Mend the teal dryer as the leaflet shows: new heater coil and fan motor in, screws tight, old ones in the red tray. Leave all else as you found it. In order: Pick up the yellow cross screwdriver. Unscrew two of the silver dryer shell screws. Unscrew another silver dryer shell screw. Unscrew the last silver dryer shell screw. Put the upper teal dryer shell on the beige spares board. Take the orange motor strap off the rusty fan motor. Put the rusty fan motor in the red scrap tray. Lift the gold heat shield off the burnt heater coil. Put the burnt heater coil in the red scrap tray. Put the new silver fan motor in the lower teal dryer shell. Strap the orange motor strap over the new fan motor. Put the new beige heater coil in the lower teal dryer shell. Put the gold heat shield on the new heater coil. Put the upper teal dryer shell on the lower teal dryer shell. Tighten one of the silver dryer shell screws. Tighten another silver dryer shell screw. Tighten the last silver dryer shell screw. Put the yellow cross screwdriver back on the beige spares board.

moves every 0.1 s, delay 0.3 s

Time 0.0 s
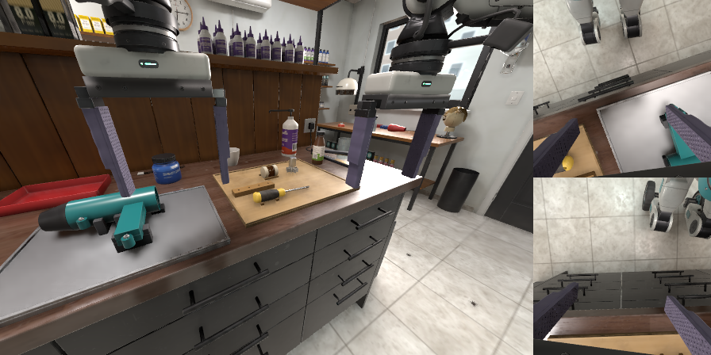C524 R556534331500600500405500469128e604487277 L467530317500600500405500469128e431482254 E482524

hold
R500498500 L500498500
R500494500e500494500 L500494500e500494500
R500489500e500488500 L500489500e500488500
R500484500e501483500 L500484500e499483500
R500480500e500480500 L500480500e500480500
R500476500e499478500 L500476500e502479500
R500475500e498478500 L500474500e502480501
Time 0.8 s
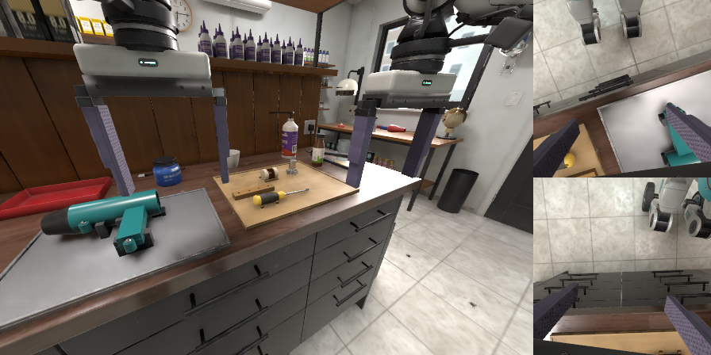C524 R557533331500600500405500469128e604487277 L467529317500600500405500469128e431483254 E482524

R500477500e499479500 L500477500e501480500
R500480500e500480500 L500481500e500480500
R500480500e500480500 L500481500e500480500
R500480500e500480500 L500480500e500480500
R500481500e500480500 L500480500e500480500
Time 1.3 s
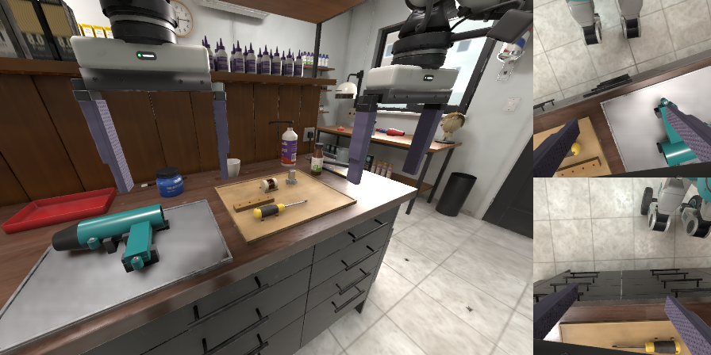C524 R557532331500600500405500469128e603487277 L467528317500600500405500469128e432483254 E482524

R500481500e500480500 L500480500e500480500
R500480500e500480500 L500480500e500480500
R500480500e501480500 L500481500e499480500
R500479500e500480500 L500480500e500480500
R500481500e500481500 L500481500e500480500
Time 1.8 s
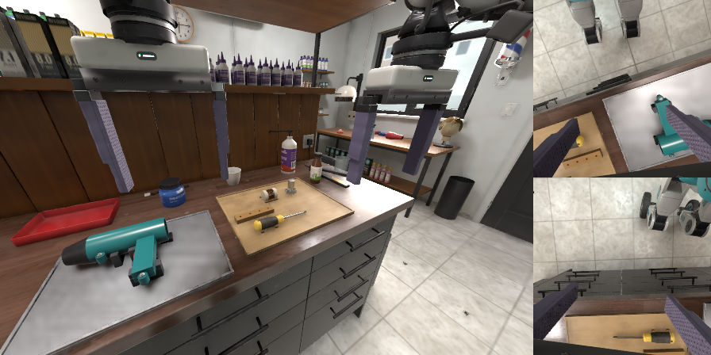C524 R557532331500600500405500469128e603487277 L467528317500600500405500469128e432483254 E482524

R500481500e500481500 L500481500e500480500
R500481500e500480500 L500480500e500480500
R500480500e500480500 L500480500e500480500
R500481500e500480500 L500481500e499480500
R500482500e501481500 L500482500e499480500
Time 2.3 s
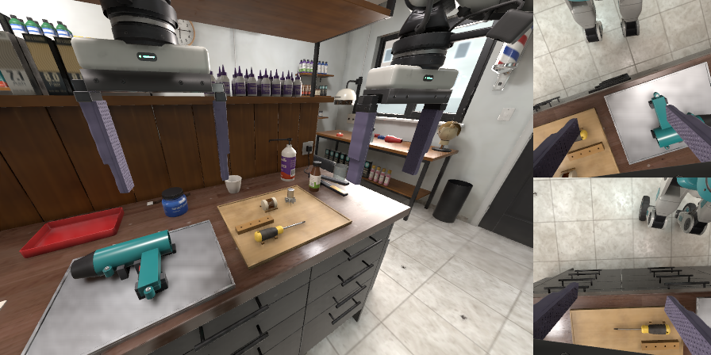C524 R557532331500600500405500469128e603487277 L467528317500600500405500469128e432483254 E482524

R500485500e502482500 L500485500e498480500
R500489500e502486500 L500489500e498484500
R500495500e501493500 Le499492500
hold
hold
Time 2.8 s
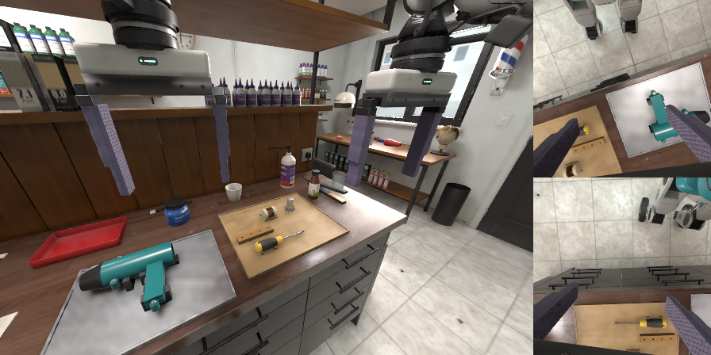C524 R556533331500600500405500469128e604487277 L467529317500600500405500469128e431483254 E482524

hold
hold
B500500505
L500499500 B500500517
B500500533
R498499500 B500500547
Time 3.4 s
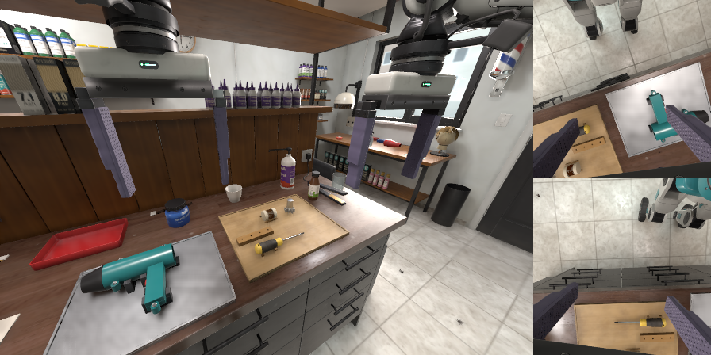C524 R556534331500600500405500469128e604487277 L467530317500600500405500469128e431482254 E482524

L498500500 B499500557
R499500500 B499500564
R499500500 B500500568
L500500499 B500500568
B499500564
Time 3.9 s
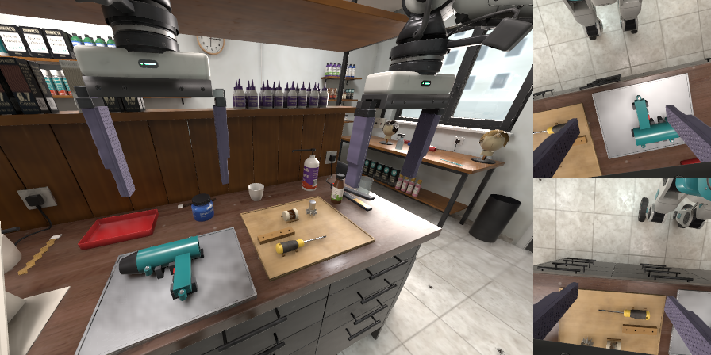C524 R556534331500600500405500469128e604487277 L467530317500600500405500469128e431482254 E482524

B499500556
B500500545
R502500500 B500500532
L501500501 B500500517
R502500499 L502500501 B504500501
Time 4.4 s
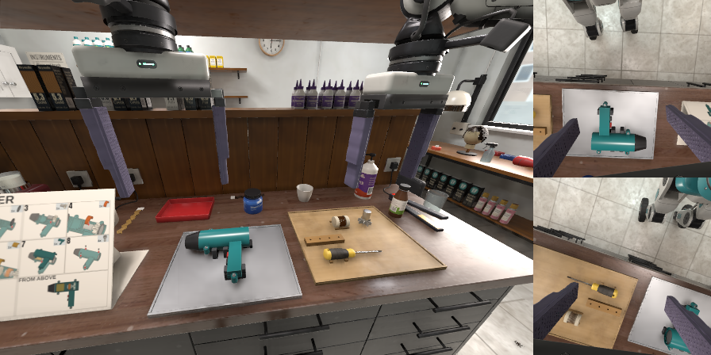C524 R556534331500600500405500469128e604486277 L467530317500600500405500469128e431482254 E482524

L502500500 B516500484
B531499469
R500502504 B544498457
L500502504 B551498451
B551498451
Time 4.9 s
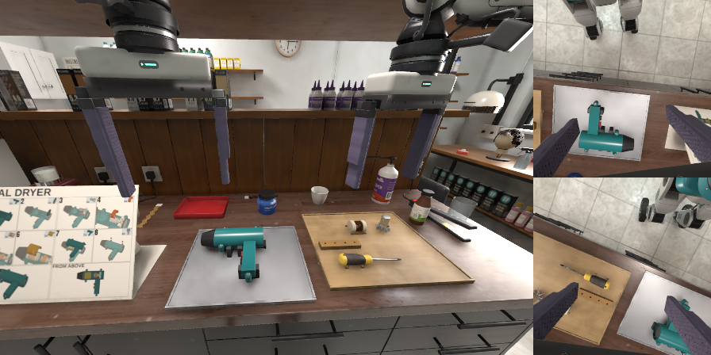C524 R556533331500600500405500469128e604487278 L467530317500600500405500469128e431483255 E482524

B545498457
B534499467
B518499482
hold
R500498497 L500497496
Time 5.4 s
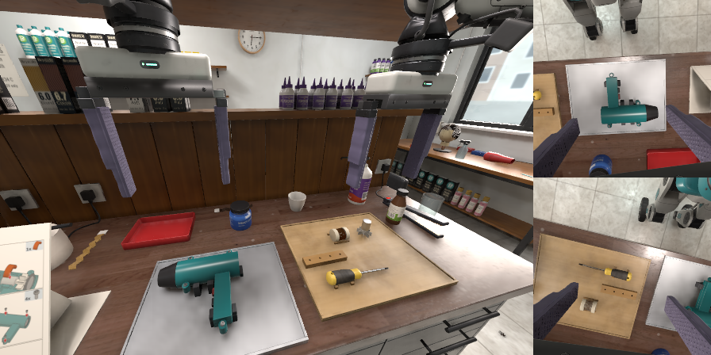C524 R557534331500600500405500469128e604487276 L467530317500600500405500469128e431482254 E482524

hold
hold
hold
R500500500
L500500499
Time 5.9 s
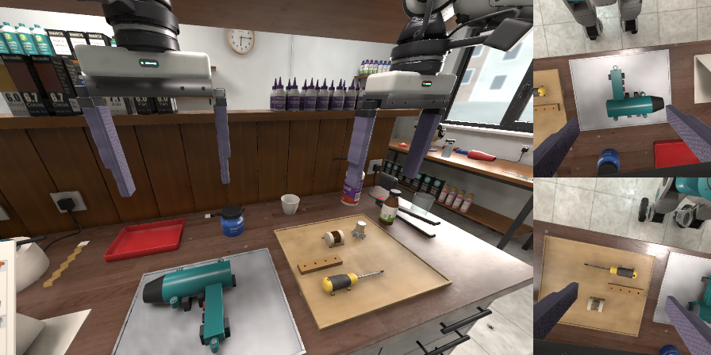C524 R557533331500600500405500469128e604487277 L467529317500600500405500469128e431482255 E482524

hold
hold
hold
E501508
E505530
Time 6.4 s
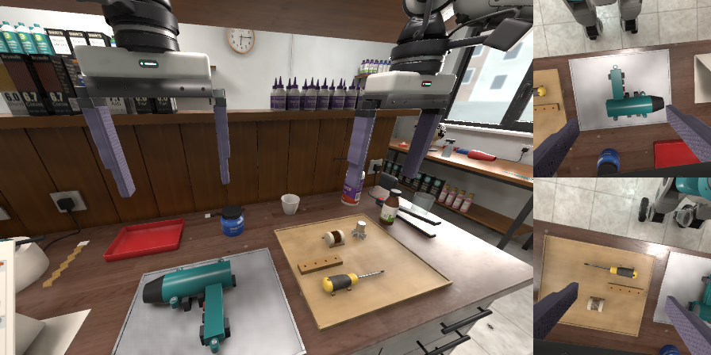C524 R556534331500600500405500469128e604487277 L467530317500600500405500469128e431482254 E482524

E509555
E511569
E510560
hold
hold
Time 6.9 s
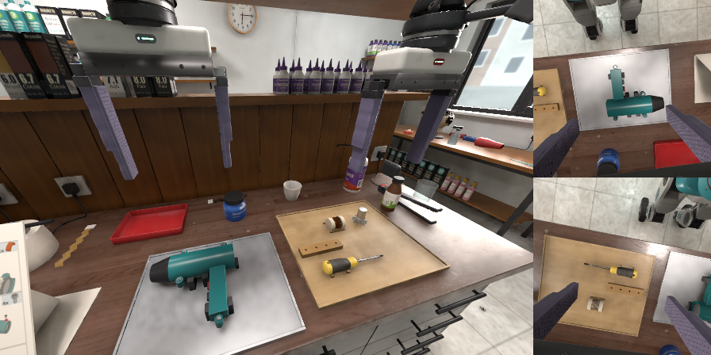C530 R558532331500600500404500470128e605485276 L469528318500600500404500471128e431480256 E483530

hold
hold
hold
hold
hold
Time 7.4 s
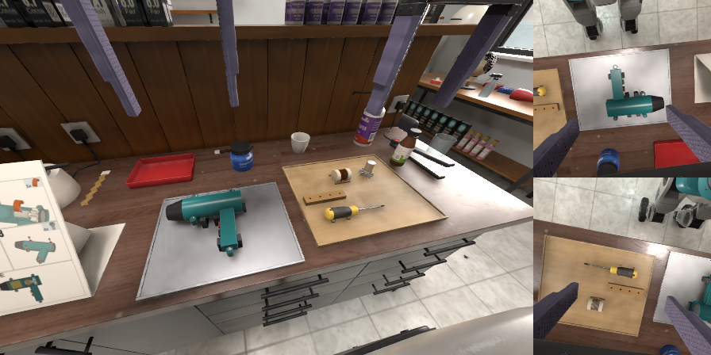C542 R561528331500600500404500474128e606481274 L472524321500600500404500474128e432477260 E485542

hold
R502500500500501500500
R506500500501503500500
R511499500501505501500
R516499499501507502500
R520500499502509502500e512505487
R523501498502511502500e513505485
R525502496502512503500e516509485
R528505496501513504500e519512484
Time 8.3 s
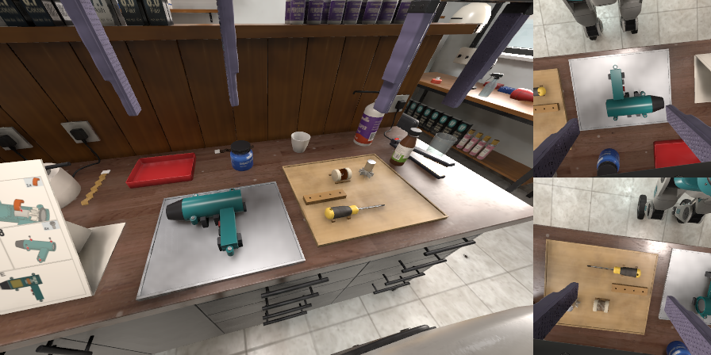C542 R566528331498600501402499481128e610483272 L472524321500600500404500474128e432477260 E485542

R529507496501514505500e520515484
R528510495501515505500e520519484
R527513494500515505500e520522484
R525517494499515507500e520525486
R521520494499515508500e519528488
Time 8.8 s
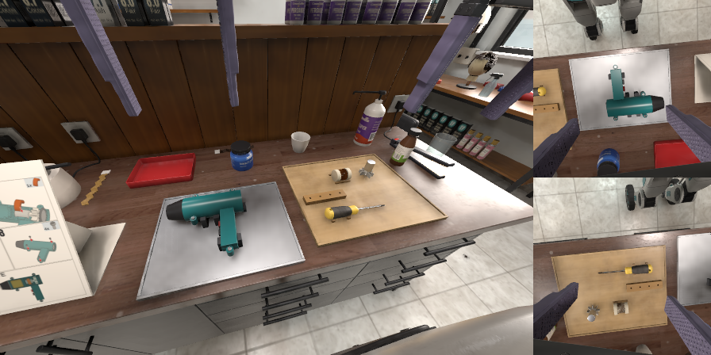C542 R580530329492599506400491505128e619489263 L472524321500600500404500474128e432477260 E485542

R516523495498513508500e518531491
R510526497497512508500
R503528499496511508500
R497528500496509507500e511535504
R491528502495509507500e508535510
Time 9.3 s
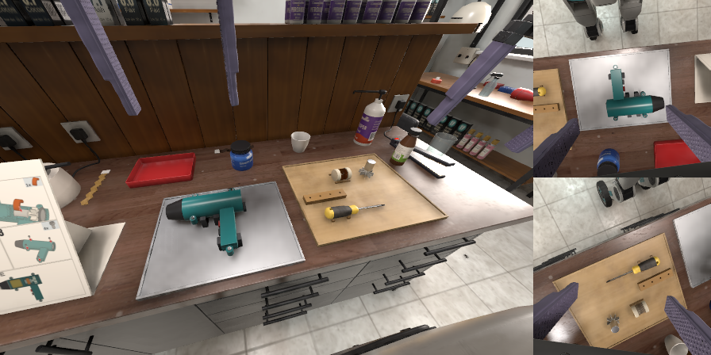C542 R593540326479597509408477532128e631504256 L472524321500600500404500474128e432477260 E485542

R487530504494510506500e505532512
R486531505492512504500e502529516
R485531506490515501500e500527519
R485531506489517499500e498522520
R484528506490516498500e496517520
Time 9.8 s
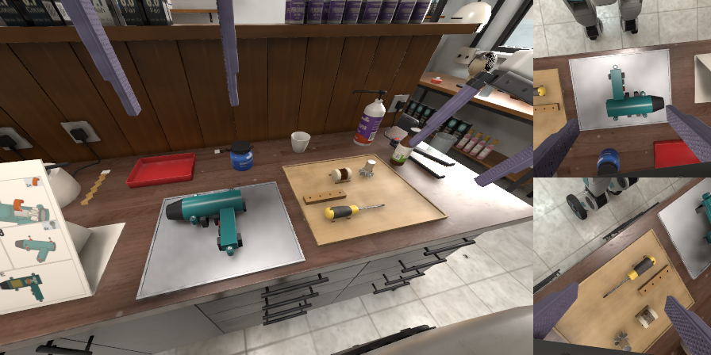C542 R590556327467594506421469552128e636523259 L472524321500600500404500474128e432477260 E485542

R483525507491515496500e494516520
R483523507493514495500e493514523
R483520506494513494500e492506520 Le499499500
R484516506495513493500e492501520 Le500502500
R483514507496513491500e491500522
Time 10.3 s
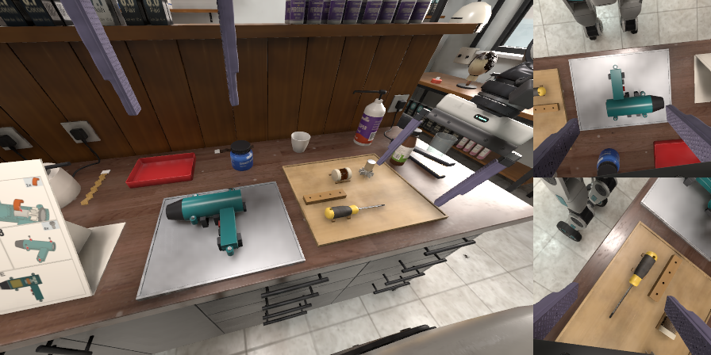C542 R581572331469595498440482578128e635536270 L472524321500600500404500474128e432477260 E485542

R485512507497511491500e490498520 Le500500500
R488510506499510492500e492496516
R491507506500509492500e492495514 Le499499500
R493505505501508493500e493494512 Le499501500
R494503505501507494500e493495509
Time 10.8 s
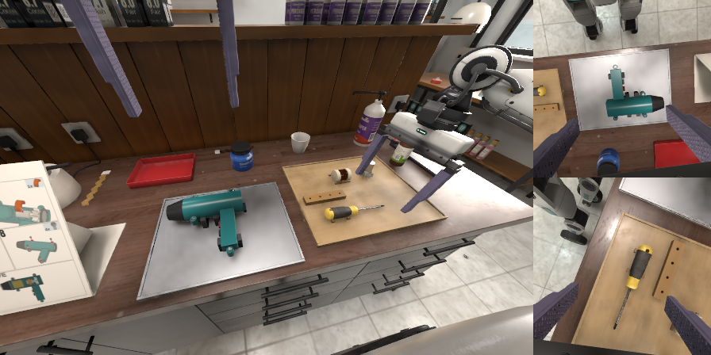C542 R573581334482598495459497591128e630538282 L472525321500600500404500474128e432477260 E485542

R496503504501507494500e494493508
R497502504502506495500
R498500503502504496500
R499500502501503497500
R499501501
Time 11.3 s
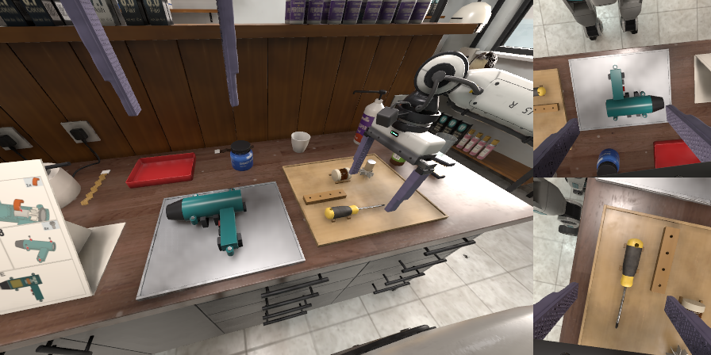C542 R569584337495600498474501596128e625534288 L472524321500600500404500474128e432477261 E485542

hold
R500500500
hold
hold
R500514500500500499460
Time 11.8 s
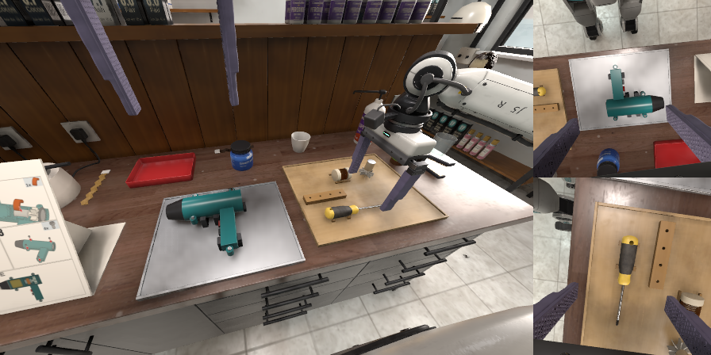C542 R568584338500600500478500598128e624533290 L472524321500600500404500474128e432477261 E485542

R500526500501500499460
R500520500501500500460
hold
R500500500500500500460
R500499500500500500465
hold
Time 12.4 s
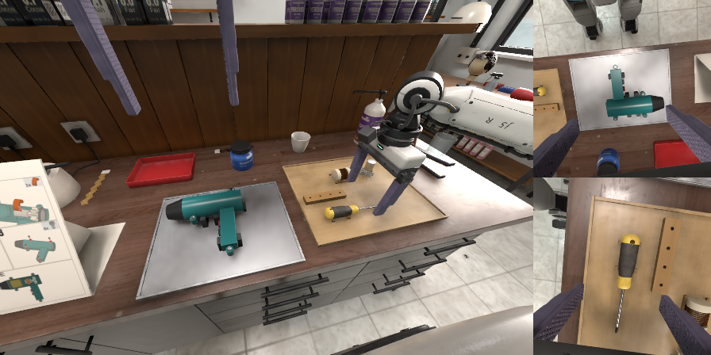C542 R568591338500600500479500598101e624535290 L472524321500600500404500474128e432477260 E485542

hold
R495515501e498499502
R492530502499500501500
R494535501
R499534501
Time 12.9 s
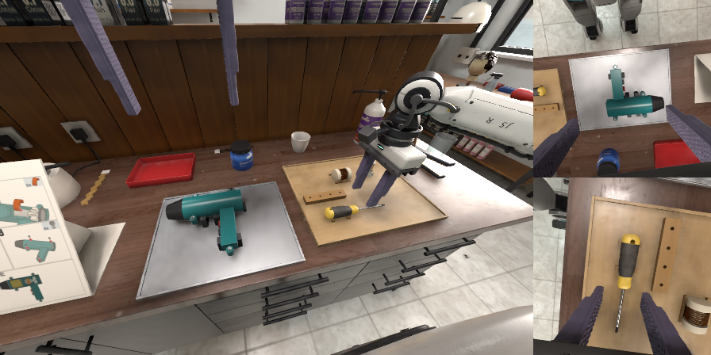C542 R568592338500600501479499598055e625535290 L472524321500600500404500474128e432477261 E485542

R500526500
R500516500
R500508500
hold
hold
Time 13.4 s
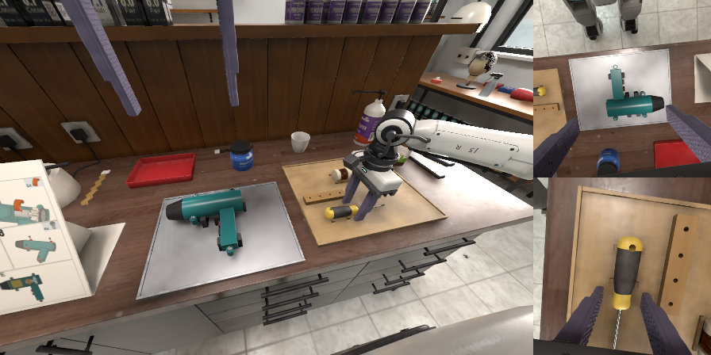C542 R566609338500600499479501598055e624538291 L472524321500600500404500474128e432477261 E485542

hold
R500499500500500500460
R500500500500500500460
R500500500500500500460
hold
R500500500500500500461
hold
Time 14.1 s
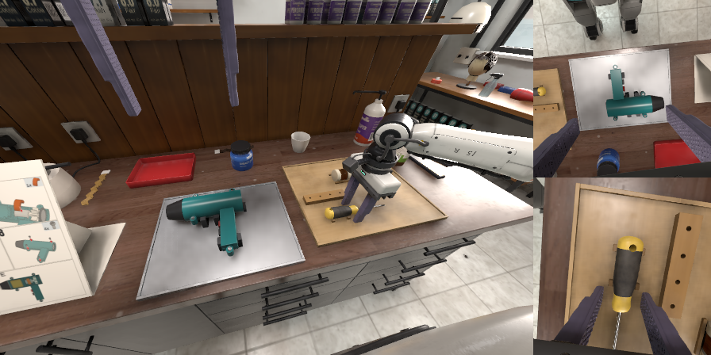C542 R566610339500600500479500598050e624539291 L472524321500600500404500474128e432477261 E485542

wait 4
R500483500 L503506504505522497460
R498466500 L506512507509544494460e472506497
R488461499499500503500 L505513507511550493460e468510499
R476464499498500508500 L506513507511550493500e467515502
R462471499497500513500 L508513506511550493460e469520506
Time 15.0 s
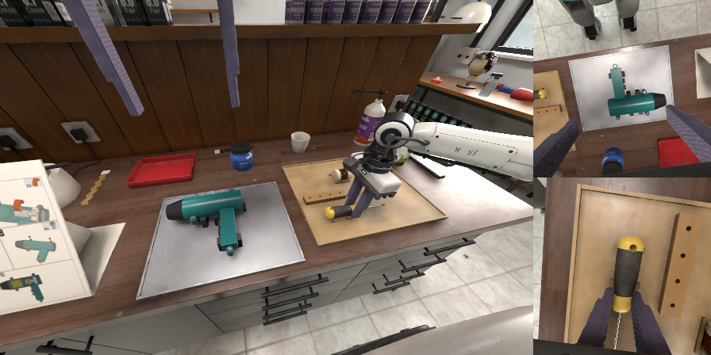C542 R566607338499600500479500598027e624538290 L472525322502600503401502487128e429478260 E485542

R451477498496500516500 L508513506512550493460e472524508
R446480498496500517500 L508513506514550494467e475525509
R446479498497500518500 L507513506516550496500e478526509
R446479498496500519500 L507513506519548497500e479526507
R447480498496500519500 L507513506521547497500e480527505
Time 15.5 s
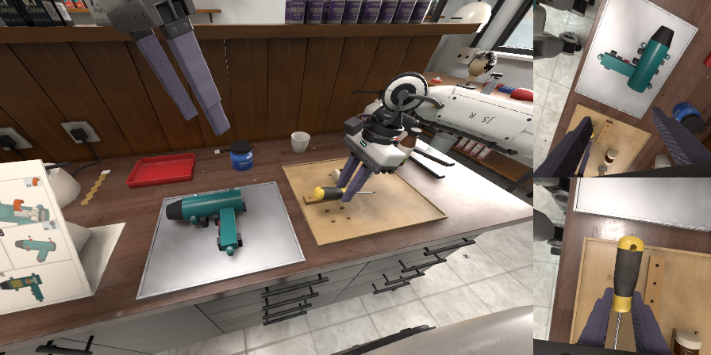C542 R550589338482598495479501598027e620535295 L476532325524596512435506576088e412487262 E485542

R446479498496501519500 L507513506524546497500e479528504
R446479498496501519500 L507513506527545497500e479529502
R447478498497500519500 L507512506528544496500e481532502
R451480498497500517500 L507512506528544496500e485535504
R470487499498500511500 L507512505528544497500e489534505
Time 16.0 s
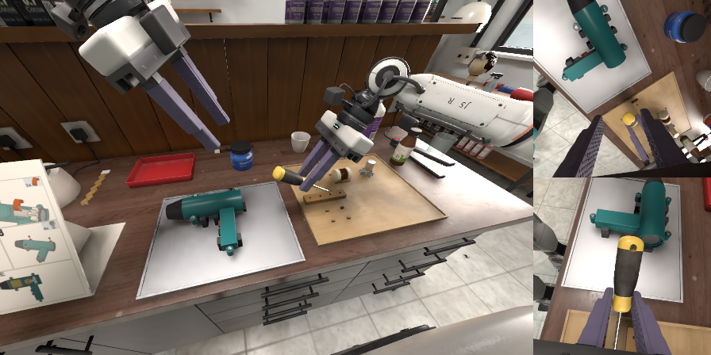C542 R520578336450586488479501598027e614535302 L480540329543589517521472594055e401502266 E485542

R491496500 L507512503526541497500e494533507
L504507502516525498500e498520505
L501502501506508499500
L501500500501501500500
hold
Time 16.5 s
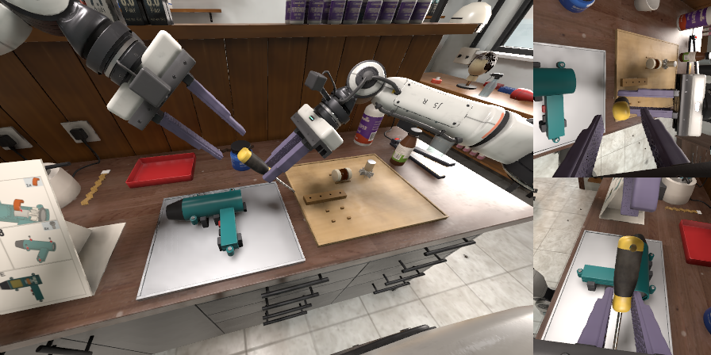C542 R500570335431571484478501598027e608538306 L484547332563576515572435525055e394520269 E485542

L502502500
L511513502
L521526504499500500500
L526531505
L525528506e512508511
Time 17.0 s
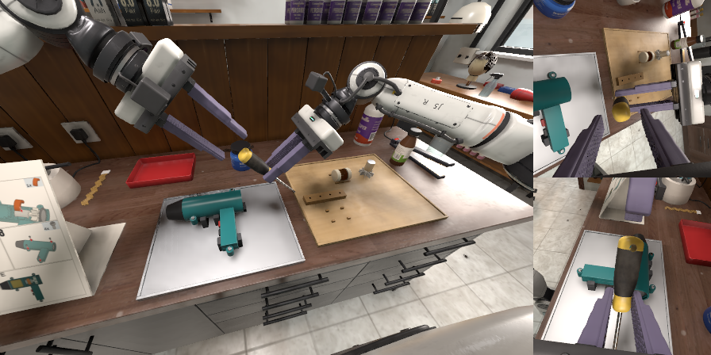C542 R500570335431571484478500598027e609538306 L485548332565575515573434516055e394522269 E485542

L518521504
L511513502
L506506501
hold
L500500500
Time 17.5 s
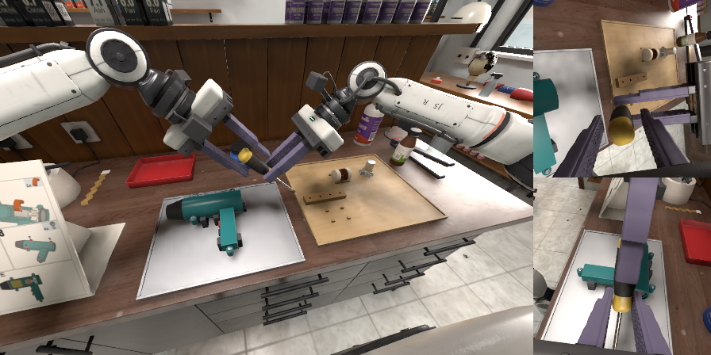C542 R500570335431571484478500598027e608538306 L497562334565575514573434517055e399527275 E485542

hold
L500500500500500500460
L500500500500500500460
L500500500500500500460
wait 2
L500499500500500500461
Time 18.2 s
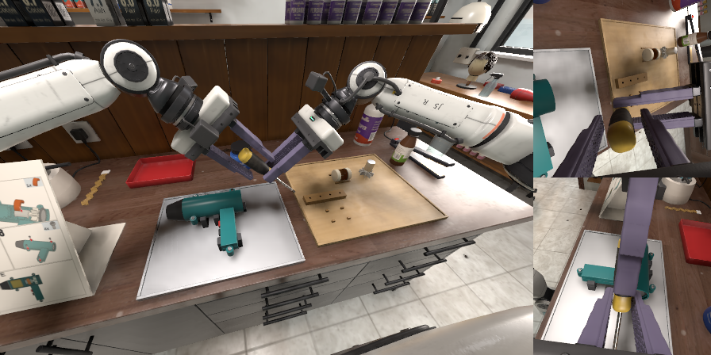C542 R500570335431571484478500598027e609538306 L498564335565575514573434517055e400527276 E485542

hold
hold
L500500500
hold
hold
R500500500500500500525
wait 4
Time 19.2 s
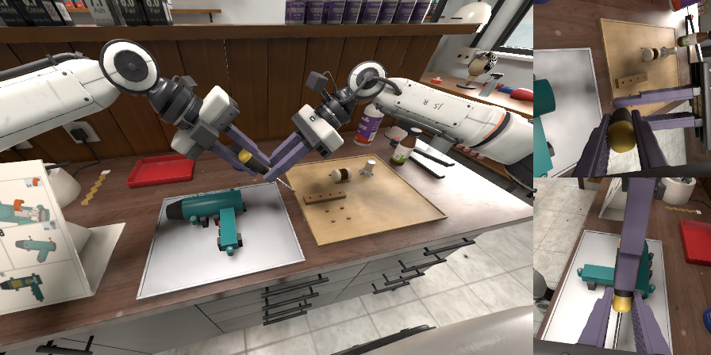C542 R500570335431571484478500598027e609538306 L498564335565575514573434517029e400527276 E485542

hold
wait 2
R507492501
R515485502
R518481504
R516483503 L499499497499499502500
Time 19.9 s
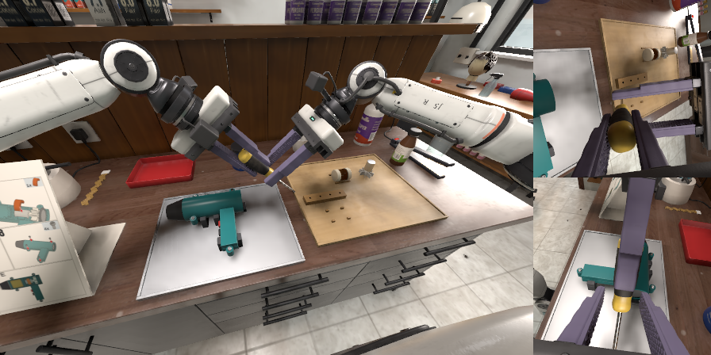C542 R500570335431571484478501598052e609538306 L498564335565575514573434517029e400527276 E485542

R510490502 L491495486496494509500
L483491473492489517500
L480489466490486521500e507455491
R498504499 L480489465490486521500e513456492
R488521495499500503500e502507498 L479489465490486522500e517461493
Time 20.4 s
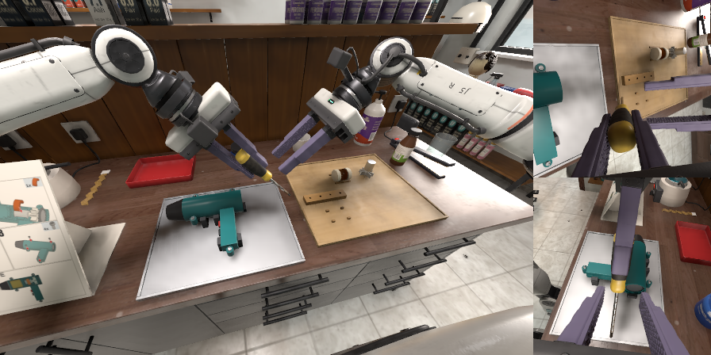C542 R508562337431571484478500598052e612536303 L496562330556581514578442524029e400524275 E485542

R476539489499500507500e502515498 L478489465489486522500e520465494
R472546487499500508500 L479490465490486521500e521469495
R471547487498500508500 L481492467491487519500e520475496
R471547487498500509500 L488505479493492513500e513488500
R474545488499500508500 L495515491496497505500
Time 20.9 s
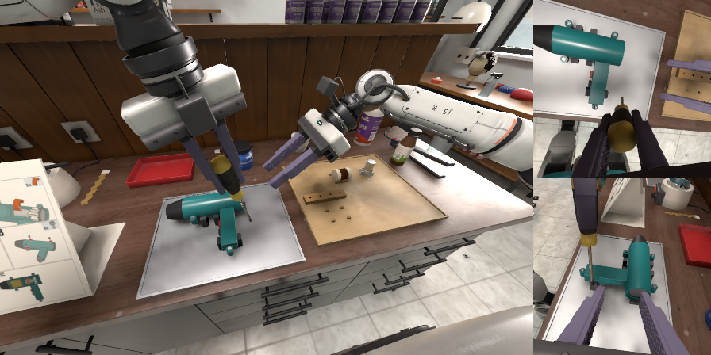C542 R501573334427566483478500598052e612539303 L484556311516598507582483554029e407501270 E485542

R484527493 L499513497
R495509497 L500504500500500500500
R500500499 L500500500
hold
R500500501 L500500500500503500500
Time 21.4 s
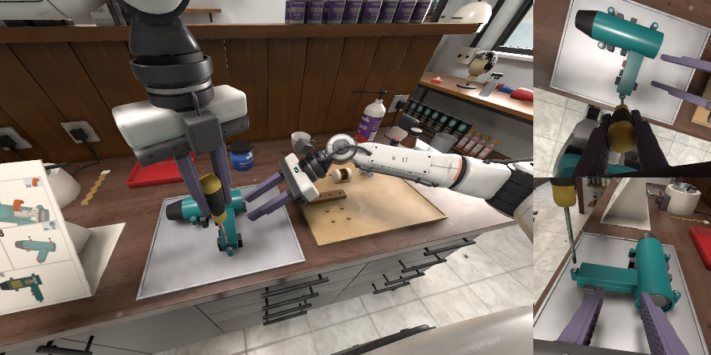C542 R489594328419556482478500597052e609551304 L480559303500600500577500563029e412496270 E485542

L500499500500520500500
R500500500500500501500 L500499500500539500500e498510505
L500500500500546500500
L500500500500547500500e498512506
L500500499500547500500
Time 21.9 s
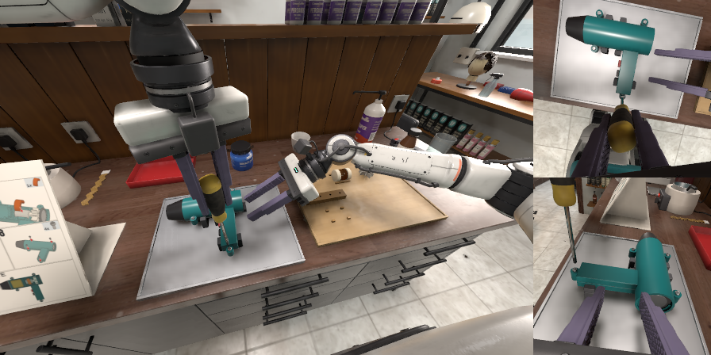C542 R489594328419556482478500598052e609551304 L480559303500600500589500545029e412498271 E485542

L501500499500547500500e499512506
L501500499500548500500
L500500500500545500500e500510505
L500500500500527500500
L500500500500509500500
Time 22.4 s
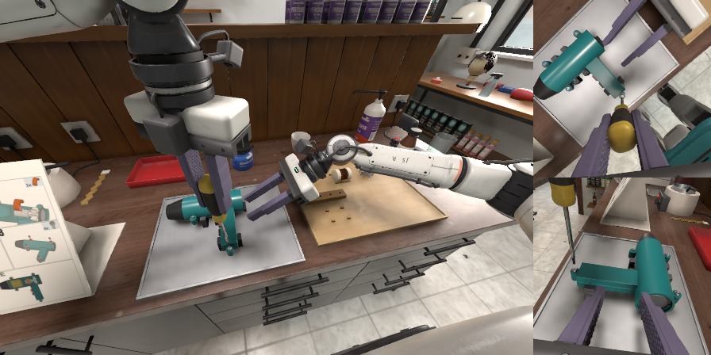C542 R489593328419556482478500598052e609551304 L480559303500600500590500457029e411504275 E485542

hold
hold
L499504500
L499509500
L500510500
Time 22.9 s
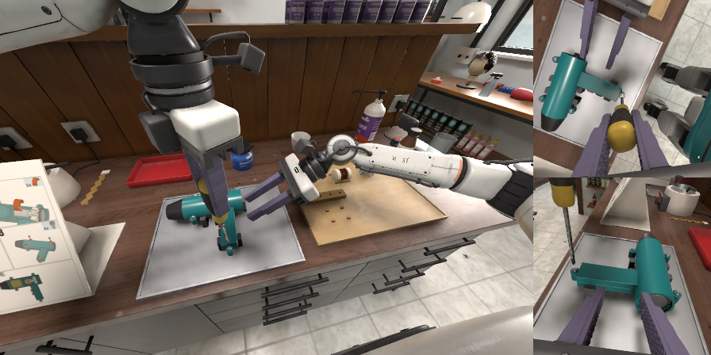C542 R489593328419556482478500598052e609551304 L480559303500600500570500429029e411507276 E485542

L500508500
L500504500
L500502500
hold
hold
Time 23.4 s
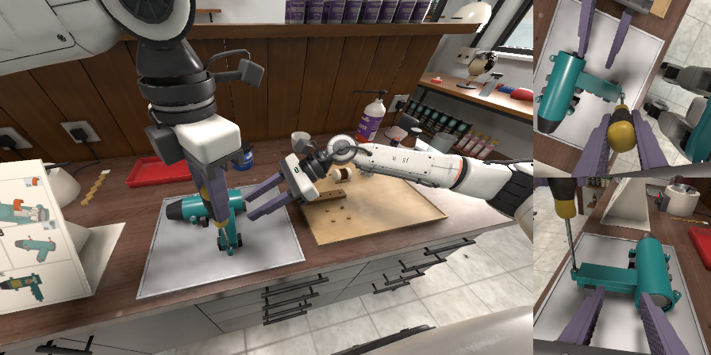C542 R489593328419556482478500598052e609551304 L480563303500600500571500429029e410509277 E485542

L500502500500476500500
L501502500500453500500e500488495
L501502500500445500500
L501502500500444500500e501486493
L501502500500444500500
L501501501500444500500e502485492
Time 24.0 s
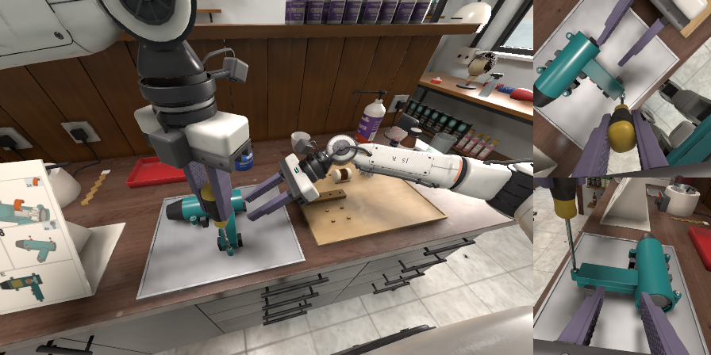C542 R489594328419556482478500598052e609552304 L480563303500600500595500468029e410507276 E485542

L501501501500444500500
L501501500500444500500e504484492
L501501500501445500500
L501501501500445500500e505484491
L500501501500445500500
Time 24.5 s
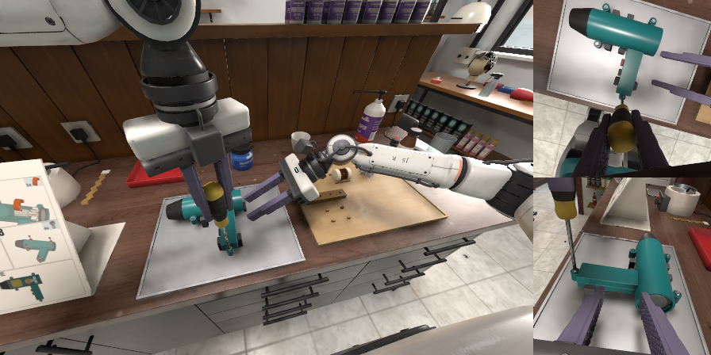C542 R489593328419556482478500598052e609552304 L480563303500600500573500568029e412499272 E485542

L500501501500445500500e507483490
L500501501500445500500
L500501501500445500500e509483490
L500501501500445501500
L500501501500444501500e512483488
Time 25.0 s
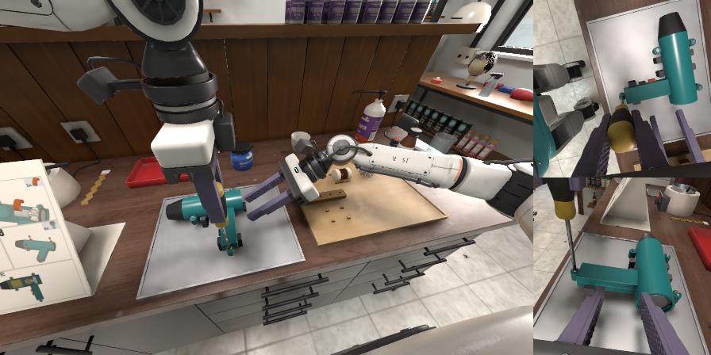C542 R489593328419556482478500598052e609552304 L480563303500600500476500597029e415490267 E485542

L500501500500444500500
L499501500501445500500e513483486
L499501500500445500500e510488490
L500501501500445501500e504496497
L500501500500445501500e501500501
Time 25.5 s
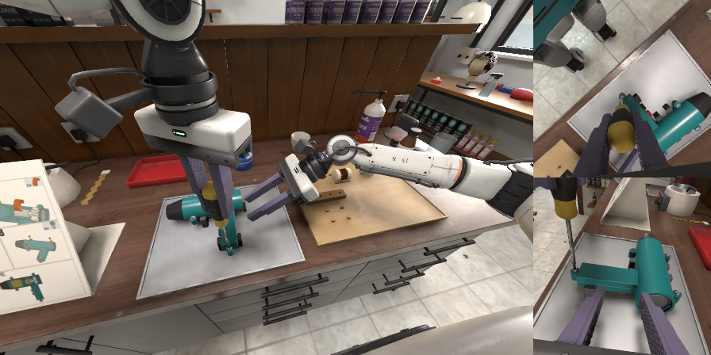C542 R489593328419556482478500598052e609552304 L480563304500600500403500525029e420481261 E485542

L499501500500445500500e498501500
L499501500500445500500e499499499
L499501500500445500500e499499499
L500501499500445500500e498500500
L500500499500449500500
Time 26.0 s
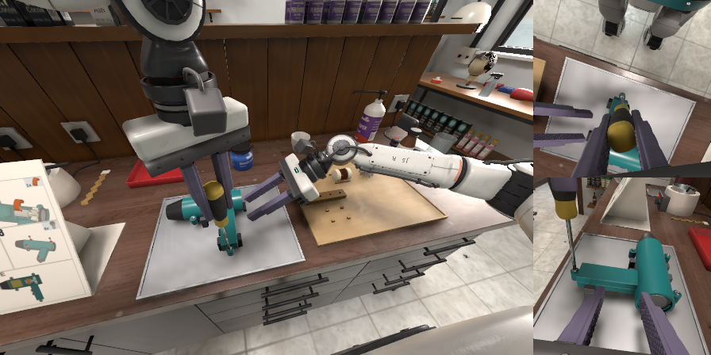C542 R489593328419556482478500598052e609551304 L480563304500600500431500427029e423478258 E485542

L500497500500471500500
L500494500500499500500
L500495500500527500500
L500498500500547500500
L500500501500554500500
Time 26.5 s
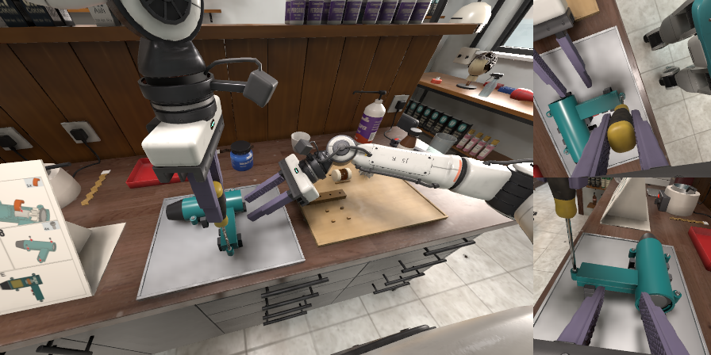C542 R489594328419556482478500598052e609552304 L479563303500600500502500400029e424476257 E485542

L500500501500555500500e489517512
L501500500500555500500
L501499500500556500500
L501500500500556500500e493516511
L501500500500555500500
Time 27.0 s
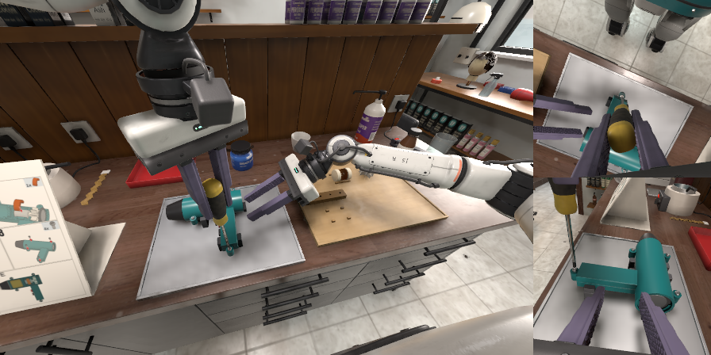C542 R489593328419556482478500598052e609551304 L480561303500600500422500438029e417484263 E485542

L501500500500555500500e495515510
L500500500500555500500
L500500499500556500500e497514509
L500500499500556500500e498510506
L501500499500556500500e499509505
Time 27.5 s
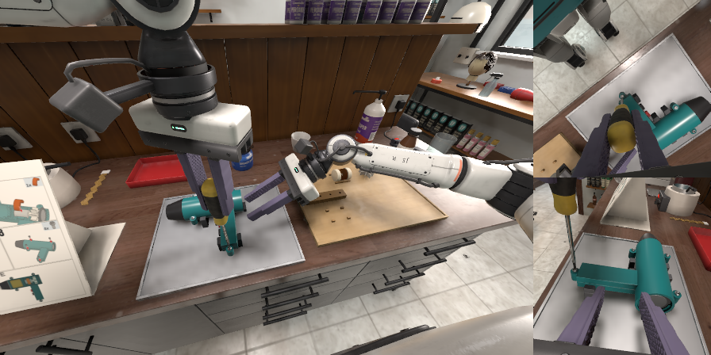C542 R489593328419556482478500598052e609552304 L480561304500600500408500539029e413493269 E485542

L501500499500556500500
L500500500501555500500e498513507
L499500500500555500500
L499500499500556500500e499514507
L500500499500556500500
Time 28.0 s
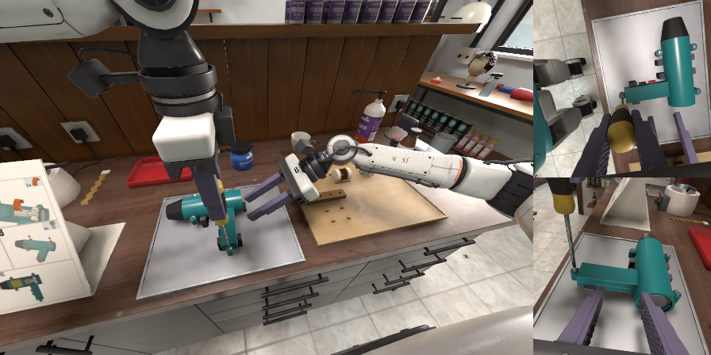C542 R489593328419556482478500598052e609552304 L480561303500600500491500600029e412500273 E485542

L500500499501556500500e500512506
L500500500501556500500
L500500500500555500500e500512505
L499501500500551500500e500501500
L499503500500532500500e499495497
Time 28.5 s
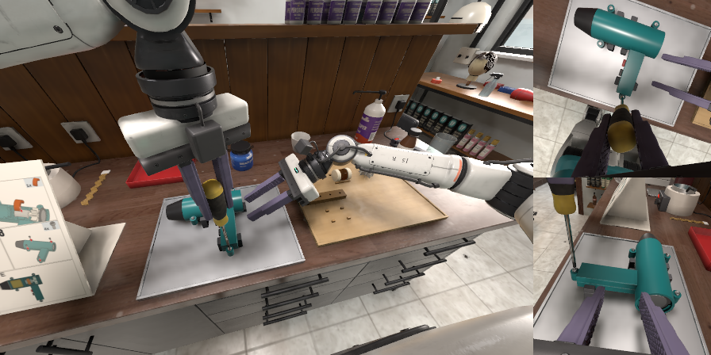C542 R489594328419556482478500598052e609552304 L480562303500600500583500555029e411508277 E485542

L500505500500511500500
L500504500
L500502500
hold
L500501500
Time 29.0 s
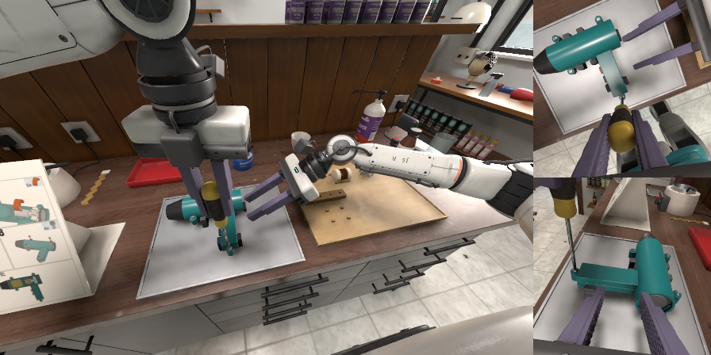C542 R489593328419556482478500598052e609552304 L480563303500600500600500498029e411510277 E485542

L500501500500496500500
L500501501500476500500
L500501501500454500500e500489495
L501501500500445500500
L501501500500443500500e501486494
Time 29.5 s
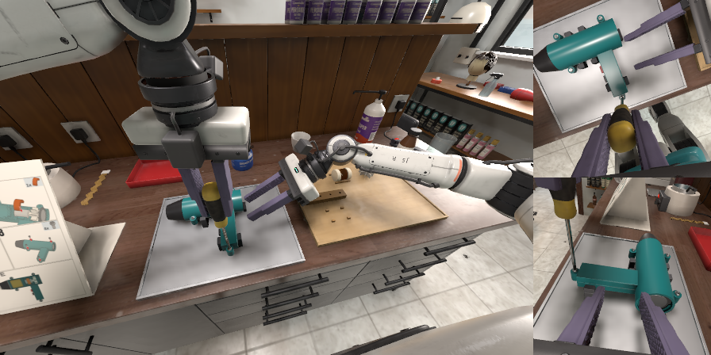C542 R489593328419556482478500598052e609551304 L480563303500600500600500506029e411510277 E485542

L501501501500444500500
L501501501500444500500e502485493
L501501501500444500500
L501501501500443500500e503484492
L500501501500443500500
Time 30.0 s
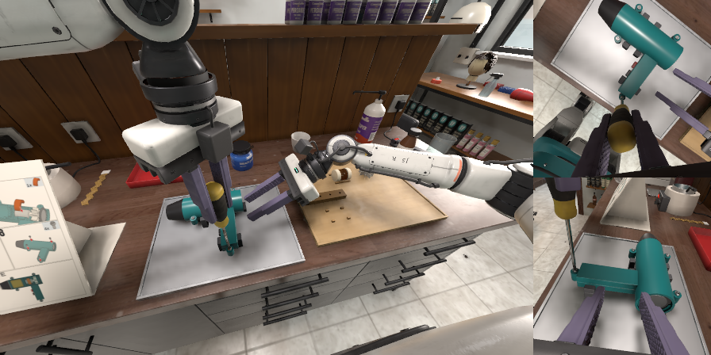C542 R489593328419556482478500598052e609552304 L480563303500600500545500589029e411504274 E485542

L500501501501444500500e505484491
L500501501500444500500
L500501501500444500500e507483490
L500501501500444500500
L500501500500444500500e508483489
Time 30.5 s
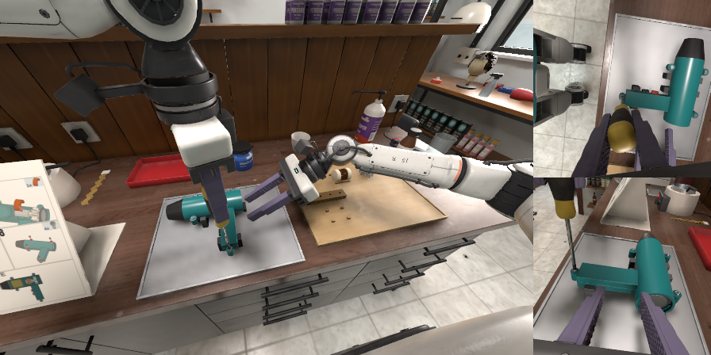C542 R489594328419556482478500598052e609552304 L480563303500600500442500581029e413495270 E485542

L500501500500444500500
L500501500500443501500e510483488
L500501500500443500500
L499501500500444500500e513482487
L499501500500444500500
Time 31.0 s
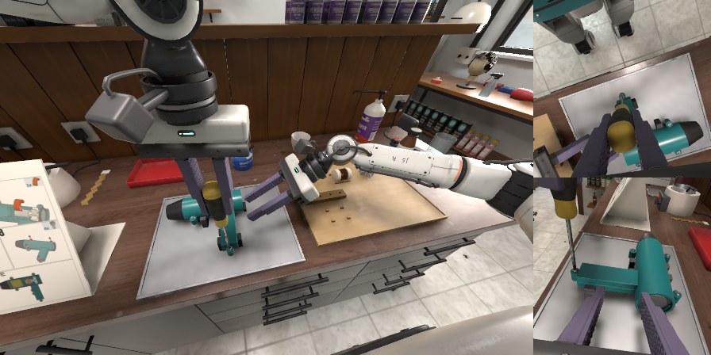C542 R489593328419556482478500598052e609552304 L480563304500600500401500486029e417486264 E485542

L500501500500444500500e508491492
L500501499500444501500e503498498
L500500500500448500500
L500497500500471500500
L500494500501499500500
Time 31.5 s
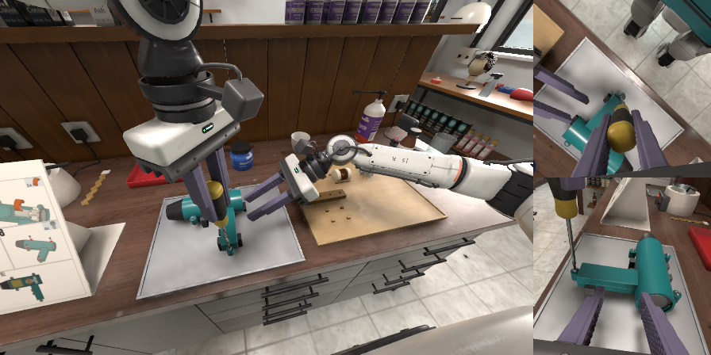C542 R489593328419556482478500598052e609552304 L480563304500600500467500406029e423477258 E485542

L500495500501526500500
L500498500500546500500
L500500501499555500500e488517515
L501500501500556500500
L501500500500555500500
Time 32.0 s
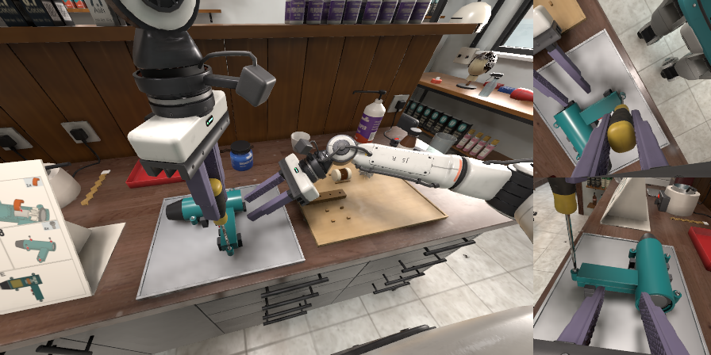C542 R489593328419556482478500598052e609552304 L480561303500600500475501403029e422477257 E485542

L500500500500555501500e492516512
L500500500500556500500
L501500500500556500500e494515510
L501500500500555500500
L501500499500555500500e496515510
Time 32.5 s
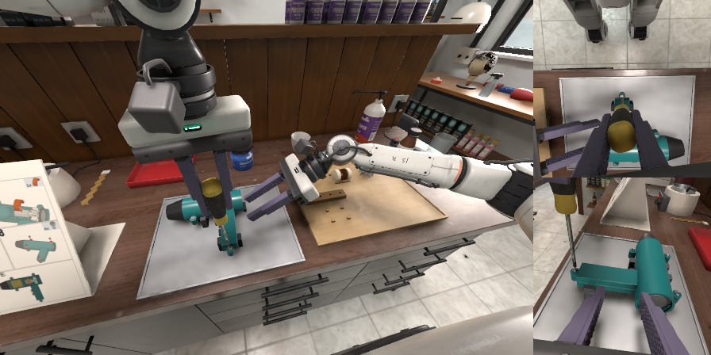C542 R489593328419556482478500598052e609552304 L480561304500600500403500476029e416487265 E485542

L500500499500556500500
L500500500500556500500e498512507
L500500500500556500500e499508504
L501500499501556500500
L500500499501555500500e498513507
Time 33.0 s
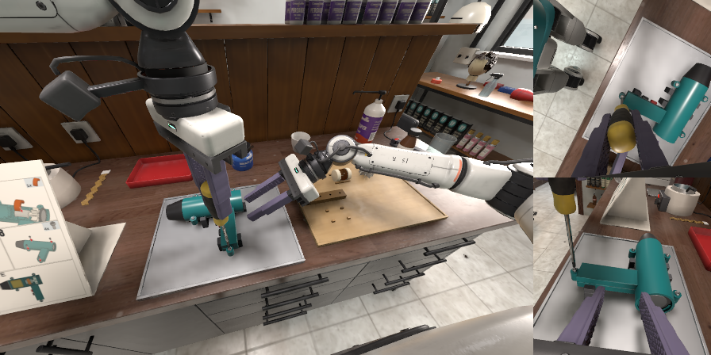C542 R489594328419556482478500598052e609552304 L480561303500600500433501574029e412496271 E485542

L499500499500555500500
L500500500500556500500e499513507
L500500500500556500500
L500500499500556500500
L500500499500556500500e500511505
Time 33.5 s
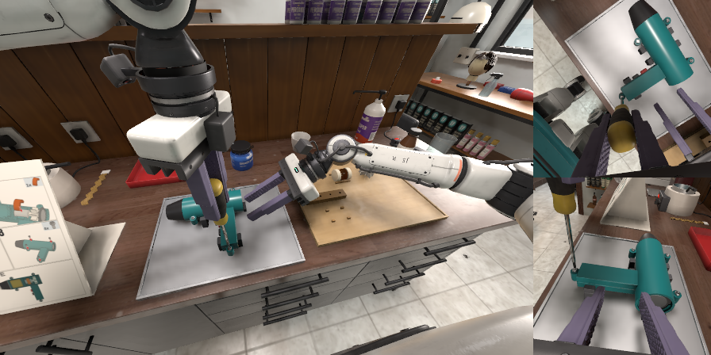C542 R489593328419556482478500598052e609551304 L480561303500600500533500594029e411503274 E485542

L499500500500555500500
L499500500501551500500e501506503
L500503500500532500500e499499499
L500506500500511500500
Le499499499
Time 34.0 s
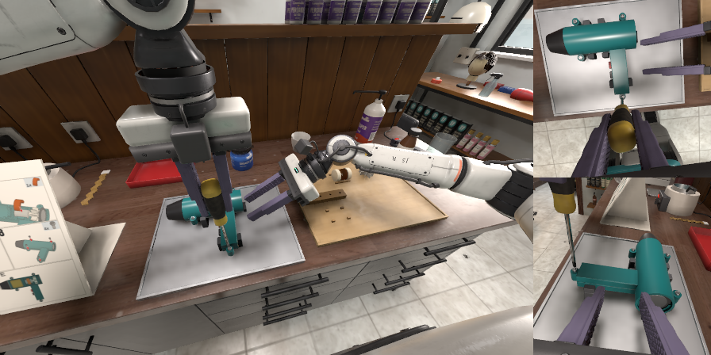C542 R489593328419556482478500598052e609552304 L480561303500600500599500517029e411510278 E485542

L500502500
hold
hold
L500501500500476500500e500493497
L500501500500452500500
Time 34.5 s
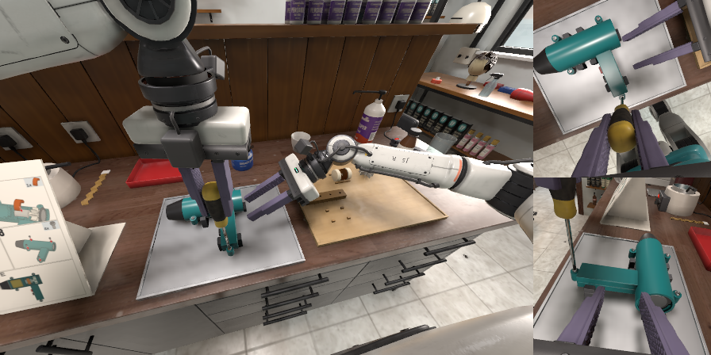C542 R489593328419556482478500598052e609552304 L480563303500600500600500498029e411510277 E485542

L501501501500444500500e501486494
L501501501500443500500
L501501501500443500500e502485493
L501501500500444500500
L501501501500444500500e503485493
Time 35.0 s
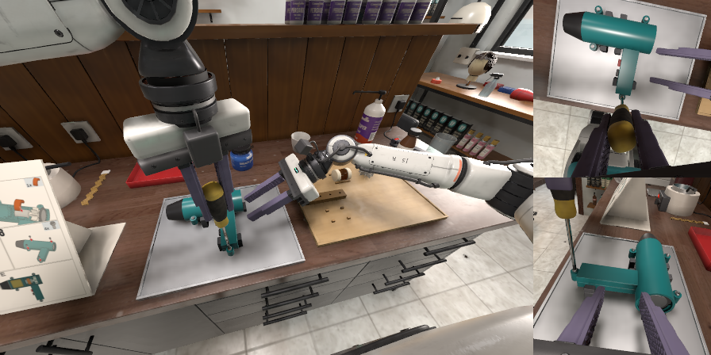C542 R489593328419556482478500598052e609552304 L480563303500600500578500562029e411506275 E485542

L500501501500444500500
L500501501500444500500e504485491
L500501500501444500500
L500501500501443500500e506483491
L500501501500443500500
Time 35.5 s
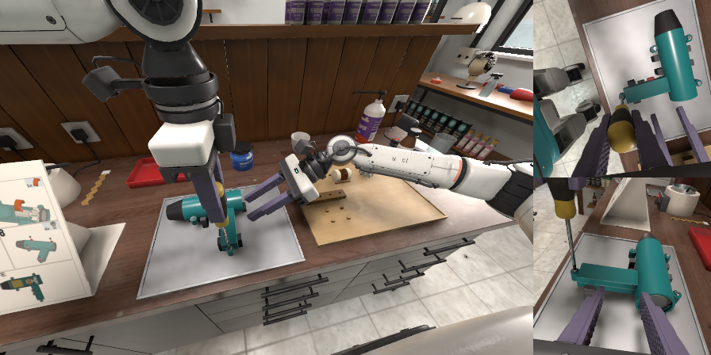C542 R489594328419556482478500598052e609552304 L480563303500600500481500598029e412498272 E485542

L500501501500444500500e508484490
L500501501500444500500
L500501500500444500500e510482488
L500501500500444500500
L500501500500444500500e512482487
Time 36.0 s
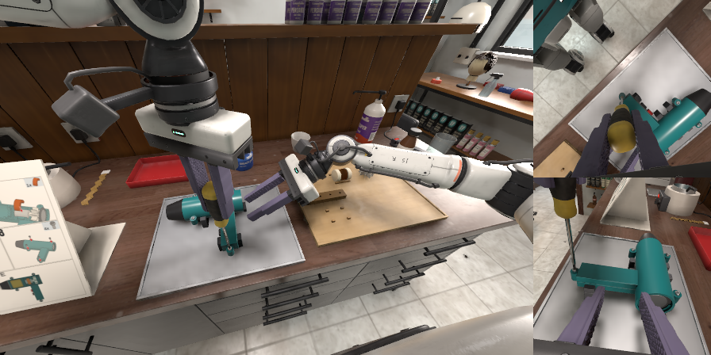C542 R489593328419556482478500598052e609551304 L480563303500600500404500529029e415488266 E485542

L499501500500444500500
L500501500500443500500e509489491
L500501500500443500500e504496496
L500501500500444500500e504496496
L500500500500449500500
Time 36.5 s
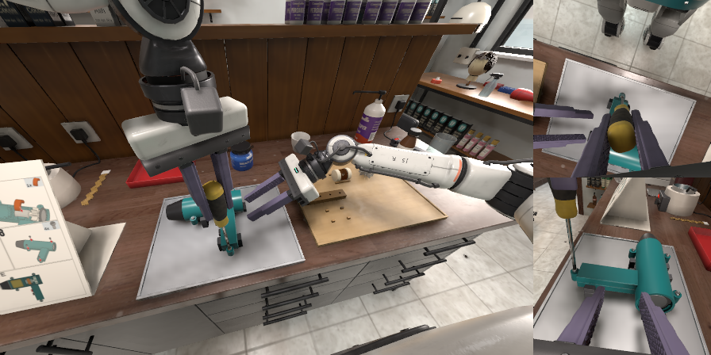C542 R489594328419556482478500598052e609552304 L480563304500600500430500429029e421479259 E485542

L500497500500471500500
L500494500501498500500
L500495500501526500500
L500498500500547500500e488513512
L500500501499555500500
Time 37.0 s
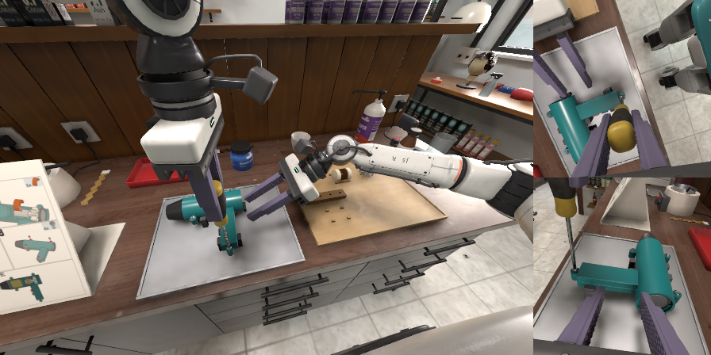C542 R489593328419556482478500598052e609552304 L480562303500600500502500400029e424476256 E485542

L500500501499555500500e489517514
L500500500500555500500
L501500499501556500500
L501500500500556500500e493516512
L500500500500555501500
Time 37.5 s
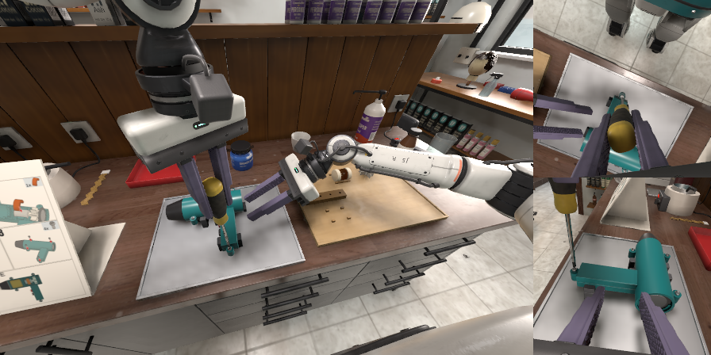C542 R489593328419556482478500598052e609551304 L480561304500600499422500437029e418482261 E485542

L501500500500555500500
L501500500500556500500e495515510
L500500500500556500500
L500500499500555500500e497513508
L500500499500555500500e498508504
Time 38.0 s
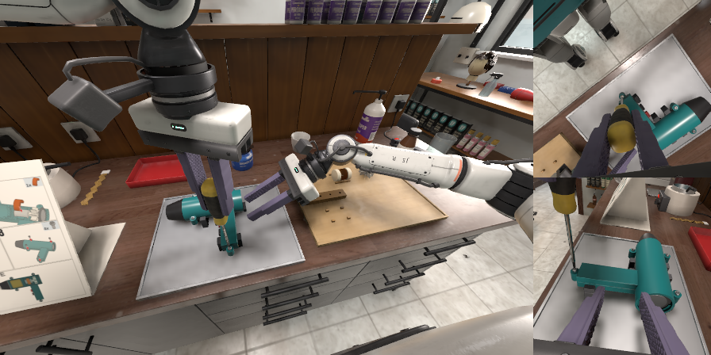C542 R489593328419556482478500598052e609552304 L480561304500600500408500539029e414492268 E485542

L500500499500556500500
L500500499500556500500e498513507
L500500500501556500500
L500500500501556500500e499513507
L500500499500555500500
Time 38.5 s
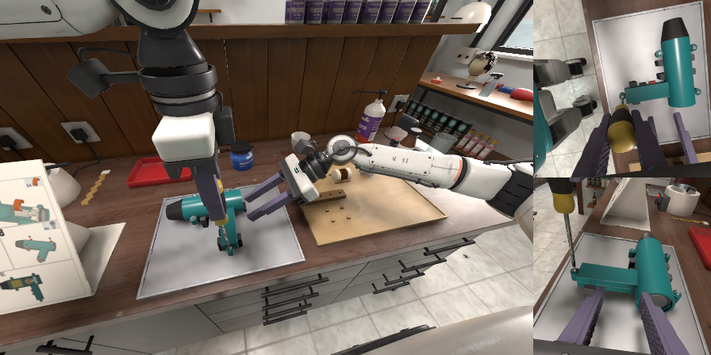C542 R489593328419556482478500598052e609552304 L480561303500600500491500600029e412499272 E485542

L500500500500555500500e500513506
L500500500500556500500
L499499500500556500500e500511505
L499500500500552500500e500506503
L500504500500532500500e499501500
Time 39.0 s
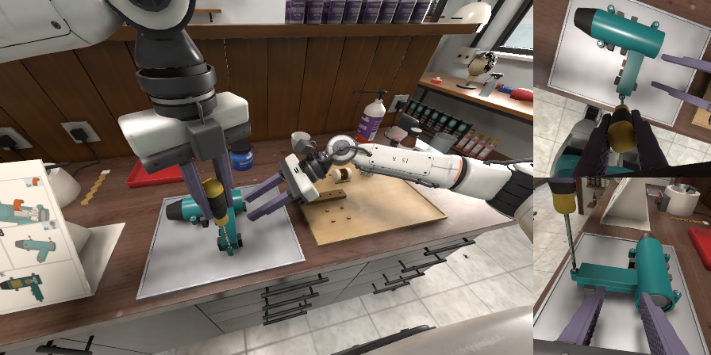C542 R489593328419556482478500598052e609551304 L480561303500600500583500556029e411507276 E485542

L501507499e499496498
L500504500500501500500e499496498
hold
hold
L500501500500476500500
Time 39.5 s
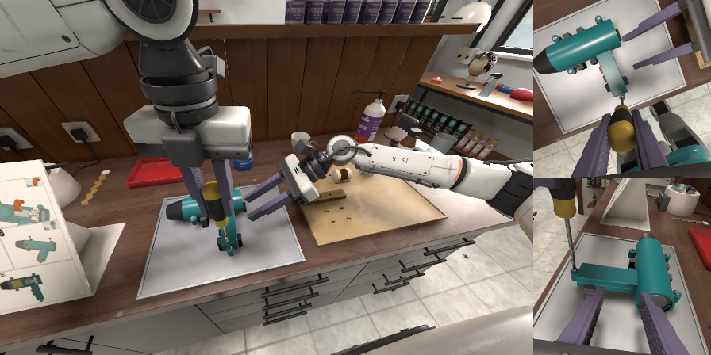C542 R489594328419556482478500598052e609552304 L480563303500600500600500498029e411510277 E485542

L501501500500452500500e500489495
L501501500500444500500
L501501501500443500500e501486493
L500501501500443500500
L500501501500443500500e502485492
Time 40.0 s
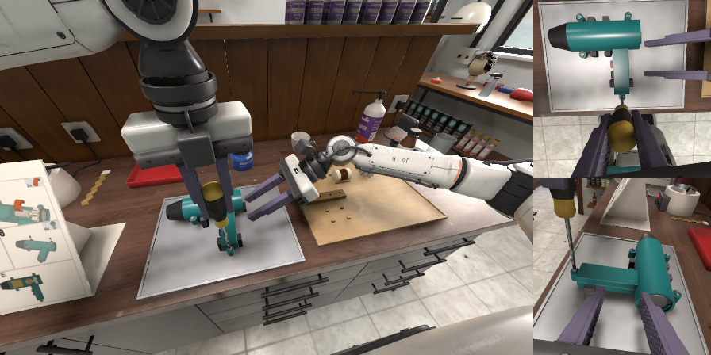C542 R489594328419556482478500598052e609552304 L480563303500600500590500543029e411507276 E485542

L500501500500444500500
L501501500500444500500e504484492
L500501501500444500500
L500501501500444500500e506484491
L500501501500443500500
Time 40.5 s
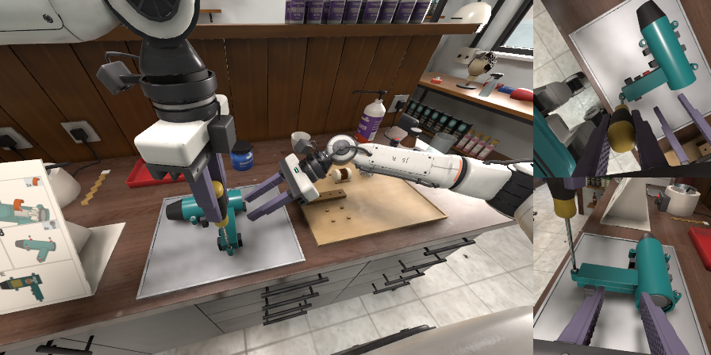C542 R489593328419556482478500598052e609552304 L480563303500600500503500600029e412499272 E485542

L500501500500443500500e507483490
L500501500500444500500
L500501500500444500500e510483489
L500501501500444500500
L500501500500444500500e512483489
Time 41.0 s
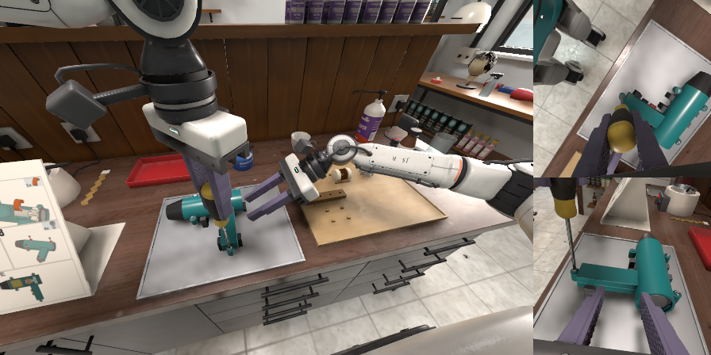C542 R489593328419556482478500598052e609552304 L480563303500600500413500549029e415490267 E485542

L500501500500444500500
L500501500500444500500e514483487
L500501500500443500500e510489491
L500501500500443500500e503498498
L500501500500444500500e501499499
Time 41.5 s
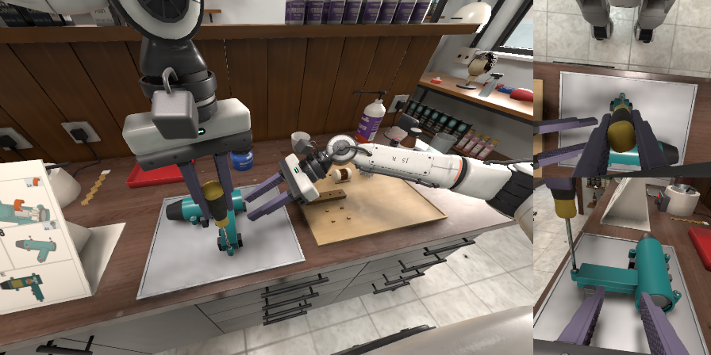C542 R489593328419556482478500598052e609552304 L480563303500600500416500446029e420481260 E485542

L500500500500449500500e502498498
L500497500500471500500
L500494500500498500500
L500495500500526500500
L500498500500547500500
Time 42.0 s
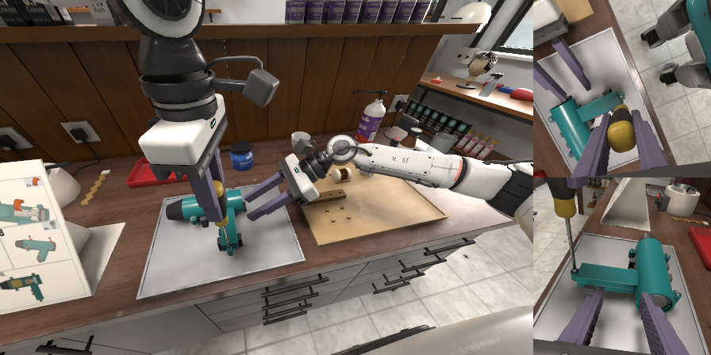C542 R489593328419556482478500598052e609551304 L480562303500600500501500400029e423477257 E485542

L500500501500555500500e487516513
L500500501500555500500
L501500500500555500500e491516512
L500500500500555500500
L500500500500556500500e493516511
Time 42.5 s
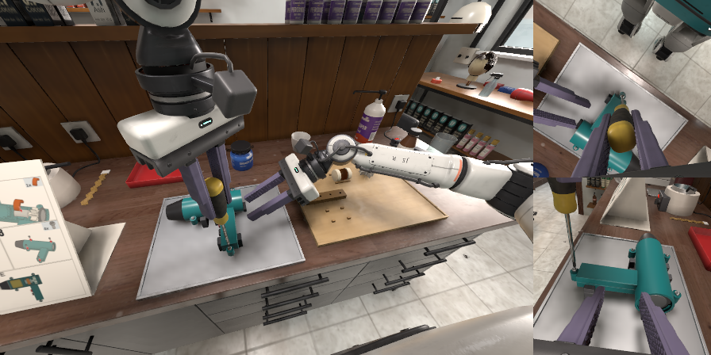C542 R489593328419556482478500598052e609552304 L480561303500600500437500422029e419482261 E485542

L501500500500556500500
L501500500500555500500
L500500499500555501500e496515509
L500500499500556501500
L500500499500556500500e498509505
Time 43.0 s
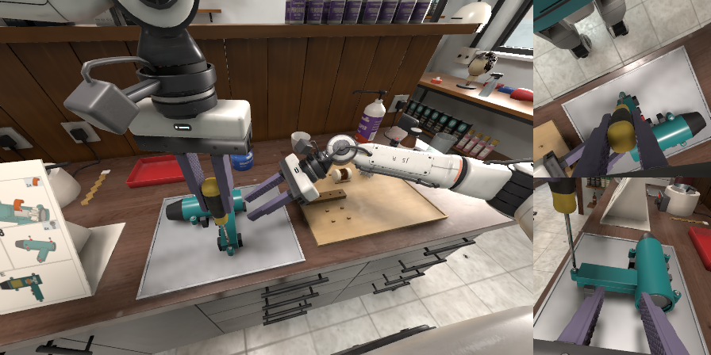C542 R489593328419556482478500598052e609551304 L480561303500600500402500519029e414492268 E485542

L500500500500555500500
L500500500500555500500e498511506
L500500500500556500500
L500500499500556500500e499513507
L500500499500556500500
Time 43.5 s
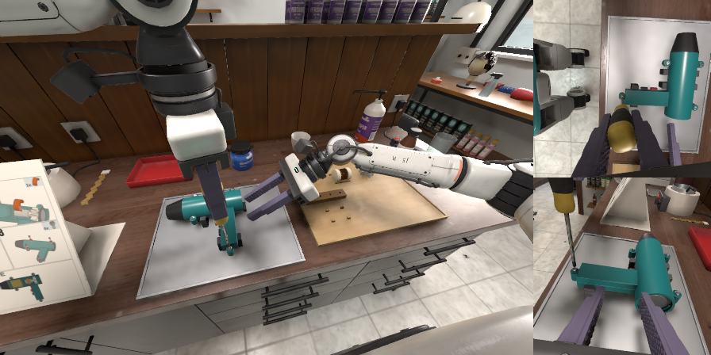C542 R489593328419556482478500598052e609551304 L480561303500600500469500595029e412499272 E485542

L500500500500556500500e499513506
L500500500500556500500
L500500500501555500500
L500500500500555500500e499505502
L499500500500552500500e499496498
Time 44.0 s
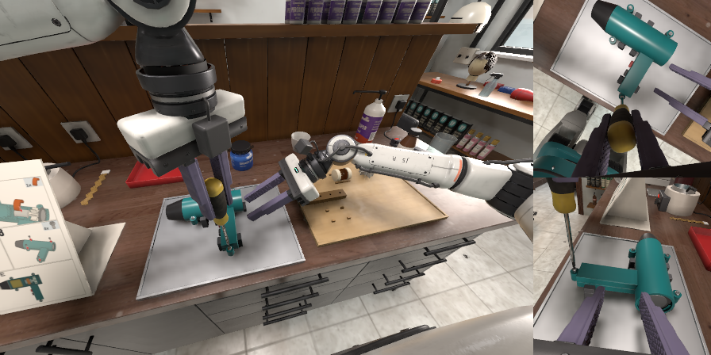C542 R489593328419556482478500598052e609551304 L480561303500600500570500572029e411507276 E485542

L500503500500532500500
L500506500500511500500
L500505500
L500502500
hold
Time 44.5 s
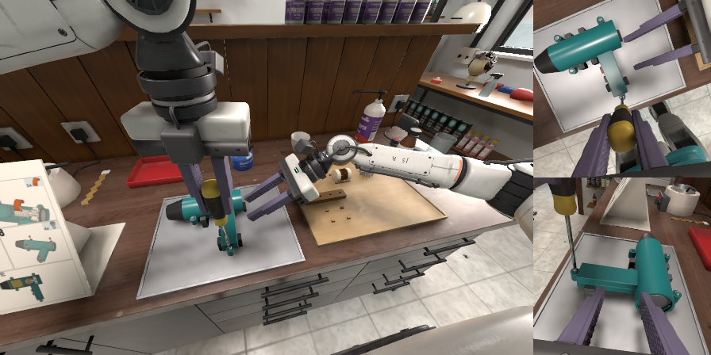C542 R489593328419556482478500598052e609552304 L480562303500600500600500498029e411510277 E485542

hold
L500501500500476500500
L500501500500451500500e499489495
L500501500500443500500
L500501501500443500500e501486493
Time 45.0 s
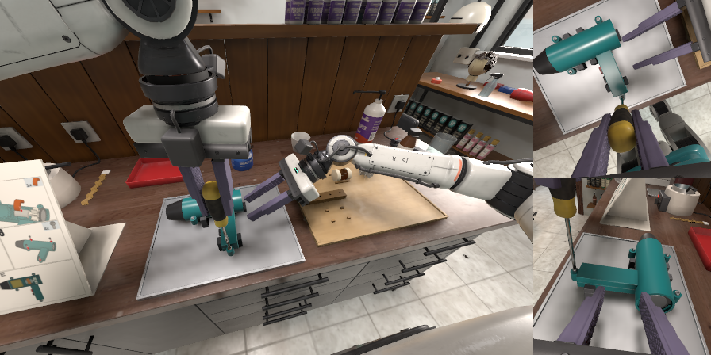C542 R489593328419556482478500598052e609552304 L480563303500600500600500503029e411510278 E485542

L500501501500444500500
L501501501500444500500e502485493
L501501500500444500500
L500501500501443500500e503484492
L500501500500443500500
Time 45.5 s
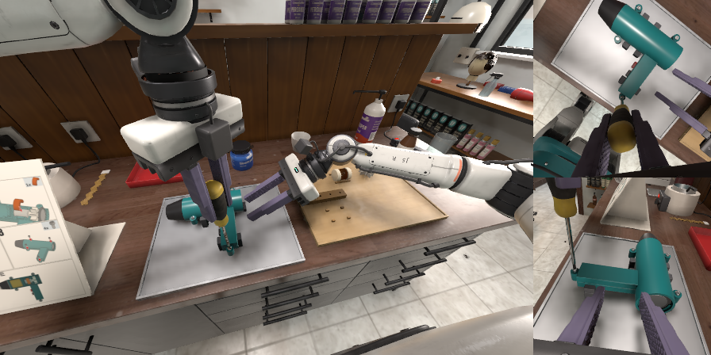C542 R489593328419556482478500598052e609552304 L480562303500600500545500589029e411504274 E485542

L500501501500444500500e505484492
L500501501500444500500
L500501501500444500500e506483490
L500501501500444500500
L500501500500443500500e508483489
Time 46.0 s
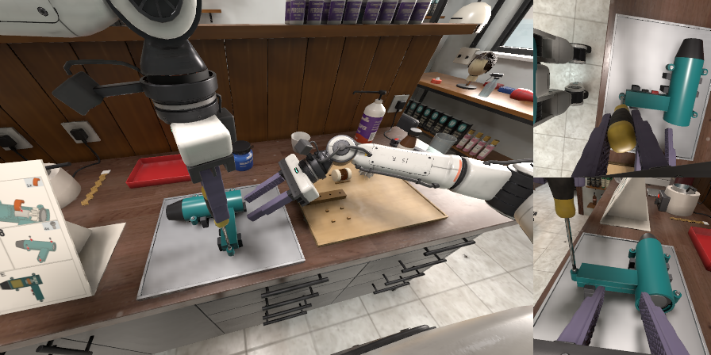C542 R489594328419556482478500598052e609552304 L480563303500600500442500581029e413495270 E485542

L500501500500443500500
L500501500500444500500e511483488
L500501500500444500500
L500501500500444500500e513483487
L500501500500444500500
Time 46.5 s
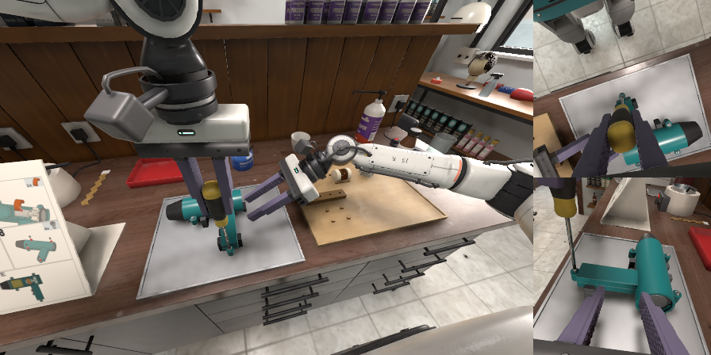C542 R489594328419556482478500598052e609552304 L480563303500600500401500485029e416486264 E485542

L500501500500444500500e508491493
L500501500500444501500e503497498
L500500500500448500500
L500497500500471500500
L500494500501498500500
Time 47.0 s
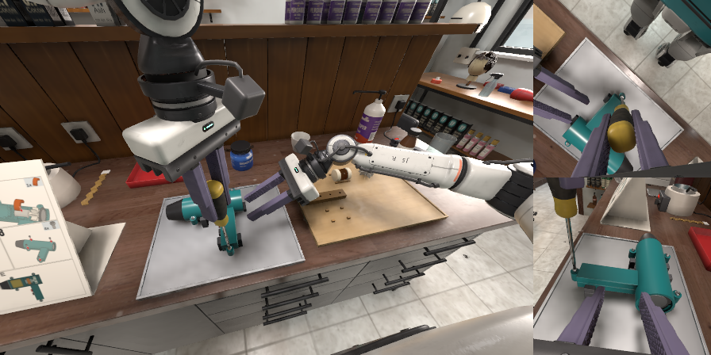C542 R489593328419556482478500598052e609552304 L480562303500600500467500406029e422478258 E485542

L500495500501524500500
L500498500500543500500
L500500500499550500500e488516514
L500500501500551500500
L501500500500551500500e491515512
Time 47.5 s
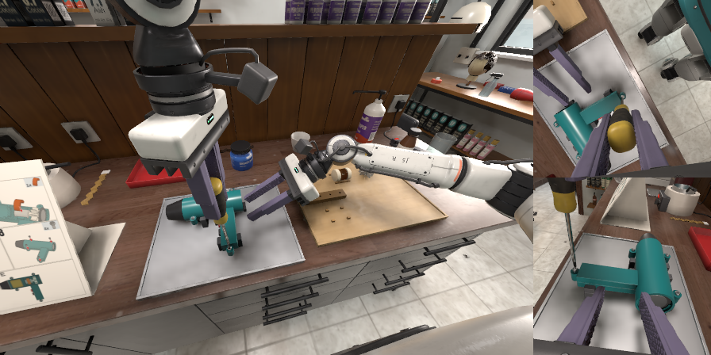C542 R489593328419556482478500598052e609552304 L480561303500600500477501403029e422477257 E485542

L500500500500551500500
L500500500500551500500
L500500500500551501500e495514510
L500500500500551501500
L501500500500551500500e496513508
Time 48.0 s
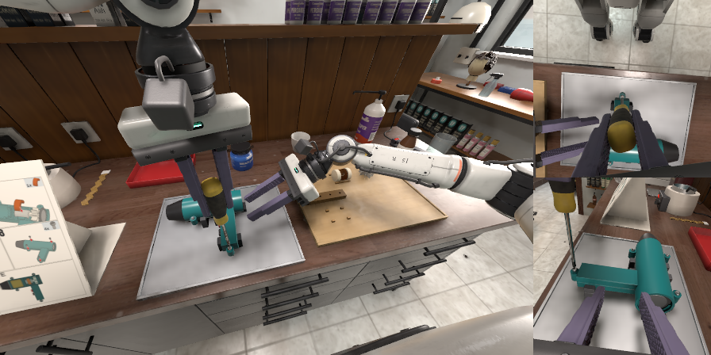C542 R489594328419556482478500598052e609552304 L480561303501600500406500465029e416487264 E485542

L501500500500551500500
L500500499500551500500
L500500500500551500500e497510505
L500500500500551500500e499506503
L500499499500551500500
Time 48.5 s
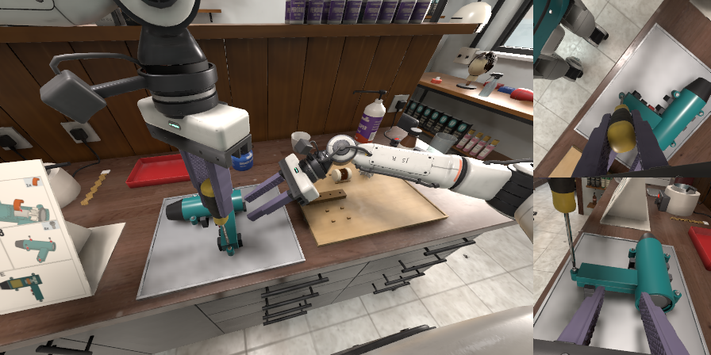C542 R489593328419556482478500598052e609552304 L480561303500600500420500559029e413495270 E485542

L500500500500548500500e498512507
L500504500500529500500
L501506500500510500500
L500505500
L500502500
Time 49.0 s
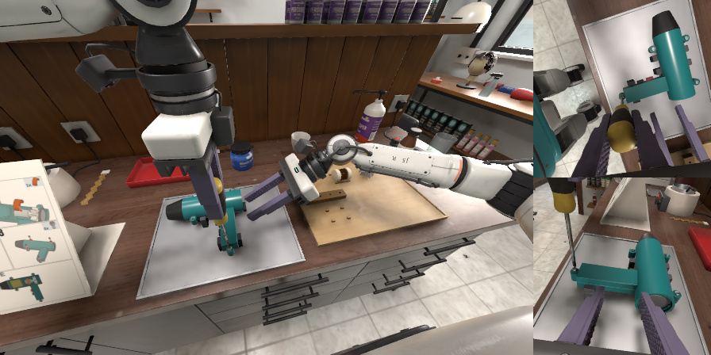C542 R489593328419556482478500598052e609552304 L480561303500600500499500600029e412501273 E485542

hold
hold
L500501500500478500500
L500501500500456500500e502488494
L500501501500449500500
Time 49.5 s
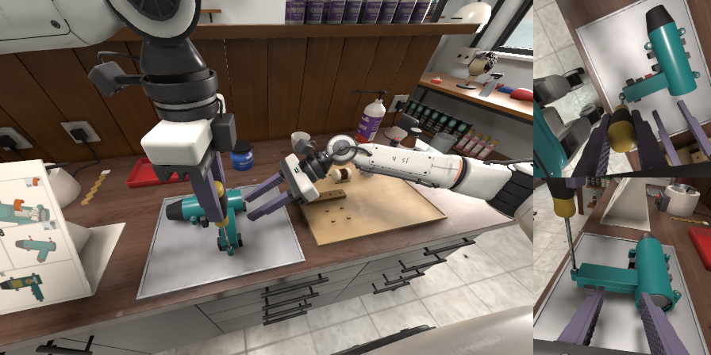C542 R489593328419556482478500598052e609552304 L480562303500600500503500600029e411502274 E485542

L500501501500449500500e503486492
L500501501500449500500
L500501500500449500500e504485491
L500501500501450500500
L500501500500450500500
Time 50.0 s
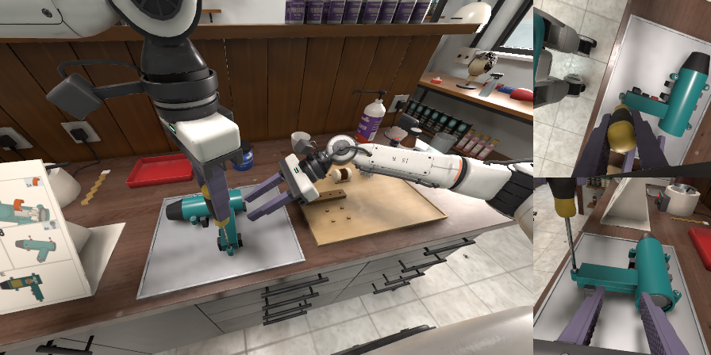C542 R489593328419556482478500598052e609551304 L480562303500600500428500570029e412497271 E485542

L500501501500449500500e507485491
L500501501500449500500
L500501500500449500500e508484489
L500501500500450500500
L500501500500450500500e510484488
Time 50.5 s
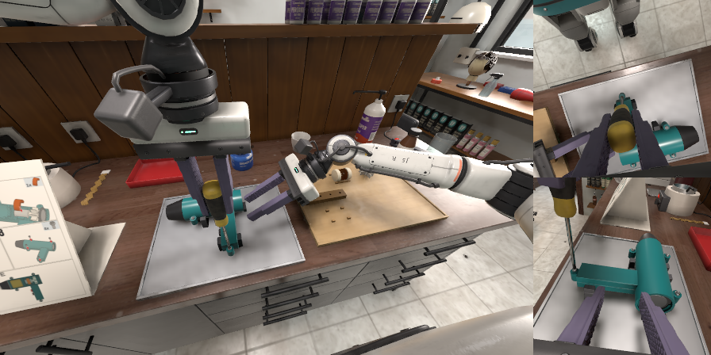C542 R489593328419556482478500598052e609552304 L480562303500600500402500479029e415489266 E485542

L500501500500453500500
L500501500501471500500
L500501500501490500500
hold
hold
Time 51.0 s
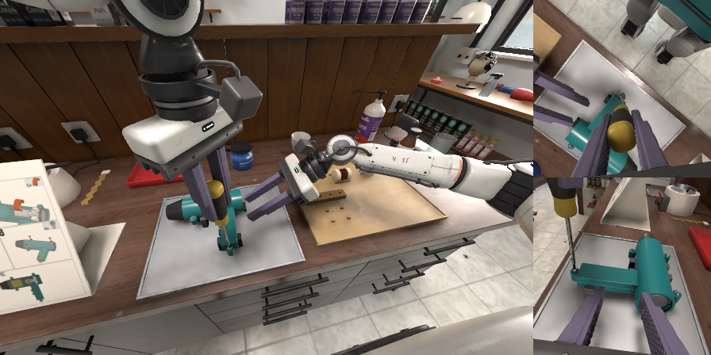C542 R489593328419556482478500598052e609552304 L480562303500600500456500410029e420480260 E485542

L500498501500501500500
L500495501
L500491500
L500488500500504500500
L500484504500523500500e498503503
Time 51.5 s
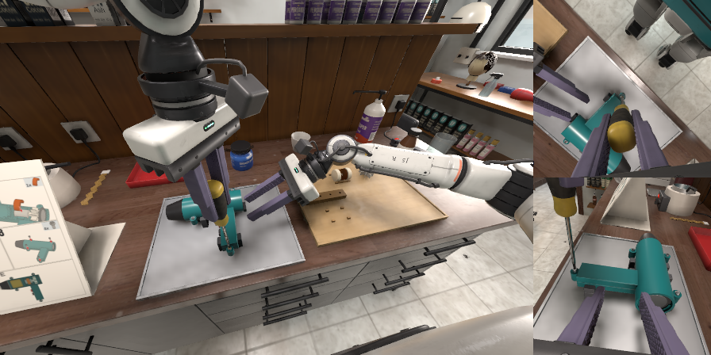C542 R489593328419556482478500598052e609552304 L480562303500600500460500408029e421479259 E485542

L500481509500544500500e496509509
L498487516500552500500e496516516
L497495522500553500500e498520520
L498500525500553500500e502521521
L498500526501553501500e504520520
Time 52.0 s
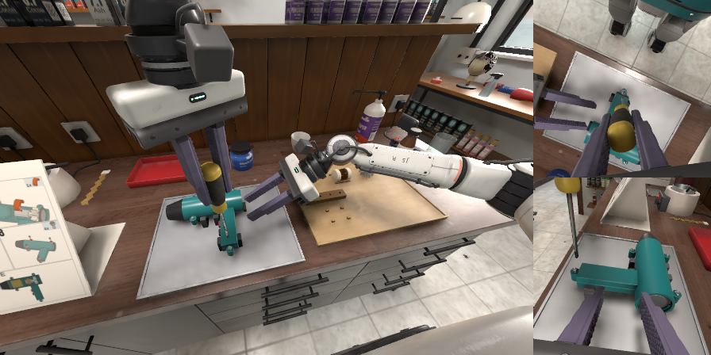C542 R489593328419556482478500598052e609551304 L480554306500600500423500436029e419481261 E485542

L498500526501553500500e505519518
L498500525500554500500e506518516
L497500525501554500500e508517515
L497500525501553500500e510515513
L497500525501553500500e512514513
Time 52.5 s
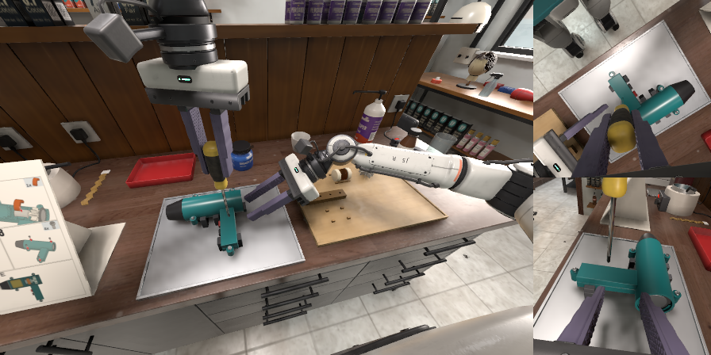C542 R489593328419556482478500598052e609551304 L478553320500600499405501532029e420492272 E485542

L498500525501554500500e514513512
L497500525501554500500e515512511
L497500525501553500500e517510510
L497500525501553500500e520509509
L497501525501554500500e523509508
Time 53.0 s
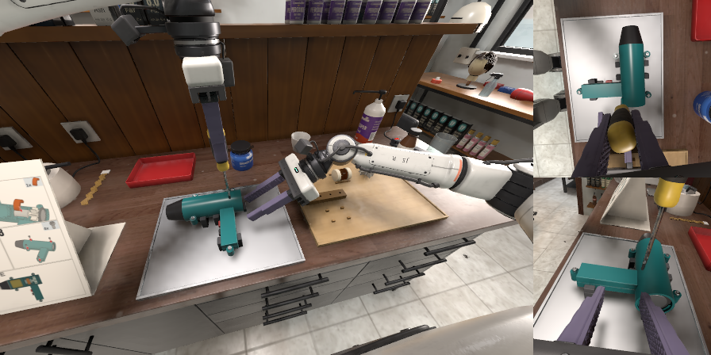C542 R489593328419556482478500598052e609551304 L477553334500600499479501598029e426501279 E485542

L497502524501554500500e523509506
L498504521502553500500e522507506
L499506514502553500500
L499509507501554500500
L499510502500554500500
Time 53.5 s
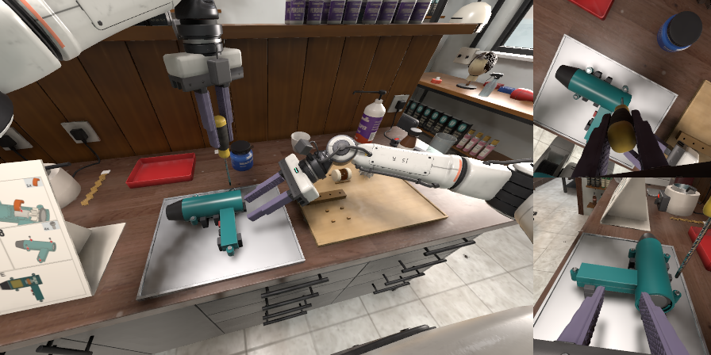C542 R489594328419556482478500598052e609552304 L475554347500600499573500569029e438507284 E485542

L500510501500549500500
L500506500501530500500
hold
L500499500500502500500
hold
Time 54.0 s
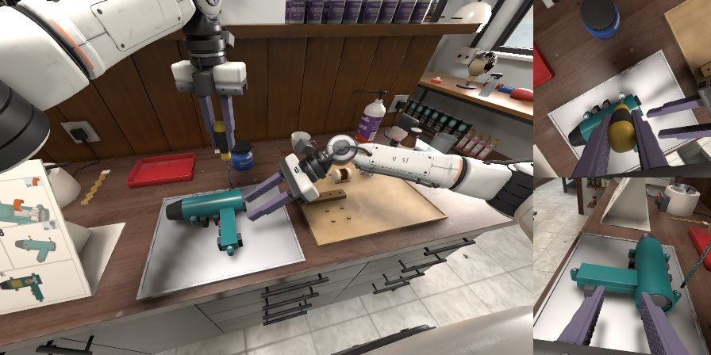C542 R489593328419556482478500598052e609551304 L474559350500600500598500480029e441512286 E485542

hold
L500504499e497498499
L499508499
L499509499
L500508500
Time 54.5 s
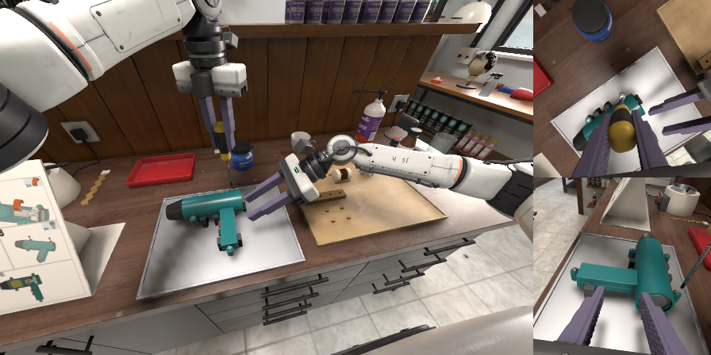C542 R489593328419556482478500598052e609551304 L474559350500600500597500476029e440512286 E485542

L500504500
hold
L500501500
hold
L500501500500496500500
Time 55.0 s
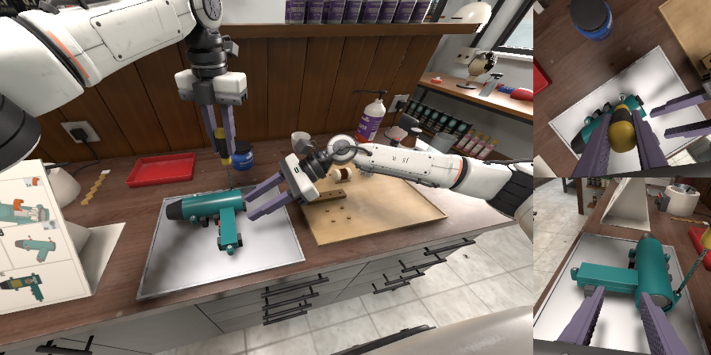C542 R489593328419556482478500598052e609551304 L474563350500600501597500476029e438513286 E485542

L500501500500476500500
L500501500499455499500
L500501501499446500500e503497498
L501500500500445500500
L501500500500444500500
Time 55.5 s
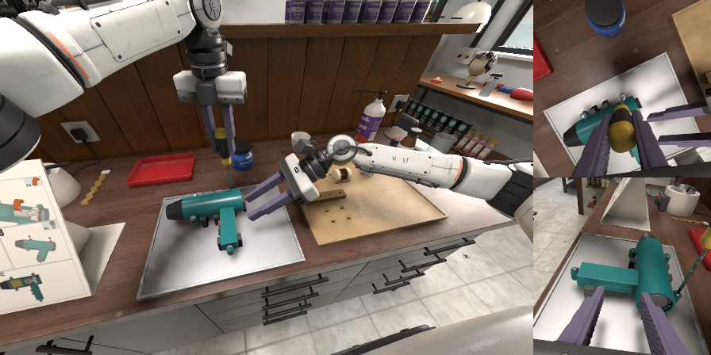C542 R489593328419556482478500598052e609551304 L474563350500600500600500502029e438513286 E485542

L500500500500444500500
L500500501500445500500e501497499
L500500501500445500500
L500500501500444500500
L501501501500444500500e501497498
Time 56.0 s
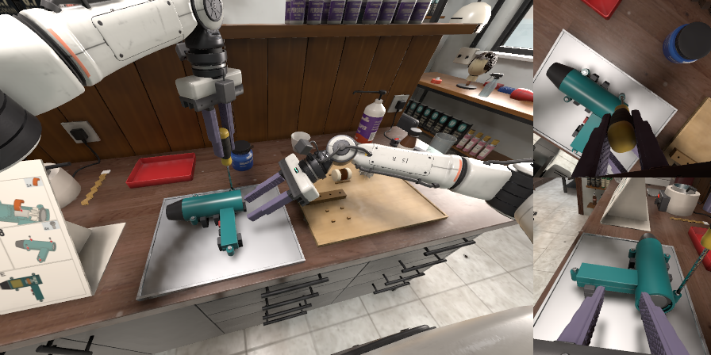C542 R489593328419556482478500598052e609552304 L474563350500600500546500589029e439512286 E485542

L500500501500444500500
L501500500500445500500
L500500500500445500500
L500500501500444500500e500496497
L500500501500444500500
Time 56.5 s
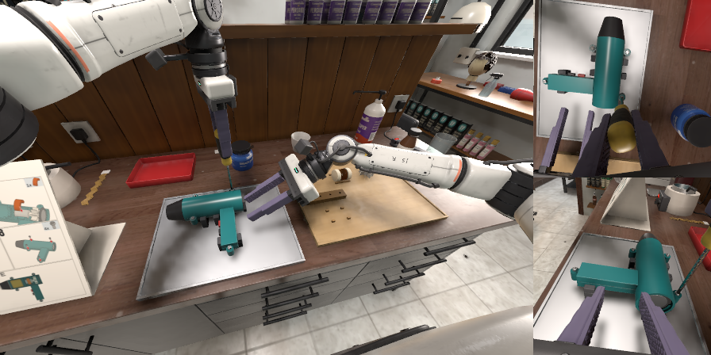C542 R489594328419556482478500598052e609552304 L474563350500600499444500583029e440511286 E485542

L500500500500444500500
L500500500501444500500e498496499
L499500501500445500500
L500500501500445500500
L500501500501444500500e498495499
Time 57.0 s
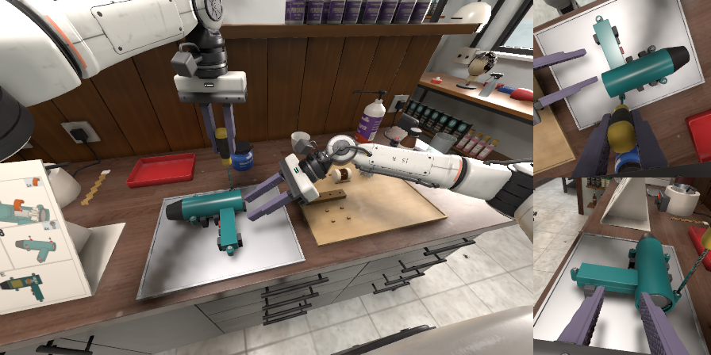C542 R489593328419556482478500598052e609552304 L474563350500600500400500490029e440509285 E485542

L500500500501444500500
L500500500500445500500
L500500500500445500500e501495498
L500500500500444500500
L500500500500444500500
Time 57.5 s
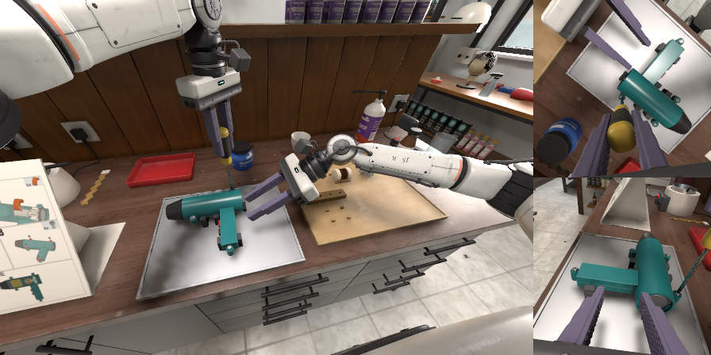C542 R489593328419556482478500598052e609551304 L474563351500600500461500408029e440507285 E485542

L500500500501449500500e499494498
L500497500501471500500
L500494500500498500500
L500495501500526500500
L500498500500546500500
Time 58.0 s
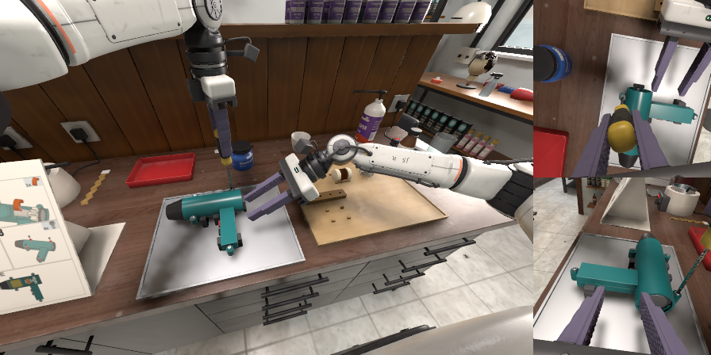C542 R489593328419556482478500598052e609551304 L474563350500600500555500417029e441505284 E485542

L499499500500554500500e498501501
L500500500500556500500
L500500500500556500500
L500500501500555500500
L500500500500555500500e502502502
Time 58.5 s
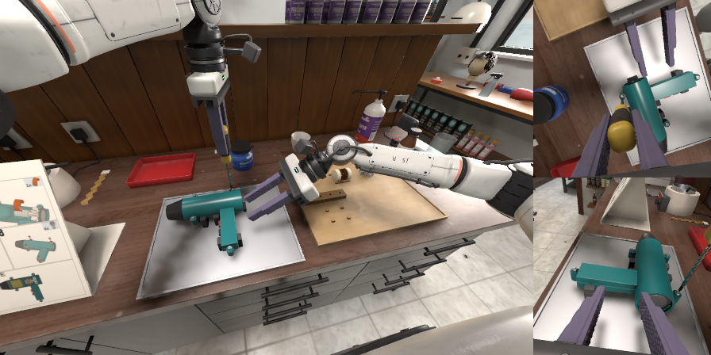C542 R489593328419556482478500598052e609552304 L474561350500600500490500401029e441506284 E485542

L501500500500556500500
L501499500500556501500
L500500500500556501500e501501500
L500500500500556500500
L500499499500555500500
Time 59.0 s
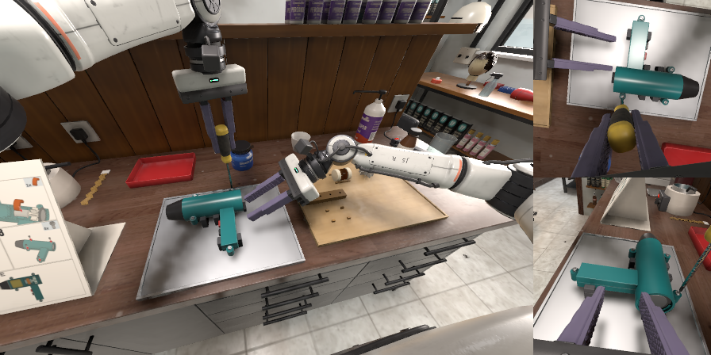C542 R489593328419556482478500598052e609552304 L474561351500600500408500462029e440508285 E485542

L500500499500555500500
L501500500500556500500e500501500
L501500500500556500500
L500499500500556500500
L500500500500556500500e499501500
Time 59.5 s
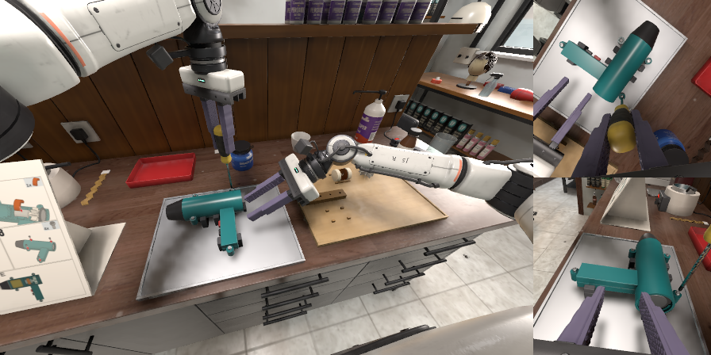C542 R489593328419556482478500598052e609552304 L474561350500600500422500563029e440510285 E485542

L500500500500556500500
L500499499501556500500
L500500499500555500500
L499500500500555500500e500501500
L500501500500552500500
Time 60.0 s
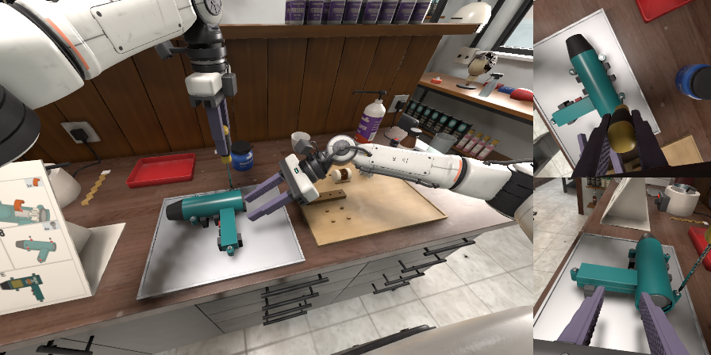C542 R489594328419556482478500598052e609552304 L474561350500600500519500598029e440511286 E485542

L500503500501532500500
L500506500500511500500
hold
hold
hold
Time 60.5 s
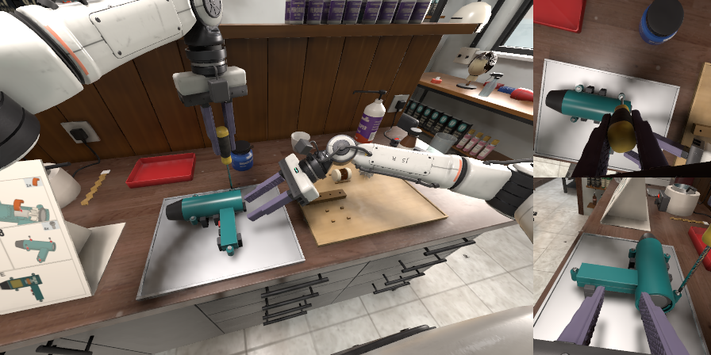C542 R489593328419556482478500598052e609552304 L474562350500600500585500553029e439512286 E485542

L500501500500476500500
L500501500500452500500e500496499
L500500500500444500500
L500500500500444500500
L500501501500444500500
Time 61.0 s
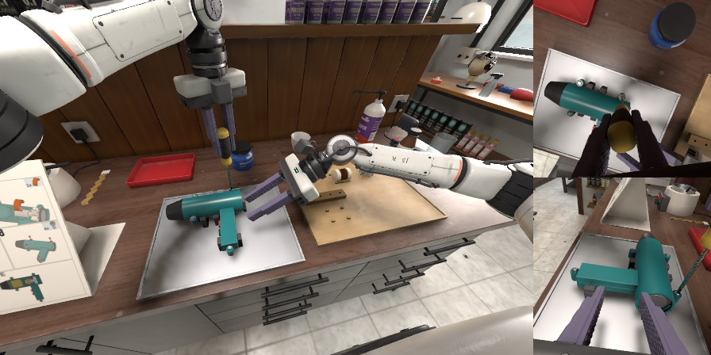C542 R489593328419556482478500598052e609552304 L474563350500600500568500573029e439513286 E485542

L500501501500443500500e502497499
L500500500500443500500
L500500500500444500500
L500500501500444500500e502497499
L500500501500443500500
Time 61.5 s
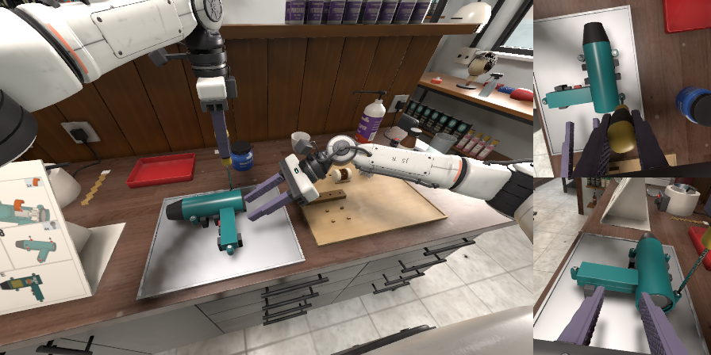C542 R489594328419556482478500598052e609552304 L474563350500600500467500594029e439511286 E485542

L500500500500443500500
L500500500500444500500e501496498
L500500500500444500500
L500500500500444500500
L500500500500444500500e500496499
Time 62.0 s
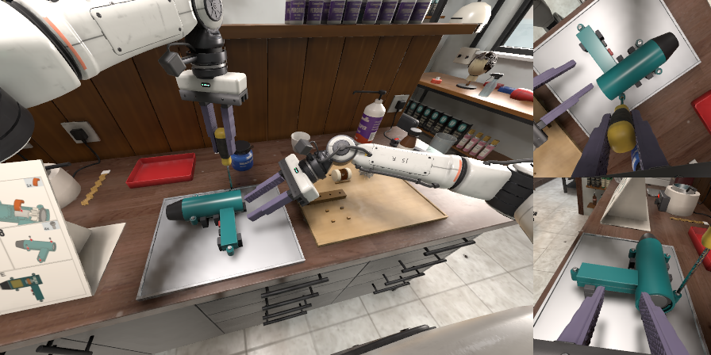C542 R489594328419556482478500598052e609552304 L474563350500600500401500515029e440510286 E485542

L500501501500443500500
L500501500500443500500
L500500500500444500500e500496498
L500500500500444500500
L500500500500444500500
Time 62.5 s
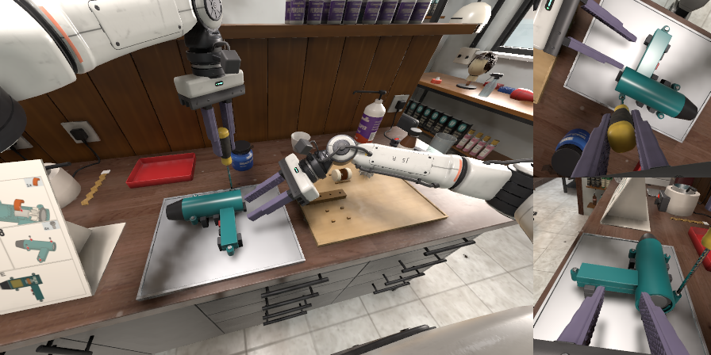C542 R489593328419556482478500598052e609552304 L474563351500600500441500419029e440508285 E485542

L500500500500444500500e500495497
L500500500500448500500
L500497500501470500500
L500494500501498500500
L499494500500526500500
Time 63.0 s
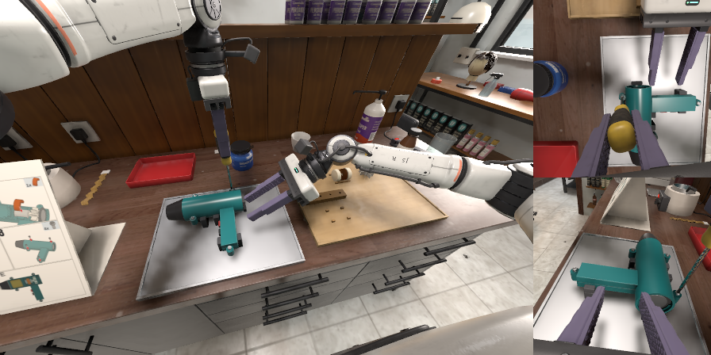C542 R489593328419556482478500598052e609552304 L474563350500600500543499410029e441506284 E485542

L500498500500546500500e501501501
L501500500500554500500
L500499501500556500500
L500500500500556500500
L500500500500555500500e501502501
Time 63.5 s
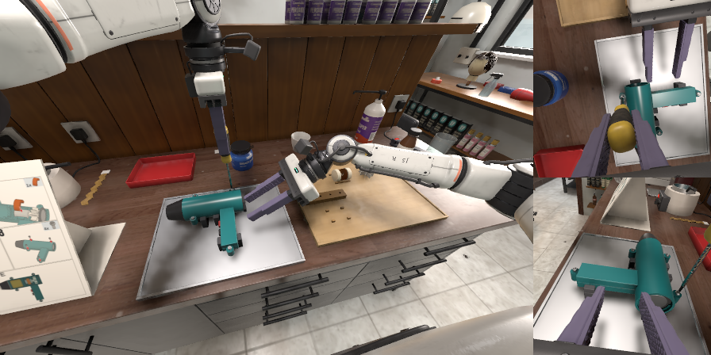C542 R489593328419556482478500598052e609552304 L474561350500600500512500401029e441505284 E485542

L500500500500555501500
L501499500500556501500
L501500500500556500500e501502502
L500500500500556500500
L499500500500556500500
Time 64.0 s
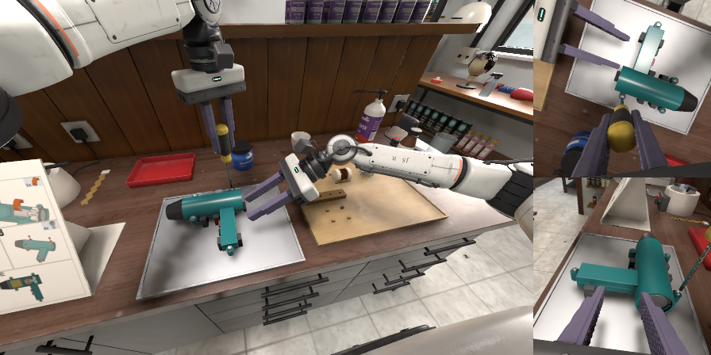C542 R489593328419556482478500598052e609551304 L474561351500600500418500442029e441507284 E485542

L500500500500556500500
L500500500500555500500e501500500
L500500499500555501500
L501499499500556501500
L501500500500556500500
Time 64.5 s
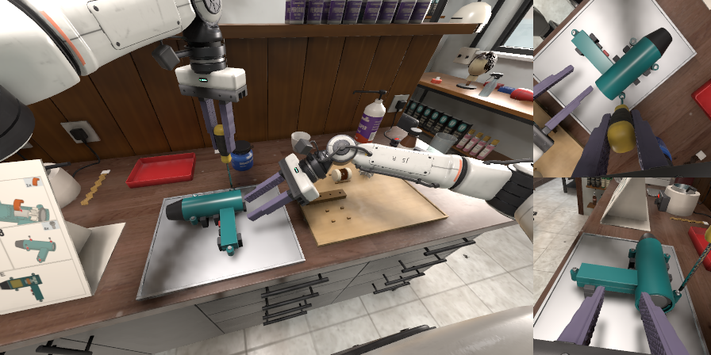C542 R489593328419556482478500598052e609551304 L474561350500600500411501545029e440509285 E485542

L500500500500556500500e497501500
L499500500500556500500
L500499500500556500500
L500500500500556500500e498501500
L500500500500556500500
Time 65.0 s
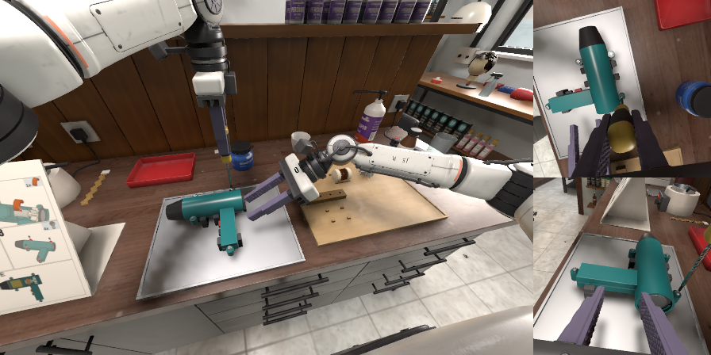C542 R489593328419556482478500598052e609552304 L474561350499600500497500600029e440510286 E485542

L500500500500551500500
L500504500500531500500
L500506500500511500500
hold
L500501500
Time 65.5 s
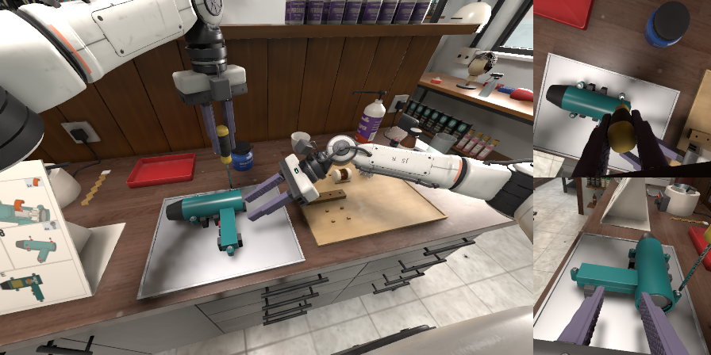C542 R489594328419556482478500598052e609552304 L474562350500600500582500557029e440512286 E485542

hold
hold
L499501500500476499500e498497499
L500501500500452499500
L501500500500444500500
L501500500500444500500e503497500
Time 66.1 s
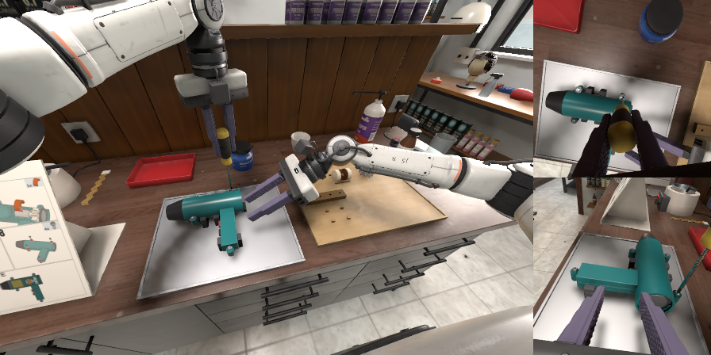C542 R489594328419556482478500598052e609552304 L474563350499600500585500553029e439513286 E485542

L500500501500444500500
L500500501500444500500
L500500501500443500500e501496499
L500500500500443500500
L500500500500444500500
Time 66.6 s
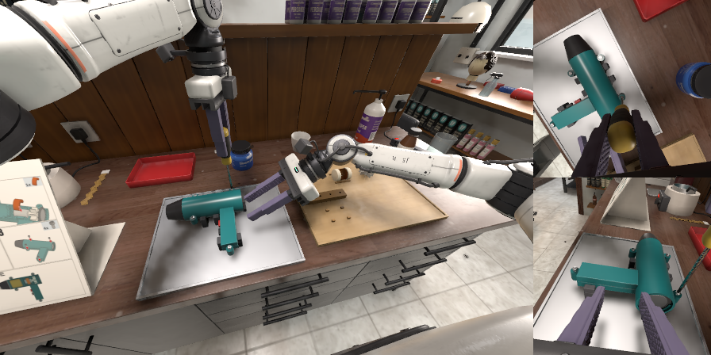C542 R489593328419556482478500598052e609551304 L474562350500600500500500600029e439511286 E485542

L500500501500444500500e502497499
L500500501500444500500
L500500500500444500500
L500500500501443500500e499496499
L500500500500443500500
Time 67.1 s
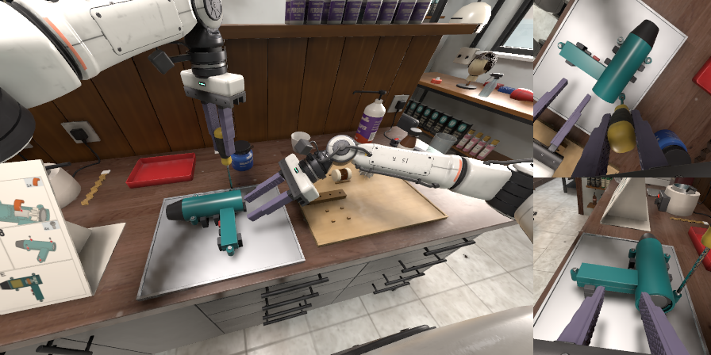C542 R489594328419556482478500598052e609552304 L474563351500600500411500546029e440510285 E485542

L500500501500444500500
L500501500500444500500e500495499
L500500500501443500500
L500500500500443500500
L500501501500444500500e501496497
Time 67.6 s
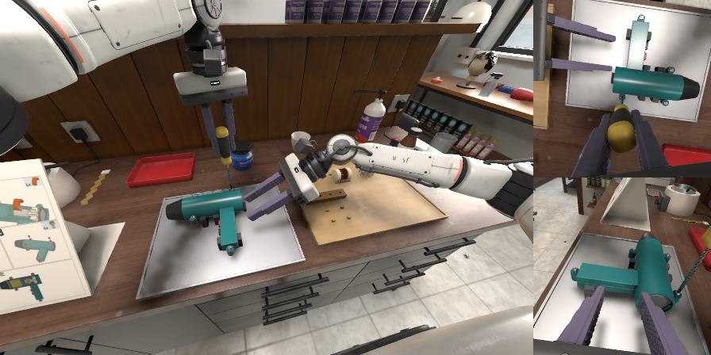C542 R489593328419556482478500598052e609551304 L474562350500600500418500443029e441508285 E485542

L500501500501444500500
L500500499501444500500
L500499500500448499500
L500497501500471499500
L500494501500498500500
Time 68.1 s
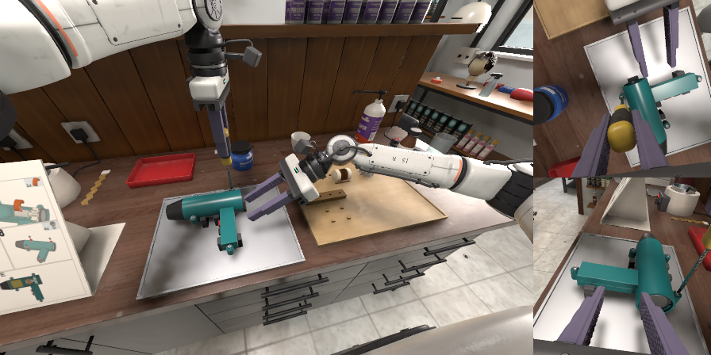C542 R489594328419556482478500598052e609552304 L474563350500600500513500401029e440506284 E485542

L500493500501526500500e504496500
L500497500501546500500e500498500
L500500500500554500500
L499500500499555500500
L500500500500556500500
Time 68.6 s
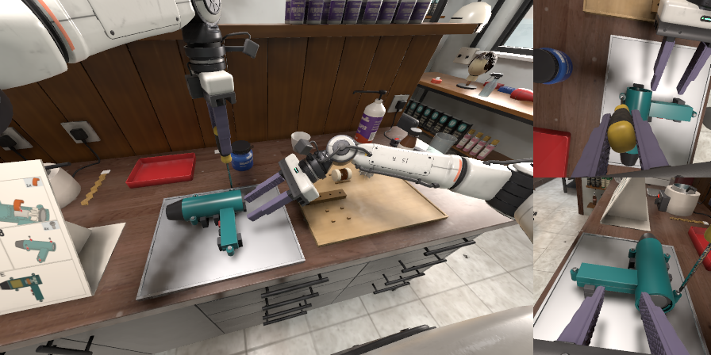C542 R489593328419556482478500598052e609552304 L474561350500600500541500409029e441505283 E485542

L501500500500556500500e502502501
L500500500500555501500
L500500500500555501500
L500500500500556500500
L500500500500556500500e499501500
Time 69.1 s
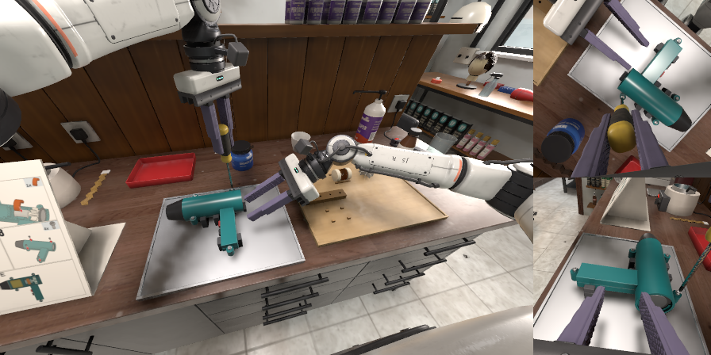C542 R489593328419556482478500598052e609552304 L474561351501600500440500420029e441507284 E485542

L500500500500556500500
L501499500500556500500
L501500499500556500500e499501500
L500500499500556500500
L500499500500555500500
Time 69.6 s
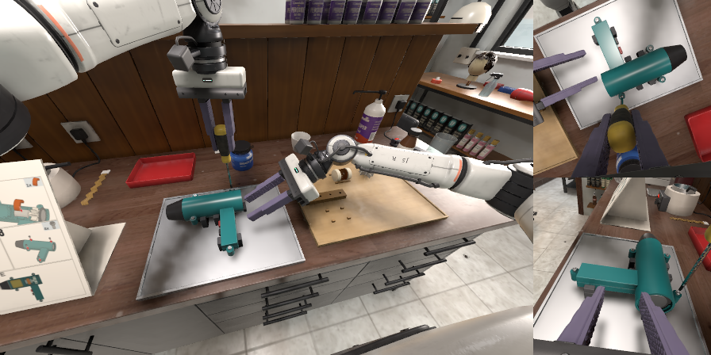C542 R489593328419556482478500598052e609552304 L474561351500600500401500514029e441509285 E485542

L500500500500555500500
L500500500500556500500e499501500
L500500500500556500500
L500499500501556500500
L500500500501556500500e497500500
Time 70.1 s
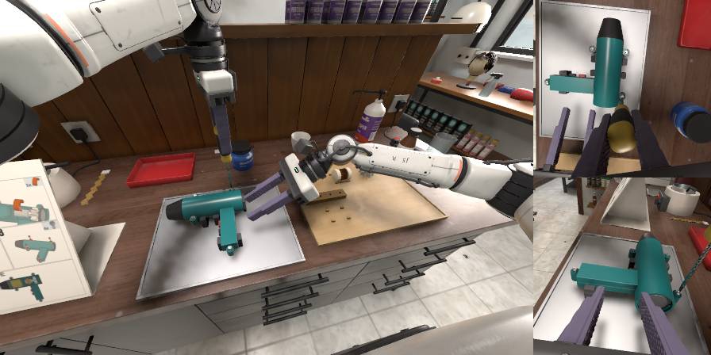C542 R489593328419556482478500598052e609551304 L474561350500600500465500594029e440510286 E485542

L500500500500556500500
L500500499500552500500
L500503500500532500500
L499506500
L500505500
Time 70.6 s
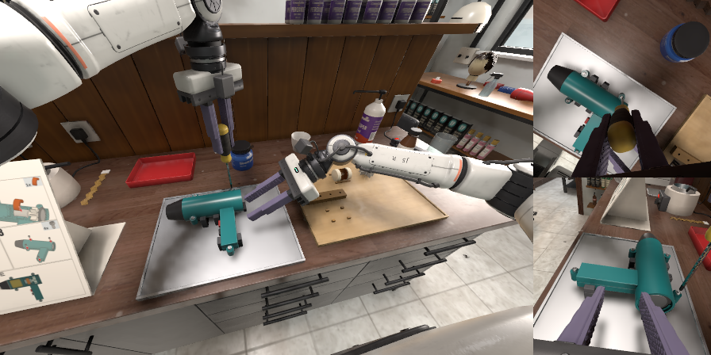C542 R489593328419556482478500598052e609551304 L474561350500600500566500575029e440511286 E485542

L500502500500500500500
hold
hold
L500500500500476500500e500496499
L500500501500452500500
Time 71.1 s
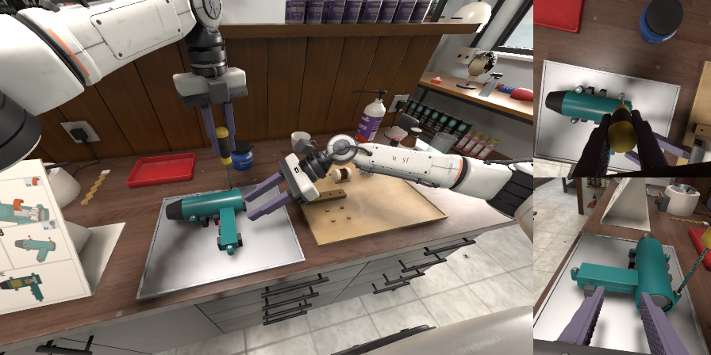C542 R489593328419556482478500598052e609551304 L474563350500600500585500553029e438512286 E485542

L500500501500444500500
L500500501500444500500e501497499
L500500500500444500500
L500500500500443500500
L500501500500443500500e501497499
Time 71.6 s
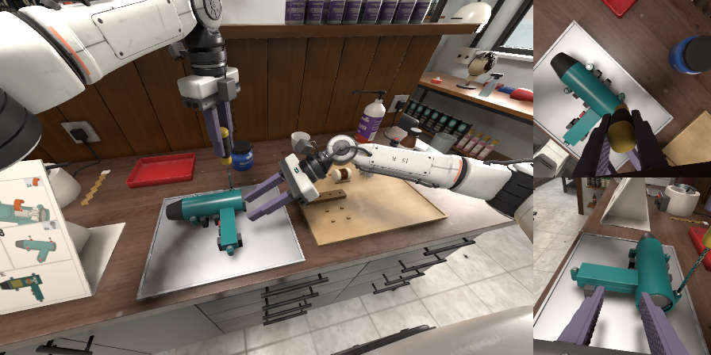C542 R489594328419556482478500598052e609552304 L474563350500600500532500595029e439512286 E485542

L500501501500444500500
L501500500500444500500
L501500500500444500500e502496500
L500500500500444500500
L500500500500443500500
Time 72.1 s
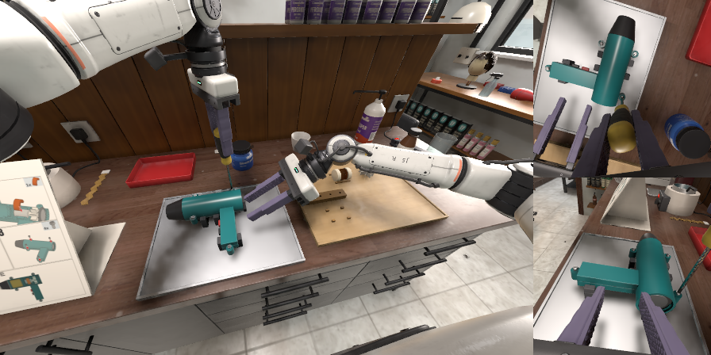C542 R489593328419556482478500598052e609552304 L474563351500600500431500572029e439510286 E485542

L500501501500443500500e501497498
L500501501500444500500
L500500500500444500500
L500500500500443500500e500497498
L499500500500443499500
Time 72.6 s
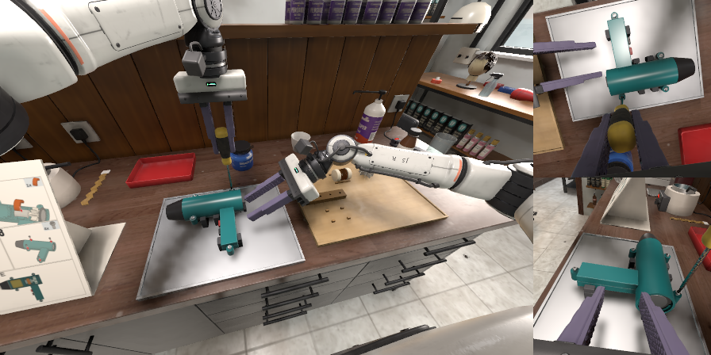C542 R489593328419556482478500598052e609552304 L474563351500600500404500472029e440508285 E485542

L500500500500444500500
L500500500500444500500e501495498
L500501500500444500500
L500500500501443500500
L500500500500448500500e501495498
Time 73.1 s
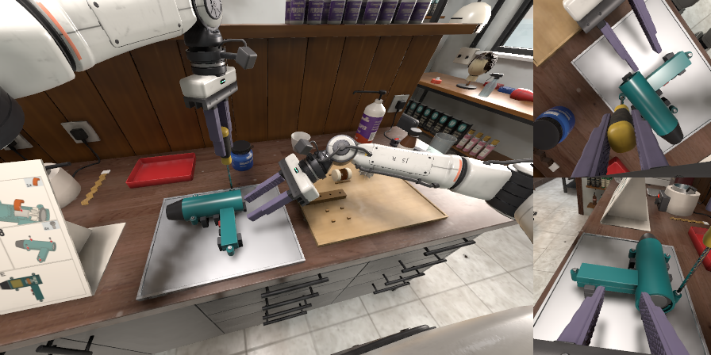C542 R489593328419556482478500598052e609552304 L474563351500600500480500402029e441507285 E485542

L500497500500471500500
L500494500500498500500
L500494500500526500500
L500497500500547500500
L500500501500554500500
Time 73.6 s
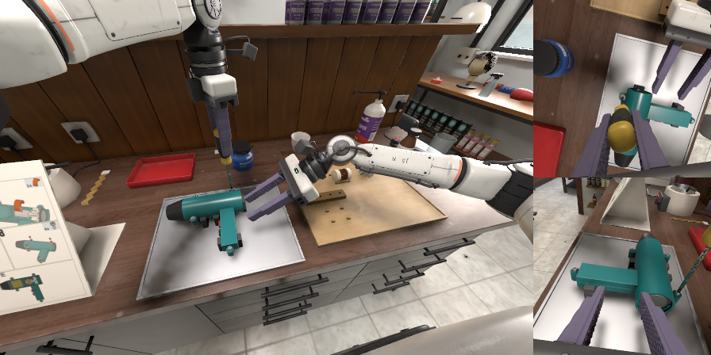C542 R489594328419556482478500598052e609552304 L474562350500600500556500417029e441505283 E485542

L500500501500555500500e500502500
L500500500500556500500
L500499499500556500500
L500500500500555500500
L500500500500555500500e501501500
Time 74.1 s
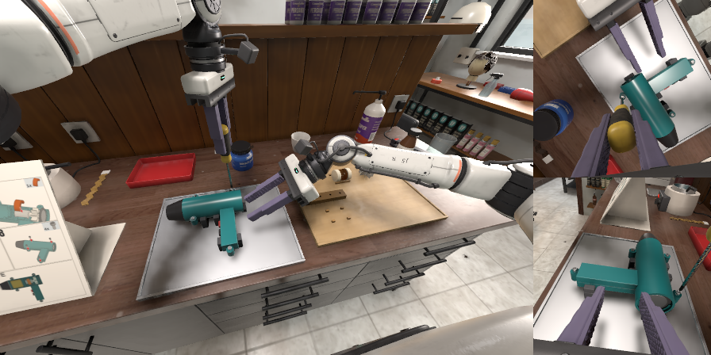C542 R489594328419556482478500598052e609552304 L474561351500600500469500405029e441506284 E485542

L500500500500556500500
L501499500500556500500
L500500500500556500500
L500500500500556501500e500500499
L500500500500556500500
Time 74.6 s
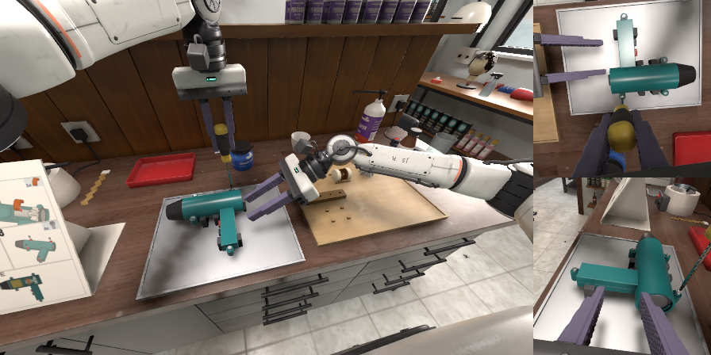C542 R489593328419556482478500598052e609552304 L474561351500600500402500482029e441508285 E485542

L501500500500556500500
L500500500500555500500
L499500500500555500500e498500499
L499500499501556500500
L500499499501556500500
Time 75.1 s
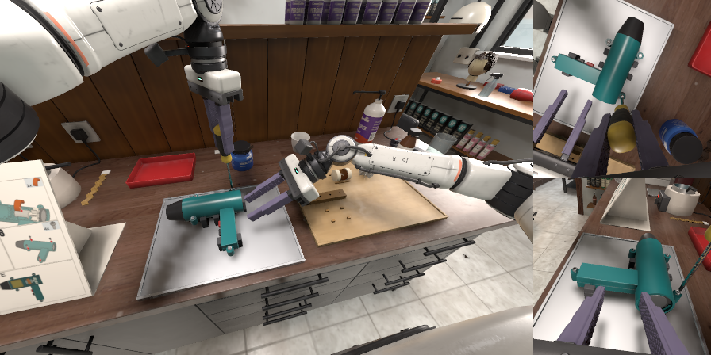C542 R489594328419556482478500598052e609552304 L474561351500600500438500578029e441510285 E485542

L500499500500556500500
L500500500500556500500e501501501
L500501500500556500500
L500500500500552500500
L500503500500531500500
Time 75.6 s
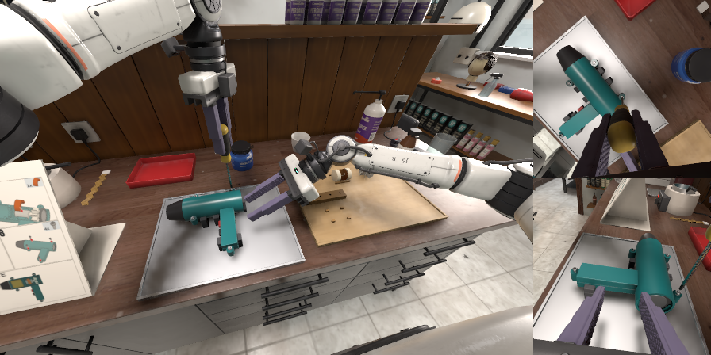C542 R489594328419556482478500598052e609552304 L474561350500600500539500592029e439511286 E485542

L500506500500510500500
L500504500500502500500
hold
hold
hold
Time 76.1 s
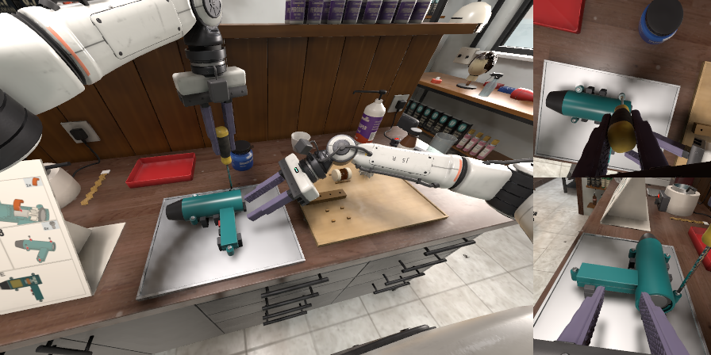C542 R489593328419556482478500598052e609551304 L474562350500600500585500553029e439512286 E485542

L500501500500476500500e500496499
L500501500500452500500
L500500500500444500500
L500500500500444500500
L500500501500444500500e502496499
L500500501500443500500
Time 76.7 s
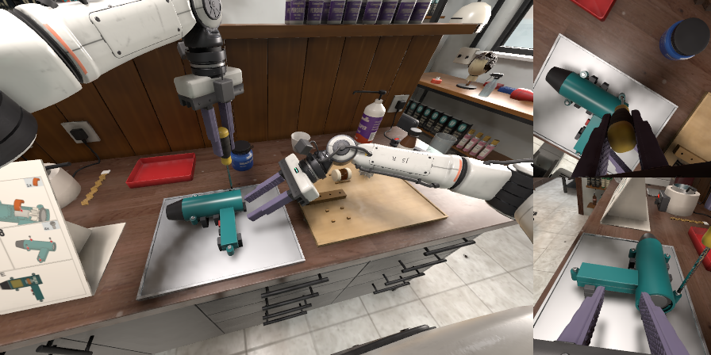C542 R489593328419556482478500598052e609552304 L474563350500600500552500586029e439511286 E485542

L501500500500443500500
L501501500500444501500e502497498
L500501501500444500500
L500500500500443500500
L500500500500443500500e501497499
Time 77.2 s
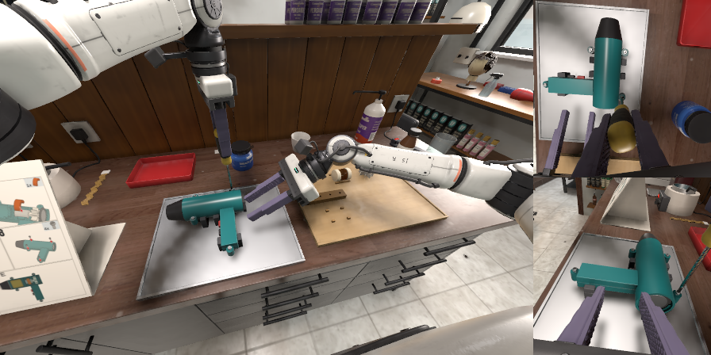C542 R489594328419556482478500598052e609552304 L474563350500600500448500585029e439510286 E485542

L500500500500444500500
L500500500500444500500
L500501501500444500500e501496498
L500501501500444500500
L500500500500443500500
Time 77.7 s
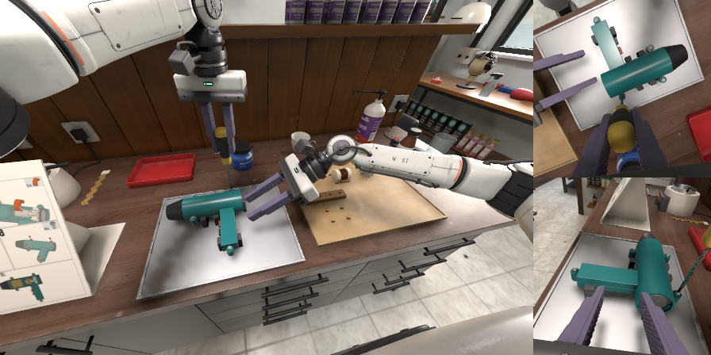C542 R489593328419556482478500598052e609552304 L474563350500600500400500493029e440509285 E485542

L500500500500443500500e500496497
L499500500500444499500
L500500500501444500500
L500500500500444500500e501495498
L500500500500443500500
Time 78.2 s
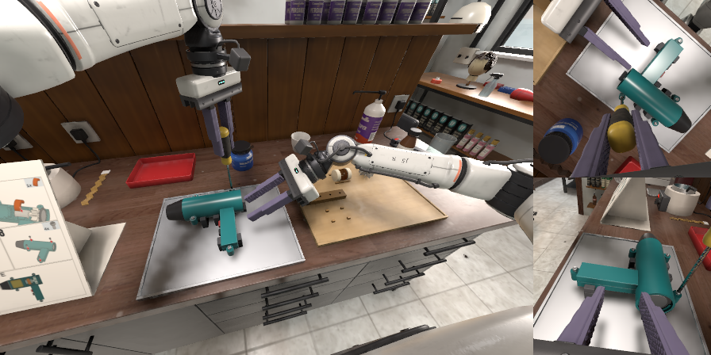C542 R489594328419556482478500598052e609552304 L474563351500600500460500408029e441507285 E485542

L500500500500448500500
L500497500501471500500
L500494500500498500500
L500494501500524500500
L500498500500543500500e501501500
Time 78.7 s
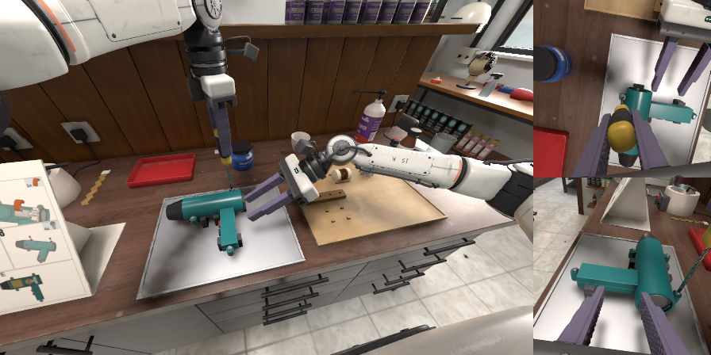C542 R489594328419556482478500598052e609552304 L474563350500600500555500417029e441505284 E485542

L500500500500550500500
L500500500500550500500
L500500500500551500500
L500500500500551500500e500501501
L500500500500551500500
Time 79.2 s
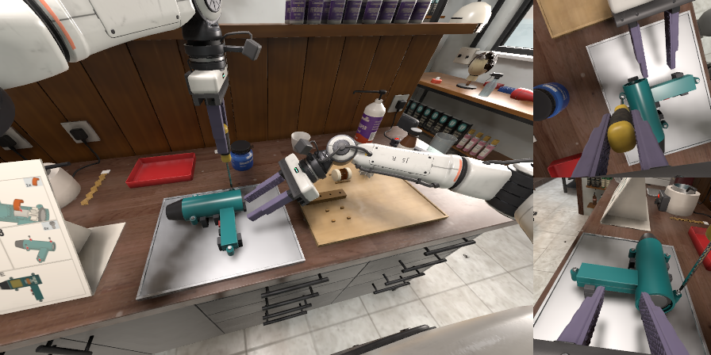C542 R489593328419556482478500598052e609552304 L474561350500600500495500400029e442505284 E485542

L500499500500551500500
L500500500500551500500
L500500500500551500500e501501500
L500500499500551501500
L501499500500551501500
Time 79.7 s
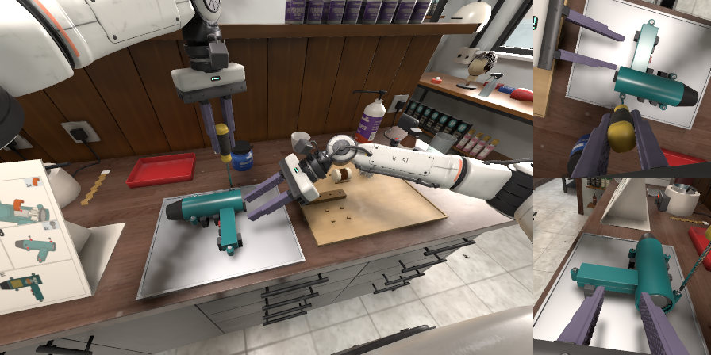C542 R489593328419556482478500598052e609552304 L474561351500600500414500449029e441507285 E485542

L501500500500552500500
L500500500500552500500e498500500
L499500500500551500500
L500500499500547500500
L500504500500529500500
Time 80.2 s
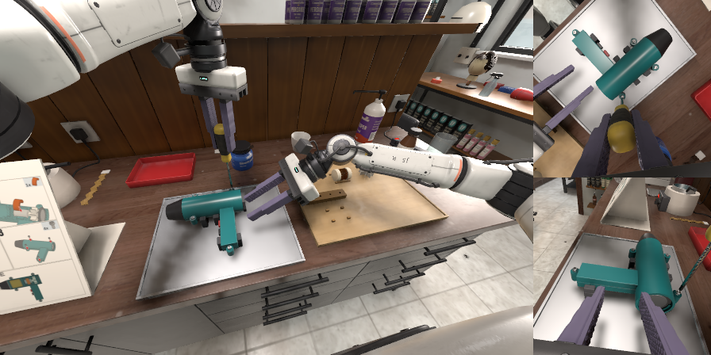C542 R489593328419556482478500598052e609551304 L474561350500600500410500544029e441509285 E485542

L500506500500510500500
L501504500
hold
hold
hold
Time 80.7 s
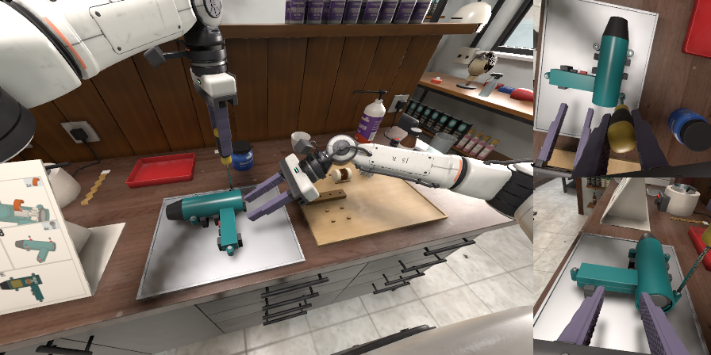C542 R489593328419556482478500598052e609552304 L474562350500600500447500585029e440510286 E485542

L500501500500479500500
L500500500500457500500e500496498
L500500500500450500500
L500500500500450500500
L500501500500450500500e501497499
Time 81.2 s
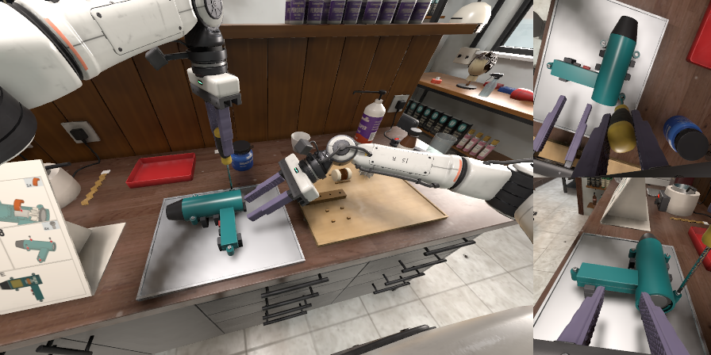C542 R489593328419556482478500598052e609552304 L474563350500600500429500571029e440510286 E485542

L499501501500450500500
L500500500500450500500
L500500500500450500500
L500500500500450500500e500495497
L499501500500450500500
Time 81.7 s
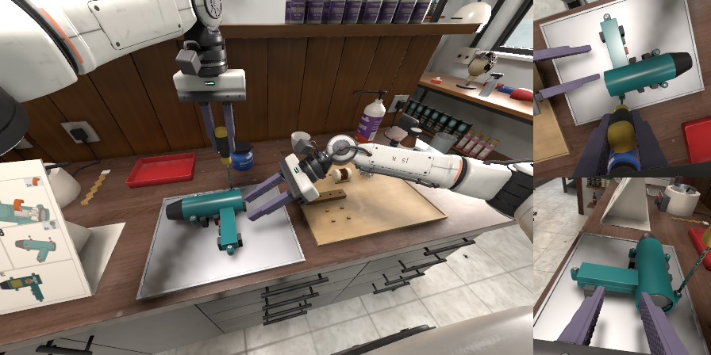C542 R489593328419556482478500598052e609552304 L474562351500600500402500482029e440508285 E485542

L500500500500450500500
L500500500500450500500
L500501500500450500500e501495498
L500501500500453500500
L500500500500471500500
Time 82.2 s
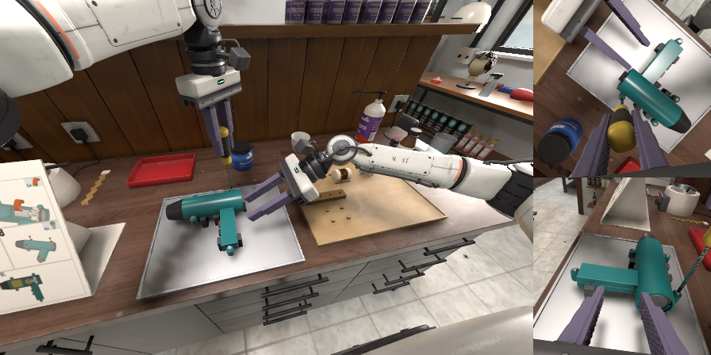C542 R489593328419556482478500598052e609552304 L474562350500600500459500409029e440507284 E485542

L500500500500490500500
hold
hold
L500498501
L500495501
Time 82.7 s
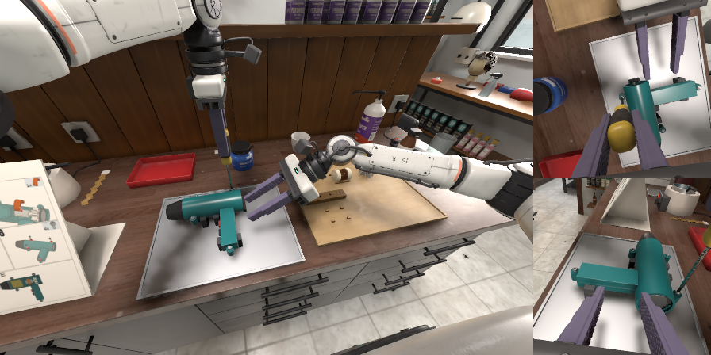C542 R489594328419556482478500598052e609552304 L474562350500600500514500401029e441506284 E485542

L500491500
L499489499500504500500
L495491499500524500500
L490494498500545500500
L487497497500553500500e486497498
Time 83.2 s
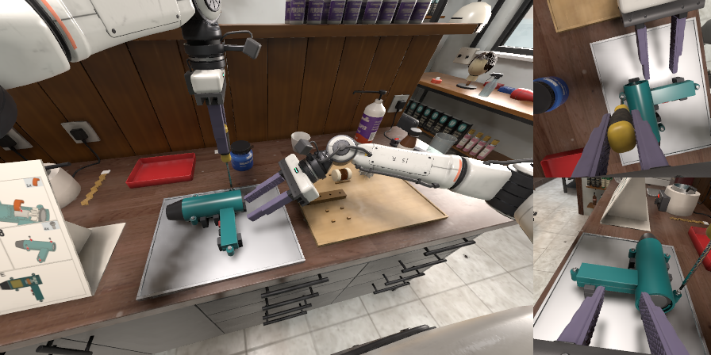C542 R489594328419556482478500598052e609552304 L474560350500600500512500401029e442505284 E485542

L486499497500554500500e485497497
L486500497500554500500e484500498
L486500497500555500500e484502498
L486500497500555500500e485502498
L486500496499555500500e487502498
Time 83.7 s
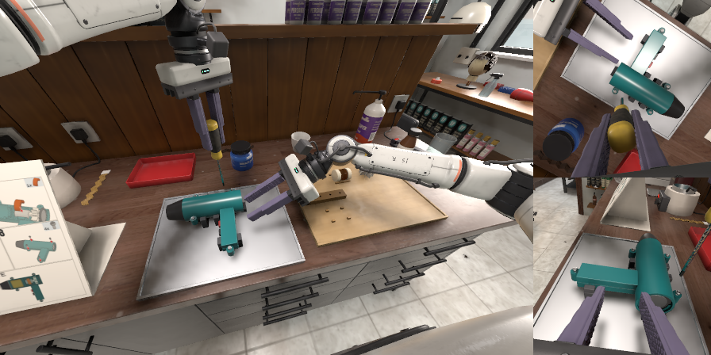C542 R489594328419556482478500598052e609552304 L468558349500600500432500427029e437504283 E485542

L486500496499555501500e487502497
L486500496500554500500e485503498
L486499497500554500500e486503497
L486499497500555500500e487503497
L486500497500555500500e486504497
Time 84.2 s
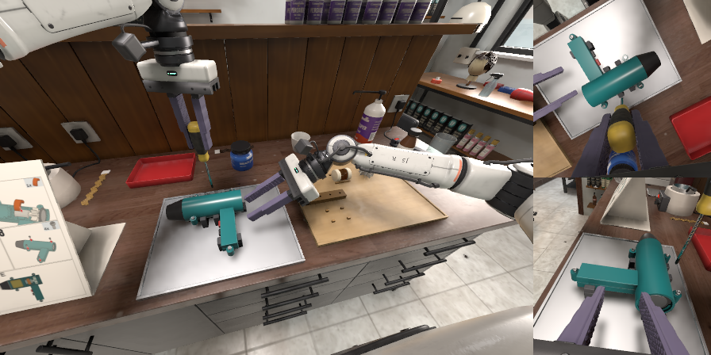C542 R489593328419556482478500598052e609552304 L460558347500600500403500524029e428505282 E485542

L486500496500555500500e486504497
L485500496500555500500e487504497
L486500496500555500500e488504497
L489501498500554500500e491504498
L492502498500554500500e492504498
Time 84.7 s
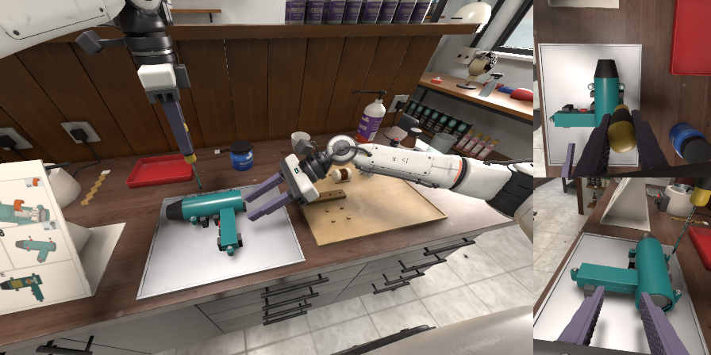C542 R489594328419556482478500598052e609552304 L452558345500600500473500596029e420507280 E485542

L495503499500555500500e494505499
L498504500500555500500e496507500
L499503500500555500500e498506501
L500501500500555500500
L500500500501555500500e498502500
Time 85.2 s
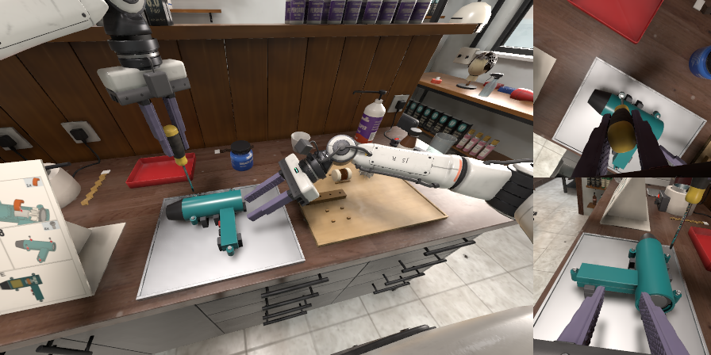C542 R489593328419556482478500598052e609552304 L447559344500600500571500571029e415510279 E485542

L500500500501551500500
L500499500500531500500
hold
L501500500500502500500
hold
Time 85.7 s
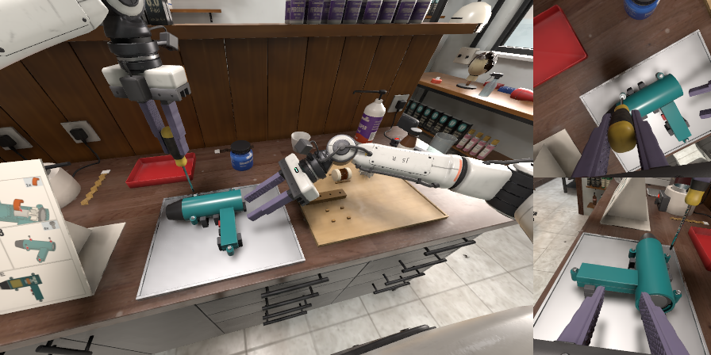C542 R489593328419556482478500598052e609551304 L447559344500600501598500480029e414512280 E485542

hold
L499504500
L499509499
L500510499
L500507500
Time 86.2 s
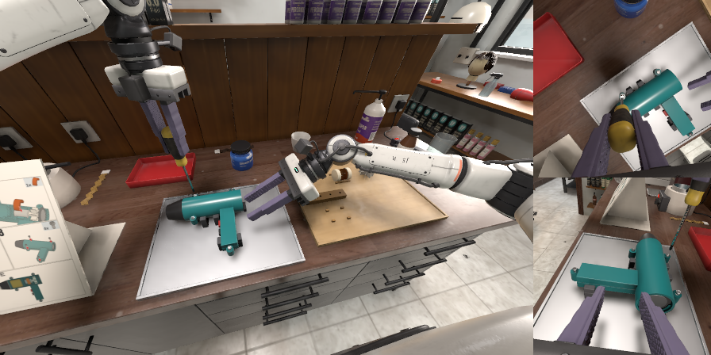C542 R489593328419556482478500598052e609551304 L447559344500600500597500476029e414512280 E485542

L500504500
hold
hold
L500501500499476500500e502497500
L500501501499452500500
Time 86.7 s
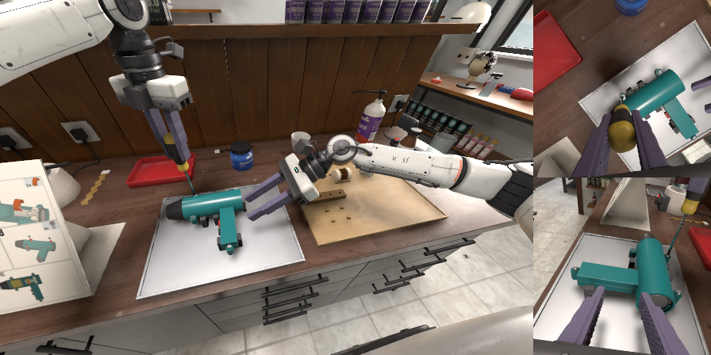C542 R489593328419556482478500598052e609551304 L447563344500600501597500476029e412514280 E485542

L500501501499445500500
L500500501500445500500e501495499
L500500500500444500500
L501500500500444500500
L501501500500445500500e500495498
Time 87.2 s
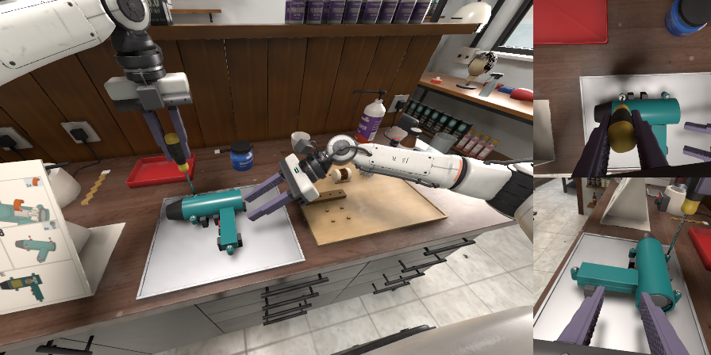C542 R489593328419556482478500598052e609552304 L447563344500600500590500543029e413514280 E485542

L500501500500445500500
L500500500500444500500
L500500500500444500500e502496500
L500500500500444500500
L500500500500444500500e502495499
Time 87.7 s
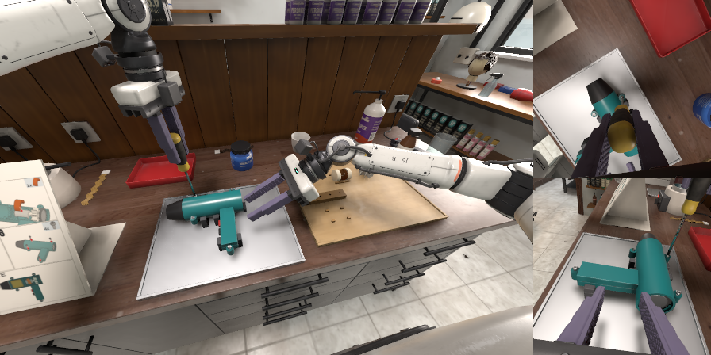C542 R489594328419556482478500598052e609552304 L447563344500600500506500600029e413511279 E485542

L500500501500445500500
L500500501500445500500e502495499
L500501500500444500500
L500500500500444500500e501494498
L500500500500445500500
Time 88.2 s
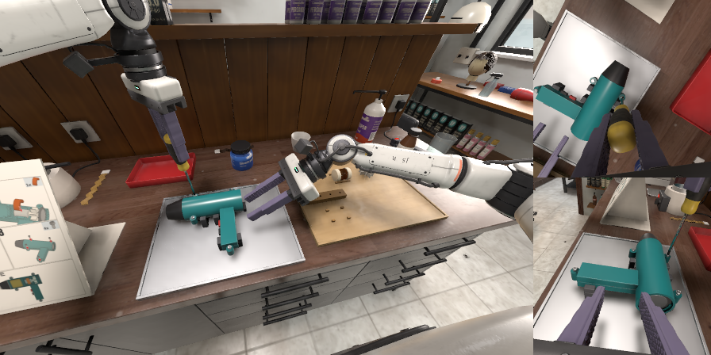C542 R489593328419556482478500598052e609552304 L447563344500600500415500552029e414509278 E485542

L500500500500445500500
L500501501500444500500e502493497
L500501501500444500500
L501500500500444500500
L500500500500444500500e502493497
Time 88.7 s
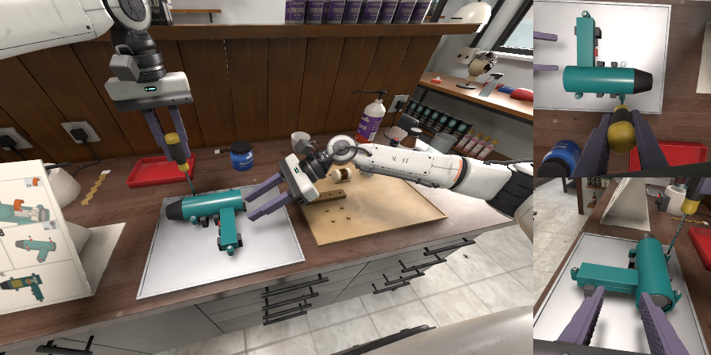C542 R489593328419556482478500598052e609552304 L447563344500600500413500450029e415506278 E485542

L500500500500445500500
L500500500500445500500
L500501500501444500500e502492497
L500500500501449500500
L500496500500471500500
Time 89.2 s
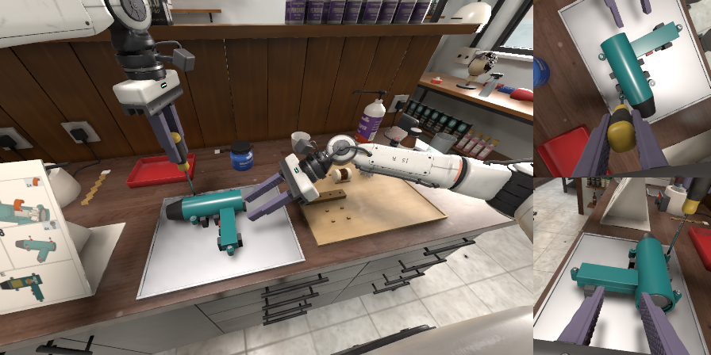C542 R489593328419556482478500598052e609552304 L447563344500600499503499400029e417502277 E485542

L500494501500498500500
L500495501501526500500
L500497500500547500500e498504501
L500499499500554500500
L500501500500555500500
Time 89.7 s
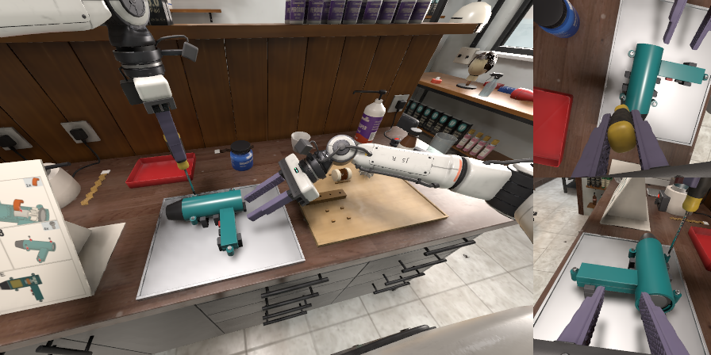C542 R489593328419556482478500598052e609552304 L447562344500600500549500413029e418500276 E485542

L500501500500556500500e498505502
L500500500499556500500
L500499500500555500500
L500500500500555500500e498505501
L500500500500556501500
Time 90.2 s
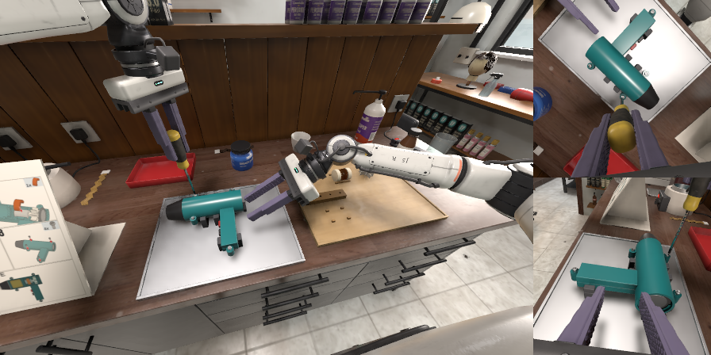C542 R489593328419556482478500598052e609552304 L447562344500600500449500414029e416503276 E485542

L501500500500556500500
L500500500500556500500e498504501
L499500500500555500500
L500499500500555500500
L500500500500556500500e499503500
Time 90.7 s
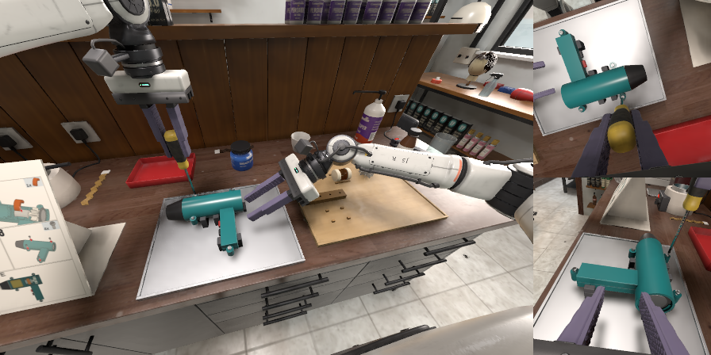C542 R489594328419556482478500598052e609552304 L448562344500600500400500504029e415507278 E485542

L500500499500556500500
L500499499501556500500
L500500500501556500500e498504501
L500500500500556500500
L500500500500556500500
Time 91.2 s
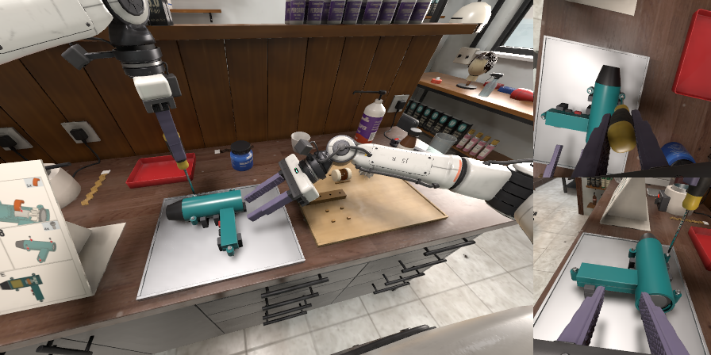C542 R489594328419556482478500598052e609552304 L447562344500600500456500590029e414509279 E485542

L500500500500556500500e500502501
L500500500500555500500
L500499500501551500500
L500503500501532500500
L500506500500511500500
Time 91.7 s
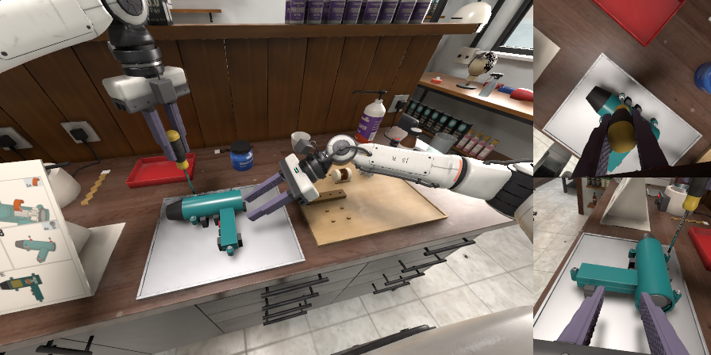C542 R489593328419556482478500598052e609552304 L447562344500600500558500581029e414511279 E485542

L500505500
L500502501500500500500
hold
hold
L500500500500476500500e500495498
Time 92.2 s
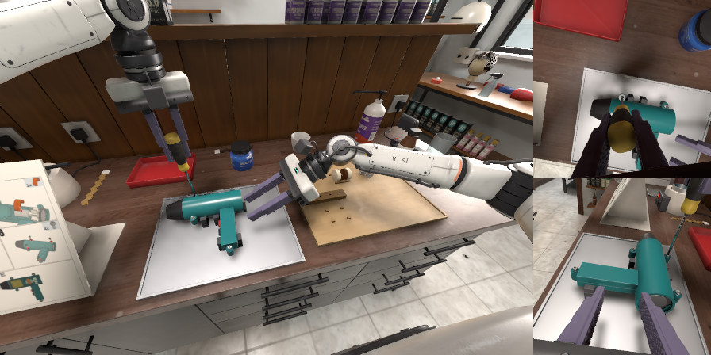C542 R489593328419556482478500598052e609552304 L447563344500600500585500553029e413513280 E485542

L500500500500451500500
L500500500500444500500
L500501501500444500500e501496499
L500501501500444500500
L501500500500444500500
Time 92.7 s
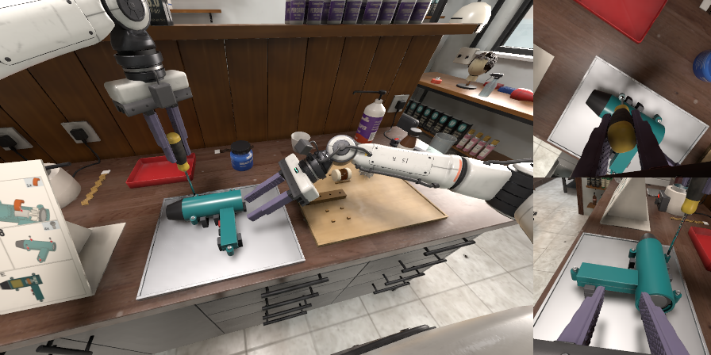C542 R489593328419556482478500598052e609552304 L447563344500600500551500586029e413512279 E485542

L501500500500444500500e501494498
L500500500500443500500
L500500500500443500500
L500500500500444500500e502495499
L500500501500444500500
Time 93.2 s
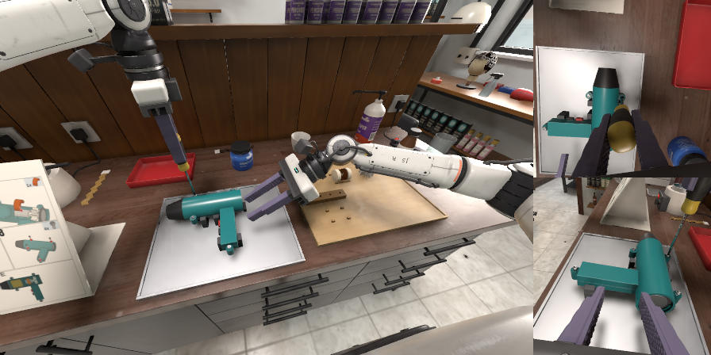C542 R489593328419556482478500598052e609552304 L447563344500600500448500585029e414510279 E485542

L500500500500443500500
L500500500500443500500e501493498
L500501500500444500500
L500501500500444500500
L500501500500444500500e502494497
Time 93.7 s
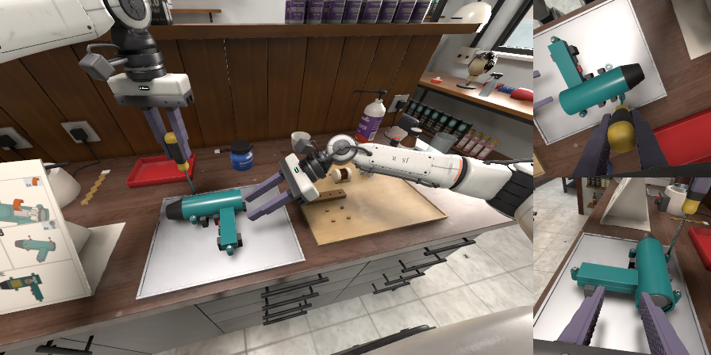C542 R489593328419556482478500598052e609552304 L447563344500600500400500493029e415508278 E485542

L500500500500444500500
L500500500500443500500
L500500500500443500500e502493498
L500500500500444500500
L500501500501444500500e502492497
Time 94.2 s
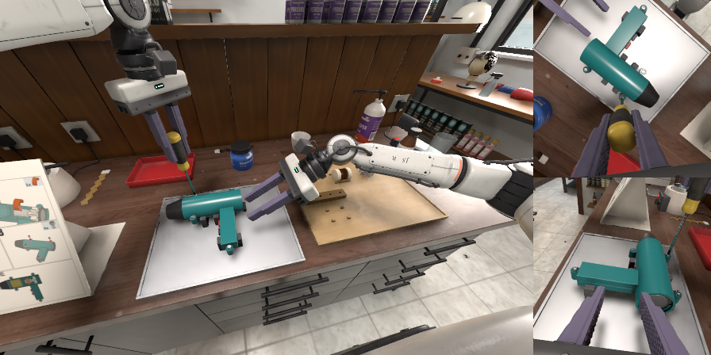C542 R489593328419556482478500598052e609551304 L447563344500600500460500409029e416504277 E485542

L500500500501448500500
L500496500500471500500
L500494501500498500500
L500495501500526500500
L500498500500547500500e498503501
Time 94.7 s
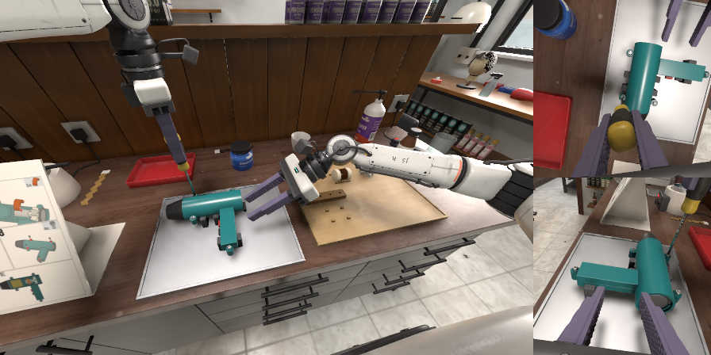C542 R489593328419556482478500598052e609552304 L447563344500600500555500417029e417501276 E485542

L500500500500554500500
L500500500500555500500
L500500500500556500500e498506502
L500500500500556500500
L500499500500555500500
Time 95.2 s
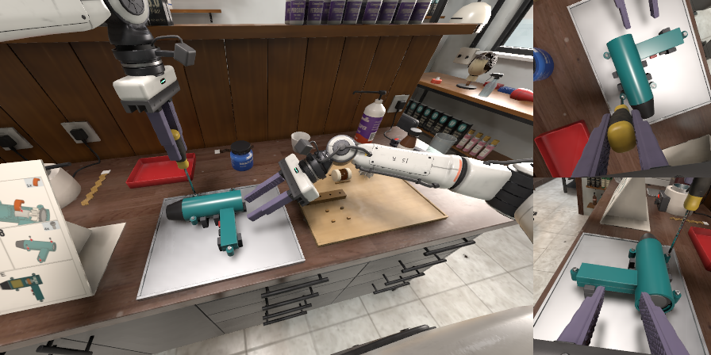C542 R489594328419556482478500598052e609552304 L448561344500600500490500400029e417502276 E485542

L500499500500555500500e499504502
L500500500500556500500
L500500500500556501500
L500500500500556501500e500504501
L500500500500556500500
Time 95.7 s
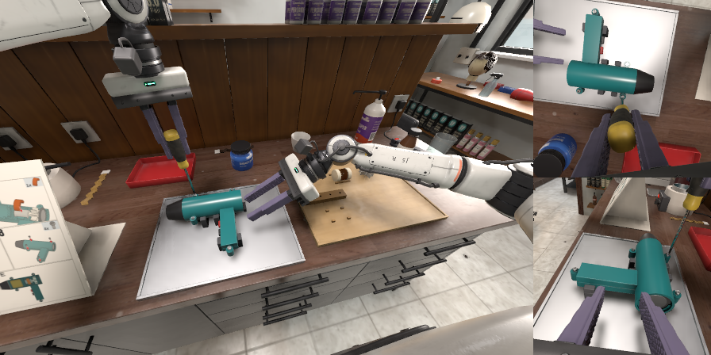C542 R489593328419556482478500598052e609552304 L448561344500600500408500461029e415505277 E485542

L500499499500555500500
L500500499500555500500e499503501
L500500500500556500500
L500500500500556500500
L500500500500556501500e500502501
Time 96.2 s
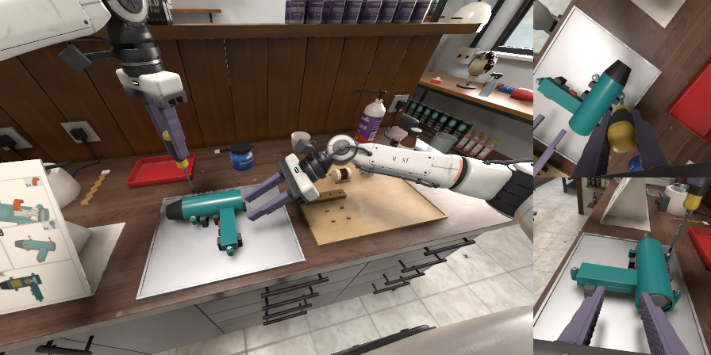C542 R489593328419556482478500598052e609551304 L447561344500600500422500563029e414508278 E485542

L500500500500556500500
L501499500500556500500
L500500500500555500500e498503499
L500500500501556500500
L500500500500552500500
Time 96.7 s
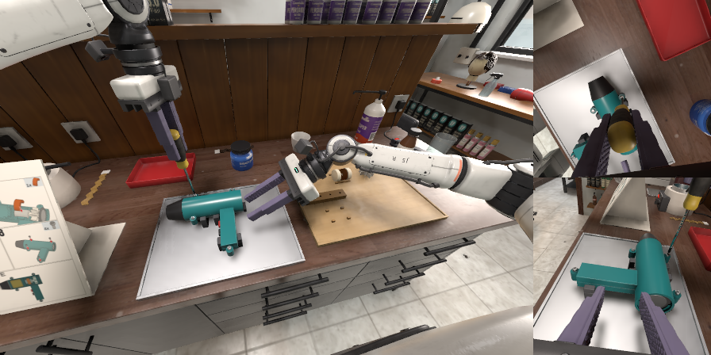C542 R489593328419556482478500598052e609551304 L447561344500600500519500598029e414510279 E485542

L500503500500532500500
L500506500
L500505500
L500502500500500500500
hold
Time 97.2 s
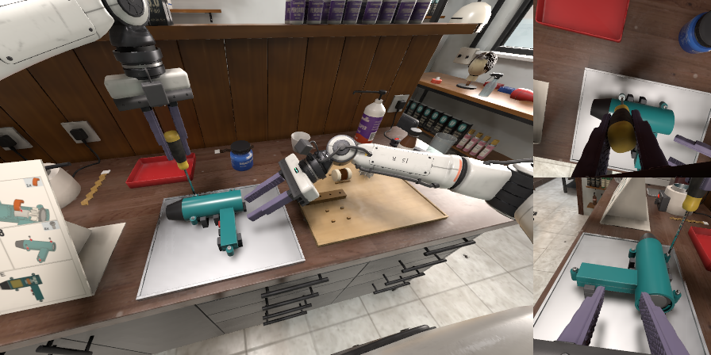C542 R489593328419556482478500598052e609552304 L447562344500600500585500553029e414513280 E485542

hold
hold
L500501501500476500500e501496499
L500501501500451500500
L500500500500444500500e501495499
L500500500500444500500
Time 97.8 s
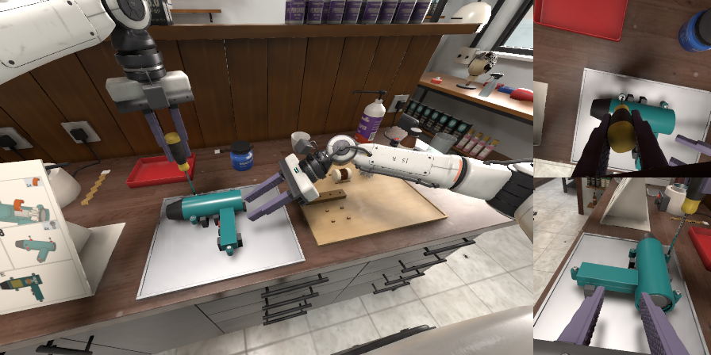C542 R489593328419556482478500598052e609552304 L447563344500600500582500557029e413514280 E485542

L500500500500444500500
L500500500500444500500e501495498
L500500500500443500500
L500500500500443500500
L500501501500444500500e502494499
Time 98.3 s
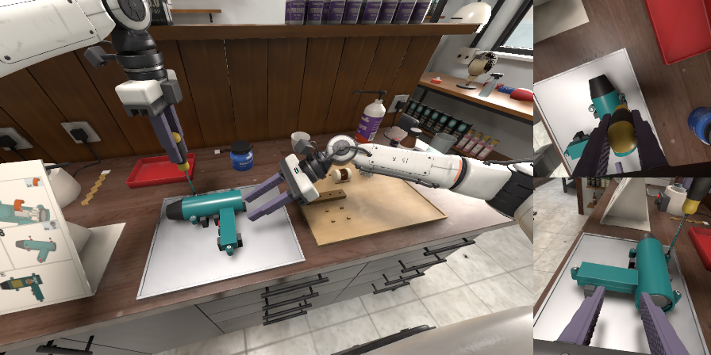C542 R489594328419556482478500598052e609552304 L447563344500600500489500599029e414512279 E485542

L500501501500444500500
L500500500500444500500
L500500500500444500500e502494498
L500500500500443500500
L500500500500443500500
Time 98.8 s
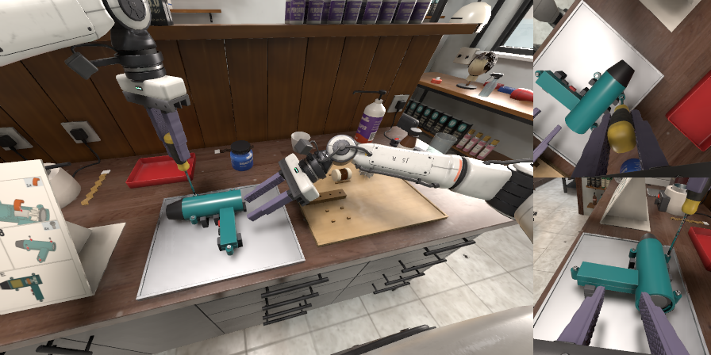C542 R489593328419556482478500598052e609552304 L447563344500600500407500536029e414509278 E485542

L500501500500444500500e501494498
L500501500500444500500
L500500500500444500500
L500500500500444500500e502494498
L500500500500443500500
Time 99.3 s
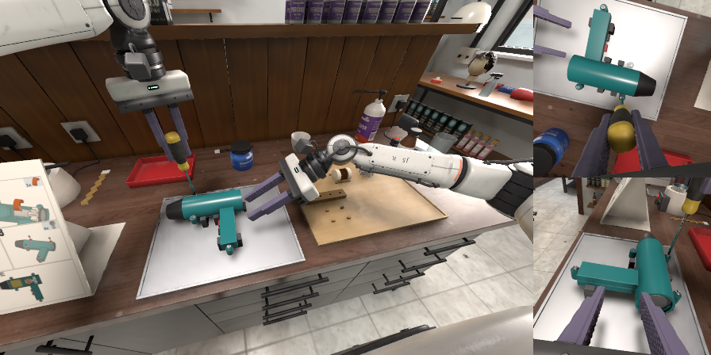C542 R489593328419556482478500598052e609552304 L447563344500600500425500434029e415506277 E485542

L500500500500443500500e503492497
L500501500500444500500
L500500500500448500500
L500497500500471500500
L500494500500498500500
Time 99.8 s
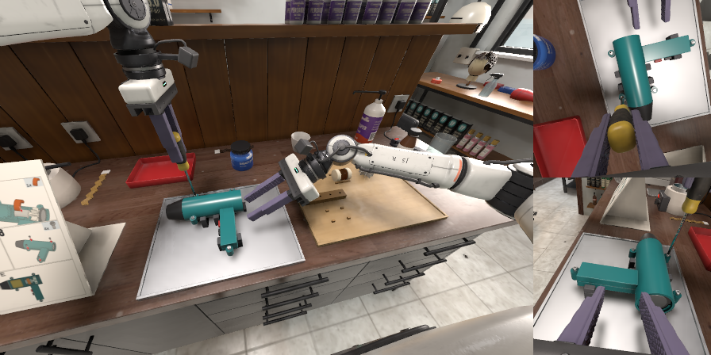C542 R489593328419556482478500598052e609552304 L447563344500600500524500403029e417502276 E485542

L500495500501526500500e500498499
L500498500501547500500e498502501
L500499500500554500500
L500500501499555500500
L500500501500556500500e499505502
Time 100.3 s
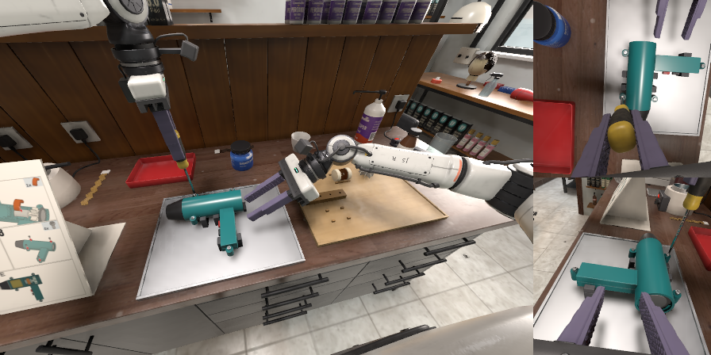C542 R489593328419556482478500598052e609551304 L447561344500600500532500405029e417500276 E485542

L500500500500556500500
L500499500500555500500
L500500500500555500500e498505501
L500500500500556500500
L500499500500556500500
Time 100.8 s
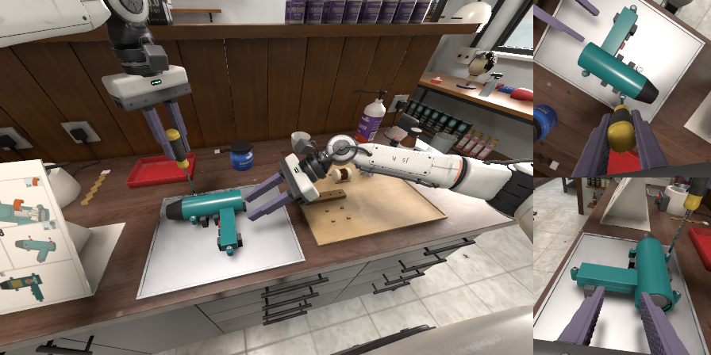C542 R489593328419556482478500598052e609552304 L448561345500600500432500427029e416504277 E485542

L500500500500556500500e499503501
L500500500500556500500
L500499499500555500500
L500500500501555500500e498504501
L500500500501556500500
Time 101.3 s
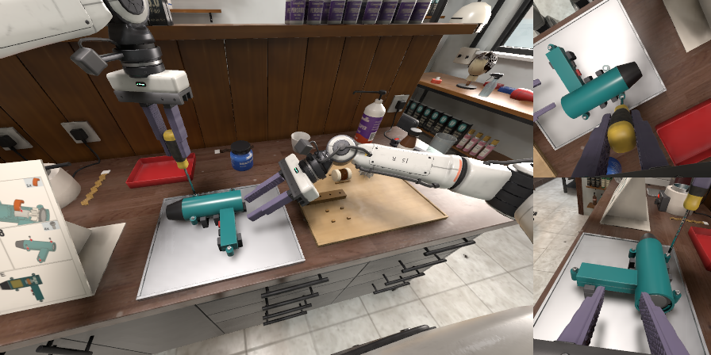C542 R489594328419556482478500598052e609552304 L447561345500600500403500525029e415507278 E485542

L500500500500556501500
L500500500500556501500e500503501
L501500500500556500500
L500500499500556500500e499502501
L499500500500556500500
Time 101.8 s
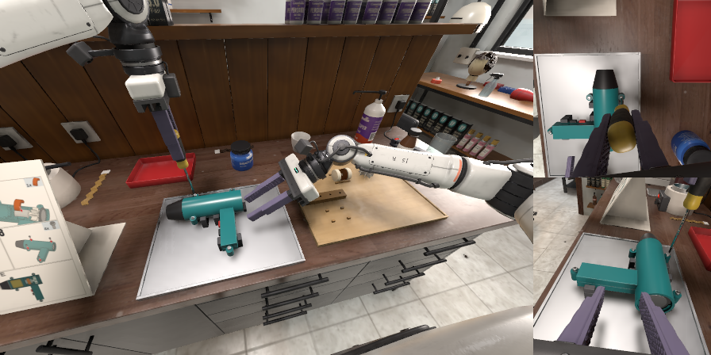C542 R489593328419556482478500598052e609552304 L447561344500600500476500597029e414510279 E485542

L500499500500556500500
L501500500500551500500e500502501
L500504500500531500500
L500506500500511500500
L500505500
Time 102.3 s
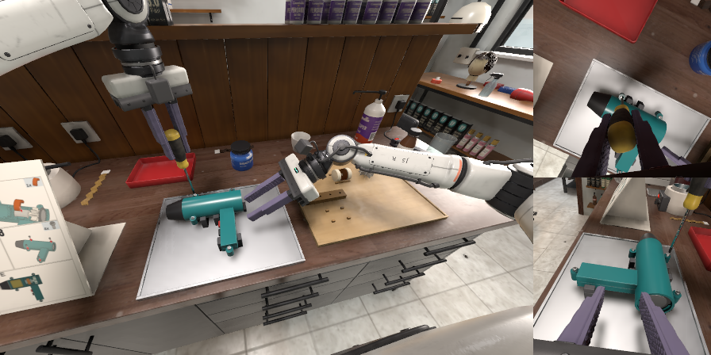C542 R489593328419556482478500598052e609552304 L447561344500600500573500568029e414512280 E485542

L500502500
hold
hold
L500500500500476500500
L500500501500452500500e501498499
L500500501500444500500
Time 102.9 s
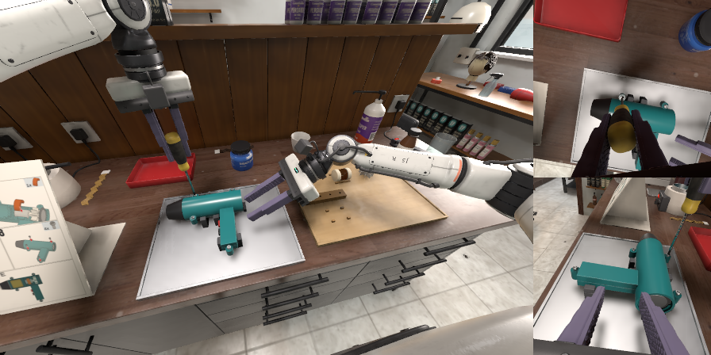C542 R489593328419556482478500598052e609552304 L448563344500600500585500553029e413513280 E485542

L500500500500444500500e500495498
L500500500501444500500
L500500500500444500500
L500500501500443500500e502495499
L500501501500443500500
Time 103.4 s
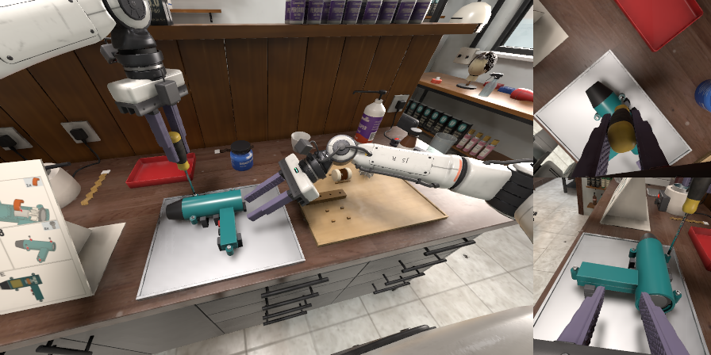C542 R489593328419556482478500598052e609552304 L447563344500600500521500598029e414512279 E485542

L500500500500444500500
L500500500500444500500e501494498
L500500500500443500500
L500500500500444500500
L500501501500444500500e502494498
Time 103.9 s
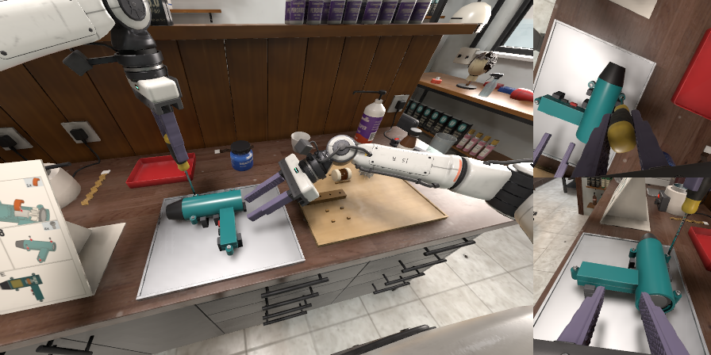C542 R489594328419556482478500598052e609552304 L447563344500600500423500564029e414510279 E485542

L500501501500443500500
L500500500500443500500
L500500500500444500500e502494498
L500500500500444500500
L500500500500444500500
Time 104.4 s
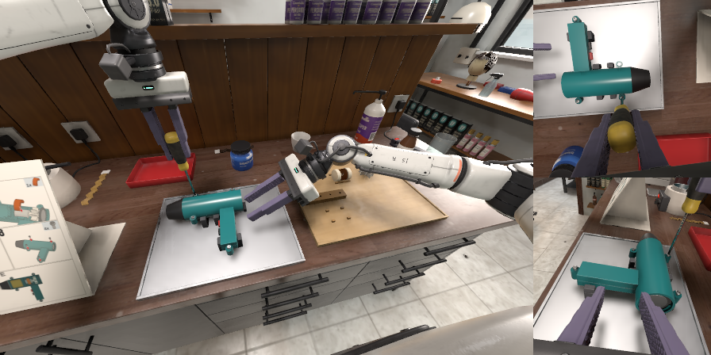C542 R489593328419556482478500598052e609552304 L447563345500600500408500461029e415506278 E485542

L500500500500444500500e502493497
L500500500501443500500
L500500500500443500500
L500500501500448500500e503493498
L500497501500471500500
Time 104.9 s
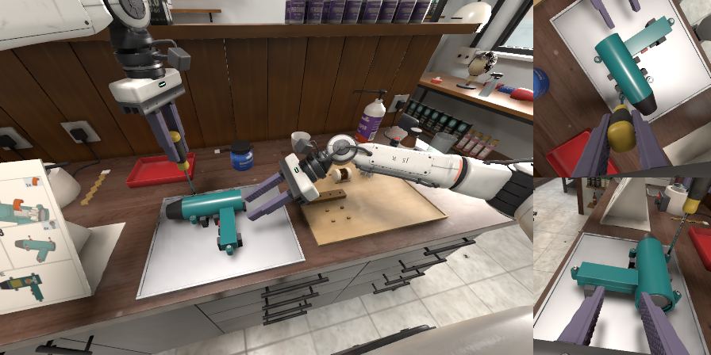C542 R489593328419556482478500598052e609551304 L447563344500600500491500400029e416503277 E485542

L501494500501498500500
L500495500501526500500
L499497500500547500500
L499500500500555500500e499505502
L500500500500555500500
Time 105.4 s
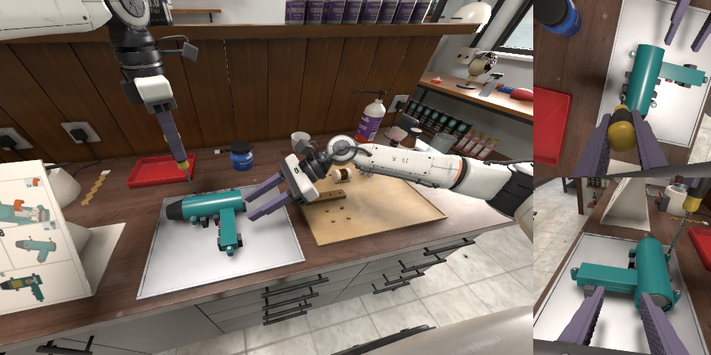C542 R489594328419556482478500598052e609552304 L448562344500600500554500416029e417501276 E485542

L500499500500555501500
L500500500500556500500e499505503
L500500500500556500500
L500500500500555500500
L500500500500555500500e499505502
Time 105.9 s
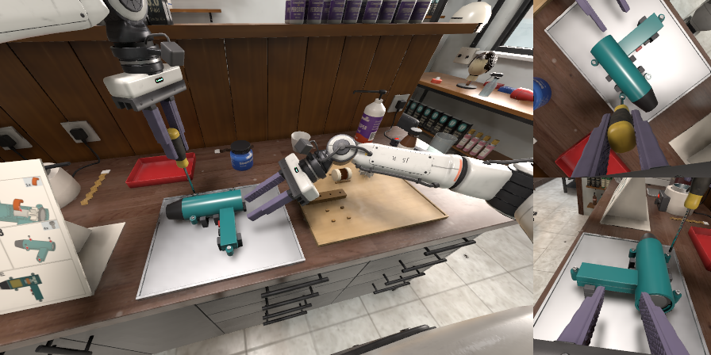C542 R489593328419556482478500598052e609551304 L447561345500600500459500409029e416504277 E485542

L500500500500556500500
L500500500500556501500
L500500500500556501500e500503501
L501499500500556500500
L501499499500556500500
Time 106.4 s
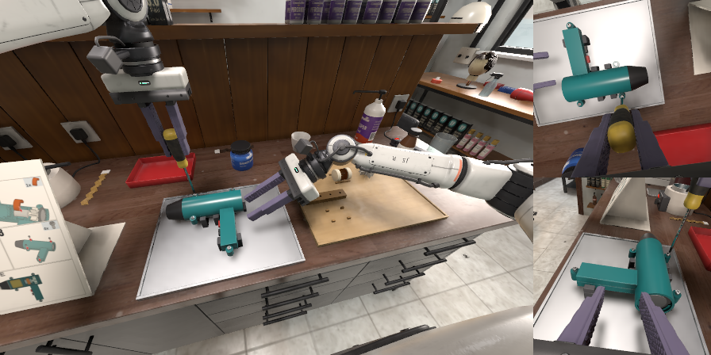C542 R489593328419556482478500598052e609551304 L447561345500600500400500493029e415507278 E485542

L500500499500555500500e498503500
L500500500500555500500
L500500500500556500500
L500500500500556500500e499503501
L500500500500556500500
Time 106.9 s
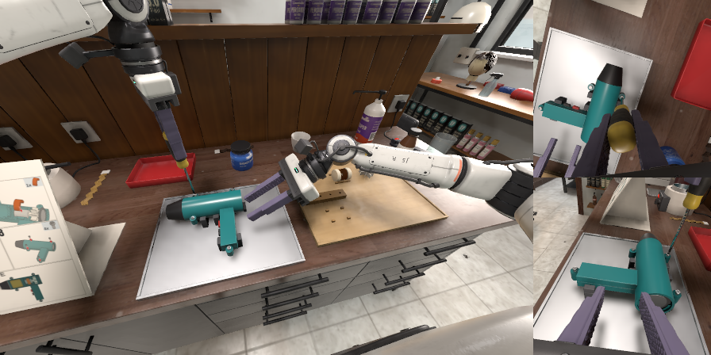C542 R489593328419556482478500598052e609551304 L448561344500600500446500584029e415509279 E485542

L500500500501556500500
L500500500500556500500e499503500
L499500500500552500500
L500503500500532500500
L500506500
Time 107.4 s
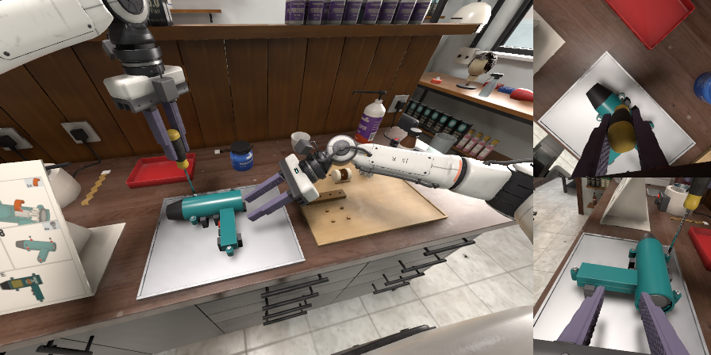C542 R489594328419556482478500598052e609552304 L448561344500600500549500587029e414512280 E485542

L500505500500501500500
hold
hold
L500500500500476500500e501496499
L500500501500452500500
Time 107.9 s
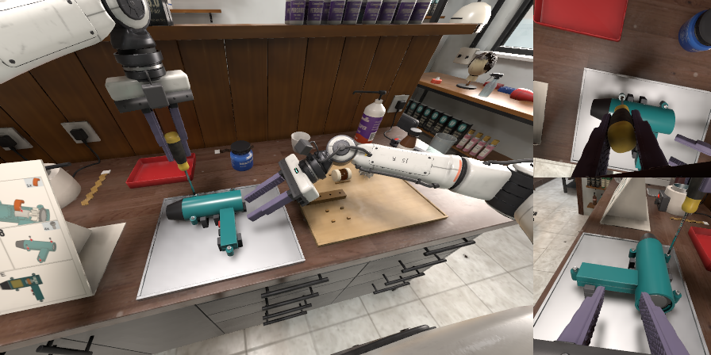C542 R489594328419556482478500598052e609552304 L447563344500600500585500553029e413514280 E485542

L500500501500444500500
L500501501500444500500e501495499
L500500500500444500500
L501500500500443500500
L501500500500443501500e501496498
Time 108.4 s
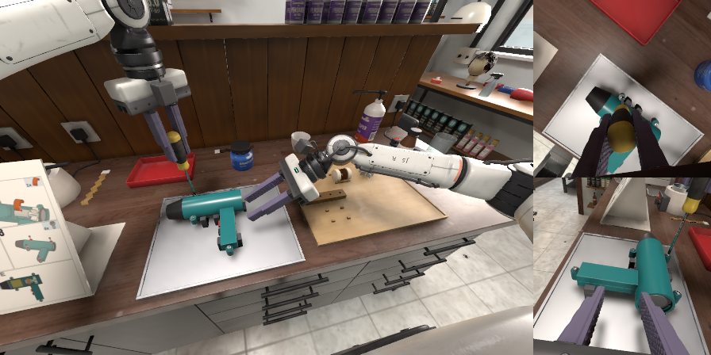C542 R489593328419556482478500598052e609552304 L447563344500600500541500591029e414512280 E485542

L501501501500444500500
L500500501500444500500e501495498
L500500500500444500500
L500500500500444500500
L500501501501443500500e500494497
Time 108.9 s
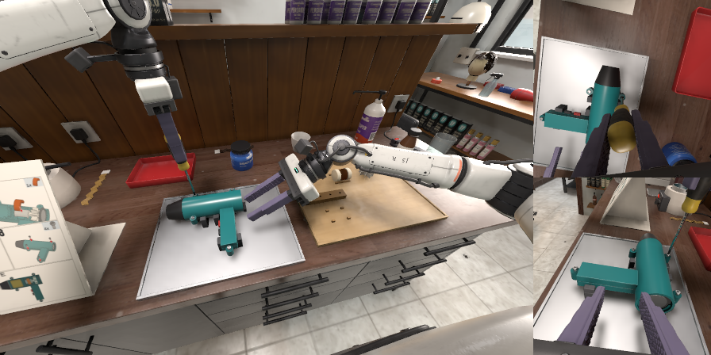C542 R489593328419556482478500598052e609552304 L447563345500600500439500579029e414510279 E485542

L500501501501443500500
L500500500500444500500
L500500500500444500500e501494498
L500500500500443500500
L500500500501443500500
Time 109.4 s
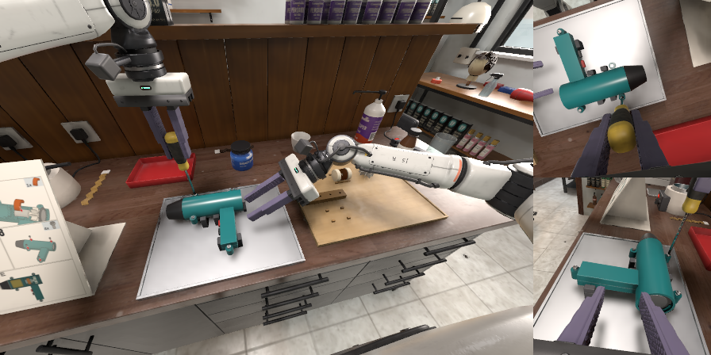C542 R489593328419556482478500598052e609552304 L447563345500600500402500482029e415507278 E485542

L500500500501444500500e501493497
L499500501500444499500
L500500501500444500500e503494497
L500500500500444500500
L500500500501448500500e502492497
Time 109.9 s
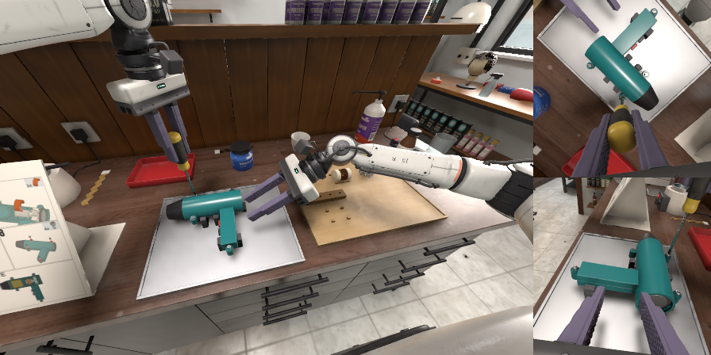C542 R489594328419556482478500598052e609552304 L448563344500600500470500405029e416504277 E485542

L500497500501470500500
L500494500500498500500
L500495501500524500500
L500498500500543500500
L500499500500550500500e498504502
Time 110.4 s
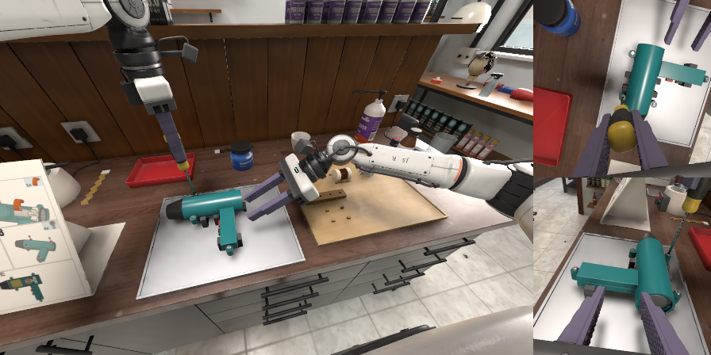C542 R489593328419556482478500598052e609551304 L447562344500600500557500418029e417501276 E485542

L500499500500551500500
L500500500500551500500
L500501500500551500500e499505501
L500500500500551500500
L500499500500551500500
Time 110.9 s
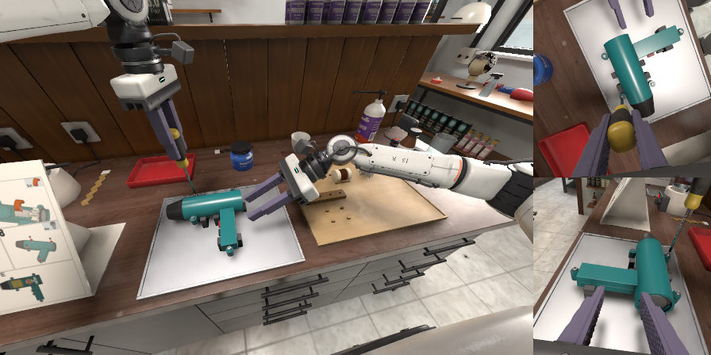C542 R489594328419556482478500598052e609552304 L447561345500600500486500401029e416503277 E485542

L500500500500551500500e499504502
L500500500500551500500
L500500500500551500500
L500500500500551500500e499503501
L500500500500551500500
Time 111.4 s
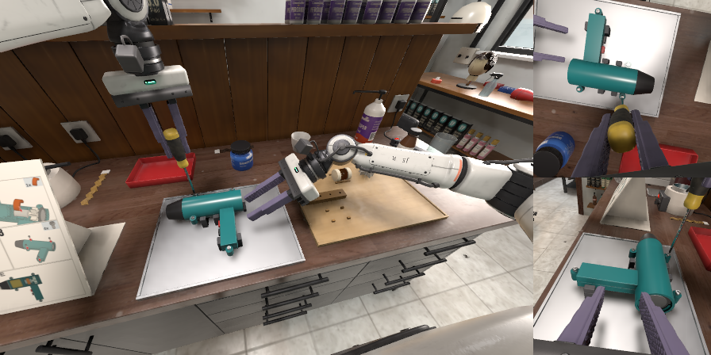C542 R489593328419556482478500598052e609551304 L447561345500600500410500457029e416506278 E485542

L500499500501552500500
L500500500501552500500e498503500
L500500500500547501500
L501503500500529501500
L501506500500510500500
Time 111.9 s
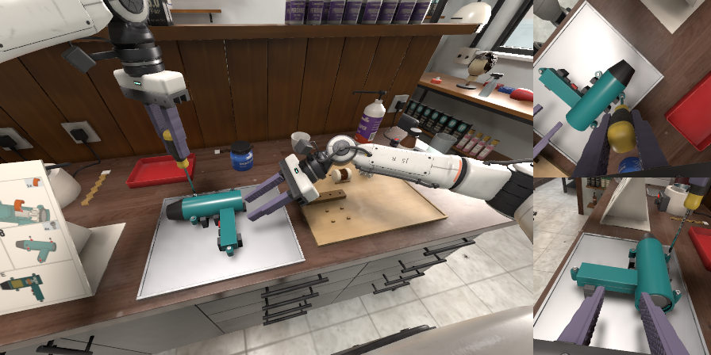C542 R489594328419556482478500598052e609552304 L447561345500600500415500553029e415509279 E485542

L499504500
hold
L500501500
hold
hold
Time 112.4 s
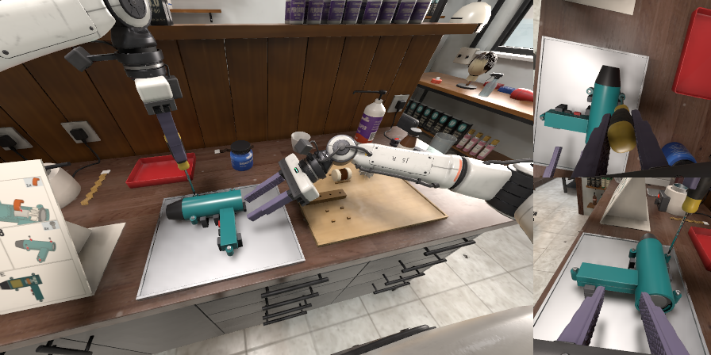C542 R489593328419556482478500598052e609552304 L448562344500600500447500585029e414510279 E485542

hold
L500500500500479500500
L500500500500457500500e501495498
L500501500500450500500
L500501500500450500500
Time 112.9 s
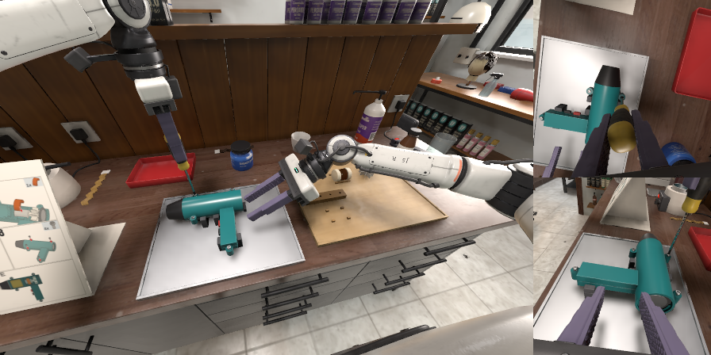C542 R489593328419556482478500598052e609552304 L448562344500600500443500582029e414510279 E485542

L500501500500450500500e501495499
L500500500500450500500
L500500500500450500500
L500500500500450500500e502495499
L500501500500450500500
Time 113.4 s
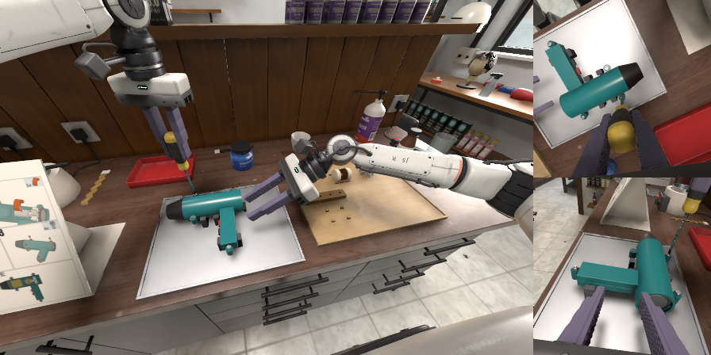C542 R489593328419556482478500598052e609552304 L447563344500600500400500501029e414508278 E485542

L500501500500450500500
L500500500500450500500e502494498
L500500500500450500500
L500500500500450500500
L500501501501453500500e502494498
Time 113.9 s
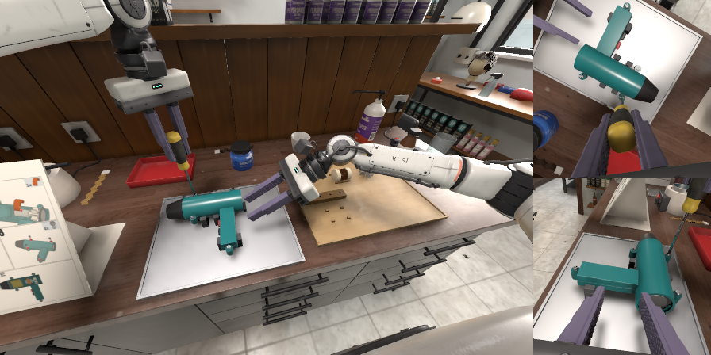C542 R489593328419556482478500598052e609552304 L448562344500600500443500418029e415506278 E485542

L500501501501471500500
hold
L500500500500499500500
hold
hold
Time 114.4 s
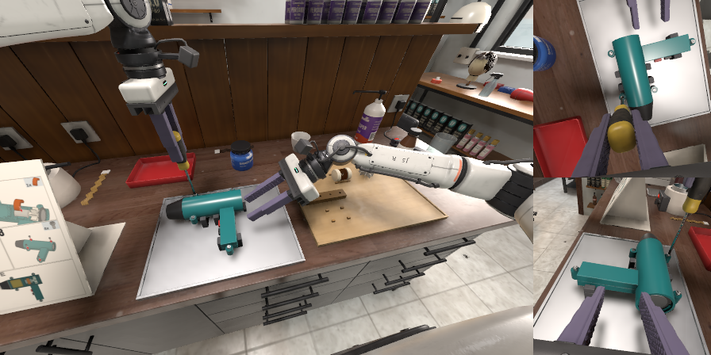C542 R489593328419556482478500598052e609552304 L448562345500600500513500401029e416503277 E485542

L500498500
L500495500
L500491500
L500488500500504500500
L500486500500525500500
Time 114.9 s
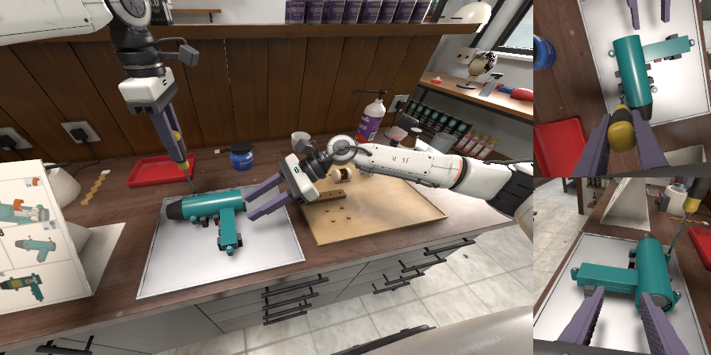C542 R489593328419556482478500598052e609552304 L448562344500600500513500401029e417503277 E485542

L500486499500547500500e502499500
L501489495500556500500e498498498
L502491490500557500500e493499497
L503495487500557500500e489501496
L503498486499557500500e489502496
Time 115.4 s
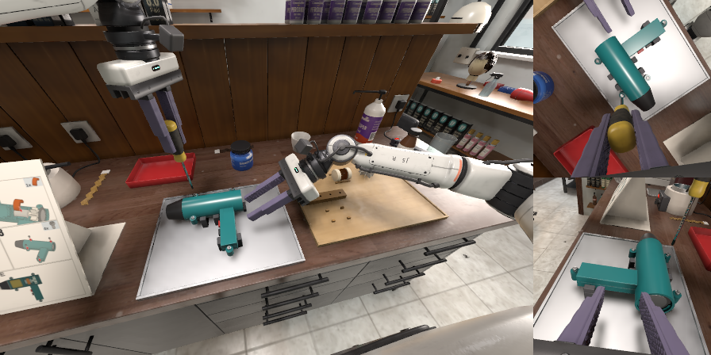C542 R489593328419556482478500598052e609551304 L448555344500600500465500406029e418502276 E485542

L503500486499557500500e489503496
L503500486499557500500e489504496
L503500485500558500500e489505496
L504500485500558500500e489505496
L503500486499557500500e491506497
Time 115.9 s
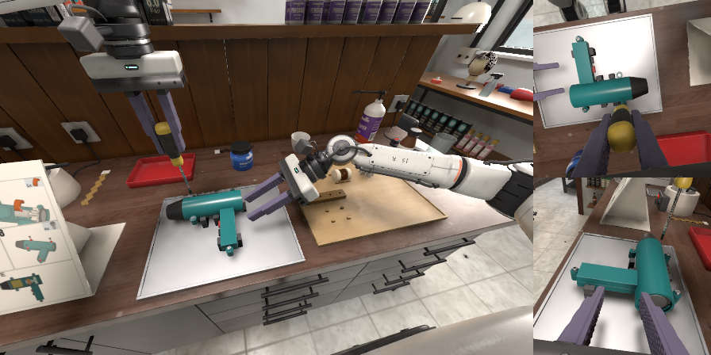C542 R489594328419556482478500598052e609552304 L449554337500600500401500489029e412502274 E485542

L503500486499557500500e491506497
L503501486500558500500e491507498
L503502486500558500500e491508498
L502503490500557500500e494506499
L502504494500557500500e496501498
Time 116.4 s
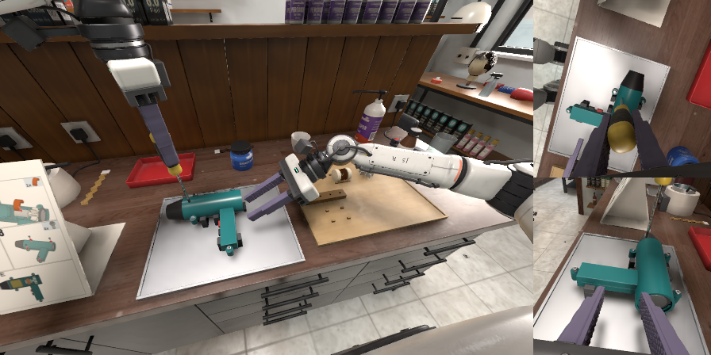C542 R489593328419556482478500598052e609552304 L451554329500600500447500585029e406505272 E485542

L501505497500558500500e497501499
L500505498500558500500e497506501
L500506499500557500500e498510503
L500506500500557500500e499504501
L500506500500558500500e499500499
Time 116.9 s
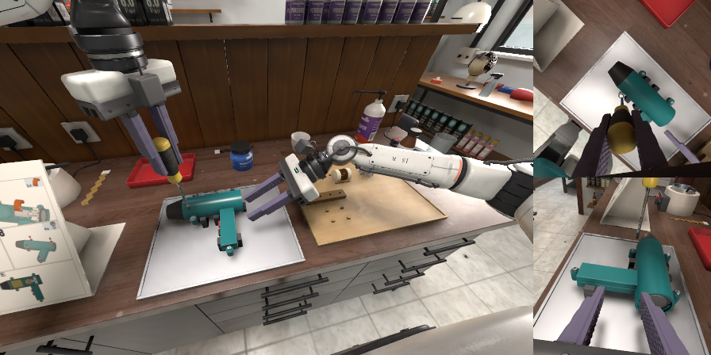C542 R489594328419556482478500598052e609552304 L452556325500600500552500585029e403508271 E485542

L500505500500558500500e498504500
L500504500500557500500e498507502
L500501500500553500500e499508503
L500500500500533500500
L501500500500511500500
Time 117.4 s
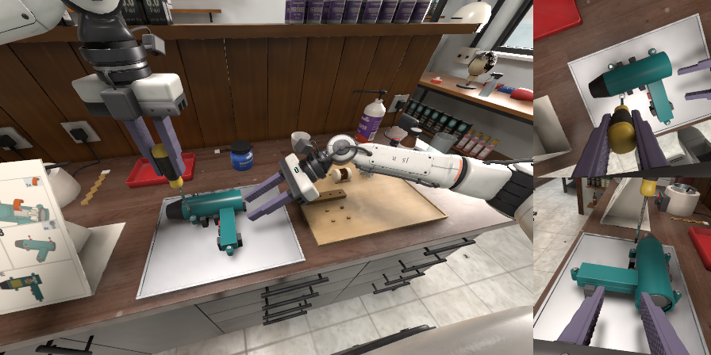C542 R489593328419556482478500598052e609552304 L452559325500600500600500491029e402511272 E485542

L500500500500502500500
hold
hold
L501504500
L501508499
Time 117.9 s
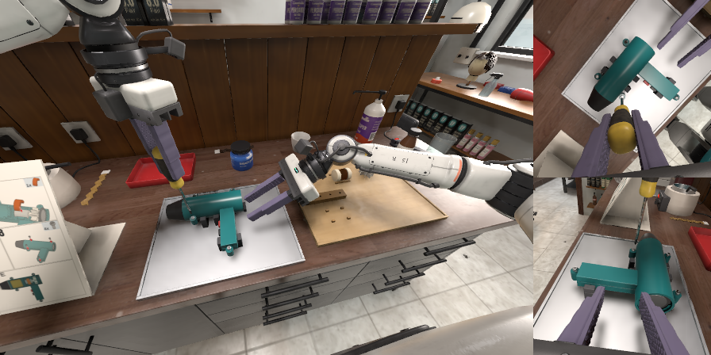C542 R489593328419556482478500598052e609552304 L452559325500600500588500452029e402513273 E485542

L500510499
L500508500
L501504500
hold
L501501500
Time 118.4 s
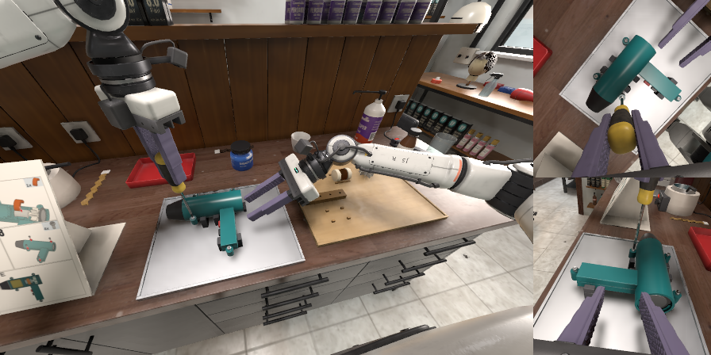C542 R489593328419556482478500598052e609552304 L452563324500600500588500452029e401515273 E485542

hold
L500501500500496499500
L500501501500476499500e499495497
L500501501500455499500
L500501501500446500500
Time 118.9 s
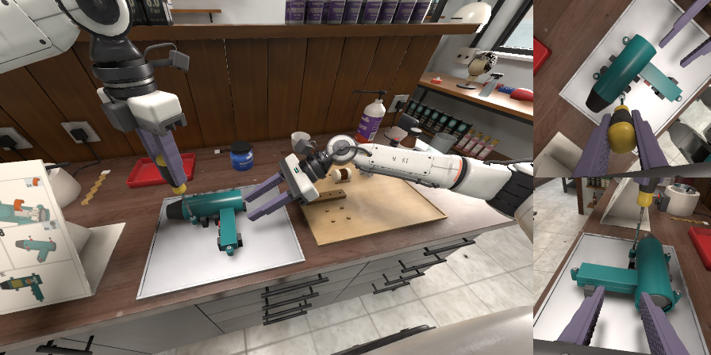C542 R489593328419556482478500598052e609552304 L452563324499600500588501453029e401515273 E485542

L500501500500445500500e500492497
L500500500501445500500
L500500500501444500500
L500500501500444500500e501492497
L500500501500444500500
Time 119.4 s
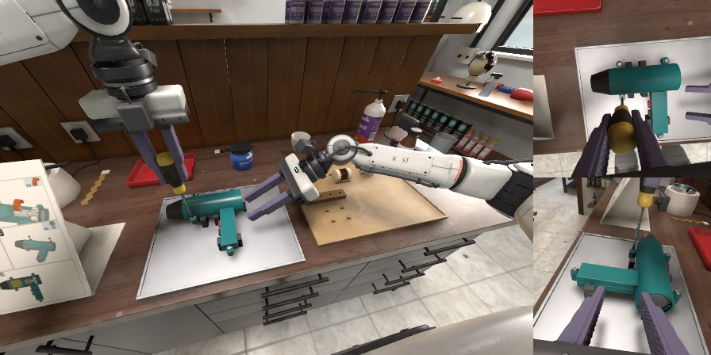C542 R489593328419556482478500598052e609552304 L452564324500600500592500538029e401512272 E485542

L500500500500444500500e501491496
L500500500501445500500
L500500500501445500500
L500500500500445500500e502490496
L500500500500444500500
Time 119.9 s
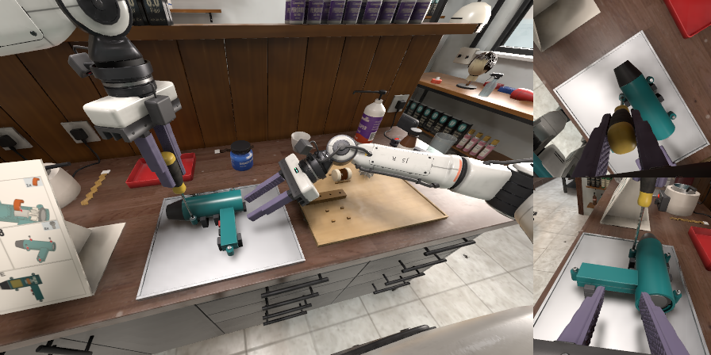C542 R489593328419556482478500598052e609551304 L452563324500600500510500600029e402507270 E485542

L500500500500444500500e503489496
L500500500500445500500
L500500500500445500500
L500500500500444500500e505489496
L500500501500444500500
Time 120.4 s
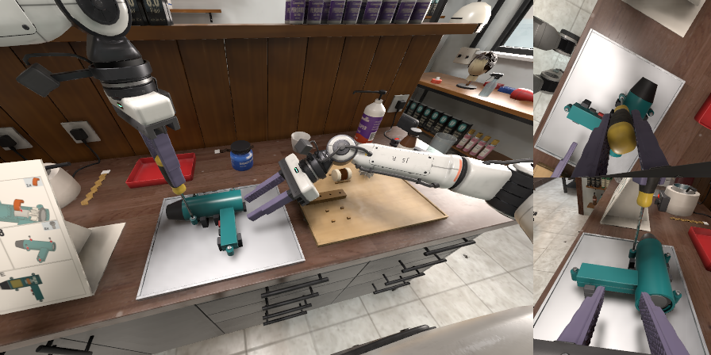C542 R489593328419556482478500598052e609552304 L452564324500600500417500556029e402502268 E485542

L500500500500445500500e506488496
L500500500500445500500
L500500500500444500500e506488495
L501500500500444500500
L501500500500445500500e508487495
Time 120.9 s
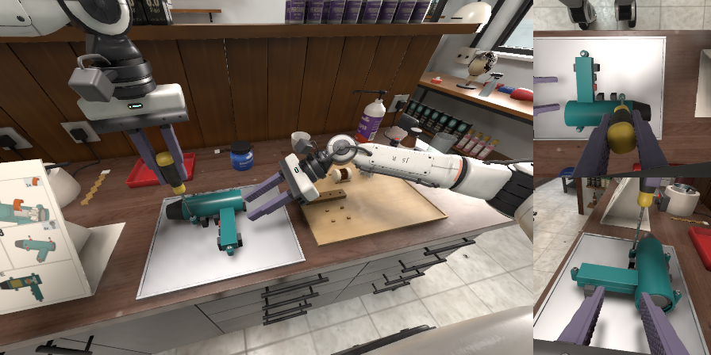C542 R489593328419556482478500598052e609552304 L452563324500600500411500455029e405496266 E485542

L500500500500445500500
L500500500500444500500
L500499501500449500500e510487495
L500496501500471500500
L500493500501498500500
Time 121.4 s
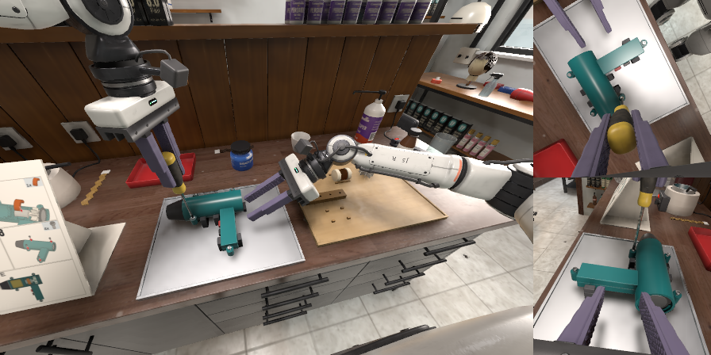C542 R489593328419556482478500598052e609552304 L452564324500600500498500400029e409490263 E485542

L500495500501526500500
L500498500500547500500
L500500500500554501500e493512506
L500500500500555500500
L500500499499556500500e494512505
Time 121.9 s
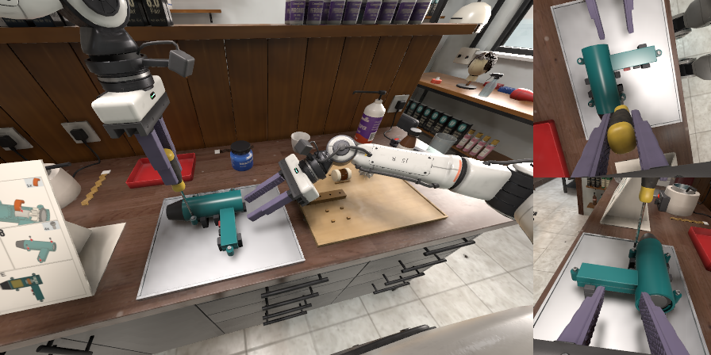C542 R489594328419556482478500598052e609552304 L452562324500600500506500400029e410488262 E485542

L499500500500555500500
L500500500500555500500e494511505
L500500500500556500500
L500500500500556501500e496510505
L500500500500555501500
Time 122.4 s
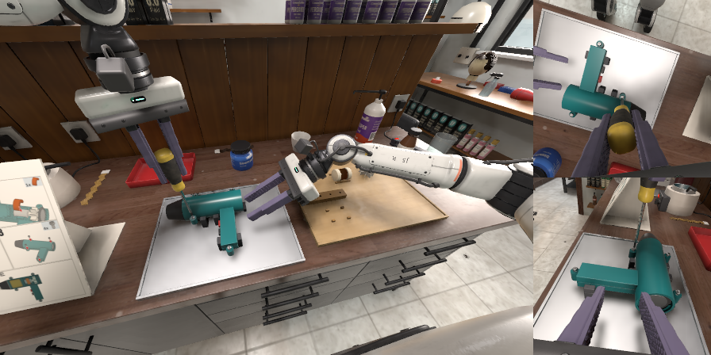C542 R489593328419556482478500598052e609551304 L452561324500600500416500446029e406494265 E485542

L500500500500555500500e497509504
L499500500500556500500
L499500500500556500500
L500500500500556500500e498509504
L500500500500555500500
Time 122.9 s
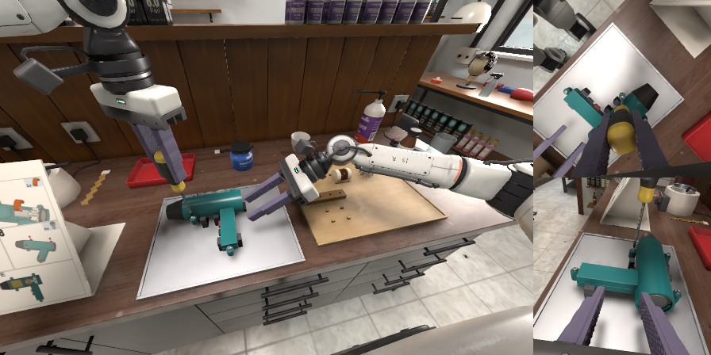C542 R489594328419556482478500598052e609552304 L452562324500600500413500549029e403501268 E485542

L501499500500555500500e499507503
L501499500500556500500
L500500500500556500500e499508503
L500500500500556500500
L500500501501556500500e499507503
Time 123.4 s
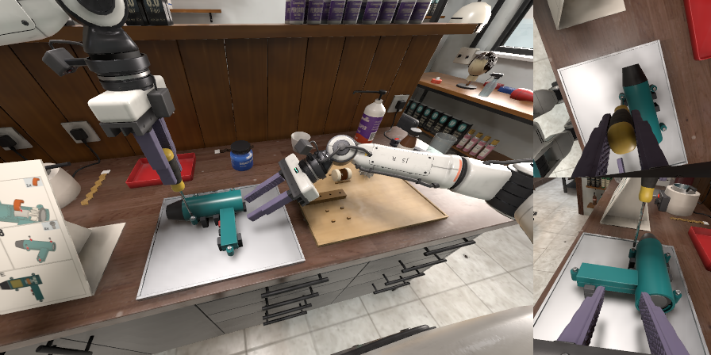C542 R489593328419556482478500598052e609552304 L452561324500600500502500600029e402506270 E485542

L500500500500556500500
L500501500500552500500
L500504500500532500500
L500506500e498501499
L500504500
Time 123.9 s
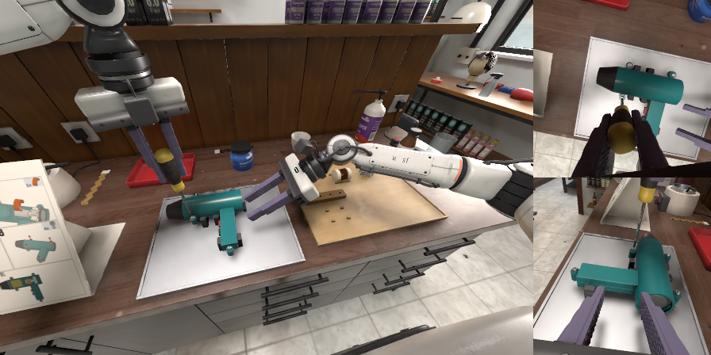C542 R489593328419556482478500598052e609551304 L452562324500600500589500546029e401510272 E485542

L500501500
hold
hold
L500500500501476500500
L500500500501452500500
L500500501500445500500e501492497
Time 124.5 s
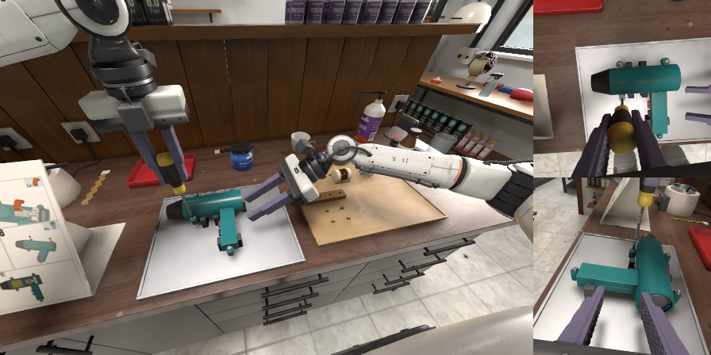C542 R489594328419556482478500598052e609552304 L452564324500600500596500530029e401512272 E485542

L500500501500444500500
L500500500500444500500e501490496
L500500500501444500500
L500500500501443500500
L500500500500443500500e503490497
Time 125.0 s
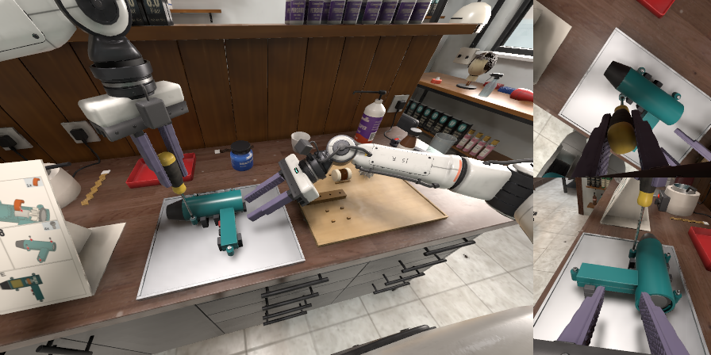C542 R489594328419556482478500598052e609552304 L452564324500600500546500589029e401510271 E485542

L500500501500444500500
L500500500500444500500e503490496
L500500500500444500500
L500500500500444500500e504489496
L501500500500444500500
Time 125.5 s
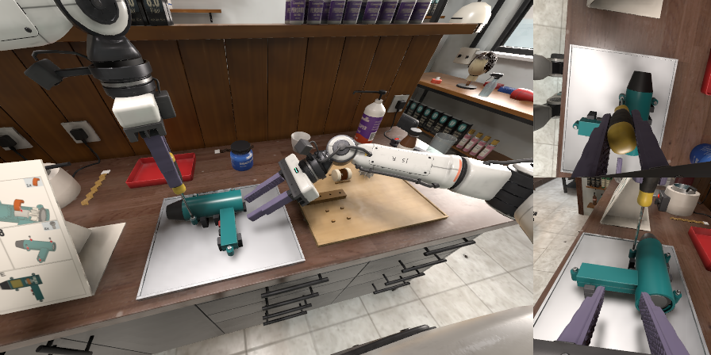C542 R489594328419556482478500598052e609552304 L452563324500600500442500582029e402504269 E485542

L501500500500444500500
L500500500500444500500e505488496
L500500500500443500500
L500500500500443500500
L500500500500444500500e507487495
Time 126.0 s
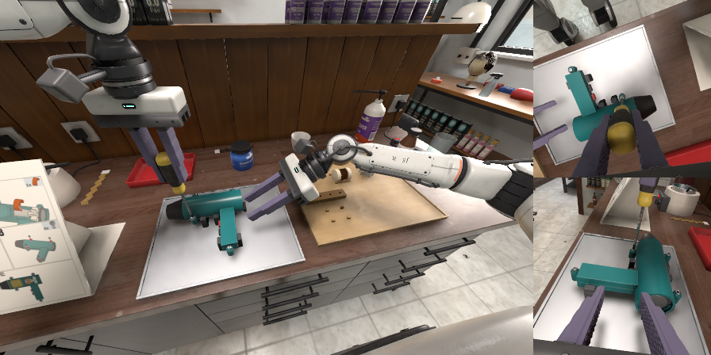C542 R489593328419556482478500598052e609551304 L452563324500600500401500488029e404499267 E485542

L500500501500444500500
L500500500500444500500
L500500500501444500500e509487494
L500499500501448500500
L500496501500470500500
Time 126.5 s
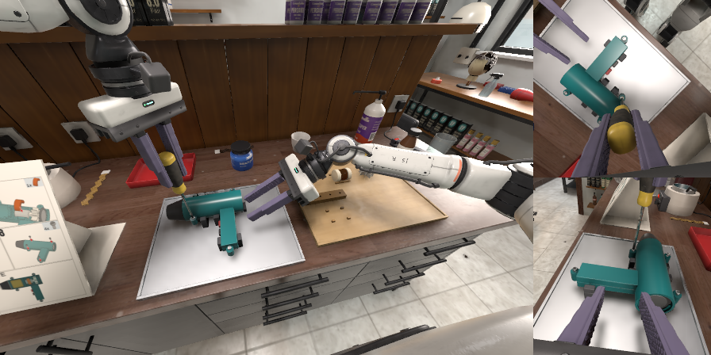C542 R489594328419556482478500598052e609552304 L452563324500600500465500406029e407492264 E485542

L500493501500498500500
L500495500500526500500e498502501
L500498500500546500500e494508504
L500500500500554500500
L499500500500555500500e492513506
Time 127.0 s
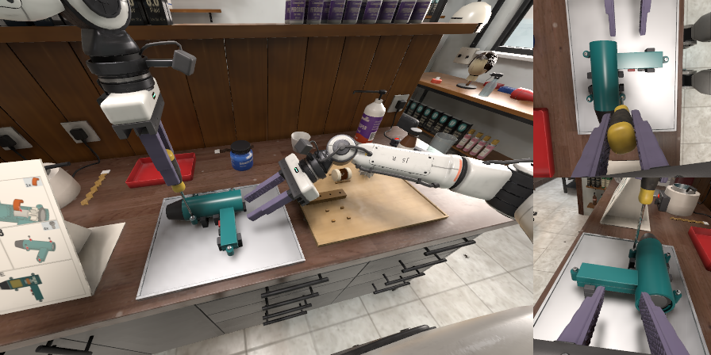C542 R489593328419556482478500598052e609551304 L452562324500600500530500405029e410488262 E485542

L500500500500556500500
L501500500500556500500e494511505
L500500499500555500500
L500500500500555500500e496510504
L500500500500556501500
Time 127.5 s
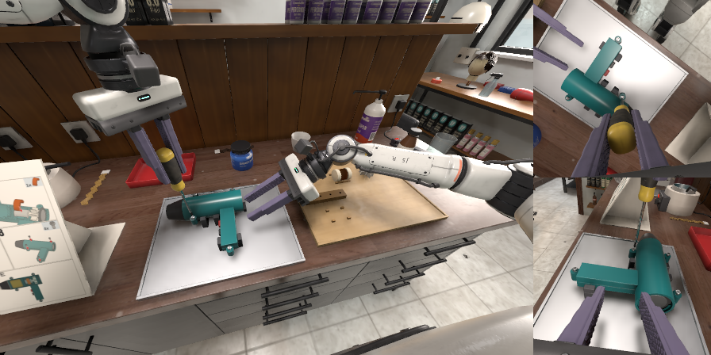C542 R489593328419556482478500598052e609551304 L452561324500600500437500423029e406494265 E485542

L500499500500556501500
L500500500500555500500e496509504
L499500500500555500500
L500500500500556500500e497509503
L500500500500556500500
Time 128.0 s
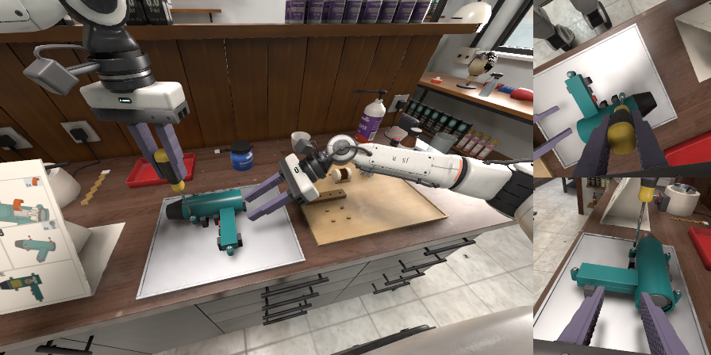C542 R489593328419556482478500598052e609551304 L452561324500600500402500519029e404500268 E485542

L500500500500556500500e498509503
L500500500500556500500
L500500500500556500500e499508504
L500500500500555500500
L500500500500555500500e499506502
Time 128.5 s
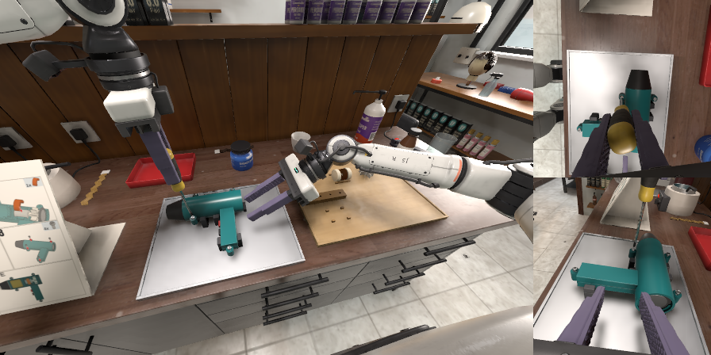C542 R489593328419556482478500598052e609551304 L452561324500600500470500595029e402505269 E485542

L500500500500556500500
L501499500501556500500
L500501500501552500500e499507503
L500503500500532500500
L500506500
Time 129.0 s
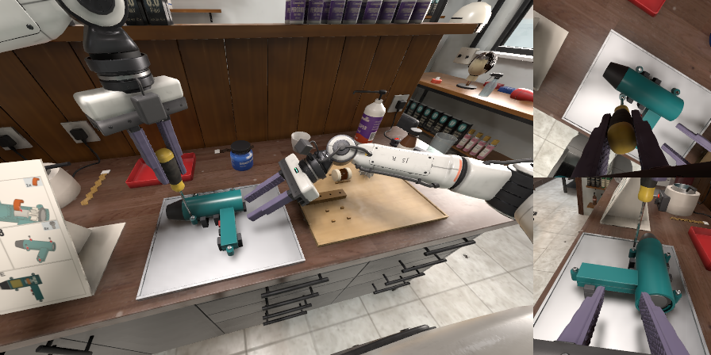C542 R489593328419556482478500598052e609552304 L452561324500600500570500572029e401510271 E485542

L500505500500502500500
hold
hold
L500500500500475500500
L500500500500451500500e501492497
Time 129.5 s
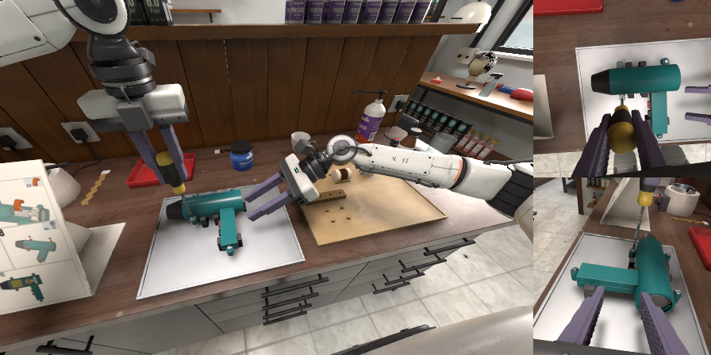C542 R489593328419556482478500598052e609552304 L452563324500600500596500529029e401513272 E485542

L500500500500444500500
L500500500500444500500
L500500500500444500500e501491497
L500500500500444500500
L500500500500444500500e502489496
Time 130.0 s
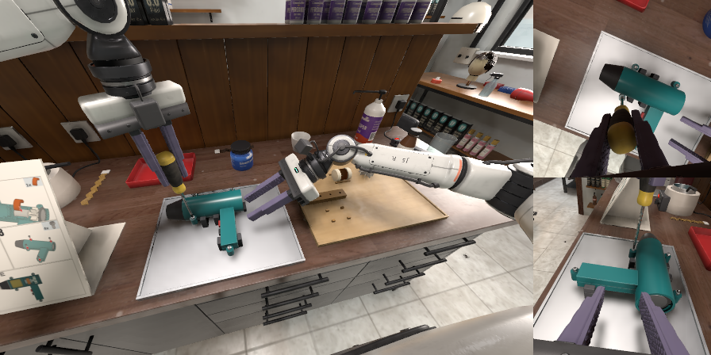C542 R489593328419556482478500598052e609551304 L452563324500600500564500577029e401511271 E485542

L500500500500444500500
L500500500500444500500
L501500500500444500500e503491497
L501500500500444500500
L501500500500444500500e503490496
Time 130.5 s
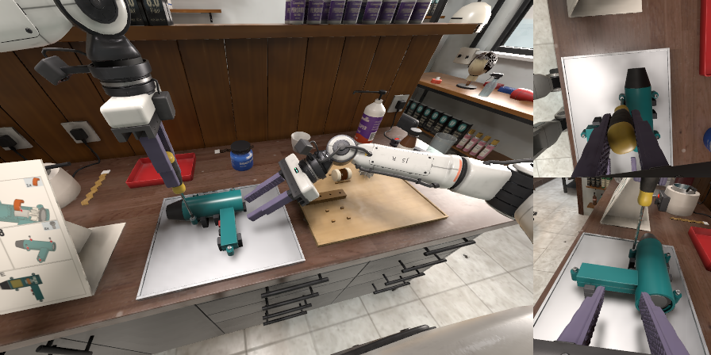C542 R489593328419556482478500598052e609552304 L452563324500600500462500592029e402506269 E485542

L500500500500443500500
L500500500500443500500e504489496
L500500500500444500500
L500500500500444500500e505488495
L500500501500444500500
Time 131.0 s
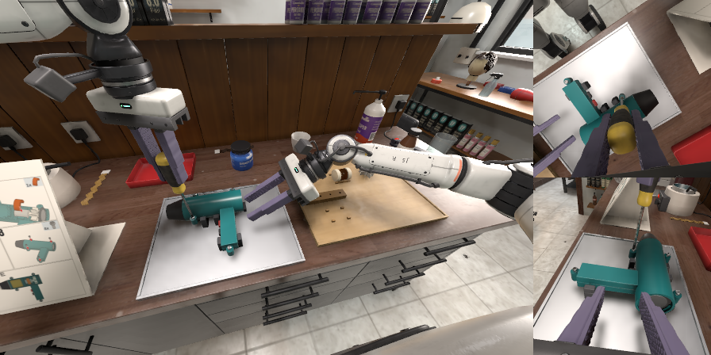C542 R489593328419556482478500598052e609552304 L452563324500600500400500509029e403501268 E485542

L501500501500444500500
L501500500500443500500e507487495
L500500500501443500500
L500500500501444500500e508487494
L500499501500449500500
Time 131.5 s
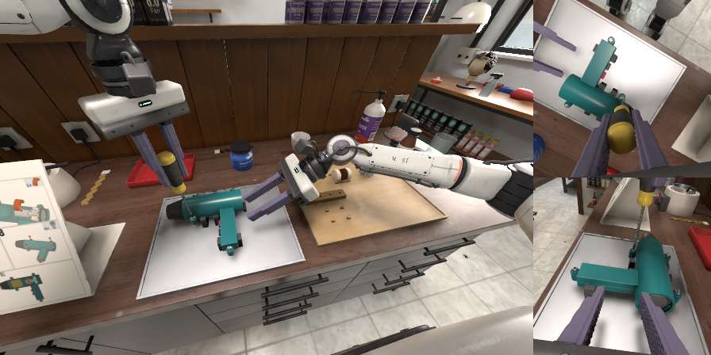C542 R489593328419556482478500598052e609552304 L452563324500600499446499416029e406495265 E485542

L500496501500471500500
L500493500501498500500
L500495500501526500500e497503501
L500498500500546500500e494508504
L500500500499554500500
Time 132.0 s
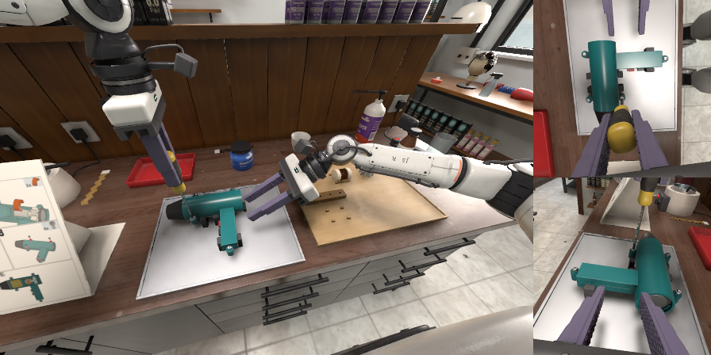C542 R489593328419556482478500598052e609551304 L452563324500600500533500406029e410489263 E485542

L500500500500555500500
L499500499500555500500e494511504
L499500499500555500500
L500500500500556500500
L500500500500556501500e497510505
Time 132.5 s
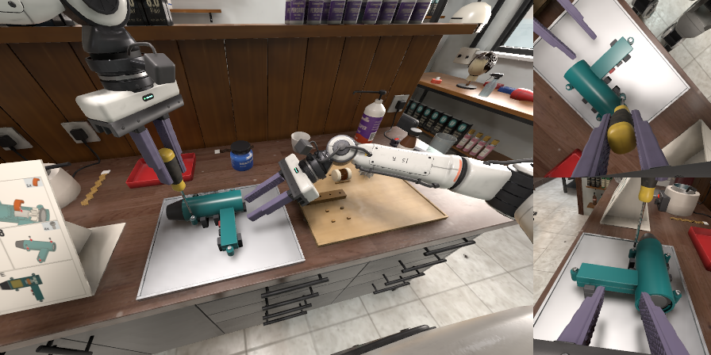C542 R489594328419556482478500598052e609552304 L452561324500600500455500411029e406494265 E485542

L500500500500555501500
L500500500500556500500e497509504
L499500500500556500500
L499500500500555500500
L500500500500555500500e498508504
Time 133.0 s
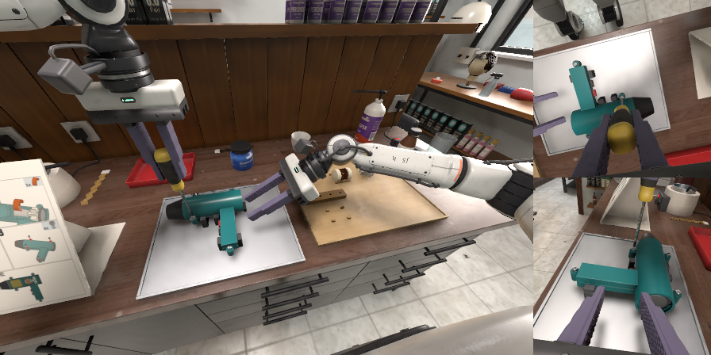C542 R489593328419556482478500598052e609551304 L452561324500600500400500497029e404500267 E485542

L501500500500556500500
L500500500500556501500e499508503
L500500500500556500500
L500499501500556500500e499507503
L500499501500556500500
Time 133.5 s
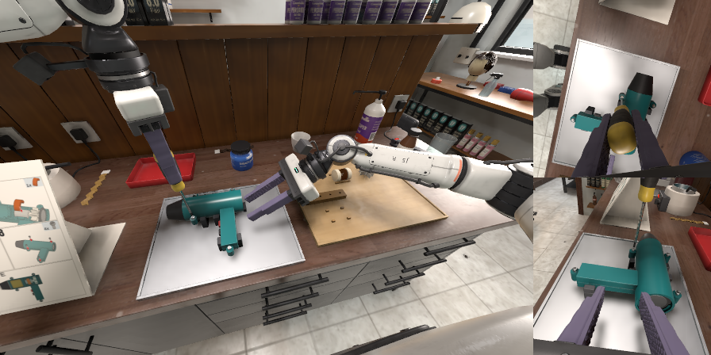C542 R489593328419556482478500598052e609552304 L452562324500600500450500587029e402505269 E485542

L500500500500556500500
L500500500500555500500e499507502
L500500500500555500500
L501500500500552500500e500504502
L501504500500532500500
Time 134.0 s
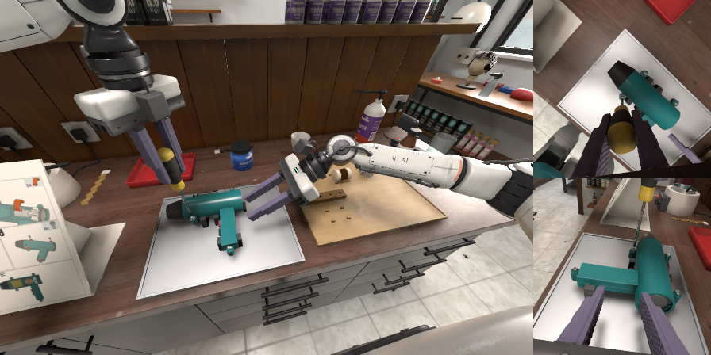C542 R489593328419556482478500598052e609552304 L452561324500600500553500585029e401510271 E485542

L500506500500511500500
L500504500
hold
L500500500
hold
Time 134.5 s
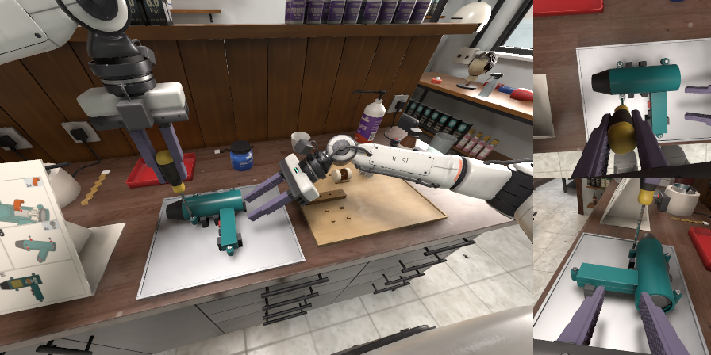C542 R489593328419556482478500598052e609552304 L452563324500600500596500529029e401513272 E485542

L500500500500496500500
L500500500501476500500
L500500500501455500500
L500500500500446500500e500493497
L500500500500444500500
L500500500500443500500e501491496
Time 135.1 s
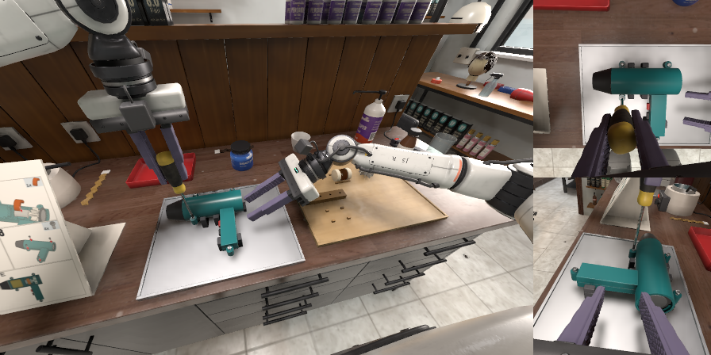C542 R489593328419556482478500598052e609552304 L452563324500600500590500544029e401513272 E485542

L500500500500443500500
L500500500500444500500
L500500500500444500500e501490496
L500500500500444500500
L501500500500444500500
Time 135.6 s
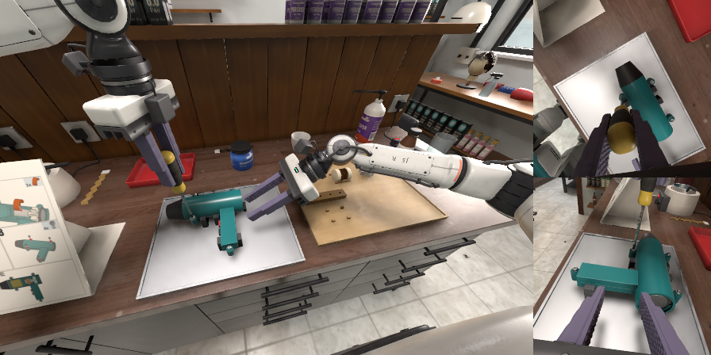C542 R489593328419556482478500598052e609551304 L452563324500600500504500600029e401508271 E485542

L501500500500444500500e503490496
L500500500500444500500
L500500500500443500500e503489495
L501500500500443500500
L501500500500444500500
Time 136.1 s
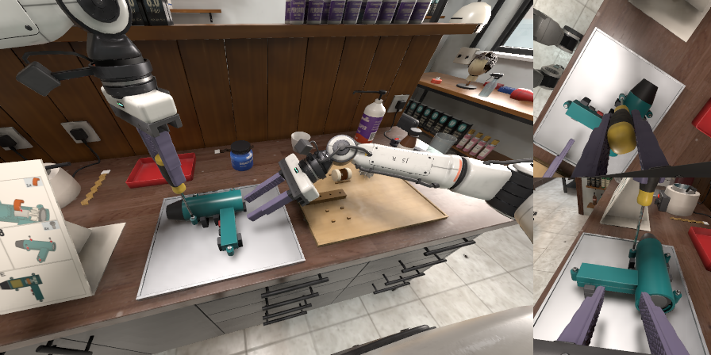C542 R489593328419556482478500598052e609552304 L452563324500600500414500550029e403503269 E485542

L500500500500444500500e504488495
L500500500500444500500
L500500500500444500500
L500500500500443500500e506488495
L500500501500443500500
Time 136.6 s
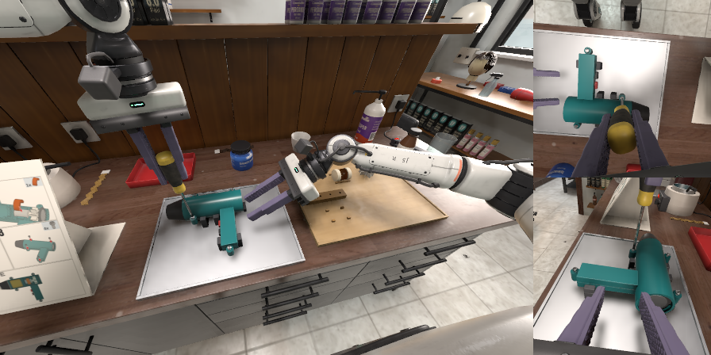C542 R489593328419556482478500598052e609551304 L452563324500600500415500447029e405497266 E485542

L501500501500444500500e509487494
L500500500500448500500
L500497500501471500500
L500494500501498500500
L500494500500526500500
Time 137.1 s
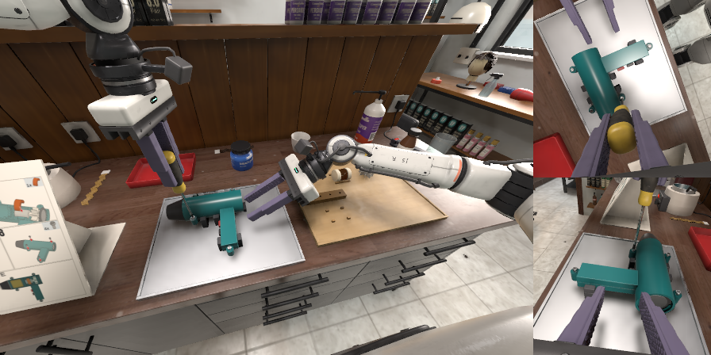C542 R489593328419556482478500598052e609552304 L452563324500600499508499400029e408491264 E485542

L500498500500546500500e494509505
L500500501500554500500
L500500499500556500500e494511506
L500500499500555500500
L500499500500555500500
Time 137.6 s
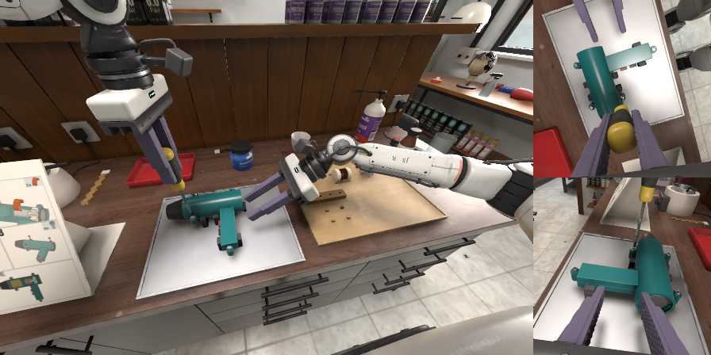C542 R489593328419556482478500598052e609551304 L452561324500600500496500400029e408491263 E485542

L499500500500556501500e497510505
L499500500500556501500
L500500499500555500500
L500500500500555500500e497509504
L499500500500556500500
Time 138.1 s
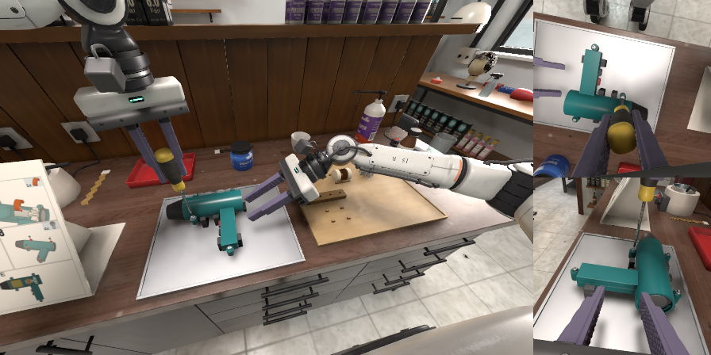C542 R489593328419556482478500598052e609552304 L452561324500600500410500456029e404498266 E485542

L500500500500556500500e498508504
L500500501500556500500
L500499501500556500500
L500500500500555501500e499508503
L500500500500555501500
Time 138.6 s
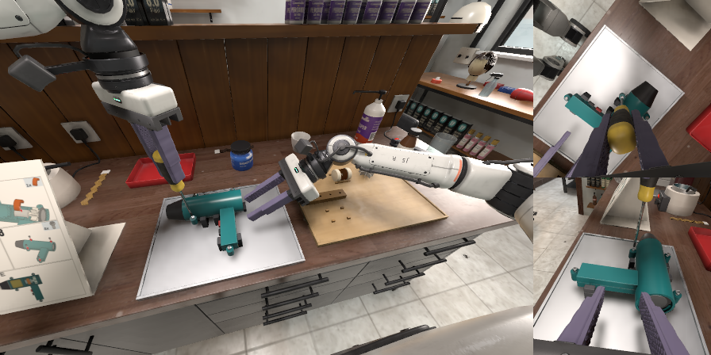C542 R489593328419556482478500598052e609552304 L452561324500600500419500558029e402504269 E485542

L500500500500556500500e499507503
L500500500500556500500
L500500500500556500500e498508502
L501500500500556500500
L500499501500556500500e500505502
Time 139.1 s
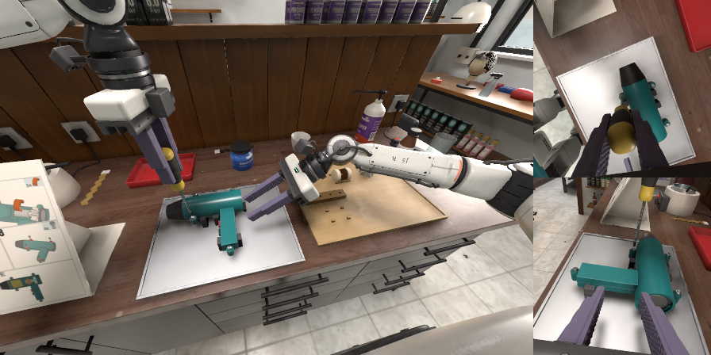C542 R489593328419556482478500598052e609552304 L452561324500600500512500599029e402509271 E485542

L500500501500552500500
L500504500500531499500
L500507499500510499500
L500504500500502500500
hold
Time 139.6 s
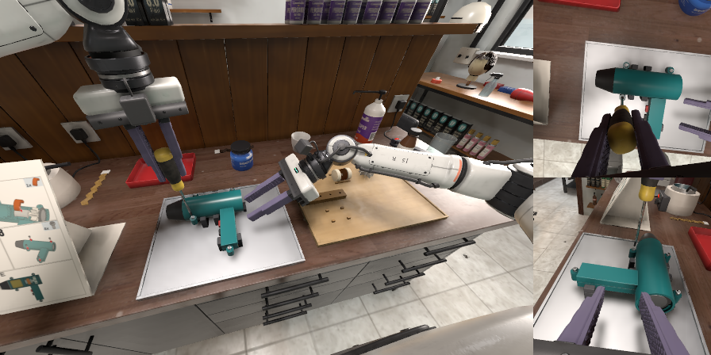C542 R489593328419556482478500598052e609552304 L452561325500600500592500538029e401512272 E485542

hold
L500500500
L500500500500496500500
L500500500500476500500
L500500500500454500500e500493497
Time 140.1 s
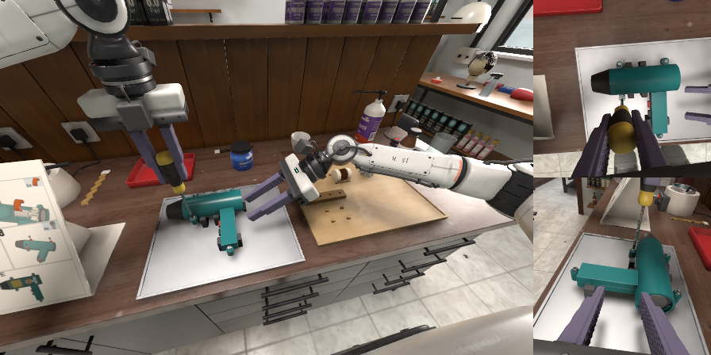C542 R489593328419556482478500598052e609552304 L452563325500600500596500529029e401514273 E485542

L500500500500445500500
L500500500500444500500e500491496
L500500500500444500500
L500500499500444500500
L500500499500444500500e501490496
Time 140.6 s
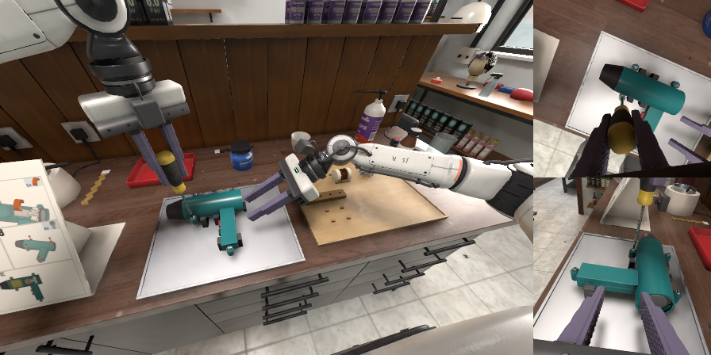C542 R489593328419556482478500598052e609552304 L452563325500600500564500577029e401512272 E485542

L500500500500444500500
L500500500500444500500
L501500500500444500500e502491497
L501500500500443500500
L501500500500443500500
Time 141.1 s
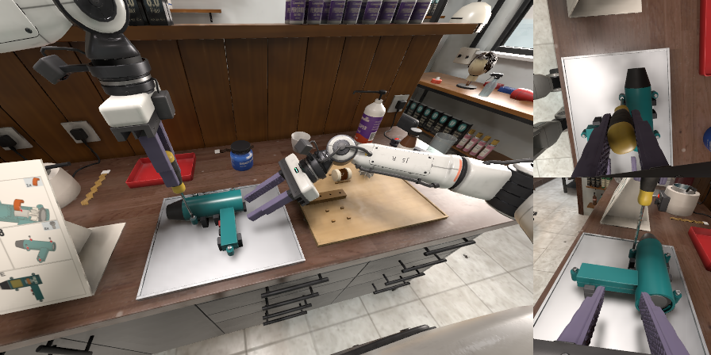C542 R489593328419556482478500598052e609552304 L452563324500600500462500592029e401507270 E485542

L500500500500444500500e503490496
L500500500500444500500
L501500500500444500500e504489495
L501500500500444500500
L500500500500443500500e505488495
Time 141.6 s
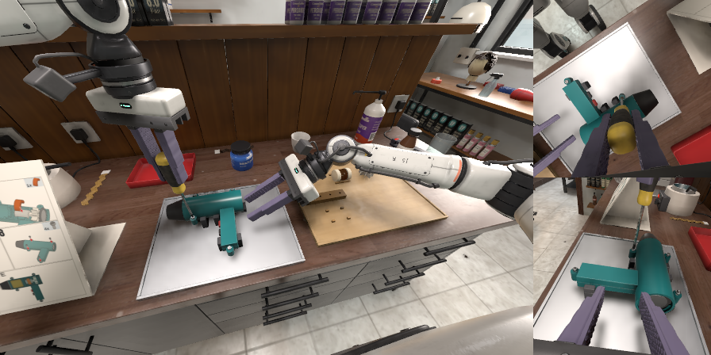C542 R489594328419556482478500598052e609552304 L452563324500600500400500509029e403502268 E485542

L500500501500443500500
L500500501500444500500
L500500500501444500500e506487494
L500500500501444500500
L500500501500448500500
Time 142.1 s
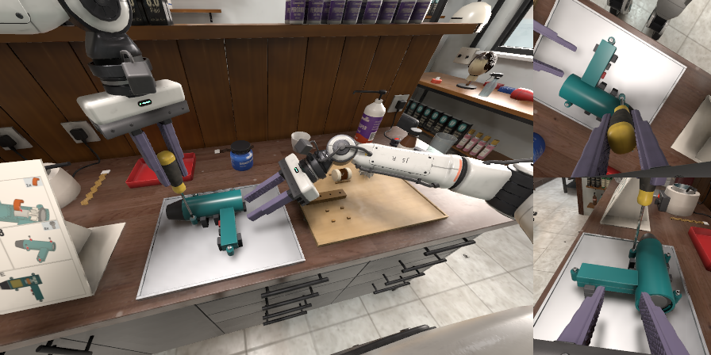C542 R489593328419556482478500598052e609552304 L452563324500600500446500416029e405496266 E485542

L500497501500470500500e506491497
L500494500501498500500
L500494500501524500500
L500497500500543500500
L500500500499550500500e495511505
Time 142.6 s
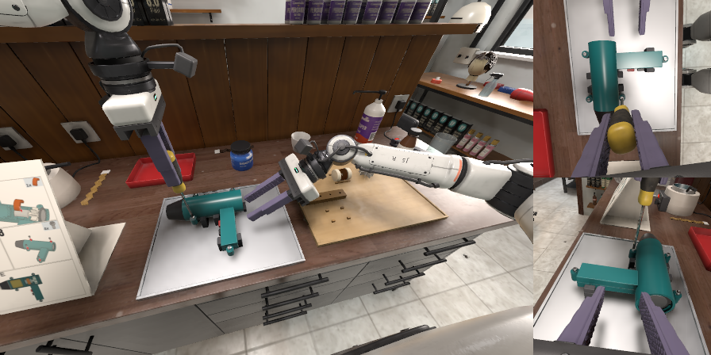C542 R489593328419556482478500598052e609552304 L452563324500600499533499406029e409490263 E485542

L500500500500551500500
L500500499500551500500
L500500499500551500500e496509504
L500500500500551500500
L500500500500551501500
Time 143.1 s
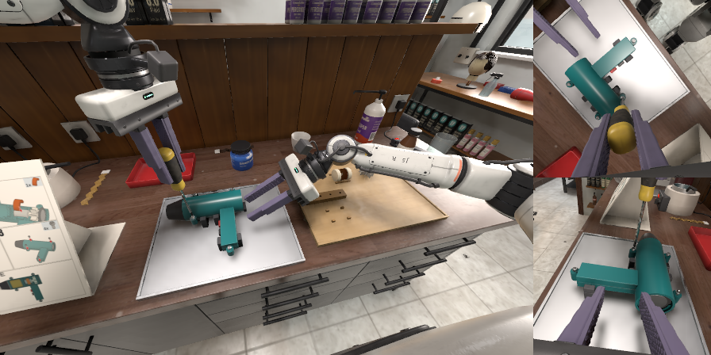C542 R489593328419556482478500598052e609551304 L452561324500600500460500408029e406494265 E485542

L499500500500551501500e497508504
L499500500500551500500
L500500499500551500500
L500500500500551500500e498508503
L500500500500551500500
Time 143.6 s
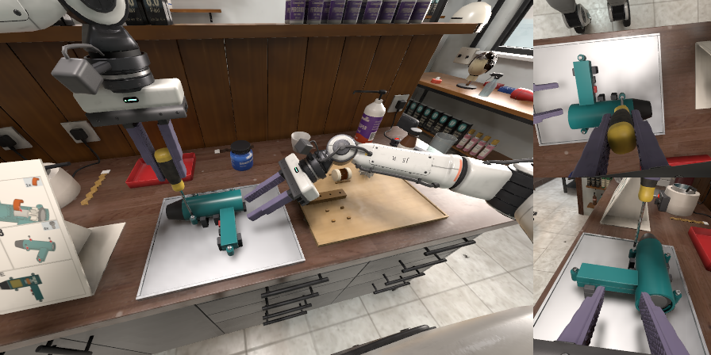C542 R489593328419556482478500598052e609551304 L452561324500600500401500483029e404500267 E485542

L500499500500551500500
L499500500500551501500e499507503
L500501501500547500500
L500503500500529500500
L500506500500510500500
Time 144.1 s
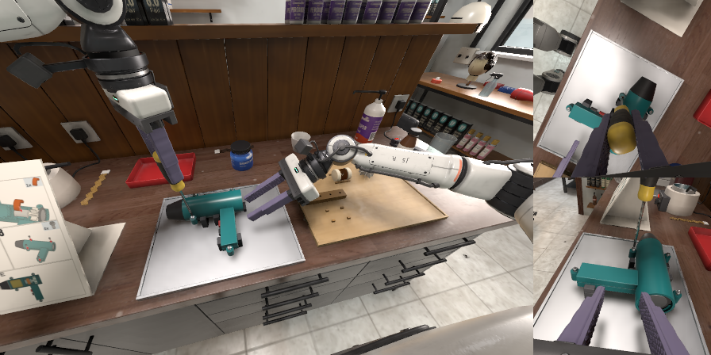C542 R489593328419556482478500598052e609552304 L452561324500600500431500573029e402506269 E485542

hold
hold
hold
L500500500500479500500e501494498
L500500500500457500500
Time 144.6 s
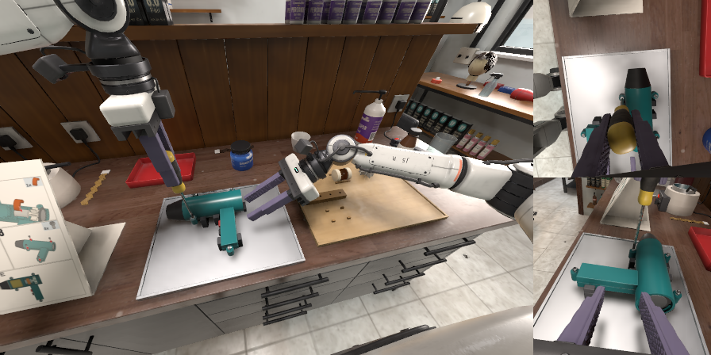C542 R489593328419556482478500598052e609551304 L452563324500600500471500596029e401508270 E485542

L500500500500450500500
L501500500500450500500e502491496
L501500500500450500500
L501500500500450500500
L501500500500451500500e503490496
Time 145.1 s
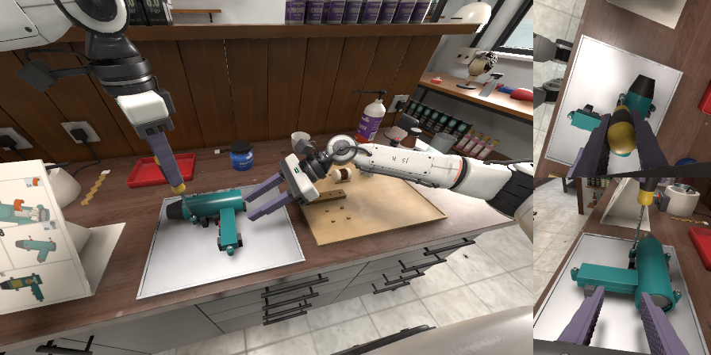C542 R489593328419556482478500598052e609552304 L452563324500600500427500568029e402506270 E485542

L501500500500450500500
L501501500500450500500
L500501500500450500500e503490496
L500501500501450500500
L500501500501450500500
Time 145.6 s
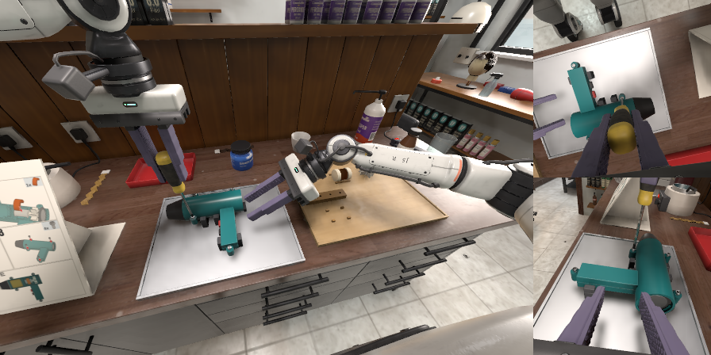C542 R489593328419556482478500598052e609551304 L452563324500600500402500479029e404501268 E485542

L500500501500450500500e505490496
L500501501500453499500
L500501501500471500500
hold
hold
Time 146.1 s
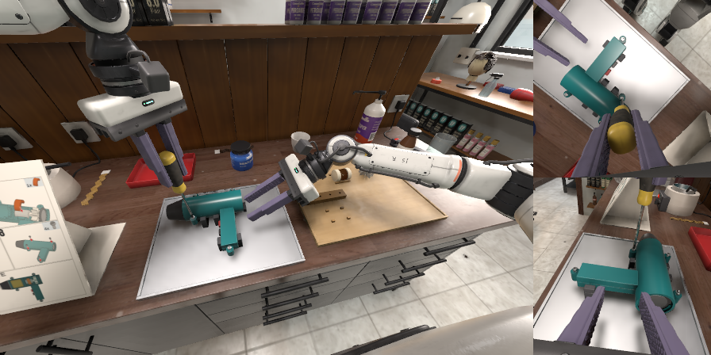C542 R489594328419556482478500598052e609552304 L452563324500600500462500408029e406495266 E485542

hold
L500498500
L500494500
L500490500
L499487498
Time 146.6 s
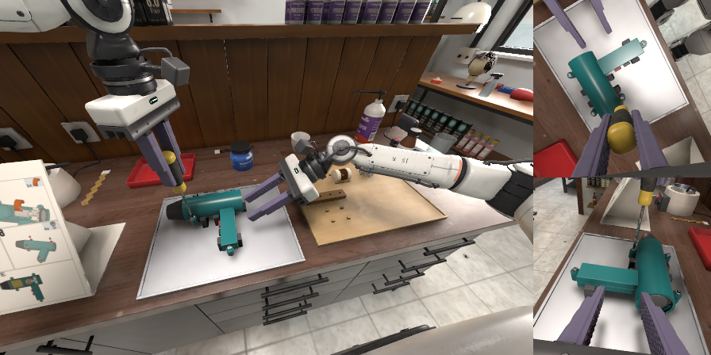C542 R489594328419556482478500598052e609552304 L452563324500600500487500401029e406494265 E485542

L495477490500503500500e497490488
R500497500499501499503 L489468479500506500500e490486479
R498482500498504497500 L483477465500507500500e477491471
R495469501497509494500 L478491454500507500500e467498464
R493477502494515490500 L475498449499508500500e465504461
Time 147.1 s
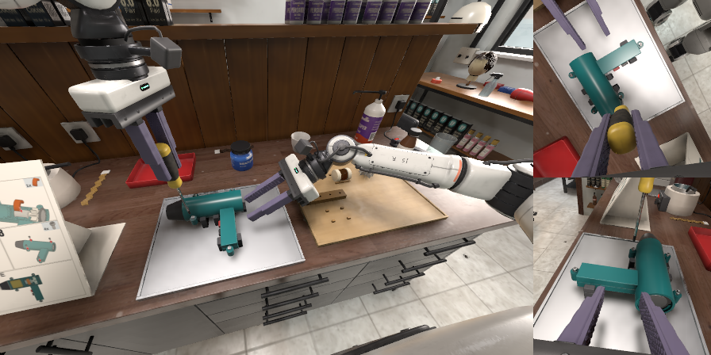C542 R489594328419556482478500598052e609552304 L451556322500600500484500401029e406491262 E485542

R491491502492520487500 L475498449499508500500e467508460
R491498502491522486500 L475498449499507500500e470511459
R491500501490523486500 L475498449498507500500e472514459
R492501501490523486500 L475498449498508500500
R492502501491523486500 L476498450499508501500
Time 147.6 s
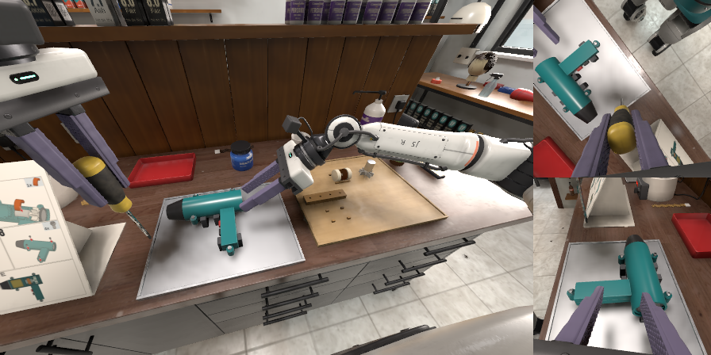C542 R486584329425566494501510599055e607541307 L440550298500600501470501405029e390491242 E485542

R492502501491523486500 L477498452499507501500
R493501500491523485500 L480498458498507500500
R493500500491523485500 L488499475
R493500499491523486500 L496500492
R494501499491523486500
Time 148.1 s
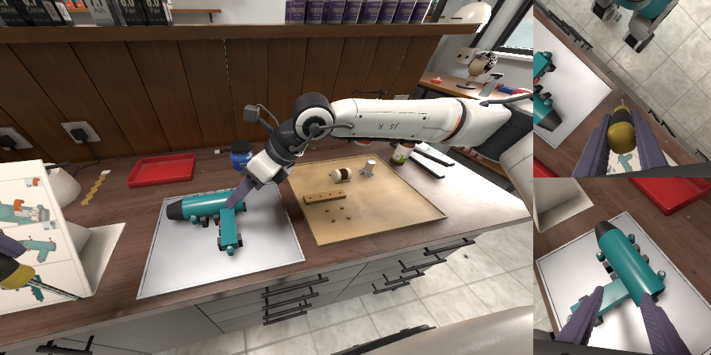C542 R481585329447584508546521586055e592528315 L427548271500600501457501410029e376502219 E485542

R494500498491522486500
R493499497491522486500
R493500497491522486500
R493505497492520487500
R494509497493517489500
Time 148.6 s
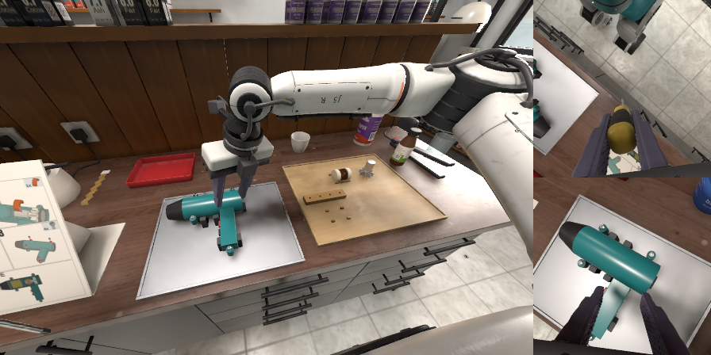C542 R477585329477597509583515554055e568518320 L424548264500600499454499411029e373506215 E485542

R497507498496510494500
hold
hold
R500500500500500500500
hold
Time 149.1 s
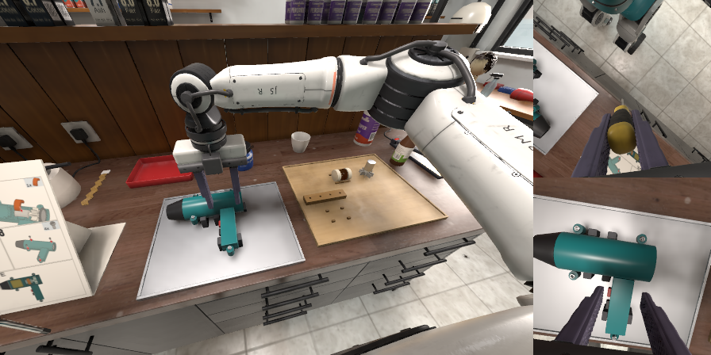C542 R475587327500600499598500522055e549517319 L424548264500600499454500411029e374506215 E485542

hold
R500517501501499501500
R499533501
R500531501
R500520501
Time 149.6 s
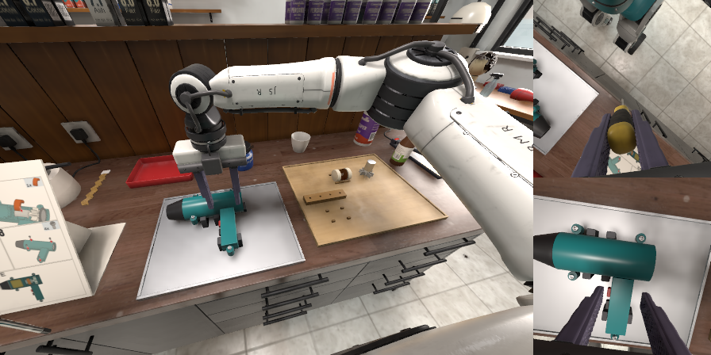C542 R475587327500600499598500522055e549517319 L424548264500600499454500411029e374506215 E485542

R500509500
hold
hold
hold
R500500500500500500460
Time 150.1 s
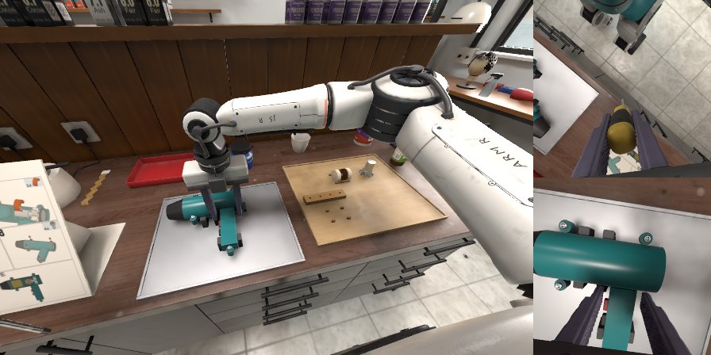C542 R474600328500600500597500522055e549523320 L424548264500600499454500411029e374506215 E485542

R500500500500500500460
R500500500500500500460
R500500500500500500460
R500500500500500500490
R500500500500500500490
R500500500500500500490
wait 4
R500494500
R500489500
R500491500
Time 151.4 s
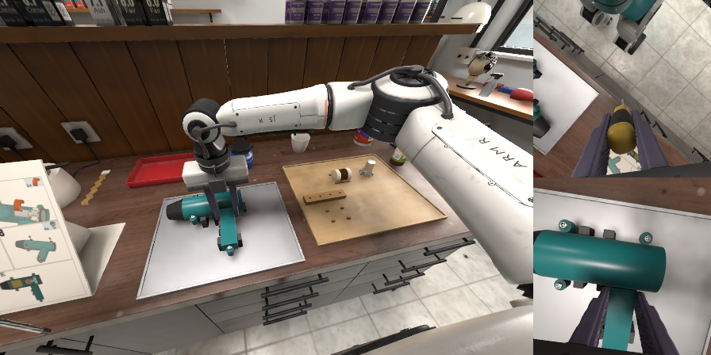C542 R474600328500600500597500522038e549523320 L424548264500600499454500411029e374506215 E485542

hold
hold
hold
R500474500
R504452501500499500500
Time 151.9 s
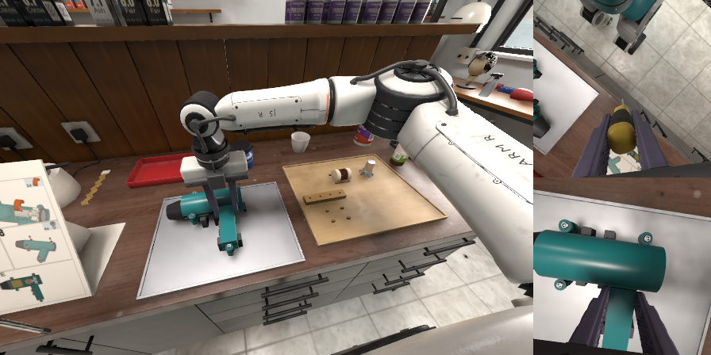C542 R474597328500600500597500522038e549521320 L424548264500600499454500411029e374506215 E485542

R521457505500492500500
R539476509500485500500
R550491512500482500500e547497500
R555500514500480499500e550502498
R556505514499479499500e550507496
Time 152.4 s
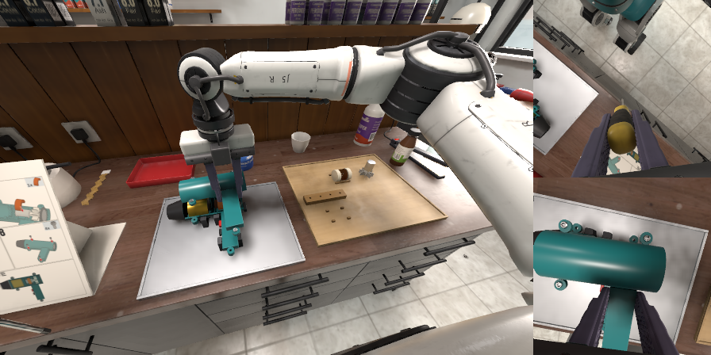C542 R481581330499600501595500531038e553515319 L424548264500600500454500411029e374506215 E485542

R556506513499480499500
R556505513500480499500
R556504514500479500500
R556504514500479500500
R556505514500479499500
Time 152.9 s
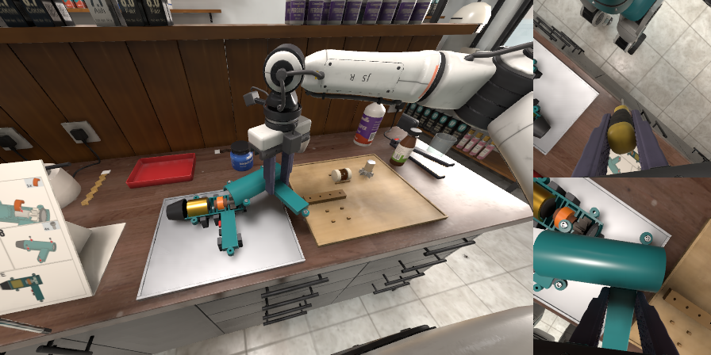C542 R511582337499600500577500564038e581517317 L424549264500600500454500411029e373506214 E485542

R556505513500479499500
R556505514500479499500
R556505514501479499500e530507477
R556505514501479499500e527507477
R555504513500479500500e523506478
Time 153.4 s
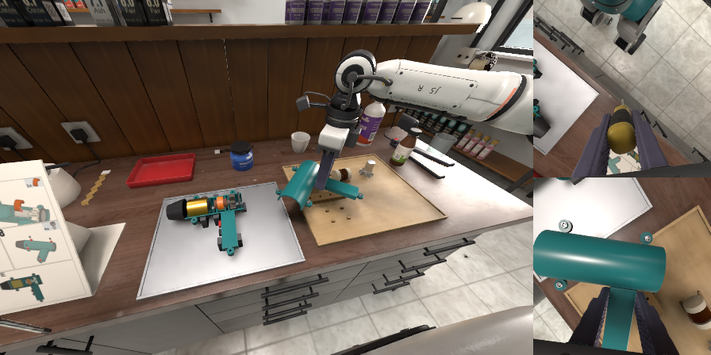C542 R543585345499600500545500590038e605524307 L424549264500600499454500411029e373506214 E485542

R556504513500479499500
R556504514500479499500
R555506514500479499500
R550515513501481499500
R542525510501484499500
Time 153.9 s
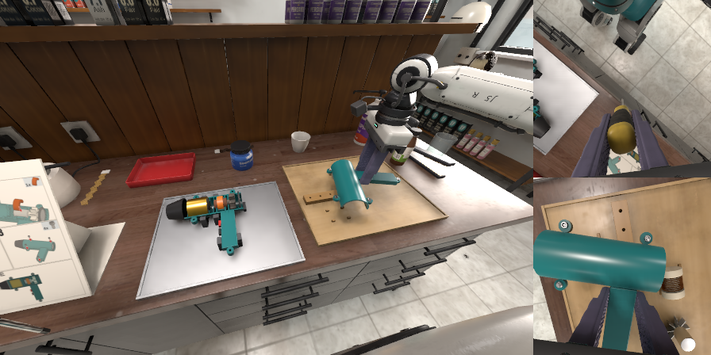C542 R574587353499600501505499600038e620528295 L424548264500600499454500411029e374506215 E485542

R524539506500491499500
R508547503500497500500
R500536500
R499518500
R499506500
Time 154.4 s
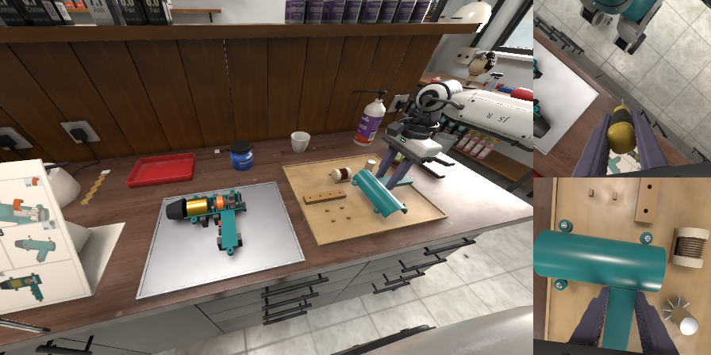C542 R595602358500600500479500598038e625533289 L424548264500600500454500411029e373506215 E485542

hold
hold
hold
R500501500500500500517
hold
hold
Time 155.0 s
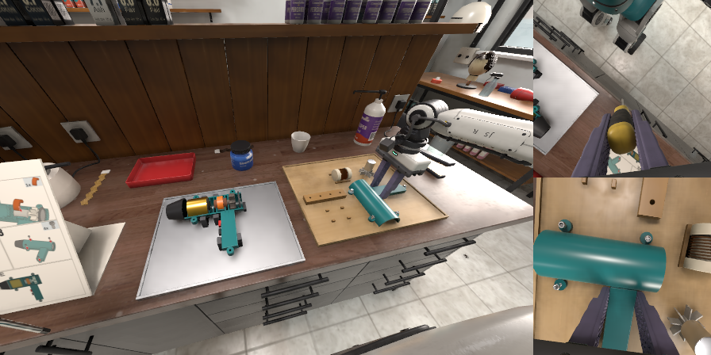C542 R595609358500600500478499598038e625535289 L424548264500600499454500411029e374506215 E485542

R500500500
hold
hold
hold
hold
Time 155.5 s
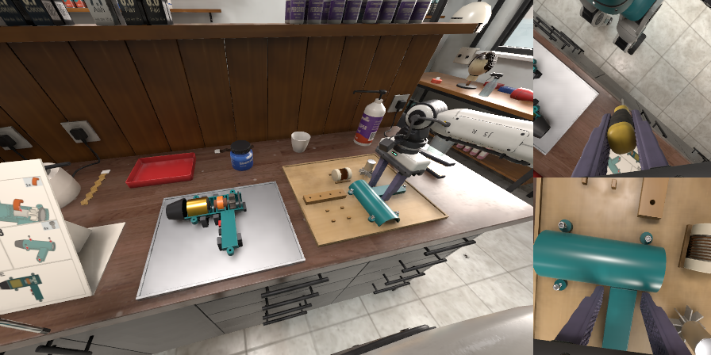C542 R595609358500600500478500598055e625535289 L424548264500600499454500411029e374506215 E485542

R500474500
R499449499500501500471e500487499
R491446497500508500500e498484501
R483457495500517500500
R475475494499524500500
R470491493499529500500 L500499500
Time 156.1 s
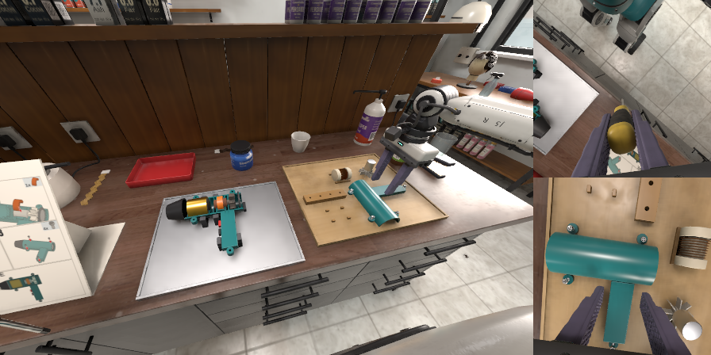C542 R595598358499600501479499598055e625533289 L424548264500600499454500411029e374506215 E485542

R468499492499531500500
R468500491500531500500
R468499491500531501500
R468499491500532501500
R468500492499532500500 L500500500
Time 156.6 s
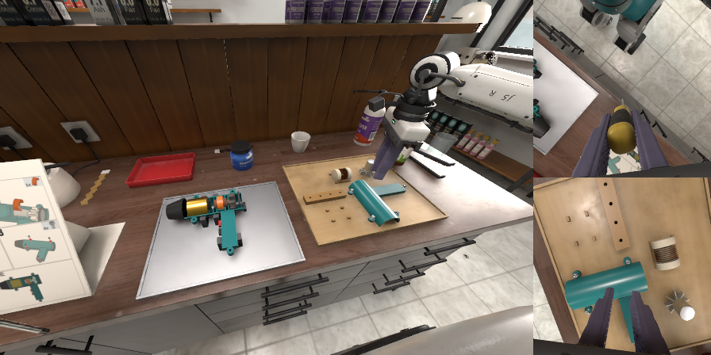C542 R581586354500600500525500597026e622529292 L424548264500600499454500411029e374506215 E485542

R468500492499531501500
R468499492500531501500e489492510
R469499492500531500500
R469499491500531500500
R468500491500532501500
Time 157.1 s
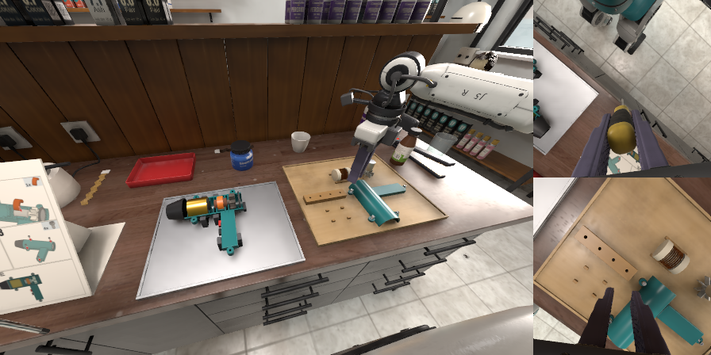C542 R563586350500600500576500565026e617527298 L424548264500600499454500411029e374506215 E485542

R468500492500532501500
R468499492500531501500
R468499492500531501500
R471499492499529500500
R482500495499518500500
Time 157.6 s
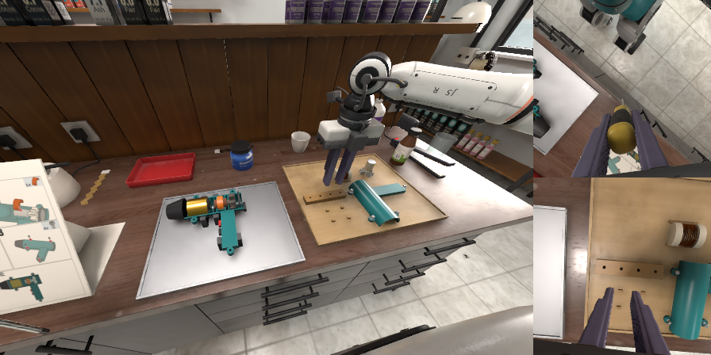C542 R545585345500600500599500510026e609523305 L424548264500600499454500411029e374506215 E485542

hold
R500500500500501501500
hold
B500500501
B500500508
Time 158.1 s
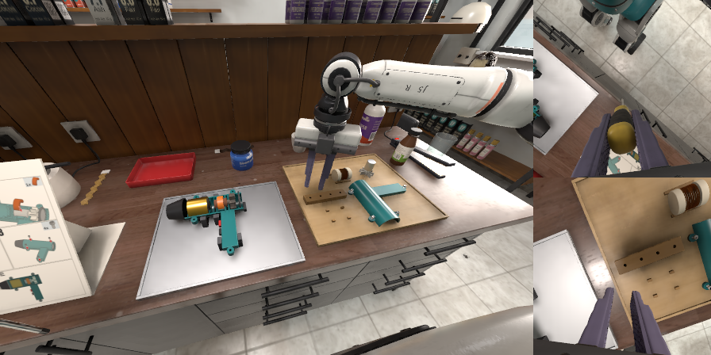C542 R533585342500600500596500471026e601521309 L424548264500600499454500411029e374506215 E485542

B500500520
B500500534
R499500500 L499500499 B500500547
B500500557
R499500500 B500500565
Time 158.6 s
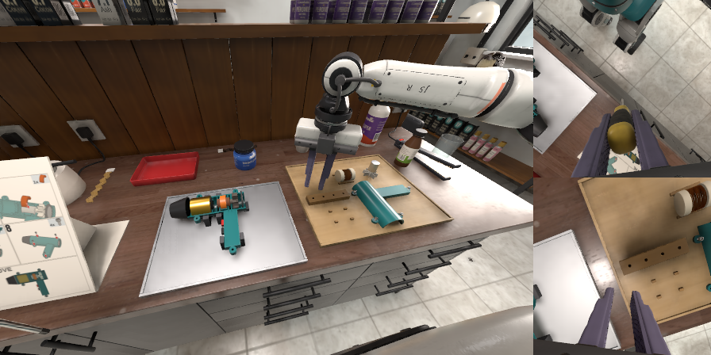C542 R533585342499600500596501471026e601522309 L424548264500600499454500411029e373506214 E485542

B500500570
B500500571
B500500569
B500500564
B500500557
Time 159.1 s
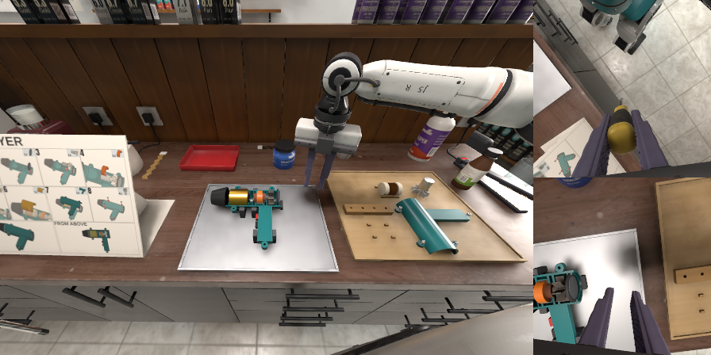C542 R533585342499600500596501471026e601522309 L423548264500600500454500411029e373506214 E485542

B500500547
B500500535
B500500522
R501500500
R502500500 L501500501
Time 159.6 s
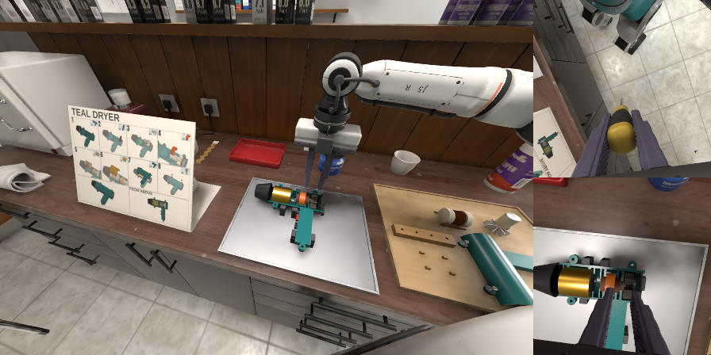C542 R533585342500600500596500471026e601522309 L424548264500600500454500411029e374506214 E485542

hold
hold
hold
R501516499
R502532498500501499500
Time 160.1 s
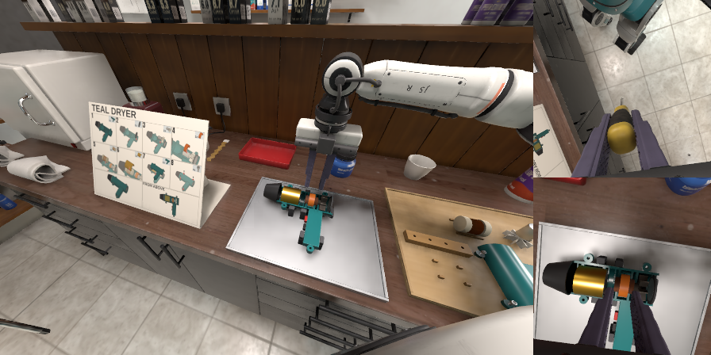C542 R534585342499600500596501471026e602522309 L424548264500600499454500411029e373506215 E485542

R502530499
R501518500
R500508500
hold
hold
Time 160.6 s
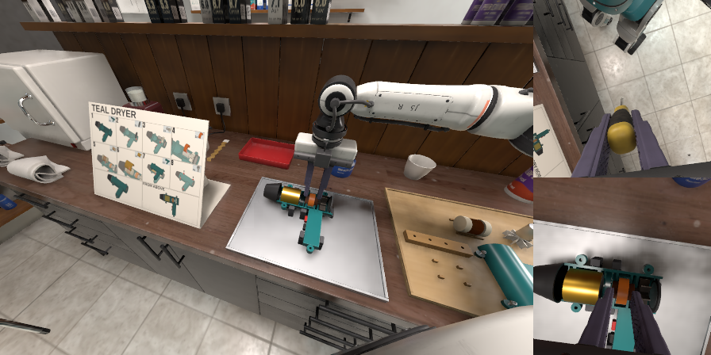C542 R534595341500600500595500470026e602526310 L424548264500600499454500411029e373506214 E485542

R500500500500500500475
hold
hold
hold
hold
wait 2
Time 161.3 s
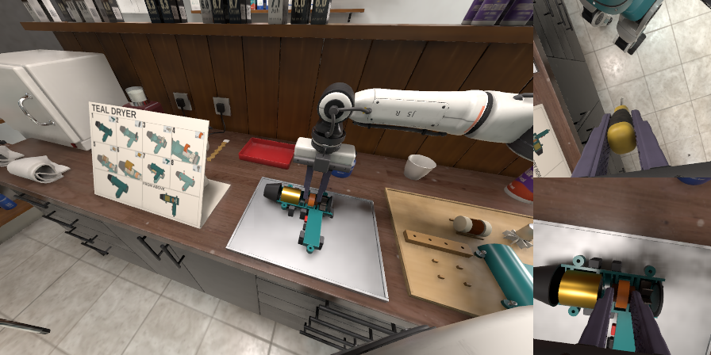C542 R534597341500600500595500470025e602526310 L424548264500600499454500411029e374506215 E485542

hold
R500501500501500504500
R500502500502500507500
R500502500503500508500
R500502500502500506500
R500499500499500498500
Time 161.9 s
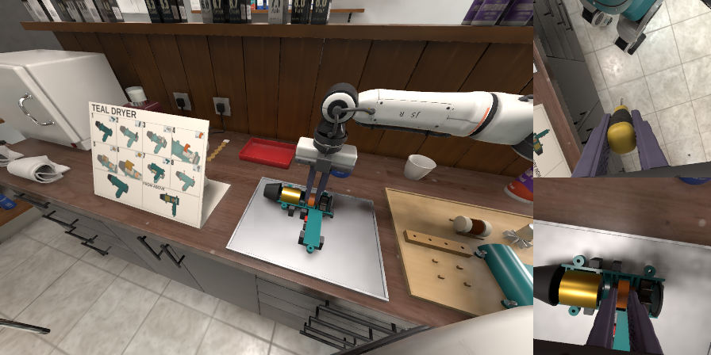C542 R534597341497600501595503470016e604527309 L424548264500600499454500411029e374506215 E485542

R500497500496500490500
R499497500497500491500
hold
hold
R501500500
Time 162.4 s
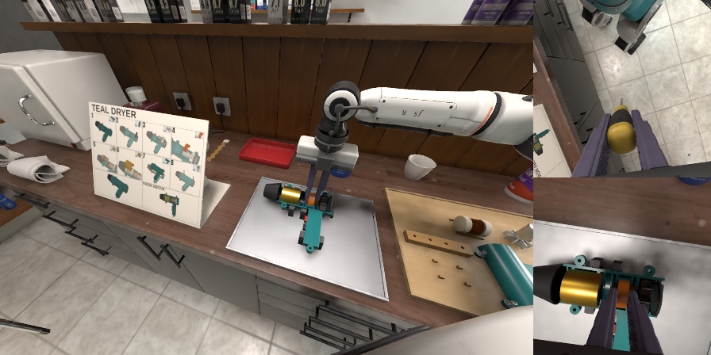C542 R534596341499600500595501470016e604527308 L424548264500600499454500411029e374506215 E485542

hold
R501490498500497500500
R505472495500491500500
R509469490500483500500
R513484485500475500500
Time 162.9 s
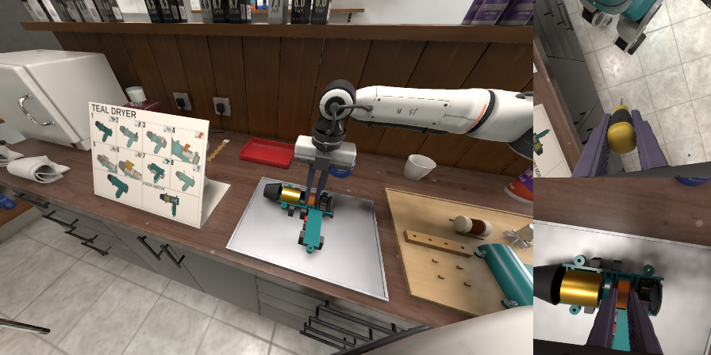C542 R534595341500600500596500471016e602526310 L424548264500600499454500411029e374506215 E485542

R515497483500470500500e516501488
R516501483499469500500e516500487
R515501482499469500500
R515500482500469500500
R516501483500469499500
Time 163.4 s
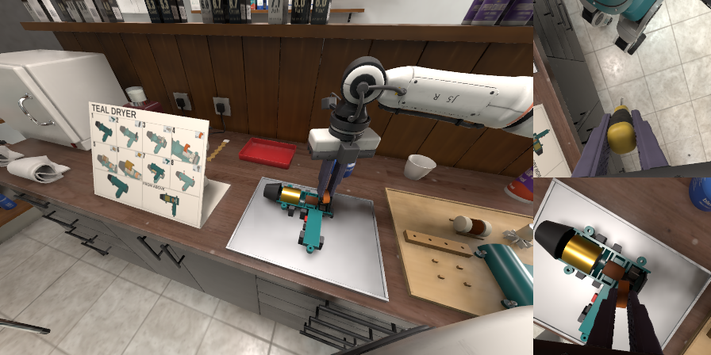C542 R541586334500600501599500513016e609524305 L424548264500600499454500411029e374506215 E485542

R516501483499469499500
R515501482499469500500
R515501482500469500500
R515506483500469500500
R515514483499470500500
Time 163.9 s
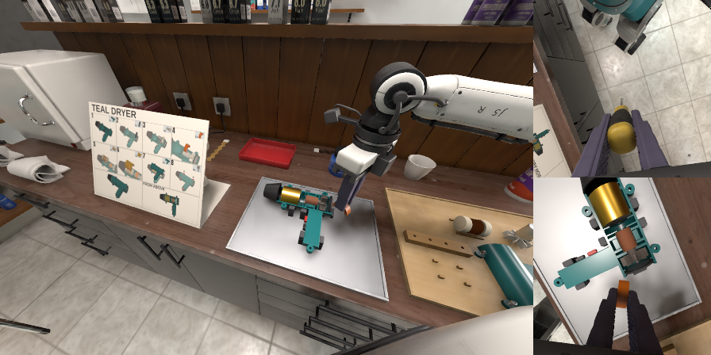C542 R549586324500600500574500567016e618526297 L424548264500600499454500411029e374506215 E485542

R512528486499476500500
R506544493500488500500
R502544498500496500500
R500529500
R500513500e500500499
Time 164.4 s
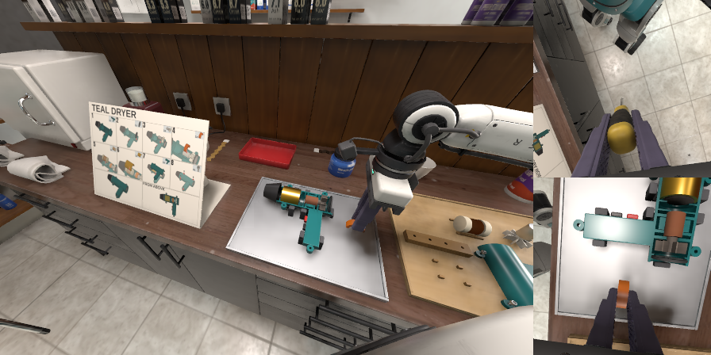C542 R557596316500600500531500595016e626532287 L424548264500600499454500411029e373506215 E485542

hold
R500500500
hold
hold
R500500500500500500510
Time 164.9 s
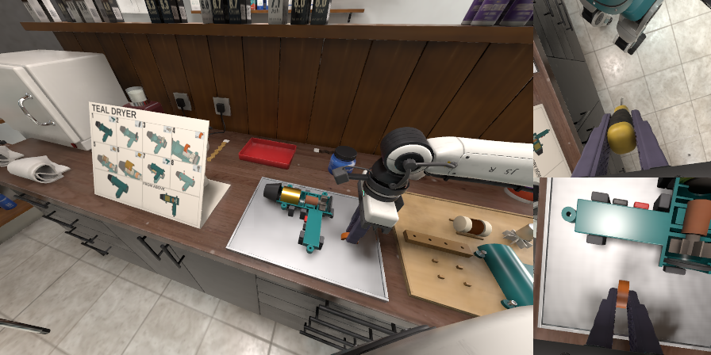C542 R557607316500600500530500596016e626535287 L424548264500600500454500411029e374506215 E485542

hold
hold
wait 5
R500479500
R499459502500500500514
R494456507
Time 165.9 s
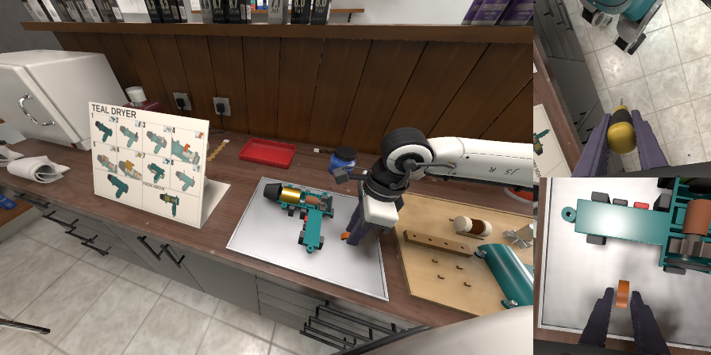C542 R557607316500600500530500595026e626535287 L424548264500600499454500411029e374506215 E485542

R487462515
R478476525e477485528
R471491533e470486533
R468497536
R468499536
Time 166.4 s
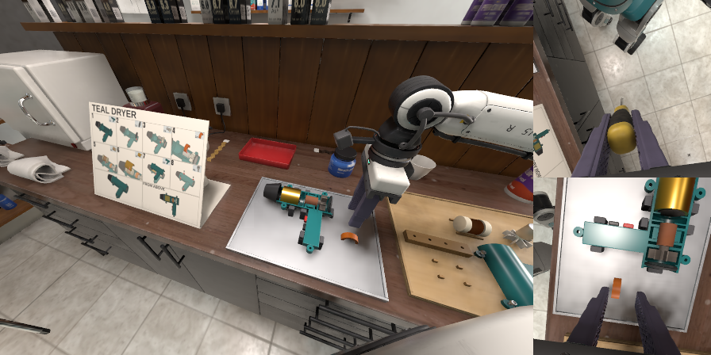C542 R553588321499600500530500595040e623530291 L424548264500600500454500411029e374506215 E485542

R472504532
R478509525
R487507515
R496503505
hold
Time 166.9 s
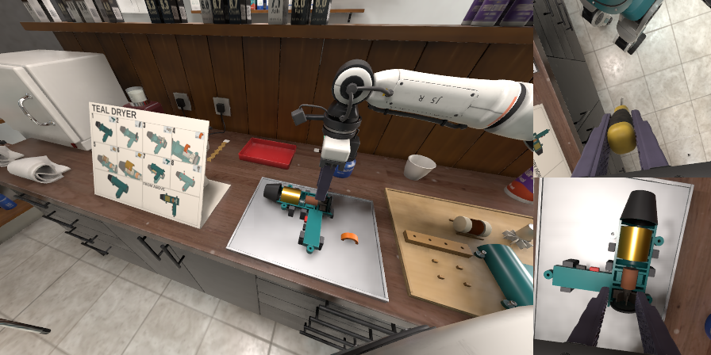C542 R536588339500600499530501595040e606525307 L424548264500600500454500411029e374506215 E485542

hold
R500516500
R500531500
R501528500
R501516501501501500500
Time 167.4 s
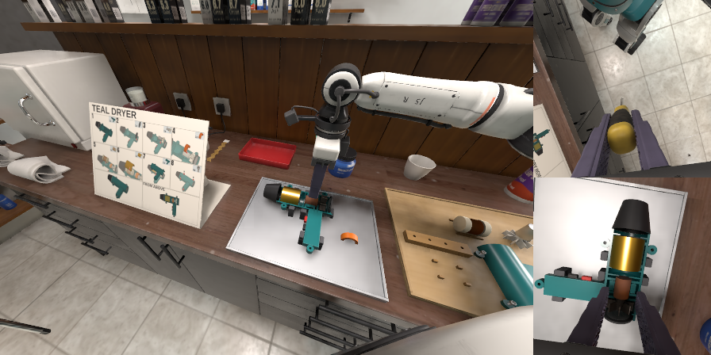C542 R534590341500600500530500595040e602526310 L424548264500600499454500411029e374506215 E485542

R500507500
R500502500500500500500
hold
hold
R500500500500500500460
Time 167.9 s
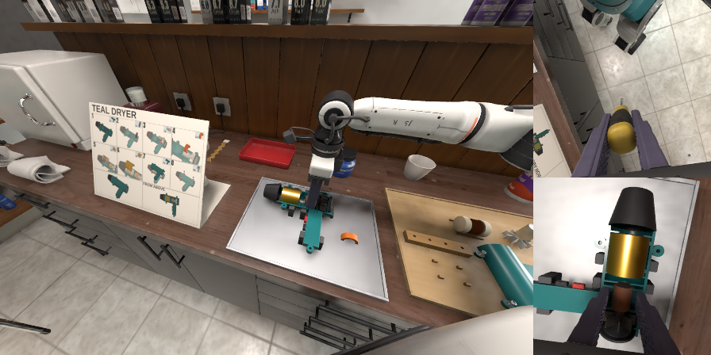C542 R534600341500600501530500595040e603531310 L424548264500600499454500411029e374506215 E485542

hold
hold
hold
hold
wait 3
R500476500e499487499
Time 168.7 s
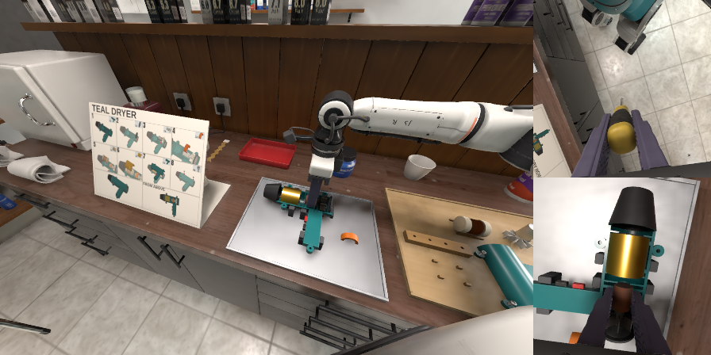C542 R534600341500600500530500595027e603531310 L424548264500600499454500411029e374506215 E485542

R499454503501499500500
R490458518504495500500
R482475534507491500500
R476490546509489500500
R474500551511488500500
R473504552512487500500
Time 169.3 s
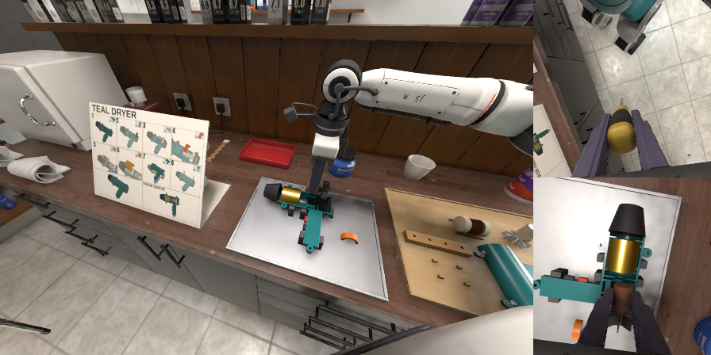C542 R533586345499600503527497596027e601525311 L424548264500600500454500411029e373506215 E485542

R473504552512487500500e472501510
R473504552512487501500e472501509
R473503552513487501500
R473503552513487501500
R473503552512487500500
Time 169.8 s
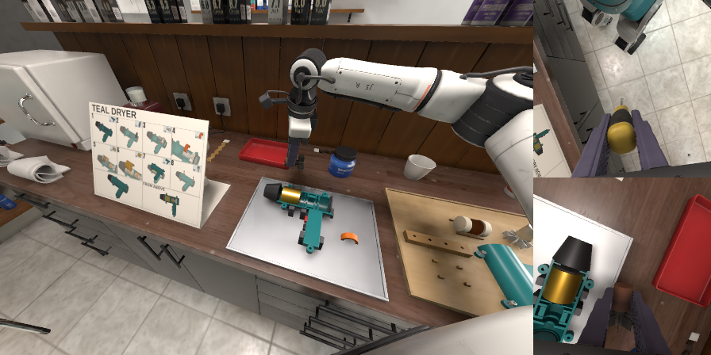C542 R518585372497598521504480598027e584524318 L424548264500600499454500411029e374506215 E485542

R472503552512487500500
R472505550512487501500
R478512542511489501500
R484518531508492500500
R492513517505496500500
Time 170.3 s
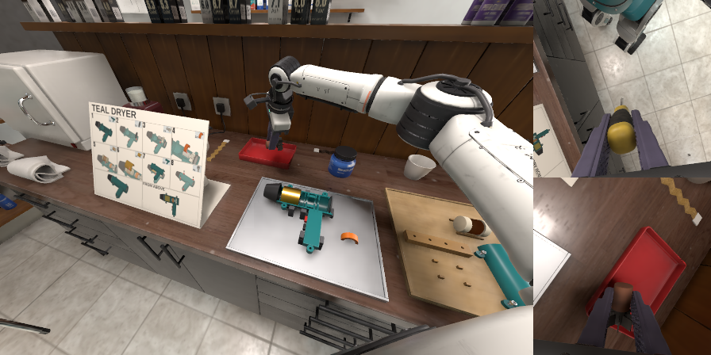C542 R503587400489592539481460590027e565528322 L424548264500600500454500411029e374506215 E485542

R497505505
hold
hold
R498517499500499500500
R496532498
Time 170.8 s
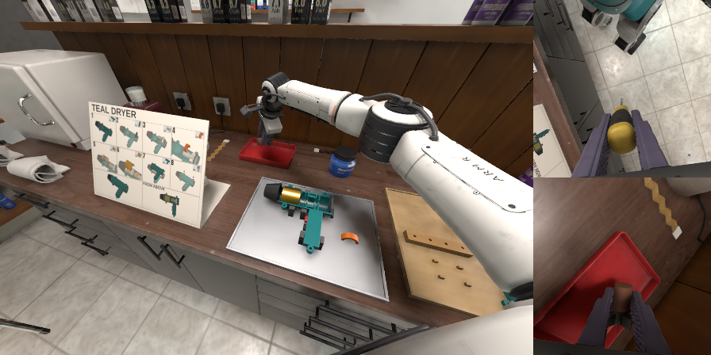C542 R496592414483587547471450581027e552534322 L424548264500600499454500411029e374506215 E485542

R497531498500499500500
R499519499
R500508500
hold
R500500500
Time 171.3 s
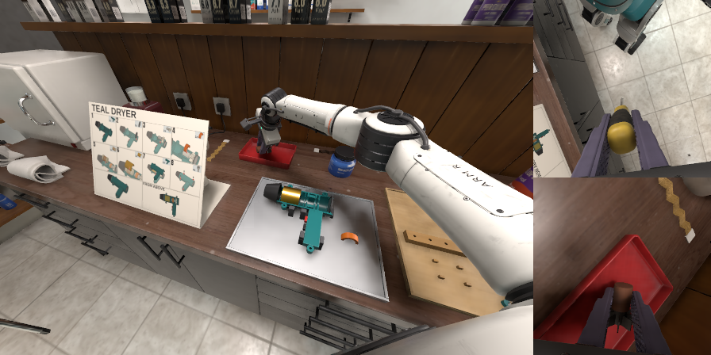C542 R495603413482587547469450581027e552539322 L424548264500600499454500411029e374506214 E485542

hold
R500500500500500500512
hold
hold
hold
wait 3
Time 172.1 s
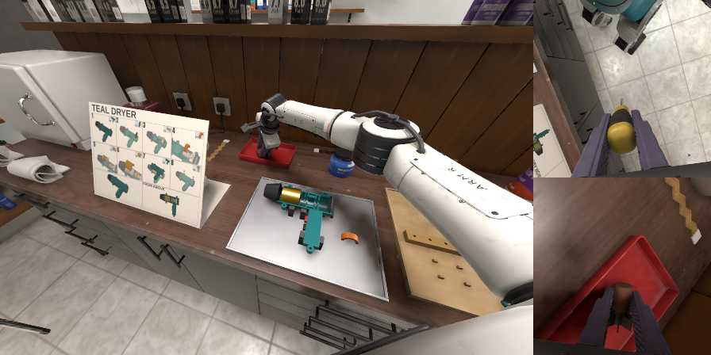C542 R495605413482587547469450581027e552540322 L424548264500600499454500411029e374506215 E485542

hold
R500476499
R501454497499501500528
R507455483496505500500
R513470466492509499500
R518485455489512499500
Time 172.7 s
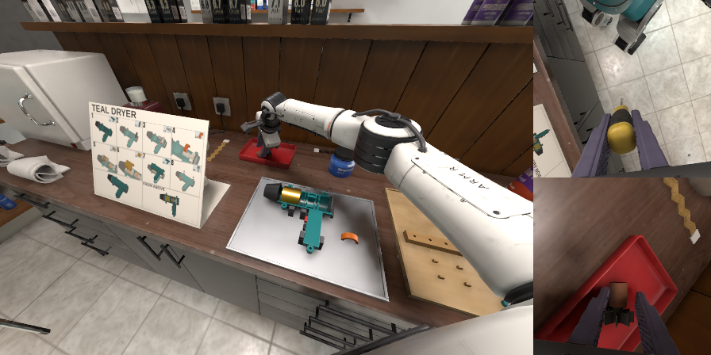C542 R495601413482587547469450581039e552538322 L424548264500600499454500411029e374506214 E485542

R520496448488515500500
R521500445487516500500
R521501444486515499500
R521501444486515499500
R520501443486516500500e524493494
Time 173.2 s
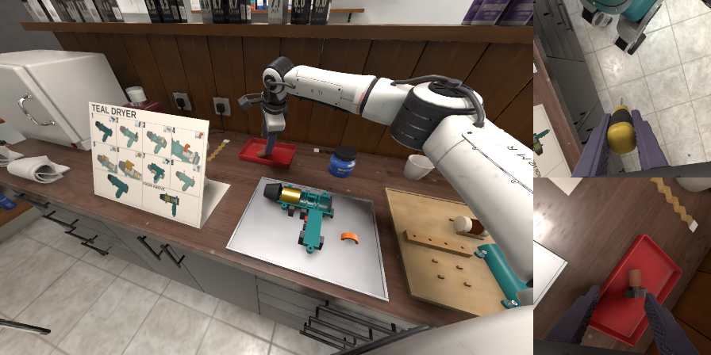C542 R502586394490592537485462591067e566527321 L424548264500600499454500411029e374506215 E485542

R520500443485516500500
R520501444485515499500
R517506450487514499500
R514510458489511499500
R509508475493506500500
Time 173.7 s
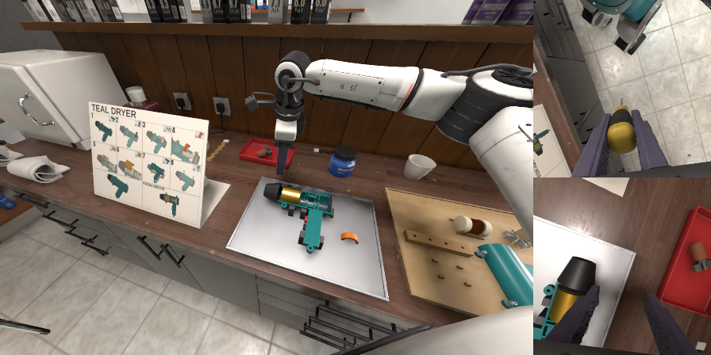C542 R513586363498599515514485598067e581523318 L424548264500600499454500411029e374506215 E485542

R503504492497503500500
hold
hold
R500517499
R500531499
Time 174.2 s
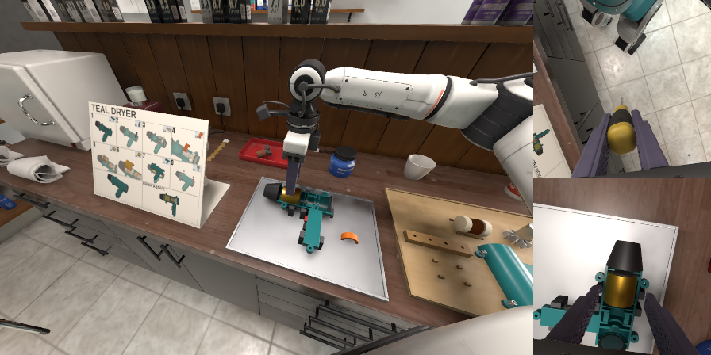C542 R520588346500600501530499595067e589525316 L424548264500600499454500411029e373506215 E485542

R501528499
R500516500
R500507500
R500502500
hold
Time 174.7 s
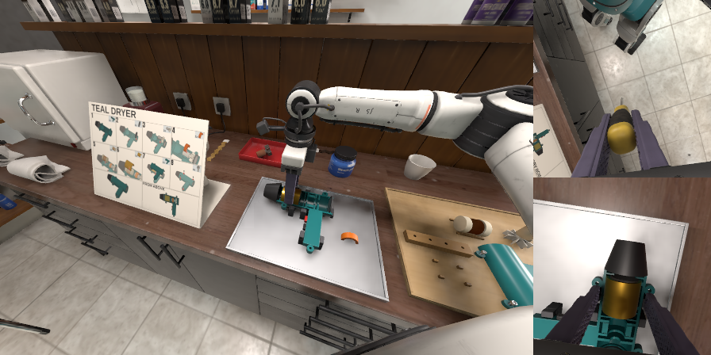C542 R520598346500600500530500595067e589529317 L424548264500600499454500411029e374506214 E485542

R500500500
R500500500499500500460
R500500500499500500460
R500500500500499500460
R500500500500500500460
R500500500500500500490
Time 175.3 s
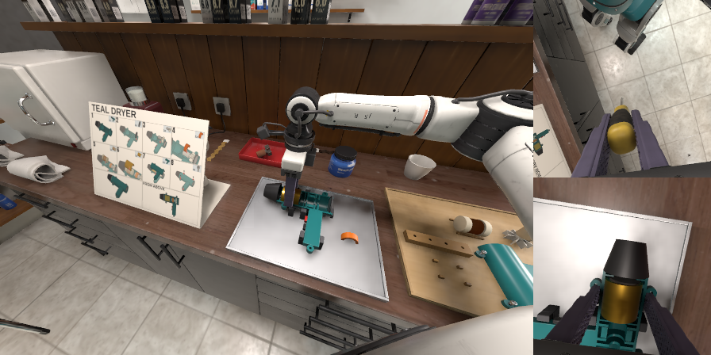C542 R520600346500600499530500595067e589530317 L424548264500600499454500411029e374506215 E485542

R500500500500500500490
R500500499500500500490
hold
R500500500
hold
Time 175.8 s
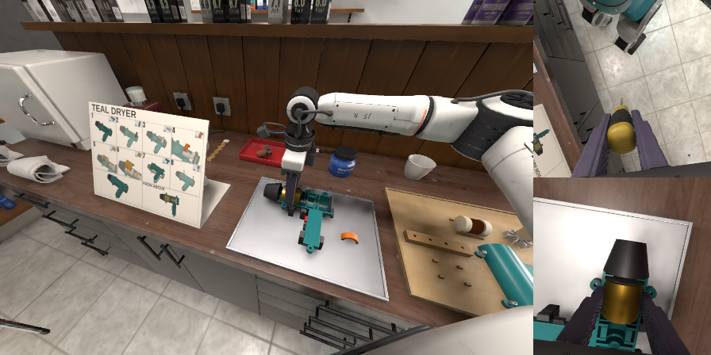C542 R520600346500600499530501595054e589530317 L424548264500600499454500411029e374506215 E485542

hold
hold
R496479493
R491462482e498478498
R483472466e494482500
R477493454
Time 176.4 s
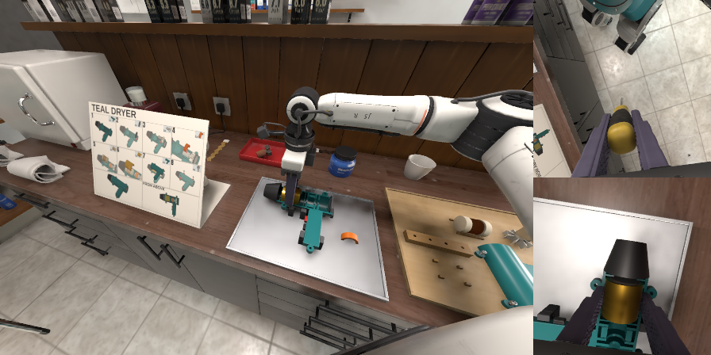C542 R520599345500600499530501595054e589530317 L424548264500600499454500411029e374506215 E485542

R476509452
R479520457
R488537474
R496548491
R499538498
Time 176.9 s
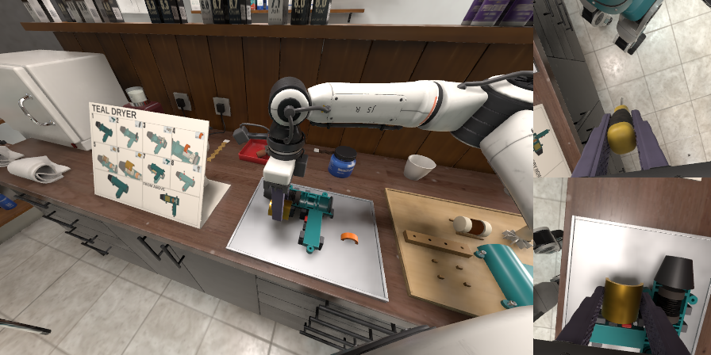C542 R509593324500600500530500595054e585524318 L424548264500600499454500411029e374506215 E485542

R500520500
R500508500
hold
hold
hold
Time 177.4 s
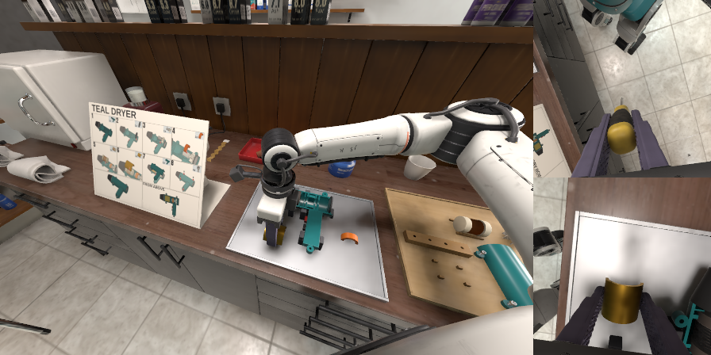C542 R507610319500600499530501595054e581533320 L424548264500600499454500411029e374506215 E485542

R500499500500500500514
hold
R500500500
hold
hold
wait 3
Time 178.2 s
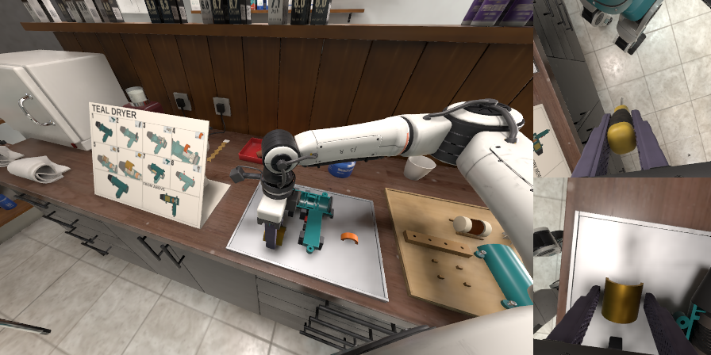C542 R507610319500600499530501595068e581534320 L424548264500600499454500411029e374506215 E485542

R500475501e500485499
R501450502500500500486e501474497
R506447510e505475495
R512457522e509482494
R518474538
R523491547
R523503546
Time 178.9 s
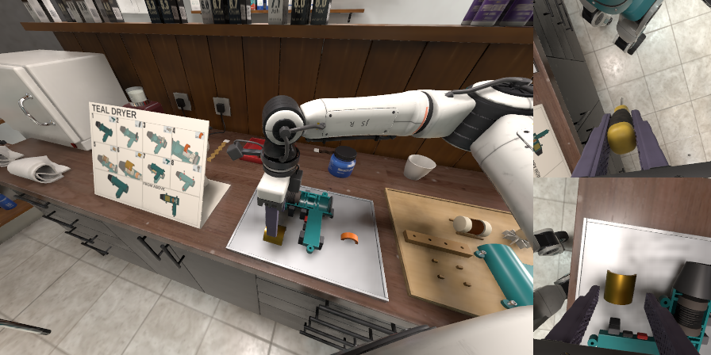C542 R508594322500600500530500595058e583525318 L424548264500600499454500411029e374506215 E485542

R519508539
R511507522
R504503507
hold
hold
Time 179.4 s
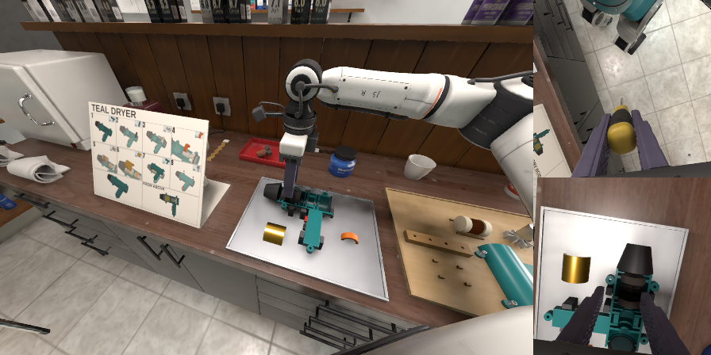C542 R519588344500600498530502595054e588525316 L424548264500600500454500411029e374506215 E485542

R499516500501500500500
R499530500502501500500
R500527500
R500516500
R500507500
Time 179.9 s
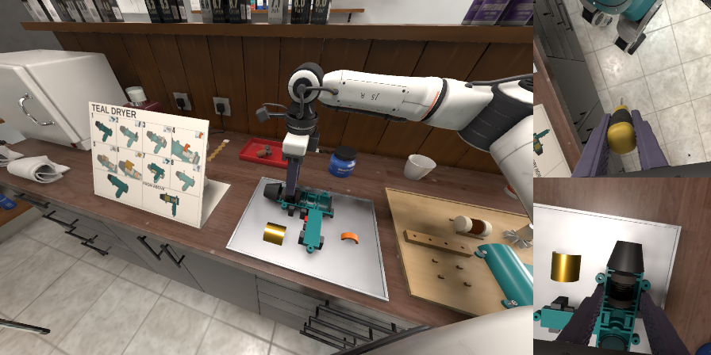C542 R519592346500600500530500596054e589527317 L424548264500600500454500411029e374506215 E485542

R500502500
hold
hold
R500500500500500500460
R500500500500500500460
R500500500500500500460
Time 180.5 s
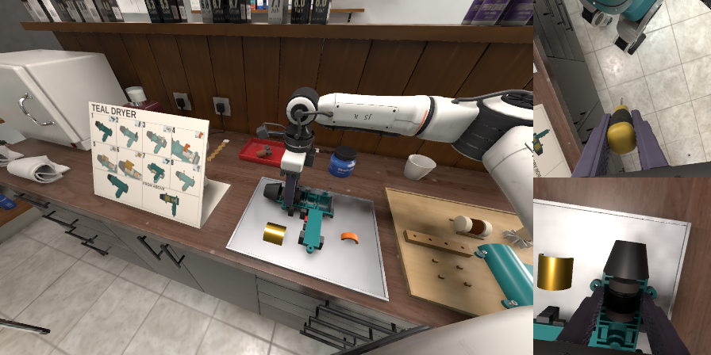C542 R519600346500600501530499595054e589530317 L424548264500600499454500411029e374506215 E485542

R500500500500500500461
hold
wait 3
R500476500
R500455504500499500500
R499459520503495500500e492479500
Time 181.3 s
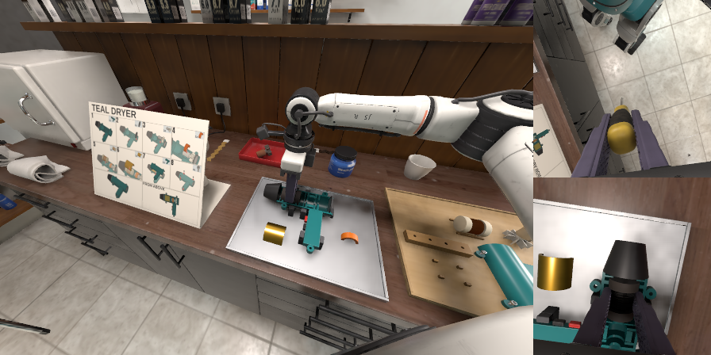C542 R519600346500600501530499595032e589530317 L424548264500600499454500411029e374506215 E485542

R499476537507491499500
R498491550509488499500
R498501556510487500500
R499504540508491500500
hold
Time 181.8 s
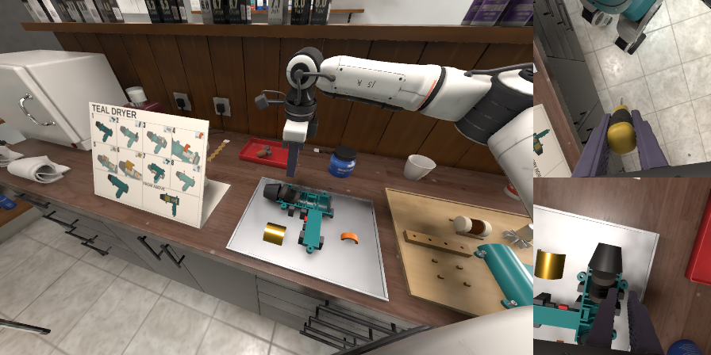C542 R519584357500600507521493597006e586523317 L424548264500600500454500411029e374506215 E485542

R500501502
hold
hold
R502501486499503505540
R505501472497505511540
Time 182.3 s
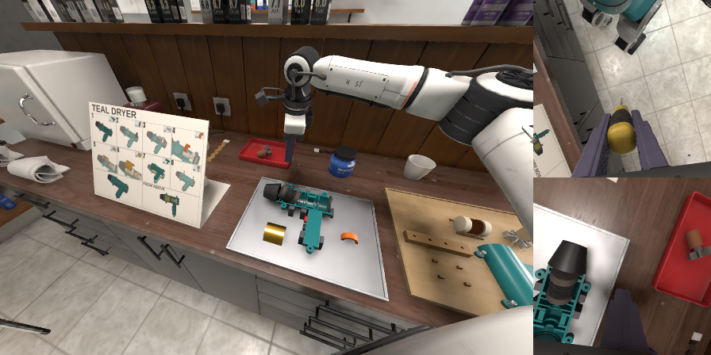C542 R518585371499599516511485598000e581524319 L424548264500600499454500411029e374506215 E485542

R507501467497506513540
R506501467497506513540
R505501467496506513540
R505502468496506512532
R503507473497505510500
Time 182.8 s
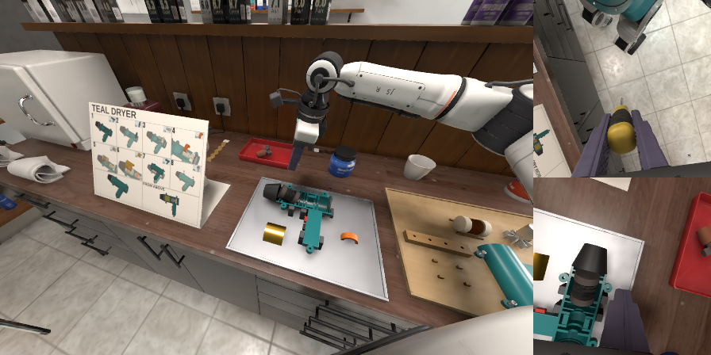C542 R520585359485598513520490597010e593526315 L424548264500600499454500411029e373506215 E485542

R500510481497504508500
R499508490498502505500
hold
hold
hold
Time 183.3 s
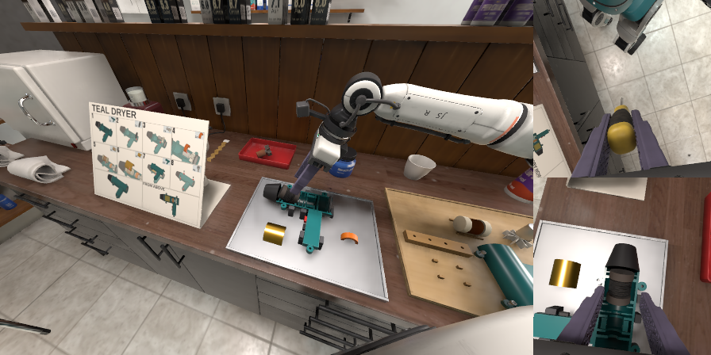C542 R522588345468594511530500595053e610532305 L424548264500600499454500411029e373506215 E485542

R494515502
R489528504499499500500
R490526503
R494515502
R498507500501500500500
R499502500
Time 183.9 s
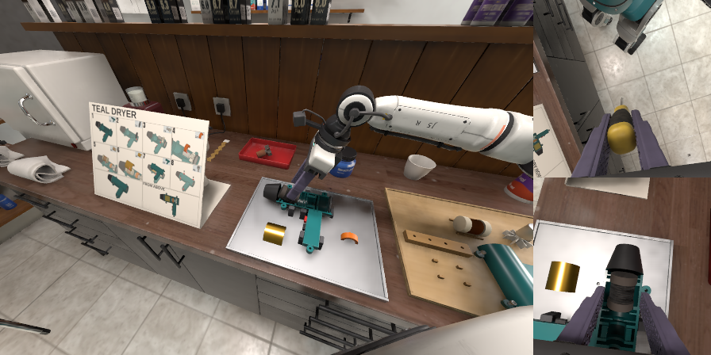C542 R520595346467594509530501596053e609535306 L424548264500600500454500411029e374506215 E485542

hold
hold
R500499500500500500460
R500499500500500500460
R500500500500500500460
R500500500500500500460
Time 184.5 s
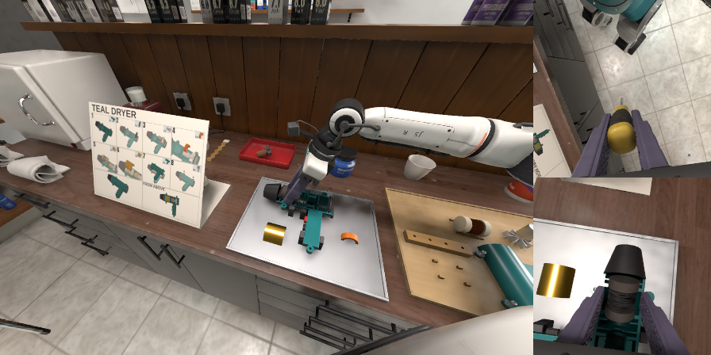C542 R518599346467594510529500596053e608536307 L424548264500600499454500411029e374506215 E485542

R500500500500500500490
R500500500500500500490
R500500500500500500490
hold
hold
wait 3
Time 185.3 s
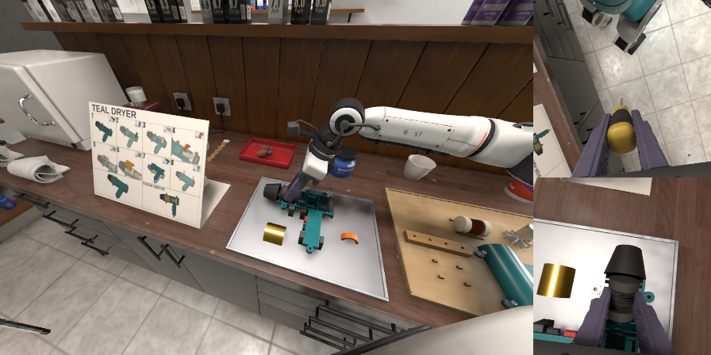C542 R518599346467594510529500596033e608536307 L424548264500600499454500411029e374506215 E485542

R503492499e502494498
R506483498e505491496
R510473497e507490494
R511469500500499499500e504489496
R508473514502496497500e495489503
R504482530505494495500
R499493542507492494500
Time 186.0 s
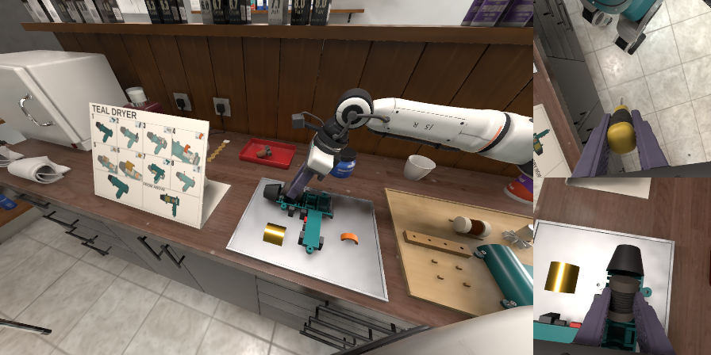C542 R521593345467594510529500596033e610534305 L424549264500600499454500411029e373506215 E485542

R496501548509491493500
R495504549509491492500
R495504549510491493500
R495505549510490493500
R496505550510490493500
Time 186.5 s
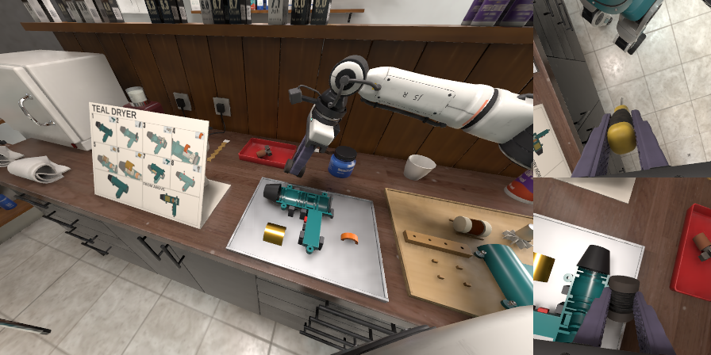C542 R522584362474595515517489598033e601530311 L424548264500600500454500411029e373506215 E485542

R495504551509491493500
R494503550509491493500
R494503550510490492500
R495505549510491492500
R496513540509493494500
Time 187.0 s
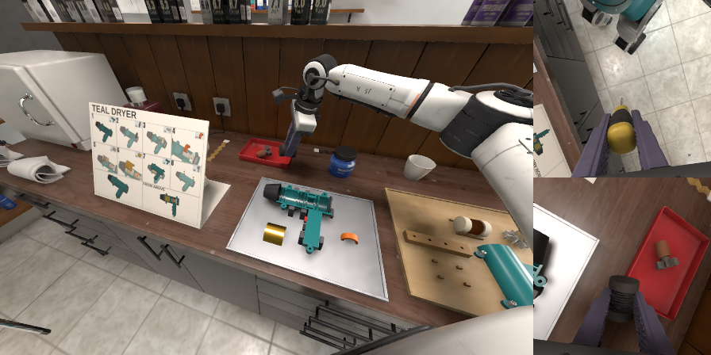C542 R519587390483595526496473596033e583530319 L424548264500600500454500411029e373506215 E485542

R497519530507494496500
R499514517504497498500
hold
hold
hold
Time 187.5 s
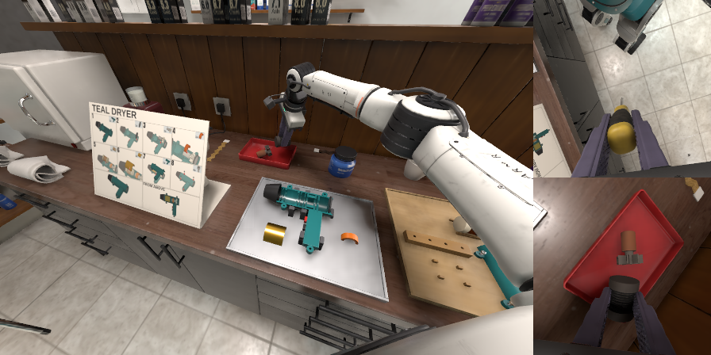C542 R516592412489592537477461589033e561533322 L424548264500600499454500411029e374506215 E485542

R501517502
R502533504501500500500
R501531503
R501519501
R500508500
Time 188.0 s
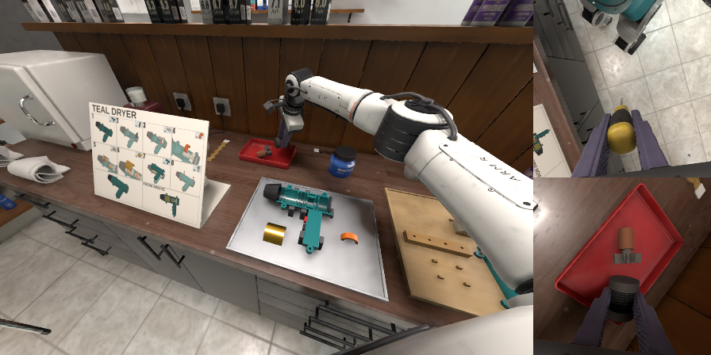C542 R516596414490592539476460589033e559535322 L424548264500600500454500411029e374506215 E485542

hold
R500500500
hold
R500500500500500500512
hold
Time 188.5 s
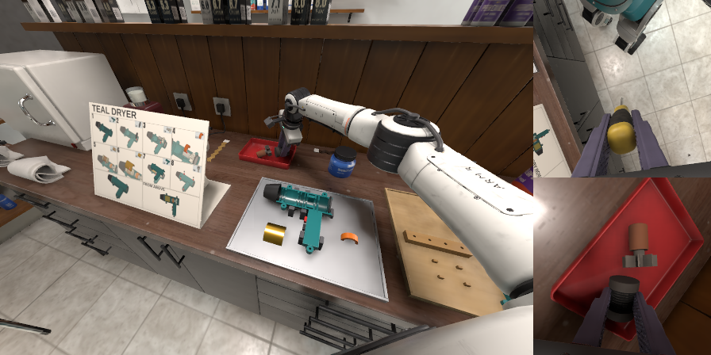C542 R517606415490591540476459588033e559540322 L424548264500600499454500411029e374506215 E485542

hold
hold
hold
hold
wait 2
R502482492
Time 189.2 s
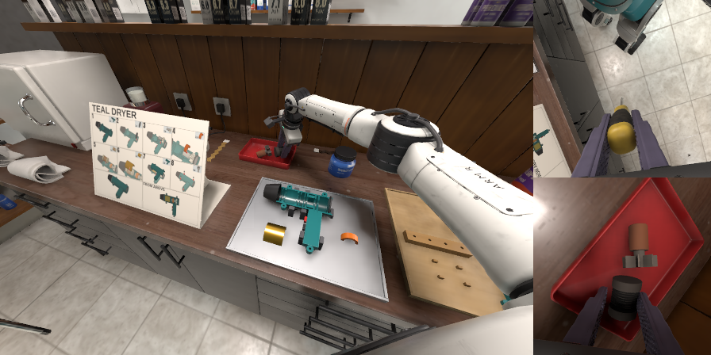C542 R517606415490591539476459588045e559540322 L424548264500600499454500411029e374506215 E485542

R505466484500501501506
R513464477500503505500
R520471471500506510500e562484488
R528477465500509515500
R533482460500512520500
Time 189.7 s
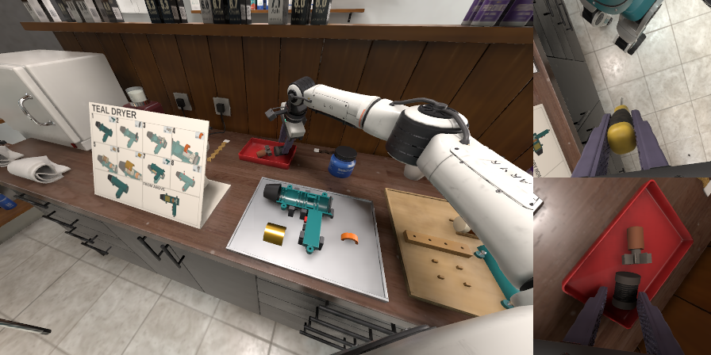C542 R518596410489591540478458588045e567536322 L424548264500600499454500411029e374506215 E485542

R536483458500513522500
R538485459500513522500
R541487463500513523500
R545489467500513524500
R549492473501514524500
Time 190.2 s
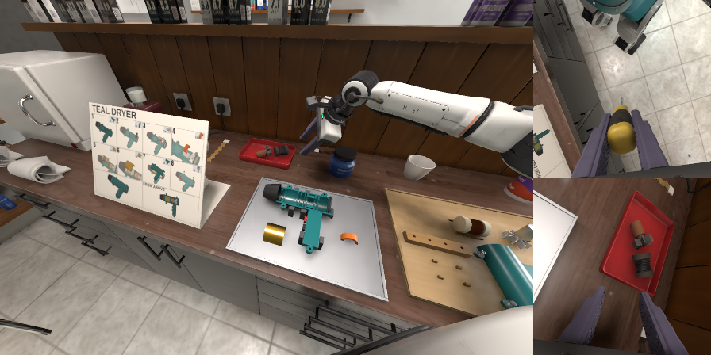C542 R535584390469583547511454588051e605533308 L424548264500600499454500411029e373506215 E485542

R552496479501514524500
R554500487500513524500
R556503493501513523500
R559505498501513522500e510502460 Le500501500
R560506500501513521500e506506469
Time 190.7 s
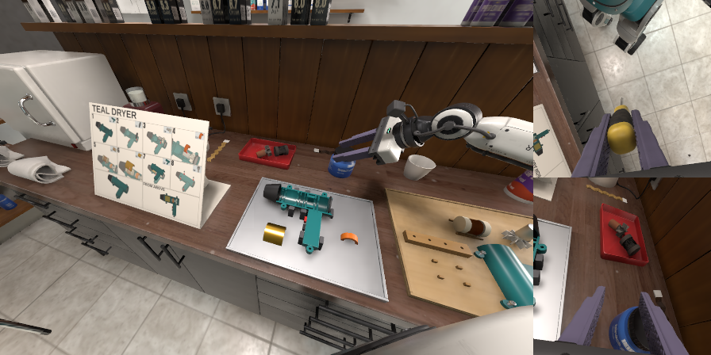C542 R562580375449563559552468579051e633537274 L424548264500600499454500411029e373506215 E485542

R559506501501513521500e503511476 Le500501501
R556506501501512520500
R535503502502508513500
hold
R499499500
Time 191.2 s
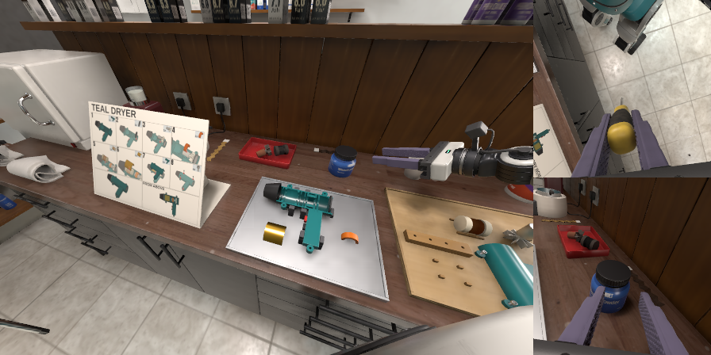C542 R595583375445539574578494562051e638539253 L424548264500600499454500411029e374506215 E485542

hold
hold
B500500493
B500500481
R501500500 B500500467
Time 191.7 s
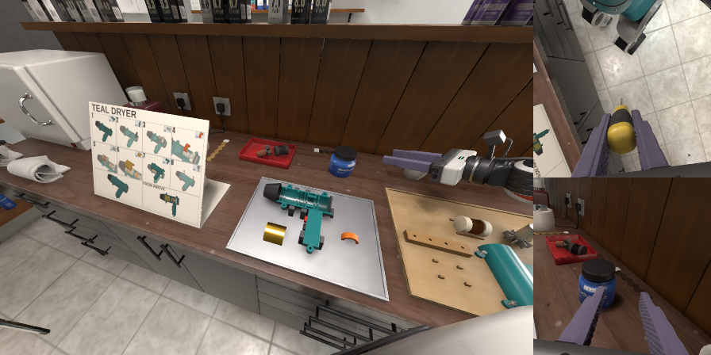C542 R601583375446534577581499558051e639541250 L424548264500600499454500411029e373506215 E485542

R502500500500500501500 B500500454
L501499501 B500500444
R501500499 B500500436
B500500431
B500500429
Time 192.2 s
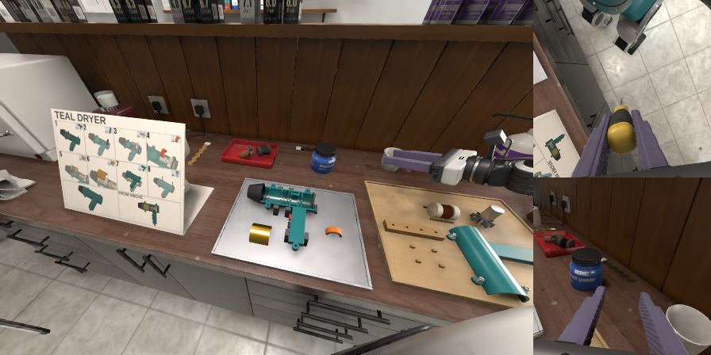C542 R601583375446534577582500558051e638541253 L424548264500600499454500411029e374506212 E485542

L500500500 B500500431
B500500435
B500500442
B500500452
B500500464
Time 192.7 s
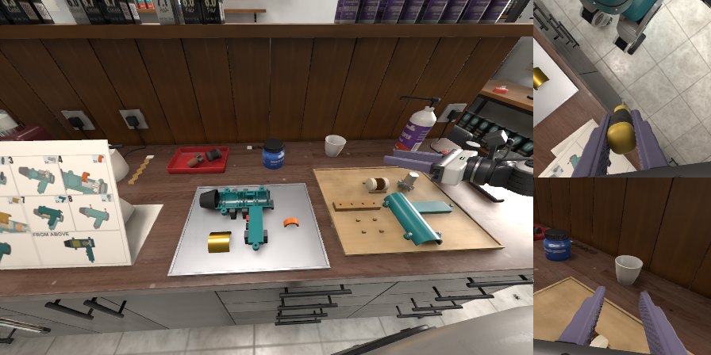C542 R601583375445534577581500558051e638541253 L424548265500600499454499411029e374506212 E485542

R499500501 B500500477
R498500501 L500500499 B500500490
R498500501 L499500499
hold
hold
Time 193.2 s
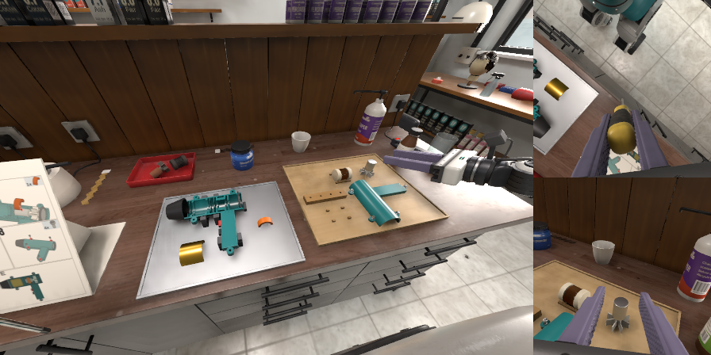C542 R601583375445534577581500558051e638541251 L424548264500600499454499411029e374506215 E485542

hold
R503513499
R504525500499501500500
R499527507
R492525513
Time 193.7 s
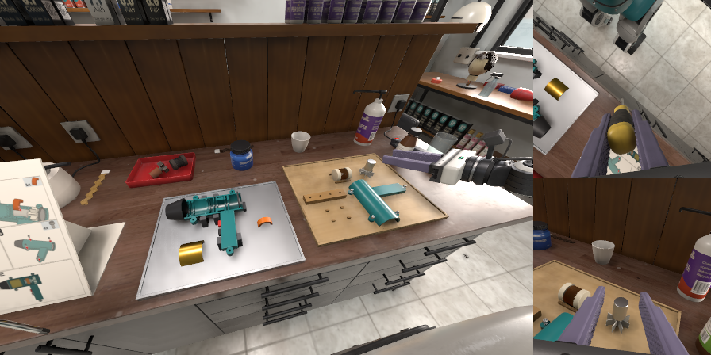C542 R601584375445534577581500558051e639541251 L424548264500600499454500411029e373506215 E485542

R488523516
R489521515e496493529
R493516511
R496511506
R499504503
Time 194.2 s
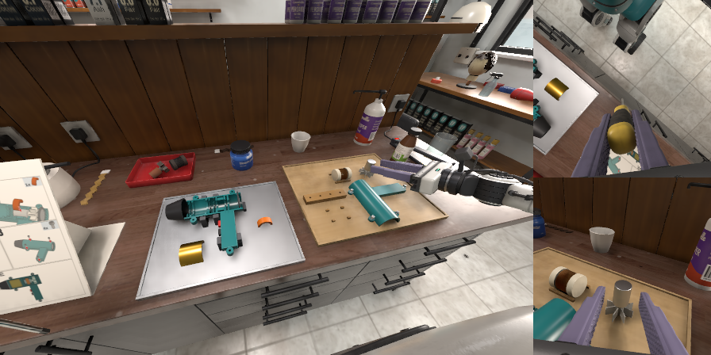C542 R598598380446534577582501558051e637542259 L424548264500600500454500411029e373506215 E485542

R499502501
hold
R500500500
R500500500500500500460
R500500500500500500460
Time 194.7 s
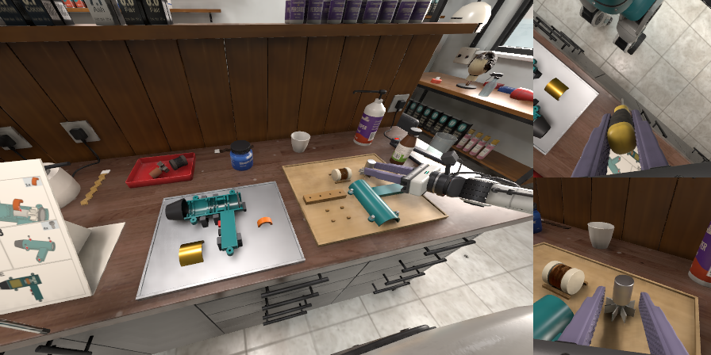C542 R596602383446534577582500557051e636540267 L424548264500600499454500411029e373506215 E485542

R500500500500500500460
hold
R500500500500500500460
R500500500500500500473
hold
hold
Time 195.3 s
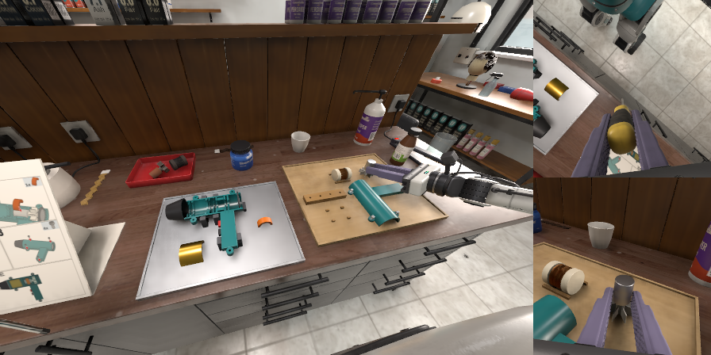C542 R596602383446534577582500557027e636540267 L424548264500600499454500411029e373506215 E485542

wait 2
R500481500
R500464500
R501472500
hold
R500499500
hold
R498496499
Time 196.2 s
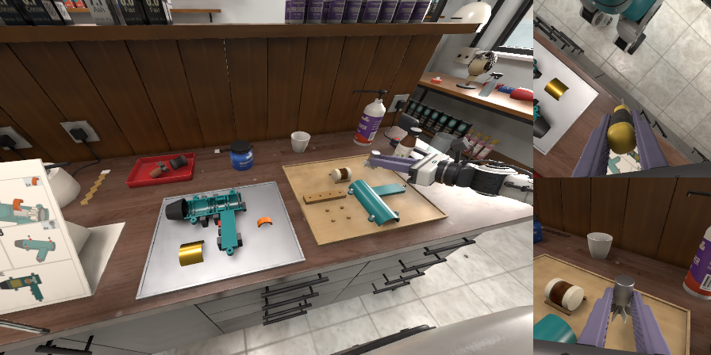C542 R596592383446535577582500557027e637541262 L424548264500600499454500411029e374506215 E485542

R491482497500498498500
R484469495498497495500
R473475491496495491500
R461491487495492487500
R452500485494490485500
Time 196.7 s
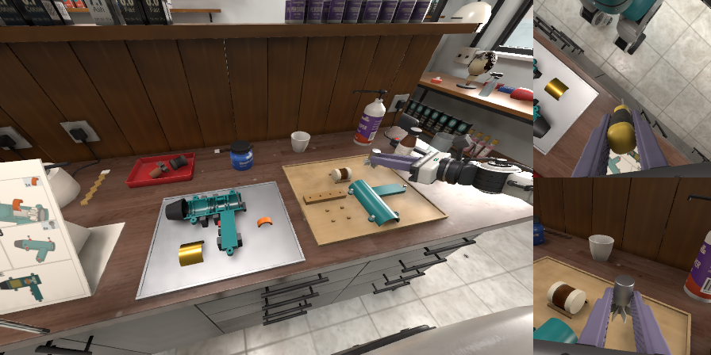C542 R594589382446535576581499558027e637540260 L424548264500600499454500411029e373506215 E485542

R449501483494490484500
R448501482493489483500
R448501482493489482500
R447501483493489481500
R447501483493490481500
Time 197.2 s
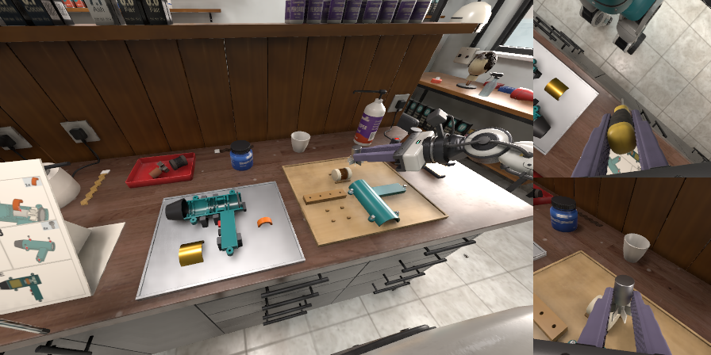C542 R572583375447556564570486570027e637537263 L424548264500600499454500411029e373506215 E485542

R448500482493490482500
R448500481493489482500
R448500481493488482500
R448500481493489482500
R448499481493489482500
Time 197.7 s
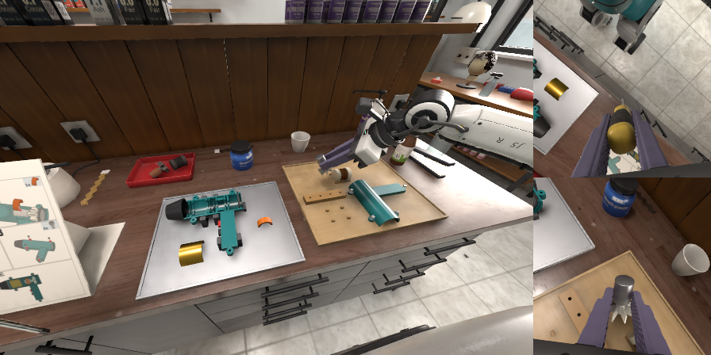C542 R543583365460580544546476585027e627537286 L424548264500600499454500411029e373506215 E485542

R448499482493489482500
R448498482493489482500
R448498481493489482500
R448498481493488482500
R448497482494488482500
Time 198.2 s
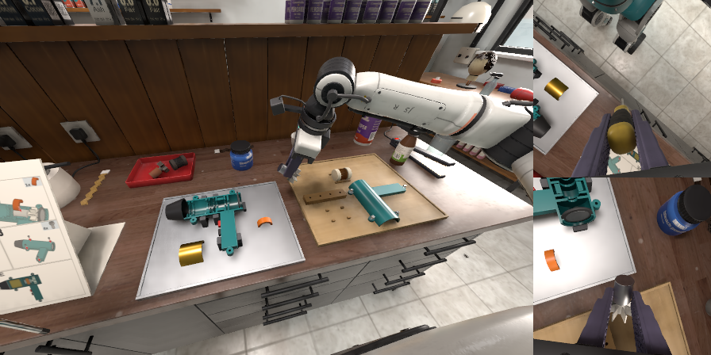C542 R514583354484595526518477596027e595531314 L424548264500600499454500411029e373506215 E485542

R449497482494489483500e414482493
R453497484495490484500e418479482
R458497487496491486500e422488475
R467509489496493489500e438504475
R477523492497495493500
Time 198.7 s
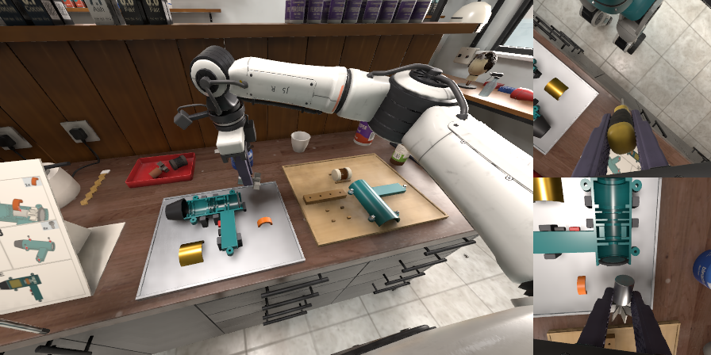C542 R486582344516598512491490599027e548522320 L424548264500600499454499411029e374506215 E485542

R488520497499497497500
R495508500
R499501500
R500500500500500500500
hold
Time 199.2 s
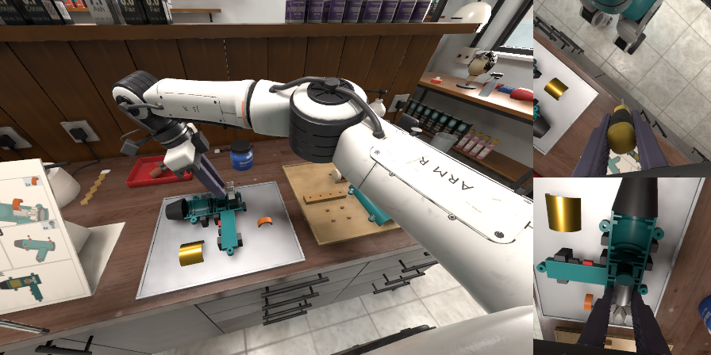C542 R470588339533594508478499598027e519524308 L424548264500600499454500411029e374506215 E485542

hold
R500511499500500499500
R500522499499500499500
R500520500
R500513500
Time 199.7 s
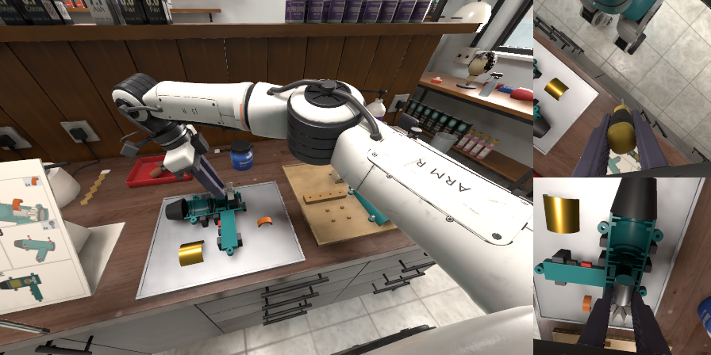C542 R470588339533594508478499598027e519524308 L424548264500600499454500411029e374506215 E485542

R500510500
R500510500
R500506500
hold
hold
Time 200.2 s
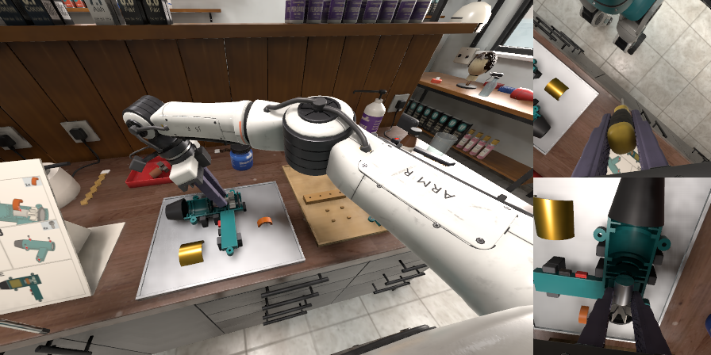C542 R470597339534594507478500598027e518529309 L424548264500600499454500411029e373506215 E485542

hold
R500500500500500500511
hold
hold
hold
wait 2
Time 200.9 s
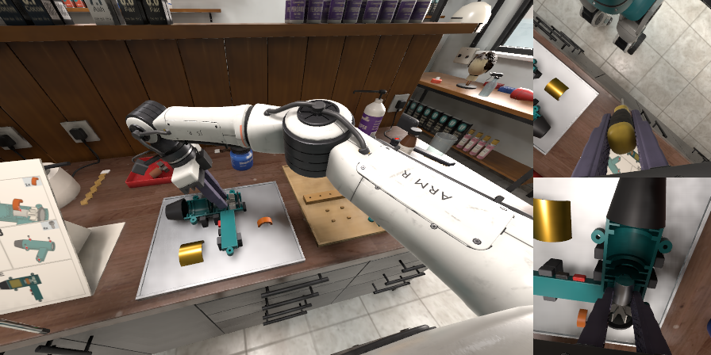C542 R470599339534594508478500598027e518530309 L424548264500600499454500411029e373506215 E485542

R500489500
R500471500
R500469500
R500484499
R500497500
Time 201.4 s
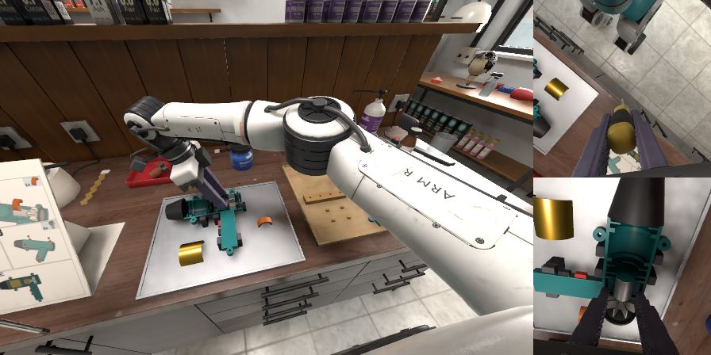C542 R470595338534594507478500597038e518529309 L424548264500600499454500411029e373506215 E485542

hold
hold
R512501496499500504490
R525501491498500508500
R532500489498500510500
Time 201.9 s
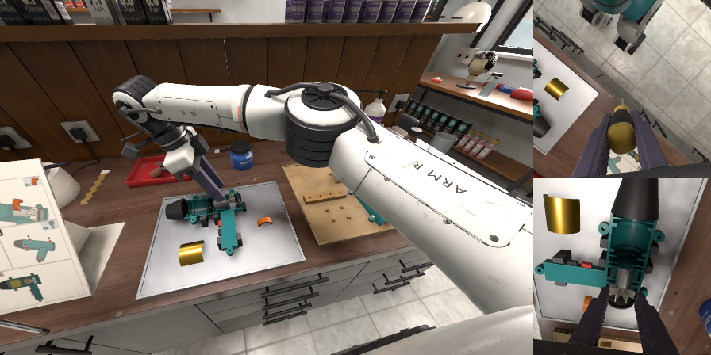C542 R470589339534594507478500598038e518525308 L424548264500600499454500411029e373506215 E485542

R536500487497500511500
R539500485496500513500
R541500484496501513500
R538504485496501512500
R527514489497500509500
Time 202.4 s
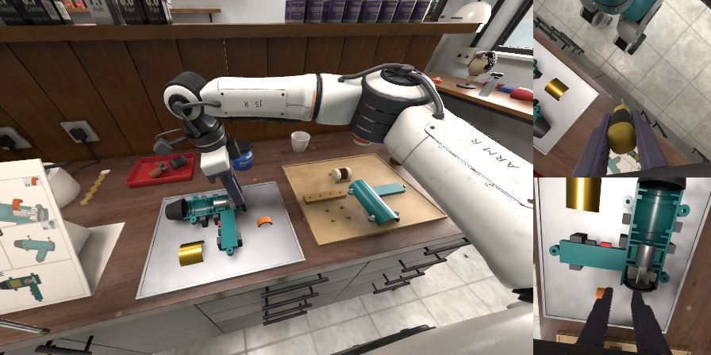C542 R485589333517598505477499597028e544523319 L424548264500600499454500411029e374507215 E485542

R516520493498500505500
R507513497
R502504499
hold
hold
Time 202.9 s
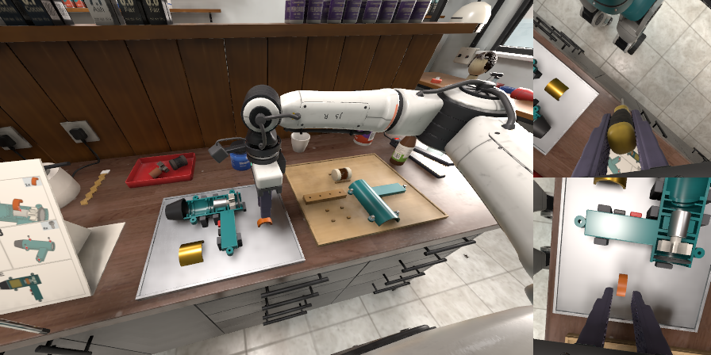C542 R500595328500600501478500597028e574528321 L424548264500600499454500411029e373507215 E485542

R500516501499500500500
R499531501
R499528501
R500516500
R500507500
hold
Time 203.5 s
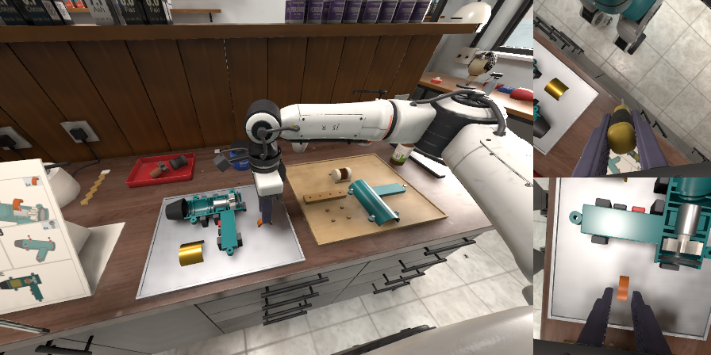C542 R500602328501600499478501597028e574532321 L424548264500600499454500411029e373506215 E485542

R500500500
hold
R500500500500499501472
hold
R500500500500500500500
hold
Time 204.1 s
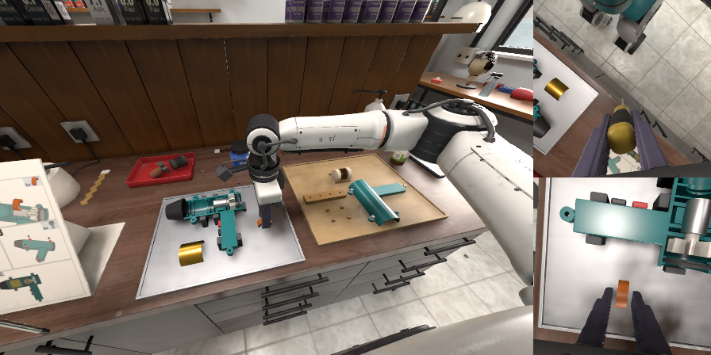C542 R500607328500600499478501597028e574534321 L424548264500600499454500411029e373506215 E485542

hold
hold
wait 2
R500474500
R499450500500502500500
R493450502500511500500
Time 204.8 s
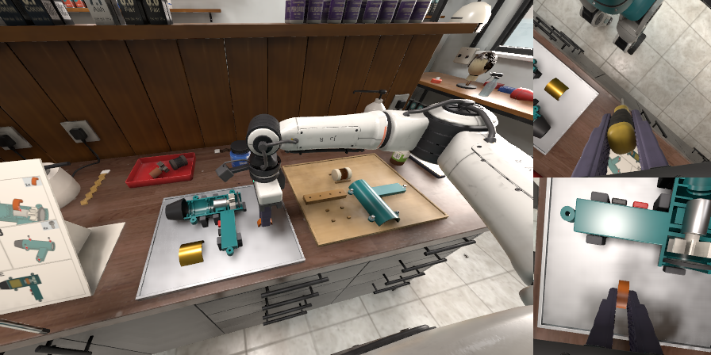C542 R500607328500600499477501597016e575534321 L424548264500600499454500411029e373506215 E485542

R485464504500521499500
R480481506499527499500
R478493507500529500500
R478498508501530500500e478492500
R478499508501531500500
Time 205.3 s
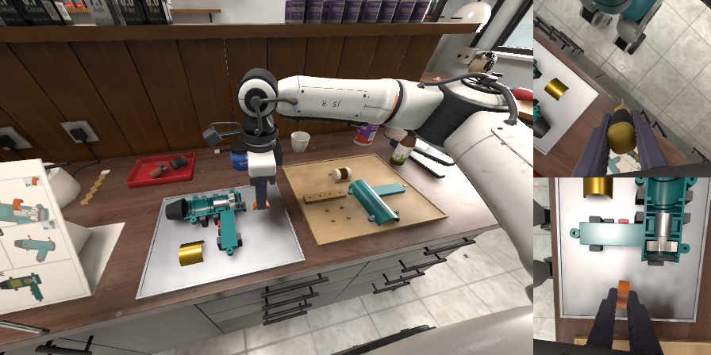C542 R496587329500600500494500600016e571525321 L424548264500600499454500411029e373506215 E485542

R478500507500531500500
R478501507500531500500
R478500508501531500500
R478500508501531500500
R477500507501530500500
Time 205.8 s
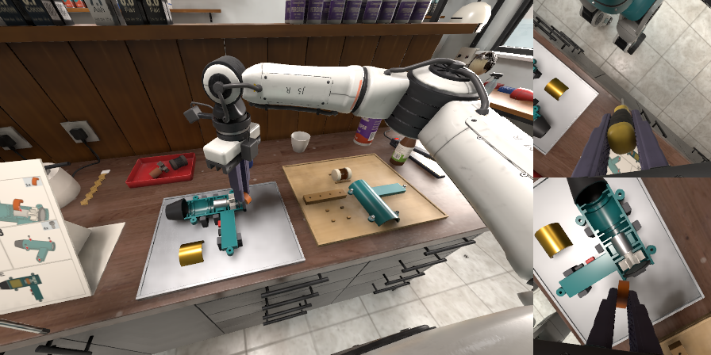C542 R484585333501600499550501586016e558522321 L424548264500600499454500411029e373506215 E485542

R478501507501530501500
R480507506501527501500
R484512505500523500500
R491510503500513500500
hold
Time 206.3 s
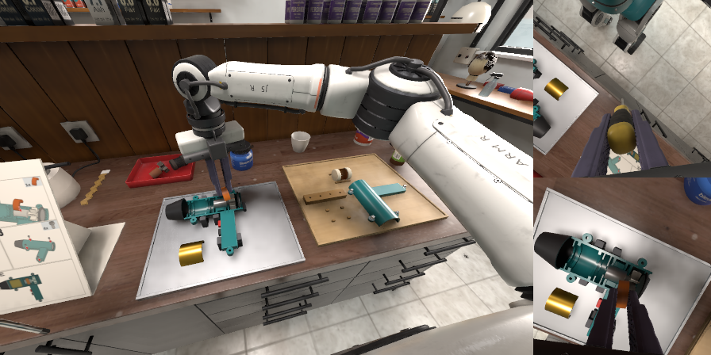C542 R472586337500600499590500543016e544521319 L424548264500600499454500411029e374506215 E485542

R500500500
R500499500500500500500
hold
R500501500
R500504500
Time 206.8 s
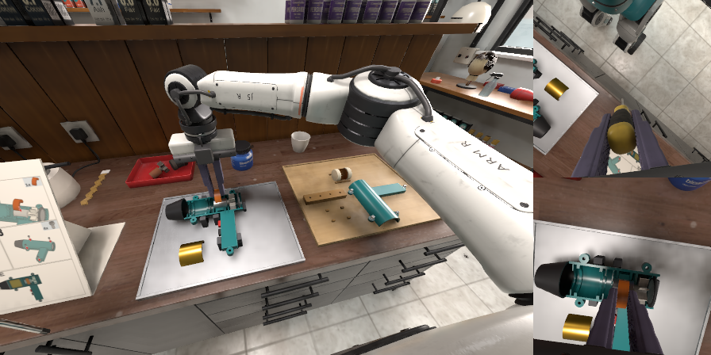C542 R467589338500600499597500523016e539523318 L424548264500600499454500411029e373507215 E485542

R500509500
R500511501501500500500
R501511501
R501511500
R500510500
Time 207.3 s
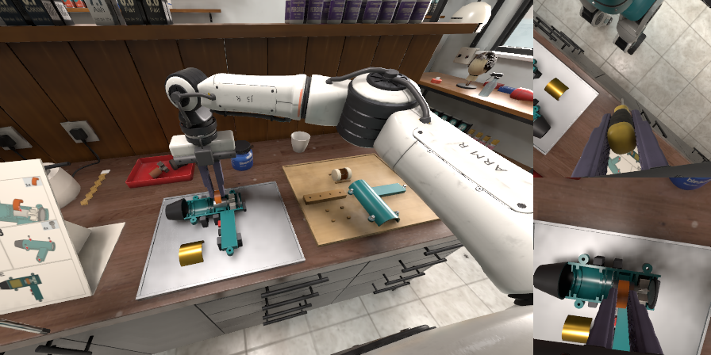C542 R467591338500600499597500522016e539524318 L424548264500600499454500411029e373507215 E485542

R500506500
hold
hold
hold
R500499501500500500510
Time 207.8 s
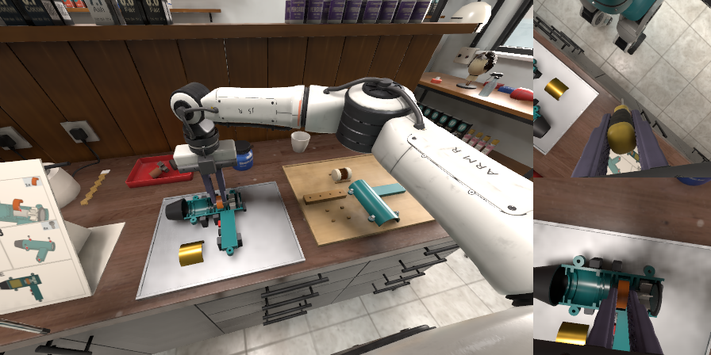C542 R467596338500600500597500522016e540527318 L424548264500600499454500411029e373506215 E485542

hold
R500500500
hold
hold
hold
R500495500500495500474
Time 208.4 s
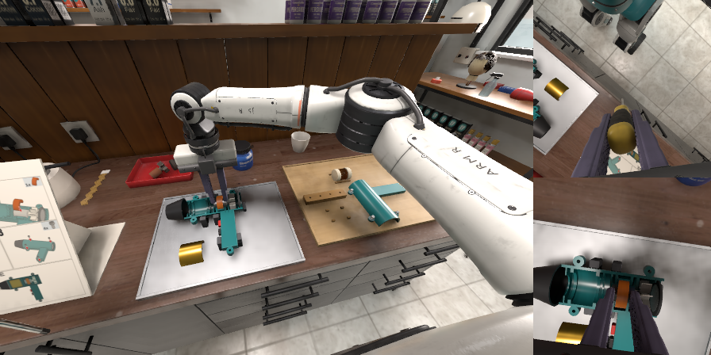C542 R467596338500600500597500522026e540526319 L424548264500600499454500411029e373506215 E485542

R500486500500487500500
R500484500500476500500
R500490500500463500500
R500496500500456500500
R500498500500455500500
R500498500500455500500
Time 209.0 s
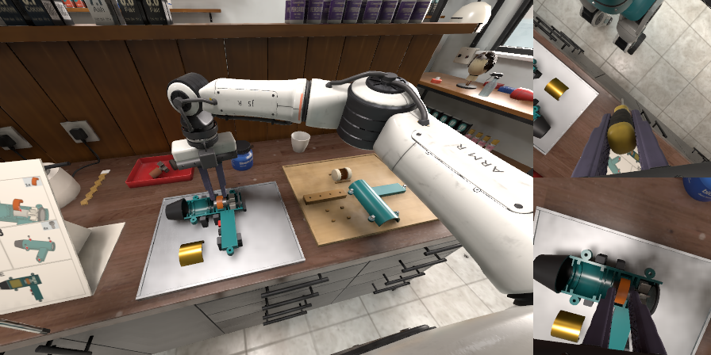C542 R467592338500600500591500542010e540525318 L424548264500600499454500411029e373506215 E485542

R500497500500455500500
R500497500500455500500
R500497500500454500500
R500497500500465500500
R500499500500484500500
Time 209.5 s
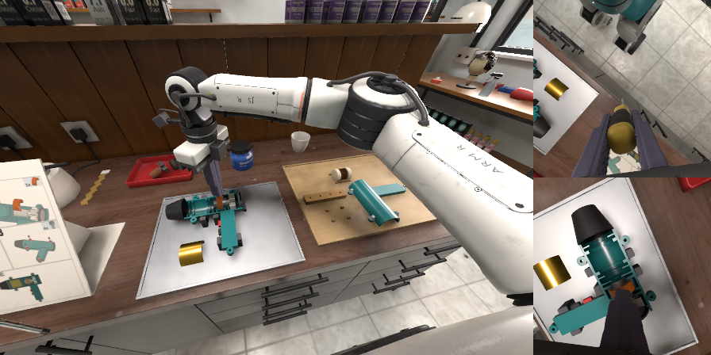C542 R467590338500600500527500596000e540525318 L424548264500600499454500411029e373506215 E485542

R500500500500496500500
hold
hold
R500509500
R500517500
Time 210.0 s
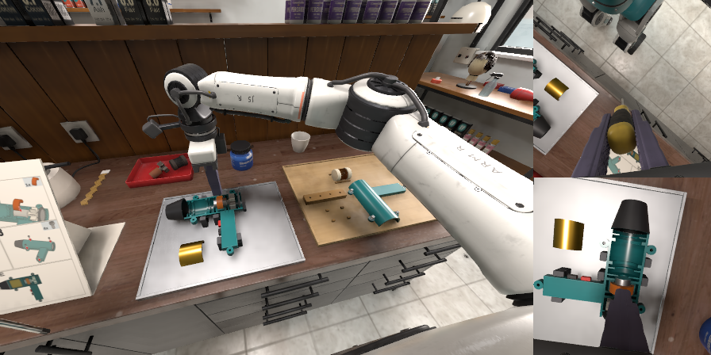C542 R467589338500600500477500597000e540526318 L424548264500600499454500411029e373506215 E485542

R500517500
R501513500
R500510500
R500513500
hold
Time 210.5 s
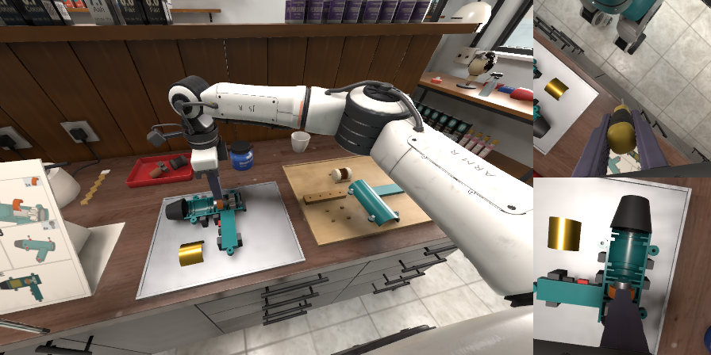C542 R467594338500600500478500597000e540528319 L424548264500600499454500411029e373506215 E485542

R501513499
hold
hold
R503488501499500499540
R510467503499499499540
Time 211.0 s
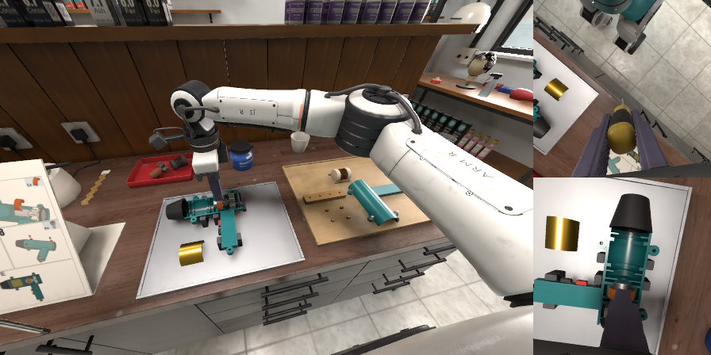C542 R467595339499600501478499598000e540529319 L424548264500600500454500411029e373507215 E485542

R527467510500499500540
R546484515500500500540
R554496520499500500526
R555500521
R555500520
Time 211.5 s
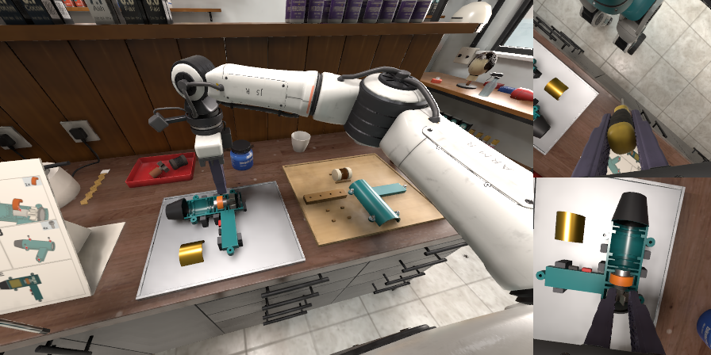C542 R473585341500600501477500597029e546524320 L424548264500600499454500411029e374506215 E485542

R555500520500499499500e543499496
R555500520
R554500520
R554500520
R555500520500499500500
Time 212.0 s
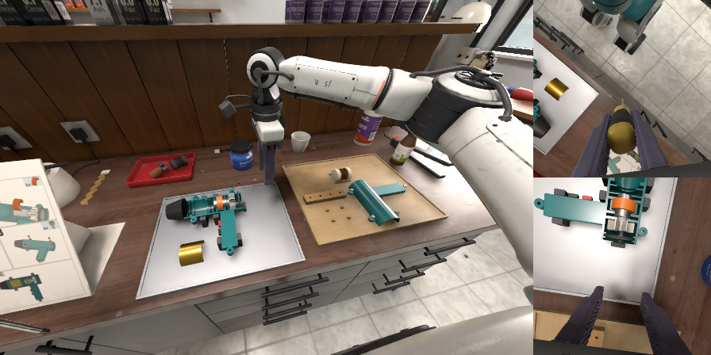C542 R504584352500600500476500597055e572524321 L424548264500600499454500411029e373507215 E485542

R555500520
R554500520
R554500520
R555500520500499499500
R555501520
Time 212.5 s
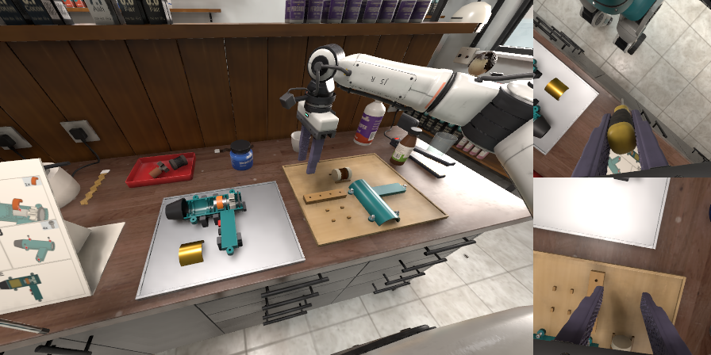C542 R534584363499600500475500597055e592526315 L424548264500600500454500411029e373506215 E485542

R551504519e511499494
R536518514
R519529508
R507522503
R502507500
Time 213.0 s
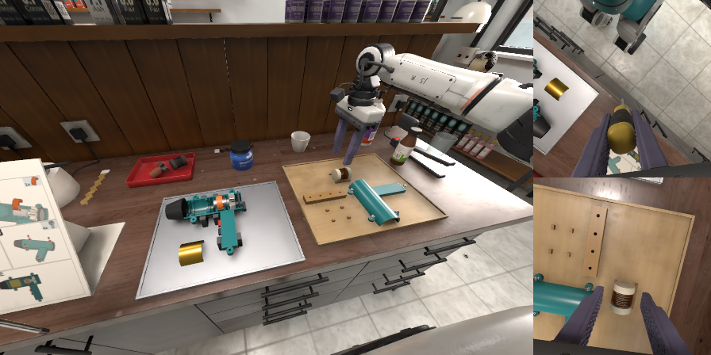C542 R564585374500600499474500597055e602527310 L424548264500600500454500411029e373506215 E485542

hold
hold
hold
hold
R498516501500502500500
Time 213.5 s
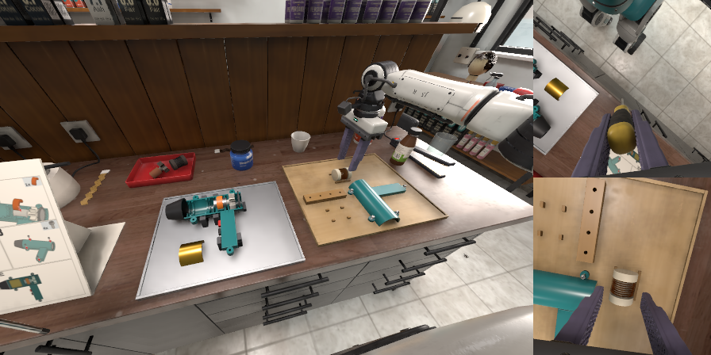C542 R569593376500600500474500597055e603530310 L424548264500600499454500411029e373506215 E485542

R497531502500504500500
R499528502
R500517501
R500508499
hold
hold
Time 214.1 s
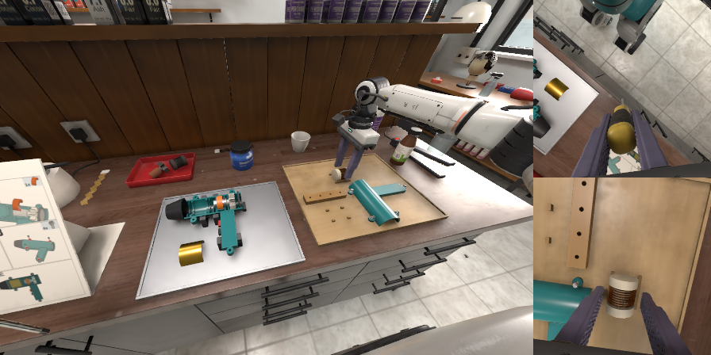C542 R569603377500600500478500597055e603534310 L424548264500600499454500411029e373506215 E485542

hold
R500499500500500500460
R500499500500500500460
R500500501500500500460
hold
hold
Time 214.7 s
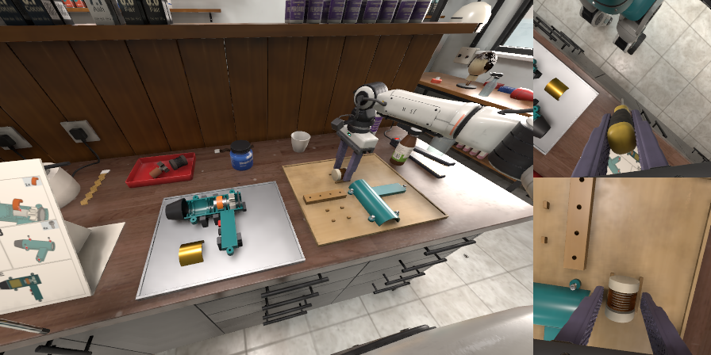C542 R569605377500600500478500597055e603535310 L424548264500600499454500411029e373506215 E485542

R500500500500500500467
hold
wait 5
R500476500
R498453499
R487449495
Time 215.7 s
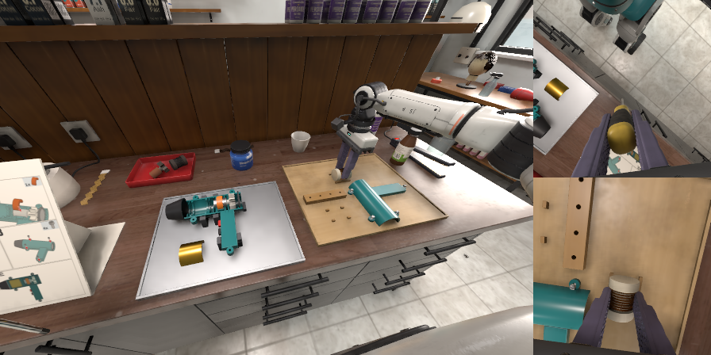C542 R569605377500600500478500597033e603535310 L424548264500600499454500411029e373506215 E485542

R475460491
R461477487
R451493483
R447499481e483494508
R447499481
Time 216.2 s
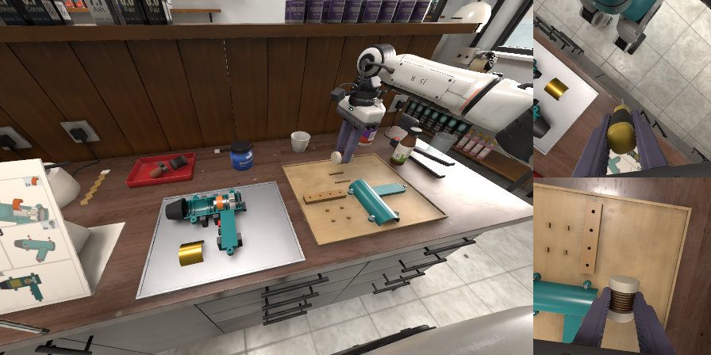C542 R561584374500600500478500598033e601528311 L424548264500600499454500411029e373506215 E485542

R447499481
R447499481
R447499481
R447499481
R447499481
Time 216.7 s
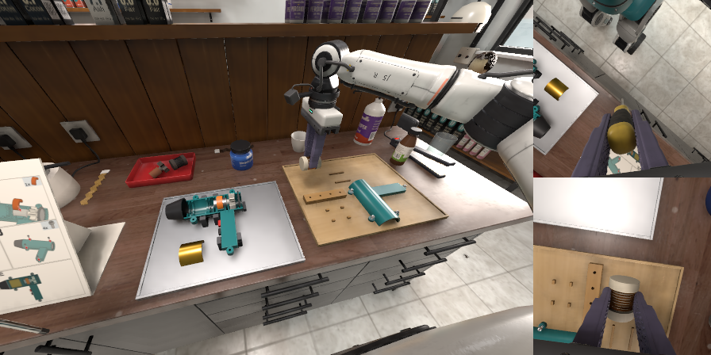C542 R532583364501600500478500597033e590525316 L424548264500600499454500411029e374506215 E485542

R448499482
R448499482
R447499481
R447499481
R447499482
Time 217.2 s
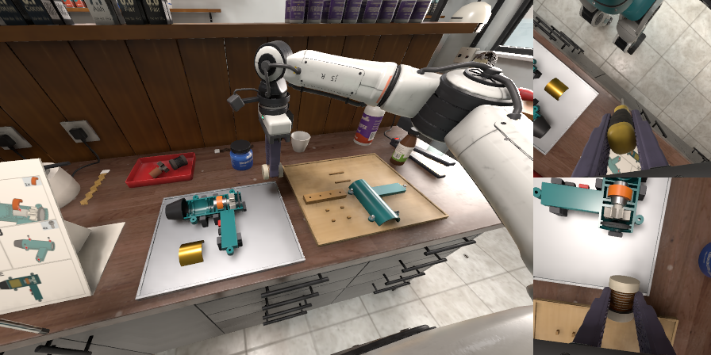C542 R502582353501600500478501597033e571524320 L424548264500600499454500411029e374506215 E485542

R447499482
R447499481
R447499481501499501500
R450501483
R463513487
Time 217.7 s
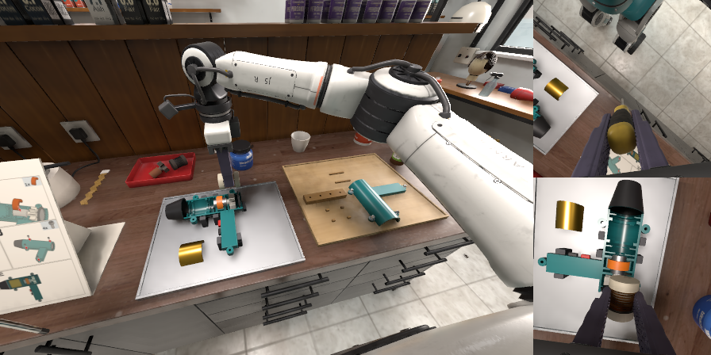C542 R472582342501600499478501597033e545523319 L424548264500600499454500411029e374506215 E485542

R478525492
R490519498
hold
hold
hold
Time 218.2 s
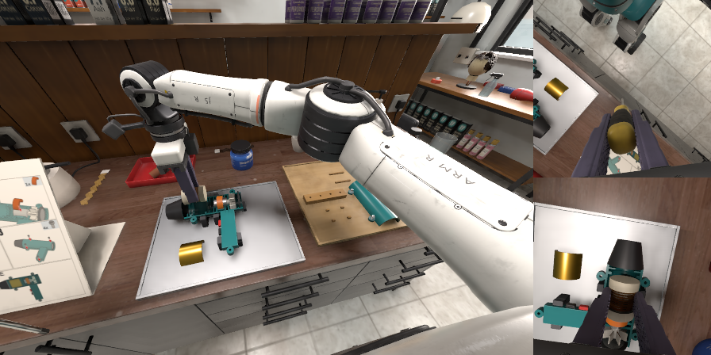C542 R452589335501600500477500597033e524526312 L424548264500600499454500411029e374506215 E485542

R501511500
R502522499
R501521499
R500513500
R500510500
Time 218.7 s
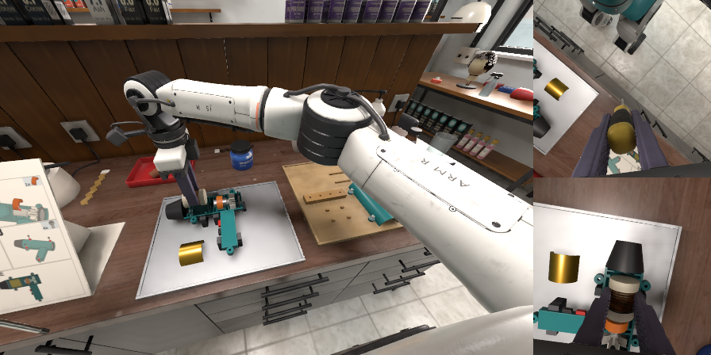C542 R452592335500600500477500597033e524527312 L424548264500600499454500411029e374506215 E485542

R500510500
R500506500
hold
hold
R500500500499500500515
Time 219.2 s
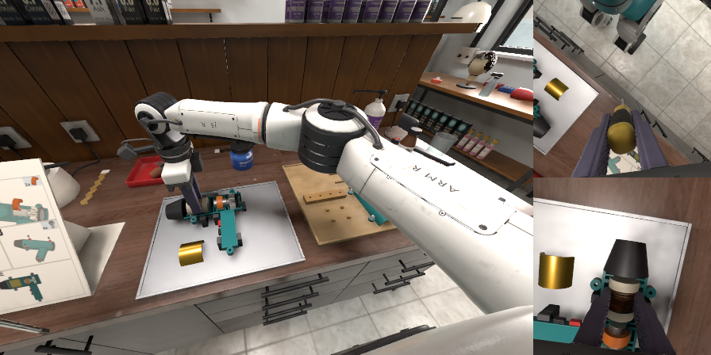C542 R452600335500600500477500597033e524532313 L424548264500600499454500411029e374506215 E485542

hold
hold
hold
hold
hold
hold
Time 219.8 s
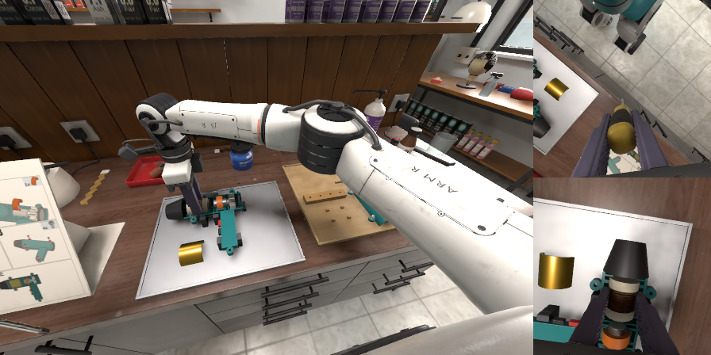C542 R452600335500600499477501597048e524532313 L424548264500600499454500411029e374506215 E485542

hold
R501478494500500500519
R501460486
R503470469501501500500e510479503
R504491452e512486504
R505502446e511495504
R505508449e504500502
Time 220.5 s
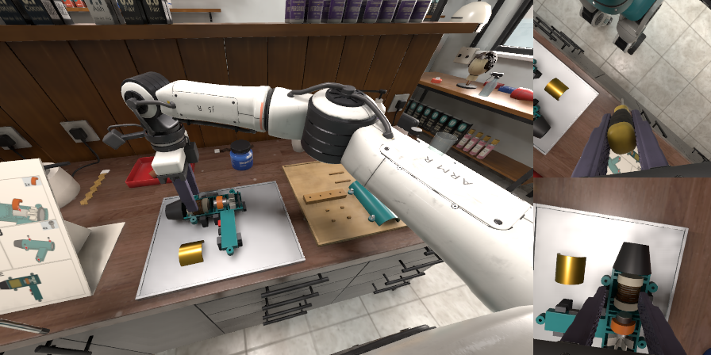C542 R453589330500600500477500597053e525527313 L424548264500600499454500411029e373506215 E485542

R503520466
R501530484
R500522495
R500508499
hold
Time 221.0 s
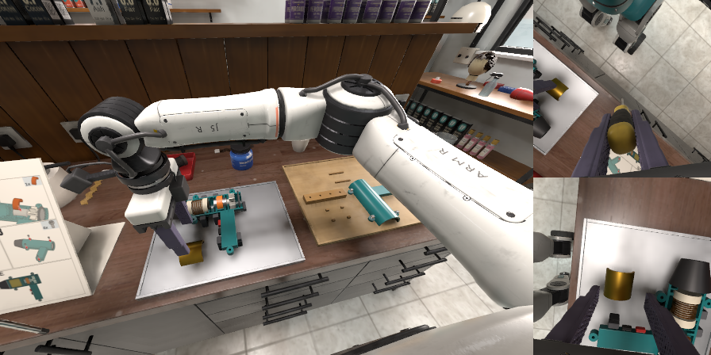C542 R455594307500600501478499598067e530524315 L424548264500600500454500411029e373506215 E485542

hold
R500516500
R500531499
R500528499
R499516500
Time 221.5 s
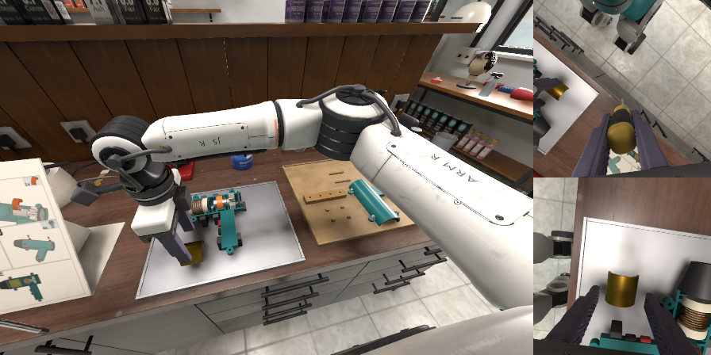C542 R455599306500600500478500598067e530527315 L424548264500600500454500411029e374506215 E485542

R500507500
hold
hold
R500500500
R500500500500500500460
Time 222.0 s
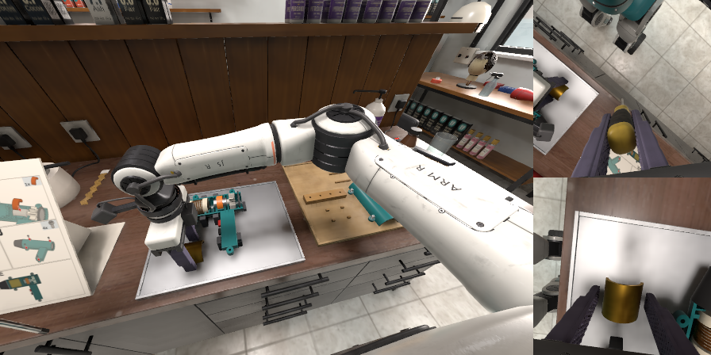C542 R455610306500600500478500598067e529533315 L424548264500600499454500411029e374506215 E485542

R500500500499500500460
R500500500499500500460
hold
R500500500501500500460
R500500500501500500490
R500500500500500500490
R500500500500500500490
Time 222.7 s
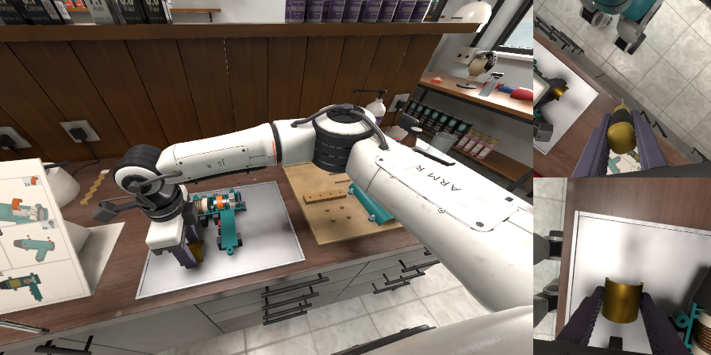C542 R455610306500600499478501598054e529534315 L424548264500600499454500411029e374506215 E485542

hold
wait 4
R500475500
R499452502
R499450513
R498461527
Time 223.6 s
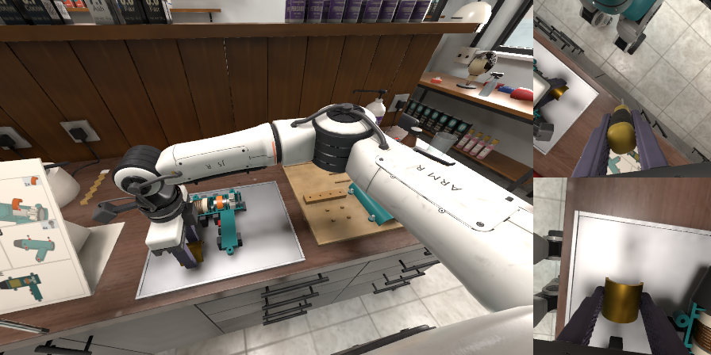C542 R455610306500600500478500598053e529533315 L424548264500600499454500411029e374506215 E485542

R496477542
R495493551
R496505550
R496510543
R498508525
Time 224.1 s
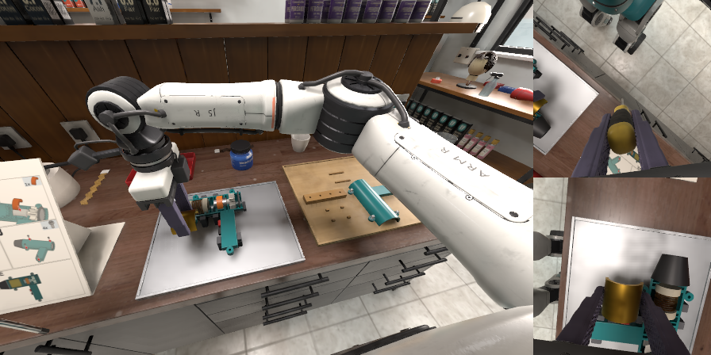C542 R454588317500600499478501598053e529524314 L424548264500600499454500411029e373506215 E485542

hold
R500501501
hold
R500502500
R499511500
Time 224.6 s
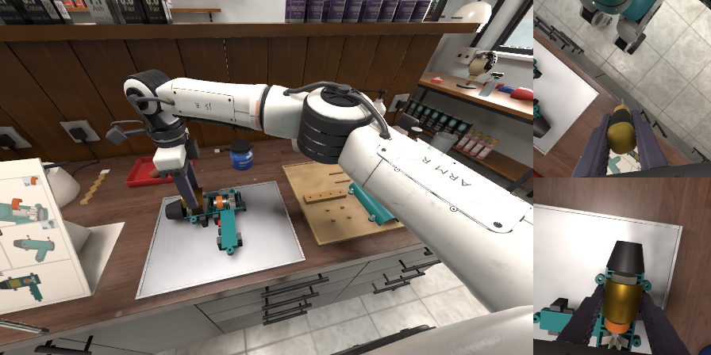C542 R452591335500600499478501598053e524527312 L424548264500600499454500411029e374506215 E485542

R499520501
R500521500
R500515500
R500508500
hold
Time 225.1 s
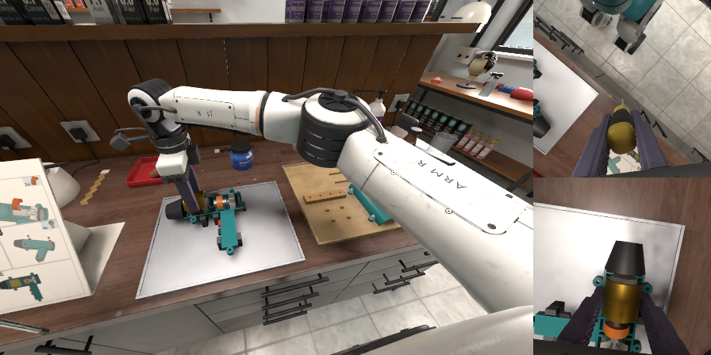C542 R452595335500600500478500598053e523529312 L424548264500600499454500411029e374506215 E485542

R500500500
hold
R500500500500499500513
hold
R500500500500500500500
hold
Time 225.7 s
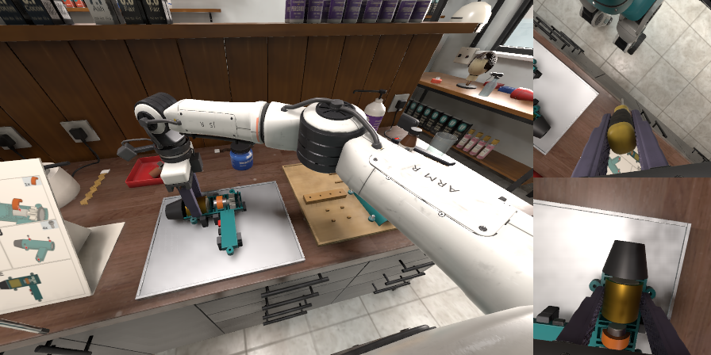C542 R452600335500600500478500598053e524531312 L424548264500600499454500411029e374506215 E485542

R500497500
R500481500
R500466500
R500475499
R500492499
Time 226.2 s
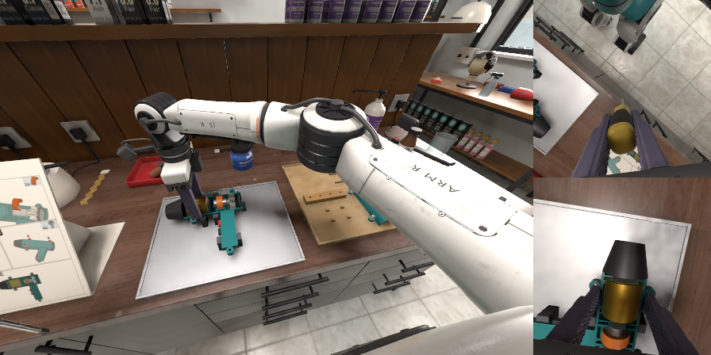C542 R452599335500600500477500597066e524531312 L424548264500600499454500411029e374506215 E485542

hold
hold
R521495504500500500488
R543491507
R555493509
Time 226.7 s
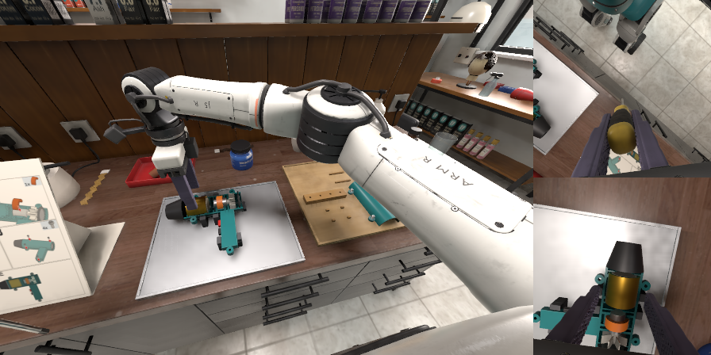C542 R452590335500600500477500597066e523526311 L424548264500600499454500411029e374506215 E485542

R558498508
R559500508
R559500508
R559500509499501499500
R559500509
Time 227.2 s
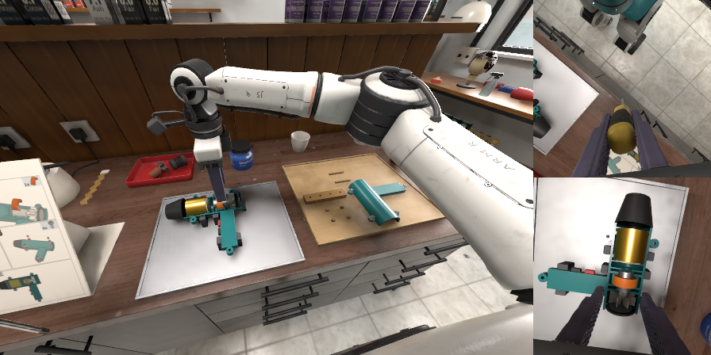C542 R474587338499600501477499597054e547524320 L424548264500600499454500411029e373506215 E485542

R560500508
R559500508
R559500509e548500485
R558500509
R558500509
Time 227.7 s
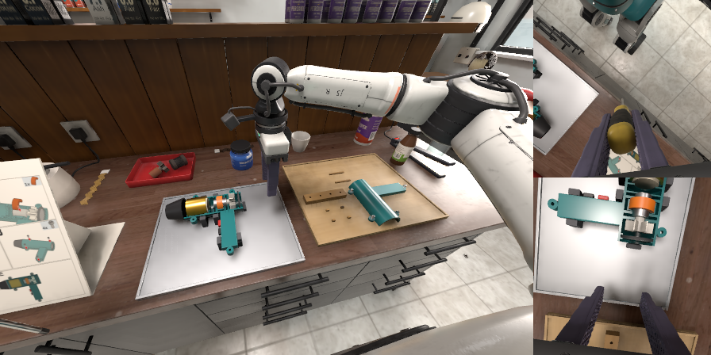C542 R506587343500600500478500598054e578525320 L424548264500600499454500411029e374506215 E485542

R558501508
R558500508
R558500509
R558500509
R558500509
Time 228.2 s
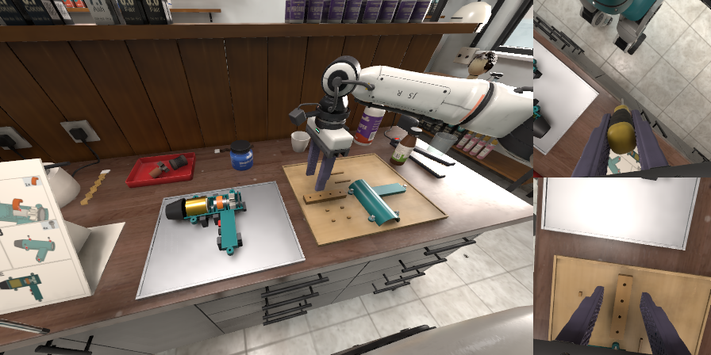C542 R539587349500600500478500598054e603527309 L424548264500600499454500411029e373506215 E485542

R558500509500501499500
R558500509e520501477
R558501509
R554504508
R537519505
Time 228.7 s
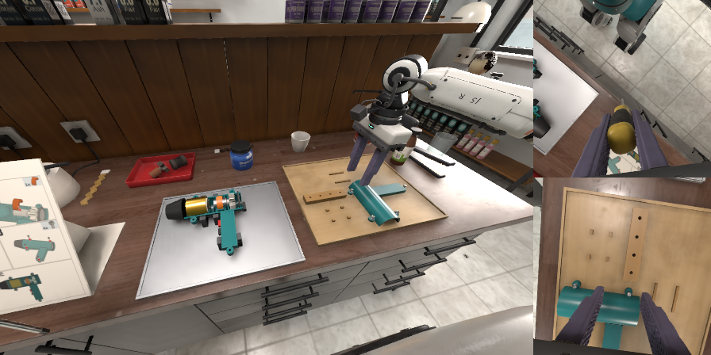C542 R571587354500600500478500598054e619531296 L424548264500600499454500411029e373506215 E485542

R518531503
R507522501
R502507500
hold
hold
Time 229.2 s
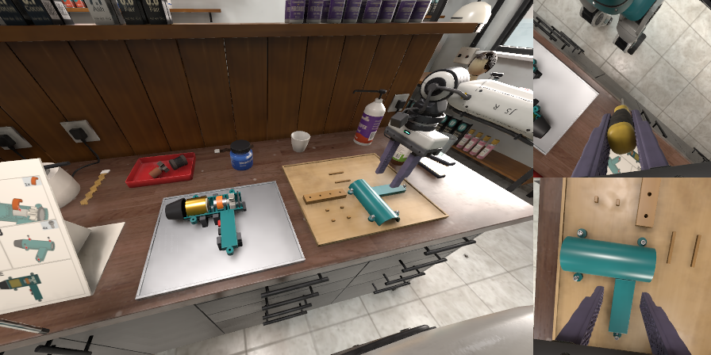C542 R595595357500600499479501598054e625533289 L424548264500600500454500411029e373506215 E485542

R498517502
R498533504500499501500
R499531503
R499519501
R499509500
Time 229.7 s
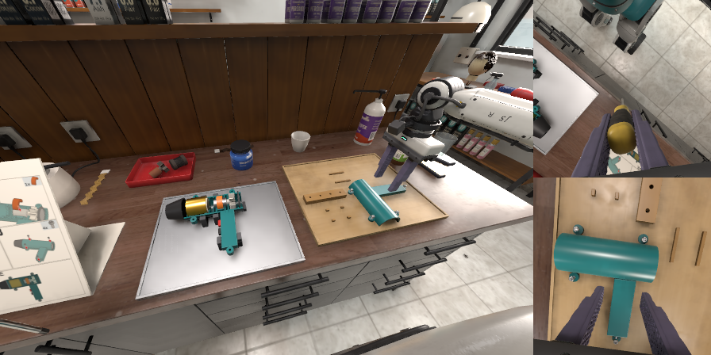C542 R595599358500600500479500598054e625534289 L424548264500600500454500411029e374506215 E485542

hold
hold
hold
R501500500501500500460
R500500500500500500460
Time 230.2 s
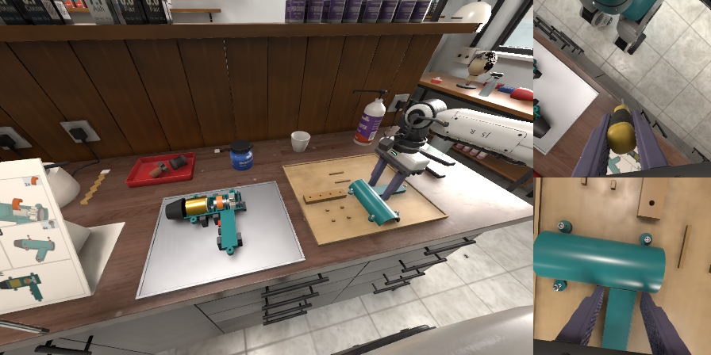C542 R594609358500600500478500598054e624536290 L424548264500600499454500411029e374506215 E485542

R500500500500500500460
R500500500
hold
R500500500500500500463
hold
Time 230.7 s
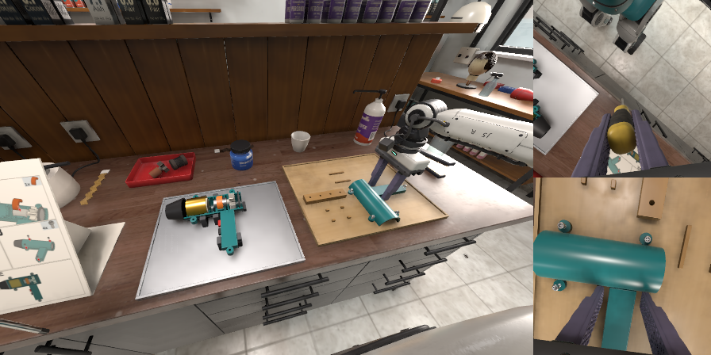C542 R595609358500600500478500598047e625537289 L424548264500600499454500411029e374506215 E485542

hold
hold
hold
hold
hold
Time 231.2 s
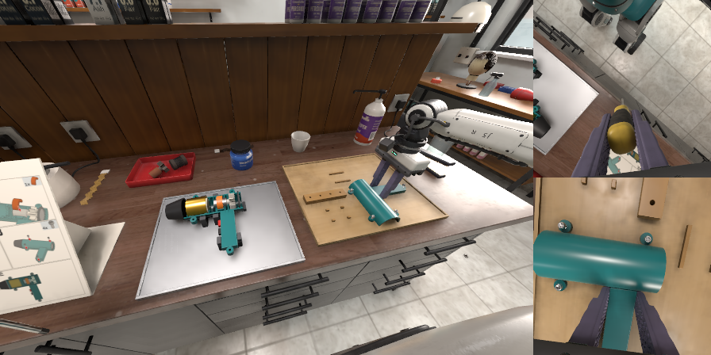C542 R595609358500600500478500598038e625537289 L424548264500600499454500411029e374506215 E485542

R500474500
R500449500
R498439500500501500500e497484503
R493443498499503500500e495483505
R476459494499509500500
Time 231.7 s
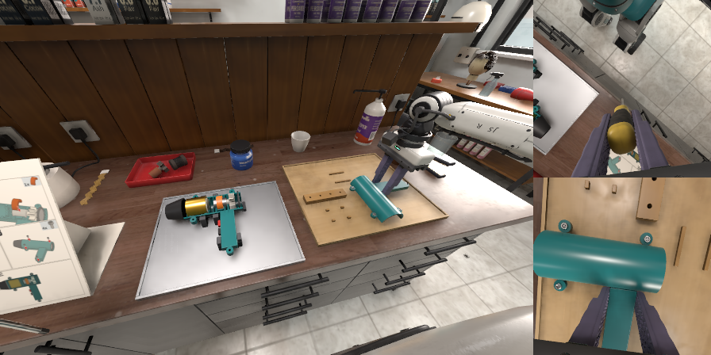C542 R594601358500600500478499598038e625536289 L424548264500600499454500411029e373506215 E485542

R457478490500516500500
R447491487500519499500
R444497486499520500500
R442500486499521501500
R442501486500522501500e480491519
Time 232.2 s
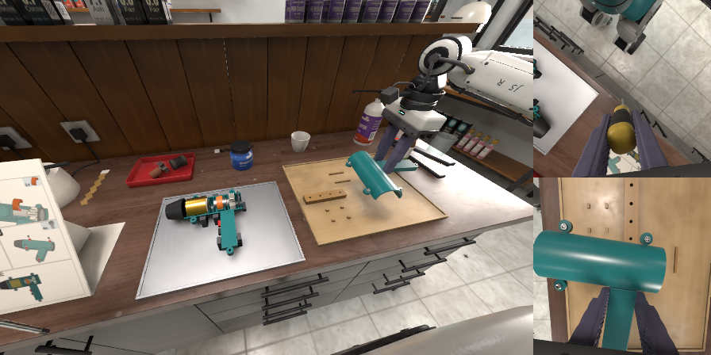C542 R581580355500600501496499600038e622529292 L424548264500600499454500411029e373506215 E485542

R442501485500522501500
R443500485500521501500
R443500486500521501500
R443500486500522501500
R442500486499522501500
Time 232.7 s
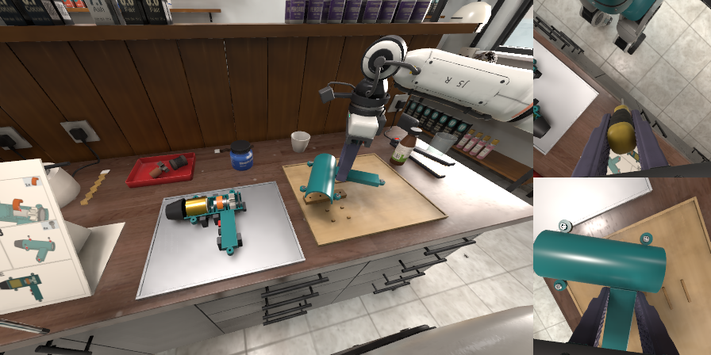C542 R549580347500600500536500593038e611525303 L424548264500600499454500411029e374506215 E485542

R442500486500521501500
R443500486500521500500e456490516
R443500486500522501500e454489513
R442500486500522501500
R443501486500521501500
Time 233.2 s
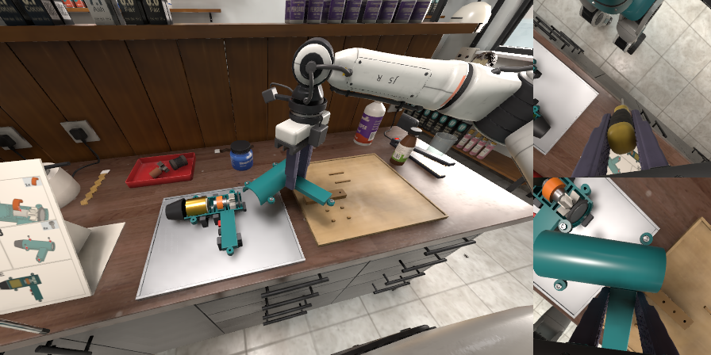C542 R517580339500600500570500571038e591522315 L424548264500600499454500411029e374506215 E485542

R443501486500521501500
R445502486500521500500
R456512489501516500500
R470521493501511501500
R486515497500506502500
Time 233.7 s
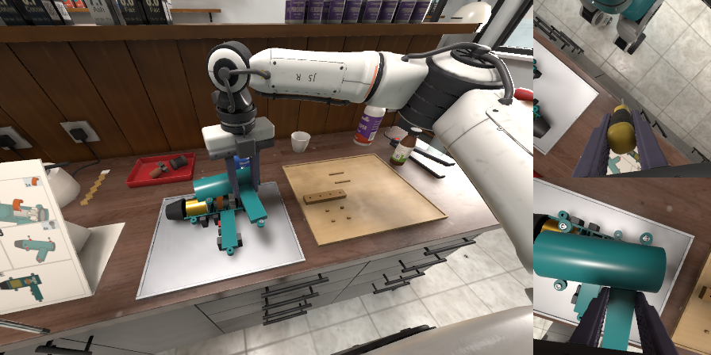C542 R485581331500600499593500536038e562518320 L424548264500600499454499411029e373506215 E485542

R497505500
hold
hold
hold
R500513501500500499500
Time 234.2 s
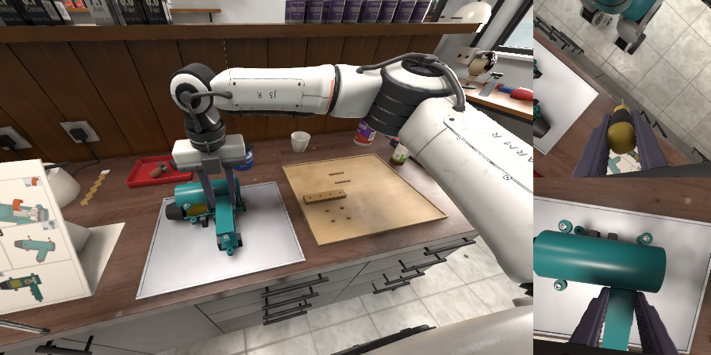C542 R474587328499600500597501522038e549520319 L424548264500600499454500411029e373507215 E485542

R500525501
R500523501
R501514500
R500510500
R500510500
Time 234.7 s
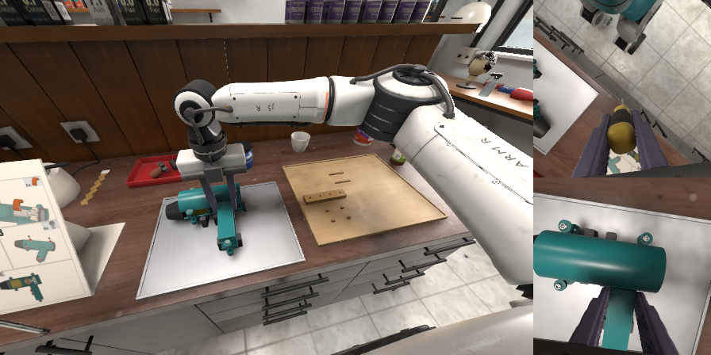C542 R474594328501600500597500522038e548523320 L424548264500600499454500411029e373507215 E485542

R500506500
R500502500
hold
hold
R501499500
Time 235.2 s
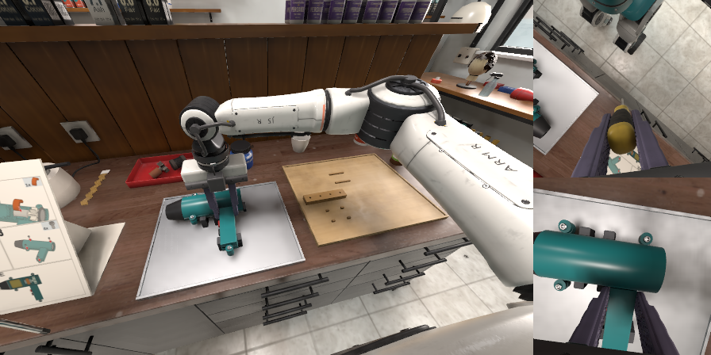C542 R474599328500600500597500523038e548526320 L424548264500600499454500411029e373507215 E485542

R502499500
R501499501
R499500502
R498500501
R498500499
hold
R499499498
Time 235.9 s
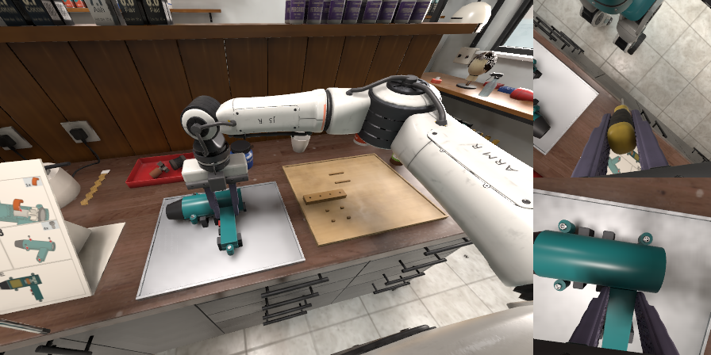C542 R474599328500600500597500523038e549526321 L424548264500600499454500411029e373507215 E485542

R500499498
R502500499
R502500500
R502500501
R500500501
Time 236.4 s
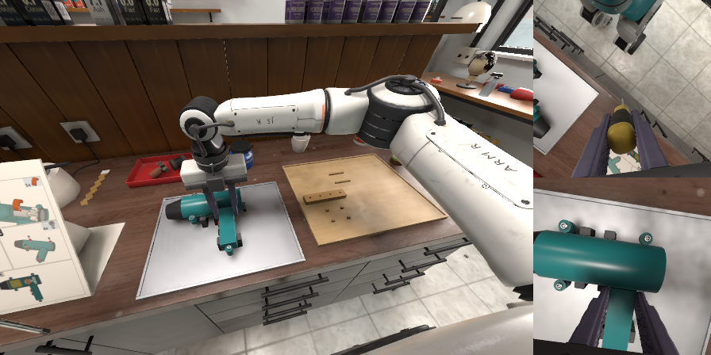C542 R474599328500600500597500522038e548526320 L424548264500600499454500411029e373507215 E485542

hold
R499501500
hold
hold
R500500500
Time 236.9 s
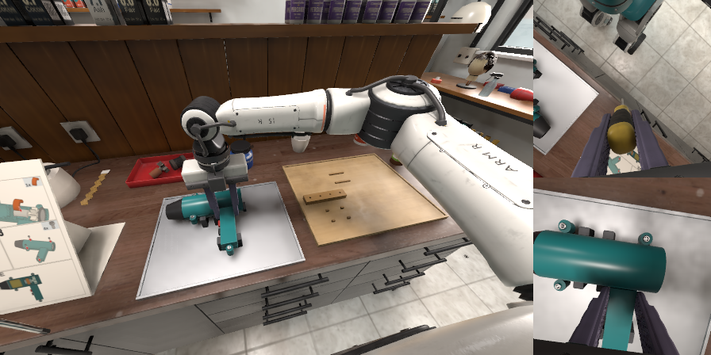C542 R474599328500600500597500522038e549526320 L424548264500600499454500411029e373507215 E485542

hold
hold
R500500500500500500517
hold
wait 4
R500489500501498501500
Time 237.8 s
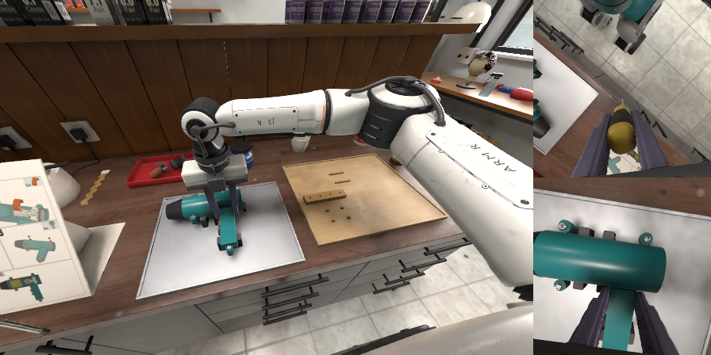C542 R474600328500600500597500522038e548526320 L424548264500600499454500411029e373507215 E485542

R501468500502496503500
R504464501504490506500
R507478503507482511500
R508492504508478514500
R508498503508477514500
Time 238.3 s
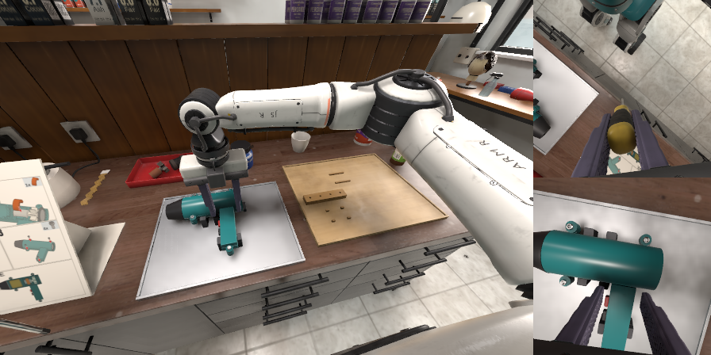C542 R474593328498600502597502525055e550523320 L424548264500600499454500411029e374506215 E485542

R507500502509477515500e545510497
R507500501509477515500
R508500501509477515500
R508500501509477515500
R507499500509477514500
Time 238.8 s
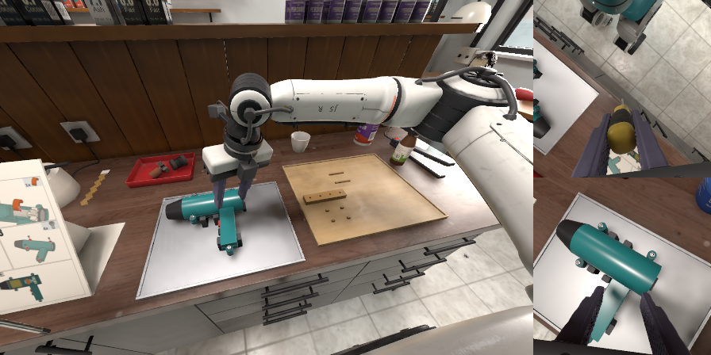C542 R478587330470595511576517562055e573524320 L424548264500600499454500411029e373507215 E485542

R508499499509476514500
R508499499509476515500
R509499499509477515500
R509499498509477515500
R509500498509476515500
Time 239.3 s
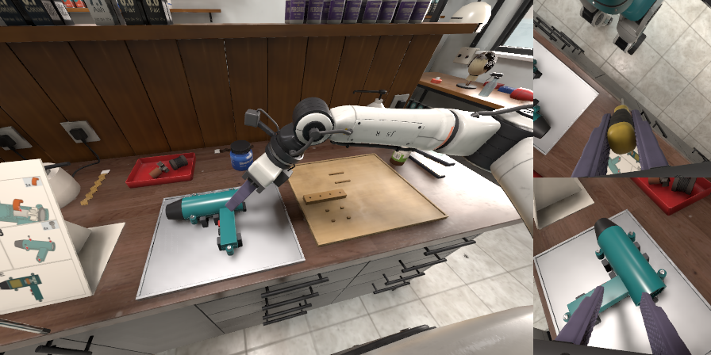C542 R482586330441581506535519592055e596536314 L424548264500600499454500411029e373507215 E485542

R509508499509478514500
R508521498508482511500
R505522498505488508500
R502511499502494504500
hold
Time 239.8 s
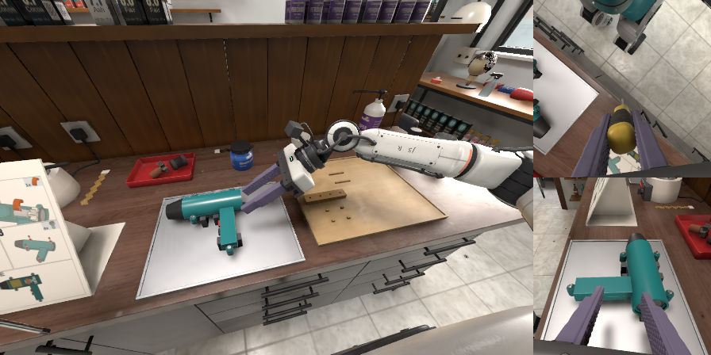C542 R488587329422561488489506599055e608548305 L424548264500600500454500411029e373507215 E485542

hold
L510503520500492500500
L520506540501483500500
L524508548500481501500
L524507548501481500500
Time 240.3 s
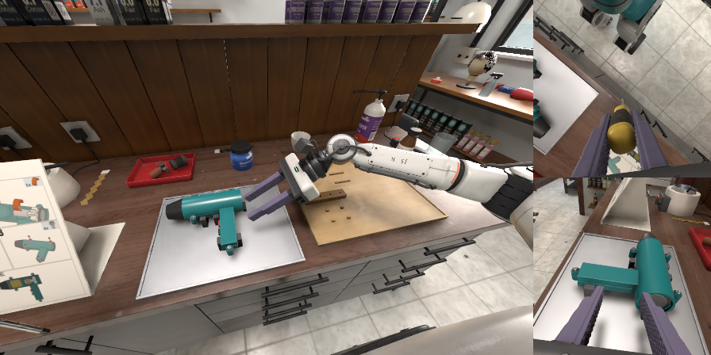C542 R489593329419556481477500597055e609554304 L424548264500600499454500411029e373506215 E485542

L523507548501480499500e524480537
L523507548501480500500e526483536
L523508548501480500500e528487537
L523508548502480500500e530491536
L523507548502481500500e532494536
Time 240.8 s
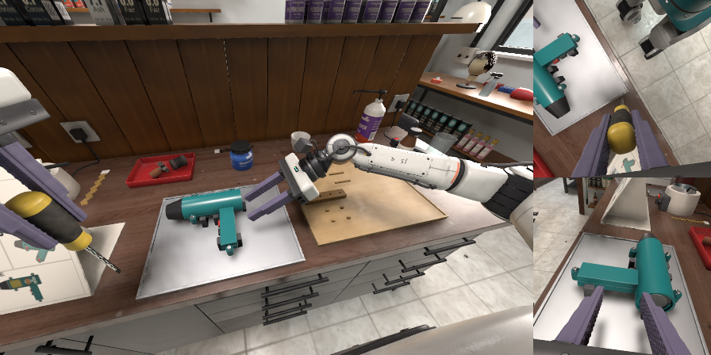C542 R489593328419556481477500597055e609553304 L435552289500600499487499401029e384494236 E485542

L523507547501481500500e533497535
L520508543501480499500e530500531
L516509534501482500500
L509506519501489500500
L503501507
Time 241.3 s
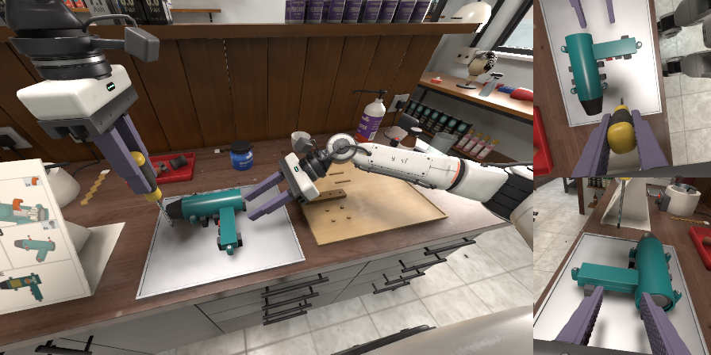C542 R489593328419556481477500597055e609553304 L448556315499600499524499403029e402489257 E485542

L500499501
hold
L500501500
L500504500
L499508499
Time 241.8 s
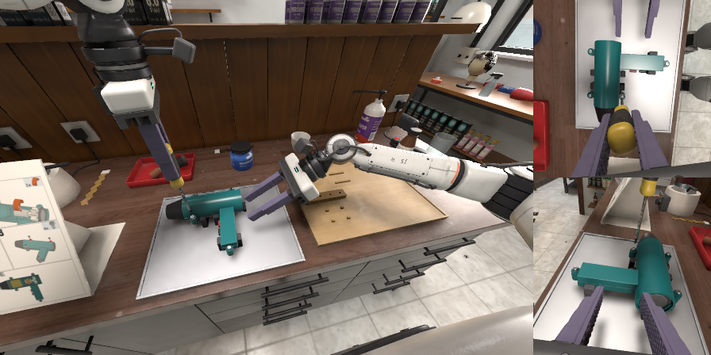C542 R489593328419556481477500597055e609553304 L452559325500600500541500409029e409491264 E485542

L499509499
L500508500
hold
hold
hold
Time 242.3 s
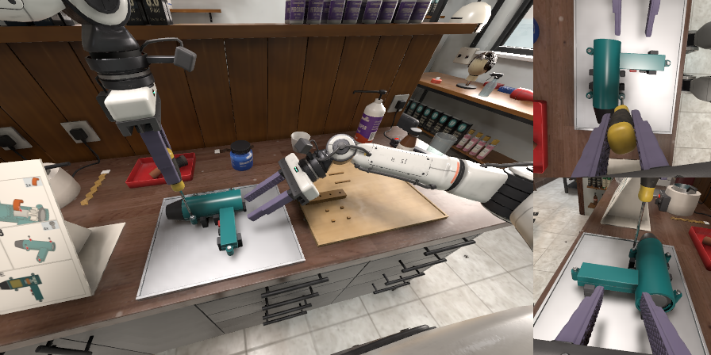C542 R489593328419556481477500597055e609553304 L452562324500600500541500409029e408492264 E485542

L500502500500523499500
L500502500500547499500e493510503
L500502500500555499500
L500502500500556500500
L500502500500556500500e494512504
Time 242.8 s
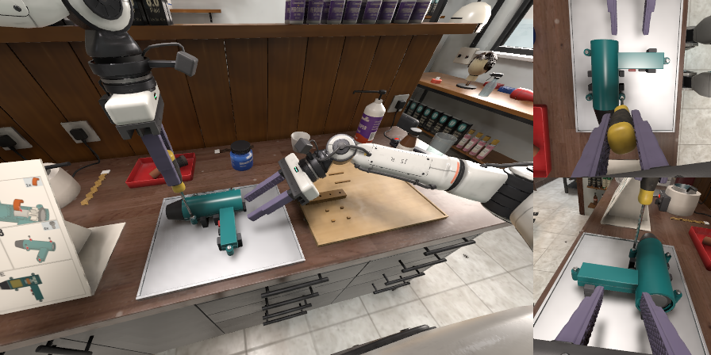C542 R489593329419556481477500597055e609553304 L452562324500600500527500404029e407493265 E485542

L500501501500556499500
L500501501500556499500e495511504
L500501500500556500500
L501501500500556500500
L500501500500556499500e497509503
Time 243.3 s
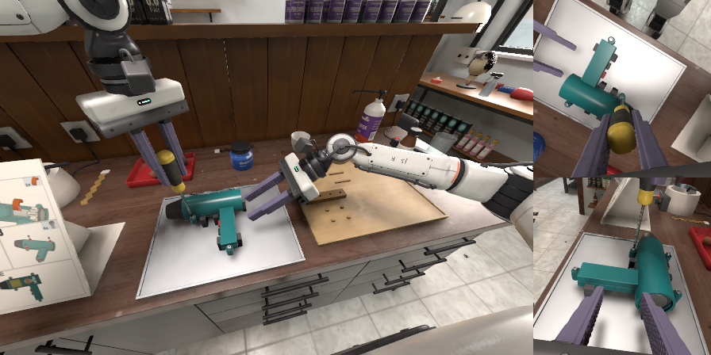C542 R489593329419556481477500597055e609553304 L452562324500600500429500430029e404499267 E485542

L500501501500555499500
L501501500500555499500
L501501500500556500500e498509504
L501501500500556499500
L500501500500555499500e497508502
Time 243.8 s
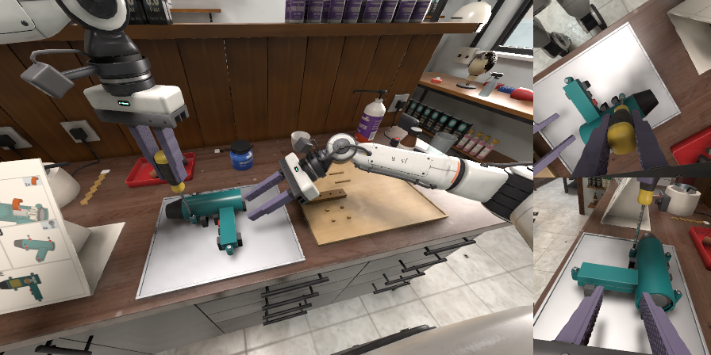C542 R489593328419556481477500597055e609553304 L452562324500600500404500529029e402504269 E485542

L501501500500555499500
L501501500500556499500
L501501500500556499500e498508502
L501501500500556499500
L501501500500555499500
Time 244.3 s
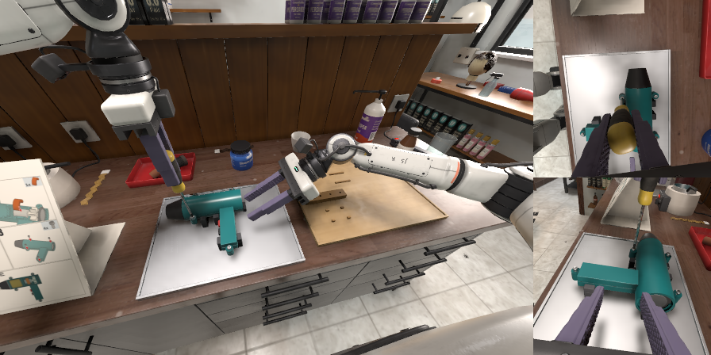C542 R489593329419556481477500597055e609553304 L452563324500600500479500598029e401509271 E485542

L501501500500555499500e499506502
L500501500500556499500
L500501500500556499500e499505501
L500501500500555499500e499497498
L501501500500555500500
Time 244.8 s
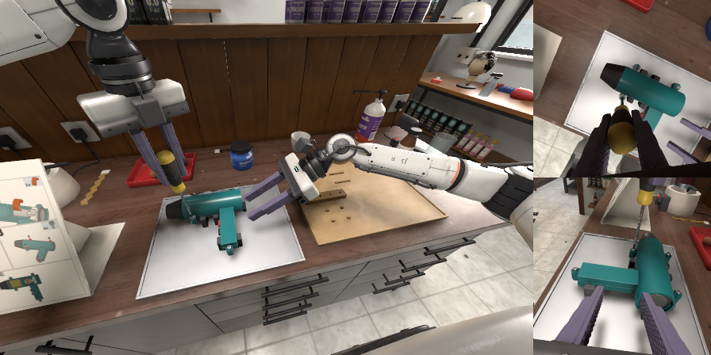C542 R489593328419556481477500597055e609553304 L452563324500600500576500565029e401513272 E485542

L501500500500551500500e500502501
L500497500500529500500
L500494500500502499500
L500494500500474499500
L500498500500454500500e501493498
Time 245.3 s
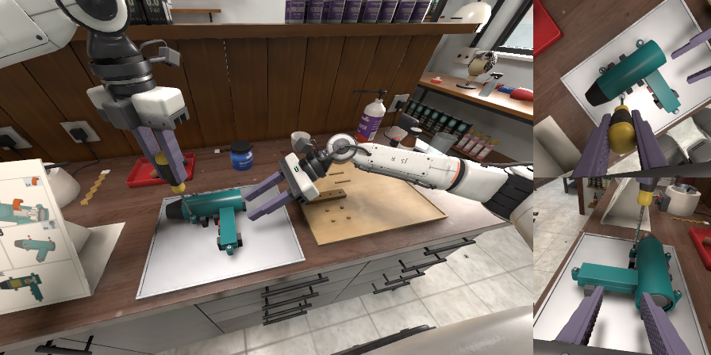C542 R489593328419556481477500597055e609553304 L452563324499600500594501467029e401514273 E485542

L500500500500446500500
L500499500500445500500e501492497
L500500500500444500500
L500500500500444500500e502491498
L500499500500445500500
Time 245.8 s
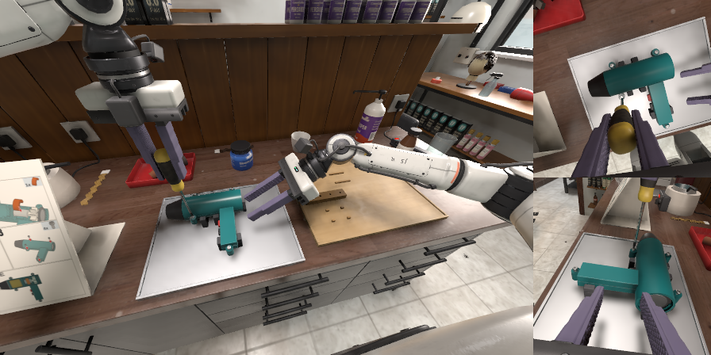C542 R489593328419556481477500597055e609553304 L452561324500600500598500519029e401512272 E485542

L500499500500445500500e502491497
L500500500500444500500
L501500500500444500500e503491497
L500500500499444500500
L500499500500444500500e503490497
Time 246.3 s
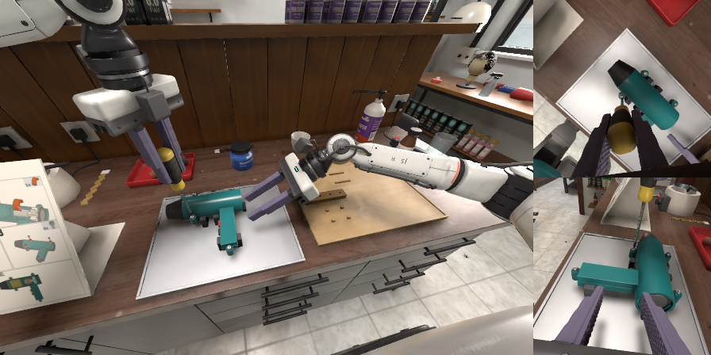C542 R489593328419556481477500597055e609553304 L452561324500600500531500595029e402507270 E485542

L500499500500444500500
L500500500500445500500e503489496
L500500500500445500500
L500500500500444500500
L500500500500444500500
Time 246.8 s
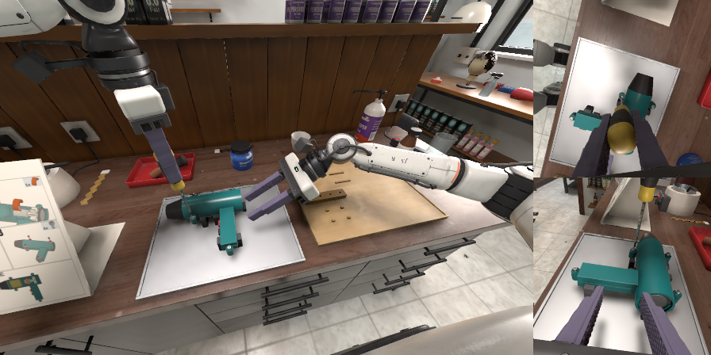C542 R489593328419556481477500597055e609553304 L452561324500600500430500572029e403502268 E485542

L500499500500444499500
L500499500500444499500e504490495
L499500500500444500500
L500500500500445500500
L500500500500449500500e506488495
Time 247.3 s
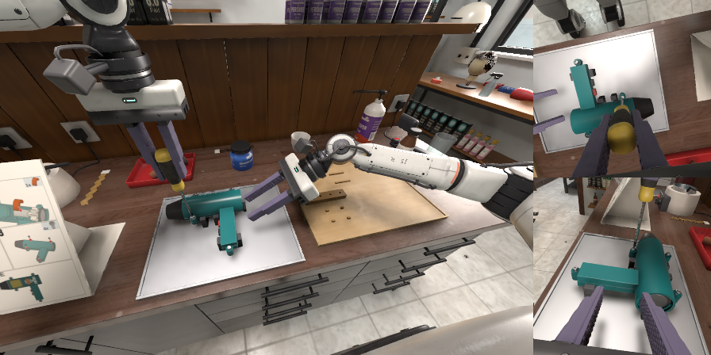C542 R489593328419556481477500597055e609553304 L452561324500600500404500473029e404498266 E485542

L500503500500468500500
L500505500500489500500
L500505500
hold
hold
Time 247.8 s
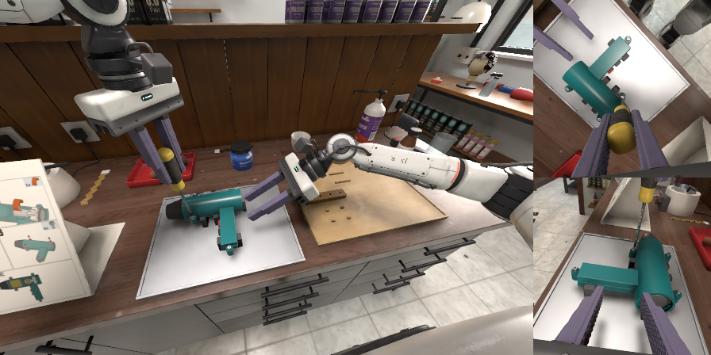C542 R489593328419556481477500597055e609553304 L452562325500600500463500407029e407492264 E485542

L500501500501524500500
L500501500501548500500e494510503
L500501500500556500500
L500501501500557500500
L500501501500557499500e495511505
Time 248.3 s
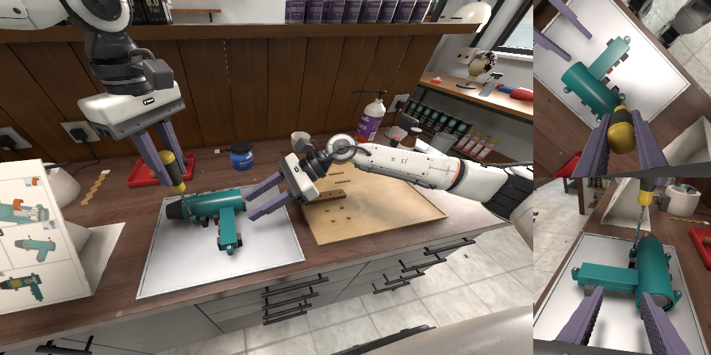C542 R489593328419556481477500597055e609553304 L452563324500600500451500413029e406494265 E485542

L500501501500557499500
L501501500501557499500
L501501500501556499500e495510503
L501501501500556499500
L501501501500557500500e497510504
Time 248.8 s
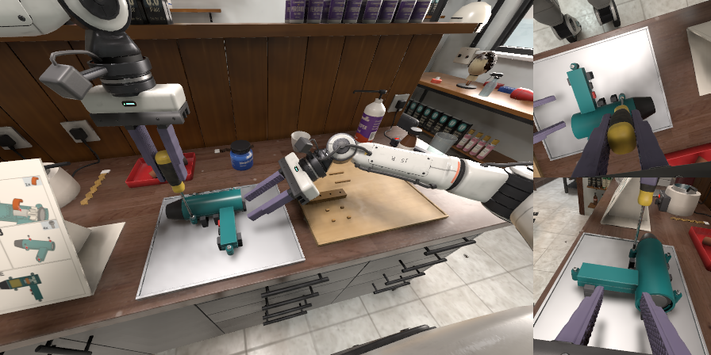C542 R489593329419556481477500597055e609553304 L452563324500600500400500503029e404500267 E485542

L501501500500557499500
L500501500500556499500e496509502
L500501500500556499500
L501501500500557499500
L501501500500557499500e498508502
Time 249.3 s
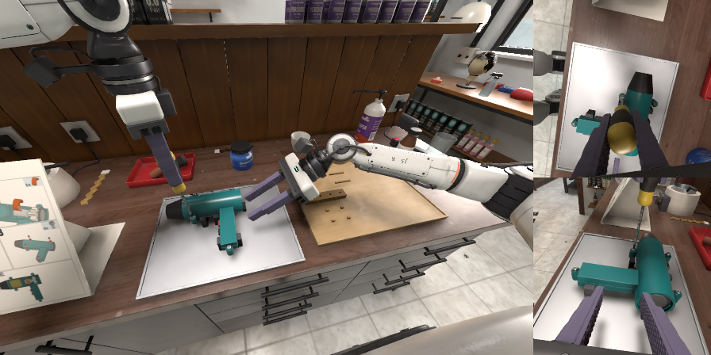C542 R489593328419556481477500597055e609553304 L452563324499600500456500590029e402506270 E485542

L501501500500556499500
L501501500500556499500
L500501500500557499500e498508502
L500501500500557499500
L500501500500556499500
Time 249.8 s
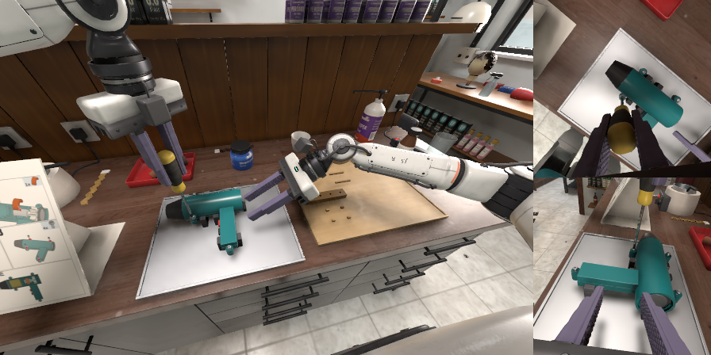C542 R489593328419556481477500597055e609553304 L452563324500600500559500581029e401510271 E485542

L501501500500556500500e499506502
L501500500500552500500
L500497500500530499500
L500494500500502499500
L500495500500474499500e501493498
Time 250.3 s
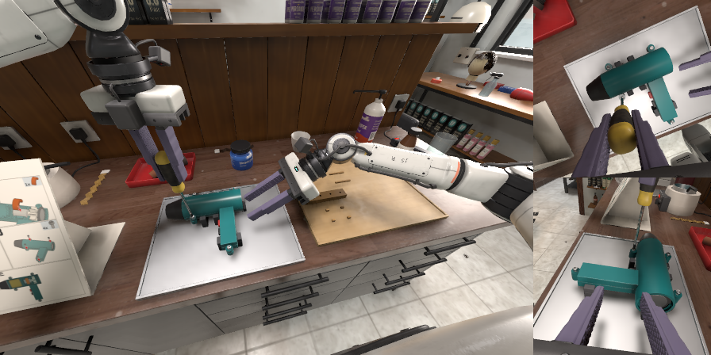C542 R489593328419556481477500597055e609553304 L452563324500600500599500485029e401514273 E485542

L500498500500453500500e501491497
L500499500500445500500
L500500500500445500500
L500499500500445500500e501491497
L500499500500444500500
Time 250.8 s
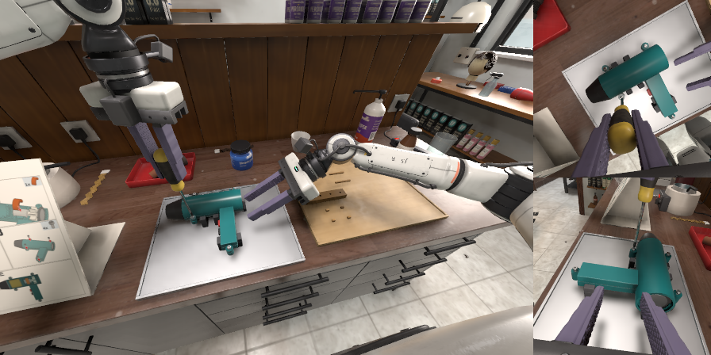C542 R489593328419556481477500597055e609553304 L452561324500600500600500498029e401513272 E485542

L500499500499444500500
L500500500499444500500e502491497
L500500500500444500500
L500499500500445501500
L500500500500445500500e502490497
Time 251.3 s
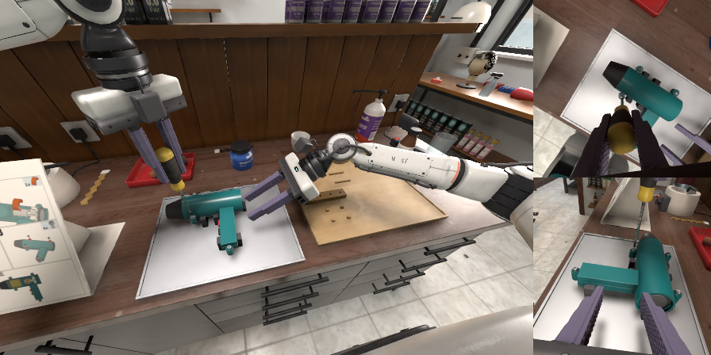C542 R489593328419556481477500597055e609553304 L452561324500600500550500587029e401509271 E485542

L501500500500444500500
L500500500500444500500e502491496
L500500500500444500500
L500499500500444500500e503489495
L500499500500445500500
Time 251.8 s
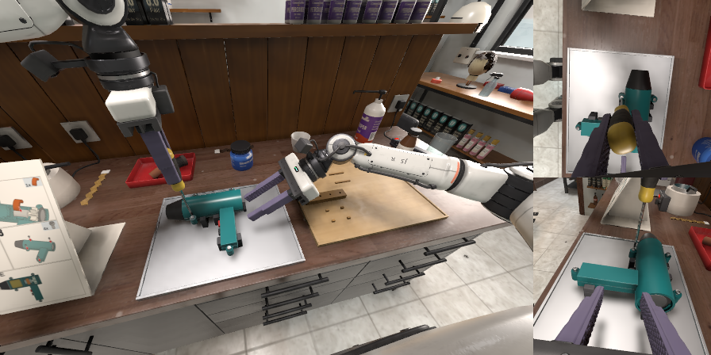C542 R489593328419556481477500597055e609553304 L452561324500600500447500585029e402504269 E485542

L500500500500445500500e504489495
L500500500500444499500
L500499500500444499500
L499500499500444500500e506488495
L500500500500444500500
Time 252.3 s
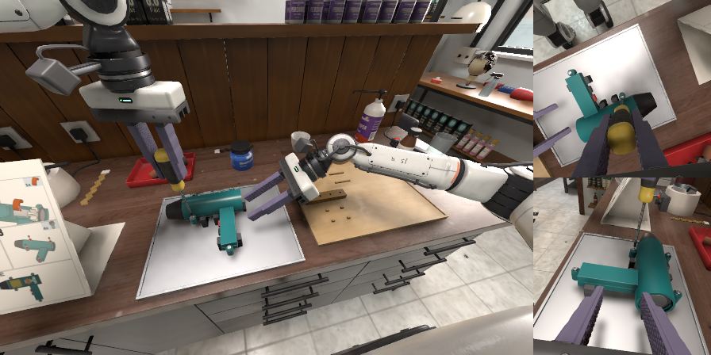C542 R489593328419556481477500597055e609553304 L452561324499600500400499494029e404498267 E485542

L501500500500448500500e507488495
L500503500500468500500
L500505500
L500504500500499500500
L500502500
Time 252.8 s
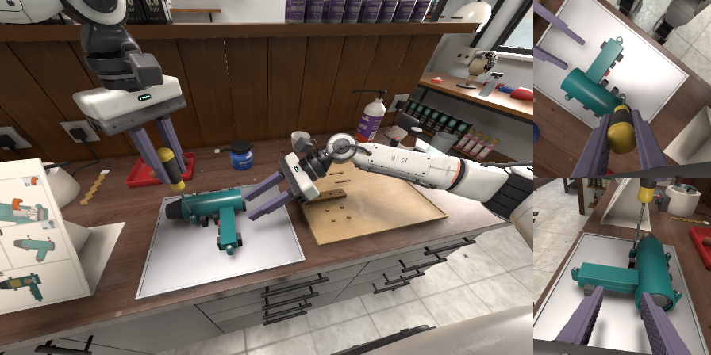C542 R489593328419556481477500597055e609553304 L452561324500600500456500410029e407492264 E485542

hold
hold
L500501500500524500500
L500501500500548500500e494510505
L500501501500556499500
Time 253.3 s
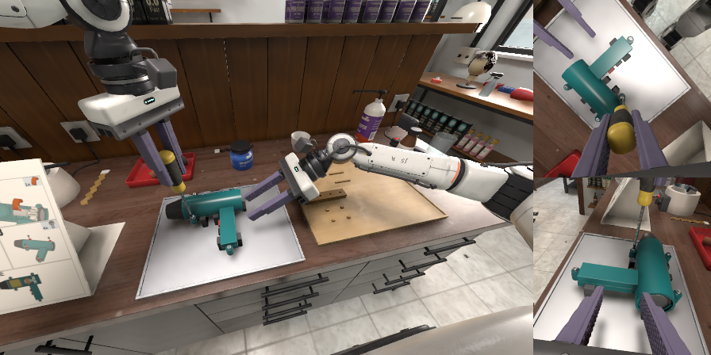C542 R489593329419556481477500597055e609553304 L452563324500600500465500406029e407492264 E485542

L500501501500557499500e494512505
L501501500500556500500
L501501500501556500500
L500501500500557499500e495511504
L500501501500557499500
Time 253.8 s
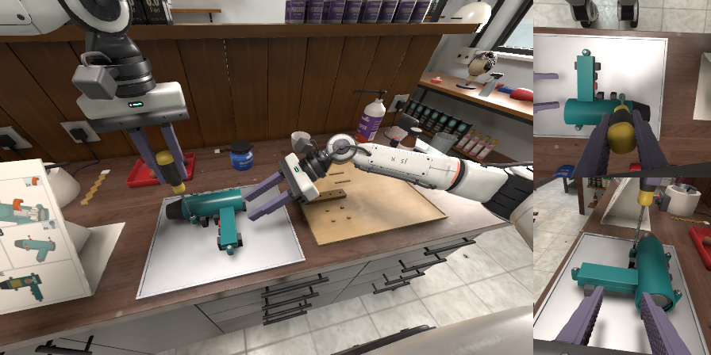C542 R489593328419556481477500597055e609553304 L452563324500600500404500471029e405497266 E485542

L501501500500556499500
L501501500500556499500e497509503
L501501500500557499500
L501501500500557499500
L501501500500556499500e498509504
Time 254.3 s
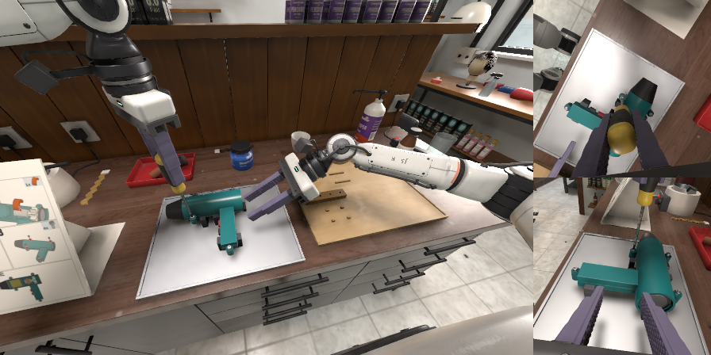C542 R489593328419556481477500597055e609553304 L452563324500600500429500571029e402504269 E485542

L501501500500556499500
L501501500500557499500e498508502
L501501500500557499500
L501501500500556499500
L500501500500556499500e498507502
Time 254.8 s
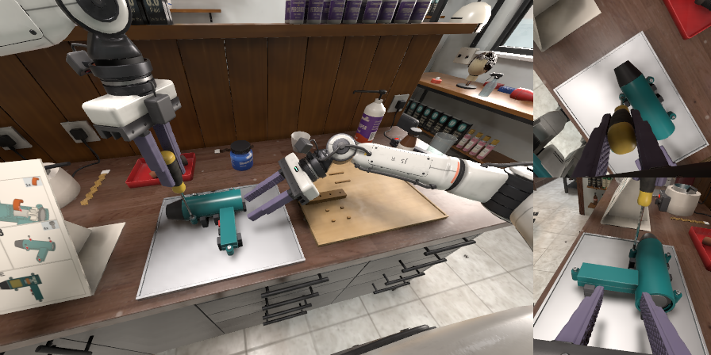C542 R489593328419556481477500597055e609553304 L452563324499600500530500595029e401508271 E485542

L500501500500556499500
L501501500500556499500
L501501500500557500500e500507503
L501500500500553500500
L500497500500529499500
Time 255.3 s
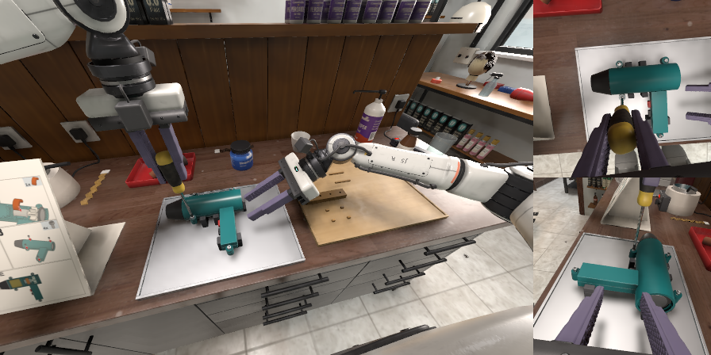C542 R489593329419556481477500597055e609553304 L452563324500600500598500518029e401512272 E485542

L500494500500502499500
L500495500500474499500e501492498
L501498500500453500500e502491498
L500499500500445500500
L500499500500445500500e501493498
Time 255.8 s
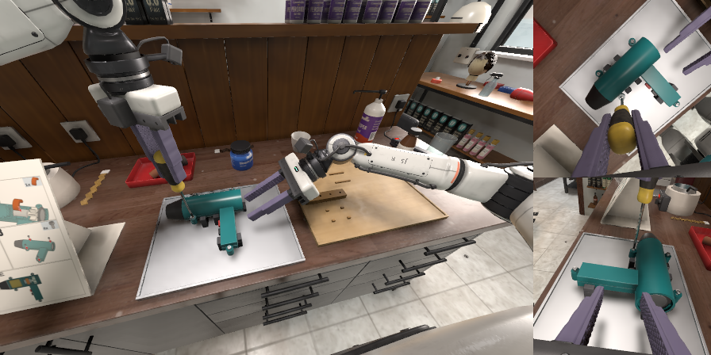C542 R489593328419556481477500597055e609553304 L452562324500600500595500469029e401515273 E485542

L500499500500445500500
L500500500500444500500e502491498
L500500500499444500500
L500499500500445500500e502491497
L500500500500445500500
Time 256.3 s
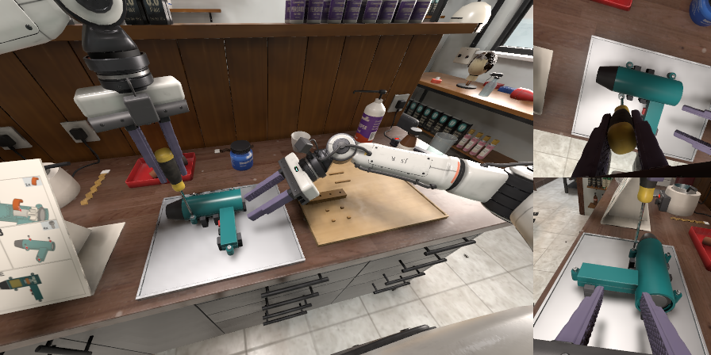C542 R489593328419556481477500597055e609553304 L452561324500600500575500566029e401511271 E485542

L500500500500444500500e502491497
L500500500500444500500
L500499500500444500500e502490496
L500500500500444500500
L500499500500444500500e503490496
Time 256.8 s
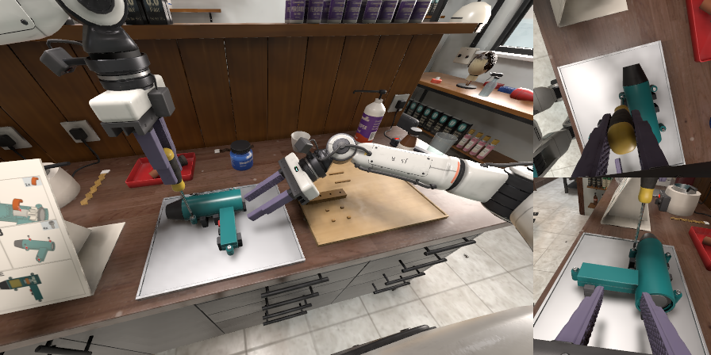C542 R489593328419556481477500597055e609553304 L452561324500600500477500597029e402506270 E485542

L500500500500445500500
L500499500500445500500e504489496
L500499500500444499500
L500500500500444499500e504489495
L500500500500444500500
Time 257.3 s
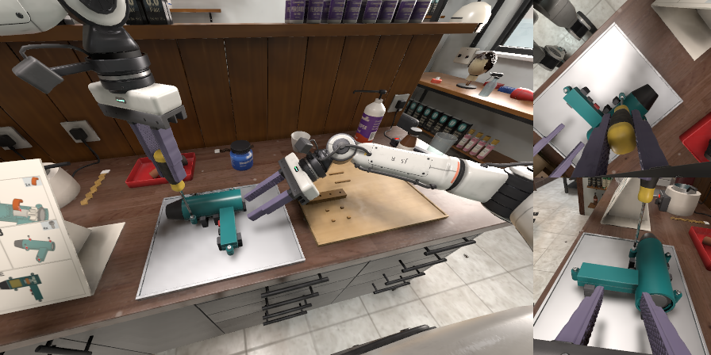C542 R489593328419556481477500597055e609553304 L452561324499600500404499526029e403501268 E485542

L500499500500444500500
L500500500500444500500e506488495
L499501500500448500500
L500503500500468500500
L500506500
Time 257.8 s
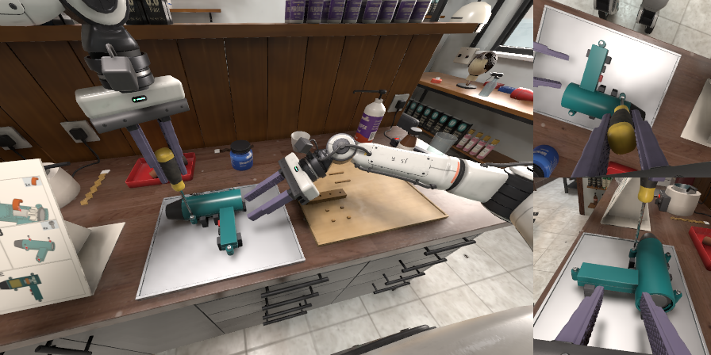C542 R489593328419556481477500597055e609553304 L452561324500600500432500427029e406495265 E485542

hold
L500502500
hold
hold
L500501500500524500500e498503501
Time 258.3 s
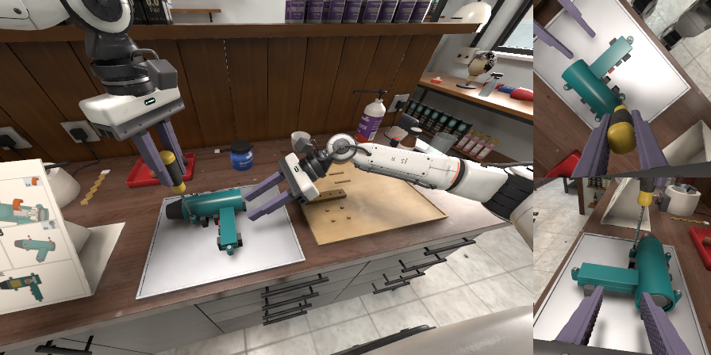C542 R489593328419556481477500597055e609553304 L452563324500600500464500407029e407493264 E485542

L500501500500548500500
L500501500500556499500e493512504
L500501500500557499500
L500501500500556500500
L501501501500556500500e495511505
L500501501500557499500
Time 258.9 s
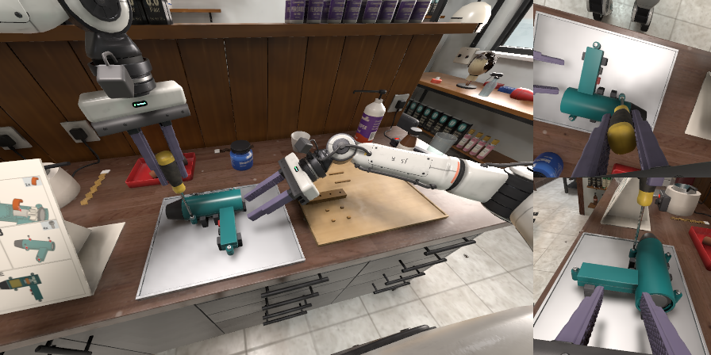C542 R489593328419556481477500597055e609553304 L452563324500600500413500451029e405495265 E485542

L500501500500557499500e496509503
L500501500500556499500
L501501500500556500500
L501501500500556500500e497510504
L501501500500557499500
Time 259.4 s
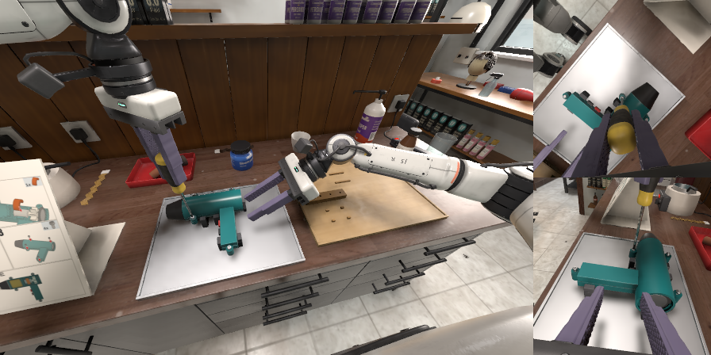C542 R489593328419556481477500597055e609553304 L452563324500600500416500554029e403502268 E485542

L500501500500557499500e497509502
L500501500500556499500
L501501500500556499500
L501501500500557499500e499507503
L501501500500557499500
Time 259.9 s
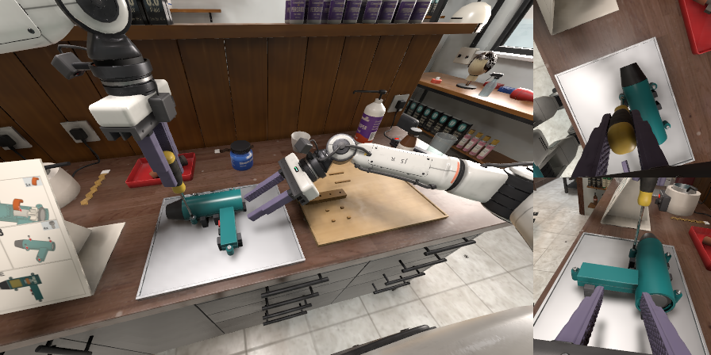C542 R489593328419556481477500597055e609553304 L452563324500600500509500600029e402507270 E485542

L501501500500556499500
L500501500500556499500e499507503
L500501500500556499500
L500501500500556500500
L500500500500552500500e500505502
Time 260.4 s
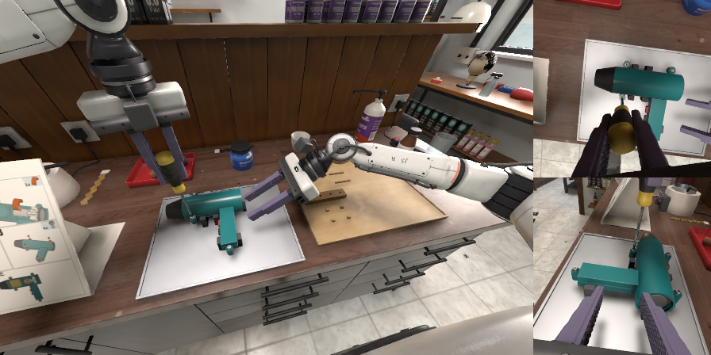C542 R489593328419556481477500597055e609553304 L452563324500600500592500538029e401512272 E485542

L500497500499530500500
L500494500500502499500
L500495500500474500500
L500498500500453500500e501493498
L501499500500445500500
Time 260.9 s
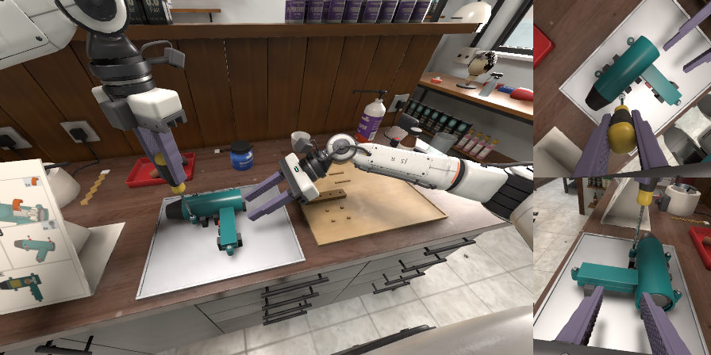C542 R489593328419556481477500597055e609553304 L452562324500600500592500461029e401515273 E485542

L500499500500445500500e501491497
L500500500500445500500
L500500500500444500500
L500500500500444500500e501491497
L500499500500444500500
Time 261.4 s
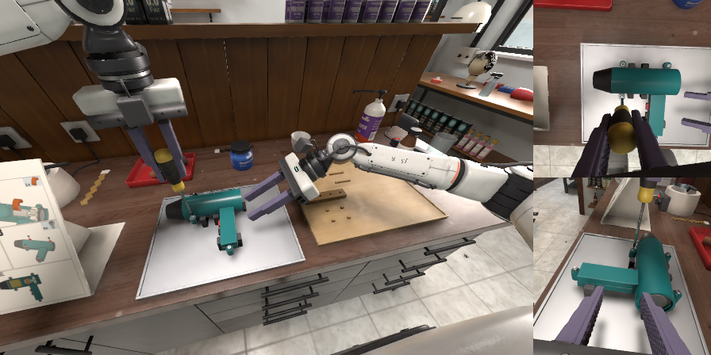C542 R489593328419556481477500597055e609553304 L452561324500600500587500549029e401511272 E485542

L500499499500445500500
L500500500500445500500e502491496
L500500500499444500500
L500499500499444500500e503490497
L500500500500444500500
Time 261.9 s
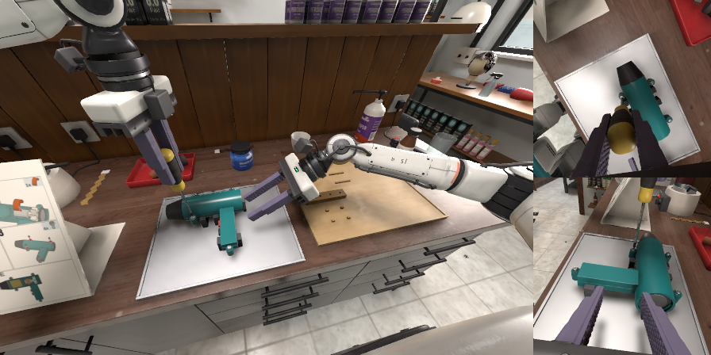C542 R489593328419556481477500597055e609553304 L452562324500600501499499600029e401507270 E485542

L500500500500444500500e503489495
L500500500500444500500
L500499501500445500500
L500499500500445500500e504489496
L500500500500444500500
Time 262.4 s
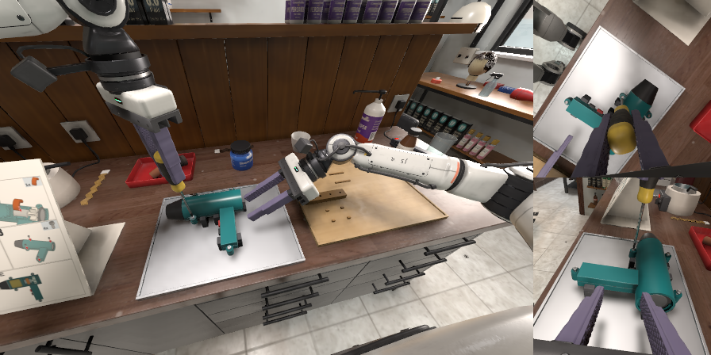C542 R489593328419556481477500597055e609553304 L452561324500600500411500546029e403501268 E485542

L500499500500444500500e505488495
L500500500500444500500
L500500500500444500500e506488494
L500500500500448500500
L500502500500468500500
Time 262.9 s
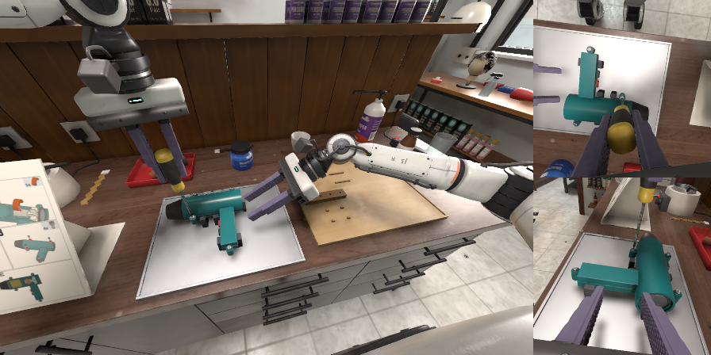C542 R489593328419556481477500597055e609553304 L452561324500600500417500444029e405496266 E485542

L500506500
hold
L500502500
L500501500501500500500
hold
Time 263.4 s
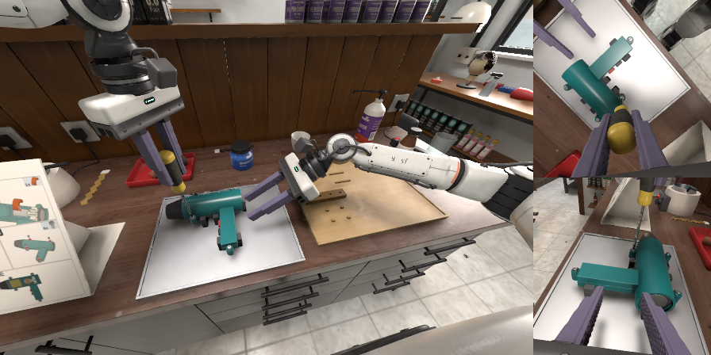C542 R489593328419556481477500597055e609553304 L452563324500600500465500406029e408492264 E485542

hold
L500501501500524500500e498504502
L500501500500548500500
L500501500500556500500e493512505
L500501500500557499500
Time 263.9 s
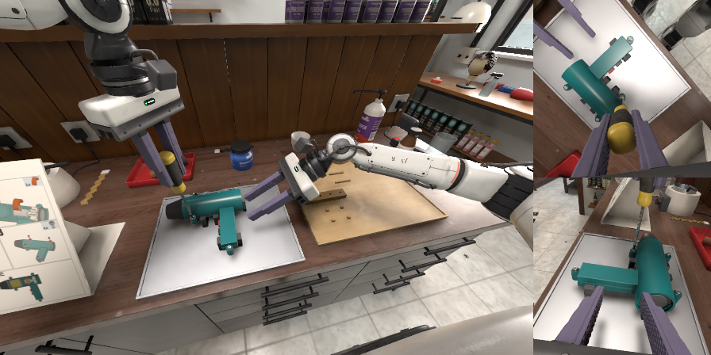C542 R489593329419556481477500597055e609553304 L452563324500600500460500408029e407492264 E485542

L500501501500557499500e494511504
L501501501500557500500
L501501500501557500500
L500501500501556499500e495510503
L500501501500556499500
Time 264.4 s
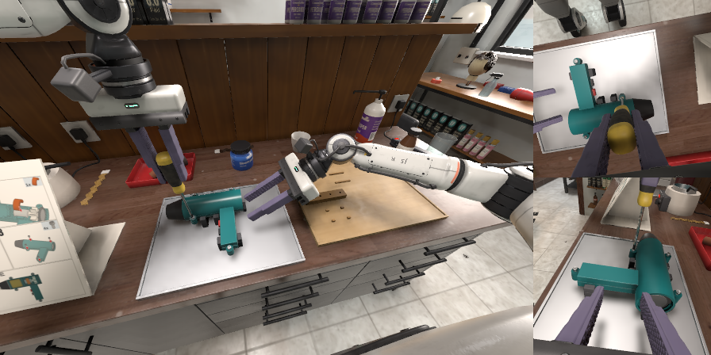C542 R489593329419556481477500597055e609553304 L452563324500600500400500492029e404498267 E485542

L501501501500557499500
L501501500500557500500e497510503
L501501500500556499500
L501501500500556499500e497509503
L501501500500557499500
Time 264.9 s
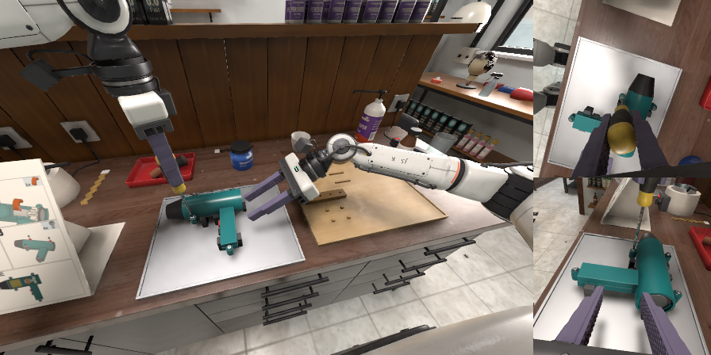C542 R489593328419556481477500597055e609553304 L452563324500600500447500585029e402504269 E485542

L501501500500557499500e497508502
L500501500500556499500
L500501500500556499500
L500501500500557499500e498508502
L501501500500557499500
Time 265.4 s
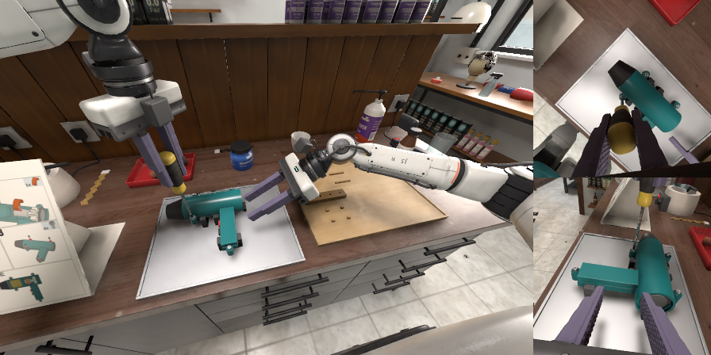C542 R489593328419556481477500597055e609553304 L452563324499600500550500587029e401509271 E485542

L501501500500556500500
L501501500500556500500e500505502
L500500500500552499500
L500497500500530499500
L500494500500502499500
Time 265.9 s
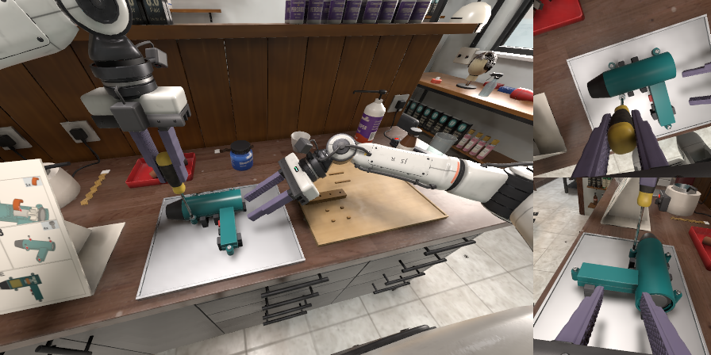C542 R489593328419556481477500597055e609553304 L452563324499600500600501496029e401514273 E485542

L501494500500476500500
L500498500500457500500e501492498
L500500500500450500500
L500500500500449500500
L500499500500449500500e501492497
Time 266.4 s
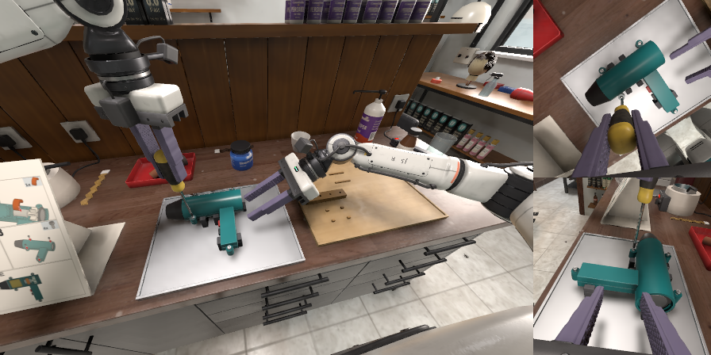C542 R489593328419556481477500597055e609553304 L452562324500600500599500485029e401514273 E485542

L500499500500449500500
L500500500500449500500
L500500500500449500500e501492497
L500500500499449500500
L500499500500449500500e502491497
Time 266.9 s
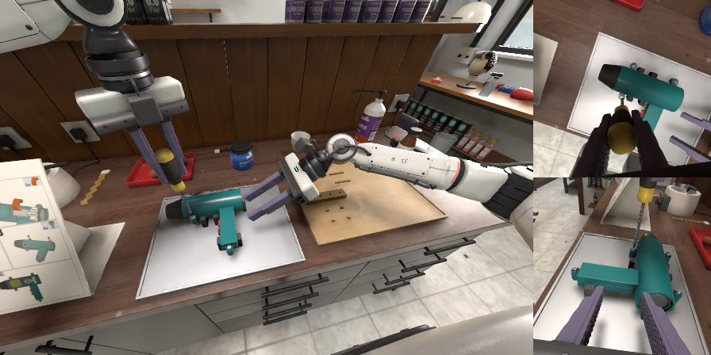C542 R489593328419556481477500597055e609553304 L452561324500600500567500574029e401510271 E485542

L500500500500448500500
L500500499500448500500e502491496
L500500500500449500500
L500499500500449500500
L500499500500449500500e503489496
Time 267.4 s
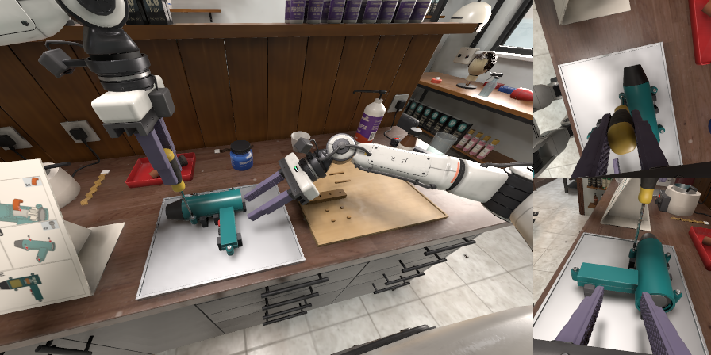C542 R489593328419556481477500597055e609553304 L452562324500600500475500597029e402506270 E485542

L500500500500453500500
L500503500500471500500
L500506500500490499500
L500505500
hold
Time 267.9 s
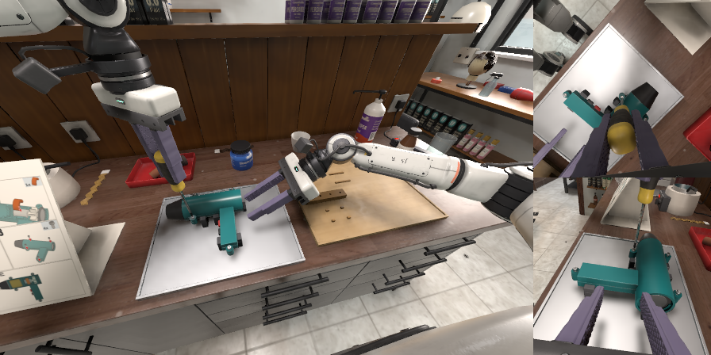C542 R489593329419556481477500597055e609553304 L452562324500600500408500539029e403501268 E485542

hold
hold
L500501500500522499500
L500501500500543499500e497507502
L500501500500550499500
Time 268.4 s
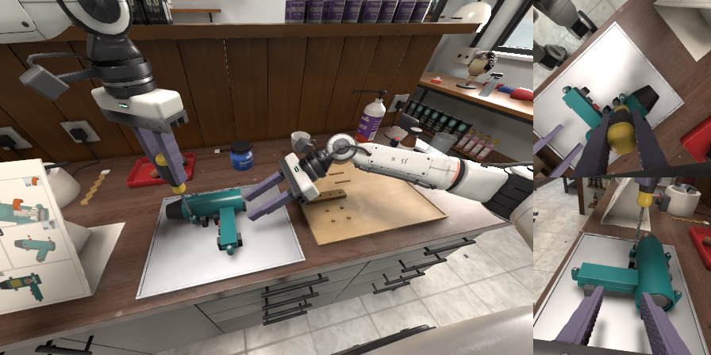C542 R489593328419556481477500597055e609553304 L452563324500600500406500535029e403501268 E485542

L500501500500551500500
L500501500500551500500e497508503
L500501500500550499500
L500501500500550499500
L500501500500550500500e499507502
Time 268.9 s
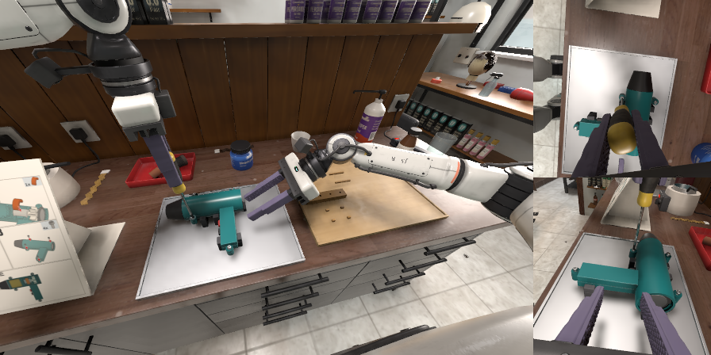C542 R489593328419556481477500597055e609553304 L452563324500600500462500592029e402505269 E485542

L501501500500550500500
L500501500500550499500
L500501500500551499500e498507502
L500501500500551499500
L501501500500551500500
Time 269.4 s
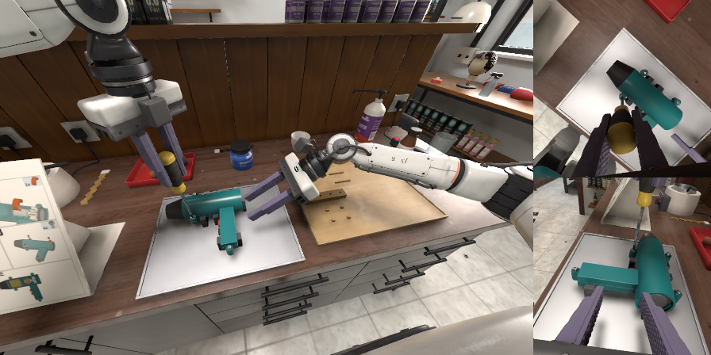C542 R489593328419556481477500597055e609553304 L452563324499600500554500584029e401509271 E485542

L501501500500548500500e500505502
L500501500499530500500
hold
L500501500500503499500
hold
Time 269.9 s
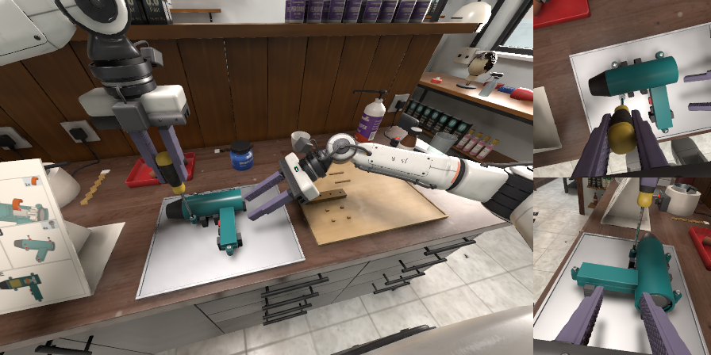C542 R489593328419556481477500597055e609553304 L452563324500600500600500510029e401513272 E485542

L500501500500501500500
L501501500500500500500
L500500500500496500500
L500498500500493500500
L500493500500495500500
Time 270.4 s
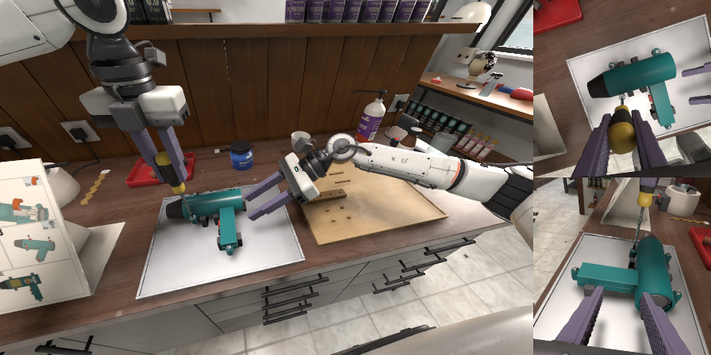C542 R489593328419556481477500597055e609553304 L452563324500600500600500506029e401513272 E485542

L500486500500494500500
L500484500500475500500
L500485500500454500500e504486497
L500487503500445500500e506484497
L499489507500443500500e507486498
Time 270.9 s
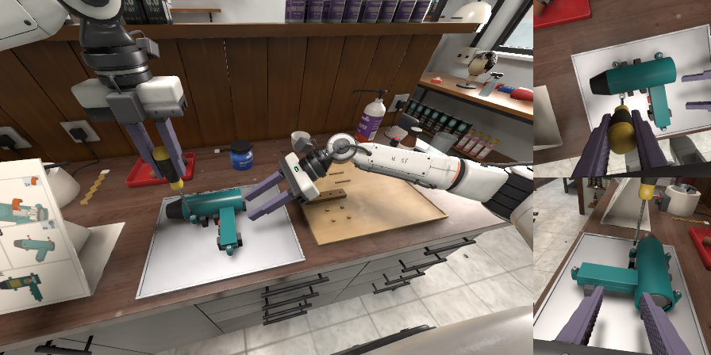C542 R489593328419556481477500597055e609553304 L452559324500600500598500521029e401511272 E485542

L498493511500443500500e508490500
L497496513500443500500e509492501
L497499514500443500500e509493502
L497499514501443500500e509493502
L497500514500443500500e510494503
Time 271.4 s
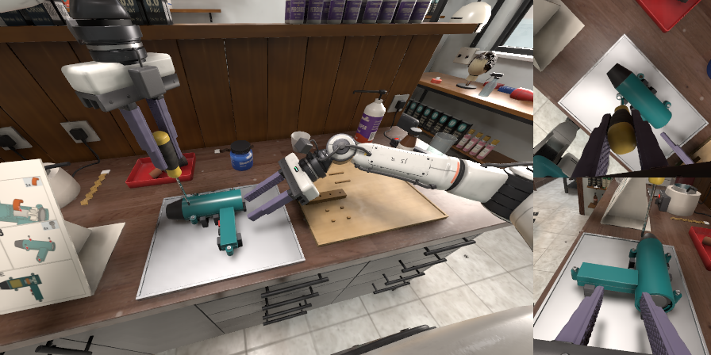C542 R489593328419556481477500597055e609553304 L451554328500600500530500596029e405504271 E485542

L496500514500443500500e511495504
L497499514500444500500e511495503
L497500514501444500500e512495504
L497500514500443500500e513496504
L497500514500443500500e513497505
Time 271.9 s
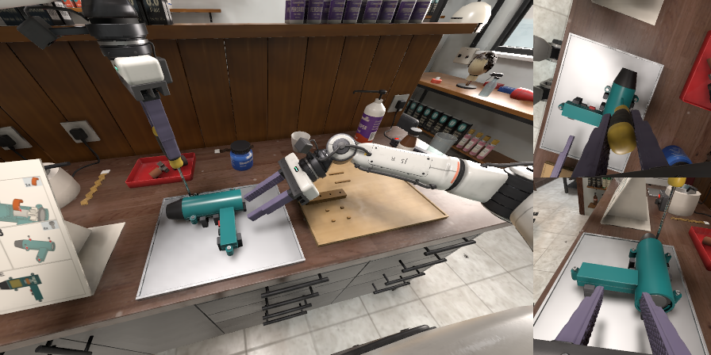C542 R489593328419556481477500597055e609553304 L449554336500600500428500569029e410501273 E485542

L497502512500443500500e511498504
L498503509501443500500e508498504
L499504506501443500500e505497501
L499505503500443500500e505496500
L499506501500443500500e503496499
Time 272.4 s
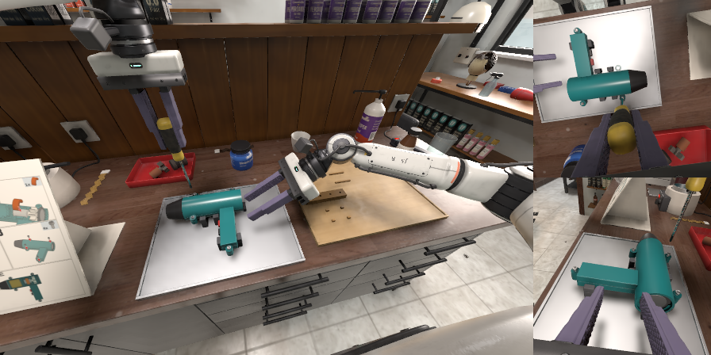C542 R489593328419556481477500597055e609553304 L448554343500600500406500467029e417499275 E485542

L500506501500443500500e502496499
L500506500500444500500e503495498
L500505500500444500500e503495497
L500503499500443500500e503494497
L500501500500447500500
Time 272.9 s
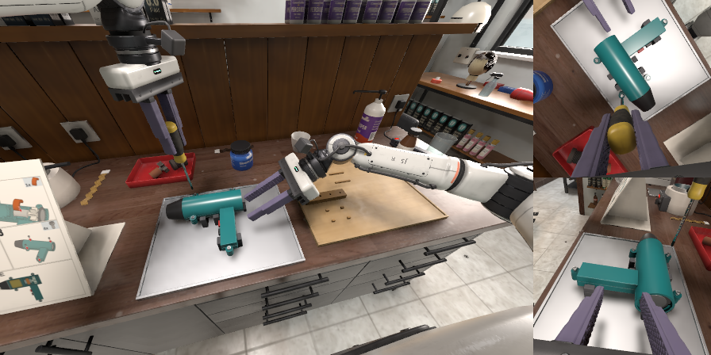C542 R489593328419556481477500597055e609553304 L447558344500600500486500401029e420498275 E485542

L500499500501467500500
hold
L500500500500499500500
hold
L500500500
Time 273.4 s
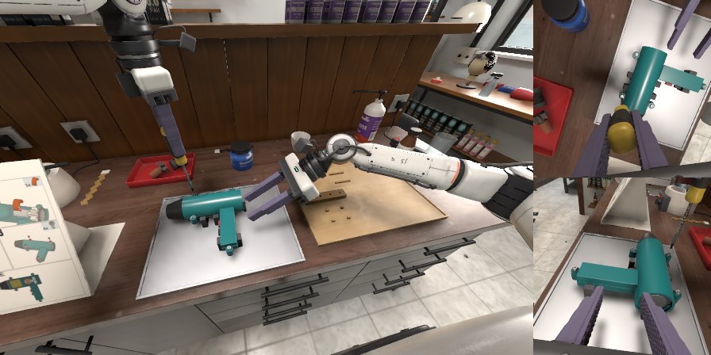C542 R489593328419556481477500597055e609553304 L447559344500600500564500424029e421495274 E485542

L500500500500500500500
L500504500
L501508500
L501509500
L500508500
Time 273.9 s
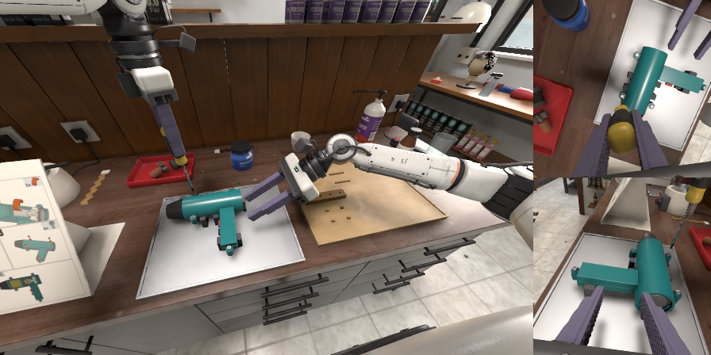C542 R489593328419556481477500597055e609553304 L447559344500600500564500424029e421495274 E485542

hold
hold
L500501500500523500500e500501501
L500501501500547500500
L500501501500555500500
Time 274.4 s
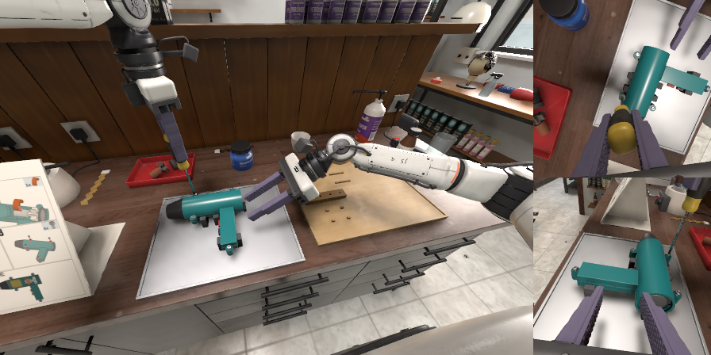C542 R489593328419556481477500597055e609553304 L448562344500600500564500424029e420496274 E485542

L500502501500556500500e495508503
L500501500500556500500
L500501500500555500500e496506502
L500501501500555500500
L500501501500556500500
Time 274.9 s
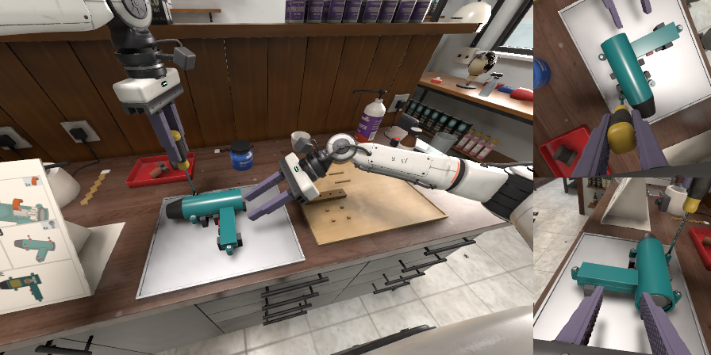C542 R489593329419556481477500597055e609553304 L448562344500600500481500402029e419499275 E485542

L500501501500556499500e496506502
L500501500500556499500
L500501500500555500500
L501501500500555500500e498505502
L500501500500556500500
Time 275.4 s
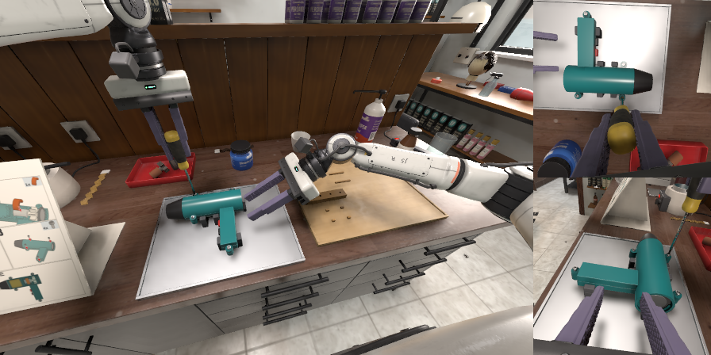C542 R489593328419556481477500597055e609553304 L448563344500600500405500470029e417503277 E485542

L500501500500556499500
L500501501500555499500e498505501
L500501500500556500500
L501501500500556500500
L500501500500555500500e498505501
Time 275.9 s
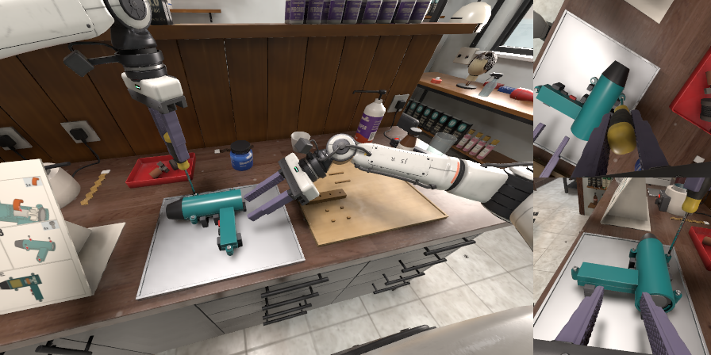C542 R489593329419556481477500597055e609553304 L447563344500600500428500569029e415506278 E485542

L500501500500556499500
L500501500500556499500e498504501
L501501500500555500500
L501501500500556500500
L500501500500556500500e499504502
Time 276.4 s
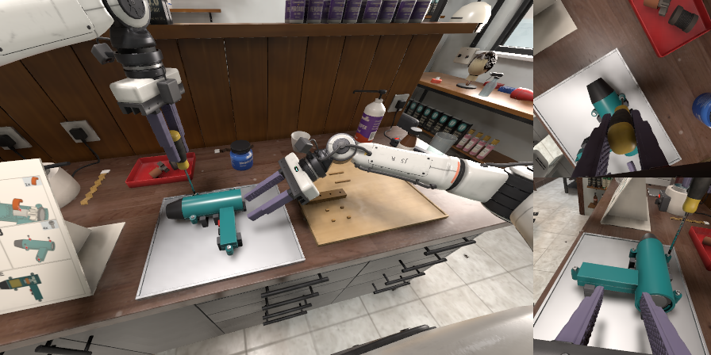C542 R489593328419556481477500597055e609553304 L447562344500600500527500596029e414509279 E485542

L500501500500555499500
L500501500500556499500e499502501
L501500500500552500500
L501497500500529500500
L500494501500502500500
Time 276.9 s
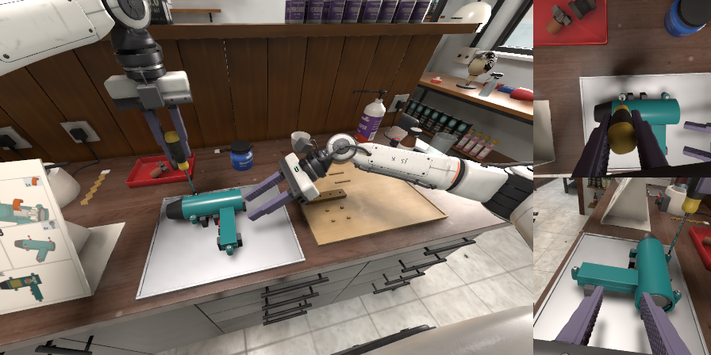C542 R489593329419556481477500597055e609553304 L447563344500600500597500523029e414511279 E485542

L500494500500474499500
L501497500500453500500
L500499500500445500500e502493499
L500500500500445500500
L499500500500445500500
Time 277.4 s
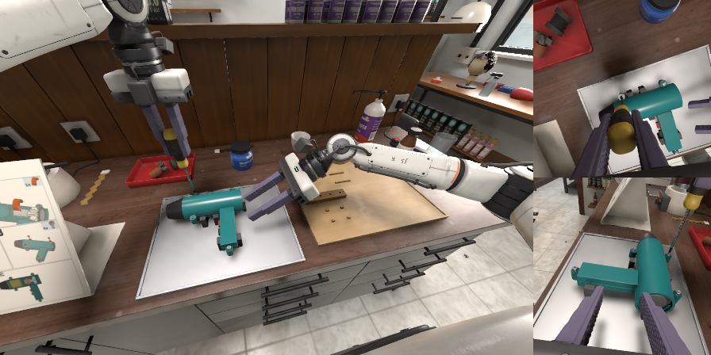C542 R489593328419556481477500597055e609553304 L448561344500600500599500514029e414511279 E485542

L499500500500444500500e501495499
L500500500500444500500
L501499499500445500500
L500500500499444500500e503494498
L500500500499444500500
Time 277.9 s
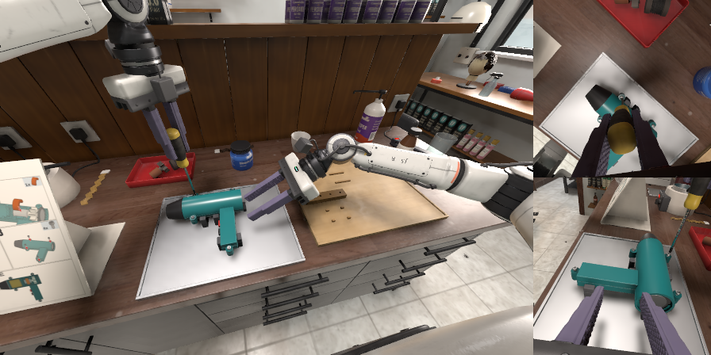C542 R489593328419556481477500597055e609553304 L448561345500600500535500594029e415509278 E485542

L500499500500444500500
L500500500500444500500e501494498
L500500500500445500500
L500499500500445500500
L500500500500444500500e503494498
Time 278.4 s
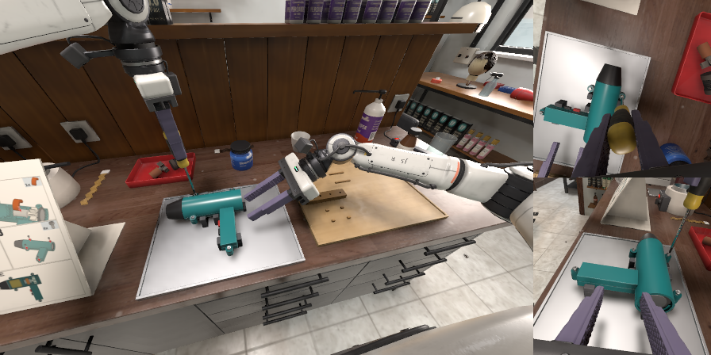C542 R489593328419556481477500597055e609553304 L448561344500600500434500575029e415506278 E485542

L500500500500444500500
L500499500500444500500
L500499500500444500500e503493497
L500500500500444500500
L500499500500445500500e503493497
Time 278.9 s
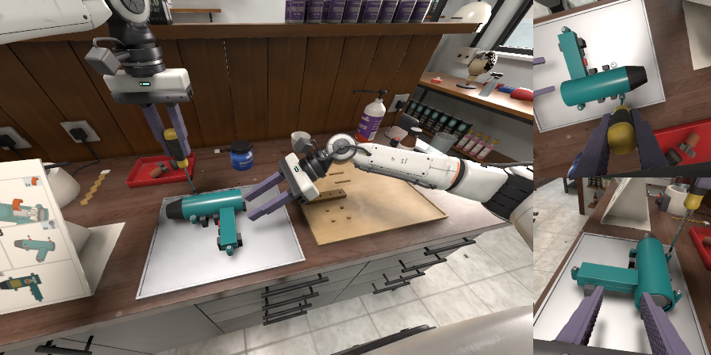C542 R489593328419556481477500597055e609553304 L448561345500600500402500478029e417503277 E485542

L500500500500445500500
L500500500500448500500e503494496
L500503500500468500500
L500506500501489500500
hold
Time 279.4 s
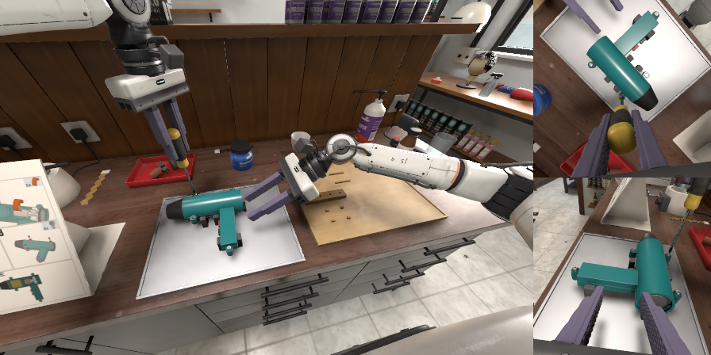C542 R489593328419556481477500597055e609553304 L448561345500600500472499404029e418500276 E485542

L500502500
hold
hold
L500501500500524500500
L500501500500549500500e496506502
L500501501500556500500
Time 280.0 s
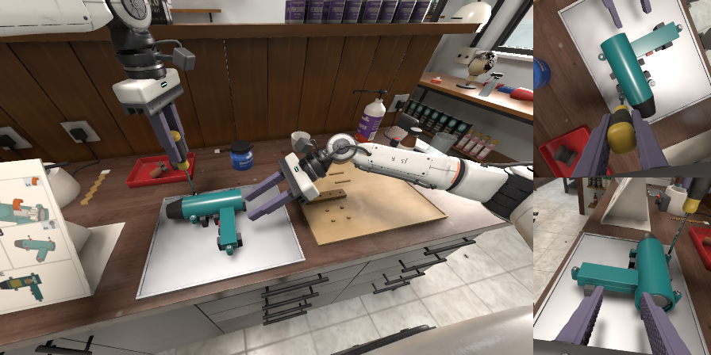C542 R489593328419556481477500597055e609553304 L448563344500600500491500400029e418499275 E485542

L500501501500556500500e497506503
L500501501500556500500
L500501500500557500500
L500501500500557499500e496506501
L500501500500556499500
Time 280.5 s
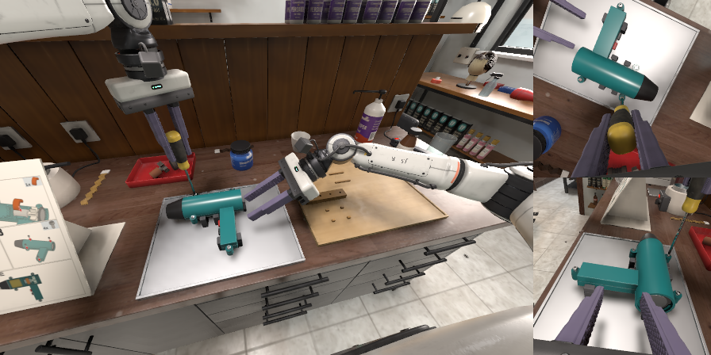C542 R489593328419556481477500597055e609553304 L448563344500600500422500437029e417502276 E485542

L500501500500556500500
L500501500500557500500e498505502
L500501501500557499500
L500501501500556500500
L501501500500556500500e499504501
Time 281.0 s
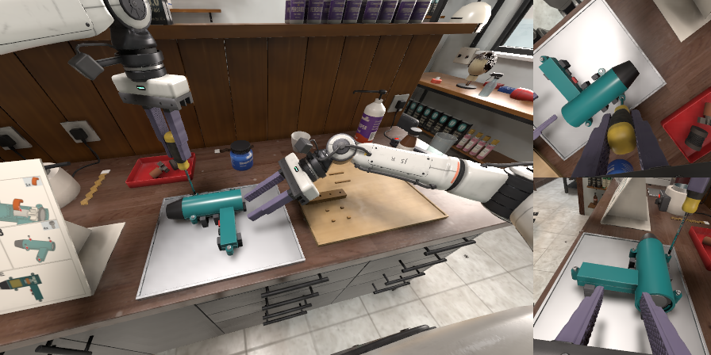C542 R489593328419556481477500597055e609553304 L448563344500600500408500540029e415506277 E485542

L500501500500556500500
L500501500500557499500
L500501500500557499500e498504501
L500501500500556500500
L501501500500556500500
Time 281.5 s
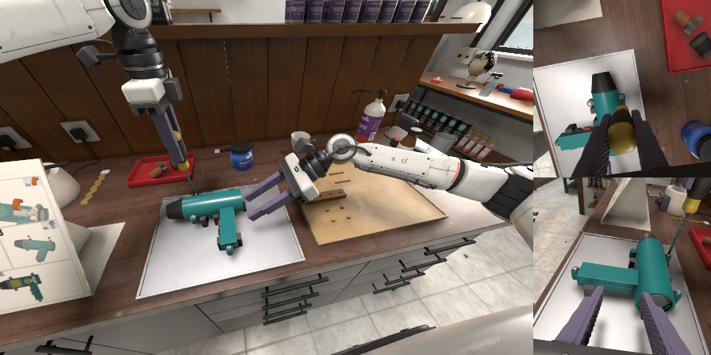C542 R489593328419556481477500597055e609553304 L448563344500600500492500600029e415508278 E485542

L500501500500557500500e499504502
L500501500500557499500
L500501500500556499500
L501500500500552500500e501502502
L501497501500529500500
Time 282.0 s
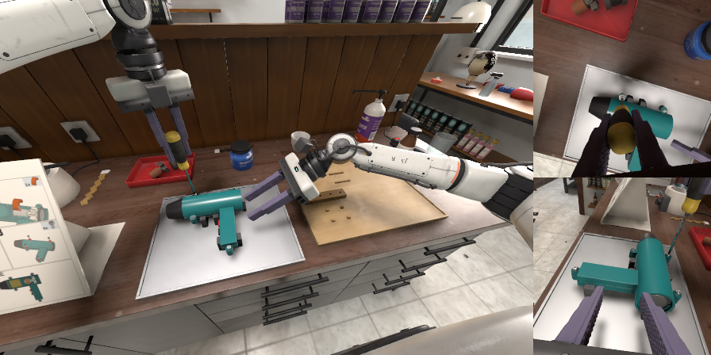C542 R489593328419556481477500597055e609553304 L448563344500600500585500552029e414511279 E485542

L500494500500502500500
L500494500500474499500
L500497500500453500500e502495499
L500500500500446500500
L500500500500445500500
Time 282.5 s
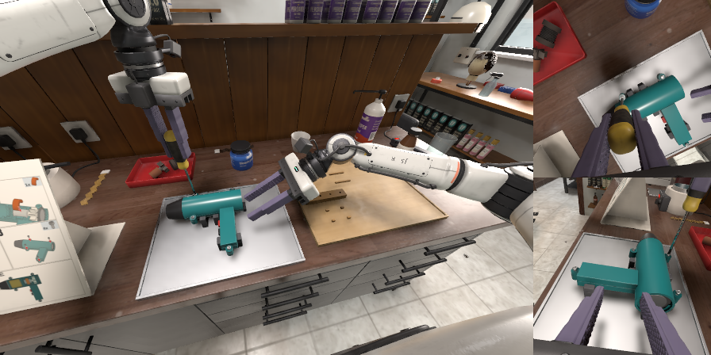C542 R489593328419556481477500597055e609553304 L448562344500600500599500489029e414511279 E485542

L500500500500444500500e501495498
L500500500500444500500
L500499500500445500500
L500499500499445500500e502495498
L500500500499444500500
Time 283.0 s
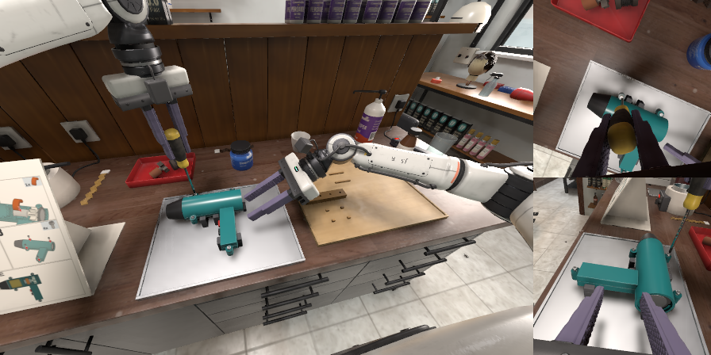C542 R489593328419556481477500597055e609553304 L448561344500600500563500578029e414509279 E485542

L500500500500444500500e502493498
L500500500500444500500
L500499499500444500500
L500499500500444500500e502494498
L500499500500444500500
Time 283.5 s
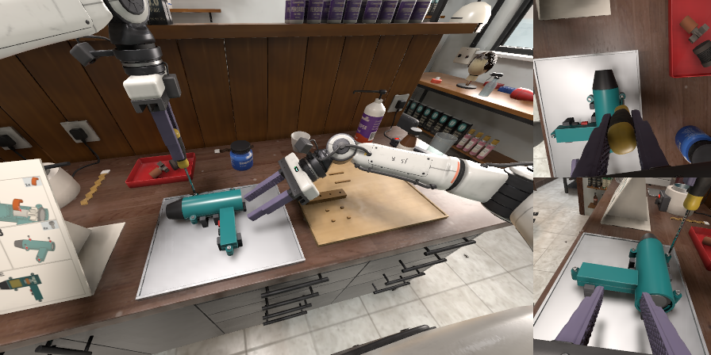C542 R489593328419556481477500597055e609553304 L448561345500600500462500592029e415507278 E485542

L500500500500444500500e503493498
L500500500500445500500
L500499500500445500500
L500500500500444500500e503493498
L500500500500444499500
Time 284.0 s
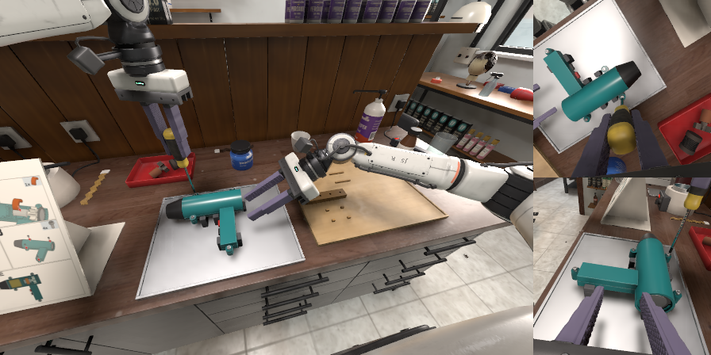C542 R489593328419556481477500597055e609553304 L448561344500600500400500510029e416503277 E485542

L500499500500444499500
L500500500500444500500e505493498
L500501500500448500500
L500503500500468500500
L500506500
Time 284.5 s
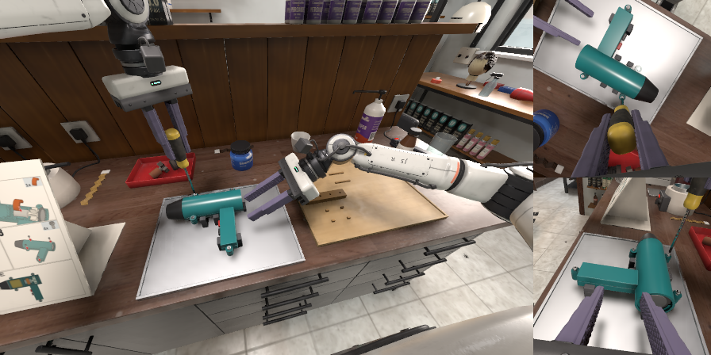C542 R489593328419556481477500597055e609553304 L448561345500600500444500417029e417501276 E485542

L500505500500499500500
hold
hold
L500501500500524500500e499501500
L500501500500548500500
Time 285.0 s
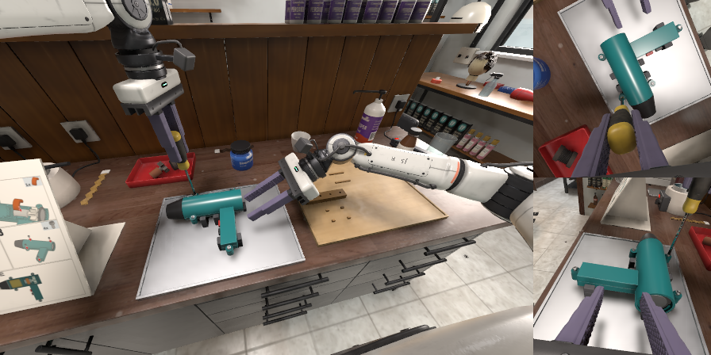C542 R489593328419556481477500597055e609553304 L448563345500600500491500400029e418499276 E485542

L500501500500556500500
L500501500500556499500e496506502
L500501500500556499500
L501501500500557500500
L501501500500557500500e497506502
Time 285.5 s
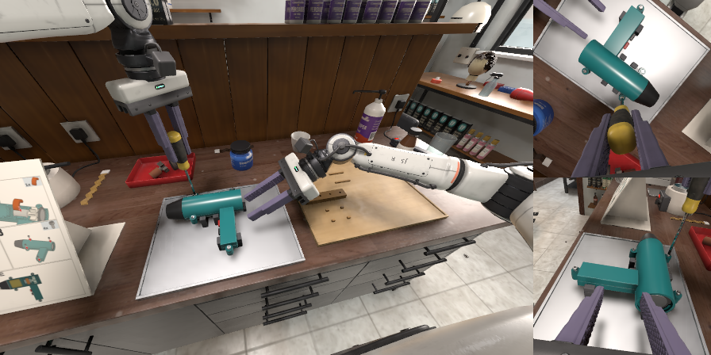C542 R489593328419556481477500597055e609553304 L448563344499600500438500422029e417501276 E485542

L500501500500556499500
L500501500500556499500
L500501501500556500500e499505502
L500501501500556500500
L500501500500557500500
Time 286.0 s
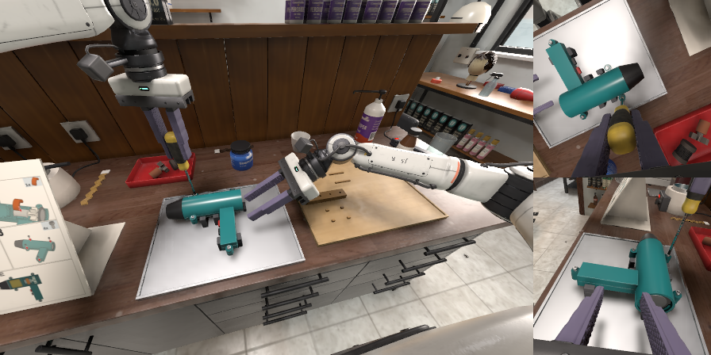C542 R489593328419556481477500597055e609553304 L448563344500600500402500519029e415505277 E485542

L500501500500557499500e498505502
L500501500500556499500
L501501500500556500500
L501501500500557500500e499504501
L500501501500557499500
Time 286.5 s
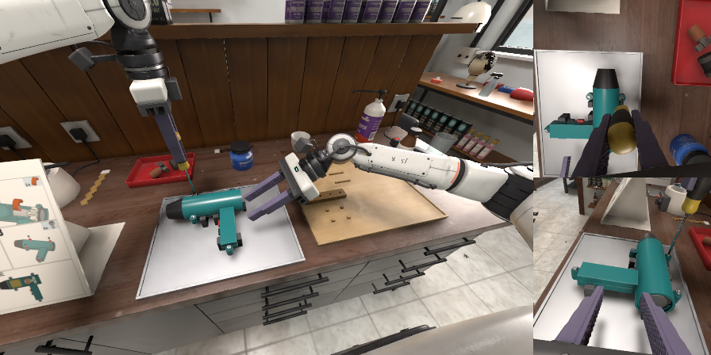C542 R489593328419556481477500597055e609553304 L447563344500600500472500596029e414508278 E485542

L500501500500556499500
L501501500500556500500e500503501
L501501500500557500500
L501501500500557500500
L500500500500552499500e499501501
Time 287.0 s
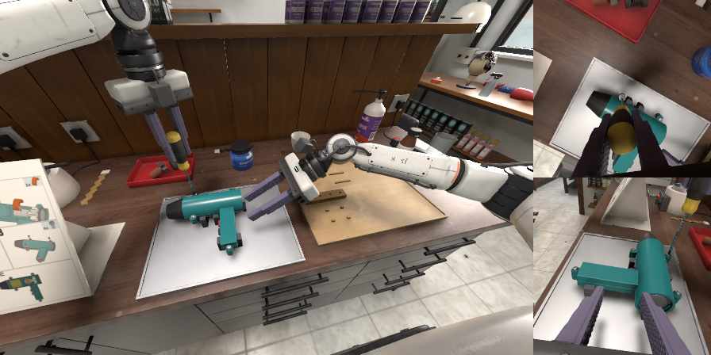C542 R489593328419556481477500597055e609553304 L447563344500600500572500570029e414511279 E485542

L500497501500529499500
L500494500500502499500
L501494500500474500500
L500497500500453500500
L500500500500445500500e501496499
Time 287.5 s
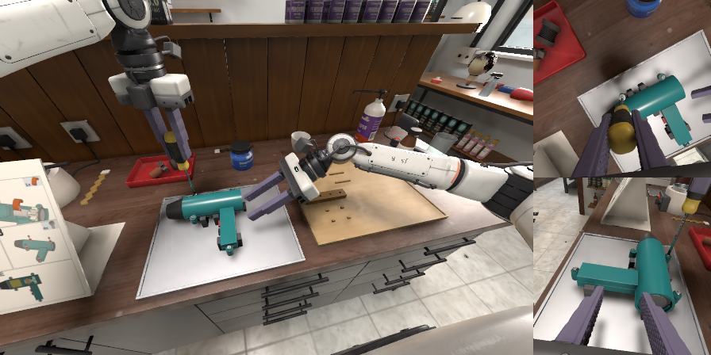C542 R489593328419556481477500597055e609553304 L448563344500600500599500486029e414512279 E485542

L499500500500444500500
L500499500500445500500
L500499500500445500500e502494500
L500500500500444500500
L500500500500444500500e501494498
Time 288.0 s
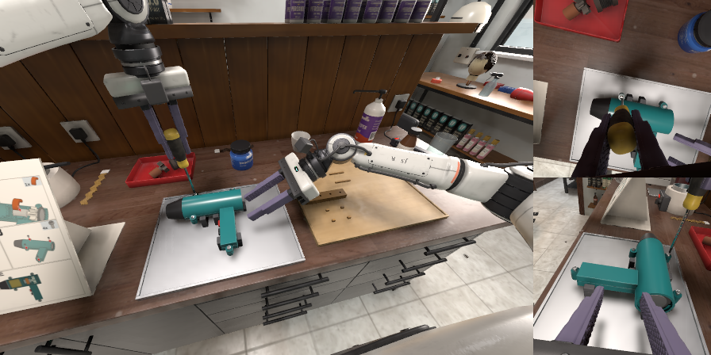C542 R489593328419556481477500597055e609553304 L448561344500600500578500563029e414510279 E485542

L500500500499444500500
L501499500499444500500
L500500500500445500500e501494498
L499500499500445500500
L500499499500444500500
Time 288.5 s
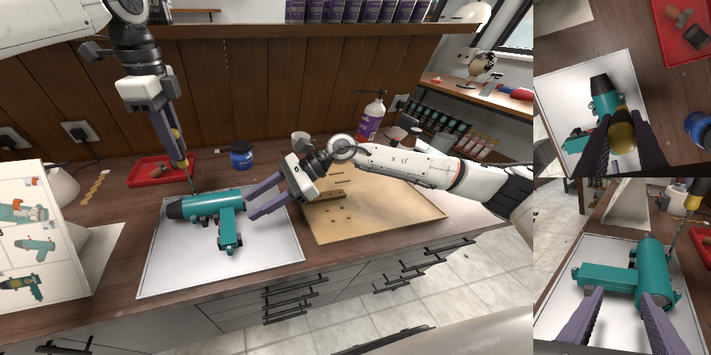C542 R489593328419556481477500597055e609553304 L448561345500600500482500598029e415508278 E485542

L500500500500444500500e503493498
L501500500500444500500
L500499500500444500500
L500499500500445500500e503493498
L500500500500444500500
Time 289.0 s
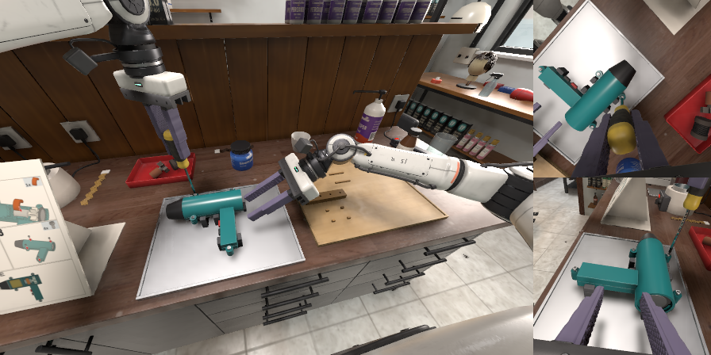C542 R489593328419556481477500597055e609553304 L448561344500600500405500531029e416505277 E485542

L500500500500444500500e503493497
L500500500500445500500
L500499500500444500500
L500500500500448500500e504493497
L500503500501468500500
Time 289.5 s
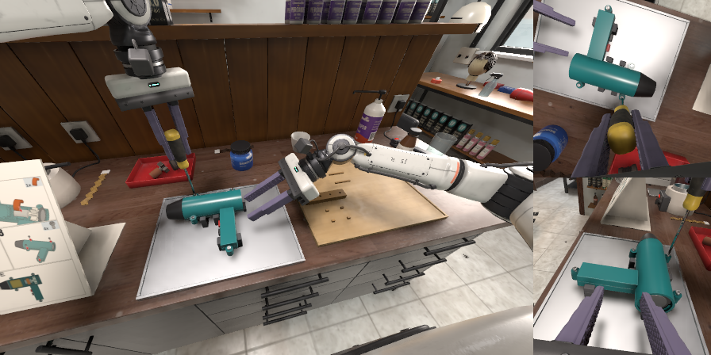C542 R489593328419556481477500597055e609553304 L448562344500600500428500431029e417501276 E485542

L500506500
L500505500
L500502500500500499500
hold
L501501500500500500500
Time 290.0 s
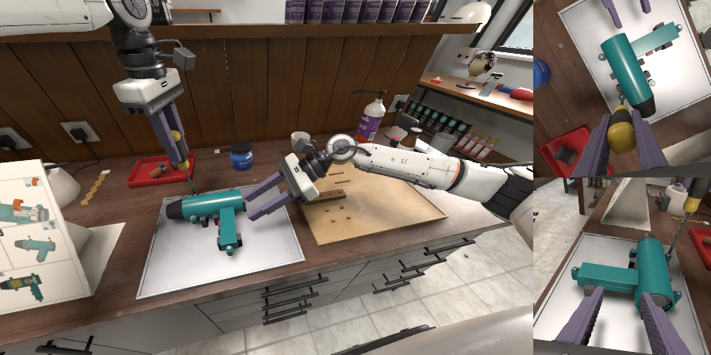C542 R489593328419556481477500597055e609553304 L448563344499600500491500400029e418499275 E485542

hold
L500501501500504500500
L500501501500524499500
L500501500500546499500
L500501500500555499500e496506501
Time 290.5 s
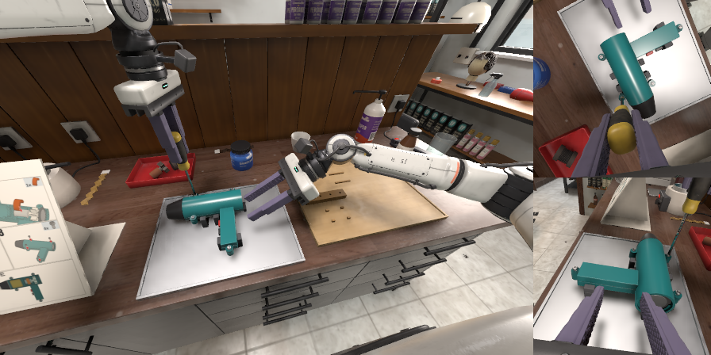C542 R489593328419556481477500597055e609553304 L448563344499600500491500400029e418499275 E485542

L500501500500556500500
L500501500500557500500
L500501500500557500500e496506502
L500501501500556499500
L500501501500556500500e498506502
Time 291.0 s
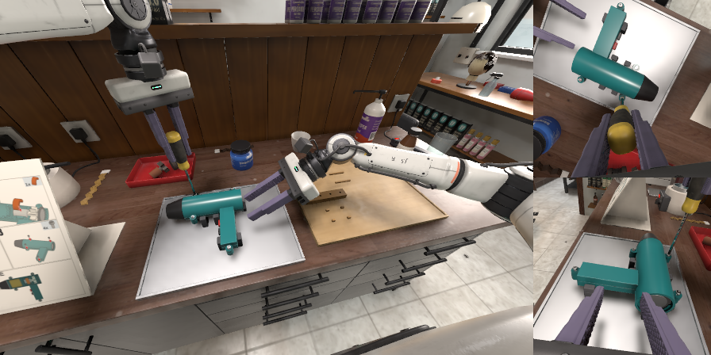C542 R489593329419556481477500597055e609553304 L448563344500600500422500437029e417502276 E485542

L500501501500556500500
L500501500500557500500e497505501
L500501500500557499500
L500501500500556499500
L500501501500556500500e498505501
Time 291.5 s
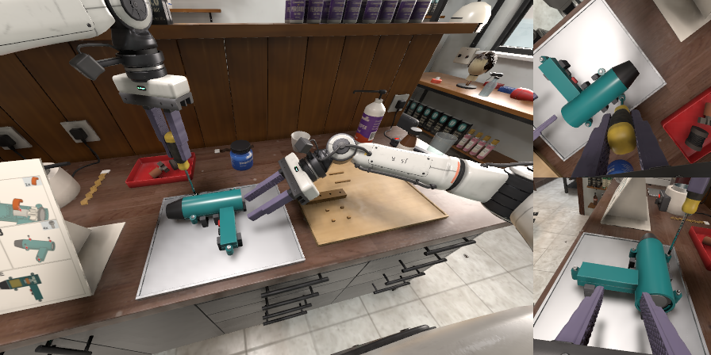C542 R489593329419556481477500597055e609553304 L448563344500600500408500540029e415506278 E485542

L500501500500557500500
L500501500500556500500
L500501500500556499500e499504501
L500501501500557499500
L501501500500557500500
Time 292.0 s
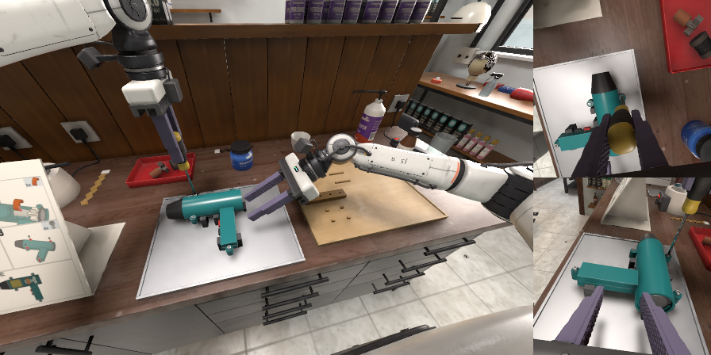C542 R489593328419556481477500597055e609553304 L447563344500600500493500600029e414509279 E485542

L501501500500556500500e499503501
L500501500500556500500
L500501500500557499500
L500500500500552499500e500502501
L500497500500529500500
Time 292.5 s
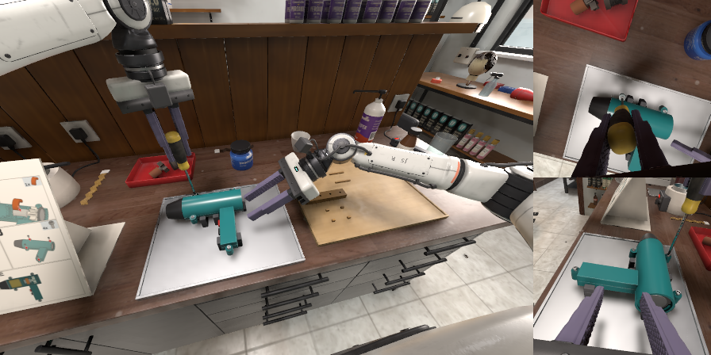C542 R489593328419556481477500597055e609553304 L448563345500600500585500553029e414511279 E485542

L501494500500502500500
L501494500500474500500
L500497500500453500500
L499499500500446500500e500495498
L499500500500445500500
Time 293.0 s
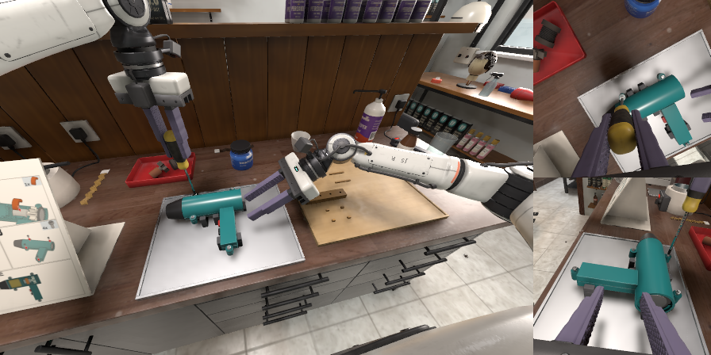C542 R489593328419556481477500597055e609553304 L448562344500600500599500489029e414511279 E485542

L500500500500444500500
L500500500500444500500e501495499
L500500500500444500500
L501499500500444500500e501494498
L500500500500445500500
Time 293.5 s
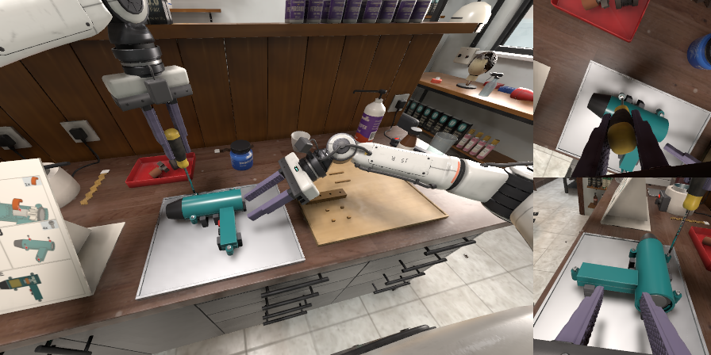C542 R489593328419556481477500597055e609553304 L448561345500600500563500578029e414510279 E485542

L500500500500445500500e502494498
L500500500499444500500
L500499499499444500500
L500499499500444500500e501493498
L500500500500444500500
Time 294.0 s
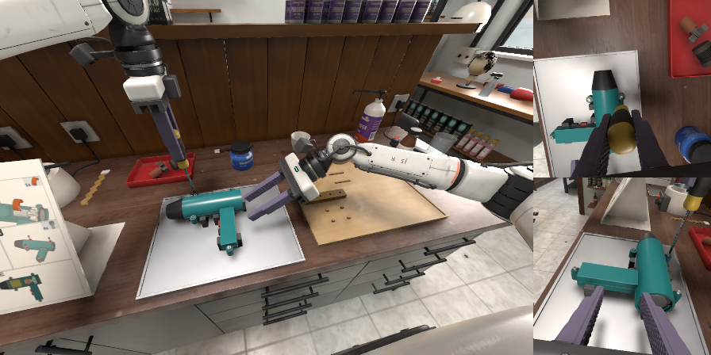C542 R489593328419556481477500597055e609553304 L448562345500600500462500592029e415507278 E485542

L500500500500444500500
L500500500500444500500e502493497
L500499500500445500500
L501499500500445500500
L500500500500444500500e503493497
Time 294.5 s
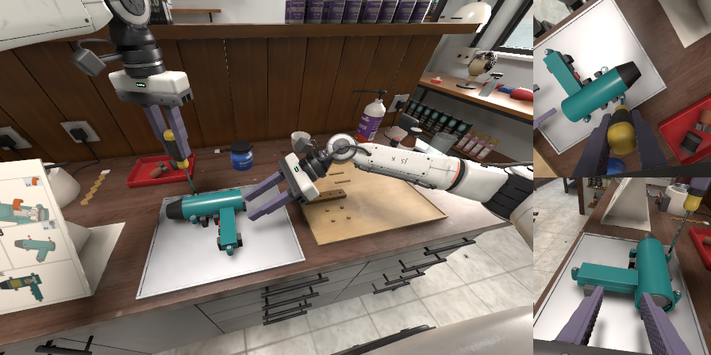C542 R489593328419556481477500597055e609553304 L448562344500600500400500510029e416505277 E485542

L500500500500444500500
L501499500500444500500
L500500500500448500500e504493497
L500503500501468500500
L500506500
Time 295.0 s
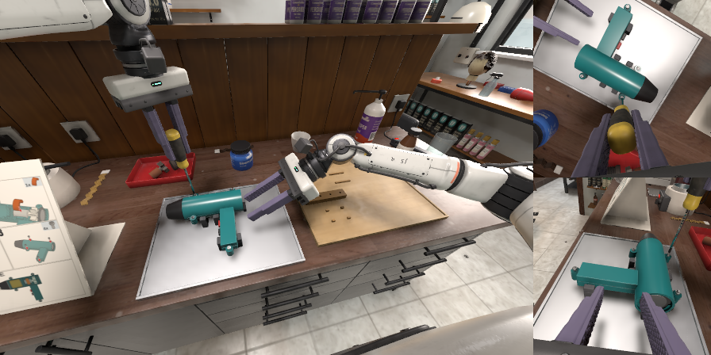C542 R489593328419556481477500597055e609553304 L448562344500600500444500417029e418501276 E485542

hold
L500502501500500499500
hold
hold
L501501500500524500500
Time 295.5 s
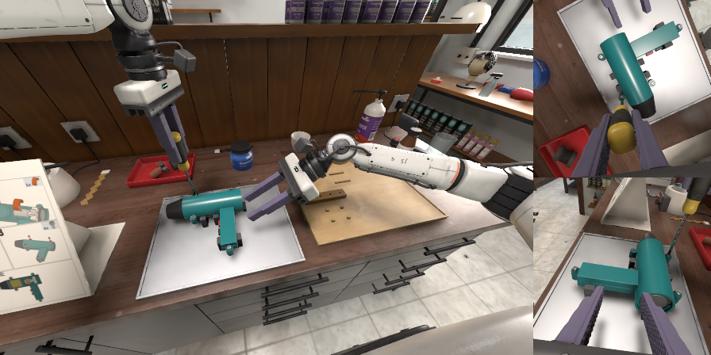C542 R489593328419556481477500597055e609553304 L448563344500600500491500400029e418499275 E485542

L500501500500548500500
L500501500500556499500e495506501
L500501500500557499500
L500501500500557500500
L500501500500556500500e497506502
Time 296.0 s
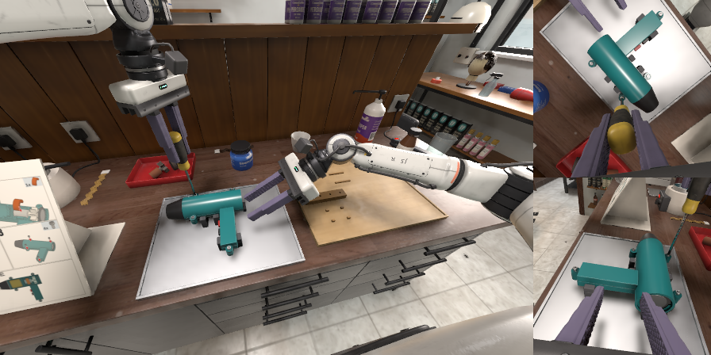C542 R489593328419556481477500597055e609553304 L448563344499600500456500410029e417501276 E485542

L500501501500556499500
L500501500500556499500e497505502
L500501500500556500500
L501501500500557500500
L500501500500557500500e498505502
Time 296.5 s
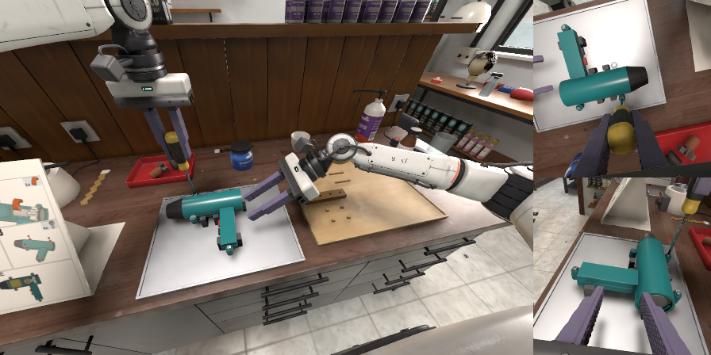C542 R489593329419556481477500597055e609553304 L448563344500600500400500497029e416505277 E485542

L500501500500556499500
L500501500500556499500
L501501500500557500500e500505503
L501501500500557500500
L500501500500556500500e499504501
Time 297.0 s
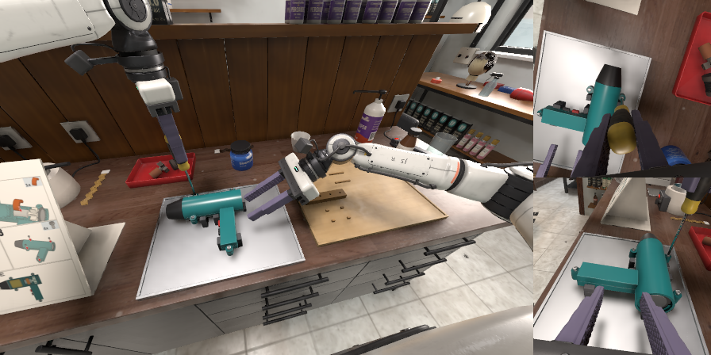C542 R489593328419556481477500597055e609553304 L448563344500600500451500587029e414508278 E485542

L500501500500556499500
L500501500500556499500e498503501
L500501500500557500500
L501501500500557500500
L500501501500556500500e501504503
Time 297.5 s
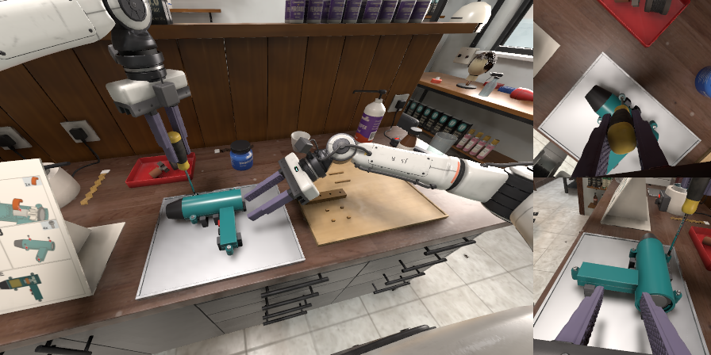C542 R489593328419556481477500597055e609553304 L448563344500600500555500584029e414510279 E485542

L500500501499552499500
L500497500500529499500
L501494500500502500500
L501494500500476500500
L500498500500457500500e501494498
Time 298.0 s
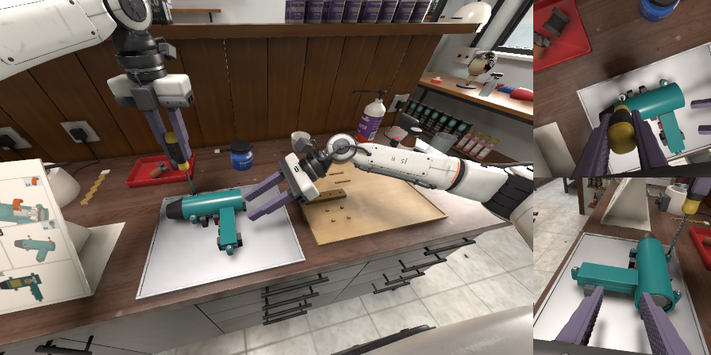C542 R489593328419556481477500597055e609553304 L447563345500600500600500493029e414513280 E485542

L499499500500450500500
L500499500500449500500
L500500500500449500500e500496499
L500500500500449500500
L500499500500449500500
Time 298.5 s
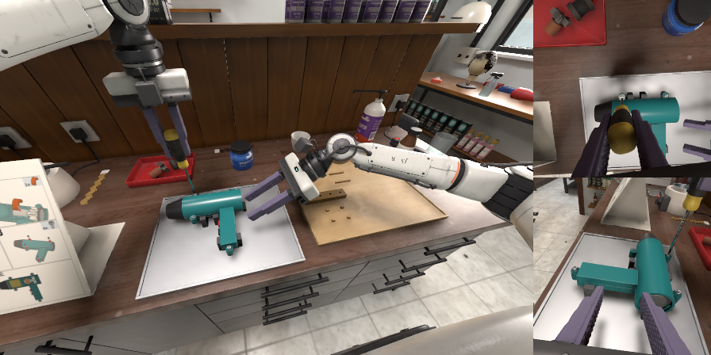C542 R489593328419556481477500597055e609553304 L448561344500600500592500540029e414511279 E485542

L500500500500449500500e502494498
L500500500500449500500
L500499499500449500500
L500499500499449500500e502495498
L500500500499449500500
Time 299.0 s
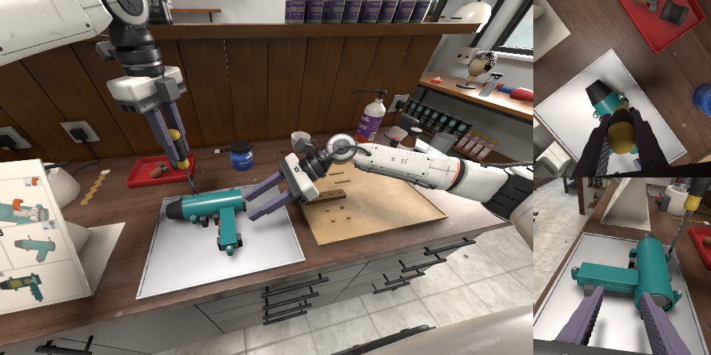C542 R489593328419556481477500597055e609553304 L448562345500600500517500599029e414508278 E485542

L501500500500449500500
L500500500500449500500e501494498
L499500500500448500500
L500500500500452500500
L501503499500471500500
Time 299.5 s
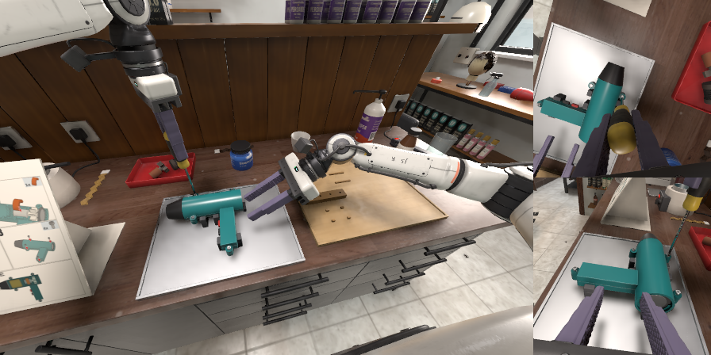C542 R489593328419556481477500597055e609553304 L448562344500600500427500569029e415506278 E485542

L500506500500490500500
L499505500
hold
hold
L500501500500522500500e501500500
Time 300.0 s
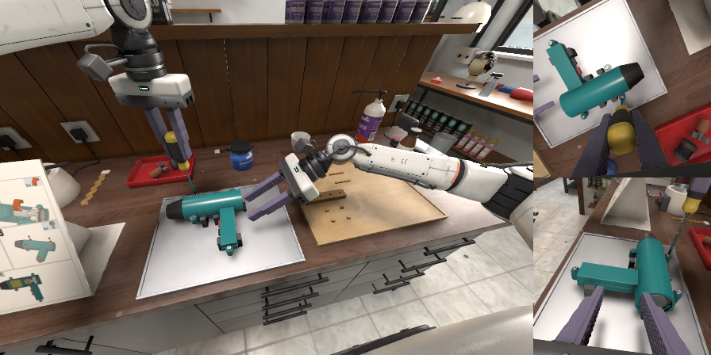C542 R489593328419556481477500597055e609553304 L448563344500600500400500509029e415505277 E485542

L500501500500543500500
L500501500500550500500
L500501501500550500500e499505503
L500501501500550500500
L501501500500550500500
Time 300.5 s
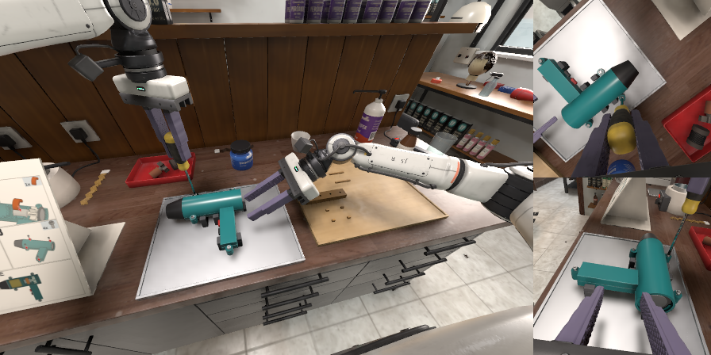C542 R489593328419556481477500597055e609553304 L448563344500600500409500540029e415506277 E485542

L500501500500550499500e498503501
L500501500500550499500
L500501500500550500500
L501501500500551500500e499504501
L500501500500551499500
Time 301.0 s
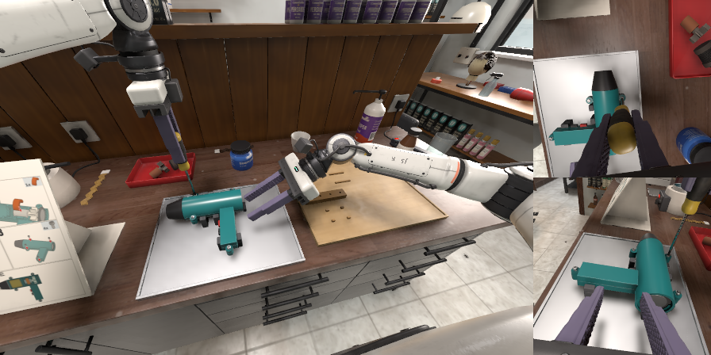C542 R489593328419556481477500597055e609553304 L448563344500600500481500598029e414509278 E485542

L500501500500551499500
L500501500500550500500e500503501
L501501500500547500500
L501501500500530500500
hold
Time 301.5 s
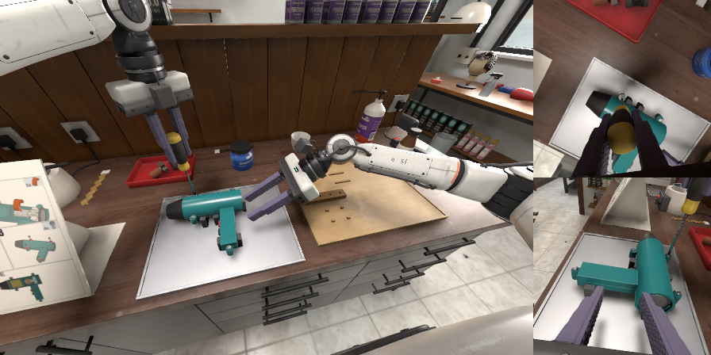C542 R489593328419556481477500597055e609553304 L448564344500600500571500571029e414511279 E485542

L500501500
hold
hold
L500500500500497500500
L500498500500493500500
L500492500
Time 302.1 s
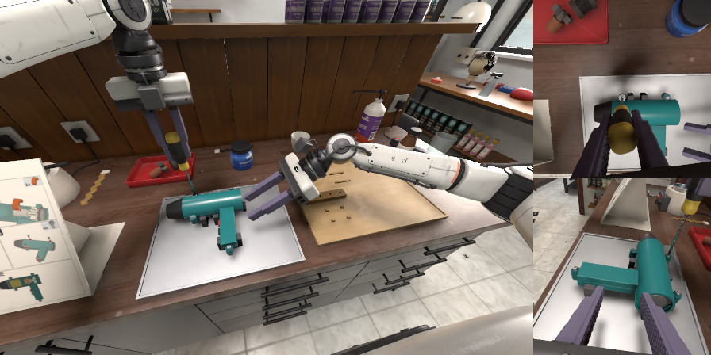C542 R489593328419556481477500597055e609553304 L448563344500600500594500534029e414512279 E485542

L501487500500494500500
L504487501500476500500e508490500
L507490502500456500500e510490500
L511494502500448500500e511493501
L513498503500447500500e512495502
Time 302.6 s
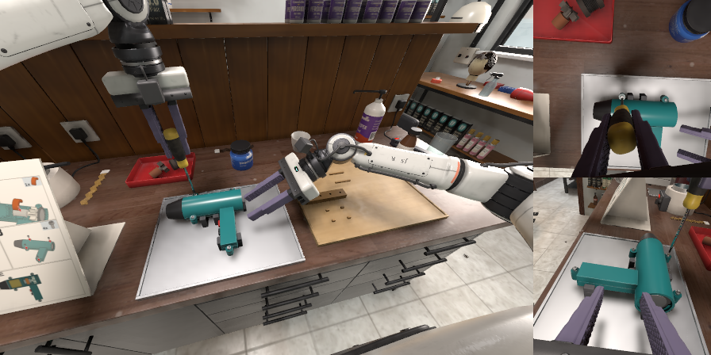C542 R489593328419556481477500597055e609553304 L448560344500600500591500542029e415510279 E485542

L514499503500446500500e512496503
L514499503500446500500e512496503
L514500503500447500500e513496503
L514500503500447500500e513497502
L514500503500446500500e514497502
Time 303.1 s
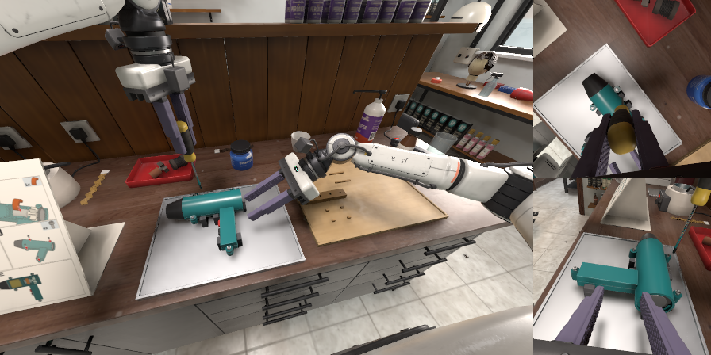C542 R489593328419556481477500597055e609553304 L454557346500600500518500598029e421507280 E485542

L514499503500446500500e514497502
L515499503500446500500e515497502
L514500503500446500500e515497502
L514500503500447500500e515498502
L514500503500447500500e515500501
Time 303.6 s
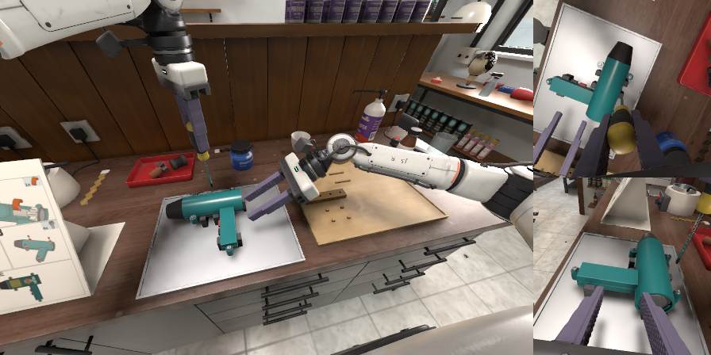C542 R489593328419556481477500597055e609553304 L462557348500600500425500566029e429505282 E485542

L514500503500446500500e516499501
L513500503500446500500e516499501
L512500503501446500500e514500502
L510501503501446500500e512500500
L507501502500447499500e509499500
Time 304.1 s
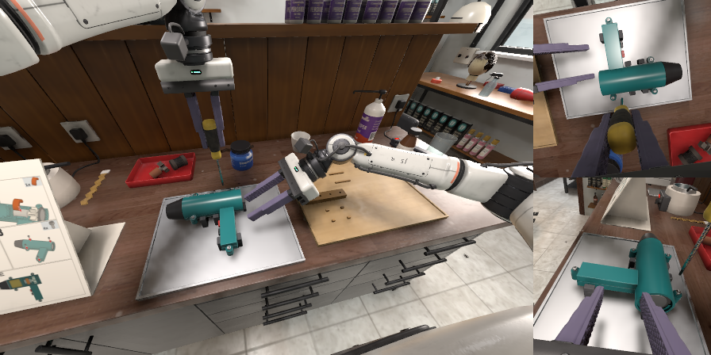C542 R489593328419556481477500597055e609553304 L470558349500600500405500469029e438504283 E485542

L504502501500447499500
L502502500500446500500
L501501500500446500500
L500500500500446500500e503495498
L500500500500450500500
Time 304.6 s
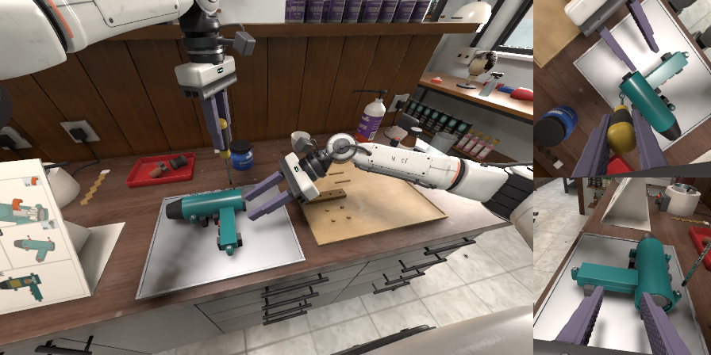C542 R489593328419556481477500597055e609553304 L474558351500600500478500402029e443504283 E485542

L500499500500469500500
hold
hold
L500500500500500500500
hold
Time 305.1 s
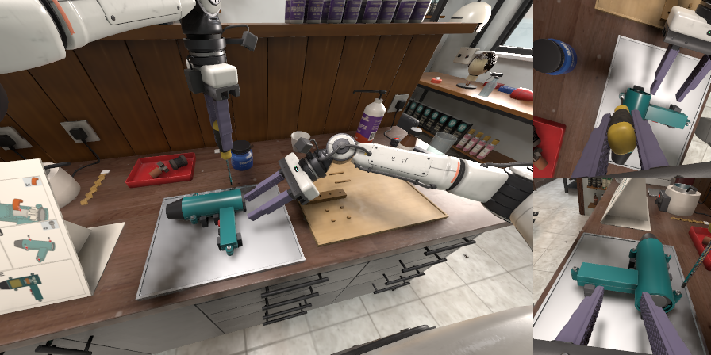C542 R489593328419556481477500597055e609553304 L475559351500600500562500422029e445503283 E485542

hold
L499504499
L499508499
L499509500
L500508500
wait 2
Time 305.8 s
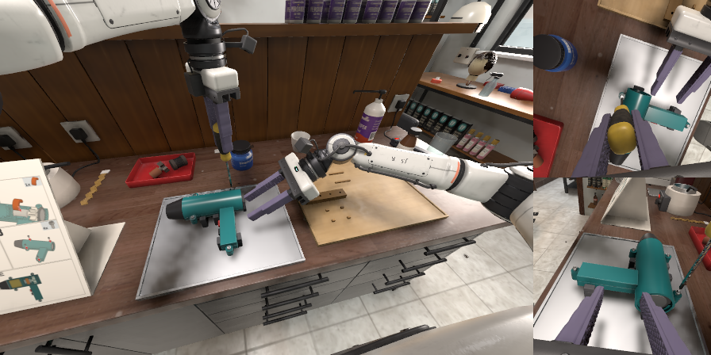C542 R489593328419556481477500597055e609553304 L474560350500600500563500422029e443503283 E485542

hold
hold
L501501500500524501500
L501501500500547501500
L500501501500555500500e499503502
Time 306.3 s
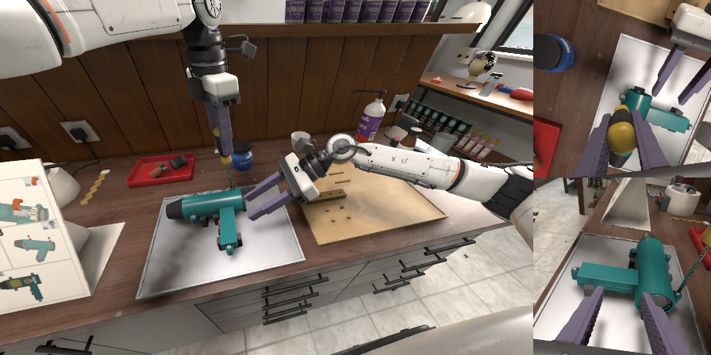C542 R489593328419556481477500597055e609553304 L474562350500600500563500422029e442503283 E485542

L500501501499555499500
L500501500500555500500
L501501500500556500500
L500500500500556499500e498502502
L500500500500556499500
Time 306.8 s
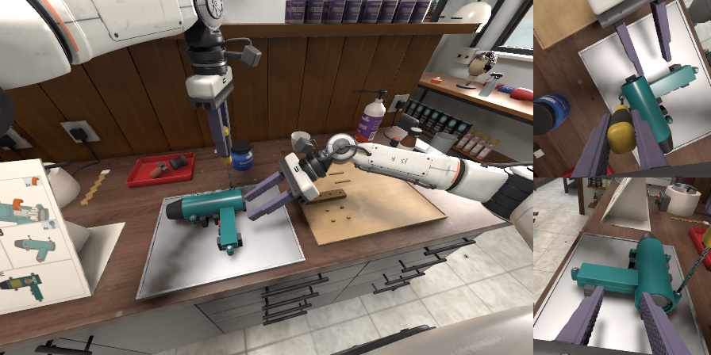C542 R489593328419556481477500597055e609553304 L475563350500600500479500402029e442505284 E485542

L500500500500556500500
L501501501500555500500e499503501
L500501501500555500500
L500501500500556500500
L500500500500556499500e498502500
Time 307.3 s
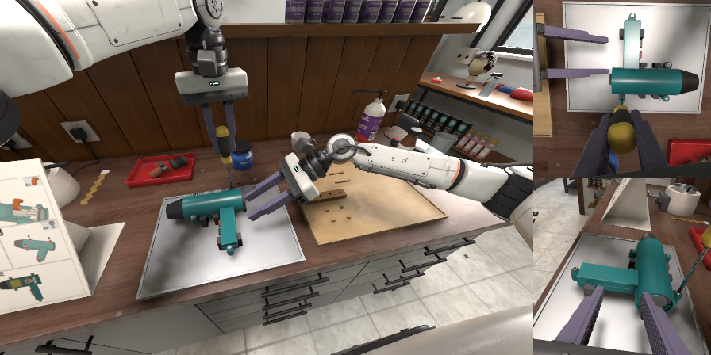C542 R489593328419556481477500597055e609553304 L474562350500600500404500472029e440507284 E485542

L500500500500555499500
L501500500500555500500
L501501500500556500500
L501501500500556500500e499501501
L500501500500556499500
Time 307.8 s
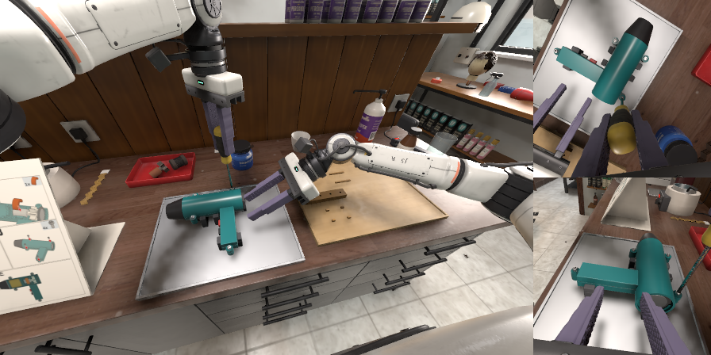C542 R489593328419556481477500597055e609553304 L474562350500600500429500571029e440508285 E485542

L500500500500556499500
L500501500500555500500e500502502
L500501500500555500500
L500501500500556500500
L500501501499556500500e502502500
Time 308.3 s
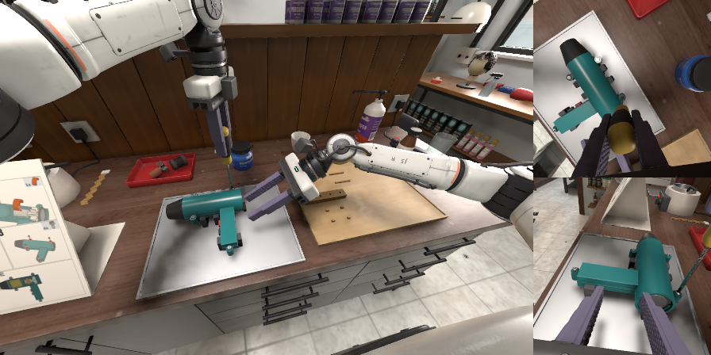C542 R489593328419556481477500597055e609553304 L474563350500600500529500596029e439510286 E485542

L500501501499555499500
L500500500500556500500
L500500500500552500500
L500497500500529499500
L500494500500501500500
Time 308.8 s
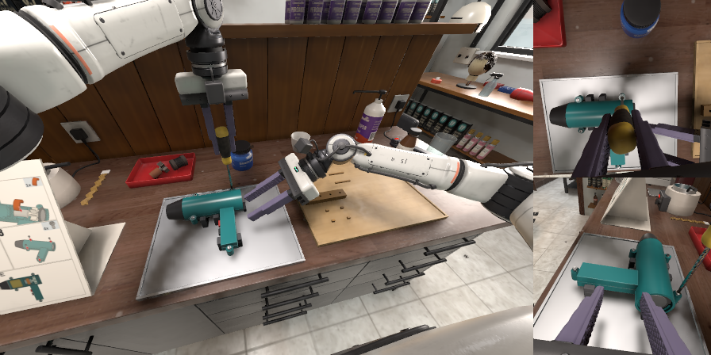C542 R489593328419556481477500597055e609553304 L474563351500600500598500521029e440512286 E485542

L500494500500474500500e504494498
L501498500500454500500e502494497
L501499500500446500500
L500500500500445500500
L500500500500444500500
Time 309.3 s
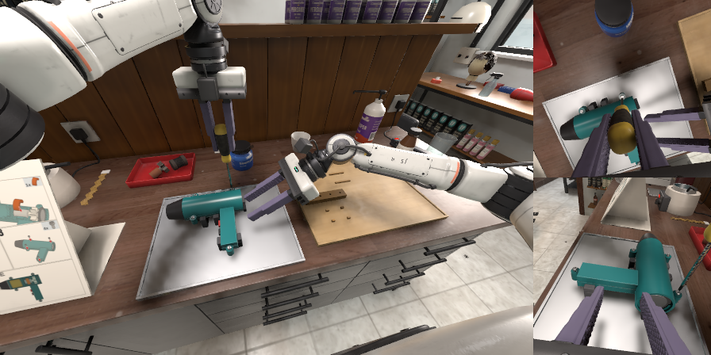C542 R489593328419556481477500597055e609553304 L474561350500600500599500512029e440511286 E485542

L500500500500444500500e500496499
L500500500500444500500
L500499499500444500500
L500499500500445500500e501497498
L500500500500445500500
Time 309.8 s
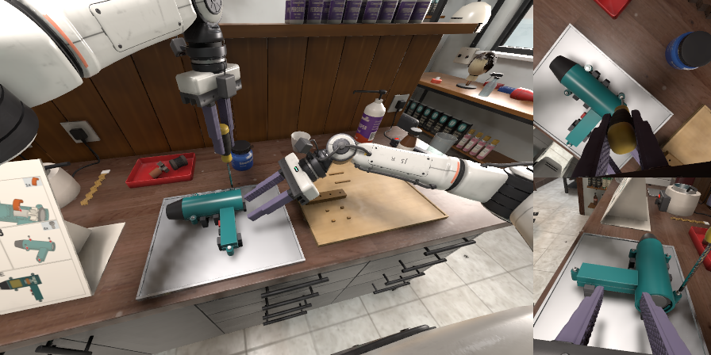C542 R489593328419556481477500597055e609553304 L475561350500600500537500593029e440510286 E485542

L500500500500444500500
L500500500499444500500e503497498
L500500500499444500500
L500499500500444500500
L499499500500444500500
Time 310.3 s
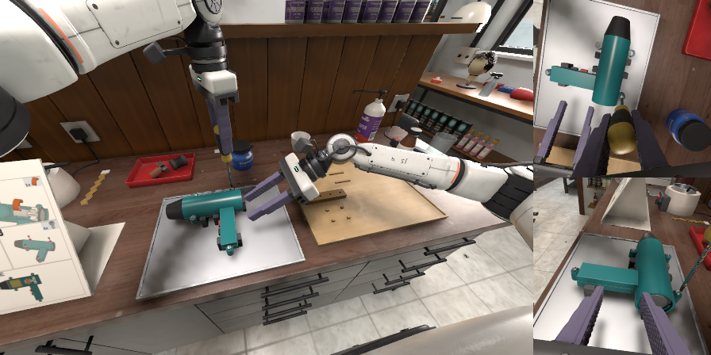C542 R489593328419556481477500597055e609553304 L475561350500600500436500577029e440509285 E485542

L499499500500444500500e501495497
L500500499500444500500
L501500500500445500500
L500500500500445500500
L500500500500444500500e502496498
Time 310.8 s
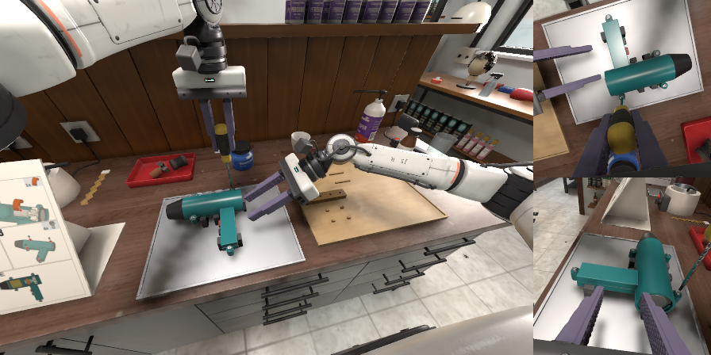C542 R489593328419556481477500597055e609553304 L474561350500600500402500479029e441507285 E485542

L500499500500444500500
L500500500500448500500
L500504500500468500500
L500506500
L500504500e497498498
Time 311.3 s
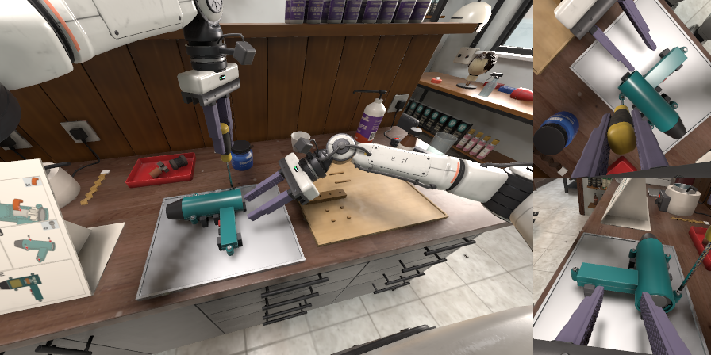C542 R489593328419556481477500597055e609553304 L474561350500600500471500404029e442506284 E485542

L500502500500500500500e499497497
hold
L500500500500500500500
L500500500500504500500
L500500500500524500500
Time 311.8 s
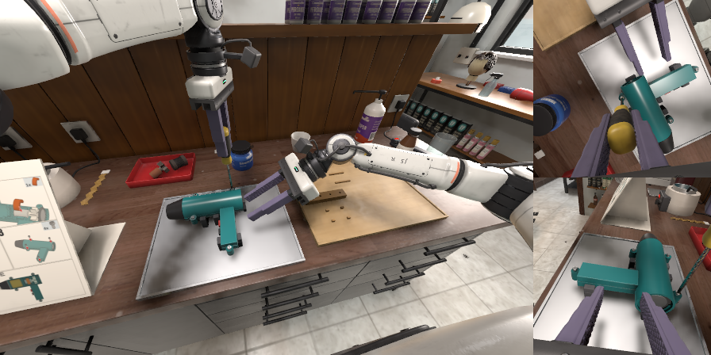C542 R489593329419556481477500597055e609553304 L474563351500600500489500401029e442505284 E485542

L500501500500545500500
L500501501500554500500
L500501500500556499500e498502501
L500500500500557499500
L501500500500557500500
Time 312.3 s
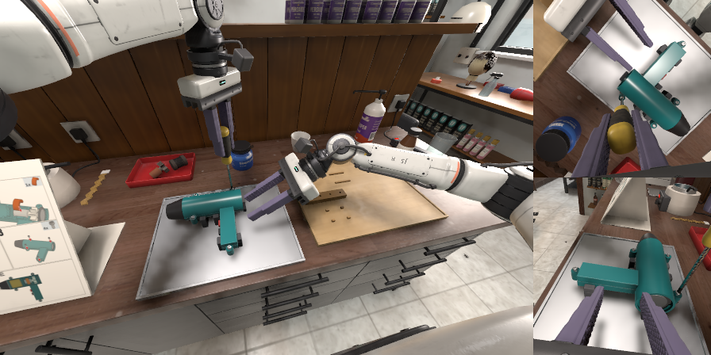C542 R489593328419556481477500597055e609553304 L474563350499600500445500416029e441506284 E485542

L501501501500556500500
L501501501500556500500e500502501
L500500500500557499500
L500500500500557499500
L500501500500556500500e498502500
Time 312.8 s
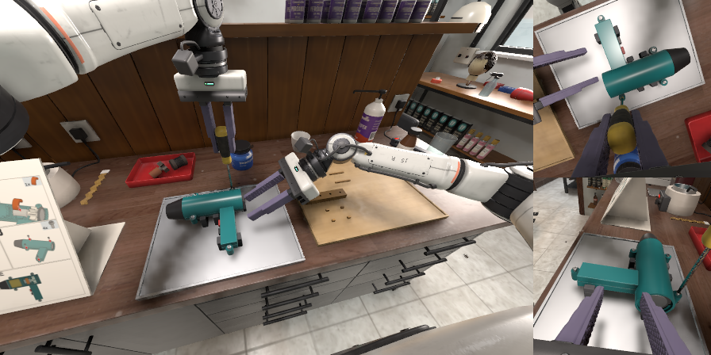C542 R489593328419556481477500597055e609553304 L474563351500600500400500510029e440508285 E485542

L501501500500556500500
L501501500500556500500
L500501500500556499500e498502501
L500501500500557499500
L500500500500557499500
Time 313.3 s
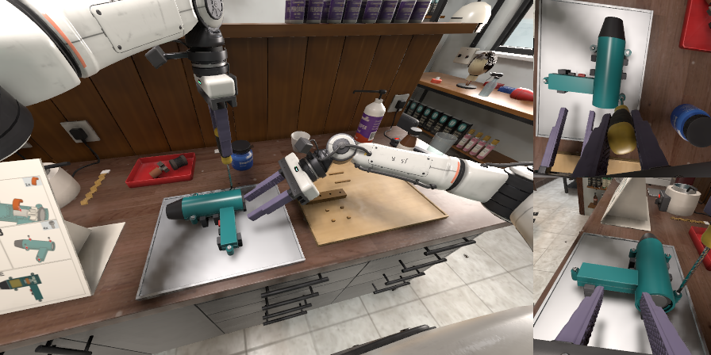C542 R489593329419556481477500597055e609553304 L474563350499600500463500593029e440509285 E485542

L501500500500556500500e499502501
L500501500500556500500
L500501500500557500500
L500501501500557499500e499501500
L500500501500556499500
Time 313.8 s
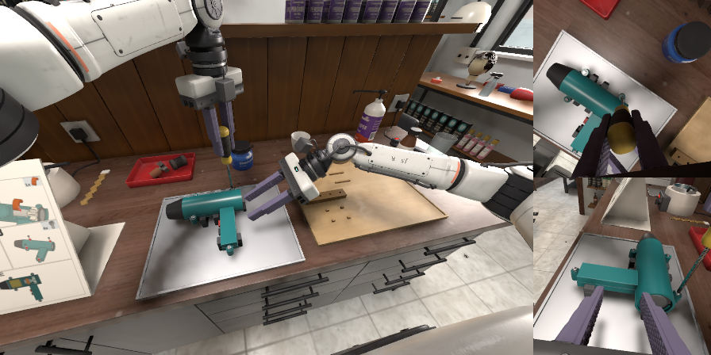C542 R489593328419556481477500597055e609553304 L474563350500600500565500576029e439511286 E485542

L501500500500552500500
L501497500500530500500
L500494500500502499500
L500494500500474499500
L499497500500453500500e502495499
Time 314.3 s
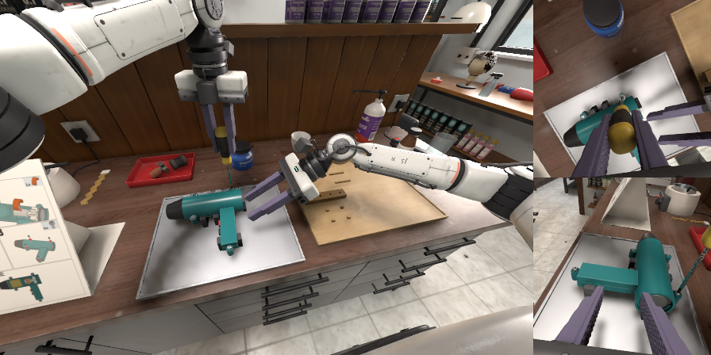C542 R489593328419556481477500597055e609553304 L475563350499600500599501486029e439512286 E485542

L500500500500445501500
L500500500500445501500
L500500500500445500500e501497499
L500500500500444500500
L500500500500444500500
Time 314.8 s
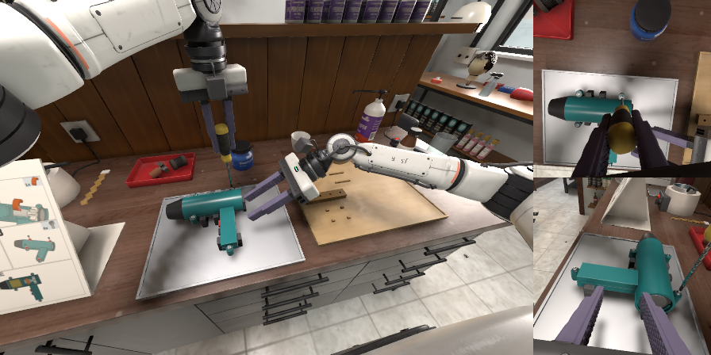C542 R489593328419556481477500597055e609553304 L474561350500600500585500552029e440511286 E485542

L500500500500444500500
L500499500500444500500e500496498
L500499499500445500500
L500499500500445500500
L500500500500444500500e502496499
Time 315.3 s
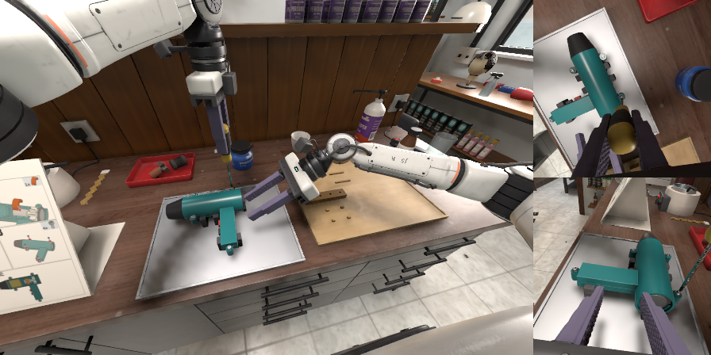C542 R489593328419556481477500597055e609553304 L474561351500600500495500600029e440510286 E485542

L500501500500444500500
L500500500500444500500
L500499500500444499500e501497499
L500500500500444499500
L500500500500444500500
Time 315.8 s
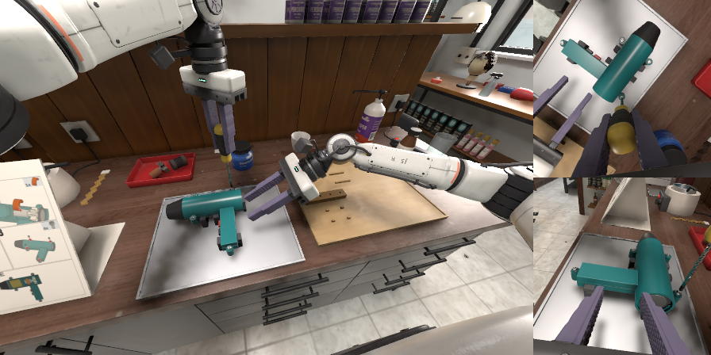C542 R489593328419556481477500597055e609553304 L474561351499600500410499543029e441508285 E485542

L500500500500444500500e502496498
L500500500500445500500
L500499499500445500500
L500499500500444500500e501496497
L500500500500448500500
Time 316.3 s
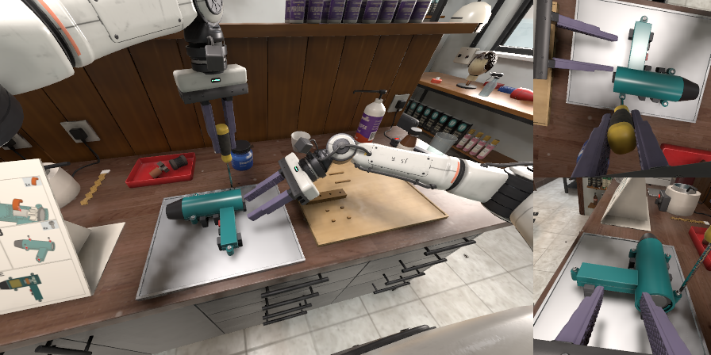C542 R489593328419556481477500597055e609553304 L474561351500600500420500441029e441507284 E485542

L500503500500468499500
L500507500
L500505500500498500500
hold
hold
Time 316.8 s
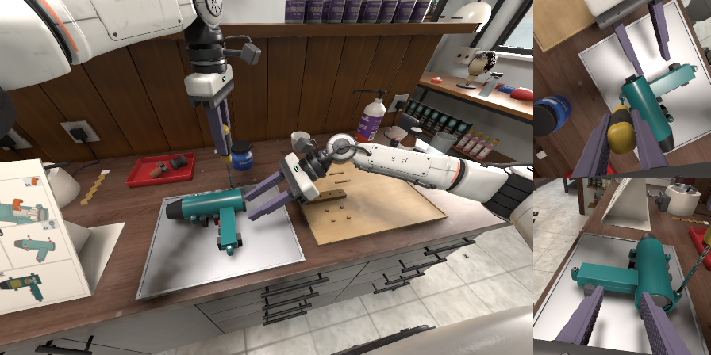C542 R489593328419556481477500597055e609553304 L474562351500600500489500401029e442505284 E485542

hold
L500500500500525499500
L500500500500549500500e498501500
L500501500500556500500
L500501500500556500500
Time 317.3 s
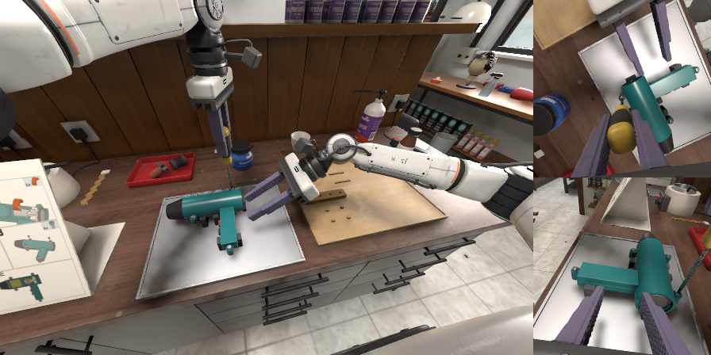C542 R489593328419556481477500597055e609553304 L474563350500600500484500401029e441506284 E485542

L500501500500556500500e498503501
L500501501500556499500
L500500501500557500500
L501500500500557500500e500502502
L501500500500556500500
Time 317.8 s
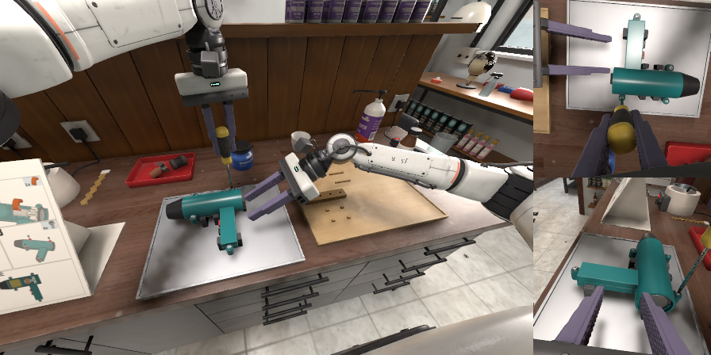C542 R489593328419556481477500597055e609553304 L474563350500600500406500467029e440507284 E485542

L500501500500556500500
L500501500500556499500e498502501
L500501500500557499500
L501500500500557500500
L501501500500556500500e500502502
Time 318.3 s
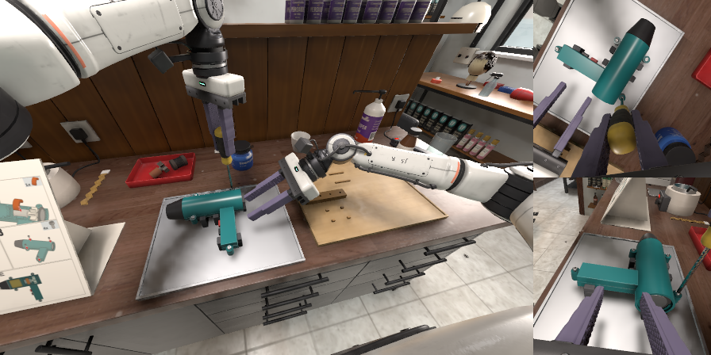C542 R489593328419556481477500597055e609553304 L474563350500600500427500568029e440509285 E485542

L500501500500556499500
L500500500500557499500
L500501500500557499500e500502502
L501501501500556500500
L501501500500556500500
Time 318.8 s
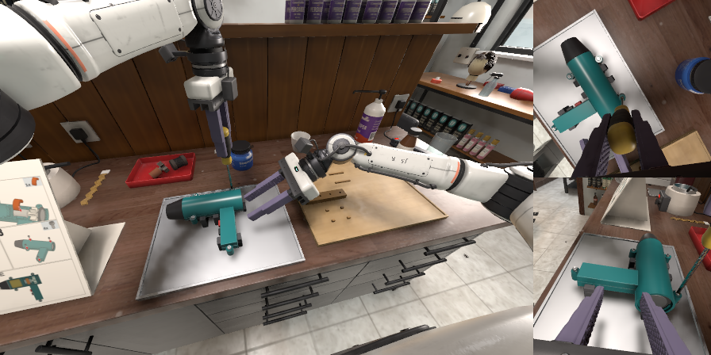C542 R489593328419556481477500597055e609553304 L474563350500600500527500596029e439511286 E485542

L500501500500556500500e499502502
L500500500500556499500
L500500500500552499500
L500497500500530499500
L500494501500502500500
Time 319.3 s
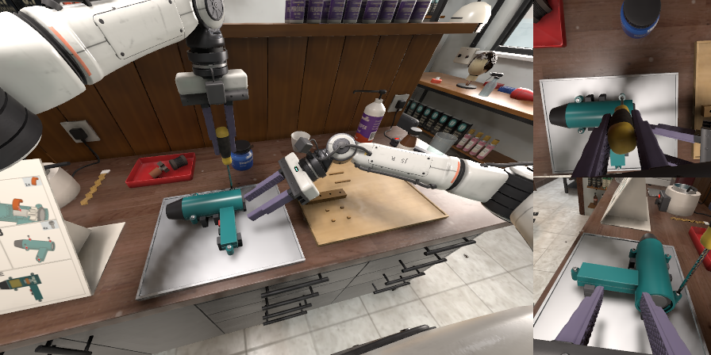C542 R489593328419556481477500597055e609553304 L474563350499600500598500521029e439512286 E485542

L500494501500474500500e505494498
L501498500500453500500e503494498
L500499500500445500500
L500500500500445500500
L500500499500445500500
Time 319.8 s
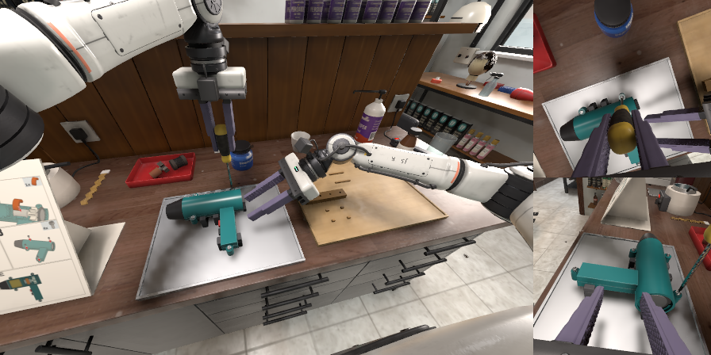C542 R489593328419556481477500597055e609553304 L474561351500600500599500512029e440512286 E485542

L500500499500444500500e500496499
L500500500500444500500
L500499500500444500500
L500499500500444500500e501497499
L500500500500445500500
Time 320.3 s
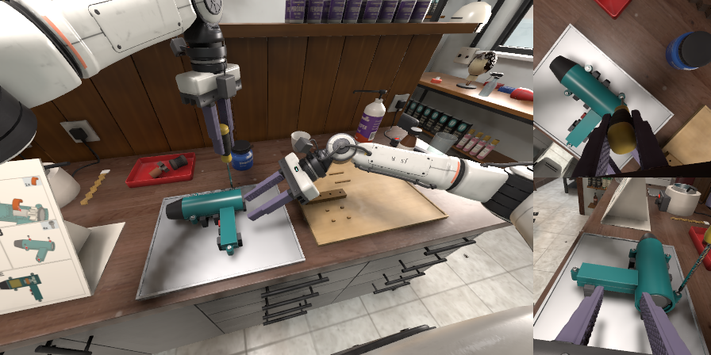C542 R489593328419556481477500597055e609553304 L474561350500600500537500593029e440510286 E485542

L500500500500445500500
L500500500500444500500e502497499
L500500500500444499500
L500499500500444499500
L500500500499444500500e503496497
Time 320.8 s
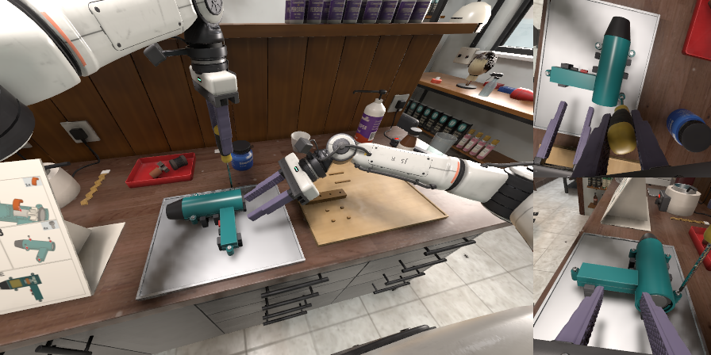C542 R489593328419556481477500597055e609553304 L475561350500600500436500577029e440509285 E485542

L500500499499444500500
L500499500500444500500
L500500500500445500500
L500500500500445500500e502496498
L500500500500444500500
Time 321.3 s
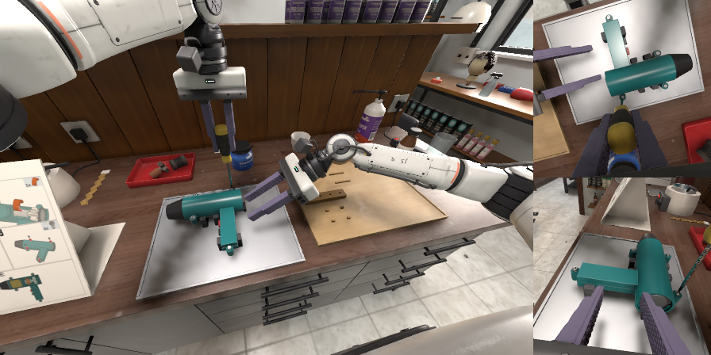C542 R489593328419556481477500597055e609553304 L475561350500600500402500479029e441508285 E485542

L500499500500444500500
L500500500500448500500e501496498
L500503500500468500500
L500506500
L499505500500499500500
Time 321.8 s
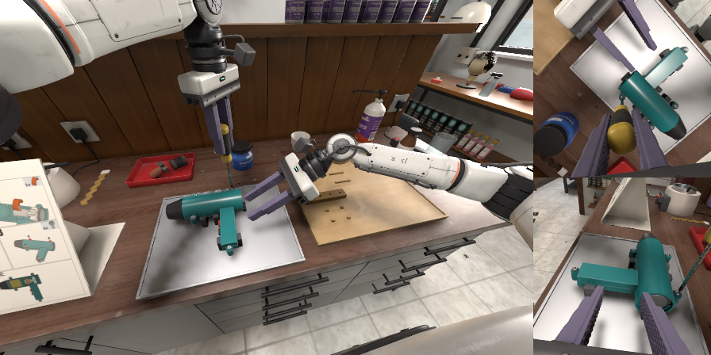C542 R489593328419556481477500597055e609553304 L475561350500600500471500404029e442506284 E485542

L500502500
hold
hold
L500500500500524500500
L500500500500548500500
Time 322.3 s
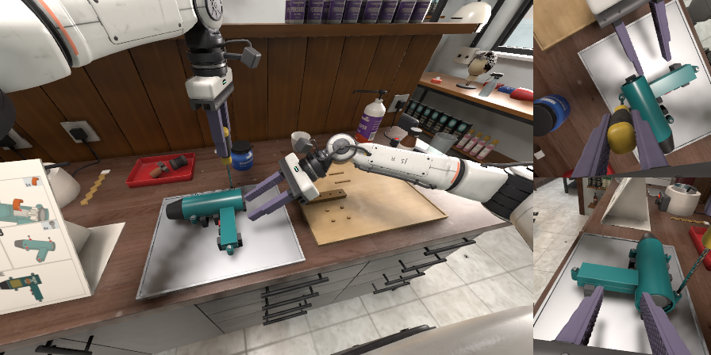C542 R489593328419556481477500597055e609553304 L474563351500600500489500401029e441506284 E485542

L500501500500555499500e497502501
L500501500500556499500
L501500500500557500500
L501501500500557500500
L500501501500556500500e499502501
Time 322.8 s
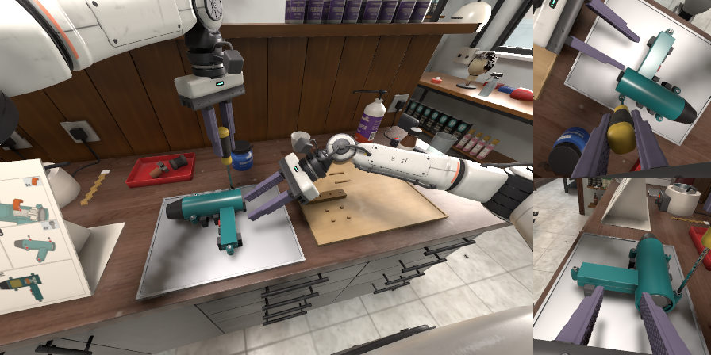C542 R489593328419556481477500597055e609553304 L474563350500600500428500430029e440507284 E485542

L500500500500556499500
L500500500500556499500
L501501500500557500500e500502500
L501501500500557500500
L501501500500556500500
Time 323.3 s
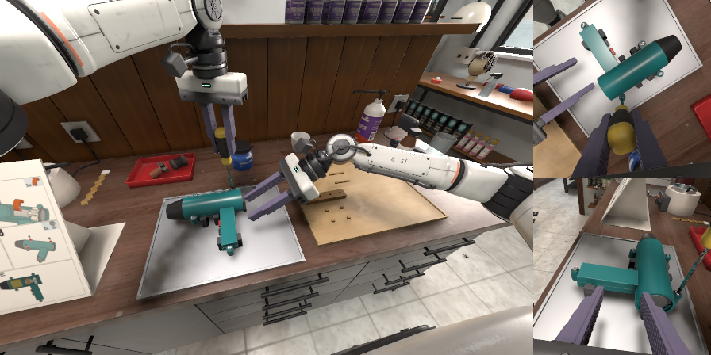C542 R489593328419556481477500597055e609553304 L474563350500600500405500531029e440509285 E485542

L500501500500556499500
L500501500500556499500e498502502
L500501501500556499500
L500501500500557500500
L500501500500557500500e500500501
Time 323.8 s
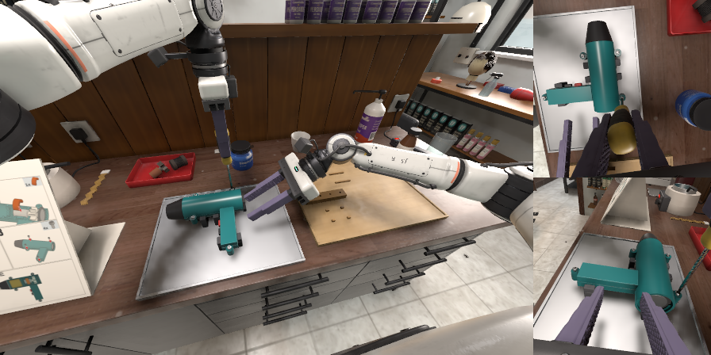C542 R489593328419556481477500597055e609553304 L474563350500600500484500599029e439511286 E485542

L500501500500556499500
L500500500500556499500
L501500500500557500500
L501501501500557500500e503501502
L500500501500552500500
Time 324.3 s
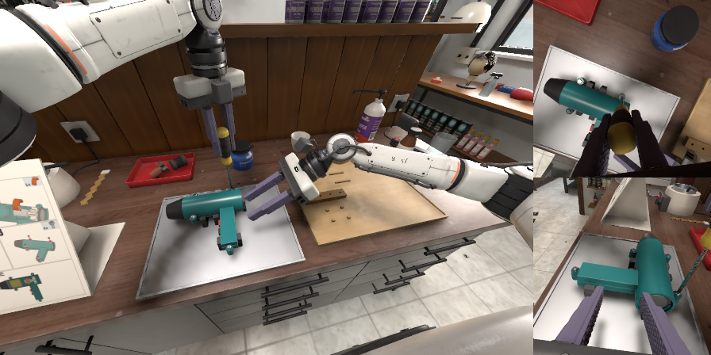C542 R489593328419556481477500597055e609553304 L474563350500600500580500560029e439511286 E485542

L500497500500529499500
L500494500500502499500
L500494500500474500500
L500498500500453500500
L500500500500445500500e500496499
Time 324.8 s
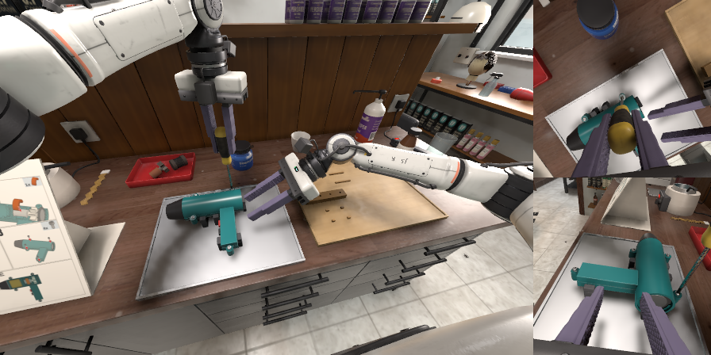C542 R489593328419556481477500597055e609553304 L474562350500600500599500485029e439512286 E485542

L500500500500445500500
L500499500500445500500
L500499500500444500500e501496499
L500500500499444500500
L500500500499444500500
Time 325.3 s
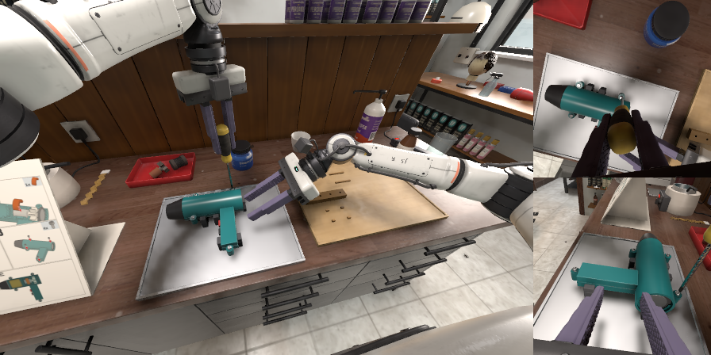C542 R489593328419556481477500597055e609553304 L475561350500600500573499569029e439511286 E485542

L500500500500444500500
L500500499500445501500e500495498
L500499499500445500500
L501499500500444500500
L500500500500444500500
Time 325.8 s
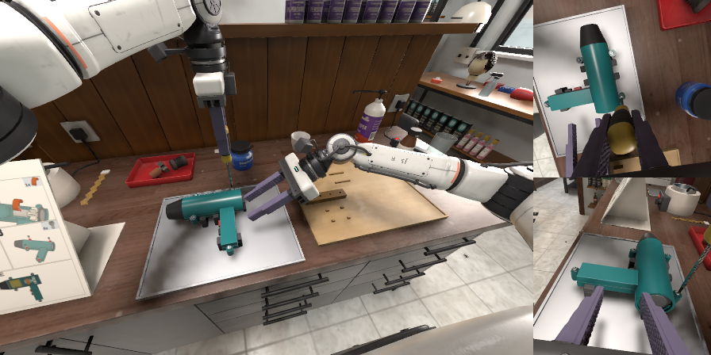C542 R489593328419556481477500597055e609553304 L474562350500600500473500596029e440510286 E485542

L500500500500444500500e502496498
L500500500500444500500
L500499500500444499500
L500500500500444499500e501496500
L499500500500445500500
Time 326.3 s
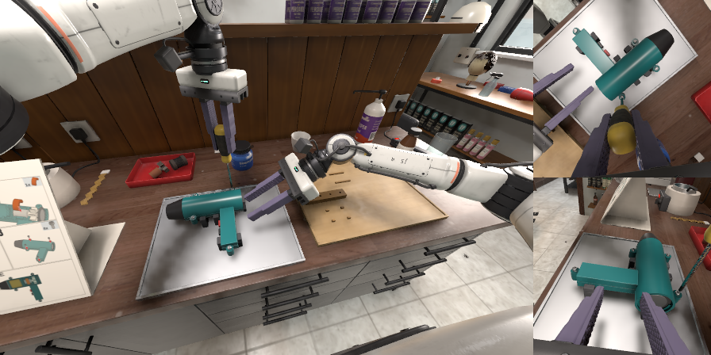C542 R489593328419556481477500597055e609553304 L474561350500600500403500522029e440508285 E485542

L500499500500445500500
L500499500500444500500e502496499
L500500500500444500500
L500500500500448500500
L500503500500468500500
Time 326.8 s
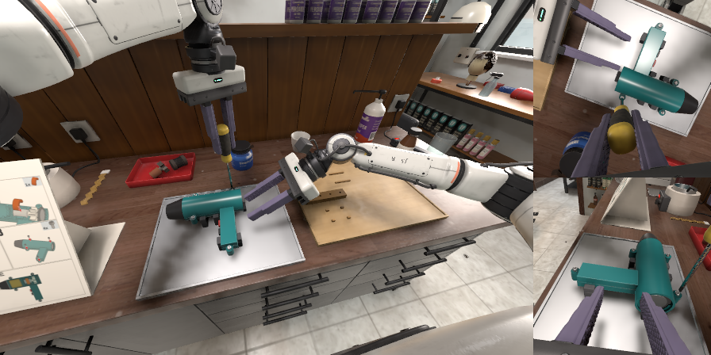C542 R489593328419556481477500597055e609553304 L474561350500600500434500425029e441507284 E485542

L500506500
L500505500
L500502500500500499500
hold
L500501500500500500500
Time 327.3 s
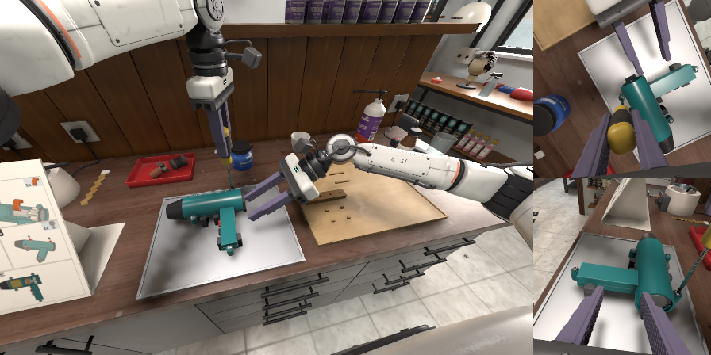C542 R489593328419556481477500597055e609553304 L474563350500600500489500401029e441507284 E485542

L501500500500504500500
L501500500500524500500e501499499
L500501500500545500500
L500501500500554500500
L500501500500556500500e498502501
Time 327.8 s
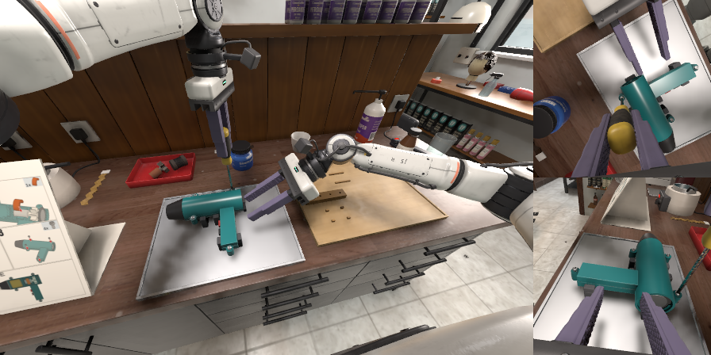C542 R489593328419556481477500597055e609553304 L474563350500600500481500402029e441507284 E485542

L500501500500557499500
L500500500500557500500
L500500500500556500500
L500500501500556500500e500502501
L500501501500556499500
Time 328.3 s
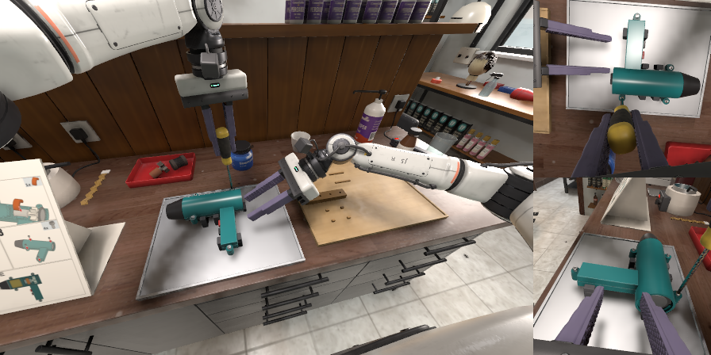C542 R489593328419556481477500597055e609553304 L474563350500600500405500467029e440508285 E485542

L501501500500556500500
L501501500500557500500e500501501
L500500500500557500500
L500500500500556499500
L500501500500556499500
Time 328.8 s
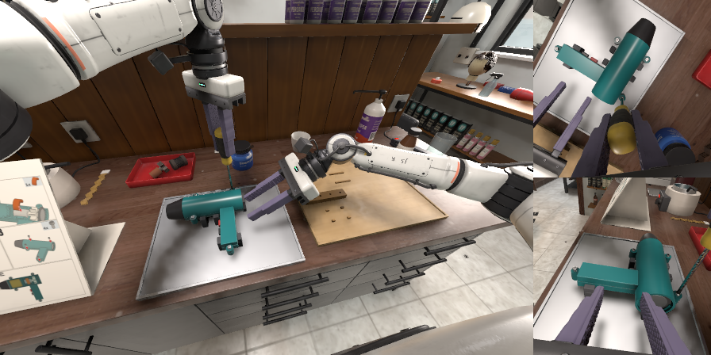C542 R489593328419556481477500597055e609553304 L474563350500600500427499568029e439510285 E485542

L500501500500557500500e500502501
L501501500500557500500
L501501500500556500500
L500501500500556500500e499501501
L500501500500557499500
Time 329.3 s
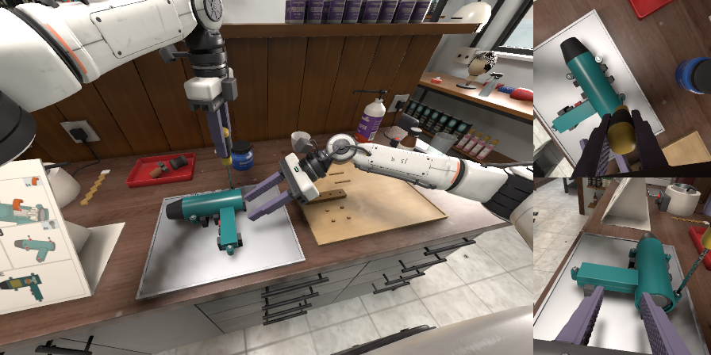C542 R489593328419556481477500597055e609553304 L474563350500600500527500596029e439511286 E485542

L500500500499557499500
L500500500500556500500e502502502
L501500500500552500500
L500497500500529500500
L500494500500502500500
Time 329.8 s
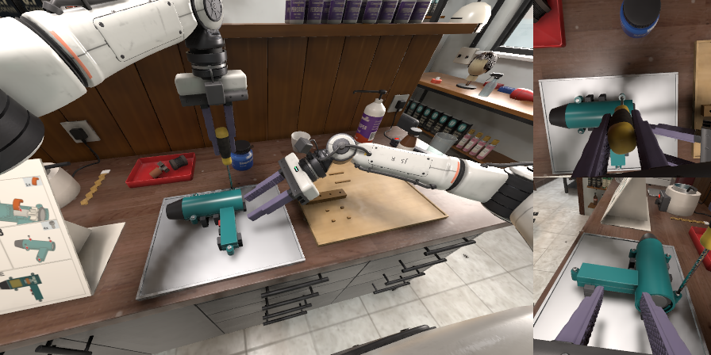C542 R489593328419556481477500597055e609553304 L474563350500600500598500521029e439513286 E485542

L500495500500476499500
L500498500500457500500e501495499
L500499500500450500500
L501499500500449500500
L500500500500449500500
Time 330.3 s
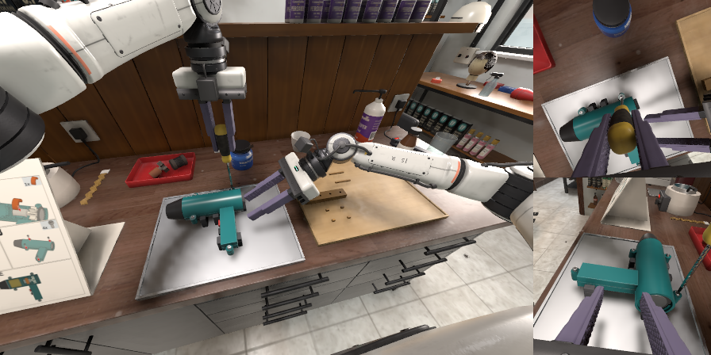C542 R489593328419556481477500597055e609553304 L474561350500600500599500510029e439512286 E485542

L500500500500449500500e501496499
L500500500500449500500
L500499500500449500500
L500500500500449500500
L500500500499449500500e502496498
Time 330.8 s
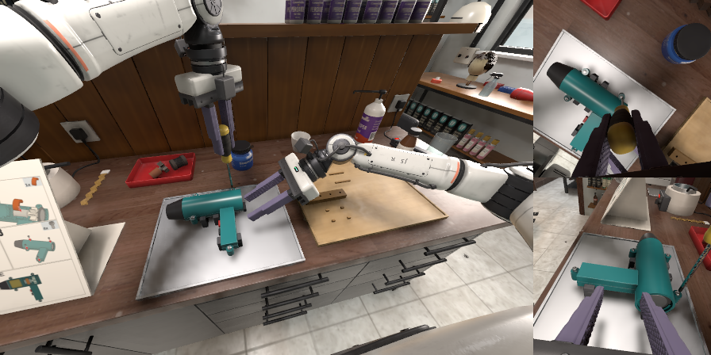C542 R489593328419556481477500597055e609553304 L475562350500600500547500589029e439511286 E485542

L500500499499449500500
L500499500500449500500
L500500500500449500500
L500500500500449500500e501496497
L500500500500449500500
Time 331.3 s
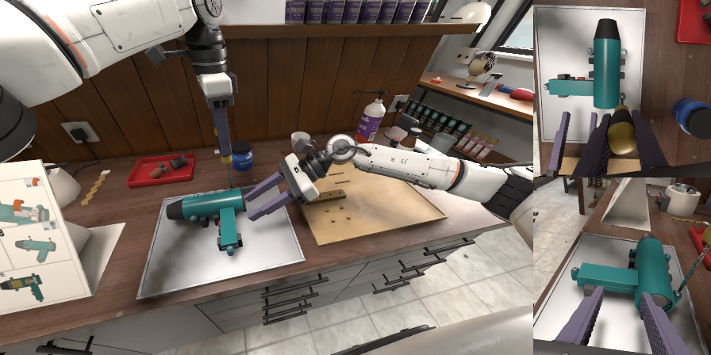C542 R489593328419556481477500597055e609554304 L475562350500600500452500588029e440510286 E485542

L500500500500452500500
L500503500500470500500
L500506500500490500500
hold
L500502500
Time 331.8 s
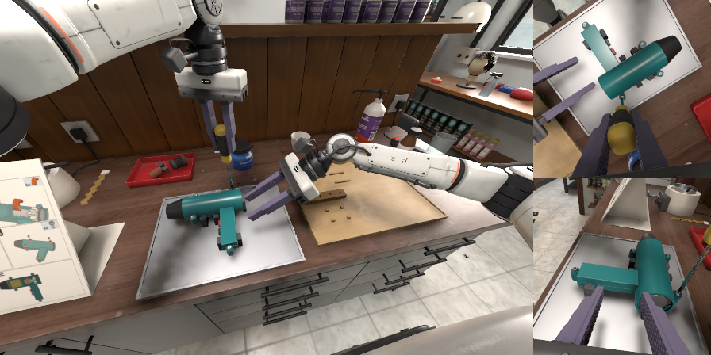C542 R489593328419556481477500597055e609553304 L475562350500600500401500515029e440508285 E485542

hold
hold
L500501500500522500500
L500501500500543500500e499501500
L500501500500549499500
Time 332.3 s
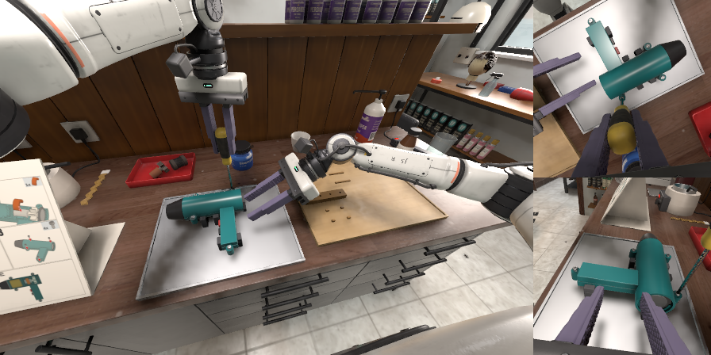C542 R489593328419556481477500597055e609553304 L474563350500600500401500511029e440509285 E485542

L500501500500550500500
L501501500500550500500
L501501500500550500500e500501501
L500501500500550499500
L500501500500550499500
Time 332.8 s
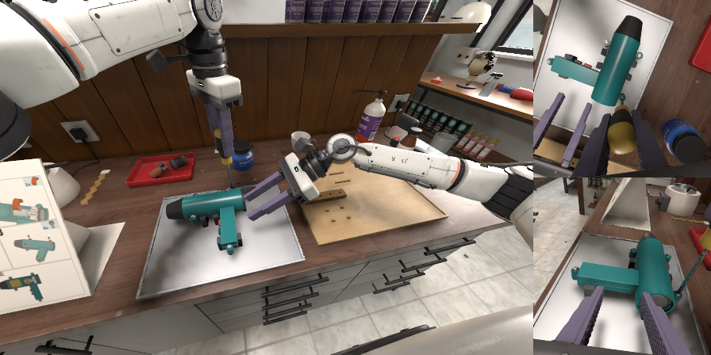C542 R489593328419556481477500597055e609553304 L474563350500600500440499580029e439510286 E485542

L500501500499550500500
L501501500499551500500e502501500
L500501500500551500500
L500501500500551499500
L500501501500551499500
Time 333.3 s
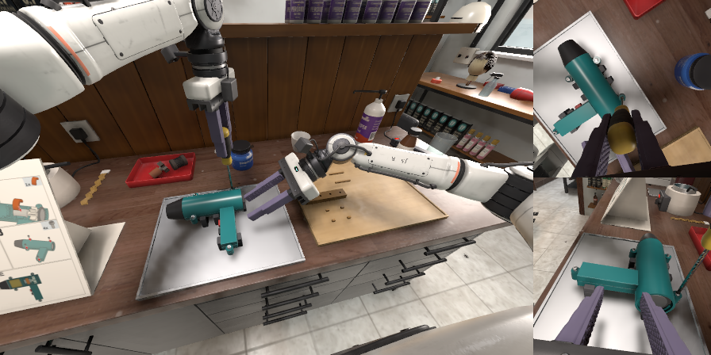C542 R489593328419556481477500597055e609553304 L474563350500600500531500595029e439512286 E485542

L500501500500547500500e500501501
L501501500500530500500
hold
hold
L500501500
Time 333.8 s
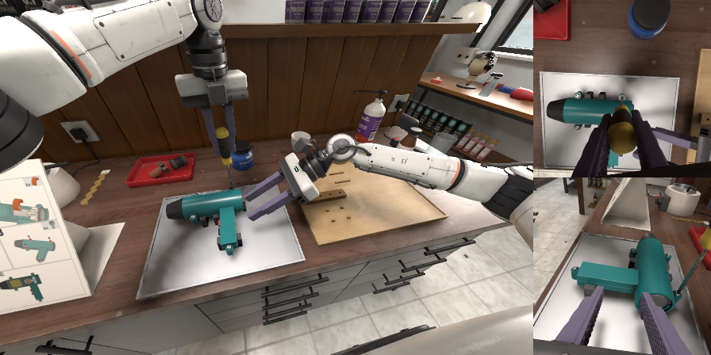C542 R489593329419556481477500597055e609553304 L474563350500600500593500536029e439512286 E485542

hold
L500500500500497500500
L500498500500493500500
L500492500
L500485500500494500500
L501479497500475500500
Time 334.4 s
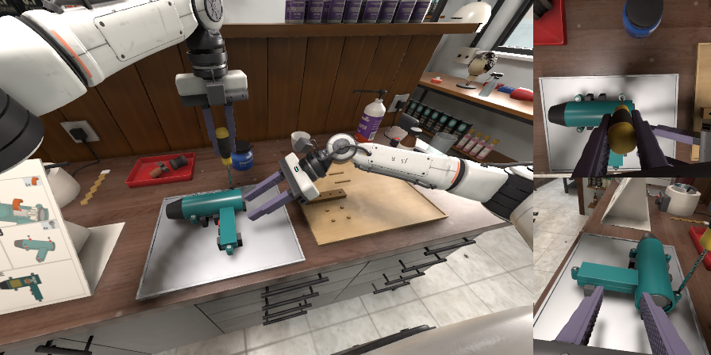C542 R489593328419556481477500597055e609553304 L474563350500600500594500535029e439512286 E485542

L501478493500455500500e501484494
L501485485500448500500e486482492
L502493478500448500500e475486491
L502498474500448500500e474489491
L503499474499447500500e477490489
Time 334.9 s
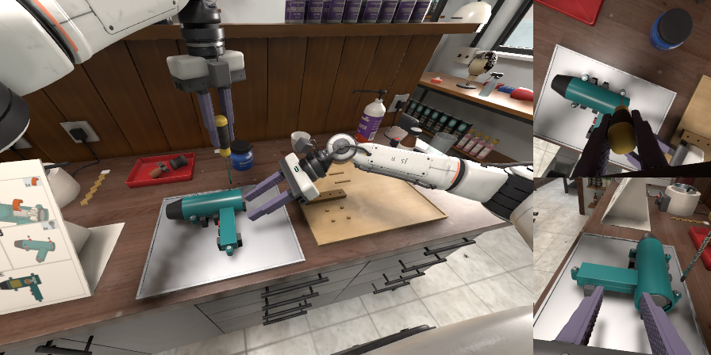C542 R489593328419556481477500597055e609553304 L475554348500600500565500576029e441508285 E485542

L503500473499445499500e480488489
L503500472499444499500e482485488
L503500472499444500500e485485486
L503499472499444500500e488484486
L503499472499444500500e490483484
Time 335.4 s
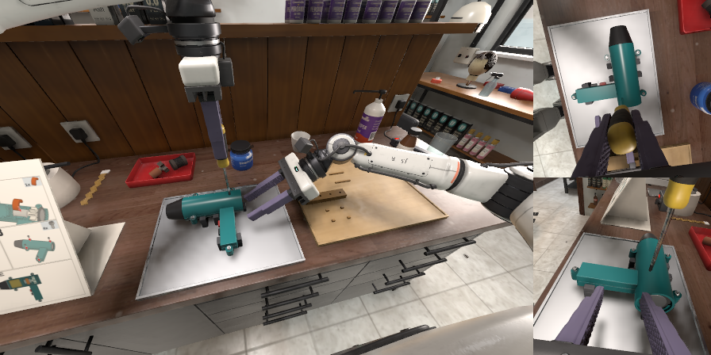C542 R489593328419556481477500597055e609553304 L476554334500600501469499595029e428500279 E485542

L503499472499443499500e492481483
L503500472500443499500e494480481
L503500472500444500500e497479480
L503500472499444500500e499479479
L503500473499444499500e501478478
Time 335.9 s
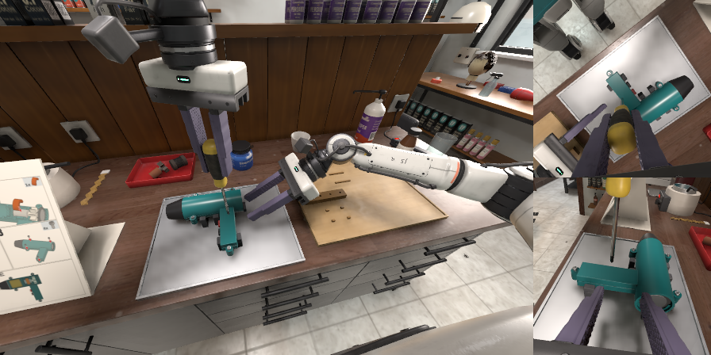C542 R489593328419556481477500597055e609553304 L478553318500600501401500517029e421491270 E485542

L502503478499444500500e505480479
L501506486500444500500e509483482
L501509493500444500500e503494493
L500511497500445500500e502498498
L500509500500461499500e504497498
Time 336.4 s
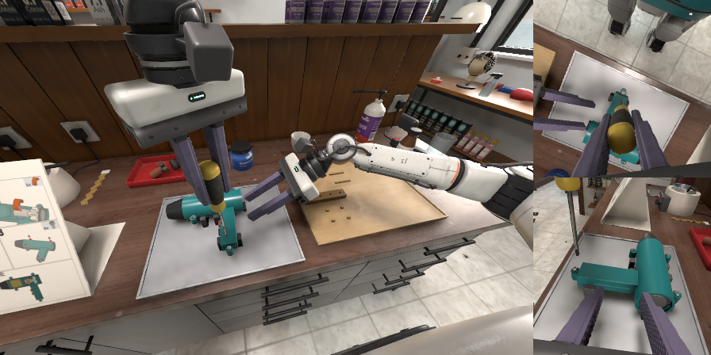C542 R489593329419556481477500597055e609553304 L480555304500600500439500421029e421479259 E485542

L500503501500484500500
L500499500500497500500
hold
L500500500
L500503500
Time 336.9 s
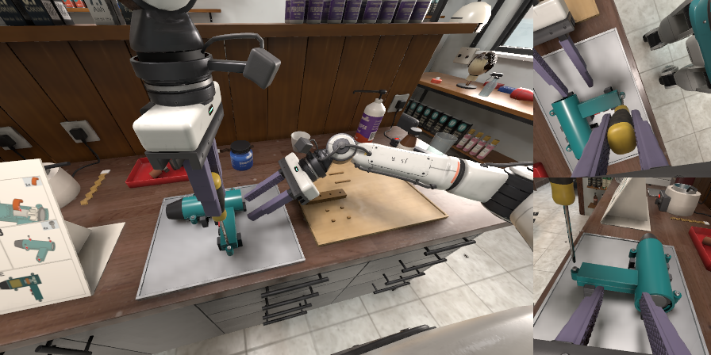C542 R489593328419556481477500597055e609553304 L480559303500600500502500400029e424476256 E485542

L501507500
L501509500
L500509500
L500506500
hold
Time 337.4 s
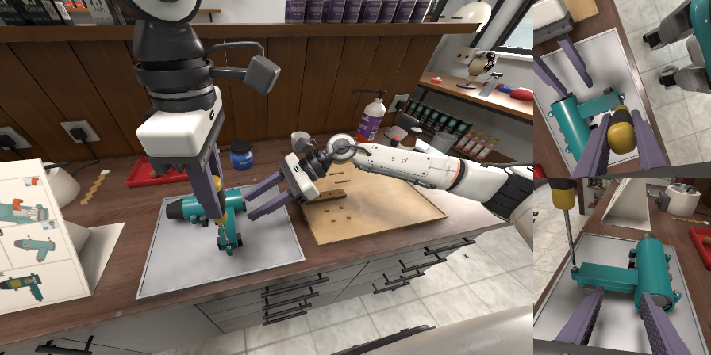C542 R489593328419556481477500597055e609553304 L480561303500600500502500400029e424476256 E485542

hold
L500502500500523500500
L500502500500546500500e487513511
L500502500500553499500
L500501500500554499500e487517512
L500501500500555499500
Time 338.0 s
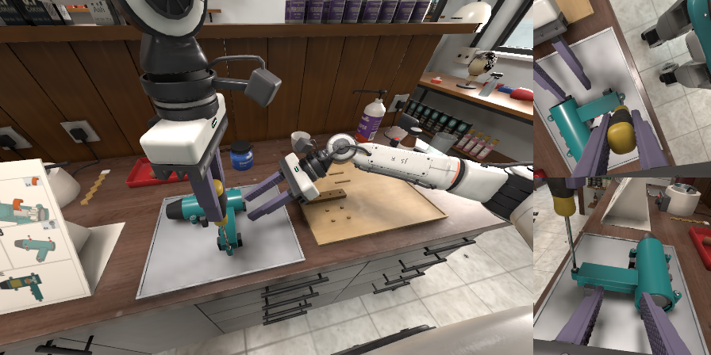C542 R489593329419556481477500597055e609553304 L480562303499600500487500401029e422478258 E485542

L500501501500555500500e489518512
L500501501500554500500
L500501501500554500500e492517511
L500501501500555499500
L500501501500554499500e494516509
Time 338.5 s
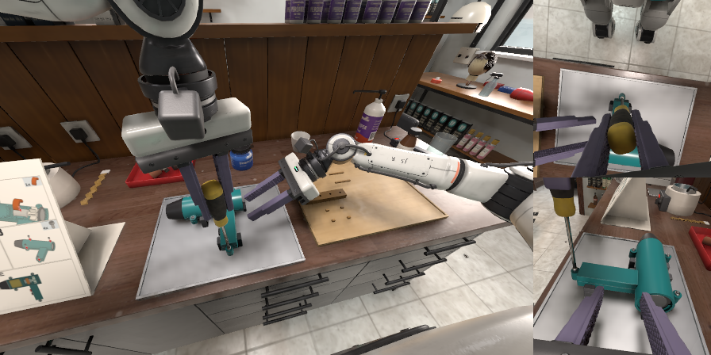C542 R489593328419556481477500597055e609553304 L480562303500600500408500460029e416487265 E485542

L500501501500554500500
L500501500500554500500e496515509
L500501500500554499500
L500501500500554499500e496515507
L501501500500554500500
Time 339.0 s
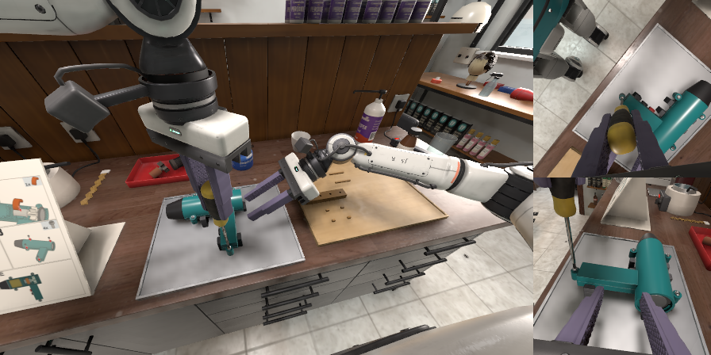C542 R489593328419556481477500597055e609553304 L480562303500600500419500559029e413496270 E485542

L501501500500554500500
L500501501500554499500e498515507
L500501501499554499500
L500501500500554499500e499512505
L501501500500554500500
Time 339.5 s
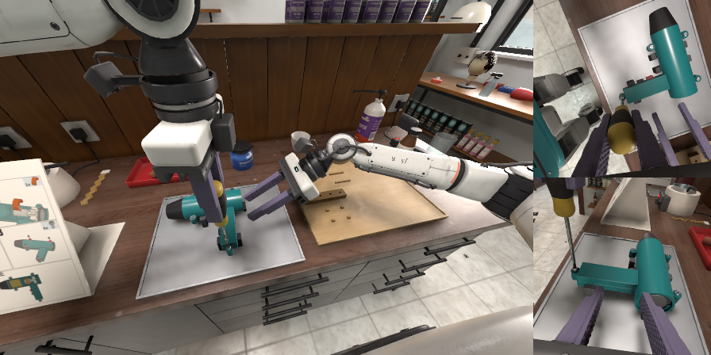C542 R489593328419556481477500597055e609553304 L480562303499600500510500600029e411504275 E485542

L501501500500554500500
L500501500500554499500e499509503
L500501500500554499500e498499499
L500501500500554499500
L501501500500554500500e500501500
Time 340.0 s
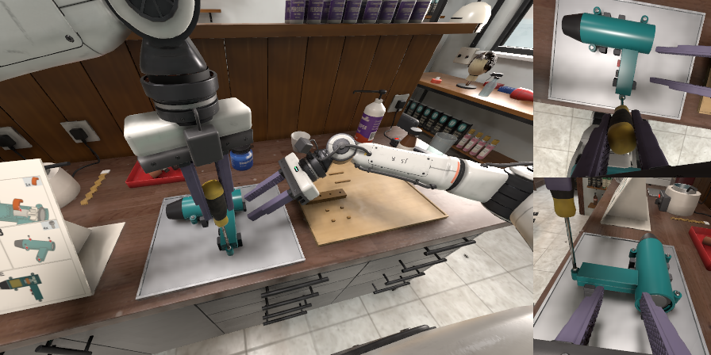C542 R489593328419556481477500597055e609553304 L480563303499600500591501541029e411511278 E485542

L501501500500549500500e500496498
L500497500500528500500
L500494500500502499500
L500495500499474499500
L500498500499453500500e499487494
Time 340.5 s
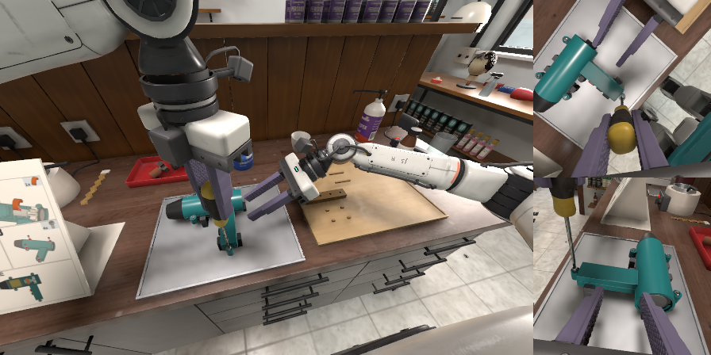C542 R489593328419556481477500597055e609553304 L480562303499600500583501445029e411511278 E485542

L500499500500445501500
L500499500501445501500e500485493
L500500500500445500500
L500500500500444499500e500485492
L500500500500444500500
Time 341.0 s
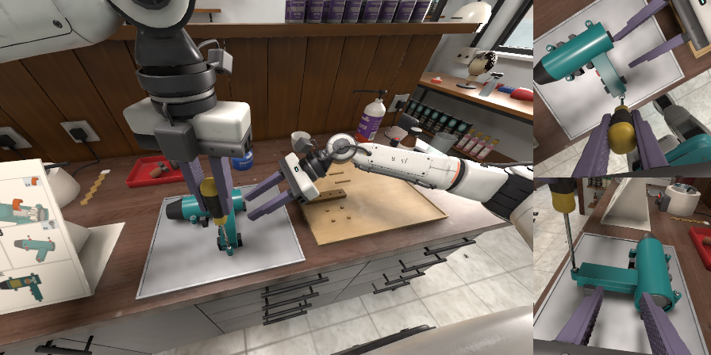C542 R489593328419556481477500597055e609553304 L480561303500600500600500495029e411507276 E485542

L500499499500445500500
L500499500500445500500
L500500500500444500500
L500500500500444500500e505485492
L500500500499445500500
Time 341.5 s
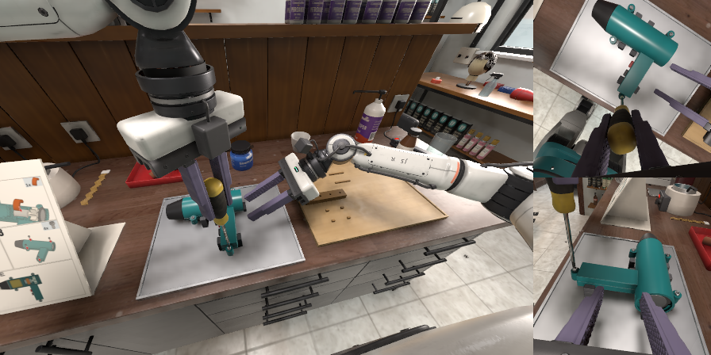C542 R489593328419556481477500597055e609553304 L480561303500600500552500585029e411499272 E485542

L500499500499444500500e506484490
L500499500500444500500
L500499500501445500500e507482488
L500500500500445500500
L500500500500444500500e510483489
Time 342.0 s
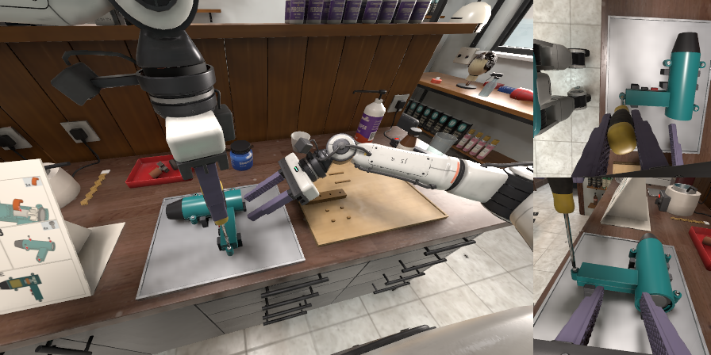C542 R489593328419556481477500597055e609553304 L480561303500600499449501586029e414491268 E485542

L500500500500444500500
L500499500500444500500e512483487
L500500500500445500500
L500500500500445500500e509490491
L500500500500448500500e505495495
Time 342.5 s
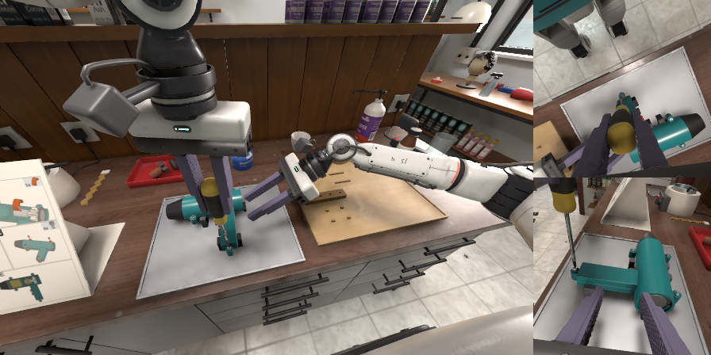C542 R489593328419556481477500597055e609553304 L480561303500600500400500496029e418482261 E485542

L500503500500468500500
L500506500
L500504500500499500500
L500501500
hold
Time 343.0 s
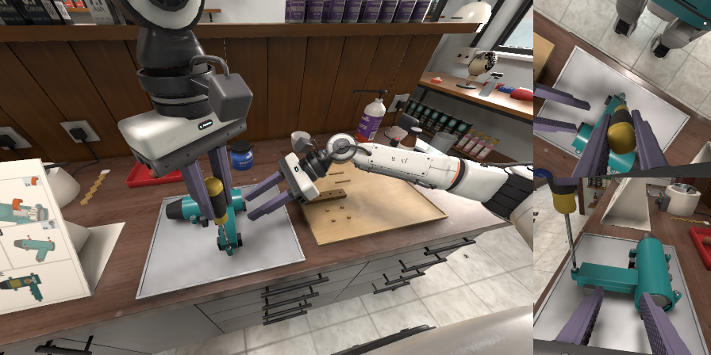C542 R489593328419556481477500597055e609553304 L480562303500600500442500419029e423477257 E485542

hold
L500501500500524500500
L500501500500548500500
L500501500500556499500e485518514
L499501501500557499500
L500501501500557500500e489518512
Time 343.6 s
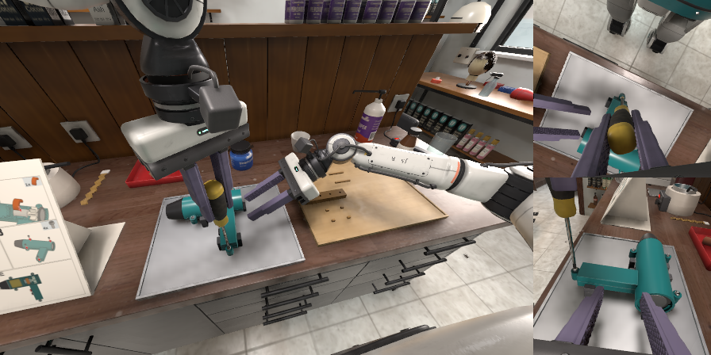C542 R489593329419556481477500597055e609553304 L480563303499600500424500435029e422479259 E485542

L500501501500557500500
L500501501500557500500e491517511
L500501500500557499500
L500501500500557499500e493517510
L500501501500557500500
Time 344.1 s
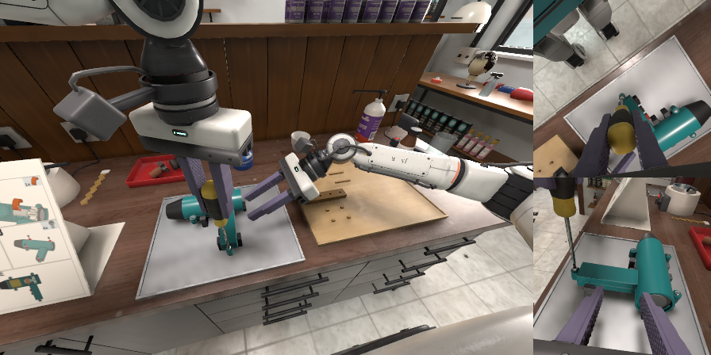C542 R489593328419556481477500597055e609553304 L480563303499600500407499537029e415489266 E485542

L500501501500556500500e496517509
L500501501500556499500
L500501500500557499500e496516508
L500501500500557499500
L501501500500557500500e498514507
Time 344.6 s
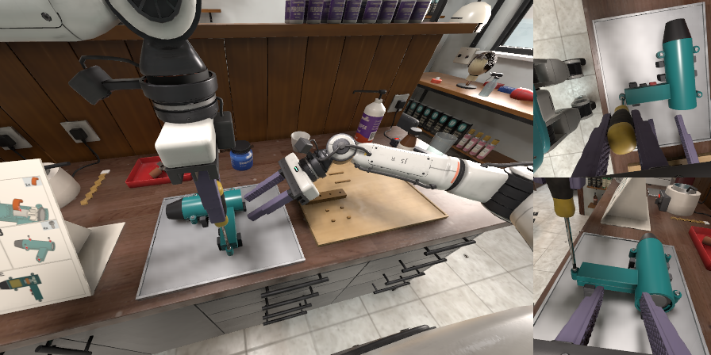C542 R489593328419556481477500597055e609553304 L480563303500600500489500599029e412497271 E485542

L501501500500557500500
L500501500500557500500e499514506
L500501500500556499500
L500501500499556499500e500514506
L501501501499557500500
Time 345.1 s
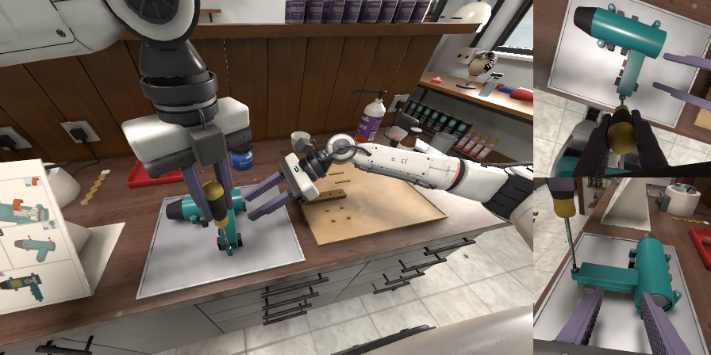C542 R489593328419556481477500597055e609553304 L480563303499600500583500555029e411506276 E485542

L501501500500556500500e500504502
L500501500500552499500e498498498
L500498500500530499500
L500494500500502500500
L501494500500474500500
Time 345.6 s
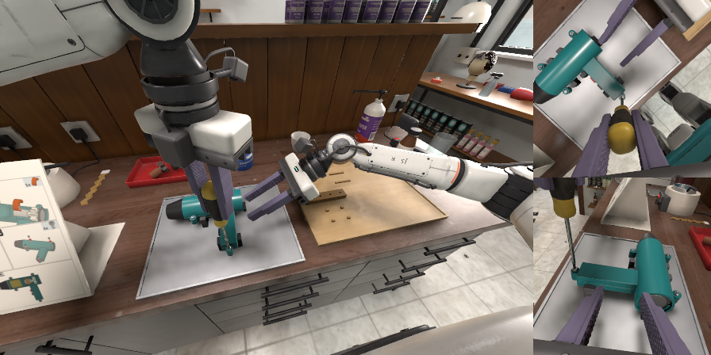C542 R489593328419556481477500597055e609553304 L480563303499600500588501453029e411512278 E485542

L500498500500453500500e499488495
L500500500500445500500
L500499500500445500500e499486493
L500500500500445500500
L500499500500444500500e500485492
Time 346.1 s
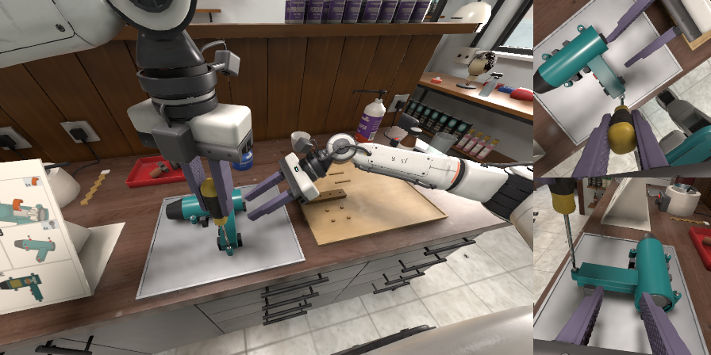C542 R489593328419556481477500597055e609554304 L480561303500600500599500484029e411508277 E485542

L500499500500444500500
L500500500500444500500e502485491
L500500500500444500500
L500499500500445500500
L500499500500445500500
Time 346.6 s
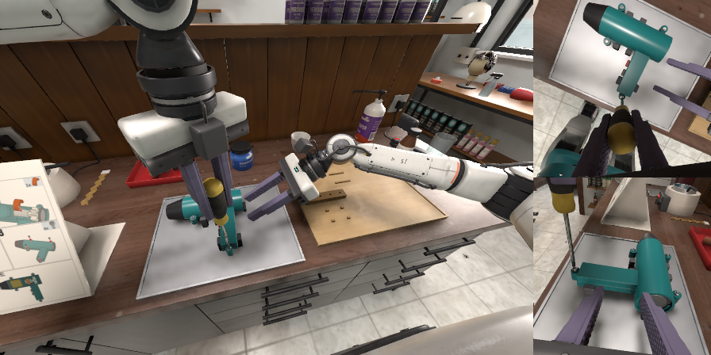C542 R489593328419556481477500597055e609553304 L480561303500600500561500579029e411501273 E485542

L500500500500444500500
L500500499500444500500e505484491
L500500500500445500500
L500499500500445500500e507483489
L500500500500444500500
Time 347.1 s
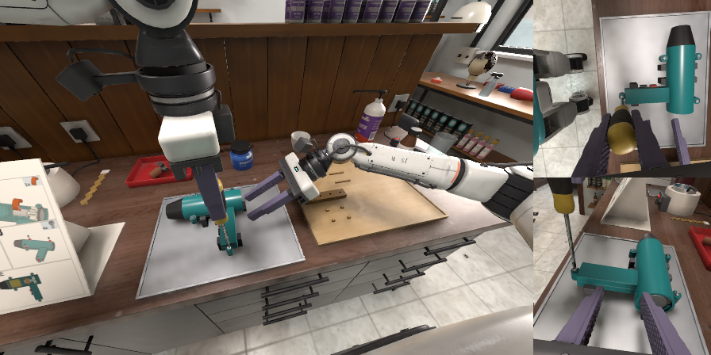C542 R489593328419556481477500597055e609553304 L480561303500600500459500591029e413493269 E485542

L500500500500444500500e510483488
L500500500500444500500
L500499500500444500500e512483487
L500499500500445500500
L500499500500445500500
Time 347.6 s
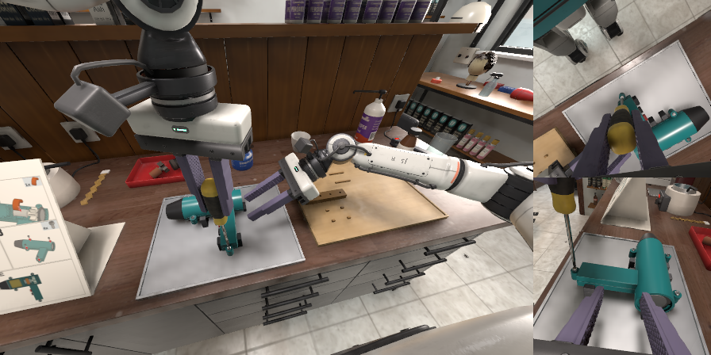C542 R489593328419556481477500597055e609553304 L480561303500600500400500507029e417484263 E485542

L500500500500448500500e504495495
L500503500501468500500
L500506500
L500505500500499499500
hold
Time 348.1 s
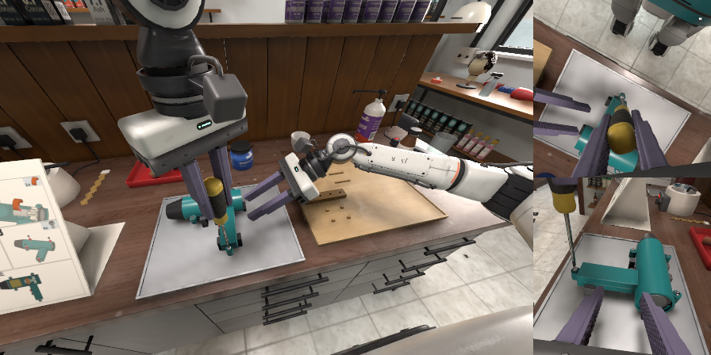C542 R489593328419556481477500597055e609553304 L480561303500600500440500420029e423477257 E485542

L500501500500500500500
hold
L500501500500504500500
L500501500500524500500
L500501500500546500500
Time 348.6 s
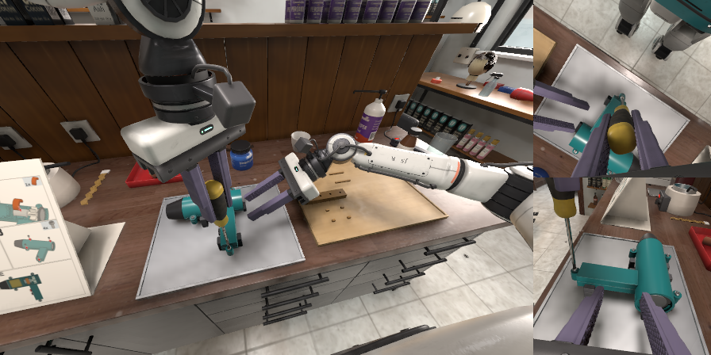C542 R489593328419556481477500597055e609553304 L480563303500600500443500418029e423477258 E485542

L500501501500555500500e486518514
L500501501500557499500
L500501501500557499500e489518512
L500501501500557500500
L500501501500557500500e491517511
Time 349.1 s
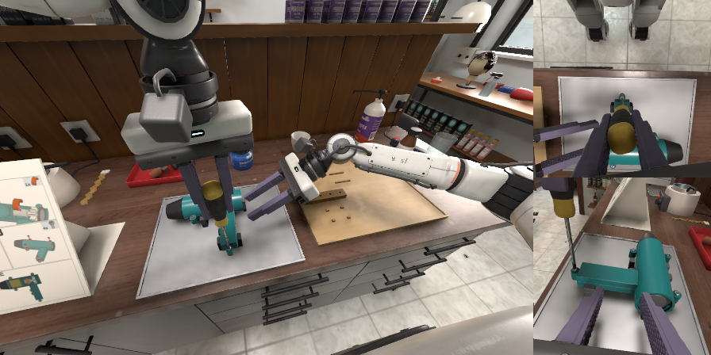C542 R489593328419556481477500597055e609553304 L480563303500600500404500472029e418483262 E485542

L500501501500557499500
L500501500500558499500e493517510
L500501500500558499500
L501501500500557500500e495517509
L501501500500556500500
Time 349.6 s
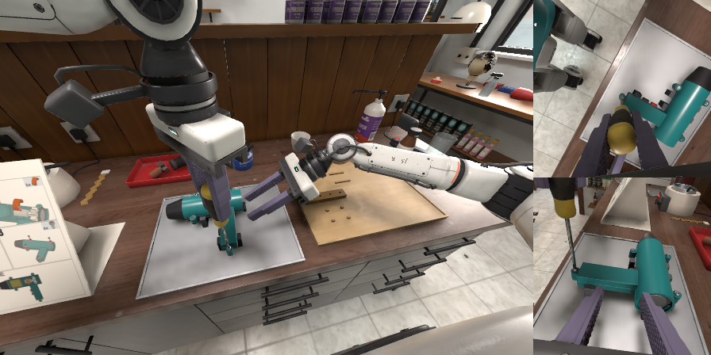C542 R489593328419556481477500597055e609553304 L480563303500600500431500572029e413493268 E485542

L500501500500557499500e496515507
L500501500500557499500
L500501500500556499500
L501501501500556500500e499515507
L501501501500557500500
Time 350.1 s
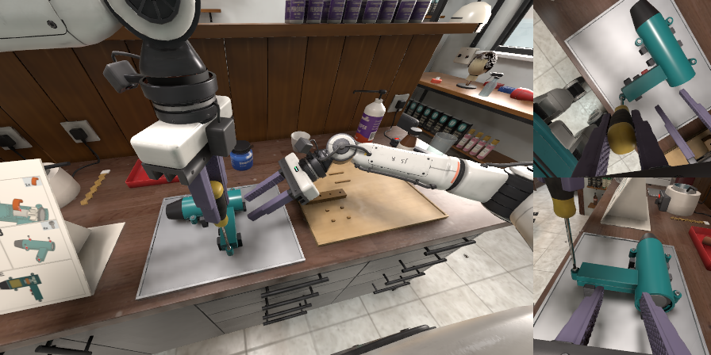C542 R489593328419556481477500597055e609553304 L480563303500600500533500595029e411501273 E485542

L500501500500557499500e499513506
L500501500500557499500
L500501500500556499500
L501501500500556500500e500504501
L501501500499552500500e499497498
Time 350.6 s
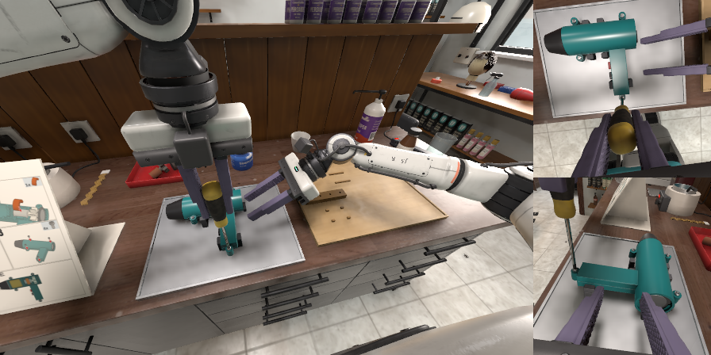C542 R489593328419556481477500597055e609554304 L480563303500600500599500515029e411509277 E485542

L500498500500530500500
L500494500500502499500
L500494500499474499500
L500498500499453500500e500488495
L500500500500445500500
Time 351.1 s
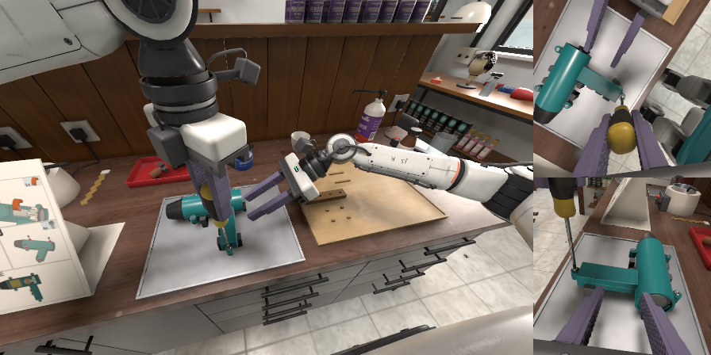C542 R489593328419556481477500597055e609553304 L480562303500600501580501440029e411511278 E485542

L500499500500445501500e500485493
L500500500500445500500
L500500500500444500500e501485492
L500499500500444500500
L500499500500444500500
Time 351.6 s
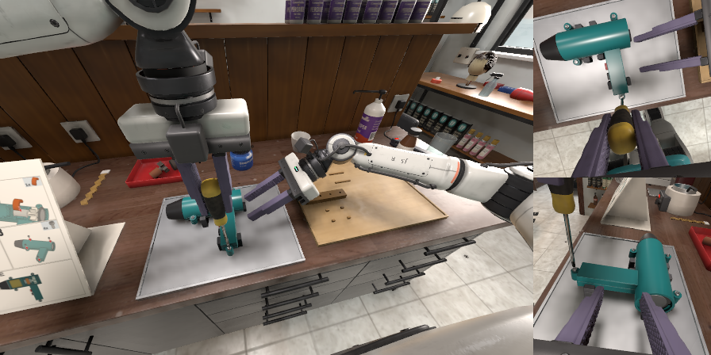C542 R489593328419556481477500597055e609553304 L480561303500600500596500526029e411505275 E485542

L500500500500445500500
L500500500500445500500
L500499500500444500500e504485492
L500499499499444500500
L500500500499444500500e506483491
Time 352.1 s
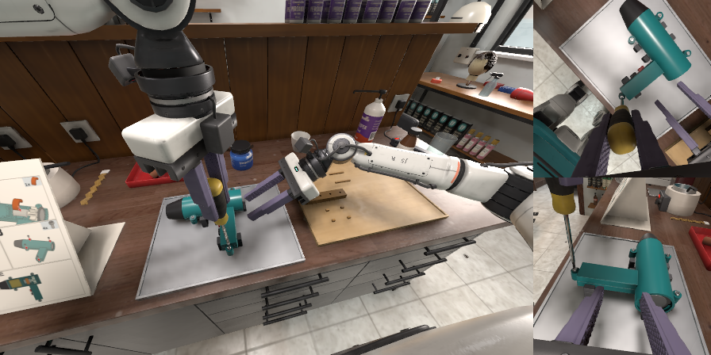C542 R489593328419556481477500597055e609553304 L480561303500600500523500597029e411498271 E485542

L500500501500445500500
L500499500500445500500e507483489
L500500499500444500500
L500500500500444500500e510483488
L500500500500444500500
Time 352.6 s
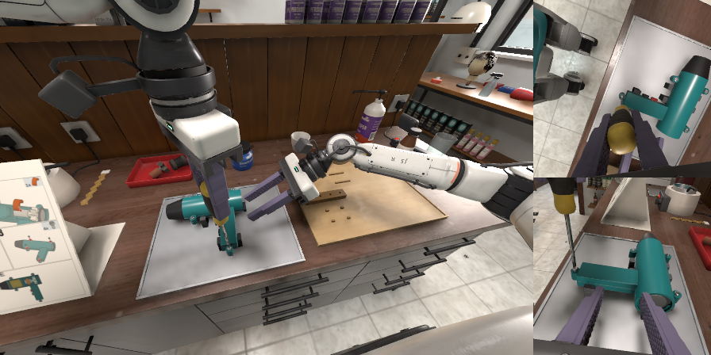C542 R489593328419556481477500597055e609553304 L480562303500600500425500566029e414490267 E485542

L500499500500444500500e512483487
L500499500500445500500
L500499500500445500500
L500500500500448500500e504495496
L500504500500468500500
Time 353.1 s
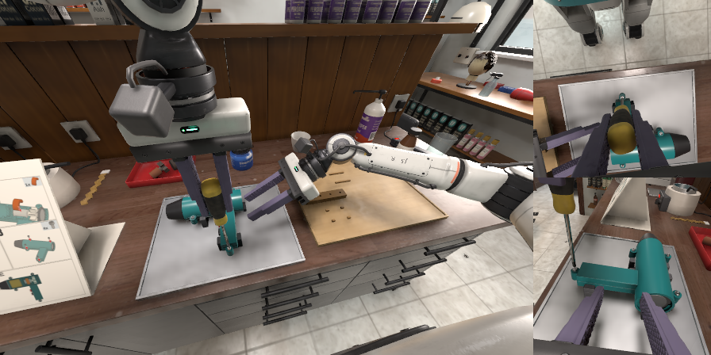C542 R489593328419556481477500597055e609553304 L480561303500600500406500465029e420480260 E485542

L500507500
L500504500500499500500
hold
L500501500
hold
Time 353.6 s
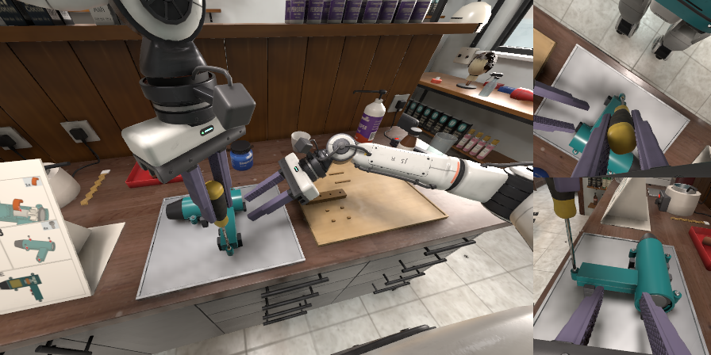C542 R489593328419556481477500597055e609553304 L480563303500600500443500418029e423478258 E485542

L500501500500504500500
L500501500500524500500
L500501500500546500500
L500501500500555499500e486518513
L500501501500556499500
L500501501500557500500e490518512
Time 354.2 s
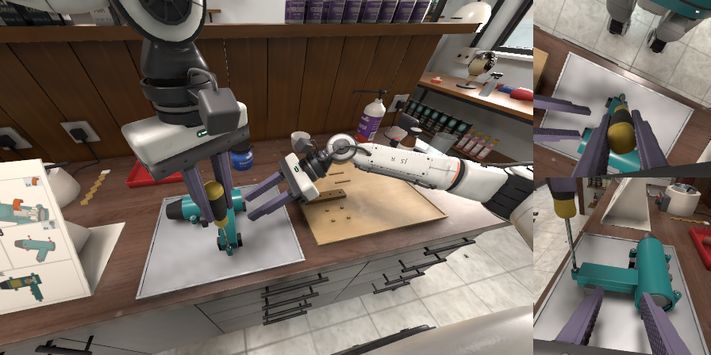C542 R489593328419556481477500597055e609553304 L480563303499600500424500435029e421479259 E485542

L500501501500557500500
L500501501500557499500e491517511
L500501500500557499500
L500501500500556499500
L500501500500556500500e495517509
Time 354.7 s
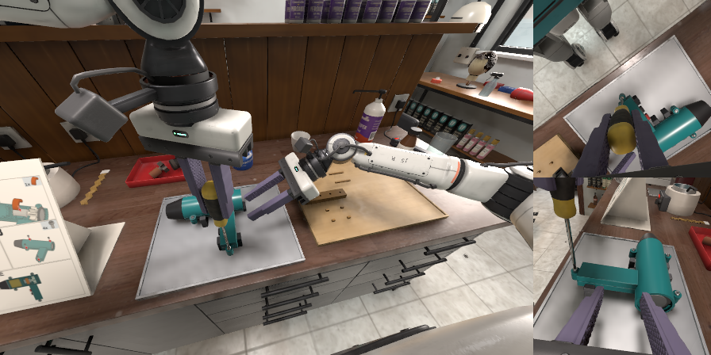C542 R489593328419556481477500597055e609553304 L480563303499600500407500537029e415489266 E485542

L500501501500557500500
L500501501500557499500e496515508
L500501501500556499500
L501501500500556499500
L501501500500556500500e499514507
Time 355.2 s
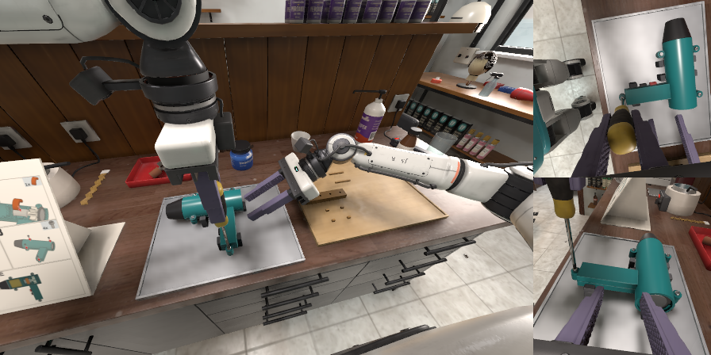C542 R489593328419556481477500597055e609553304 L480563303499600500490500600029e412498272 E485542

L501501500500556499500
L500501500500557499500e499514506
L500501500500557499500
L501501500500556499500e500512505
L501501500500556500500
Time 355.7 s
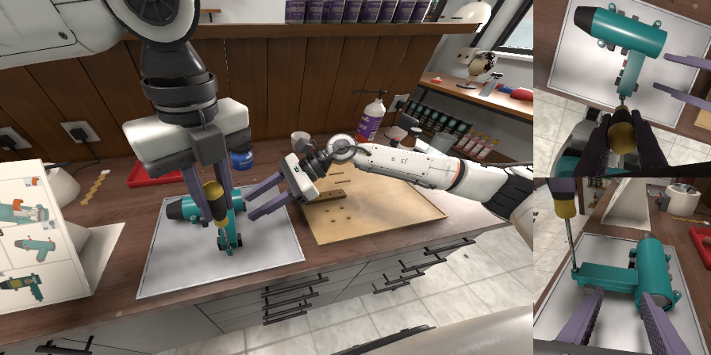C542 R489593328419556481477500597055e609553304 L480563303500600500583500555029e411506276 E485542

L501501500500557500500e500505502
L500501500500552499500e498500499
L500498500500529499500
L500494500500502500500
L501494500499474500500
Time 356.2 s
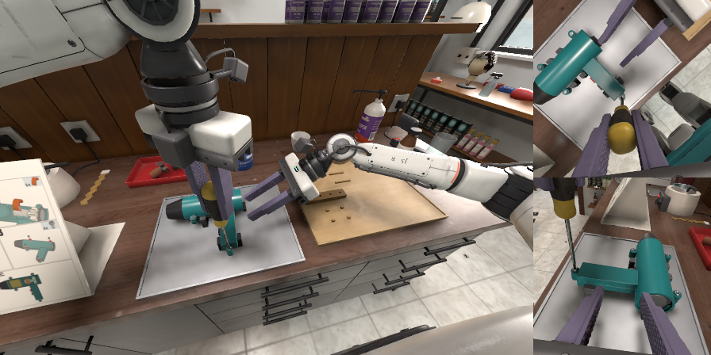C542 R489593328419556481477500597055e609553304 L480563303499600500588501452029e411512278 E485542

L501498500500453500500e501487495
L500500500500446500500
L499499500500445500500e499486493
L499500500500444500500
L500500500500444500500e501485492
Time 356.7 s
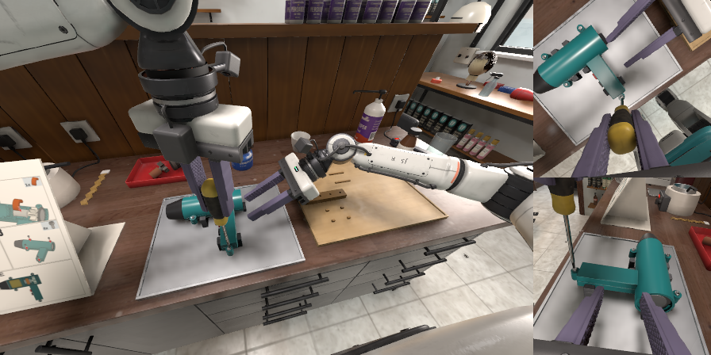C542 R489593328419556481477500597055e609553304 L480562303500600500599500484029e411508277 E485542

L500499499500445500500
L500499500500445500500
L500500500500444500500
L500500500500444500500
L500499500500444500500e504485492
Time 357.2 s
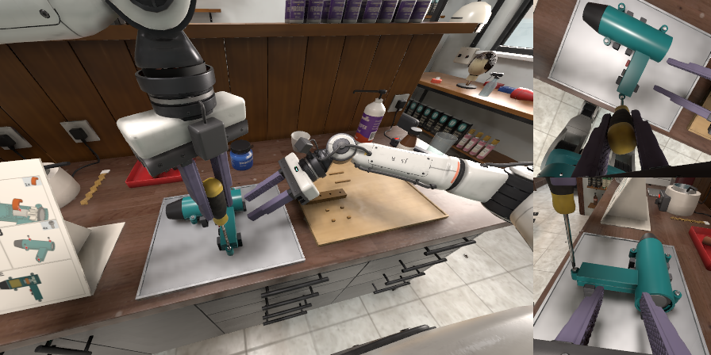C542 R489593328419556481477500597055e609553304 L480561303500600500561500579029e411501273 E485542

L501500499500444500500
L500500500500445500500e506483491
L500500500499445500500
L500499500500444500500e507483489
L500499500500444500500
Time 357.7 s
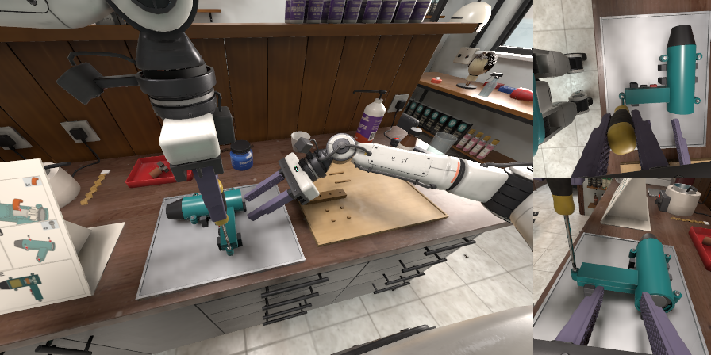C542 R489593328419556481477500597055e609553304 L480562303500600500459500591029e413494269 E485542

L500499500500444500500e509483488
L500500500500444500500
L500500500500445500500e512483487
L500500499500445500500
L500499500500444500500
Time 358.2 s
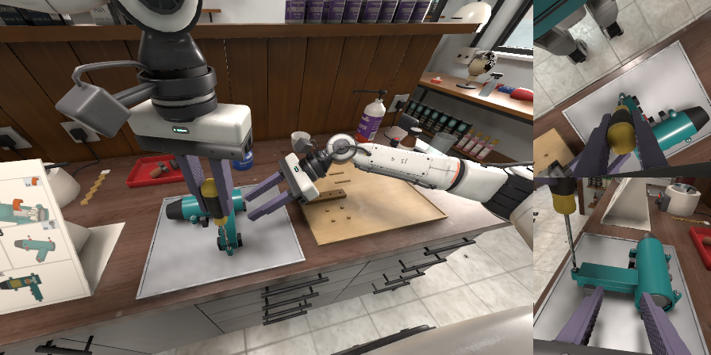C542 R489593328419556481477500597055e609553304 L480562303500600500400500507029e417484263 E485542

L500500500500448500500e504495496
L500503500500469500500
L500506500500490500500
L500504500
hold
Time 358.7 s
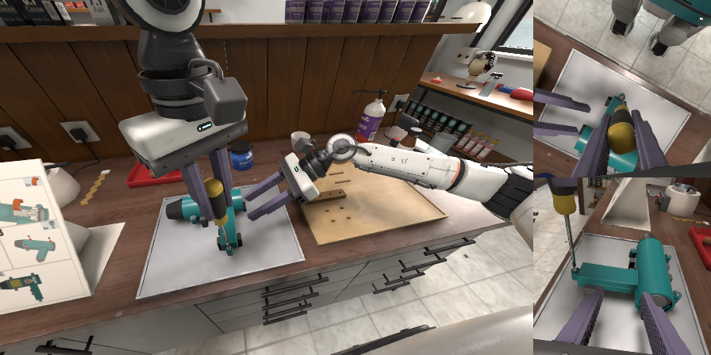C542 R489593328419556481477500597055e609553304 L480562303500600500440500420029e423478258 E485542

L500501500500500500500
hold
L500501500500504500500
L500501500500524500500
L500501500500546500500
L500501500500555499500e486518513
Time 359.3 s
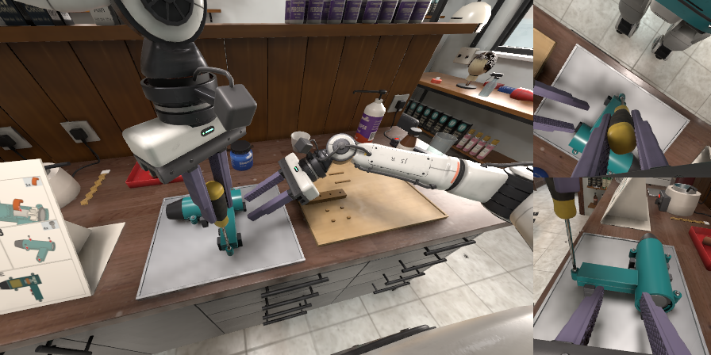C542 R489593328419556481477500597055e609553304 L480563303500600500443500418029e423478258 E485542

L500501501500557499500
L500501500500557500500e489518513
L500501501500557500500
L500501501500557499500e491518511
L500501501500556499500
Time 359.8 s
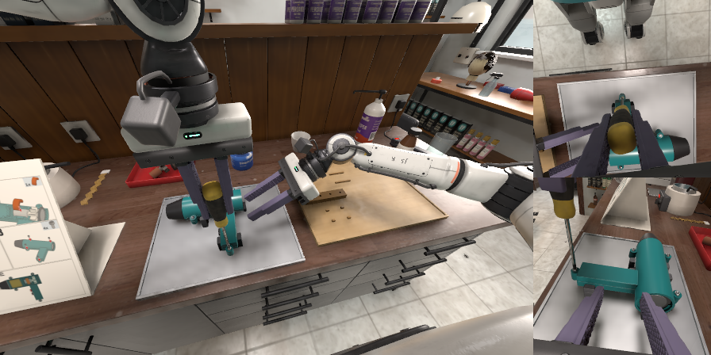C542 R489593328419556481477500597055e609553304 L480563303500600500401500483029e417485264 E485542

L500501500500556499500e494517509
L500501500500557500500
L501501500500557500500e496516509
L500501501500556499500
L500501501500556499500e496516508
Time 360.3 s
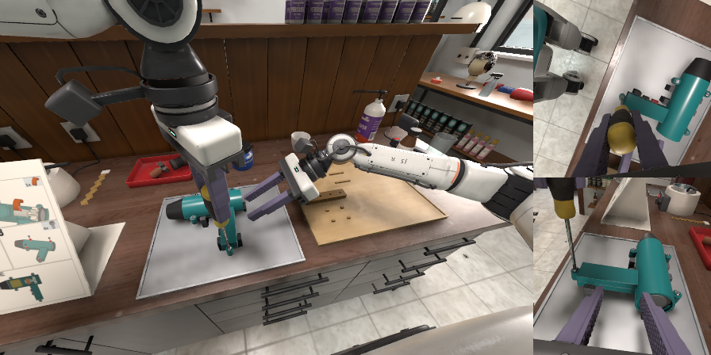C542 R489593328419556481477500597055e609553304 L480563303500600500439500579029e413495269 E485542

L501501500500557499500
L501501500500557500500e499515507
L501501500500556500500
L500501500499556499500e499514506
L500501500499557499500
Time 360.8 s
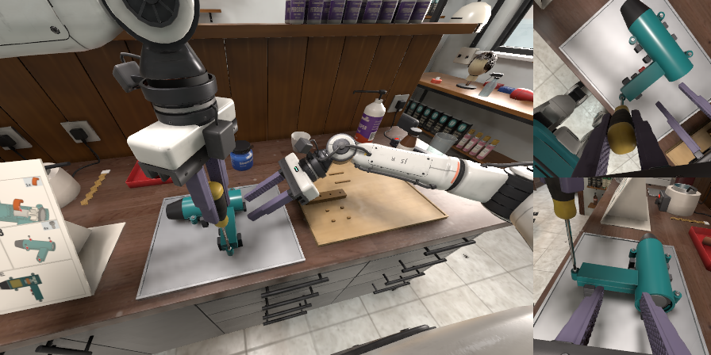C542 R489593328419556481477500597055e609553304 L480563303500600500543500590029e411504274 E485542

L501501500500556499500e499512505
L501501500500556500500
L501501500500557500500e500505502
L500501500499552499500e499500499
L500498500500529499500
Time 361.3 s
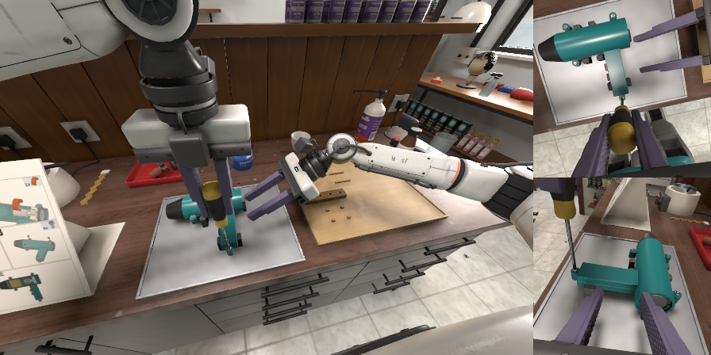C542 R489593328419556481477500597055e609553304 L480563303500600500600500504029e411510278 E485542

L500494500500502499500
L500494500499476500500
L500498500499457500500e501488496
L500500500500450500500
L500500500501449500500
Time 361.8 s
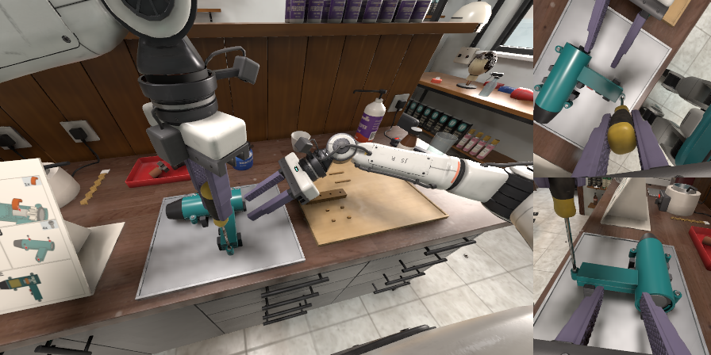C542 R489593328419556481477500597055e609553304 L480562303500600500581500442029e411511278 E485542

L500500499500449500500e500486493
L500499500500449500500
L500499500500449500500
L500500500500449500500e502486493
L500500500500449500500
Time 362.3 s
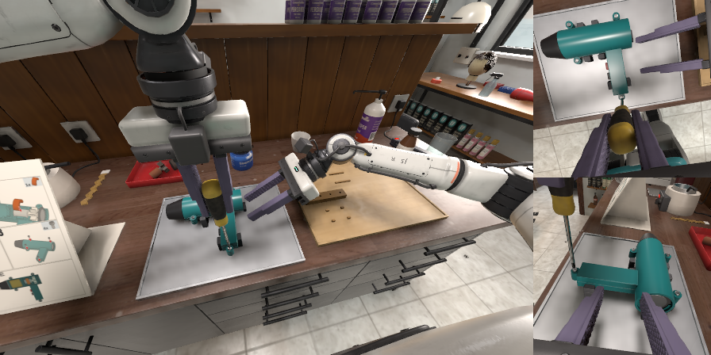C542 R489593328419556481477500597055e609553304 L480562303500600500596500529029e411505275 E485542

L500499500500449500500
L500499499499449500500
L500500500499449500500
L500500500500449500500e504486492
L500500500500449500500
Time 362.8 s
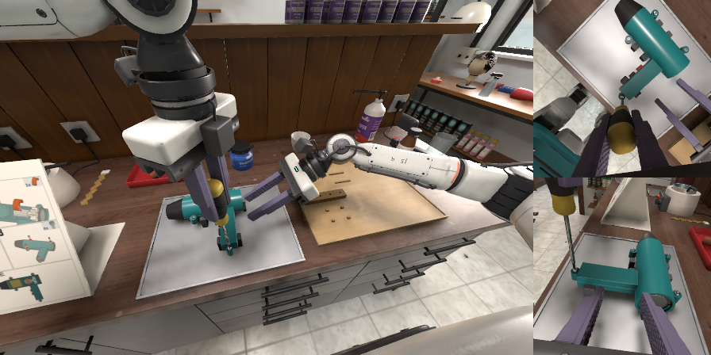C542 R489593328419556481477500597055e609553304 L480562303500600500528500596029e412498271 E485542

L500499500500449500500e506484490
L500500500500452500500
L500503500500471500500
L500506499500490500500
L500505500
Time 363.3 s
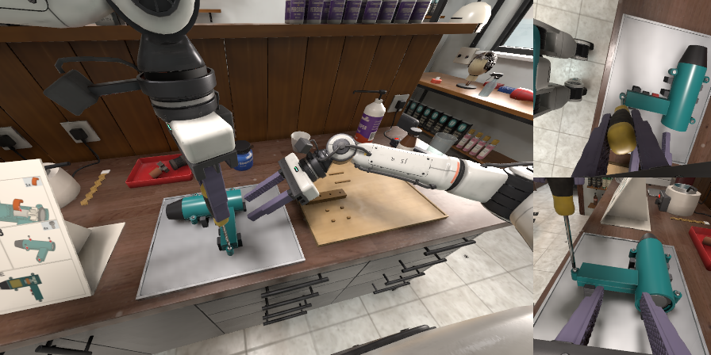C542 R489593328419556481477500597055e609553304 L480562303500600500435500576029e414490267 E485542

hold
hold
L500501500500524500500
L500502500500547500500e494514508
L500502500500553499500
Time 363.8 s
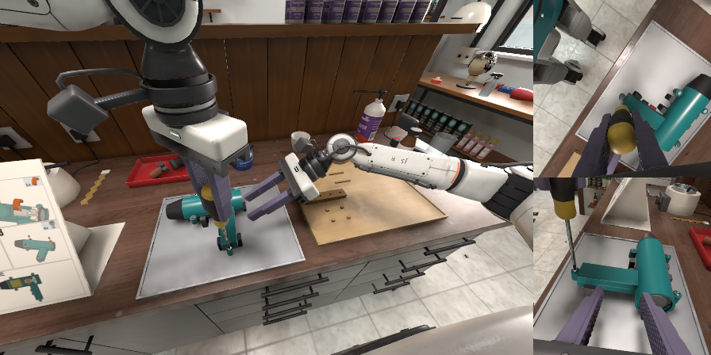C542 R489593328419556481477500597055e609553304 L480563303500600500417500556029e415489266 E485542

L500502500500554499500e494516509
L500502501500554500500
L500502501500554500500
L500502501500554499500e496516508
L500502500500554499500
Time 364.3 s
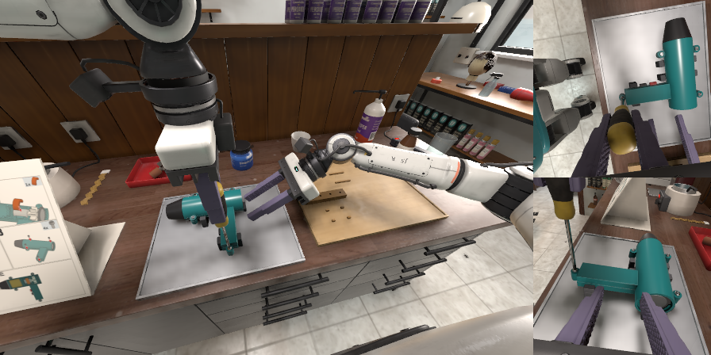C542 R489593329419556481477500597055e609553304 L480563303500600500489500599029e413495270 E485542

L500502500500555499500e497515507
L500502500500555500500
L500502500500555500500e499514507
L500502500500555499500
L500502500499555499500e500514506
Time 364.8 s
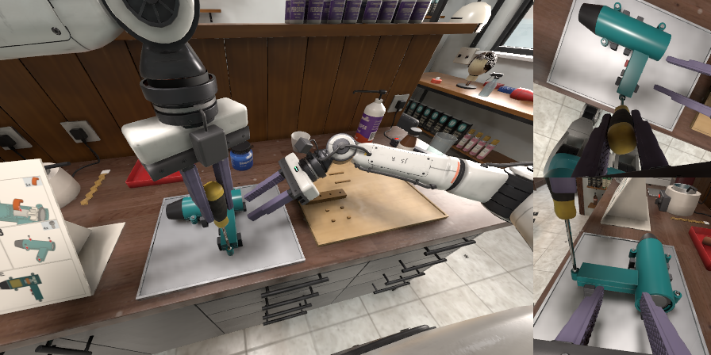C542 R489593329419556481477500597055e609553304 L480563303500600500579500561029e411503274 E485542

L501502500499552500500
L501502500500533500500
L500502500500513499500
hold
hold
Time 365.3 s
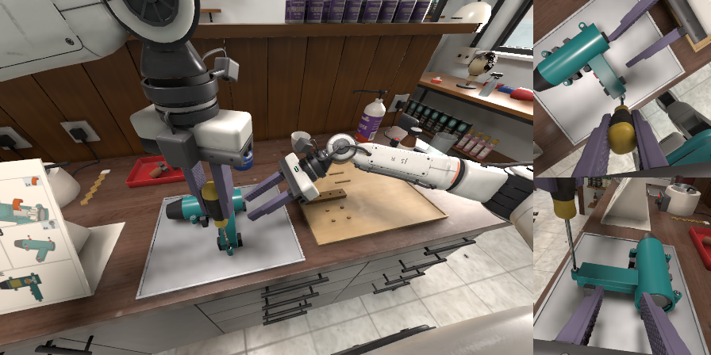C542 R489593328419556481477500597055e609553304 L480563303499600500596501471029e411510277 E485542

R513479506501500496500 L501501500500498500500
R526457512502500493500 L501499500500494500500
R531449513502500492500e509469498 L500493500
R531451512501500492500 L501485501500498498500
R531451513501500492500 L505478509499495493500
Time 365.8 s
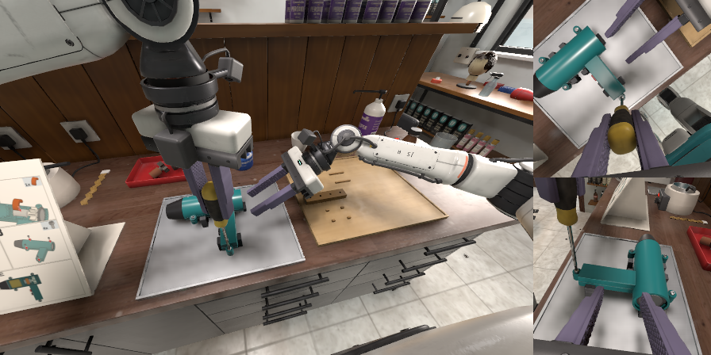C542 R493586330421559482478500597055e610551304 L480563303500600500596500470029e411511278 E485542

R528454512501500493500 L511476519499491488500e497496497
R517471507501500495500 L517490529499487481500
R506491502500500498500 L521507536500484476500
L522516539500483474500
L523515540499483473500
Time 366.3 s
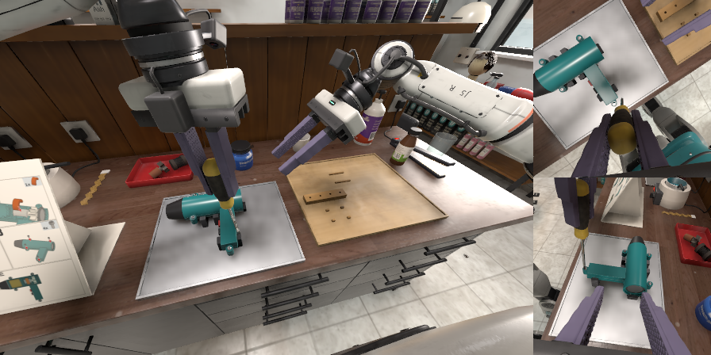C542 R509560337430570484478500598055e612537303 L484554309514599500597486482029e411509277 E485542

L523514541499483473500
L521513538500484475500e489535498
L512508524501490485500
L504502507501496495500
L501499500
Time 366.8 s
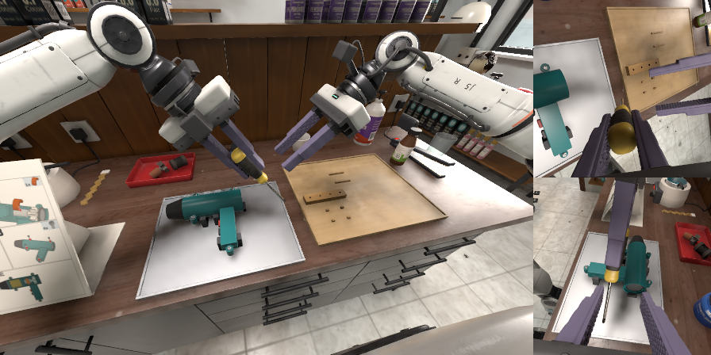C542 R509560337431570484478500598055e612536303 L496562331558581509580441513029e403528278 E485542

hold
R498502500
R491509498
R483517496
R482519496
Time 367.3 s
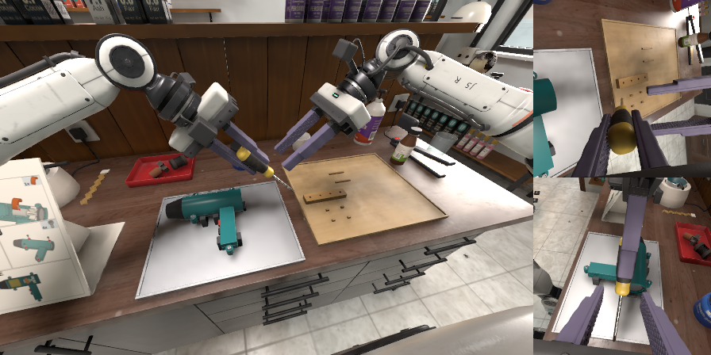C542 R509559337431570484478500598055e612535303 L498562335564575514573434517029e401532277 E485542

R484517497
R488512497
R493507498
R497504499
R499501500
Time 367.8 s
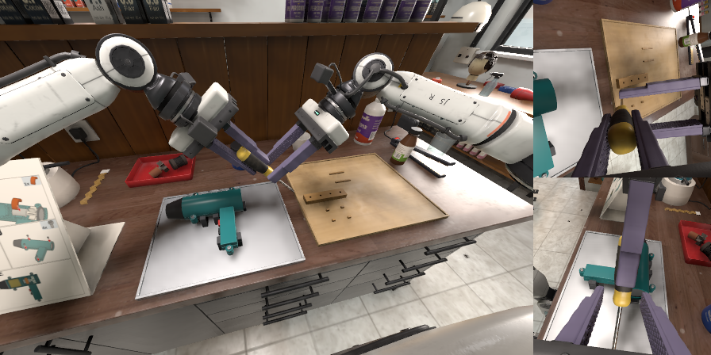C542 R501568335431570484478501598055e609538306 L498562335564575514573434517029e401532277 E485542

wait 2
R500500500500500500460
R500500500500500500460
R500500500500500500460
hold
R500500500500500500460
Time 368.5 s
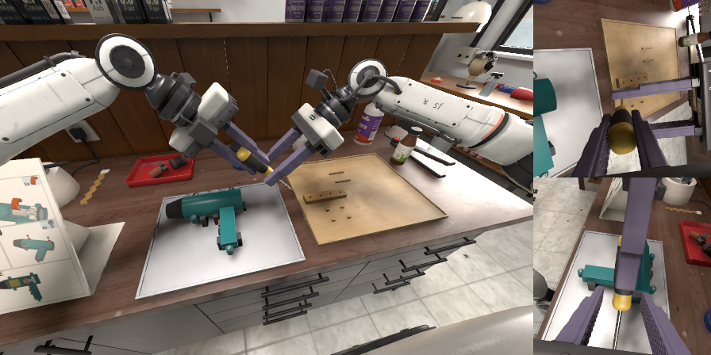C542 R500569335431570484478501598055e608539306 L498562335564575514573434517029e401532277 E485542

R500500500500500500473
hold
hold
L500500500500500500526
hold
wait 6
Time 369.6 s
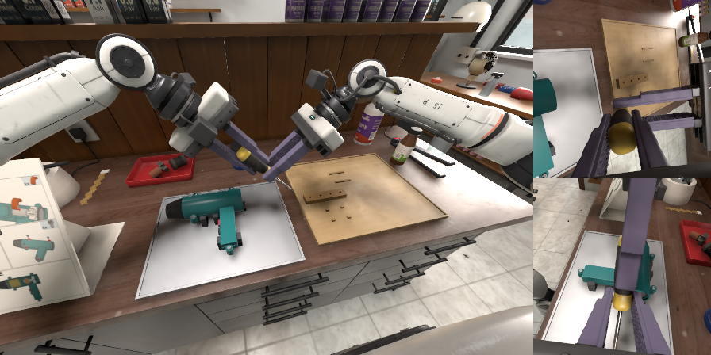C542 R500569335431570484478501598027e608539306 L498562335564575514573434517029e401532277 E485542

hold
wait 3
L485482496
L469464493
L463457492
R504501500501500499500 L466461493e487483487
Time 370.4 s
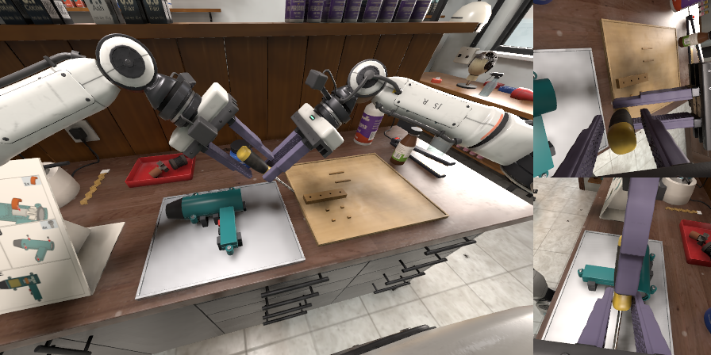C542 R500569335431570484478501598027e608539306 L497562334564575514573434517055e401532277 E485542

R526510502502500491500 L480476496e493487492
R548519502503500484500
R558522503504500481500 L500500500
R560522503504500479500
R560522502504500479500e513493487
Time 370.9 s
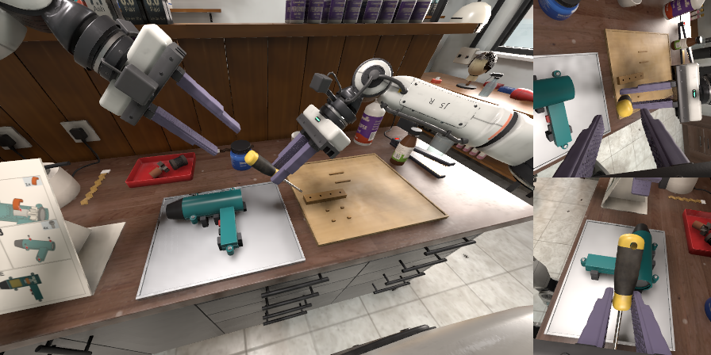C542 R508572336437577486478500598027e610538305 L482544331564575514573434517055e394525270 E485542

R560522503505500479500e513492486
R561521503505500479500
R560521503504500479500
R557522503503500480500
R551523502503500482500
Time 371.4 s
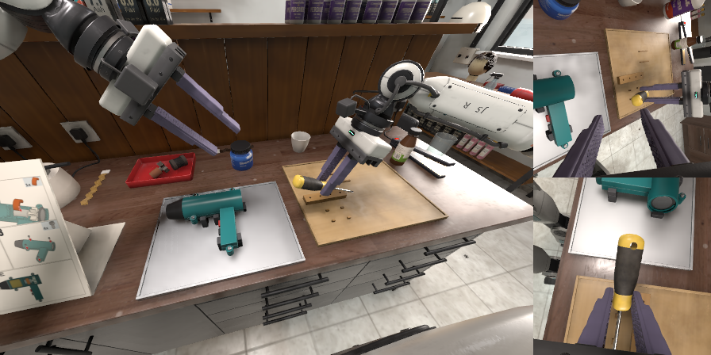C542 R541585337470595494479499598027e618535297 L482544331564575514573434517055e394525270 E485542

R534526501503500488500
R516527500
R504517501500500498500
hold
R500500500
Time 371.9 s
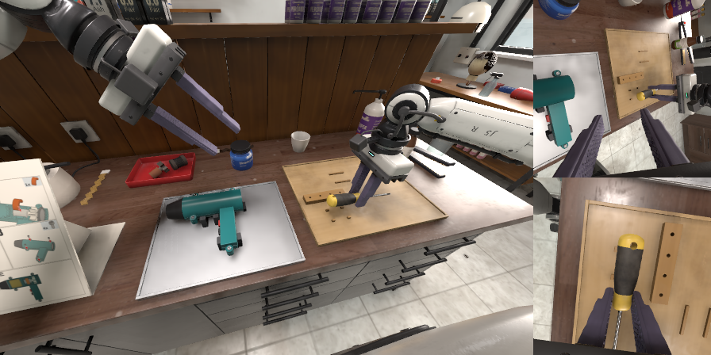C542 R566598339499600500479500598027e624536291 L482544331564575514573434517055e394525270 E485542

hold
R500501500
R500512500
R501522499
R501519499
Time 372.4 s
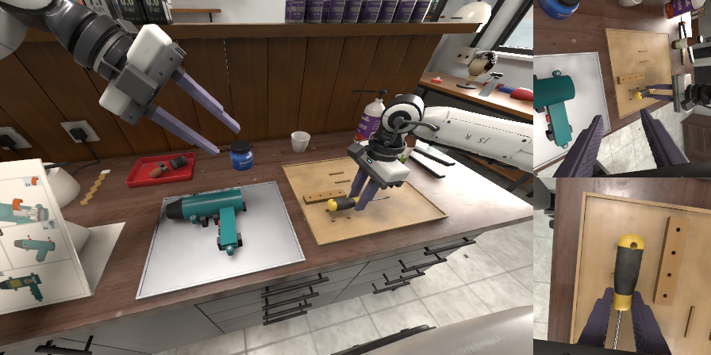C542 R566601339500600500479500598027e624537291 L482544331564575514573434517055e394525270 E485542

R500512500501500501500
R500505500
hold
R500500500
hold
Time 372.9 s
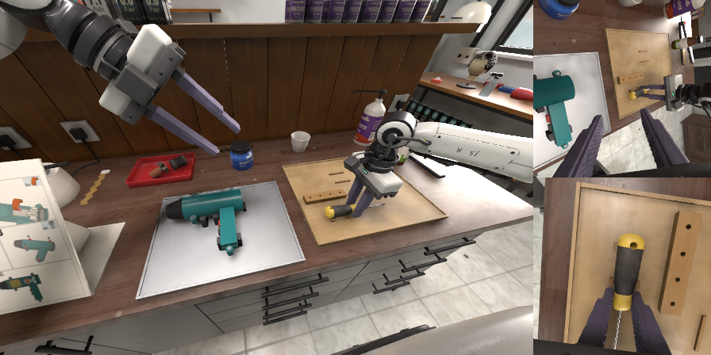C542 R566609338500600500479500598027e624539290 L482544331564575514573434517055e394525270 E485542

R500500500500500500524
hold
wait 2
R500496500500500500540
R500476499500500500540
R501455497500500500540
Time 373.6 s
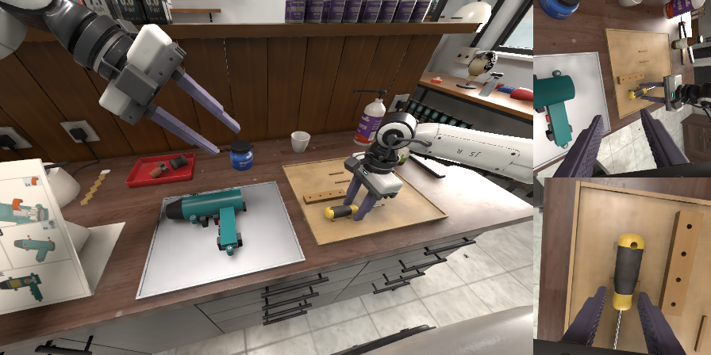C542 R567610339499600501479499598051e624539290 L482544331564575514573434517055e394525270 E485542

R502447490499500500537
R503448483e503485494
R504450480
R505454479
R503472487
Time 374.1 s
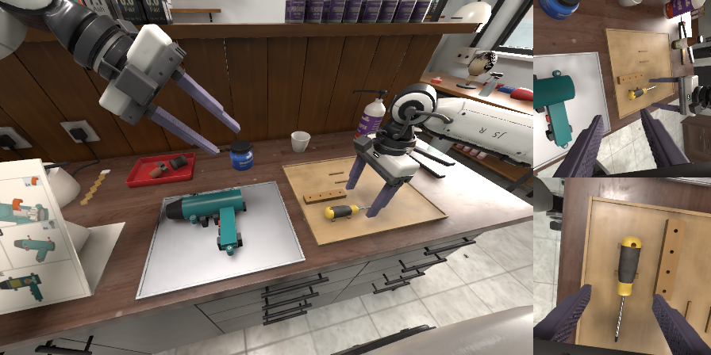C542 R567593336499600500479499598091e625536289 L482544331564575514573434517055e394525270 E485542

R501491496
hold
hold
hold
hold
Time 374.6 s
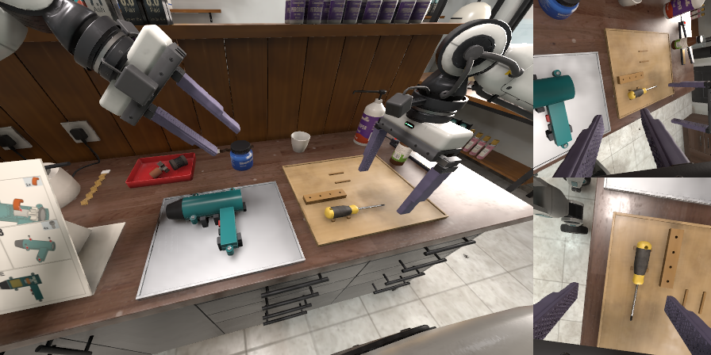C542 R569574329499600500479500598128e626531287 L482544331564575514573434517055e394525270 E485542

hold
hold
hold
hold
hold
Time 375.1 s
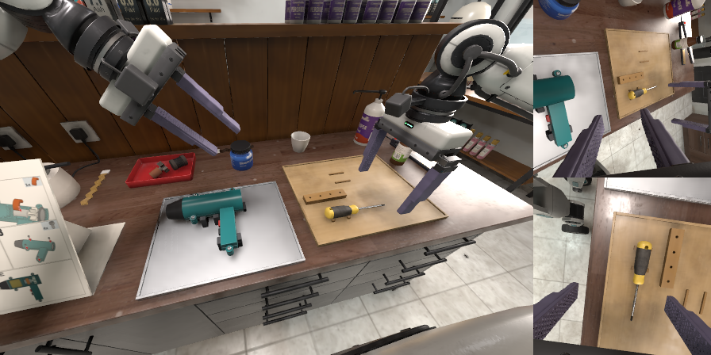C542 R569575329499600500479500598128e626531287 L482544331564575514573434517055e394525270 E485542

hold
hold
hold
hold
hold
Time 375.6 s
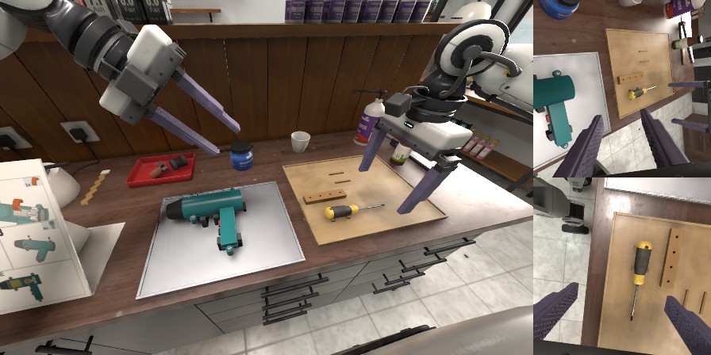C542 R569575329499600500479500598128e626531287 L482544331564575514573434517055e394525270 E485542

done
